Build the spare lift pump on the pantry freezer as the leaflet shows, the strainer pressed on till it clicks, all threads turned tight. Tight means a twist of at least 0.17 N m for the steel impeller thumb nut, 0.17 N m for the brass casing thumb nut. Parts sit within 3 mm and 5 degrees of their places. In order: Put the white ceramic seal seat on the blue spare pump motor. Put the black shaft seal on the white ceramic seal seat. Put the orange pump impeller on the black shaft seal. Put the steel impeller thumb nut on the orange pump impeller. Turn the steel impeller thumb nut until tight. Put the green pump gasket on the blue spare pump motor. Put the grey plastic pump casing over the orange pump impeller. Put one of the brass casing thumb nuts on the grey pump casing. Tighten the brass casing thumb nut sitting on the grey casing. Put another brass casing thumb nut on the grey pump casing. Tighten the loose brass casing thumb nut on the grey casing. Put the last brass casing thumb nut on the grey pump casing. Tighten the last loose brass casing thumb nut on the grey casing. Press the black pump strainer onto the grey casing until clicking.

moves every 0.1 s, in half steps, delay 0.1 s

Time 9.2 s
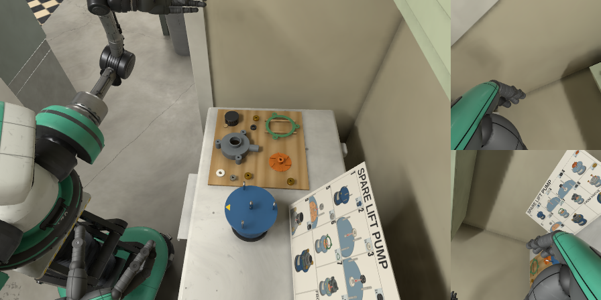C553 R449618293517488598595528487096t515488623i521606624m504606625r487607622l472604602e378688222 L478584431594504467469470410096t515512623i521394624m504394625r487393622l472396602e403648459

hold
R488492495
R471482490
R449470482
R431460476
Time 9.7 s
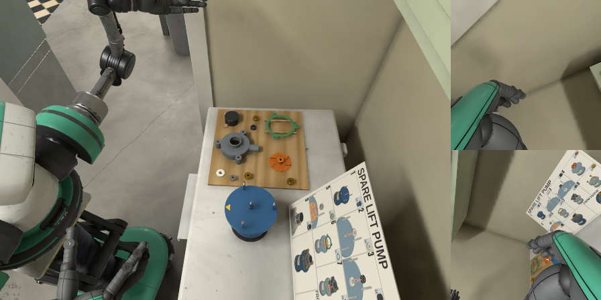C553 R444615291517488598595529487096t515488623i521606624m504606625r487607622l472604602e376686220 L478584431594504467469470410096t515512623i521394624m504394625r487393622l472396602e403648459

R422454470 L497498500
R418452472
R421452472
R422454473
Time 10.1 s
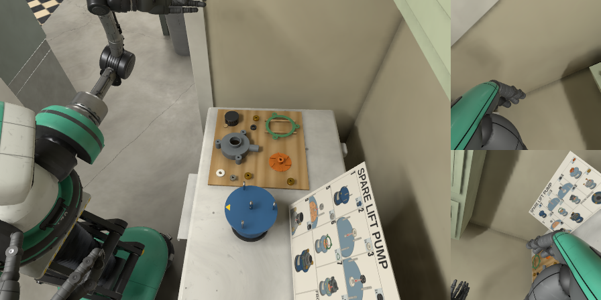C553 R428606286518488598595529486096t515488623i521606624m504606625r487607622l472604602e370682217 L478584431594504467469470410096t515512623i521394624m504394625r487393622l472396602e403648459

R435462477
R454472483
R474484490
R490492496
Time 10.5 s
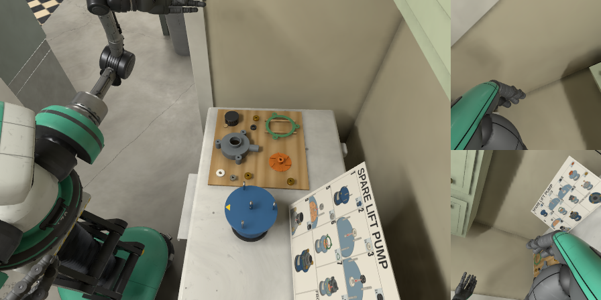C553 R418600282518488598595529486096t515488623i521606624m504606625r487607622l472604602e368679215 L478584431594504467469470410096t515512623i521394624m504394625r487393622l472396602e403648459

hold
hold
hold
L500500497
L503500494497504500500
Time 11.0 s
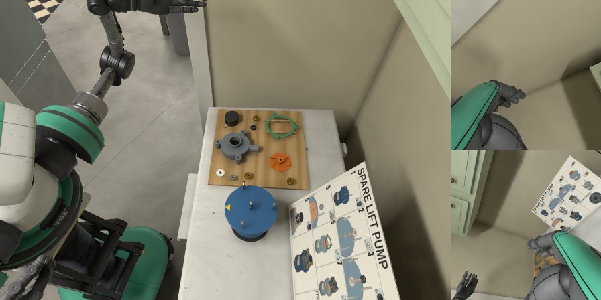C553 R418599282517488598595529486096t515488623i521606624m504606625r487607622l472604602e368679215 L478584431594504467469470410096t515512623i521394624m504394625r487393622l472396602e403648459

L508500485494508497500
L511500475490514496500
L514502464486520498500
L517502454480526498500
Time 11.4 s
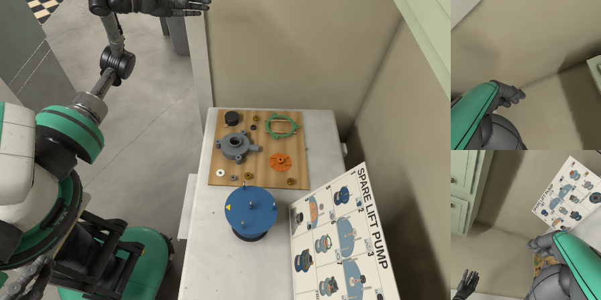C553 R418599282517488598595529487096t515488623i521606624m504606625r487607622l472604602e368679215 L480584426591500458461465415096t515512623i521394624m504394625r487393622l472396602e403648459

L518502444473532497500
L516502434467536498500
L513500428460540499500
L508496422452546503500
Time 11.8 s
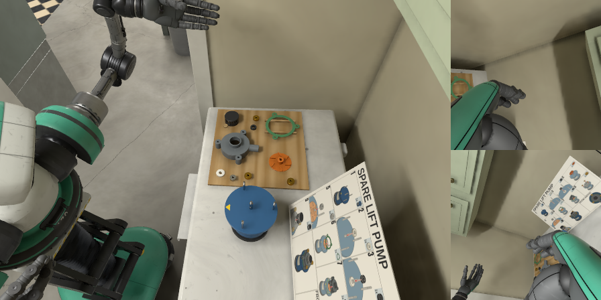C553 R418600282517488598595529487096t515488623i521606624m504606625r487607622l472604602e368679215 L483584412578487439442449437096t515512623i521394624m504394625r487393622l472396602e403649459

L501490418442550505500
L494484420434552508500
L487478424427554513500
L481468435419554519500
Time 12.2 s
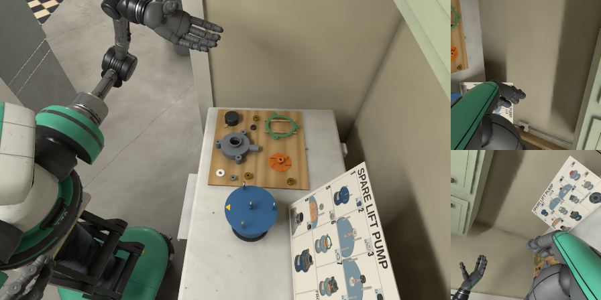C553 R418599282517488598595529486096t515488623i521606624m504606625r487607622l472604602e368679215 L482579395555459427432428489096t515512623i521394624m504394625r487393622l472396602e404650459

L477458447411556525500
L478450462403558531500
L479442479396560538500
L478436494391560544500
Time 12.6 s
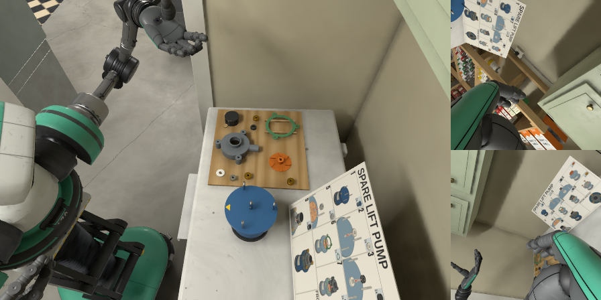C553 R418599282517488598595529486096t515488623i521606624m504606625r487607622l472604602e368679215 L477568387542425449458434562096t515512623i521394624m504394625r487393622l472396602e405652459

L478436507389562549500
L481444515391562553500
L490456523391562556500
L502472528393562560500
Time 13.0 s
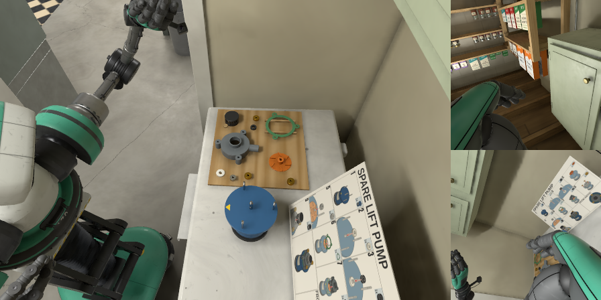C553 R418599282517488598595529486096t515488623i521606624m504606625r487607622l472604602e368679215 L474556391560420491509496600096t515512623i521394624m504394625r487393622l472396602e405653459

L518490534393562563500
L530510538393560566500
L540532536395556567500
L551556533398550570500
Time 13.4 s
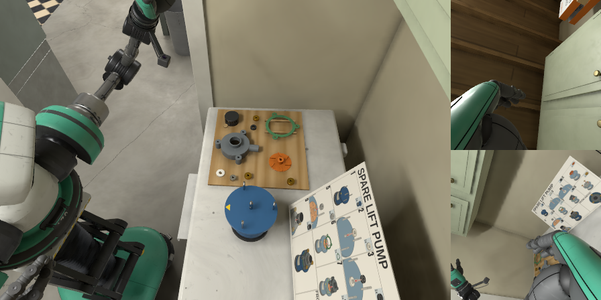C553 R418600282517488598595529486096t515488623i521606624m504606625r487607622l472604602e368679215 L481559399590457508529572563096t515512623i521394624m504394625r487393622l472396602e406654458

L555576525401542572500
Re500500500 L555596517404534572500e507508498
L549612509409526572500e507508498
L540626503409520575500
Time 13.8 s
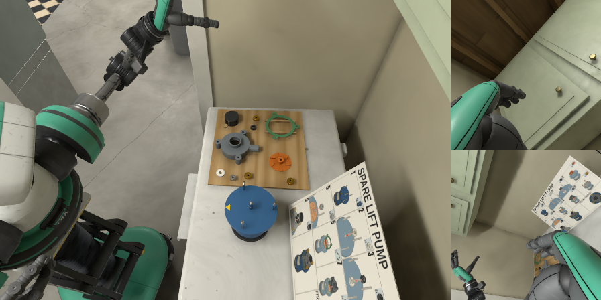C553 R418600282517488598595529487096t515488623i521606624m504606625r487607622l472604602e368679215 L491575402600500497501600506096t515512623i521394624m504394625r487393622l472396602e406655458

L530638497416512576500
L514636494427502569500
L500634492437496567500
L487628491446492564500
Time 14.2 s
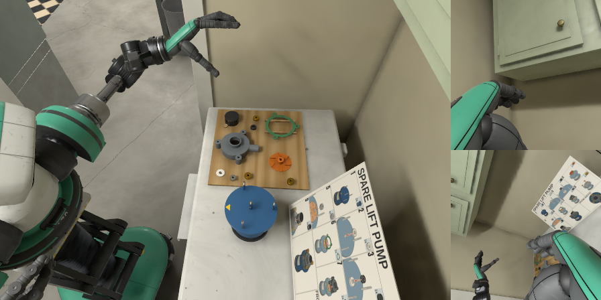C553 R418599282517488598595529487096t515488623i521606624m504606625r487607622l472604602e368679215 L496608400586545475449569449096t515512623i521394624m504394625r487393622l472396602e408657458

L475620491457488561500
L467610495464484556500
L462598498472482550500
L459584498478482545500
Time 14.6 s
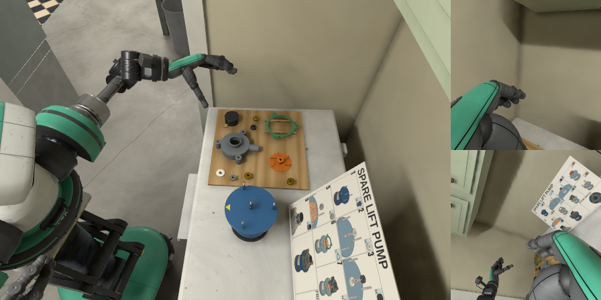C553 R418599282517488598595529487096t515488623i521606624m504606625r487607622l472604602e368679215 L489632398567566466436529429096t515512623i521394624m504394625r487393622l472396602e408658458

L460572499485484540500
L463558502488484535500
L468548503492486527500
L472536504494490522500
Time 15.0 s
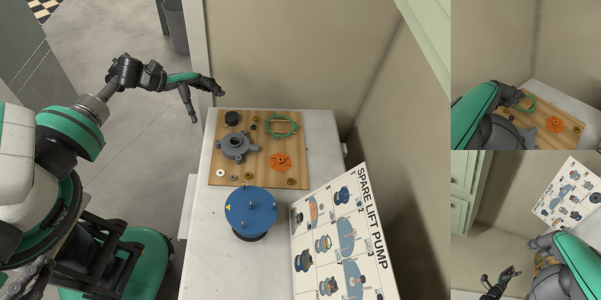C553 R418599282517488598595529487096t515488623i521606624m504606625r487607622l472604602e368679215 L481645398553577466440506420096t515512623i521394624m504394625r487393622l472396602e408656458

L479524503497494516500
L487512502499496510500
hold
hold
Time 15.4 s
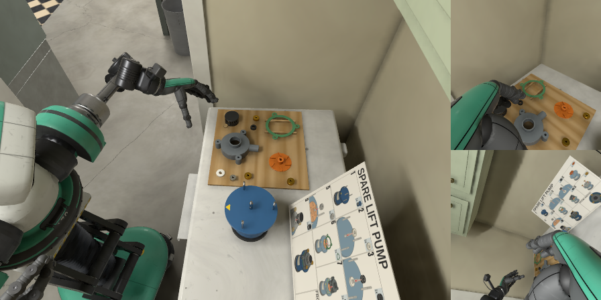C553 R418599282517488598595529487096t515488623i521606624m504606625r487607622l472604602e368679215 L477649398548581466443500418096t515512623i521394624m504394625r487393622l472396602e407656458

L500500500
hold
hold
R497492500e500496503 L499490501e501496499
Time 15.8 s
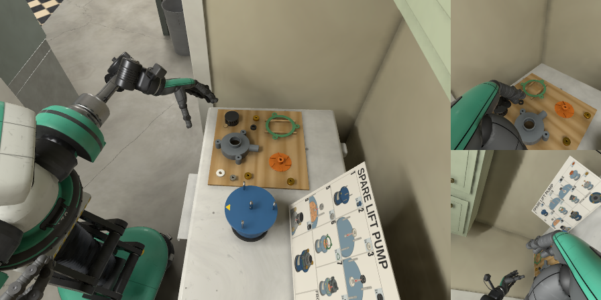C553 R418600282517488598595529487096t515488623i521606624m504606625r487607622l472604602e368679215 L477649398548581466443500418096t515512623i521394624m504394625r487393622l472396602e407656458

R494478500e492480503 L497476500e496480502
R493462502500500497500e482464502 L496460502500500497500e485454505
R493452502e477452501 L494452500e468424509
R494444500e479442500 L497444500e452392511
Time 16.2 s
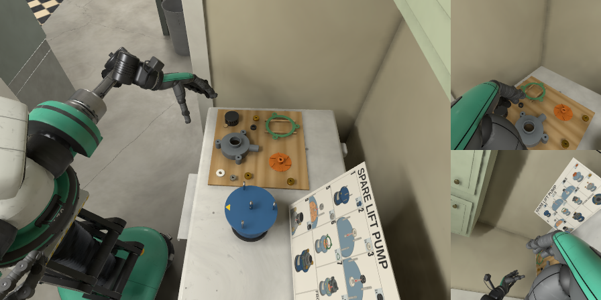C553 R416593282517488598595527487096t515488623i521606624m504606625r487607622l472604602e365672215 L477642398549580466443501418096t515512623i521394624m504394625r487393622l472396602e404647459

R497446500e480442501 L500444500e452392508
R500454500e483450504 L500452500e463412505
R503460500e485456505 L500458500e475428501
R503458500e486456504 L501458499e477430501
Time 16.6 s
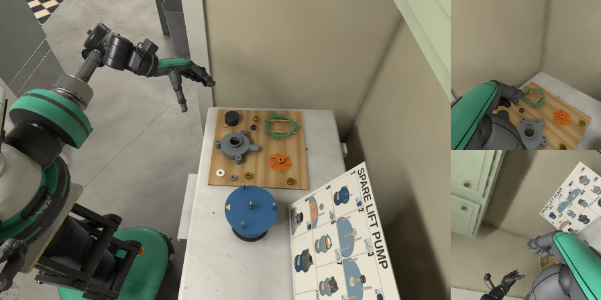C553 R416582282517488598595527487096t515488623i521606624m504606625r487607622l472604602e362661216 L477631398549581466443501418096t515512623i521394624m504394625r487393622l472396602e396627460

R503460500e486458504 L501460499e483436501
R500460500e486458504 L500460500e484438499
R500460500e486458504 L500460500e486440501
R501460499e486456504 L500460500e487438499
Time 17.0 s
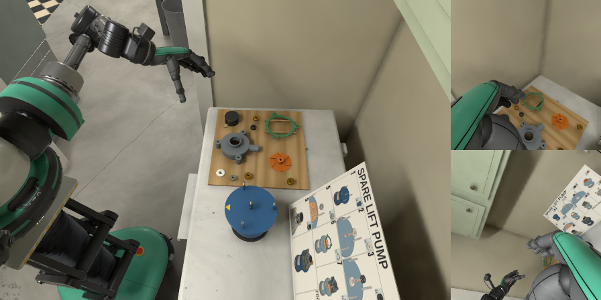C553 R416574282517488598595527487096t515488623i521606624m504606625r487607622l472604602e359652216 L477623398549581466443501418096t515512623i521394624m504394625r487393622l472396602e393613460

R503460500e486456504 L501460499e487440499
R503460500e487454502 L501458499e489438498
R504462498e487456502 L501462499e491444498
R504468498501500501500e486462504 L503470500e494452500
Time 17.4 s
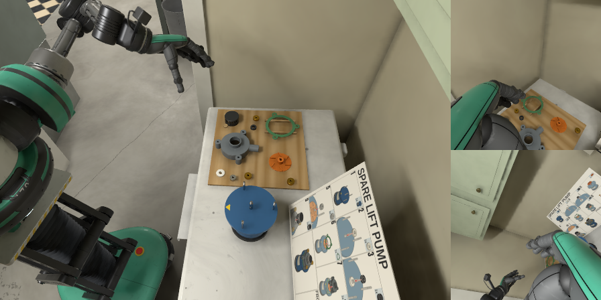C553 R417565282517488598595528487096t515488623i521606624m504606625r487607622l472604602e356643217 L477615398549581466443500418096t515512623i521394624m504394625r487393622l472396602e390601459

R503480500e485474505 L503482500e499464501
R503494500 L501492499500500503500e501482501
L500500500e503498500
L501502501500500500500e500506500
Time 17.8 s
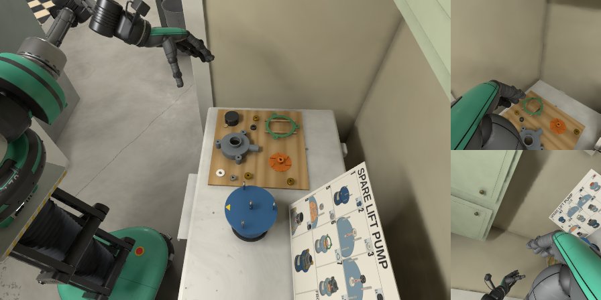C553 R417564282517488598595528487096t515488623i521606624m504606625r487607622l472604602e354640218 L477613398548581467443500418096t515512623i521394624m504394625r487393622l472396602e390596460

L503496500
hold
L497496500 B501500501
B506499505
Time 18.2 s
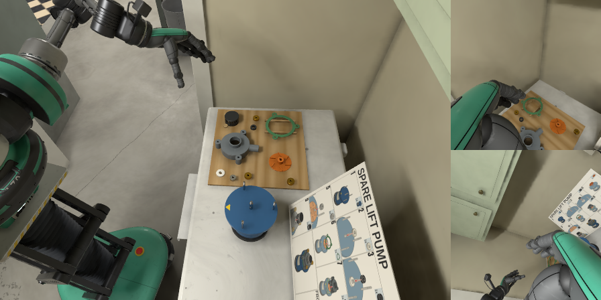C553 R418563282517488598595528487096t515488623i521606624m504606625r487607622l472604602e355640218 L478613398548581466443500418096t515512623i521394624m504394625r487393622l472396602e390596460

R500498500 B514498511
B523496518
B530495524
B536494529
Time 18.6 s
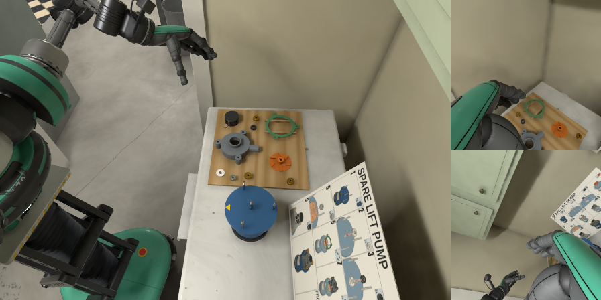C553 R425563282513488598596528491096t515488623i521606624m504606625r487607622l472604602e363640216 L480612401550581468446500416096t515512623i521394624m504394625r487393622l472396602e391596459

B540495533
B541494534
B540494533
B537494530
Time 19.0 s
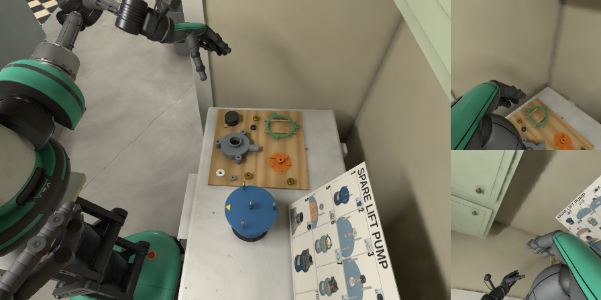C553 R449563283503488599596528501096t515488623i521606624m504606625r487607622l472604602e395640210 L492613406553581474455500411096t515512623i521394624m504394625r487393622l472396602e396596455

B532496527
B525496521
B517497514
B509499506
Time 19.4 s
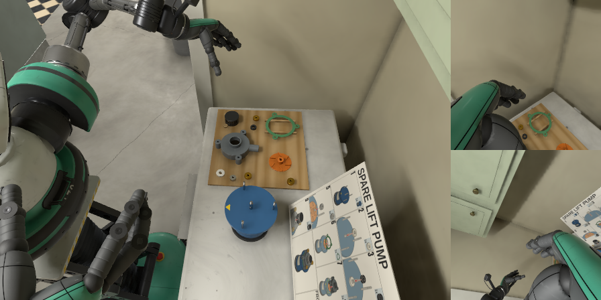C553 R463563284497488599596528507096t515488623i521606624m504606625r487607622l472604602e413640209 L498613410554581477460500408096t515512623i521394624m504394625r487393622l472396602e399596453

hold
hold
hold
hold
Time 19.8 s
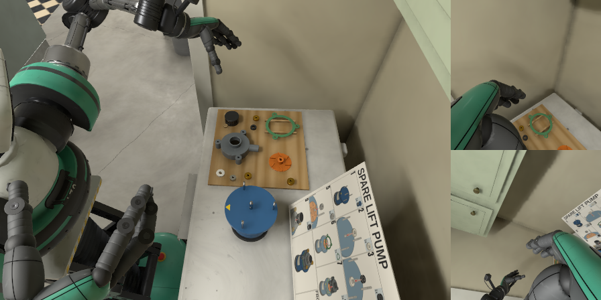C553 R462563285496488599596528507096t515488623i521606624m504606625r487607622l472604602e414640209 L497613411554581477461500408096t515512623i521394624m504394625r487393622l472396602e400596453

hold
hold
hold
hold
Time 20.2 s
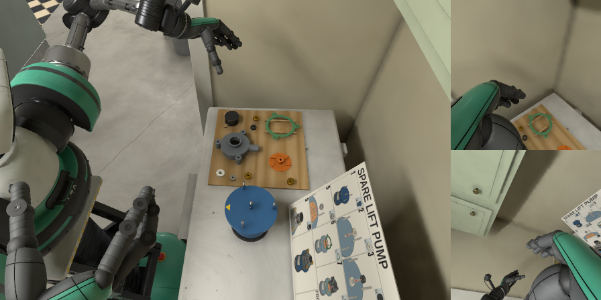C553 R463563285497488599596528507096t515488623i521606624m504606625r487607622l472604602e414640209 L498613411554581477461500408096t515512623i521394624m504394625r487393622l472396602e400596453

Lm500501500
Li498500500m500512501r500507501l500501501
Li496500500m500543488r500533498l502518507
Li495500500m501558464r502562474l505549500
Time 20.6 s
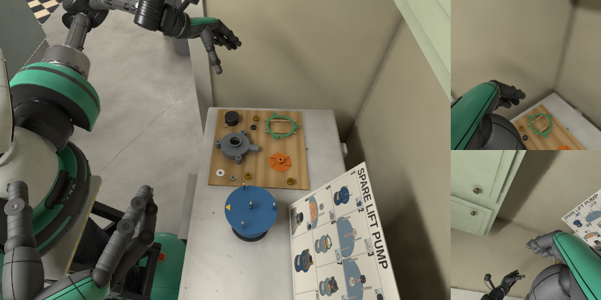C553 R463563285497488599596528507096t515488623i521606624m504606625r487607622l472604602e414640209 L498613411554581477461500408095t515512623i519394624m504410625r487404623l472400604e400596453

Li496500500m502545454r502556453l507563474
Lm502521464r503532451l505546452
Lm501505484r502508471l503518461
Lm501502493l500501480
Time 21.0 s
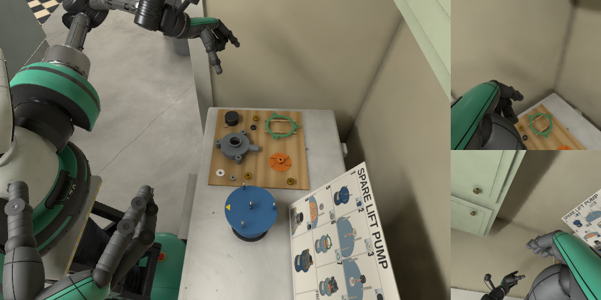C553 R463563285497488599596528507096t515488623i521606624m504606625r487607622l472604602e414640209 L498613411554581477461500408072t515512623i515395624m506456579r490460572l478463566e400596453

Lm500501496r500500498l501500496
L500510497501500501500t500498501i500502501r500499496l501499496
L495530490502502504500
L492548485505504507500t500496501i500504501l500499498
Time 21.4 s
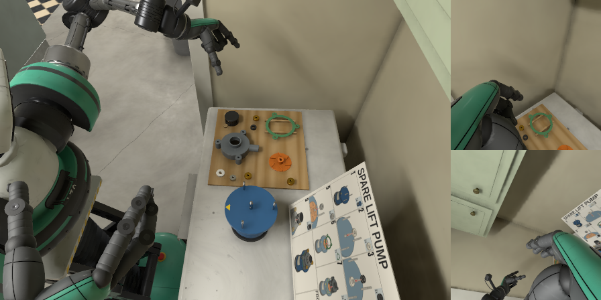C553 R463563285497488599596528507096t515488623i521606624m504606625r487607622l472604602e414640209 L497615410553582477460500408070t515511623i515396624m506457575r490460567l479461560e400597453

L491558484505506510500t500492502i500511503m500500499r500500498l500499499
L492564482505506510500t500497501i500501500r500500499
L490566481505506510500t500494502i500502501
L490566481505506510500t500484503i500511502m500500497r500500498l500500498
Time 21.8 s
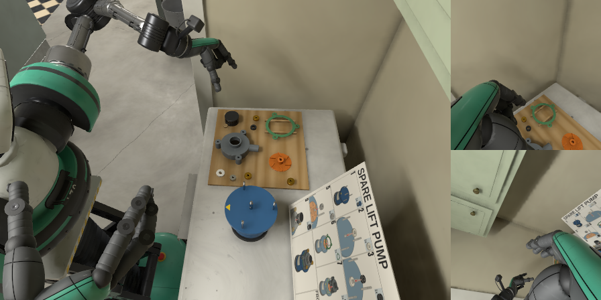C553 R463563285497488599596528507096t515488623i521606624m504606625r487607622l472604602e414640209 L495628406547586478457501410060t515505625i515404627m506457574r490460566l479460559e402599454

L490564481505506510500t500499500i500498499m500500501r500500501l500500501
L490564481505506510500t500502498i500497498m500500501r500500501
L490564481505506510500
L490564478506506508500t500498499i500500499
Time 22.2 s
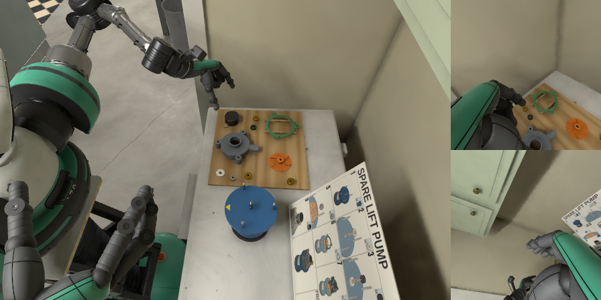C553 R463563285497488599596528507096t515488623i521606624m504606625r487607622l472604602e414640209 L493642402540589480453501412057t515502625i515404626m506457574r490460566l479461560e404597453

L490564478506506508500t500497500i500504500
L492566479505506510500t500495500i500505500
L493564481505506510500i500505499
L493564481505504510500t500497498i500504496
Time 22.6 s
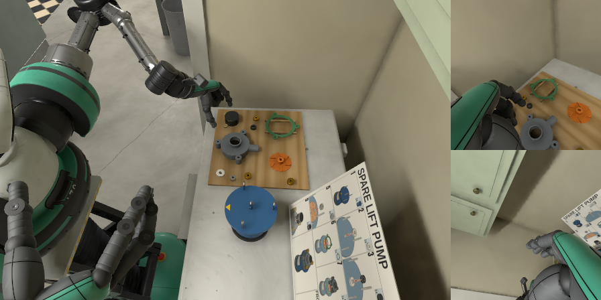C553 R463563285497488599596528507096t515488623i521606624m504606625r487607622l472604602e414640209 L491656398533593482449501414050t516498625i516409625m506457574r490460566l479461560e410592450

L492564479505504510500t499496495i499506492
L489566479505506510500t499495492i499505492
L489564479505506510500t500496493i500504492
L489564479505506510500t500494491i500504493
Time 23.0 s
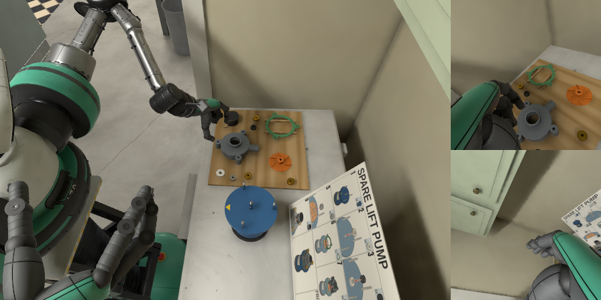C553 R463563285497488599596528507096t515488623i521606624m504606625r487607622l472604602e414640209 L489669394526595485446501416040t515492617i515417616m506457574r490460566l479461560e420588445

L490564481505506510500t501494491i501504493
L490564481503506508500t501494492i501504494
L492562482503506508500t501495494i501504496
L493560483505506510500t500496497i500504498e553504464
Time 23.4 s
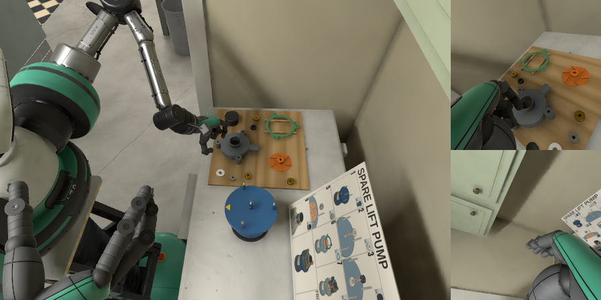C553 R463563285497488599596528507096t515488623i521606624m504606625r487607622l472604602e414640209 L487683390519597487443500418030t516485608i516422608m506457574r490460566l479461560e432588438

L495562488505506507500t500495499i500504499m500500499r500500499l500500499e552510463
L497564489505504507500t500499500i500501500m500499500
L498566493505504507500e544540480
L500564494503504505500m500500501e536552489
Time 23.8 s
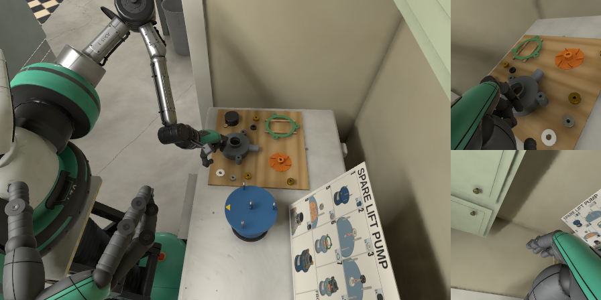C553 R463563285497488599596528507096t515488623i521606624m504606625r487607622l472604602e414640209 L486696388514599490440500420026t516482607i516425608m506456574r490460566l479460559e443593432

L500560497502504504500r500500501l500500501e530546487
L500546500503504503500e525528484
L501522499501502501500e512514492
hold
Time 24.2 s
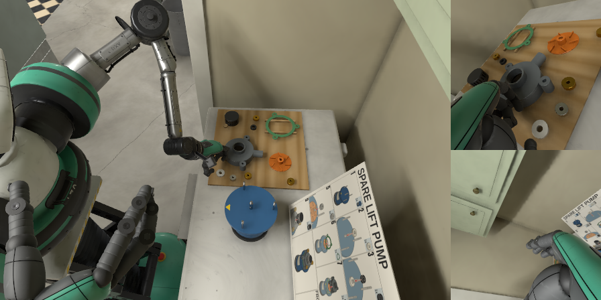C553 R463563285497488599596528507096t515488623i521606624m504606625r487607622l472604602e414640209 L486706388511599492438500421027t516482607i516424608m506456575r490460566l478461560e448599429

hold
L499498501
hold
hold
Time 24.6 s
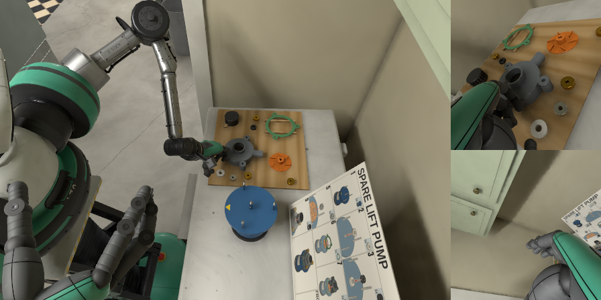C553 R463563285497488599596528507096t515488623i521606624m504606625r487607622l472604602e414640209 L486706388511599491438500421027t516482607i516424608m506456575r490460566l478460560e448599430

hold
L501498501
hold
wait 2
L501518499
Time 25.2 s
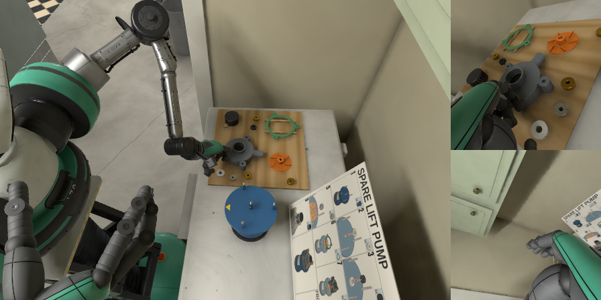C553 R463563285497488599596528507096t515488623i521606624m504606625r487607622l472604602e414640209 L486705388511599492438500421027t516482607i516424608m506456575r490460566l478460560e447599430

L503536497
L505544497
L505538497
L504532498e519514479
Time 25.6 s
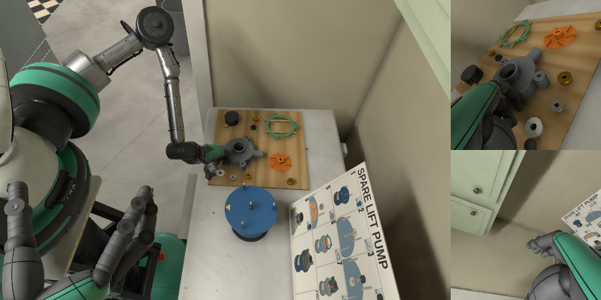C553 R463563285497488599596528507096t515488623i521606624m504606625r487607622l472604602e414640209 L487712388511599492438500421027t516482607i516424608m506456575r490460566l478460560e451604427

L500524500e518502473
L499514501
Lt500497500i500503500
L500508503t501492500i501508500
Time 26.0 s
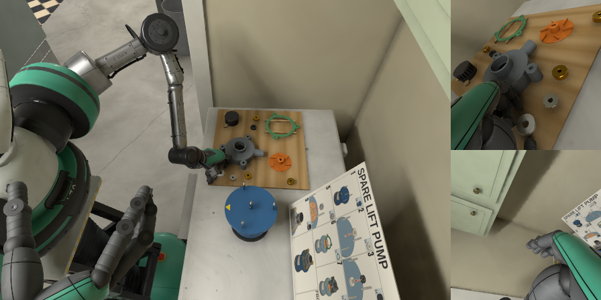C553 R462563284497488599596528507096t515488623i521606624m504606625r487607622l472604602e414640209 L487716387511599491438500421026t516481606i516424608m506456575r490460566l478460560e453604424

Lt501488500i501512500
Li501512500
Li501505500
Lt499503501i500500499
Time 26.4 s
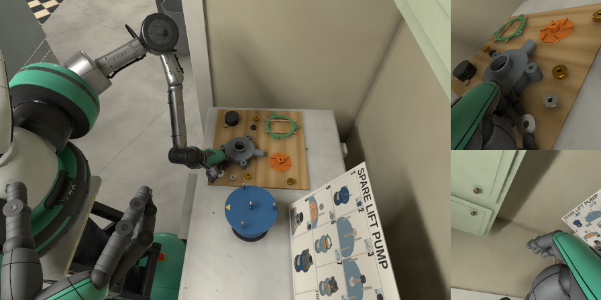C553 R462563285497488599596528507096t515488623i521606624m504606625r487607622l472604602e414640209 L487716387511599491438500421013t517474606i517434608m506457575r490460566l478460560e453604424

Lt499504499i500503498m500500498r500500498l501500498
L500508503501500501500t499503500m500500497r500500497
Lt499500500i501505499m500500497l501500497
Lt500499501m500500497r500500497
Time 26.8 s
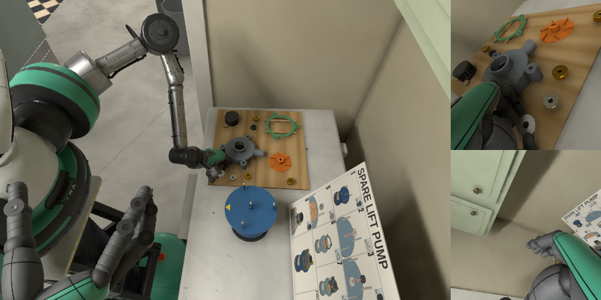C553 R463563285497488599596528507096t515488623i521606624m504606625r487607622l472604602e414640209 L487716388511599492438500421015t517476605i518435606m506457572r490460564l479460558e453604424

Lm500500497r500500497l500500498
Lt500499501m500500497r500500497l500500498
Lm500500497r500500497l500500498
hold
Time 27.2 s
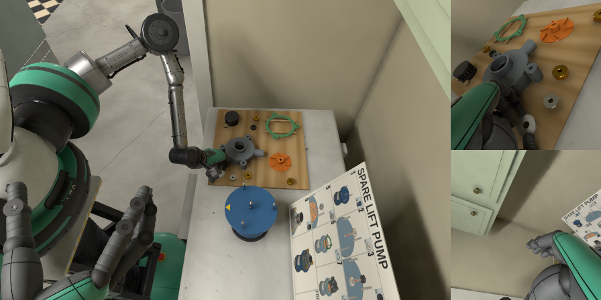C553 R462563285497488599596528507096t515488623i521606624m504606625r487607622l472604602e414640209 L487716388511599492438500421014t517475605i518435607m506456569r490460561l479460556e453604423

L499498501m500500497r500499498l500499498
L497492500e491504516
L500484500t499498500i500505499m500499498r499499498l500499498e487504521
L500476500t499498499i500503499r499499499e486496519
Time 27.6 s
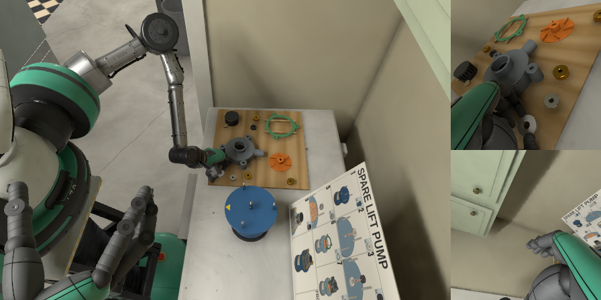C553 R463563285497488599596528507096t515488623i521606624m504606625r487607622l472604602e414640209 L487715388510599492438500421014t518475606i518436607m506456566r491459559l479459553e452604426

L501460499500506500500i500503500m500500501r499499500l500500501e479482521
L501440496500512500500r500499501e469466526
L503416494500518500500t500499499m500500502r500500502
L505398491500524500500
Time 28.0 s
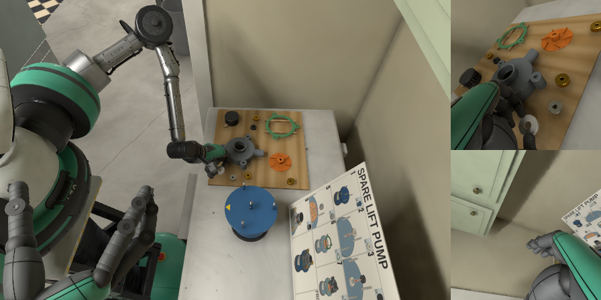C553 R463563285497488599596528507096t515488623i521606624m504606625r487607622l472604602e414640209 L487705387510599491434500425014t517475606i518436608m506456566r490458559l478459554e446598431

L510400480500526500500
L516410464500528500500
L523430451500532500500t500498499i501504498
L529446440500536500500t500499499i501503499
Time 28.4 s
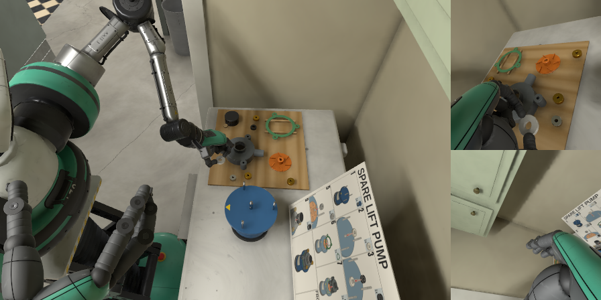C553 R462563285497488599596528507096t515488623i521606624m504606625r487607622l472604602e414640209 L490686382509599489421500439014t517475607i518436608m506456567r490459560l478459554e437589435

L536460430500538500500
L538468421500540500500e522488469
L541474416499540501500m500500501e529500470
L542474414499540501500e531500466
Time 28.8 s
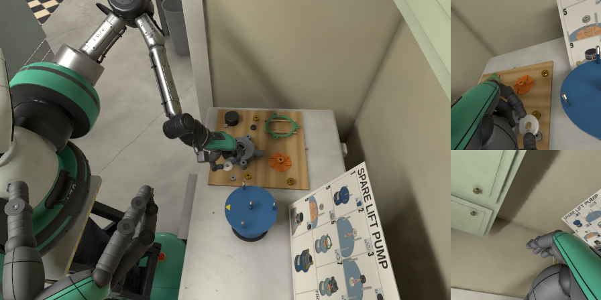C553 R463563285497488599596528507096t515488623i521606624m504606625r487607622l472604602e414640209 L497678367505599488407500463014t517475606i518436608m506456567r490459560l478459554e441586429

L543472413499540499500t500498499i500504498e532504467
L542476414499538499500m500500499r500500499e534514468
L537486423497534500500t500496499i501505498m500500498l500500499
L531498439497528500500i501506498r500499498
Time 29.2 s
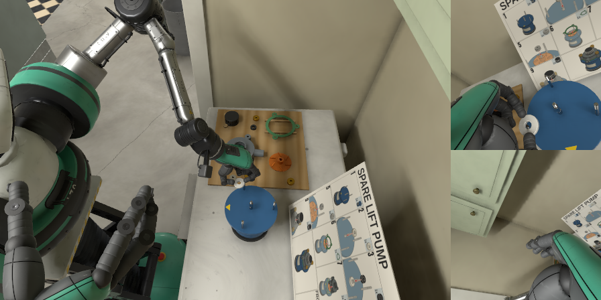C553 R463563285497488599596528507096t515488623i521606624m504606625r487607622l472604602e414640209 L506672349501599487401500490014t518475607i518436608m506456568r490459560l478459554e448587421

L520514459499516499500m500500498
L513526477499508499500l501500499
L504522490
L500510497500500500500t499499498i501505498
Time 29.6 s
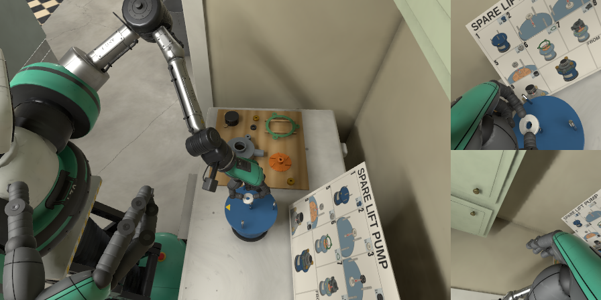C553 R463563285497488599596528507096t515488623i521606624m504606625r487607622l472604602e414640209 L510676341500599486400500501013t518474608i518436609m506456565r490458558l478459553e452589416

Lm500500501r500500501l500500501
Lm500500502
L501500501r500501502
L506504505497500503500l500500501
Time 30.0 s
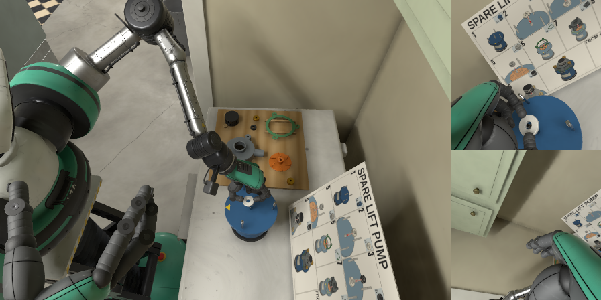C553 R463563285497488599596528507096t515488623i521606624m504606625r487607622l472604602e414640209 L510676341500599487400500501013t517474607i518436609m506456567r490458559l478459554e452589416

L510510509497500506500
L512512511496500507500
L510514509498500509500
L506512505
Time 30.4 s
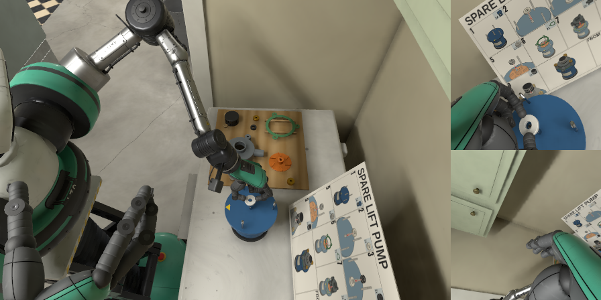C553 R463563285497488599596528507096t515488623i521606624m504606625r487607622l472604602e414640209 L511678343496599484400496501013t517474607i518436609m506456567r490459560l478459554e453590417

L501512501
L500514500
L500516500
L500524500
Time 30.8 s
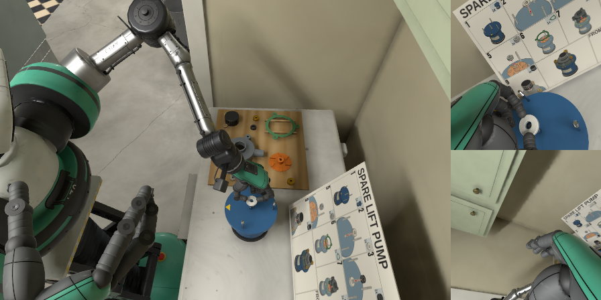C553 R463563285497488599596528507096t515488623i521606624m504606625r487607622l472604602e414640209 L512681343494599484400494501013t517474607i518436609m506456567r490459560l478459554e454592416

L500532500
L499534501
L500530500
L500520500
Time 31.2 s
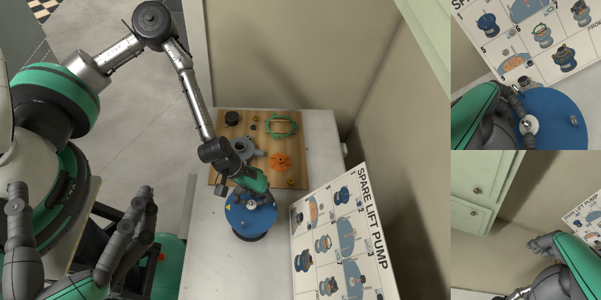C553 R463563285497488599596528507096t515488623i521606624m504606625r487607622l472604602e414640209 L512687343494599484400494501014t517475607i518436609m506456567r490459560l478459554e455594415

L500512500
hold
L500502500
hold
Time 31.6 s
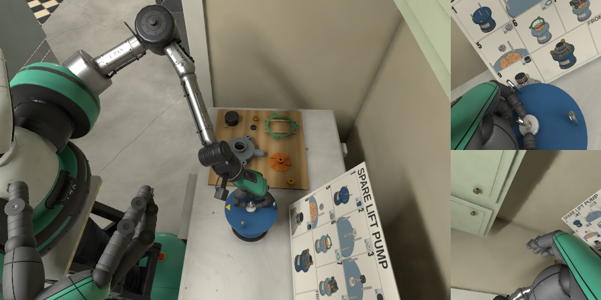C553 R463563285497488599596528507096t515488623i521606624m504606625r487607622l472604602e414640209 L512690343494599484400494501014t517475607i518436609m506456567r490459560l478459554e456596415

hold
Lt500499499i500503498m500500501
Li500501500m500500501
Lt500501500i500499500m500500499
Lt500502500i500498500m500500499
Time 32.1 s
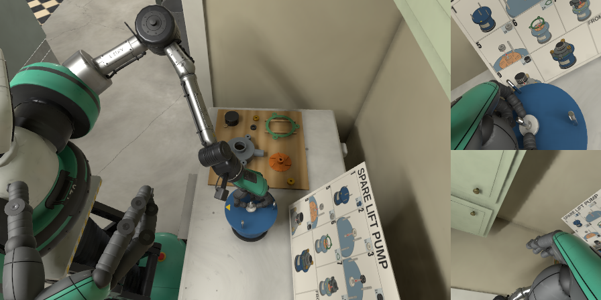C553 R463563285497488599596528507096t515488623i521606624m504606625r487607622l472604602e414640209 L512690343494599484400494501014t517475607i518436609m506456568r490459560l478459554e456596415

Lt500503500i500498500
Lt500503500i500496500m500500501r500500501
Lt499506500i499491499m500501504r500500502l500500502
Lt499503500m500501505r500500503
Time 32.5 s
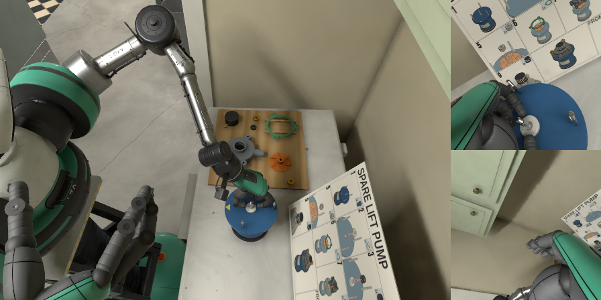C553 R463563285497488599596528507096t515488623i521606624m504606625r487607622l472604602e414640209 L512690343494599484400494501020t517479607i517431609m506456568r490459561l478459555e456596415

Lt499501500i499495499m500500505r500500503
Lm500500504l500500502
L499496501r500500502
L499474501499498499500r500500502
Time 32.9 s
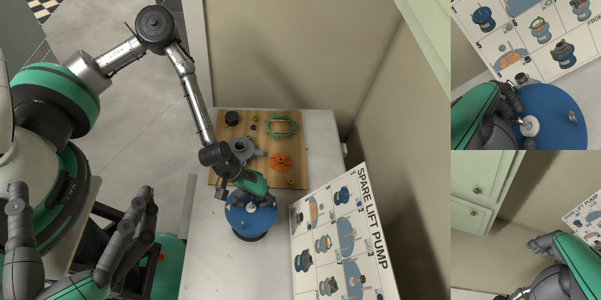C553 R463563285497488599596528507096t515488623i521606624m504606625r487607622l472604602e414640209 L512690343494599484400494501024t516480607i517426608m506457574r490459564l478459557e456596415

L499448501500498497500
L499418501500496494500r500501501l501501501
L499402507498494493500r500501501
L500412533498492493500
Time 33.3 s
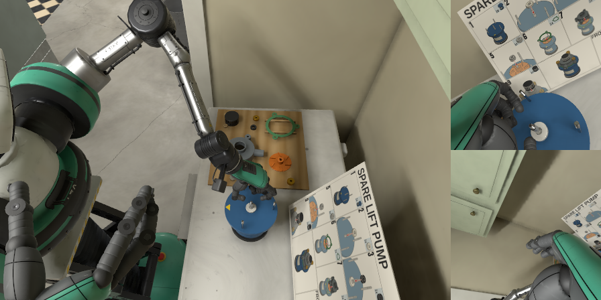C553 R463563285497488599596528507096t515488623i521606624m504606625r487607622l472604602e414640209 L512675344498599483400498498023t516480607i516426608m506457574r490460566l478460559e451589418

L502438566501490496500l500501501
L505474593501490499500e451506566
L509502607500490500500e453526571
L509518613501490501500
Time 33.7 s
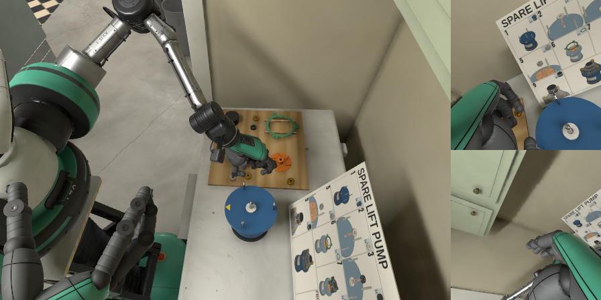C553 R463563285497488599596528507096t515488623i521606624m504606625r487607622l472604602e414640209 L513668361502599483400500491023t516480607i516426608m506457574r490460566l478461559e441589431

L508520611501490501500t500499500i500501500l501500500
L508520609503490500500
L509520610501490499500
L508520611500488500500
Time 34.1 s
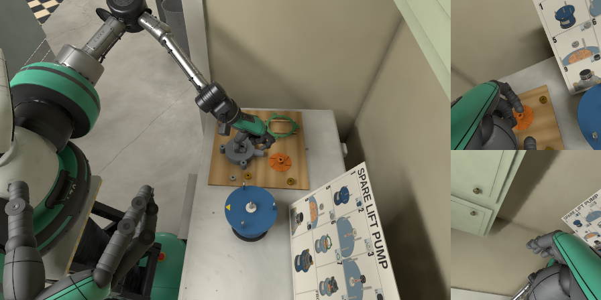C553 R463563285497488599596528507096t515488623i521606624m504606625r487607622l472604602e414640209 L514672383503599484401500484022t516479607i517427608m506457574r490460566l479461559e430595443

L508520611501488501500
L508518611503490500500
L509518610503490500500
L509518610501488501500e458544526
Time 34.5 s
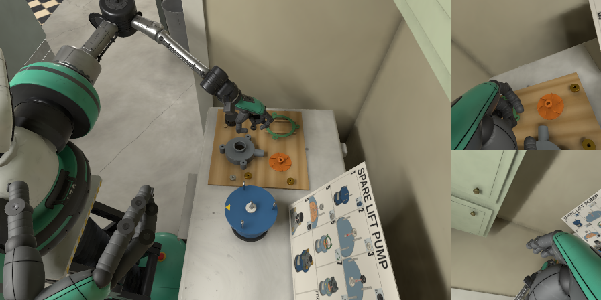C553 R463563285497488599596528507096t515488623i521606624m504606625r487607622l472604602e414640209 L516676406504599485403500476022t516479607i517427608m506457574r490460566l479461559e420604450

L509518610501488501500
L508520611501490499500
L508522609501490499500
L507534595501490501500
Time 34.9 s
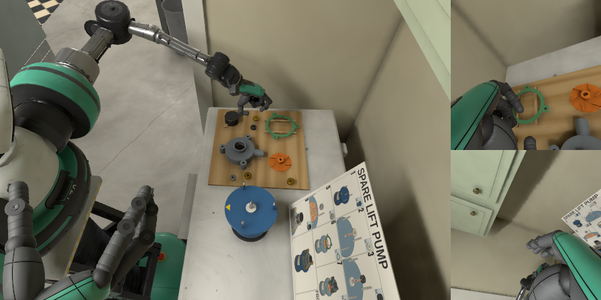C553 R463563285497488599596528507096t515488623i521606624m504606625r487607622l472604602e414640209 L517681429505599485405500469022t516479607i517427608m506457574r490460566l479461559e413612454

L507542576503490500500
L504554549503490500500
L502562528
L502566510501494499500
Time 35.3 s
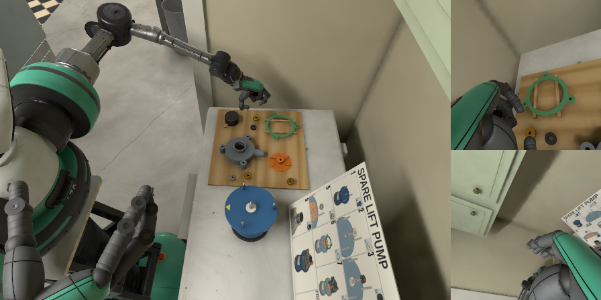C553 R463563285497488599596528507096t515488623i521606624m504606625r487607622l472604602e414640209 L518691441505599487407500463022t516479607i517427608m506457574r490460566l479461559e416612453

L501566501
L500560497500496500500
L500548497500496500500
L501528499
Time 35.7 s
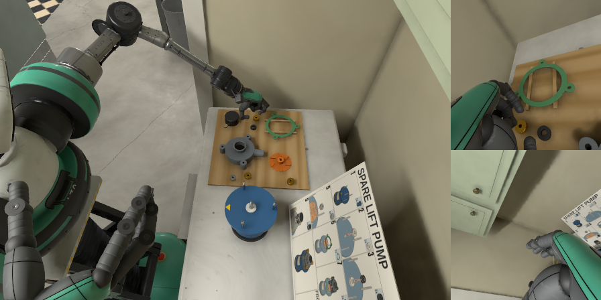C553 R463563285497488599596528507096t515488623i521606624m504606625r487607622l472604602e414640209 L518704441505599487408500460022t516479607i517427608m506457574r490460566l479461559e422611451

hold
hold
hold
hold
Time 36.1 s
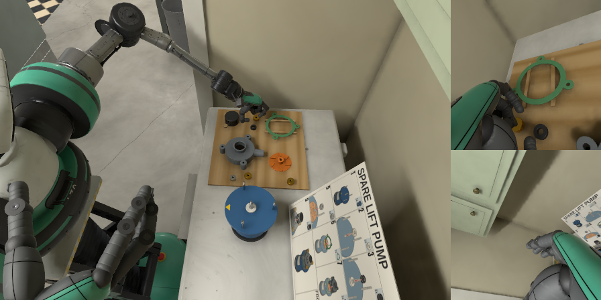C553 R463563285497488599596528507096t515488623i521606624m504606625r487607622l472604602e414640209 L518705441506599487408500460022t516479607i517427608m506457574r490460566l479461559e423611450

hold
L500518494e515494492
L500536492e530492484
L500544492e536494481
L500540494e530502484
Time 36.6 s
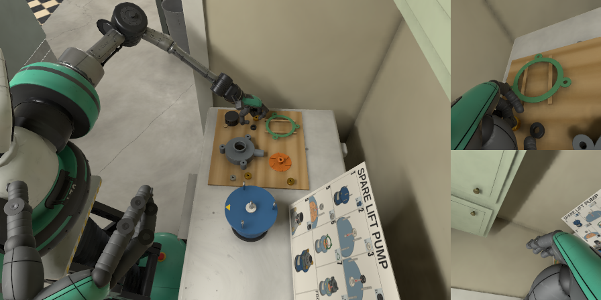C553 R463563285497488599596528507096t515488623i521606624m504606625r487607622l472604602e414640209 L518710440506599487408500460022t516479607i517427608m506457574r490460566l479461559e428610448

L498532496e525506487
L499526499e517510493
L499514499e508508497
hold
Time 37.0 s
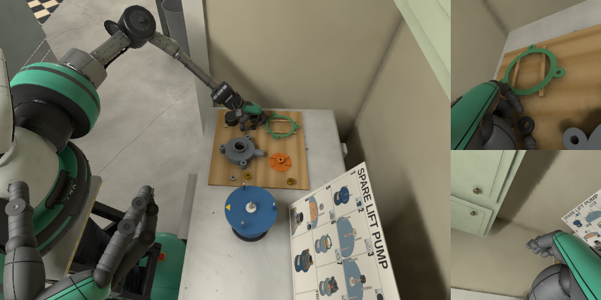C553 R463563285497488599596528507096t515488623i521606624m504606625r487607622l472604602e414640209 L518716439506599487408500460022t516479606i517427608m506457574r490460566l479461559e432611446

hold
Lt501498500i500503500
Lt501493500i501508500
Lt501489500i501512500
Li501511500
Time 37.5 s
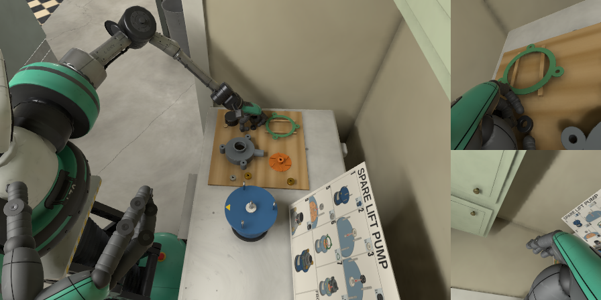C553 R463563285497488599596528507096t515488623i521606624m504606625r487607622l472604602e414640209 L518716439506599487408500460016t516476606i517432608m506457574r490460566l479461559e432611446

Lt501493500i501505500
Lt500503500i500501499
Lt500503499i501503498m500500498r500499498l500499498
Lm500500497r500500497l500500497
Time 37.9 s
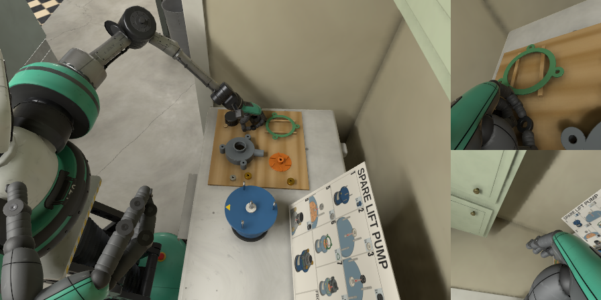C553 R462563285497488599596528507096t515488623i521606624m504606625r487607622l472604602e414640209 L518716439506599487408500460010t517472606i518437608m506457574r490460566l479461559e432611446

Lt500499500i501505499m500500497
Lt500498500m500500497r500500497l501500498
Lm500500497r500500497l501499498
Lt500498500i500504499m500500497l501499498
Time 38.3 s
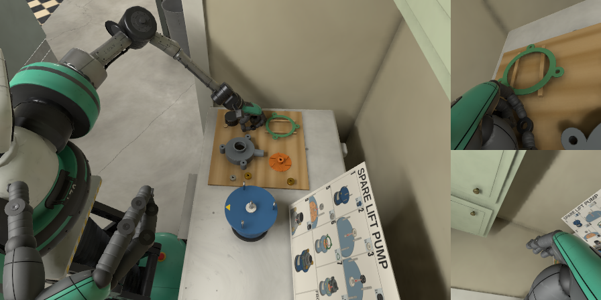C553 R463563285497488599596528507096t515488623i521606624m504606625r487607622l472604602e414640209 L518716439506599487408500460010t517472606i518438608m506457570r490460563l479461556e432611446

Lm500500497r500500497l500500498
L499502501m500500497l500500498
L499496501
L499488501i501505498m500499498r500499498l500499499
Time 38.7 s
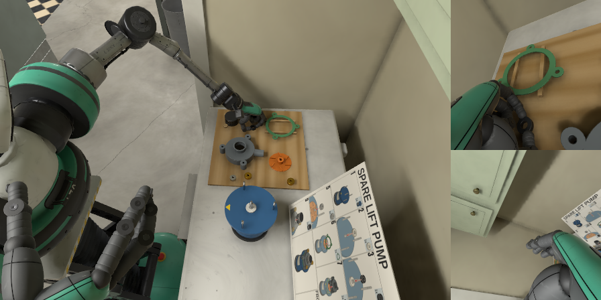C553 R463563285497488599596528507096t515488623i521606624m504606625r487607622l472604602e414640209 L518716439506599487408500460010t517472606i518438608m506457566r490460560l479460553e432611446

L499482501
L500476500
L500462497t500499499i501504498r499499499
L501442493500502500500t499500499i500503498m500500501r499499501l500500501
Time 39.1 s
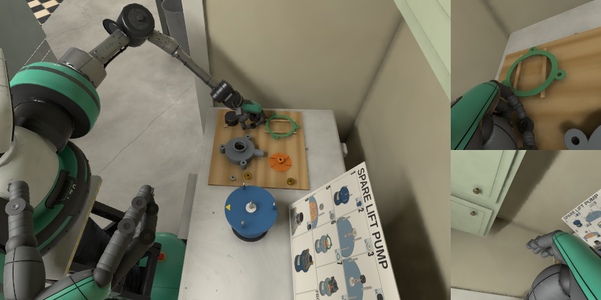C553 R463563285497488599596528507096t515488623i521606624m504606625r487607622l472604602e414640209 L518712439506599487408500460010t518472606i518438608m506456565r490459558l479459553e430608447

L498418490501506501500m500500502
L496402483501508501500r500500502
L495400463500508500500
L494410444499508501500t500498500i501504499e478446491
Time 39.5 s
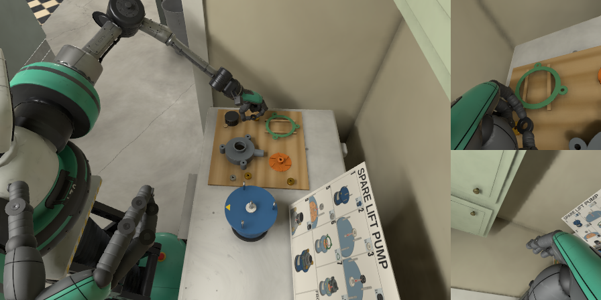C553 R463563285497488599596528507096t515488623i521606624m504606625r487607622l472604602e414640209 L518698437506599488407501463011t517473606i518438608m506456567r490458559l478459554e425600447

L494430420500510503500r500500499
L493452403500514503500t500497499i501505498m500500499l500500499
L491472390500514500500r500499498
L489482389500514500500
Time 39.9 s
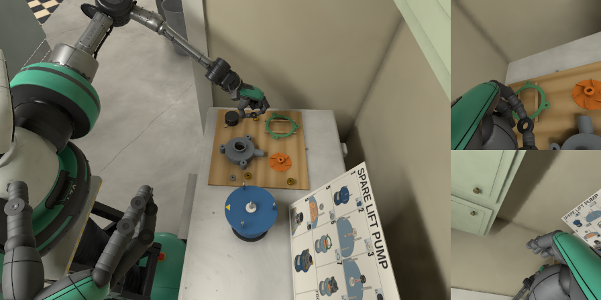C553 R463563285497488599596528507096t515488623i521606624m504606625r487607622l472604602e414640209 L517683422504599487405500470010t517472607i518438608m506456567r490459559l478459554e422592445

L491486387499512501500m500500499
L491486387499512501500m500500499e539474465
L491488387500512500500e542474459
L491486387499514499500e541476457
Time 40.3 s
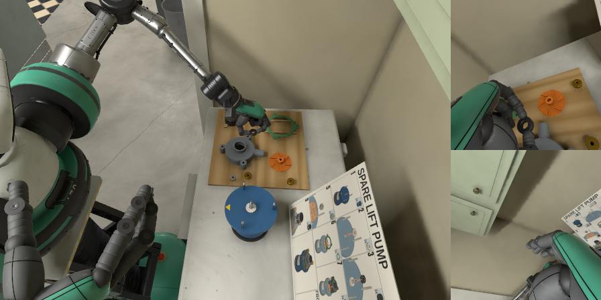C553 R463563285497488599596528507096t515488623i521606624m504606625r487607622l472604602e414640209 L515679396503599487402500479010t518471606i518438608m506456565r490458558l478459553e431586438

L489488389499512501500e541484457
L491484387497512500500e540498464
L489488389499512501500e542514471
L489486389499514499500e543514466
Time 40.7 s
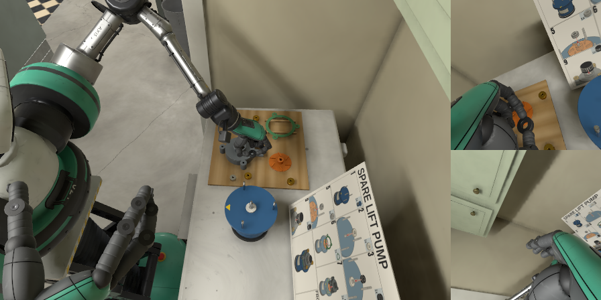C553 R463563285497488599596528507096t515488623i521606624m504606625r487607622l472604602e414640209 L513676373502599486401500488010t518471606i518438608m506456565r490458558l478459553e440585430

L491486390499512499500e544512459
L490488394499512499500e543512455
L492496413500510500500e537510455
L495504434500508500500
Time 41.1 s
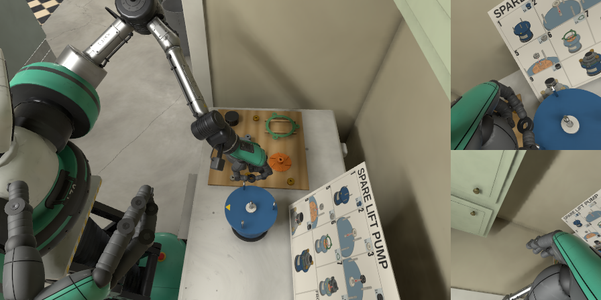C553 R463563285497488599596528507096t515488623i521606624m504606625r487607622l472604602e414640209 L512674351501599486400500497010t518471606i518438608m506456565r490458558l478459553e449587421

L498520458
L497528476499502499500e520522486
L498520490e511522499
hold
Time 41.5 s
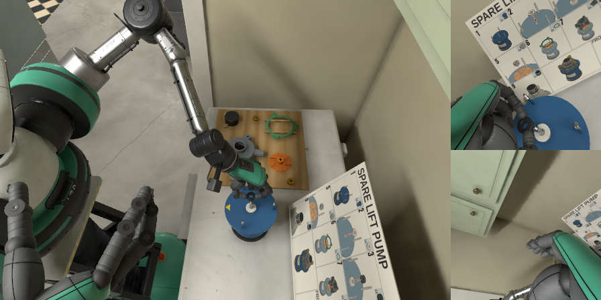C553 R463563285497488599596528507096t515488623i521606624m504606625r487607622l472604602e414640209 L511678342500599486400500499010t518471606i518438608m506456565r490458558l478459553e453590417

hold
L500498500
hold
hold
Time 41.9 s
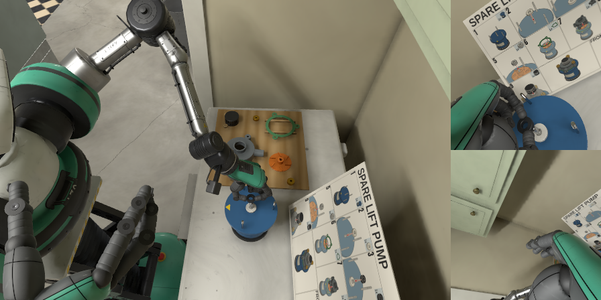C553 R463563285497488599596528507096t515488623i521606624m504606625r487607622l472604602e414640209 L511678342501599486400501499010t518471606i518438608m506456565r490458558l478459553e453590417

L500500500
L500502500
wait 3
L501504499
L504510498497500500500
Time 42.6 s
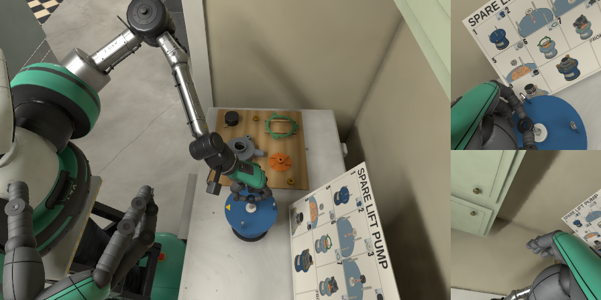C553 R463563285497488599596528507096t515488623i521606624m504606625r487607622l472604602e414640209 L511678342501599486400501499010t518471606i518438608m506456565r490458558l478459553e453591417

L504512498
L500512500
L499514499
L499518499
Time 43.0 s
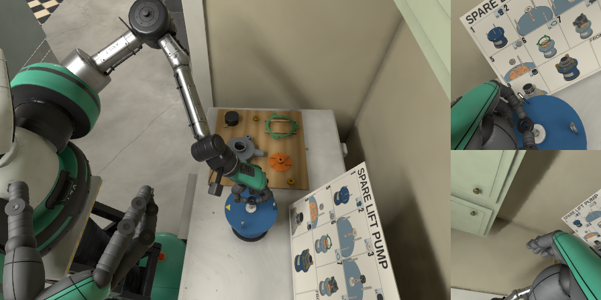C553 R463563285497488599596528507096t515488623i521606624m504606625r487607622l472604602e414640209 L512681342501599485400501499010t518471606i518438608m506456565r490458558l478459553e454592416

L500524500
L501530501
L499528501
L500520500t499500499i501505498
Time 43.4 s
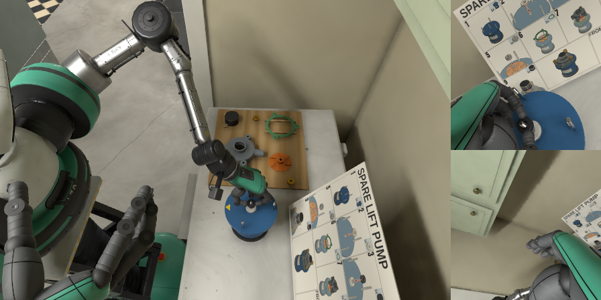C553 R463563285497488599596528507096t515488623i521606624m504606625r487607622l472604602e414640209 L512686342501599485400500499010t518471606i518438608m506456565r490458558l478459553e456595415

L500512500m500500501r500500501l501500501
L500510500m500500502
Lr500501502
Li500504498l500500501
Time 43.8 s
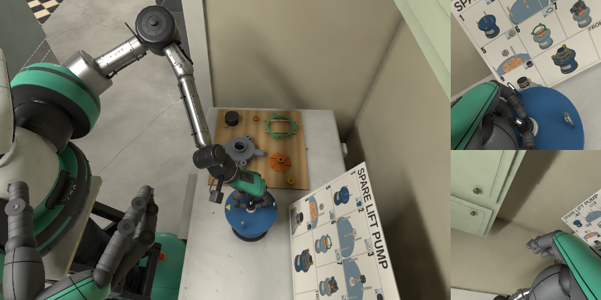C553 R463563285497488599596528507096t515488623i521606624m504606625r487607622l472604602e414640209 L512689342501599485400501499010t517472606i518439608m506456566r490458559l479459554e456597415

hold
hold
Li501502499
Lt499500500i501500500
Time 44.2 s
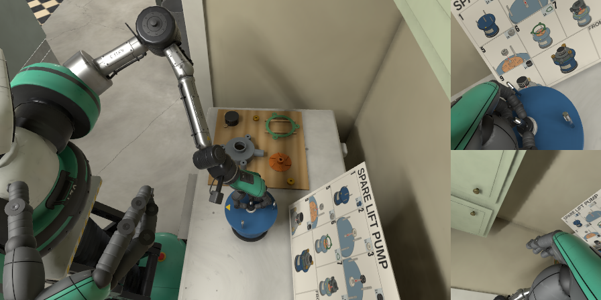C553 R463563285497488599596528507096t515488623i521606624m504606625r487607622l472604602e414640209 L512689342501599485400501499010t517472606i518439608m506456567r490459560l478459554e456597415

Lt500501500i500499500
Lt500502500i500498500
Lt500503500i499498500
Lt500504501i500497500
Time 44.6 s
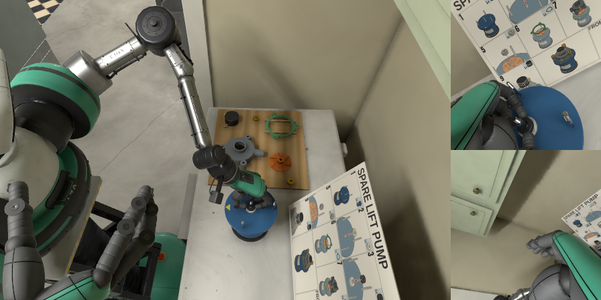C553 R463563285497488599596528507096t515488623i521606624m504606625r487607622l472604602e414640209 L512689342501599485400501499013t517474606i518437609m506456567r490459560l478459554e456597415

Lt500504500i499493499m500501503r500500502l500500501
Lt500502500m500501505r500501503l500500502
Lt500500499m500500505r500501505
Lt500499500m500500504r500501503l500500502
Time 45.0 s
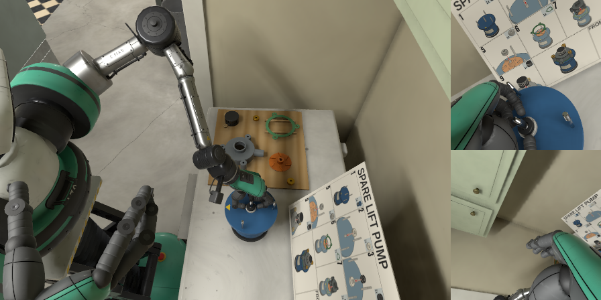C553 R463563285497488599596528507096t515488623i521606624m504606625r487607622l472604602e414640209 L512689342501599485400501499019t517478606i517430608m506457571r490459562l478459556e456597415

L500486500r500500502
L500460500m500500502r500500501l500500502
L500432500r500500501
L499414501r500500501
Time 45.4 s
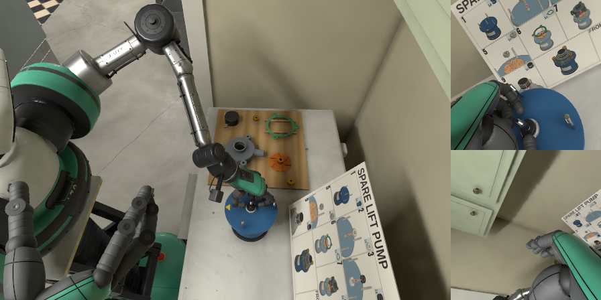C553 R463563285497488599596528507096t515488623i521606624m504606625r487607622l472604602e414640209 L512684342501599485400501499019t517477606i517429608m506456574r490460565l478459558e454593416

L494412516l501502502
L485420538494502500500
L477444568489502501500l501501500
L467474594485502502500l501500500
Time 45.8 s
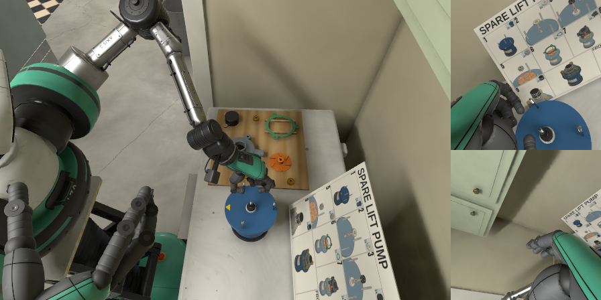C553 R463563284497488599596528507096t515488623i521606624m504606625r487607622l472604602e414640209 L510667347501598482400501500019t517477606i517429608m506456574r490460566l479461560e444587427

L459496609482502502500e403558617
L458504613479502503500e385582617
L458504610480502501500e375604601
L461504604482504502500e371626578
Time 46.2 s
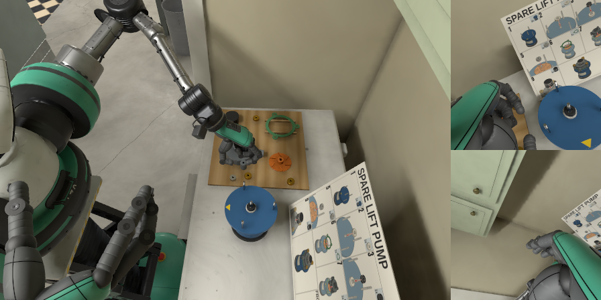C553 R463563285497488599596528507096t515488623i521606624m504606625r487607622l472604602e414640209 L502666368500595469400501501019t517477606i517429608m506456574r490460566l479461560e421603450

L465504587485504502500e387626549
L474506565487502502500
L485504540
L494502519499502501500
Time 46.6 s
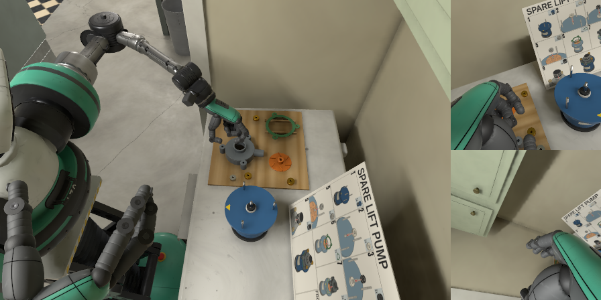C553 R462563285497488599596528507096t515488623i521606624m504606625r487607622l472604602e414640209 L495666384500591459400501502019t517477606i517429608m506456574r490460566l479461560e402624456

hold
L500500500500500500500
L500500500
hold
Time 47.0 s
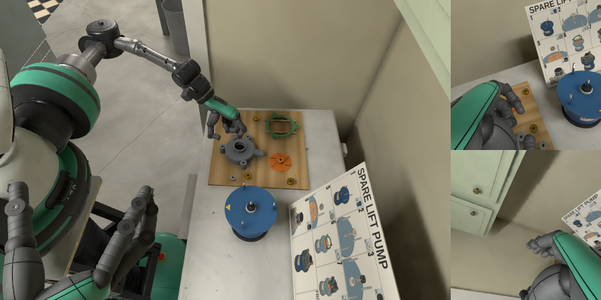C553 R463563285497488599596528507096t515488623i521606624m504606625r487607622l472604602e414640209 L494666385499591459400500503019t517477606i517429608m506456574r490460566l479461560e402625456

hold
L503500503
L506502505499498501500
L509502511
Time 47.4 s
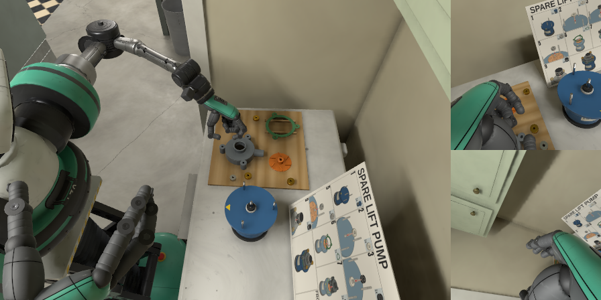C553 R463563285497488599596528507096t515488623i521606624m504606625r487607622l472604602e414640209 L495667385499591458400500503019t517477606i517429608m506456574r490460566l479461560e402625456

L512504516497498500500e499510499
L517504520497496500500e499516499
L520506523496496502500e501516499
L523508523496496502500e505518497
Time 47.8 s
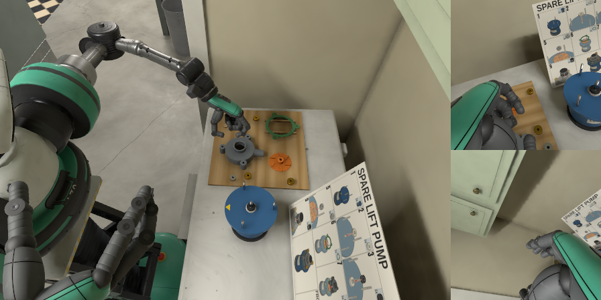C553 R463563285497488599596528507096t515488623i521606624m504606625r487607622l472604602e414640209 L498667389499590456400499501019t517477606i517429608m506456574r490460566l479461560e402627456

L523512523494498500500e507520495
L527512521494498500500e505522497
L528514520493498502500e514524494
L529514515493500502500e517524493
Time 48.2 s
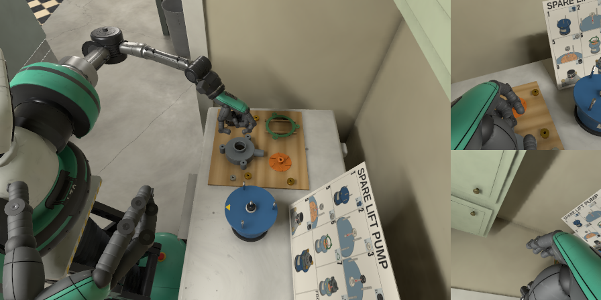C553 R463563285497488599596528507096t515488623i521606624m504606625r487607622l472604602e414640209 L503670393499588452400498499019t517477606i517429608m506456574r490460566l479461560e404631455

L530516511494502500500
L532516507494502500500e524520492
L533514502494504500500e528518490
L532514497496504499500e528514490
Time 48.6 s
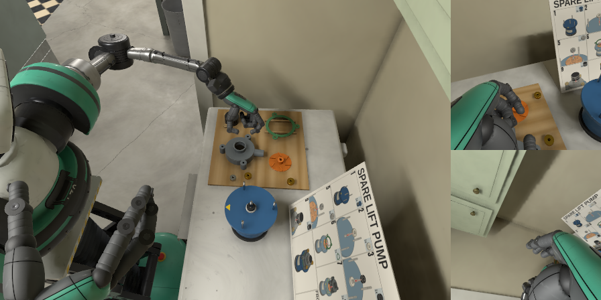C553 R463563285497488599596528507096t515488623i521606624m504606625r487607622l472604602e414640209 L510673394497586449400497502019t517477606i517429608m506456574r490460566l479461560e409636453

L534512495497506497500e531510490
L532510494499506499500e533506490
L531508493499506499500e533502490
L529506491501508499500e531498490
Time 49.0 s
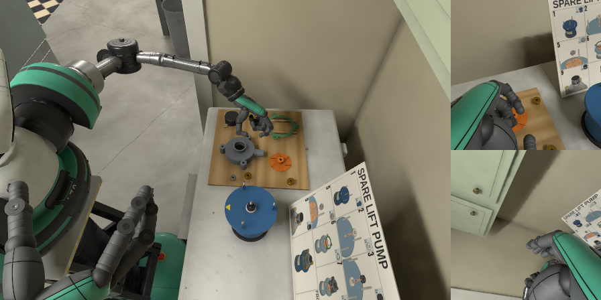C553 R463563285497488599596528507096t515488623i521606624m504606625r487607622l472604602e414640209 L516676392495585448400498507019t517477606i517429608m506456574r490460566l479461560e415637451

L529504491503508497500e531496490
L525502493503506497500e526494491
L522502493503504497500e524496492
L518500495504504498500e519492493
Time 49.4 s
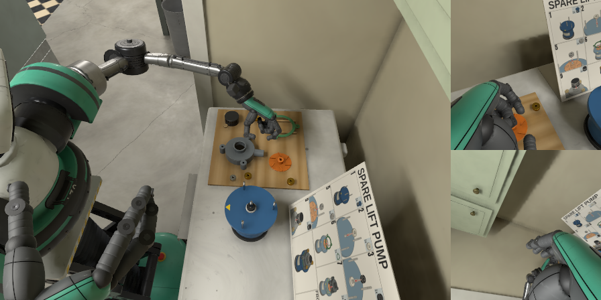C553 R463563285497488599596528507096t515488623i521606624m504606625r487607622l472604602e414640209 L522677391494586449401500512019t517477606i517429608m506456574r490460566l479461560e421637449

L514500496503504500500e518490495
L511498499501502499500
L507498501501502499500
L503498500
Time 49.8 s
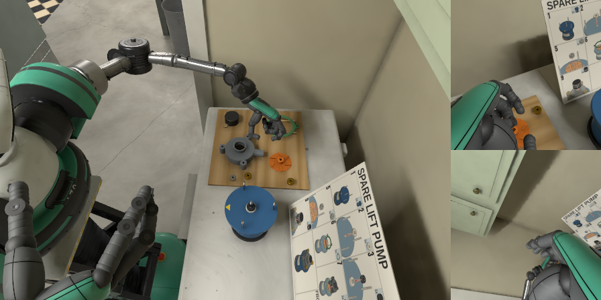C553 R463563285497488599596528507096t515488623i521606624m504606625r487607622l472604602e414640209 L524677390493587451401500514019t517477606i517429608m506456574r490460566l479461560e424636448

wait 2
Li500500501
Lt501502505i499496507
Lt501512514i498485515
Lt501525517i498472515
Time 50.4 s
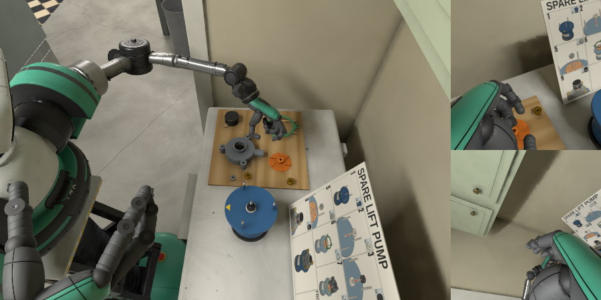C553 R463563285497488599596528507096t515488623i521606624m504606625r487607622l472604602e414640209 L524676390493587451401500514021t517478609i516427612m506456574r490460566l479461560e424636448

Lt498530512i499474509
Lt500524503
Lt498512499i501492499
Lt498505499
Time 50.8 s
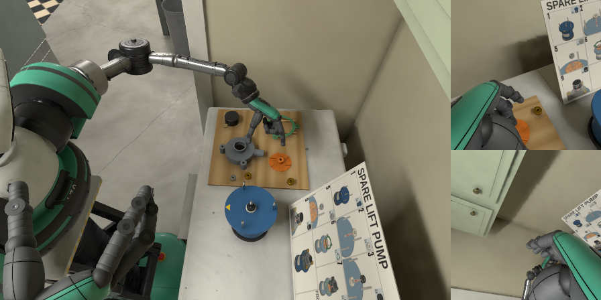C553 R463563285497488599596528507096t515488623i521606624m504606625r487607622l472604602e414640209 L524677390493587451401500514067t517509624i515398625m506456574r490460566l479461560e424636448

hold
Lt499500500
L503502503t500496501i500503501
L507504507t500488503i500511503m500500498r500500498l500500498
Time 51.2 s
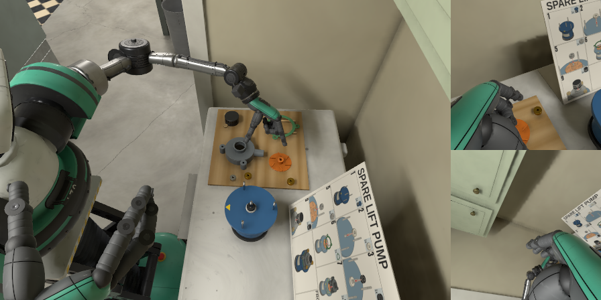C553 R463563285497488599596528507096t515488623i521606624m504606625r487607622l472604602e414640209 L524677390493587451401500514072t515512623i515394624m506456574r490460566l479461560e424636448

L512506511t500496501i500504501m500501500r500500501l499500500
L513506512i500502500m500500501r500500501
L515506510t500501500i499500500m500500501r500500501l500500501
L513506512t500492501i500509502m500500499r500500499l501500499
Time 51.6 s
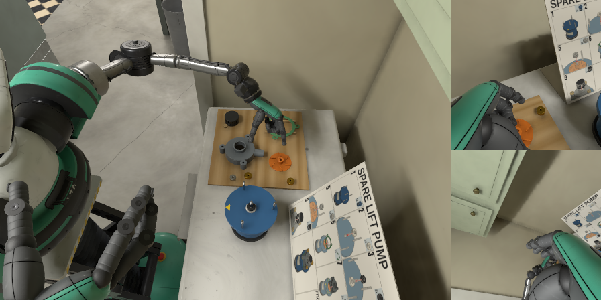C553 R463563285497488599596528507096t515488623i521606624m504606625r487607622l472604602e414640209 L527678393493587451401500515063t515506625i515400625m506457574r490460566l478461559e426637447

L513506512t500498500i500504500m500500499r500500499l501500500
L513508512t500498499i500503499m500500501
L513508512t500500499i500499499m500500501r500500501
L513506512t500498499i500502499
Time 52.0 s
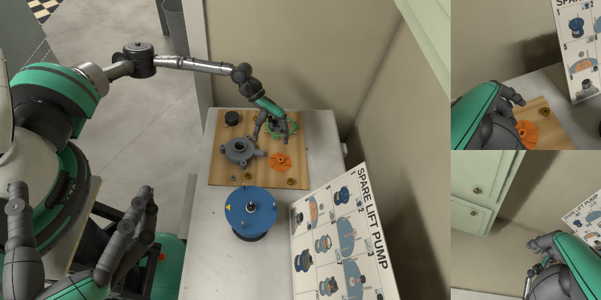C553 R463563285497488599596528507096t515488623i521606624m504606625r487607622l472604602e414640209 L530680395493587451401500515056t515503625i515406626m506457574r490460566l479461559e428638445

L513506512t500496500i500504500
L512506511t500495500i500505500
L513506512t500494500i500505500
L513506512i500504500
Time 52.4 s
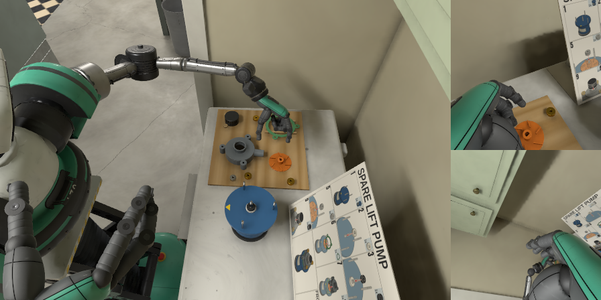C553 R463563285497488599596528507096t515488623i521606624m504606625r487607622l472604602e414640209 L532681397493587451401500515050t515498624i515410625m506457575r490460566l479461559e430640444

L512506511t500495500i500505500
L512508511t500497500
L512508511t500485500i500515500m500500498r500500498l500500499
L510508509500502500500t500498500i500502500m500500499r500500499l500500501
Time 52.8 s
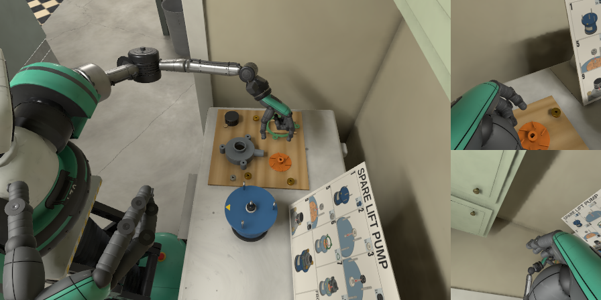C553 R463563285497488599596528507096t515488623i521606624m504606625r487607622l472604602e414640209 L535683400493587451401500515041t515493624i515416625m506457575r490460566l479461559e432641442

L510508509t500496500i500503500m500499500l500500501
L510506509i500502500m500500501r500500501l500500501
L509506508t500488499i501516498m500500499r500500499l500500498
L509508508t500497500i500504500m500500501r500500501l500500499
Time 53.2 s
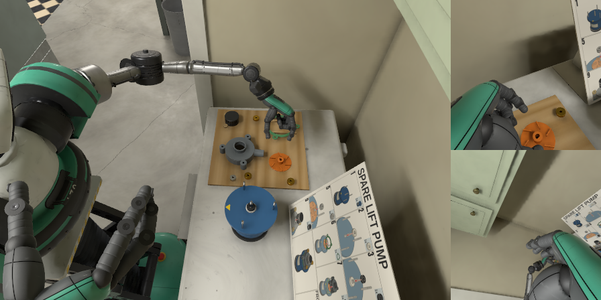C553 R463563285497488599596528507096t515488623i521606624m504606625r487607622l472604602e414640209 L537684402492587451401500515032t515487624i515423626m506456574r490460566l479461560e434642441

L509508508t500496500i500501500
L507508507t500497500i500502500m500500501r500499500
L509510505t501488498i501513497m500500497r500500498l500500498
L510516507t500497500i499500500m500500499r499500500l500500501
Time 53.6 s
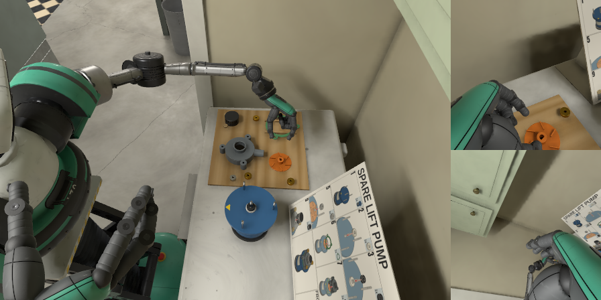C553 R463563285497488599596528507096t515488623i521606624m504606625r487607622l472604602e414640209 L539686403492587451401500515022t515480624i516430625m506456574r490460566l479461559e435643439

L512528508499500499500t500491499i500506499m500500499r500500499l501500500
L512548508t499504501i499493502m500500502r500500501l500500502
L509560502500502500500
L503558497r500500501l500500501
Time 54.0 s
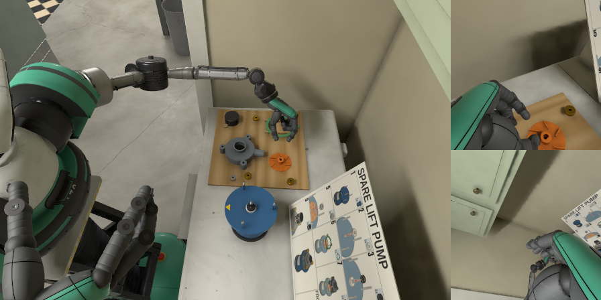C553 R463563285497488599596528507096t515488623i521606624m504606625r487607622l472604602e414640209 L541694404492587450401500516015t515474624i515432625m506456574r490460565l479461559e438646435

L500540497e504508493
L499518499i500499500
hold
hold
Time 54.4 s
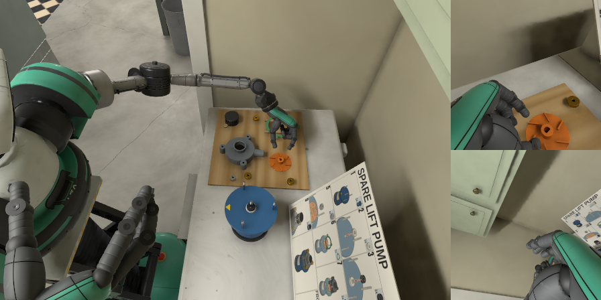C553 R463563285497488599596528507096t515488623i521606624m504606625r487607622l472604602e414640209 L542700404492587451401500517020t515478624i515429626m506456574r490460566l479461560e439647434

L499502499
L498514485
R500500500 L496526472501500499500
L494532465
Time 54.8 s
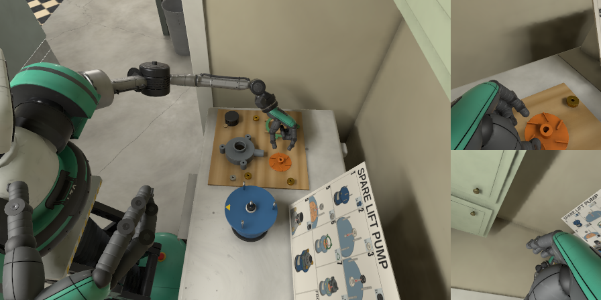C553 R463563285497488599596528507096t515488623i521606624m504606625r487607622l472604602e414640209 L541702402492587451401500516021t515478624i515428626m506456574r490460566l479461560e438649434

L494532471
L496530480
L498526493
L500516500
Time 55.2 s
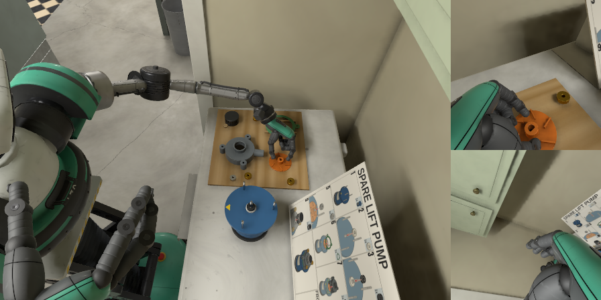C553 R463563285497488599596528507096t515488623i521606624m504606625r487607622l472604602e414640209 L540709397492587451401501516021t515478624i515428626m506456574r490460566l479461560e438651432

hold
hold
Lt500497500i500504500
Lt500491500i500509500
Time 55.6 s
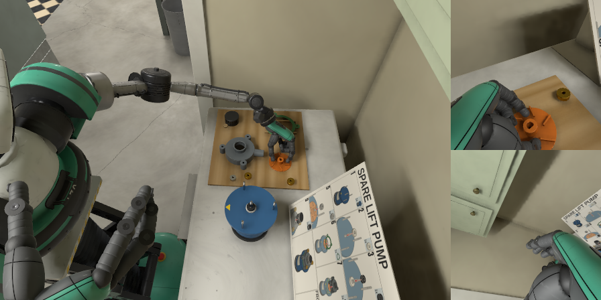C553 R463563285497488599596528507096t515488623i521606624m504606625r487607622l472604602e414640209 L540710397492587451401501516021t515478624i515428626m506456574r490460566l479461560e438652432

Lt500493500i500508500
Lt500493498i500507498m500500499r500500499l500500499
Lt501486496i502514495m500500497r500500497l501500497
Lt501481495i503518494
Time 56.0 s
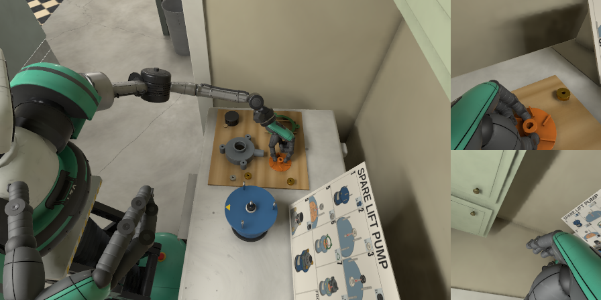C553 R463563285497488599596528507096t515488623i521606624m504606625r487607622l472604602e414640209 L540710397492587451401501516009t515470624i515437625m506456574r490460566l479461559e438652432

Lt501486497i502513497m500500497r500500497
Li502513496m500500497r500500497l501500497
Lt501487496m500500497
Lt501486496i502514495m500500497r500500497
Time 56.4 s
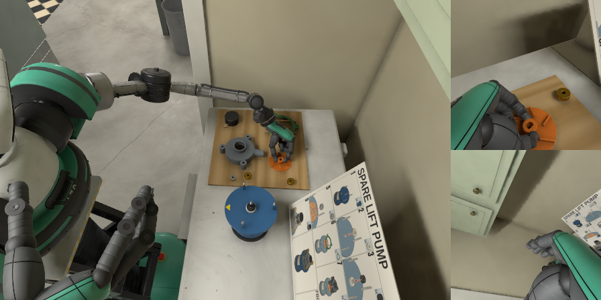C553 R463563285497488599596528507096t515488623i521606624m504606625r487607622l472604602e414640209 L540710397492587451401501516006t515469624i516439625m507456569r490460561l479461555e438652432

Li502514495m500500497r500500497l500500498
L500496500t501485495i502515495m500500497l500500498
L499474499500494500500t501484495m500500497r500499497l500499498
L497448497500486500500i503516494m500500497
L494420495500478500500m500500497l500499499
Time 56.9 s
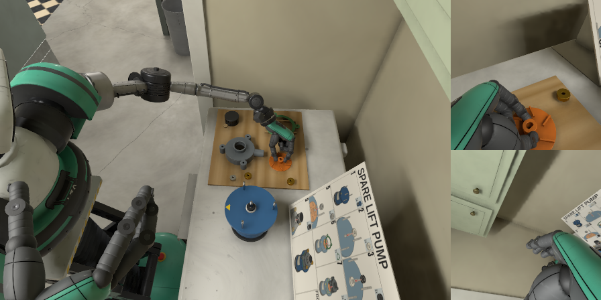C553 R463563285497488599596528507096t515488623i521606624m504606625r487607622l472604602e414640209 L540707397494587451401501514006t515468624i515439625m507456566r491460558l479460553e436650435

L492404491500472500500t502482494i503518493m500499498r499499499l500499499
L488398481500468500500t502481493
L481406473499468501500i503518493r499499499l500499499
L478426464499468501500r500498499
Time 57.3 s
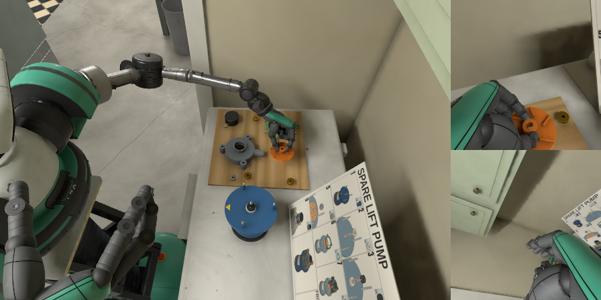C553 R463563285497488599596528507096t515488623i521606624m504606625r487607622l472604602e414640209 L539688394504587451400501493006t515468624i515439625m507455563r490459557l479459552e431641443

L475448459499468501500
L472464451499466501500
L470470446499464501500
L465476440499462501500e512500492
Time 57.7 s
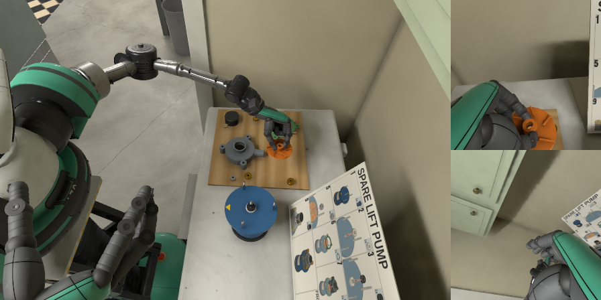C553 R463563285497488599596528507096t515488623i521606624m504606625r487607622l472604602e414640209 L534678385515587453405500470006t515468624i516439625m507455563r490457556l478459551e429638445

L464482433500462500500
L462484431500462500500
L461486430500464500500
L462486428499464501500
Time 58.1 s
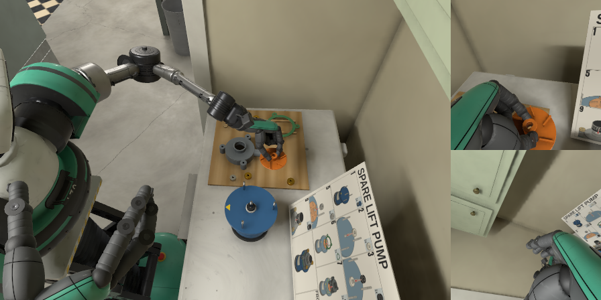C553 R463563285497488599596528507096t515488623i521606624m504606625r487607622l472604602e414640209 L527673372527587459416500446006t515468624i516439625m507455563r490457556l478459551e434642440

L462486428499462501500
L462486428500462500500
L460486427501464501500
L462488428500464503500e557520415
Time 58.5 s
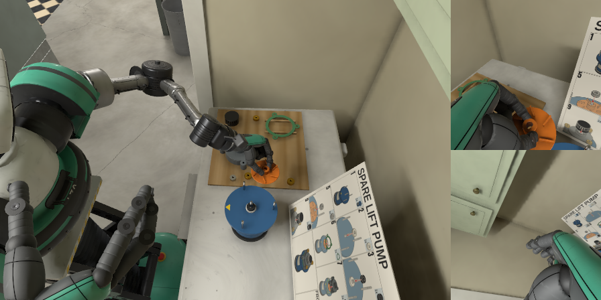C553 R463563285497488599596528507096t515488623i521606624m504606625r487607622l472604602e414640209 L519670358538586467433500426006t515468624i516439625m507455563r490457556l478459551e445648427

L462490431500464503500t503481494
L467496438501470501500e545506420
L473506449501476501500e544466445
L482520466501486501500e531460471
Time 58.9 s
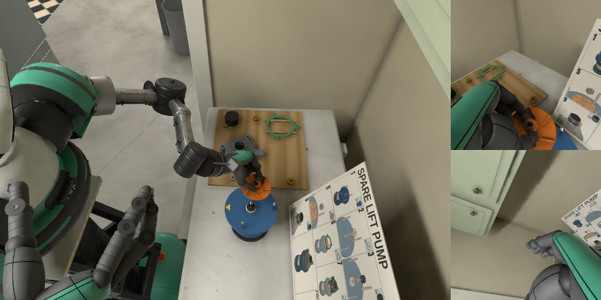C553 R463563285497488599596528507096t515488623i521606624m504606625r487607622l472604602e414640209 L512668345544586476452500412006t516468624i516439625m507455563r490457556l478459551e455648412

L489526482e513482485
L494524492500498503500e503504494
hold
L500500500
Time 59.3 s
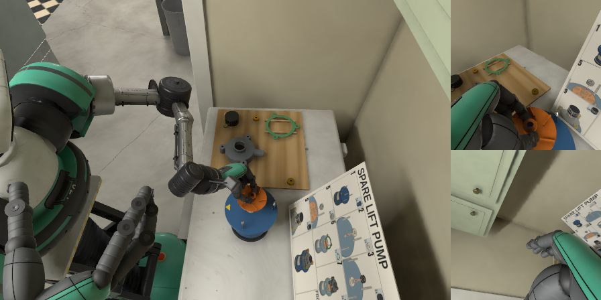C553 R463563285497488599596528507096t515488623i521606624m504606625r487607622l472604602e414640209 L510673342545587479456500410006t516468624i516439625m507455563r490457556l478459551e457646410

hold
hold
L499506499
L497512495499498501500
L497514495
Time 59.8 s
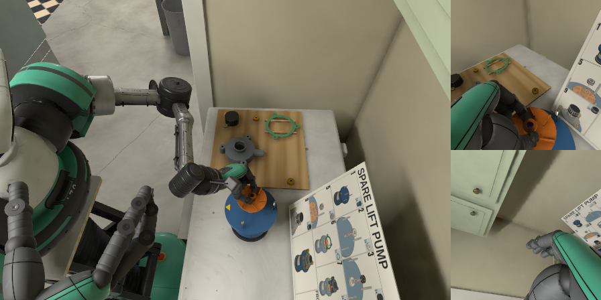C553 R463563285497488599596528507096t515488623i521606624m504606625r487607622l472604602e414640209 L510673342545587479456500410006t516468624i516439625m507455563r490457556l478459551e457646410

L500512497500498500500
L500514500
L500516500
L500524503
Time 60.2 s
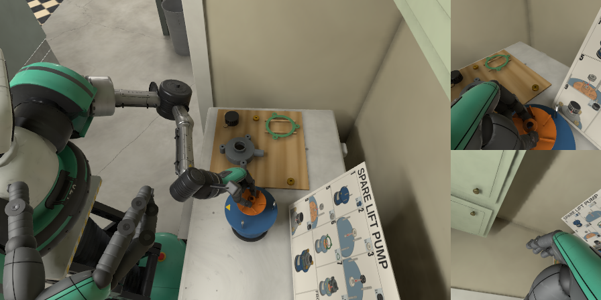C553 R463563285497488599596528507096t515488623i521606624m504606625r487607622l472604602e414640209 L510677341545587479458500409006t516468624i516439625m507455563r490457556l478459551e456648409

L500530503
L500526500
L500514500
hold
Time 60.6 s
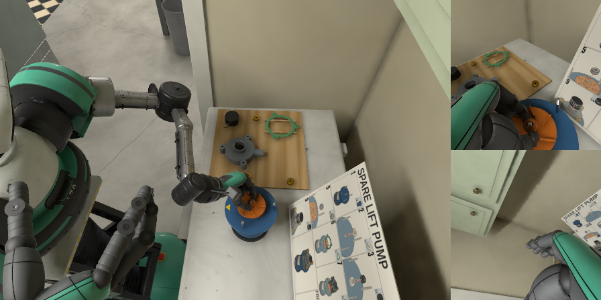C553 R463563285497488599596528507096t515488623i521606624m504606625r487607622l472604602e414640209 L510682341545587479458500409006t516468624i516439625m507455563r490457556l478459551e455650409

hold
hold
L500500500t502490497i501509497
Lt500501500i500501500
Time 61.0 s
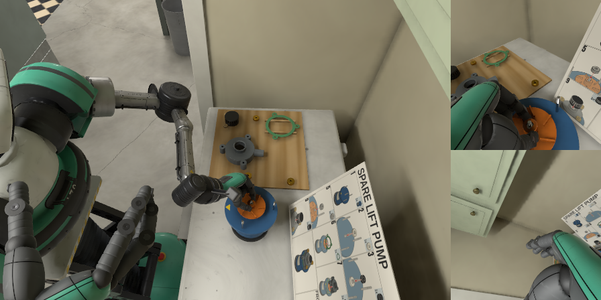C553 R463563285497488599596528507096t515488623i521606624m504606625r487607622l472604602e414640209 L510682341545587479457500409006t516468624i516439625m507455563r490457556l478459551e455650409

Li500499500
Lt500502500i500499500
Lt500501500i500498500
Lt500502500i500497500
Lt500506500i500494500m500502503r500501504l500500502
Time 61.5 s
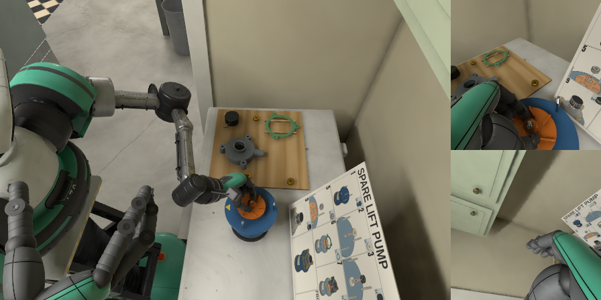C553 R463563285497488599596528507096t515488623i521606624m504606625r487607622l472604602e414640209 L510682341545587479458500409010t516471624i516436625m507455563r490457556l478459551e455650409

Lt499505500m500500506l500501503
Li499496500m500500506r500502507l501502506
Lm499500506
L499484501m499501505r500500503l500500503
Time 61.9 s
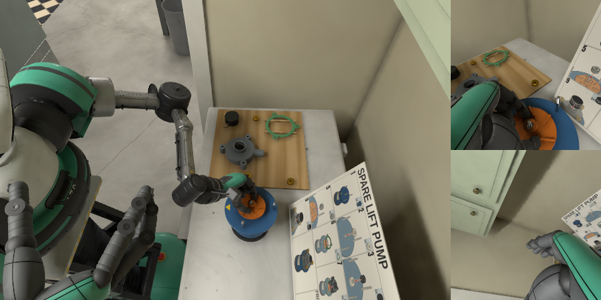C553 R463563285497488599596528507096t515488623i521606624m504606625r487607622l472604602e414640209 L510682341545587479458500409018t515476624i515430625m507456569r490459562l479460555e455650409

L500458500m500500502r500500502l500500502
L500438500m500500502r500500502l500500502e517466499
L499436499m500500502e523444502
L500454500e519446503
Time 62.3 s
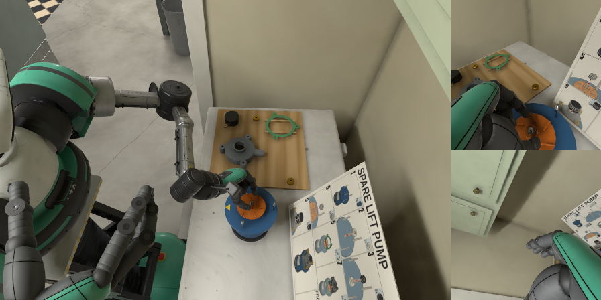C553 R463563285497488599596528507096t515488623i521606624m504606625r487607622l472604602e414640209 L510673341545587479457500410018t515476624i515430625m506456572r490459565l479461559e458643409

L500476500r500501501e509470502
hold
hold
hold
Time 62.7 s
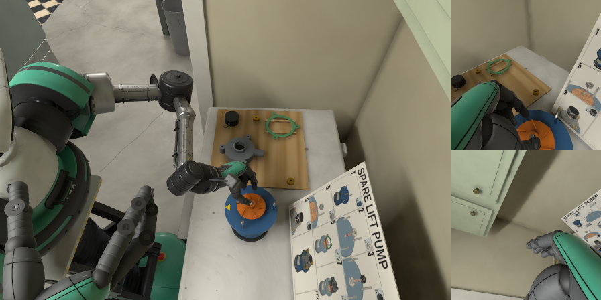C553 R463563285497488599596528507096t515488623i521606624m504606625r487607622l472604602e414640209 L510669341545587479457500409018t515476624i515430625m506457574r490460566l479461559e459640410

Lt500501500i500498500m500500501
Lt500509502i501490502m499499512
Lt500521502i503478502m499488533
Lt500530499i507472499m498458547
Lt500527497i506479498m500445539
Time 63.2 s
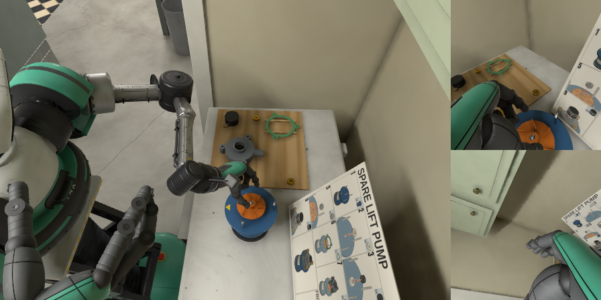C553 R463563285497488599596528507096t515488623i521606624m504606625r487607622l472604602e414640209 L510669341545587479457500409052t515495626i518409627m505446607r490460566l479461559e459640410

Lt500518497i506485497m501453518
Lm502472503
Lm501487499
hold
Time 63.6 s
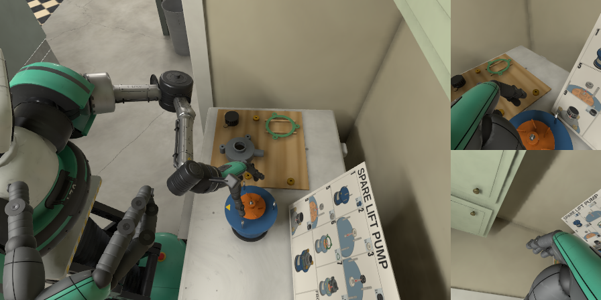C553 R463563285497488599596528507096t515488623i521606624m504606625r487607622l472604602e414640209 L510669341545587479457500410096t515512623i524394624m506398626r490460566l479461559e459640410

L500500503t500497501i500503501m500501500
L498502511501502501500t500497501m500502500
L495504520503502505500t500495501i500502500
L493504526505504507500t500496501i500501500
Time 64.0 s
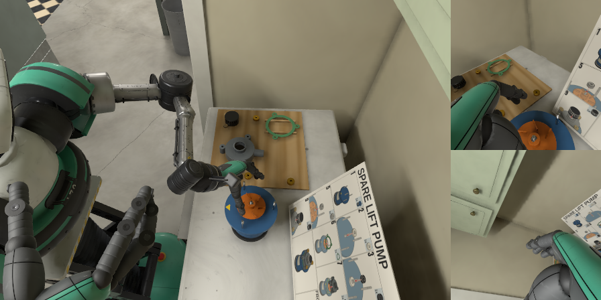C553 R463563285497488599596528507096t515488623i521606624m504606625r487607622l472604602e414640209 L509670343543588480457500410096t515509624i524397625m506396625r490460566l479461559e458640412

L492504527505504507500t500490502i500504501m500504500r500500499
L492506527503504505500t500497500i500505500m500505500r500499500
L492506527502504507500t500491502i500506502m500505501r500500499
L492506527503504508500t500502499i500501500m500502500r500500501
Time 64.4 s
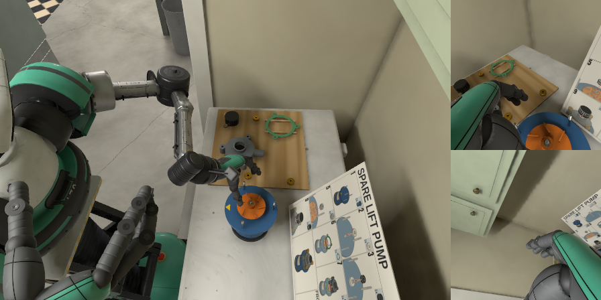C553 R463563285497488599596528507096t515488623i521606624m504606625r487607622l472604602e414640209 L508671349539590480454500411086t515502625i524402626m506401625r490460566l479460559e456639417

L492506527505504507500t500498499i500504500m500505500
L493506529505504507500t500501499i500502499
L493506529505504507500t500498499i500502499m500505500
L492504527505504507500t500496500i500503500m500505500e489488525
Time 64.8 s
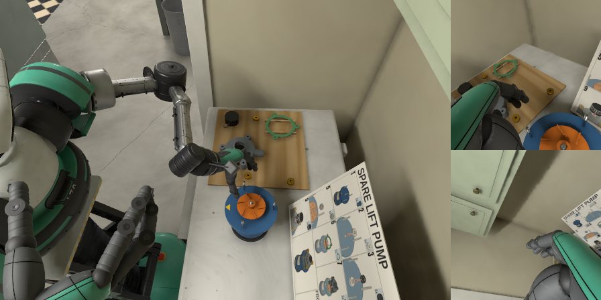C553 R463563285497488599596528507096t515488623i521606624m504606625r487607622l472604602e414640209 L506672355533593482451501413081t515501624i524405626m506406625r490460566l479460559e453639422

L492504527505504507500i500504500m500505500
L493504526503504505500t500495500i500505500m500505500
L493506526503504505500t500495500i500504500m500505500
L492506527505504507500t500495500i500504500m500504500
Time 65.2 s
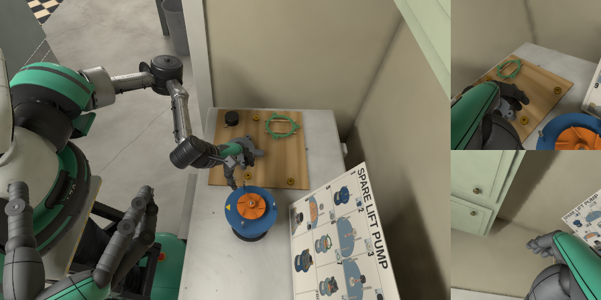C553 R463563285497488599596528507096t515488623i521606624m504606625r487607622l472604602e414640209 L504673360529594484449501414069t515495624i524410625m506412625r490460566l479460559e450637426

L492506527505504507500t500495500i500505500m500505500
L493506529505504507500t500496500m500504500
L492506527505504507500t500496500i500505500m500505500
L492506527505504507500t500496500i500505500m500504500
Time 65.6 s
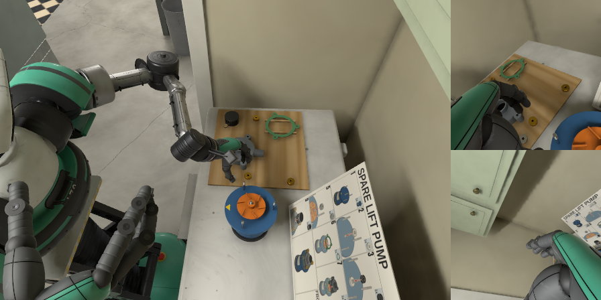C553 R463563285497488599596528507096t515488623i521606624m504606625r487607622l472604602e414640209 L502675366524596486446501416059t515490624i524415625m506417625r490460566l479460559e447636431

L493506526502504507500t500496500i500505500m500505500
L493506526502504507500t500496500i500505500m500504500
L494506524505504507500t500496500i500505500m500505500
L494508522505504507500t500496500i500505500m500504500
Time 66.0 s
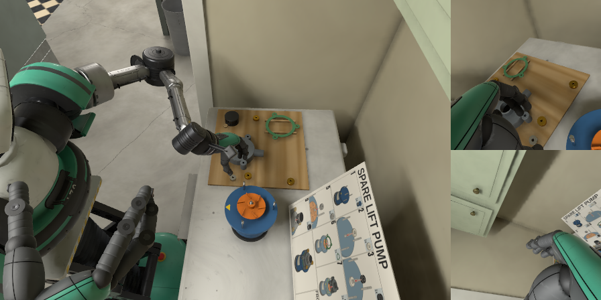C553 R463563285497488599596528507096t515488623i521606624m504606625r487607622l472604602e414640209 L501676371519597488443500418049t515486624i524422626m506422625r490460566l479460559e444635435

L494510522505504507500t500496500i500505500m500505500
L495510520505504507500t500496500i500505500
L495512520505504507500t500496500i500505500m500505500
L495514517503504505500t500496500
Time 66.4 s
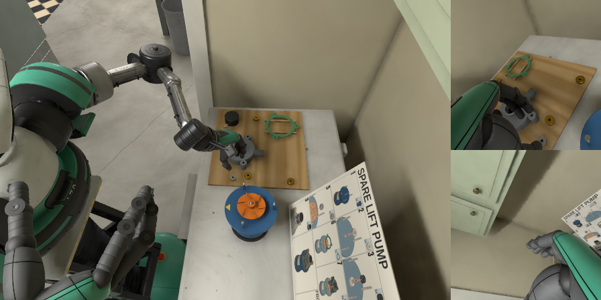C553 R463563285497488599596528507096t515488623i521606624m504606625r487607622l472604602e414640209 L500679376514599490441500419038t515481624i524428626m506428625r490460566l479460559e441635437

L495520517505504507500t500496500
L495534517506506508500t500494499i500504499m500503499r500500499
L495550517508508509500t500499500i500501500m501500500r499500500e493504505
L498562511509508511500t500499500e500510497
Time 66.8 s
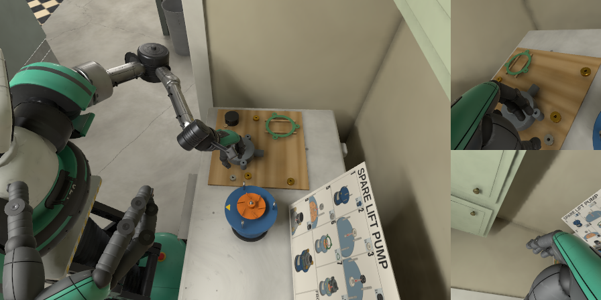C553 R463563285497488599596528507096t515488623i521606624m504606625r487607622l472604602e414640209 L498686379508600494438500422029t515476624i524432625m506431625r490460566l479460559e439635439

L500564506509508511500i500498500e505514491
L501560499508508509500i500499500m500499500
L501550499507506507500r501500500
L500530500504504504500
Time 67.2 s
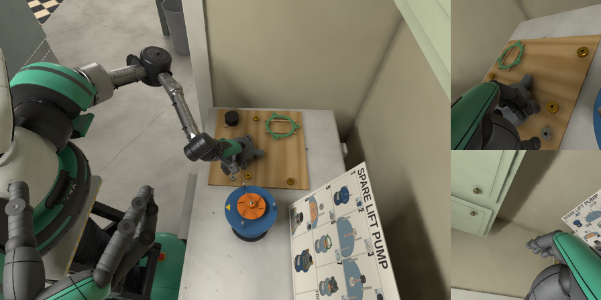C553 R463563285497488599596528507096t515488623i521606624m504606625r487607622l472604602e414640209 L498698380501600500434500425032t515477624i524430625m507430625r490460566l478460559e441639436

hold
hold
hold
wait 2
L501518499
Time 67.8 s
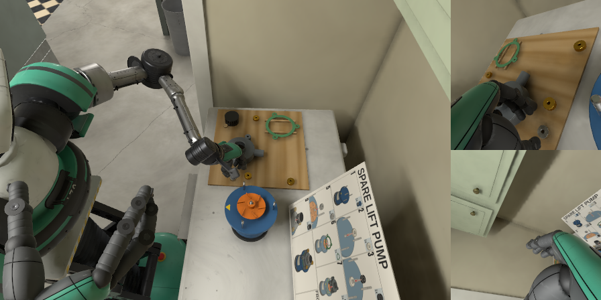C553 R463563285497488599596528507096t515488623i521606624m504606625r487607622l472604602e414640209 L498700380500600500433500426032t515477624i524430625m507430625r490460566l479460559e441639436

L500538497499500499500
L499544499
L499538499
L500530500
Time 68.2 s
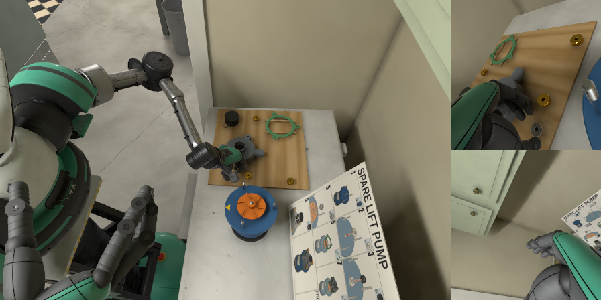C553 R463563285497488599596528507096t515488623i521606624m504606625r487607622l472604602e414640209 L498706380500600500433500426032t515476624i524430625m507430625r490460566l479460559e440642435

L499526499
hold
L500504500
hold
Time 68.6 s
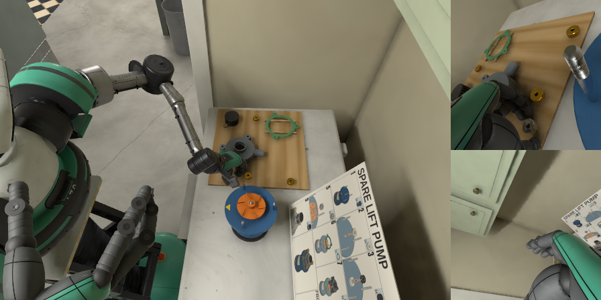C553 R463563285497488599596528507096t515488623i521606624m504606625r487607622l472604602e414640209 L498711379500600500433500426032t515476624i524430625m507430625r490460566l479460559e440644434

Lt500495500i500505500m500505500
Lt500489500i500511500m500511500
Lt500497500i500501500m500501500
Lt500492498i499503499m500503499r500500498l500500499
Lt500501500i500504500m500501500r499500500l500501501
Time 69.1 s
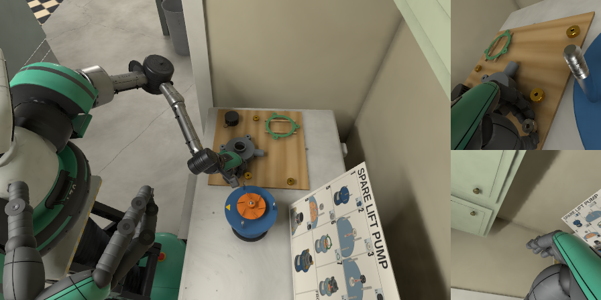C553 R463563285497488599596528507096t515488623i521606624m504606625r487607622l472604602e414640209 L498711379500600500433500426020t515470624i524436625m507435625r490460566l479460559e440644434

Lt500498500i500503500m500503500
Lt500494499i500504499m499504499r500500499l501500499
Lt501488497i499503499m499505498r500500497l501500497
Lt501491497m500504498
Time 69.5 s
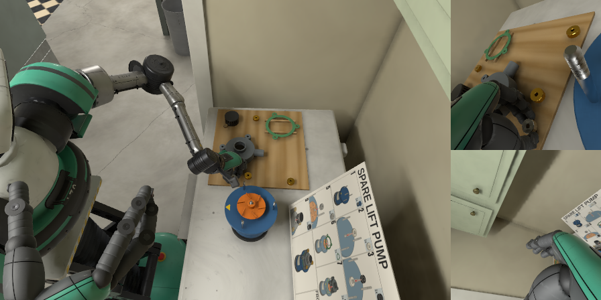C553 R463563285497488599596528507096t515488623i521606624m504606625r487607622l472604602e414640209 L498711379500600500433500426016t515468624i524438625m506437625r490460565l479461559e440644434

Lt501491497i499504499m500505498r500500497l501500497
Li500505498m500506498r500500497
Ll501499498
Lt501491498r500500497l500500498
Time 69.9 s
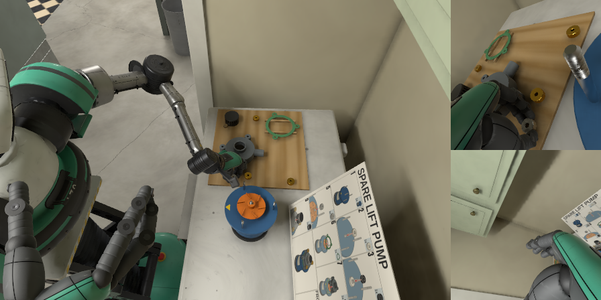C553 R463563285497488599596528507096t515488623i521606624m504606625r487607622l472604602e414640209 L498711379500600500433500426014t515467624i524439625m506437625r490460561l479461555e440644434

L500486500t501490497i499504499l500500498
L499464499r500499497l500500498
L500436497500502500500t501489497l500499498e505472507
L501412496i499505499r500499498e508464509
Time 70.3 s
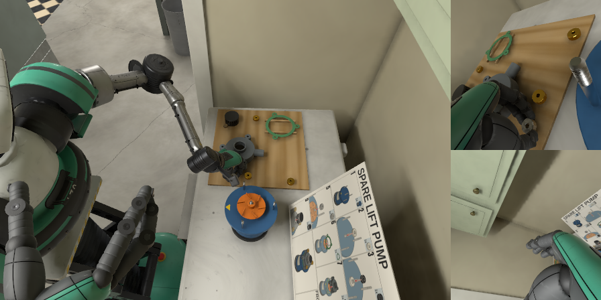C553 R463563285497488599596528507096t515488623i521606624m504606625r487607622l472604602e414640209 L498706379500600500433500426014t515467624i524439625m506438625r490460558l479460553e440641435

L505398488t501488497m500506498r500499499l500499499e513466501
L507398477t501488496i499506498r500499499l500499499e521472492
L515404457m500507497
L519420437r499499499l500499499
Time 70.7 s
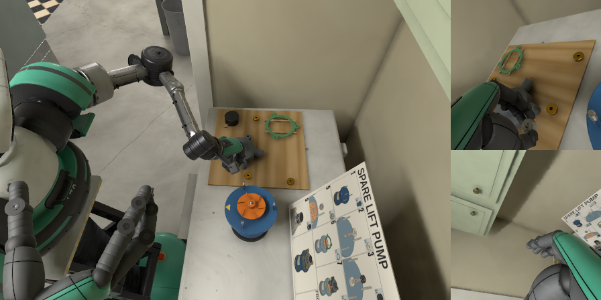C553 R463563285497488599596528507096t515488623i521606624m504606625r487607622l472604602e414640209 L499686376501600499432500426014t515467624i523439625m506437625r490459557l478459551e445635434

L527434419500502500500e562466437
L529450408e566448423
L531460405500502500500e561434420
L529468405e552434415
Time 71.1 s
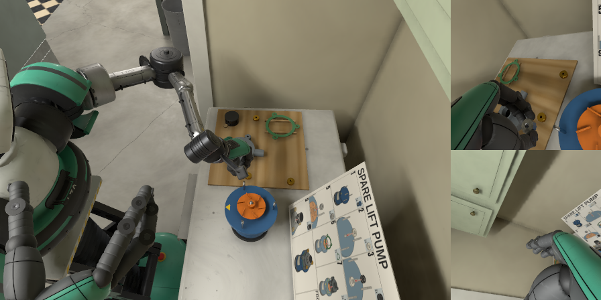C553 R463563285497488599596528507096t515488623i521606624m504606625r487607622l472604602e414640209 L505674359501600500432500427014t515467624i523439625m507438625r490458556l478458551e458626419

L526474416500502500500e539440420
L520488432e526454435
L516504452e516470452
L510520471499502499500e507486474
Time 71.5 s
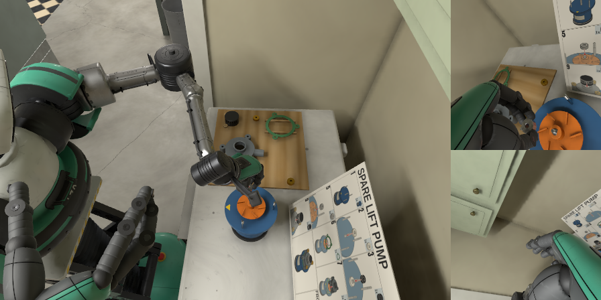C553 R463563285497488599596528507096t515488623i521606624m504606625r487607622l472604602e414640209 L510670343500600500431500428014t515467624i523439625m507438625r490458556l478458551e464616405

L505524486e504498487
L501514496500502500500
L500504500
hold
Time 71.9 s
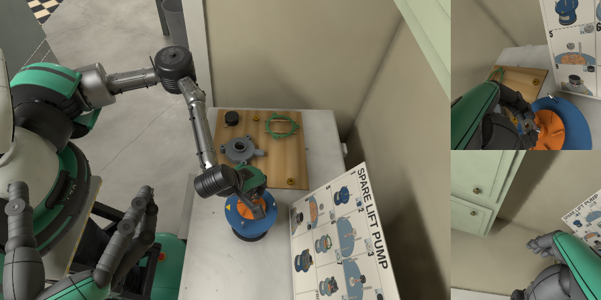C553 R463563285497488599596528507096t515488623i521606624m504606625r487607622l472604602e414640209 L511674340500600500430500429014t515467624i523439625m507438625r490458556l478458551e465616403

hold
L500504500
L501512499
L501514499
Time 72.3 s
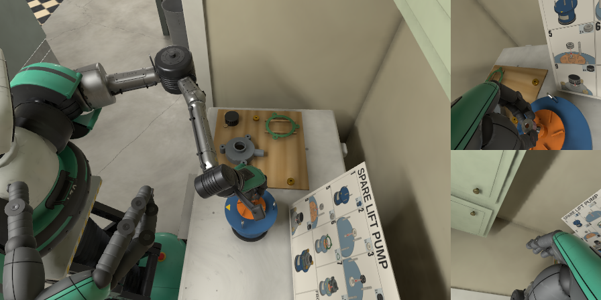C553 R463563285497488599596528507096t515488623i521606624m504606625r487607622l472604602e414640209 L511674340500600500430500429014t515467624i523439625m507438625r490458556l478458551e465616403

L500512500
L497512500
L497512500499508499500
L497512500500546500500
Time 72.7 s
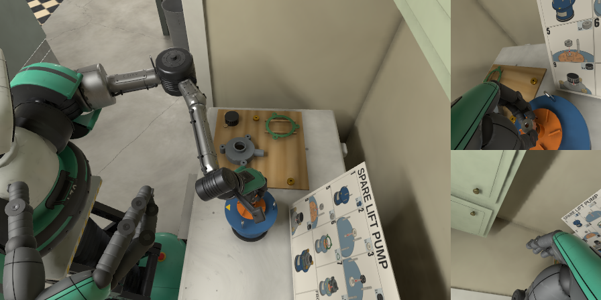C553 R463563285497488599596528507096t515488623i521606624m504606625r487607622l472604602e414640209 L511677340500600500429500430014t515467624i523439625m507438625r490458556l478458551e465618403

L500504500500588500500e474486574
L499500501500612500500
L497502503500616500500t501487496i499505499m500505499r500499499
L497502503500616500500e452496583
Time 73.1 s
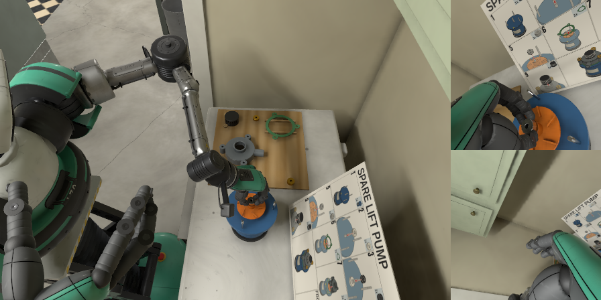C553 R462563285497488599596528507096t515488623i521606624m504606625r487607622l472604602e414640209 L510678340500600501400500492014t516467624i523439625m506438625r490458556l478458551e458616419

L499502501500614500500
L499502501500606500500e465490549
L499502504499594501500
L500502503499588501500
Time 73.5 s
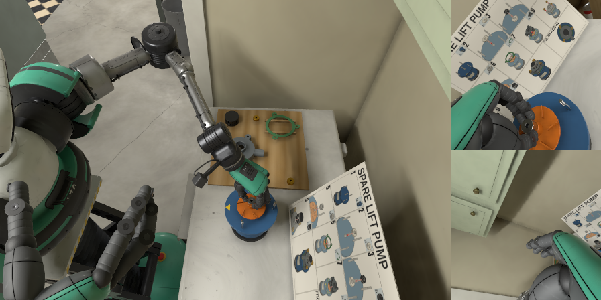C553 R463563285497488599596528507096t515488623i521606624m504606625r487607622l472604602e414640209 L510678341501600502422499563014t516467624i523439625m507438625r490457556l478458551e451614430

L500502503499584501500
L500502503499584501500
L501502501499588501500e516548479
L503502503499596501500
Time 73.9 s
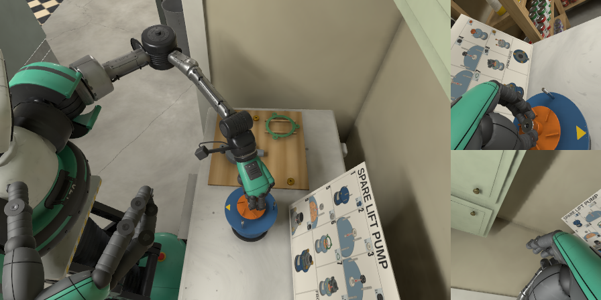C553 R463563285497488599596528507096t515488623i521606624m504606625r487607622l472604602e414640209 L510678341501600501471499596014t516467624i523439625m507438625r490457556l478458551e452620429

L500502503499588501500
L500502500499554501500
hold
hold
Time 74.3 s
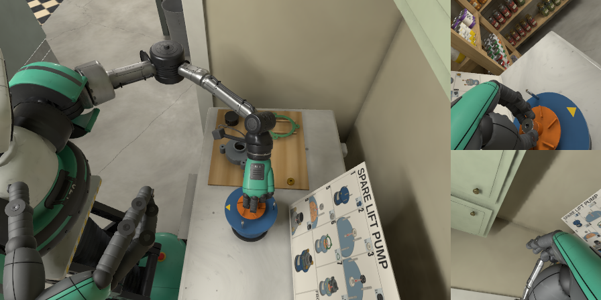C553 R463563285497488599596528507096t515488623i521606624m504606625r487607622l472604602e414640209 L510678341502600500512500599014t516467624i523439625m507438625r490457556l478458551e455624423

hold
L501502501501546501500t500493498i499504499m500504499
L501500499501576501500t500499500i500501500m500501500
L503500497500524503500t500501500i500499500m500499500
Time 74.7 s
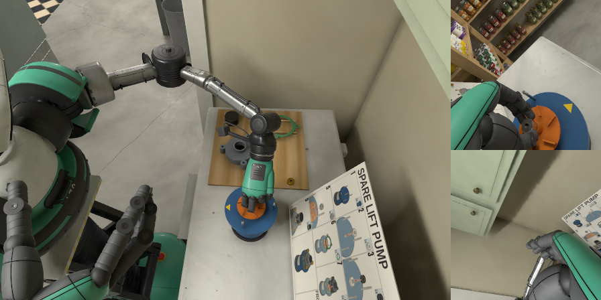C553 R462563285497488599596528507096t515488623i521606624m504606625r487607622l472604602e414640209 L510678341501600500538500593015t516468624i523438625m507437626r490457556l478458551e459626416

L503500497501442501500t500501500i500498500e477492544
L499500501500398500500t499501500i500497500m500497500
L496498502499392499500t500502500i500498500m500497500
L497496500499398499500t500503500i500497500m500497500e467464549
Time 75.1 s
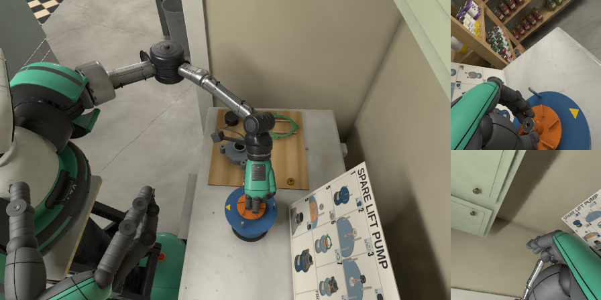C553 R463563285497488599596528507096t515488623i521606624m504606625r487607622l472604602e414640209 L511678341500600501484499599020t516470624i523435626m507435626r490457556l478458551e453623427

L500496497499408499500t500501500
L500498497499412499500t500501500m500498500r500500501l500500501
L497502497500412500500t499501500r500500503l500502504e497510503
L499500499500408500500t499502500r500503505l500501503e504536496
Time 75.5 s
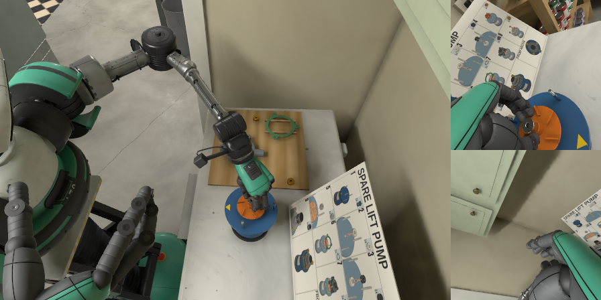C553 R463563285497488599596528507096t515488623i521606624m504606625r487607622l472604602e414640209 L510678341500600501434499575024t516471624i523433626m507433626r490458556l478458551e450618431

L500500500500400500500r500502506l501502505
L501498501501390499500r500501503l501500502
L501496499501384499500r500500502
L500500497501382499500i500501500m500501500r500500504l501501504
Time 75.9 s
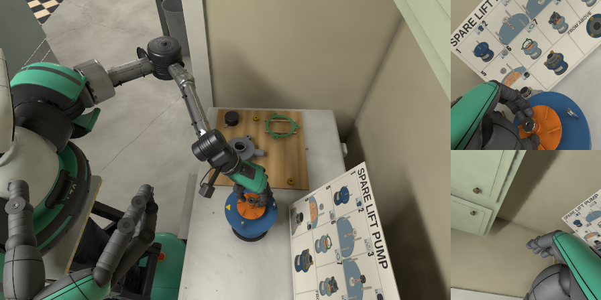C553 R463563285497488599596528507096t515488623i521606624m504606625r487607622l472604602e414640209 L510678341500600500401500513026t515473624i523433626m507432626r490460562l478460556e453623426

L501500499503382500500t500496501i500505500m500506500
L501500499503384500500e542510396
L499500499503440500500t500496500l500500501e524482443
L497498500503528500500t500495499i500503499m499503499
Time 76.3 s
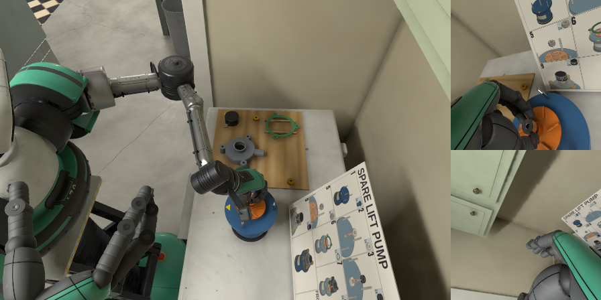C553 R463563284497488599596528507096t515488623i521606624m504606625r487607622l472604602e414640209 L511678340501600500421501438018t516470625i523437626m507437626r490460566l479461560e463625407

L496500504503592503500t499498499i500500499m499501499
L496498504501614501500
L499498504501616501500
L500498503500618500500i500501501
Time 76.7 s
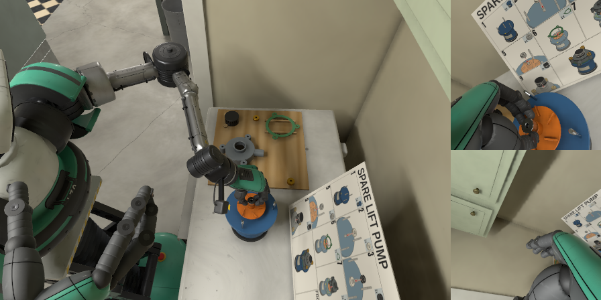C553 R463563285497488599596528507096t515488623i521606624m504606625r487607622l472604602e414640209 L510678341500600501400500504017t515469624i524436625m506438625r490460566l479461560e456623422

L500500500499612501500t500496499i500502500m500502499e459494558
L500500500499604501500t501491498i499504499m500505499r500500498l500499498
L501498501499596501500t501487496i499506497m500507497r500500497l501500497
L501498501497592500500t501489497i499505498m500505498l501500497
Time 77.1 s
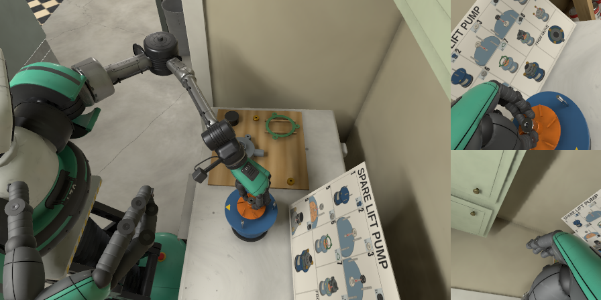C553 R463563285497488599596528507096t515488623i521606624m504606625r487607622l472604602e414640209 L510678341500600502430499571015t516467624i523437625m506439625r490460564l479461558e450622431

L503496500497590500500t500491497r500500497l501499497
L501496499497594500500r500500497l501500497
L501496499499600501500l500500498
L501496499499606501500t499494498i500503499m500503499r500500499l500500499e540518437
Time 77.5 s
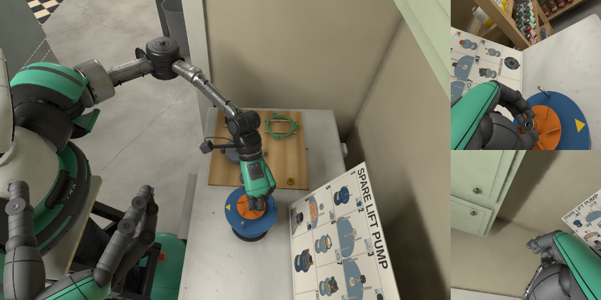C553 R463563285497488599596528507096t515488623i521606624m504606625r487607622l472604602e414640209 L511678341501600501479499598014t516467624i523437625m506439625r490460561l479460555e451625429

L501496499499612501500t500499500i500501500m500501500r500500501l500500501
L500496497499582499500t500501500i500499500m500499500r500500502
L499498499500500500500t500502500i500499500m500498500
L499500501501424501500t499502500i500498500m500497500e468488560
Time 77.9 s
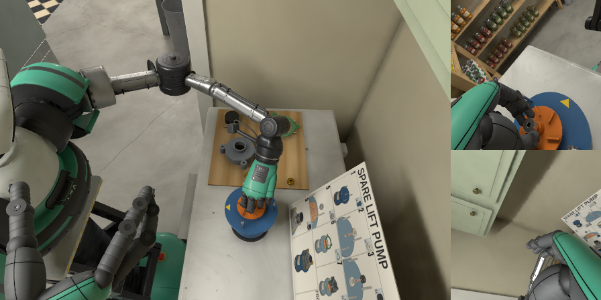C553 R463563284497488599596528507096t515488623i521606624m504606625r487607622l472604602e414640209 L511678340501600500534500594018t517470624i524436625m506438625r490460562l479461555e459628416

L496500504500394500500t500502500i500497500m500496500
L496498502499394499500t500502500i500499500
L497500500499400499500t500502500m500497500r500500501l500500501
L499500499500406500500t499502500i500499500r500500502l500500502
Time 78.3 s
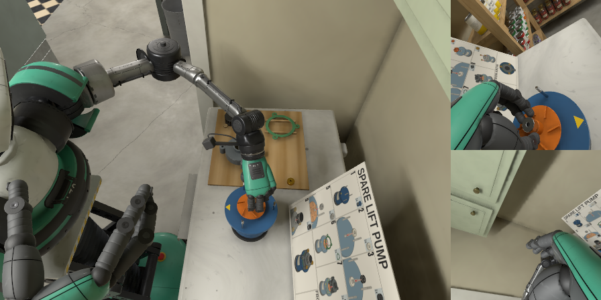C553 R462563285497488599596528507096t515488623i521606624m504606625r487607622l472604602e414640209 L511678341500600501471500596022t516471624i524434625m506435625r490460562l479461556e452625427

L499500499500408500500i500499500
L499500499501408499500r500500502l500500502
L499500499500406497500t499501500m501499500r500500502l500500502
L500498500500398497500
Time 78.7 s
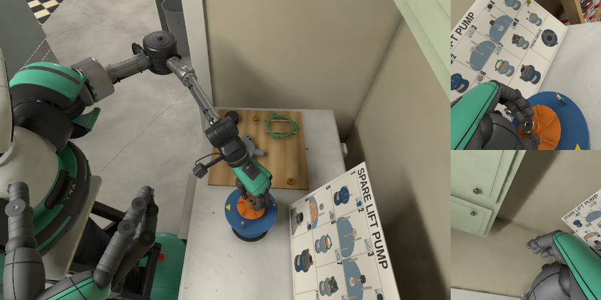C553 R463563285497488599596528507096t515488623i521606624m504606625r487607622l472604602e414640209 L510678341500600500414499551025t516473624i524433625m506433625r490460565l479461558e451622430

L501498499501388499500e539504447
L501498499501382499500
L503498497503382500500t500498500i500502500m500502500e550506411
L500498497503384500500t500496500i500504500m500504500
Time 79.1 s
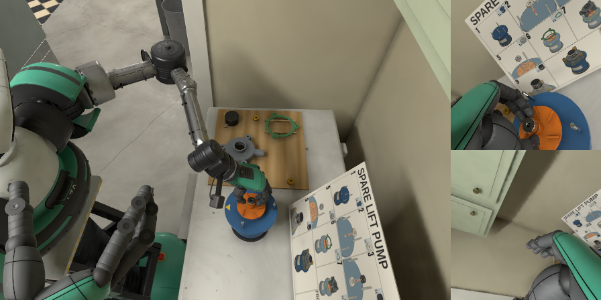C553 R463563285497488599596528507096t515488623i521606624m504606625r487607622l472604602e414640209 L511678341500600499404500473025t515473624i524433625m507433625r490460566l478461559e459623417

L499498499503398500500i500504500e537498407
L497500500503474500500t500501500i500499500m500499500e513478471
L499500501503558500500t500496499i500502499m500501499
L499500504501606501500t501491498i499504499m499504499r500500497l501500498
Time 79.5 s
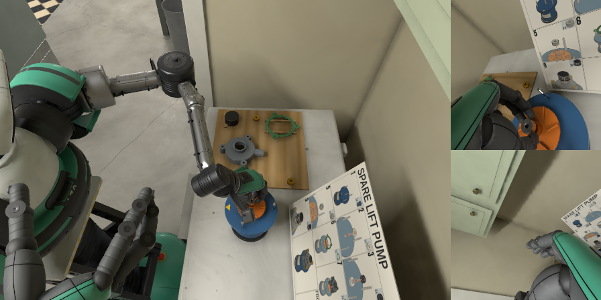C553 R463563284497488599596528507096t515488623i521606624m504606625r487607622l472604602e414640209 L511678340501600500416500445021t515471624i524436625m507435625r490460566l478461559e463622407

L497500506501616501500t501486496i499507498m499507498
L499498504501618501500r500500497l501500497
L500500503500616500500i499505499r500500497
L500500503500610500500t498490497m500505498r500500497l500500498e463498550
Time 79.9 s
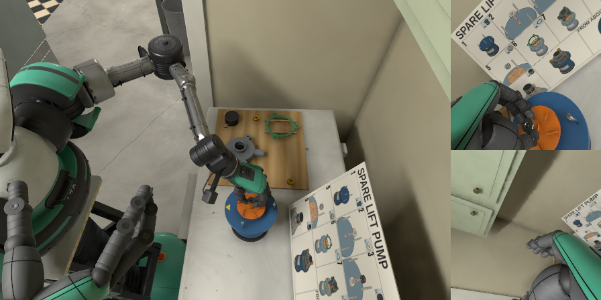C553 R463563285497488599596528507096t515488623i521606624m504606625r487607622l472604602e414640209 L510678341499600501403499523013t518466623i523438624m506437624r490460563l479461557e455621424

L502498504499600499500r500500497l500500498
L503498503497594500500t497491497r500500497l500499498
L503498503497592500500t497490497l500499498
L504498501497592500500
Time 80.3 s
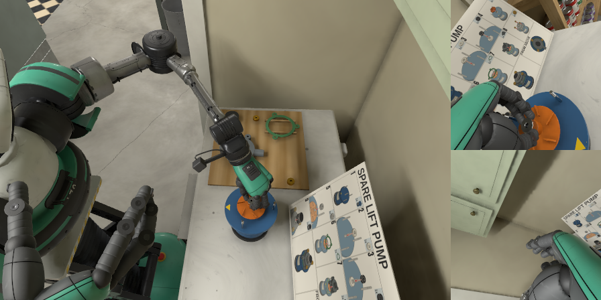C553 R463563285497488599596528507096t515488623i521606624m504606625r487607622l472604602e414640209 L510678341500600501447499585013t517466623i523439625m506437624r490460559l479460554e450622431

L504498501500596500500r500499498l500499498
L504498501500602500500
L504496498497578500500
L503496497496538502500r499499499l500499499
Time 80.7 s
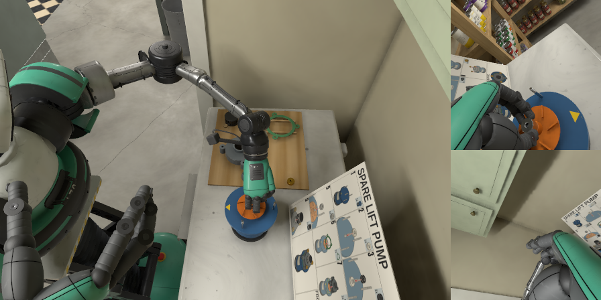C553 R463563285497488599596528507096t515488623i521606624m504606625r487607622l472604602e414640209 L510678341501600501508499600014t517467624i523439625m506438624r490459557l478459552e455627423

hold
L501496499500502500500
L501498499500502500500t497491497r500499499
L504498498500534500500t499496499i500502500m500502500
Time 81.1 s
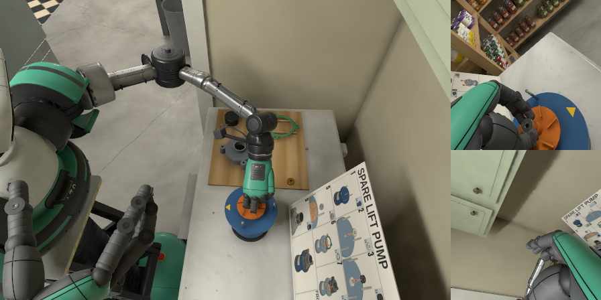C553 R463563285497488599596528507096t515488623i521606624m504606625r487607622l472604602e414640209 L510678341500600500512500599013t517467624i523439625m506438624r490458556l478458551e456627422

L504498498500574500500t500501500i500499500m500499500r500501500
L504498498500542500500i500499500r500501501
L501500499500462500500t499502500i500499500m500498500e485492532
L499500501500406500500t499501500i500498500m500497500
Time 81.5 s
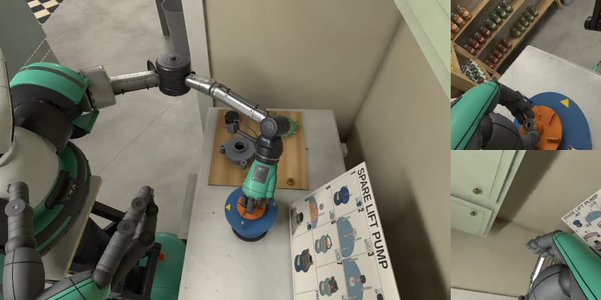C553 R463563284497488599596528507096t515488623i521606624m504606625r487607622l472604602e414640209 L511678341500600501527499596018t518469624i523437625m506437624r490459557l478458551e458628418

L495498503500394500500t499501500i500498500m500498500
L496498502499398499500t500501500
L499498499499404499500e474468538
L498500496499408499500e484482521
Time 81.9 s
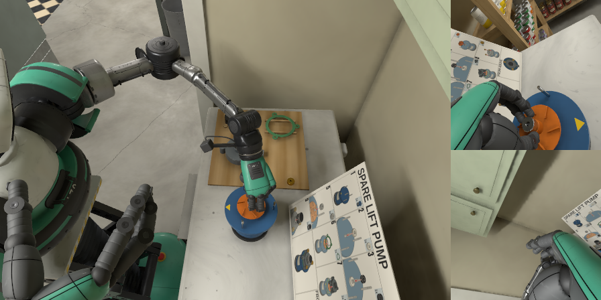C553 R462563285497488599596528507096t515488623i521606624m504606625r487607622l472604602e414640209 L511678341500600501457499590021t517470624i523435625m506435624r490459557l478458551e450623430

L498500496500408500500t500501500r500500501l500501501e493508507
L499500499500404500500t499502500i500499500m500499500r500500503
L500500500500398500500m500499501r500501503l501503504
L500498500500390497500t499502501i500498500m500498501r500501507l501502506
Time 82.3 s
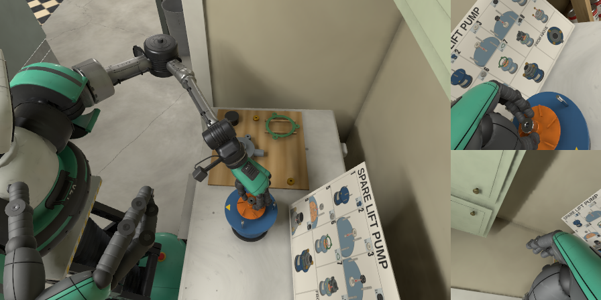C553 R463563285497488599596528507096t515488623i521606624m504606625r487607622l472604602e414640209 L510678341500600500410499544023t516472624i523434625m506434625r490459559l478460553e451624429

L501500499501384499500
L501500499501382499500t499501500e550510414
L501500499501382501500t499496500i500505500m500505500r500499503l500500503
L499500499501382501500e542510398
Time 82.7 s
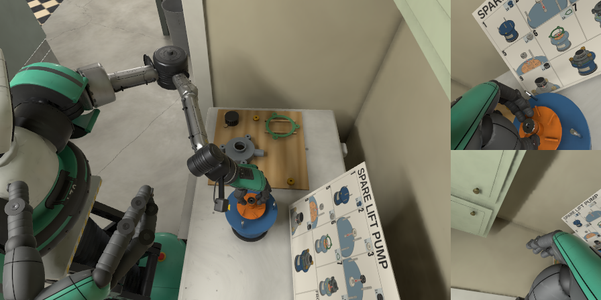C553 R463563285497488599596528507096t515488623i521606624m504606625r487607622l472604602e414640209 L511678341501600499407500464024t515472624i523433625m506433625r490460565l479461558e460627414

Lt500496500e527486433
L497500500504518501500t501495499m500502499r500500499l501500500
L499498504504588501500t501491497i500503499m500504498r500500497l501500498
L497498506501614501500t500499500i501500500m501501500r500501500l501500500
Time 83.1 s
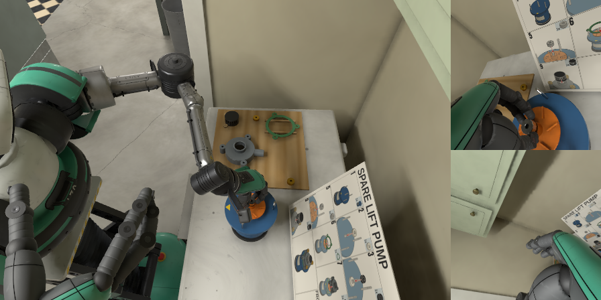C553 R463563284497488599596528507096t515488623i521606624m504606625r487607622l472604602e414640209 L511678340500600500407500462015t516468624i523438625m506437625r490460565l479461559e461624413

L499500504500618500500r500500501
L500500503500618500500t497496499i500502499m500502499r500500501l499500500
L500500503500612500500t498490497i499505499m499504498r500500497l500500498
L501500501499604501500t500492498i499505499e471492538
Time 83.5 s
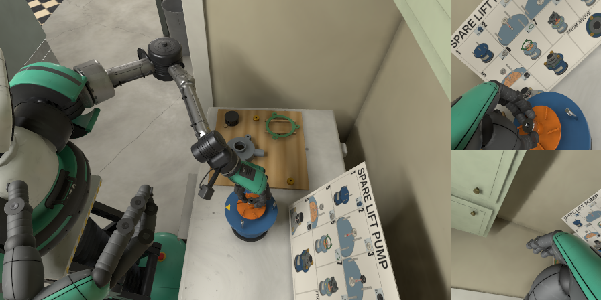C553 R463563285497488599596528507096t515488623i521606624m504606625r487607622l472604602e414640209 L510678341500600501409500542014t515468624i524438625m506438625r490460565l479461559e451624429

L501498501499596501500t500494498i499504499m500502499r500500497l501499497
L501498501499592501500t500496499r500500497
L501498501497592500500t500496499i499502499m501501500r500500497l500500498
L503498500497594500500t500498499i499503499l500500498
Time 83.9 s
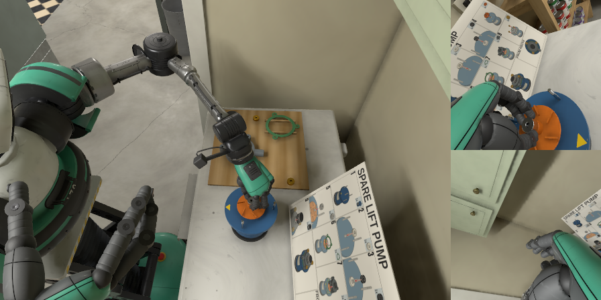C553 R463563285497488599596528507096t515488623i521606624m504606625r487607622l472604602e414640209 L510678341500600502447499585014t516467624i524438625m506438625r490460562l479460556e450623431

L501498499499600501500t500497499m500501500r500499498
L501498499499606501500t499498500i500503500r500499499
L501498499499612501500t500499500i500501500m500500499r500500501l500500501e549512418
L500498497499588501500t500501500i500500499m500499500
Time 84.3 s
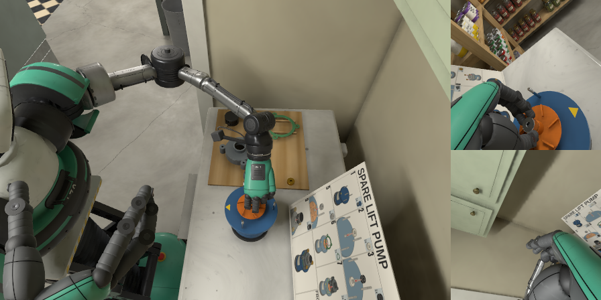C553 R463563285497488599596528507096t515488623i521606624m504606625r487607622l472604602e414640209 L511678341501600500525499597015t516468624i524437626m506438625r490459560l479460554e457628419

L499498499500508503500t500502500i500499500m500498500
L497498500501430501500t499502500i500498500m500497501
L496498504500394500500t499502500i500497500m500497500e455486578
L496498502499392499500i500497500m500497500
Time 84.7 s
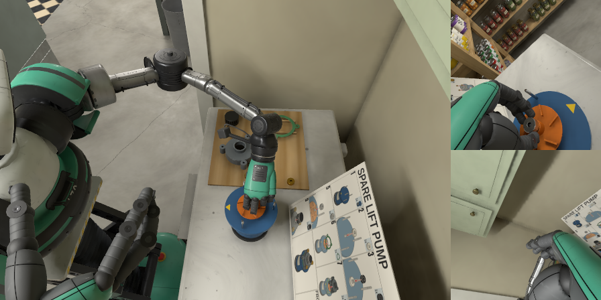C553 R463563284497488599596528507096t515488623i521606624m504606625r487607622l472604602e414640209 L511678341501600501509499600019t516470624i524435626m506436625r490460561l478460555e457628420

L497498500497400500500t500502500r500500501l500500501
L498502496497406500500t499502500r500500502l500500502
L500500497499408499500m500499500r500499503l501501502
L499500499501408499500r500500503l501501502
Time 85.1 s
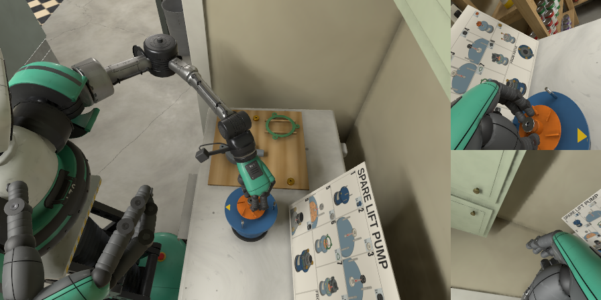C553 R463563285497488599596528507096t515488623i521606624m504606625r487607622l472604602e414640209 L511678341500600501436499577024t515473624i524433626m506433625r490460563l478461557e449623431

L497498500501406499500t500501500l500500502
L499498499500398500500t500501500r500500502
L500500497500390500500l500500501e539504447
L503500497501384499500
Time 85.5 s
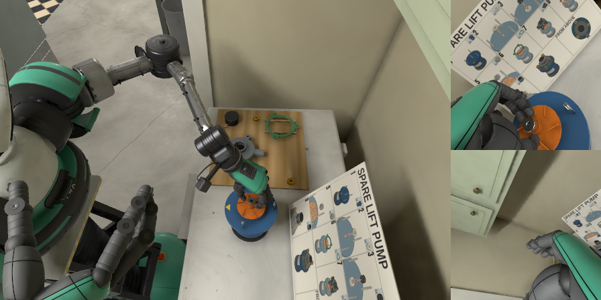C553 R462563285497488599596528507096t515488623i521606624m504606625r487607622l472604602e414640209 L510678341499600500401499517026t515474624i524433626m506433625r491460566l478461559e454623425

L503500497503382497500t500498500i499503500m500502500
L500498497503382500500t500495500i499505500m500504500e547510400
L497500497503392500500m500504500e538498403
L499498499503466500500t500498500i500502500m500501500e515478465
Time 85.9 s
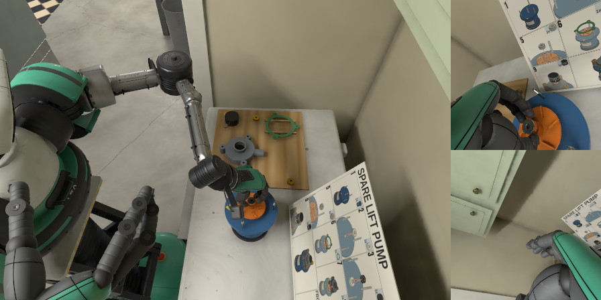C553 R463563285497488599596528507096t515488623i521606624m504606625r487607622l472604602e414640209 L511678340501600499420500440019t515470624i523437626m506436625r491460566l479461559e463625408

L499500501501552501500t500494498i500504499m500502499r499500499l500500499
L497500506503604503500t501489497i500506498m500505498r499500497l501500497
L497500506501616501500t501487496i499506498m500506498
L499498504500618500500r500500497
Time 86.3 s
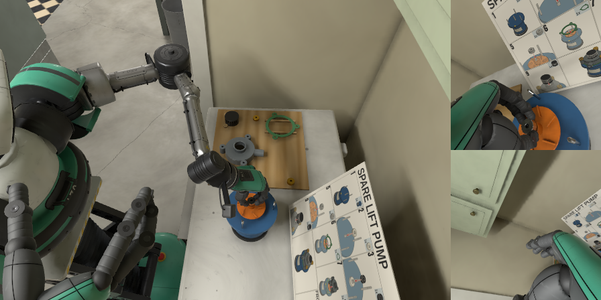C553 R463563285497488599596528507096t515488623i521606624m504606625r487607622l472604602e414640209 L510678340500600501400500490014t517467624i524440625m506438624r490460563l479461557e458622419

L500498503500616500500t498488496i499506498m500505498r500500497l501499497
L500500503500608500500e463496550
L502498504499600501500t498489497r500500497
L502498504499594501500r500499497l500500498
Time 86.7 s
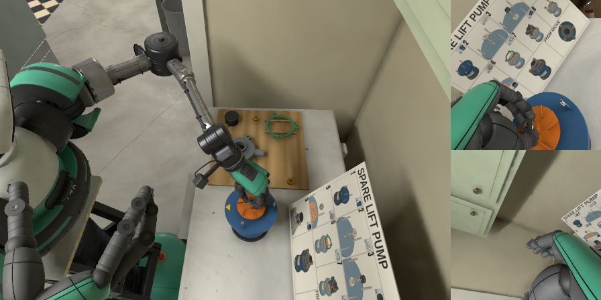C553 R463563285497488599596528507096t515488623i521606624m504606625r487607622l472604602e414640209 L510678341500600502422499562013t517467623i524439625m506437624r490460560l479460554e450621430

L503498503497592500500
L504498501497592500500t498492498i499505499m500505499r500499497l500500498
L504498501497596500500t497493498i499504499m500504499l500499498
L504498501499602501500t497494498r500499498e534520450
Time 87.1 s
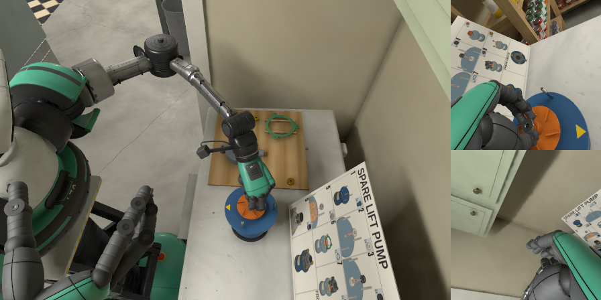C553 R462563285497488599596528507096t515488623i521606624m504606625r487607622l472604602e414640209 L510678341501600501476499597014t517467624i524439625m507437625r490459557l479460552e452625428

L503498500499580501500t497495498i499502499m500503499
L503498500497542500500t497497499i500502499m500502499r500499500l500499500
Lt497498499i500501499m500501499r500499501l500500501
Lt497496499i500502499r500500502l500500502
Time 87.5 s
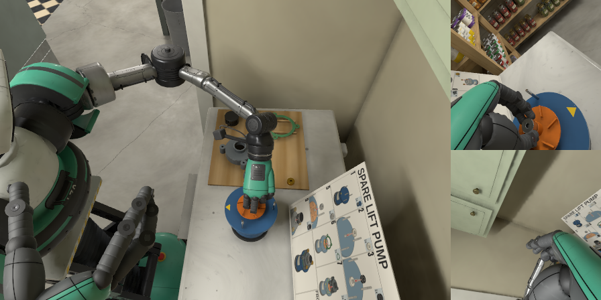C553 R463563285497488599596528507096t515488623i521606624m504606625r487607622l472604602e414640209 L510678341501600500512500599015t516468624i524438625m507437625r490458557l478459551e455627422

L501498499t497494498i499503499m499503499
L503498497501530501500t499497500i500502500m500502500r499500500l501500500
L503500497501572501500t501500500i500500501m500501500r500500499l500500499
L503500497500548500500t501501500i500499500m501499500
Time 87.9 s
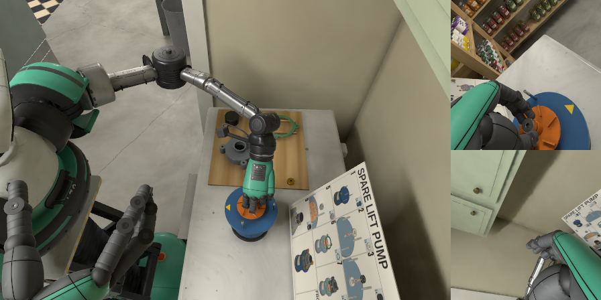C553 R462563285497488599596528507096t515488623i521606624m504606625r487607622l472604602e414640209 L511678341501600500533499594016t516468624i524438625m507437625r490458558l478459552e459628417

L501500499500470500500t500502500i500498500m500498500e487494526
L499500501500410500500t499502500m500497500
L496498504499394499500t499502500i500497500m500497500
L496498502497398500500e462472557
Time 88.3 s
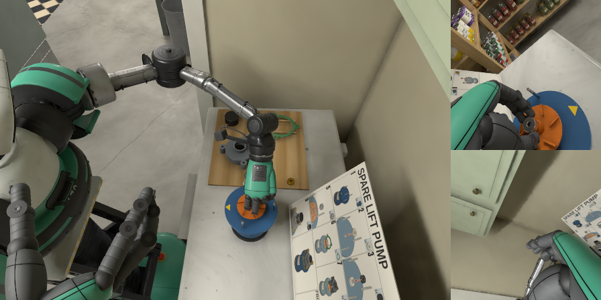C553 R463563285497488599596528507096t515488623i521606624m504606625r487607622l472604602e414640209 L511678341501600501492499600021t517471624i524435626m507434625r490458557l478459552e454626425

L497498497497404500500
L498498496499410499500t500501500r500500501l500500501
L497502497500410500500t499501500i500499500r500501502e492508509
L499500499500406500500t499502500r500501506l501502505
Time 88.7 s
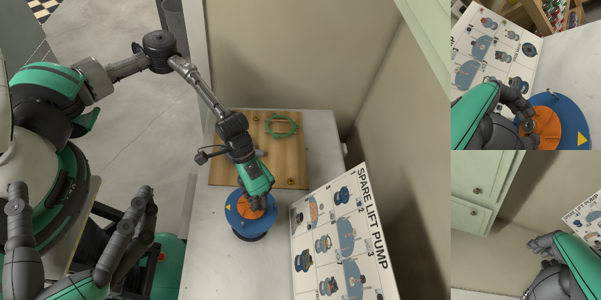C553 R463563285497488599596528507096t515488623i521606624m504606625r487607622l472604602e414640209 L510678341500600501433500574023t516472624i524434625m507433625r490458558l478459552e450622431

L499500501500400500500l501501504
L500498500501392499500l500501502
L501500499501386499500r500500502l500500502
L501498496501382499500r500500502
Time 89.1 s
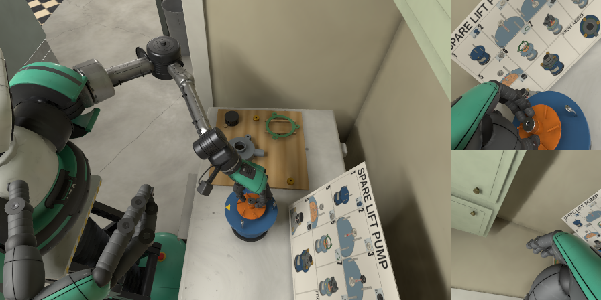C553 R463563285497488599596528507096t515488623i521606624m504606625r487607622l472604602e414640209 L510678341500600500400500509025t516473624i524433625m507433625r490459563l478461556e455625424

L501500499503382500500t499496500i500505500m499504500r500501503l501500503e550510405
L499500499501382501500t499495500m499505500
L499498499503416500500e531490423
L499500499504500501500t500496499i499502499m500501499e505474494
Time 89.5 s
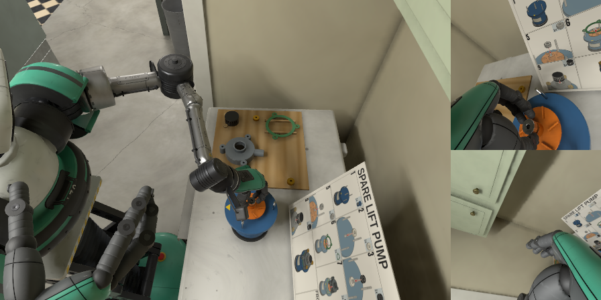C553 R463563285497488599596528507096t515488623i521606624m504606625r487607622l472604602e414640209 L511678340501600499421500438017t515470624i524438625m506437625r490460566l479461559e463626407

L500500503503576503500t501492498i499504499m500504499r500500498l500500498e478480561
L497500506500612503500t502487496i499506498m500506497r500500497
L497498506500618500500l501500497
L499500504500618500500t499488496i499505498m500506498r500500497
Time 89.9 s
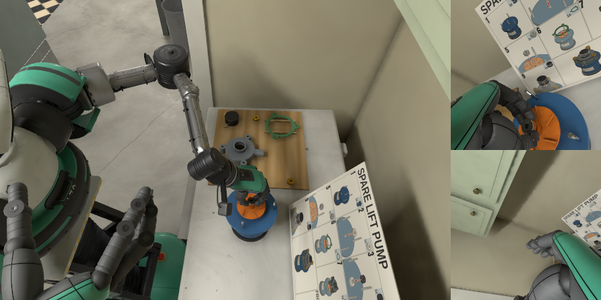C553 R463563285497488599596528507096t515488623i521606624m504606625r487607622l472604602e414640209 L510678340500600500400500499013t518467624i524439625m506438624r491460564l479461557e456623421

L500500503500614500500t497489497r500500497l501499498e457494563
L500498503500606500500l500500498
L502498504499598501500r500500497l500500498
L503498505497592500500t497491497i500505499m500505498l500500498
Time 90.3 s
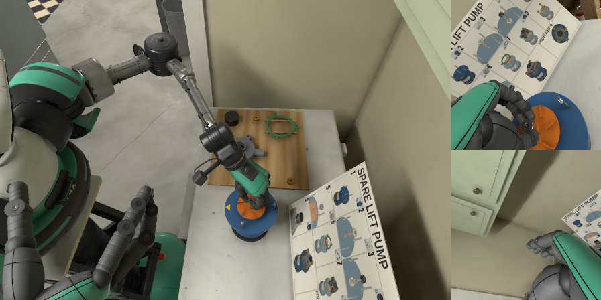C553 R463563285497488599596528507096t515488623i521606624m504606625r487607622l472604602e414640209 L510678340500600502421499561013t517467624i523439625m506438625r491460561l479460555e451622430

L504498504497590500500t497493497i500504499m500504498r500500497l500499498
L503498503497592500500t497495499i500503500m500503499l500499498
L504498501499600501500t496496499r499499498
L504498501499606501500t497496499i499502499m500503499e539518441
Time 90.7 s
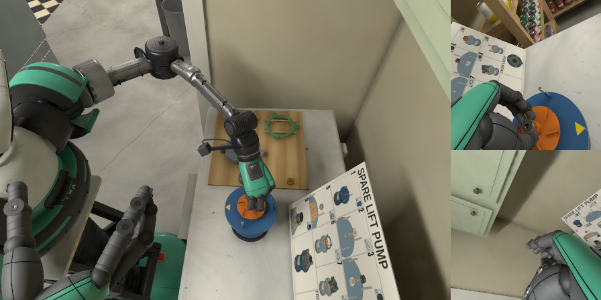C553 R462563285497488599596528507096t515488623i521606624m504606625r487607622l472604602e414640209 L510678341500600501483499598014t516467624i524439625m506437625r491460558l479459552e452626427

L504498501499612501500t499499499i500501499m500501499r500500501
L504498498497600500500t501500500i500499500m500499500l500500501
L503498497499526501500t500501500
L500500500500444500500t500501500i500499500m500498500e476494545
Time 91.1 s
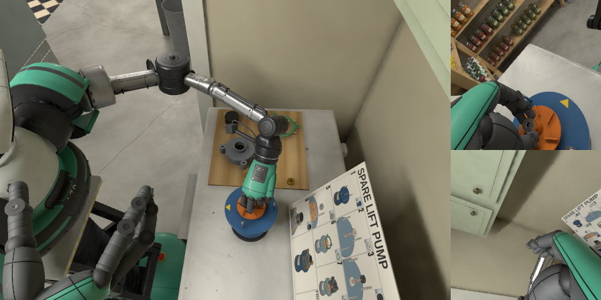C553 R463563284497488599596528507096t515488623i521606624m504606625r487607622l472604602e414640209 L511678341501600500537500593018t517470624i524437625m506437625r491460559l479459553e459628415

L497500503500400500500t500502499i500498499m500497500
L495498503499392499500i500498499m500497500
L496498499497398500500e466470553
L499498499497406500500
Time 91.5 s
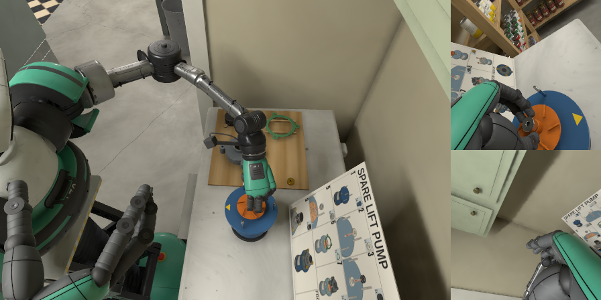C553 R462563285497488599596528507096t515488623i521606624m504606625r487607622l472604602e414640209 L510678341501600501467499594022t517471623i524435625m506434625r491460559l479459553e451624429

L500500497500410500500i500499500
L499500499500408500500t499501501r500500503l501502502e497496503
L499498499500406500500t499502501i499498501m500499500r500500504l500501504
L499498499500398500500
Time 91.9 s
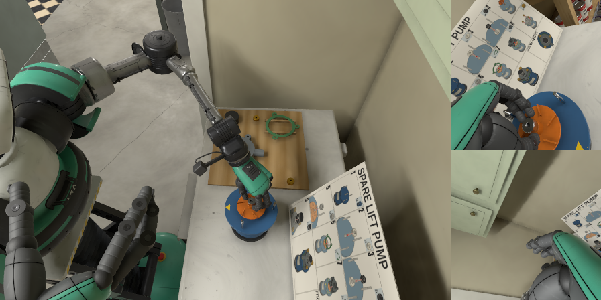C553 R463563285497488599596528507096t515488623i521606624m504606625r487607622l472604602e414640209 L510678341500600500417499556024t516472624i524434625m506433625r491460561l479461555e450622430

L501500499501390499500t499501500l500500502
L501500499501384499500r500500502l500500502e547504429
L501500499501382499500t499499500i500501500m500501500r499499503l500501503
L501498499503382500500t500496500i500505500m500505500
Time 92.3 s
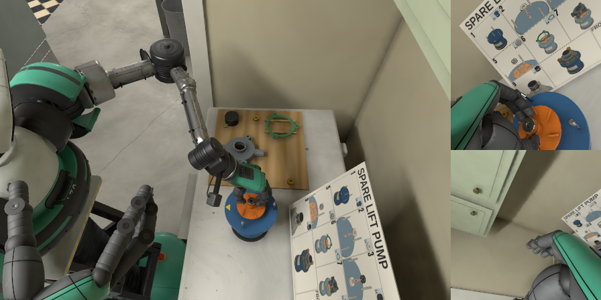C553 R463563285497488599596528507096t515488623i521606624m504606625r487607622l472604602e414640209 L511678341500600499402500480025t515473624i523433626m507433625r490460564l478461558e458623418

L500498497501384501500t500496500e541508397
L499500499501448501500t500499500i500501500m500501500r500500501e521482446
L497500500504536501500t500495499i500503499m500502499r500500499l501499499
L496502504503596503500t501490497i500505498m500504498r500500497l501499498
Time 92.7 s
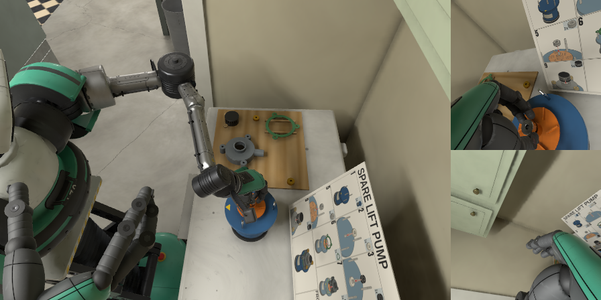C553 R463563284497488599596528507096t515488623i521606624m504606625r487607622l472604602e414640209 L511678340501600500414501448019t515470624i523436625m507436625r490460566l478461559e462622409

L497500506501614501500t501486496i499507498m499507498l501499497
L499498507500618500500r500500497
L499498504500618500500r500500497l501500498
L502498504500610500500t498489497l500500498e461494556
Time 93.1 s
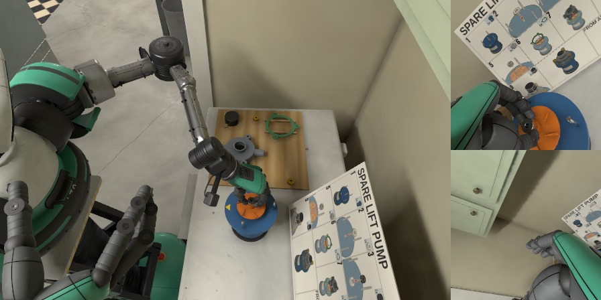C553 R463563285497488599596528507096t515488623i521606624m504606625r487607622l472604602e414640209 L510678340500600501404500527014t518467623i523438625m506438625r490460562l479460556e453621426

L502500504499602501500t497490497i499506498r500500497l500500498
L502498504499596501500t497489497l500500498
L504498504499592501500t497490497r500499497l500499498
L506498503497590500500
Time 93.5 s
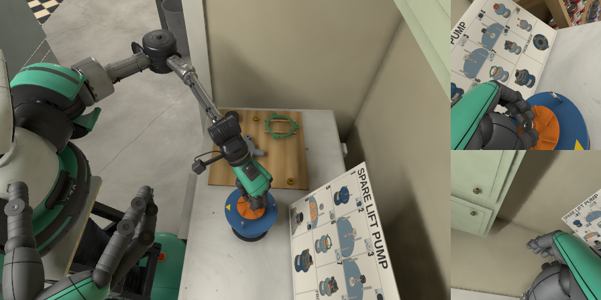C553 R463563285497488599596528507096t515488623i521606624m504606625r487607622l472604602e414640209 L510678341500600502443499582014t517467624i523439625m506438625r490460559l479460554e450621431

L506498503497594500500t497491497r500499498l500499498
L504498501499600501500t497491497i500504499m501504498r500499498l500499498
L506498500499586501500t497492497
L504496498497550500500t497493498r500499499
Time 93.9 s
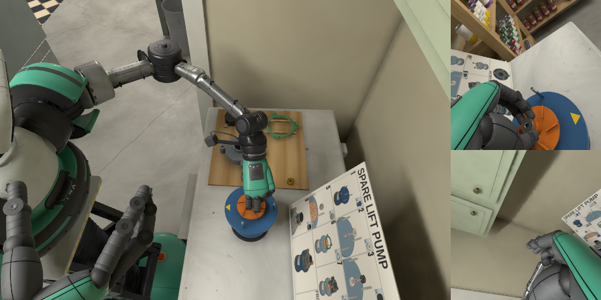C553 R463563285497488599596528507096t515488623i521606624m504606625r487607622l472604602e414640209 L510678341500600501504499600014t517467624i524438625m506438625r490458557l478458551e455627423

Lr500499499
Lt497490497
hold
L504498498499522501500t498495498i499502499m500503499
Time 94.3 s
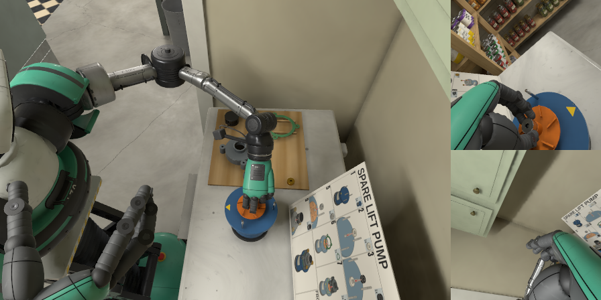C553 R462563285497488599596528507096t515488623i521606624m504606625r487607622l472604602e414640209 L510678341501600500512500599014t516467624i524439625m507437625r490457556l478458551e456627422

L504498498501564501500t500499500i500501500m500501500
L503498497500558500500t500501500i500499500m500499500
L503500497499488501500t500502500i500499500m500499500e495496509
L500500500499420501500t500502500i500498500m500497500
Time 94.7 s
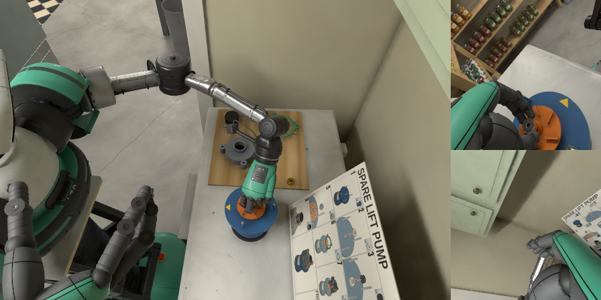C553 R463563284497488599596528507096t515488623i521606624m504606625r487607622l472604602e414640209 L511679341501600500532499595018t516470624i524437625m507437625r490457556l478458551e458628417

L496498504500394500500t500502500i500497500m500497500
L493496502499394499500t500502500
L496498499497402500500e470468546
L498500496497408500500
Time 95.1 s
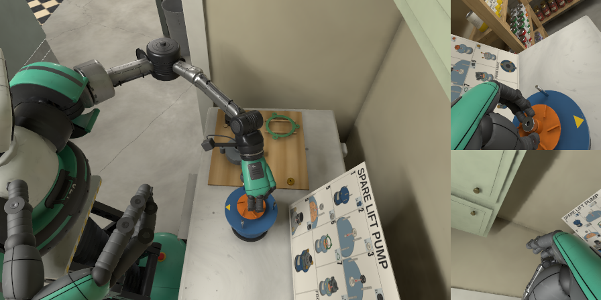C553 R462563285497488599596528507096t515488623i521606624m504606625r487607622l472604602e414640209 L510678341501600501461499592023t516472624i524434625m507434625r490457556l478458551e451623430

L500502497500408500500t500501500r500502503l500501503e491504510
L500498497500404500500t499501500i500499500m500499500r500502506
L500498500500400500500r500501505l501502506
L500498500501392499500t499501500r500500503
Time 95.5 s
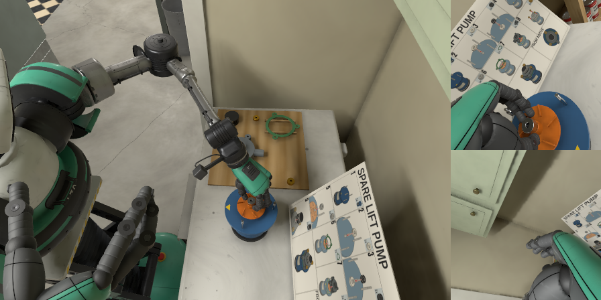C553 R463563285497488599596528507096t515488623i521606624m504606625r487607622l472604602e414640209 L510678341500600500412499548024t516473624i524433625m507433625r490459561l478460554e451624430

L500500497501386499500r500500502l500500503
L500500497501382499500r500500502l500500502
L501500499500382500500t500497500i499503500m499503500r500501504l500500503e549514407
L501500499501382501500i499504500m499504500l501501502
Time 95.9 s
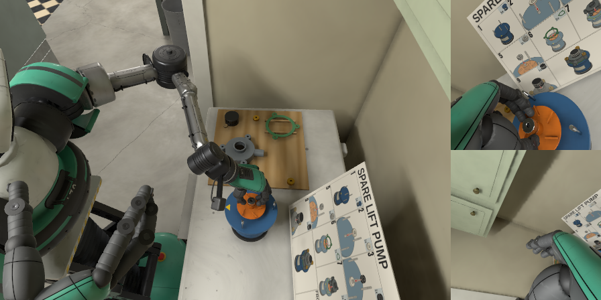C553 R463563285497488599596528507096t515488623i521606624m504606625r487607622l472604602e414640209 L511678341500600499405500470024t515473624i524433625m507433625r490459564l478460558e459627416

L499498499503410500500t500496500i500504500m500504500e534496417
L496500499504492501500t500499500i500499500m500499500e508476488
L497500503503570503500t500494499i500502499m500502499r500499499l500500499
L497500506501608501500t501490497i499505499m500505498r500500497l500500497
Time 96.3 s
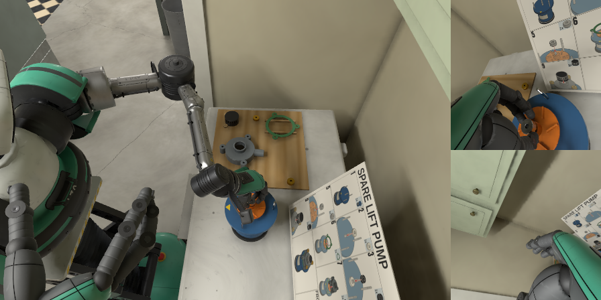C553 R463563284497488599596528507096t515488623i521606624m504606625r487607622l472604602e414640209 L511678340500600500410500457019t515470624i524436625m506436625r490460565l479461559e461624412

L497500506501616501500t501486496i499507498m500507498l501500497
L499500504501618501500i499505499r500500497
L500500503499616501500t499489497r500500497l501499497
L501500501499608501500i499505499
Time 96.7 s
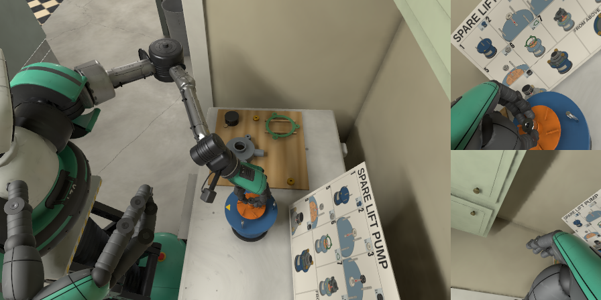C553 R463563285497488599596528507096t515488623i521606624m504606625r487607622l472604602e414640209 L510678341500600501407499536014t517467623i523438625m506438624r491460562l479461556e452624428

L501500501499600501500t498490497m500505498r500500497e479494527
L501498501497594500500r500500497l500500498
L501498501497592500500
L503500500497592500500r499499498l500500498
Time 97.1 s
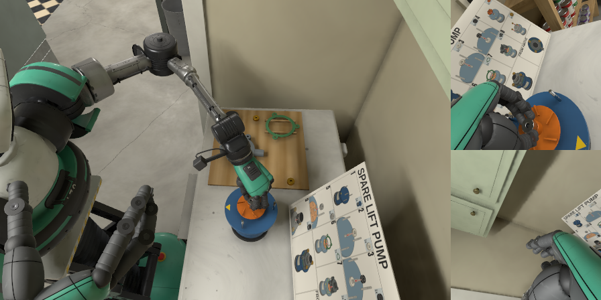C553 R463563285497488599596528507096t515488623i521606624m504606625r487607622l472604602e414640209 L510678341500600501450499586014t516467624i523438625m506438624r491460558l479460553e450624430

L503498500499598501500
L503498500499604501500t499493498i500504499m500504499
L503498500499612501500t499497499i500501499m500501499r501500500
L501498499497606500500t500501500i500499500m500499500r501501501l500500501e546506415
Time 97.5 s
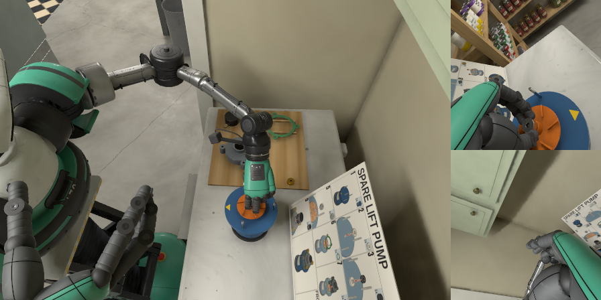C553 R463563285497488599596528507096t515488623i521606624m504606625r487607622l472604602e414640209 L511678341501600501519499598014t517467624i524438625m506438625r490459557l479460552e457629420

L501498499497536500500m500499500
L500498500500450500500t500502500i499498500m500498500
L497500503500400500500t499502500i500498500m500497500
L496498502497392500500i500498500e457478572
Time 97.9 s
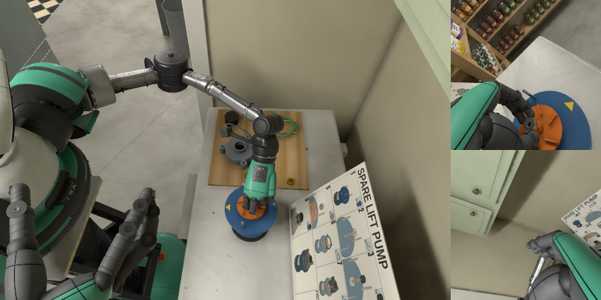C553 R463563285497488599596528507096t515488623i521606624m504606625r487607622l472604602e414640209 L511679341501600501505499600019t517470624i523435625m506435624r491460558l479460553e455628423

L496498499497398500500i500499500
L497498497497406500500t500501500
L498500496500410500500t500502500i500499500r500500502l500500502
L499500499500408500500t499502500m500499500
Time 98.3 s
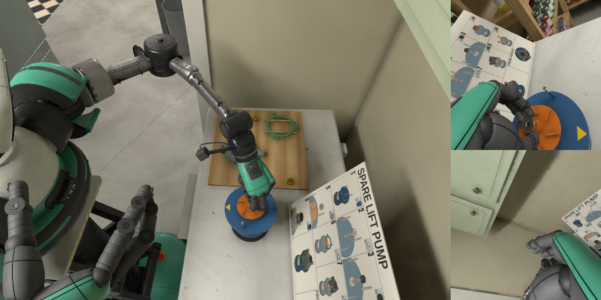C553 R463563285497488599596528507096t515488623i521606624m504606625r487607622l472604602e414640209 L510678341500600501441499580022t516471624i523434625m506434625r491460559l478460553e450623431

L500500500500406500500t499502500r499499505
L500498500499400499500i500499500l500500502
L501500499501392499500m500499501r499500503
L501500499501384499500r500500502l500500502
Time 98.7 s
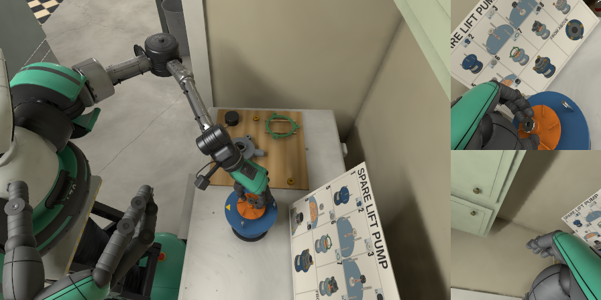C553 R463563285497488599596528507096t515488623i521606624m504606625r487607622l472604602e414640209 L510678341500600500403500523025t515473624i523433625m506433625r490460564l478460556e453623427

L501498496503382500500t500501500r500500503l501501504
L500500497501382501500t500497501i500504500m500505500r500500502l501501503e548512401
L499500499501382501500e542508396
L497500500503438500500t500496500i500505500e524484443
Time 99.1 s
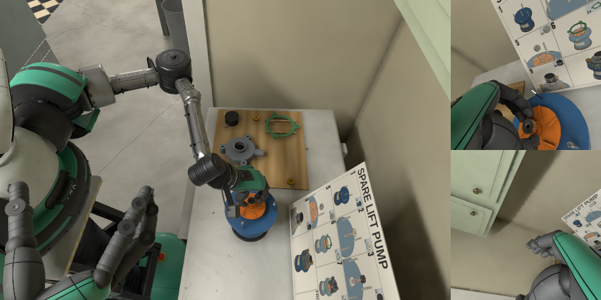C553 R463563285497488599596528507096t515488623i521606624m504606625r487607622l472604602e414640209 L511678341501600499417500444021t516471625i523435625m506436625r490460566l479461559e462625409

L497500500504528501500i500501499
L499500504503592503500t500493498i500503499m500504499r500500498l500500499
L499498504501614501500t500489497i499504499m500506498r500500497l500500497
L497500503500618500500t501487496i499506499m500507497l501500497
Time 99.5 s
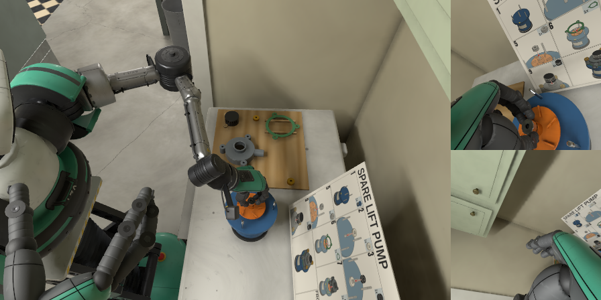C553 R463563285497488599596528507096t515488623i521606624m504606625r487607622l472604602e414640209 L511678340500600501401500484015t517468624i523439624m506438625r490460565l479461558e458622418

L500500503499618501500t499488496r500500497
L500500503499612501500m499507497r500500497l501499497e458494559
L500500503499602501500t498490497
L501498501500594500500m499506498r500500497
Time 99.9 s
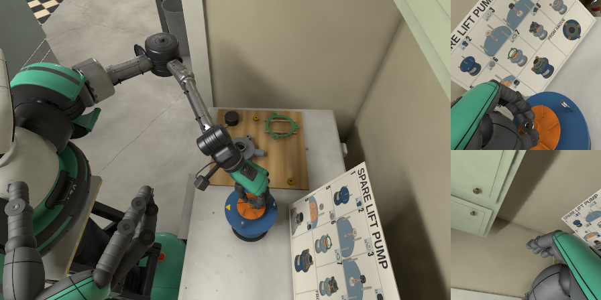C553 R463563285497488599596528507096t515488623i521606624m504606625r487607622l472604602e414640209 L510679341500600501419499559013t517467624i523439625m506438625r490460561l479460555e450621430

L501498501497592500500m500506498r500500497l500500498
L503498503497592500500
L504498501499594501500t497492498i500504499m500505498r500499498l500500498
L503498500499600501500t497493498r500499498l500499499
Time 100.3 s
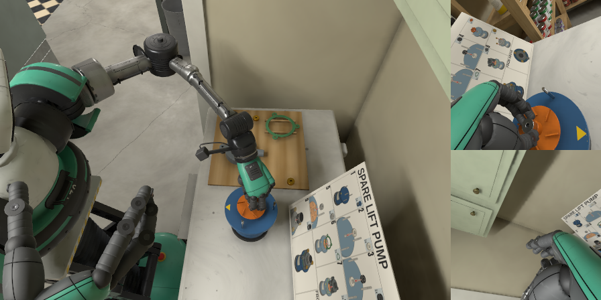C553 R463563285497488599596528507096t515488623i521606624m504606625r487607622l472604602e414640209 L510678341501600501471499596014t517467624i523439625m506438625r490460558l479460553e451624429

L503498500499590501500t497494498i500503499m500504498l500499499
L501498499499554501500t497495499m500503499r499499499
L501498499499518501500t497496499i499502499r499498499l500499500
hold
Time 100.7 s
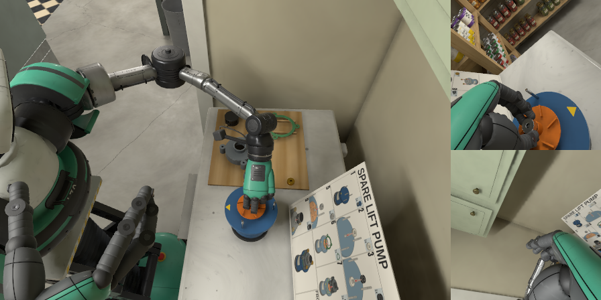C553 R463563285497488599596528507096t515488623i521606624m504606625r487607622l472604602e414640209 L511678341501600500512500599015t517468624i524439625m506438625r490459557l478459552e456628422

L501498501499500501500i500501500r500499500
Lt497496499r500500501l500500501
L501498499m500503499
L501498499500518500500t498498499m500502499
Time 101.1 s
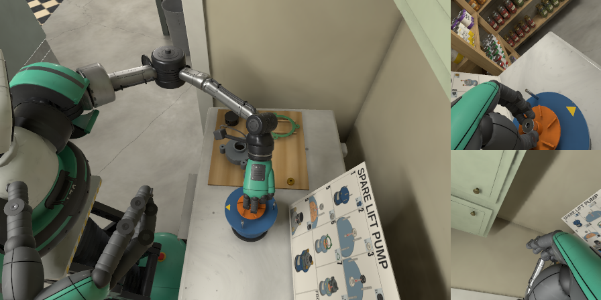C553 R463563285497488599596528507096t515488623i521606624m504606625r487607622l472604602e414640209 L511678341501600500512500599015t516468624i524438625m506438625r490458557l478459552e456628422

L503500500500560500500t500499500i499500500m500501500r500500499l500500499
L501500499501562501500t500501500i500499500m500499500l500500499
L500500497500496503500t500502500i500499500m500498500
L500500500500424500500t500502500i500498500m500497500e469488561
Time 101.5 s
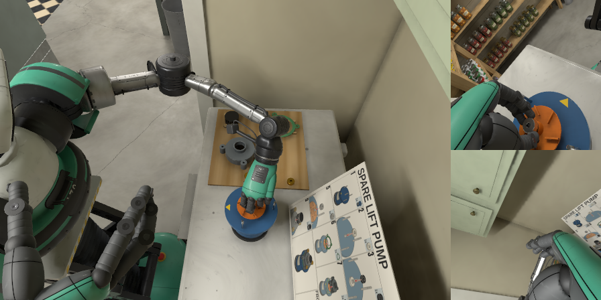C553 R463563284497488599596528507096t515488623i521606624m504606625r487607622l472604602e414640209 L511678340501600501534499594018t516470624i524437625m506437626r490458557l478459552e459629416

L496500504500394500500t500502500i500497500m500497500
L495498503497394500500t500502500i500497500m500497500
L496498499497400500500i500498499
L498500496499406499500
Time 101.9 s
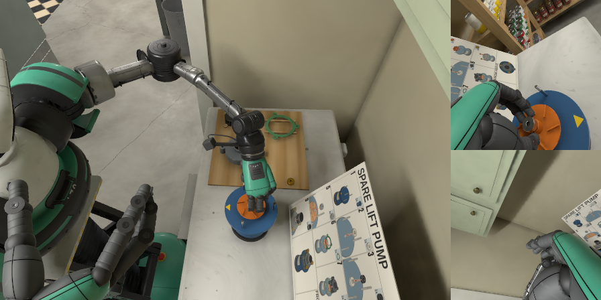C553 R462563285497488599596528507096t515488623i521606624m504606625r487607622l472604602e414640209 L511679341500600501462499593024t516472624i524434625m506433626r490458557l478459551e451625429

L498500496500410500500t500501500m500499500r500502502l500500502
L499500499500408500500i500500501r500501506l501502505
L499498501500404500500l501501503
L500498500500396497500r500500503l501502504
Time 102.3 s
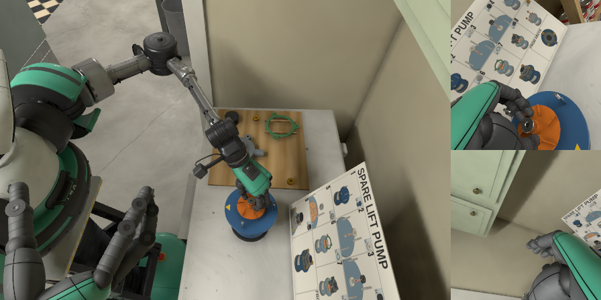C553 R463563285497488599596528507096t515488623i521606624m504606625r487607622l472604602e414640209 L510679341499600500414499551025t516473624i524433625m506432626r490459561l478460555e451623430

L500498497501388499500t499501500r500500502l501501503
L501500496501384499500r500500502
L501500496503382500500t500497500i500504500m500503500r500500504l500500503e550508408
L500500497501382501500t500498499i500502499m500502499
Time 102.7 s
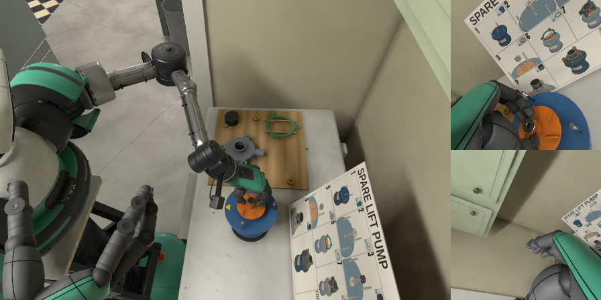C553 R463563285497488599596528507096t515488623i521606624m504606625r487607622l472604602e414640209 L511679341500600499404500473025t515473624i524434626m506433626r490460564l479461558e459625416

L499498499501398501500t501493499i499504499m500504499r500500501l500499500e536496409
L497500500503474500500t500497500i500502500m500504500r500500501l501500500e513478474
L499500501504558501500t500497500i500503500m500502500r500500499
L497502506503606503500t500493498i500504499m500504498r500500497l500500498
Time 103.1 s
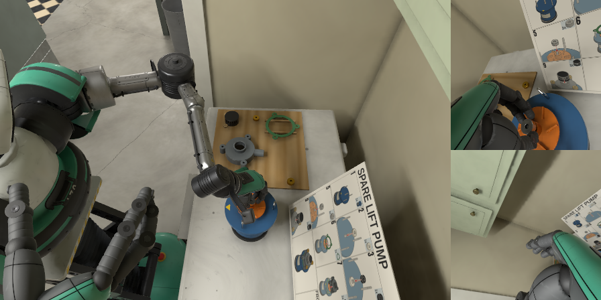C553 R463563284497488599596528507096t515488623i521606624m504606625r487607622l472604602e414640209 L511679340501600500412501453017t516469624i524438625m506437625r490460566l479461559e462622411

L497500506501616501500t501488496i499506498m500505497l500500497
L497498506500618500500m500504498r500500497
L499498504500616500500t498488497i499506499m500505499r500500497l501499498
L502498504499610501500t497490497i499506498l501499498e462494552
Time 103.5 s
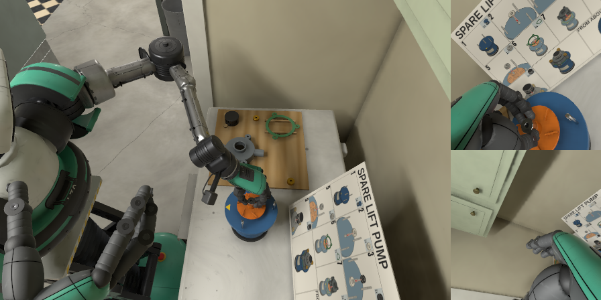C553 R463563285497488599596528507096t515488623i521606624m504606625r487607622l472604602e414640209 L510679340500600501403500523014t518467623i524439625m506438624r490460563l479461557e455622424

L502500504499600501500i499507498r500500497l501499498
L504498504497594500500i499506498r500500497l500500498
L504498504497592500500t497491497i499505498l500500498
L506498503497592500500t497492498i499504499m500504498r500499497l500500498
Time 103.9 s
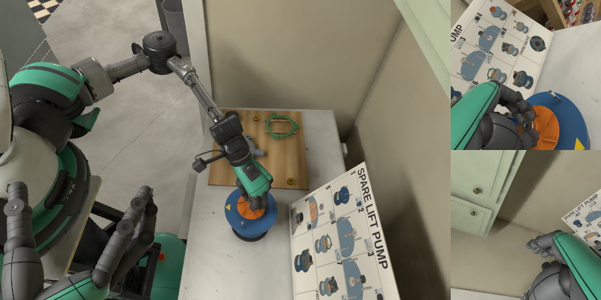C553 R463563285497488599596528507096t515488623i521606624m504606625r487607622l472604602e414640209 L510679341500600501447499585014t517467624i524439625m506438625r490460559l479460554e450622430

L504498501500596500500t497493498l500499498
L504498501500602500500i499504499m500503499
L506498500499610501500t499497499i500502499m500502499r500500501l501500500
L504498498497612503500t501500500i500500499m500500501r500501501l500501501
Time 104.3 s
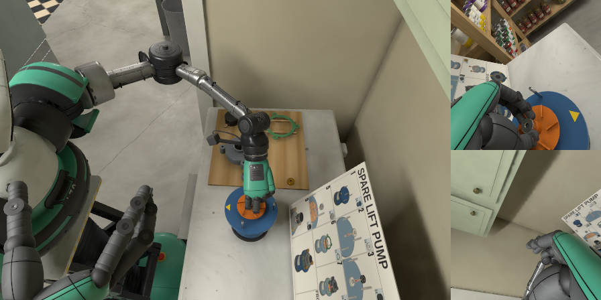C553 R463563285497488599596528507096t515488623i521606624m504606625r487607622l472604602e414640209 L511679341501600501515498599014t516467624i524438625m506438625r490459557l479459552e456628421

L501498499496552502500t501502500i500500499m500499500
L499498499499464501500t500502500i499500500m500498500e483498531
L497498503500408500500t499502500i500498500m500497500
L496498502499394499500t500502500m500497500e457476575
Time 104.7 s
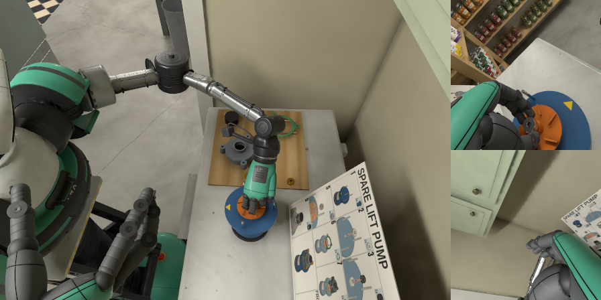C553 R463563285497488599596528507096t515488623i521606624m504606625r487607622l472604602e414640209 L511679341500600501509499600019t517470624i524436625m506436625r490460558l478460553e455628422

L497500500499396499500i500499500
L499498499497404500500i500499500
L500498497497408500500t500501500m500499500r500500502l501500501
L497500497500408500500
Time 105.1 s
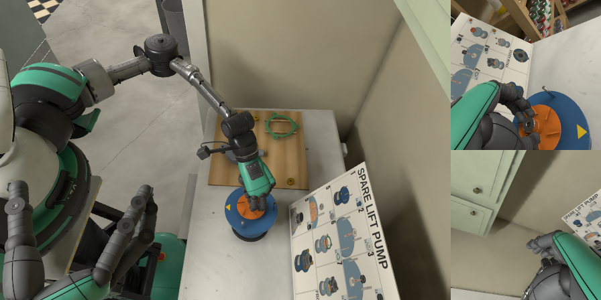C553 R463563285497488599596528507096t515488623i521606624m504606625r487607622l472604602e414640209 L511679341500600500443500582022t517471624i524435625m506434625r490460558l478460553e450623431

L499500499500408500500t499501500i500499500r500500503l500500502
L499498499500402500500t499502500m500499500r500500503
L500500500500392500500t498502500i500498500r500500504
L500500497501386499500l500500502
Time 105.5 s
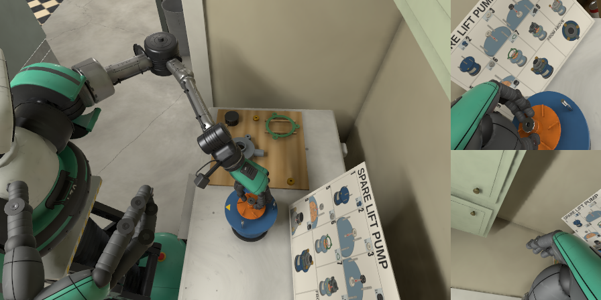C553 R463563285497488599596528507096t515488623i521606624m504606625r487607622l472604602e414640209 L510678341500600500404500526024t516473624i524434625m506433625r490460562l478460555e453622427

L501500496503384500500r500500503
L503500497503382500500t500496500i500503500m500504500r500500503l501501504
L501500499503382500500e544514397
L497500500503424500500i500504500m500504500e527490430
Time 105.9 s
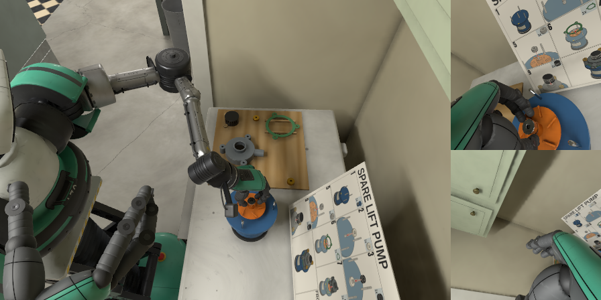C553 R463563285497488599596528507096t515488623i521606624m504606625r487607622l472604602e414640209 L511679341501600499415500447021t515471624i524435625m506435625r491460566l479461558e462626410

L497498500503510503500t500501500i499499500m500499500l500500501e500472503
L497500503503580503500t500496499i499501500m500502499r500500499
L497500506501612501500t501490497i499504499m500505498r500500497l500500498
L496500504500618500500t501487497i499506499m500507498
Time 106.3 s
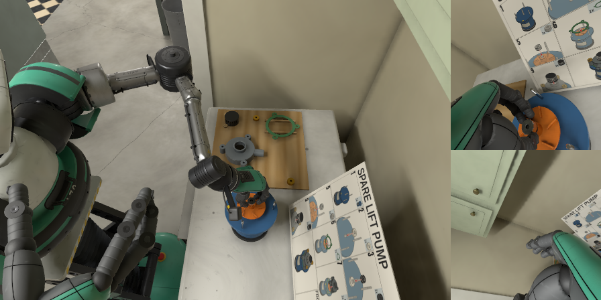C553 R463563285497488599596528507096t515488623i521606624m504606625r487607622l472604602e414640209 L510679340500600501402500480016t516469623i523437625m506437624r491460565l479461559e459622417

L500500503500618500500r500500497l501500497
L501500501500614500500t498490497i500504499r500500497l501499497
L501500501499606501500t498490497i500505499m500506498
L501500501499598501500t498489497r500500497l500500498
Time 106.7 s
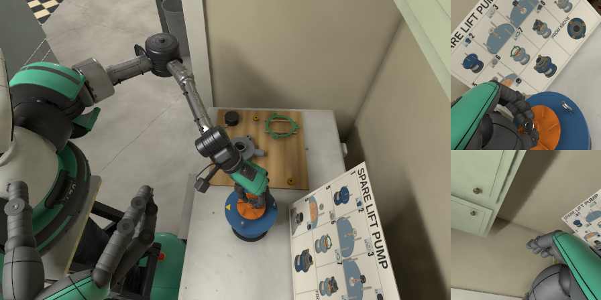C553 R463563285497488599596528507096t515488623i521606624m504606625r487607622l472604602e414640209 L510679341500600501417499556014t517467623i524438625m506438625r491460562l479460555e450622430

L501500501499592501500r499500497l500500498
L501498501497590500500e507504493
L503498500497594500500t498490497r500499497l500499498
L503500500499600501500t498491497i499504499r500499498l500499498
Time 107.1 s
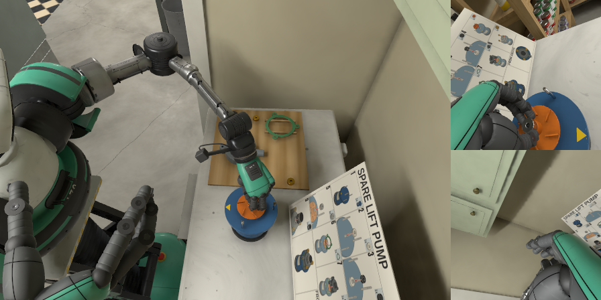C553 R463563285497488599596528507096t515488623i521606624m504606625r487607622l472604602e414640209 L510679341501600501467499594014t517467624i524438625m507438625r490460559l479460553e451623429

L503498500499596501500t498492498i499503499m499505498
L501498499497562500500t498493498r500499499l500499499
L501498499497526500500l500499499
Lt497493498i500502499m500504499r500499499
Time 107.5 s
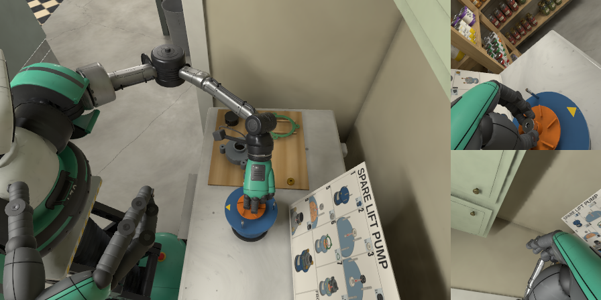C553 R463563285497488599596528507096t515488623i521606624m504606625r487607622l472604602e414640209 L511679341501600500512500599014t517468624i523438625m506438625r490459557l478459551e456627422

Lr499499499
L501498499500510500500t498495498m500503499
L501500499501550501500t500499499i500501500m500501499r500500501
L501500499500570500500t500501500i500499500m500500499r501501501
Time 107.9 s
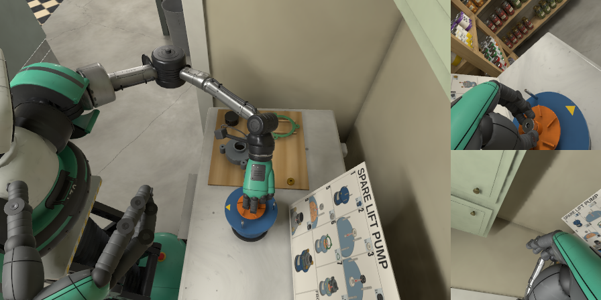C553 R462563285497488599596528507096t515488623i521606624m504606625r487607622l472604602e414640209 L511679341501600500525499597015t517467624i524438625m506437625r490458556l478458551e457628419

L503500497499512501500t500502500i500499500m500499499
L501500499500436500500t499502500i500498500m500498500
L497500503500398500500t499502500i500497500m500497500e456486576
L495500503499394499500t499505500i499494500m500494501r500500502l500501501
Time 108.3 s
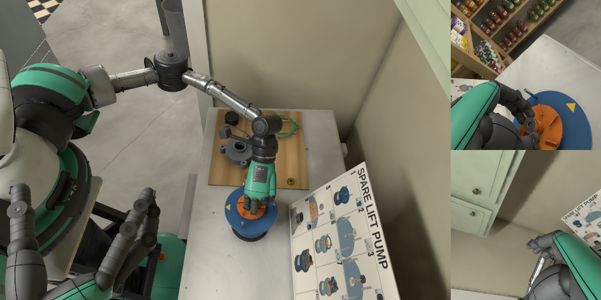C553 R463563285497488599596528507096t515488623i521606624m504606625r487607622l472604602e414640209 L511679341500600501501499600020t516471624i524435625m506436624r491459557l478458551e455627424

L496498502499400499500t499505500i500494500r500502503l500502504
L497500497497406500500i500496500r499501506l500501503
L498500496500408500500t499502500m500498500r499500504l501501505e488492516
L498500496500406500500r500500503e497524500
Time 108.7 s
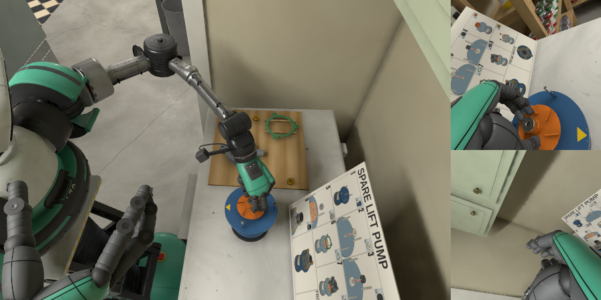C553 R463563285497488599596528507096t515488623i521606624m504606625r487607622l472604602e414640209 L510679341500600501438499578030t516475624i524430625m506431625r490460562l478460555e449624431

L500500500501404499500r500500502l500500503e505546488
L499500501500396500500r500500502l500500502
L500498500501392499500r500500502l500500502
L501496499500424497500
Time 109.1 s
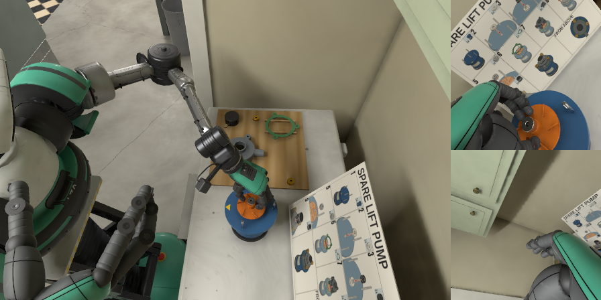C553 R463563285497488599596528507096t515488623i521606624m504606625r487607622l472604602e414640209 L510679341500600500402500518031t515476624i524430625m506430625r490460565l479460558e453630426

L501500499501466499500r500500501
Ll500501501
Lt500499500i500501500m500502500
Lt500493500i500506500m500507500
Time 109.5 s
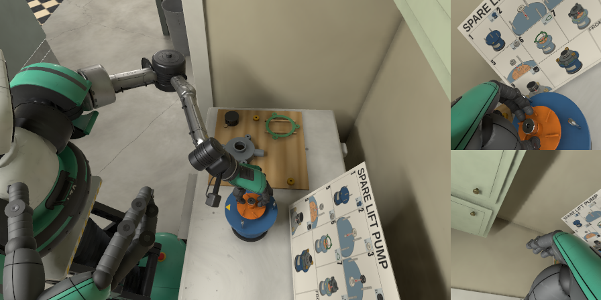C553 R463563285497488599596528507096t515488623i521606624m504606625r487607622l472604602e414640209 L511679341500600500400500503031t515476624i524430625m506430625r490460566l478461560e455631423

Lt500489500i500510500m500511500
Lt500490500i500511500m500510500
Lt500499500i500501500m500501500
Lt501491497i499502499m500502498r500499498l501499498
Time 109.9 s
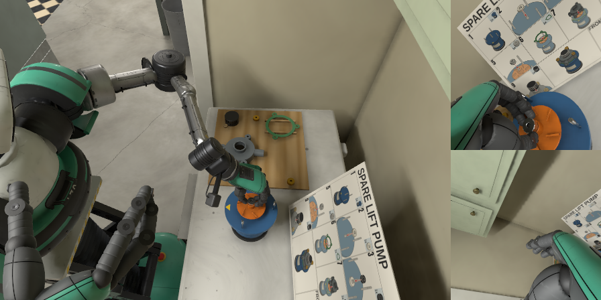C553 R463563285497488599596528507096t515488623i521606624m504606625r487607622l472604602e414640209 L511679341500600500400500503015t515469625i524438626m506440626r490460566l478461560e455631423

Lt502482493i498506497m500506496r500500497
Lt503478492i498509497m500509496l501500497
L500498500500504500500t502481493r500500497l500500497
L501498499500534500500t502480492i499511496m500510496r500500497
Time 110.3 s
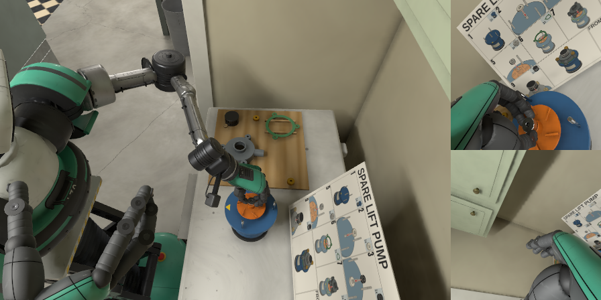C553 R463563285497488599596528507096t515488623i521606624m504606625r487607622l472604602e414640209 L510679341500600500400500503013t515466623i523437625m506440624r490460563l479461557e455631423

L501498501500568500500r500500497l501500498
L500498500500588500500t502479492r500500497l501499498e471486541
L500498500500592500500
L500498500499594501500r500499497l500500498
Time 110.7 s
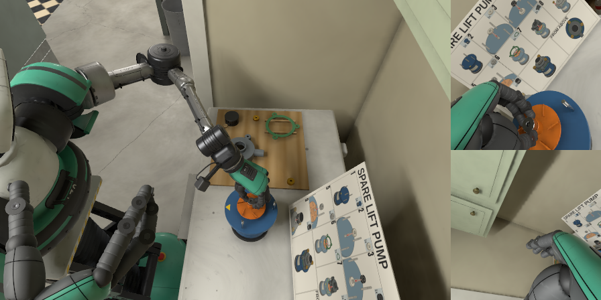C553 R463563285497488599596528507096t515488623i521606624m504606625r487607622l472604602e414640209 L511679341500600501417499556012t515466623i524438624m507440624r491460559l479460554e450629430

L500498500499594501500l500500498
L500498500499594501500
L499498499497594500500
L499498499499594499500r499499499l500499499
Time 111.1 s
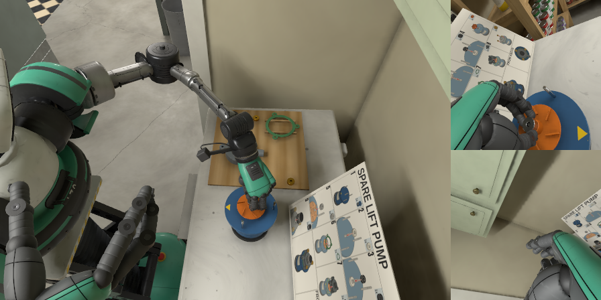C553 R463563285497488599596528507096t515488623i521606624m504606625r487607622l472604602e414640209 L511679341500600501469499595012t515466623i524438624m507440624r491459557l479460552e451631428

L499498499499590499500
L499496499500560500500
L499496499499526501500r500498499l500499499
L499496499500506500500t502481493i498509497m499507497
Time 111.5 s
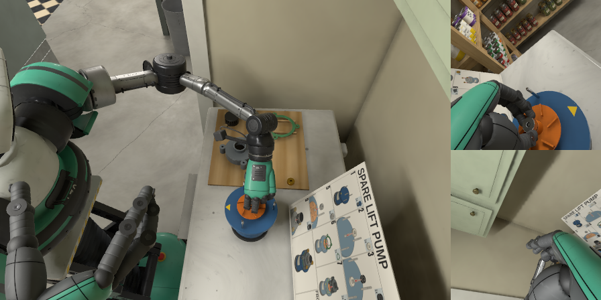C553 R463563285497488599596528507096t515488623i521606624m504606625r487607622l472604602e414640209 L511679341500600500512500599012t515467623i524438624m507441624r490458556l478459551e455633421

Lt502480493m499508497
L497496500501504499500t501487496i498506498m499505498
L499498499500540500500t500495498i499503499m500502499e520494469
L500498497500574500500t500501500i501500500m501500500r500501500
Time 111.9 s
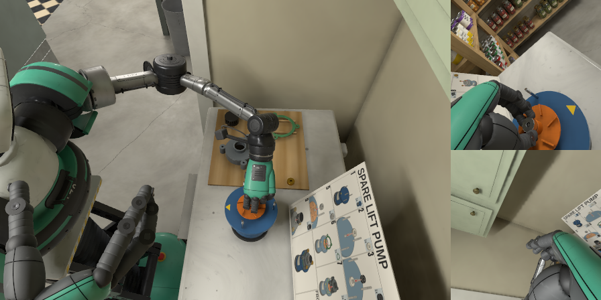C553 R463563285497488599596528507096t515488623i521606624m504606625r487607622l472604602e414640209 L511679341501600500522500598013t515467624i524438625m506440625r490457556l478458551e457632419

L499498499500528500500t500501500i501499500m501499500
L500498500501448501500t500501500i500498500m501498500
L497500506503398500500t499500499i500497500m500497500e455492580
L496498504500388500500t500504500i500495500m500493500r500500501l500501501
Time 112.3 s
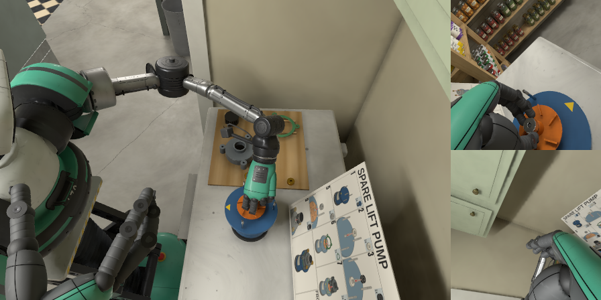C553 R463563285497488599596528507096t515488623i521606624m504606625r487607622l472604602e414640209 L511679341500600501505499600018t515470624i525436625m507438625r490458556l478458551e455632422

L496498502499392499500t500507500i500495500m500493500r500502503
L497500497499400499500t500506501m500493501r500501506l501502505
L498500496499404499500i499498501m500497501r500501504l500501504e484500521
L499500499500400497500r500500503l501501506e494526500
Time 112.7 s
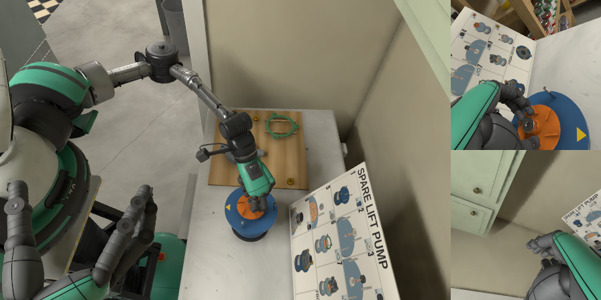C553 R463563285497488599596528507096t515488623i521606624m504606625r487607622l472604602e414640209 L510679341499600501438499578031t515476624i524431625m507430625r490459561l478460554e449629431

L500500500500394497500r500499504
L500498500500388497500r500500504l501501504
L501498499501396499500l500500502
L500498497501434499500r500500502l500500501
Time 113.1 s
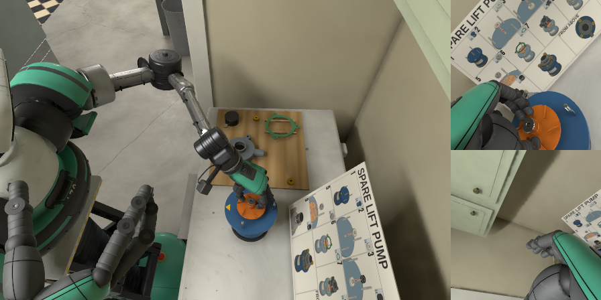C553 R463563285497488599596528507096t515488623i521606624m504606625r487607622l472604602e414640209 L510679341500600499403500523031t515477624i524431626m507430626r490459564l479461559e451634427

L501500499501474499500r500500502
hold
Lt500496500i500504500m500504500
Lt500491500i500510500m500510500
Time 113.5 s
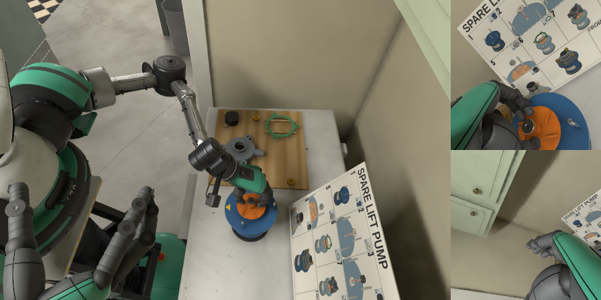C553 R463563285497488599596528507096t515488623i521606624m504606625r487607622l472604602e414640209 L511679341501600500400501503030t515476624i524431626m507431626r490459566l479461559e454635422

Lt500492500i500507500m500507500
Lt500492498i499504498m499504498r500500499
Lt500501500i500502500m500503500
Lt500496499i500504499m500503499
Lt501487496i499508498m500507498r500500498l500500498
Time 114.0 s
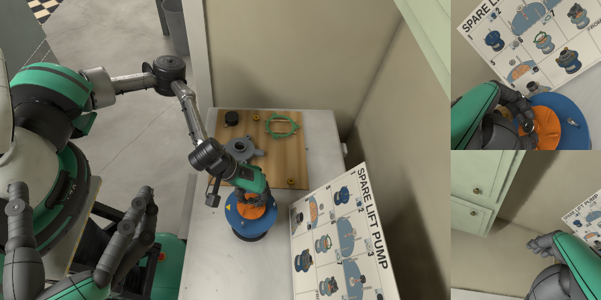C553 R463563285497488599596528507096t515488623i521606624m504606625r487607622l472604602e414640209 L511679341501600500400501503016t515470624i524439626m507439625r490459566l479461559e454635422

Lt503477492i498512496m499510495r500500497
L499498501500508500500t503476491i498512496m499511495l501500497
L499498501501540501500r499500497
L500498500501572501500r499500497l501499498
L499498501500590500500m500509496l500500498
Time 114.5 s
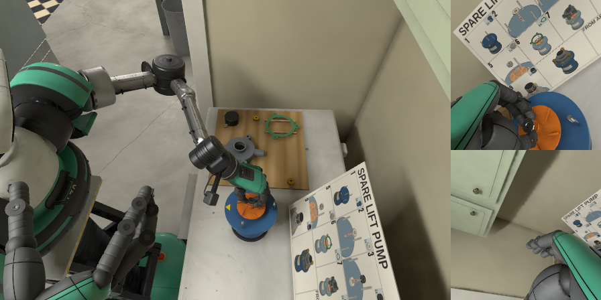C553 R463563285497488599596528507096t515488623i521606624m504606625r487607622l472604602e414640209 L511679341500600501402500521012t515467624i524439625m506441624r490459562l479461556e451635426

L499498501497594500500t502478492r500500497l500500498e478484534
L500498500499594501500
L500498500499592501500i497513495r500499497l500499498
L500498500499592501500
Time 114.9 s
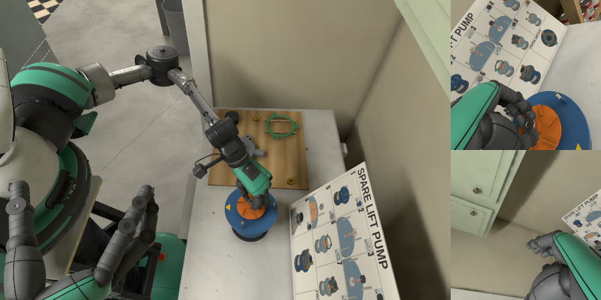C553 R463563285497488599596528507096t515488623i521606624m504606625r487607622l472604602e414640209 L511679341500600501436499577012t517467624i525439625m506441624r490460559l479460554e449633430

L500498500499594499500
L500498500499594499500t499479492r500499498l500499498
L499498499499586501500
L499496499499554501500
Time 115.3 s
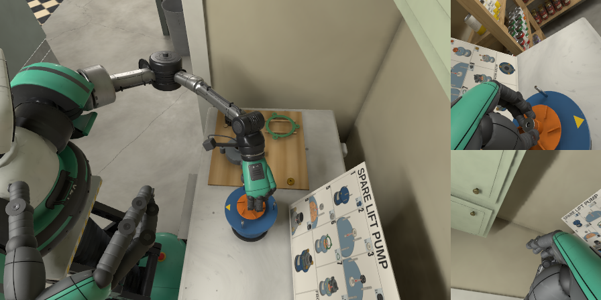C553 R463563285497488599596528507096t515488623i521606624m504606625r487607622l472604602e414640209 L511679341500600500496500600012t518467624i524439625m506441624r490458557l478459552e454635422

L499496499500522500500
Lt497479492r500499500
hold
L499498499500510500500t497485495i498509497m500505498
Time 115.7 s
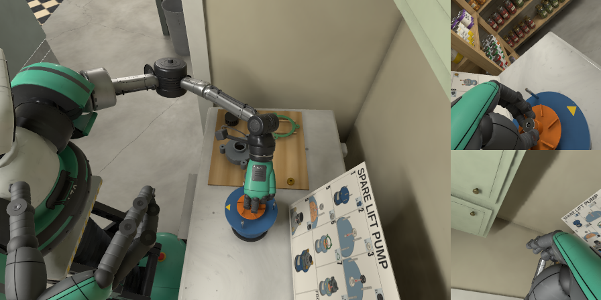C553 R463563285497488599596528507096t515488623i521606624m504606625r487607622l472604602e414640209 L511679341500600500512500599012t518467624i524439625m506441624r490458556l478458551e455635420

L500498500501550499500t500496499i500503499m500502499
L500498500501570499500t501500500i500499500m500499500r500501500e531490442
L500498500500512500500t500502500i500499500m500499500
L499498501500434500500t499502500i500498500m500498500
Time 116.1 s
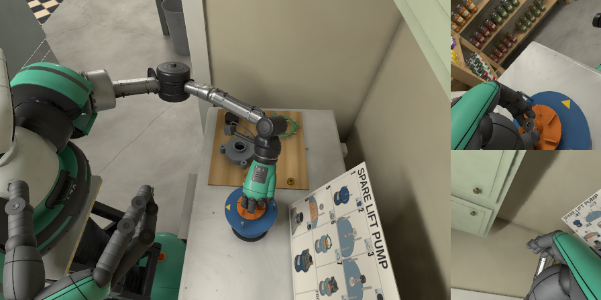C553 R463563285497488599596528507096t515488623i521606624m504606625r487607622l472604602e414640209 L511679340500600500541500591015t519469624i524438626m506441625r490458556l478458551e458634414

L496500504500394500500t499501500i500498500m500497500
L495498503499388499500t499506500i500494500m500492500r500500502l500501501e455486575
L497500500499394499500t498507500m500491500r500500504l500501504
L499500499499400499500t498505500m500492500r500501503l500501503e475494534
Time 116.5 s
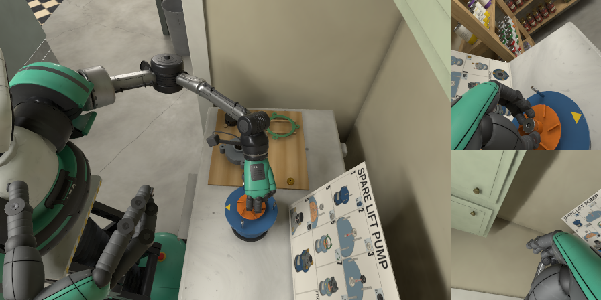C553 R462563285497488599596528507096t515488623i521606624m504606625r487607622l472604602e414640209 L511679341500600501472499596024t517473624i524433626m506435625r490458557l478459551e450633428

L498502496500398500500t498502500m500496501r500501506l501501505e484526512
L499500499499392499500m500499501
L499498499500388497500r500501504l500500503
L500498500501386499500r500500502l500500502
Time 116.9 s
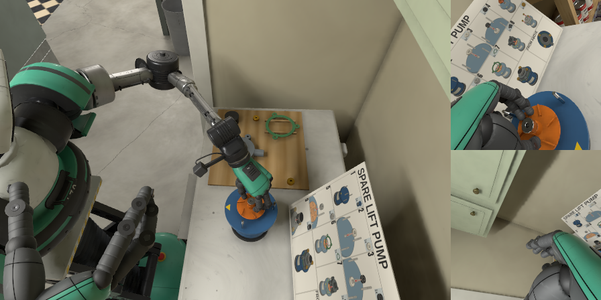C553 R463563285497488599596528507096t515488623i521606624m504606625r487607622l472604602e414640209 L510679341500600500415500552031t515476624i524430626m506429626r490460563l479460557e449637428

L501498499501408499500r500500502l500500502
L501498499501452499500l501501502
L500500500501484499500
L499500501501498499500
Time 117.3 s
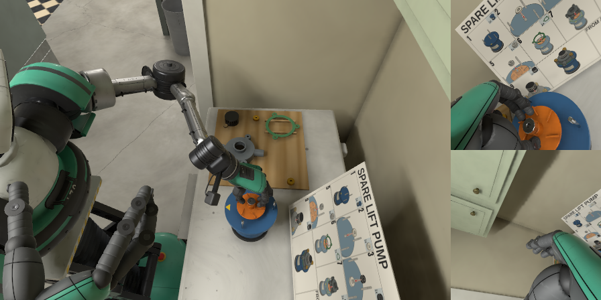C553 R463563284497488599596528507096t515488623i521606624m504606625r487607622l472604602e414640209 L511679341500600500400500504031t515476624i524430626m506429626r490460566l479461559e453639422

Lt500495500i500507500m500506500
Lt500489500i500512500m500512500
Lt500489500i500507499m500512499
Lt500496500i499507499m500506499
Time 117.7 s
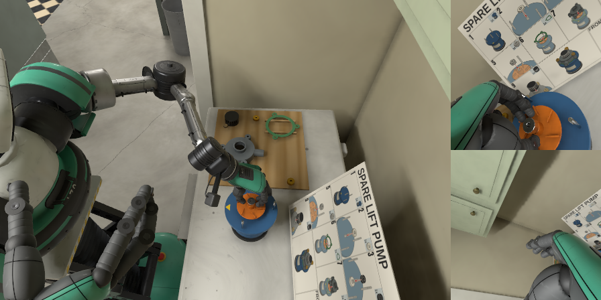C553 R463563285497488599596528507096t515488623i521606624m504606625r487607622l472604602e414640209 L510678341501600500400501503017t515470624i524437626m506437626r490460566l479461560e453639422

Lt500498499
Lt501490497i498509498m500505498r500500498l500500498
Lt502483495i498511497m500507497r500500497
Lt502483495m500507497l501500497
L500500500500520500500t502483494i498512496m500508496r500500497l501499497
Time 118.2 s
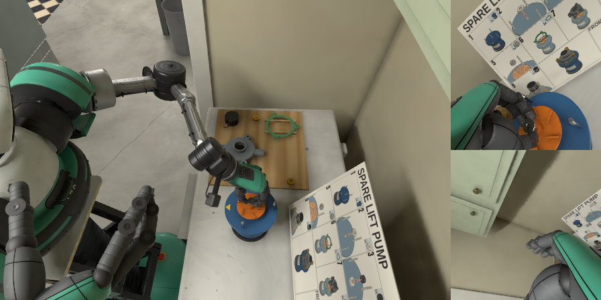C553 R463563285497488599596528507096t515488623i521606624m504606625r487607622l472604602e414640209 L511679341501600500400501503014t515468624i524439626m506440625r490460564l479461558e453639422

L500500500501554501500m500508497r500500497
L499500501501582501500l500500498
L499500501499592501500r500500497l500500498
L499500499499594501500t499482494i497513496l500500498
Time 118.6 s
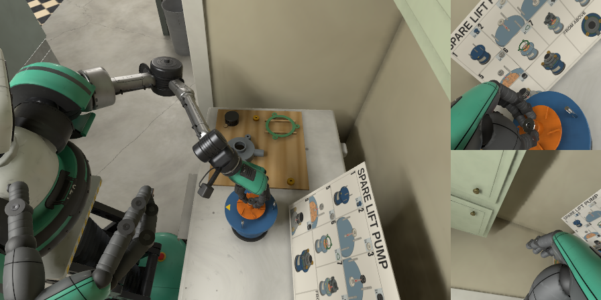C553 R463563285497488599596528507096t515488623i521606624m504606625r487607622l472604602e414640209 L511679341500600501410500543012t518467624i524439626m506442625r491460561l479460555e449637428

L499500499499594501500t497480493i497515495m499508497r500499497l500499498
L499498499497594500500t496478491i497516494m500508496l500499498
L499498499497594500500t495478492
L499498499500594500500t494481493i497515495m500506497r499499498
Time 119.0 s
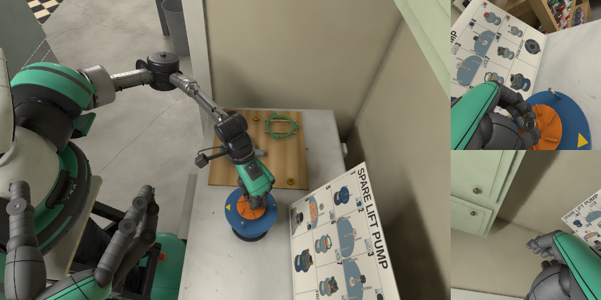C553 R463563285497488599596528507096t515488623i521606624m504606625r487607622l472604602e414640209 L511679341500600501447499585010t520466624i524439626m505443625r491459558l479460553e448637429

L497498497500596500500t493479492i497517494m500506497l500499499
L496498499500576500500t490479492r499499499
L496498499500540500500t488480491m501503498r500498499
L493498499500514500500t486480492m501502499
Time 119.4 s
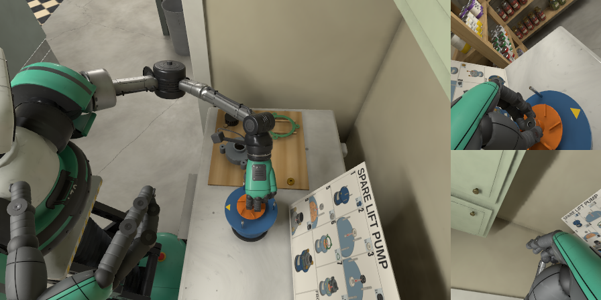C553 R463563285497488599596528507096t515488623i521606624m504606625r487607622l472604602e414640209 L512679341500600500509500600008t525466624i524438627m505446623r490458556l478458551e454638420

Lt485481492m501501500
hold
L494498500503526500500t494491497i499509497m500501499e513490482
L496498499503570500500t501500500i500499500m500501499
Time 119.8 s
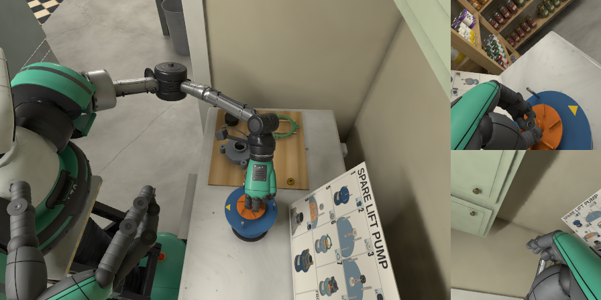C553 R463563285497488599596528507096t515488623i521606624m504606625r487607622l472604602e414640209 L511679341500600499512501599009t523466624i524438627m505445624r490457556l478458551e455638419

L496498499501556501500t501501500m500500499
L494498500500480500500t498502500i499499500m500497500
L492498503501414499500t498501500i499499500m500495501
L490498505501386499500t499501500i500498500m500495501e451494585
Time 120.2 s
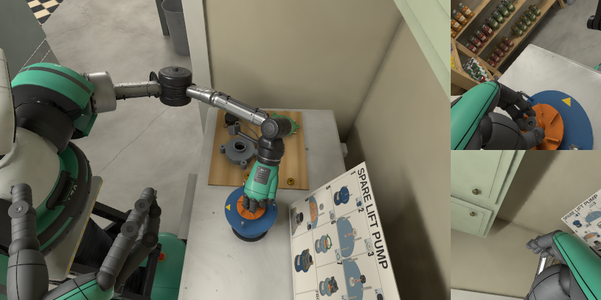C553 R464563284497488599596528507096t515488623i521606624m504606625r487607622l472604602e414640209 L512679340500600500522500598014t525469624i524436627m505445623r490457556l478458551e455638419

L492498503500386500500t496508500i500492499m501487501r500500503l500501503
L494498500500392500500t494508500i500494499m501485501r500502506
L497502497499394499500t493505500m502485500r500502504l501502506e476520521
L500500497500390497500t494501500i500500499m501494500r500502506e489540498
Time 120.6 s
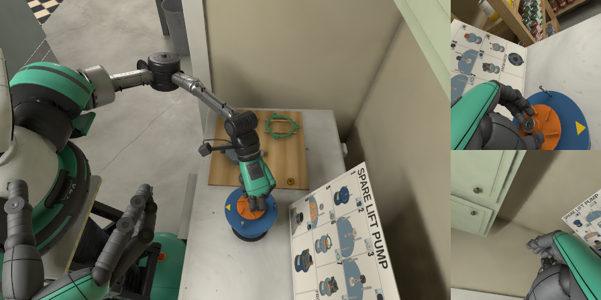C553 R463563285497488599596528507096t515488623i521606624m504606625r487607622l472604602e414640209 L510679341500600501448499585031t520476624i524429626m506431625r490458560l478459554e448637429

L500498500500398497500t496500500m500501500r500500503l500500503
L501494499498436496500m500504501r500499503l500500502
Lr500500502l500500502
Lr500501503
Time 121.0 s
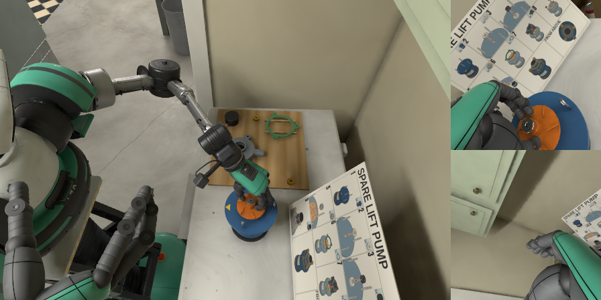C553 R463563285497488599596528507096t515488623i521606624m504606625r487607622l472604602e414640209 L510679341500600500410501544031t516476624i524430625m506429625r490458564l478460558e448642427

Lt499497500i500503500m500503500
Lt500492500i500509500m500508500
Lt500489500i500511500m500512500
Lt500492500i500508500m500505500
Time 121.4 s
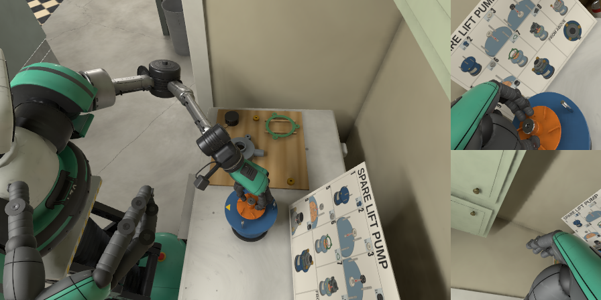C553 R463563285497488599596528507096t515488623i521606624m504606625r487607622l472604602e414640209 L511679341501600500410501544026t515474624i524433625m507433626r490460566l479460559e448642427

Lt500493498i499503499m500504498r500500499
Lt501483494i498506497m499508495r500500497l500500498
Lt503474489i498511495m499513493l501500497
Lm499512494r500500497
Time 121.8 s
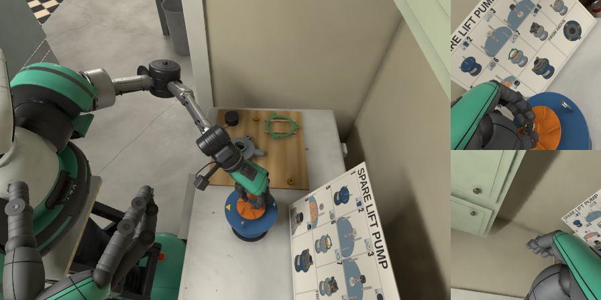C553 R463563285497488599596528507096t515488623i521606624m504606625r487607622l472604602e414640209 L510679341501600500410501544013t515467624i523439625m506438625r490460565l478460558e448642427

L501498501500504500500t503475490i498512496m499513495r500500497l501499498
L501498501500520500500r500500497l500500498
L501498501500534500500t502476490m500512495r500500497l500500498
L501498501500542500500r500500497l500500498
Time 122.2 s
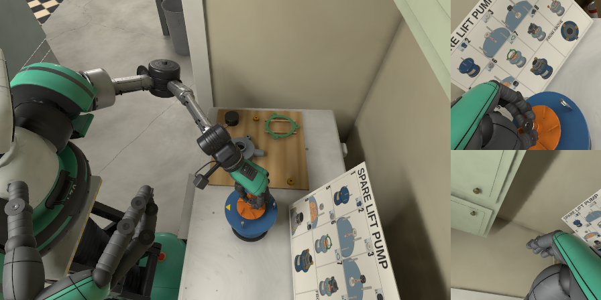C553 R463563285497488599596528507096t515488623i521606624m504606625r487607622l472604602e414640209 L510679341501600500414500552012t517467624i523439625m505440625r490460561l479460555e447641428

L500498500500544500500
L500498500500544500500t498476490i498513495r500499497l500499498
L500498500500544500500
L500498500500544500500t495476490l500499498
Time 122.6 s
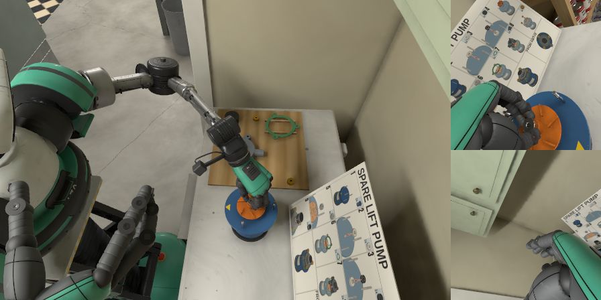C553 R463563285497488599596528507096t515488623i521606624m504606625r487607622l472604602e414640209 L511679341501600500434500575011t521466624i523439625m506441624r490459558l479459553e447640429

L499498499500544500500t493476490m500509496r499499499
L499498499499544501500
L500498500500544500500t491476490r499499499l500499499
L501498501500544500500
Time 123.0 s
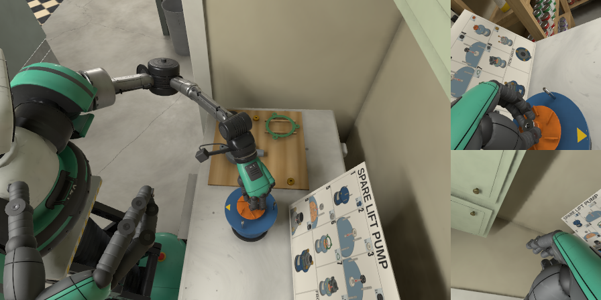C553 R463563285497488599596528507096t515488623i521606624m504606625r487607622l472604602e414640209 L511679341500600500456500590010t522466623i523440625m506441624r490458557l478459551e448641428

L500498500500546500500t489477490r500498499
L500498500500546500500
L499498499500544500500
L497498497500544500500
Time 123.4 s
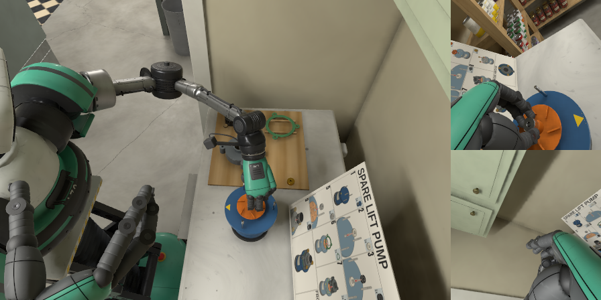C553 R463563285497488599596528507096t515488623i521606624m504606625r487607622l472604602e414640209 L511679341501600500490500599011t519466623i524438625m505442624r490457556l478458551e452641423

L497498497500540500500t490477490i498516494m500506497
L496498496500526500500
hold
Lt488476490
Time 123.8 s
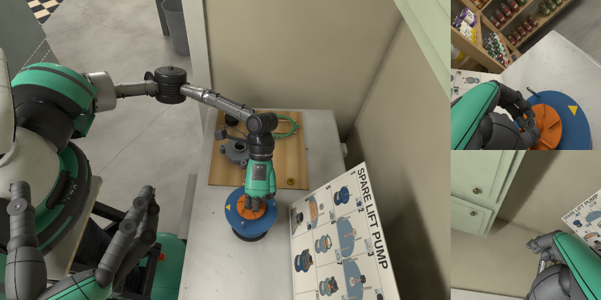C553 R463563285497488599596528507096t515488623i521606624m504606625r487607622l472604602e414640209 L511679341501600499511501599010t520466624i524437625m505444624r490457556l478458551e454641419

hold
Lt495485495i498510497m501503499
Lt509499500i499502499m500499500
L493498502t511508503i500497501m499497501
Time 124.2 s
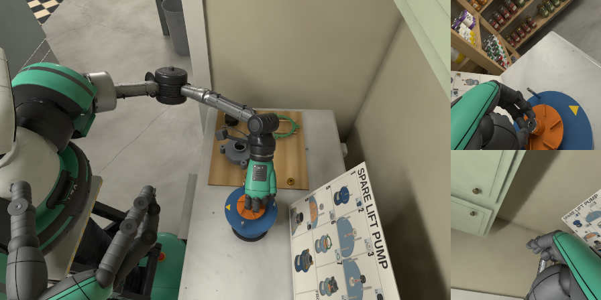C553 R463563285497488599596528507096t515488623i521606624m504606625r487607622l472604602e414640209 L512679340501600499512501599002t505459621i524439625m506446623r490457556l478458551e454641418

L492498503501500501500t510507502i500497500m499496501
L492500503t510505501i500497500m500496500
Lt510503500i500497500m500496500
Lt506507500i500493500m500491500r500501502l500501501
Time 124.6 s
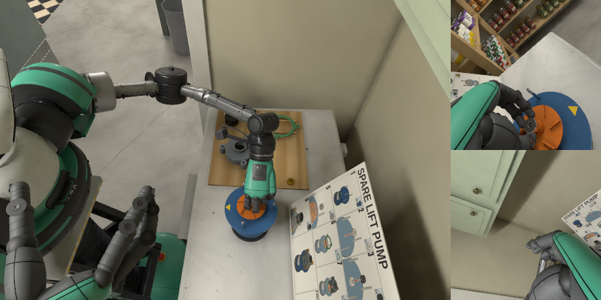C553 R463563285497488599596528507096t515488623i521606624m504606625r487607622l472604602e414640209 L511678341500600499512501599015t514469624i524436625m505441624r490457556l478458551e454641418

Lt503508500m501489501r500504504l501503503
Lt499507501i500496500r500501505l501502506
Lt497503501m501496501r500501503l500501504
L500492500t496500501r500500506l500500502
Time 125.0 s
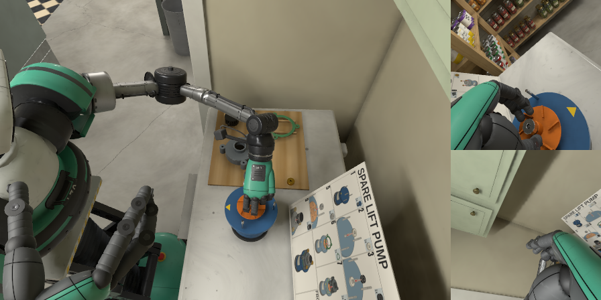C553 R463563285497488599596528507096t515488623i521606624m504606625r487607622l472604602e414640209 L511678341500600500512500599033t518477624i524430625m506430625r490459560l479460555e454641419

L500468500500498500500l500500502e506480503
L502444504500496500500
L505442515501492501500r500500502
L509454526501488501500l500500502
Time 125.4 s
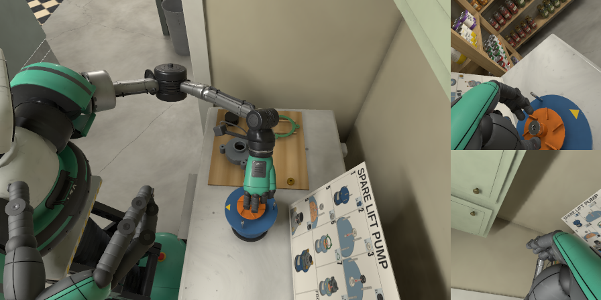C553 R463563285497488599596528507096t515488623i521606624m504606625r487607622l472604602e414640209 L511671341500600500510500600032t515477625i524429625m506430625r490459565l478460557e455637420

L512474538500476500500
L517490547500466500500
L520502556500460500500l501500501
L520506558500460500500
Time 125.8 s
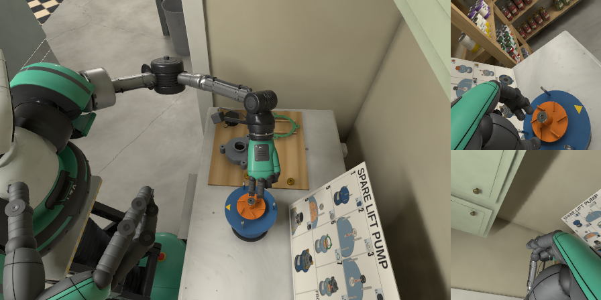C553 R463563285497488599596528507096t515488623i521606624m504606625r487607622l472604602e414640209 L514667349500600500491500600032t515477625i524429625m506430625r490460566l478460559e451636426

L520510561500462500500l501501501
L522510562500462500500
L522510562500460500500
L522508562500460500500
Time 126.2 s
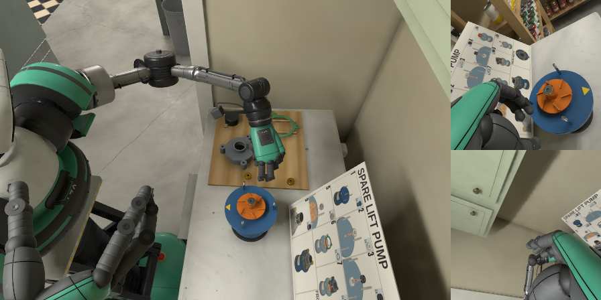C553 R463563285497488599596528507096t515488623i521606624m504606625r487607622l472604602e414640209 L518669362500600500464500593032t515477625i524429625m506430625r490460566l479461560e444635434

L520508561500462500500e471490530
L520510561500462500500e472486529
L522508562501460499500
L522510562500460500500
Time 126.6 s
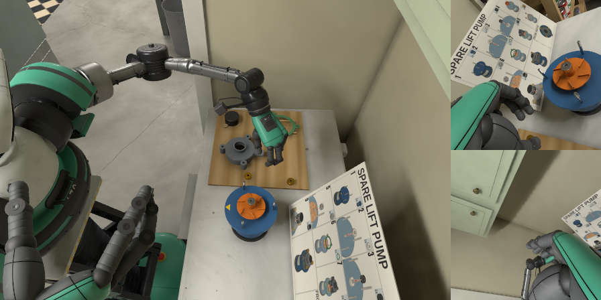C553 R463563285497488599596528507096t515488623i521606624m504606625r487607622l472604602e414640209 L523671375499600500439500580032t515477625i524429625m506430625r490460566l479461560e439633440

L522510562500462500500
L522510562501462499500
L522508562501460499500
L520510561500460500500
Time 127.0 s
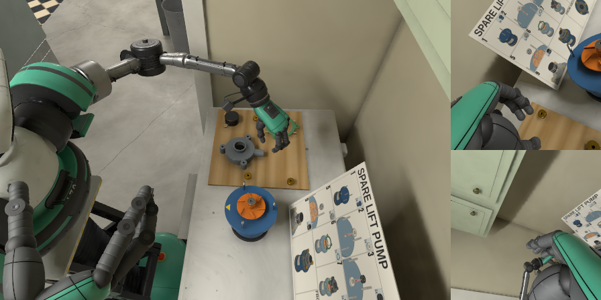C553 R463563285497488599596528507096t515488623i521606624m504606625r487607622l472604602e414640209 L527672386500600500422500563032t515477625i524429625m506430625r490460566l479461560e435633442

L520510561500460500500
L520510561501462499500
L522508562501462499500
L522508562500460500500
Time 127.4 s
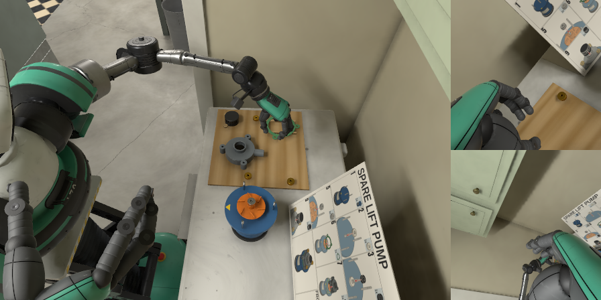C553 R463563285497488599596528507096t515488623i521606624m504606625r487607622l472604602e414640209 L532675401500600499406500535032t515477625i524429625m506430625r490460566l479461560e432632445

L523508561500460500500
L520510561501462501500
L520510561503462500500
L522510562501460499500
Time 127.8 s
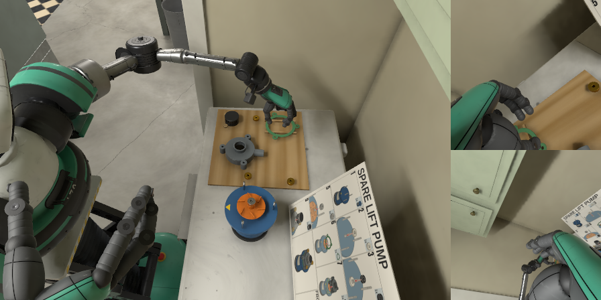C553 R463563285497488599596528507096t515488623i521606624m504606625r487607622l472604602e414640209 L536677413499600499400499508032t515477625i524429625m506430625r490460566l479461560e432632444

L523510561501460499500
L522510560500462500500e512498492
L519512557500462500500e512498492
L518514551501460499500e515502489
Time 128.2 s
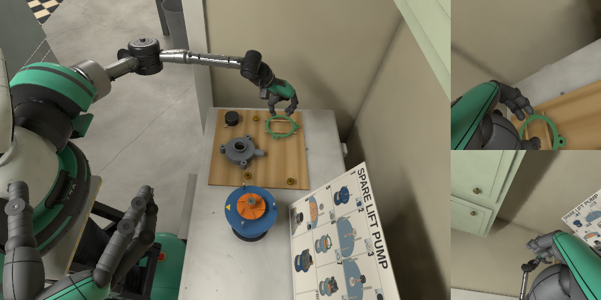C553 R463563285497488599596528507096t515488623i521606624m504606625r487607622l472604602e414640209 L541679426500600499402499480032t515477625i524429625m506430625r490460566l479461560e435632443

L517524544503460500500
L515530537501462499500
L512546529501464499500
L507560522501464499500
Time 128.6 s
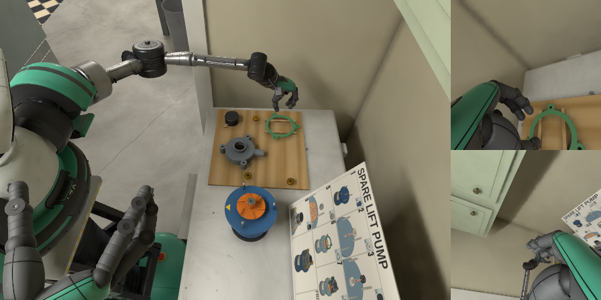C553 R463563285497488599596528507096t515488623i521606624m504606625r487607622l472604602e414640209 L545685435500600499412500453032t515477625i524429625m506430625r490460566l479461560e438635440

L503570511503466500500
L500568503504468498500
L499560499503472497500
L499548499501478499500
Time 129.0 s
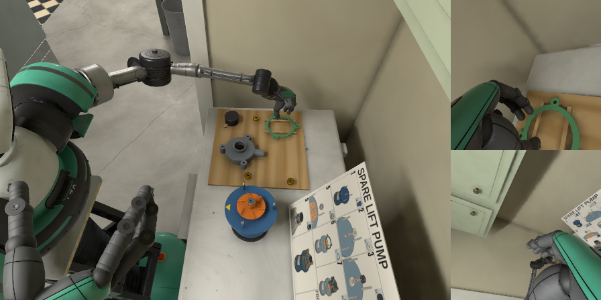C553 R463563285497488599596528507096t515488623i521606624m504606625r487607622l472604602e414640209 L545698437501600501425501434032t515477625i524429625m506430625r490460566l479461560e442640435

L500526500
hold
hold
hold
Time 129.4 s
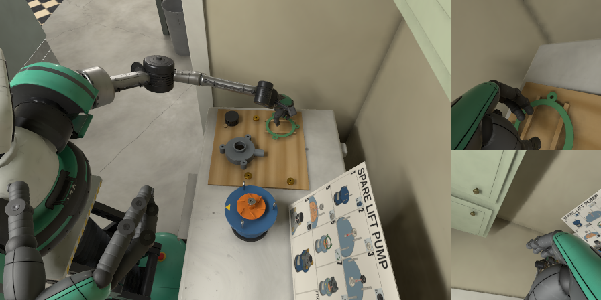C553 R463563285497488599596528507096t515488623i521606624m504606625r487607622l472604602e414640209 L545703437501600501430502429032t515477625i524429625m506430625r490460566l479461560e443642433

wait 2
Lt500503500i500495500m501499500
Lt500520501i500477499m501486501r500501506l500500502
Lt498539496i499458492m500465496r498486535l500499519
Lt499549487i498452484m498450487r496447548l496473543
Lt498540483i496467486m497456484r497417533l490433536
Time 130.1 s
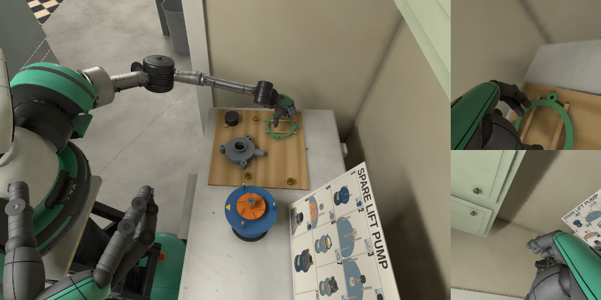C553 R463563285497488599596528507096t515488623i521606624m504606625r487607622l472604602e414640209 L545703437501600501430502429085t514503625i524399622m506407624r489457588l479462571e443642433

Lt499524485i498480488r499429509l491420508
Lt502510492i499491494m499488493r501456490l492440483
Lt502504496r501482491l499473480
Lt502500500i500499500m500501501r500495498l501493493
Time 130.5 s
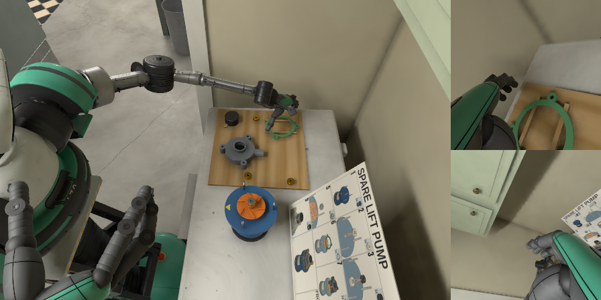C553 R463563285497488599596528507096t515488623i521606624m504606625r487607622l472604602e414640209 L545703437501600501430502429096t514535608i521371608m504371609r487375608l468381590e443642433

L500504500t500498501m500501500
L500510500t500492505i499504502m500503501r500505504l502503504
L499514499t500496504i500504503m500503503r500503502l500500501
L499512499t500496504i500506505m500505505r500505504l501502502
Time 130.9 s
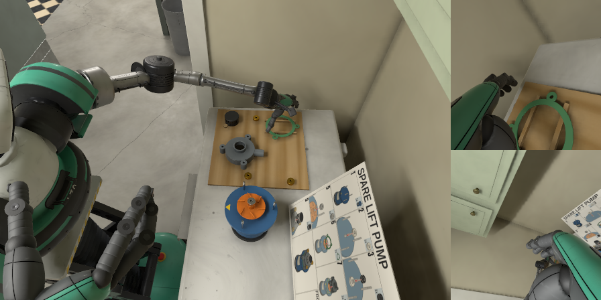C553 R463563285497488599596528507096t515488623i521606624m504606625r487607622l472604602e414640209 L545704437501600501430502429096t515531610i521373609m504373610r487374609l470379588e443642432

L500512500501498499500i500508507r500504504l501504504
L500514500t500497502i500504504m500505504r500504504l501505505
L499516499t500493504i500505504m500505504r500505504l500505504
L499516499t500497502i500505504m500505504r500505503
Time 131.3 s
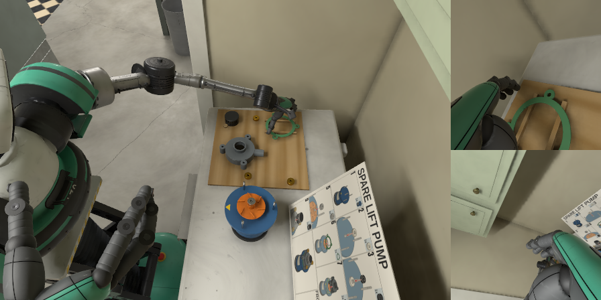C553 R463563285497488599596528507096t515488623i521606624m504606625r487607622l472604602e414640209 L545707437502600502431503428096t515528614i521379615m504378615r487379613l472385594e443643432

L500518500i500505503m500505503
L500522500t500499500m500503502
L500516500t500498501
L500508500t500496502i500503502m500501501
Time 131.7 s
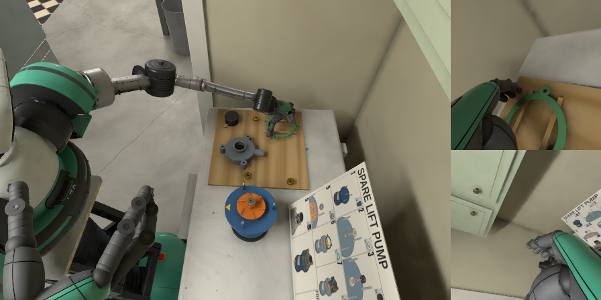C553 R463563285497488599596528507096t515488623i521606624m504606625r487607622l472604602e414640209 L545711437501600502431502428096t515524616i521385618m504383619r487383615l472389598e444645431

Lt500502499i500499500
Lt500500501i500499500
hold
L500498500
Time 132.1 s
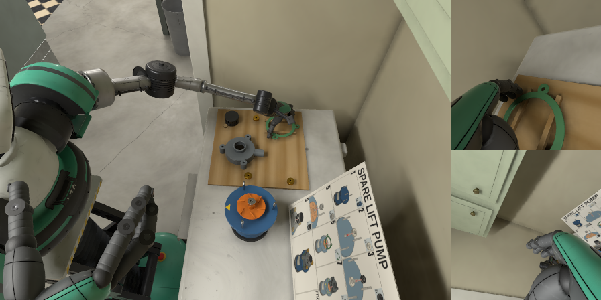C553 R463563285497488599596528507096t515488623i521606624m504606625r487607622l472604602e414640209 L545712437502600502431503428096t515524617i521384619m504384620r487383615l472389598e444645430

L500496500t500499500i500502501m500501501l500501501
Lt500494503i500508505m500507504r500506504l500511507
Lt500489505i500513506m500512505r500512506l500514509
Lt500489505i500514505m500513504r500512505
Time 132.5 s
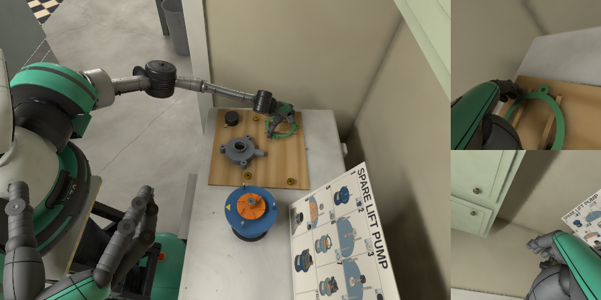C553 R463563285497488599596528507096t515488623i521606624m504606625r487607622l472604602e414640209 L545712437502600502431503428096t515520619i521388621m504388622r487386617l472395602e444645431

Lt500488504i500513503m500511502r500511503
Lt500497501i500499500m500498500r500504501l500495498
Lt500492502i500499500m500497499
Lr500499500
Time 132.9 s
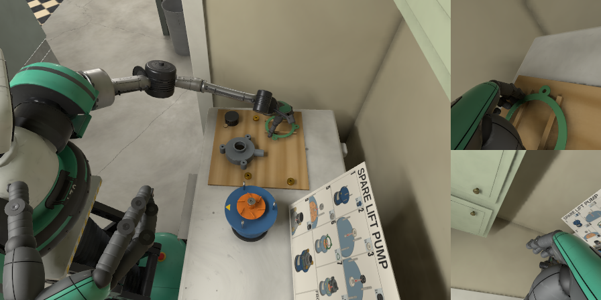C553 R463563285497488599596528507096t515488623i521606624m504606625r487607622l472604602e414640209 L545711437502600502431502428096t515517621i521394624m504393624r488397622l473403606e444645431

Lt500492502i500505502m500503501r500501500l499497499
Lt500495501i500507503m500506502
hold
Lt499496501
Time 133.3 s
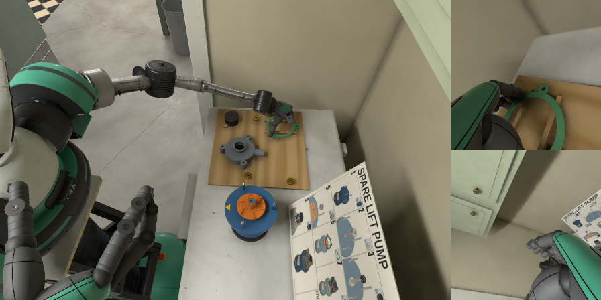C553 R463563285497488599596528507096t515488623i521606624m504606625r487607622l472604602e414640209 L545711437502600502431503428096t516513622i521392623m504390624r487397621l472399604e444645431

L500500500
L500498500
L500494500i499506502m501504500r500501500
L500492500
L500486500
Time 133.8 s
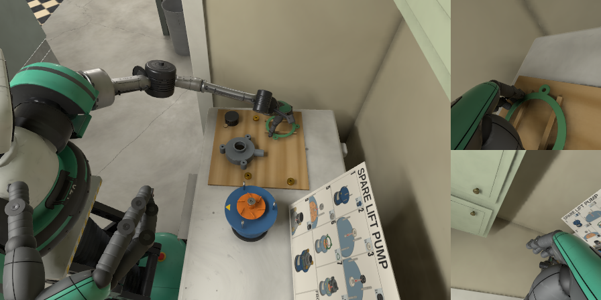C553 R463563285497488599596528507096t515488623i521606624m504606625r487607622l472604602e414640209 L545711437502600502431503428096t515514622i521393624m504392624r488398621l472399604e444644431

L500482500e500486506
L500486500
L500492500
hold
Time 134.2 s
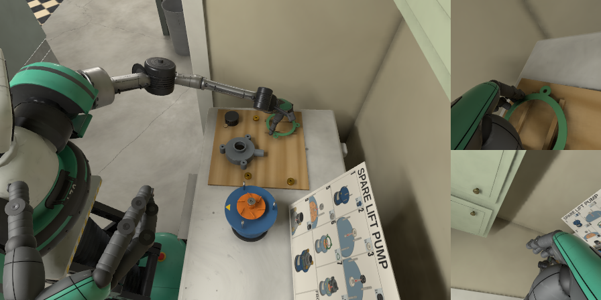C553 R463563285497488599596528507096t515488623i521606624m504606625r487607622l472604602e414640209 L545708437502600502430503428096t515514622i521393624m504392624r487398621l472399604e444643432

hold
L500474497497500500500
L497444492
L495418488497500500500
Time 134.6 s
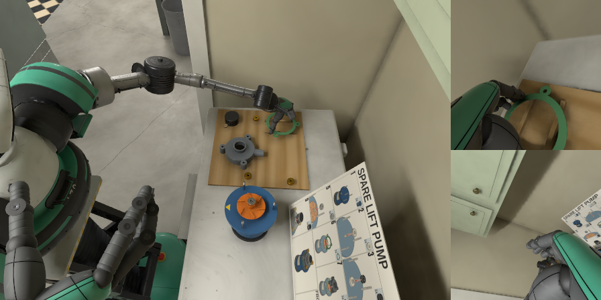C553 R463563285497488599596528507096t515488623i521606624m504606625r487607622l472604602e414640209 L545703436502600501431502428096t515514622i521393624m504391624r487398621l472399604e443641433

L490408481497500500500
L487408464497500500500
L480420444497500500500
L473440425t498496501
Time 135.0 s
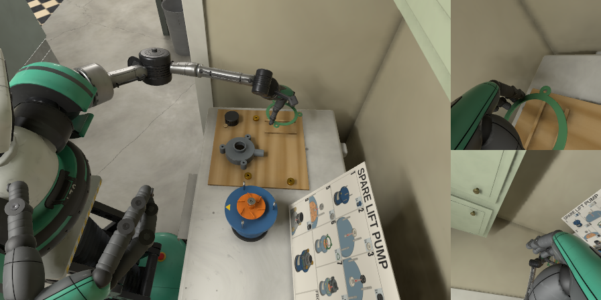C553 R463563285497488599596528507096t515488623i521606624m504606625r487607622l472604602e414640209 L543687431502600499431501428096t515514622i521393624m504391624r487398621l472399604e441637436

L470458414e504488501
L466474406499500501500
L466484403
L466488400
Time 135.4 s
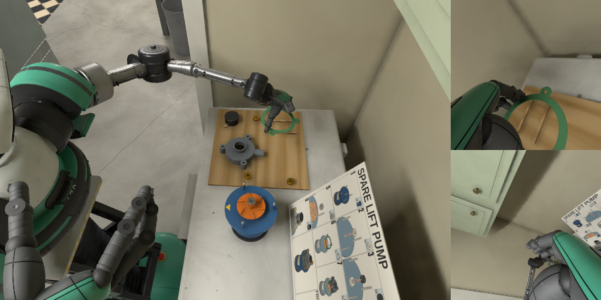C553 R463563285497488599596528507096t515488623i521606624m504606625r487607622l472604602e414640209 L536678411503600499431501428096t514515622i521394624m504392624r487398621l472399604e442635436

L466488400
L465486401499498501500t501495501i500504501m500503501
L465486401e528504469
L465486401e529502464
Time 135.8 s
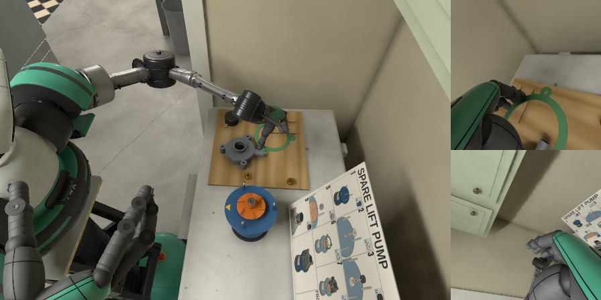C553 R463563285497488599596528507096t515488623i521606624m504606625r487607622l472604602e414640209 L529675391503600498432500427096t515515622i521394624m504392624r487398621l472399604e447637431

L466488403e532504459
L466486403t500494502i500499500r500502501l501501501
L466488403t500495502m500502501r500502500
L466486403r500501500
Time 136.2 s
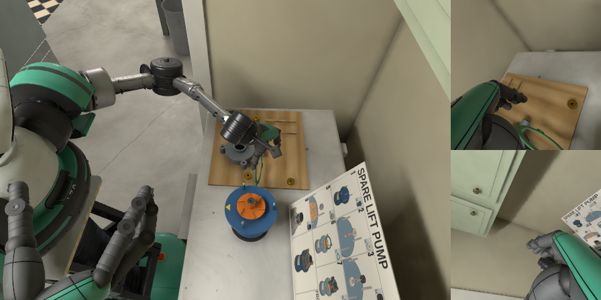C553 R463563285497488599596528507096t515488623i521606624m504606625r487607622l472604602e414640209 L522673371502600498432500427095t515508624i521400626m504395625r487399622l472400605e453638422

L466486403t500502500i500501499m500505500r500505500l500502501e535492443
L466486403t500498500i500507499m500510499r500509500l500505502e536470444
L477490436t500492500i500510499m500511499r500512500l500510504e525470463
L490496475t500487500i500511500m500512500r500512500l500512503
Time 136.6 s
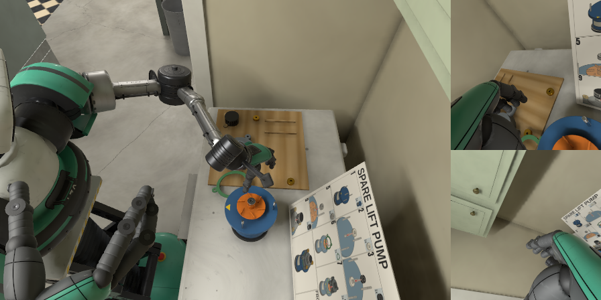C553 R463563285497488599596528507096t515488623i521606624m504606625r487607622l472604602e414640209 L515670352502600499431501427084t515505624i521406625m504405625r487408622l473408608e460635411

L499500499t500488500i500512500m500513500r500512500l499506501
Lt500489500i500511500m500512500r500505500l499501499
Lt500490500i500505500m500505500r500504500l499497498
Lt500496500i500503500m500504500r500502500l499497498
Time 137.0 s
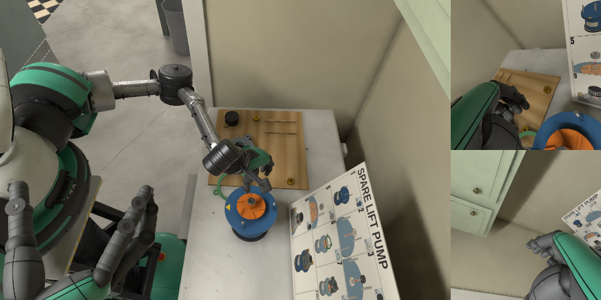C553 R463563285497488599596528507096t515488623i521606624m504606625r487607622l472604602e414640209 L515670352502600498431500427057t515490624i521419625m504418625r487418622l473417611e460635411

Lt500496500l499497498
Li500503500m500501500l499500498
Li500502500m500501500l499499499
Lt500503501i499495501m500508497r500504499l500505499
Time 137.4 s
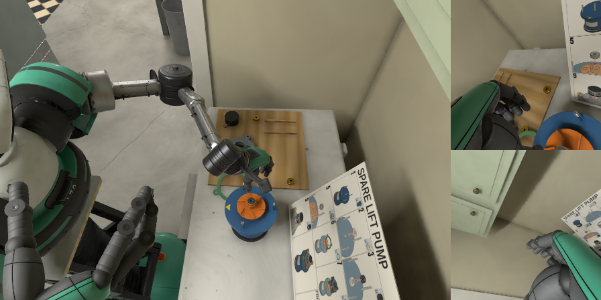C553 R463563285497488599596528507096t515488623i521606624m504606625r487607622l472604602e414640209 L515670352502600498431500427051t515487624i521421625m504419625r488420622l473418610e460635411

Lt500513501i498488501m500522485r501521491l502512498
Lt500517500i495478499m501532467r502536472l505533487
Lt500519498i495479497m502528455r502535456l506540465
Lt500515497m502515469r502519455l503529454
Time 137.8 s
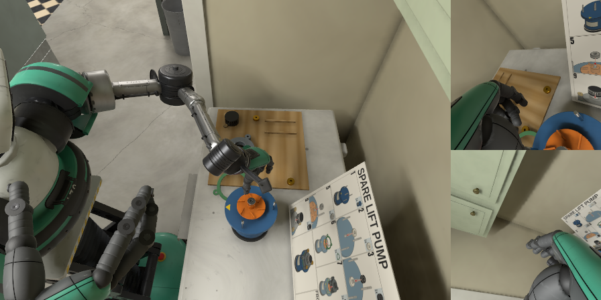C553 R463563285497488599596528507096t515488623i521606624m504606625r487607622l472604602e414640209 L515670352502600498431500427061t515503625i516400625m505452593r489455595l477451597e460635411

Ll501511465
Lm500501494l500499484
Ll500499496
Lt500495502i500504502l501500498
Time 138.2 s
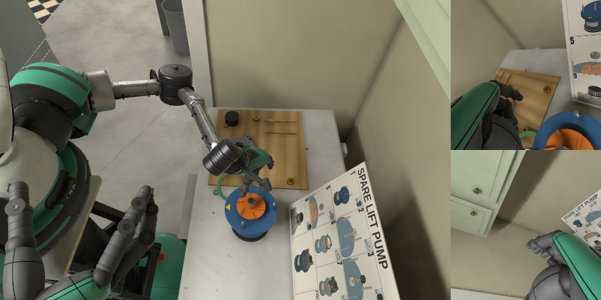C553 R463563285497488599596528507096t515488623i521606624m504606625r487607622l472604602e414640209 L515670352502600498431500427071t515512623i515395623m506457576r490460567l478461562e460635411

L492502503500502500500t500498501i500502501m500500499l501500498e496492513
L481508510500506500500t500496501i500504501e493484523
L475510513500508500500i500502501e490478532
L474510514500508500500t500497501i500504501e490480529
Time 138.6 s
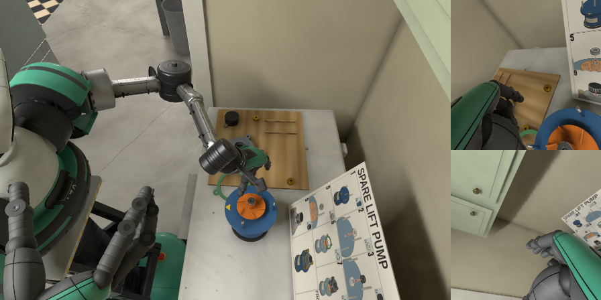C553 R463563285497488599596528507096t515488623i521606624m504606625r487607622l472604602e414640209 L512672354502600498429500430065t515508624i515399625m506457575r490460567l479461560e459632415

L474510514500510500500t500496501i500505501r500500499e489486528
L475510513501510501500t500490502i500511502m500500498r500499498l500500499
L477512514501508501500t500497500i500503500m500499500r500499500l500500499
L475512513500508500500t500498499i500502499l501500500
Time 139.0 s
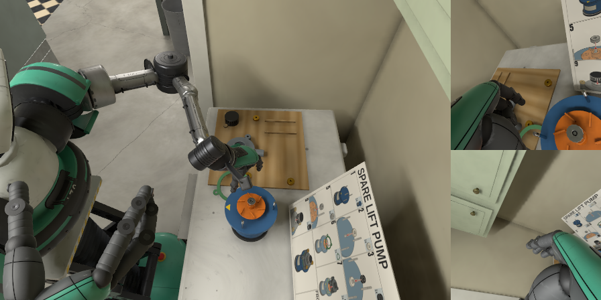C553 R463563285497488599596528507096t515488623i521606624m504606625r487607622l472604602e414640209 L507674356502600499425501434054t515501626i515407627m506457573r490460565l479461559e456631421

L474512514500508500500t500500499m500500501r500500501l500500501
L474510514501510501500t500498499i500502499
L474512514500510503500t500496500i500503500
L475512513499508501500t500496500i500504498
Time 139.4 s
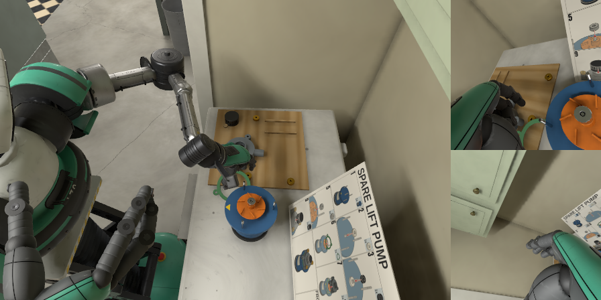C553 R463563285497488599596528507096t515488623i521606624m504606625r487607622l472604602e414640209 L502676359501600499420500440052t515500624i515408625m506456574r490460566l478461560e452631426

L477512514500508500500t500495497i500504496
L475510513500508500500t500490498i500508500m500500499r500500499l501500499
L475510513501508501500t500479499i501519497m500500497r500500497l501500497
L474510514501508501500t500501500i500502494m500499500r500501500l501500500
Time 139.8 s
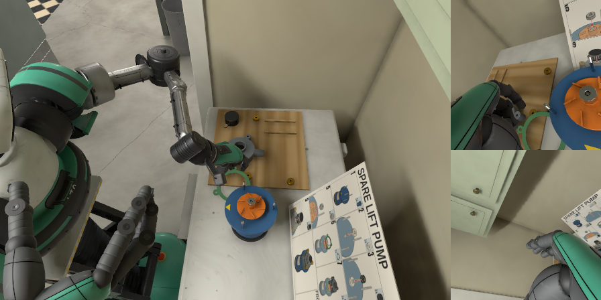C553 R463563285497488599596528507096t515488623i521606624m504606625r487607622l472604602e414640209 L497679362501600499417500444036t515489623i515418624m506456573r490460565l479461559e449632430

L475512513500510500500t500503494i500498492m500500501r500500501l500500501
L475512513500510500500t499506490i499493492
L478512513500508500500t500498489i500501493
L479512511500508500500t500497491i501504492
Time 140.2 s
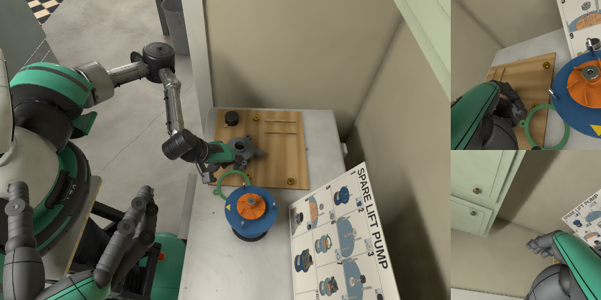C553 R463563285497488599596528507096t515488623i521606624m504606625r487607622l472604602e414640209 L492681365501600499414501450036t515489614i515419613m506456574r490460566l479461560e444632435

L481514510501508501500t501495492i501504494
L482514511501508501500t500495498i500503500m500500499r500500499l500500499e483494519
L484516509500510500500t500499499i500500499m500500499l501500500e483494517
L485516508500510500500t500496498i500503499m500500501
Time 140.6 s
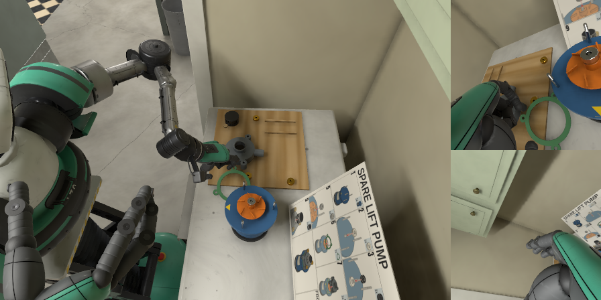C553 R463563285497488599596528507096t515488623i521606624m504606625r487607622l472604602e414640209 L488684367501600500411501455029t516484609i516423609m506456574r490460566l479461559e441632438

L482528508500510500500t500492498i501507497m500500499r500500499l500500499
L482542511500512500500t500501499i500501500m500500501r500500501l499500500
L486558509501514501500t501499499i500501500l500500501
L493564505501516501500i500498501r500500501l500500501
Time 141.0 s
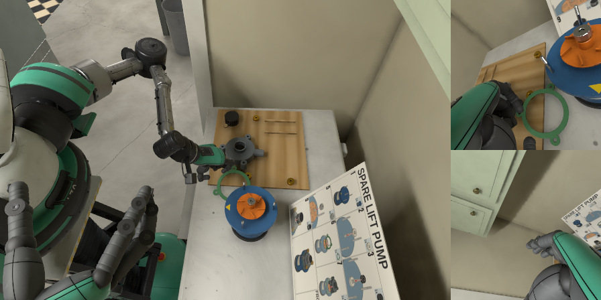C553 R463563285497488599596528507096t515488623i521606624m504606625r487607622l472604602e414640209 L485693368500600500407500463025t516482607i516426607m506456574r490460566l478461559e436634441

L497562500500514500500t500499499
L499554501500512500500
L499534501500508500500
hold
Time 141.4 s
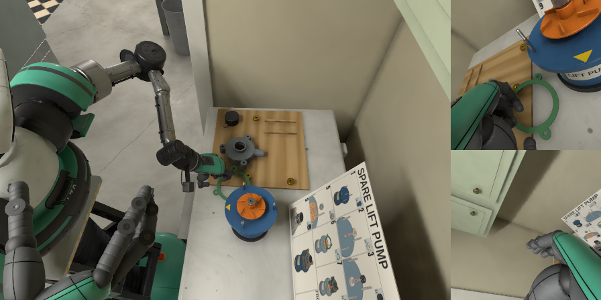C553 R463563285497488599596528507096t515488623i521606624m504606625r487607622l472604602e414640209 L484703369500600500404500471024t516480606i517425608m506456575r490460566l478461560e434637442

hold
hold
hold
L501516499
L503534500e505508494
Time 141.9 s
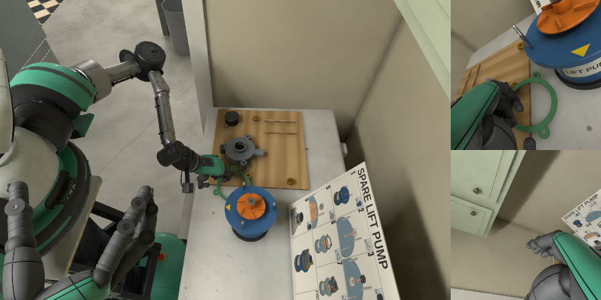C553 R463563285497488599596528507096t515488623i521606624m504606625r487607622l472604602e414640209 L484704369500600500404500472024t516480606i517425608m506456575r490460566l478461560e434637442

L500546500e505512491
L501544501e505512491
L499538501500498500500
L500532500
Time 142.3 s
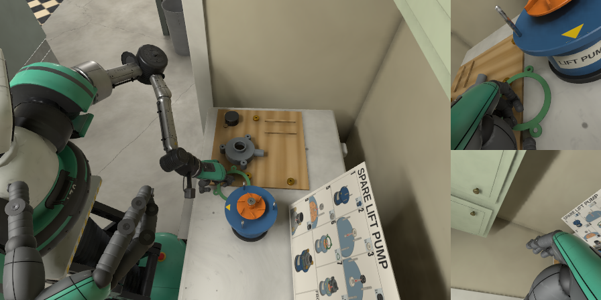C553 R463563285497488599596528507096t515488623i521606624m504606625r487607622l472604602e414640209 L485713369500600500404500471024t516480606i517425608m506456575r490460566l478461560e435640440

L499526499
L500522500
L499512501
L499506501
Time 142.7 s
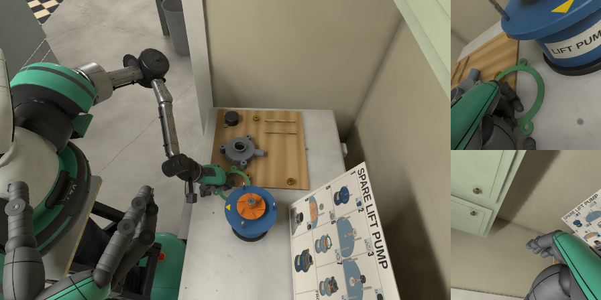C553 R463563285497488599596528507096t515488623i521606624m504606625r487607622l472604602e414640209 L485717369500600500404500471024t516480606i517426607m506456575r490460566l478461560e436641439

L499506501500500500500t501500500
Lt501498501i500502501
Lt501493501i500508501
Lt501489501i501511501
Li501511501
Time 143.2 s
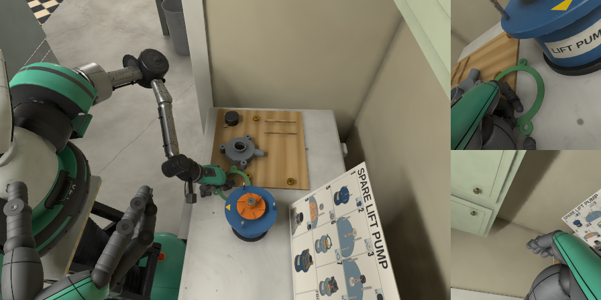C553 R462563285497488599596528507096t515488623i521606624m504606625r487607622l472604602e414640209 L485717368501600500404501471020t516478606i517430607m506456575r490460566l478461560e436642439

L499506501t501492500i500505500
Lt500501500i500501500
Lt500503499i500502499m500500498r500500498l501500498
Lt500503499i500504499m500500497r500500497
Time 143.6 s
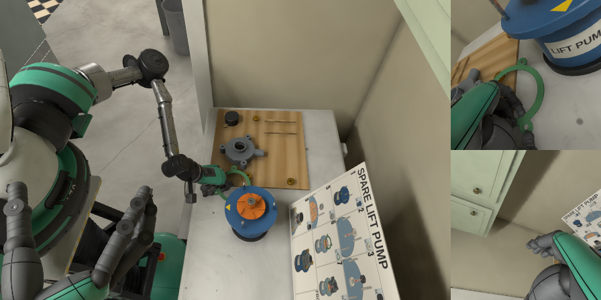C553 R463563285497488599596528507096t515488623i521606624m504606625r487607622l472604602e414640209 L485717368501600500404501471012t517473606i518435607m506456575r490460566l478461560e436642439

Lt501500499i501505499m500500497l501500497
L497504500t501498500m500500497r500500497l501500497
Lm500500497r500500497
Lm500500497r500500497l500500498
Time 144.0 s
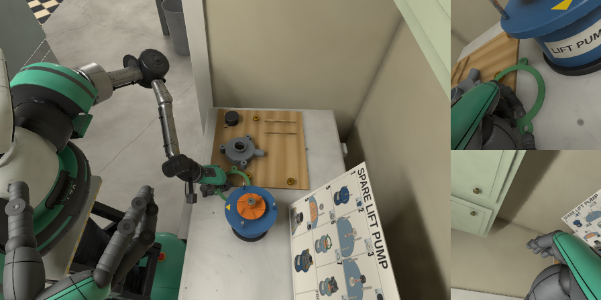C553 R463563285497488599596528507096t515488623i521606624m504606625r487607622l472604602e414640209 L485718369501600500404501471012t517474606i518437607m506456571r490460563l479461557e436642439

Lm500500497r500500497l500500498
Lm500500497l500499498
L500498500
L500492500m500500497r500499498l500499499
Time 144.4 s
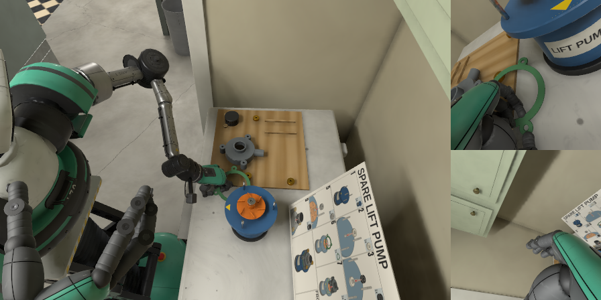C553 R463563285497488599596528507096t515488623i521606624m504606625r487607622l472604602e414640209 L485718369501600500404501471012t517473606i518437607m506456567r490460560l479460554e436642439

L500486500
L500480500
L499480501t499498499m500499499r499499499l500499499
L500480500
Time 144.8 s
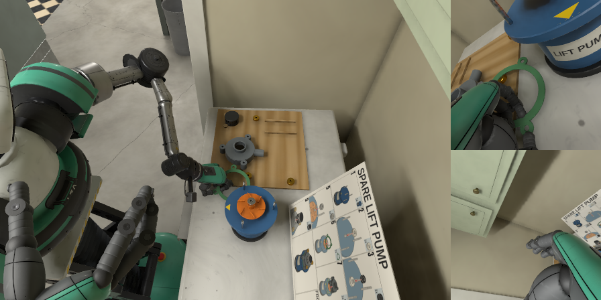C553 R463563285497488599596528507096t515488623i521606624m504606625r487607622l472604602e414640209 L485715369500600500404501471012t517474607i518437607m506456565r490459558l479460553e435640440

hold
hold
hold
L495476509
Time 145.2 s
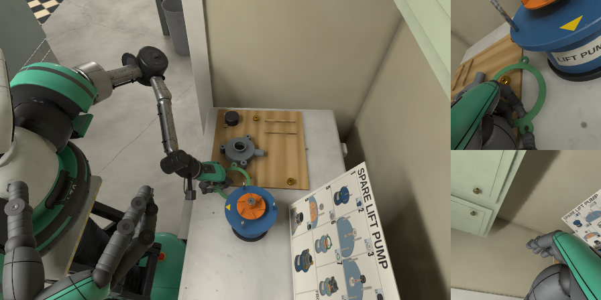C553 R463563285497488599596528507096t515488623i521606624m504606625r487607622l472604602e414640209 L485713369500600500404500471012t517473607i518437607m506455564r490459558l478459552e435640440

L492454517
L491440522
L490436520
L494426513e484466518
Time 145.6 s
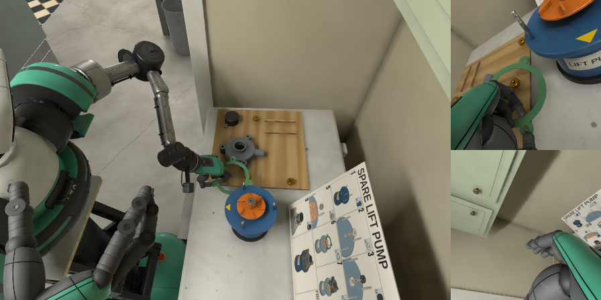C553 R463563285497488599596528507096t515488623i521606624m504606625r487607622l472604602e414640209 L483704372501600500404501471012t517473607i518437607m506455564r490459558l478459552e431635445

L496420507e491464513
L500418503
L500420503
L503432497
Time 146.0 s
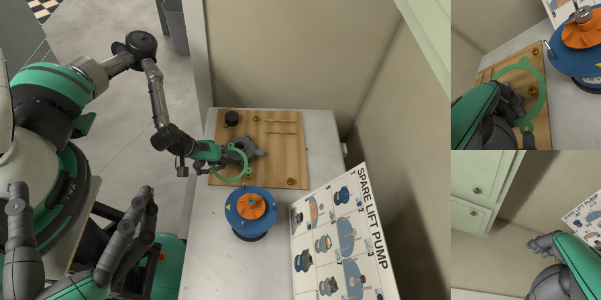C553 R463563285497488599596528507096t515488623i521606624m504606625r487607622l472604602e414640209 L483689374501600500404501471012t517473607i518437607m506455564r490459558l478459552e429630447

L507448495499504501500
L511466491499518504500
L514478491499530504500
L515486489499536507500
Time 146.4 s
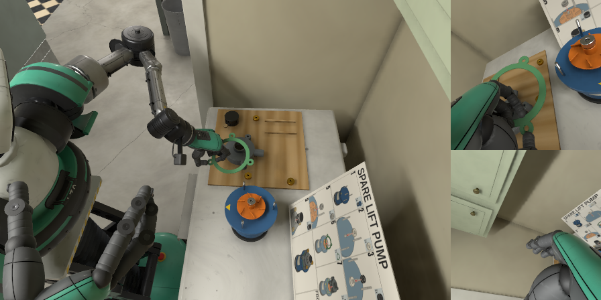C553 R463563285497488599596528507096t515488623i521606624m504606625r487607622l472604602e414640209 L484678372499600500402499478012t517473607i518437607m506455564r490459558l478459552e428626448

L518490489499536507500
L519492488499536507500
L519492485497538506500
L519492485496538507500
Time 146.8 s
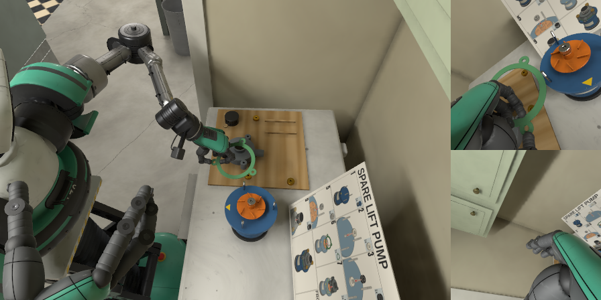C553 R463563285497488599596528507096t515488623i521606624m504606625r487607622l472604602e414640209 L487676370494600501400494504012t517473607i518437607m506455564r490459558l478459552e427624448

L519492488496536507500
L518494486497536506500e507494495
L519494485497538506500e512494492
L519494485497538506500t501498498r500499500e516494491
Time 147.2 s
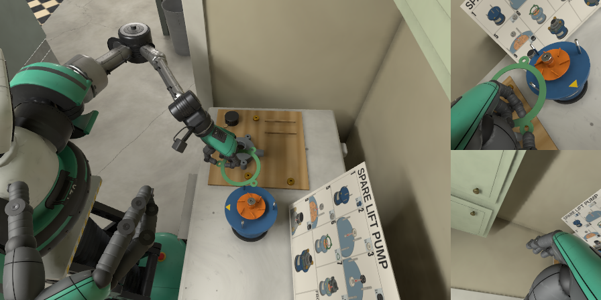C553 R463563285497488599596528507096t515488623i521606624m504606625r487607622l472604602e413639209 L491674367489599501405489531012t517473607i518437607m506455564r490459558l478459552e429623448

L519496485499538507500
L522496485499536507500
L523496483497536506500
L523498480497536506500
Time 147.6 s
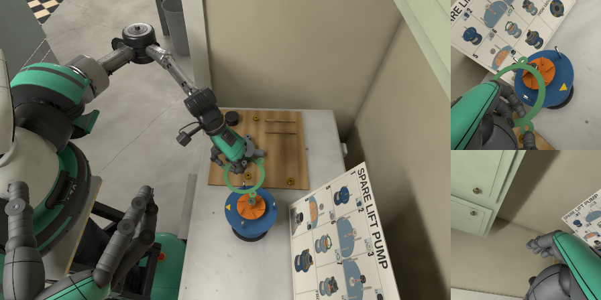C553 R463563285497488599596528507096t515488623i521606624m504606625r487607622l472604602e414640209 L495674364484599504418485555012t518473607i518437607m506455564r490458558l478459552e434624445

L524498479497538506500
L526500480499538507500
L526500480499536507500
L524502479499536507500
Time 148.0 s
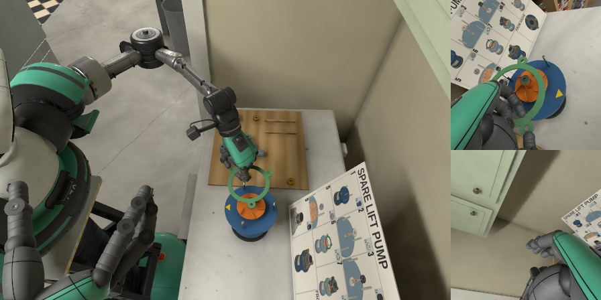C553 R463563285497488599596528507096t515488623i521606624m504606625r487607622l472604602e414640209 L500673360482598507433482572012t518473607i518437607m506455564r490458558l478459552e439625441

L524502479497536506500
L522504482497538506500
L520506483497536506500
L515514489497530506500
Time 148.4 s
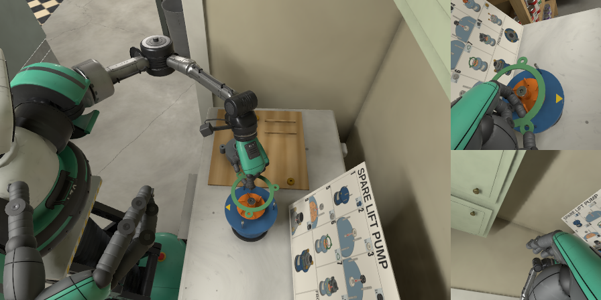C553 R463563285497488599596528507096t515488623i521606624m504606625r487607622l472604602e414640209 L505674356479597512459480589012t518473607i518437607m506455564r490458558l478459552e449627431

L509522492499524504500e518504476
L503518497
L500506500500504500500
hold
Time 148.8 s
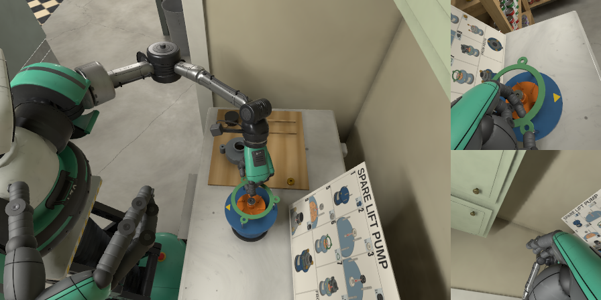C553 R463563285497488599596528507096t515488623i521606624m504606625r487607622l472604602e414640209 L507678354478597514472480594012t518473607i518437607m506455564r490458558l478459552e451628428

hold
hold
hold
L501508501499504501500
L503518503499506501500
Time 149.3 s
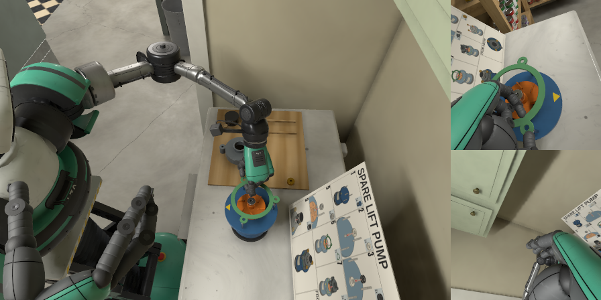C553 R463563285497488599596528507096t515488623i521606624m504606625r487607622l472604602e414640209 L507678355478597514472480594012t518473607i518437607m506455564r490458558l478459552e451628428

L501520501499506501500
L500516500
L500514500
L500514500
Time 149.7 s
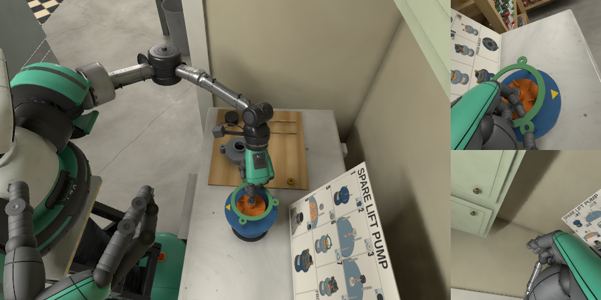C553 R463563285497488599596528507096t515488623i521606624m504606625r487607622l472604602e414640209 L507682355477596514476481595012t518473607i518437607m506455564r490458558l478459552e452630427

L500510500
L500510500
hold
hold
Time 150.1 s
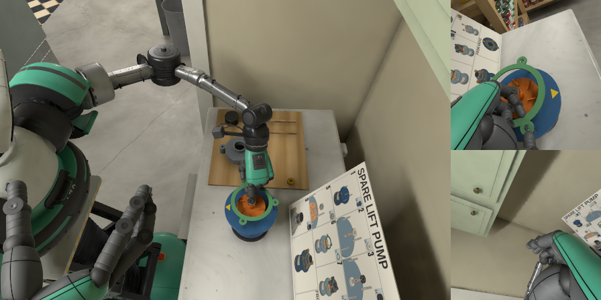C553 R462563285497488599596528507096t515488623i521606624m504606625r487607622l472604602e414640209 L507682355478597513475482595012t518473607i518437607m506455564r490458558l478459552e451630428

L500504500t499492496i501508497m500500502r500500501l501500501
L500502500t500491496i501509496m500500501l500500501
L500500500t500497499i500503499r500501500l500501500
Lt500501499i500499500m500500499r500500499l500500499
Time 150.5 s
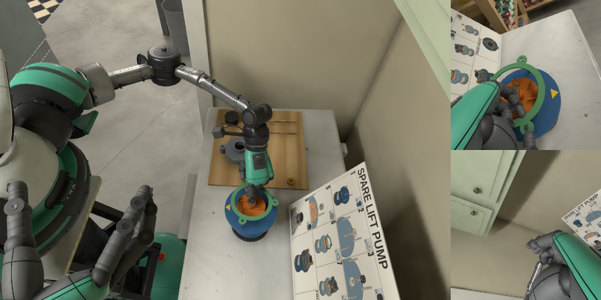C553 R463563285497488599596528507096t515488623i521606624m504606625r487607622l472604602e414640209 L507682355478597513476482595011t518473607i518438607m506455565r490458559l478459553e451630428

Lt500502500i500498501
Lt500503500i500497500
Lt500504500i500496500
Lt499506499i499491500m500500501r500500501l500500501
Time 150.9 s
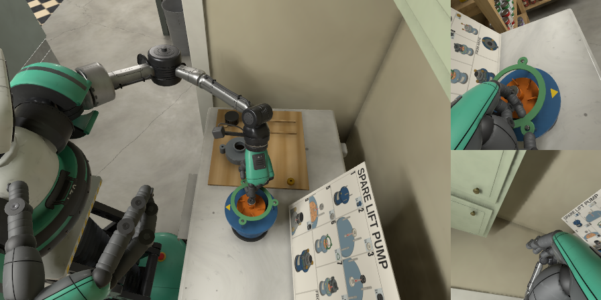C553 R463563285497488599596528507096t515488623i521606624m504606625r487607622l472604602e414640209 L507682355478597513475481595014t518475607i518437607m506455564r490458558l478459552e451630427

Li498488500m500501505r500502503l501502503
Lt499502500i498487501m500500506r500503504
Li498487501m500500506r500501506l501502503
Lt500499500i498488502m500500505l501501503
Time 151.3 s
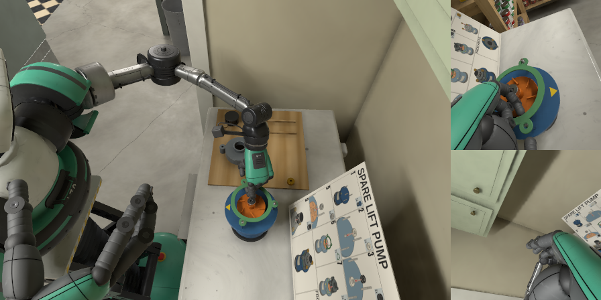C553 R462563285497488599596528507096t515488623i521606624m504606625r487607622l472604602e414640209 L507682356478597513475481595021t517480606i517432606m506456568r490460560l479461555e451630428

Li498489502m500501504l500500502
Li498489502r500500502l500500502
Li498488502r500500502l500500502
Li498488501
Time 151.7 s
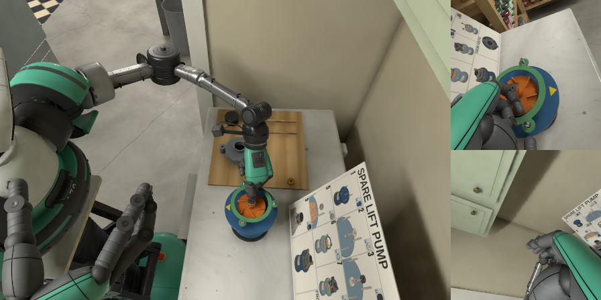C553 R462563285497488599596528507096t515488623i521606624m504606625r487607622l472604602e414640209 L507682356478597513475481595022t517479607i517429607m506457574r490460566l479461559e451630428

L502502489500500500500
L502500491490498493500i498488501
L501496493479498487500
L498496493473498482500
L498498490472498480500
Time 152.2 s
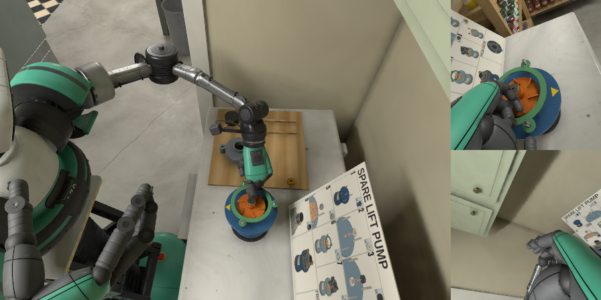C553 R463563285497488599596528507096t515488623i521606624m504606625r487607622l472604602e414640209 L507682356484599503474493596024t517479607i516424608m506457574r490460566l479461559e446632433

L498500490472498480500i499494501
L500504494473496482500i500501500
L500508497481498488500i500504500
L500512500i501508499
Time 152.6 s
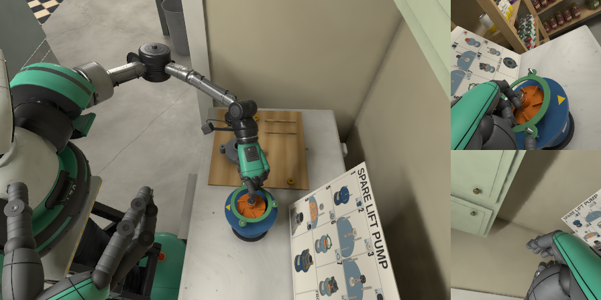C553 R463563284497488599596528507096t515488623i521606624m504606625r487607622l472604602e414640208 L507682353497599484472515595027t517479606i515419609m506457574r490460566l479461559e440635438

L500514500i501507499
L500512500i501505499
L500510500i501504500
L499510501
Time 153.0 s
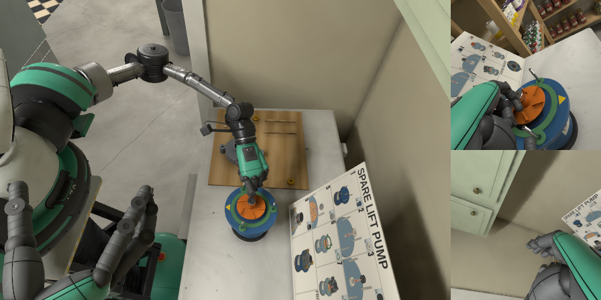C553 R463563285497488599596528507096t515488623i521606624m504606625r487607622l472604602e414640209 L508684353498598481472518594023t517479606i516425607m506457574r490460566l479461559e439636438

Li501504500
Li500504500
Lt501494500i501508500
Lt501490500i501512500
Lt501489500
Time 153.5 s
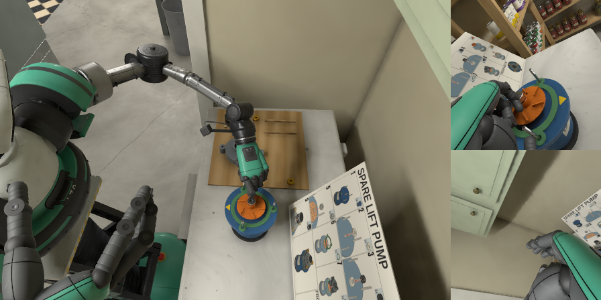C553 R462563285497488599596528507096t515488623i521606624m504606625r487607622l472604602e414640209 L508683353499598481472518594020t517477607i516426608m506457574r490460566l479461559e439636438

Li501511500
Lt499500500
Lt499506499i500500499r500500499
Lt499505498i500501498m500500497r500500497l500499498
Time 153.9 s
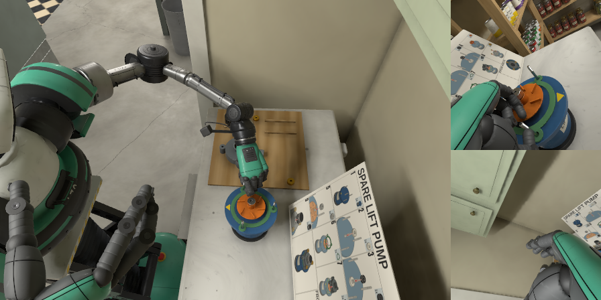C553 R463563285497488599596528507096t515488623i521606624m504606625r487607622l472604602e414640209 L507685354498598482472517595007t518470607i518438608m506457574r490460566l479461559e439636439

Lt500499498i501505498l501500497
Lm500500497r500500497l501500497
Lt501500501i500500501m500500503r500500502l500500502
Lt500498502
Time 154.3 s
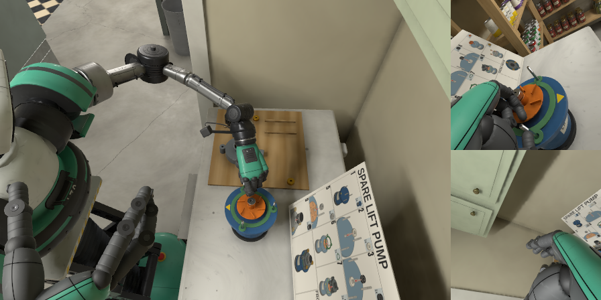C553 R463563285497488599596528507096t515488623i521606624m504606625r487607622l472604602e414640209 L507685353498598482472516595007t517471605i519442606m506457571r490460563l479461556e439636438

Lt501499501i500500501m500499502r500500502
Lt500496499i500503499m500500497r500499498l500499498
Li500504499r500500497l501500497
Lt500496498i500504499m500500497r500500497l501499497
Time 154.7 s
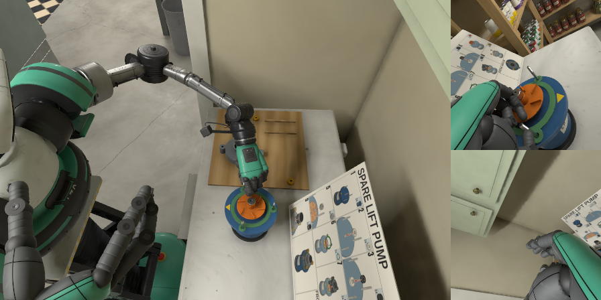C553 R463563285497488599596528507096t515488623i521606624m504606625r487607622l472604602e414640209 L507685354498598482472516595006t518470606i518442607m506457572r490459564l478460558e439636438

Lm500500497r500500497l501499498
Lt500497500i499496501m500500502r500500502l500500502
Lm500499503r500500504l500500502
Lt499497499
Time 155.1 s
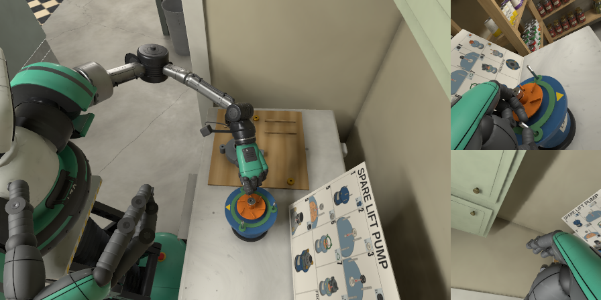C553 R463563285497488599596528507096t515488623i521606624m504606625r487607622l472604602e414640209 L507685354498598482472517595003t518468606i519442607m507457571r490460563l479460557e439636439

Lt500497500m500500502l500500502
Lt500501499i500497500m500500502
Lt499505499i499494500
Lt499505499l500501501
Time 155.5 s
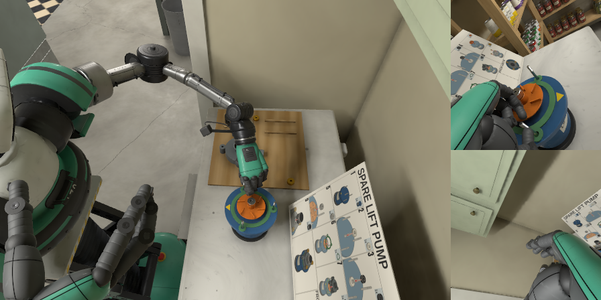C553 R463563285497488599596528507096t515488623i521606624m504606625r487607622l472604602e414640209 L507685354498598482472517595008t517469607i518437607m507456574r490460566l479460559e439636438

Lt499505500
L500496500500498500500t500503500
L500472500505490507500t501500500
L503446500509482514500
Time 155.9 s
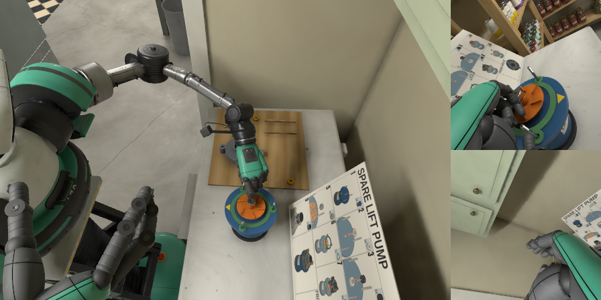C553 R463563285497488599596528507096t515488623i521606624m504606625r487607622l472604602e414640208 L507683353497599483470515594014t517474606i517434607m507456574r490460566l478461560e440635438

L501428501511474518500e510460501
L500426506512470519500e510458501
L501440514509468516500e500466506
L500462521508468512500e493476510
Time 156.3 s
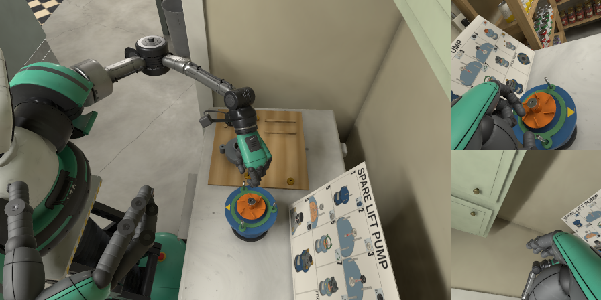C553 R463563285497488599596528507096t515488623i521606624m504606625r487607622l472604602e414640209 L507669355487599489450503587013t517473606i517433607m507456574r490460566l478461560e441628439

L497478527502466507500
L495488530500464503500
L495492533500462500500
L494496537500460500500
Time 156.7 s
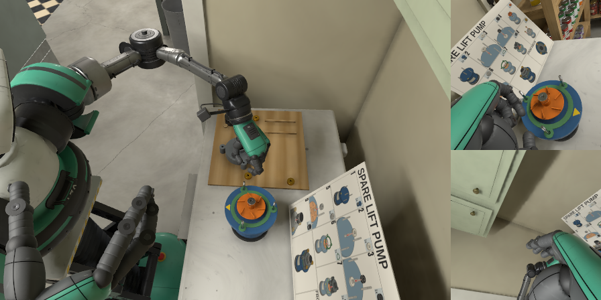C553 R463563285497488599596528507096t515488623i521606624m504606625r487607622l472604602e414640209 L507666361487598487430500571013t517473606i517433607m507456574r490460566l478461560e436625444

L494500540500460500500
L494504540500460500500
L494504540500460500500
L495504541500460500500
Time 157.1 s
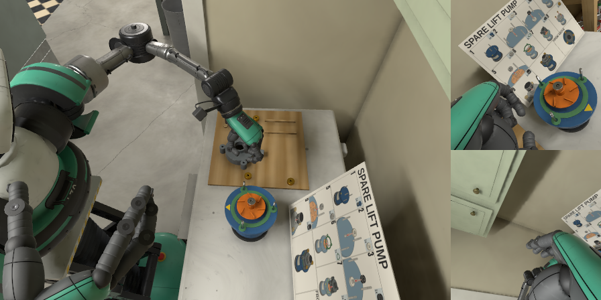C553 R463563285497488599596528507096t515488623i521606624m504606625r487607622l472604602e414640209 L506666369492598483412501548013t517473606i517433607m507456574r490460566l478461560e427623449

L495502541500460500500
L494502540500460500500
L494502540500460500500
L494504540500462500500
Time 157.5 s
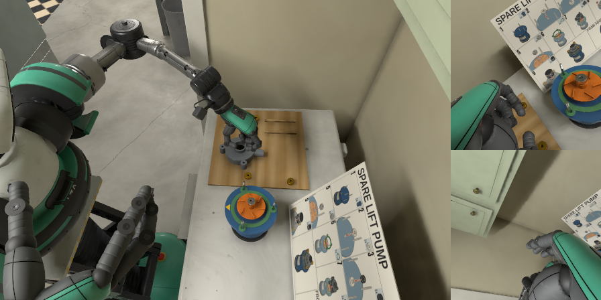C553 R463563285497488599596528507096t515488623i521606624m504606625r487607622l472604602e414640209 L505667377497598481402501521013t517473606i517433607m507456574r490460566l478461560e421622452

L494504540500462500500
L492504542500460500500
L494502540499460501500
L494502540499460501500
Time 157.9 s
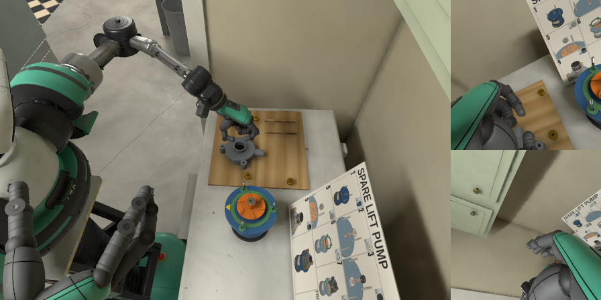C553 R463563285497488599596528507096t515488623i521606624m504606625r487607622l472604602e414640209 L504668386502598480400501493013t517473606i517433607m507456574r490460566l478461560e416621453

L495502541500460500500
L494504540500460500500
L494504540501460501500
L494504540501462501500
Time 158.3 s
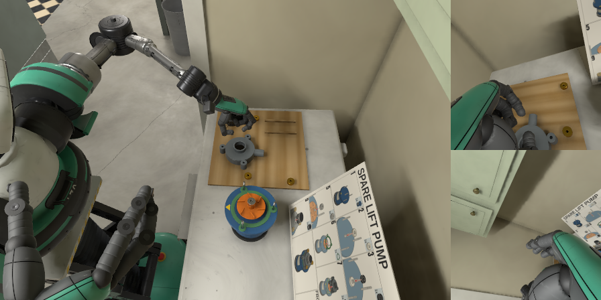C553 R463563285497488599596528507096t515488623i521606624m504606625r487607622l472604602e414640209 L503668394507598481406500465013t517473606i517433607m507456574r490460566l478461560e413621454

L494504537500462500500
L495506536500460500500
L496510531500460500500
L497512527500460500500
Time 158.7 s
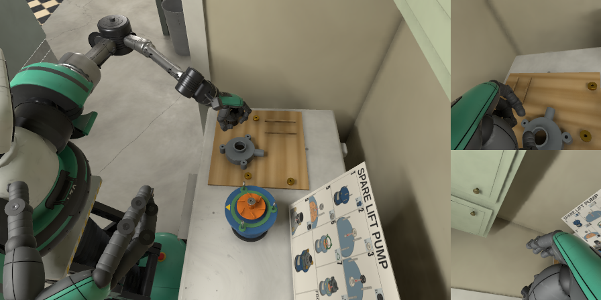C553 R463563285497488599596528507096t515488623i521606624m504606625r487607622l472604602e414640209 L502670402513598484420500440013t517473606i517433607m507456574r490460566l478461560e413621454

L497516524501460501500
L497520524501460501500
L497526521500462500500e525504490
L498534517500462500500
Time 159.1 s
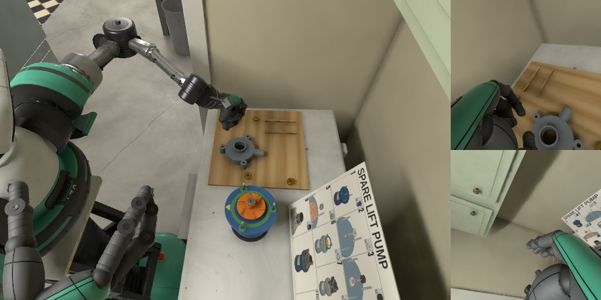C553 R463563285497488599596528507096t515488623i521606624m504606625r487607622l472604602e414640209 L501674407516598488440500420013t517473606i517433607m507456574r490460566l478461560e417623453

L501540511500460500500
L500550506500460500500
L501550501500460500500
L501550499500462500500
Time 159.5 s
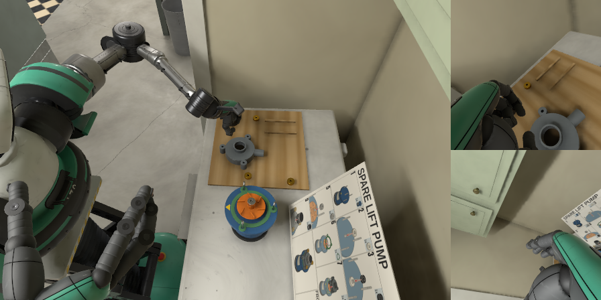C553 R463563285497488599596528507096t515488623i521606624m504606625r487607622l472604602e414640209 L502683409519598492465500406013t517473606i517433607m507456574r490460566l478461560e424626450

L501548499500464500500
L501544499501468501500
L500528500501480501500
L500510500500492500500
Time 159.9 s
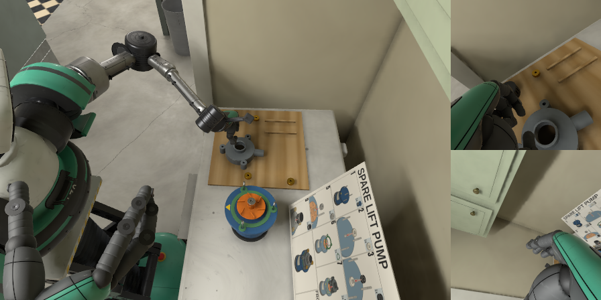C553 R463563285497488599596528507096t515488623i521606624m504606625r487607622l472604602e414640209 L502692408520598497486500401013t517473606i517433607m507456574r490460566l478461560e431631446

hold
hold
hold
hold
Lt500502504i500496506m499500504
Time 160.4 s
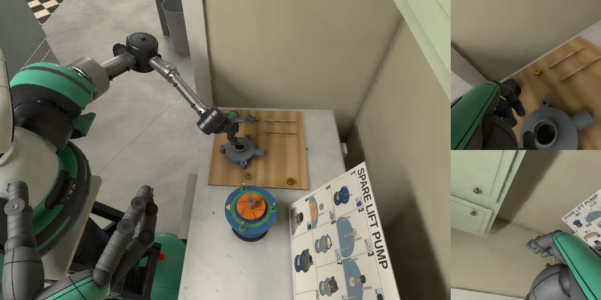C553 R463563285497488599596528507096t515488623i521606624m504606625r487607622l472604602e414640209 L502692408520598497486500401013t517473606i517433607m507456574r490460566l478461560e431631446

Lt500512514i500484516m499497522
Lt499527518i503471517m498477542
Lt499533513i504470510m500446545
Lt500527504i505478502m499447529
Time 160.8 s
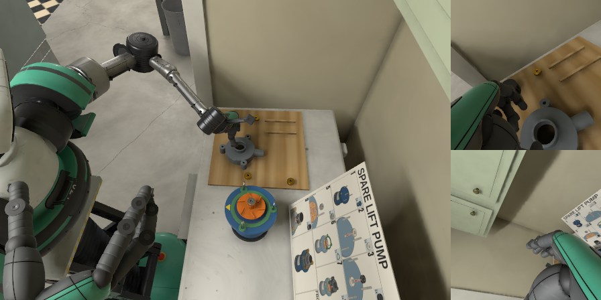C553 R463563285497488599596528507096t515488623i521606624m504606625r487607622l472604602e414640209 L502692408520598497486500401062t517497625i519405626m504436616r490460566l478461560e431631446

Lt498514499i504490499m502459509
Lt498506498i503496499m501482500
hold
Lt499499500i501501500m501500499
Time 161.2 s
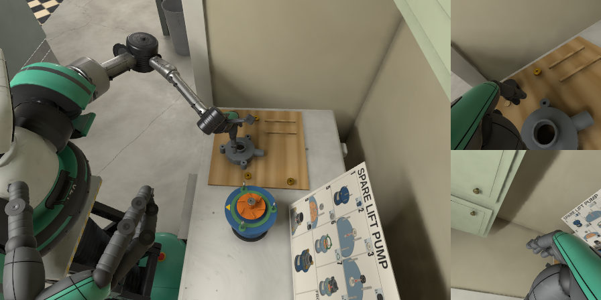C553 R463563285497488599596528507096t515488623i521606624m504606625r487607622l472604602e414640209 L502692408520598497486500401096t515512623i523395625m506395626r490460566l478461560e431631446

L501504499t500498501
L501508499t500495502i500503501m500502500
L504510498t500495502i500498500
L504510498t500491502i500499500m500504501r500500498l500500498
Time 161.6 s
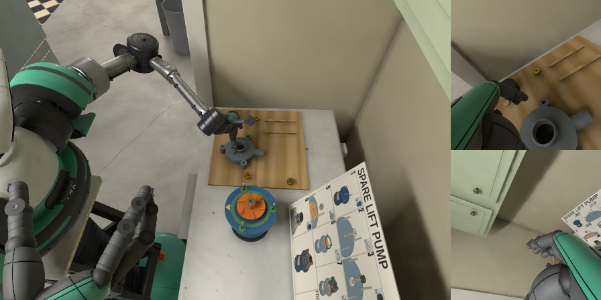C553 R463563285497488599596528507096t515488623i521606624m504606625r487607622l472604602e414640209 L503693408520598497486500401095t515508624i523399626m506397625r490460566l478461560e431631445

L504510498t500497500i500501499m500505500r500501500l501500500
L503510500t500499500i500499500m500501500r499500500
L503510500t500495501i500502501m500502500r500500499l500500499
L504510498t500499500i500504500m500504500r500500501l500499500
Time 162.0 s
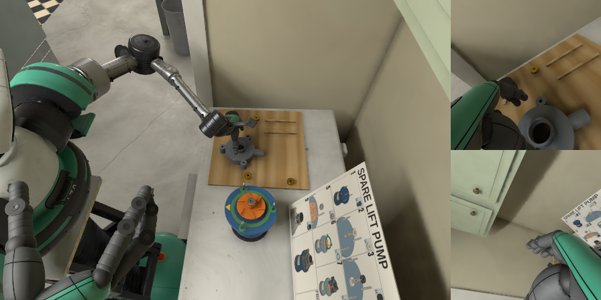C553 R463563285497488599596528507096t515488623i521606624m504606625r487607622l472604602e414640209 L503696408520598497486500401090t515504625i524398626m506400625r490460566l479461559e432632445

L504510498i500505500
L504510498t500499499i500507499m500505500r500500501l500500501
L503510500t500495499i500502499m500505500
L503510500t500494499i500503500m500505500
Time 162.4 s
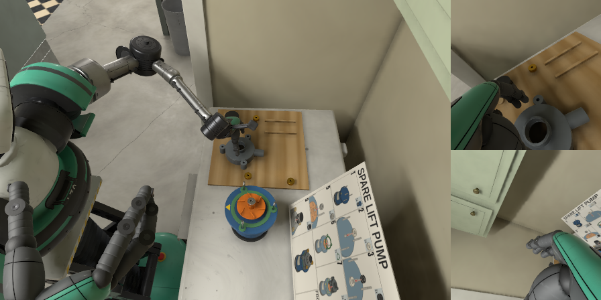C553 R463563285497488599596528507096t515488623i521606624m504606625r487607622l472604602e414640209 L504698408520598497486500401078t515500625i523407625m506406625r490460566l478461560e433633444

L501510499t500499499i500504500m500505500
L501510499t500497500i500505500m500505500
L501512499t500497500m500505500
L500514500t500496500i500504500m500505500
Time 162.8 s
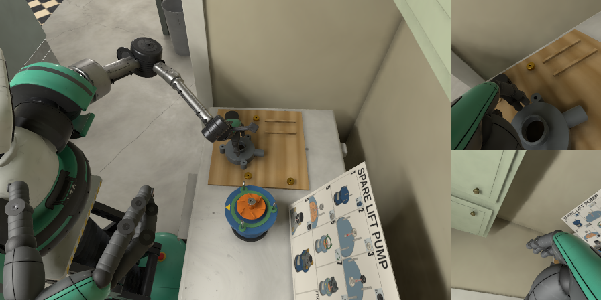C553 R463563285497488599596528507096t515488623i521606624m504606625r487607622l472604602e414640209 L505700407520598497486500401069t515496625i523411625m506412625r490460566l478461560e433634443

L500514500t500496500i500505500m500505500
L500512500t500496500
L500508500t500496500i500504500
Li500502500m500502500
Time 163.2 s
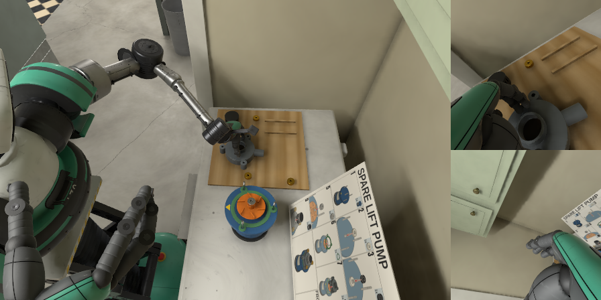C553 R463563285497488599596528507096t515488623i521606624m504606625r487607622l472604602e414640209 L505703408520598497486500401059t515491625i523416625m506417625r490460566l478461560e433635443

Lt501491499i500505500m500505499r500500498l501500498
Lt501487499i500506500m500508499r500500497
Lt501484498i500509499m500510498r500500497l501499497
Lt501485498i500509499m500509499r500500497l501500497
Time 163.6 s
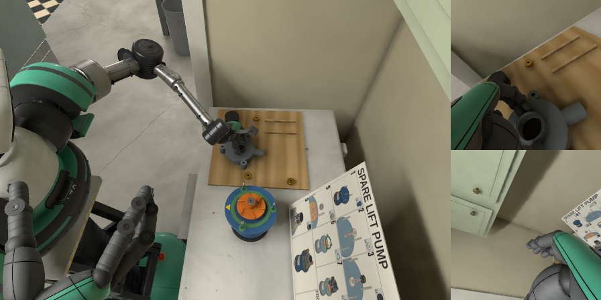C553 R463563285497488599596528507096t515488623i521606624m504606625r487607622l472604602e414640209 L505703407520598497486500401042t516480624i523423625m506424624r490460564l479461558e433635443

Lt500486498i500509499m500510499r500500497
Lm500510498r500500497l500500498
Lt500485497i499508499m500510498r500500497l500500498
Lt501484497i499508499m500510498l500500498
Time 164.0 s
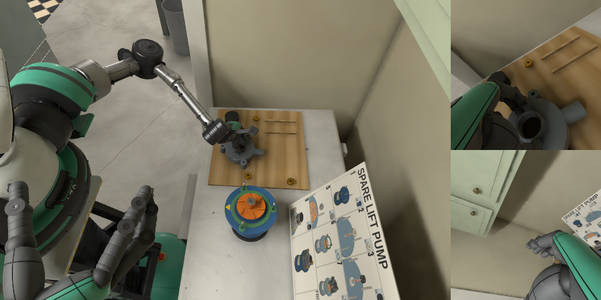C553 R463563285497488599596528507096t515488623i521606624m504606625r487607622l472604602e414640209 L505703408520598497486500401039t516480624i524425625m506426625r490460560l479460554e433635443

Lr500499497l500499498
L500500500l500499498
L500488500501506499500
L500466497501520499500
L501446496500532500500r500499499l500499499e473470524
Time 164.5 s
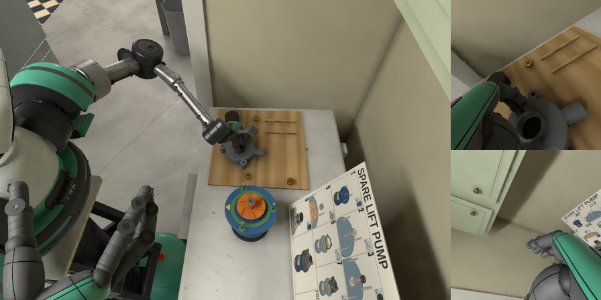C553 R463563285497488599596528507096t515488623i521606624m504606625r487607622l472604602e414640209 L505702407521598497483500401039t516480624i524426625m506426625r490459557l479460552e432634444

L501436496500538500500e469462526
L500436497500540500500
L501436496500540500500r499499499
L501438493500538500500
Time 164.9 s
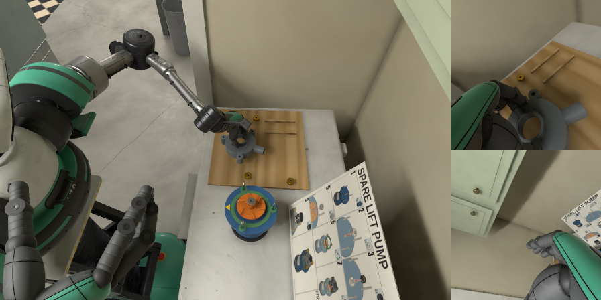C553 R463563285497488599596528507096t515488623i521606624m504606625r487607622l472604602e414640209 L505689406519598492457500410039t516480624i524426625m506426625r490459557l478459551e425627449

L502442489500538500500
L502448483499538499500
L503452476497540500500
L504458474500538500500
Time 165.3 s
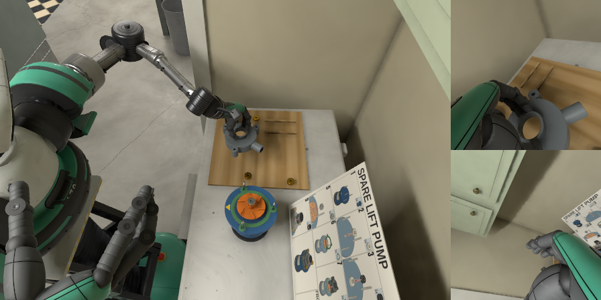C553 R463563285497488599596528507096t515488623i521606624m504606625r487607622l472604602e414640209 L505678404516598487434500425039t516480624i524426625m506426625r490458556l478459551e419623452

L503470476500538500500
L503478476500538500500
L502480477500538500500
L503482476499538499500
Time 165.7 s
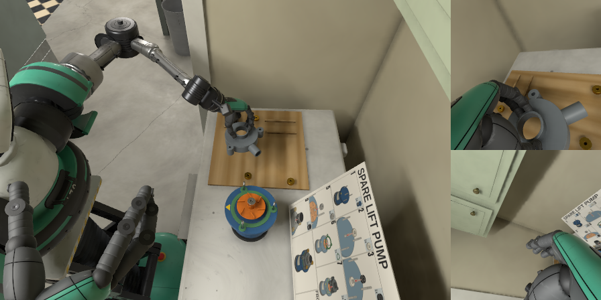C553 R463563285497488599596528507096t515488623i521606624m504606625r487607622l472604602e414640209 L506672398511598483416500445039t516480624i524426625m506426625r490458556l478459551e417622453

L504484474499540499500
L504486471500540500500
L503486470500538500500
L504488466499538501500
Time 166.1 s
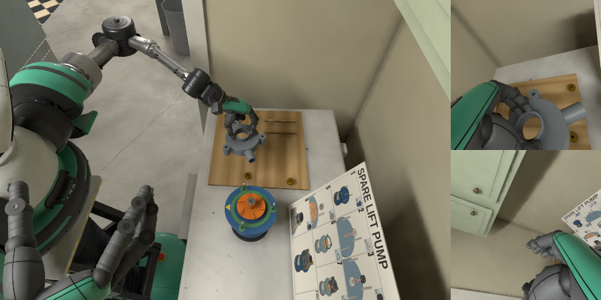C553 R463563285497488599596528507096t515488623i521606624m504606625r487607622l472604602e414640209 L506669392506598481404500471039t516480624i524426625m506426625r490458556l478459551e416621453

L505488464497540500500
L505490464499540499500
L505490464499538499500
L504492463500538500500
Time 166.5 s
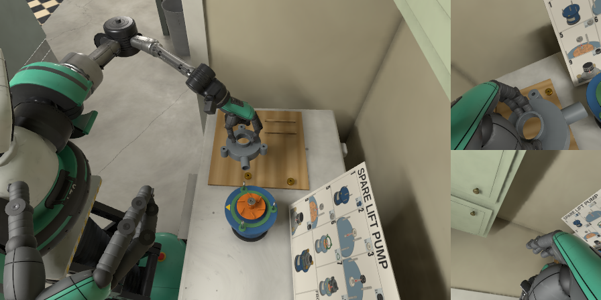C553 R463563285497488599596528507096t515488623i521606624m504606625r487607622l472604602e414640209 L507668385500598479400500499039t516480624i524426625m506426625r490458556l478459551e418622453

L504490463500538500500
L504490463500540500500e525496490
L505490464500540500500
L506490463499538499500
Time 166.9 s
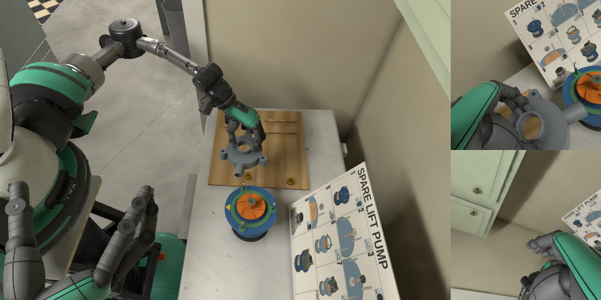C553 R463563285497488599596528507096t515488623i521606624m504606625r487607622l472604602e414640209 L508666378494598480404500527039t516480624i524426625m506426625r490458556l478459551e423622451

L505492461499538499500
L504492463500540500500
L504490463500540500500
L504490463500538500500
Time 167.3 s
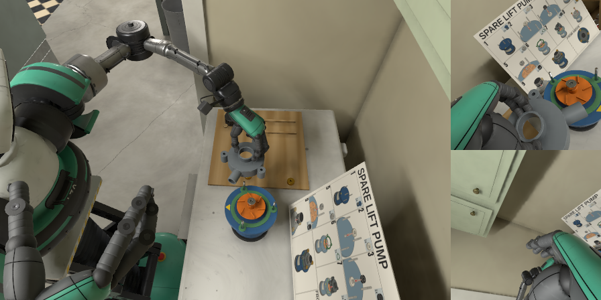C553 R463563285497488599596528507096t515488623i521606624m504606625r487607622l472604602e414640209 L508665371490598482413500549039t516480624i524426625m506426625r490458556l478459551e428622448

L504490463500538500500
L504492463500538500500
L503492460497540500500
L503492460499540499500
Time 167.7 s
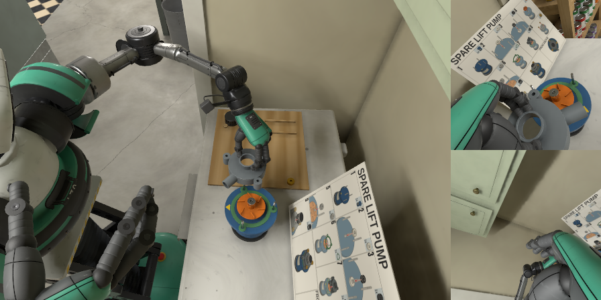C553 R463563285497488599596528507096t515488623i521606624m504606625r487607622l472604602e414640209 L509663362485598486432500574039t516480624i524426625m506426625r490458556l478459551e438624442

L505490461500538500500
L504490463500538500500
L502490462500538500500
L502490462500538500500e539500457
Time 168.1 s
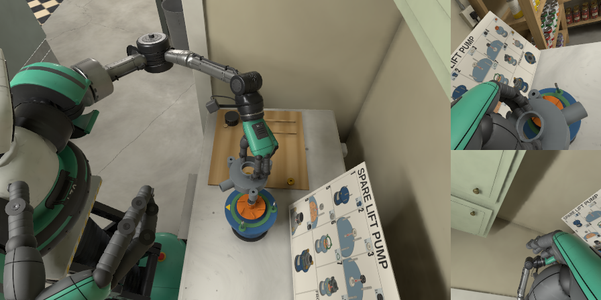C553 R463563285497488599596528507096t515488623i521606624m504606625r487607622l472604602e414640209 L510662355481598490456500590039t516480624i524426625m506426625r490458556l478459551e447626434

L504490463500538500500e540498452
L505492464500540500500e541494448
L504496466500540500500
L502498467500536500500
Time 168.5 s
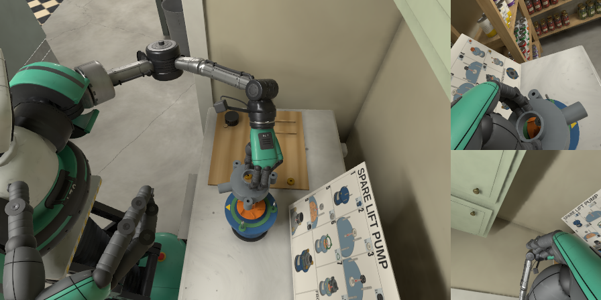C553 R463563285497488599596528507096t515488623i521606624m504606625r487607622l472604602e414640209 L511660347479598496482500598039t516480624i524426625m506426625r490458556l478459551e455625423

L501500469500530500500t502483497i499507499m500510497r500499500
L501510474501522499500
L502524477501514499500
L501526484500508500500
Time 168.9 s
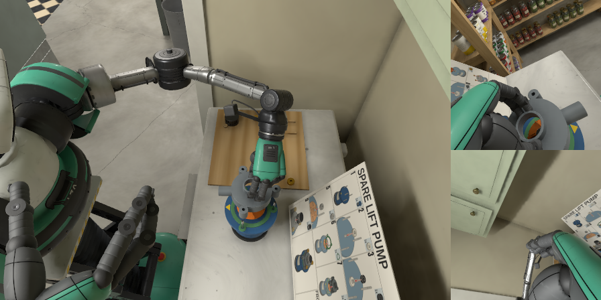C553 R463563285497488599596528507096t515488623i521606624m504606625r487607622l472604602e414640209 L511662341480598501502500600039t516480624i523426625m506426625r490457556l478459551e459626415

hold
hold
hold
hold
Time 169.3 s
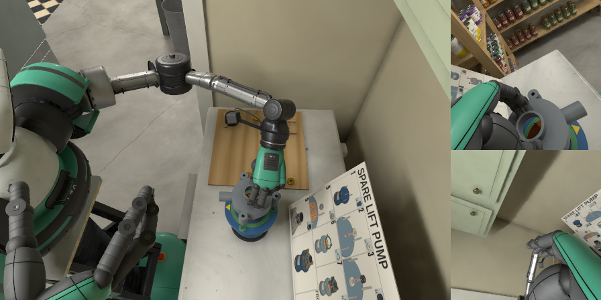C553 R463563285497488599596528507096t515488623i521606624m504606625r487607622l472604602e414640209 L511664340479598501504500600039t517480624i523426625m506426625r490457556l478459551e460627414

hold
L500508503500502500500
L500514506500504500500
hold
L499502501
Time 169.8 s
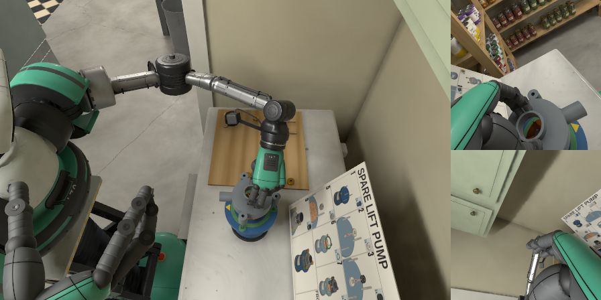C553 R463563285497488599596528507096t515488623i521606624m504606625r487607622l472604602e414640209 L511667341479598501506500600039t517480624i523426625m506426625r490457556l478459551e460628414

hold
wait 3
Lt500483496
L500498500499500501500
L500502500
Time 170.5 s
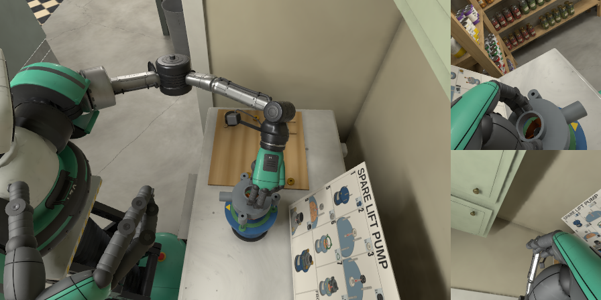C553 R463563285497488599596528507096t515488623i521606624m504606625r487607622l472604602e414640209 L511667341479598501506500600039t516480624i523426625m506426625r490457556l478459551e460628414

L500508500
L500512500
L500514500
L500516500
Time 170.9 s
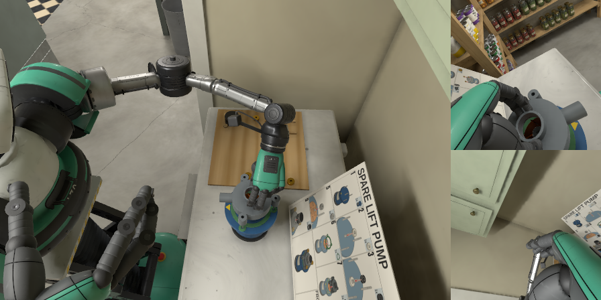C553 R463563285497488599596528507096t515488623i521606624m504606625r487607622l472604602e414640209 L511669341479598501506501600039t516480624i523426625m506426625r490457556l478459551e460629414

L500516500
L500514500
L500510500
L500508500
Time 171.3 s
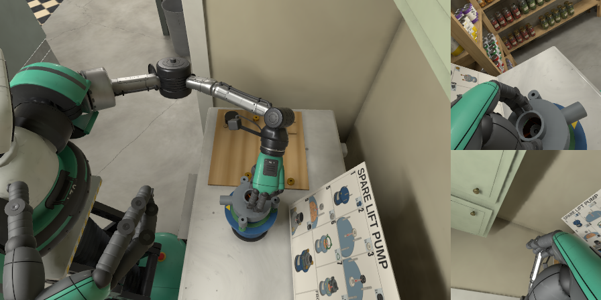C553 R462563285497488599596528507096t515488623i521606624m504606625r487607622l472604602e414640209 L511672340479598501506501600039t517480624i524425626m506426625r490457556l478459551e459631414

L501508501t499485497m500511497
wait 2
L503504503
L504500501
L504500504
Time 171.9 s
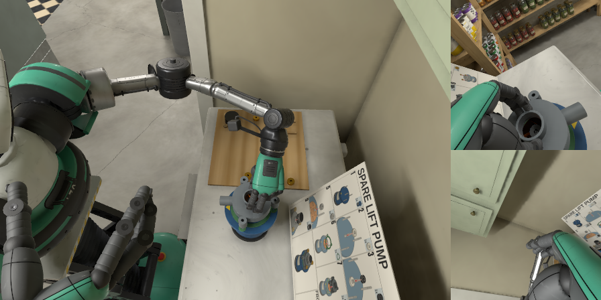C553 R462563285497488599596528507096t515488623i521606624m504606625r487607622l472604602e414640209 L511672340479598501506500600039t517480624i524425626m507426625r490457556l478459551e460631413

hold
L500502506
L499502504500500500500
L497502503t498484497
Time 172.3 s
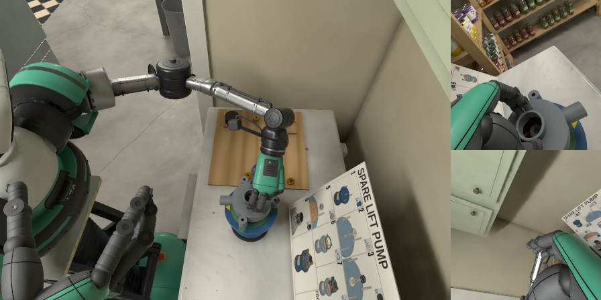C553 R462563285497488599596528507096t515488623i521606624m504606625r487607622l472604602e414640209 L511672341479598501506500600039t517480624i524425626m507426625r490457556l478459551e460631414

L496498499
L497498497
L498496496
L501498496
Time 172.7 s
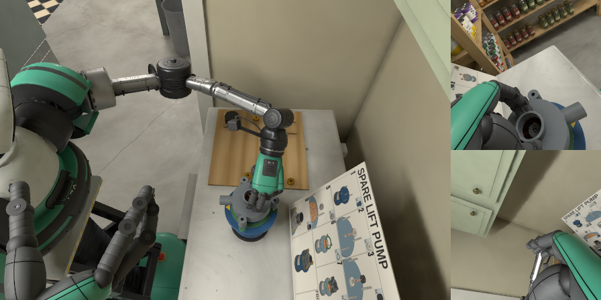C553 R463563285497488599596528507096t515488623i521606624m504606625r487607622l472604602e414640209 L511672341479598501506500600039t516481624i523426626m507426625r490457556l478459551e459631414

L503498497
L503502500
L500504503
hold
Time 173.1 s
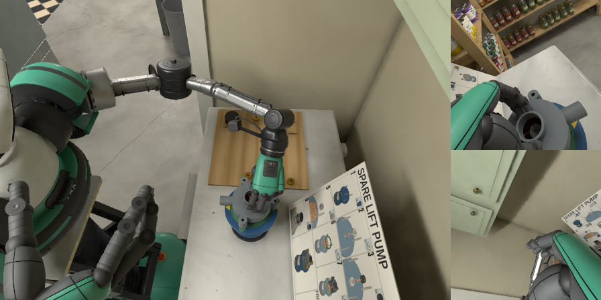C553 R463563285497488599596528507096t515488623i521606624m504606625r487607622l472604602e414640209 L511672340479598501506500600039t516481624i523426626m507427625r490457556l478459551e459631414

hold
hold
L500506500
L500514500
L500518500e500502500
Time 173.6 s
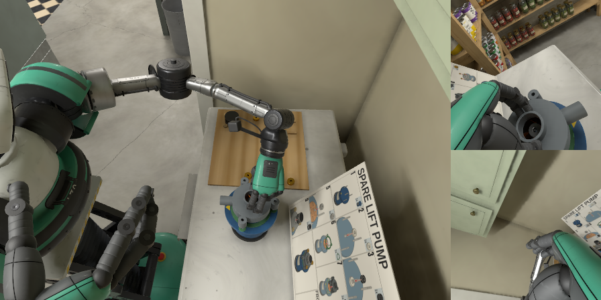C553 R463563285497488599596528507096t515488623i521606624m504606625r487607622l472604602e414640209 L511674341479598501506500600039t516481624i523426626m507427625r490457556l478459551e459632414

L500518500
L500514500
L500510500
L500504500
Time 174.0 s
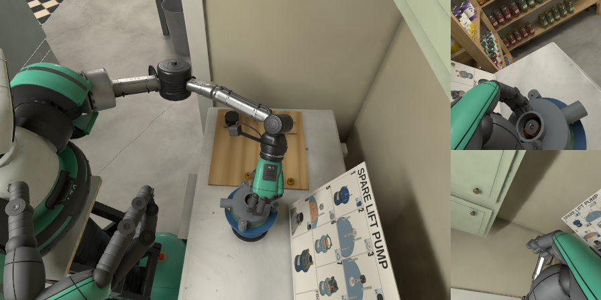C553 R463563285497488599596528507096t515488623i521606624m504606625r487607622l472604602e414640209 L511678341479598501506500600039t516481624i523426626m507427625r490457556l478459551e459633414

hold
hold
Lt501483496i500506499m499510496
L500502500t500487497i500504499m499508497
Lt500496500i500501500m500503500
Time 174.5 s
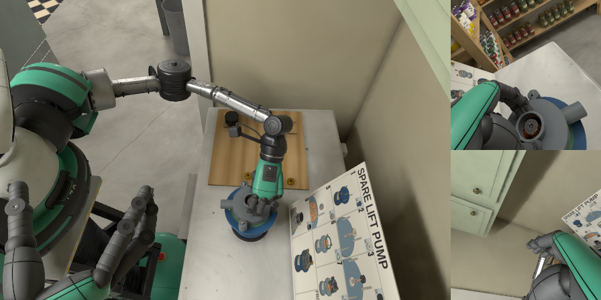C553 R463563285497488599596528507096t515488623i521606624m504606625r487607622l472604602e414640209 L511678341479598501506500600039t516481624i524426625m506427625r490457556l478459551e459633414

Lt499500500i500499500m501499500
Lt499501500i500499500m501498500
Lt500501500i500498500m500498500
Lt500502500i499497500m500497500
Lt500505500i499494500m500493501r500501501l500501501
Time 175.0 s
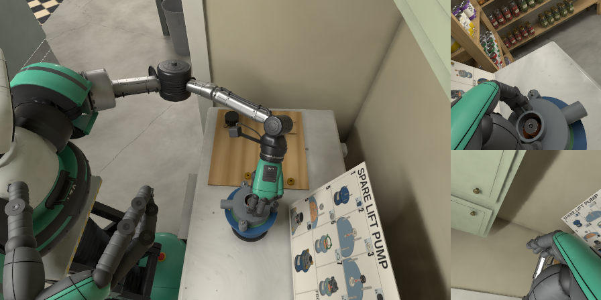C553 R463563285497488599596528507096t515488623i521606624m504606625r487607622l472604602e414640209 L511678341479598501506501600044t516483624i524424626m507425625r490457556l478459551e459633414

Lt499507500i500493500m500490501r500502504l500501504
Lm500489501r500501503l500501503
Lm500491501r500501507l501501506
Lt500501500m499493500l501501504
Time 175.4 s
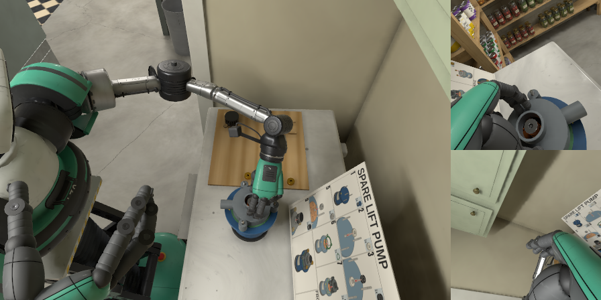C553 R463563285497488599596528507096t515488623i521606624m504606625r487607622l472604602e414640209 L511678341479598501506501600058t515490624i524417626m507416625r490459560l478460555e459633414

Ll501501504
L500496500r500500502
L500474500m500499501r500500502
L499452501500498500500m500502501l500500501
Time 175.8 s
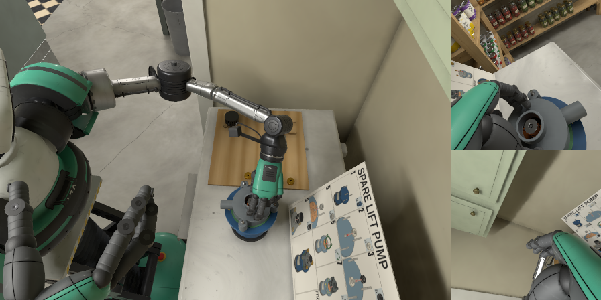C553 R463563285497488599596528507096t515488623i521606624m504606625r487607622l472604602e414640209 L511676341479598501506501600061t515490624i524417626m506411625r490460565l479461559e459632414

L499444510500496500500m500504500
L498454523501492499500t500498500i500502500m500502500
L497472530503482497500t500499500i500501500
L498490536503470497500t500491500i500504500m500503500r500500499l500500499e473488551
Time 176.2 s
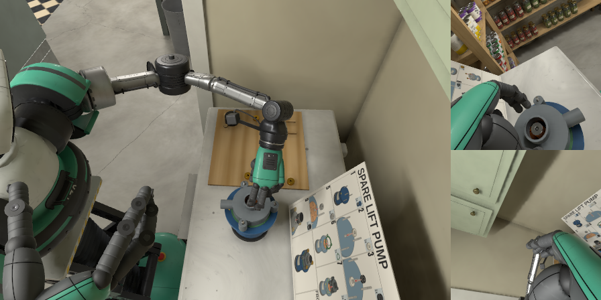C553 R463563285497488599596528507096t515488623i521606624m504606625r487607622l472604602e414640209 L511667344480598500500500600058t515489624i524418626m506414625r490460566l478461560e458629418

L498504541501464496500t500498500i500502500m500502500r500501500l501500500
L498510547503464494500t500497500i500503500m500505500
L499514550503464494500i500502500m500505500r500500501
L499514552501462496500t500492499i500504499m500504499r500499499l500500499
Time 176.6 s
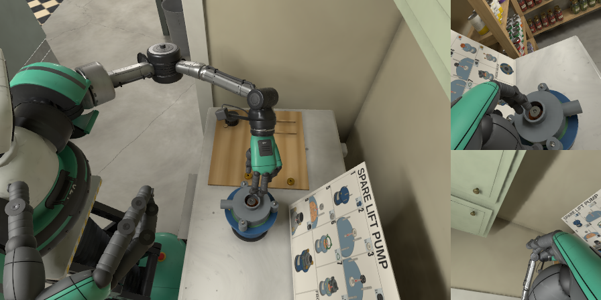C553 R463563285497488599596528507096t515488623i521606624m504606625r487607622l472604602e414640209 L511669353484599497474498597050t515485624i524421626m506419626r490460566l479461560e450628430

L499514552501462496500t500499500i500502500m500502500r500499500l499500500
L499514552504464496500t500496500i500503500m500503500l499500500
L497514551504464496500t501487498i499508500m500509499r500500498l500500499
L497514551503464494500t500498500i500503500m500504500r500501500l501500500
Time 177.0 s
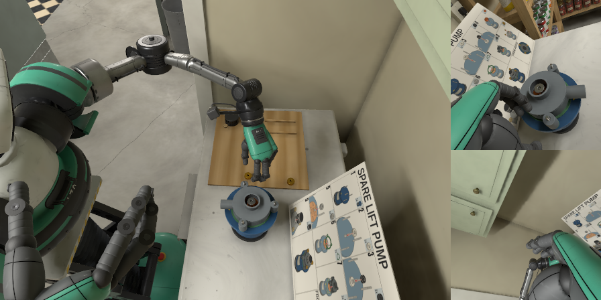C553 R463563285497488599596528507096t515488623i521606624m504606625r487607622l472604602e414640209 L511672364488599495449498586040t515479624i523425625m506424625r490459566l478461559e440627440

L497514551503462494500t500496500i500503500m500502500
L499516550503462494500t499504501m500501501r500500501
L498520544504464496500
L499524540504464496500t500501500
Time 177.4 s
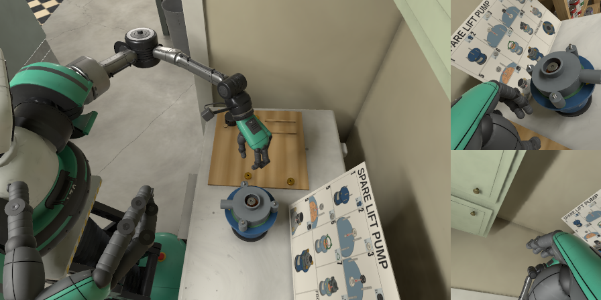C553 R463563285497488599596528507096t515488623i521606624m504606625r487607622l472604602e414640209 L511675374493600495428499570035t515477624i523428625m506427626r490460566l479461559e431626446

L499530534504464496500
L499536528503464497500
L497546521503464497500e485498508
L498556517505464497500
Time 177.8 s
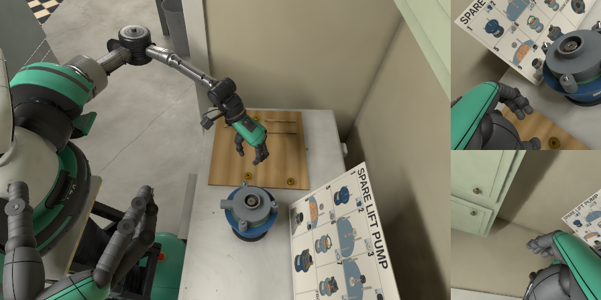C553 R463563285497488599596528507096t515488623i521606624m504606625r487607622l472604602e414640209 L511683380497600495413500549034t515478624i523428625m506428626r490460566l479461559e426626449

L500562508505464497500
L499566501505464497500
L499560499505468497500
L500548500504474498500
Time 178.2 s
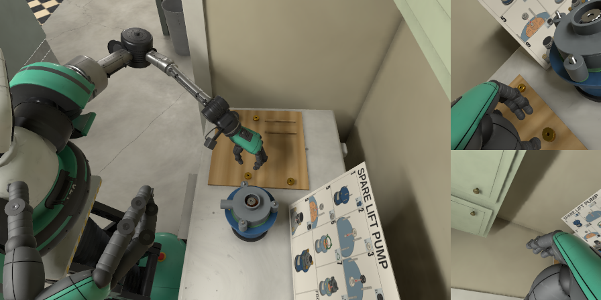C553 R463563285497488599596528507096t515488623i521606624m504606625r487607622l472604602e414640209 L511696381500600499403500526034t515478624i523428625m506428626r490460566l479461559e428630448

L500528500501484499500
L500510500501494499500
hold
hold
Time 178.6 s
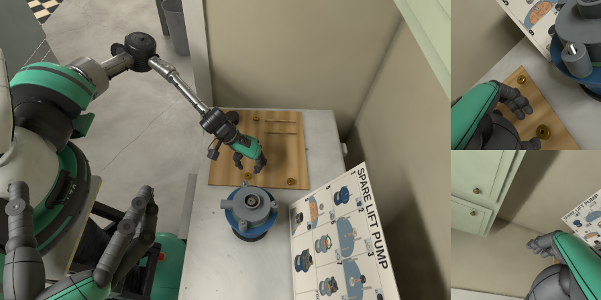C553 R463563285497488599596528507096t515488623i521606624m504606625r487607622l472604602e414640209 L511699381501600500402501519034t515478624i523428625m506428626r490460566l479461559e429631447

L499518501
L499538501501500501500
L499546501
L500538500
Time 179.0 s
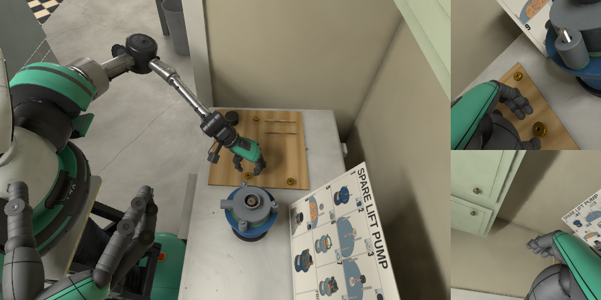C553 R463563285497488599596528507096t515488623i521606624m504606625r487607622l472604602e414640209 L511705381500600500402500519034t515478624i523428625m506428626r490460566l479461559e429633446

L500530503
L500524500
hold
L500506500
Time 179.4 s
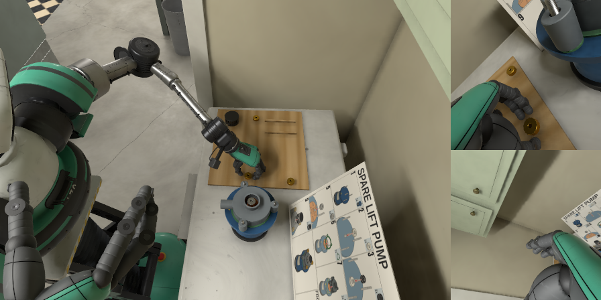C553 R463563285497488599596528507096t515488623i521606624m504606625r487607622l472604602e414640209 L511711382500600500402500519034t515478624i523428625m506428626r490460566l479461559e430635445

hold
Lt500498500i500502500m500503500
Lt500493500i500508500m500509500
Lt500489500i500512500m500512500
Lt500499500i500501500m500501499
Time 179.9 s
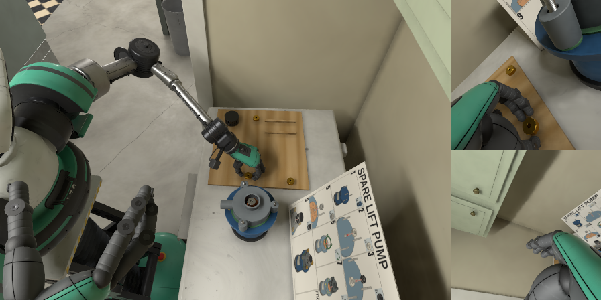C553 R463563285497488599596528507096t515488623i521606624m504606625r487607622l472604602e414640209 L511711382500600500402500519026t515474624i523433625m506433626r490460566l479461559e430635445

Lt500494499i500503499m500503499r500500499l500500499
Lt501489497i499504498m500504497r500500497l500500497
Lt501486496i499507498m500508498
Lm500506498r500500497
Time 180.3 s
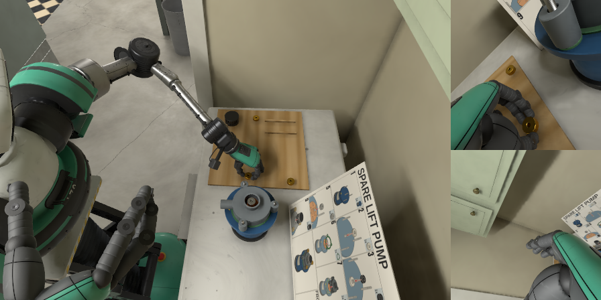C553 R463563285497488599596528507096t515488623i521606624m504606625r487607622l472604602e414640209 L511711382500600500402500519018t515469624i523436625m506437625r490460563l479461557e430635445

Lm500506498r500500497l501499498
Li499507499l501499498
Lr500500497l501499498
L499494499i499507498r500500497l500500498
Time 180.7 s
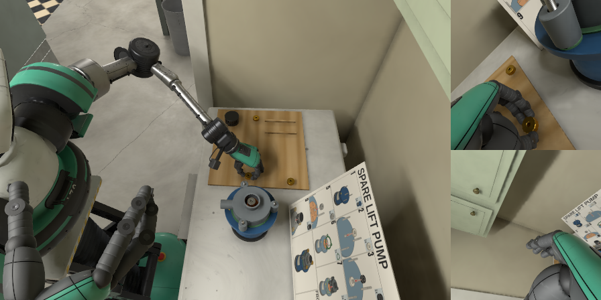C553 R463563285497488599596528507096t515488623i521606624m504606625r487607622l472604602e414640209 L511711382500600500402500519017t515469624i523436625m506437625r490460560l479460555e430635445

L500472497500496500500
L501444496500490500500r500499497l500500498
L500416494500482500500
L497398489499478501500e504470504
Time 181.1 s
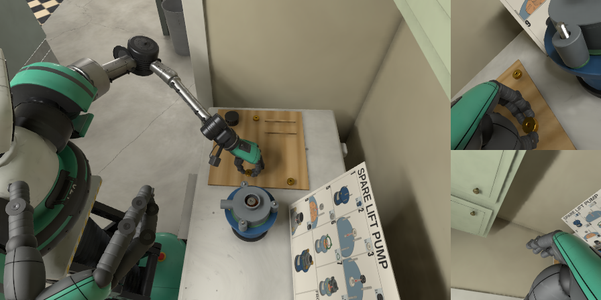C553 R463563285497488599596528507096t515488623i521606624m504606625r487607622l472604602e414640209 L511701381500600500401500513017t515469624i523436625m506437625r490459557l479460552e429633446

L496392475499476499500r499499499l500499499e517470496
L496400459500472500500
L492420442499468501500
L490438427499464501500r500498499l500499499
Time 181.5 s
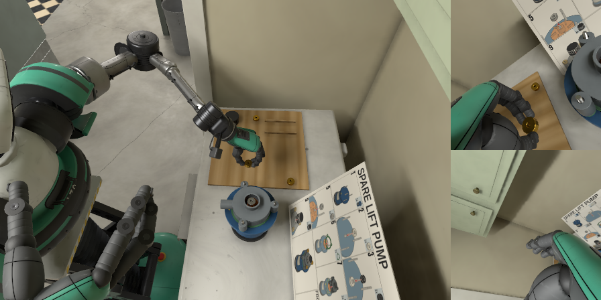C553 R463563285497488599596528507096t515488623i521606624m504606625r487607622l472604602e414640209 L510681374501600499400500493017t515469624i523436625m506437625r490458556l478459551e435629443

L489456410501462501500
L489466399501460501500
L487472389500460500500e587506393
L485472388500460500500e580502381
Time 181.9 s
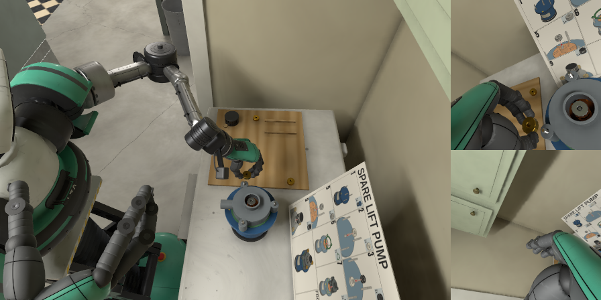C553 R463563285497488599596528507096t515488623i521606624m504606625r487607622l472604602e414640209 L507673354500600499406500466017t515469624i523436625m506437625r490457556l478458551e452631426

L485472388500462500500e571486376
L485478393501464501500e560466376
L489484410503468500500e542452393
L492494431500476500500e526454414
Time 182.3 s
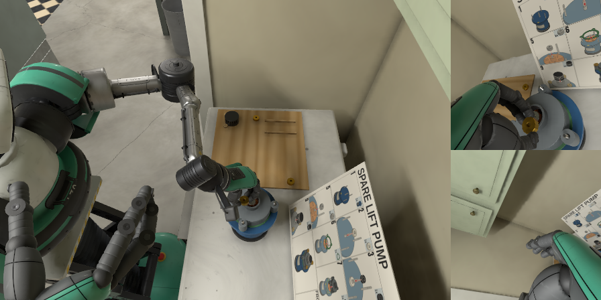C553 R463563285497488599596528507096t515488623i521606624m504606625r487607622l472604602e414640209 L505669333500600500418500443017t515469624i523436625m506437625r490457556l478458551e464625402

L493512454500486500500e513466447
L496528475501496501500e507480468
L498520490e502490489
Le500496500
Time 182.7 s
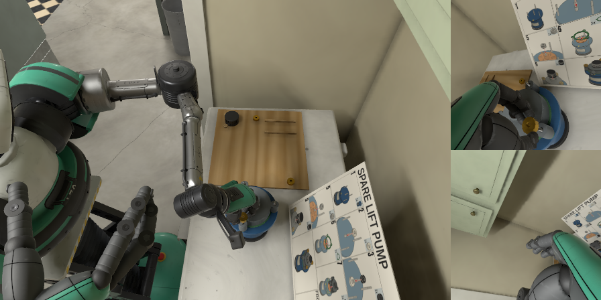C553 R463563285497488599596528507096t515488623i521606624m504606625r487607622l472604602e414640209 L504673326500600501422500438017t515469624i523436625m506437625r490457556l478458551e466620394

L500500500
hold
hold
L499506501
L499514504e500494503
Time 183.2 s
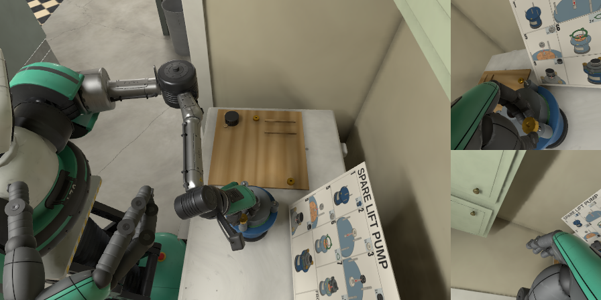C553 R463563285497488599596528507096t515488623i521606624m504606625r487607622l472604602e413640209 L504673326500600501421500438017t515469624i523436625m506437625r490457556l478458551e466620394

L500516503e500488500
L501512501e500488500
L500510500e500496500
L499514501500508500500e499502507
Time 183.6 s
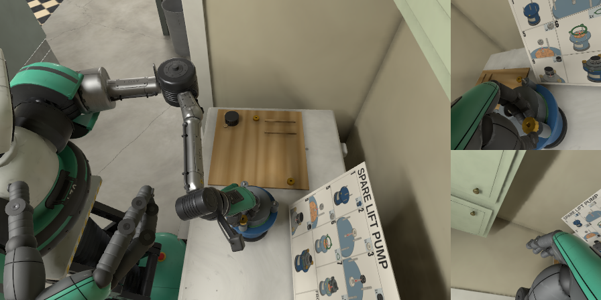C553 R463563285497488599596528507096t515488623i521606624m504606625r487607622l472604602e414640209 L504676326500600501421500438017t515469624i523437625m506437625r490457556l478458551e466618394

L500510500500546500500e494494537
L501504501500588500500e483494579
L500502503497610500500
L500502503497616500500t500488497i500505499
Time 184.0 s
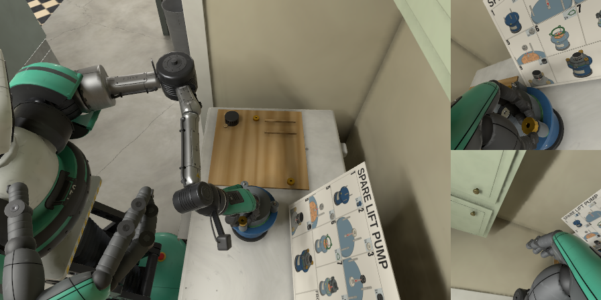C553 R463563285497488599596528507096t515488623i521606624m504606625r487607622l472604602e414640209 L504678326500600501403500474017t515470624i523437625m506438625r490457556l478458551e463618407

L501502501500618500500e461498591
L500500500500616500500
L500500500499606501500
L500502500499596501500
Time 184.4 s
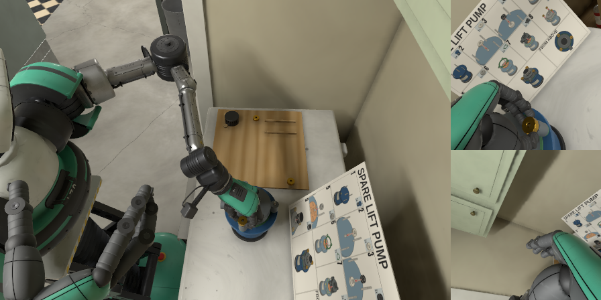C553 R463563285497488599596528507096t515488623i521606624m504606625r487607622l472604602e413640209 L504678327500600502415499553017t515469624i524436625m506438625r490457556l478458551e456618422

L501502499497590500500e492502512
L501500499497588500500
L501500499497586500500
L501502499499594501500
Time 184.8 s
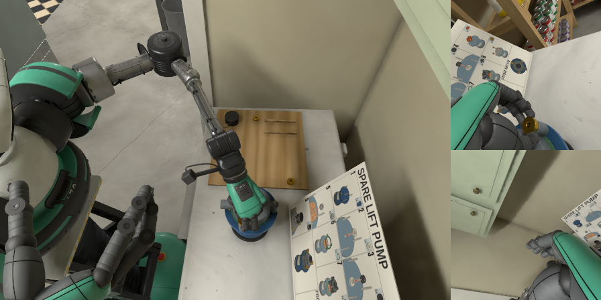C553 R463563285497488599596528507096t515488623i521606624m504606625r487607622l472604602e413640209 L504678327501600501463499593017t515469624i524437625m506438625r490457556l478458551e456620422

L501500499500604500500
L500500497499584501500
L500500497499542501500
L499500499500512500500
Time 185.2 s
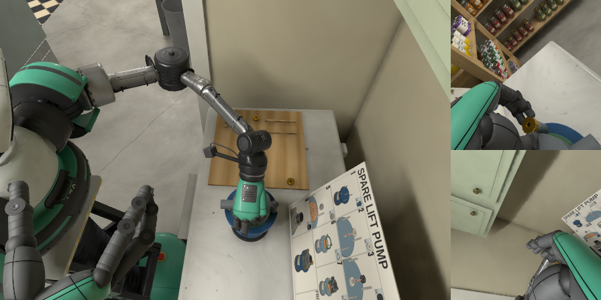C553 R463563285497488599596528507096t515488623i521606624m504606625r487607622l472604602e413640209 L504678326500600499523500597017t515470624i524437625m506438624r490457556l478458551e460626414

hold
hold
L500500500500528500500t500494498i500503499m500502499
L499500499501572499500t501500500i500499500m500499500
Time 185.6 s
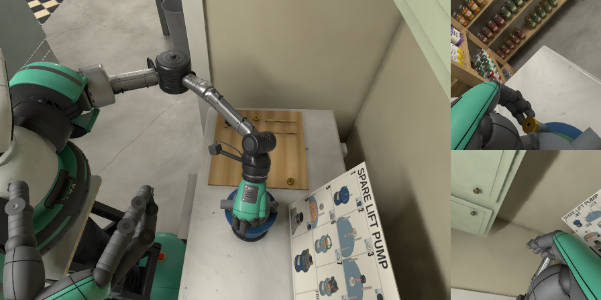C553 R463563285497488599596528507096t515488623i521606624m504606625r487607622l472604602e413640209 L504678327501600499526500597017t515469624i524437625m506438624r490457556l478458551e461626412

L499500499500548500500t500501500
L499500499501470501500t500502500i500498500m500499500
L499500501503408500500t499501500i500497500m500497500e472484577
L496498504500392500500t500503500i500496500m500496500
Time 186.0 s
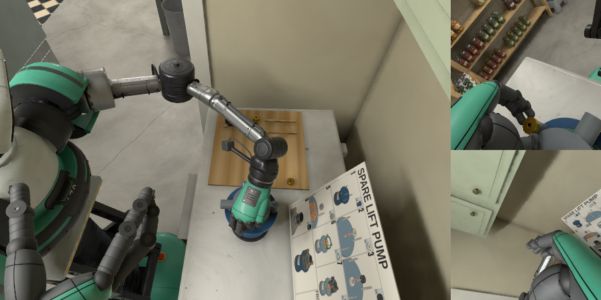C553 R463563284497488599596528507096t515488623i521606624m504606625r487607622l472604602e413640209 L505678326500600501533499594021t515472624i524435625m506437624r490457556l478458551e460626413

L495496503499396499500
L497496500499404499500m500497500r500502502l500501502e477460544
L498498496499410499500m500498501r500501504l500501503
L500500497499410499500r500502507l501502506e492498512
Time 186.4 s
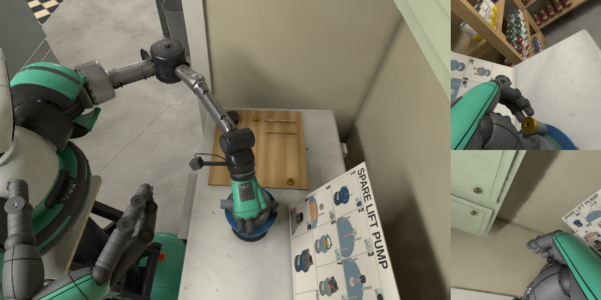C553 R463563285497488599596528507096t515488623i521606624m504606625r487607622l472604602e413639209 L504678327500600501463499593027t515475624i524432625m506433624r490458557l478459551e456619423

L499502499499408499500l500501504
L500500503499404499500m500499500r500500504
L500498500501396499500r500500502l500500502
L500498497501386499500r500500502
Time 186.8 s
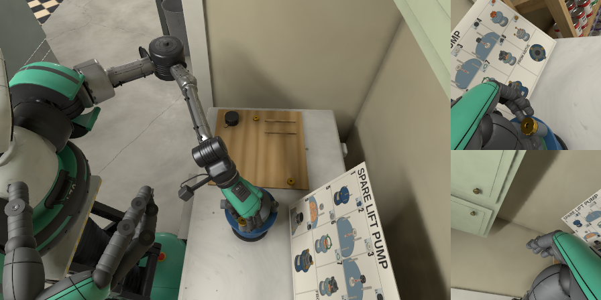C553 R463563285497488599596528507096t515488623i521606624m504606625r487607622l472604602e413640209 L504678327500600500414500551028t515475624i524432625m506432625r490459563l478460556e457621420

L501498496501382499500r500500502
L500500497501382499500t500497500i500504500m500504500r500501502l501501502e537510402
L499500499503384500500t500496500i500505500m500505500
L499498499503410500500t500496500e522494415
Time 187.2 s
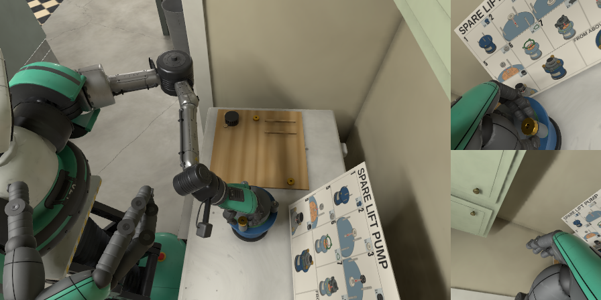C553 R463563285497488599596528507096t515488623i521606624m504606625r487607622l472604602e413639209 L504678326500600499404500472025t515474624i524433625m506433625r490459565l478461559e465624402

L497498500501492501500i499501500m500501500e505474488
L500500503501570501500t500493498i499502499m500503498r500500498l500499499e486478560
L497500506501610501500t501489497i499505499m500506498r500500497l501500497
L497500506501618501500t500487496i499506498
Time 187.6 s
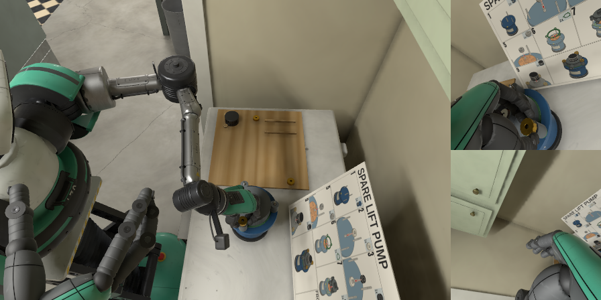C553 R463563284497488599596528507096t515488623i521606624m504606625r487607622l472604602e413639208 L504678326500600500403500478019t516470624i523437625m506436625r490460565l479461559e463621408

L499498504500618500500m500506498r500500497l501500497
L502500504500614500500i499506498m500507498r500500497e463496574
L502500504499606499500t498489497l500500498
L502498504497600500500r500500497l500500498
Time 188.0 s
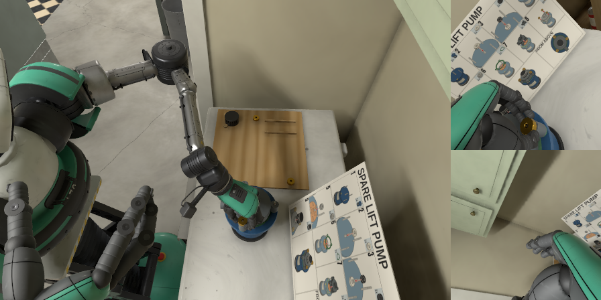C553 R463563285497488599596528507096t515488623i521606624m504606625r487607622l472604602e413640209 L504678326500600502417499556016t517469624i523437625m506437625r490460561l479461555e456620422

L504498504497594500500
L506498503497592500500r500499497l500499498
L504498501499592499500t498490497i500505499m500506498l500499498
L506498500500598500500t497490497m500505498
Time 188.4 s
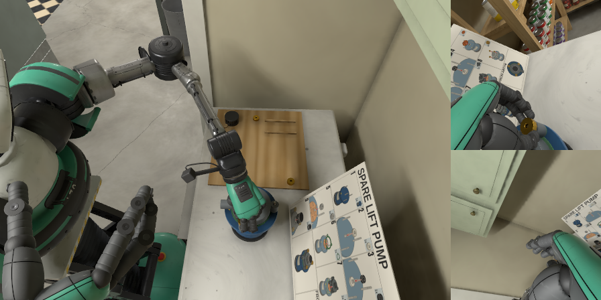C553 R462563285497488599596528507096t515488623i521606624m504606625r487607622l472604602e413640209 L504678326501600501469499595017t517469624i523438625m506437625r490460558l479460553e456623422

L506498500499604501500t498493498i500503499m500504498r500499499
L506498500499610501500t499497499i499501499m500502499r499500500e535520419
L504498498499606501500t500501500i499499500m499500500r500500501l500500501
L503498497499536501500i499499500m500499500
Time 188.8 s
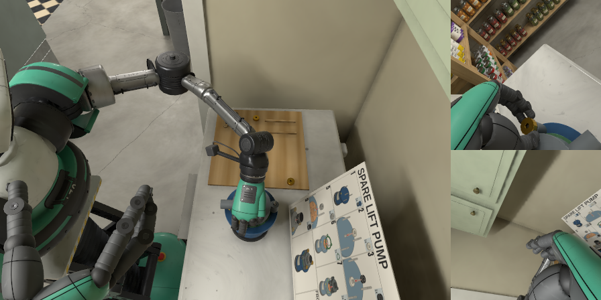C553 R463563285497488599596528507096t515488623i521606624m504606625r487607622l472604602e413639209 L504678327501600500540499592018t518469624i524436625m506436625r490459557l479460552e462628408

L501498499499450501500t499502500i500499500m500498500e485492543
L499498501500400500500t499501500i500498500m500497500
L495498503499392499500t500502500i500497500m500497500
L496498502499398499500
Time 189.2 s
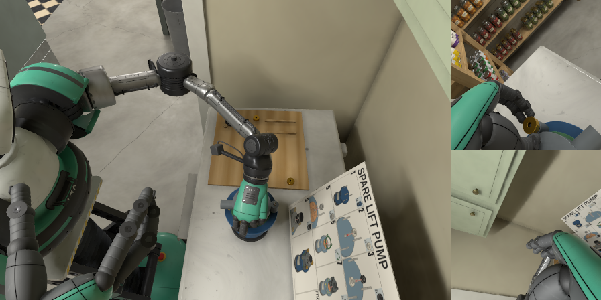C553 R463563285497488599596528507096t515488623i521606624m504606625r487607622l472604602e414640208 L504678326500600501508499600023t517472624i523434625m506434625r490459558l478460553e458625419

L499498499497408500500i500499500m500498500e481462536
L498500496497412500500m500499500e490476518
L497500497500410500500t499501500m500499500r500500502l501501502e496508504
L497500500500404500500t498501500i500499500r500500504l500501504
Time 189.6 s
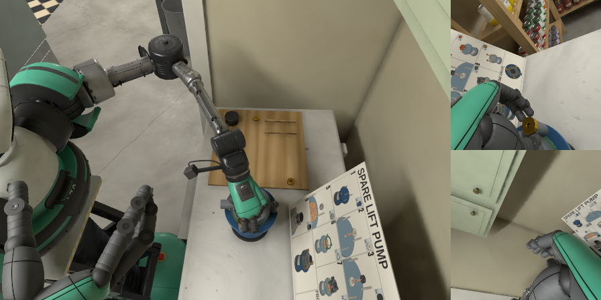C553 R463563285497488599596528507096t515488623i521606624m504606625r487607622l472604602e413639208 L504678326500600500445500584026t517473624i523433625m506432625r490459558l478460553e455621424

L500498500500396500500r500501503l500501503
L501498499501390499500t499501500
L500500497501384499500t499501500r500500502l500500502
L500500497501382499500i500499500r500500504l501500504e539506409
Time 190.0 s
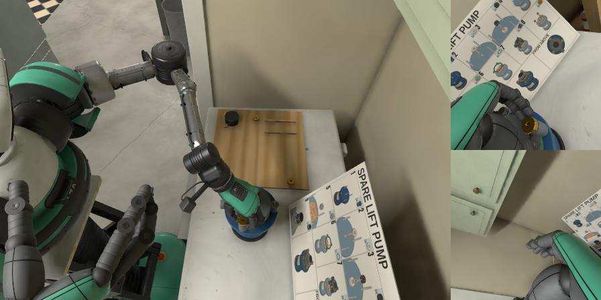C553 R463563285497488599596528507096t515488623i521606624m504606625r487607622l472604602e413640209 L504678327500600500406500535028t516474624i523432625m506431625r491460562l478461556e458623419

L501500499503382500500t499496500i500504500m500505500
L501498499503384500500t500496500i500504500e529508392
L497500500503440500500t500496500e516488440
L497500500503528500500t500499500i500499500m500500499
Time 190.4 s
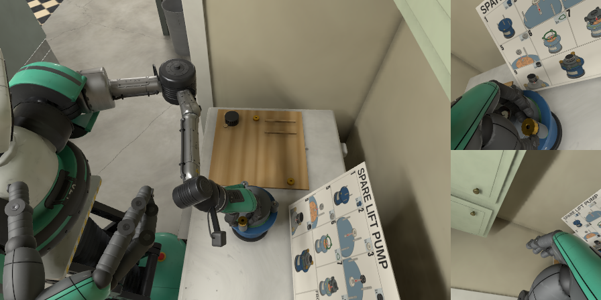C553 R463563285497488599596528507096t515488623i521606624m504606625r487607622l472604602e413639209 L504678326501600499414500449022t515472624i523435625m506435625r491460566l479461560e466624398

L499500504503592503500t501495499i500501500m500503499r500500499l500500498
L497500506501614501500t501490497i500504499m500505498r500500497l500500497
L499500504501616501500t501486496i499506498m500506498
L499500501499616501500r500500497l501500497e461496583
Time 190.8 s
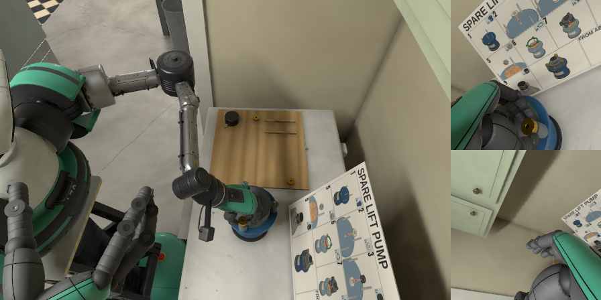C553 R463563285497488599596528507096t515488623i521606624m504606625r487607622l472604602e413639208 L504678326501600501400501507018t517469624i524436625m506436625r491460564l479461558e460622414

L500500500499612501500t498489497i499505499m500506498r500500497
L501498501499604501500l501499498
L501498501499596501500r499500497l500500498
L503498500497592500500l500500498
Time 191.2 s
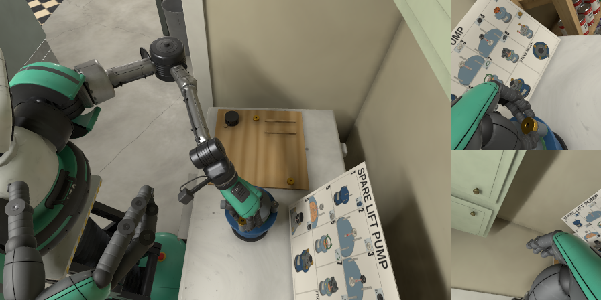C553 R463563285497488599596528507096t515488623i521606624m504606625r487607622l472604602e413640208 L504678326500600501433499574017t516469624i523437625m506436625r491460561l480460555e455621423

L503498500497592500500r500500497l500500498
L503498500497594500500
L503498500499600501500r500499498l500499498e526526450
L501498499499590501500
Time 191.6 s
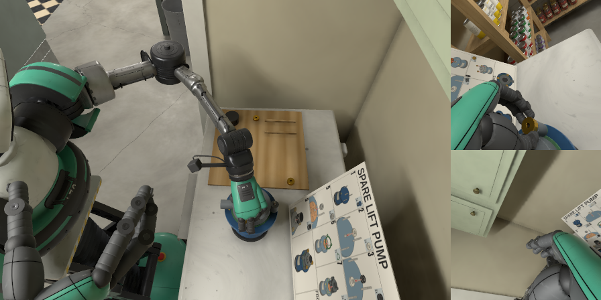C553 R463563285497488599596528507096t515488623i521606624m504606625r487607622l472604602e413639208 L504678327501600501491500600017t516469624i523437625m506437625r491460558l479460553e458626419

L500498497497554500500t498491497
L500498497497520500500r500499499l500499499
hold
hold
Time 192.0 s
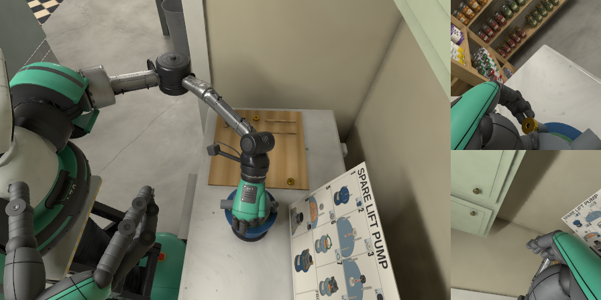C553 R463563285497488599596528507096t515488623i521606624m504606625r487607622l472604602e413639209 L504678327501600499524500597017t516469624i523437625m506437625r490459557l478459551e460628414

L501498499501546501500t498494498i500502499m500503499
L501498499501578501500t500499500i500501500m500501500e527500428
L501498499499524501500t500501500i500499500m500499500
L501498499500442500500t500501500i500498500
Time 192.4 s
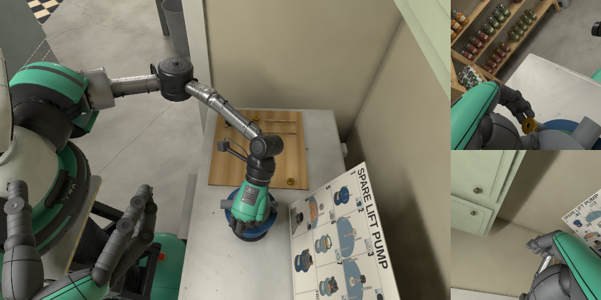C553 R463563285497488599596528507096t515488623i521606624m504606625r487607622l472604602e413639208 L504678326501600500549500587018t516470624i524437625m506437625r490459556l478459551e463628407

L497498503500398500500t499501500i500498500m500497500e468486581
L496498504500394500500t500502500i500498500m500497500
L496498502499400499500
L497500497499408499500e482464535
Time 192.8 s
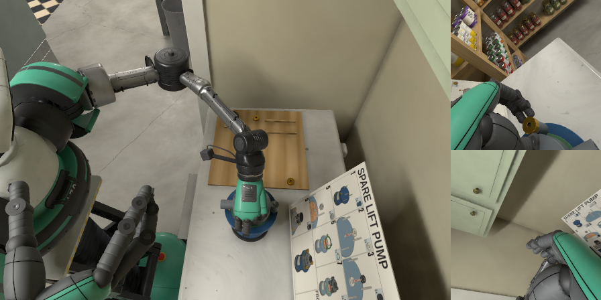C553 R463563285497488599596528507096t515488623i521606624m504606625r487607622l472604602e413639209 L504678327500600501488499599023t516472624i524434625m506434625r490459556l478459551e456624421

L498500496497412500500e488480522
L499500499499408501500t500501500i500499500m500499500r500501502l500501501e497510503
L499500501500404500500t499501500m500498500r500501506l500501503
L500498500501396499500t499502500l501503504
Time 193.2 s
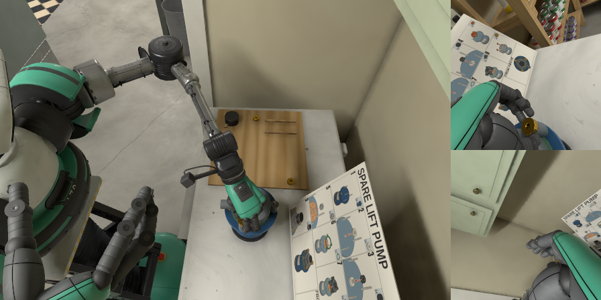C553 R463563285497488599596528507096t515488623i521606624m504606625r487607622l472604602e413639208 L504678326500600500431500572025t516473624i524433625m506433625r490459557l478459552e455623423

L499500499501388499500i500499500l501501505
L500500497500384500500r500500502
L500500497501382499500t499500500i500501500r500500504l500500504e539508409
L501500499503382500500t500496500i500504500m500504500l500500503
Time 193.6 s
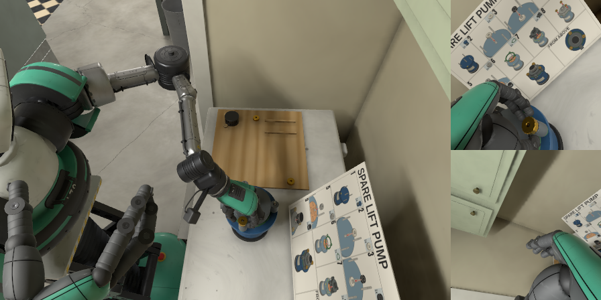C553 R463563285497488599596528507096t515488623i521606624m504606625r487607622l472604602e413639208 L504678326500600499400500503028t515475624i524432625m506431625r490460563l479461557e462625410

L499500499503386500500e529500392
L497500500501448501500i500504500m500504500e514482448
L499500501504536501500t500499500i500501500m500501500
L499500504503596503500t500495499i500502499m500502499r500500499l500500499
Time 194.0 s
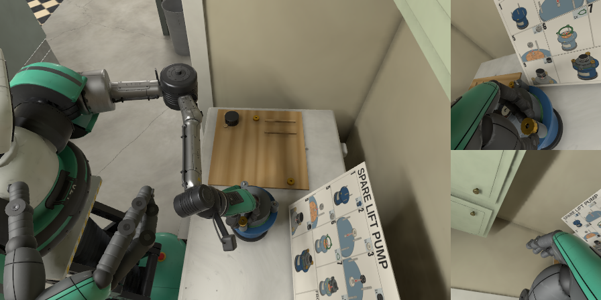C553 R463563284497488599596528507096t515488623i521606624m504606625r487607622l472604602e413639208 L504678326501600500412501452021t516471624i524436625m506435625r490460566l479461559e465623401

L497498506501614501500t500490498i499504499m500504499r500500497l500500497
L499500504500618500500t501488497i499505499m500506498l501500497
L500500503500618500500t500489497i499505499r500500497
L500500503499612501500t499488496i499507498m500506498r500500497l501499498
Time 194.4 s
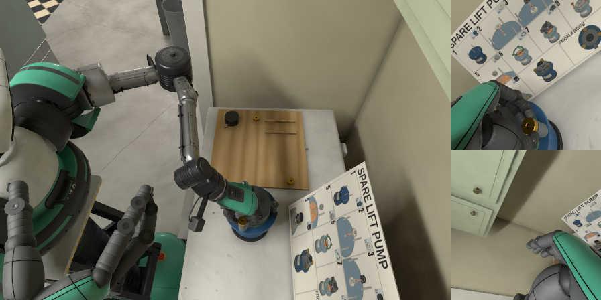C553 R463563285497488599596528507096t515488623i521606624m504606625r487607622l472604602e413639208 L504678326501600501404500529017t517469624i523437625m506436625r491460563l479461557e458623419

L501500501499602501500t499489497l500500498e477494541
L501500501499594501500r500500497l500500498
L501498501497592500500r499500497l500500498
L503500500497592500500t498489497i499505499l500499498
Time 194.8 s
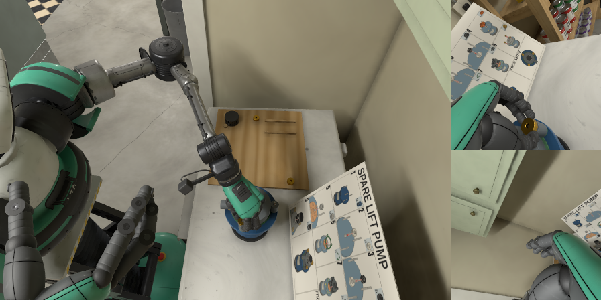C553 R463563285497488599596528507096t515488623i521606624m504606625r487607622l472604602e413639208 L504678326500600501447499585016t517469624i523438625m506437625r491460560l479461554e455623424

L503500500499594501500t498490497r500499497l500499498
L503498500499600501500i500505499m500504499r500499498l500499498
L503500500499608501500t499495499i500503499m500502499r500500499l500500499
L504500498499614501500t500499500i500501500m500501500r500501501l500501501e537510407
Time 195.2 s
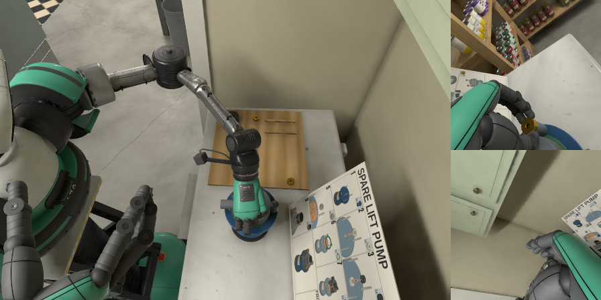C553 R462563285497488599596528507096t515488623i521606624m504606625r487607622l472604602e413639208 L504678327501600500512500599017t517469624i524438625m507436625r490459557l479459552e460628415

L503498497499576501500t500501500i499499500m500499500
L501498499499490501500t499502500i499499500m500499500
L500500500500420500500t498502500i500498500m500498500
L497500503500394500500t499502500i500498500m500497500e466484580
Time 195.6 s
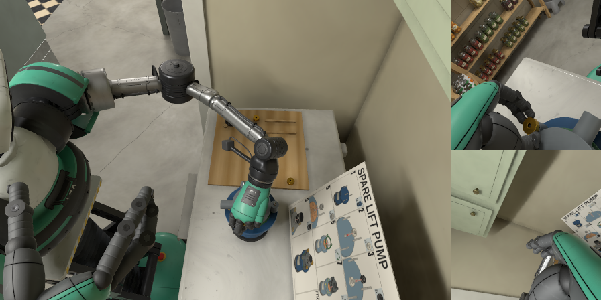C553 R463563284497488599596528507096t515488623i521606624m504606625r487607622l472604602e413640208 L505678326501600500536500593021t517471624i523435625m507436625r490460558l478460553e460628413

L496498502499396501500i500498500
L497498500497402500500i500498499
L497500497499406499500i500499500
L497500497500408500500t499501500i500499500m500499500r500500503l501500502
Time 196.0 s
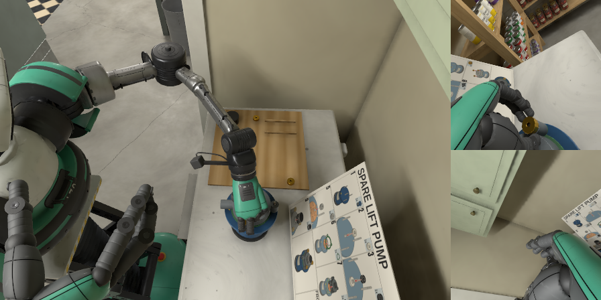C553 R463563285497488599596528507096t515488623i521606624m504606625r487607622l472604602e413639209 L504678327501600500465500594025t517473624i523433625m507433625r490460558l478460553e455623423

L499500499500408500500t499502500r500500504
L500498500500404500500i500499500m500499500r500501503l500499504
L500498500500396500500t499501500r500500502l500500503
L501498499500388500500r500500502l500500503
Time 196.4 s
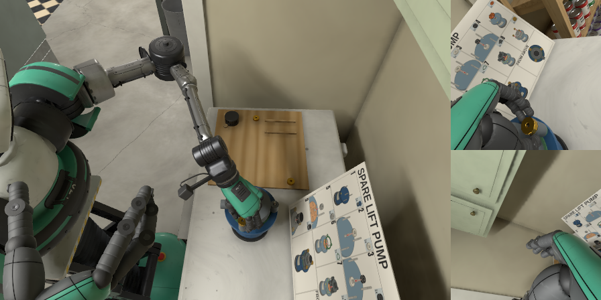C553 R463563285497488599596528507096t515488623i521606624m504606625r487607622l472604602e413639209 L504678327500600500420500560027t516475624i523432625m507432625r490461562l479460555e456621422

L501500499501382499500r500500502e540506413
L501500499503382500500t499497500i500503500m500503500r500499503l500501502
L500500497503382500500t500495500i500505500m500505500e534510393
L499500499503402500500e524496407
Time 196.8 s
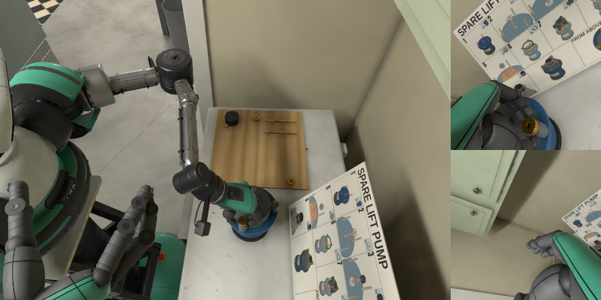C553 R463563285497488599596528507096t515488623i521606624m504606625r487607622l472604602e413639208 L504678326500600499403500474025t515474624i524433625m507433625r490460565l479461559e464624403

L499498499504482501500t500496499i500502499m500502499e507476477
L499498501503564503500t500492498i500503499m499504499r500500498l501499498
L497500506501608501500t501487496i499505498m499506497r500500497
L497500506500616500500l501499497
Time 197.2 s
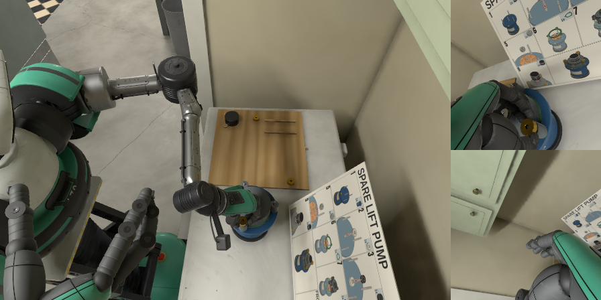C553 R463563284497488599596528507096t515488623i521606624m504606625r487607622l472604602e413639208 L504678326500600500403500476018t516469624i524437625m506436625r490460565l479461558e463620407

L499500504500618500500t499488497i499504499m500506498r500500497
L502500504500616500500t497489497i499505499r500500497l500500498e462496576
L502500504500608500500l500500498
L503500505500598500500i500505499r500500497l500500498
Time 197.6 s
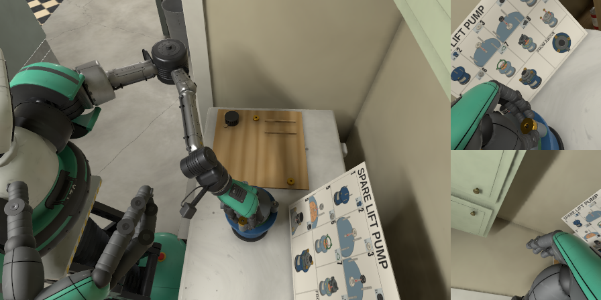C553 R463563285497488599596528507096t515488623i521606624m504606625r487607622l472604602e413639208 L503678326500600501411500546016t517468624i523437625m506436625r491460561l479460556e458620420

L504500504499592501500
L506498503499592501500t497491497i500504499m500505498r499499497l500499498
L506500503499592501500t497493498i499503499l500499498
L506500500497596500500t496494498i499502499m500504499l500499498
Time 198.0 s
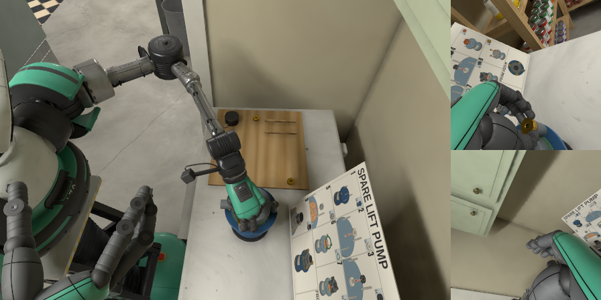C553 R462563285497488599596528507096t515488623i521606624m504606625r487607622l472604602e413639208 L503678326500600501460499592016t517468624i524438625m506436625r490460559l479460554e455621423

L506498500497600500500m500503499r500499499l500499498
L504498498497574500500r500499499
L504498498499534501500t496492497i500503499m500504498
Lt496490497r500499499e505494491
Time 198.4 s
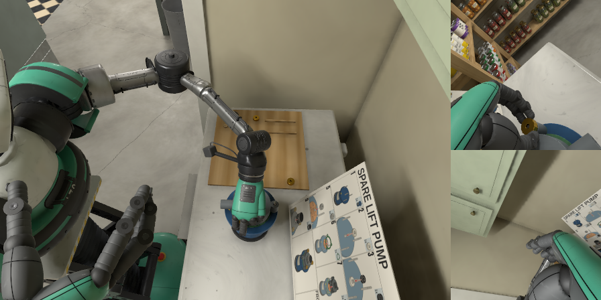C553 R463563285497488599596528507096t515488623i521606624m504606625r487607622l472604602e413639208 L504678327501600500523500597017t517469624i523438624m506436625r490458557l478458551e460627415

Lt496489497i500504499m500505498r500498499
hold
L503498497499504501500t497490497i499504499r500499500
L504498498500538500500t499496499i499501500m500502500r500501500
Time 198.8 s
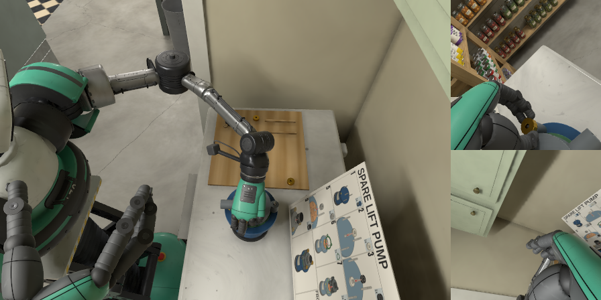C553 R462563285497488599596528507096t515488623i521606624m504606625r487607622l472604602e413639208 L504678327501600500524500597016t516468624i524438624m507436625r490457556l478458551e460626414

L505498497500576500500t500501500i500499500m500499500
L504500496500536500500i500499500
L501500496500456503500t499502500i500499500m500498500e486492536
L499500501499404501500t499501500i500498500m500497500
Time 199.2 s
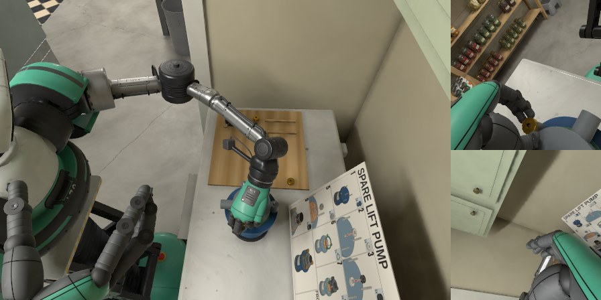C553 R463563284497488599596528507096t515488623i521606624m504606625r487607622l472604602e413639208 L505678326501600500546499589020t518471624i524436625m507435625r490458556l478458551e461627410

L496498504500392500500t499501500i500498500
L496498502499398499500
L497498497497406500500e481462536
L498500496497412500500e487474523
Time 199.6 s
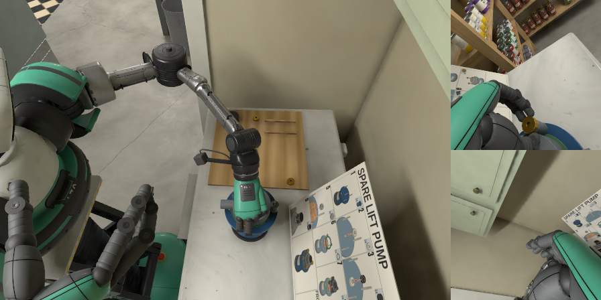C553 R462563285497488599596528507096t515488623i521606624m504606625r487607622l472604602e413639208 L504678327501600501475500597024t516472624i524434625m507432625r490458556l478458551e456621423

L497500497500410500500t499502500i500499500r500501504l500501501e495502509
L497502500500404500500m500499500l501502505
L500498500500398500500t499503500i500498500r500502507l500501504
L501498499500390500500r500501505l500501503
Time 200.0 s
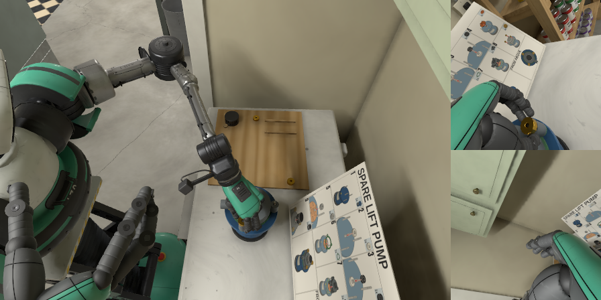C553 R463563285497488599596528507096t515488623i521606624m504606625r487607622l472604602e413639208 L504678327500600500421500562026t516473624i524433625m507432625r490459559l478460554e456622422

L501500499501384499500r500500504l501502503
L501500499503382500500r500500502l501502503
L501500499503382500500t500495500i500503500m500504500r500500503l501500504e537510396
L500500497501382501500
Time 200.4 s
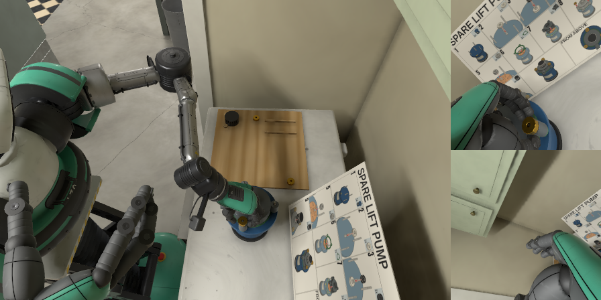C553 R463563285497488599596528507096t515488623i521606624m504606625r487607622l472604602e413639208 L504678326500600499401500486028t515475624i524432625m507431625r490460564l479462557e463624406

L499500499503432500500m500505500e517486432
L497500500504518501500t499500500i500499500m499500500
L499498504501586501500t500496499i499501500m499502499r500500499l500500499
L497500506501612501500t500491497i499503499m499504498r500500497l500500497
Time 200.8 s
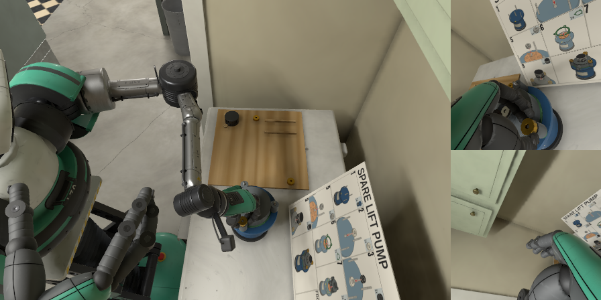C553 R463563284497488599596528507096t515488623i521606624m504606625r487607622l472604602e413639208 L504678326501600500406501465022t515471624i524434625m506435625r490460566l479461560e464622404

L497500506501618501500t501486496i499506499m500507498
L500500503500618500500m500506498r500500497e462496581
L501500501499612501500t499489497i500505499r500500497l501499498
L503500503499604501500m500506498l501499498
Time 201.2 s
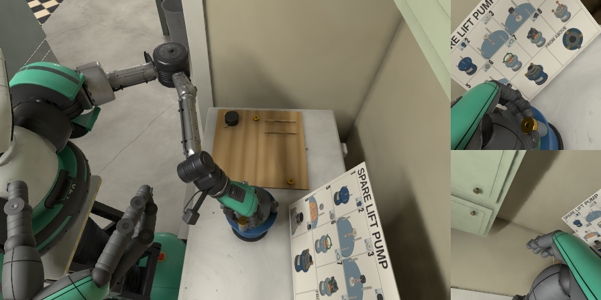C553 R463563285497488599596528507096t515488623i521606624m504606625r487607622l472604602e413639208 L503678326500600501410500544017t517468624i523436625m506436625r490460563l479461557e457621421

L503498503499598501500t499489497r500500497l501499498
L503498503497592500500t499488497r500500497l500500498
L503498500497590500500
L503500500497594500500m500507498r500499497l500500498
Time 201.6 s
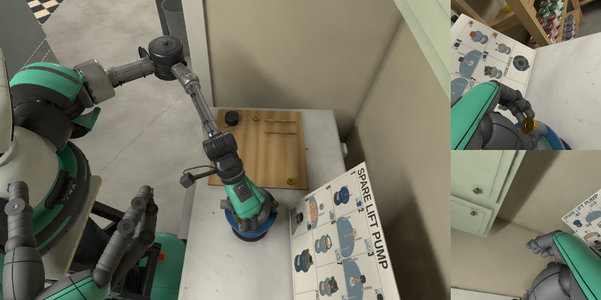C553 R463563285497488599596528507096t515488623i521606624m504606625r487607622l472604602e413639208 L504678327500600501458499591017t517468624i524437625m506436625r491460560l479460554e455623423

L504500498499600501500
L504498498499606501500t499493498i499503500m500504499r500500499e533522433
L503498497499612501500t500498500i500501500m500501500r500501501l500500501
L503498497499590501500t500501500i500499500m500499500
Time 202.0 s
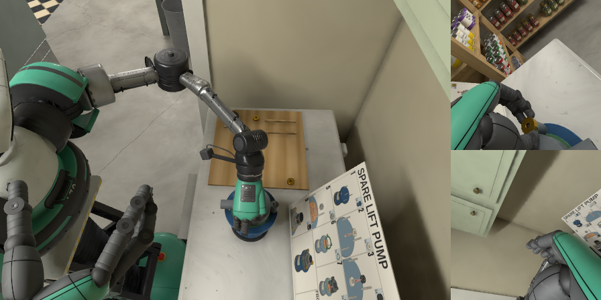C553 R463563285497488599596528507096t515488623i521606624m504606625r487607622l472604602e413639208 L504678327501600500527499596017t517468624i524436625m506436625r491459558l479460552e461628411

L500500497499510501500t499502500m500498500e504500490
L499500499500432500500i500498500m500497500
L497498503500396500500t499501500i500497500m500497500
L495498503497394500500t500501500e467472570
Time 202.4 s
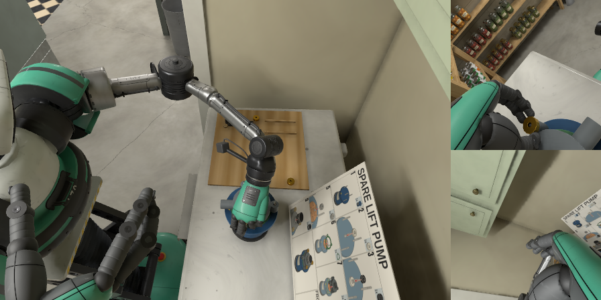C553 R463563284497488599596528507096t515488623i521606624m504606625r487607622l472604602e413639208 L505678326501600501521499598022t517472624i524434625m506434625r491460559l479460553e459626416

L496498499497400500500
L497498497497408500500
L498502496499412501500t499502500m500499500r500500502l500501502e491496516
L499500499500408500500l501502503e499516501
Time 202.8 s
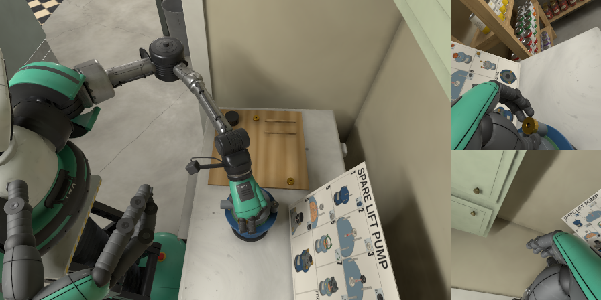C553 R463563285497488599596528507096t515488623i521606624m504606625r487607622l472604602e413639208 L504678327501600500455500589025t517472624i524432625m506433625r491460559l479460553e455621424

L500500500500402500500t498502500i500499500r499499504
L500498500501396499500r499500504l501501502
L501500499501388499500t499501500r499499503l500500502
L500500497501382499500r500500502e538510421
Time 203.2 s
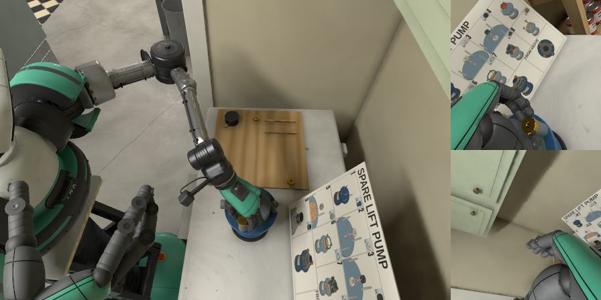C553 R463563285497488599596528507096t515488623i521606624m504606625r487607622l472604602e413639208 L504678327500600500408500539028t515474624i524432625m506432625r490460563l479462557e458624418

L500500497500382500500t500497500i500501500m500502500r500500502l500499503
L500498497503382500500t500495500i500504500m500505500r500500502e534512396
L499500499503392503500e528492396
L497500500504464501500i500504500
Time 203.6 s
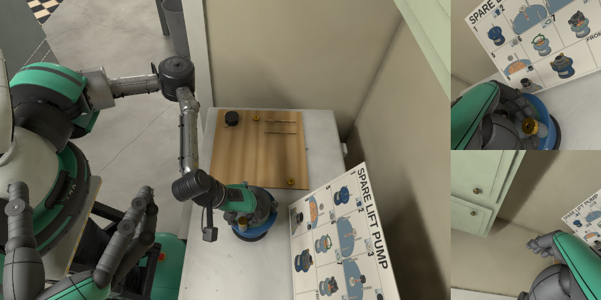C553 R463563285497488599596528507096t515488623i521606624m504606625r487607622l472604602e413639208 L504678326501600499409500459023t515472625i524434625m506435625r490460566l479461560e465625399

L499498501503550500500t500497499i499500500l500500499
L499500504501602501500t501492497i499501499m500504498r500500498l500500498
L497500506501616501500t500488497i499503499m500505498r500500497l501500497
L499500504500618500500t499487496i500504499m500506497e463490590
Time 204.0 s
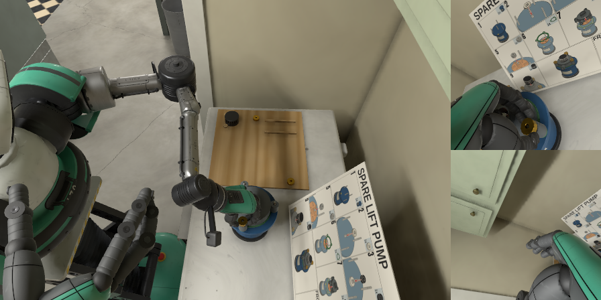C553 R463563285497488599596528507096t515488623i521606624m504606625r487607622l472604602e413639208 L504678326500600501400500492019t517469624i523435625m506436625r490460565l479461559e462623411

L500498503500618500500r500500497l501499497
L503498503499610501500i499505499m499507498r500500497
L503498503499600501500i499505499l500500498
L504498501497594500500r500500497l500500498
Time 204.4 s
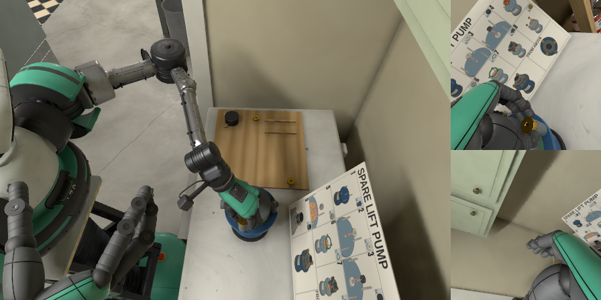C553 R463563285497488599596528507096t515488623i521606624m504606625r487607622l472604602e413639208 L503678326500600501425499566017t517468624i523436625m506436625r490460561l479460555e455622423

L504498501497592500500
L504498501499590501500t498488497r500499497l500499498
L506498500499594501500
L504498498499602501500t497489497r500499498l500499498
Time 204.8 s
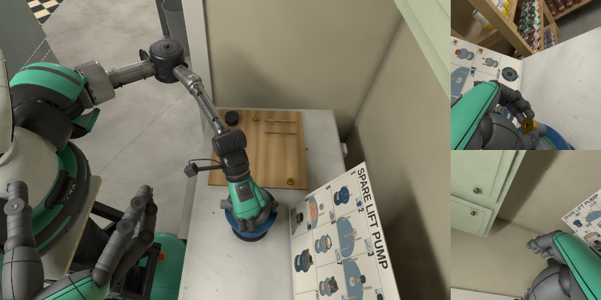C553 R463563285497488599596528507096t515488623i521606624m504606625r487607622l472604602e413639208 L504678327501600501479499598017t517468624i523436625m506436625r490459558l478460553e457626421

L503498497497580500500t497490497i500503499m500505498r500499498l500499498e524516449
L503498497497542500500t497492497m501504498
L503496497499512501500t496493498i500501500m501503499r500499499
Lt496494498m500502499r499499499
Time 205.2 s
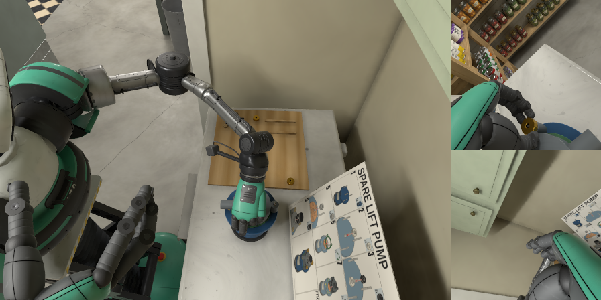C553 R463563285497488599596528507096t515488623i521606624m504606625r487607622l472604602e413639208 L504678327501600500524500597018t517469624i524436625m506436625r490458556l478458551e460628414

Lt496492498m500504499
L503498497500530500500t499496499m500502499r500499500
L503498497500572500500t501500500i500500499m501500500r501501500
L501498496499548501500t501501500i500499500m500499500
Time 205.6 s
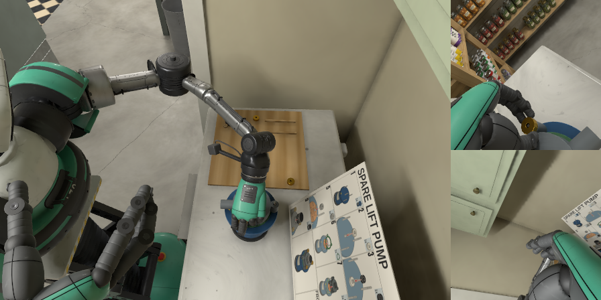C553 R462563285497488599596528507096t515488623i521606624m504606625r487607622l472604602e413639208 L504678327502600500537500593019t516469624i524435625m507436625r490457556l478458551e462629409

L500500497500470503500t501502500i500499500m500498500e491494525
L499498501501410501500t500502500i500498500m500497500
L495498503500394500500t500502500i500497500m500497500
L493496502497396500500t500502500i500499500e470470564
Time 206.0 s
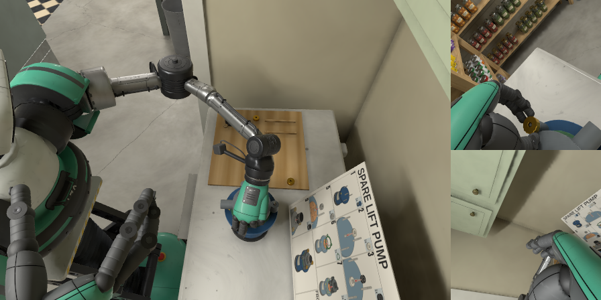C553 R463563284497488599596528507096t515488623i521606624m504606625r487607622l472604602e413639208 L505678326501600501523499597023t516472624i524434625m507434625r491459556l478458551e460627414

L496498499497402500500t500502500m500498500r500500503l500501502
L498498496499406499500t499502500i500499500r500501503l500501503
L498500496500408500500i500499500r499501507e496490507
L499498499499408499500l501501505
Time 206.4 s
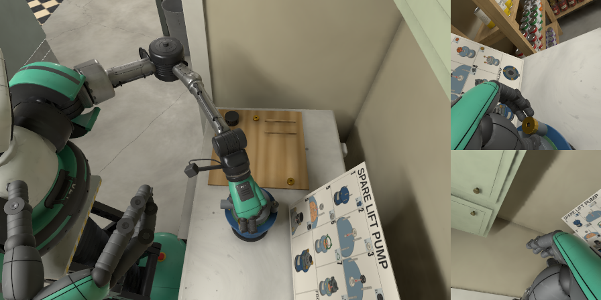C553 R463563285497488599596528507096t515488623i521606624m504606625r487607622l472604602e413639208 L504678326500600501448499585027t516474624i524432625m507431625r491459559l478459553e455621424

L500498500499404499500r500501504
L500500500500394500500r500500502l500500503
L500500497500386500500m499500500r500500502l500500502e537500428
L501500496501382499500r500500502
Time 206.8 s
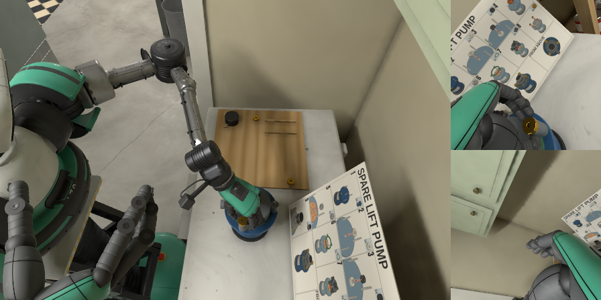C553 R463563285497488599596528507096t515488623i521606624m504606625r487607622l472604602e413639208 L504678327500600499405500531028t516475624i524432625m507431625r490460564l478460557e459622416

L503498497503382500500t499496500i500503500m500505500r500500502l501501502
L499500499501382501500t499495500i500504500e531516393
L497500500504416501500m500505500e521490417
L497498500504502501500i499500500m500501499e504470490
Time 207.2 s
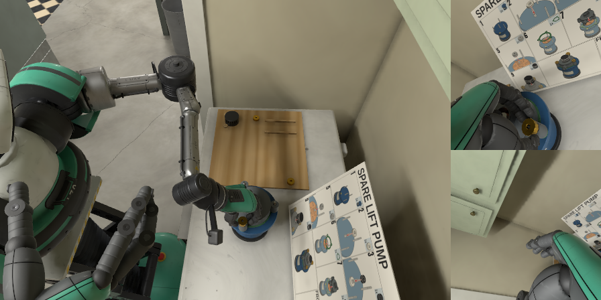C553 R463563285497488599596528507096t515488623i521606624m504606625r487607622l472604602e413639208 L504678326500600499408500460023t515472624i524434625m507435626r490460566l479461559e465624401

L499498501501576501500t501494498i500501499m500503498r500500498l500500499e485480562
L499500504500610500500t501489497i499503499m500505498r500500497l500500497
L499500504500618500500t501487496i500505499m500506498
L500500503500618500500r500500497
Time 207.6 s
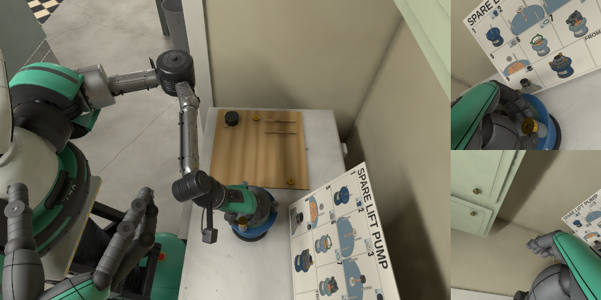C553 R463563285497488599596528507096t515488623i521606624m504606625r487607622l472604602e413639208 L504678326500600500400500500018t516469624i523436624m506436625r490460564l479461558e461620413

L501500501500614500500t499489497i499506499m500507498r500500497l501499498e464496570
L501500501500604500500l501499498
L501498501499596501500t498489497r500500497l501499498
L501498501499590501500l500500498
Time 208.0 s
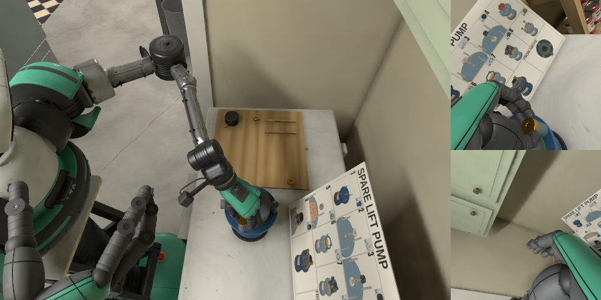C553 R463563285497488599596528507096t515488623i521606624m504606625r487607622l472604602e413639208 L504678326501600501429499570017t516469624i523437625m506437625r490460561l479460555e455620423

L503498500497588500500t498490497i500504499m500505498r500499497l500500498
L503498500497588500500t498491498i500503499l500500498
L503498500499596501500t498492498m500504499r500499498l500499498
L501500499499606501500t498494498i499502499m500503499
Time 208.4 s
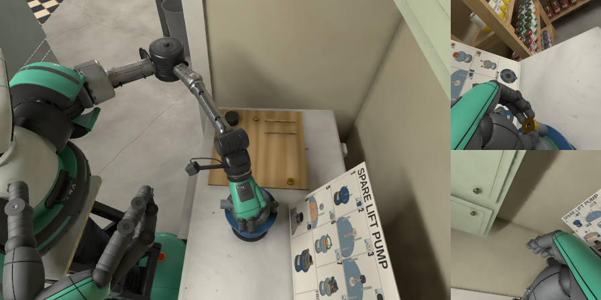C553 R463563285497488599596528507096t515488623i521606624m504606625r487607622l472604602e413639208 L504678327501600501483499599017t516469624i524436625m507436625r490459558l479460553e457624420

L503500497499614501500t499498500i500501500m500502500r499500500l500500501
L503498497499608501500t500501500i499500500m500500499r500500501
L500498497499536501500t500501500i500499500m500499500
L497500500499450501500t500502500i500499500m500498500e484494545
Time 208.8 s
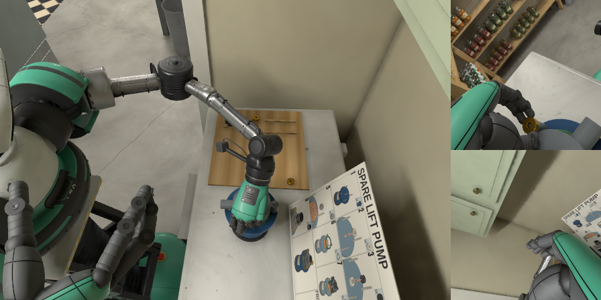C553 R463563285497488599596528507096t515488623i521606624m504606625r487607622l472604602e413639208 L505678326501600500548499588019t516470624i524435625m506436625r490459558l478460553e462628408

L496500504500402500500t499501499i500498500m500497500
L495498503499392501500t500502500i500497500m500496500
L496496499497398500500i500498500
L498498496497406500500t500502500r500500502l500501502e482464535
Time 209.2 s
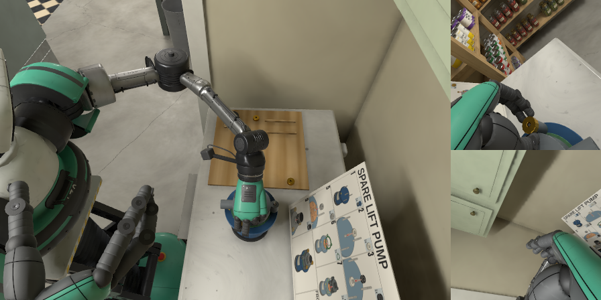C553 R463563285497488599596528507096t515488623i521606624m504606625r487607622l472604602e413639208 L504678327500600501489500599025t516472624i524433625m506433625r491459558l479460553e456624421

L498500496500412500500t499502500r500501504l500501504e488474522
L499500499500412500500
L497500500500412500500i500499500r500502503l500500504
L500498500500406500500r500500502l500500502
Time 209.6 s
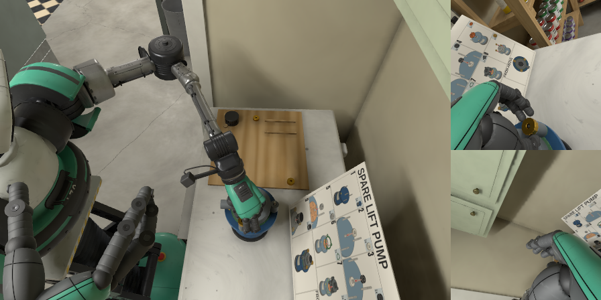C553 R463563285497488599596528507096t515488623i521606624m504606625r487607622l472604602e413639208 L504678327500600500433500574027t515474624i524432625m507432625r491460562l478461557e455621423

L501498499500394500500t500501500r500500502
L500500497501386499500l501500501e537502428
L500500497501382499500r500500502
L501498499503382500500t500495500i500504500m500505500r499499502
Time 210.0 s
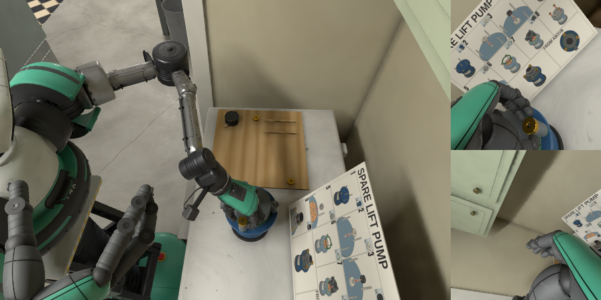C553 R463563285497488599596528507096t515488623i521606624m504606625r487607622l472604602e413639208 L504678326500600500400500509029t515475624i524431625m507432625r491460564l479461559e462622411

L500498497501382501500t500495500e531512391
L497500497501424501500i500504500e518488425
L497500500503510500500i500501500
L497500503504582501500t500493498i499503499m500504498r500500498l500500499
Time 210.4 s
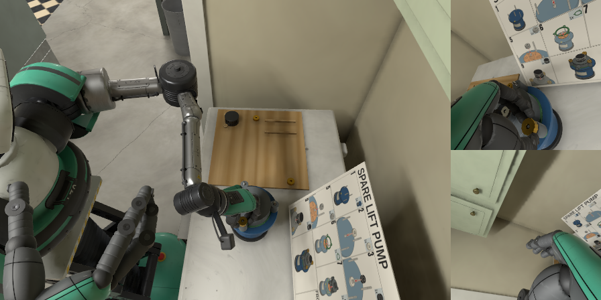C553 R463563284497488599596528507096t515488623i521606624m504606625r487607622l472604602e413639208 L504678326501600499414500449021t515471624i524435625m507435626r490460566l479461559e465621399

L497500506501612501500t501488496i499505498m500506497r500500497l500500497
L499500504501616501500t501488496m499506497
L500500503500618500500t499489497i500505499m499507498r500500497e461496586
L501498501500612500500r500500497l501499498
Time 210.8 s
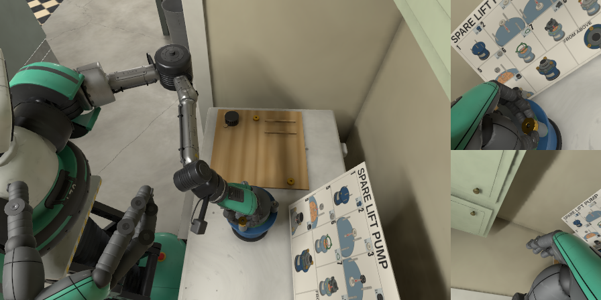C553 R463563285497488599596528507096t515488623i521606624m504606625r487607622l472604602e413639208 L504678326500600501403500523017t517468623i523437624m506436624r490460563l479461557e459620417

L501498501499602501500m500506498l501499498
L501498501499594501500r500500497l501499498
L501498501497590500500t498490497l500500498
L503498500497588500500r500499497l500500498
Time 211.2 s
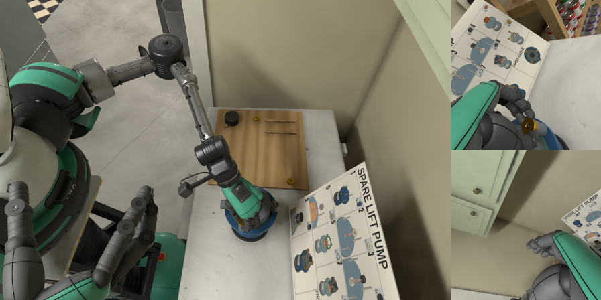C553 R463563285497488599596528507096t515488623i521606624m504606625r487607622l472604602e413639208 L504678326501600502442499581016t517468624i524438625m506437625r490460560l479460554e455620423

L503498500499588501500
L503498500499598501500t497491497i499503499m500505498r500499498l500499498
L504498498499600501500r500499498
L503498497497568503500
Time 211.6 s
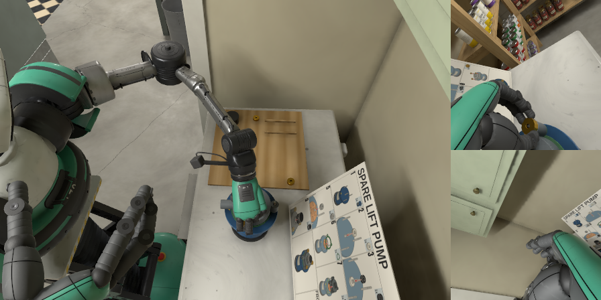C553 R463563285497488599596528507096t515488623i521606624m504606625r487607622l472604602e413639208 L504678327501600501504499600016t517469624i524437625m506437625r490459557l478459552e459626417

L501496499497528503500r500499499l500499499
L501496499499506501500
Lt497489497i499504499r500498499
L503498497500508500500t497491498m500505499r500499500
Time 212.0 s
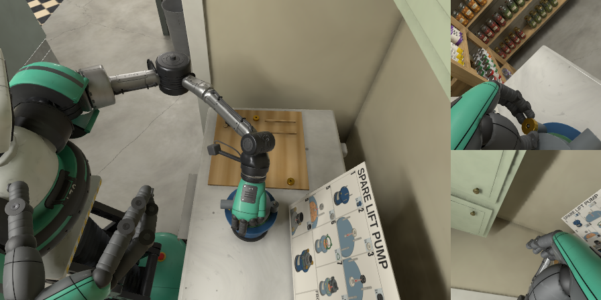C553 R463563285497488599596528507096t515488623i521606624m504606625r487607622l472604602e413639208 L504678327501600500524500597017t517469624i523437625m506437625r490458556l478458551e460627414

L503498497500546500500t499497500i500501500m500502500
L503498497500574500500t500501500i500499500m500499500r500501500
L503498497499520501500t500502500i500499500r500501500e509496481
L501500499499442501500t499502499i500498499m500498499
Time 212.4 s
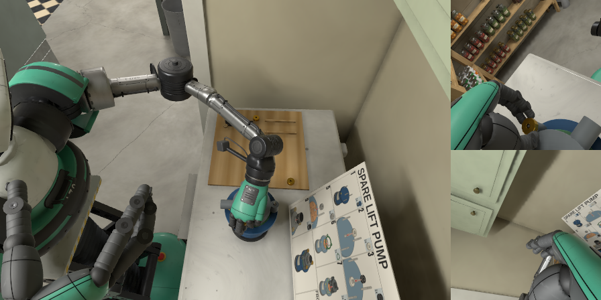C553 R463563285497488599596528507096t515488623i521606624m504606625r487607622l472604602e413639208 L504678326501600500553500585019t518470624i524436625m506436625r490458556l478458551e462628407

L497498503500398500500t499501499i500497500m500497500
L495498503500394500500t499502500m500497500
L496496499497400500500
L498498496497408500500r500501502l500501501e481466536
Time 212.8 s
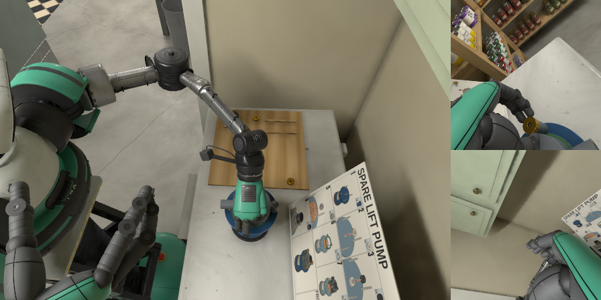C553 R463563285497488599596528507096t515488623i521606624m504606625r487607622l472604602e413639208 L504678327501600501488499599024t516472624i523433625m506433625r490458556l478458551e456624421

L498500496499412501500t499501500i500499500m500499500r500503503l501502503e490482518
L499500499500410500500t499501500r500501506l501502506e497508503
L500500500500404500500l500501504
L500500500500396500500t499501500i500499500m500499500r500501503
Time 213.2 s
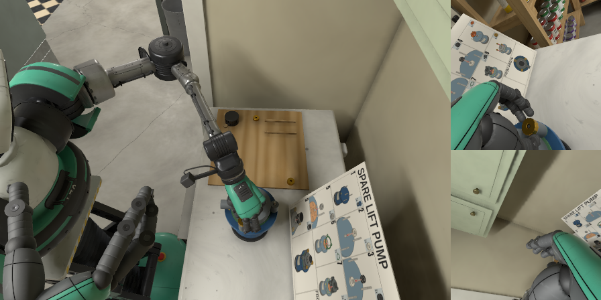C553 R463563285497488599596528507096t515488623i521606624m504606625r487607622l472604602e413639208 L504678326500600500431500573027t516474624i523432625m506432625r491460561l479460555e455623423

L500498500500388500500r500500502l500500502
L500500497501384499500r500500502
L500500497503382500500r500499504l501501503e540510404
L500500497503382500500t500496500i500503500m500504500
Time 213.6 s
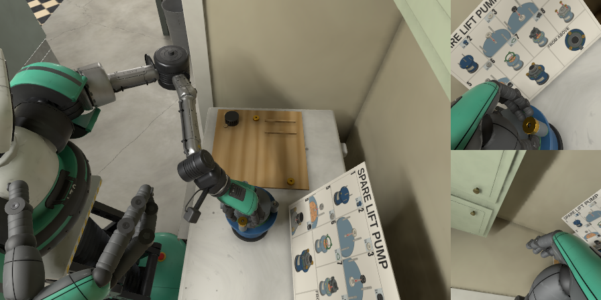C553 R463563285497488599596528507096t515488623i521606624m504606625r487607622l472604602e413639208 L504678326500600499400500503028t515474624i523432625m506431625r491460564l478460557e462625410

L499498499503384500500e529500392
L499500499503448500500m500504500l500500501e514482448
L499498501504536501500t500501500i500499500m500499500
L499500504503596503500t500497499i500501500m500502499r499500499l500500499
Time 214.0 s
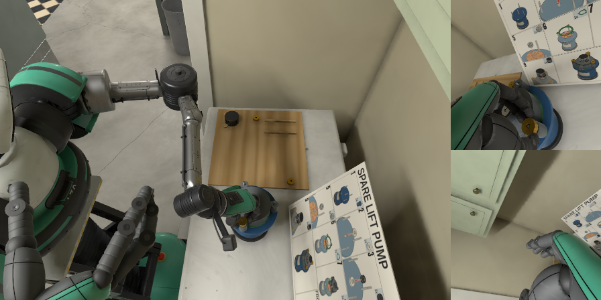C553 R463563284497488599596528507096t515488623i521606624m504606625r487607622l472604602e413639208 L504678326501600500412501453021t515471624i523434625m506434625r491460566l479461559e465623401

L497500506501614501500t501492498i500503499m500504498r500500497l500500497
L499500504500616500500t501487497i499506499m500507498r500500497l501500497
L500500503500616500500r500500497
L500500500499612501500i499505499r500500497l501499498
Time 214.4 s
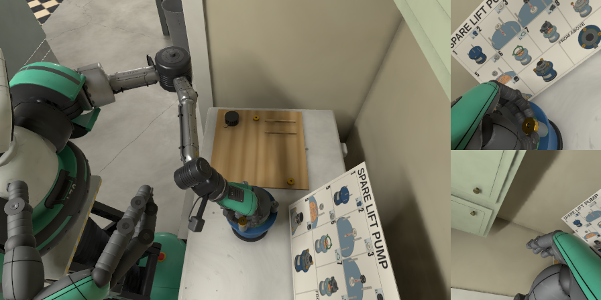C553 R463563285497488599596528507096t515488623i521606624m504606625r487607622l472604602e413639208 L504678326501600501404500529017t516468623i523435625m506437624r490460564l479461557e458623419

L501500501499604501500t500489497i499507498l501500498e477492541
L503500500499596501500m500505498r500500497l500500498
L503498500499592501500r500500497l500500498
L501498499499590501500
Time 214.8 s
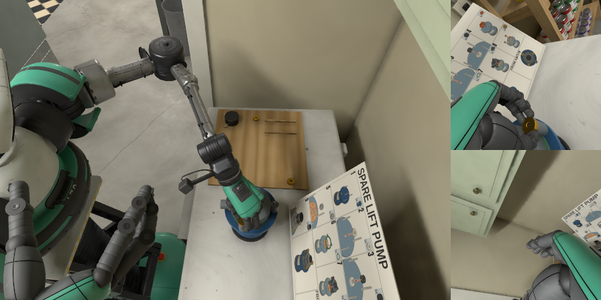C553 R463563285497488599596528507096t515488623i521606624m504606625r487607622l472604602e413639208 L504678327501600501447499585017t516468624i523436625m506437624r490460561l479461555e455622423

L501500499499594501500t499489497m500505499r500499497l500499498
L501500499499600501500
L501498499499608501500t499494498i500503499m500502499r500500499
L501498499499614501500t500499500i500501500m500500499r500501501l500501501e537512407
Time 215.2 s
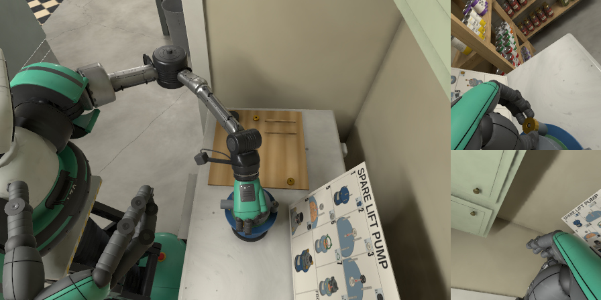C553 R463563285497488599596528507096t515488623i521606624m504606625r487607622l472604602e413639208 L504678327501600501512499599017t516468624i523436625m506437625r491459558l479460552e460628414

L500498497499576501500t500501500i500499500m500499500
L500498497499490501500t500502500i500499500m500498500r500500501
L497500500501420501500t499502500i500498500m500497500
L496498504500394500500e466482583
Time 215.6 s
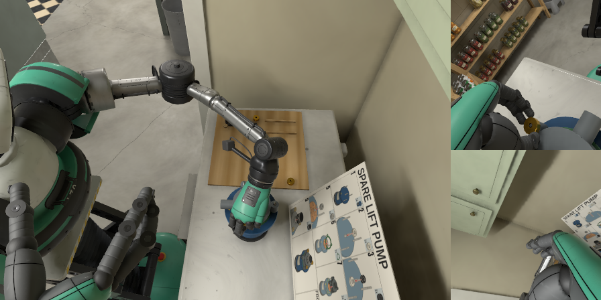C553 R463563284497488599596528507096t515488623i521606624m504606625r487607622l472604602e413639208 L505678326501600500536500593021t517471624i523434625m506436624r491460559l479461553e460628413

L496498502497394500500i500499500
L496498499497400500500t500501500m500499500r500500501l500500501
L497498497499406501500t500502500r500500502l500500502
L497500497500408500500i500499500m500498501r499500503
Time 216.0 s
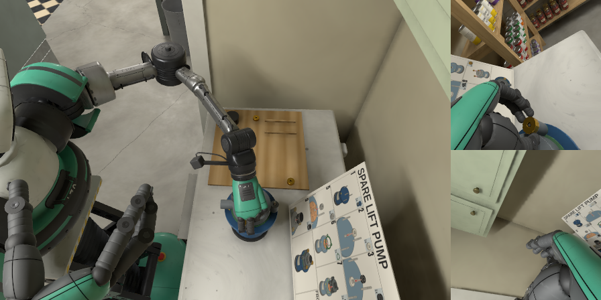C553 R463563285497488599596528507096t515488623i521606624m504606625r487607622l472604602e413639208 L504678327501600500465500594024t516472624i523433625m506434624r491460560l478461554e455623423

L499500499500408500500t499502500r499500504
L500500500500404500500t499502500l500500502
L500498500501396499500m500499500r500499503
L500498497501388499500i500499500r500500502
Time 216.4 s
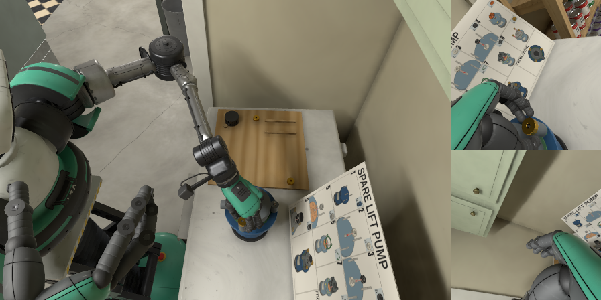C553 R463563285497488599596528507096t515488623i521606624m504606625r487607622l472604602e413639208 L504678327500600500415500552027t515474624i523432625m506432625r490460564l478461556e457621420

L501498496501384499500r500500502l501500502
L501500499501382499500t500497500i500502500m500503500l501500503e537508404
L499500499503382500500t500496500i500503500m500504500
L499498499503402500500t500496500m500504500e523496408
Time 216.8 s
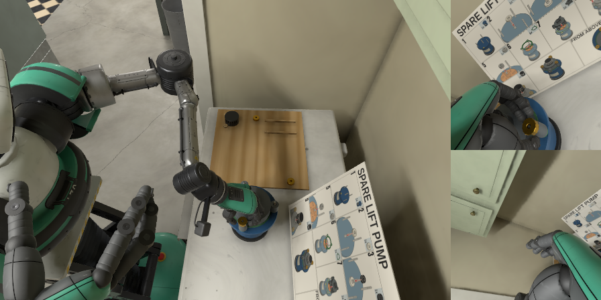C553 R463563285497488599596528507096t515488623i521606624m504606625r487607622l472604602e413639208 L504678326501600499403500474026t515474624i523432625m506433625r490460566l479461559e464624403

L499500499503482503500t500497500i500504500m500503500e507478477
L499500501503564503500i500501500m500501500l500500499
L497500506501608501500t500493498i500502499m500503498r500500498l500500498
L497500506500618500500t501487497i499504499m500506498r500500497l500500497
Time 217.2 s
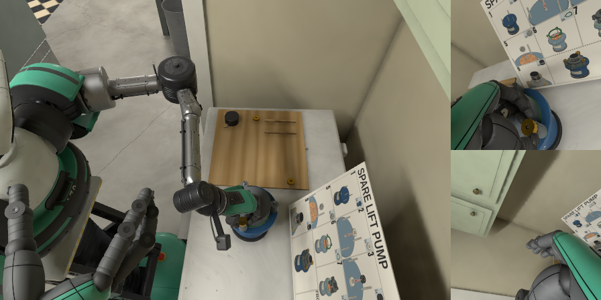C553 R463563284497488599596528507096t515488623i521606624m504606625r487607622l472604602e413639208 L504678326500600501403500476020t515471624i523436625m506435625r490460566l479461559e463620407

L497500503500618500500
L501500501500616500500t499489497i499505499m500506498r500500497l501499497e462498576
L501500501500608500500t498489497i500506499m500507498r500500497
L501500501499598501500l501499498
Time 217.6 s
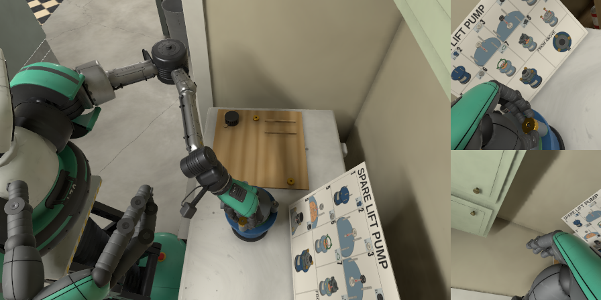C553 R463563285497488599596528507096t515488623i521606624m504606625r487607622l472604602e413639208 L504678326500600501416499555017t517468624i523437625m506436625r490460562l479460556e456620422

L503500500497592500500r500500497l500500498
L503500500497592500500
L503498500499592501500t498492498i499502499m500504499r500499497l500500498
L503500500499598501500t498494498i499501499m500503499l500499498
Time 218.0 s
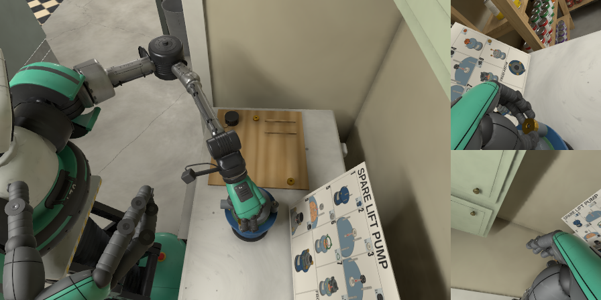C553 R463563285497488599596528507096t515488623i521606624m504606625r487607622l472604602e413639208 L504678327501600501467499594016t516469624i524438625m506437625r490460559l479460554e456623422

L501500499499600501500t498497499i500501500m500502499e527526446
L501498499497574500500i500501500r500498500
Lt498495499i500502500m500503499l500500501
L501498499499508501500t498492498i499503499m500504499r500499499l501500500
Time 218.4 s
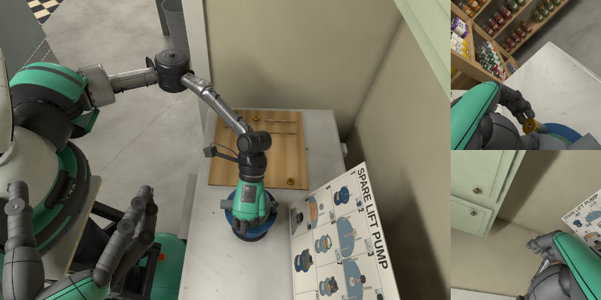C553 R463563285497488599596528507096t515488623i521606624m504606625r487607622l472604602e413639208 L504678327501600500523500597018t516470624i524437625m506436625r490458558l478459552e460627415

Lr499499499l500500499
Lt497493498
L500500497500504500500t498495499
L501500499501538501500t499498500i500501500m500501500r501500500l500500501
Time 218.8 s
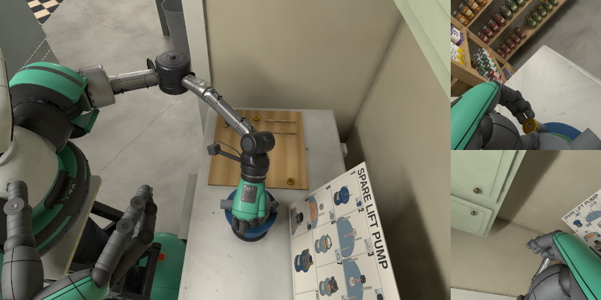C553 R463563285497488599596528507096t515488623i521606624m504606625r487607622l472604602e413639208 L504678327501600500524500597017t516469624i523437625m506437625r490457557l478459551e460627414

L503498497501576501500t500501500i500499500m500499500
L503500497499536501500i500499500m500499500e514498467
L500500497499456501500t500502500i500498500m500498500
L497500503500404500500t499501500i500497500m500497500
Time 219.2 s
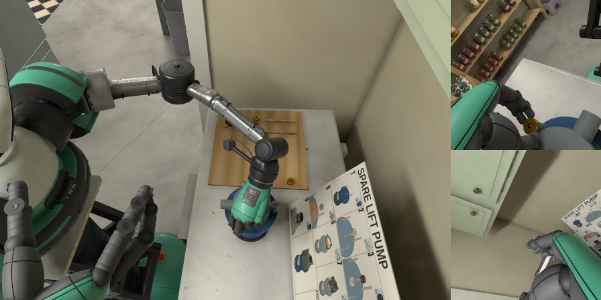C553 R463563284497488599596528507096t515488623i521606624m504606625r487607622l472604602e413639208 L505678326501600500546500589021t517472625i524435625m506436625r491457557l478459552e462627410

L495496503500392500500t500502500i500497500m500496500
L496496502497398500500
L497498497497406500500t499502500r499501502l501501502e479464538
L498500496500412500500l501502503e487474523
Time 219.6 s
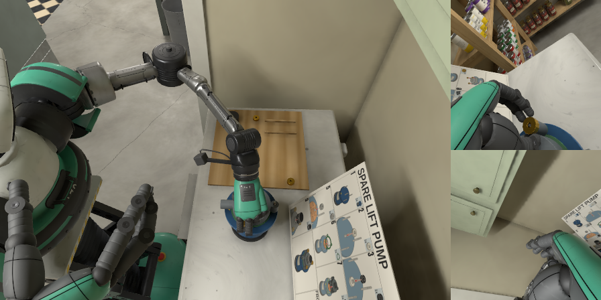C553 R462563285497488599596528507096t515488623i521606624m504606625r487607622l472604602e413639208 L504678327501600501483500599026t517473625i524432625m506432625r491457557l478459552e457623421

L497500497500410500500r500502506l500501502e496506504
L499502501500406500500t499501500i500499500r500501505l501502503
L500500500500398500500r500500504l501501503
L500500500501390499500r500500502l501501503
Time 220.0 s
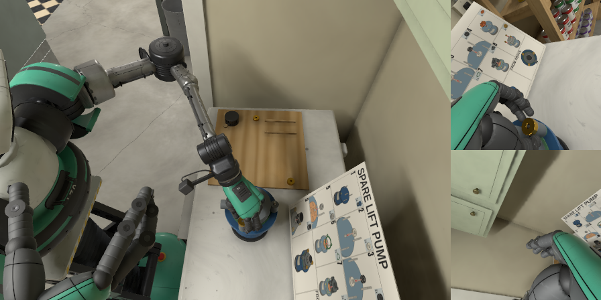C553 R463563285497488599596528507096t515488623i521606624m504606625r487607622l472604602e413639208 L504678327500600500422500562028t516475625i524432625m506431625r490459563l479461556e456622422

L500498497501384499500r500500502
L501498496501382499500l500500502e540506407
L501500499503382500500t500495500i500504500m500505500r500501502l500499502
L500500500503382500500e529510395
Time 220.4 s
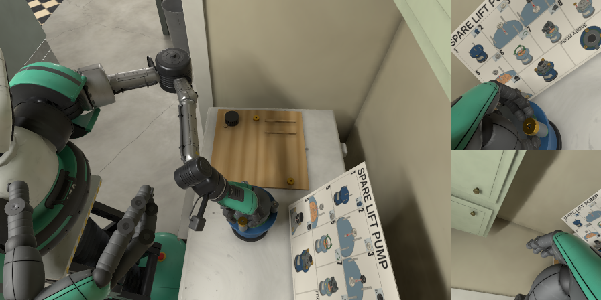C553 R463563285497488599596528507096t515488623i521606624m504606625r487607622l472604602e413639208 L504678326500600499401500486028t515475625i524431625m506432625r490459565l479462559e463624406

Li500505500e517488432
L497498500503518500500t500497499i500501500m500501499
L497500503503588503500t500492498i500502499m500504498r500499498l500500498
L497500506501614501500t501488497i499504499m500505498r500500497
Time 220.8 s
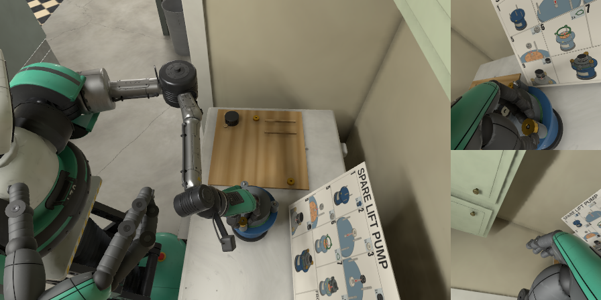C553 R463563284497488599596528507096t515488623i521606624m504606625r487607622l472604602e413639208 L504678326501600500407501464020t516470624i524436625m506435625r490460566l479461560e464622404

L499500504501618501500t500488496m500506498l501500497
L500500503500618500500t499488496i499504499r500500497e462496581
L503500503499612501500t498489497i500505499m500507498r500500497l501499497
L503500503499604501500t497490497r500500497
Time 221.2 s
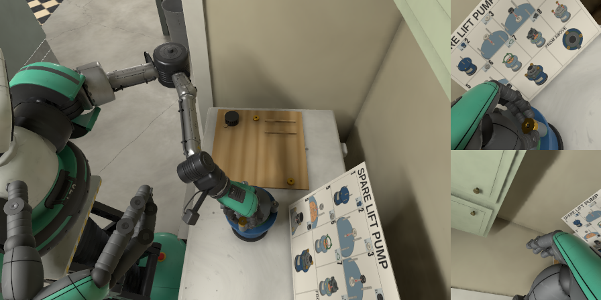C553 R463563285497488599596528507096t515488623i521606624m504606625r487607622l472604602e413639208 L503678326500600501410500545016t517468624i523437625m506436625r490460563l479461557e457621421

L503498503499596501500r500500497l500500498
L503498503497592500500t497491497i499503499m500505498r500500497l500500498
L504498501497592500500t497493498i499502499m500504499l500500498
L504500501500594500500t497495499i499500500m500503499r500499498l500499498
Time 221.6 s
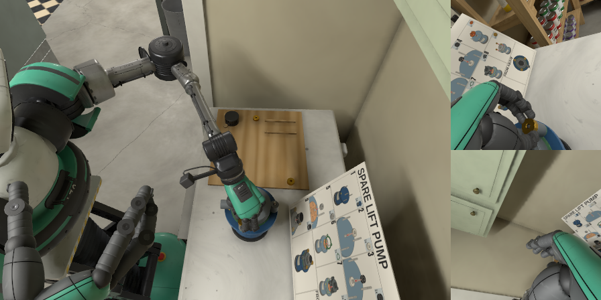C553 R463563285497488599596528507096t515488623i521606624m504606625r487607622l472604602e413639208 L504678326500600501458500591017t517469624i524437625m506436625r491460559l479460554e456623423

L504498498500600500500t497496499
L504498498499592501500t497495499i500501500r499498500e525518448
L503498497496558502500t496496498m500502499
Lt496496499i500501500l500500501
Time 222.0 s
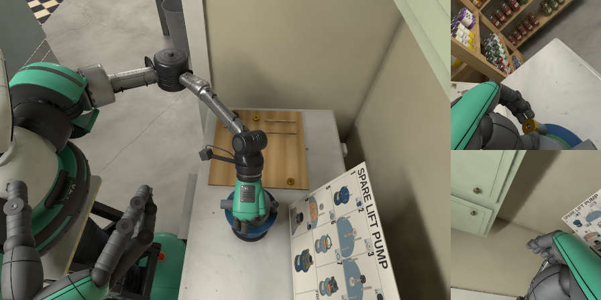C553 R463563285497488599596528507096t515488623i521606624m504606625r487607622l472604602e413639208 L504678327501600500520499598018t517469624i523437625m506436625r490459558l479459552e460627415

L501498499t496496499m500501500r500500501
Lt496494498m500502499l500500502
L503498497501514501500t498495499l500500501
L503500497501556501500t500499500m500501500r500500499l500500499
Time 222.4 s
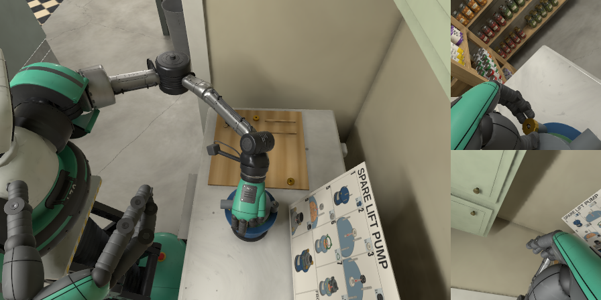C553 R462563285497488599596528507096t515488623i521606624m504606625r487607622l472604602e413639208 L504678327501600500524500597018t516469624i523436625m507436625r490458559l478459554e460627414

L503498497499568501500t500501500i500499500m500499500
L500500497499506501500t500502500i500499500e503500494
L499500499500430500500t500502500i500498500m500497500e479490556
L496498504500396500500t500502500i500497500m500497500
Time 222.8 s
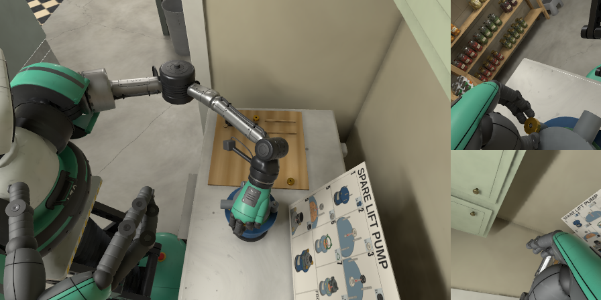C553 R463563284497488599596528507096t515488623i521606624m504606625r487607622l472604602e413639208 L505678326501600500540499592022t516472625i523435626m507435625r490459558l478459552e461627412

L495496503497394500500t500506500i500495500m500494500r500500502l500500502
L496498499497400500500t499505500i500495500l500500503e476466551
L498498496497408500500r500503504l500501503
L499500499500412500500r500502504l500500503e491490516
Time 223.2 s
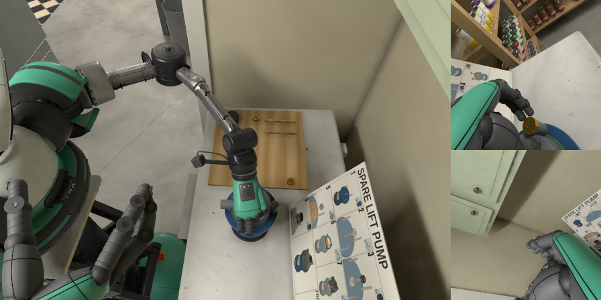C553 R462563285497488599596528507096t515488623i521606624m504606625r487607622l472604602e413639208 L504678327501600500469500595032t516477625i523430626m507430625r490459560l478459555e456621423

L499500499500408500500e496530502
L499500499500402500500r500500502l501500502e505550486
L499500499499394499500r500500502
L500500500501392499500
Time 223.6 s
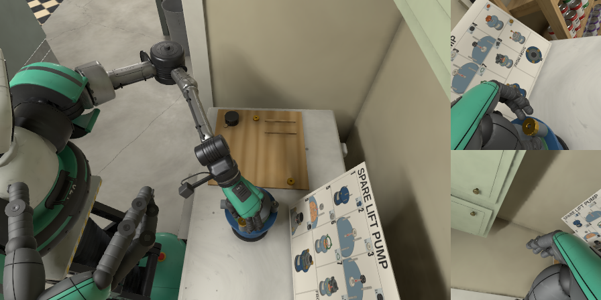C553 R463563285497488599596528507096t515488623i521606624m504606625r487607622l472604602e413639208 L504678326500600500417500556034t516478625i523429626m507429625r490461564l478460557e456628421

L501496499501426499500l500500501
L501498499501468499500r500499501
Lr500499501l500501501
Lt499497500i500503500m500502500r500499501l500501501
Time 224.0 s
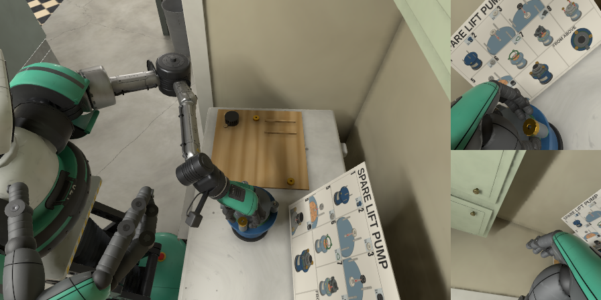C553 R463563284497488599596528507096t515488623i521606624m504606625r487607622l472604602e413639208 L504677326501600500401501517034t516478625i523429626m507429625r490461565l478460558e459629415

Lt499491500i500509500m500508500
Lt500490500i500510500m500509500
Lt501493498i500504499m500503499r500500499l501500500
Lt502486496i499506498m499505498r500500497l501500498
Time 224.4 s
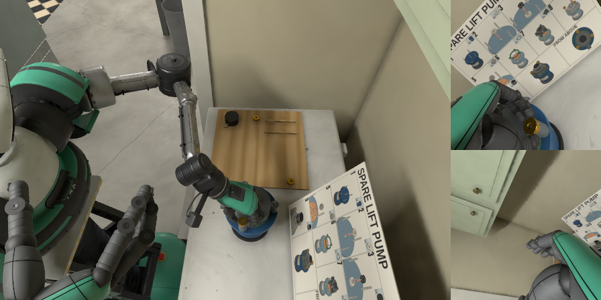C553 R463563285497488599596528507096t515488623i521606624m504606625r487607622l472604602e413639208 L504678326501600500401501516020t515471625i524436626m507436625r490460566l478461559e459629415

Lt502478492i499509496m499509496
L500500500500504500500t502477492i499510497m499510496r500500497l501500497
L500500500500532500500i499511496m500510496r500500497
L501500501501566501500t502478492i498510497l501500498
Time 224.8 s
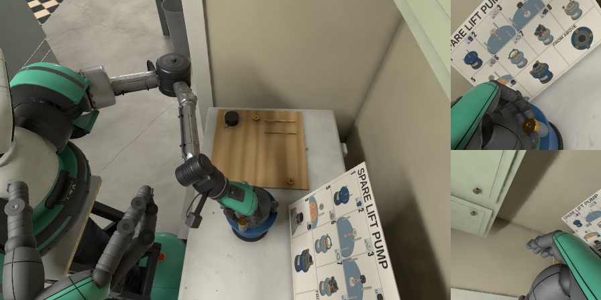C553 R463563285497488599596528507096t515488623i521606624m504606625r487607622l472604602e413639208 L504678326501600501402501519016t515469624i524438625m506437624r490460563l479461557e459629416

L501500501501588501500r500500497l500500498
L501500501499594501500t501478492l500500498e478490539
L500500500497594500500r500500497l500500498
L501500499497594500500
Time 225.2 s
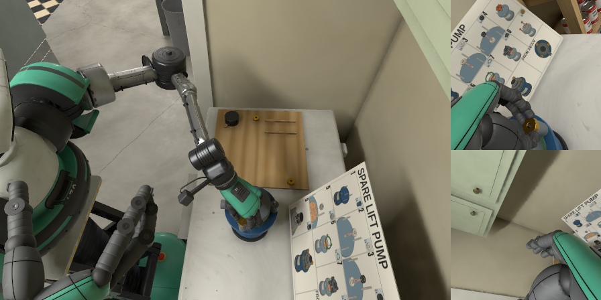C553 R463563285497488599596528507096t515488623i521606624m504606625r487607622l472604602e413639208 L504678327500600501430499572016t517469624i523437625m506438624r490460560l479461554e455628424

L500500497499594501500t499481493m500507497r500499498l500499498
L498498496499594501500t498486496i499509498m500503499
L497498497500594500500t497486496
L497498497499592499500t497483495i499511497m500504499r499499499l500499499
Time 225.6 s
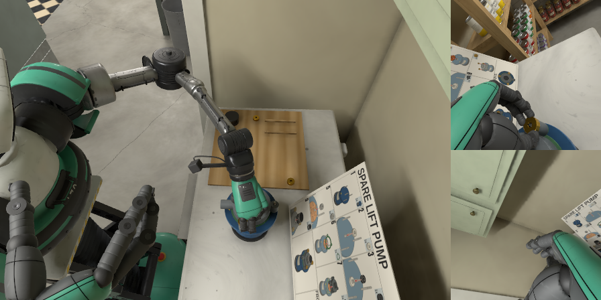C553 R463563285497488599596528507096t515488623i521606624m504606625r487607622l472604602e413639208 L505678327500600500488500599016t517468624i523436626m506439624r491459558l479460552e457630419

L497498497499564499500t497481493i499513496m500505498
Lt497479492i499514495m500506497r499499499l500499499
L496498499500506500500t495478491r500499499
Lt495478492r500498499
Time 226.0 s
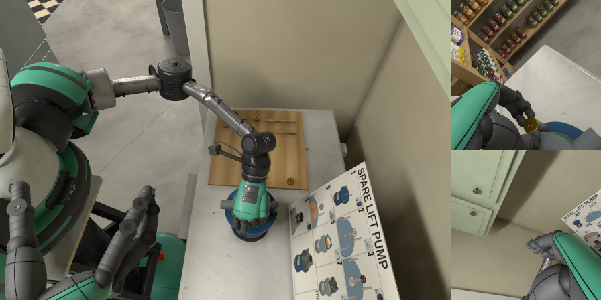C553 R463563285497488599596528507096t515488623i521606624m504606625r487607622l472604602e413639208 L505678326501600499524501597015t519468624i524437625m505440624r490459557l478459551e459632414

L496498499501506501500t495483494i498510497m501504498
L497498497503542500500t498494498i499504499m500502499r499500500e516492464
L497498497501574499500t500501500i500499500m500499500r500501501
L497498497500528500500t500502500i500499500
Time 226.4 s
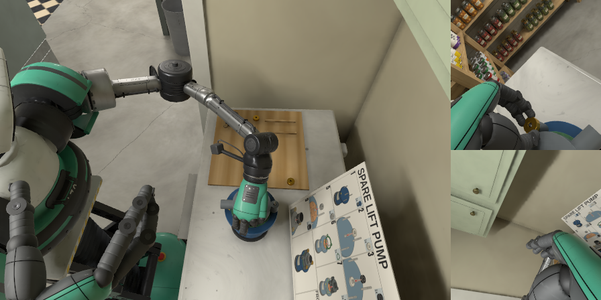C553 R463563285497488599596528507096t515488623i521606624m504606625r487607622l472604602e413639208 L505678326501600499541500591015t520469624i524436626m505440624r490458556l478458551e462631407

L497498500501450501500t498502500i500498500m500497500
L499500504503400500500t498500500i500497500m500497500e466490583
L496500504501388499500t498503500i500495500m500494501r500501501l500501501
L496498502499394499500t498506500i500495500m501493501r500501504l500501504
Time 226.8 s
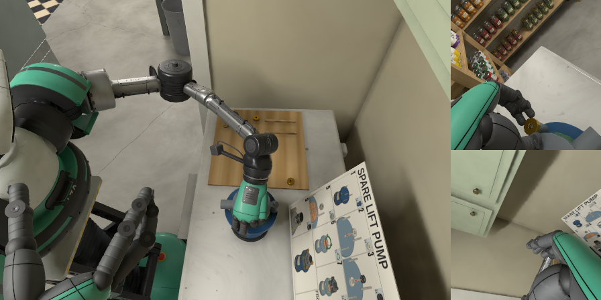C553 R463563285497488599596528507096t515488623i521606624m504606625r487607622l472604602e413639208 L504678326500600501508499600021t519472624i524434625m505437624r490458557l478458551e457630418

L499498499499402499500t497505500m501493501l500501503
L500500497499404499500l501501506e487498521
L499500499500400497500t498501500r500500505l500500503e494528500
L499498501500404497500l500500503
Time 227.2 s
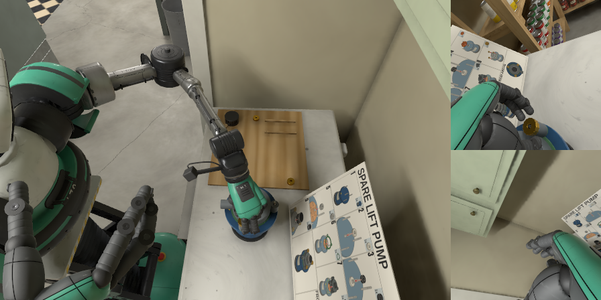C553 R463563285497488599596528507096t515488623i521606624m504606625r487607622l472604602e413639208 L504678326500600500441499581032t516477624i524429625m506429625r490459561l478460556e454630423

L501496501500438497500r500500504l500500502
hold
hold
Lt500497500i500504500m500503500r500500501l501501501
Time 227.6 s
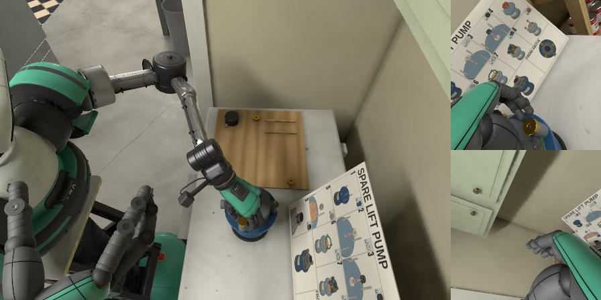C553 R463563285497488599596528507096t515488623i521606624m504606625r487607622l472604602e413639208 L504677326500600500416500554033t515477624i524429625m506429625r490459565l478460559e455632421

L500500500500500500500t500491500i500509500m500508500
Lt500488500i500511500m500511500
Lt500496499i499502499m500501499
Lt501489496i499504498m500503498r500500498l500500498
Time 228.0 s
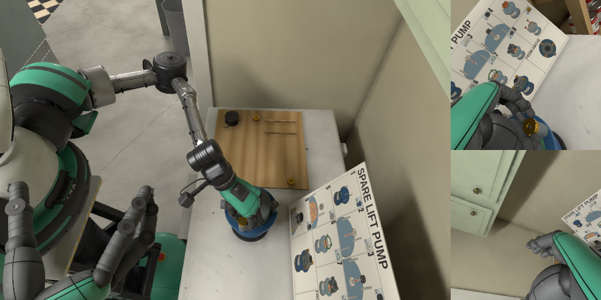C553 R463563285497488599596528507096t515488623i521606624m504606625r487607622l472604602e413639208 L504678326500600500416500554019t515471625i524437626m506437625r490460566l479461559e455632421

Lt502478492i498509496m500507496r500500497
L500498500500504500500t503474490i498513496m500511496l501500497
L500498500500518500500r500500497
L501498499500534500500t502475490i498513496m499511496r500500497l501499497
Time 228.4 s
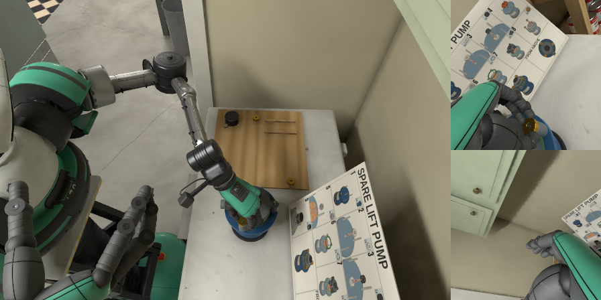C553 R463563285497488599596528507096t515488623i521606624m504606625r487607622l472604602e413639208 L504678326500600500417500556016t516469624i524437625m506437624r490460563l479461557e455632422

L501498499500542500500
L500498500500544500500t501479492i498512496m500507497r500500497l500500498
L500498500500544500500t500476491i498514496m500508497l500500498
L500498497500544500500t499475490i498515495m501508496r500499497l500500498
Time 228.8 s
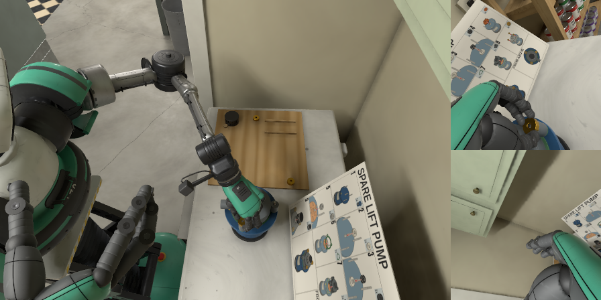C553 R463563285497488599596528507096t515488623i521606624m504606625r487607622l472604602e413639208 L504678327501600500434500575015t518468623i524437625m505439624r490460561l479460554e454632423

L499498499500544500500t497476491l500499498
L499498499500544500500r500499498
L497498497499546501500
L496498496499546501500t494477491m500507497r499499498l500499499
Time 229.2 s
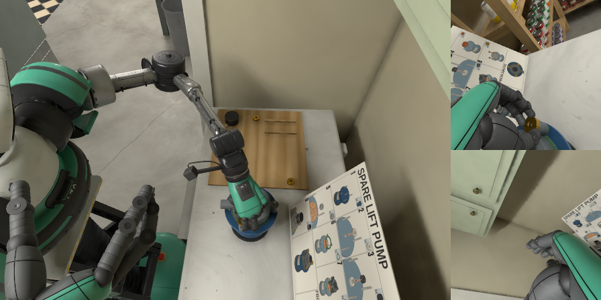C553 R463563285497488599596528507096t515488623i521606624m504606625r487607622l472604602e413639208 L505678327501600500463500593014t521467623i524436625m505440623r490459558l479460552e454632422

L496498496500546500500
L494498495500544500500t491477490l500499499
L496498496500546500500
L496498496501546501500e515500471
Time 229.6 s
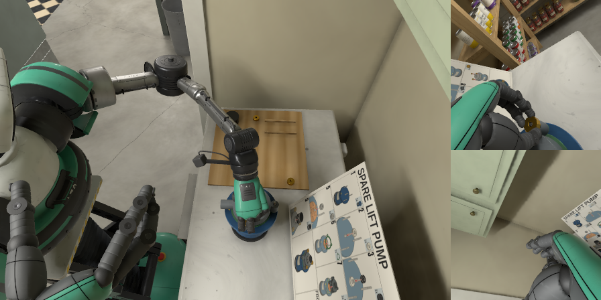C553 R463563285497488599596528507096t515488623i521606624m504606625r487607622l472604602e413639208 L505678327501600500493500600013t522467623i524436625m505442623r490458556l478458551e456634418

L496498496501546501500t489477491m501505497r500499500
L493498496500542500500
L493498496500528500500t488477490
hold
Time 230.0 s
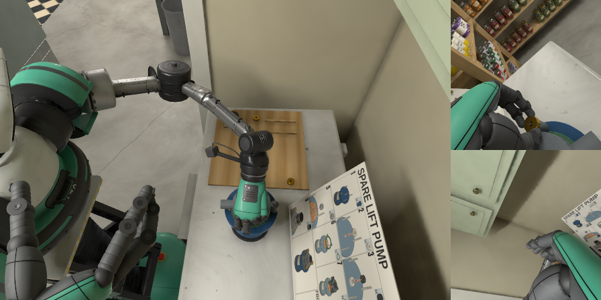C553 R463563285497488599596528507096t515488623i521606624m504606625r487607622l472604602e413639208 L505678327501600499521501598013t522467624i524436626m505442623r490457556l478458551e459634413

Lt486477490
hold
Lt488480492i498514495m501504498
Lt494492497i499506498m501502499
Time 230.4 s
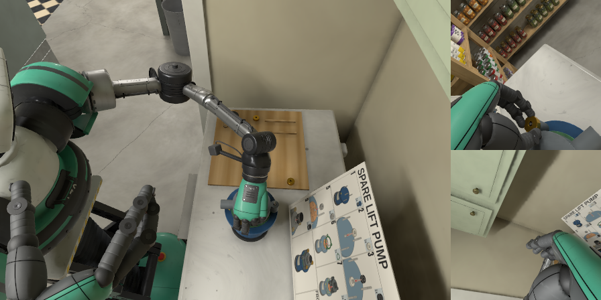C553 R463563285497488599596528507096t515488623i521606624m504606625r487607622l472604602e413639208 L505678327501600499523500597013t521467623i524436626m505442623r490457556l478458551e459634413

Lt501500500i500499500m500499500
Lt500501500i500499500
Lt500501500i500498500m500497500
Lt499501500i500497500m500497500
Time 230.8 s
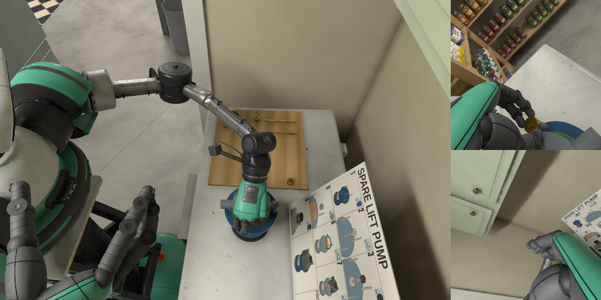C553 R463563285497488599596528507096t515488623i521606624m504606625r487607622l472604602e413639208 L505678326501600499524501597017t523470624i524435625m504441623r490457556l478458551e459634413

Lt499503500i500495500m500495500
Lt496507500i500495500m501490501r500502504l500501501
Lt493508500r500501504l501502505
Lt494505500m501494501r500502507l500502504
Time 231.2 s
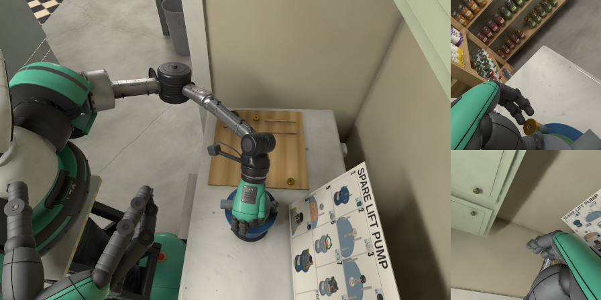C553 R463563285497488599596528507096t515488623i521606624m504606625r487607622l472604602e413639208 L504678326501600499524500597025t521473624i524430625m505435624r490458557l478459551e459634413

L501498501t497501500m501498501l501502504
L500478500t499499500r500501505l501502503
L501452501500500503500r500500502l501501503
L508442509500496503500r500500502
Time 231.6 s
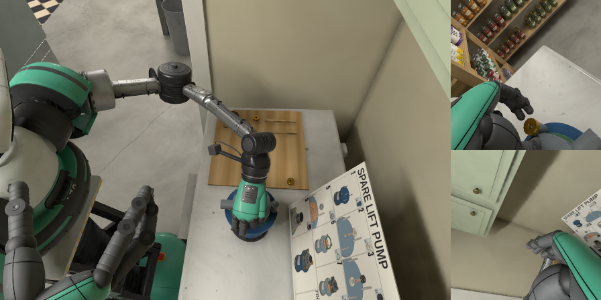C553 R463563285497488599596528507096t515488623i521606624m504606625r487607622l472604602e413639208 L504675326501600500524500597034t516478624i524429625m506429625r490460564l479462557e460633413

L517452520501490501500
L529472534501480501500r500500501l500499501
L536492543500470500500e489486530
L544504553500462500500l500499501
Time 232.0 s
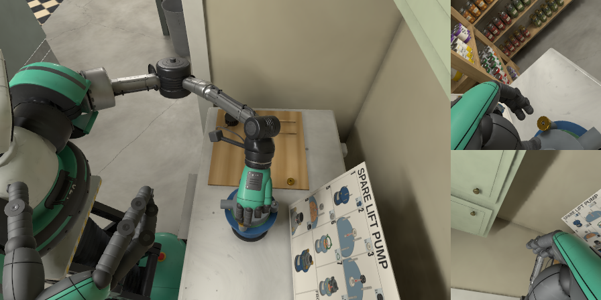C553 R463563285497488599596528507096t515488623i521606624m504606625r487607622l472604602e413639208 L509667331499600500514500599033t516477624i524429625m506429625r490460566l479461559e459629416

L546510557500460500500
L550512558500462500500
L550514558500462500500
L550514558500462500500
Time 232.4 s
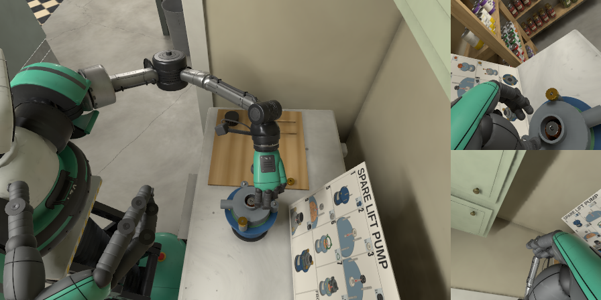C553 R463563285497488599596528507096t515488623i521606624m504606625r487607622l472604602e413639208 L518669343499600500487500599033t516477624i524429625m506429625r490460566l479461559e455629422

L550514558501462499500
L550514558500462497500
L550514558500462497500
L550512558500462500500
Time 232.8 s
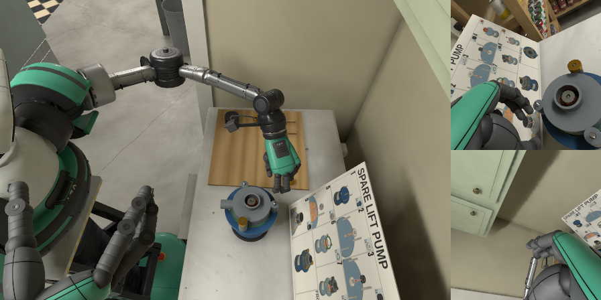C553 R463563285497488599596528507096t515488623i521606624m504606625r487607622l472604602e413639208 L529672355500600499461500592033t516477624i524429625m506429625r490460566l479461559e453630426

L549512557500462500500e493492510
L547516555501460499500
L546518554501460499500
L538524547501462499500
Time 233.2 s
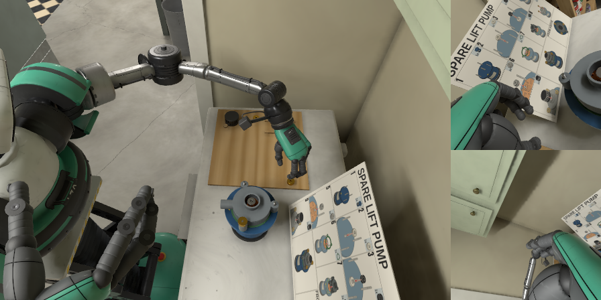C553 R463563285497488599596528507096t515488623i521606624m504606625r487607622l472604602e413639208 L539675366500600500437500577033t516477624i524429625m506429625r490460566l479461559e452629427

L533534541501464499500
L524546530501466499500
L517558520501468499500
L509566511501472499500
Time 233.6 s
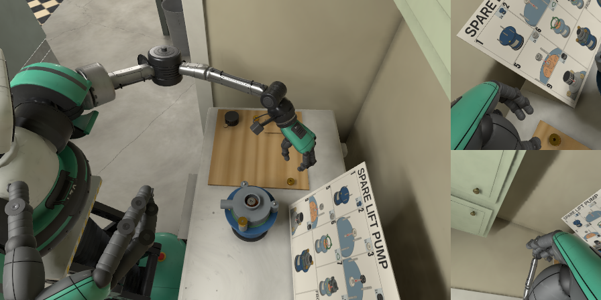C553 R463563285497488599596528507096t515488623i521606624m504606625r487607622l472604602e413639208 L545683374500600500419500559033t516477624i524429625m506429625r490460566l479461559e451631427

L504568504501474499500
L500562500500478500500e498514496
L499552499499480499500e501508496
L499532499e500506497
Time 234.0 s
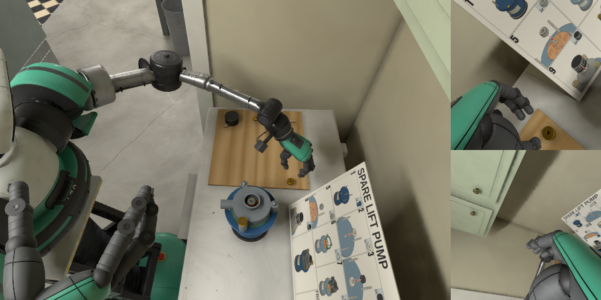C553 R463563285497488599596528507096t515488623i521606624m504606625r487607622l472604602e413639208 L546696375500600500410500544033t516477624i524429625m506429625r490460566l479461559e451634426

L499514499501496499500
hold
hold
hold
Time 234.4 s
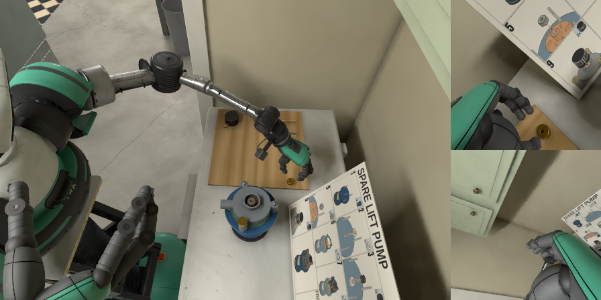C553 R463563285497488599596528507096t515488623i521606624m504606625r487607622l472604602e413639208 L546699375501600500409500540033t516477624i524429625m506429625r490460566l479461559e451635426

hold
L500518500500498500500
L500538500
L499546501
L500540503
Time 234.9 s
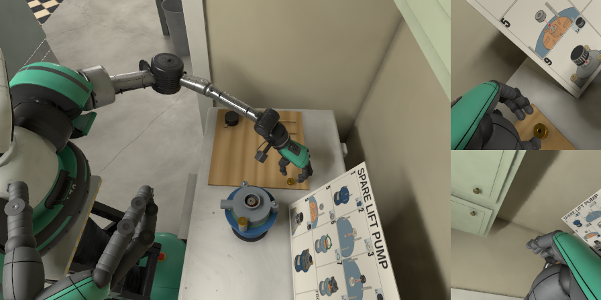C553 R463563285497488599596528507096t515488623i521606624m504606625r487607622l472604602e413639208 L546704375500600500408500540033t516477624i524429625m506429625r490460566l479461559e451638425

L501532501500500500500
L499526501
L499514501
L500504500
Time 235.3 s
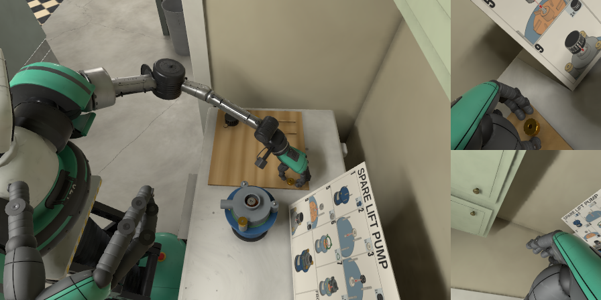C553 R463563285497488599596528507096t515488623i521606624m504606625r487607622l472604602e413639208 L546710375500600500408500540033t516477624i524429625m506429625r490460566l479461559e452640423

hold
Lt499498500i500503500m500503500
Lt499493500i500509500m500508500
Lt500489500i500512500m500511500
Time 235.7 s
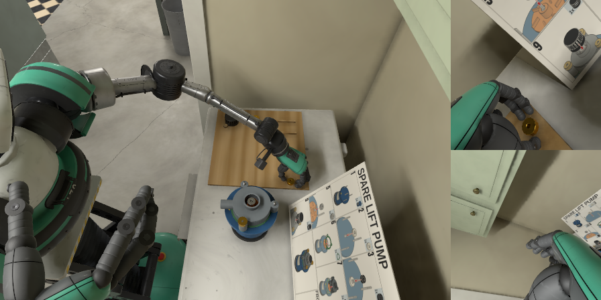C553 R463563285497488599596528507096t515488623i521606624m504606625r487607622l472604602e413639208 L546711375500600500408500540028t515475624i524432626m506432625r490460566l479461559e452640423

Lt500498500i499501500m500501500
Lt501494499i499503499m500503499r500500499l500500499
Lt501489497i499505498m500504498r500500497l501500497
Lt501486496i499508498m500507497
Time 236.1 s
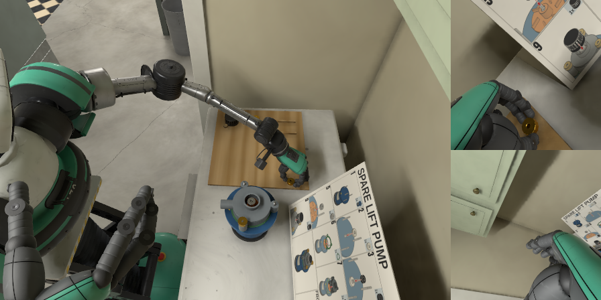C553 R463563285497488599596528507096t515488623i521606624m504606625r487607622l472604602e413639208 L546711375500600500408500540018t515470624i524436625m506437625r490460565l479461558e452640423

Lr500500497
Li499507498m500507498r500500497l501500498
Lm500506498l500500498
Lr500500497l500500498
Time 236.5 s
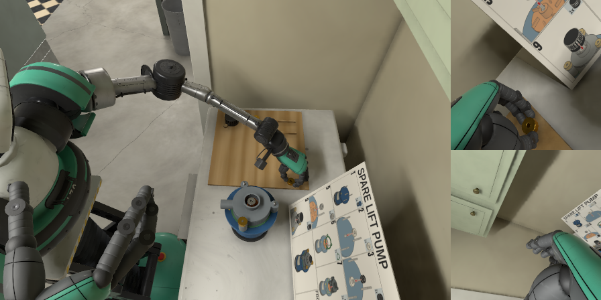C553 R463563285497488599596528507096t515488623i521606624m504606625r487607622l472604602e413639208 L546711375500600500408500540017t515469624i524437625m506438625r490460561l479461555e452640423

L500494500500498500500r500500497l500500498
L497474500500490500500
L496446499500482500500r500499497l500499498
L496418499500472500500
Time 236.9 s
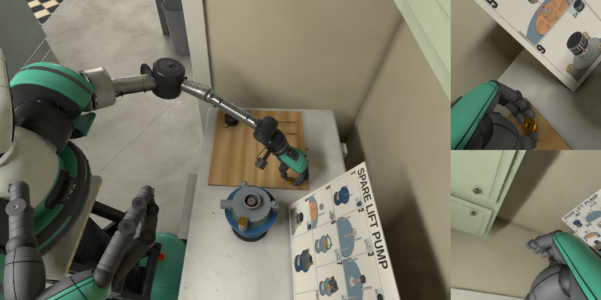C553 R463563285497488599596528507096t515488623i521606624m504606625r487607622l472604602e413639208 L546708375500600500406500535017t515469624i524437625m506437625r490460559l479461553e451639424

L494402495500466500500
L485398492500462500500e499458516
L477408487499462501500i498507498r500499499l500499499
L469428486499464501500
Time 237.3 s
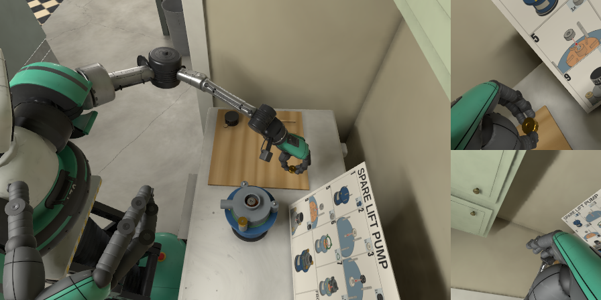C553 R463563285497488599596528507096t515488623i521606624m504606625r487607622l472604602e413639208 L543686373501600500400501509017t515469624i524437625m506437625r490459557l478459552e451630428

L465448482500466500500
L461462481501464501500r499498499
L459468480500462503500
L453472477500462503500
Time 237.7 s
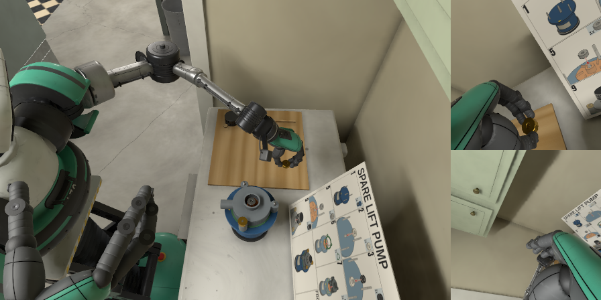C553 R463563285497488599596528507096t515488623i521606624m504606625r487607622l472604602e413639208 L537678370501600500401501486017t515469624i523437625m506438625r490458556l478459551e450628429

L449476473501462501500
L445478472501462501500e513488485
L443482471501462501500
L443482471500460503500
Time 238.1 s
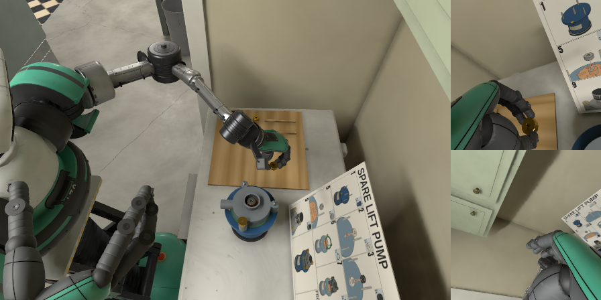C553 R463563285497488599596528507096t515488623i521606624m504606625r487607622l472604602e413639208 L525672365501600500410501457017t515469624i523437625m506438625r490457556l478459551e453626426

L442482469500460503500
L443482471500462503500
L445486472500464503500e520490469
L450492474501468501500e520480469
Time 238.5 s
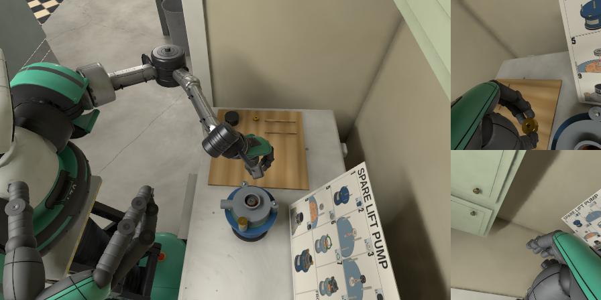C553 R463563285497488599596528507096t515488623i521606624m504606625r487607622l472604602e413639208 L514669359501600499425500434017t515469624i523437625m506438625r490457556l478459551e457626420

L455500478501474501500e516478474
L466516483500484503500e510482482
L478528488e505486491
L490524496500498503500e504494493
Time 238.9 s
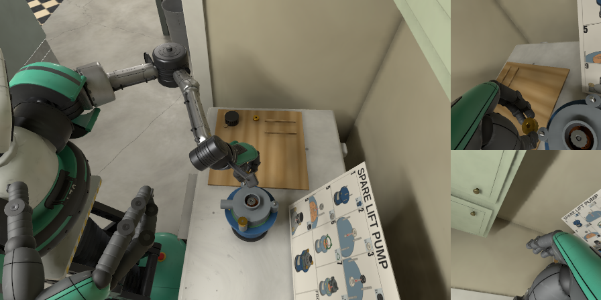C553 R463563285497488599596528507096t515488623i521606624m504606625r487607622l472604602e413639208 L507671356501600500434501425017t515469624i523437625m506438625r490457556l478459551e459622417

Le501494499
L500500500501500501500
hold
hold
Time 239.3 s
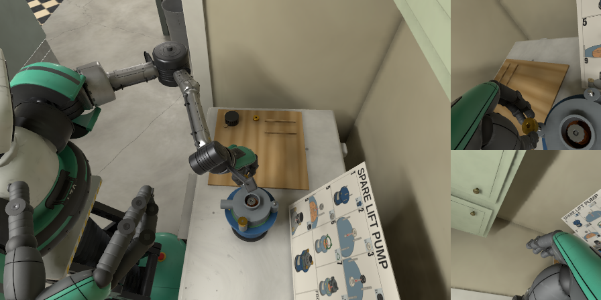C553 R463563285497488599596528507096t515488623i521606624m504606625r487607622l472604602e413639208 L506673355500600501434500425017t515469624i523437625m506438625r490457556l478459551e459621416

L499506501
L500512503e500496500
L500514503e500490500
L500512500e500488500
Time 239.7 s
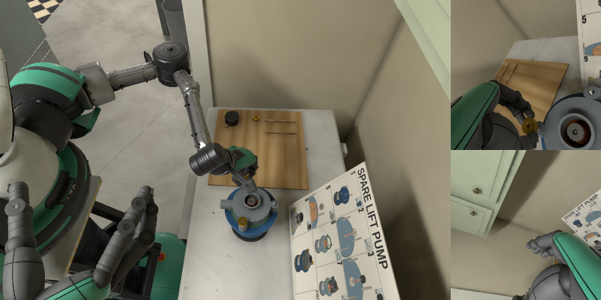C553 R463563285497488599596528507096t515488623i521606624m504606625r487607622l472604602e413639208 L506675356500600501434500425017t515469624i523437625m506438625r490457556l478459551e459621417

L500512500
L500514500500508500500
L500512500500546500500
L500506500499588501500
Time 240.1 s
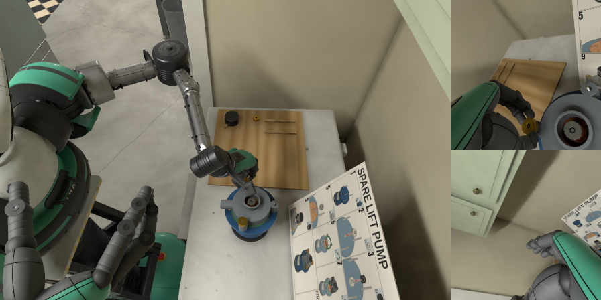C553 R463563285497488599596528507096t515488623i521606624m504606625r487607622l472604602e413639208 L506677356500600501425500433017t515469624i523437625m506438625r490457556l478459551e458620419

L499502499499612501500
L499502499500616500500
L499502499499618499500
L499502499497616500500
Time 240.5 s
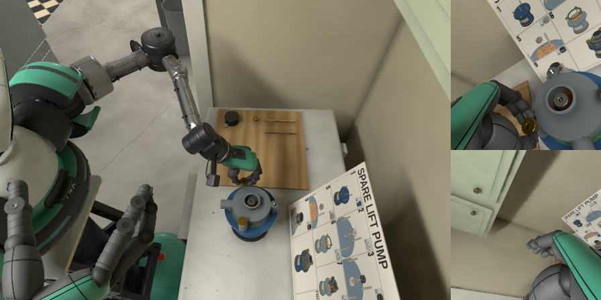C553 R463563285497488599596528507096t515488623i521606624m504606625r487607622l472604602e413639208 L506677356500600501400500507017t515469624i523437625m506438625r490457556l478459551e446620435

L499502499497606500500e454494542
L499502499497596500500
L500502500497592500500
L500502500499590501500
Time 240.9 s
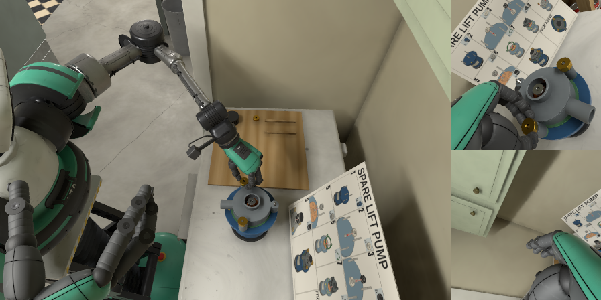C553 R463563285497488599596528507096t515488623i521606624m504606625r487607622l472604602e413639208 L506678356500600501429499571016t515469624i523437625m506438625r490457556l478459551e439619441

L501502499500590500500
L500502497499596501500
L500500497499602501500
L500500497497580500500e535514464
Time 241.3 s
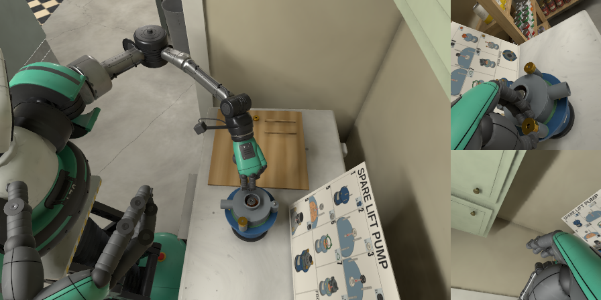C553 R463563285497488599596528507096t515488623i521606624m504606625r487607622l472604602e413639208 L506678356501600501489499599017t516469624i523437625m506438624r490457556l478459551e445623436

L500500497497540500500
L499500499499512501500
Lt499486496i500506498m500504499
hold
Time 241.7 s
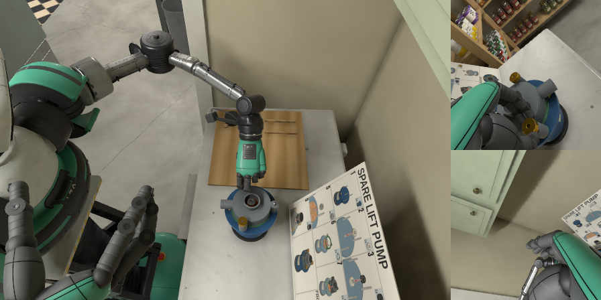C553 R463563285497488599596528507096t515488623i521606624m504606625r487607622l472604602e413639208 L506678356501600499507501600017t516470624i523438625m506439624r490457556l478459551e447623434

Lt499487497
L500500497501528501500t500494498i499502499m500502499
L501500499501572501500t501500500i499499500m500500499
L501500499500548500500t501501500i499499500m500499500
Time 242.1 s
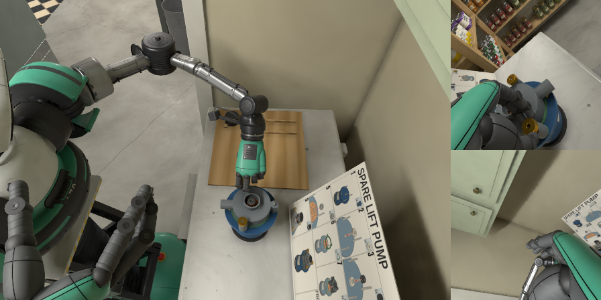C553 R462563285497488599596528507096t515488623i521606624m504606625r487607622l472604602e413639208 L506678356500600500528500596018t516470624i524437625m506438625r490457556l478459551e451624429

L501500499500470500500t500502500i500498500m500498500e483492522
L499500501501410499500t499501499i500497500m500497500
L496498504500392500500t499502500i500497500m500496500
L496496502499396499500t500502500e450476550
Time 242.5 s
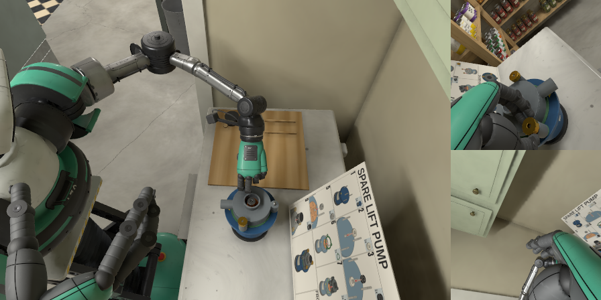C553 R463563285496488599596528507096t515488623i521606624m504606625r487607622l472604602e413639208 L507678356500600501487499599023t516473624i524434625m506435624r490457556l478459551e445622436

L499498499499404499500i500498500m500497500r500501502l500500502
L500500497499410499500m500498500r500502502
L500500497500410500500r500502503e489500509
L500500500500408500500i500499500r501503504l501502503
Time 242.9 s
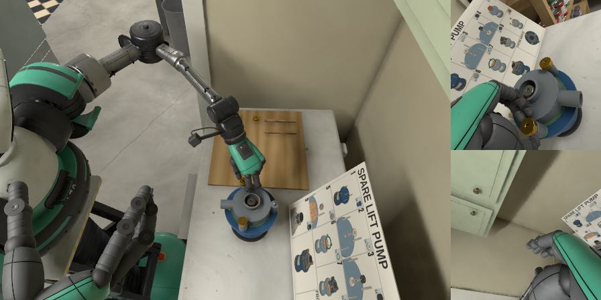C553 R463563285497488599596528507096t515488623i521606624m504606625r487607622l472604602e413639208 L506678356499600501429499570027t516474624i524432625m506432625r490459558l478459553e439619441

L500498500501404499500r500501506l501501503e516516488
L500498500500396497500m500499501
L501498499501386499500r500499503l500500502
L503498497501382499500t499501500r500500502e567506428
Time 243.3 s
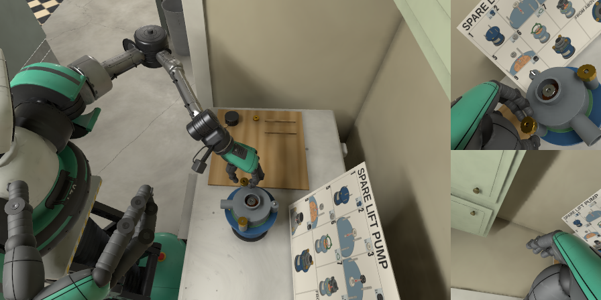C553 R463563285497488599596528507096t515488623i521606624m504606625r487607622l472604602e413639208 L506678356500600499401500515028t516475624i524432625m506431625r490460563l478460556e442622438

L503498497503382500500t499497500i500502500m500504500r500500502l501501504
L501498499503382500500i500504501m500505500r500500502
L499500499503410500500m500505500e548494425
L497500500504492501500t500501500i500499500m500501500e508474491
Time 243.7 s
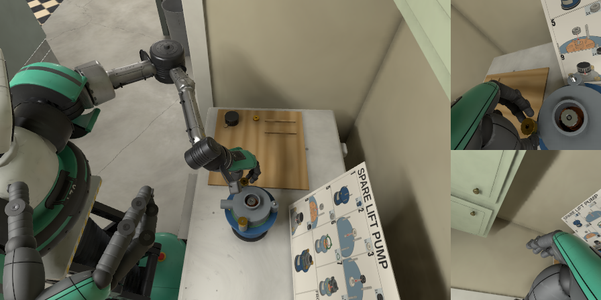C553 R463563285497488599596528507096t515488623i521606624m504606625r487607622l472604602e413639208 L506678355500600499421500438023t515472624i524434626m506435626r490460566l479461559e455624423

L499498501504572501500t501497500i500501499m500503499r500500499l500500499
L496500504501610501500t501491498i500503498m500505497r500500497l500500497
L497500503500616500500t501487497i499506498m500507497
L499500501499618501500r500500497l501500497
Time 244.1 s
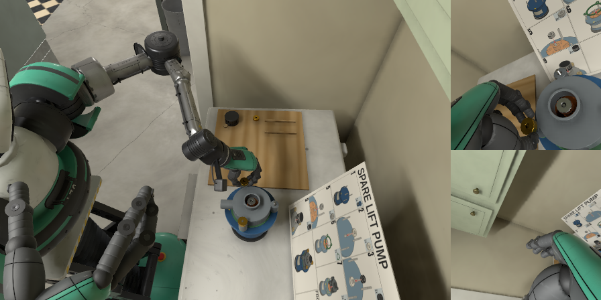C553 R463563285497488599596528507096t515488623i521606624m504606625r487607622l472604602e413639208 L506678356500600501400500490017t517469624i524436624m506436625r490460564l479461557e448620432

L500498500499616501500t499490497i499505499m500507498r500500497l501499497
L501498501497606500500
L501498501499596499500t499490497r500500497l500500498e474492523
L501498501499590499500t499489497r500500497l500500498
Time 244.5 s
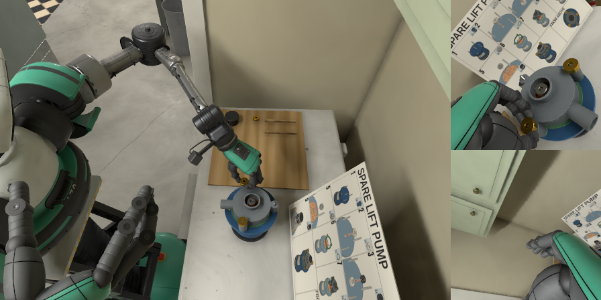C553 R463563285497488599596528507096t515488623i521606624m504606625r487607622l472604602e413639208 L506678356500600501421499561017t516469624i523437624m506437625r490460561l479460555e440620441

L503498500497590500500
L503498500497590500500
L503498500499596501500r500499498l500499498
L503498500499604501500t499490497i500503499m500505498
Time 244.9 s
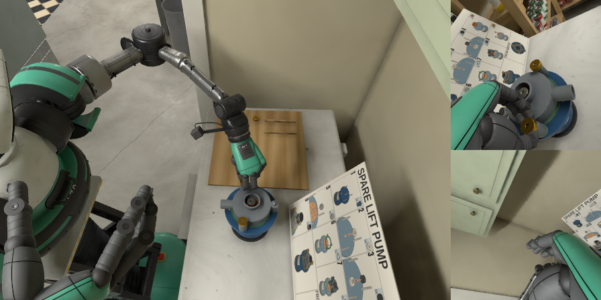C553 R463563285497488599596528507096t515488623i521606624m504606625r487607622l472604602e413639208 L506678356501600501474499596017t517469624i523437624m506437625r490460558l479460553e443622438

L503498497499610501500t499496499i500501500m500502499r500500499l500500499
L503498497497610500500t500501500i499500500m500499500r500501501l500501501e560512427
L503498497499544501500t499501500i500499500
L500498497499456501500t499502500i500498500m500498500
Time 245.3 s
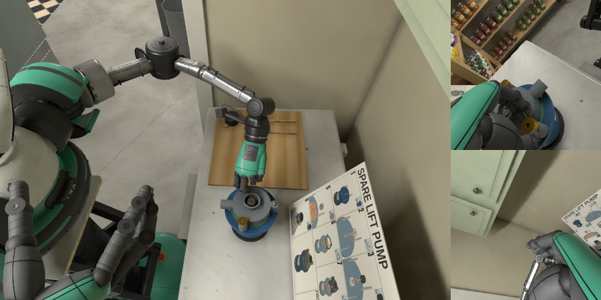C553 R463563285497488599596528507096t515488623i521606624m504606625r487607622l472604602e413639208 L507678356501600500534500594020t518471624i523436625m506436625r491460558l478460552e452625428

L497500500500402500500t498501500i500498500m500497500e446488564
L496498502500392500500t499502500i500498500m500497500
L497496500499398499500
L499498499499406499500m500498500r500500502l501500502e469476529
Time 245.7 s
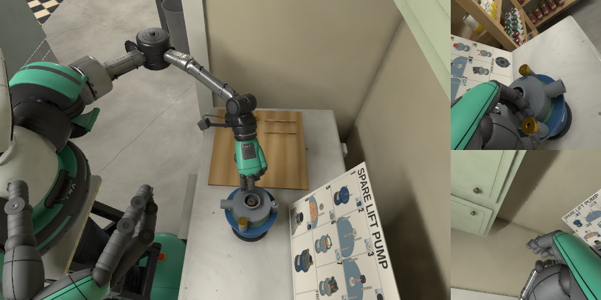C553 R462563285497488599596528507096t515488623i521606624m504606625r487607622l472604602e413639208 L506678356500600501465499594025t516473624i523434625m506433625r491460558l478460553e442622439

L499500499500412500500t499501500i500499500l500500503
L497500497500412500500t499501500i500498500r500499505e492504506
L499498499500408500500m500499500
L500500500499402499500t499501500r500500502l500500502
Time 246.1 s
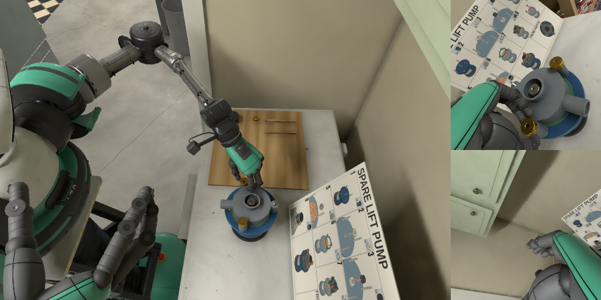C553 R463563285497488599596528507096t515488623i521606624m504606625r487607622l472604602e413639208 L506678356500600501417499555027t516474624i523432625m507432625r491460563l478460555e439621441

L501500499500394500500r500500502
L501500499501386499500r500500502
L501498499503382500500t500501500l500500502
L501500499503382500500t500496500i500503500m500505500r499500502l501501503
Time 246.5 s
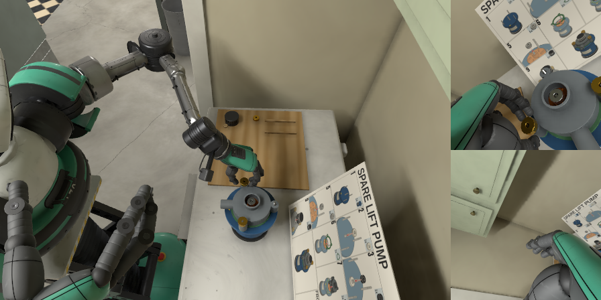C553 R463563285497488599596528507096t515488623i521606624m504606625r487607622l472604602e413639208 L506677356500600499402500481028t515475624i523432625m507431625r491460565l478460557e449623431

L501500499501382501500e565514406
L499500499501424501500e543488434
L497500500504510501500t500498500i500503500m500502500
L497498503503582503500t500498499i500499500m500502499r500500499l500500499
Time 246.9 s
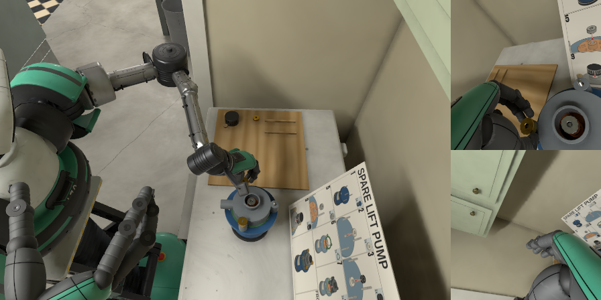C553 R463563284497488599596528507096t515488623i521606624m504606625r487607622l472604602e413639208 L507678355501600500420500440021t515471624i523435625m507435626r490460566l479461560e457622421

L496500504501612501500t501493498i500501499m500504498r500500497l500500498
L496500504500616500500t501489497i500503499m499506498l501500497
L499500504500618500500t500488497r500500497
L500500503500614500500t498489497i499504500m500507498r500500497l501499497e444490554
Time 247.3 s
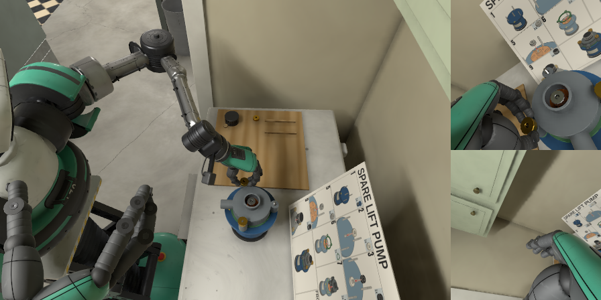C553 R462563285497488599596528507096t515488623i521606624m504606625r487607622l472604602e413639208 L506678355500600501401500516017t517468623i524436624m506436625r490460563l479461557e444622437

L503500503499604501500i499505499m500508497r500500497
L503500503499598501500r500500497l500500498
L503500503497594500500r500500497l500500498
L504498501497592500500t498489497l500500498
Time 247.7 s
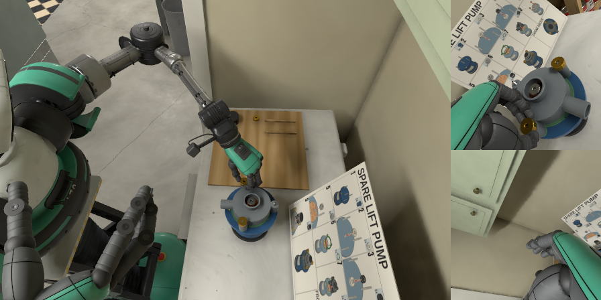C553 R463563285497488599596528507096t515488623i521606624m504606625r487607622l472604602e413639208 L506678356500600501435499576017t517468624i523437624m506436625r490460560l479461554e439621441

L504500501497592500500m500507498r500499497l500499498
L506500500499598499500
L504498498497596500500
L504498498497562500500t497488496r500499499l500499499e532508467
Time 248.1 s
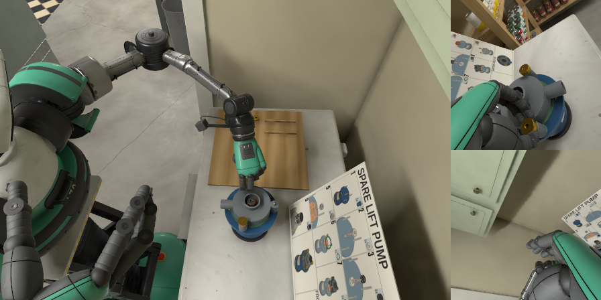C553 R462563285497488599596528507096t515488623i521606624m504606625r487607622l472604602e413639208 L506678356501600501496499600017t517469624i523437624m506437625r490459557l478460552e445624435

hold
Lt497489497i500502500m500505498r500499499l500499499
L503498497499502501500
hold
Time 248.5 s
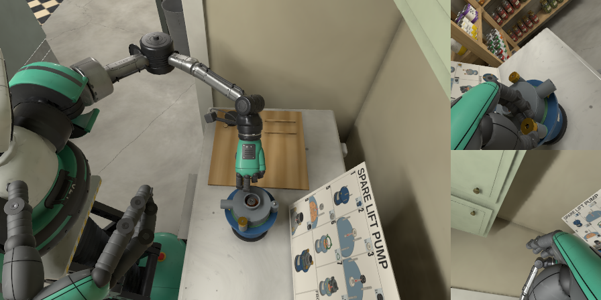C553 R462563285497488599596528507096t515488623i521606624m504606625r487607622l472604602e413639208 L506678356501600500506500600017t517469624i523437625m506437625r490459557l478459551e447624434

Lt496490497r500499499
L503498497500500500500t496491497i500501499m500504498
L503498497500504500500t496493498m500503499
L504500498500538500500t499497499i500501500m500501499
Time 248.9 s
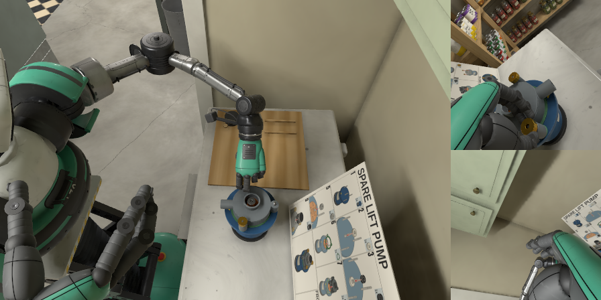C553 R462563285497488599596528507096t515488623i521606624m504606625r487607622l472604602e413639208 L506678356500600500507500600018t516469624i524437624m507436625r490458556l478458551e447624434

L505500497500576500500t501500500i500500501m500501500r500501500
L505500497500534500500t501501500i500499500m500499500
L503500497499454501500t500502500i500498500e475494531
L497500500499404501500t499501500i500497500m500497500
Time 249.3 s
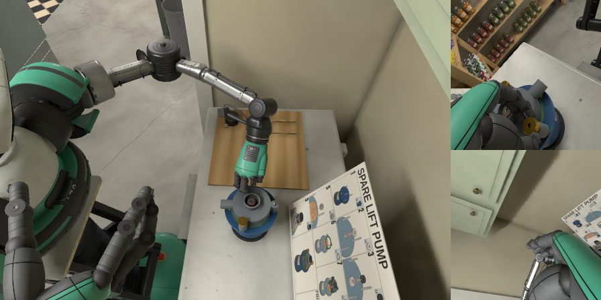C553 R463563284497488599596528507096t515488623i521606624m504606625r487607622l472604602e413639208 L507678356500600501520499598022t517472624i524435625m507436625r490459556l478459551e449625431

L495498503499394499500t499502500i500497500m500497500
L496498499499398499500m500496500e454474545
L498498496499404499500m500497500r500501502l500501502
L500500497500408500500t499501500i500499500r500501506l500501503
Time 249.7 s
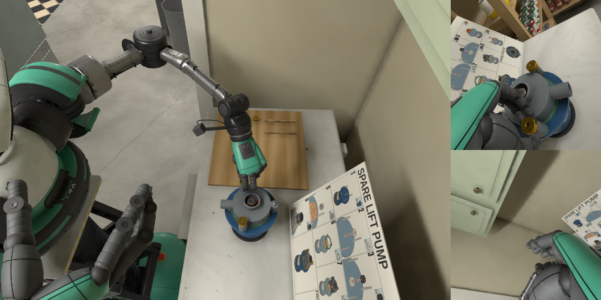C553 R462563285497488599596528507096t515488623i521606624m504606625r487607622l472604602e413639208 L506678356501600501450500587026t516474624i524433625m507432625r490459556l478459551e440621440

L499500499500408500500t499501500r500501505l501503504e492510506
L500498500500408500500l501501505
L500500500500402500500r500500502
L500498500501392499500i500499500r500500502l500500503
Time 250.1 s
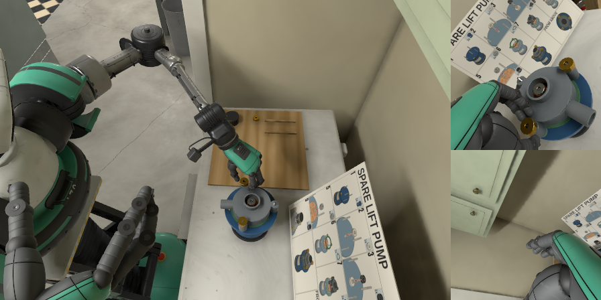C553 R463563285497488599596528507096t515488623i521606624m504606625r487607622l472604602e413639208 L506678356500600500408500539028t516475624i524432625m507431625r490460562l479461557e441622440

L501500499501384499500r500500502
L503498497501382499500r500500502l500500502
L501500499501382501500t500495500i500503500m500505500r500500503e569514411
L500500500503382503500
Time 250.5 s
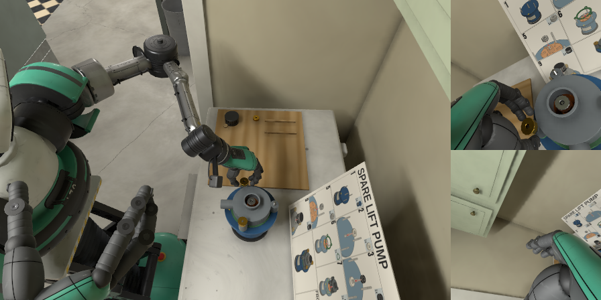C553 R463563285497488599596528507096t515488623i521606624m504606625r487607622l472604602e413639208 L506678355500600499409500459027t515474624i524432625m507432625r490460565l478461559e453625427

L500498500504430501500i500504500e540488440
L497500500504518501500t499500500i500499500m499500500
L497500503501588501500t500496499i499501500m499503499r500500499l501500499
L496500504501614501500t500490497i499503499m500505498r500500497l501500497
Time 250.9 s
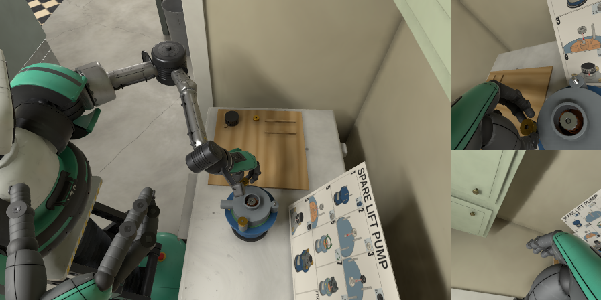C553 R463563284497488599596528507096t515488623i521606624m504606625r487607622l472604602e413639208 L507678355500600500410500457021t515471624i524434625m506435625r490460566l479461559e454623426

L496500504501618501500t501487496i499506499m500507498
L499500504500618500500r500500497
L503500503499612501500t499488497i500505499m500508497r500500497l500500498e445490553
L503500503499604501500t498488497l500500498
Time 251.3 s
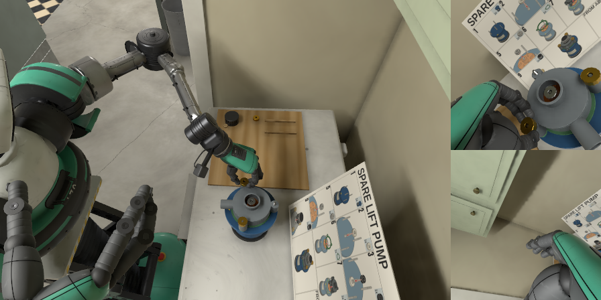C553 R463563285497488599596528507096t515488623i521606624m504606625r487607622l472604602e413639208 L506678355500600501407499537017t517469624i523436625m506436625r491460562l479461556e441622439

L503500503500596500500r500500497l500500498
L503500503499592499500i499503499r500500497l501499498
L504498501497592500500t498489497m500506498l500499498
L504500501497594500500t497491497i499501499m500505498r499499498l500499498
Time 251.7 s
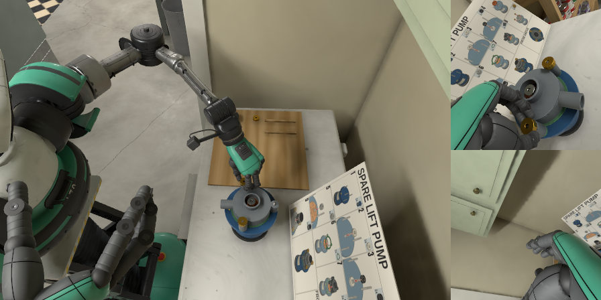C553 R463563285497488599596528507096t515488623i521606624m504606625r487607622l472604602e413639208 L506678356501600501442499582017t517469624i523437625m507436625r491460559l479460554e439622441

L506500500499600501500r499499498l500499498
L506498500499606501500t498494498i500501500m500503499r500500499l500500499e552516447
L504498498499612501500t500499500i500501500m500501500r501501501l500500501
L503498497497590500500t500501500i500501500m500499500
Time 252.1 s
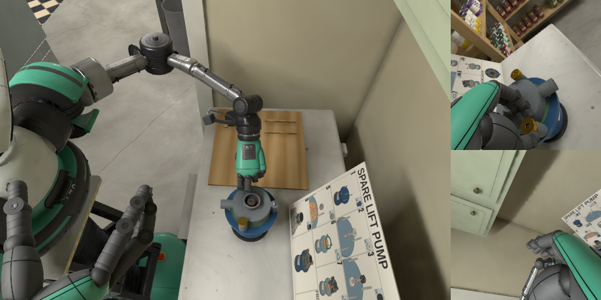C553 R463563285497488599596528507096t515488623i521606624m504606625r487607622l472604602e413639208 L507678356501600501519499598018t516469624i524435625m507436625r491460558l478459552e449626431

L500500497499510501500t501502501i500500499r500500501
L499498499499432501500t500502500i500499500m500497500e462490546
L496498502500396500500t500502500i500498500m500497500
L496498502499394499500t500503499i500498500m500496500
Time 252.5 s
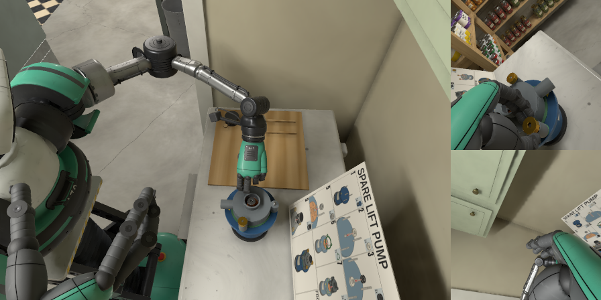C553 R463563285496488599596528507096t515488623i521606624m504606625r487607622l472604602e413639208 L507678356501600501494499600023t517472625i524434625m507434625r491460559l478459553e445624435

L497500497497400500500t500502500i500499500
L500498497497406500500t499502500r500500502l501501502e472478526
L499500499500408500500i500499500l501502503
L499500499500408500500t498501500i500499501r499499504
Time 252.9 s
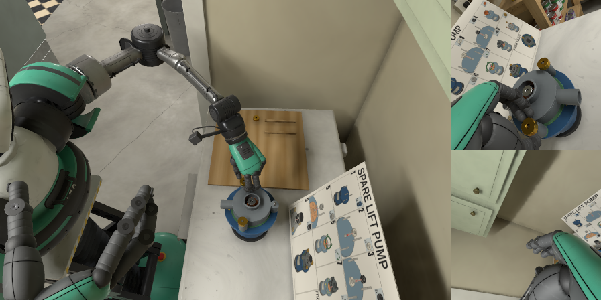C553 R463563285497488599596528507096t515488623i521606624m504606625r487607622l472604602e413639208 L506678356500600501432500574027t517475624i524433625m507432625r491460560l479460555e439621441

L499500499500406500500r500500504l500501503
L500498500500398500500r500499503
L501498499501388499500i500499500r500500502l500500502
L501500499503382500500r500500502
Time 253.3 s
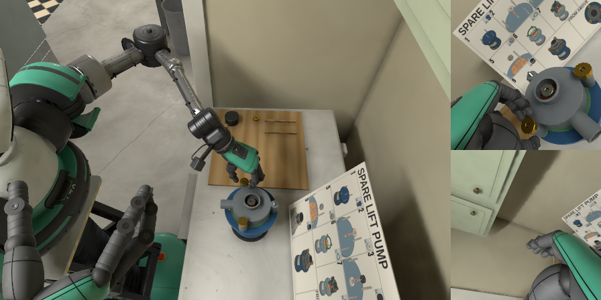C553 R463563285497488599596528507096t515488623i521606624m504606625r487607622l472604602e413639208 L506678356500600500401500511028t515475624i524432625m507432625r491460564l479461558e444622437

L501500499503382500500t500498500i500503500m500502500l500500502
L501500499501382501500t500495500i500505500m500504500e567512410
L499500499501392501500i500505500e557502412
L499498499504466501500t500498500i500501500m499501500e523480465
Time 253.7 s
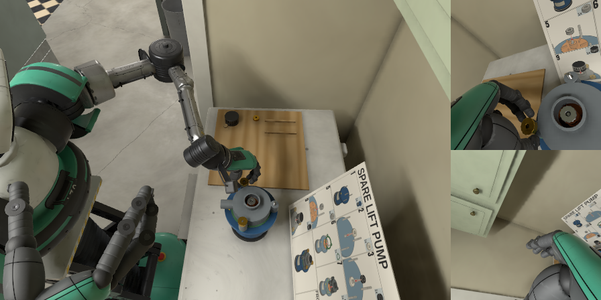C553 R463563285497488599596528507096t515488623i521606624m504606625r487607622l472604602e413639208 L507678355501600499423500436021t515472624i524436625m507434625r490460566l479461560e457624421

L497498500504552501500t500494498i500502499m499502499r500500499l500499498
L496500504501602501500t501489497i499505498m500505498r500500497l501500497
L496500504501614501500t501487496i499506498m500506498
L499500504501618501500m500506498r500500497l501499497
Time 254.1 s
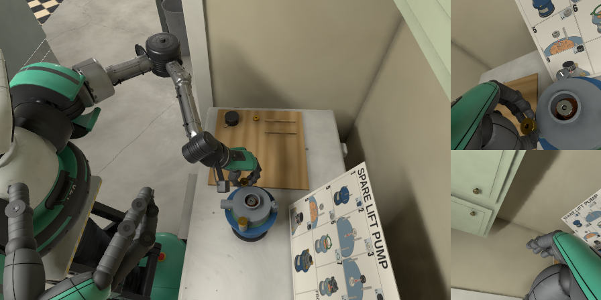C553 R463563285497488599596528507096t515488623i521606624m504606625r487607622l472604602e413639208 L506678355500600501401500484016t517468623i523437625m506435625r491460563l479461557e449621431

L500500503499616501500t498490497i499505499m500506498r500500497l501500497
L502500504499608501500
L503500503499598501500r500500497l500500498e469492529
L503500503497592500500r499500497l500500498
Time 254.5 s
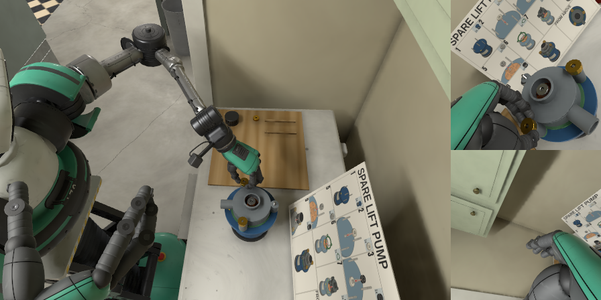C553 R463563285497488599596528507096t515488623i521606624m504606625r487607622l472604602e413639208 L506678356500600502418499558016t517468623i523438625m506436624r491460560l480461554e440620441

L504498501497590500500
L504498501497590500500t498490497r499499498l500499498
L504500501499594501500
L506500500499600501500
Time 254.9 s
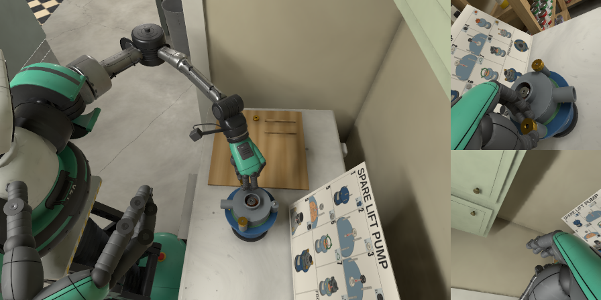C553 R462563285497488599596528507096t515488623i521606624m504606625r487607622l472604602e413639208 L506678356500600501469499595016t517468624i523438625m506436624r490460557l479460552e442622439

L504498498497584500500
L504498498497546500500t496490497i500504499r500499499l500499499
hold
hold
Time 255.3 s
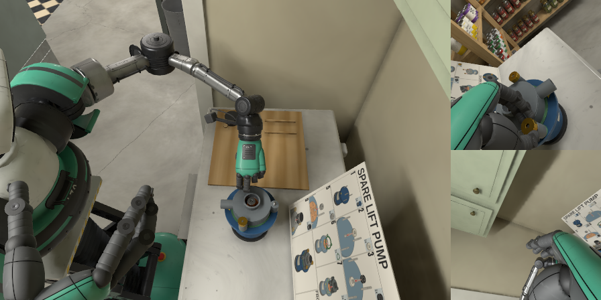C553 R463563285497488599596528507096t515488623i521606624m504606625r487607622l472604602e413639208 L506678356501600500506500600016t517468624i523438625m506437624r490459557l478459551e447625434

Lt495491497m500504499r500498499
L504498498499526501500t498495499i500502500m500502500r500499500e517496481
L505498497500570500500t501500500i500499500m500501500r500501500
L505498497500554500500t501501500m500500499
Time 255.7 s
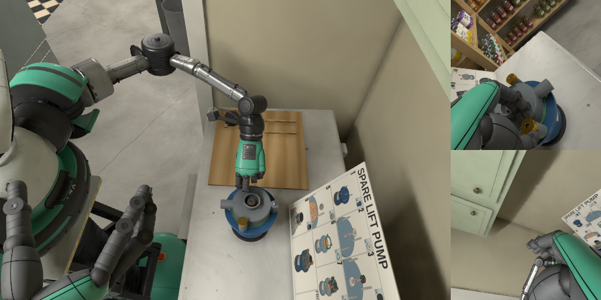C553 R462563285497488599596528507096t515488623i521606624m504606625r487607622l472604602e413639208 L506678356501600500527499596018t517469624i524437625m507436625r490458556l478458551e450625430

L504500496500478503500t500502500i500499500m500499499r500501500
L499500499500414503500t498501500i500498500m500497500
L496498502500394500500t499502500i500498500m500496501e445478561
L496498502499396499500m500496501
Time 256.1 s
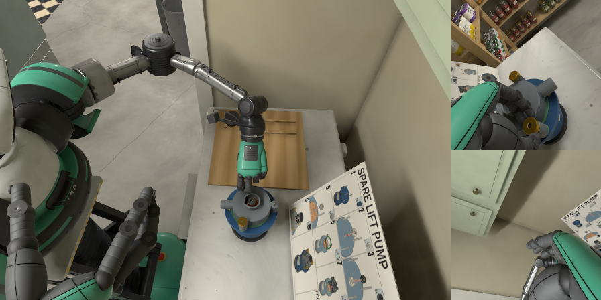C553 R463563285496488599596528507096t515488623i521606624m504606625r487607622l472604602e413639208 L507678356500600501488499599022t517472624i524435625m507434624r490459556l478459551e445623436

L499498499499404499500m500498500
L498500496497410500500t499501500i500498500r500501502l500501503
L498500496500412500500t498502500m500499500r500501506
L499500499500410500500i500498500r500501505l501502506e500512500
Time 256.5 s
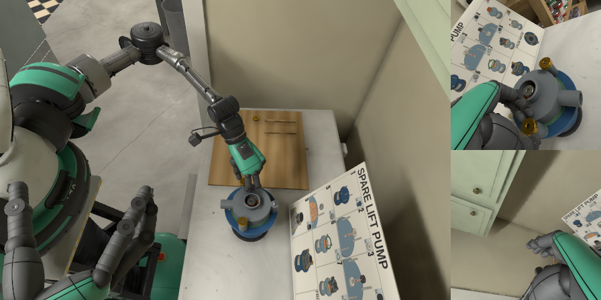C553 R463563285497488599596528507096t515488623i521606624m504606625r487607622l472604602e413639208 L506678356500600501430499571026t517473624i524433625m507432625r490460559l478459553e439620441

L500500500501404499500
L500500500500394500500r500499504l500500503
L501498499501388499500l500500502
L501500499501384499500r500499503l500500502
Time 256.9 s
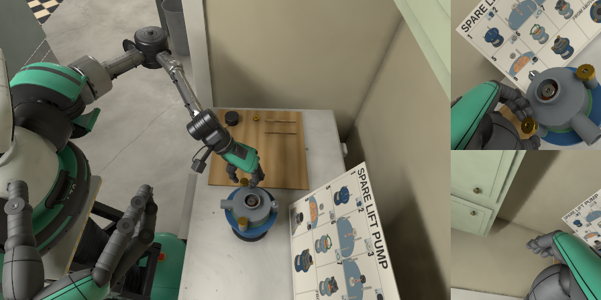C553 R463563285497488599596528507096t515488623i521606624m504606625r487607622l472604602e413639208 L506678356500600500400500507028t516475624i524432625m507432625r490460564l478460558e445623436

L503500497503382500500t499497500i500503500m500502500r500500502e570512415
Re509504505 L501498499501380501500t499496500i500505500m500504500l500500501
L499498499503402503500e553500416
L499502501504482501500t500499500i499500500m499500500e513480482
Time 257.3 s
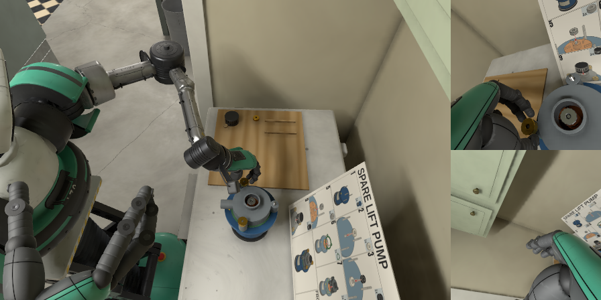C553 R463563285497488599596528507096t515488623i521606624m504606625r487607622l472604602e414640209 L506678355501600499424500435022t515471624i524436625m507434625r490460566l478461559e457625420

L499500501504564501500t501496499i499501499m499502499r500500499l501500499
L496500504501608501500t501491498i499503499m499504499r500500497l501500497
L496500504501618501500t501487496i499507498m500507498
L499500504500618500500r500500497
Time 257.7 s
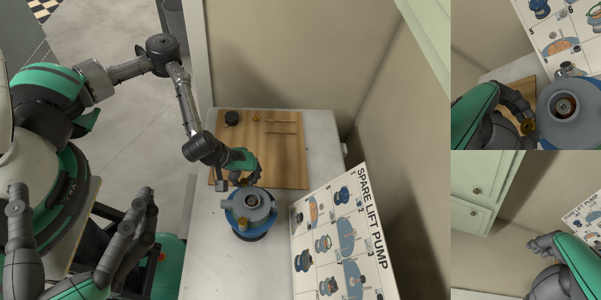C553 R463563285497488599596528507096t515488623i521606624m504606625r487607622l472604602e414640209 L506678355500600500402500478018t517469624i523437625m506435625r490460564l479461557e452622428

L502500504500616500500t499490497r500500497l500500498
L502500504499608501500l500500498
L502500504499598501500t498490497r500500497l500499498
L503500503499594501500r500500497l501499498
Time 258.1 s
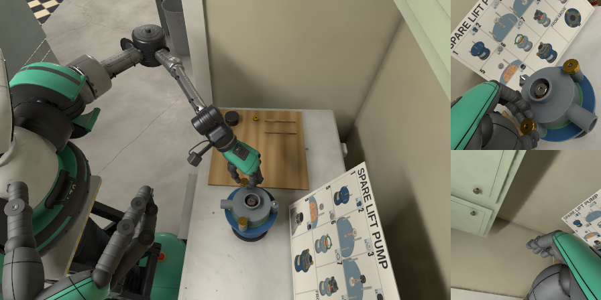C553 R463563285497488599596528507096t515488623i521606624m504606625r487607622l472604602e414640209 L506678355500600501420499561016t517468623i523438624m506436624r490460560l479460555e439622441

L506498503497592500500l500499498e507498495
L506498503497592500500r500499497l500499498
L507498501499596499500
L506500500500604500500t498491497i500504499m500504498
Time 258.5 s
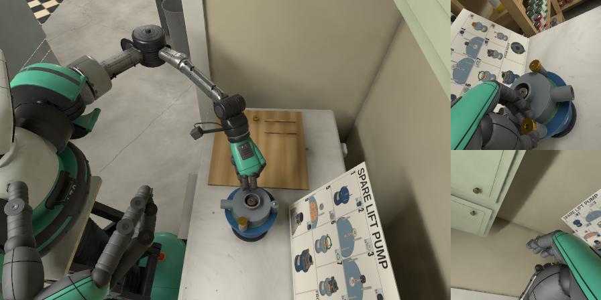C553 R462563285497488599596528507096t515488623i521606624m504606625r487607622l472604602e414640209 L506678356501600501474499596016t517468623i523438624m506436624r491459557l479459552e442623438

L506498500499610501500t499496499i500502500m500502500r500500501
L507498498497610503500t499500500i500499500m500499500r500501501l500501501
L505498497496544502500t500501500m500499500e528500466
L503500497499456501500t499502500i499499500m500498500
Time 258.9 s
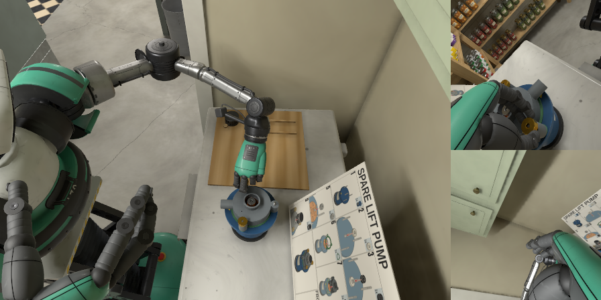C553 R463563285497488599596528507096t515488623i521606624m504606625r487607622l472604602e414640209 L507678356500600500534500594020t519471624i524436625m506436624r491460558l478460553e452626428

L497498500500404500500t498501500i500498500m500497500
L496498502500394500500
L499498499499398499500
L500500497499404499500
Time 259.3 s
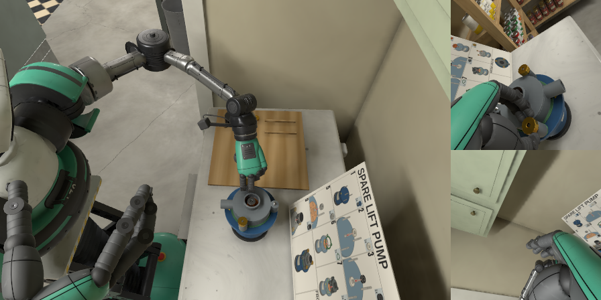C553 R462563285497488599596528507096t515488623i521606624m504606625r487607622l472604602e414640209 L506678356500600501465499594023t517472624i524434625m506433624r491460558l478460553e442623439

L500500497500408500500t500501500i500499500r500500502l501500502
L499500499500408500500t499502500m500499500l500500502
L499498499500406500500i500499500
L499498499500400500500r500500502l500500502
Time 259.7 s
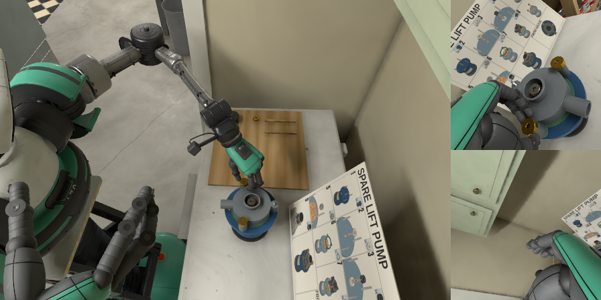C553 R463563285497488599596528507096t515488623i521606624m504606625r487607622l472604602e414640209 L506678356500600500416500554025t516473624i524434625m506432625r491460560l478460555e440621441

L501500499501392499500i500499500
L503500500501386499500t499501500i500498500r500500502e559504440
L501498499501382499500m500499501r500500502l500500502
L501498499503382500500t499496501i500503501m500504501r499500505l500501504
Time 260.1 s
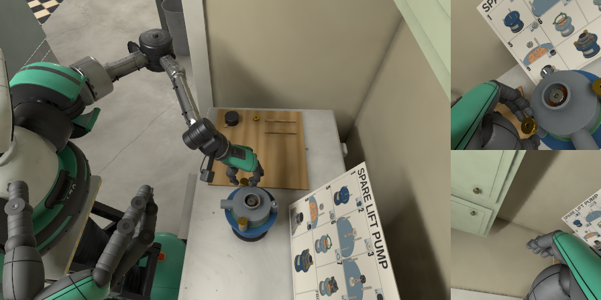C553 R463563285497488599596528507096t515488623i521606624m504606625r487607622l472604602e414640209 L506678356501600499402500479027t515474624i524432625m506432625r491460562l478460556e450622431

L499500499503382503500i500503501e565512403
L499500499503432503500t500496500i500504500m500505500e539484441
L500500500504518501500t500497499i500501499m500502499l501500500
L497500503501586501500t500499500i500502500m500503499
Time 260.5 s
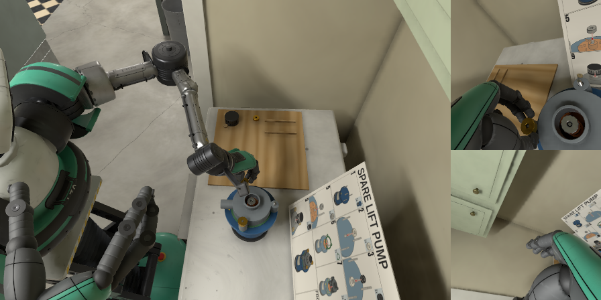C553 R463563284497488599596528507096t515488623i521606624m504606625r487607622l472604602e414640209 L507678355500600500419500441020t515470624i524436625m506435626r490460566l478461560e457621421

L496498504501612501500m500503499
L497498506500618500500t500497499i500501500r500500499
L500500503500618500500t500490497i499503498m500504498r500500497l500500498
L500500500500612500500l500500497e446492551
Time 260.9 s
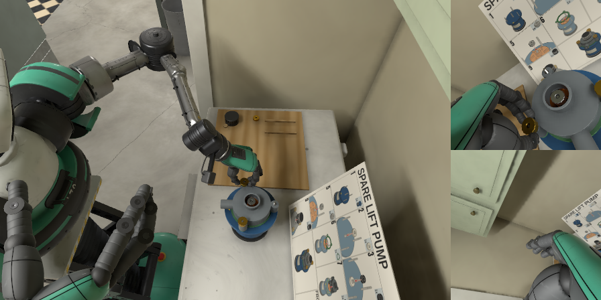C553 R463563285497488599596528507096t515488623i521606624m504606625r487607622l472604602e414640209 L506678356500600501402500517018t516469624i524435625m506436625r490460565l479461559e444621437

L501500499500602500500t500494498m500502499r500500497
L501498499499594501500t500491497i500505499m500504499r500500497l501500497
L501498499497590500500t501488497i500506499m500505499r500500497
L501498499497590500500r500500497l501499498
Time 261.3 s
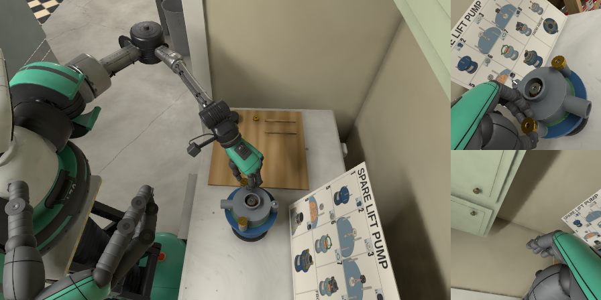C553 R463563285497488599596528507096t515488623i521606624m504606625r487607622l472604602e414640209 L506678356500600501435499576017t515469624i524437625m506437625r490460561l479461555e439620441

L501498499499592499500t501487496r500499497l500499498
L501498499500598500500t500489497i499504499l500500498
L503498497499596501500t500492497i499502499m500502499r500499497l500500498
L501498496499562501500t499494498m500501499l500499498
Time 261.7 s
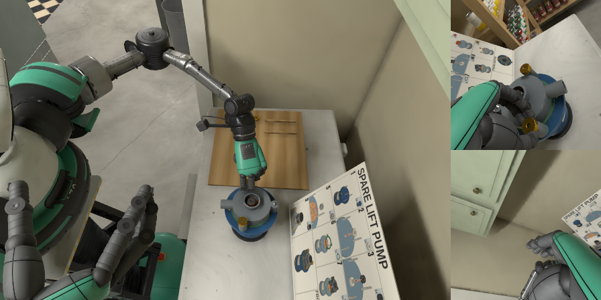C553 R463563285497488599596528507096t515488623i521606624m504606625r487607622l472604602e414640209 L507678356500600500496500600017t516469624i524437625m506438625r490459558l479460553e446624435

L500498497t498495499i499501500r500499499
L499498499500504500500t498492498i500502500r500498500l500499500
Lt498488496i499504499m500502499r500498500
Lr500499499l500500499
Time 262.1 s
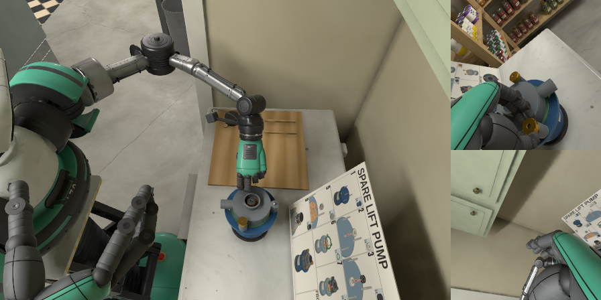C553 R463563285497488599596528507096t515488623i521606624m504606625r487607622l472604602e414640209 L507678356501600499506501600018t516470624i524437625m506437625r490458557l478459552e447625434

L501498499501510501500t499492498i500503499m500502500l500500499e507496493
L501498499503550500500t500498500i500501500m500501500r500501500
L500498497501572499500t500501500i500499500m500499500l500500501
L500500497501514501500t500502500i500498500m500499499e509498490
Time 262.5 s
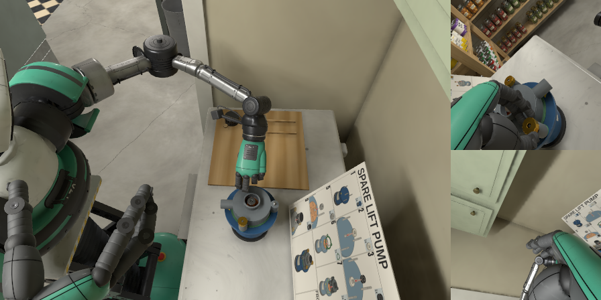C553 R463563285497488599596528507096t515488623i521606624m504606625r487607622l472604602e414640209 L507678356501600499533501594019t517471624i524436625m506437625r490458557l478459551e452625428

L500500500501436501500t499502500i500497500m500497500
L497500503501396501500t499502500i500497500m500497500
L495498503500392500500m500495501e448474555
L496500499500400500500t500502500
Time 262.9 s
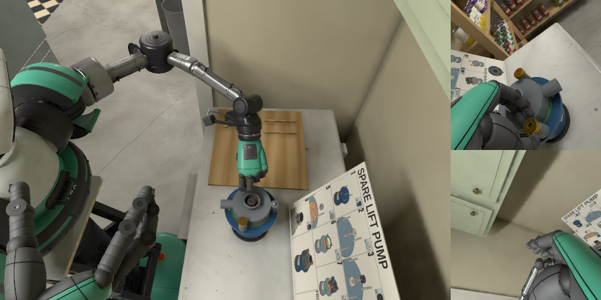C553 R463563285497488599596528507096t515488623i521606624m504606625r487607622l472604602e414640209 L507678356500600500486500599024t516473624i524433625m506435624r490458557l478459552e446624435

L499498499500408497500i500499500r500500502l500500502
L500500497501412499500t499501500i500499500r500502503l500500503
L499500499500412500500m500499500r500501506l501502505e495512503
L497500500500408500500i500499500l501501503
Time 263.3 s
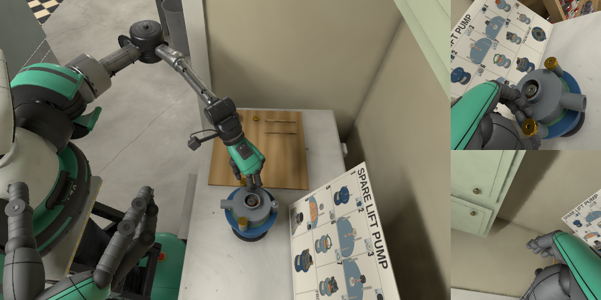C553 R463563285497488599596528507096t515488623i521606624m504606625r487607622l472604602e414640209 L506678355500600500424499564028t515475624i524432625m506432625r490460561l478459555e439620441

L499500501501400499500r500500504
L501500499501390499500l500500502
L503498497501384499500r500500502
L504498498503382500500t500499500r500500502l500501502
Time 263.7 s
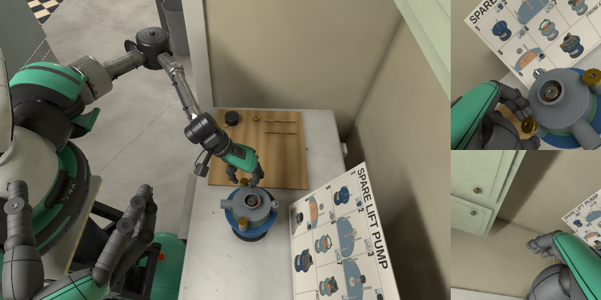C553 R463563285497488599596528507096t515488623i521606624m504606625r487607622l472604602e414640209 L506678355500600499400500495029t515475624i524431625m506431625r490460565l478460558e447623434

L501500499503382500500t500495500i500504500m500504500e569510411
L499500499503384500500e563506406
L499500501504448501500i500504500m500504500e530486454
L499498501503536503500i500499500m500500499
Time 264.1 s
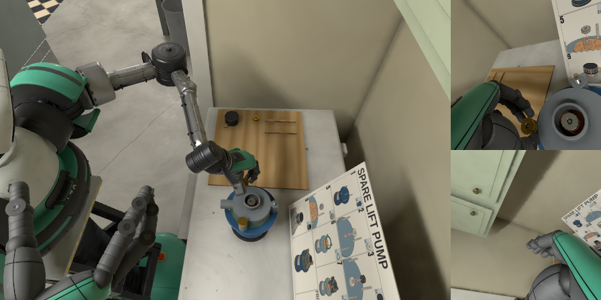C553 R463563285497488599596528507096t515488623i521606624m504606625r487607622l472604602e414640209 L507678355501600500425500434021t515471624i524435625m506434625r490460566l478461559e458624419

L497498503501596501500t500495498i500501499m500502499r500500498l501500499
L496500504501614501500t501491497i499502499m500503498r500500497l501500497
L499500504501618501500t501490497i499504499m500504499
L500500503500618500500t499491497m500505498r500500497
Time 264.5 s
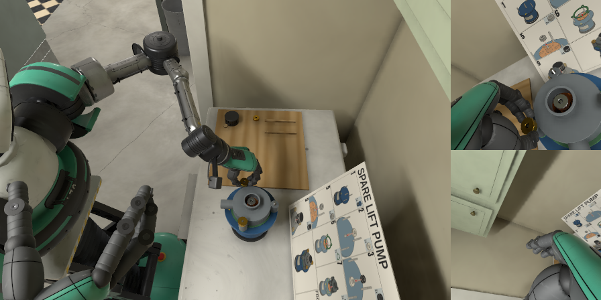C553 R462563285497488599596528507096t515488623i521606624m504606625r487607622l472604602e414640209 L506678355499600501400499501017t517468623i523436624m506435624r490460564l479461557e447622434

L501500501499612499500t498491497i500503499r500500497l501499498e448492550
L503500503497602500500l501499498
L503498503499594501500t499490497i500504499m500505499r500500497l500499498
L504498501497592500500i500503500r500500497l500500498
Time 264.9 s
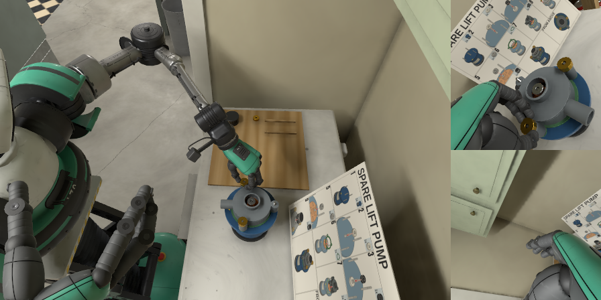C553 R463563285497488599596528507096t515488623i521606624m504606625r487607622l472604602e414640209 L506678356500600501427499568016t517468623i523437624m506435624r491460561l479460555e439621441

L506498500499592499500l500500498
L506498500497594500500t498489497r499499498l500500498
L506498500499600501500r499499498l500499498
L504500498499608501500t498494498i500502499m500502499r500500499l500500499e556514443
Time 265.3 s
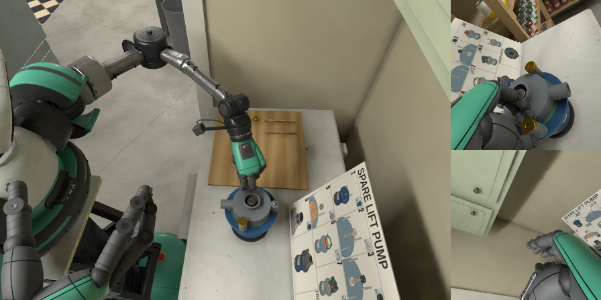C553 R462563285497488599596528507096t515488623i521606624m504606625r487607622l472604602e414640209 L506678356500600501484499599016t517468623i524437625m506436624r490459558l479460552e444624437

L505500497499614501500t499500500i500501500m500501500r501501501l500500501
L504498496497576500500t500501500i500499500m500499500
L501498496499490501500t499502500i500498500m500499500r500500501
L499500499501420501500t499501500m500497500
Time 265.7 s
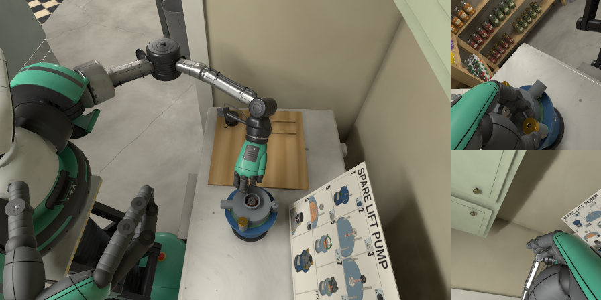C553 R463563284497488599596528507096t515488623i521606624m504606625r487607622l472604602e414640209 L507678356501600500527500596020t519471624i524436625m506435624r491460559l478460553e451625430

L496498502500394500500t499501500i500498500e445480561
L497498500499396499500
L499498499497402500500
L500500497499408499500t499501500i500499500m500499500r500500502l500500501
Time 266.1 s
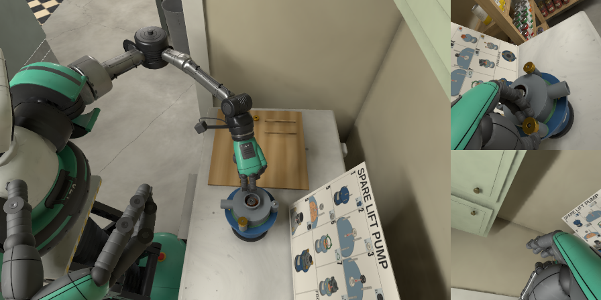C553 R462563285497488599596528507096t515488623i521606624m504606625r487607622l472604602e414640209 L506678356500600501456499590023t518472624i524434625m506433624r491460559l478460553e441622440

L498500496500410500500t499502500i500499500l500500503
L499500499500408500500t498502500i500498500m500498500r499499504e500510500
L500500500500404500500t498502500r499499504l500500503
L500500500501394499500m500499501r500500504
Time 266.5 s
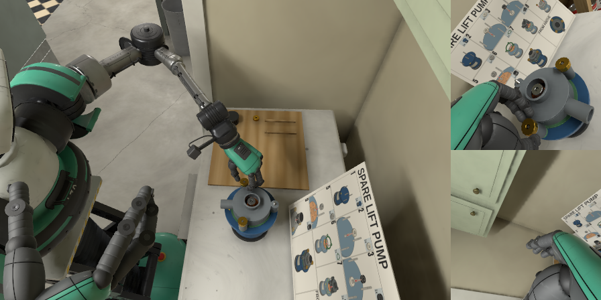C553 R463563285497488599596528507096t515488623i521606624m504606625r487607622l472604602e414640209 L506678356500600500411500545027t516474624i524432625m506432624r490459562l478460556e440622440

L501498499501386499500r500500502l500500502
L501498499501382499500r500500502
L501500499501382501500t500498500i500502500m500503500r500500502l501501502
L501502499503382503500t500496501i500503501m500505500l501501502e566514408
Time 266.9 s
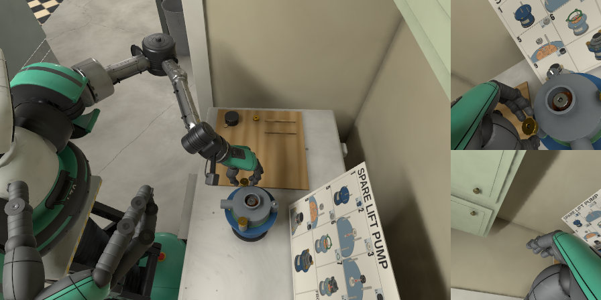C553 R463563285497488599596528507096t515488623i521606624m504606625r487607622l472604602e414640209 L506678355501600499406500466027t515474624i524432625m506432625r490460565l478460558e451626428

L499500499504404501500e553494416
L497498500504482501500t500499500m500501500e514476481
L499500501503564503500t500497499i499501499m500503499r500500499
L496500504501608501500t500499499i500502499m500503499r500500499
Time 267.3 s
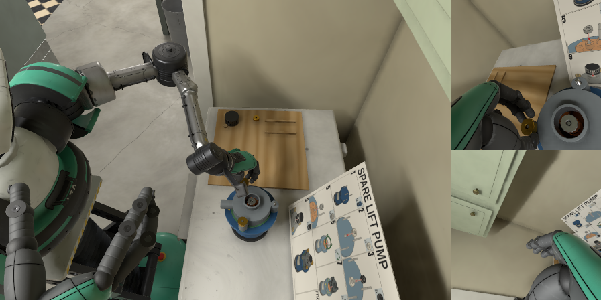C553 R463563284497488599596528507096t515488623i521606624m504606625r487607622l472604602e414640209 L507678355500600500413500450021t515471624i524435626m506435626r490460566l479461560e455623424

L496498504500616500500t500499500i500502500r499500500
L497500503500618500500t499496499i500502500m500502499
L500500500500616500500t500491498i499505499m500504498r500500498l500500498
L501500499499608501500t501487496i499507498m500506498r501500497
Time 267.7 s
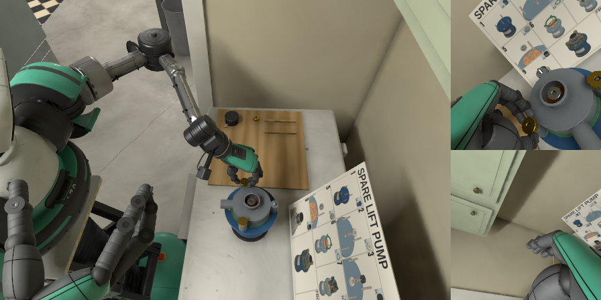C553 R463563285497488599596528507096t515488623i521606624m504606625r487607622l472604602e414640209 L506678356500600501404500529018t515469624i524436625m506436625r490460566l479461559e442622439

L500500500499600501500t501489497l501500497e476490521
L500498500497594500500t501489497r500500497l501499497
L501498499497590500500r500500497
L501498499497590500500t501491498i499504499l500500498
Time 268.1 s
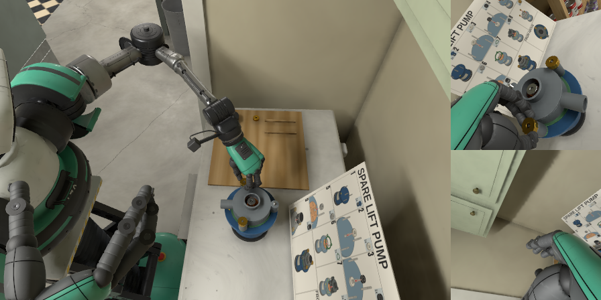C553 R463563285497488599596528507096t515488623i521606624m504606625r487607622l472604602e414640209 L506678356500600501444499583017t515469624i524437625m506437625r490460562l479460556e440622441

L501498499499596499500t501492498m500503499r500500497l500500498
L501498499500600500500t500494498i499502499m500502499l500500498
L500498497499574501500t499495499m500501500r500499497l500499498
L500498497499534501500t499496499
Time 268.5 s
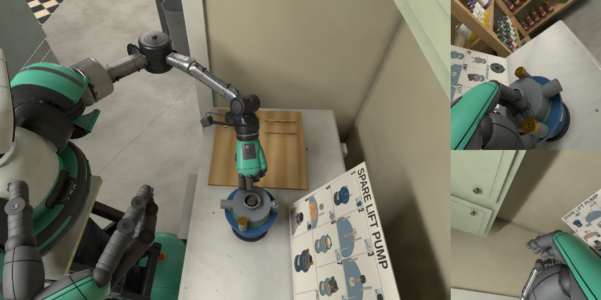C553 R463563285497488599596528507096t515488623i521606624m504606625r487607622l472604602e414640209 L507678356500600500503500600018t516470624i524437625m506438625r491460559l479460553e447626434

L499498499500508500500t499493499i500502500r499498499
L499498499t499492498m500501499
L499498499500504500500t499493498l500500499
L501500499500536500500t500497499i500501499m500501499
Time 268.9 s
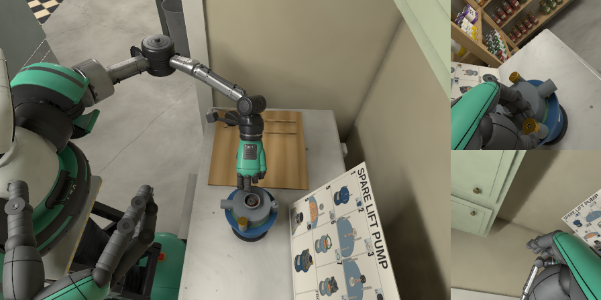C553 R463563285497488599596528507096t515488623i521606624m504606625r487607622l472604602e414640209 L507678356500600499507501600018t516470624i524437625m506437625r490458558l478459553e447626433

L501500499501574499500t500501500i500500499m500500501r501501500l500500501e542502447
L500498497501534499500t500502500i500499499m500499500l500500501
L500498497501456501500t499502500i500498500m500498500
L497500503501404501500t499501500i500497501m500497500
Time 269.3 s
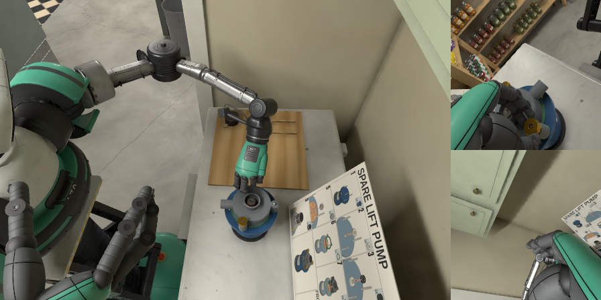C553 R463563284497488599596528507096t515488623i521606624m504606625r487607622l472604602e414640209 L507678355500600500521500598022t516473625i524436624m506437625r491459558l478459553e450626430

L496500504500392500500t500503499i500495500m500495500e447476560
L496500502499396499500t500503500i500497500m500494501
L499498499499404499500m500496500r500500502l500500501
L500498497500410500500i500499500r499501504l501502503
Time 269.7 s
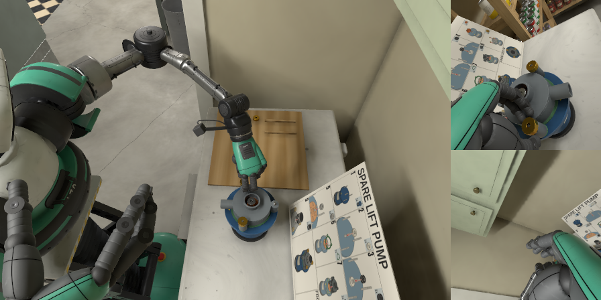C553 R462563285497488599596528507096t515488623i521606624m504606625r487607622l472604602e414640209 L506678356500600500457500590029t516475624i524432625m506432625r491459558l478459553e442623439

L499500499501410501500t499500500l500501503
L497500500501406499500r500502503
L500498500501400499500i500499501r500500502l500500502
L501498499501392499500r500500502
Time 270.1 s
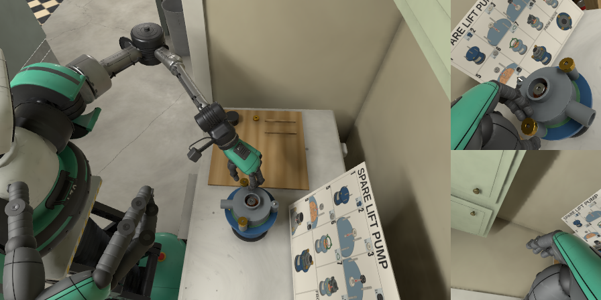C553 R463563285497488599596528507096t515488623i521606624m504606625r487607622l472604602e414640209 L506678356500600500411500546030t515476624i524431625m506431625r490461562l478460556e440621441

L501500499501386499500r500500502
L501500499501382499500r500500502l500500502
L501500499503382500500t500495500i500506500m500504500r500499502l501500502
L500500500504382501500e564510404
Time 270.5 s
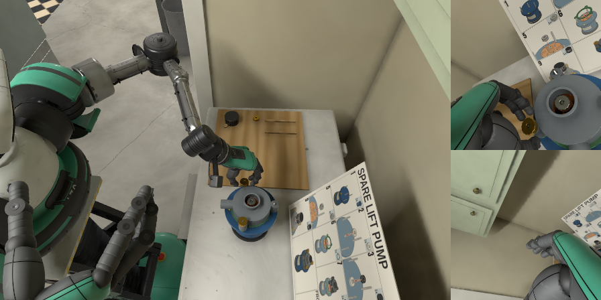C553 R463563285497488599596528507096t515488623i521606624m504606625r487607622l472604602e414640209 L506678355500600499409500459029t515475624i524431626m506431625r490460565l478461559e453624427

L499500499504432501500m500504500e538484443
L500498500503520500500i500503499m500501500
L499500504501586501500t500494499i499504499m500503499r500500499l500500499
L496498504501612501500t501490497i499506498m500505498r500500497l500500497
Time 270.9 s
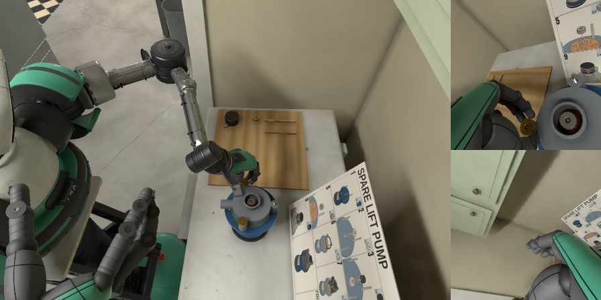C553 R463563284497488599596528507096t515488623i521606624m504606625r487607622l472604602e414640209 L507678355500600500410500457020t515471624i524437625m506434625r490460566l479461559e454622425

L496498504501618501500t501487496i499507498m500507498
L499500504500618500500r500500497
L500500503500612500500t499489497i499507498r500500497l501499498e445492553
L500500503500602500500l501499498
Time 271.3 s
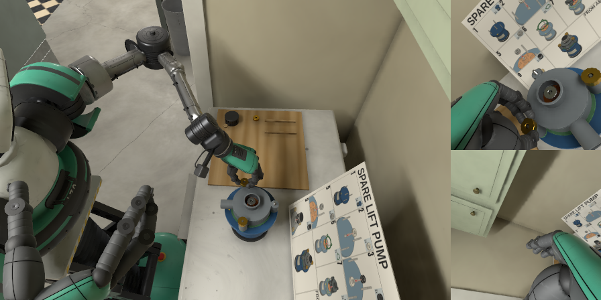C553 R463563285497488599596528507096t515488623i521606624m504606625r487607622l472604602e414640209 L506678355500600501407499536016t517468624i524438625m506436625r490460562l479460556e442621439

L503498503499594501500t498490497r500500497l501499498
L503498503497590500500t498491498i499505499m500504499r500500497l500500498
L503498503497590500500t498493498i499504499m500503499l500500498
L504498501497594500500t498494498i499503499m500502499r500499497l500500498
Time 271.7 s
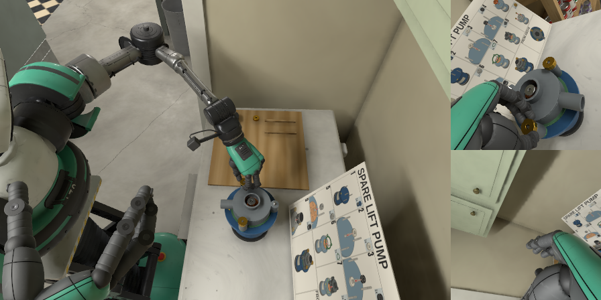C553 R463563285497488599596528507096t515488623i521606624m504606625r487607622l472604602e414640209 L506678356500600501447499585016t516469624i524439625m506436625r490460559l479460553e440621440

L504498501499600501500t498496498i500502499m500501499
L506500500499606501500t498498500i500501500m500501500r500499500e550516450
L506498500497612500500t500499500i500501500r500501501l500500501
L504496498497596500500t500500501i499500500m500500501
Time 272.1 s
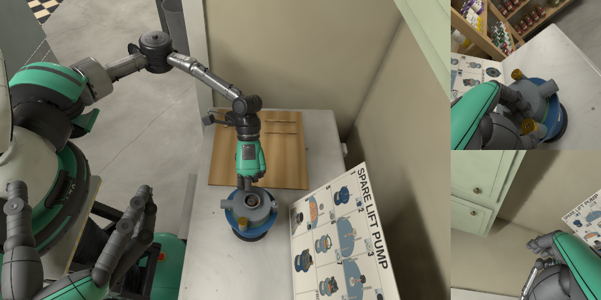C553 R462563285497488599596528507096t515488623i521606624m504606625r487607622l472604602e414640209 L506678356501600501518499598018t516470624i524437625m506436625r491459558l479459552e449625431

L503498497499518501500t500501500i499500500m500499500
L501500499501436501500t499501500i500499500m500497500e467488540
L496500502500396500500t499501499i500498499m500496499
L496498502499394499500t499504499i500494499m500493500r500500502l500500501
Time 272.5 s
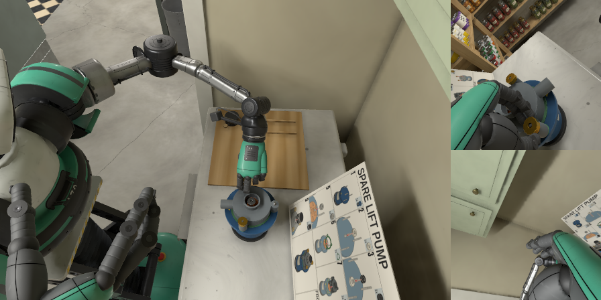C553 R463563285497488599596528507096t515488623i521606624m504606625r487607622l472604602e414640209 L507678356500600501495499600022t517472625i524435626m506435625r491460558l479459553e446623435

L499498499497402500500i500494500m500493501
L500498497499408499500t499503500m500497500r499499505l500500502
L500500497500412500500i500499500r500500504
L499500499500410500500m500501500r500500504l500500502e495502506
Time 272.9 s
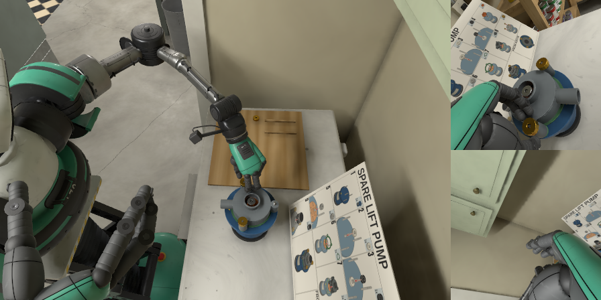C553 R463563285497488599596528507096t515488623i521606624m504606625r487607622l472604602e414640209 L506678356500600501435500576032t516476624i524430625m506429625r490460563l478460555e439621441

L497500500500406500500r500500502
L500500500500398500500r500500502l500500502
L501498499501390499500
L501500499503384500500l500500502
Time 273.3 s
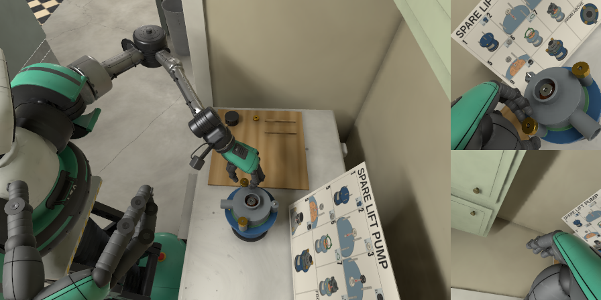C553 R463563285497488599596528507096t515488623i521606624m504606625r487607622l472604602e414640209 L506678356500600500401500515031t515476624i524430625m506430625r490460565l478460557e444623437

L501498499503382500500m500501500r500500501l501501503
L501500499501382501500t500496500i500503500m500505500
L500500497501386501500e560510406
L499500499504448501500i500503500m500505500e531486450
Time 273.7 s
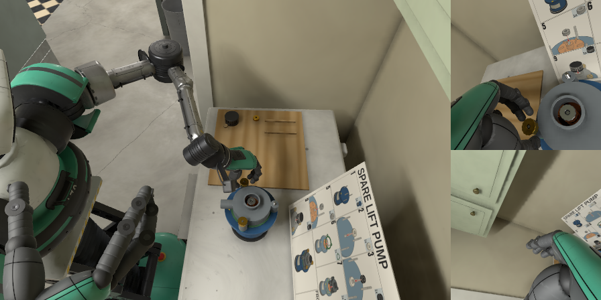C553 R463563285497488599596528507096t515488623i521606624m504606625r487607622l472604602e414640209 L507678355500600499421499438025t516473624i524432625m506433625r490460566l479461560e456626421

L499498501504536501500t499496500i500503500m500503500
L496502504501596501500i500503500m500500499
L496500504501614501500t500499499i500499500m500501499
L497500503501618501500t500494498i500501499m500504498r500499498l500500498
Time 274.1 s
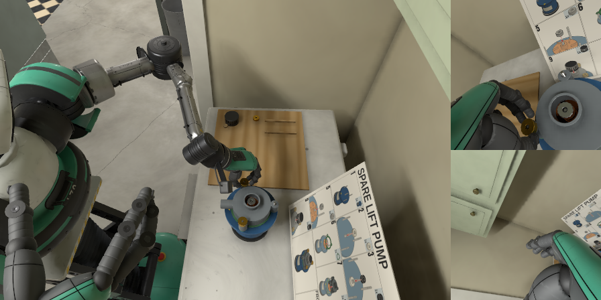C553 R463563285497488599596528507096t515488623i521606624m504606625r487607622l472604602e414640209 L506678355500600501402500480021t515471624i524435625m506434625r490460566l479461560e450623431

L500500503500618500500t501489497i499503499m500507498r500500497
L500500500499612501500t501489497i499505499l500500497e449492548
L501498501499602501500m500506498r500500497
L501498501497594500500t499490497i500504499m500507498r500500497l501500498
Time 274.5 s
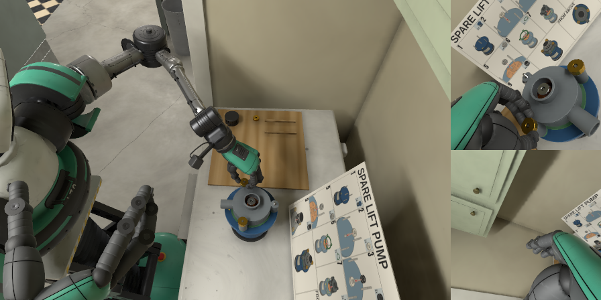C553 R463563285497488599596528507096t515488623i521606624m504606625r487607622l472604602e414640209 L506678356500600502417499556017t516468623i523436624m506436625r491460563l479460557e440621440

L503498500497592500500l501499498
L503498500497590500500r500500497l501499498
L503498500497594500500t499489497l500500498
L504498498499600501500e539516462
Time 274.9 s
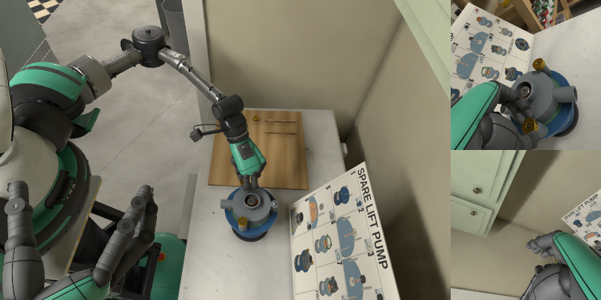C553 R463563285497488599596528507096t515488623i521606624m504606625r487607622l472604602e414640209 L506678356500600501459499591017t517469623i524437624m506437625r491460560l479460555e440622440

L503498497499586501500r499499497l500500498
L501498496499550501500
hold
Lt497488496r500499499l500499498
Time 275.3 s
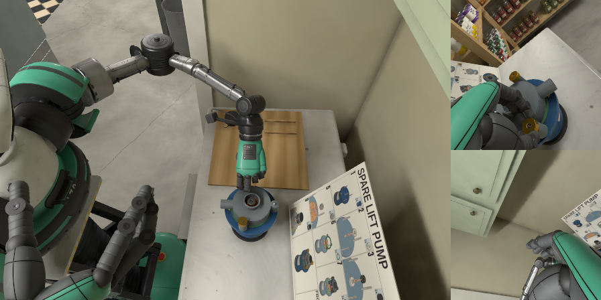C553 R463563285497488599596528507096t515488623i521606624m504606625r487607622l472604602e414640209 L506678356501600500507500600017t517469624i524437624m507437625r490459557l479460553e447625433

hold
L501498499500520500500t498493498i500501500m500503499l500500499
L501498499500564500500t500499500i500501500m500501500r500501500l500501501e537504455
L503498497501558501500t500501500i500499500m500499500
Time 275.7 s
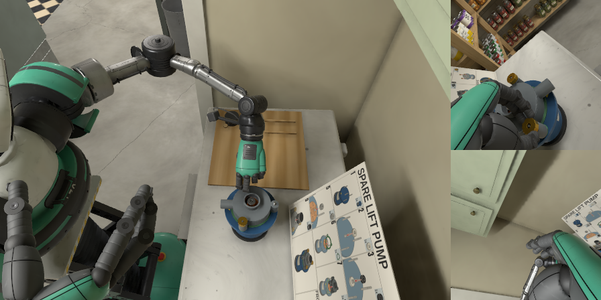C553 R462563285497488599596528507096t515488623i521606624m504606625r487607622l472604602e414640209 L506678356501600499525500597018t517469624i524437625m507437625r490459557l478459551e450626430

L501498496501486501500t500502500i500499500m500499500
L500500500501420501500t499502500i500497500m500497500
L495500503500394500500t499501500i500497500m500497500e443482564
L496498502500394500500t499504500i500494500m500492500r500500503l501500502
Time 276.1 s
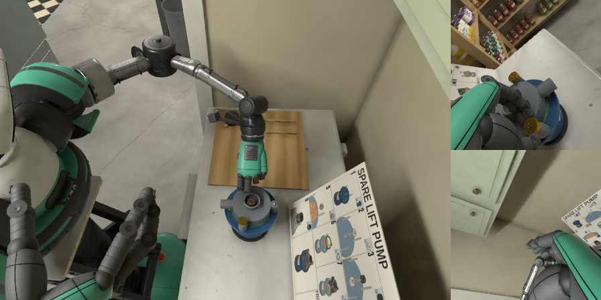C553 R463563285497488599596528507096t515488623i521606624m504606625r487607622l472604602e414640209 L507678356500600501500499600022t517472624i524435625m507436625r490460557l478460552e448625433

L497498497499402499500t498505500r500501504l501502503
L500500497499408499500i500497501l501501505
L499500499500410500500r500500505
L499500499500408500500l500500502e499518501
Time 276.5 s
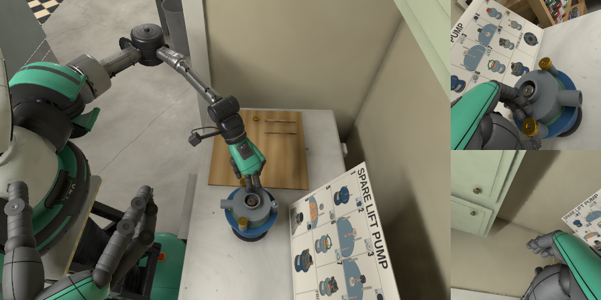C553 R463563285497488599596528507096t515488623i521606624m504606625r487607622l472604602e414640209 L506678356500600501430499572033t516477624i524429625m507429625r490460562l479461557e439621441

L500498500501404499500r500499503l500500502e513542485
L500500500501394499500i500499500r500500502l500500502
L501496499501396499500r500500502
L501500499501434499500
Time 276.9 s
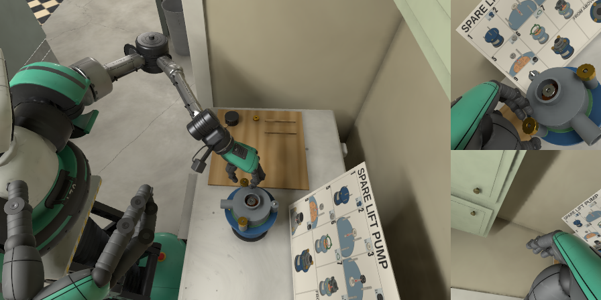C553 R463563285497488599596528507096t515488623i521606624m504606625r487607622l472604602e414640209 L506678356500600500400500509034t516477624i524429626m507428625r490460565l479461559e444628436

L501500499503474500500
hold
Lt499498500i500504500m500503500
L500500503500500500500t499492500i500509500m500508500
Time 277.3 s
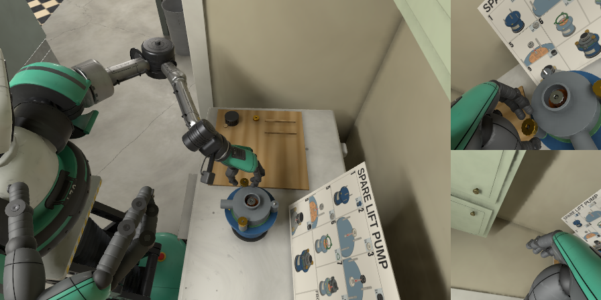C553 R463563285497488599596528507096t515488623i521606624m504606625r487607622l472604602e414640209 L506678355500600501400500498033t515477624i524429626m507429625r490460566l479461559e446628434

Lt500489500i500512500m500511500
Lt500490500i500506499m500510500
Lt500497500i500503499m500502500
Lt501495499i499503499m499502499
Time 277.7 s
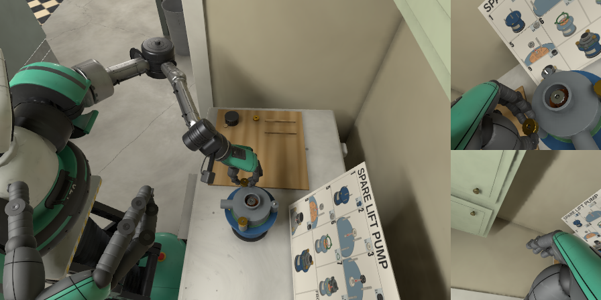C553 R463563285497488599596528507096t515488623i521606624m504606625r487607622l472604602e414640209 L506678356500600500400501498018t515470625i524438625m507436626r490460566l479461559e446628434

Lt502486495i498508498m499506496r500500497l500499498
Lt503478492i498512497m499511495l501500497
L500500500500508500500t502478491i498512496r500500497l501499497
L500500500500540500500t501486495i499508497m500507497r500500497l501499498
L499500501500574500500r500500497l500500498
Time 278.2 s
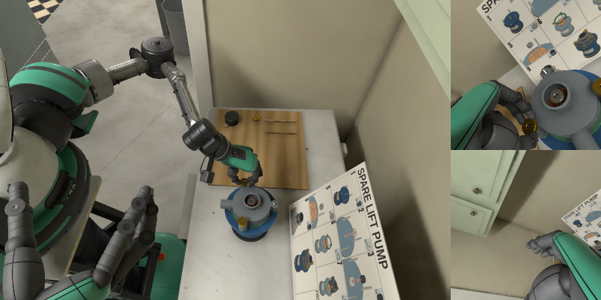C553 R463563285497488599596528507096t515488623i521606624m504606625r487607622l472604602e414640209 L506678355500600501400500509015t515469624i524439625m506438625r490460562l479460556e444628436

L499498501500590500500r500500497l500500498
L500498503499592501500t502483495i498508498m500507497r500500497l500500498
L501500501499594501500t502481494i498510497m500509497l500499498
L501498501500594500500t502479492i498511496m500510496r500499497l500499498
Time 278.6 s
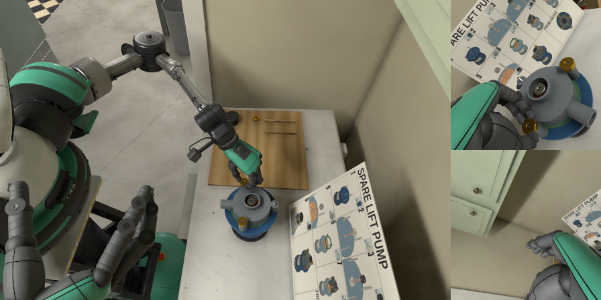C553 R463563285497488599596528507096t515488623i521606624m504606625r487607622l472604602e414640209 L506678356500600501426499567016t516469624i524438625m506438625r490460559l479460553e439627441

L500498500499594499500t501479492l500499498e513502488
L501500499499594501500
L501498499499594501500r499499499l500499499
L501498499499586501500
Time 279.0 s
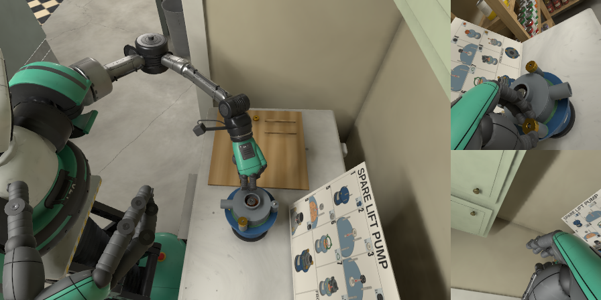C553 R463563285497488599596528507096t515488623i521606624m504606625r487607622l472604602e413640209 L506678356501600501482499598015t516468624i525439625m506438625r490459557l478459552e443628437

L501498499497554500500
L500498497499522501500t500480492r500498499
hold
hold
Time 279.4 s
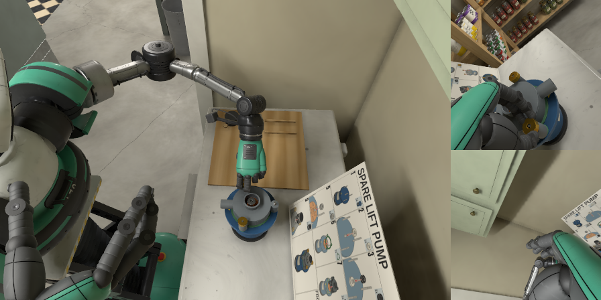C553 R463563285497488599596528507096t515488623i521606624m504606625r487607622l472604602e413640209 L506678356500600500507500600015t516469623i525439625m506438624r490457556l478458551e447630433

L501498499500546500500t499485496i498507498m500506498e528498469
L501498499500576500500t500496499i499502499m500502499r500501500
L501498499500522500500t501501500i500499500m500499500
L501498499503440500500t500501500i500499500
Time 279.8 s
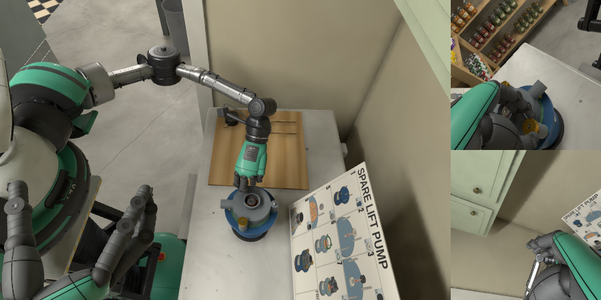C553 R463563285497488599596528507096t515488623i521606624m504606625r487607622l472604602e414640209 L507678356500600500533500595018t517471624i525438625m506438624r490458556l478458551e451630428

L499498501501396499500t499501500i500498500m500497500e442486568
L496498502499390499500t499501500i500498500m500497500
L494498500499394499500t500505500i500493500m500493500r500501502l500501501
L497500497499402499500t500506500i499493500r500501504l501502503
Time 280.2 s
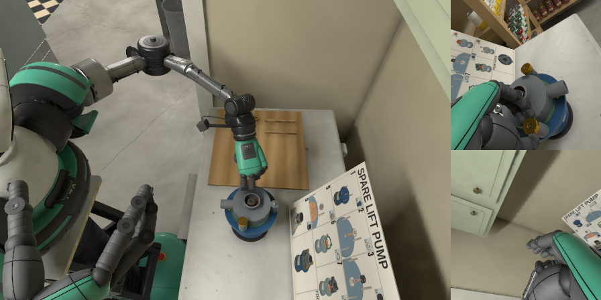C553 R462563285497488599596528507096t515488623i521606624m504606625r487607622l472604602e414640209 L506678356500600501460499592024t516473624i525434625m506434625r490458556l478458551e441627439

L498500496500404500500t500505500r500503504l501503504
L499500499500402500500m500498500r500501506l501501505e496518502
L497500500500398500500l500501504
L499500501501392499500l500500503
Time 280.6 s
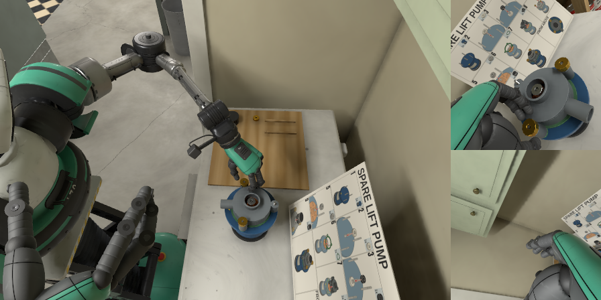C553 R463563285497488599596528507096t515488623i521606624m504606625r487607622l472604602e414640209 L506678356499600500411499545033t516478624i524429625m506429625r490460563l479461557e439629440

L501498499500396497500r500500502
L501498499501432496500r500500502l500500502
Lr500500502
Lt499500500
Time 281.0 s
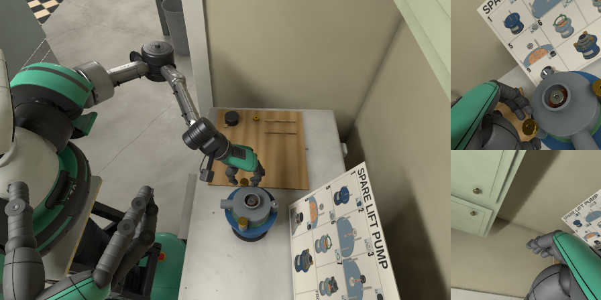C553 R463563284497488599596528507096t515488623i521606624m504606625r487607622l472604602e414640209 L506677355501600500400501498034t516478624i524429625m506429625r490460565l478461559e445632434

L499500501501500501500t499498500i500503500m500502500
Lt500492500i500508500m500508500
Lt500489500i500511500m500511500
Lt500490500i500507500
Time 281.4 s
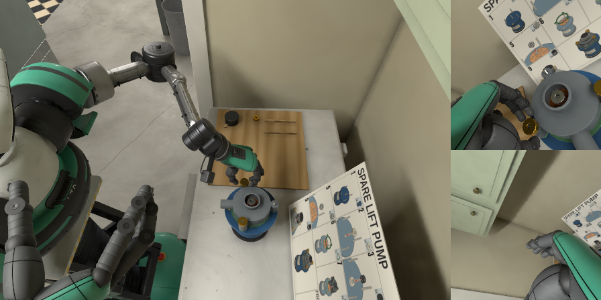C553 R463563285497488599596528507096t515488623i521606624m504606625r487607622l472604602e414640209 L506677356500600500400500498021t515472624i524436625m506436625r490460566l478461560e446632434

Lt500501500i500505500m500501500
Lt501496499i499502499m500502499
Lt502486495i499506497m499506497r500500498l501499498
Lt502477492i498510496m499510495r500500497
L499500499500508500500t502477492i498511497m499510496l501500497
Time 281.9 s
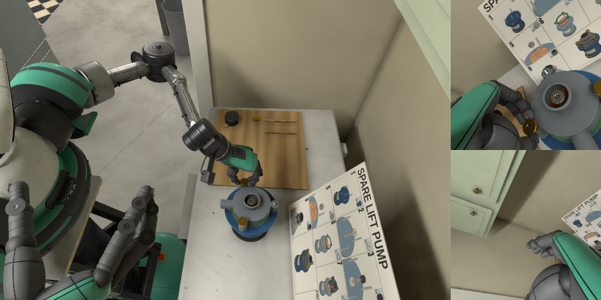C553 R463563285497488599596528507096t515488623i521606624m504606625r487607622l472604602e414640209 L506678356500600501400500498017t515470624i524438625m506438625r490460564l479460558e446632434

L500500500500540500500i498511497m500511496r500500497l500500498
L500500500499572501500i498512496r500500497l500500498
L499500501499590501500m500510496l500500498
L499500501500594500500r500500497l501499498
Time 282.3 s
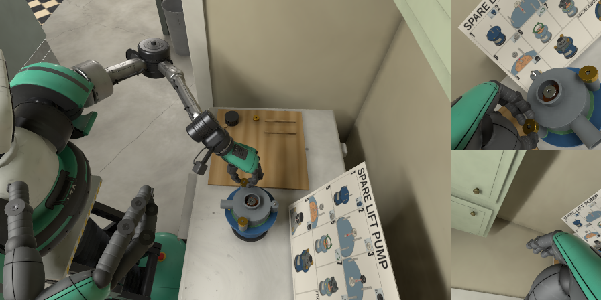C553 R463563285497488599596528507096t515488623i521606624m504606625r487607622l472604602e414640209 L506678356500600501408500539016t515469624i523438625m506438625r490460561l479460555e440630439

L500500500500594500500
L500500500499592501500r500499497l500499498
L500500500499592501500
L500500500499594499500
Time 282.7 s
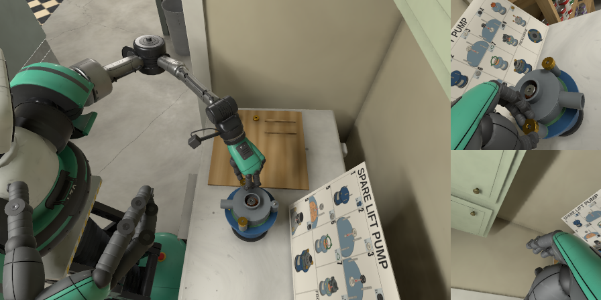C553 R463563285497488599596528507096t515488623i521606624m504606625r487607622l472604602e414640209 L506678356500600501444499583016t516469624i523438625m506439624r490460558l479459553e439630441

L501500499499596499500t501478492m500509496r499499498l500499498e538508464
L501500499499586501500
L501500499499554501500
Lt499478492m500508497r500498499
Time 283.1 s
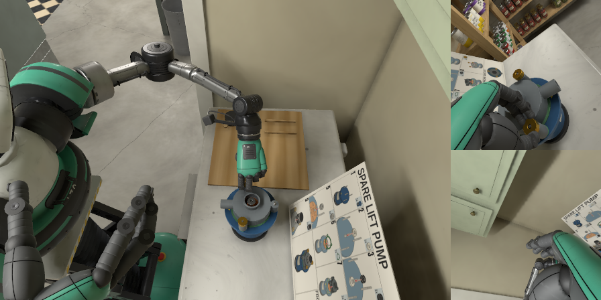C553 R463563285497488599596528507096t515488623i521606624m504606625r487607622l472604602e414640209 L507678356500600499505501600016t518470624i523438625m506440624r490459556l478458551e446632433

hold
L499498499501500499500
hold
Lt497478492m500507497
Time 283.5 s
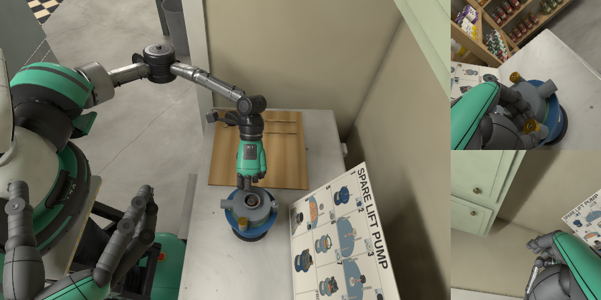C553 R463563285497488599596528507096t515488623i521606624m504606625r487607622l472604602e414640209 L507678356500600500506500600016t518470624i523438625m506440624r490457556l478458551e447632433

L500500500500512500500t498484495i499508498m500505498
L501500499500550500500t499495499i500502500m500501500
L501500499500570500500t500501500i500499500m500499500
L501500499500512500500t500502500i500499500m500499500
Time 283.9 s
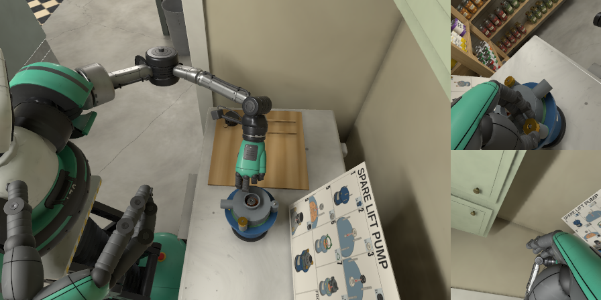C553 R463563285497488599596528507096t515488623i521606624m504606625r487607622l472604602e414640209 L507678356500600499533501594017t518471624i524437626m505440625r490457556l478458551e451633427

L500500500501436501500t499502500i500498500m500497500e464490546
L497500503501394501500t499501500i500498500m500497500
L495498503500388500500t499506500i500494500m500492500r500501502l500501501
L494500500499394499500t499506500m500492501r500502504l501502503
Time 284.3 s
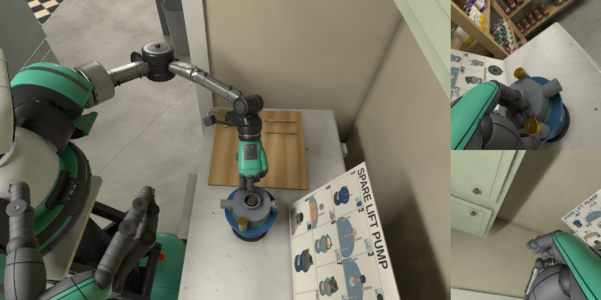C553 R463563285497488599596528507096t515488623i521606624m504606625r487607622l472604602e414640209 L507678356499600501476499597024t517474624i524434626m505436625r490457556l478458551e443631437

L499498499500400497500t498504500i500495500m501493501r500501503l500502505
L500500497500402497500r500501506l500500504e482500514
L500500497500400497500r500501505l500501503e496524499
L499500499500396500500r500500504l500500502
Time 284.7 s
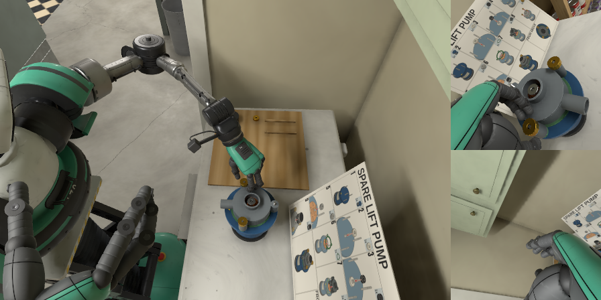C553 R463563285497488599596528507096t515488623i521606624m504606625r487607622l472604602e414640209 L506678356500600500419500558034t515478624i524429626m506429626r490459562l478460556e438631441

L499498499500390500500r500500502
L501496499501402499500r500500502l501500502
L501498499503442497500l501501502
Ll501500501
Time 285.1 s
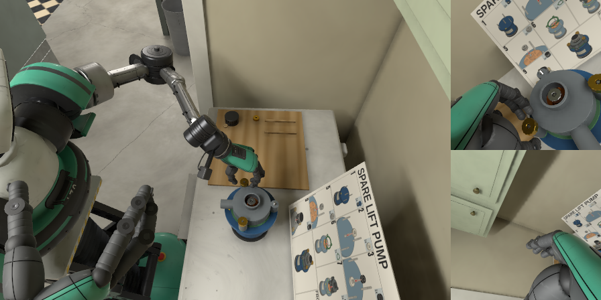C553 R463563285497488599596528507096t515488623i521606624m504606625r487607622l472604602e414640209 L506677355500600500400500499034t515478624i524429626m506429626r490459565l479461559e445635434

Lr500500501l500500501
Lt500496500i500505500m500505500
L499500501500500500500t500490500i500511500m500511500
Lt500488500i500512500m500512500
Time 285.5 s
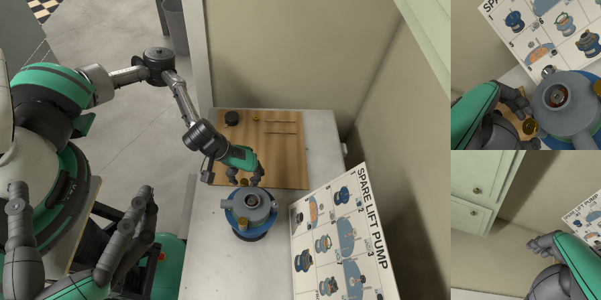C553 R463563285497488599596528507096t515488623i521606624m504606625r487607622l472604602e414640209 L506678356501600500400501498026t515474624i524433626m506433626r490459566l478461559e445636433

Lt500496499i500503499m500502499
Lt501490497i499505498m500504497r500500498l500500498
Lt502481493i498508496m499508495r500500497l501500497
L500498500500514500500t502478492i498511496m499511495
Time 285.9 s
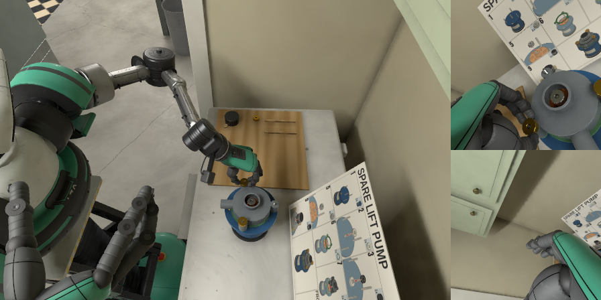C553 R463563285497488599596528507096t515488623i521606624m504606625r487607622l472604602e414640209 L506678356500600500400500498017t515469624i524437625m506437625r490459564l478461558e445636433

L500498500500548500500t503478492i498512496m499511496r500500497l501499497
L500498500500578500500r500500497
L500498500500590500500l500500498
L500498500499592501500t499479492r500500497l500500498
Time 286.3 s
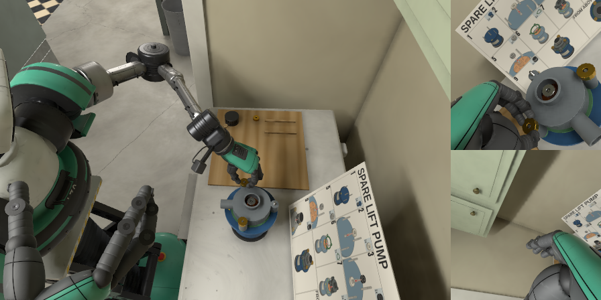C553 R463563285497488599596528507096t515488623i521606624m504606625r487607622l472604602e414640209 L506678356500600501406500535015t518468623i524438625m505439624r490459561l479460555e441634438

L501498499499594501500
L501498499500594500500t496480493i498512496r500499497l500499498
L500498497499594499500
L500498497499594499500t493480493m501507497r500499498l500499498
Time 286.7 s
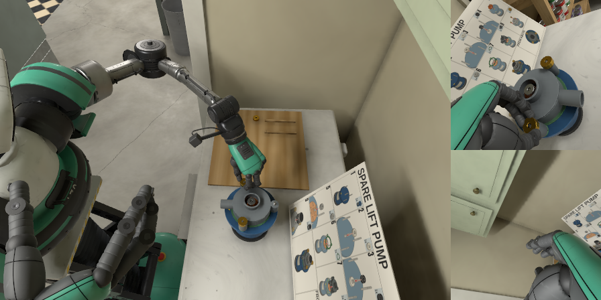C553 R463563285497488599596528507096t515488623i521606624m504606625r487607622l472604602e414640209 L507678356500600501447499585014t521468623i523437625m505440624r490459558l479460553e438633440

L500498497499596501500
L498496496499582501500
L496496496500548500500t491480492m501505497r499499499l500499499e527498473
L496496496500518500500
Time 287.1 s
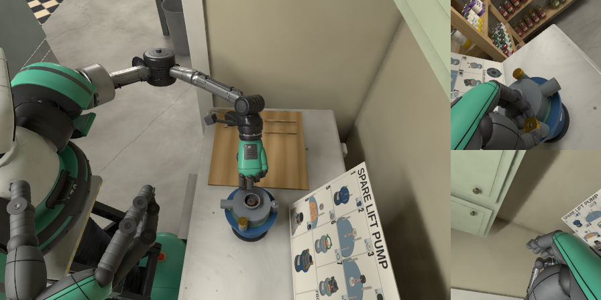C553 R463563285497488599596528507096t515488623i521606624m504606625r487607622l472604602e414640209 L507678356500600500504500600014t522468624i523437625m505442624r490458557l478459551e446635432

L494496497t488479492
hold
L494496497500520500500t494488497i499508498m501503499
L496496496501562499500t499498500i500502500m500501500
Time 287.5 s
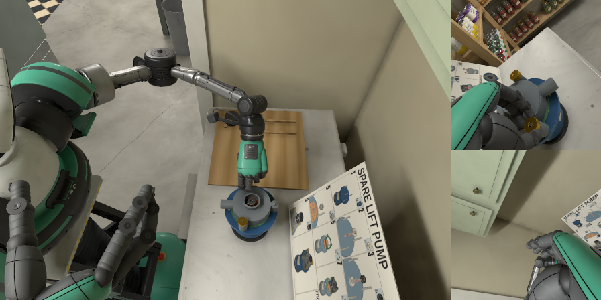C553 R463563285497488599596528507096t515488623i521606624m504606625r487607622l472604602e414640209 L507678356500600499509501600014t521468624i523436625m505441624r490458556l478458551e447635431

L496496496500564500500t501501500i500499500m500499500
L494498497501498501500t498502500m500498500
L494500500503424500500t499500499i500498500m500497500
L495500503503390500500t499500499i500497500m500497500e438486573
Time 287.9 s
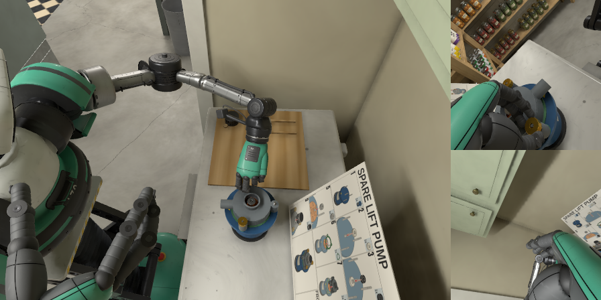C553 R463563284497488599596528507096t515488623i521606624m504606625r487607622l472604602e414640209 L507678355500600500520500598019t522473625i523435625m505440625r490458556l478458551e450636427

L495498503500386500500t498505499i500493500m500490500r500501502l501502502
L497498500499392499500t495506500i500495500m501490500r500501504l500501503
L497500497499396499500t495505501m501491501l500501505
L497502497500396500500t496502501m501497501r500501506e486520506
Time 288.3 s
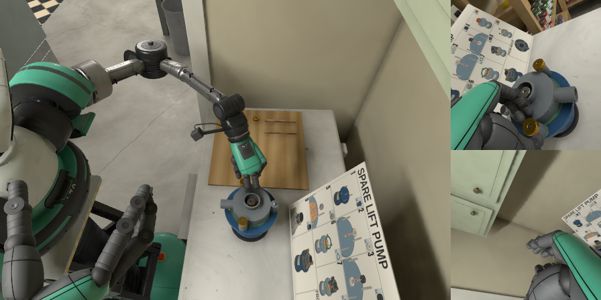C553 R463563285497488599596528507096t515488623i521606624m504606625r487607622l472604602e413640209 L506678356500600500438500579033t518477624i523429625m506429625r490459560l478459554e438632440

L500500500501396499500t497500500l500501502
L501498501500426497500r500501505l500500502e508528485
L501496501500466497500t499500500r500500502
Lr500500502
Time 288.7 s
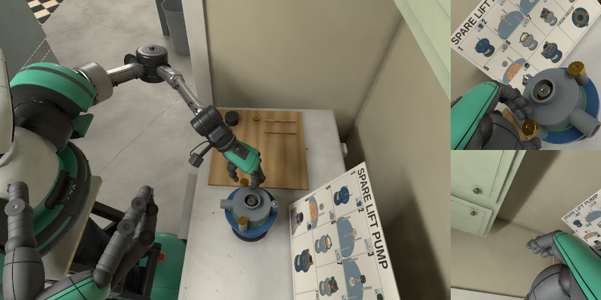C553 R463563285497488599596528507096t515488623i521606624m504606625r487607622l472604602e414640209 L506677355500600499408501538033t515477624i523429626m506429626r490460565l478460557e439637439

Lt500499500i500502500m500502500l501501503
Lt500493500i500508500m500508500
Lt500488500i500512500m500512500
Li500506500m500506500
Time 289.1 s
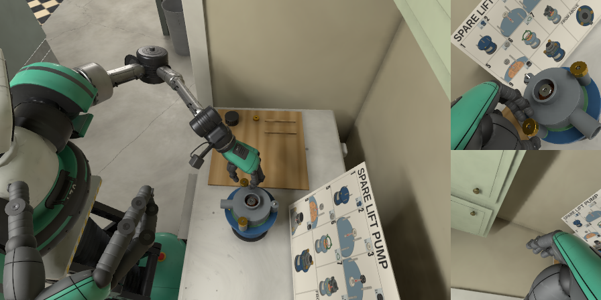C553 R463563285497488599596528507096t515488623i521606624m504606625r487607622l472604602e414640209 L506678356500600500407500538021t515472624i524436626m506435626r490460566l478461560e439637438

Lt500496500i500505500m500503500
Lt500493497i499505498m500505497r500500499l500500499
Lt501483494i498510497m499511495r500500497l500500498
L500500500t503473489i498514494m499515493l501500497
Li498514495r500500497
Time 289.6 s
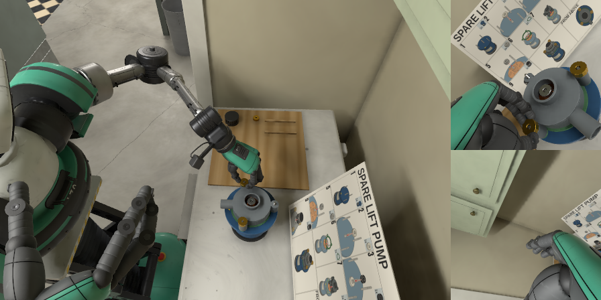C553 R463563285497488599596528507096t515488623i521606624m504606625r487607622l472604602e414640209 L506678355500600500408500538016t515469624i524439625m506438625r490460564l478460558e439637438

L500498500500514500500t503473490i498514495m500514494r500500497l501499498
L500498500500532500500l501500498
L500498500500542500500r500500497l500500498
L500498500500544500500t501473489r500500497l500500498
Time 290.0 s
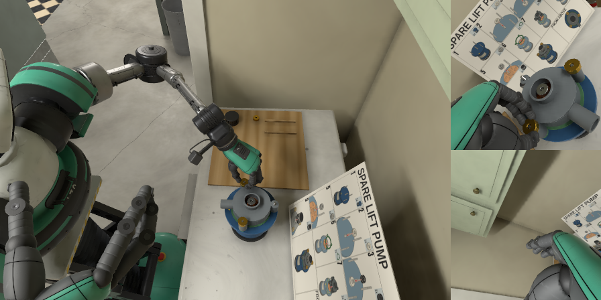C553 R463563285497488599596528507096t515488623i521606624m504606625r487607622l472604602e414640209 L507678356500600500416500554015t518469624i524439625m506439625r490460561l479460555e438636439

L499498499500544500500
L499498499500544500500t497473489r500499497l500499498
L499498499500544500500
L499498499500544500500
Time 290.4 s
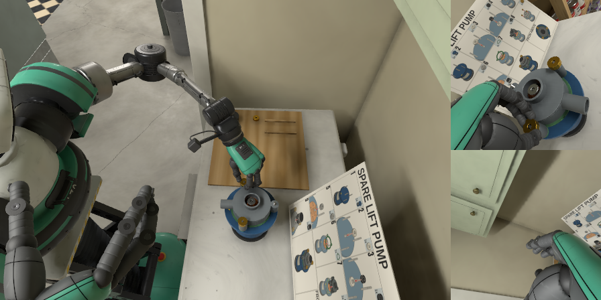C553 R463563285497488599596528507096t515488623i521606624m504606625r487607622l472604602e414640209 L507678356500600500436500577014t521468624i524439625m506440625r490459558l478459553e438636440

L500498500500544500500t494474490r500499499l500499498
L500500500500544500500
L499498499500544500500t490475489m500510495r500499499
L497498500500544500500t488476490m500509496r500499499
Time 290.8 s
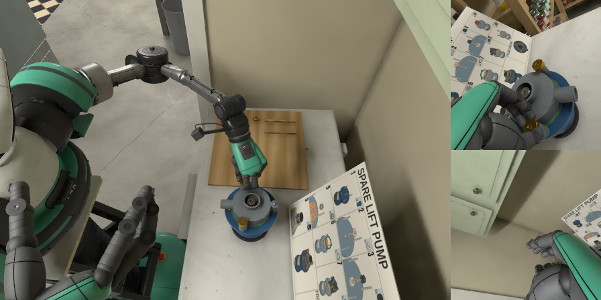C553 R463563285497488599596528507096t515488623i521606624m504606625r487607622l472604602e414640209 L507678356501600500462500593012t525467624i524439625m506441625r490459557l478458551e440637438

L499498501499546501500t486477490r499499499
L500498500499546501500t484478491i497513495r499498499
L500498500500546500500
L500498500500544500500t482478491r500499500e525498474
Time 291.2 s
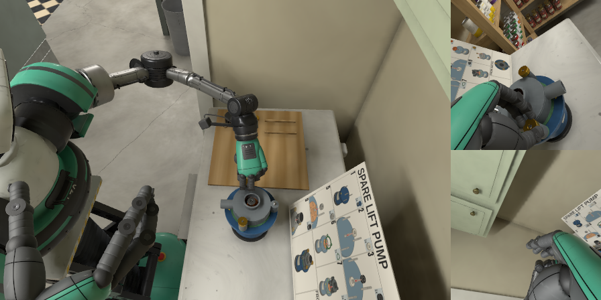C553 R463563285497488599596528507096t515488623i521606624m504606625r487607622l472604602e414640209 L507678356501600499492501600011t526466623i524439625m505441625r490457556l478458551e444639433

L500498500501532501500
hold
Lt481480491
Lm501508496
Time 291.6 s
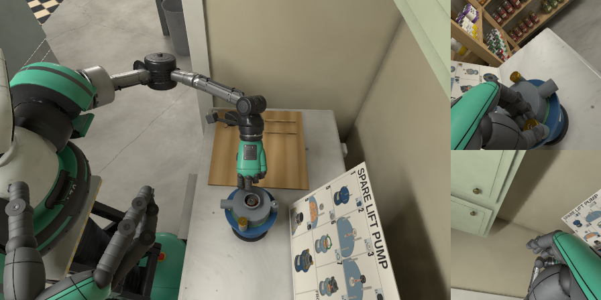C553 R463563285497488599596528507096t515488623i521606624m504606625r487607622l472604602e413640209 L507678356501600500505500600010t527466623i524439626m505442625r490457556l478458551e446638431

Lt481481492
Li498513496
hold
L497498500
hold
Lt481482493i498511496m501507497
Lt481483493
hold
Lt494491497i499507498m501504498
Lt498498500i500501500m500501500
Lt500501500i500499500m500499500
Lt499502500i500498500m500498500
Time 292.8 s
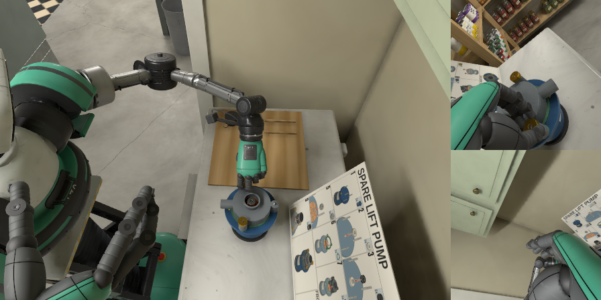C553 R463563285497488599596528507096t515488623i521606624m504606625r487607622l472604602e414640209 L507678355500600500506500600011t529467623i524438626m505442625r490457556l478458551e446638431

L499498501t498502500i500498500m500497500
L499498501t498503500i500497500m500497500
Lt494509501i500493500m500491500r500502502l500501502
Lt490512501i499492500m501488500r500502504l500501503
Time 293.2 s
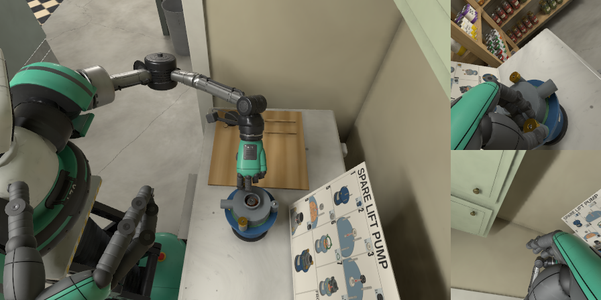C553 R463563285497488599596528507096t515488623i521606624m504606625r487607622l472604602e413640209 L507678356500600500506500600020t527471623i524434626m504437625r490457556l478458551e446638431

Lt490508501m502490500r500502507l501502506
Lt493503501m502491501l501501504
Lt496499500r500500503
Lt498499500i500500499m501495501r500500502l500500502
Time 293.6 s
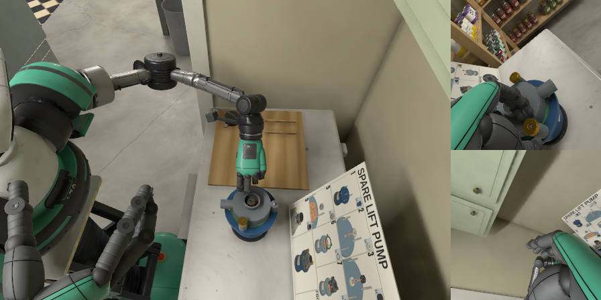C553 R463563285497488599596528507096t515488623i521606624m504606625r487607622l472604602e414640209 L506677356500600500506500600035t517478625i523428626m506429625r490459563l478460556e446638431

L500492500r500500502
L500466500t499500500
L502444507500496500500m500499501r500500502l500500502
L506442524500490500500m499503500
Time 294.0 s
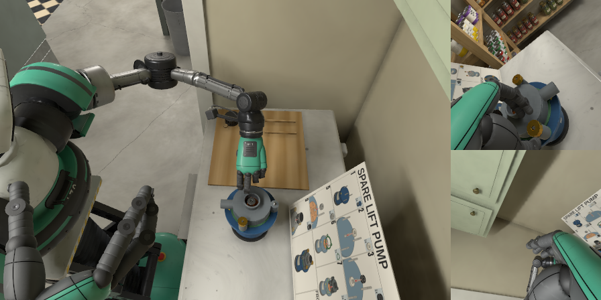C553 R463563285497488599596528507096t515488623i521606624m504606625r487607622l472604602e413640209 L507671356500600500506500600036t515478625i523429625m507425626r490459565l478460558e446636431

L507460546501482501500m499504500r500501501l501500501
L510482570500472500500l501501501
L512500586500464500500
L515510594500460500500
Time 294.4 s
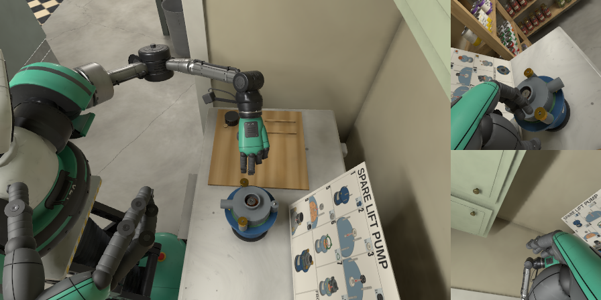C553 R463563285497488599596528507096t515488623i521606624m504606625r487607622l472604602e414640209 L509667369500600500487500599034t515478625i523429625m506429626r490460566l479461560e440633439

L517512595500460500500e449482543
L517512595500460500500
L515510597500460500500
L514512596500460500500
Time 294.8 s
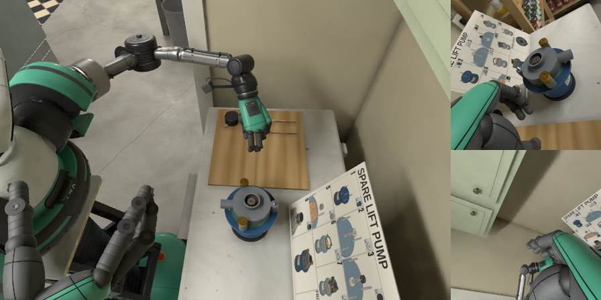C553 R463563285497488599596528507096t515488623i521606624m504606625r487607622l472604602e413640209 L512669389500600499459500591034t515478625i523429625m506429625r490460566l479461560e429630447

L515512597500460500500
L515512597500460500500
L515512597503460500500
L517512595503462500500
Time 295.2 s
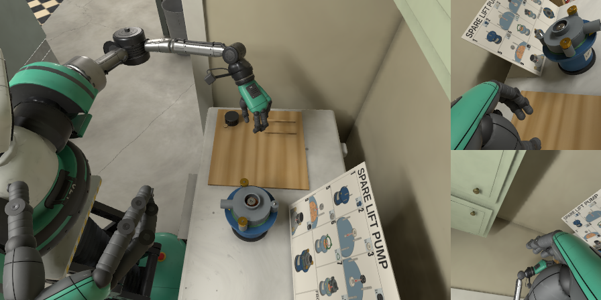C553 R463563285497488599596528507096t515488623i521606624m504606625r487607622l472604602e413640209 L515671406500600499438501578034t515478625i523429625m506429625r490460566l479461560e423628450

L517512595500462500500
L517512595500460500500
L515512594501460499500
L515512594501460499500
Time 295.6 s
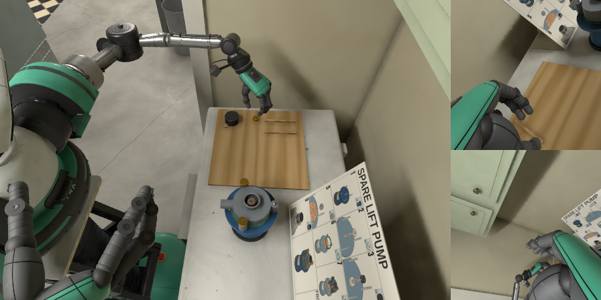C553 R463563285497488599596528507096t515488623i521606624m504606625r487607622l472604602e413640209 L518674426499600499418500558034t515478625i523429625m506429625r490460566l479461560e418626453

L514516590501460499500
L512526580500460500500
L511538563500464500500
L510552543501468499500
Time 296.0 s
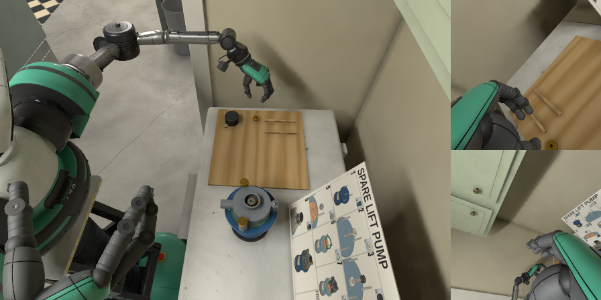C553 R463563285497488599596528507096t515488623i521606624m504606625r487607622l472604602e413640209 L521680445500600499405500530034t515478625i523429625m506429625r490460566l479461560e415625453

L504564525503472500500
L501570511503476500500
L500568503501480499500
L500560500500482500500
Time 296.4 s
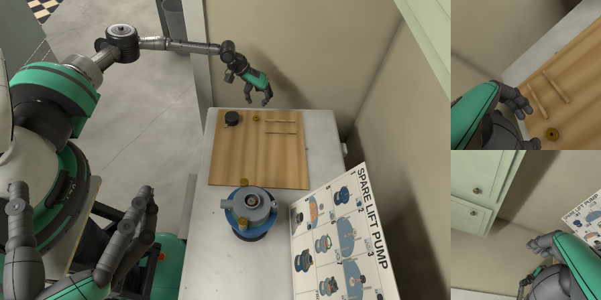C553 R463563285497488599596528507096t515488623i521606624m504606625r487607622l472604602e413640209 L522694449500600500401500512034t515478625i523429625m506429625r490460566l479461560e415628453

L500546500500486500500
L500524497
hold
L500498500
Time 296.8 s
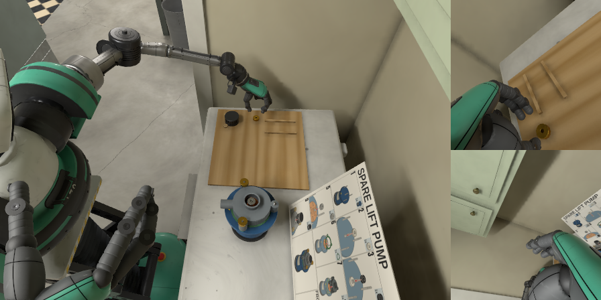C553 R463563285497488599596528507096t515488623i521606624m504606625r487607622l472604602e413640209 L522700448500600500400500506034t515478625i523429625m506429625r490460566l479461560e416630452

hold
L499506501e503496500
L500524500e507500498
L500538503500498500500
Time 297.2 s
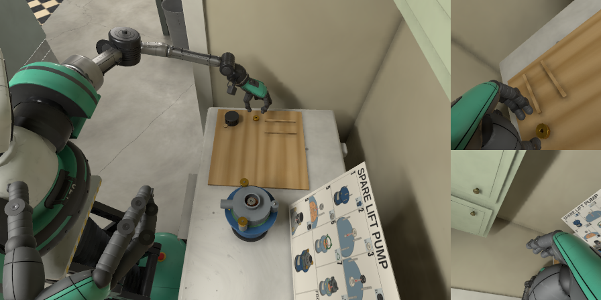C553 R463563285497488599596528507096t515488623i521606624m504606625r487607622l472604602e413640209 L522701449500600500400500506034t515478625i523429625m506429625r490460566l479461560e417629452

L500544500
L499536501
L500530500
L499522501
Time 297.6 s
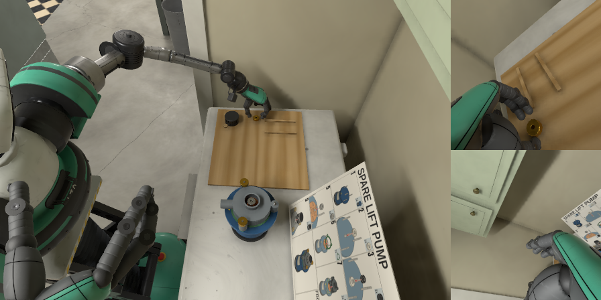C553 R463563285497488599596528507096t515488623i521606624m504606625r487607622l472604602e414640209 L522709449500600500400500506034t515478625i523429625m506429625r490460566l479461560e418632451

hold
L500504500
hold
Lt500495500i500503501m500505500
Lt500490500i500509501m500510500
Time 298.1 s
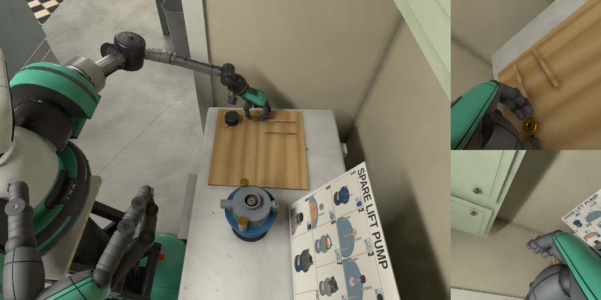C553 R463563285497488599596528507096t515488623i521606624m504606625r487607622l472604602e414640209 L522711449500600500400500506033t515477625i523429625m506429626r490460566l479461560e419633451

Lt500489500i500511500m500511500
Lt500496499i500503499m500502499l500500499
Lt501492497i500503498m500504498r500499498l500499498
Lt501486496i499505498m500505497r500500497l501500497
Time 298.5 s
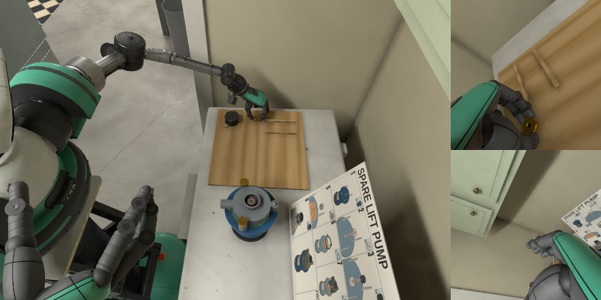C553 R463563285497488599596528507096t515488623i521606624m504606625r487607622l472604602e414640209 L522711449500600500400500506019t515470624i524435625m506436625r490460566l479461559e419633451

Lt501486496i499507498m500507497r500500497l501500497
Lm500506498r500500497l501500497
Lr500500497
Lr500500497l500500498
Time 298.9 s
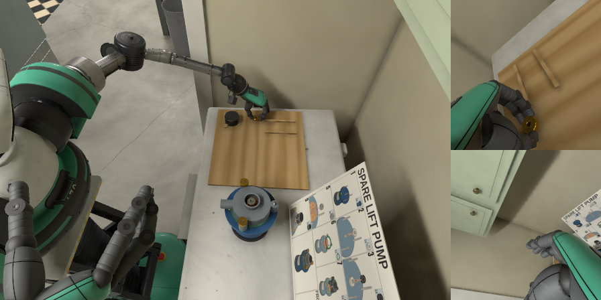C553 R463563285497488599596528507096t515488623i521606624m504606625r487607622l472604602e414640209 L522711449500600500400500505017t516468624i524435625m506437625r490460562l479461556e419633451

Lr500500497l500500498
L499488499501498499500
L500464494500494500500r500499497l500499498
L501436490500488500500
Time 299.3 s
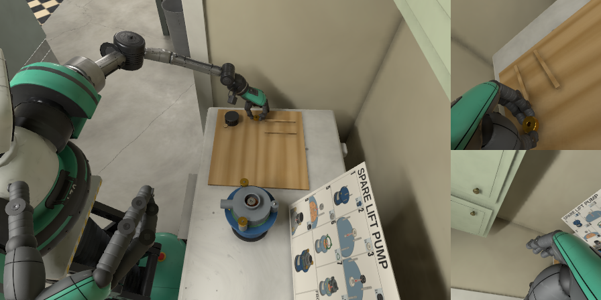C553 R463563285497488599596528507096t515488623i521606624m504606625r487607622l472604602e414640209 L522708448500600500400500504017t516468624i524435625m506437625r490460559l479460553e418632452

L501408487500482500500
L499394477500478500500r500499499l500499499
L501392463500476500500
L501408445499474501500
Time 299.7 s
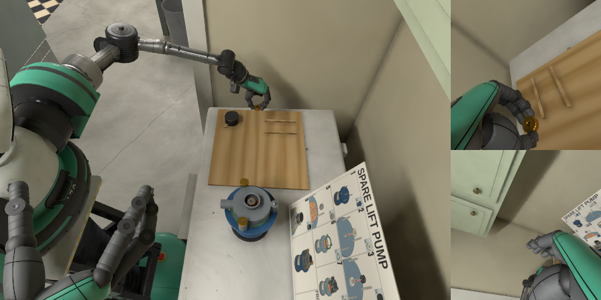C553 R463563285497488599596528507096t515488623i521606624m504606625r487607622l472604602e414640209 L522688444501600500401501489017t516468624i524435625m506437625r490459557l478459552e414626454

L503430428499468501500r499499499l500499499
L505450410499464501500
L505470395500462500500
L503480385500462500500
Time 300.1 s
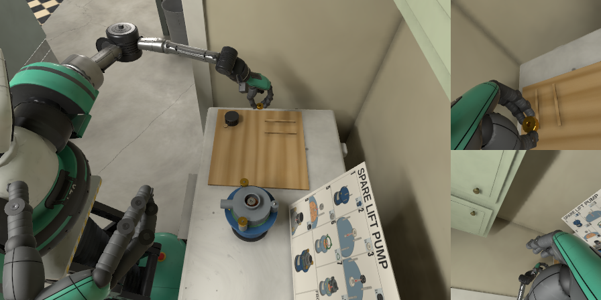C553 R463563285497488599596528507096t515488623i521606624m504606625r487607622l472604602e414640209 L523677430500600499405500468017t516468624i524435625m506437625r490458556l478458551e417626453

L505486381500462500500e576524460
L505488381500464503500
L505488381501464501500
L503488379501464501500
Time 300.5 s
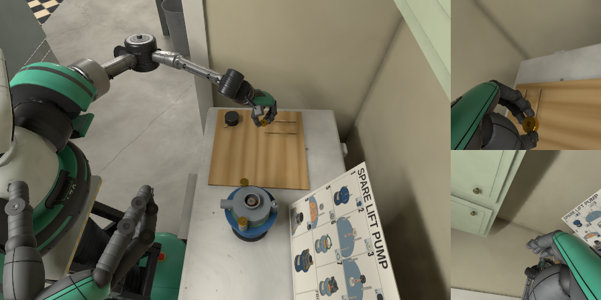C553 R463563285497488599596528507096t515488623i521606624m504606625r487607622l472604602e414640209 L524674403501600500419501442017t516468624i524435625m506437625r490458556l478458551e435633442

L503488379499464501500
L505488381499464501500
L505488381501464501500e578510395
L505486381501464501500e572500387
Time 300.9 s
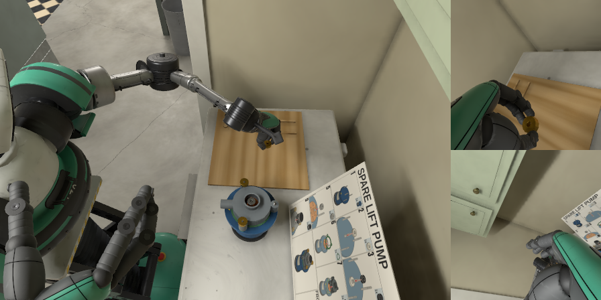C553 R463563285497488599596528507096t515488623i521606624m504606625r487607622l472604602e413639209 L525671379501600500437500423017t516468624i524435625m506437625r490458556l478458551e452637423

L503486379499464501500e566466390
L503488382499464501500e559430392
L505484386500464500500e548414390
L503486395500466500500e533430385
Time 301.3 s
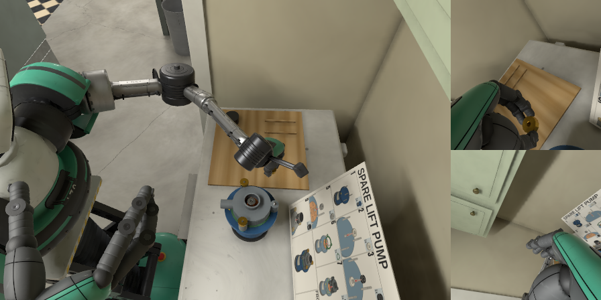C553 R463563285497488599596528507096t515488623i521606624m504606625r487607622l472604602e413639209 L525669354500600500459500409017t516468624i524435625m506437625r490458556l478458551e465626400

L502496413500472500500e517460397
L501506436500480500500e507480420
L501522460e501490450
L500528479e500496476
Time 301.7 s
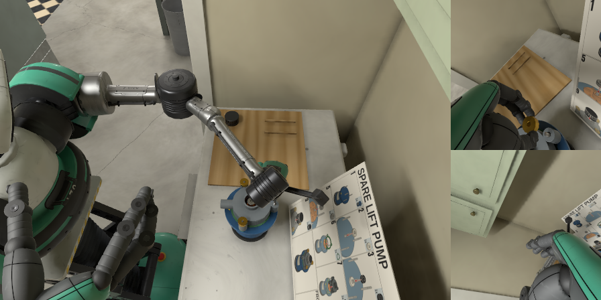C553 R463563284497488599596528507096t515488623i521606624m504606625r487607622l472604602e413640208 L526670340500600501473501404017t516468624i524435625m506437625r490458556l478458551e467620383

L501516493
hold
hold
hold
L499508501
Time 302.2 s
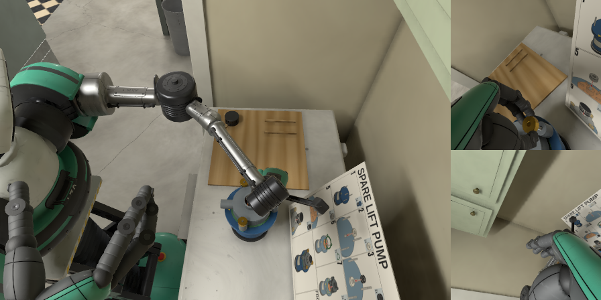C553 R463563285497488599596528507096t515488623i521606624m504606625r487607622l472604602e413639208 L526672339500600500473500404017t516468624i524435625m506437625r490458556l478458551e467620382

L499514501e500498500
L499516501e500494500
L500512500e499492501
L500514500
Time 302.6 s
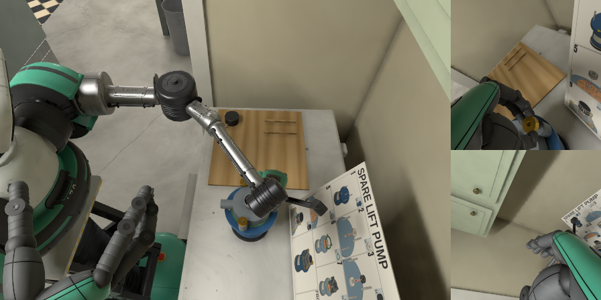C553 R463563285497488599596528507096t515488623i521606624m504606625r487607622l472604602e413640208 L526675339500600500473500404017t516468624i524435625m506437625r490458556l478458551e467619382

L499512499500508500500
L497508500500546500500
L497504503500588500500
L497500503500610500500
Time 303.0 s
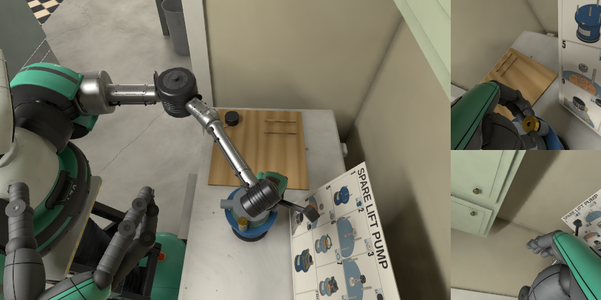C553 R463563284497488599596528507096t515488623i521606624m504606625r487607622l472604602e413639208 L526677339500600501453500412016t516468624i524435625m506437625r490458556l478458551e467619385

L497498503500616500500
L499498501500616500500t499489497m500506497r500499500
L499498501499616501500e466490598
L499500501499616501500
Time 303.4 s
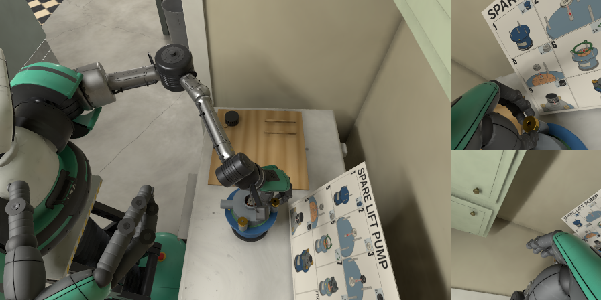C553 R463563285497488599596528507096t515488623i521606624m504606625r487607622l472604602e413640208 L526677340500600501401500484016t515467624i524435625m506437625r490457556l478458551e462617411

L499500501497614500500
L499498501497604500500
L500498500497594500500e482506532
L500498500497588500500
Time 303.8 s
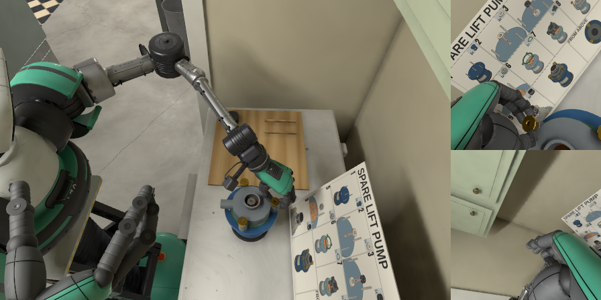C553 R463563285497488599596528507096t515488623i521606624m504606625r487607622l472604602e413639208 L526678340500600501417500556016t515467624i524435625m507436625r490457556l478458551e456618422

L501498499497586500500
L501498499499586501500
L499498499497566500500
L499498499497532500500
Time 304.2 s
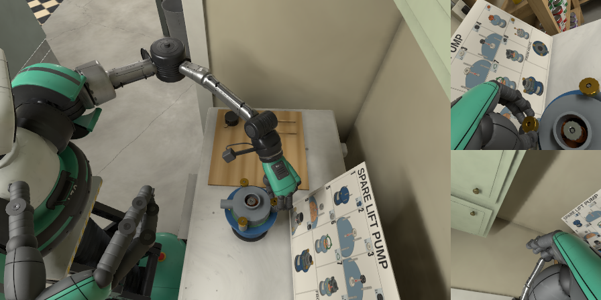C553 R463563285497488599596528507096t515488623i521606624m504606625r487607622l472604602e414639208 L526677340500600500459500591016t514468624i524435625m507437625r490457556l478458551e457623421

L499498499500508500500
Lt502489496
Lt502489497
L499498499500528500500t501495499i500503499m500503499
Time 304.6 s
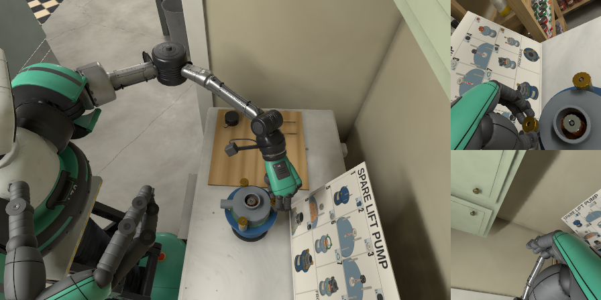C553 R463563285497488599596528507096t515488623i521606624m504606625r487607622l472604602e414640208 L526677340500600500463500593016t514468624i524435625m507437625r490457556l478458551e457623420

L499498499500570500500t499500500i500499500m500499500
L497498497500554500500t499501500
L497500497500482500500t500501500i500498500m500498500
L497500500501424499500t500501500i500497500m500498500
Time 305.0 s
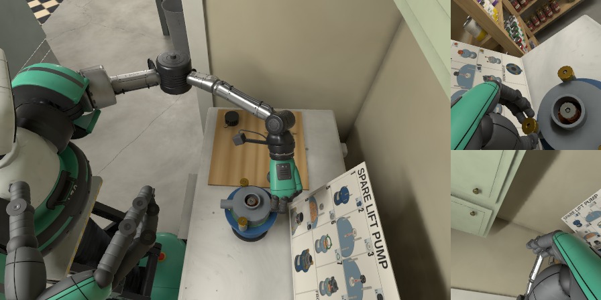C553 R463563285497488599596528507096t515488623i521606624m504606625r487607622l472604602e414640208 L526678340500600500483500599021t514471624i524434625m507436625r490457556l478458551e459626416

L496498502500408500500t500502500i500496500m500496500
L497498500499410499500i500499500m500498500
L500498497500412500500m500499500
L500500497500414500500e503468494
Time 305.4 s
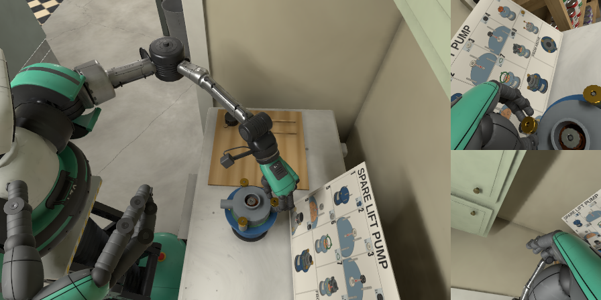C553 R463563285497488599596528507096t515488623i521606624m504606625r487607622l472604602e414640208 L526677340500600500428500569025t514472624i524432625m507432625r490457556l478458551e456620423

L500500497500412500500t501502500r500501502l500501501
L500498500501402499500m500499500l501502503
L499502499501390499500t501502500i500499500r500502506l501502506
L501498499501384499500r500501504l500500504e537496423
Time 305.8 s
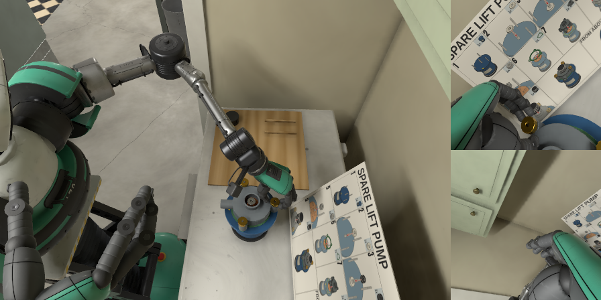C553 R463563285497488599596528507096t515488623i521606624m504606625r487607622l472604602e413640209 L526677340500600500400500508027t515474624i524432625m507432625r490459559l478460554e459617417

L501500499503382500500l500501503
L501498499503382500500r500500502l500500502
L500498497503382500500t500498500i500501500m500502500r500501504l501501503e526510389
L499498499501384501500t500495500i500504500m500504500
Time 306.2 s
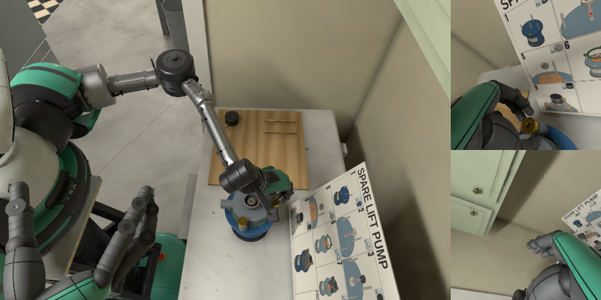C553 R463563285497488599596528507096t515488623i521606624m504606625r487607622l472604602e413639208 L526677339501600499427500432028t515474624i524431625m507432625r490460563l478461558e466618397

L497500500501394501500m500504500r500500503
L497502500503466503500i500504500m500503500
L499500501501552501500t500497499i500501500e498486541
L497500503500604500500t501492498i499503499m500504499r500500498l500500498
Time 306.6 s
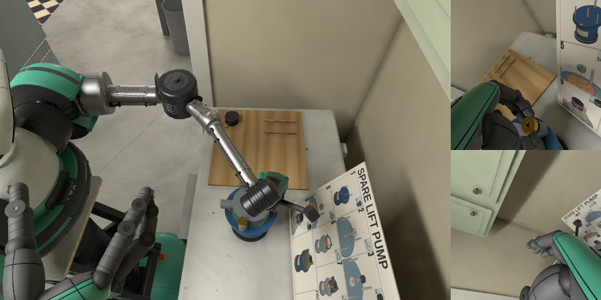C553 R463563284497488599596528507096t515488623i521606624m504606625r487607622l472604602e413639208 L526677339500600500446500416020t515470624i524435625m507435625r490460566l479461559e467620390

L496498504500616500500t501487496i499505498m499506497r500500497
L497500503500616500500l501500497e473486605
L499500501500616500500t500488496i499507498m500506498r500500497
L499500501500618500500t499489497m500505499r500500497l501499498
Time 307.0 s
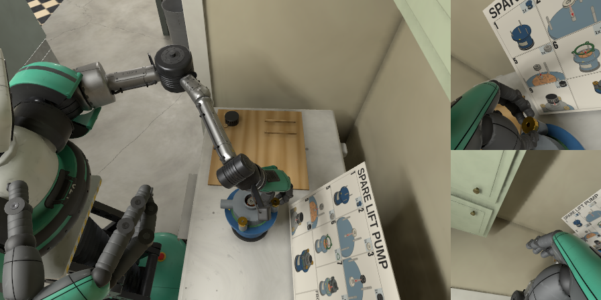C553 R463563285497488599596528507096t515488623i521606624m504606625r487607622l472604602e413640208 L526678339500600501402500481016t516468623i524435625m506437624r490460563l479461556e462617411

L499498501499618501500l501499498e465502576
L501498501497608500500r500500497l500500498e473492551
L501498501497594500500m500506498l500500498
L500498500499588499500
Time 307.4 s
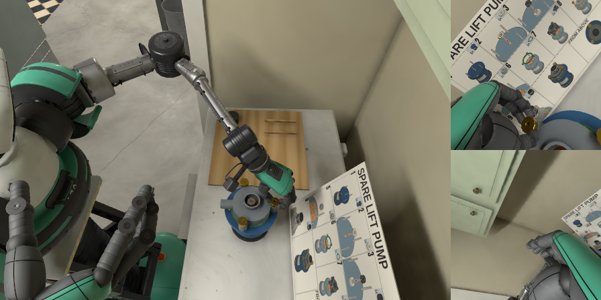C553 R463563285497488599596528507096t515488623i521606624m504606625r487607622l472604602e413639208 L526677340500600501416499554016t516467624i524436625m506436625r490460560l479460554e456616422

L501498499499586499500t499490497i499506499r500499497l500499498
L501498499497584500500
L501498499499588501500t499495498i500503499m500503499r500500499e514548469
L501498499500600500500t500499500i500500499m500499500r500501502l500501501
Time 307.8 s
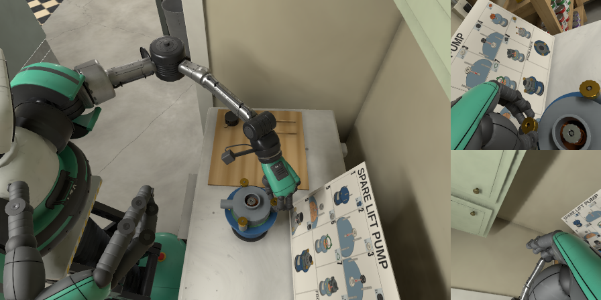C553 R463563285497488599596528507096t515488623i521606624m504606625r487607622l472604602e413639208 L526677340500600501462499592017t515468624i524436625m506437625r490459557l479459552e457623420

L501498499499576499500t501500500i500499500
L499500499499500499500t500501500i500498500m500498500
L499500501500432500500t500501499i500497500m500497500
L497498503500406500500t499501499i500496500m500496500
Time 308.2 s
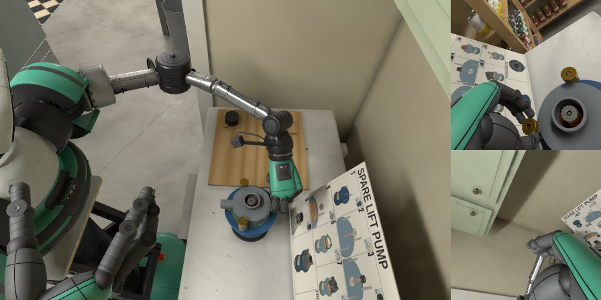C553 R463563285497488599596528507096t515488623i521606624m504606625r487607622l472604602e413639208 L526678340500600500470500596021t515471624i524434625m506435625r490460559l478460553e458626418

L497498500500408500500i500499500
L499500499501410499500t500502500r500500501l500500501e491462519
L500500497501412499500t500503500i500500501r500500502l500500503
L500500497499412499500t500503501
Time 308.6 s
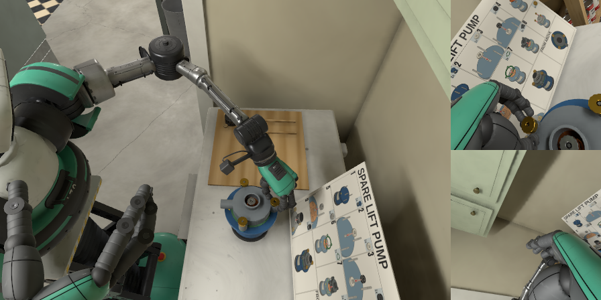C553 R463563285497488599596528507096t515488623i521606624m504606625r487607622l472604602e414640208 L526678340500600501419499559025t515473624i524433625m506432625r490460560l478461554e456619422

L500498497500404500500i500499500m501500500r500500502l500500503e517484469
L500500500500392500500r500500502l500500503
L500496500501384499500i500499500r500500502l501500502
L499500499503382500500r500500502l501500502e537500407
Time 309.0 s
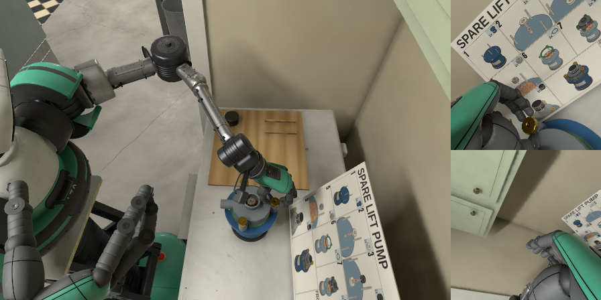C553 R463563285497488599596528507096t515488623i521606624m504606625r487607622l472604602e413639208 L526677340500600499401500489028t515475624i524432625m507432625r490460563l478461558e461618413

L500498497503382500500r500500502
L501498499503382500500t500498500i500502500m500501500r500500503l500500501
L499500499501382501500t500495500i500505500m500504500e520516384
L499500499503390503500i500505500
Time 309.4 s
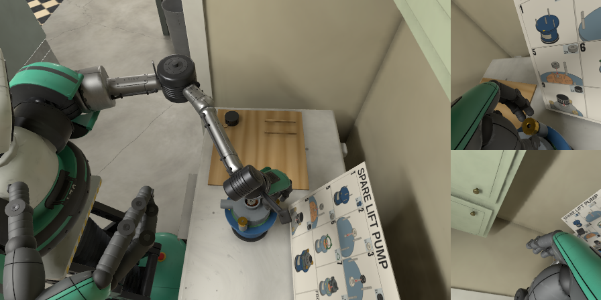C553 R463563285497488599596528507096t515488623i521606624m504606625r487607622l472604602e413639208 L526677339501600499441500419025t515473624i524433625m507433625r490460566l479461559e467620393

L499500499503458503500t500498500i500501500m500501500
L497502500501544501500t500493498i499503499m500502499r500499499l500500499
L497500503500600500500t501489497i499506498m499505498r500500497l501500497e490480598
L496498504500616500500t501487496i499507498m499507498
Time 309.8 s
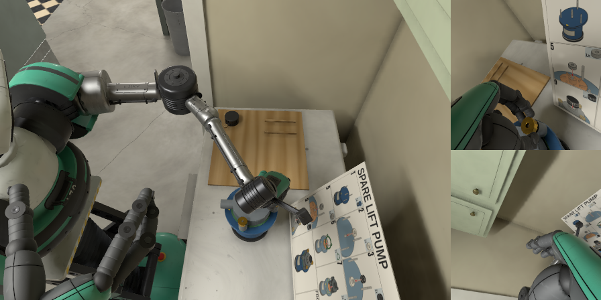C553 R463563284497488599596528507096t515488623i521606624m504606625r487607622l472604602e413640208 L526677339500600500432500426018t516469624i523436625m506435625r490460565l479461558e466619395

L497500503500618500500r500500497e474484608
L499500501500616500500r500500497l501500498
L499498501500616500500t498489496r500500497l500500498
L500498503499616501500t498489497i499506499r500500497l500500498e465500576
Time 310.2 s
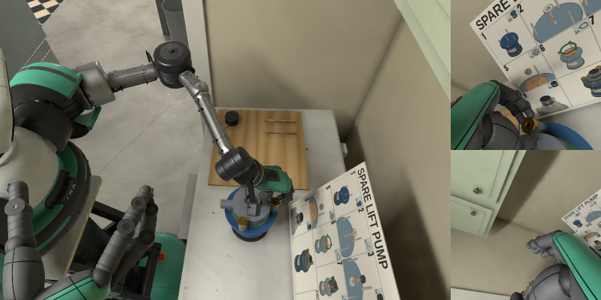C553 R463563285497488599596528507096t515488623i521606624m504606625r487607622l472604602e413639208 L526678339500600501401500490016t517467623i524436625m505436625r491460562l479461556e462617410

L500498503499608501500r500500497l500500498e472490553
L500498503497596500500
L501498501497588500500t498490497i499506498r500499498l500499498
L501500501497586500500t498492497i499505498m501505498
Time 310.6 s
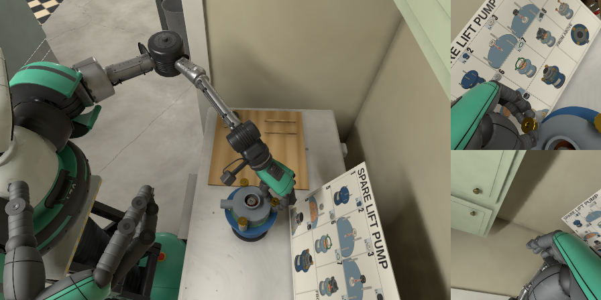C553 R463563285497488599596528507096t515488623i521606624m504606625r487607622l472604602e413639209 L526677340500600501424499565016t516467624i524437625m505435625r491460559l479460553e456618422

L501498501497586500500t498494498i500504499m501504498r499499498
L501498499497572500500t499495498i500502499r499499498l500499499
L501498499497540500500t499492498i499503499m500505498
Lt499490497i499504499r500498499l500499499
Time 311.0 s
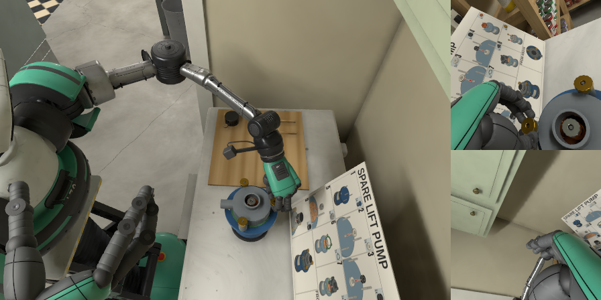C553 R463563285497488599596528507096t515488623i521606624m504606625r487607622l472604602e413639209 L526678340500600500462500593017t515469624i524437625m506436625r490459557l478459551e457623420

Lt499488497m500505498
Lt499492498i500502499m500504499
hold
Lt499493498
L501498499i499502500
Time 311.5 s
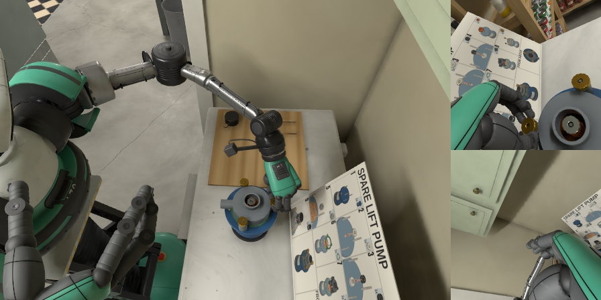C553 R463563285497488599596528507096t515488623i521606624m504606625r487607622l472604602e413639209 L526678340500600499463501593017t515469624i523437624m506436625r490458556l478458551e457623420

Lt499491497i499503499
Lt499490497m500505498
Lt499488497i499504499
hold
L501498499500504500500t500490497
L501498499501538499500t500496499i500501500m500502500
L501500499501574499500t500501500i500499500m500499500
L501500499500542500500t499502500i500499500m500499500
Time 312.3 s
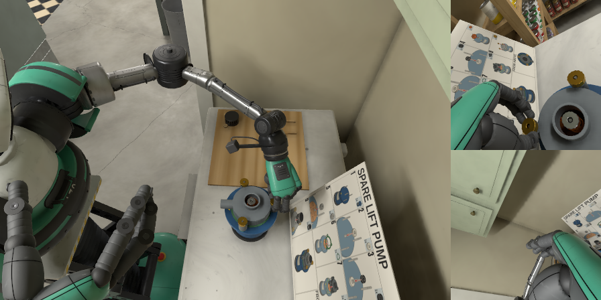C553 R463563285497488599596528507096t515488623i521606624m504606625r487607622l472604602e413639209 L526677340501600500487500599018t516470624i523437625m506436625r490457556l478458551e460626415

L501500499499466501500t499502500i500498500m500498500
L499500501501416501500t499501500i500497500m500497500
L496498502500408500500
L497498500499412499500
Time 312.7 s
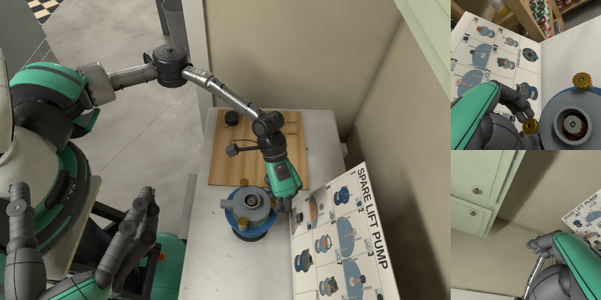C553 R463563285497488599596528507096t515488623i521606624m504606625r487607622l472604602e413639208 L526678340500600501449499586024t515472624i523434625m506433625r490457556l478458551e457623421

L499500499499414499500t500501500m500499500r500501502l500501501e495460512
L500500497500416500500t500502500i500499500m500499500r500503503l501503503
L500500497500414500500i500498500r500502506l501502505
L500498497500402500500t500502500r500501504l500501503
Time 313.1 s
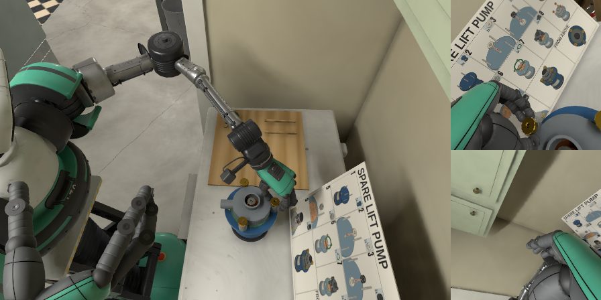C553 R463563285497488599596528507096t515488623i521606624m504606625r487607622l472604602e413639208 L526678339500600500410500543026t515474624i523433625m506432625r490460559l479461554e457617421

L500500500500390500500r500500503l500500502e531490439
L499498499501384501500r500500502l500500502
L501498499503382500500r500500502
L500500497503382500500r500500502
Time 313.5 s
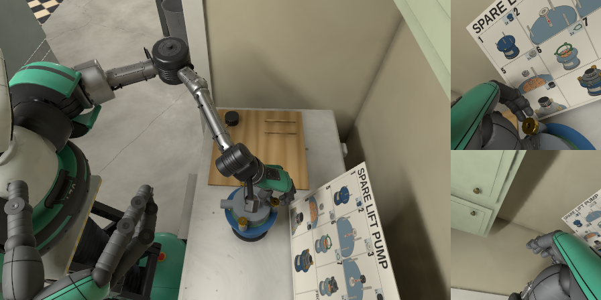C553 R463563285497488599596528507096t515488623i521606624m504606625r487607622l472604602e413639208 L526677339500600499403500476028t515475624i523432625m506432625r490460563l478461556e461615412

L500502497501382501500t500497500i500501500m500502500r500500503l501500503e525516391
L499500499501382501500t500495500i500503500m500504500
L497500500503396503500m500504500
L494500500502474504500i500503500m500503500e503502470
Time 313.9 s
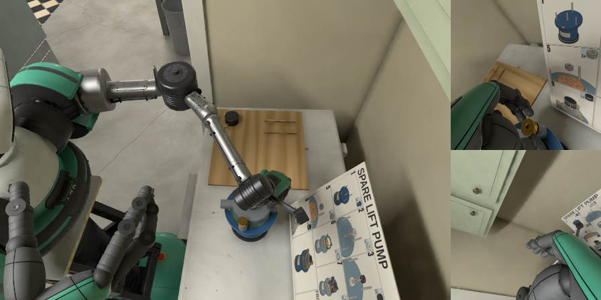C553 R463563285497488599596528507096t515488623i521606624m504606625r487607622l472604602e413639208 L527677339501600500459501409022t515471624i523434625m506434625r490460566l479461559e467620386

L494502500500558503500i500499500m500501499
L497500503500606500500t501493498i500502500m500503499r500500498l500500498
L497500503500616500500t501488496i500504499m500505498r500500497e481480606
L499500501500616500500t501488496m500506498l501500497
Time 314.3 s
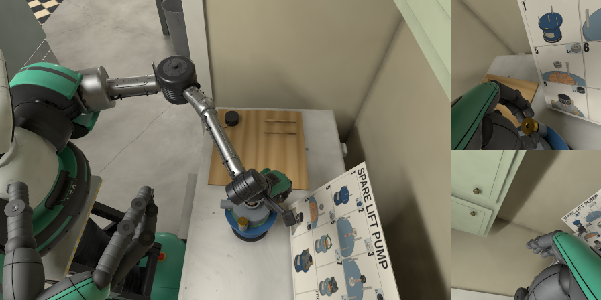C553 R463563285497488599596528507096t515488623i521606624m504606625r487607622l472604602e413639208 L526678339500600501416501446018t517469624i523436625m506436625r490460564l479461558e465617401

L499498501500616500500t499488497i499505499m500507498r500500497l501500497
L500500503499616501500r500500497e465496587
L500498503499616501500r500500497l500500498
L500498503499606501500r500500497l500500498e473500551
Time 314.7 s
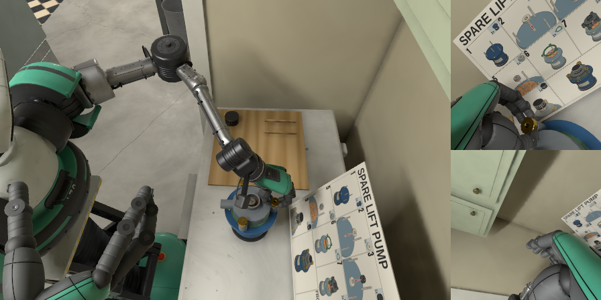C553 R463563285497488599596528507096t515488623i521606624m504606625r487607622l472604602e413639208 L526678339500600501403499525016t517468624i523436625m506436625r490460561l479461555e458616418

L501500501497594500500t498490497i500503499m500506498l500500498
L503498500497586500500t498493498i500502499m500504498r500499497l500499498
L504498501497584500500t498495499i500501500m500504499l500499498
L504498501497584500500m500503499
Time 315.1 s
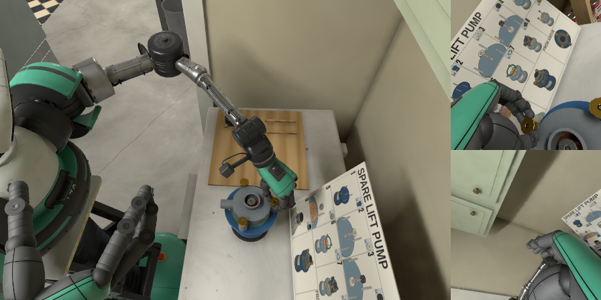C553 R463563285497488599596528507096t515488623i521606624m504606625r487607622l472604602e413639208 L526678339500600501437499578017t516469624i523436625m506436625r491460558l479460553e456619422

L504498498497590500500t499497499m500502500e515548468
L504500498499600501500t500499500i500500499m500499500r500501501l500501501
L501500499499568501500t500500499i500499500
L501500499499492501500t499501500i500498500m500498500
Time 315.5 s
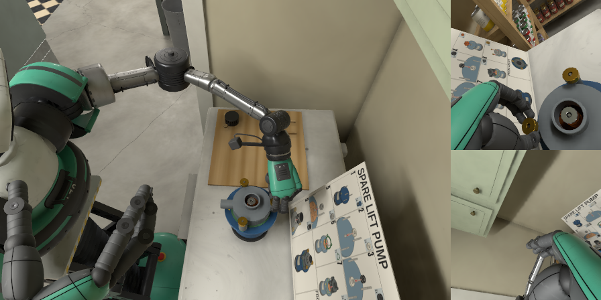C553 R463563285497488599596528507096t515488623i521606624m504606625r487607622l472604602e413639208 L526678339501600500492500600020t518471625i523436625m506436625r491460558l479461553e460626414

L500500500500428500500t499501499i500497500m500497500
L497498500500406500500t498501500i500497500m500496500
L496498499499410501500t499502500i500499500m500498500
L499498499499412501500t499503500i500499500m500499500r500500502l500500501e494462513
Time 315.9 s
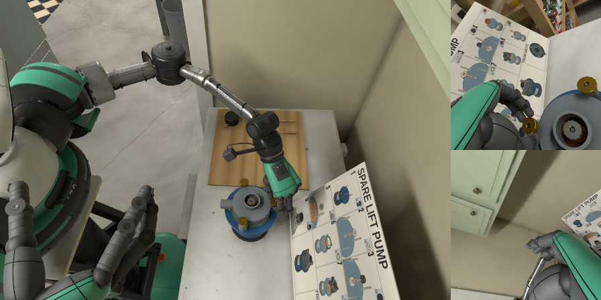C553 R462563285497488599596528507096t515488623i521606624m504606625r487607622l472604602e413639208 L526678340500600500441500580025t516472624i523433625m506432625r491460558l479461553e456622422

L500500497500414500500r500500503l501501502
L500498497501412499500i500499500l500499504
L499500499500404500500m500499500r500500502l500500504
L500498500500392500500r500500502e528490447
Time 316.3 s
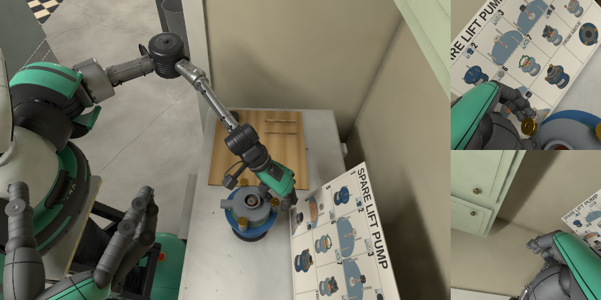C553 R463563285497488599596528507096t515488623i521606624m504606625r487607622l472604602e413639208 L526678339500600500405500530027t516475624i523432625m506432625r491460562l479461557e458617420

L501500499501384499500i500499500
L501500499503382500500t499501500r500500502l500500502e537498407
L500498497501382501500
L500498497501382501500t499499500m500501500r499499503
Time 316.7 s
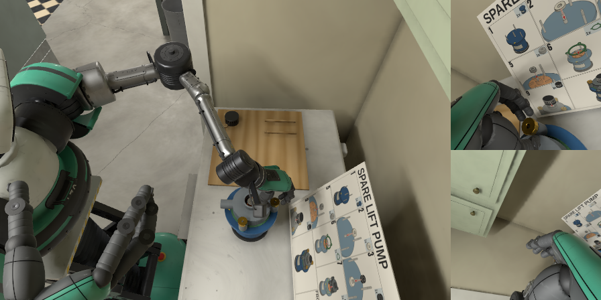C553 R463563285497488599596528507096t515488623i521606624m504606625r487607622l472604602e413639208 L526677339501600499413500451029t515475624i523432625m506431625r491461564l478461559e464617403

L499500499503382503500t500495500i500503500m500505500e520518381
L497500500503388503500
L496500499503456503500t500496500m500504500
L496502499501544501500i500503500m500502500e498490538
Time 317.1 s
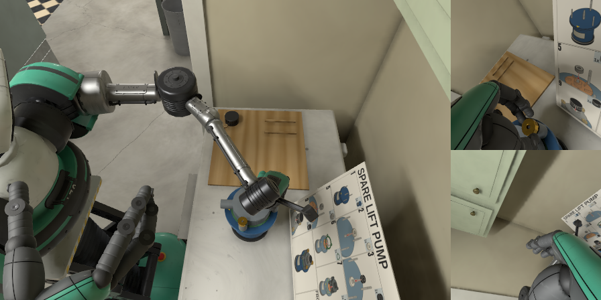C553 R463563284497488599596528507096t515488623i521606624m504606625r487607622l472604602e413639208 L527677339500600500461500408021t515471624i523434625m506434626r490460566l478461559e467621385

L497500503500600500500t500497499i501500500m500503499
L496500504499614501500t501492498i500502500m500505498r500500497l501500498
L497500503501616501500t501487496i499504499m500506497e475484603
L499500501500616500500m500505498l501499497
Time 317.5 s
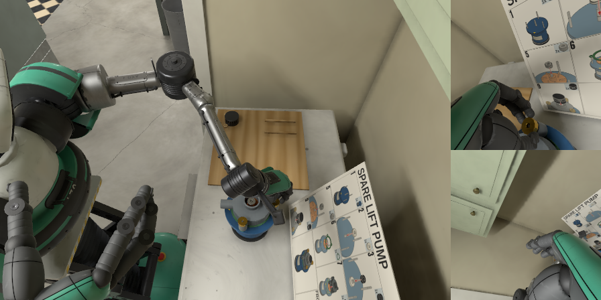C553 R463563285497488599596528507096t515488623i521606624m504606625r487607622l472604602e413639208 L526678339500600501408500460018t516468624i524435625m506437625r490460564l479461558e464617405

L500498500499618501500i499506498m500506498r500500497l501499497
L500498500499616501500t499489497e466502574
L500498500497608500500r500500497l500500498e473492551
L500498500497596500500r500500497l500500498
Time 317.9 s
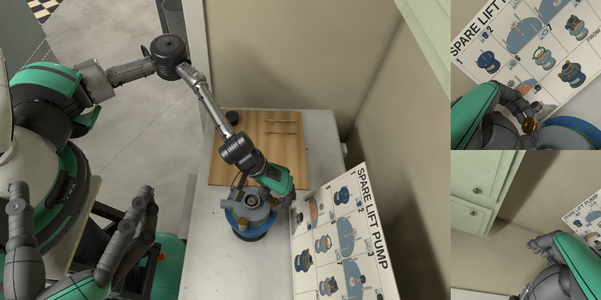C553 R463563285497488599596528507096t515488623i521606624m504606625r487607622l472604602e413639208 L526678339500600501408499539017t515468624i523436625m506437625r490460561l479460555e457616420

L501498499497588500500
L501498499497584500500r500499497l500499498
L501498499499584499500
L501498499499572499500
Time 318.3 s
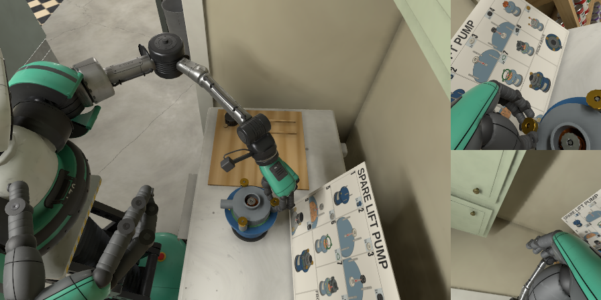C553 R463563285497488599596528507096t515488623i521606624m504606625r487607622l472604602e413639209 L526678340500600501446499584017t515469624i523436624m506437625r490459558l478459553e457620421

L501498499497542500500t501488496r500499499l500499498
hold
hold
Lt499487496m500504499r500499499
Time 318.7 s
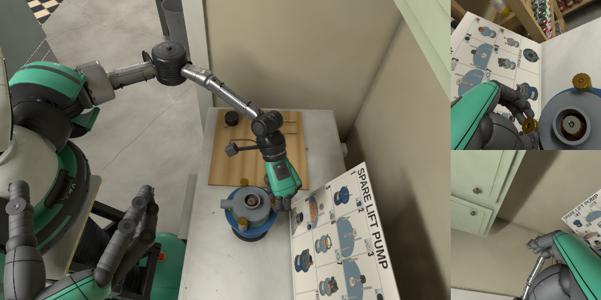C553 R463563285497488599596528507096t515488623i521606624m504606625r487607622l472604602e413639209 L526678340500600499463501593017t516469624i523436624m506438625r490458557l478458551e457623419

L500498497501516499500t499492498i500502499m500502499e505516491
L501498499501556499500t500499500i500501500m500501500r500501500
L501498499500568500500t500501500i500499500m500499500r500501501
L500498497500508500500t500502500i500499500m500499500
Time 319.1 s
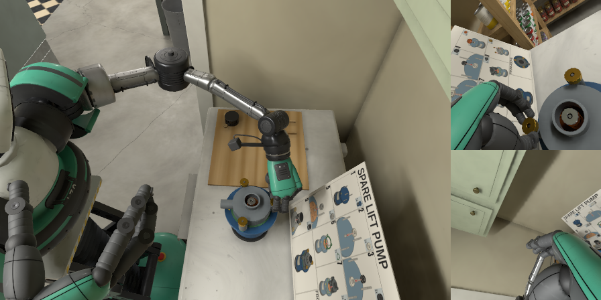C553 R463563285497488599596528507096t515488623i521606624m504606625r487607622l472604602e413639208 L526677339500600499491501600019t516471624i524436625m506437625r490459557l478458551e460627414

L499500499503438500500t499501500i500497500m500497500
L496500502501408501500t499501500m500497500
L496498502500408500500i500499500
L497500500500412500500t501500499i500501500e490464520
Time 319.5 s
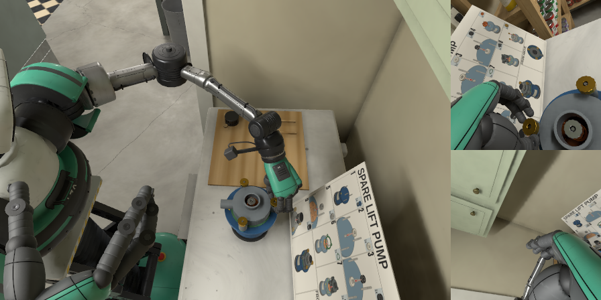C553 R463563285497488599596528507096t515488623i521606624m504606625r487607622l472604602e413639208 L526678339500600500450500586024t515473624i524433625m506434625r490459557l478458551e457624420

L499500499501414499500t500501500i500501500m500498500r500500502l501502502
L500500497501414499500i500499500r500502503l501502503
L501500499500406500500e518482468
L500500500500394500500t500501500m500499500r500502503l500501505
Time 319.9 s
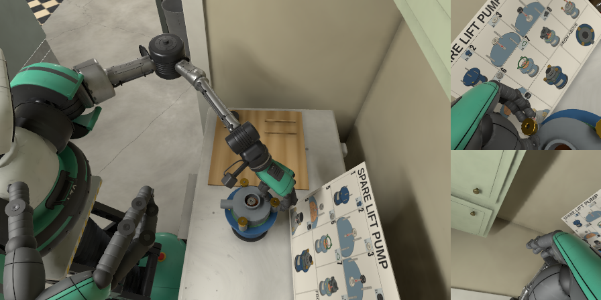C553 R463563285497488599596528507096t515488623i521606624m504606625r487607622l472604602e413639208 L526678339499600500406500533026t515474624i524433625m506432625r490460560l479460553e457618420

L500498500501384499500i500499501r500500502
L499500499503382500500i500499501r500499504e537500410
L501498499503382500500r500499504l500500502
L501498499504382501500l501500503
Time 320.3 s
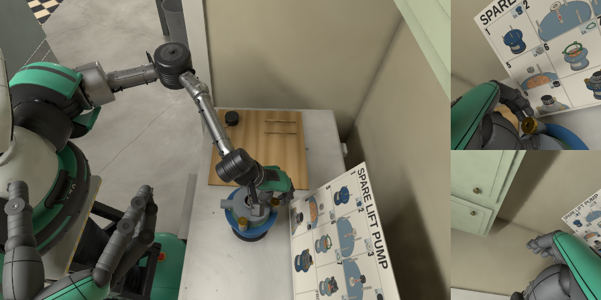C553 R463563285497488599596528507096t515488623i521606624m504606625r487607622l472604602e413639208 L526677339500600499411500454028t515475624i524432625m506432625r490460564l478461558e464618404

L499500499503382503500t500496500i500505500m500504500r500500502e521516387
L499500499501384501500
L497498500501440501500t500496500m500504500
L497500500503528503500t500497499i500502499m500501499l500500499
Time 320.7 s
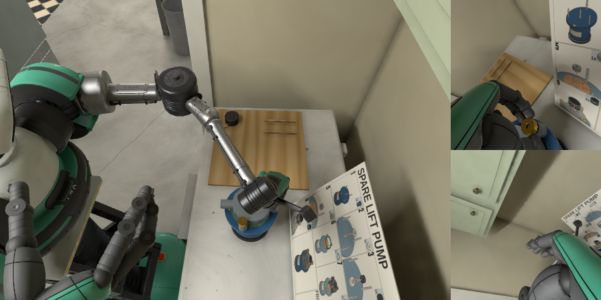C553 R463563285497488599596528507096t515488623i521606624m504606625r487607622l472604602e413639208 L527677339500600500461500408021t515471624i524435626m506434625r490460566l479461560e467621385

L497500503501592501500t500493499i499504499m500503499r500499498l500500498e492480584
L496498504500614500500t501489497i499506498m500505498r500500497l500500497
L497498503500616500500t501489497m500506498
L499500501500616500500t499488496i499506498m500507498r500500497l501500497e470490599
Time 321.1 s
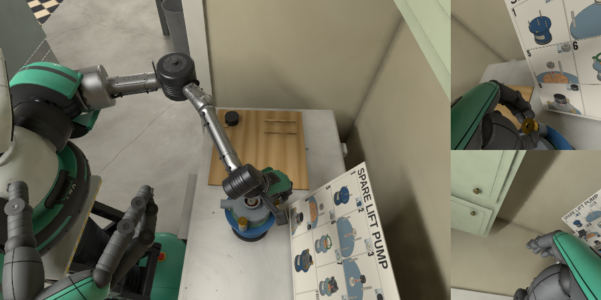C553 R463563285497488599596528507096t515488623i521606624m504606625r487607622l472604602e413639208 L526678339500600501410500456017t517468624i523437625m506436625r491460563l479461557e464618404

L499500501500616500500r500500497
L500500503499616501500l501499498
L500498503499610501500t498489497r499500497l500500498e471498557
L500498503497598500500l500500498
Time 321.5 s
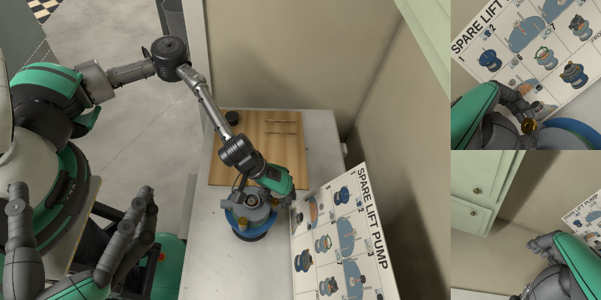C553 R463563285497488599596528507096t515488623i521606624m504606625r487607622l472604602e413639208 L526678339500600501406499535016t517468624i523438625m506436625r491460560l479460555e458617420

L501498501497590500500
L503500503497586500500t498490497i500505499r500499498l500499498
L504498501497586500500t498491497m500506498
L504498501497588500500t499494499i500503500m500503499l500500499
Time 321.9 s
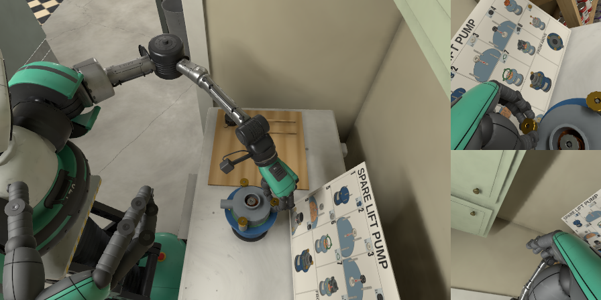C553 R463563285497488599596528507096t515488623i521606624m504606625r487607622l472604602e413639208 L526678339500600501445499583016t516468624i524438625m506436625r490460558l479460552e456621421

L504498501499598501500t500498500i499500500m500501500r500501501l500501501
L503498500497588500500t500501500i499499500m500499500
L501500499497518500500i499499500m500498500
L501500499499442501500t498501500i500498500m500497500
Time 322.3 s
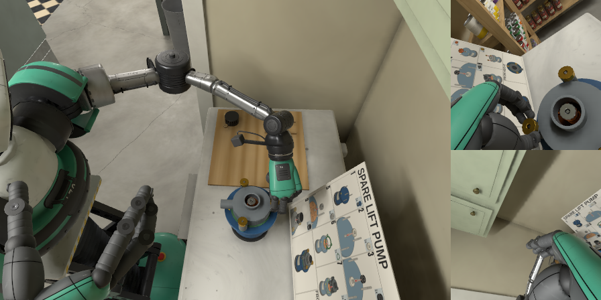C553 R463563285497488599596528507096t515488623i521606624m504606625r487607622l472604602e413639208 L526678339501600500489500599020t518471624i523437625m506435625r490460558l478461553e460626415

L499498501499408501500t499501499i500497499m500497500
L497498500500410500500t499502499i500497499
L499498499500414500500e491462519
L500500497500414500500m500499500
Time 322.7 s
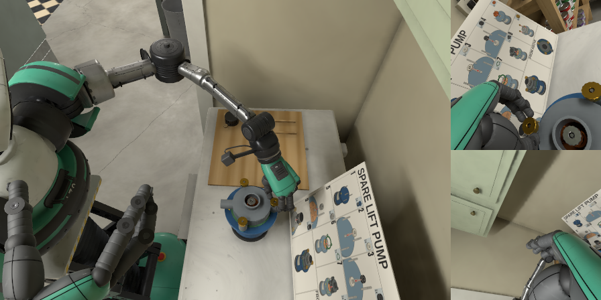C553 R462563285497488599596528507096t515488623i521606624m504606625r487607622l472604602e413639209 L526678340501600500433500574025t516473623i523433624m506433625r490461559l478461553e456620422

L499500499500414500500t499501501i500499501r500500503l500500503e508470488
L499500499500410500500t499502501m500499500
L500498500500398500500i501499501r500500503
L501498499500386500500r500500502l501500502e532494434
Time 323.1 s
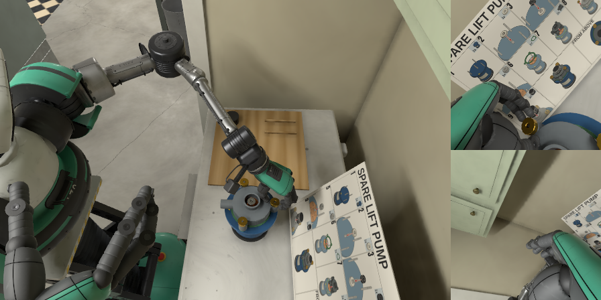C553 R463563285497488599596528507096t515488623i521606624m504606625r487607622l472604602e413639208 L526678339500600500402500518028t515475624i523432625m506432625r490461561l478461556e458616418

L501498499501382501500r500500502
L501500499503382500500r500500502l501500502
L500500497501382501500r500500502l500500502e531510391
L500500497501382501500t500495500i500505500m500505500r500499503l500500502
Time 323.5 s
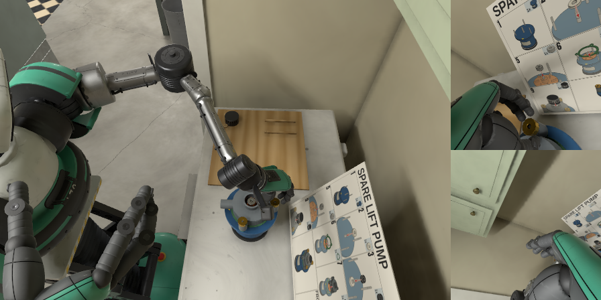C553 R463563285497488599596528507096t515488623i521606624m504606625r487607622l472604602e413639208 L526678339501600499420500440028t515475624i524432626m506431625r490461564l479461558e465617400

L499500499503382503500
L496502499503424503500
L496500499503510503500t500496499i499503499e500494503
L496500502500582503500t500492498i499504499m500504499r500500497l500500498
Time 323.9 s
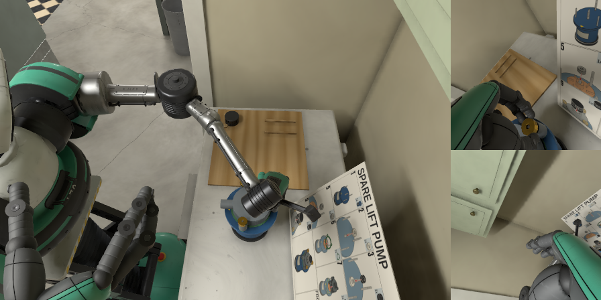C553 R463563284497488599596528507096t515488623i521606624m504606625r487607622l472604602e413639208 L527677339500600501454501411019t515470624i524437625m506434626r490460566l479461559e467619387

L495500503499612501500t501491498i499504499m500505498l501500497
L495500503499616501500t500491498i499504499e477484610
L497500503500616500500r500500497l501499497
L497500503500616500500t498492498i500505499m499505499e464492597
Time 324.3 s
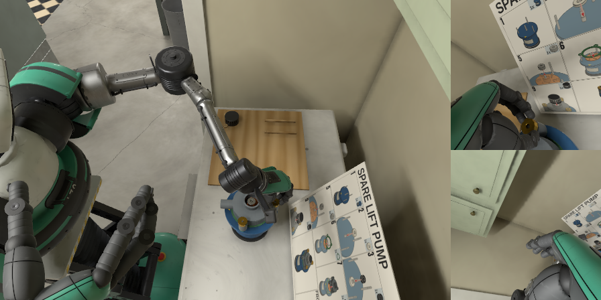C553 R463563285497488599596528507096t515488623i521606624m504606625r487607622l472604602e413639208 L526678339500600500404500472016t517468624i523438625m507436625r490460563l479461556e463616408

L499500504500616500500t497495498i500504499m500504499r500500497l500500498
L499500504500612500500t497496499i500503499m500503499r500500497l500500498e469498561
L502500504499600501500t497498499i500502499m500502499r500499498
L503500503499590501500t498499500i500501500
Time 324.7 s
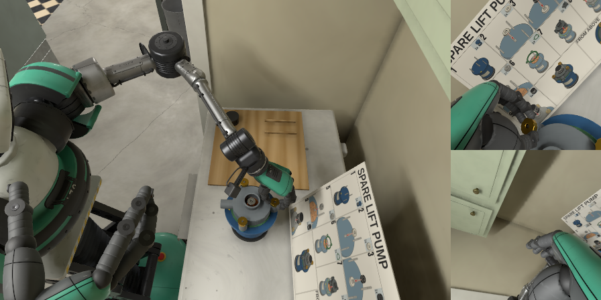C553 R463563285497488599596528507096t515488623i521606624m504606625r487607622l472604602e413639208 L526678339500600501408500540017t516468624i524438625m507435626r491460560l479460554e458616419

L503500503497586500500r499499501l500500501
L503498503497584500500t498497499l500500502
L503498503497580500500t498497499r500500502
L504498501497556500500t498498500m500501500
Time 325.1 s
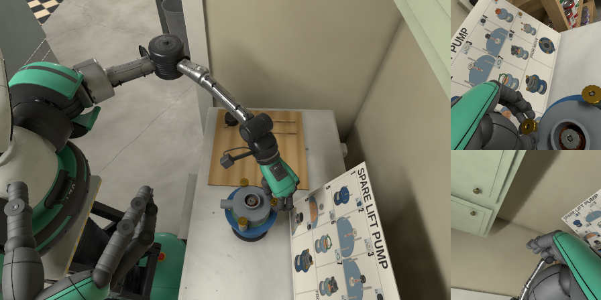C553 R463563285497488599596528507096t515488623i521606624m504606625r487607622l472604602e413639208 L526677339501600501447500585018t516470624i524438626m506436625r490459560l479460555e456619422

Lr500500502l500500501
Lt499498500
Lt499498499r500500502l500501502
L503500500499504501500
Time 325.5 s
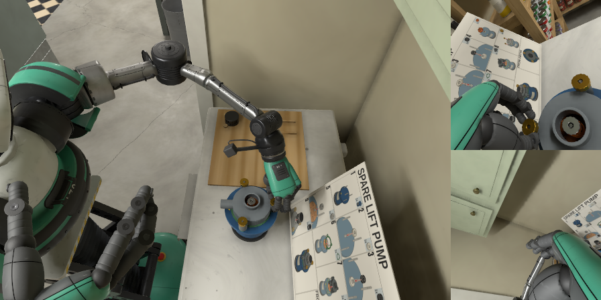C553 R463563285497488599596528507096t515488623i521606624m504606625r487607622l472604602e413639208 L526677339501600500463500593019t516471625i524438626m506436625r490459562l478460556e457623420

L503500500500540500500t499499500i500501500r500500499l501500500e511528475
L503500500500574500500t500500501i500499500m500499500r500500499l500499499
L501502499500536500500t500501500i500499500m500498500
L500500500499460501500t500502500i500498500m500497500
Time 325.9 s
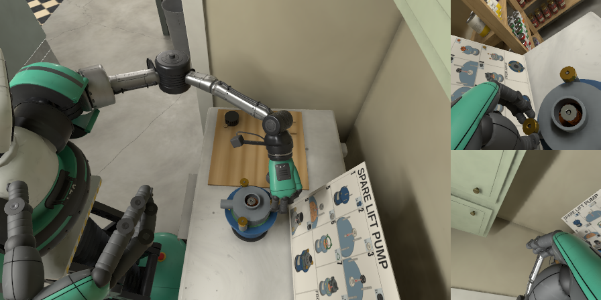C553 R463563285497488599596528507096t515488623i521606624m504606625r487607622l472604602e413639208 L527677339501600500491500600022t516473625i524437626m506435625r490459562l478460556e460627414

L497500503501414501500t500502499i500497500m500497500
L494498500500408500500t500505500i500495500m500495500
L496496499499412499500t500503500m500498500r500500502l500500501e489460525
L499498499499414499500t500501500l500500502
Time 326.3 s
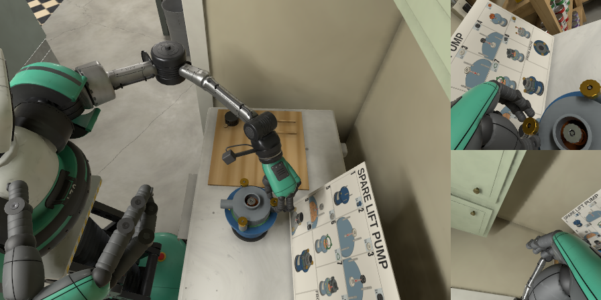C553 R462563285497488599596528507096t515488623i521606624m504606625r487607622l472604602e413639208 L526678340500600501436500577030t515476625i524432626m506431625r490459562l478460556e456621422

L500500497500414500500e505466491
L500502497500410500500r500500502
L500498497500398500500l501500501
L499500499500388500500e532494437
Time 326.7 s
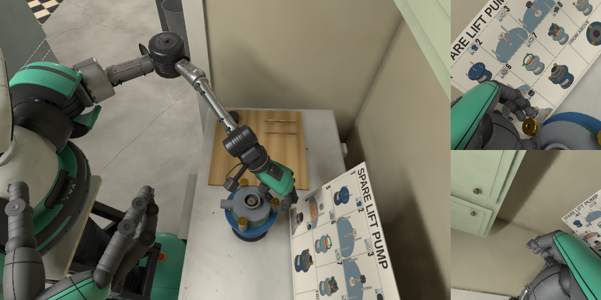C553 R463563285497488599596528507096t515488623i521606624m504606625r487607622l472604602e413639208 L526678339500600500403500522029t516476625i524431626m506431625r490459565l478460558e458617419

L500498497500382500500r500501501
L501500499501382501500l500501501
L500500497501382501500e532508392
L499500499503382503500t499495500i500505500m500504500
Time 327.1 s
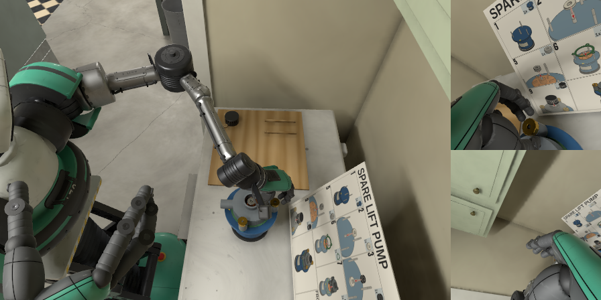C553 R463563285497488599596528507096t515488623i521606624m504606625r487607622l472604602e413639208 L526678339500600499417500444029t516476625i524431626m506431625r490460566l479461559e465618401

L499498499503382503500t500495499i499503499m500502499
L494502497503410503500t500498500i499502500m500501500
L494502497501492501500t500498500i500502500m500501500e502498486
L497502500501570501500t500494499i500504500m500503500r500500499l501500499e494480567
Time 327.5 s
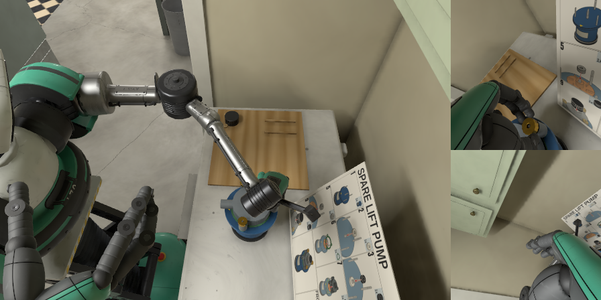C553 R463563284497488599596528507096t515488623i521606624m504606625r487607622l472604602e413639208 L526678338500600500457501410023t515472625i524434626m506433625r490460566l478461559e467620386

L497498506501610501500t501488497i499507498m500506498r500500497l501500497
L496500504499616501500t501487496i499507498m500506498
L497500503499616501500t500491497i499505498m500504498r500500497e471490608
L499498501500616500500t499490497i499506498m500505498r500500497l500500498
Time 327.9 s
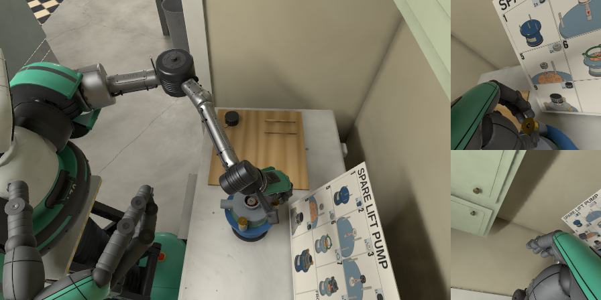C553 R463563285497488599596528507096t515488623i521606624m504606625r487607622l472604602e413639208 L526678339500600501405500468017t517468624i524437625m506436625r490460563l479461557e463617407

L499498501500618500500i499507498r500500497l501500498e464496586
L500498503499614501500t499488497r500500497l501499498
L501498501497602500500m500506498r500500497l500499498e476496545
L501498501497592500500t499489497l500500498
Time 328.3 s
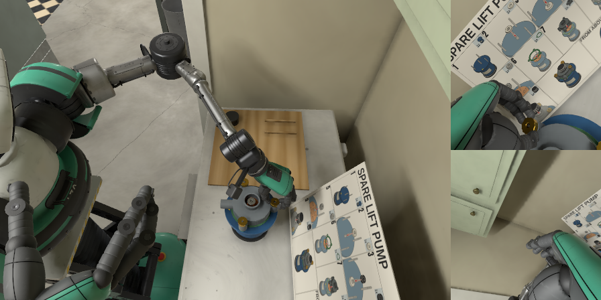C553 R463563285497488599596528507096t515488623i521606624m504606625r487607622l472604602e413639208 L526678339500600501410499544016t516468624i524437625m506436624r491460560l479460554e457616421

L503498500497586500500t499490497m500505499r500499498l500500498
L503498500497584500500t499492498i499505499m500504499l500499498
L503498500497584500500t499494498i499504499m500503499l500499499
L503498500499592501500t499497499i500501499m500501499e518554462
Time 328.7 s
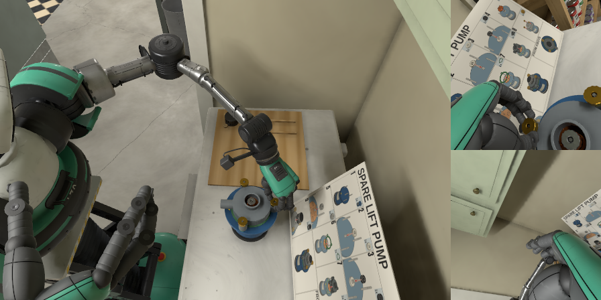C553 R463563285497488599596528507096t515488623i521606624m504606625r487607622l472604602e413639208 L526678340501600501451500587017t516469624i524437625m506436625r491459558l479459552e457621421

L503498500499602501500t500499500i500499500m500499500r500501501l500501501
L501498499496556502500t500501500i500499500
L500498497497476500500i500499500m500498500
L497500500500420500500t499501500i500498500m500497500
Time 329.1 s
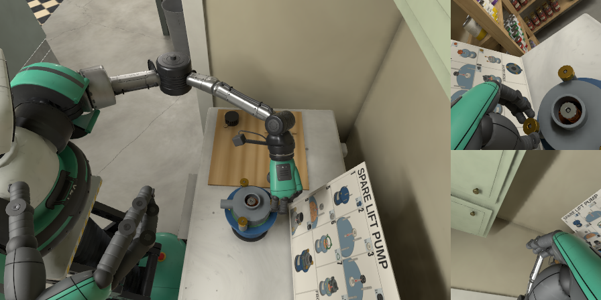C553 R463563285497488599596528507096t515488623i521606624m504606625r487607622l472604602e413639208 L527678339501600500482500598021t516471624i524435625m506435625r491460559l478460553e459627416

L496498502499408501500t500502500i500497500m500496500
L499498499499410501500m500498500
L500498497500412500500t500503500i500498500r500500501l500500502e496460510
L498500496500414500500r500500504l500500503
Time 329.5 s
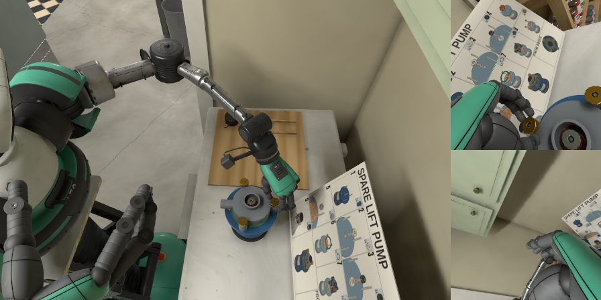C553 R463563285497488599596528507096t515488623i521606624m504606625r487607622l472604602e413639208 L526678340500600501427500568026t516473624i524432625m506432625r491461559l478460553e456621422

L500500497500412500500t499502500i500499500r500500503e510474482
L499500499500400500500m500499500
L500498500500388500500r499500502l500500502
L501500499501384499500e537498420
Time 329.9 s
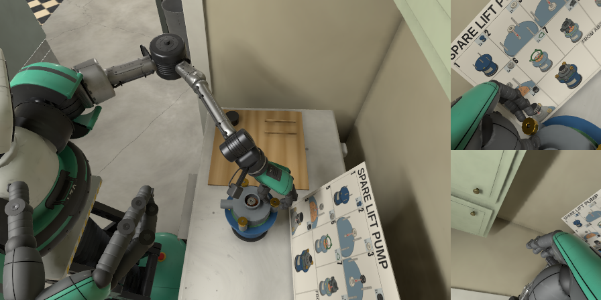C553 R463563285497488599596528507096t515488623i521606624m504606625r487607622l472604602e413639208 L526678339500600499400500506028t515475624i524432625m506431625r491461562l478460556e459617416

L501500499503382500500r500500502
L501498499501382501500r500500502l500500502e534504393
L499500499501382501500t500497500i500503500m500502500r500499503l501501502
L499498499501382501500t500495500i500505500m500504500
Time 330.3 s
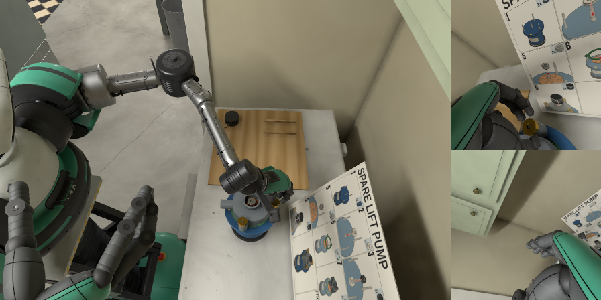C553 R463563285497488599596528507096t515488623i521606624m504606625r487607622l472604602e413639208 L527677339501600499428500431028t515475624i524432625m506431625r490460565l478461559e466618397

L497500497503396503500
L496500499502474504500t500499500i500501500m500501500e502502467
L496502499501558501500t500496499i499502500m500501500r500500499
L496500504500606500500t501491498i499505499m500504499r500500497l500499498
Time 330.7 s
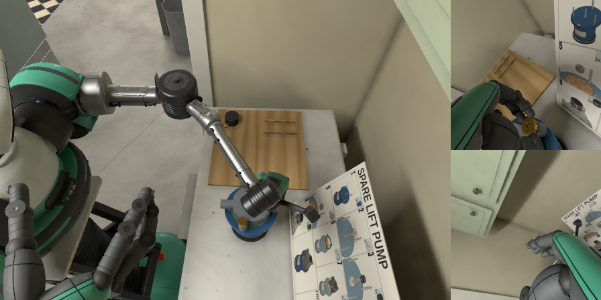C553 R463563284497487599596528507096t515488623i521606624m504606625r487607622l472604602e413639208 L527677339500600500445501417021t515471624i524435625m506434625r490460566l479461559e467620390

L496502504501616501500t501486496i499507498m500506498l501500497e482482604
L497500503501616501500r500500497
L499500501499616501500t499488496i499507498m500505498r500500497l501500498
L500498503499618501500t498489497i499506499r500500497l500500498e463498593
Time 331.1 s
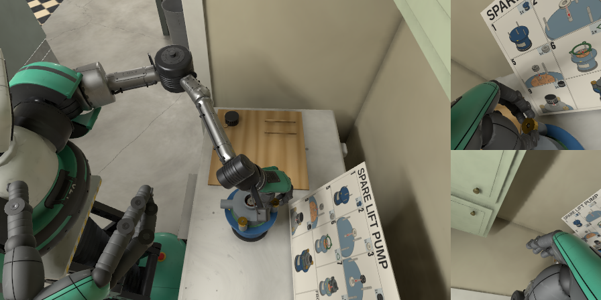C553 R463563285497488599596528507096t515488623i521606624m504606625r487607622l472604602e413639208 L526678339500600501401500484016t517467624i524437625m506435625r490460563l479461556e462617411

L500498503499616501500t498490497r500500497l500500498
L500498503497604500500r500500497l500500498e473496551
L503498503497594500500t499492498i499504499m500504499l500499498
L503498503497588500500t499495499i500503499m500503500r500499497l500499498
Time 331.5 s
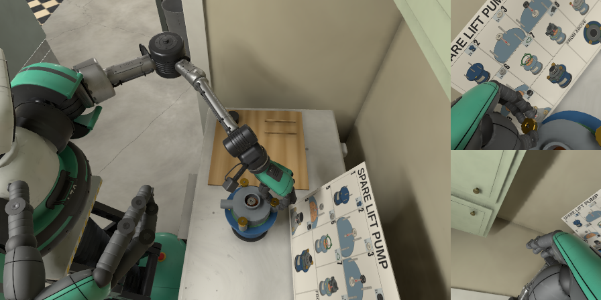C553 R463563285497488599596528507096t515488623i521606624m504606625r487607622l472604602e413639208 L526678339500600501417499556016t516468624i524437626m506435625r490460559l479461554e456617422

L504498501497586500500t499496499i500502499m500502500
L504498501497586500500t498497499r500499499l500499499
L503498500497566500500t498498499i500501499m500501499r499499501l500499501
L503498500497532500500m501500500r499499502l500500502
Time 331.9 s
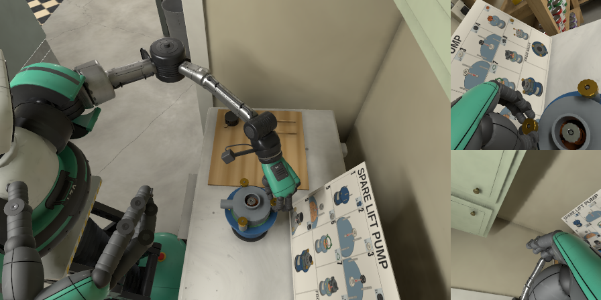C553 R463563285497488599596528507096t515488623i521606624m504606625r487607622l472604602e413639208 L526678339501600500459500591018t516469624i524437625m506436625r490459558l478459552e457623420

Lt498498499r500500503l500501503
L501498499t498493499i499502500m500501500
Lt499490497i499503499m499504498r500499500l501500500
L503498500500528500500t500495499i500502500m500502499r500500499l500499499e509520481
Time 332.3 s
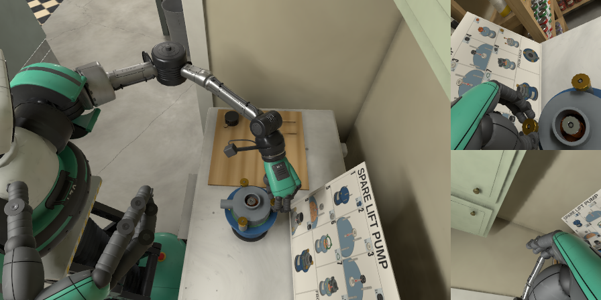C553 R463563285497488599596528507096t515488623i521606624m504606625r487607622l472604602e413639208 L526678339501600500463500593018t515469624i524438625m506436625r490459561l478460555e457623420

L503498500500570500500t500501500i501500500m500499500
Lt500502500i500499500m501498500
L501500499499482501500t499503500i500498499m500498500
L500500500501422501500t499502500i500497500m500497501
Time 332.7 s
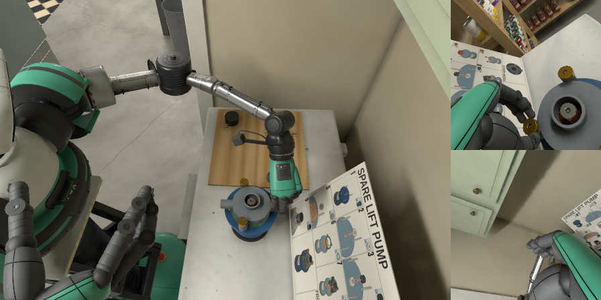C553 R463563284497488599596528507096t515488623i521606624m504606625r487607622l472604602e413639208 L527678339500600500483500599022t517472624i524436625m507434625r490459560l478459554e459627416

L496498502500406500500t499502500i500497500m500497500
L496496499499408499500m500498500
L497500497499410499500i500498500r500500502l501501502e494462513
L500500497499412501500t499501500r500499503l501502503
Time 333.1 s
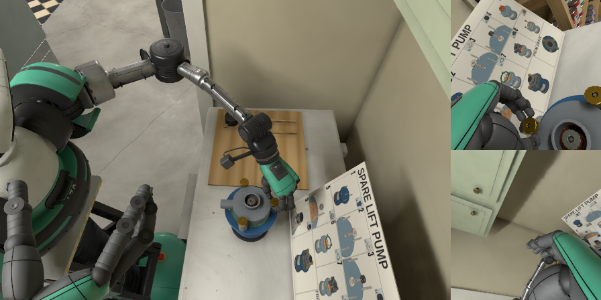C553 R462563285497488599596528507096t515488623i521606624m504606625r487607622l472604602e413639208 L526678340501600500427500568026t516474624i524433625m507431625r490459560l478459554e456621423

L501500499500412500500t499501500i500498500r500500504l501501504
L499500499501402501500l500501504
L499500499501390501500r500500502l500500502e531492442
L501498499500382500500r500500502l500500501
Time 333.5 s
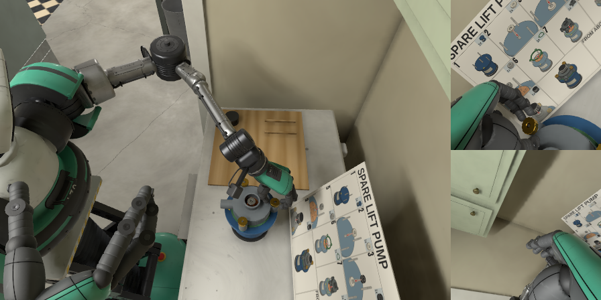C553 R463563285497488599596528507096t515488623i521606624m504606625r487607622l472604602e413639208 L526678339500600500401500517028t515475624i524432625m507431625r490459564l479461559e458618419

L501498499503382500500l500500501e537500404
L500498497503382500500r500501501
L500500497503382500500t500497500i500501500m500503500r500501501e526510387
L499502499501382501500t500495500i500504500m500505500
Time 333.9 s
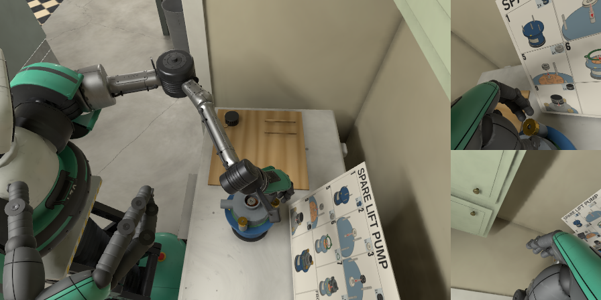C553 R463563285497488599596528507096t515488623i521606624m504606625r487607622l472604602e413639208 L526677339501600499428500431028t515474624i524431625m507432625r490460566l478461560e466619397

L499500499502396504500
L496500499502474504500i500504500
L494502500501558501500t500498499i499499500e497486551
L496500504500606500500t501493498i499501500m499505498r500500498l501500498
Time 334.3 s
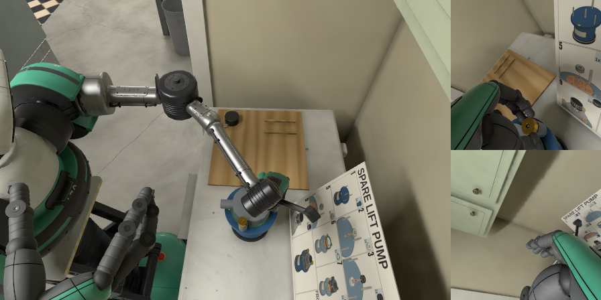C553 R463563284497488599596528507096t515488623i521606624m504606625r487607622l472604602e413639208 L527678339500600500445500417020t515470624i524436625m507434626r490460566l478461560e467620390

L496498504500616500500t501488496i499503499m499507497r500500497
L497500503500616500500t500487496l501499497e473488605
L500500503500616500500i500505499m500507498r500500497l501500497
L500498503499616501500t498489497r500500497
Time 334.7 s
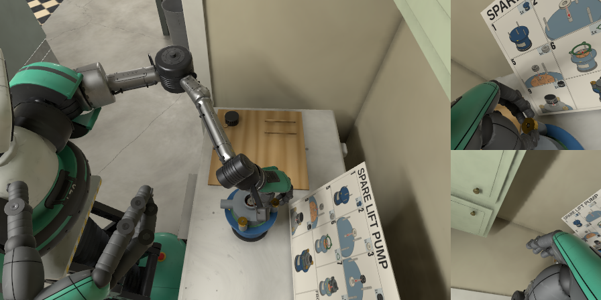C553 R463563285497488599596528507096t515488623i521606624m504606625r487607622l472604602e413639208 L526678339500600501401500484017t517468623i523436625m506436625r490460563l479461557e462618411

L500498503499616501500r500500497l500500498e466502571
L501498501497606500500t498489497r500500497l500500498e474492547
L501498501497594500500l500500498
L501498501499586499500t498491497i499503499m500506498r500499497l500499498
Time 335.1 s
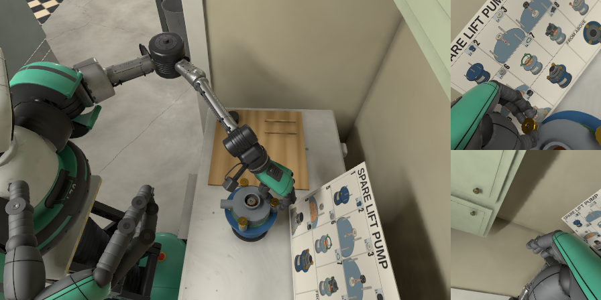C553 R463563285497488599596528507096t515488623i521606624m504606625r487607622l472604602e413639208 L526678339500600501417499556017t516468624i524437625m506436625r491460559l479461554e456617422

L504498501499586499500t498492498i499502499m500505498l500499498
L504498501497586500500t498493498i499501499m500504498
L506498500499592501500t499496499i500501500m500502499
L506498500499602501500t500499499i501500500m500499500r500501501l500501501e529546437
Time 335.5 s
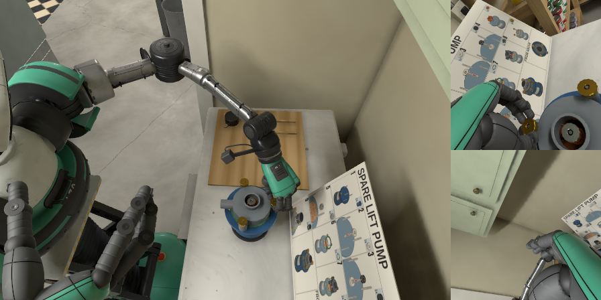C553 R463563285497488599596528507096t515488623i521606624m504606625r487607622l472604602e413639208 L526678340501600501457500590018t516469624i523436624m506436625r491459557l479460552e456621421

L503498497t500500499i501499500m500499500
L501500499499484501500t499501500i500498500m500498500
L500498500499422501500t499501500i500497500m500497500
L497498500497406500500t499501500i500497500m500496500
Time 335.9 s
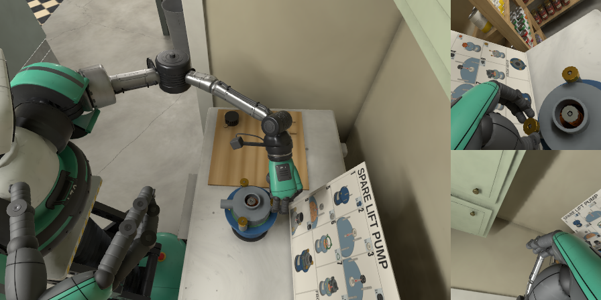C553 R463563285497488599596528507096t515488623i521606624m504606625r487607622l472604602e413639208 L527678340500600501467500594022t516472624i524434625m506434625r491460558l478461553e458626419

L496498499499410499500t499501500i500499500e486462531
L497498497500414500500t499502500i500499500r500500502l501500502e495454512
L500500497499414501500t499502500l500500502
L501498499500412500500t499502500i500499500r499499504l500499504
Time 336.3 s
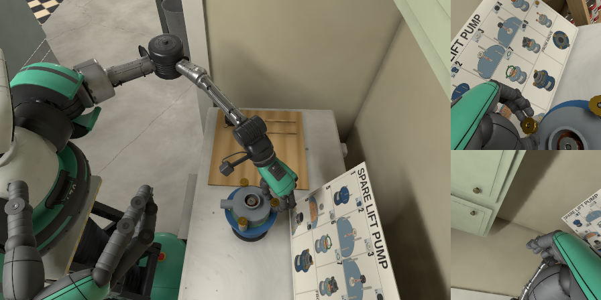C553 R463563285497488599596528507096t515488623i521606624m504606625r487607622l472604602e413639208 L526677339500600500418500558026t516473624i524433625m506431625r491460560l479461555e456618422

L500502500501402501500i500499501r500500504l500500503e522488461
L500498500500390500500t500501500r500500504l500500503
L500498497501384499500r500500502e535496424
L500502497503382500500r500500502l500500502
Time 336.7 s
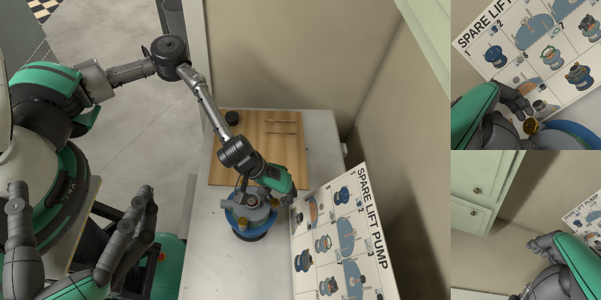C553 R463563285497488599596528507096t515488623i521606624m504606625r487607622l472604602e413639208 L526677339500600499401500488028t515474624i524432626m506431625r490460564l478461558e461616413

L501500499501382501500e534506396
L500498497501382501500t500499500i500503500m500502500
L499498499501382501500t500496500i500505500m500505500
L496502499503392503500e509520390
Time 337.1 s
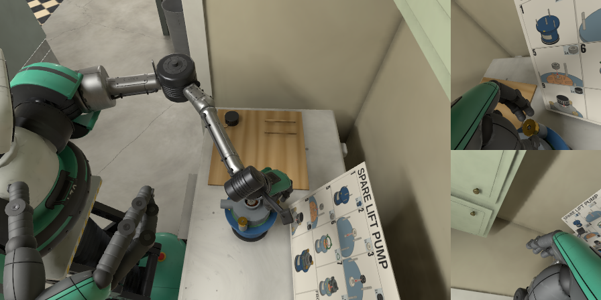C553 R463563285497488599596528507096t515488623i521606624m504606625r487607622l472604602e413639208 L527677339501600499442500419025t515473624i524434626m506433625r490460566l478461559e467619392

L496502499502464504500m500504500
L497500500501550501500i499503499m500501499
L497500503500604500500t500494498i499505498m500504498r500499498l501500498e490480598
L496500504500616500500t501489497i499507498m500506497r500500497
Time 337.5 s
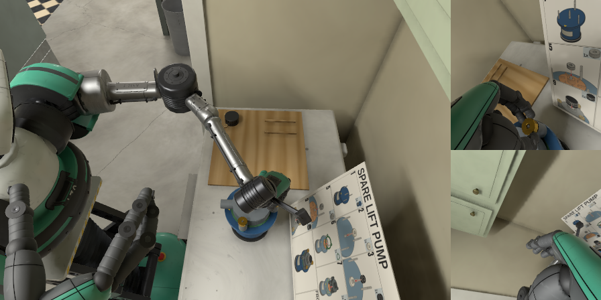C553 R463563285497488599596528507096t515488623i521606624m504606625r487607622l472604602e413639208 L527678339501600500431501428019t516471624i523437625m506435625r490460565l479461559e466618395

L496500502500616503500t501488496i499507498l501500497
L499500501500616503500m500505498r500500497e467492600
L499500501500616500500t499489497i499508498r500500497l500500498
L497498503497616500500l500500498
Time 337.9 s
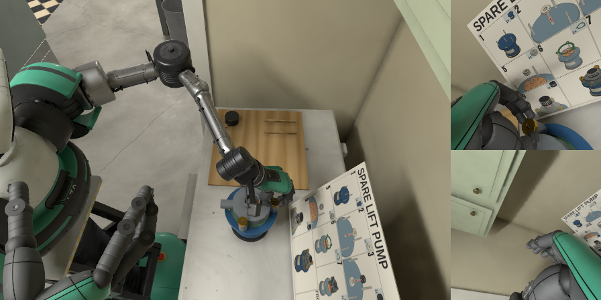C553 R463563285497488599596528507096t515488623i521606624m504606625r487607622l472604602e413639208 L526678339500600501400500502017t516469623i524438625m506436624r491460561l479461556e460616414

L500498503497606500500i499507498r500500497l500500498e472494553
L500498503497596500500
L501498501497588500500t500490497r499499497l500499498
L503498503497584500500
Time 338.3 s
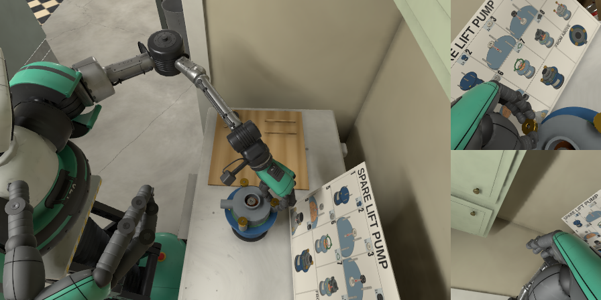C553 R463563285497488599596528507096t515488623i521606624m504606625r487607622l472604602e413639208 L526678339500600501425500567017t515469623i524438625m507436624r491460559l479460554e456617422

L504498501497582500500
L503498500497568500500i499506498m499505499r500499499l500499498
L503498500497538500500
hold
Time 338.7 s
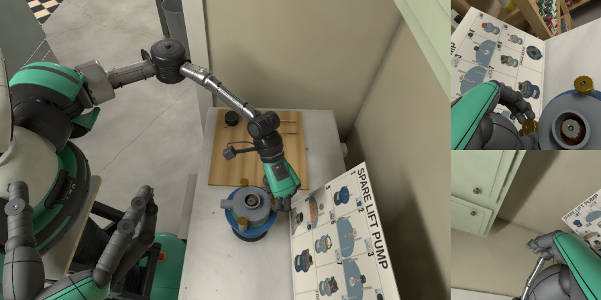C553 R463563285497488599596528507096t515488623i521606624m504606625r487607622l472604602e413639208 L526678339501600500461500592017t516470624i524439625m506437624r490459557l478459552e457622420

Lr500499499l500499499
Lt500490498m500503499
L503498500500520500500t500494498i500503499m500502499e506520487
L504498501501562501500t500499500i500501500m500501500r500501501l500501500
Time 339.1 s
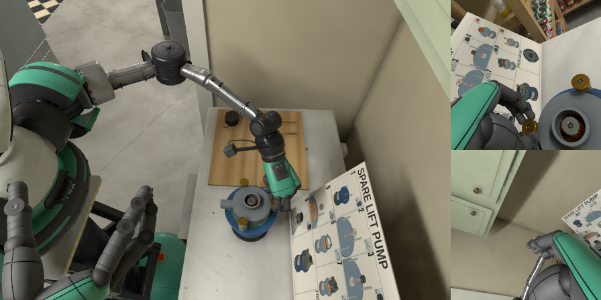C553 R463563285497488599596528507096t515488623i521606624m504606625r487607622l472604602e413639208 L526677339501600500467501594017t516470624i524438625m506437625r490458556l478458551e458624419

L503498500499564501500t500501500i500499500m500499500
L501498499499498501500t499502500i499499500m500498500
L500500500500432500500t499501500i500498500m500497500
L497498503500408500500t499501500i500497500m500497500
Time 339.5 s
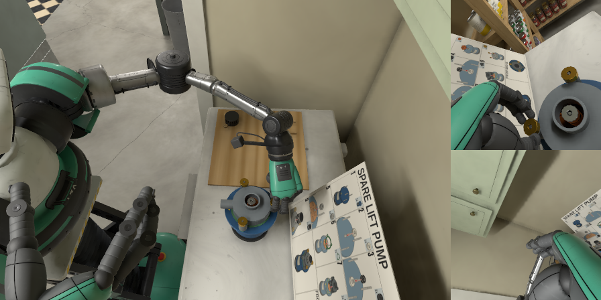C553 R463563285497488599596528507096t515488623i521606624m504606625r487607622l472604602e413639208 L527678339501600501470500596022t516473624i524436625m506435625r490459557l478459551e458625418

L496498502499410501500t500503500i500497500m500497500
L499498499499412501500t500502500e494462513
L500502497500412500500i500499500
L500500497500412500500m500499500
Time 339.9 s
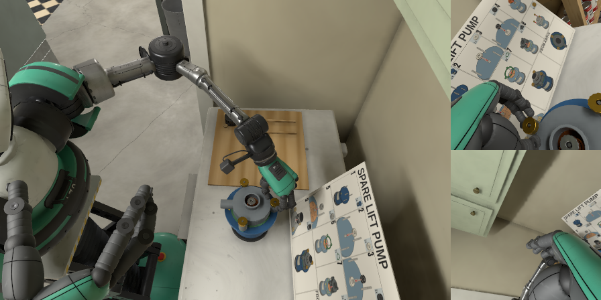C553 R463563285497488599596528507096t515488623i521606624m504606625r487607622l472604602e413639208 L526677340500600500420500560027t516475624i524433625m506432625r490459557l478459551e456619422

L499502499500404500500t499500500i500498500m500499500r500500502l501500501e518486471
L501498499500392500500t499501500i500497500m500498500r500501506l501501505
L501498499503384500500l501501504
L501498499503382500500r500500503e537498407
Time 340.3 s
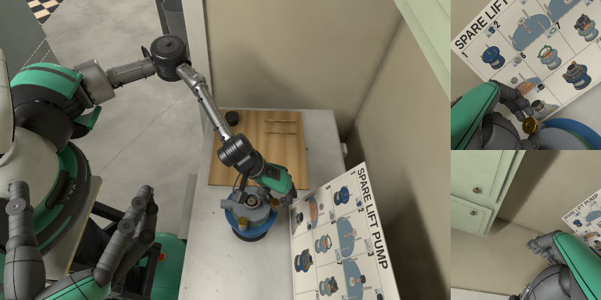C553 R463563285496488599596528507096t515488623i521606624m504606625r487607622l472604602e413639208 L526677339500600499400500491030t515475624i524431625m506431625r490460562l478460555e461617413

L500500497503382500500r500500502l501502503
L500498497501382501500i500501500r500500504l500501505
L499500499501382501500t500496500i500505500m501504500e520518384
L497502500501386501500
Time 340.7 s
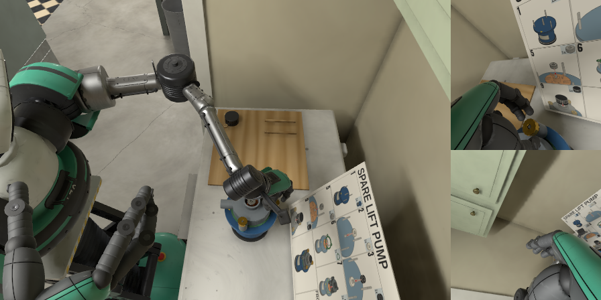C553 R463563285497488599596528507096t515488623i521606624m504606625r487607622l472604602e413639208 L527677339501600499439500421029t515475624i524432625m506431625r490460566l479461559e467619393

L496500499503448503500i500505500m500504500
L496502499502536504500t500499500i500501500m500501500
L497500503501596501500t500497499i500502499m500501499r500500499l501500499e492478590
L496500504500614500500t500492498i499504499m500504499r500500497l501500497
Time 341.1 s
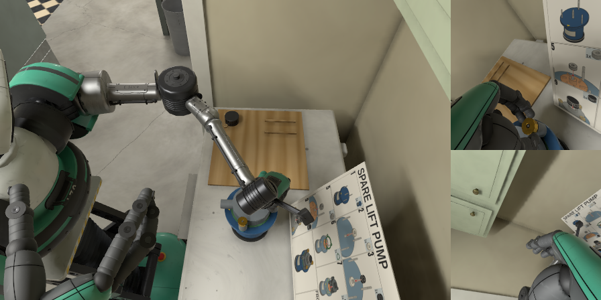C553 R463563284497488599596528507096t515488623i521606624m504606625r487607622l472604602e413639208 L527677339500600501434501425022t515471624i524436625m506434625r490460566l479461560e466619394

L496500504499618501500t501487496i499507498m500506498
L499498501499618501500t501489497r500500497l501500497e469490601
L500500500499616501500t500490497i499507498m500505498r500500497l501500497
L500498500499616501500r500500497
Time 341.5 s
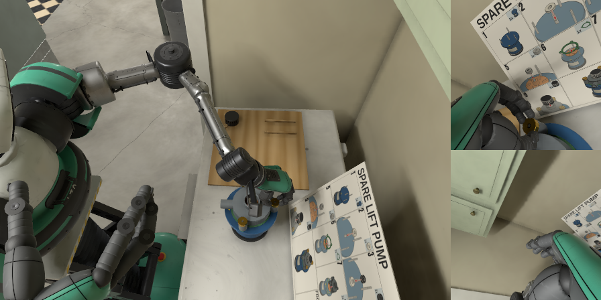C553 R463563285497488599596528507096t515488623i521606624m504606625r487607622l472604602e413639208 L526678339500600501400500498017t516469623i524437625m506436624r490460563l479461556e461617414

L499498501497608500500r500500497l500500498e471498557
L500498500497598500500r500500497l500500498
L500498500497590500500
L500498500497586500500r500499497l500499498
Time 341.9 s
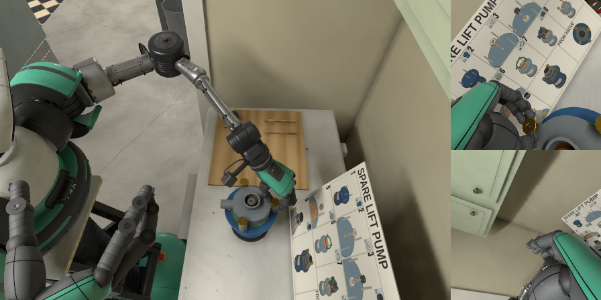C553 R463563285497488599596528507096t515488623i521606624m504606625r487607622l472604602e413639208 L526678339500600501423499564017t516468623i524437625m506436624r491460559l479461553e456618422

L500498500497584500500
L501498499497574500500
L501498499497544497500
L500498497499516499500r499499499l500499499
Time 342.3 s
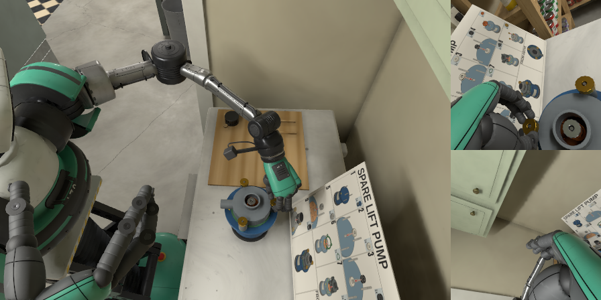C553 R463563285497488599596528507096t515488623i521606624m504606625r487607622l472604602e413639208 L526678339500600499462501592017t516469623i524438625m506437624r491459557l479460552e457623420

hold
hold
L500498500
Lt499489497i499505499m500504499r500498499l500499500
hold
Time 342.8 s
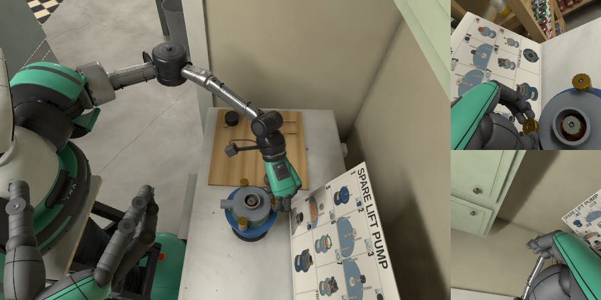C553 R463563285497488599596528507096t515488623i521606624m504606625r487607622l472604602e413639208 L526678339500600499463501593017t516469623i524438625m506437624r490458556l478459551e457623420

hold
hold
L500498500501544499500t500490498e511528472
L500498500501578499500t500495499i500502499m500502499
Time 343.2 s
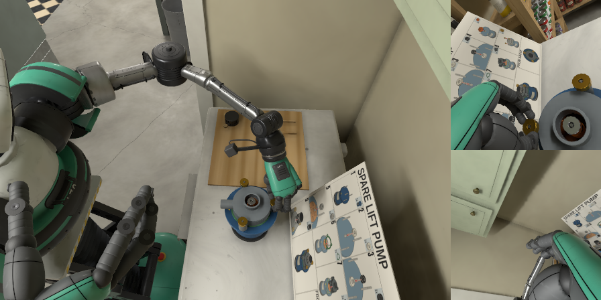C553 R463563285497488599596528507096t515488623i521606624m504606625r487607622l472604602e413639208 L526677340501600500472500596017t516469623i523438625m506436625r490457556l478458551e458625418

L501500499499532501500t500501500i500501500m500500499
L501500499500454500500t500501500i500499500m500499500
L499498501500410500500t499501499i500498500m500497500e475474555
L496498502499406499500t500501500i500498500m500497501
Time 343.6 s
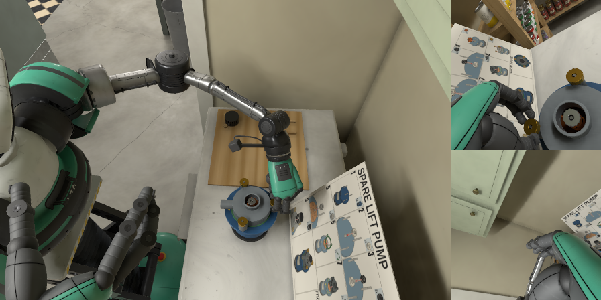C553 R463563285497488599596528507096t515488623i521606624m504606625r487607622l472604602e413639208 L527678339500600500460500592021t515472624i524436625m506436624r490457556l478458551e457626420

L497500500500410500500t500503500i500496500m500496501
L499502499500410500500t500505501i500493500m500495501r500502504l501502503e496500507
L500500497500408500500r500501503l500501503e504520493
L499500499500400500500m500497500r500502507l501502505
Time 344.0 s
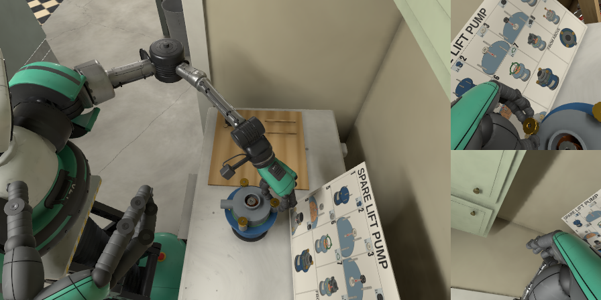C553 R463563285497488599596528507096t515488623i521606624m504606625r487607622l472604602e413639208 L526678339500600500413500550031t515476624i524430625m506430625r490458559l478460553e456624422

L499498499500390500500i500499500r500500504l500501503
L500498500501384499500t500501500r500500504
L500500497503382500500r500500502l500500502
L500500497503410500500r500500502e528502423
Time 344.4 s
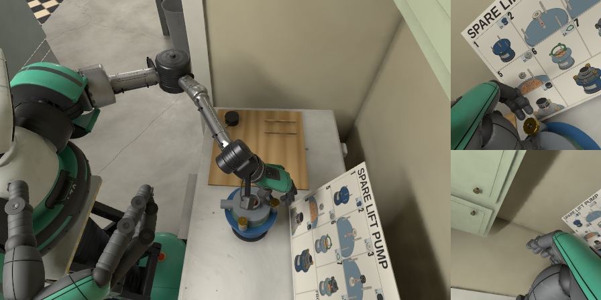C553 R463563285497488599596528507096t515488623i521606624m504606625r487607622l472604602e413639208 L526677339501600499404500473033t515477624i524429625m506429625r490459563l478461557e462626410

L499500499501456501500r500500502
L497500503501488501500r500500502l500500502
Lt500499500r500501502l501501502
Lt500494500i500506500m500506500r500501501
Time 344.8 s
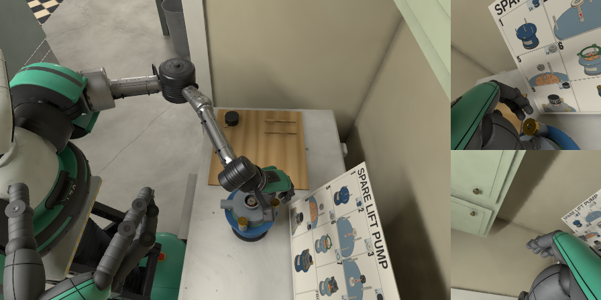C553 R463563285497488599596528507096t515488623i521606624m504606625r487607622l472604602e413639208 L526677339500600500411500455033t515477624i524429625m506429625r490459566l478461559e464626405

Lt500488500i500511500m500511500
Li500512500m500511500
Lt500494498i499503499m500502499r500500499l500499499
Lt502487495i499505497m500504497r500500497l500500498
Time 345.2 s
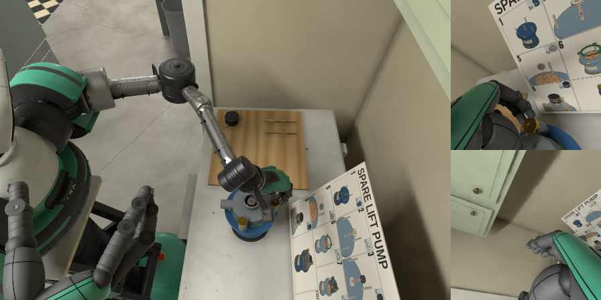C553 R463563285497488599596528507096t515488623i521606624m504606625r487607622l472604602e413639208 L526677339500600500411500455018t515470625i524437626m506437626r490460566l479461560e464626405

Lt503478491i498509496m499508495l501500497
L500498500500522500500t503478492i498510497m499509496r500500497l501500497
L503498500500558500500i498511497m499510496r500500497
L501498501500584500500r500500497l500500497
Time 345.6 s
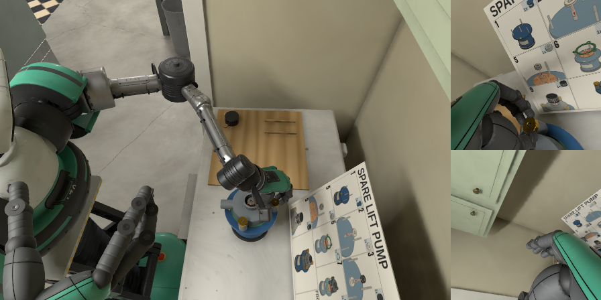C553 R463563285497488599596528507096t515488623i521606624m504606625r487607622l472604602e413639208 L526678339500600501404500472016t515468623i523436625m505438624r490460562l479461556e462626409

L501498501500592500500m500508497r500500497e470490570
L500498500500594500500r500500497l500500498
L500498500497594500500i499512496r500499497l500499498
L501498499497594500500
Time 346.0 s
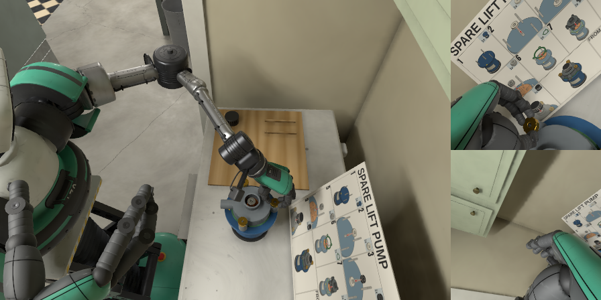C553 R463563285497488599596528507096t515488623i521606624m504606625r487607622l472604602e413639208 L526678340500600501407500537016t516468623i523436625m505438624r490460559l479461553e457625421

L501498499497592500500
L500498497499592499500t500479492r499499498l500499499
L500498497499594499500
L498496496499572499500
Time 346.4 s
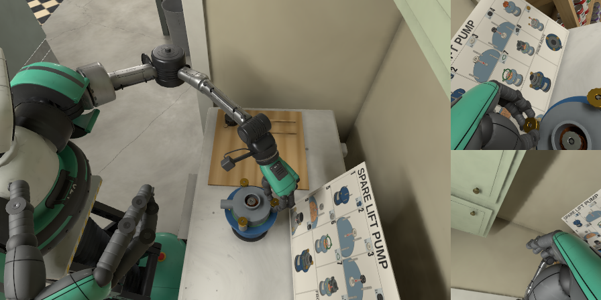C553 R463563285497488599596528507096t515488623i521606624m504606625r487607622l472604602e413639208 L526678340500600500448500586014t519467623i524436625m505440624r490458557l478459552e456628421

L498496496499538499500t496480492r500499499l500499499
hold
L496496496500502500500t493480493m501504498r500499499
hold
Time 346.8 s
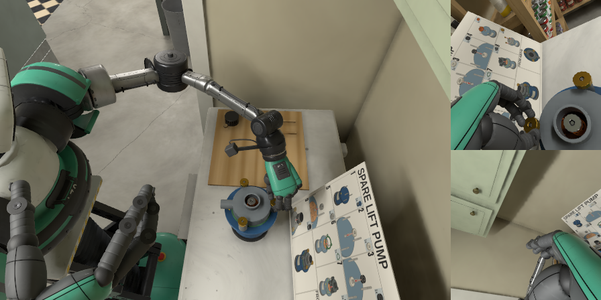C553 R463563285497488599596528507096t515488623i521606624m504606625r487607622l472604602e413639208 L527678340501600499463501593014t520467623i524436625m505440624r490458556l478458551e457629420

Lt495481494i498511497
L498496496501526501500t497491497i499505499m501502499
L498496496501568501500t501500500i500499500m499500500
L497498495500560500500t500501500m500499500e520502456
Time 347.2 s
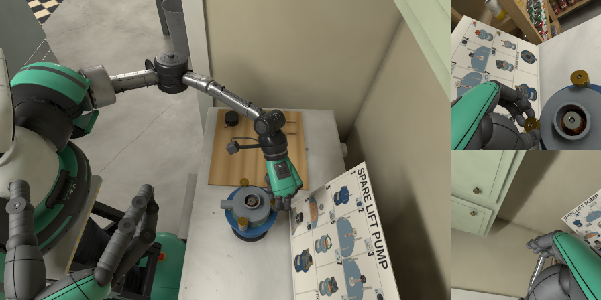C553 R463563285497488599596528507096t515488623i521606624m504606625r487607622l472604602e413639208 L527678340500600500482501598015t521468624i524435625m505440624r490457556l478458551e459630415

L494498495500492500500t499502500i500499500m500498500
L497498500503428500500t498500499i500497500m500497500
L496500502501406501500t499501499i500496500m500496500
L496500502500406500500t497505500i500495500m500493501r500501502l500501501
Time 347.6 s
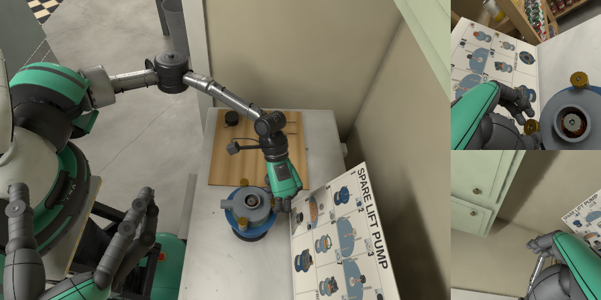C553 R463563285497488599596528507096t515488623i521606624m504606625r487607622l472604602e413639208 L526677339500600500453500588022t520472624i524433625m505436624r490457556l478458551e457628420

L497502500500406500500t496507500m501493501r500502506l501502505e490498518
L500500497500404500500t496505501r500501505l500501504e497532497
L500500497501398499500m501497500r500501503l500501503e509542475
L500500500503390500500i499499500r500501505l501502503
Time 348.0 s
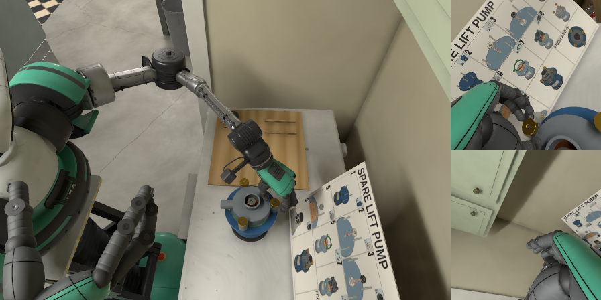C553 R463563285497488599596528507096t515488623i521606624m504606625r487607622l472604602e413639208 L526678339500600500408500539033t516478624i524430625m506430625r490459561l478460555e456631421

L500498500501402499500r500501505l501502503
L500498500501442499500
L499500501503478500500l500500501
L500500503l500499501
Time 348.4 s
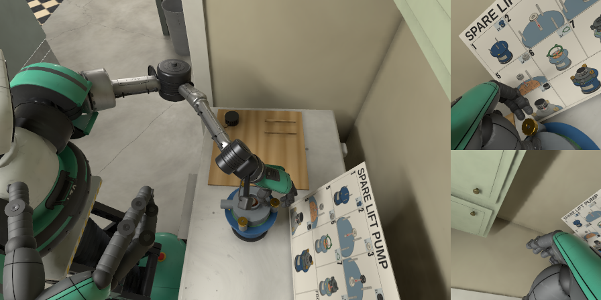C553 R463563285497488599596528507096t515488623i521606624m504606625r487607622l472604602e413639208 L526677339501600499400501495034t516478625i523429625m506429625r490460566l479462558e459633414

Lt499494499i500504500m500504500l500499502
Lt499489499i500509500m500509500
Lt500488500i500511500m500511500
Lt500496500i500501500m500501500l501500500
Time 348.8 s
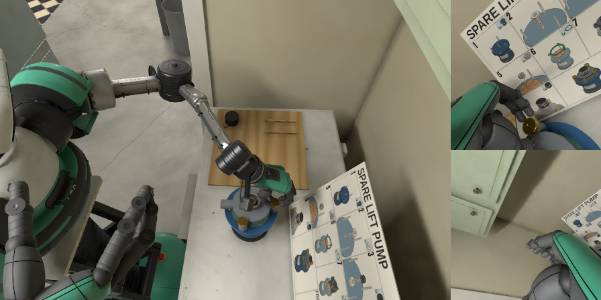C553 R463563285497488599596528507096t515488623i521606624m504606625r487607622l472604602e413639208 L526677339500600500400500494019t515470624i524436626m506436625r490460566l478461560e459633414

Lt501488496i499504498m500504498r500499498l501500498
Lt503478491i499509496m500508495r500500497
L500500500500506500500t503474490i499512496m500511495l501500497
L501498501500522500500t503475490i498513496m500512495r500500497
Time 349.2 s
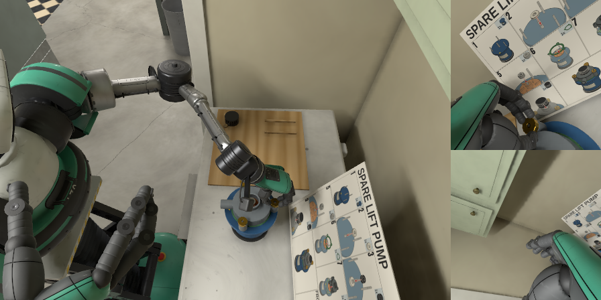C553 R463563285497488599596528507096t515488623i521606624m504606625r487607622l472604602e413639208 L526678339500600500400500496016t515468623i524436625m506436624r490460563l479461558e459633414

L501498501500536500500i498513496r500500497l501500497
L501498499500544500500
L501498499499544499500r500500497l500500498e489492525
L500498497499544499500t500475490l500500498
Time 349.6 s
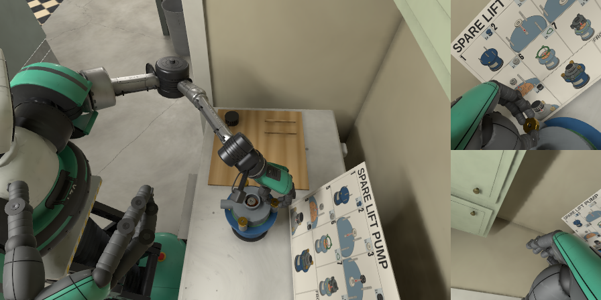C553 R463563285497488599596528507096t515488623i521606624m504606625r487607622l472604602e413639208 L526678340500600501403500523015t519468624i524436625m506438624r490460560l479461555e457633419

L500498497500544500500
L500498497499544501500t496476490m500508496r500499498l500499498
L500498494499546501500
L500498494499546499500
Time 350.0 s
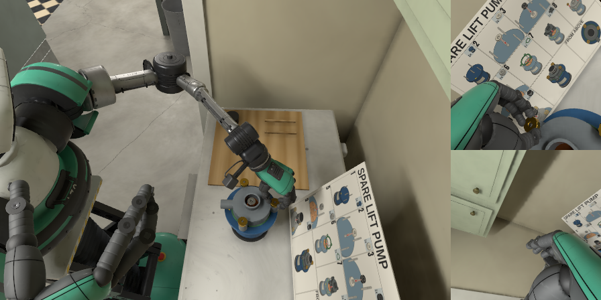C553 R463563285497488599596528507096t515488623i521606624m504606625r487607622l472604602e413639208 L526678340500600501414500552014t521467623i524436625m505440624r490459558l479460552e455632422

L500498494499544499500t493477490m501507497r499499498l500499499
L498498493499544501500
L498498493499546501500t491477490i498514495l500499499
L498498493499546501500r500498499l500499499
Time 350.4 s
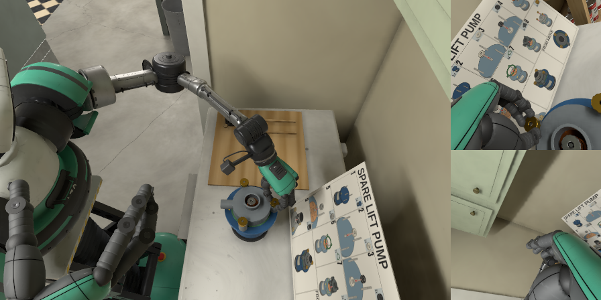C553 R463563285497488599596528507096t515488623i521606624m504606625r487607622l472604602e413639208 L527678340500600500434500575014t521467623i524436625m505441623r490459556l478459551e455633422

L497498492500546500500
L495498493500546500500t490476490
L494496492497540500500
L494496492499524501500t488476490m501505498
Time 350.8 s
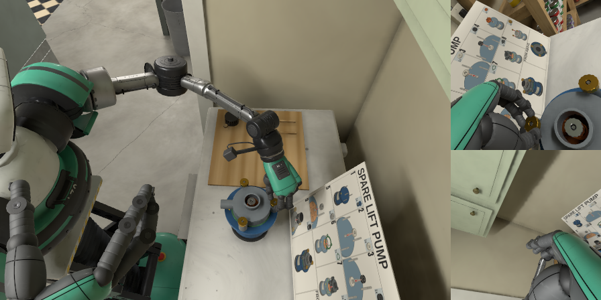C553 R463563285497488599596528507096t515488623i521606624m504606625r487607622l472604602e413639208 L527678340501600500458501591014t521467623i524435625m505441623r490457556l478458551e456634419

hold
hold
L494498492499504501500t489479492i498513496m501504498
Lt495491497i499505498m500501499
Lt500501500i500499500m500499500
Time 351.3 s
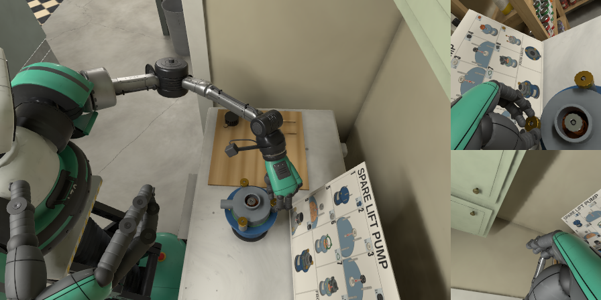C553 R463563285497488599596528507096t515488623i521606624m504606625r487607622l472604602e413639208 L527678340501600499462501592014t521467624i524435625m505441624r490457556l478458551e456634419

Li500499500m500498500
Lt499502500i500498500m500497500
Lt499502500i500497500m500496500
Lt499504500i500495500m500495500
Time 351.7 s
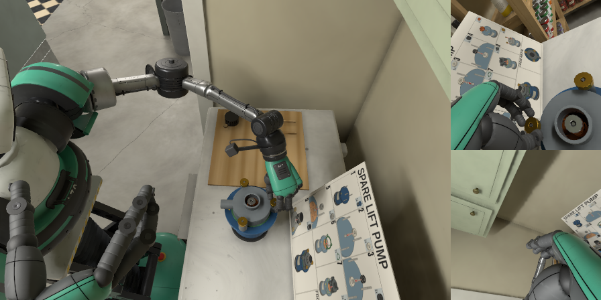C553 R463563285497488599596528507096t515488623i521606624m504606625r487607622l472604602e413639208 L527677339501600499463501593020t522471624i524433625m505439624r490457556l478458551e456634418

Lt496507500i500495500m501492501r500501502l500501501
Lt495506500i500498500m501492501r500502506l501502505
Lt495504500m501495501r500502505l500502504
L500498500r500502504l501502506
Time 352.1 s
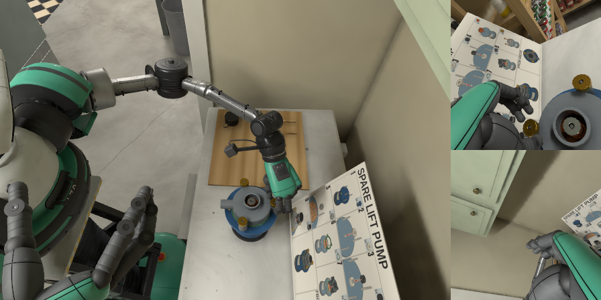C553 R463563285497488599596528507096t515488623i521606624m504606625r487607622l472604602e413639208 L526677339500600499463501593032t518477624i524429625m505430625r490459559l478460554e456634418

L500476500r500502504e503484500
L499450501t499501500i500499500m501499500l501500504e506470503
L495440514499494501500r500500502l500500502e498472514
L488452532497488503500t499502500i500498500m500497500r500500502
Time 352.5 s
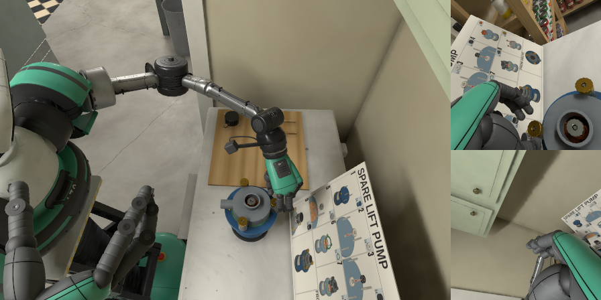C553 R463563285497488599596528507096t515488623i521606624m504606625r487607622l472604602e413639208 L526671339500600499463501593034t516478624i524429625m506429625r490461564l479461559e457630420

L483468552493478505500r500499501
L480488568489470503500t500502500i500498500r500499501
L478502579489464503500t500503500i500498500m500498500r500499501
L474508584489464503500i500498500m500498500
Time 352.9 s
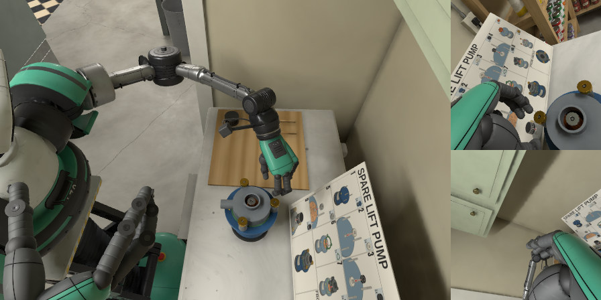C553 R463563285497488599596528507096t515488623i521606624m504606625r487607622l472604602e413639208 L523666351499600493447505585038t515480624i524427625m506426625r490460565l478461559e448630432

L472510585488464505500t500503500i500497500m500497500
L472510585486464504500
L474510584486462504500t500503500i500497500m500497500
L474510584488462505500
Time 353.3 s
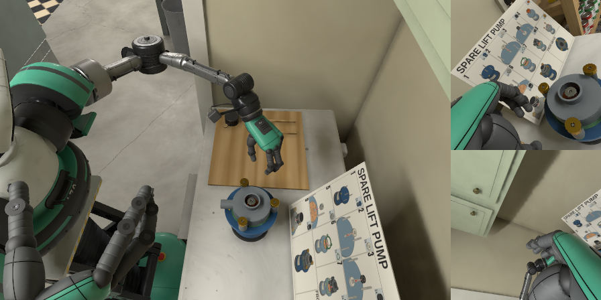C553 R463563285497488599596528507096t515488623i521606624m504606625r487607622l472604602e413639208 L517668368500599484427511567044t515483624i524424625m506423625r490460566l478461559e432629445

L472510585488464505500t500503500i499497500m500497500
L472510585488464505500m500499500
L472510585489464503500t500503500i500497500m500497500
L472510585489464503500i500499500m500499500
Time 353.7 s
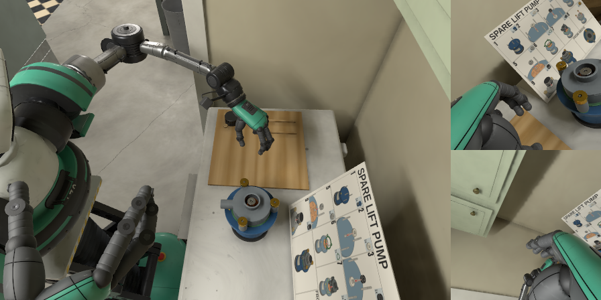C553 R463563285496488599596528507096t515488623i521606624m504606625r487607622l472604602e413639208 L512670385502597475411513544050t515485624i523421625m506421625r490460566l478461559e415624453

L472510585488464505500t500503500i500497500m500497500
L474510584486462504500t500501500i500499500m500499500
L474510584488462505500t500504500i500496500m500496500
L472510585489464503500t500501500i500499500m500499500
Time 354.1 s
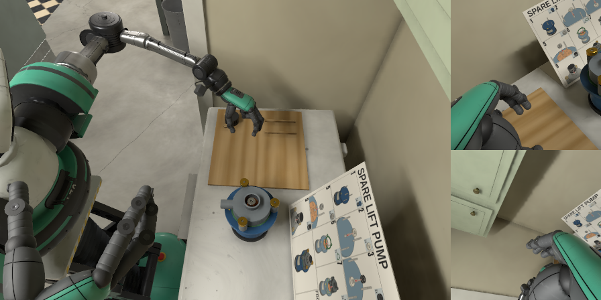C553 R463563285496488599596528507096t515488623i521606624m504606625r487607622l472604602e413639208 L506672402508594467403514518054t515488624i524418625m506418625r490460566l478461559e401616457

L472508585489464503500t500504500i500496500m500496500e439474502
L472510585487464502500t500501500i500499500m500499500
L474508584486462504500t500504500i500496500m500496500
L471510584488462505500t500501500i500499500m500499500
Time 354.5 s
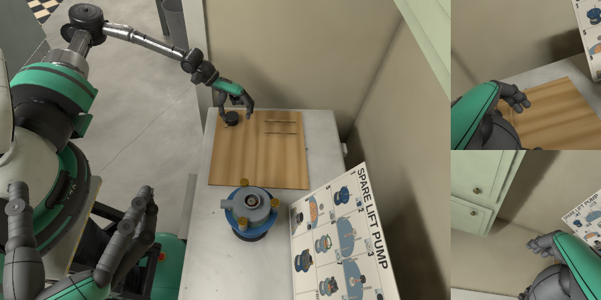C553 R463563285497488599596528507096t515488623i521606624m504606625r487607622l472604602e413639208 L501674419515591462401512491060t515491624i524415625m506415625r490460566l478461559e389611456

L471510584488464505500t500504500i500496500m500496500
L472510582489464503500t500501500i500499500m500499500
L472510582489464503500t500505500i500496500m500496500
L473512581489462503500t500501500i500500501m500499500
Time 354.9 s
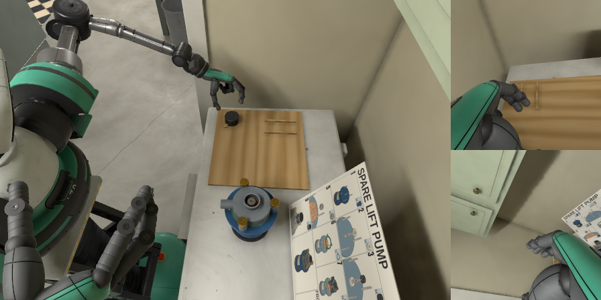C553 R463563285497488599596528507096t515488623i521606624m504606625r487607622l472604602e413639208 L496676434522589459406508467066t515494624i524412625m506412625r490460566l478461559e383607455

L476518572489462503500t500505500i500496500m500496500
L479526562488464505500
L484540548489466501500e496512502
L490556532491468498500
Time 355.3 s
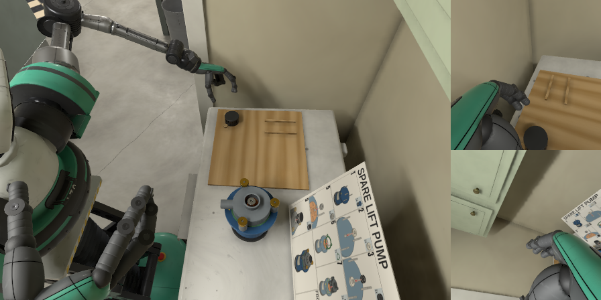C553 R463563285497488599596528507096t515488623i521606624m504606625r487607622l472604602e413639208 L491679449530586458418501443073t515498624i524409625m506409625r490460566l478461559e379604454

L498566514494472495500
L503572503494474495500
L507564493495476493500
L507554493497480495500
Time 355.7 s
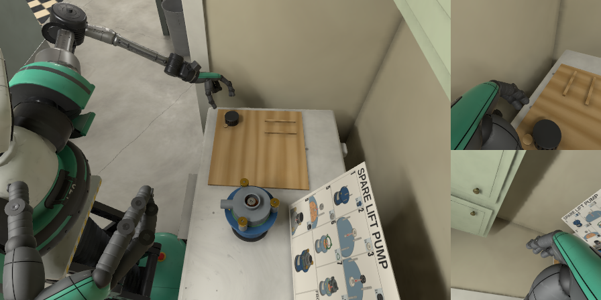C553 R463563285497488599596528507096t515488623i521606624m504606625r487607622l472604602e413639208 L491694453542582461432500426076t515499624i524408625m506408625r490460566l478461559e379617455

L504534496497488497500
hold
L499502499
hold
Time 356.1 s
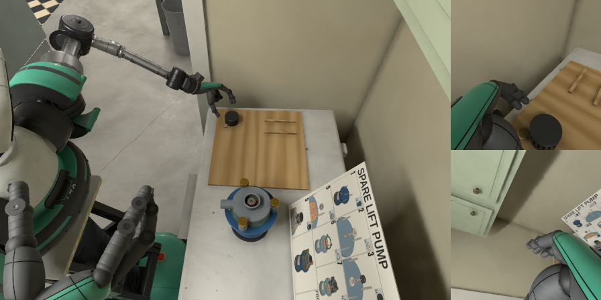C553 R463563285497488599596528507096t515488623i521606624m504606625r487607622l472604602e413639208 L492700453546581463438499422076t515499624i524408625m506408625r490460566l478461559e380620456

hold
L509508492503500500500
L523520483
L531528477
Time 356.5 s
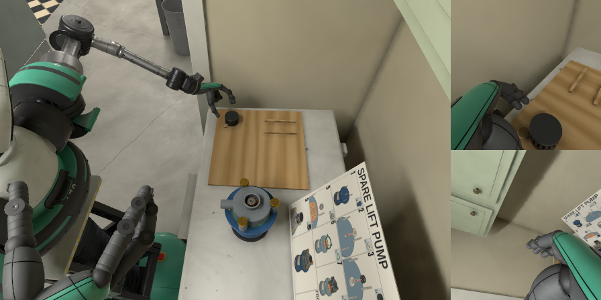C553 R463563285497488599596528507096t515488623i521606624m504606625r487607622l472604602e413639208 L492700452546581464438500422076t515499624i524408625m506408625r490460566l478461559e380621456

L527530481501502501500
L516528488
L505526494
L500516497
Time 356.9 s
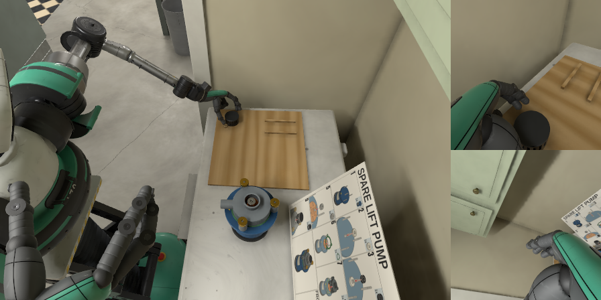C553 R463563285497488599596528507096t515488623i521606624m504606625r487607622l472604602e413639208 L498707448545582464437501422076t515499624i524408625m506408625r490460566l478461559e389623457

hold
hold
L500500500t500496500i500503500m500502500
Lt500491500i500508500m500507500
Lt500486500i500513500m500512500
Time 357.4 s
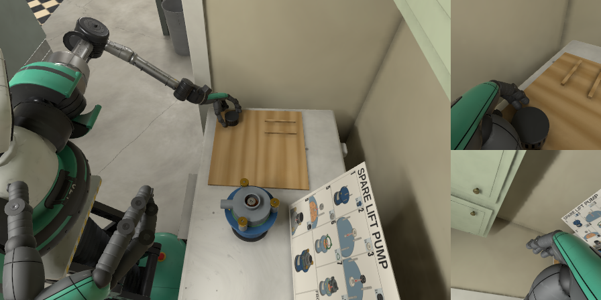C553 R463563285497488599596528507096t515488623i521606624m504606625r487607622l472604602e413639208 L498709448545582464437501422073t515497624i524410625m506409625r490460566l478461559e390624457

Lt500487500i500513500m500512500
Lt500489500i500511500m500512500
Lt501498500i500501500m500499500
Lt501491499i499502499m500501499r500500498l501499498
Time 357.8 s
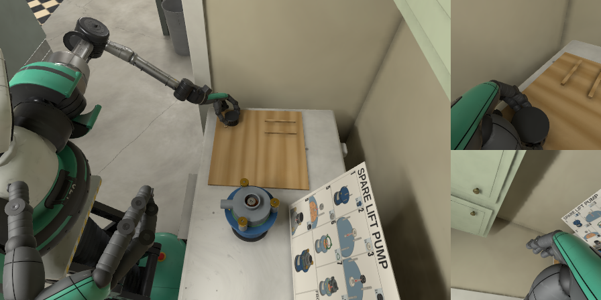C553 R463563285497488599596528507096t515488623i521606624m504606625r487607622l472604602e413639208 L498708448545582464437501422051t514487624i524421625m506421626r490460566l478461559e390624457

Lt502484498i499505499m500503498r500500497
Lt501484498i499508499m500506498l501499497
Lt501483498i499511500m500509499r500500497
Li499512499r500500497l500500498
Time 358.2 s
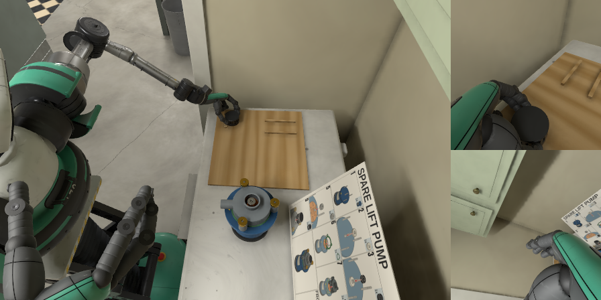C553 R463563285497488599596528507096t515488623i521606624m504606625r487607622l472604602e413639208 L498709448545582464437501422050t515485624i524420625m506420625r490460563l479460557e390624457

Ll500500498
Lr500500497l500500498
hold
Lt501482497i499510499r500499497l500499498
hold
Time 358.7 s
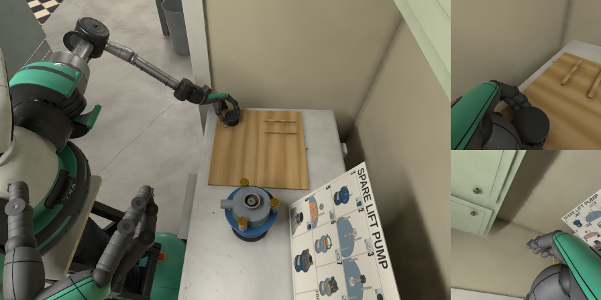C553 R463563285497488599596528507096t515488623i521606624m504606625r487607622l472604602e413639208 L498708448545582464437501422049t515485624i524421625m506421625r490459558l479460553e390624457

L500502500
Lr500499498l500499498
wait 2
L500476497r499499499
L500446494500502500500
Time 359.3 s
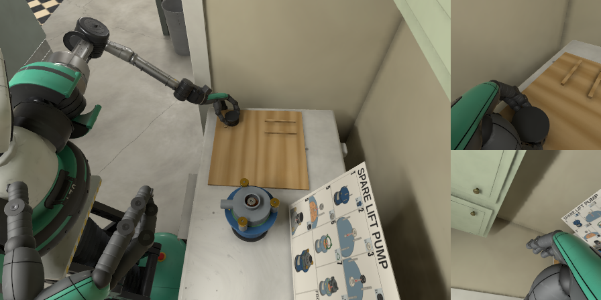C553 R463563285497488599596528507096t515488623i521606624m504606625r487607622l472604602e413639208 L498707448545582464437501422049t515485624i524421626m506421625r490458556l478458551e389623457

L501416490500504500500
L502400483500506500500
L504394469500508500500
L506400454499508501500
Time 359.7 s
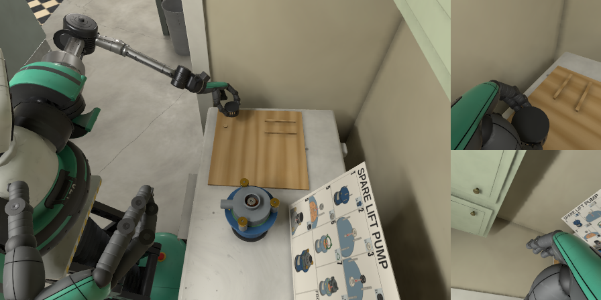C553 R463563285497488599596528507096t515488623i521606624m504606625r487607622l472604602e413639208 L498688444544582463435501424049t515485624i524421626m506421625r490458556l478458551e382619456

L510418431499510501500
L513440410499512499500
L515462396499512499500
L514476392500510500500
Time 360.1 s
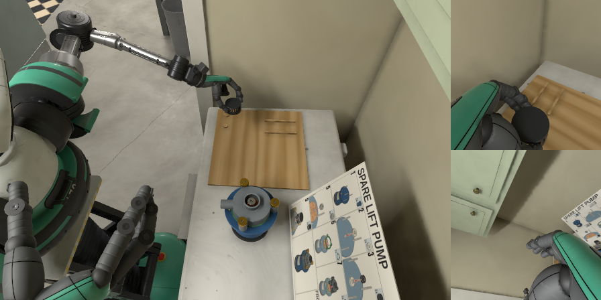C553 R463563285497488599596528507096t515488623i521606624m504606625r487607622l472604602e413639208 L500675427541581459429500429049t515485624i524421626m506421625r490458556l478458551e383617456

L514484389500510500500
L515484387500510500500
L515486387499510499500
L515486387499510499500
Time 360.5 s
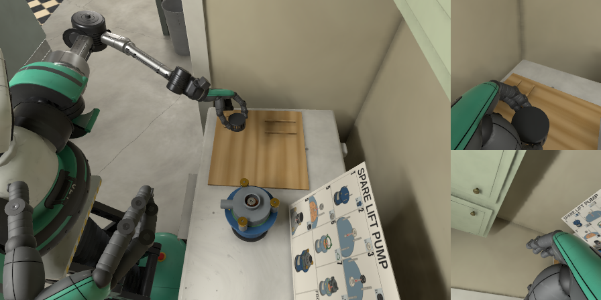C553 R463563285497488599596528507096t515488623i521606624m504606625r487607622l472604602e413639208 L503672404539581456425500434049t515485624i524421626m506421625r490458556l478458551e396619457

L514486389500512500500
L514484389499512501500
L514484389500510500500
L514484389500510500500e600500469
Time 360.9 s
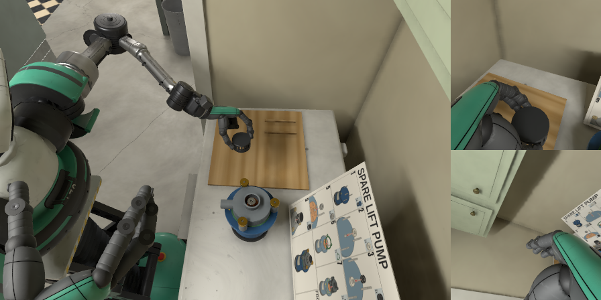C553 R463563285497488599596528507096t515488623i521606624m504606625r487607622l472604602e413639208 L506669381535581453420500440049t515485624i524421626m506421625r490458556l478458551e414621454

L514486389500510500500e600498460
L515484390500510500500e599498449
L512486387500510500500e593500447
L512488393500510500500e587496441
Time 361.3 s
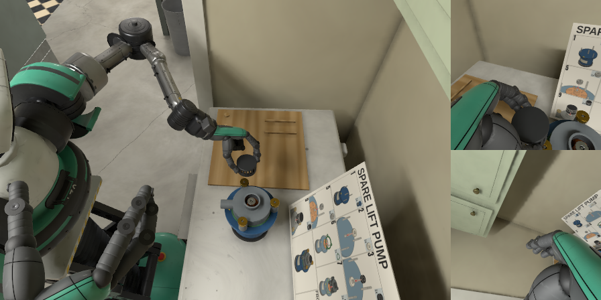C553 R463563285497488599596528507096t515488623i521606624m504606625r487607622l472604602e413639208 L508666358532581451416500446049t515485624i524421626m506421625r490458556l478458551e434620445

L509494412500508500500
L509502433500506500500
L506518457500506497500
L503528476
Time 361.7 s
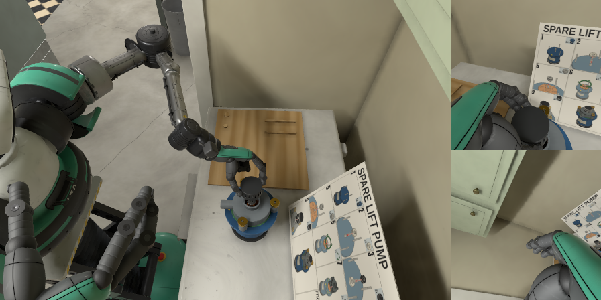C553 R463563285497488599596528507096t515488623i521606624m504606625r487607622l472604602e413639208 L510667343529581450413501450049t515485624i524421626m506421625r490458556l478458551e446621435

L500522492
L498508496500500500500
hold
L500498500
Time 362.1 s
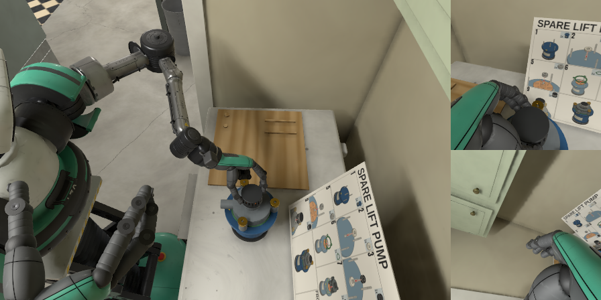C553 R463563285497488599596528507096t515488623i521606624m504606625r487607622l472604602e413639208 L510670341529581450413501451049t515485624i524421626m506421625r490458556l478458551e447622434

hold
hold
L499498501
L500498503
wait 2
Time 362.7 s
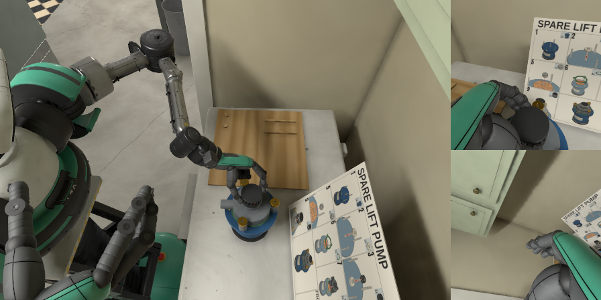C553 R463563285497488599596528507096t515488623i521606624m504606625r487607622l472604602e413639208 L510669342529581450413501451049t515485624i524421626m506421625r490458556l478458551e447622434

hold
L499506499500500503500
L499512499502500504500
L500514500502500504500
L500512500
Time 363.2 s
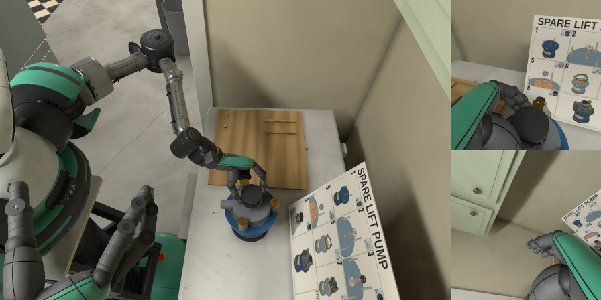C553 R463563285497488599596528507096t515488623i521606624m504606625r487607622l472604602e413639208 L510671342528582450413500451049t515485624i524421626m506421625r490458556l478458551e447623434

L500514500
L500514500
L500514500
L499512499
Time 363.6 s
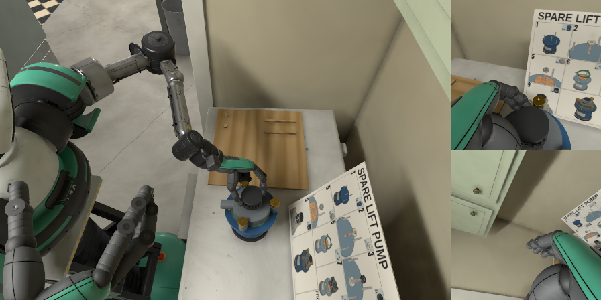C553 R463563285497488599596528507096t515488623i521606624m504606625r487607622l472604602e413639208 L510674342527582451413499451049t515485624i524421626m506421625r490458556l478458551e447624433

L499510499
L500508500
L500506500
hold
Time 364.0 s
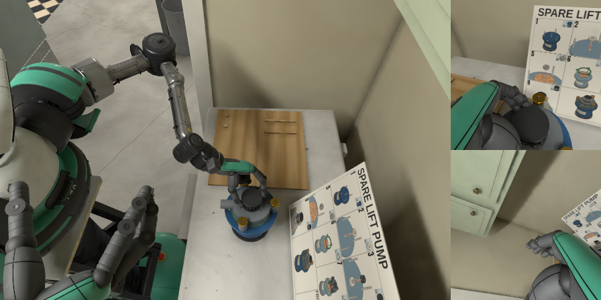C553 R463563285497488599596528507096t515488623i521606624m504606625r487607622l472604602e413639208 L510676341527582450413499451049t515485624i524421626m506421625r490458556l478458551e447625433

hold
hold
L499506501t502479496i499512498m499509498
L499510501t503469493i499516497m499514496
L499512501t503468492i499517497
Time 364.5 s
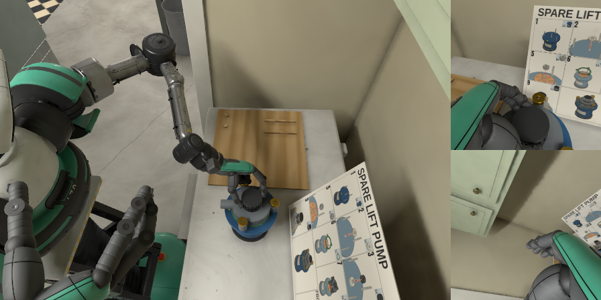C553 R463563285497488599596528507096t515488623i521606624m504606625r487607622l472604602e413639208 L510676341528582450413500451049t515485624i524421625m506421625r490458556l478458551e447625433

L500516500t503467492i498518497m500515497r500499500
L500518500m500515497
L500520500
L500524500e503500497
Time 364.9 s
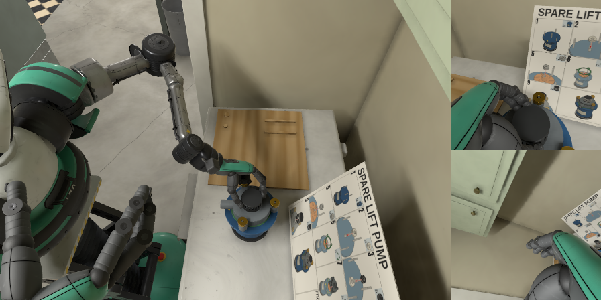C553 R462563285497488599596528507096t515488623i521606624m504606625r487607622l472604602e413639208 L510676342528582450413500451048t517485624i525421625m507422625r490457556l478458551e447626433

L500526500
hold
hold
hold
L499518499
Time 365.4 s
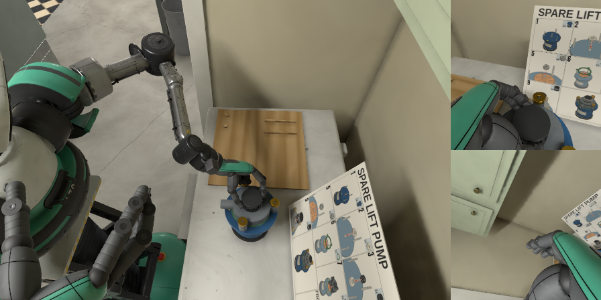C553 R462563285497488599596528507096t515488623i521606624m504606625r487607622l472604602e413639208 L510677342529582450413501451048t517485624i525421625m507422625r490457556l478458551e447625433

L499510499
L500504497
L500498497
L499492499
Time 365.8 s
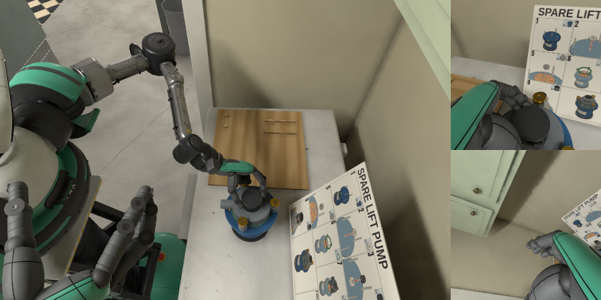C553 R463563285497488599596528507096t515488623i521606624m504606625r487607622l472604602e413639208 L510676342528582450413500451048t516485624i524421625m507422625r490457556l478458551e447625433

L499488499
L499488499
hold
hold
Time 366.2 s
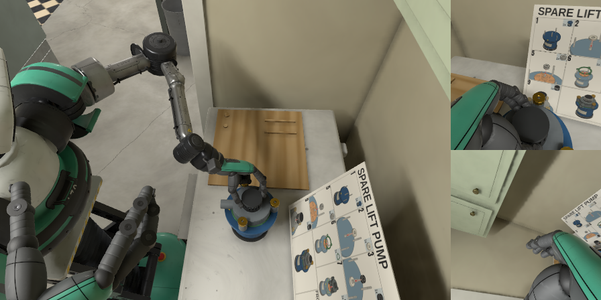C553 R463563285497488599596528507096t515488623i521606624m504606625r487607622l472604602e413639208 L510676341527583451413499450048t514485625i524421625m506421626r490457556l478458551e448624433

L499494501t505462488i498521496m500519494
L499498501t504467491i499518497m500516495
Lt501488499i500506500m500505499
Lt500501500i500499500m500499500
Lt500501500i500498500m500498500
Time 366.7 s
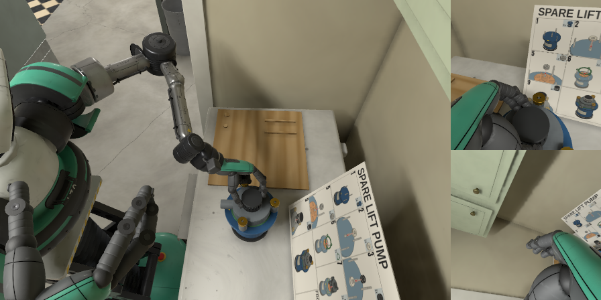C553 R463563285497488599596528507096t515488623i521606624m504606625r487607622l472604602e413639208 L510676342528582451413499450050t514486625i524420626m506421626r490457556l478458551e447624433

Lt500501500i500498500m500498500
Lt500502500i500498500m500498500
Lt500506500i500495500m500495500r500501501l500501501
Lt501510500i500490500m500490500r500500503
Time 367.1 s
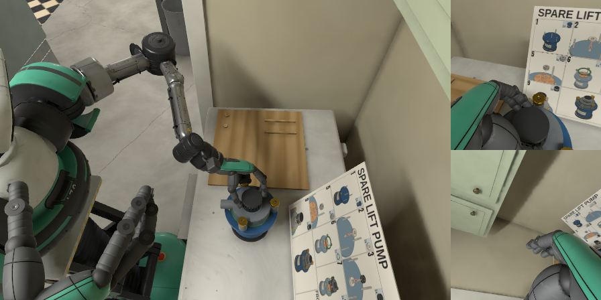C553 R463563285497488599596528507096t515488623i521606624m504606625r487607622l472604602e413639208 L510675342528582450413499451056t514489625i524417626m506418626r490457556l478458551e447624433

L500502500r500502506l501502505
Li500496500m500495500r500501504l501501503
L499498499r500502506l500500504
L499478499r500501505l500501504
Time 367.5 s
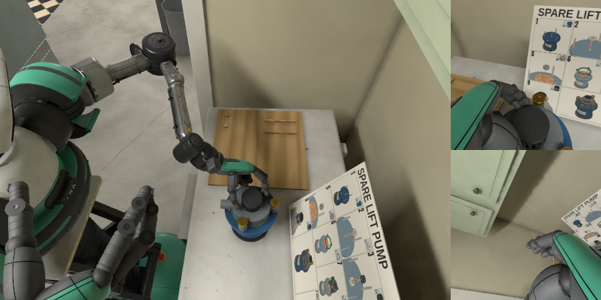C553 R463563285497488599596528507096t515488623i521606624m504606625r487607622l472604602e413639208 L510676341527582450413499451073t515497625i524409626m506409626r490459562l478460555e447624433

L497456500r500501503
L496440502t500499500r500500502l501501503e496470507
L492436503
L479434508
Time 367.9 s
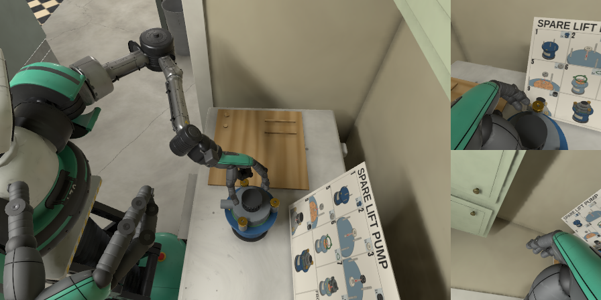C553 R463563285497488599596528507096t515488623i521606624m504606625r487607622l472604602e413639208 L509665342528582451413500451072t515497625i524410626m506409626r490460566l479461559e447620434

L464436513
L454436518
L447440520
L453452517
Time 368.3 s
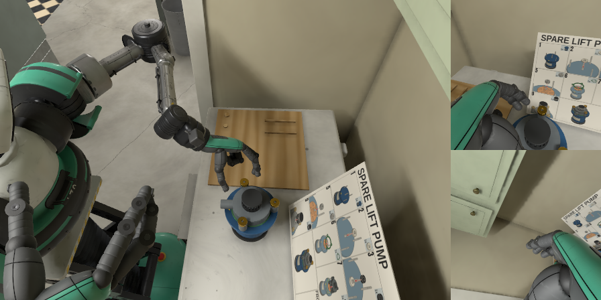C553 R463563285496488599596528507096t515488623i521606624m504606625r487607622l472604602e413639208 L501652345528582451413499450072t515497625i524410626m506409626r490460566l479461559e442616439

L465464512
L483482507
hold
hold
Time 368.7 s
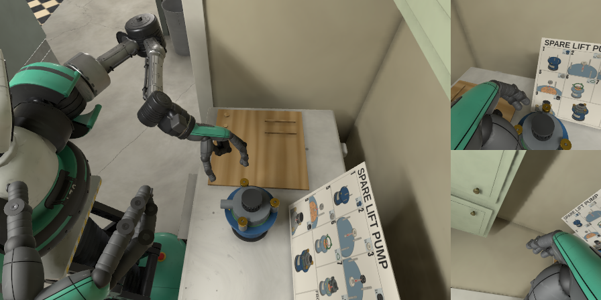C553 R463563285497488599596528507096t515488623i521606624m504606625r487607622l472604602e413639208 L496647347528582451413499451072t515497625i524410626m506409626r490460566l479461559e439614441

L500498500
hold
hold
hold
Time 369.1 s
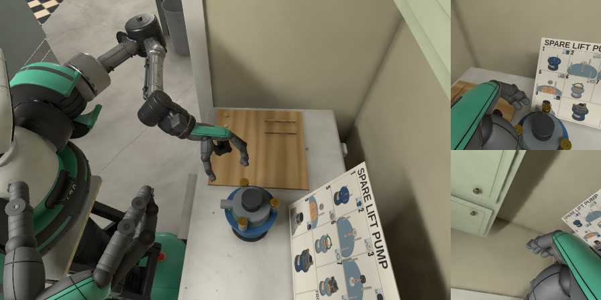C553 R463563285497488599596528507096t515488623i521606624m504606625r487607622l472604602e413639208 L496647347527583451413499451072t515497625i524410626m506409626r490460566l479461559e439614441

hold
hold
hold
hold
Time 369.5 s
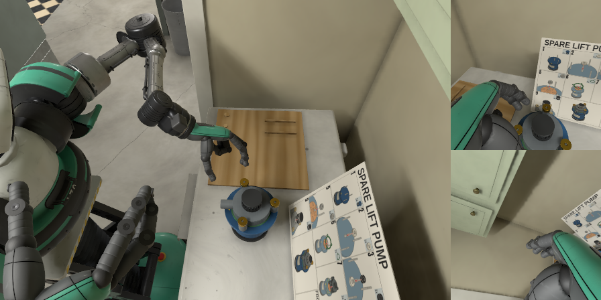C553 R463563285497488599596528507096t515488623i521606624m504606625r487607622l472604602e413639208 L496647347527583451413499451072t515497625i524410626m506409626r490460566l479461559e439614441

hold
hold
hold
hold
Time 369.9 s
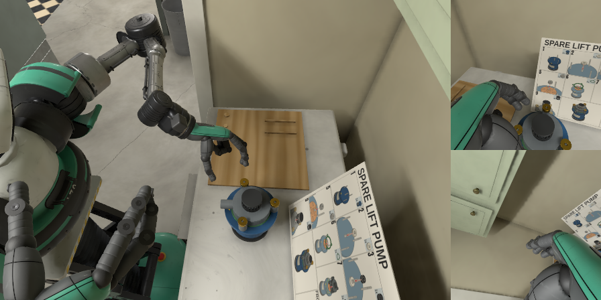C553 R463563285497488599596528507096t515488623i521606624m504606625r487607622l472604602e413639208 L496647347527583451413499451072t515497625i524410626m506409626r490460566l479461559e439614441

done
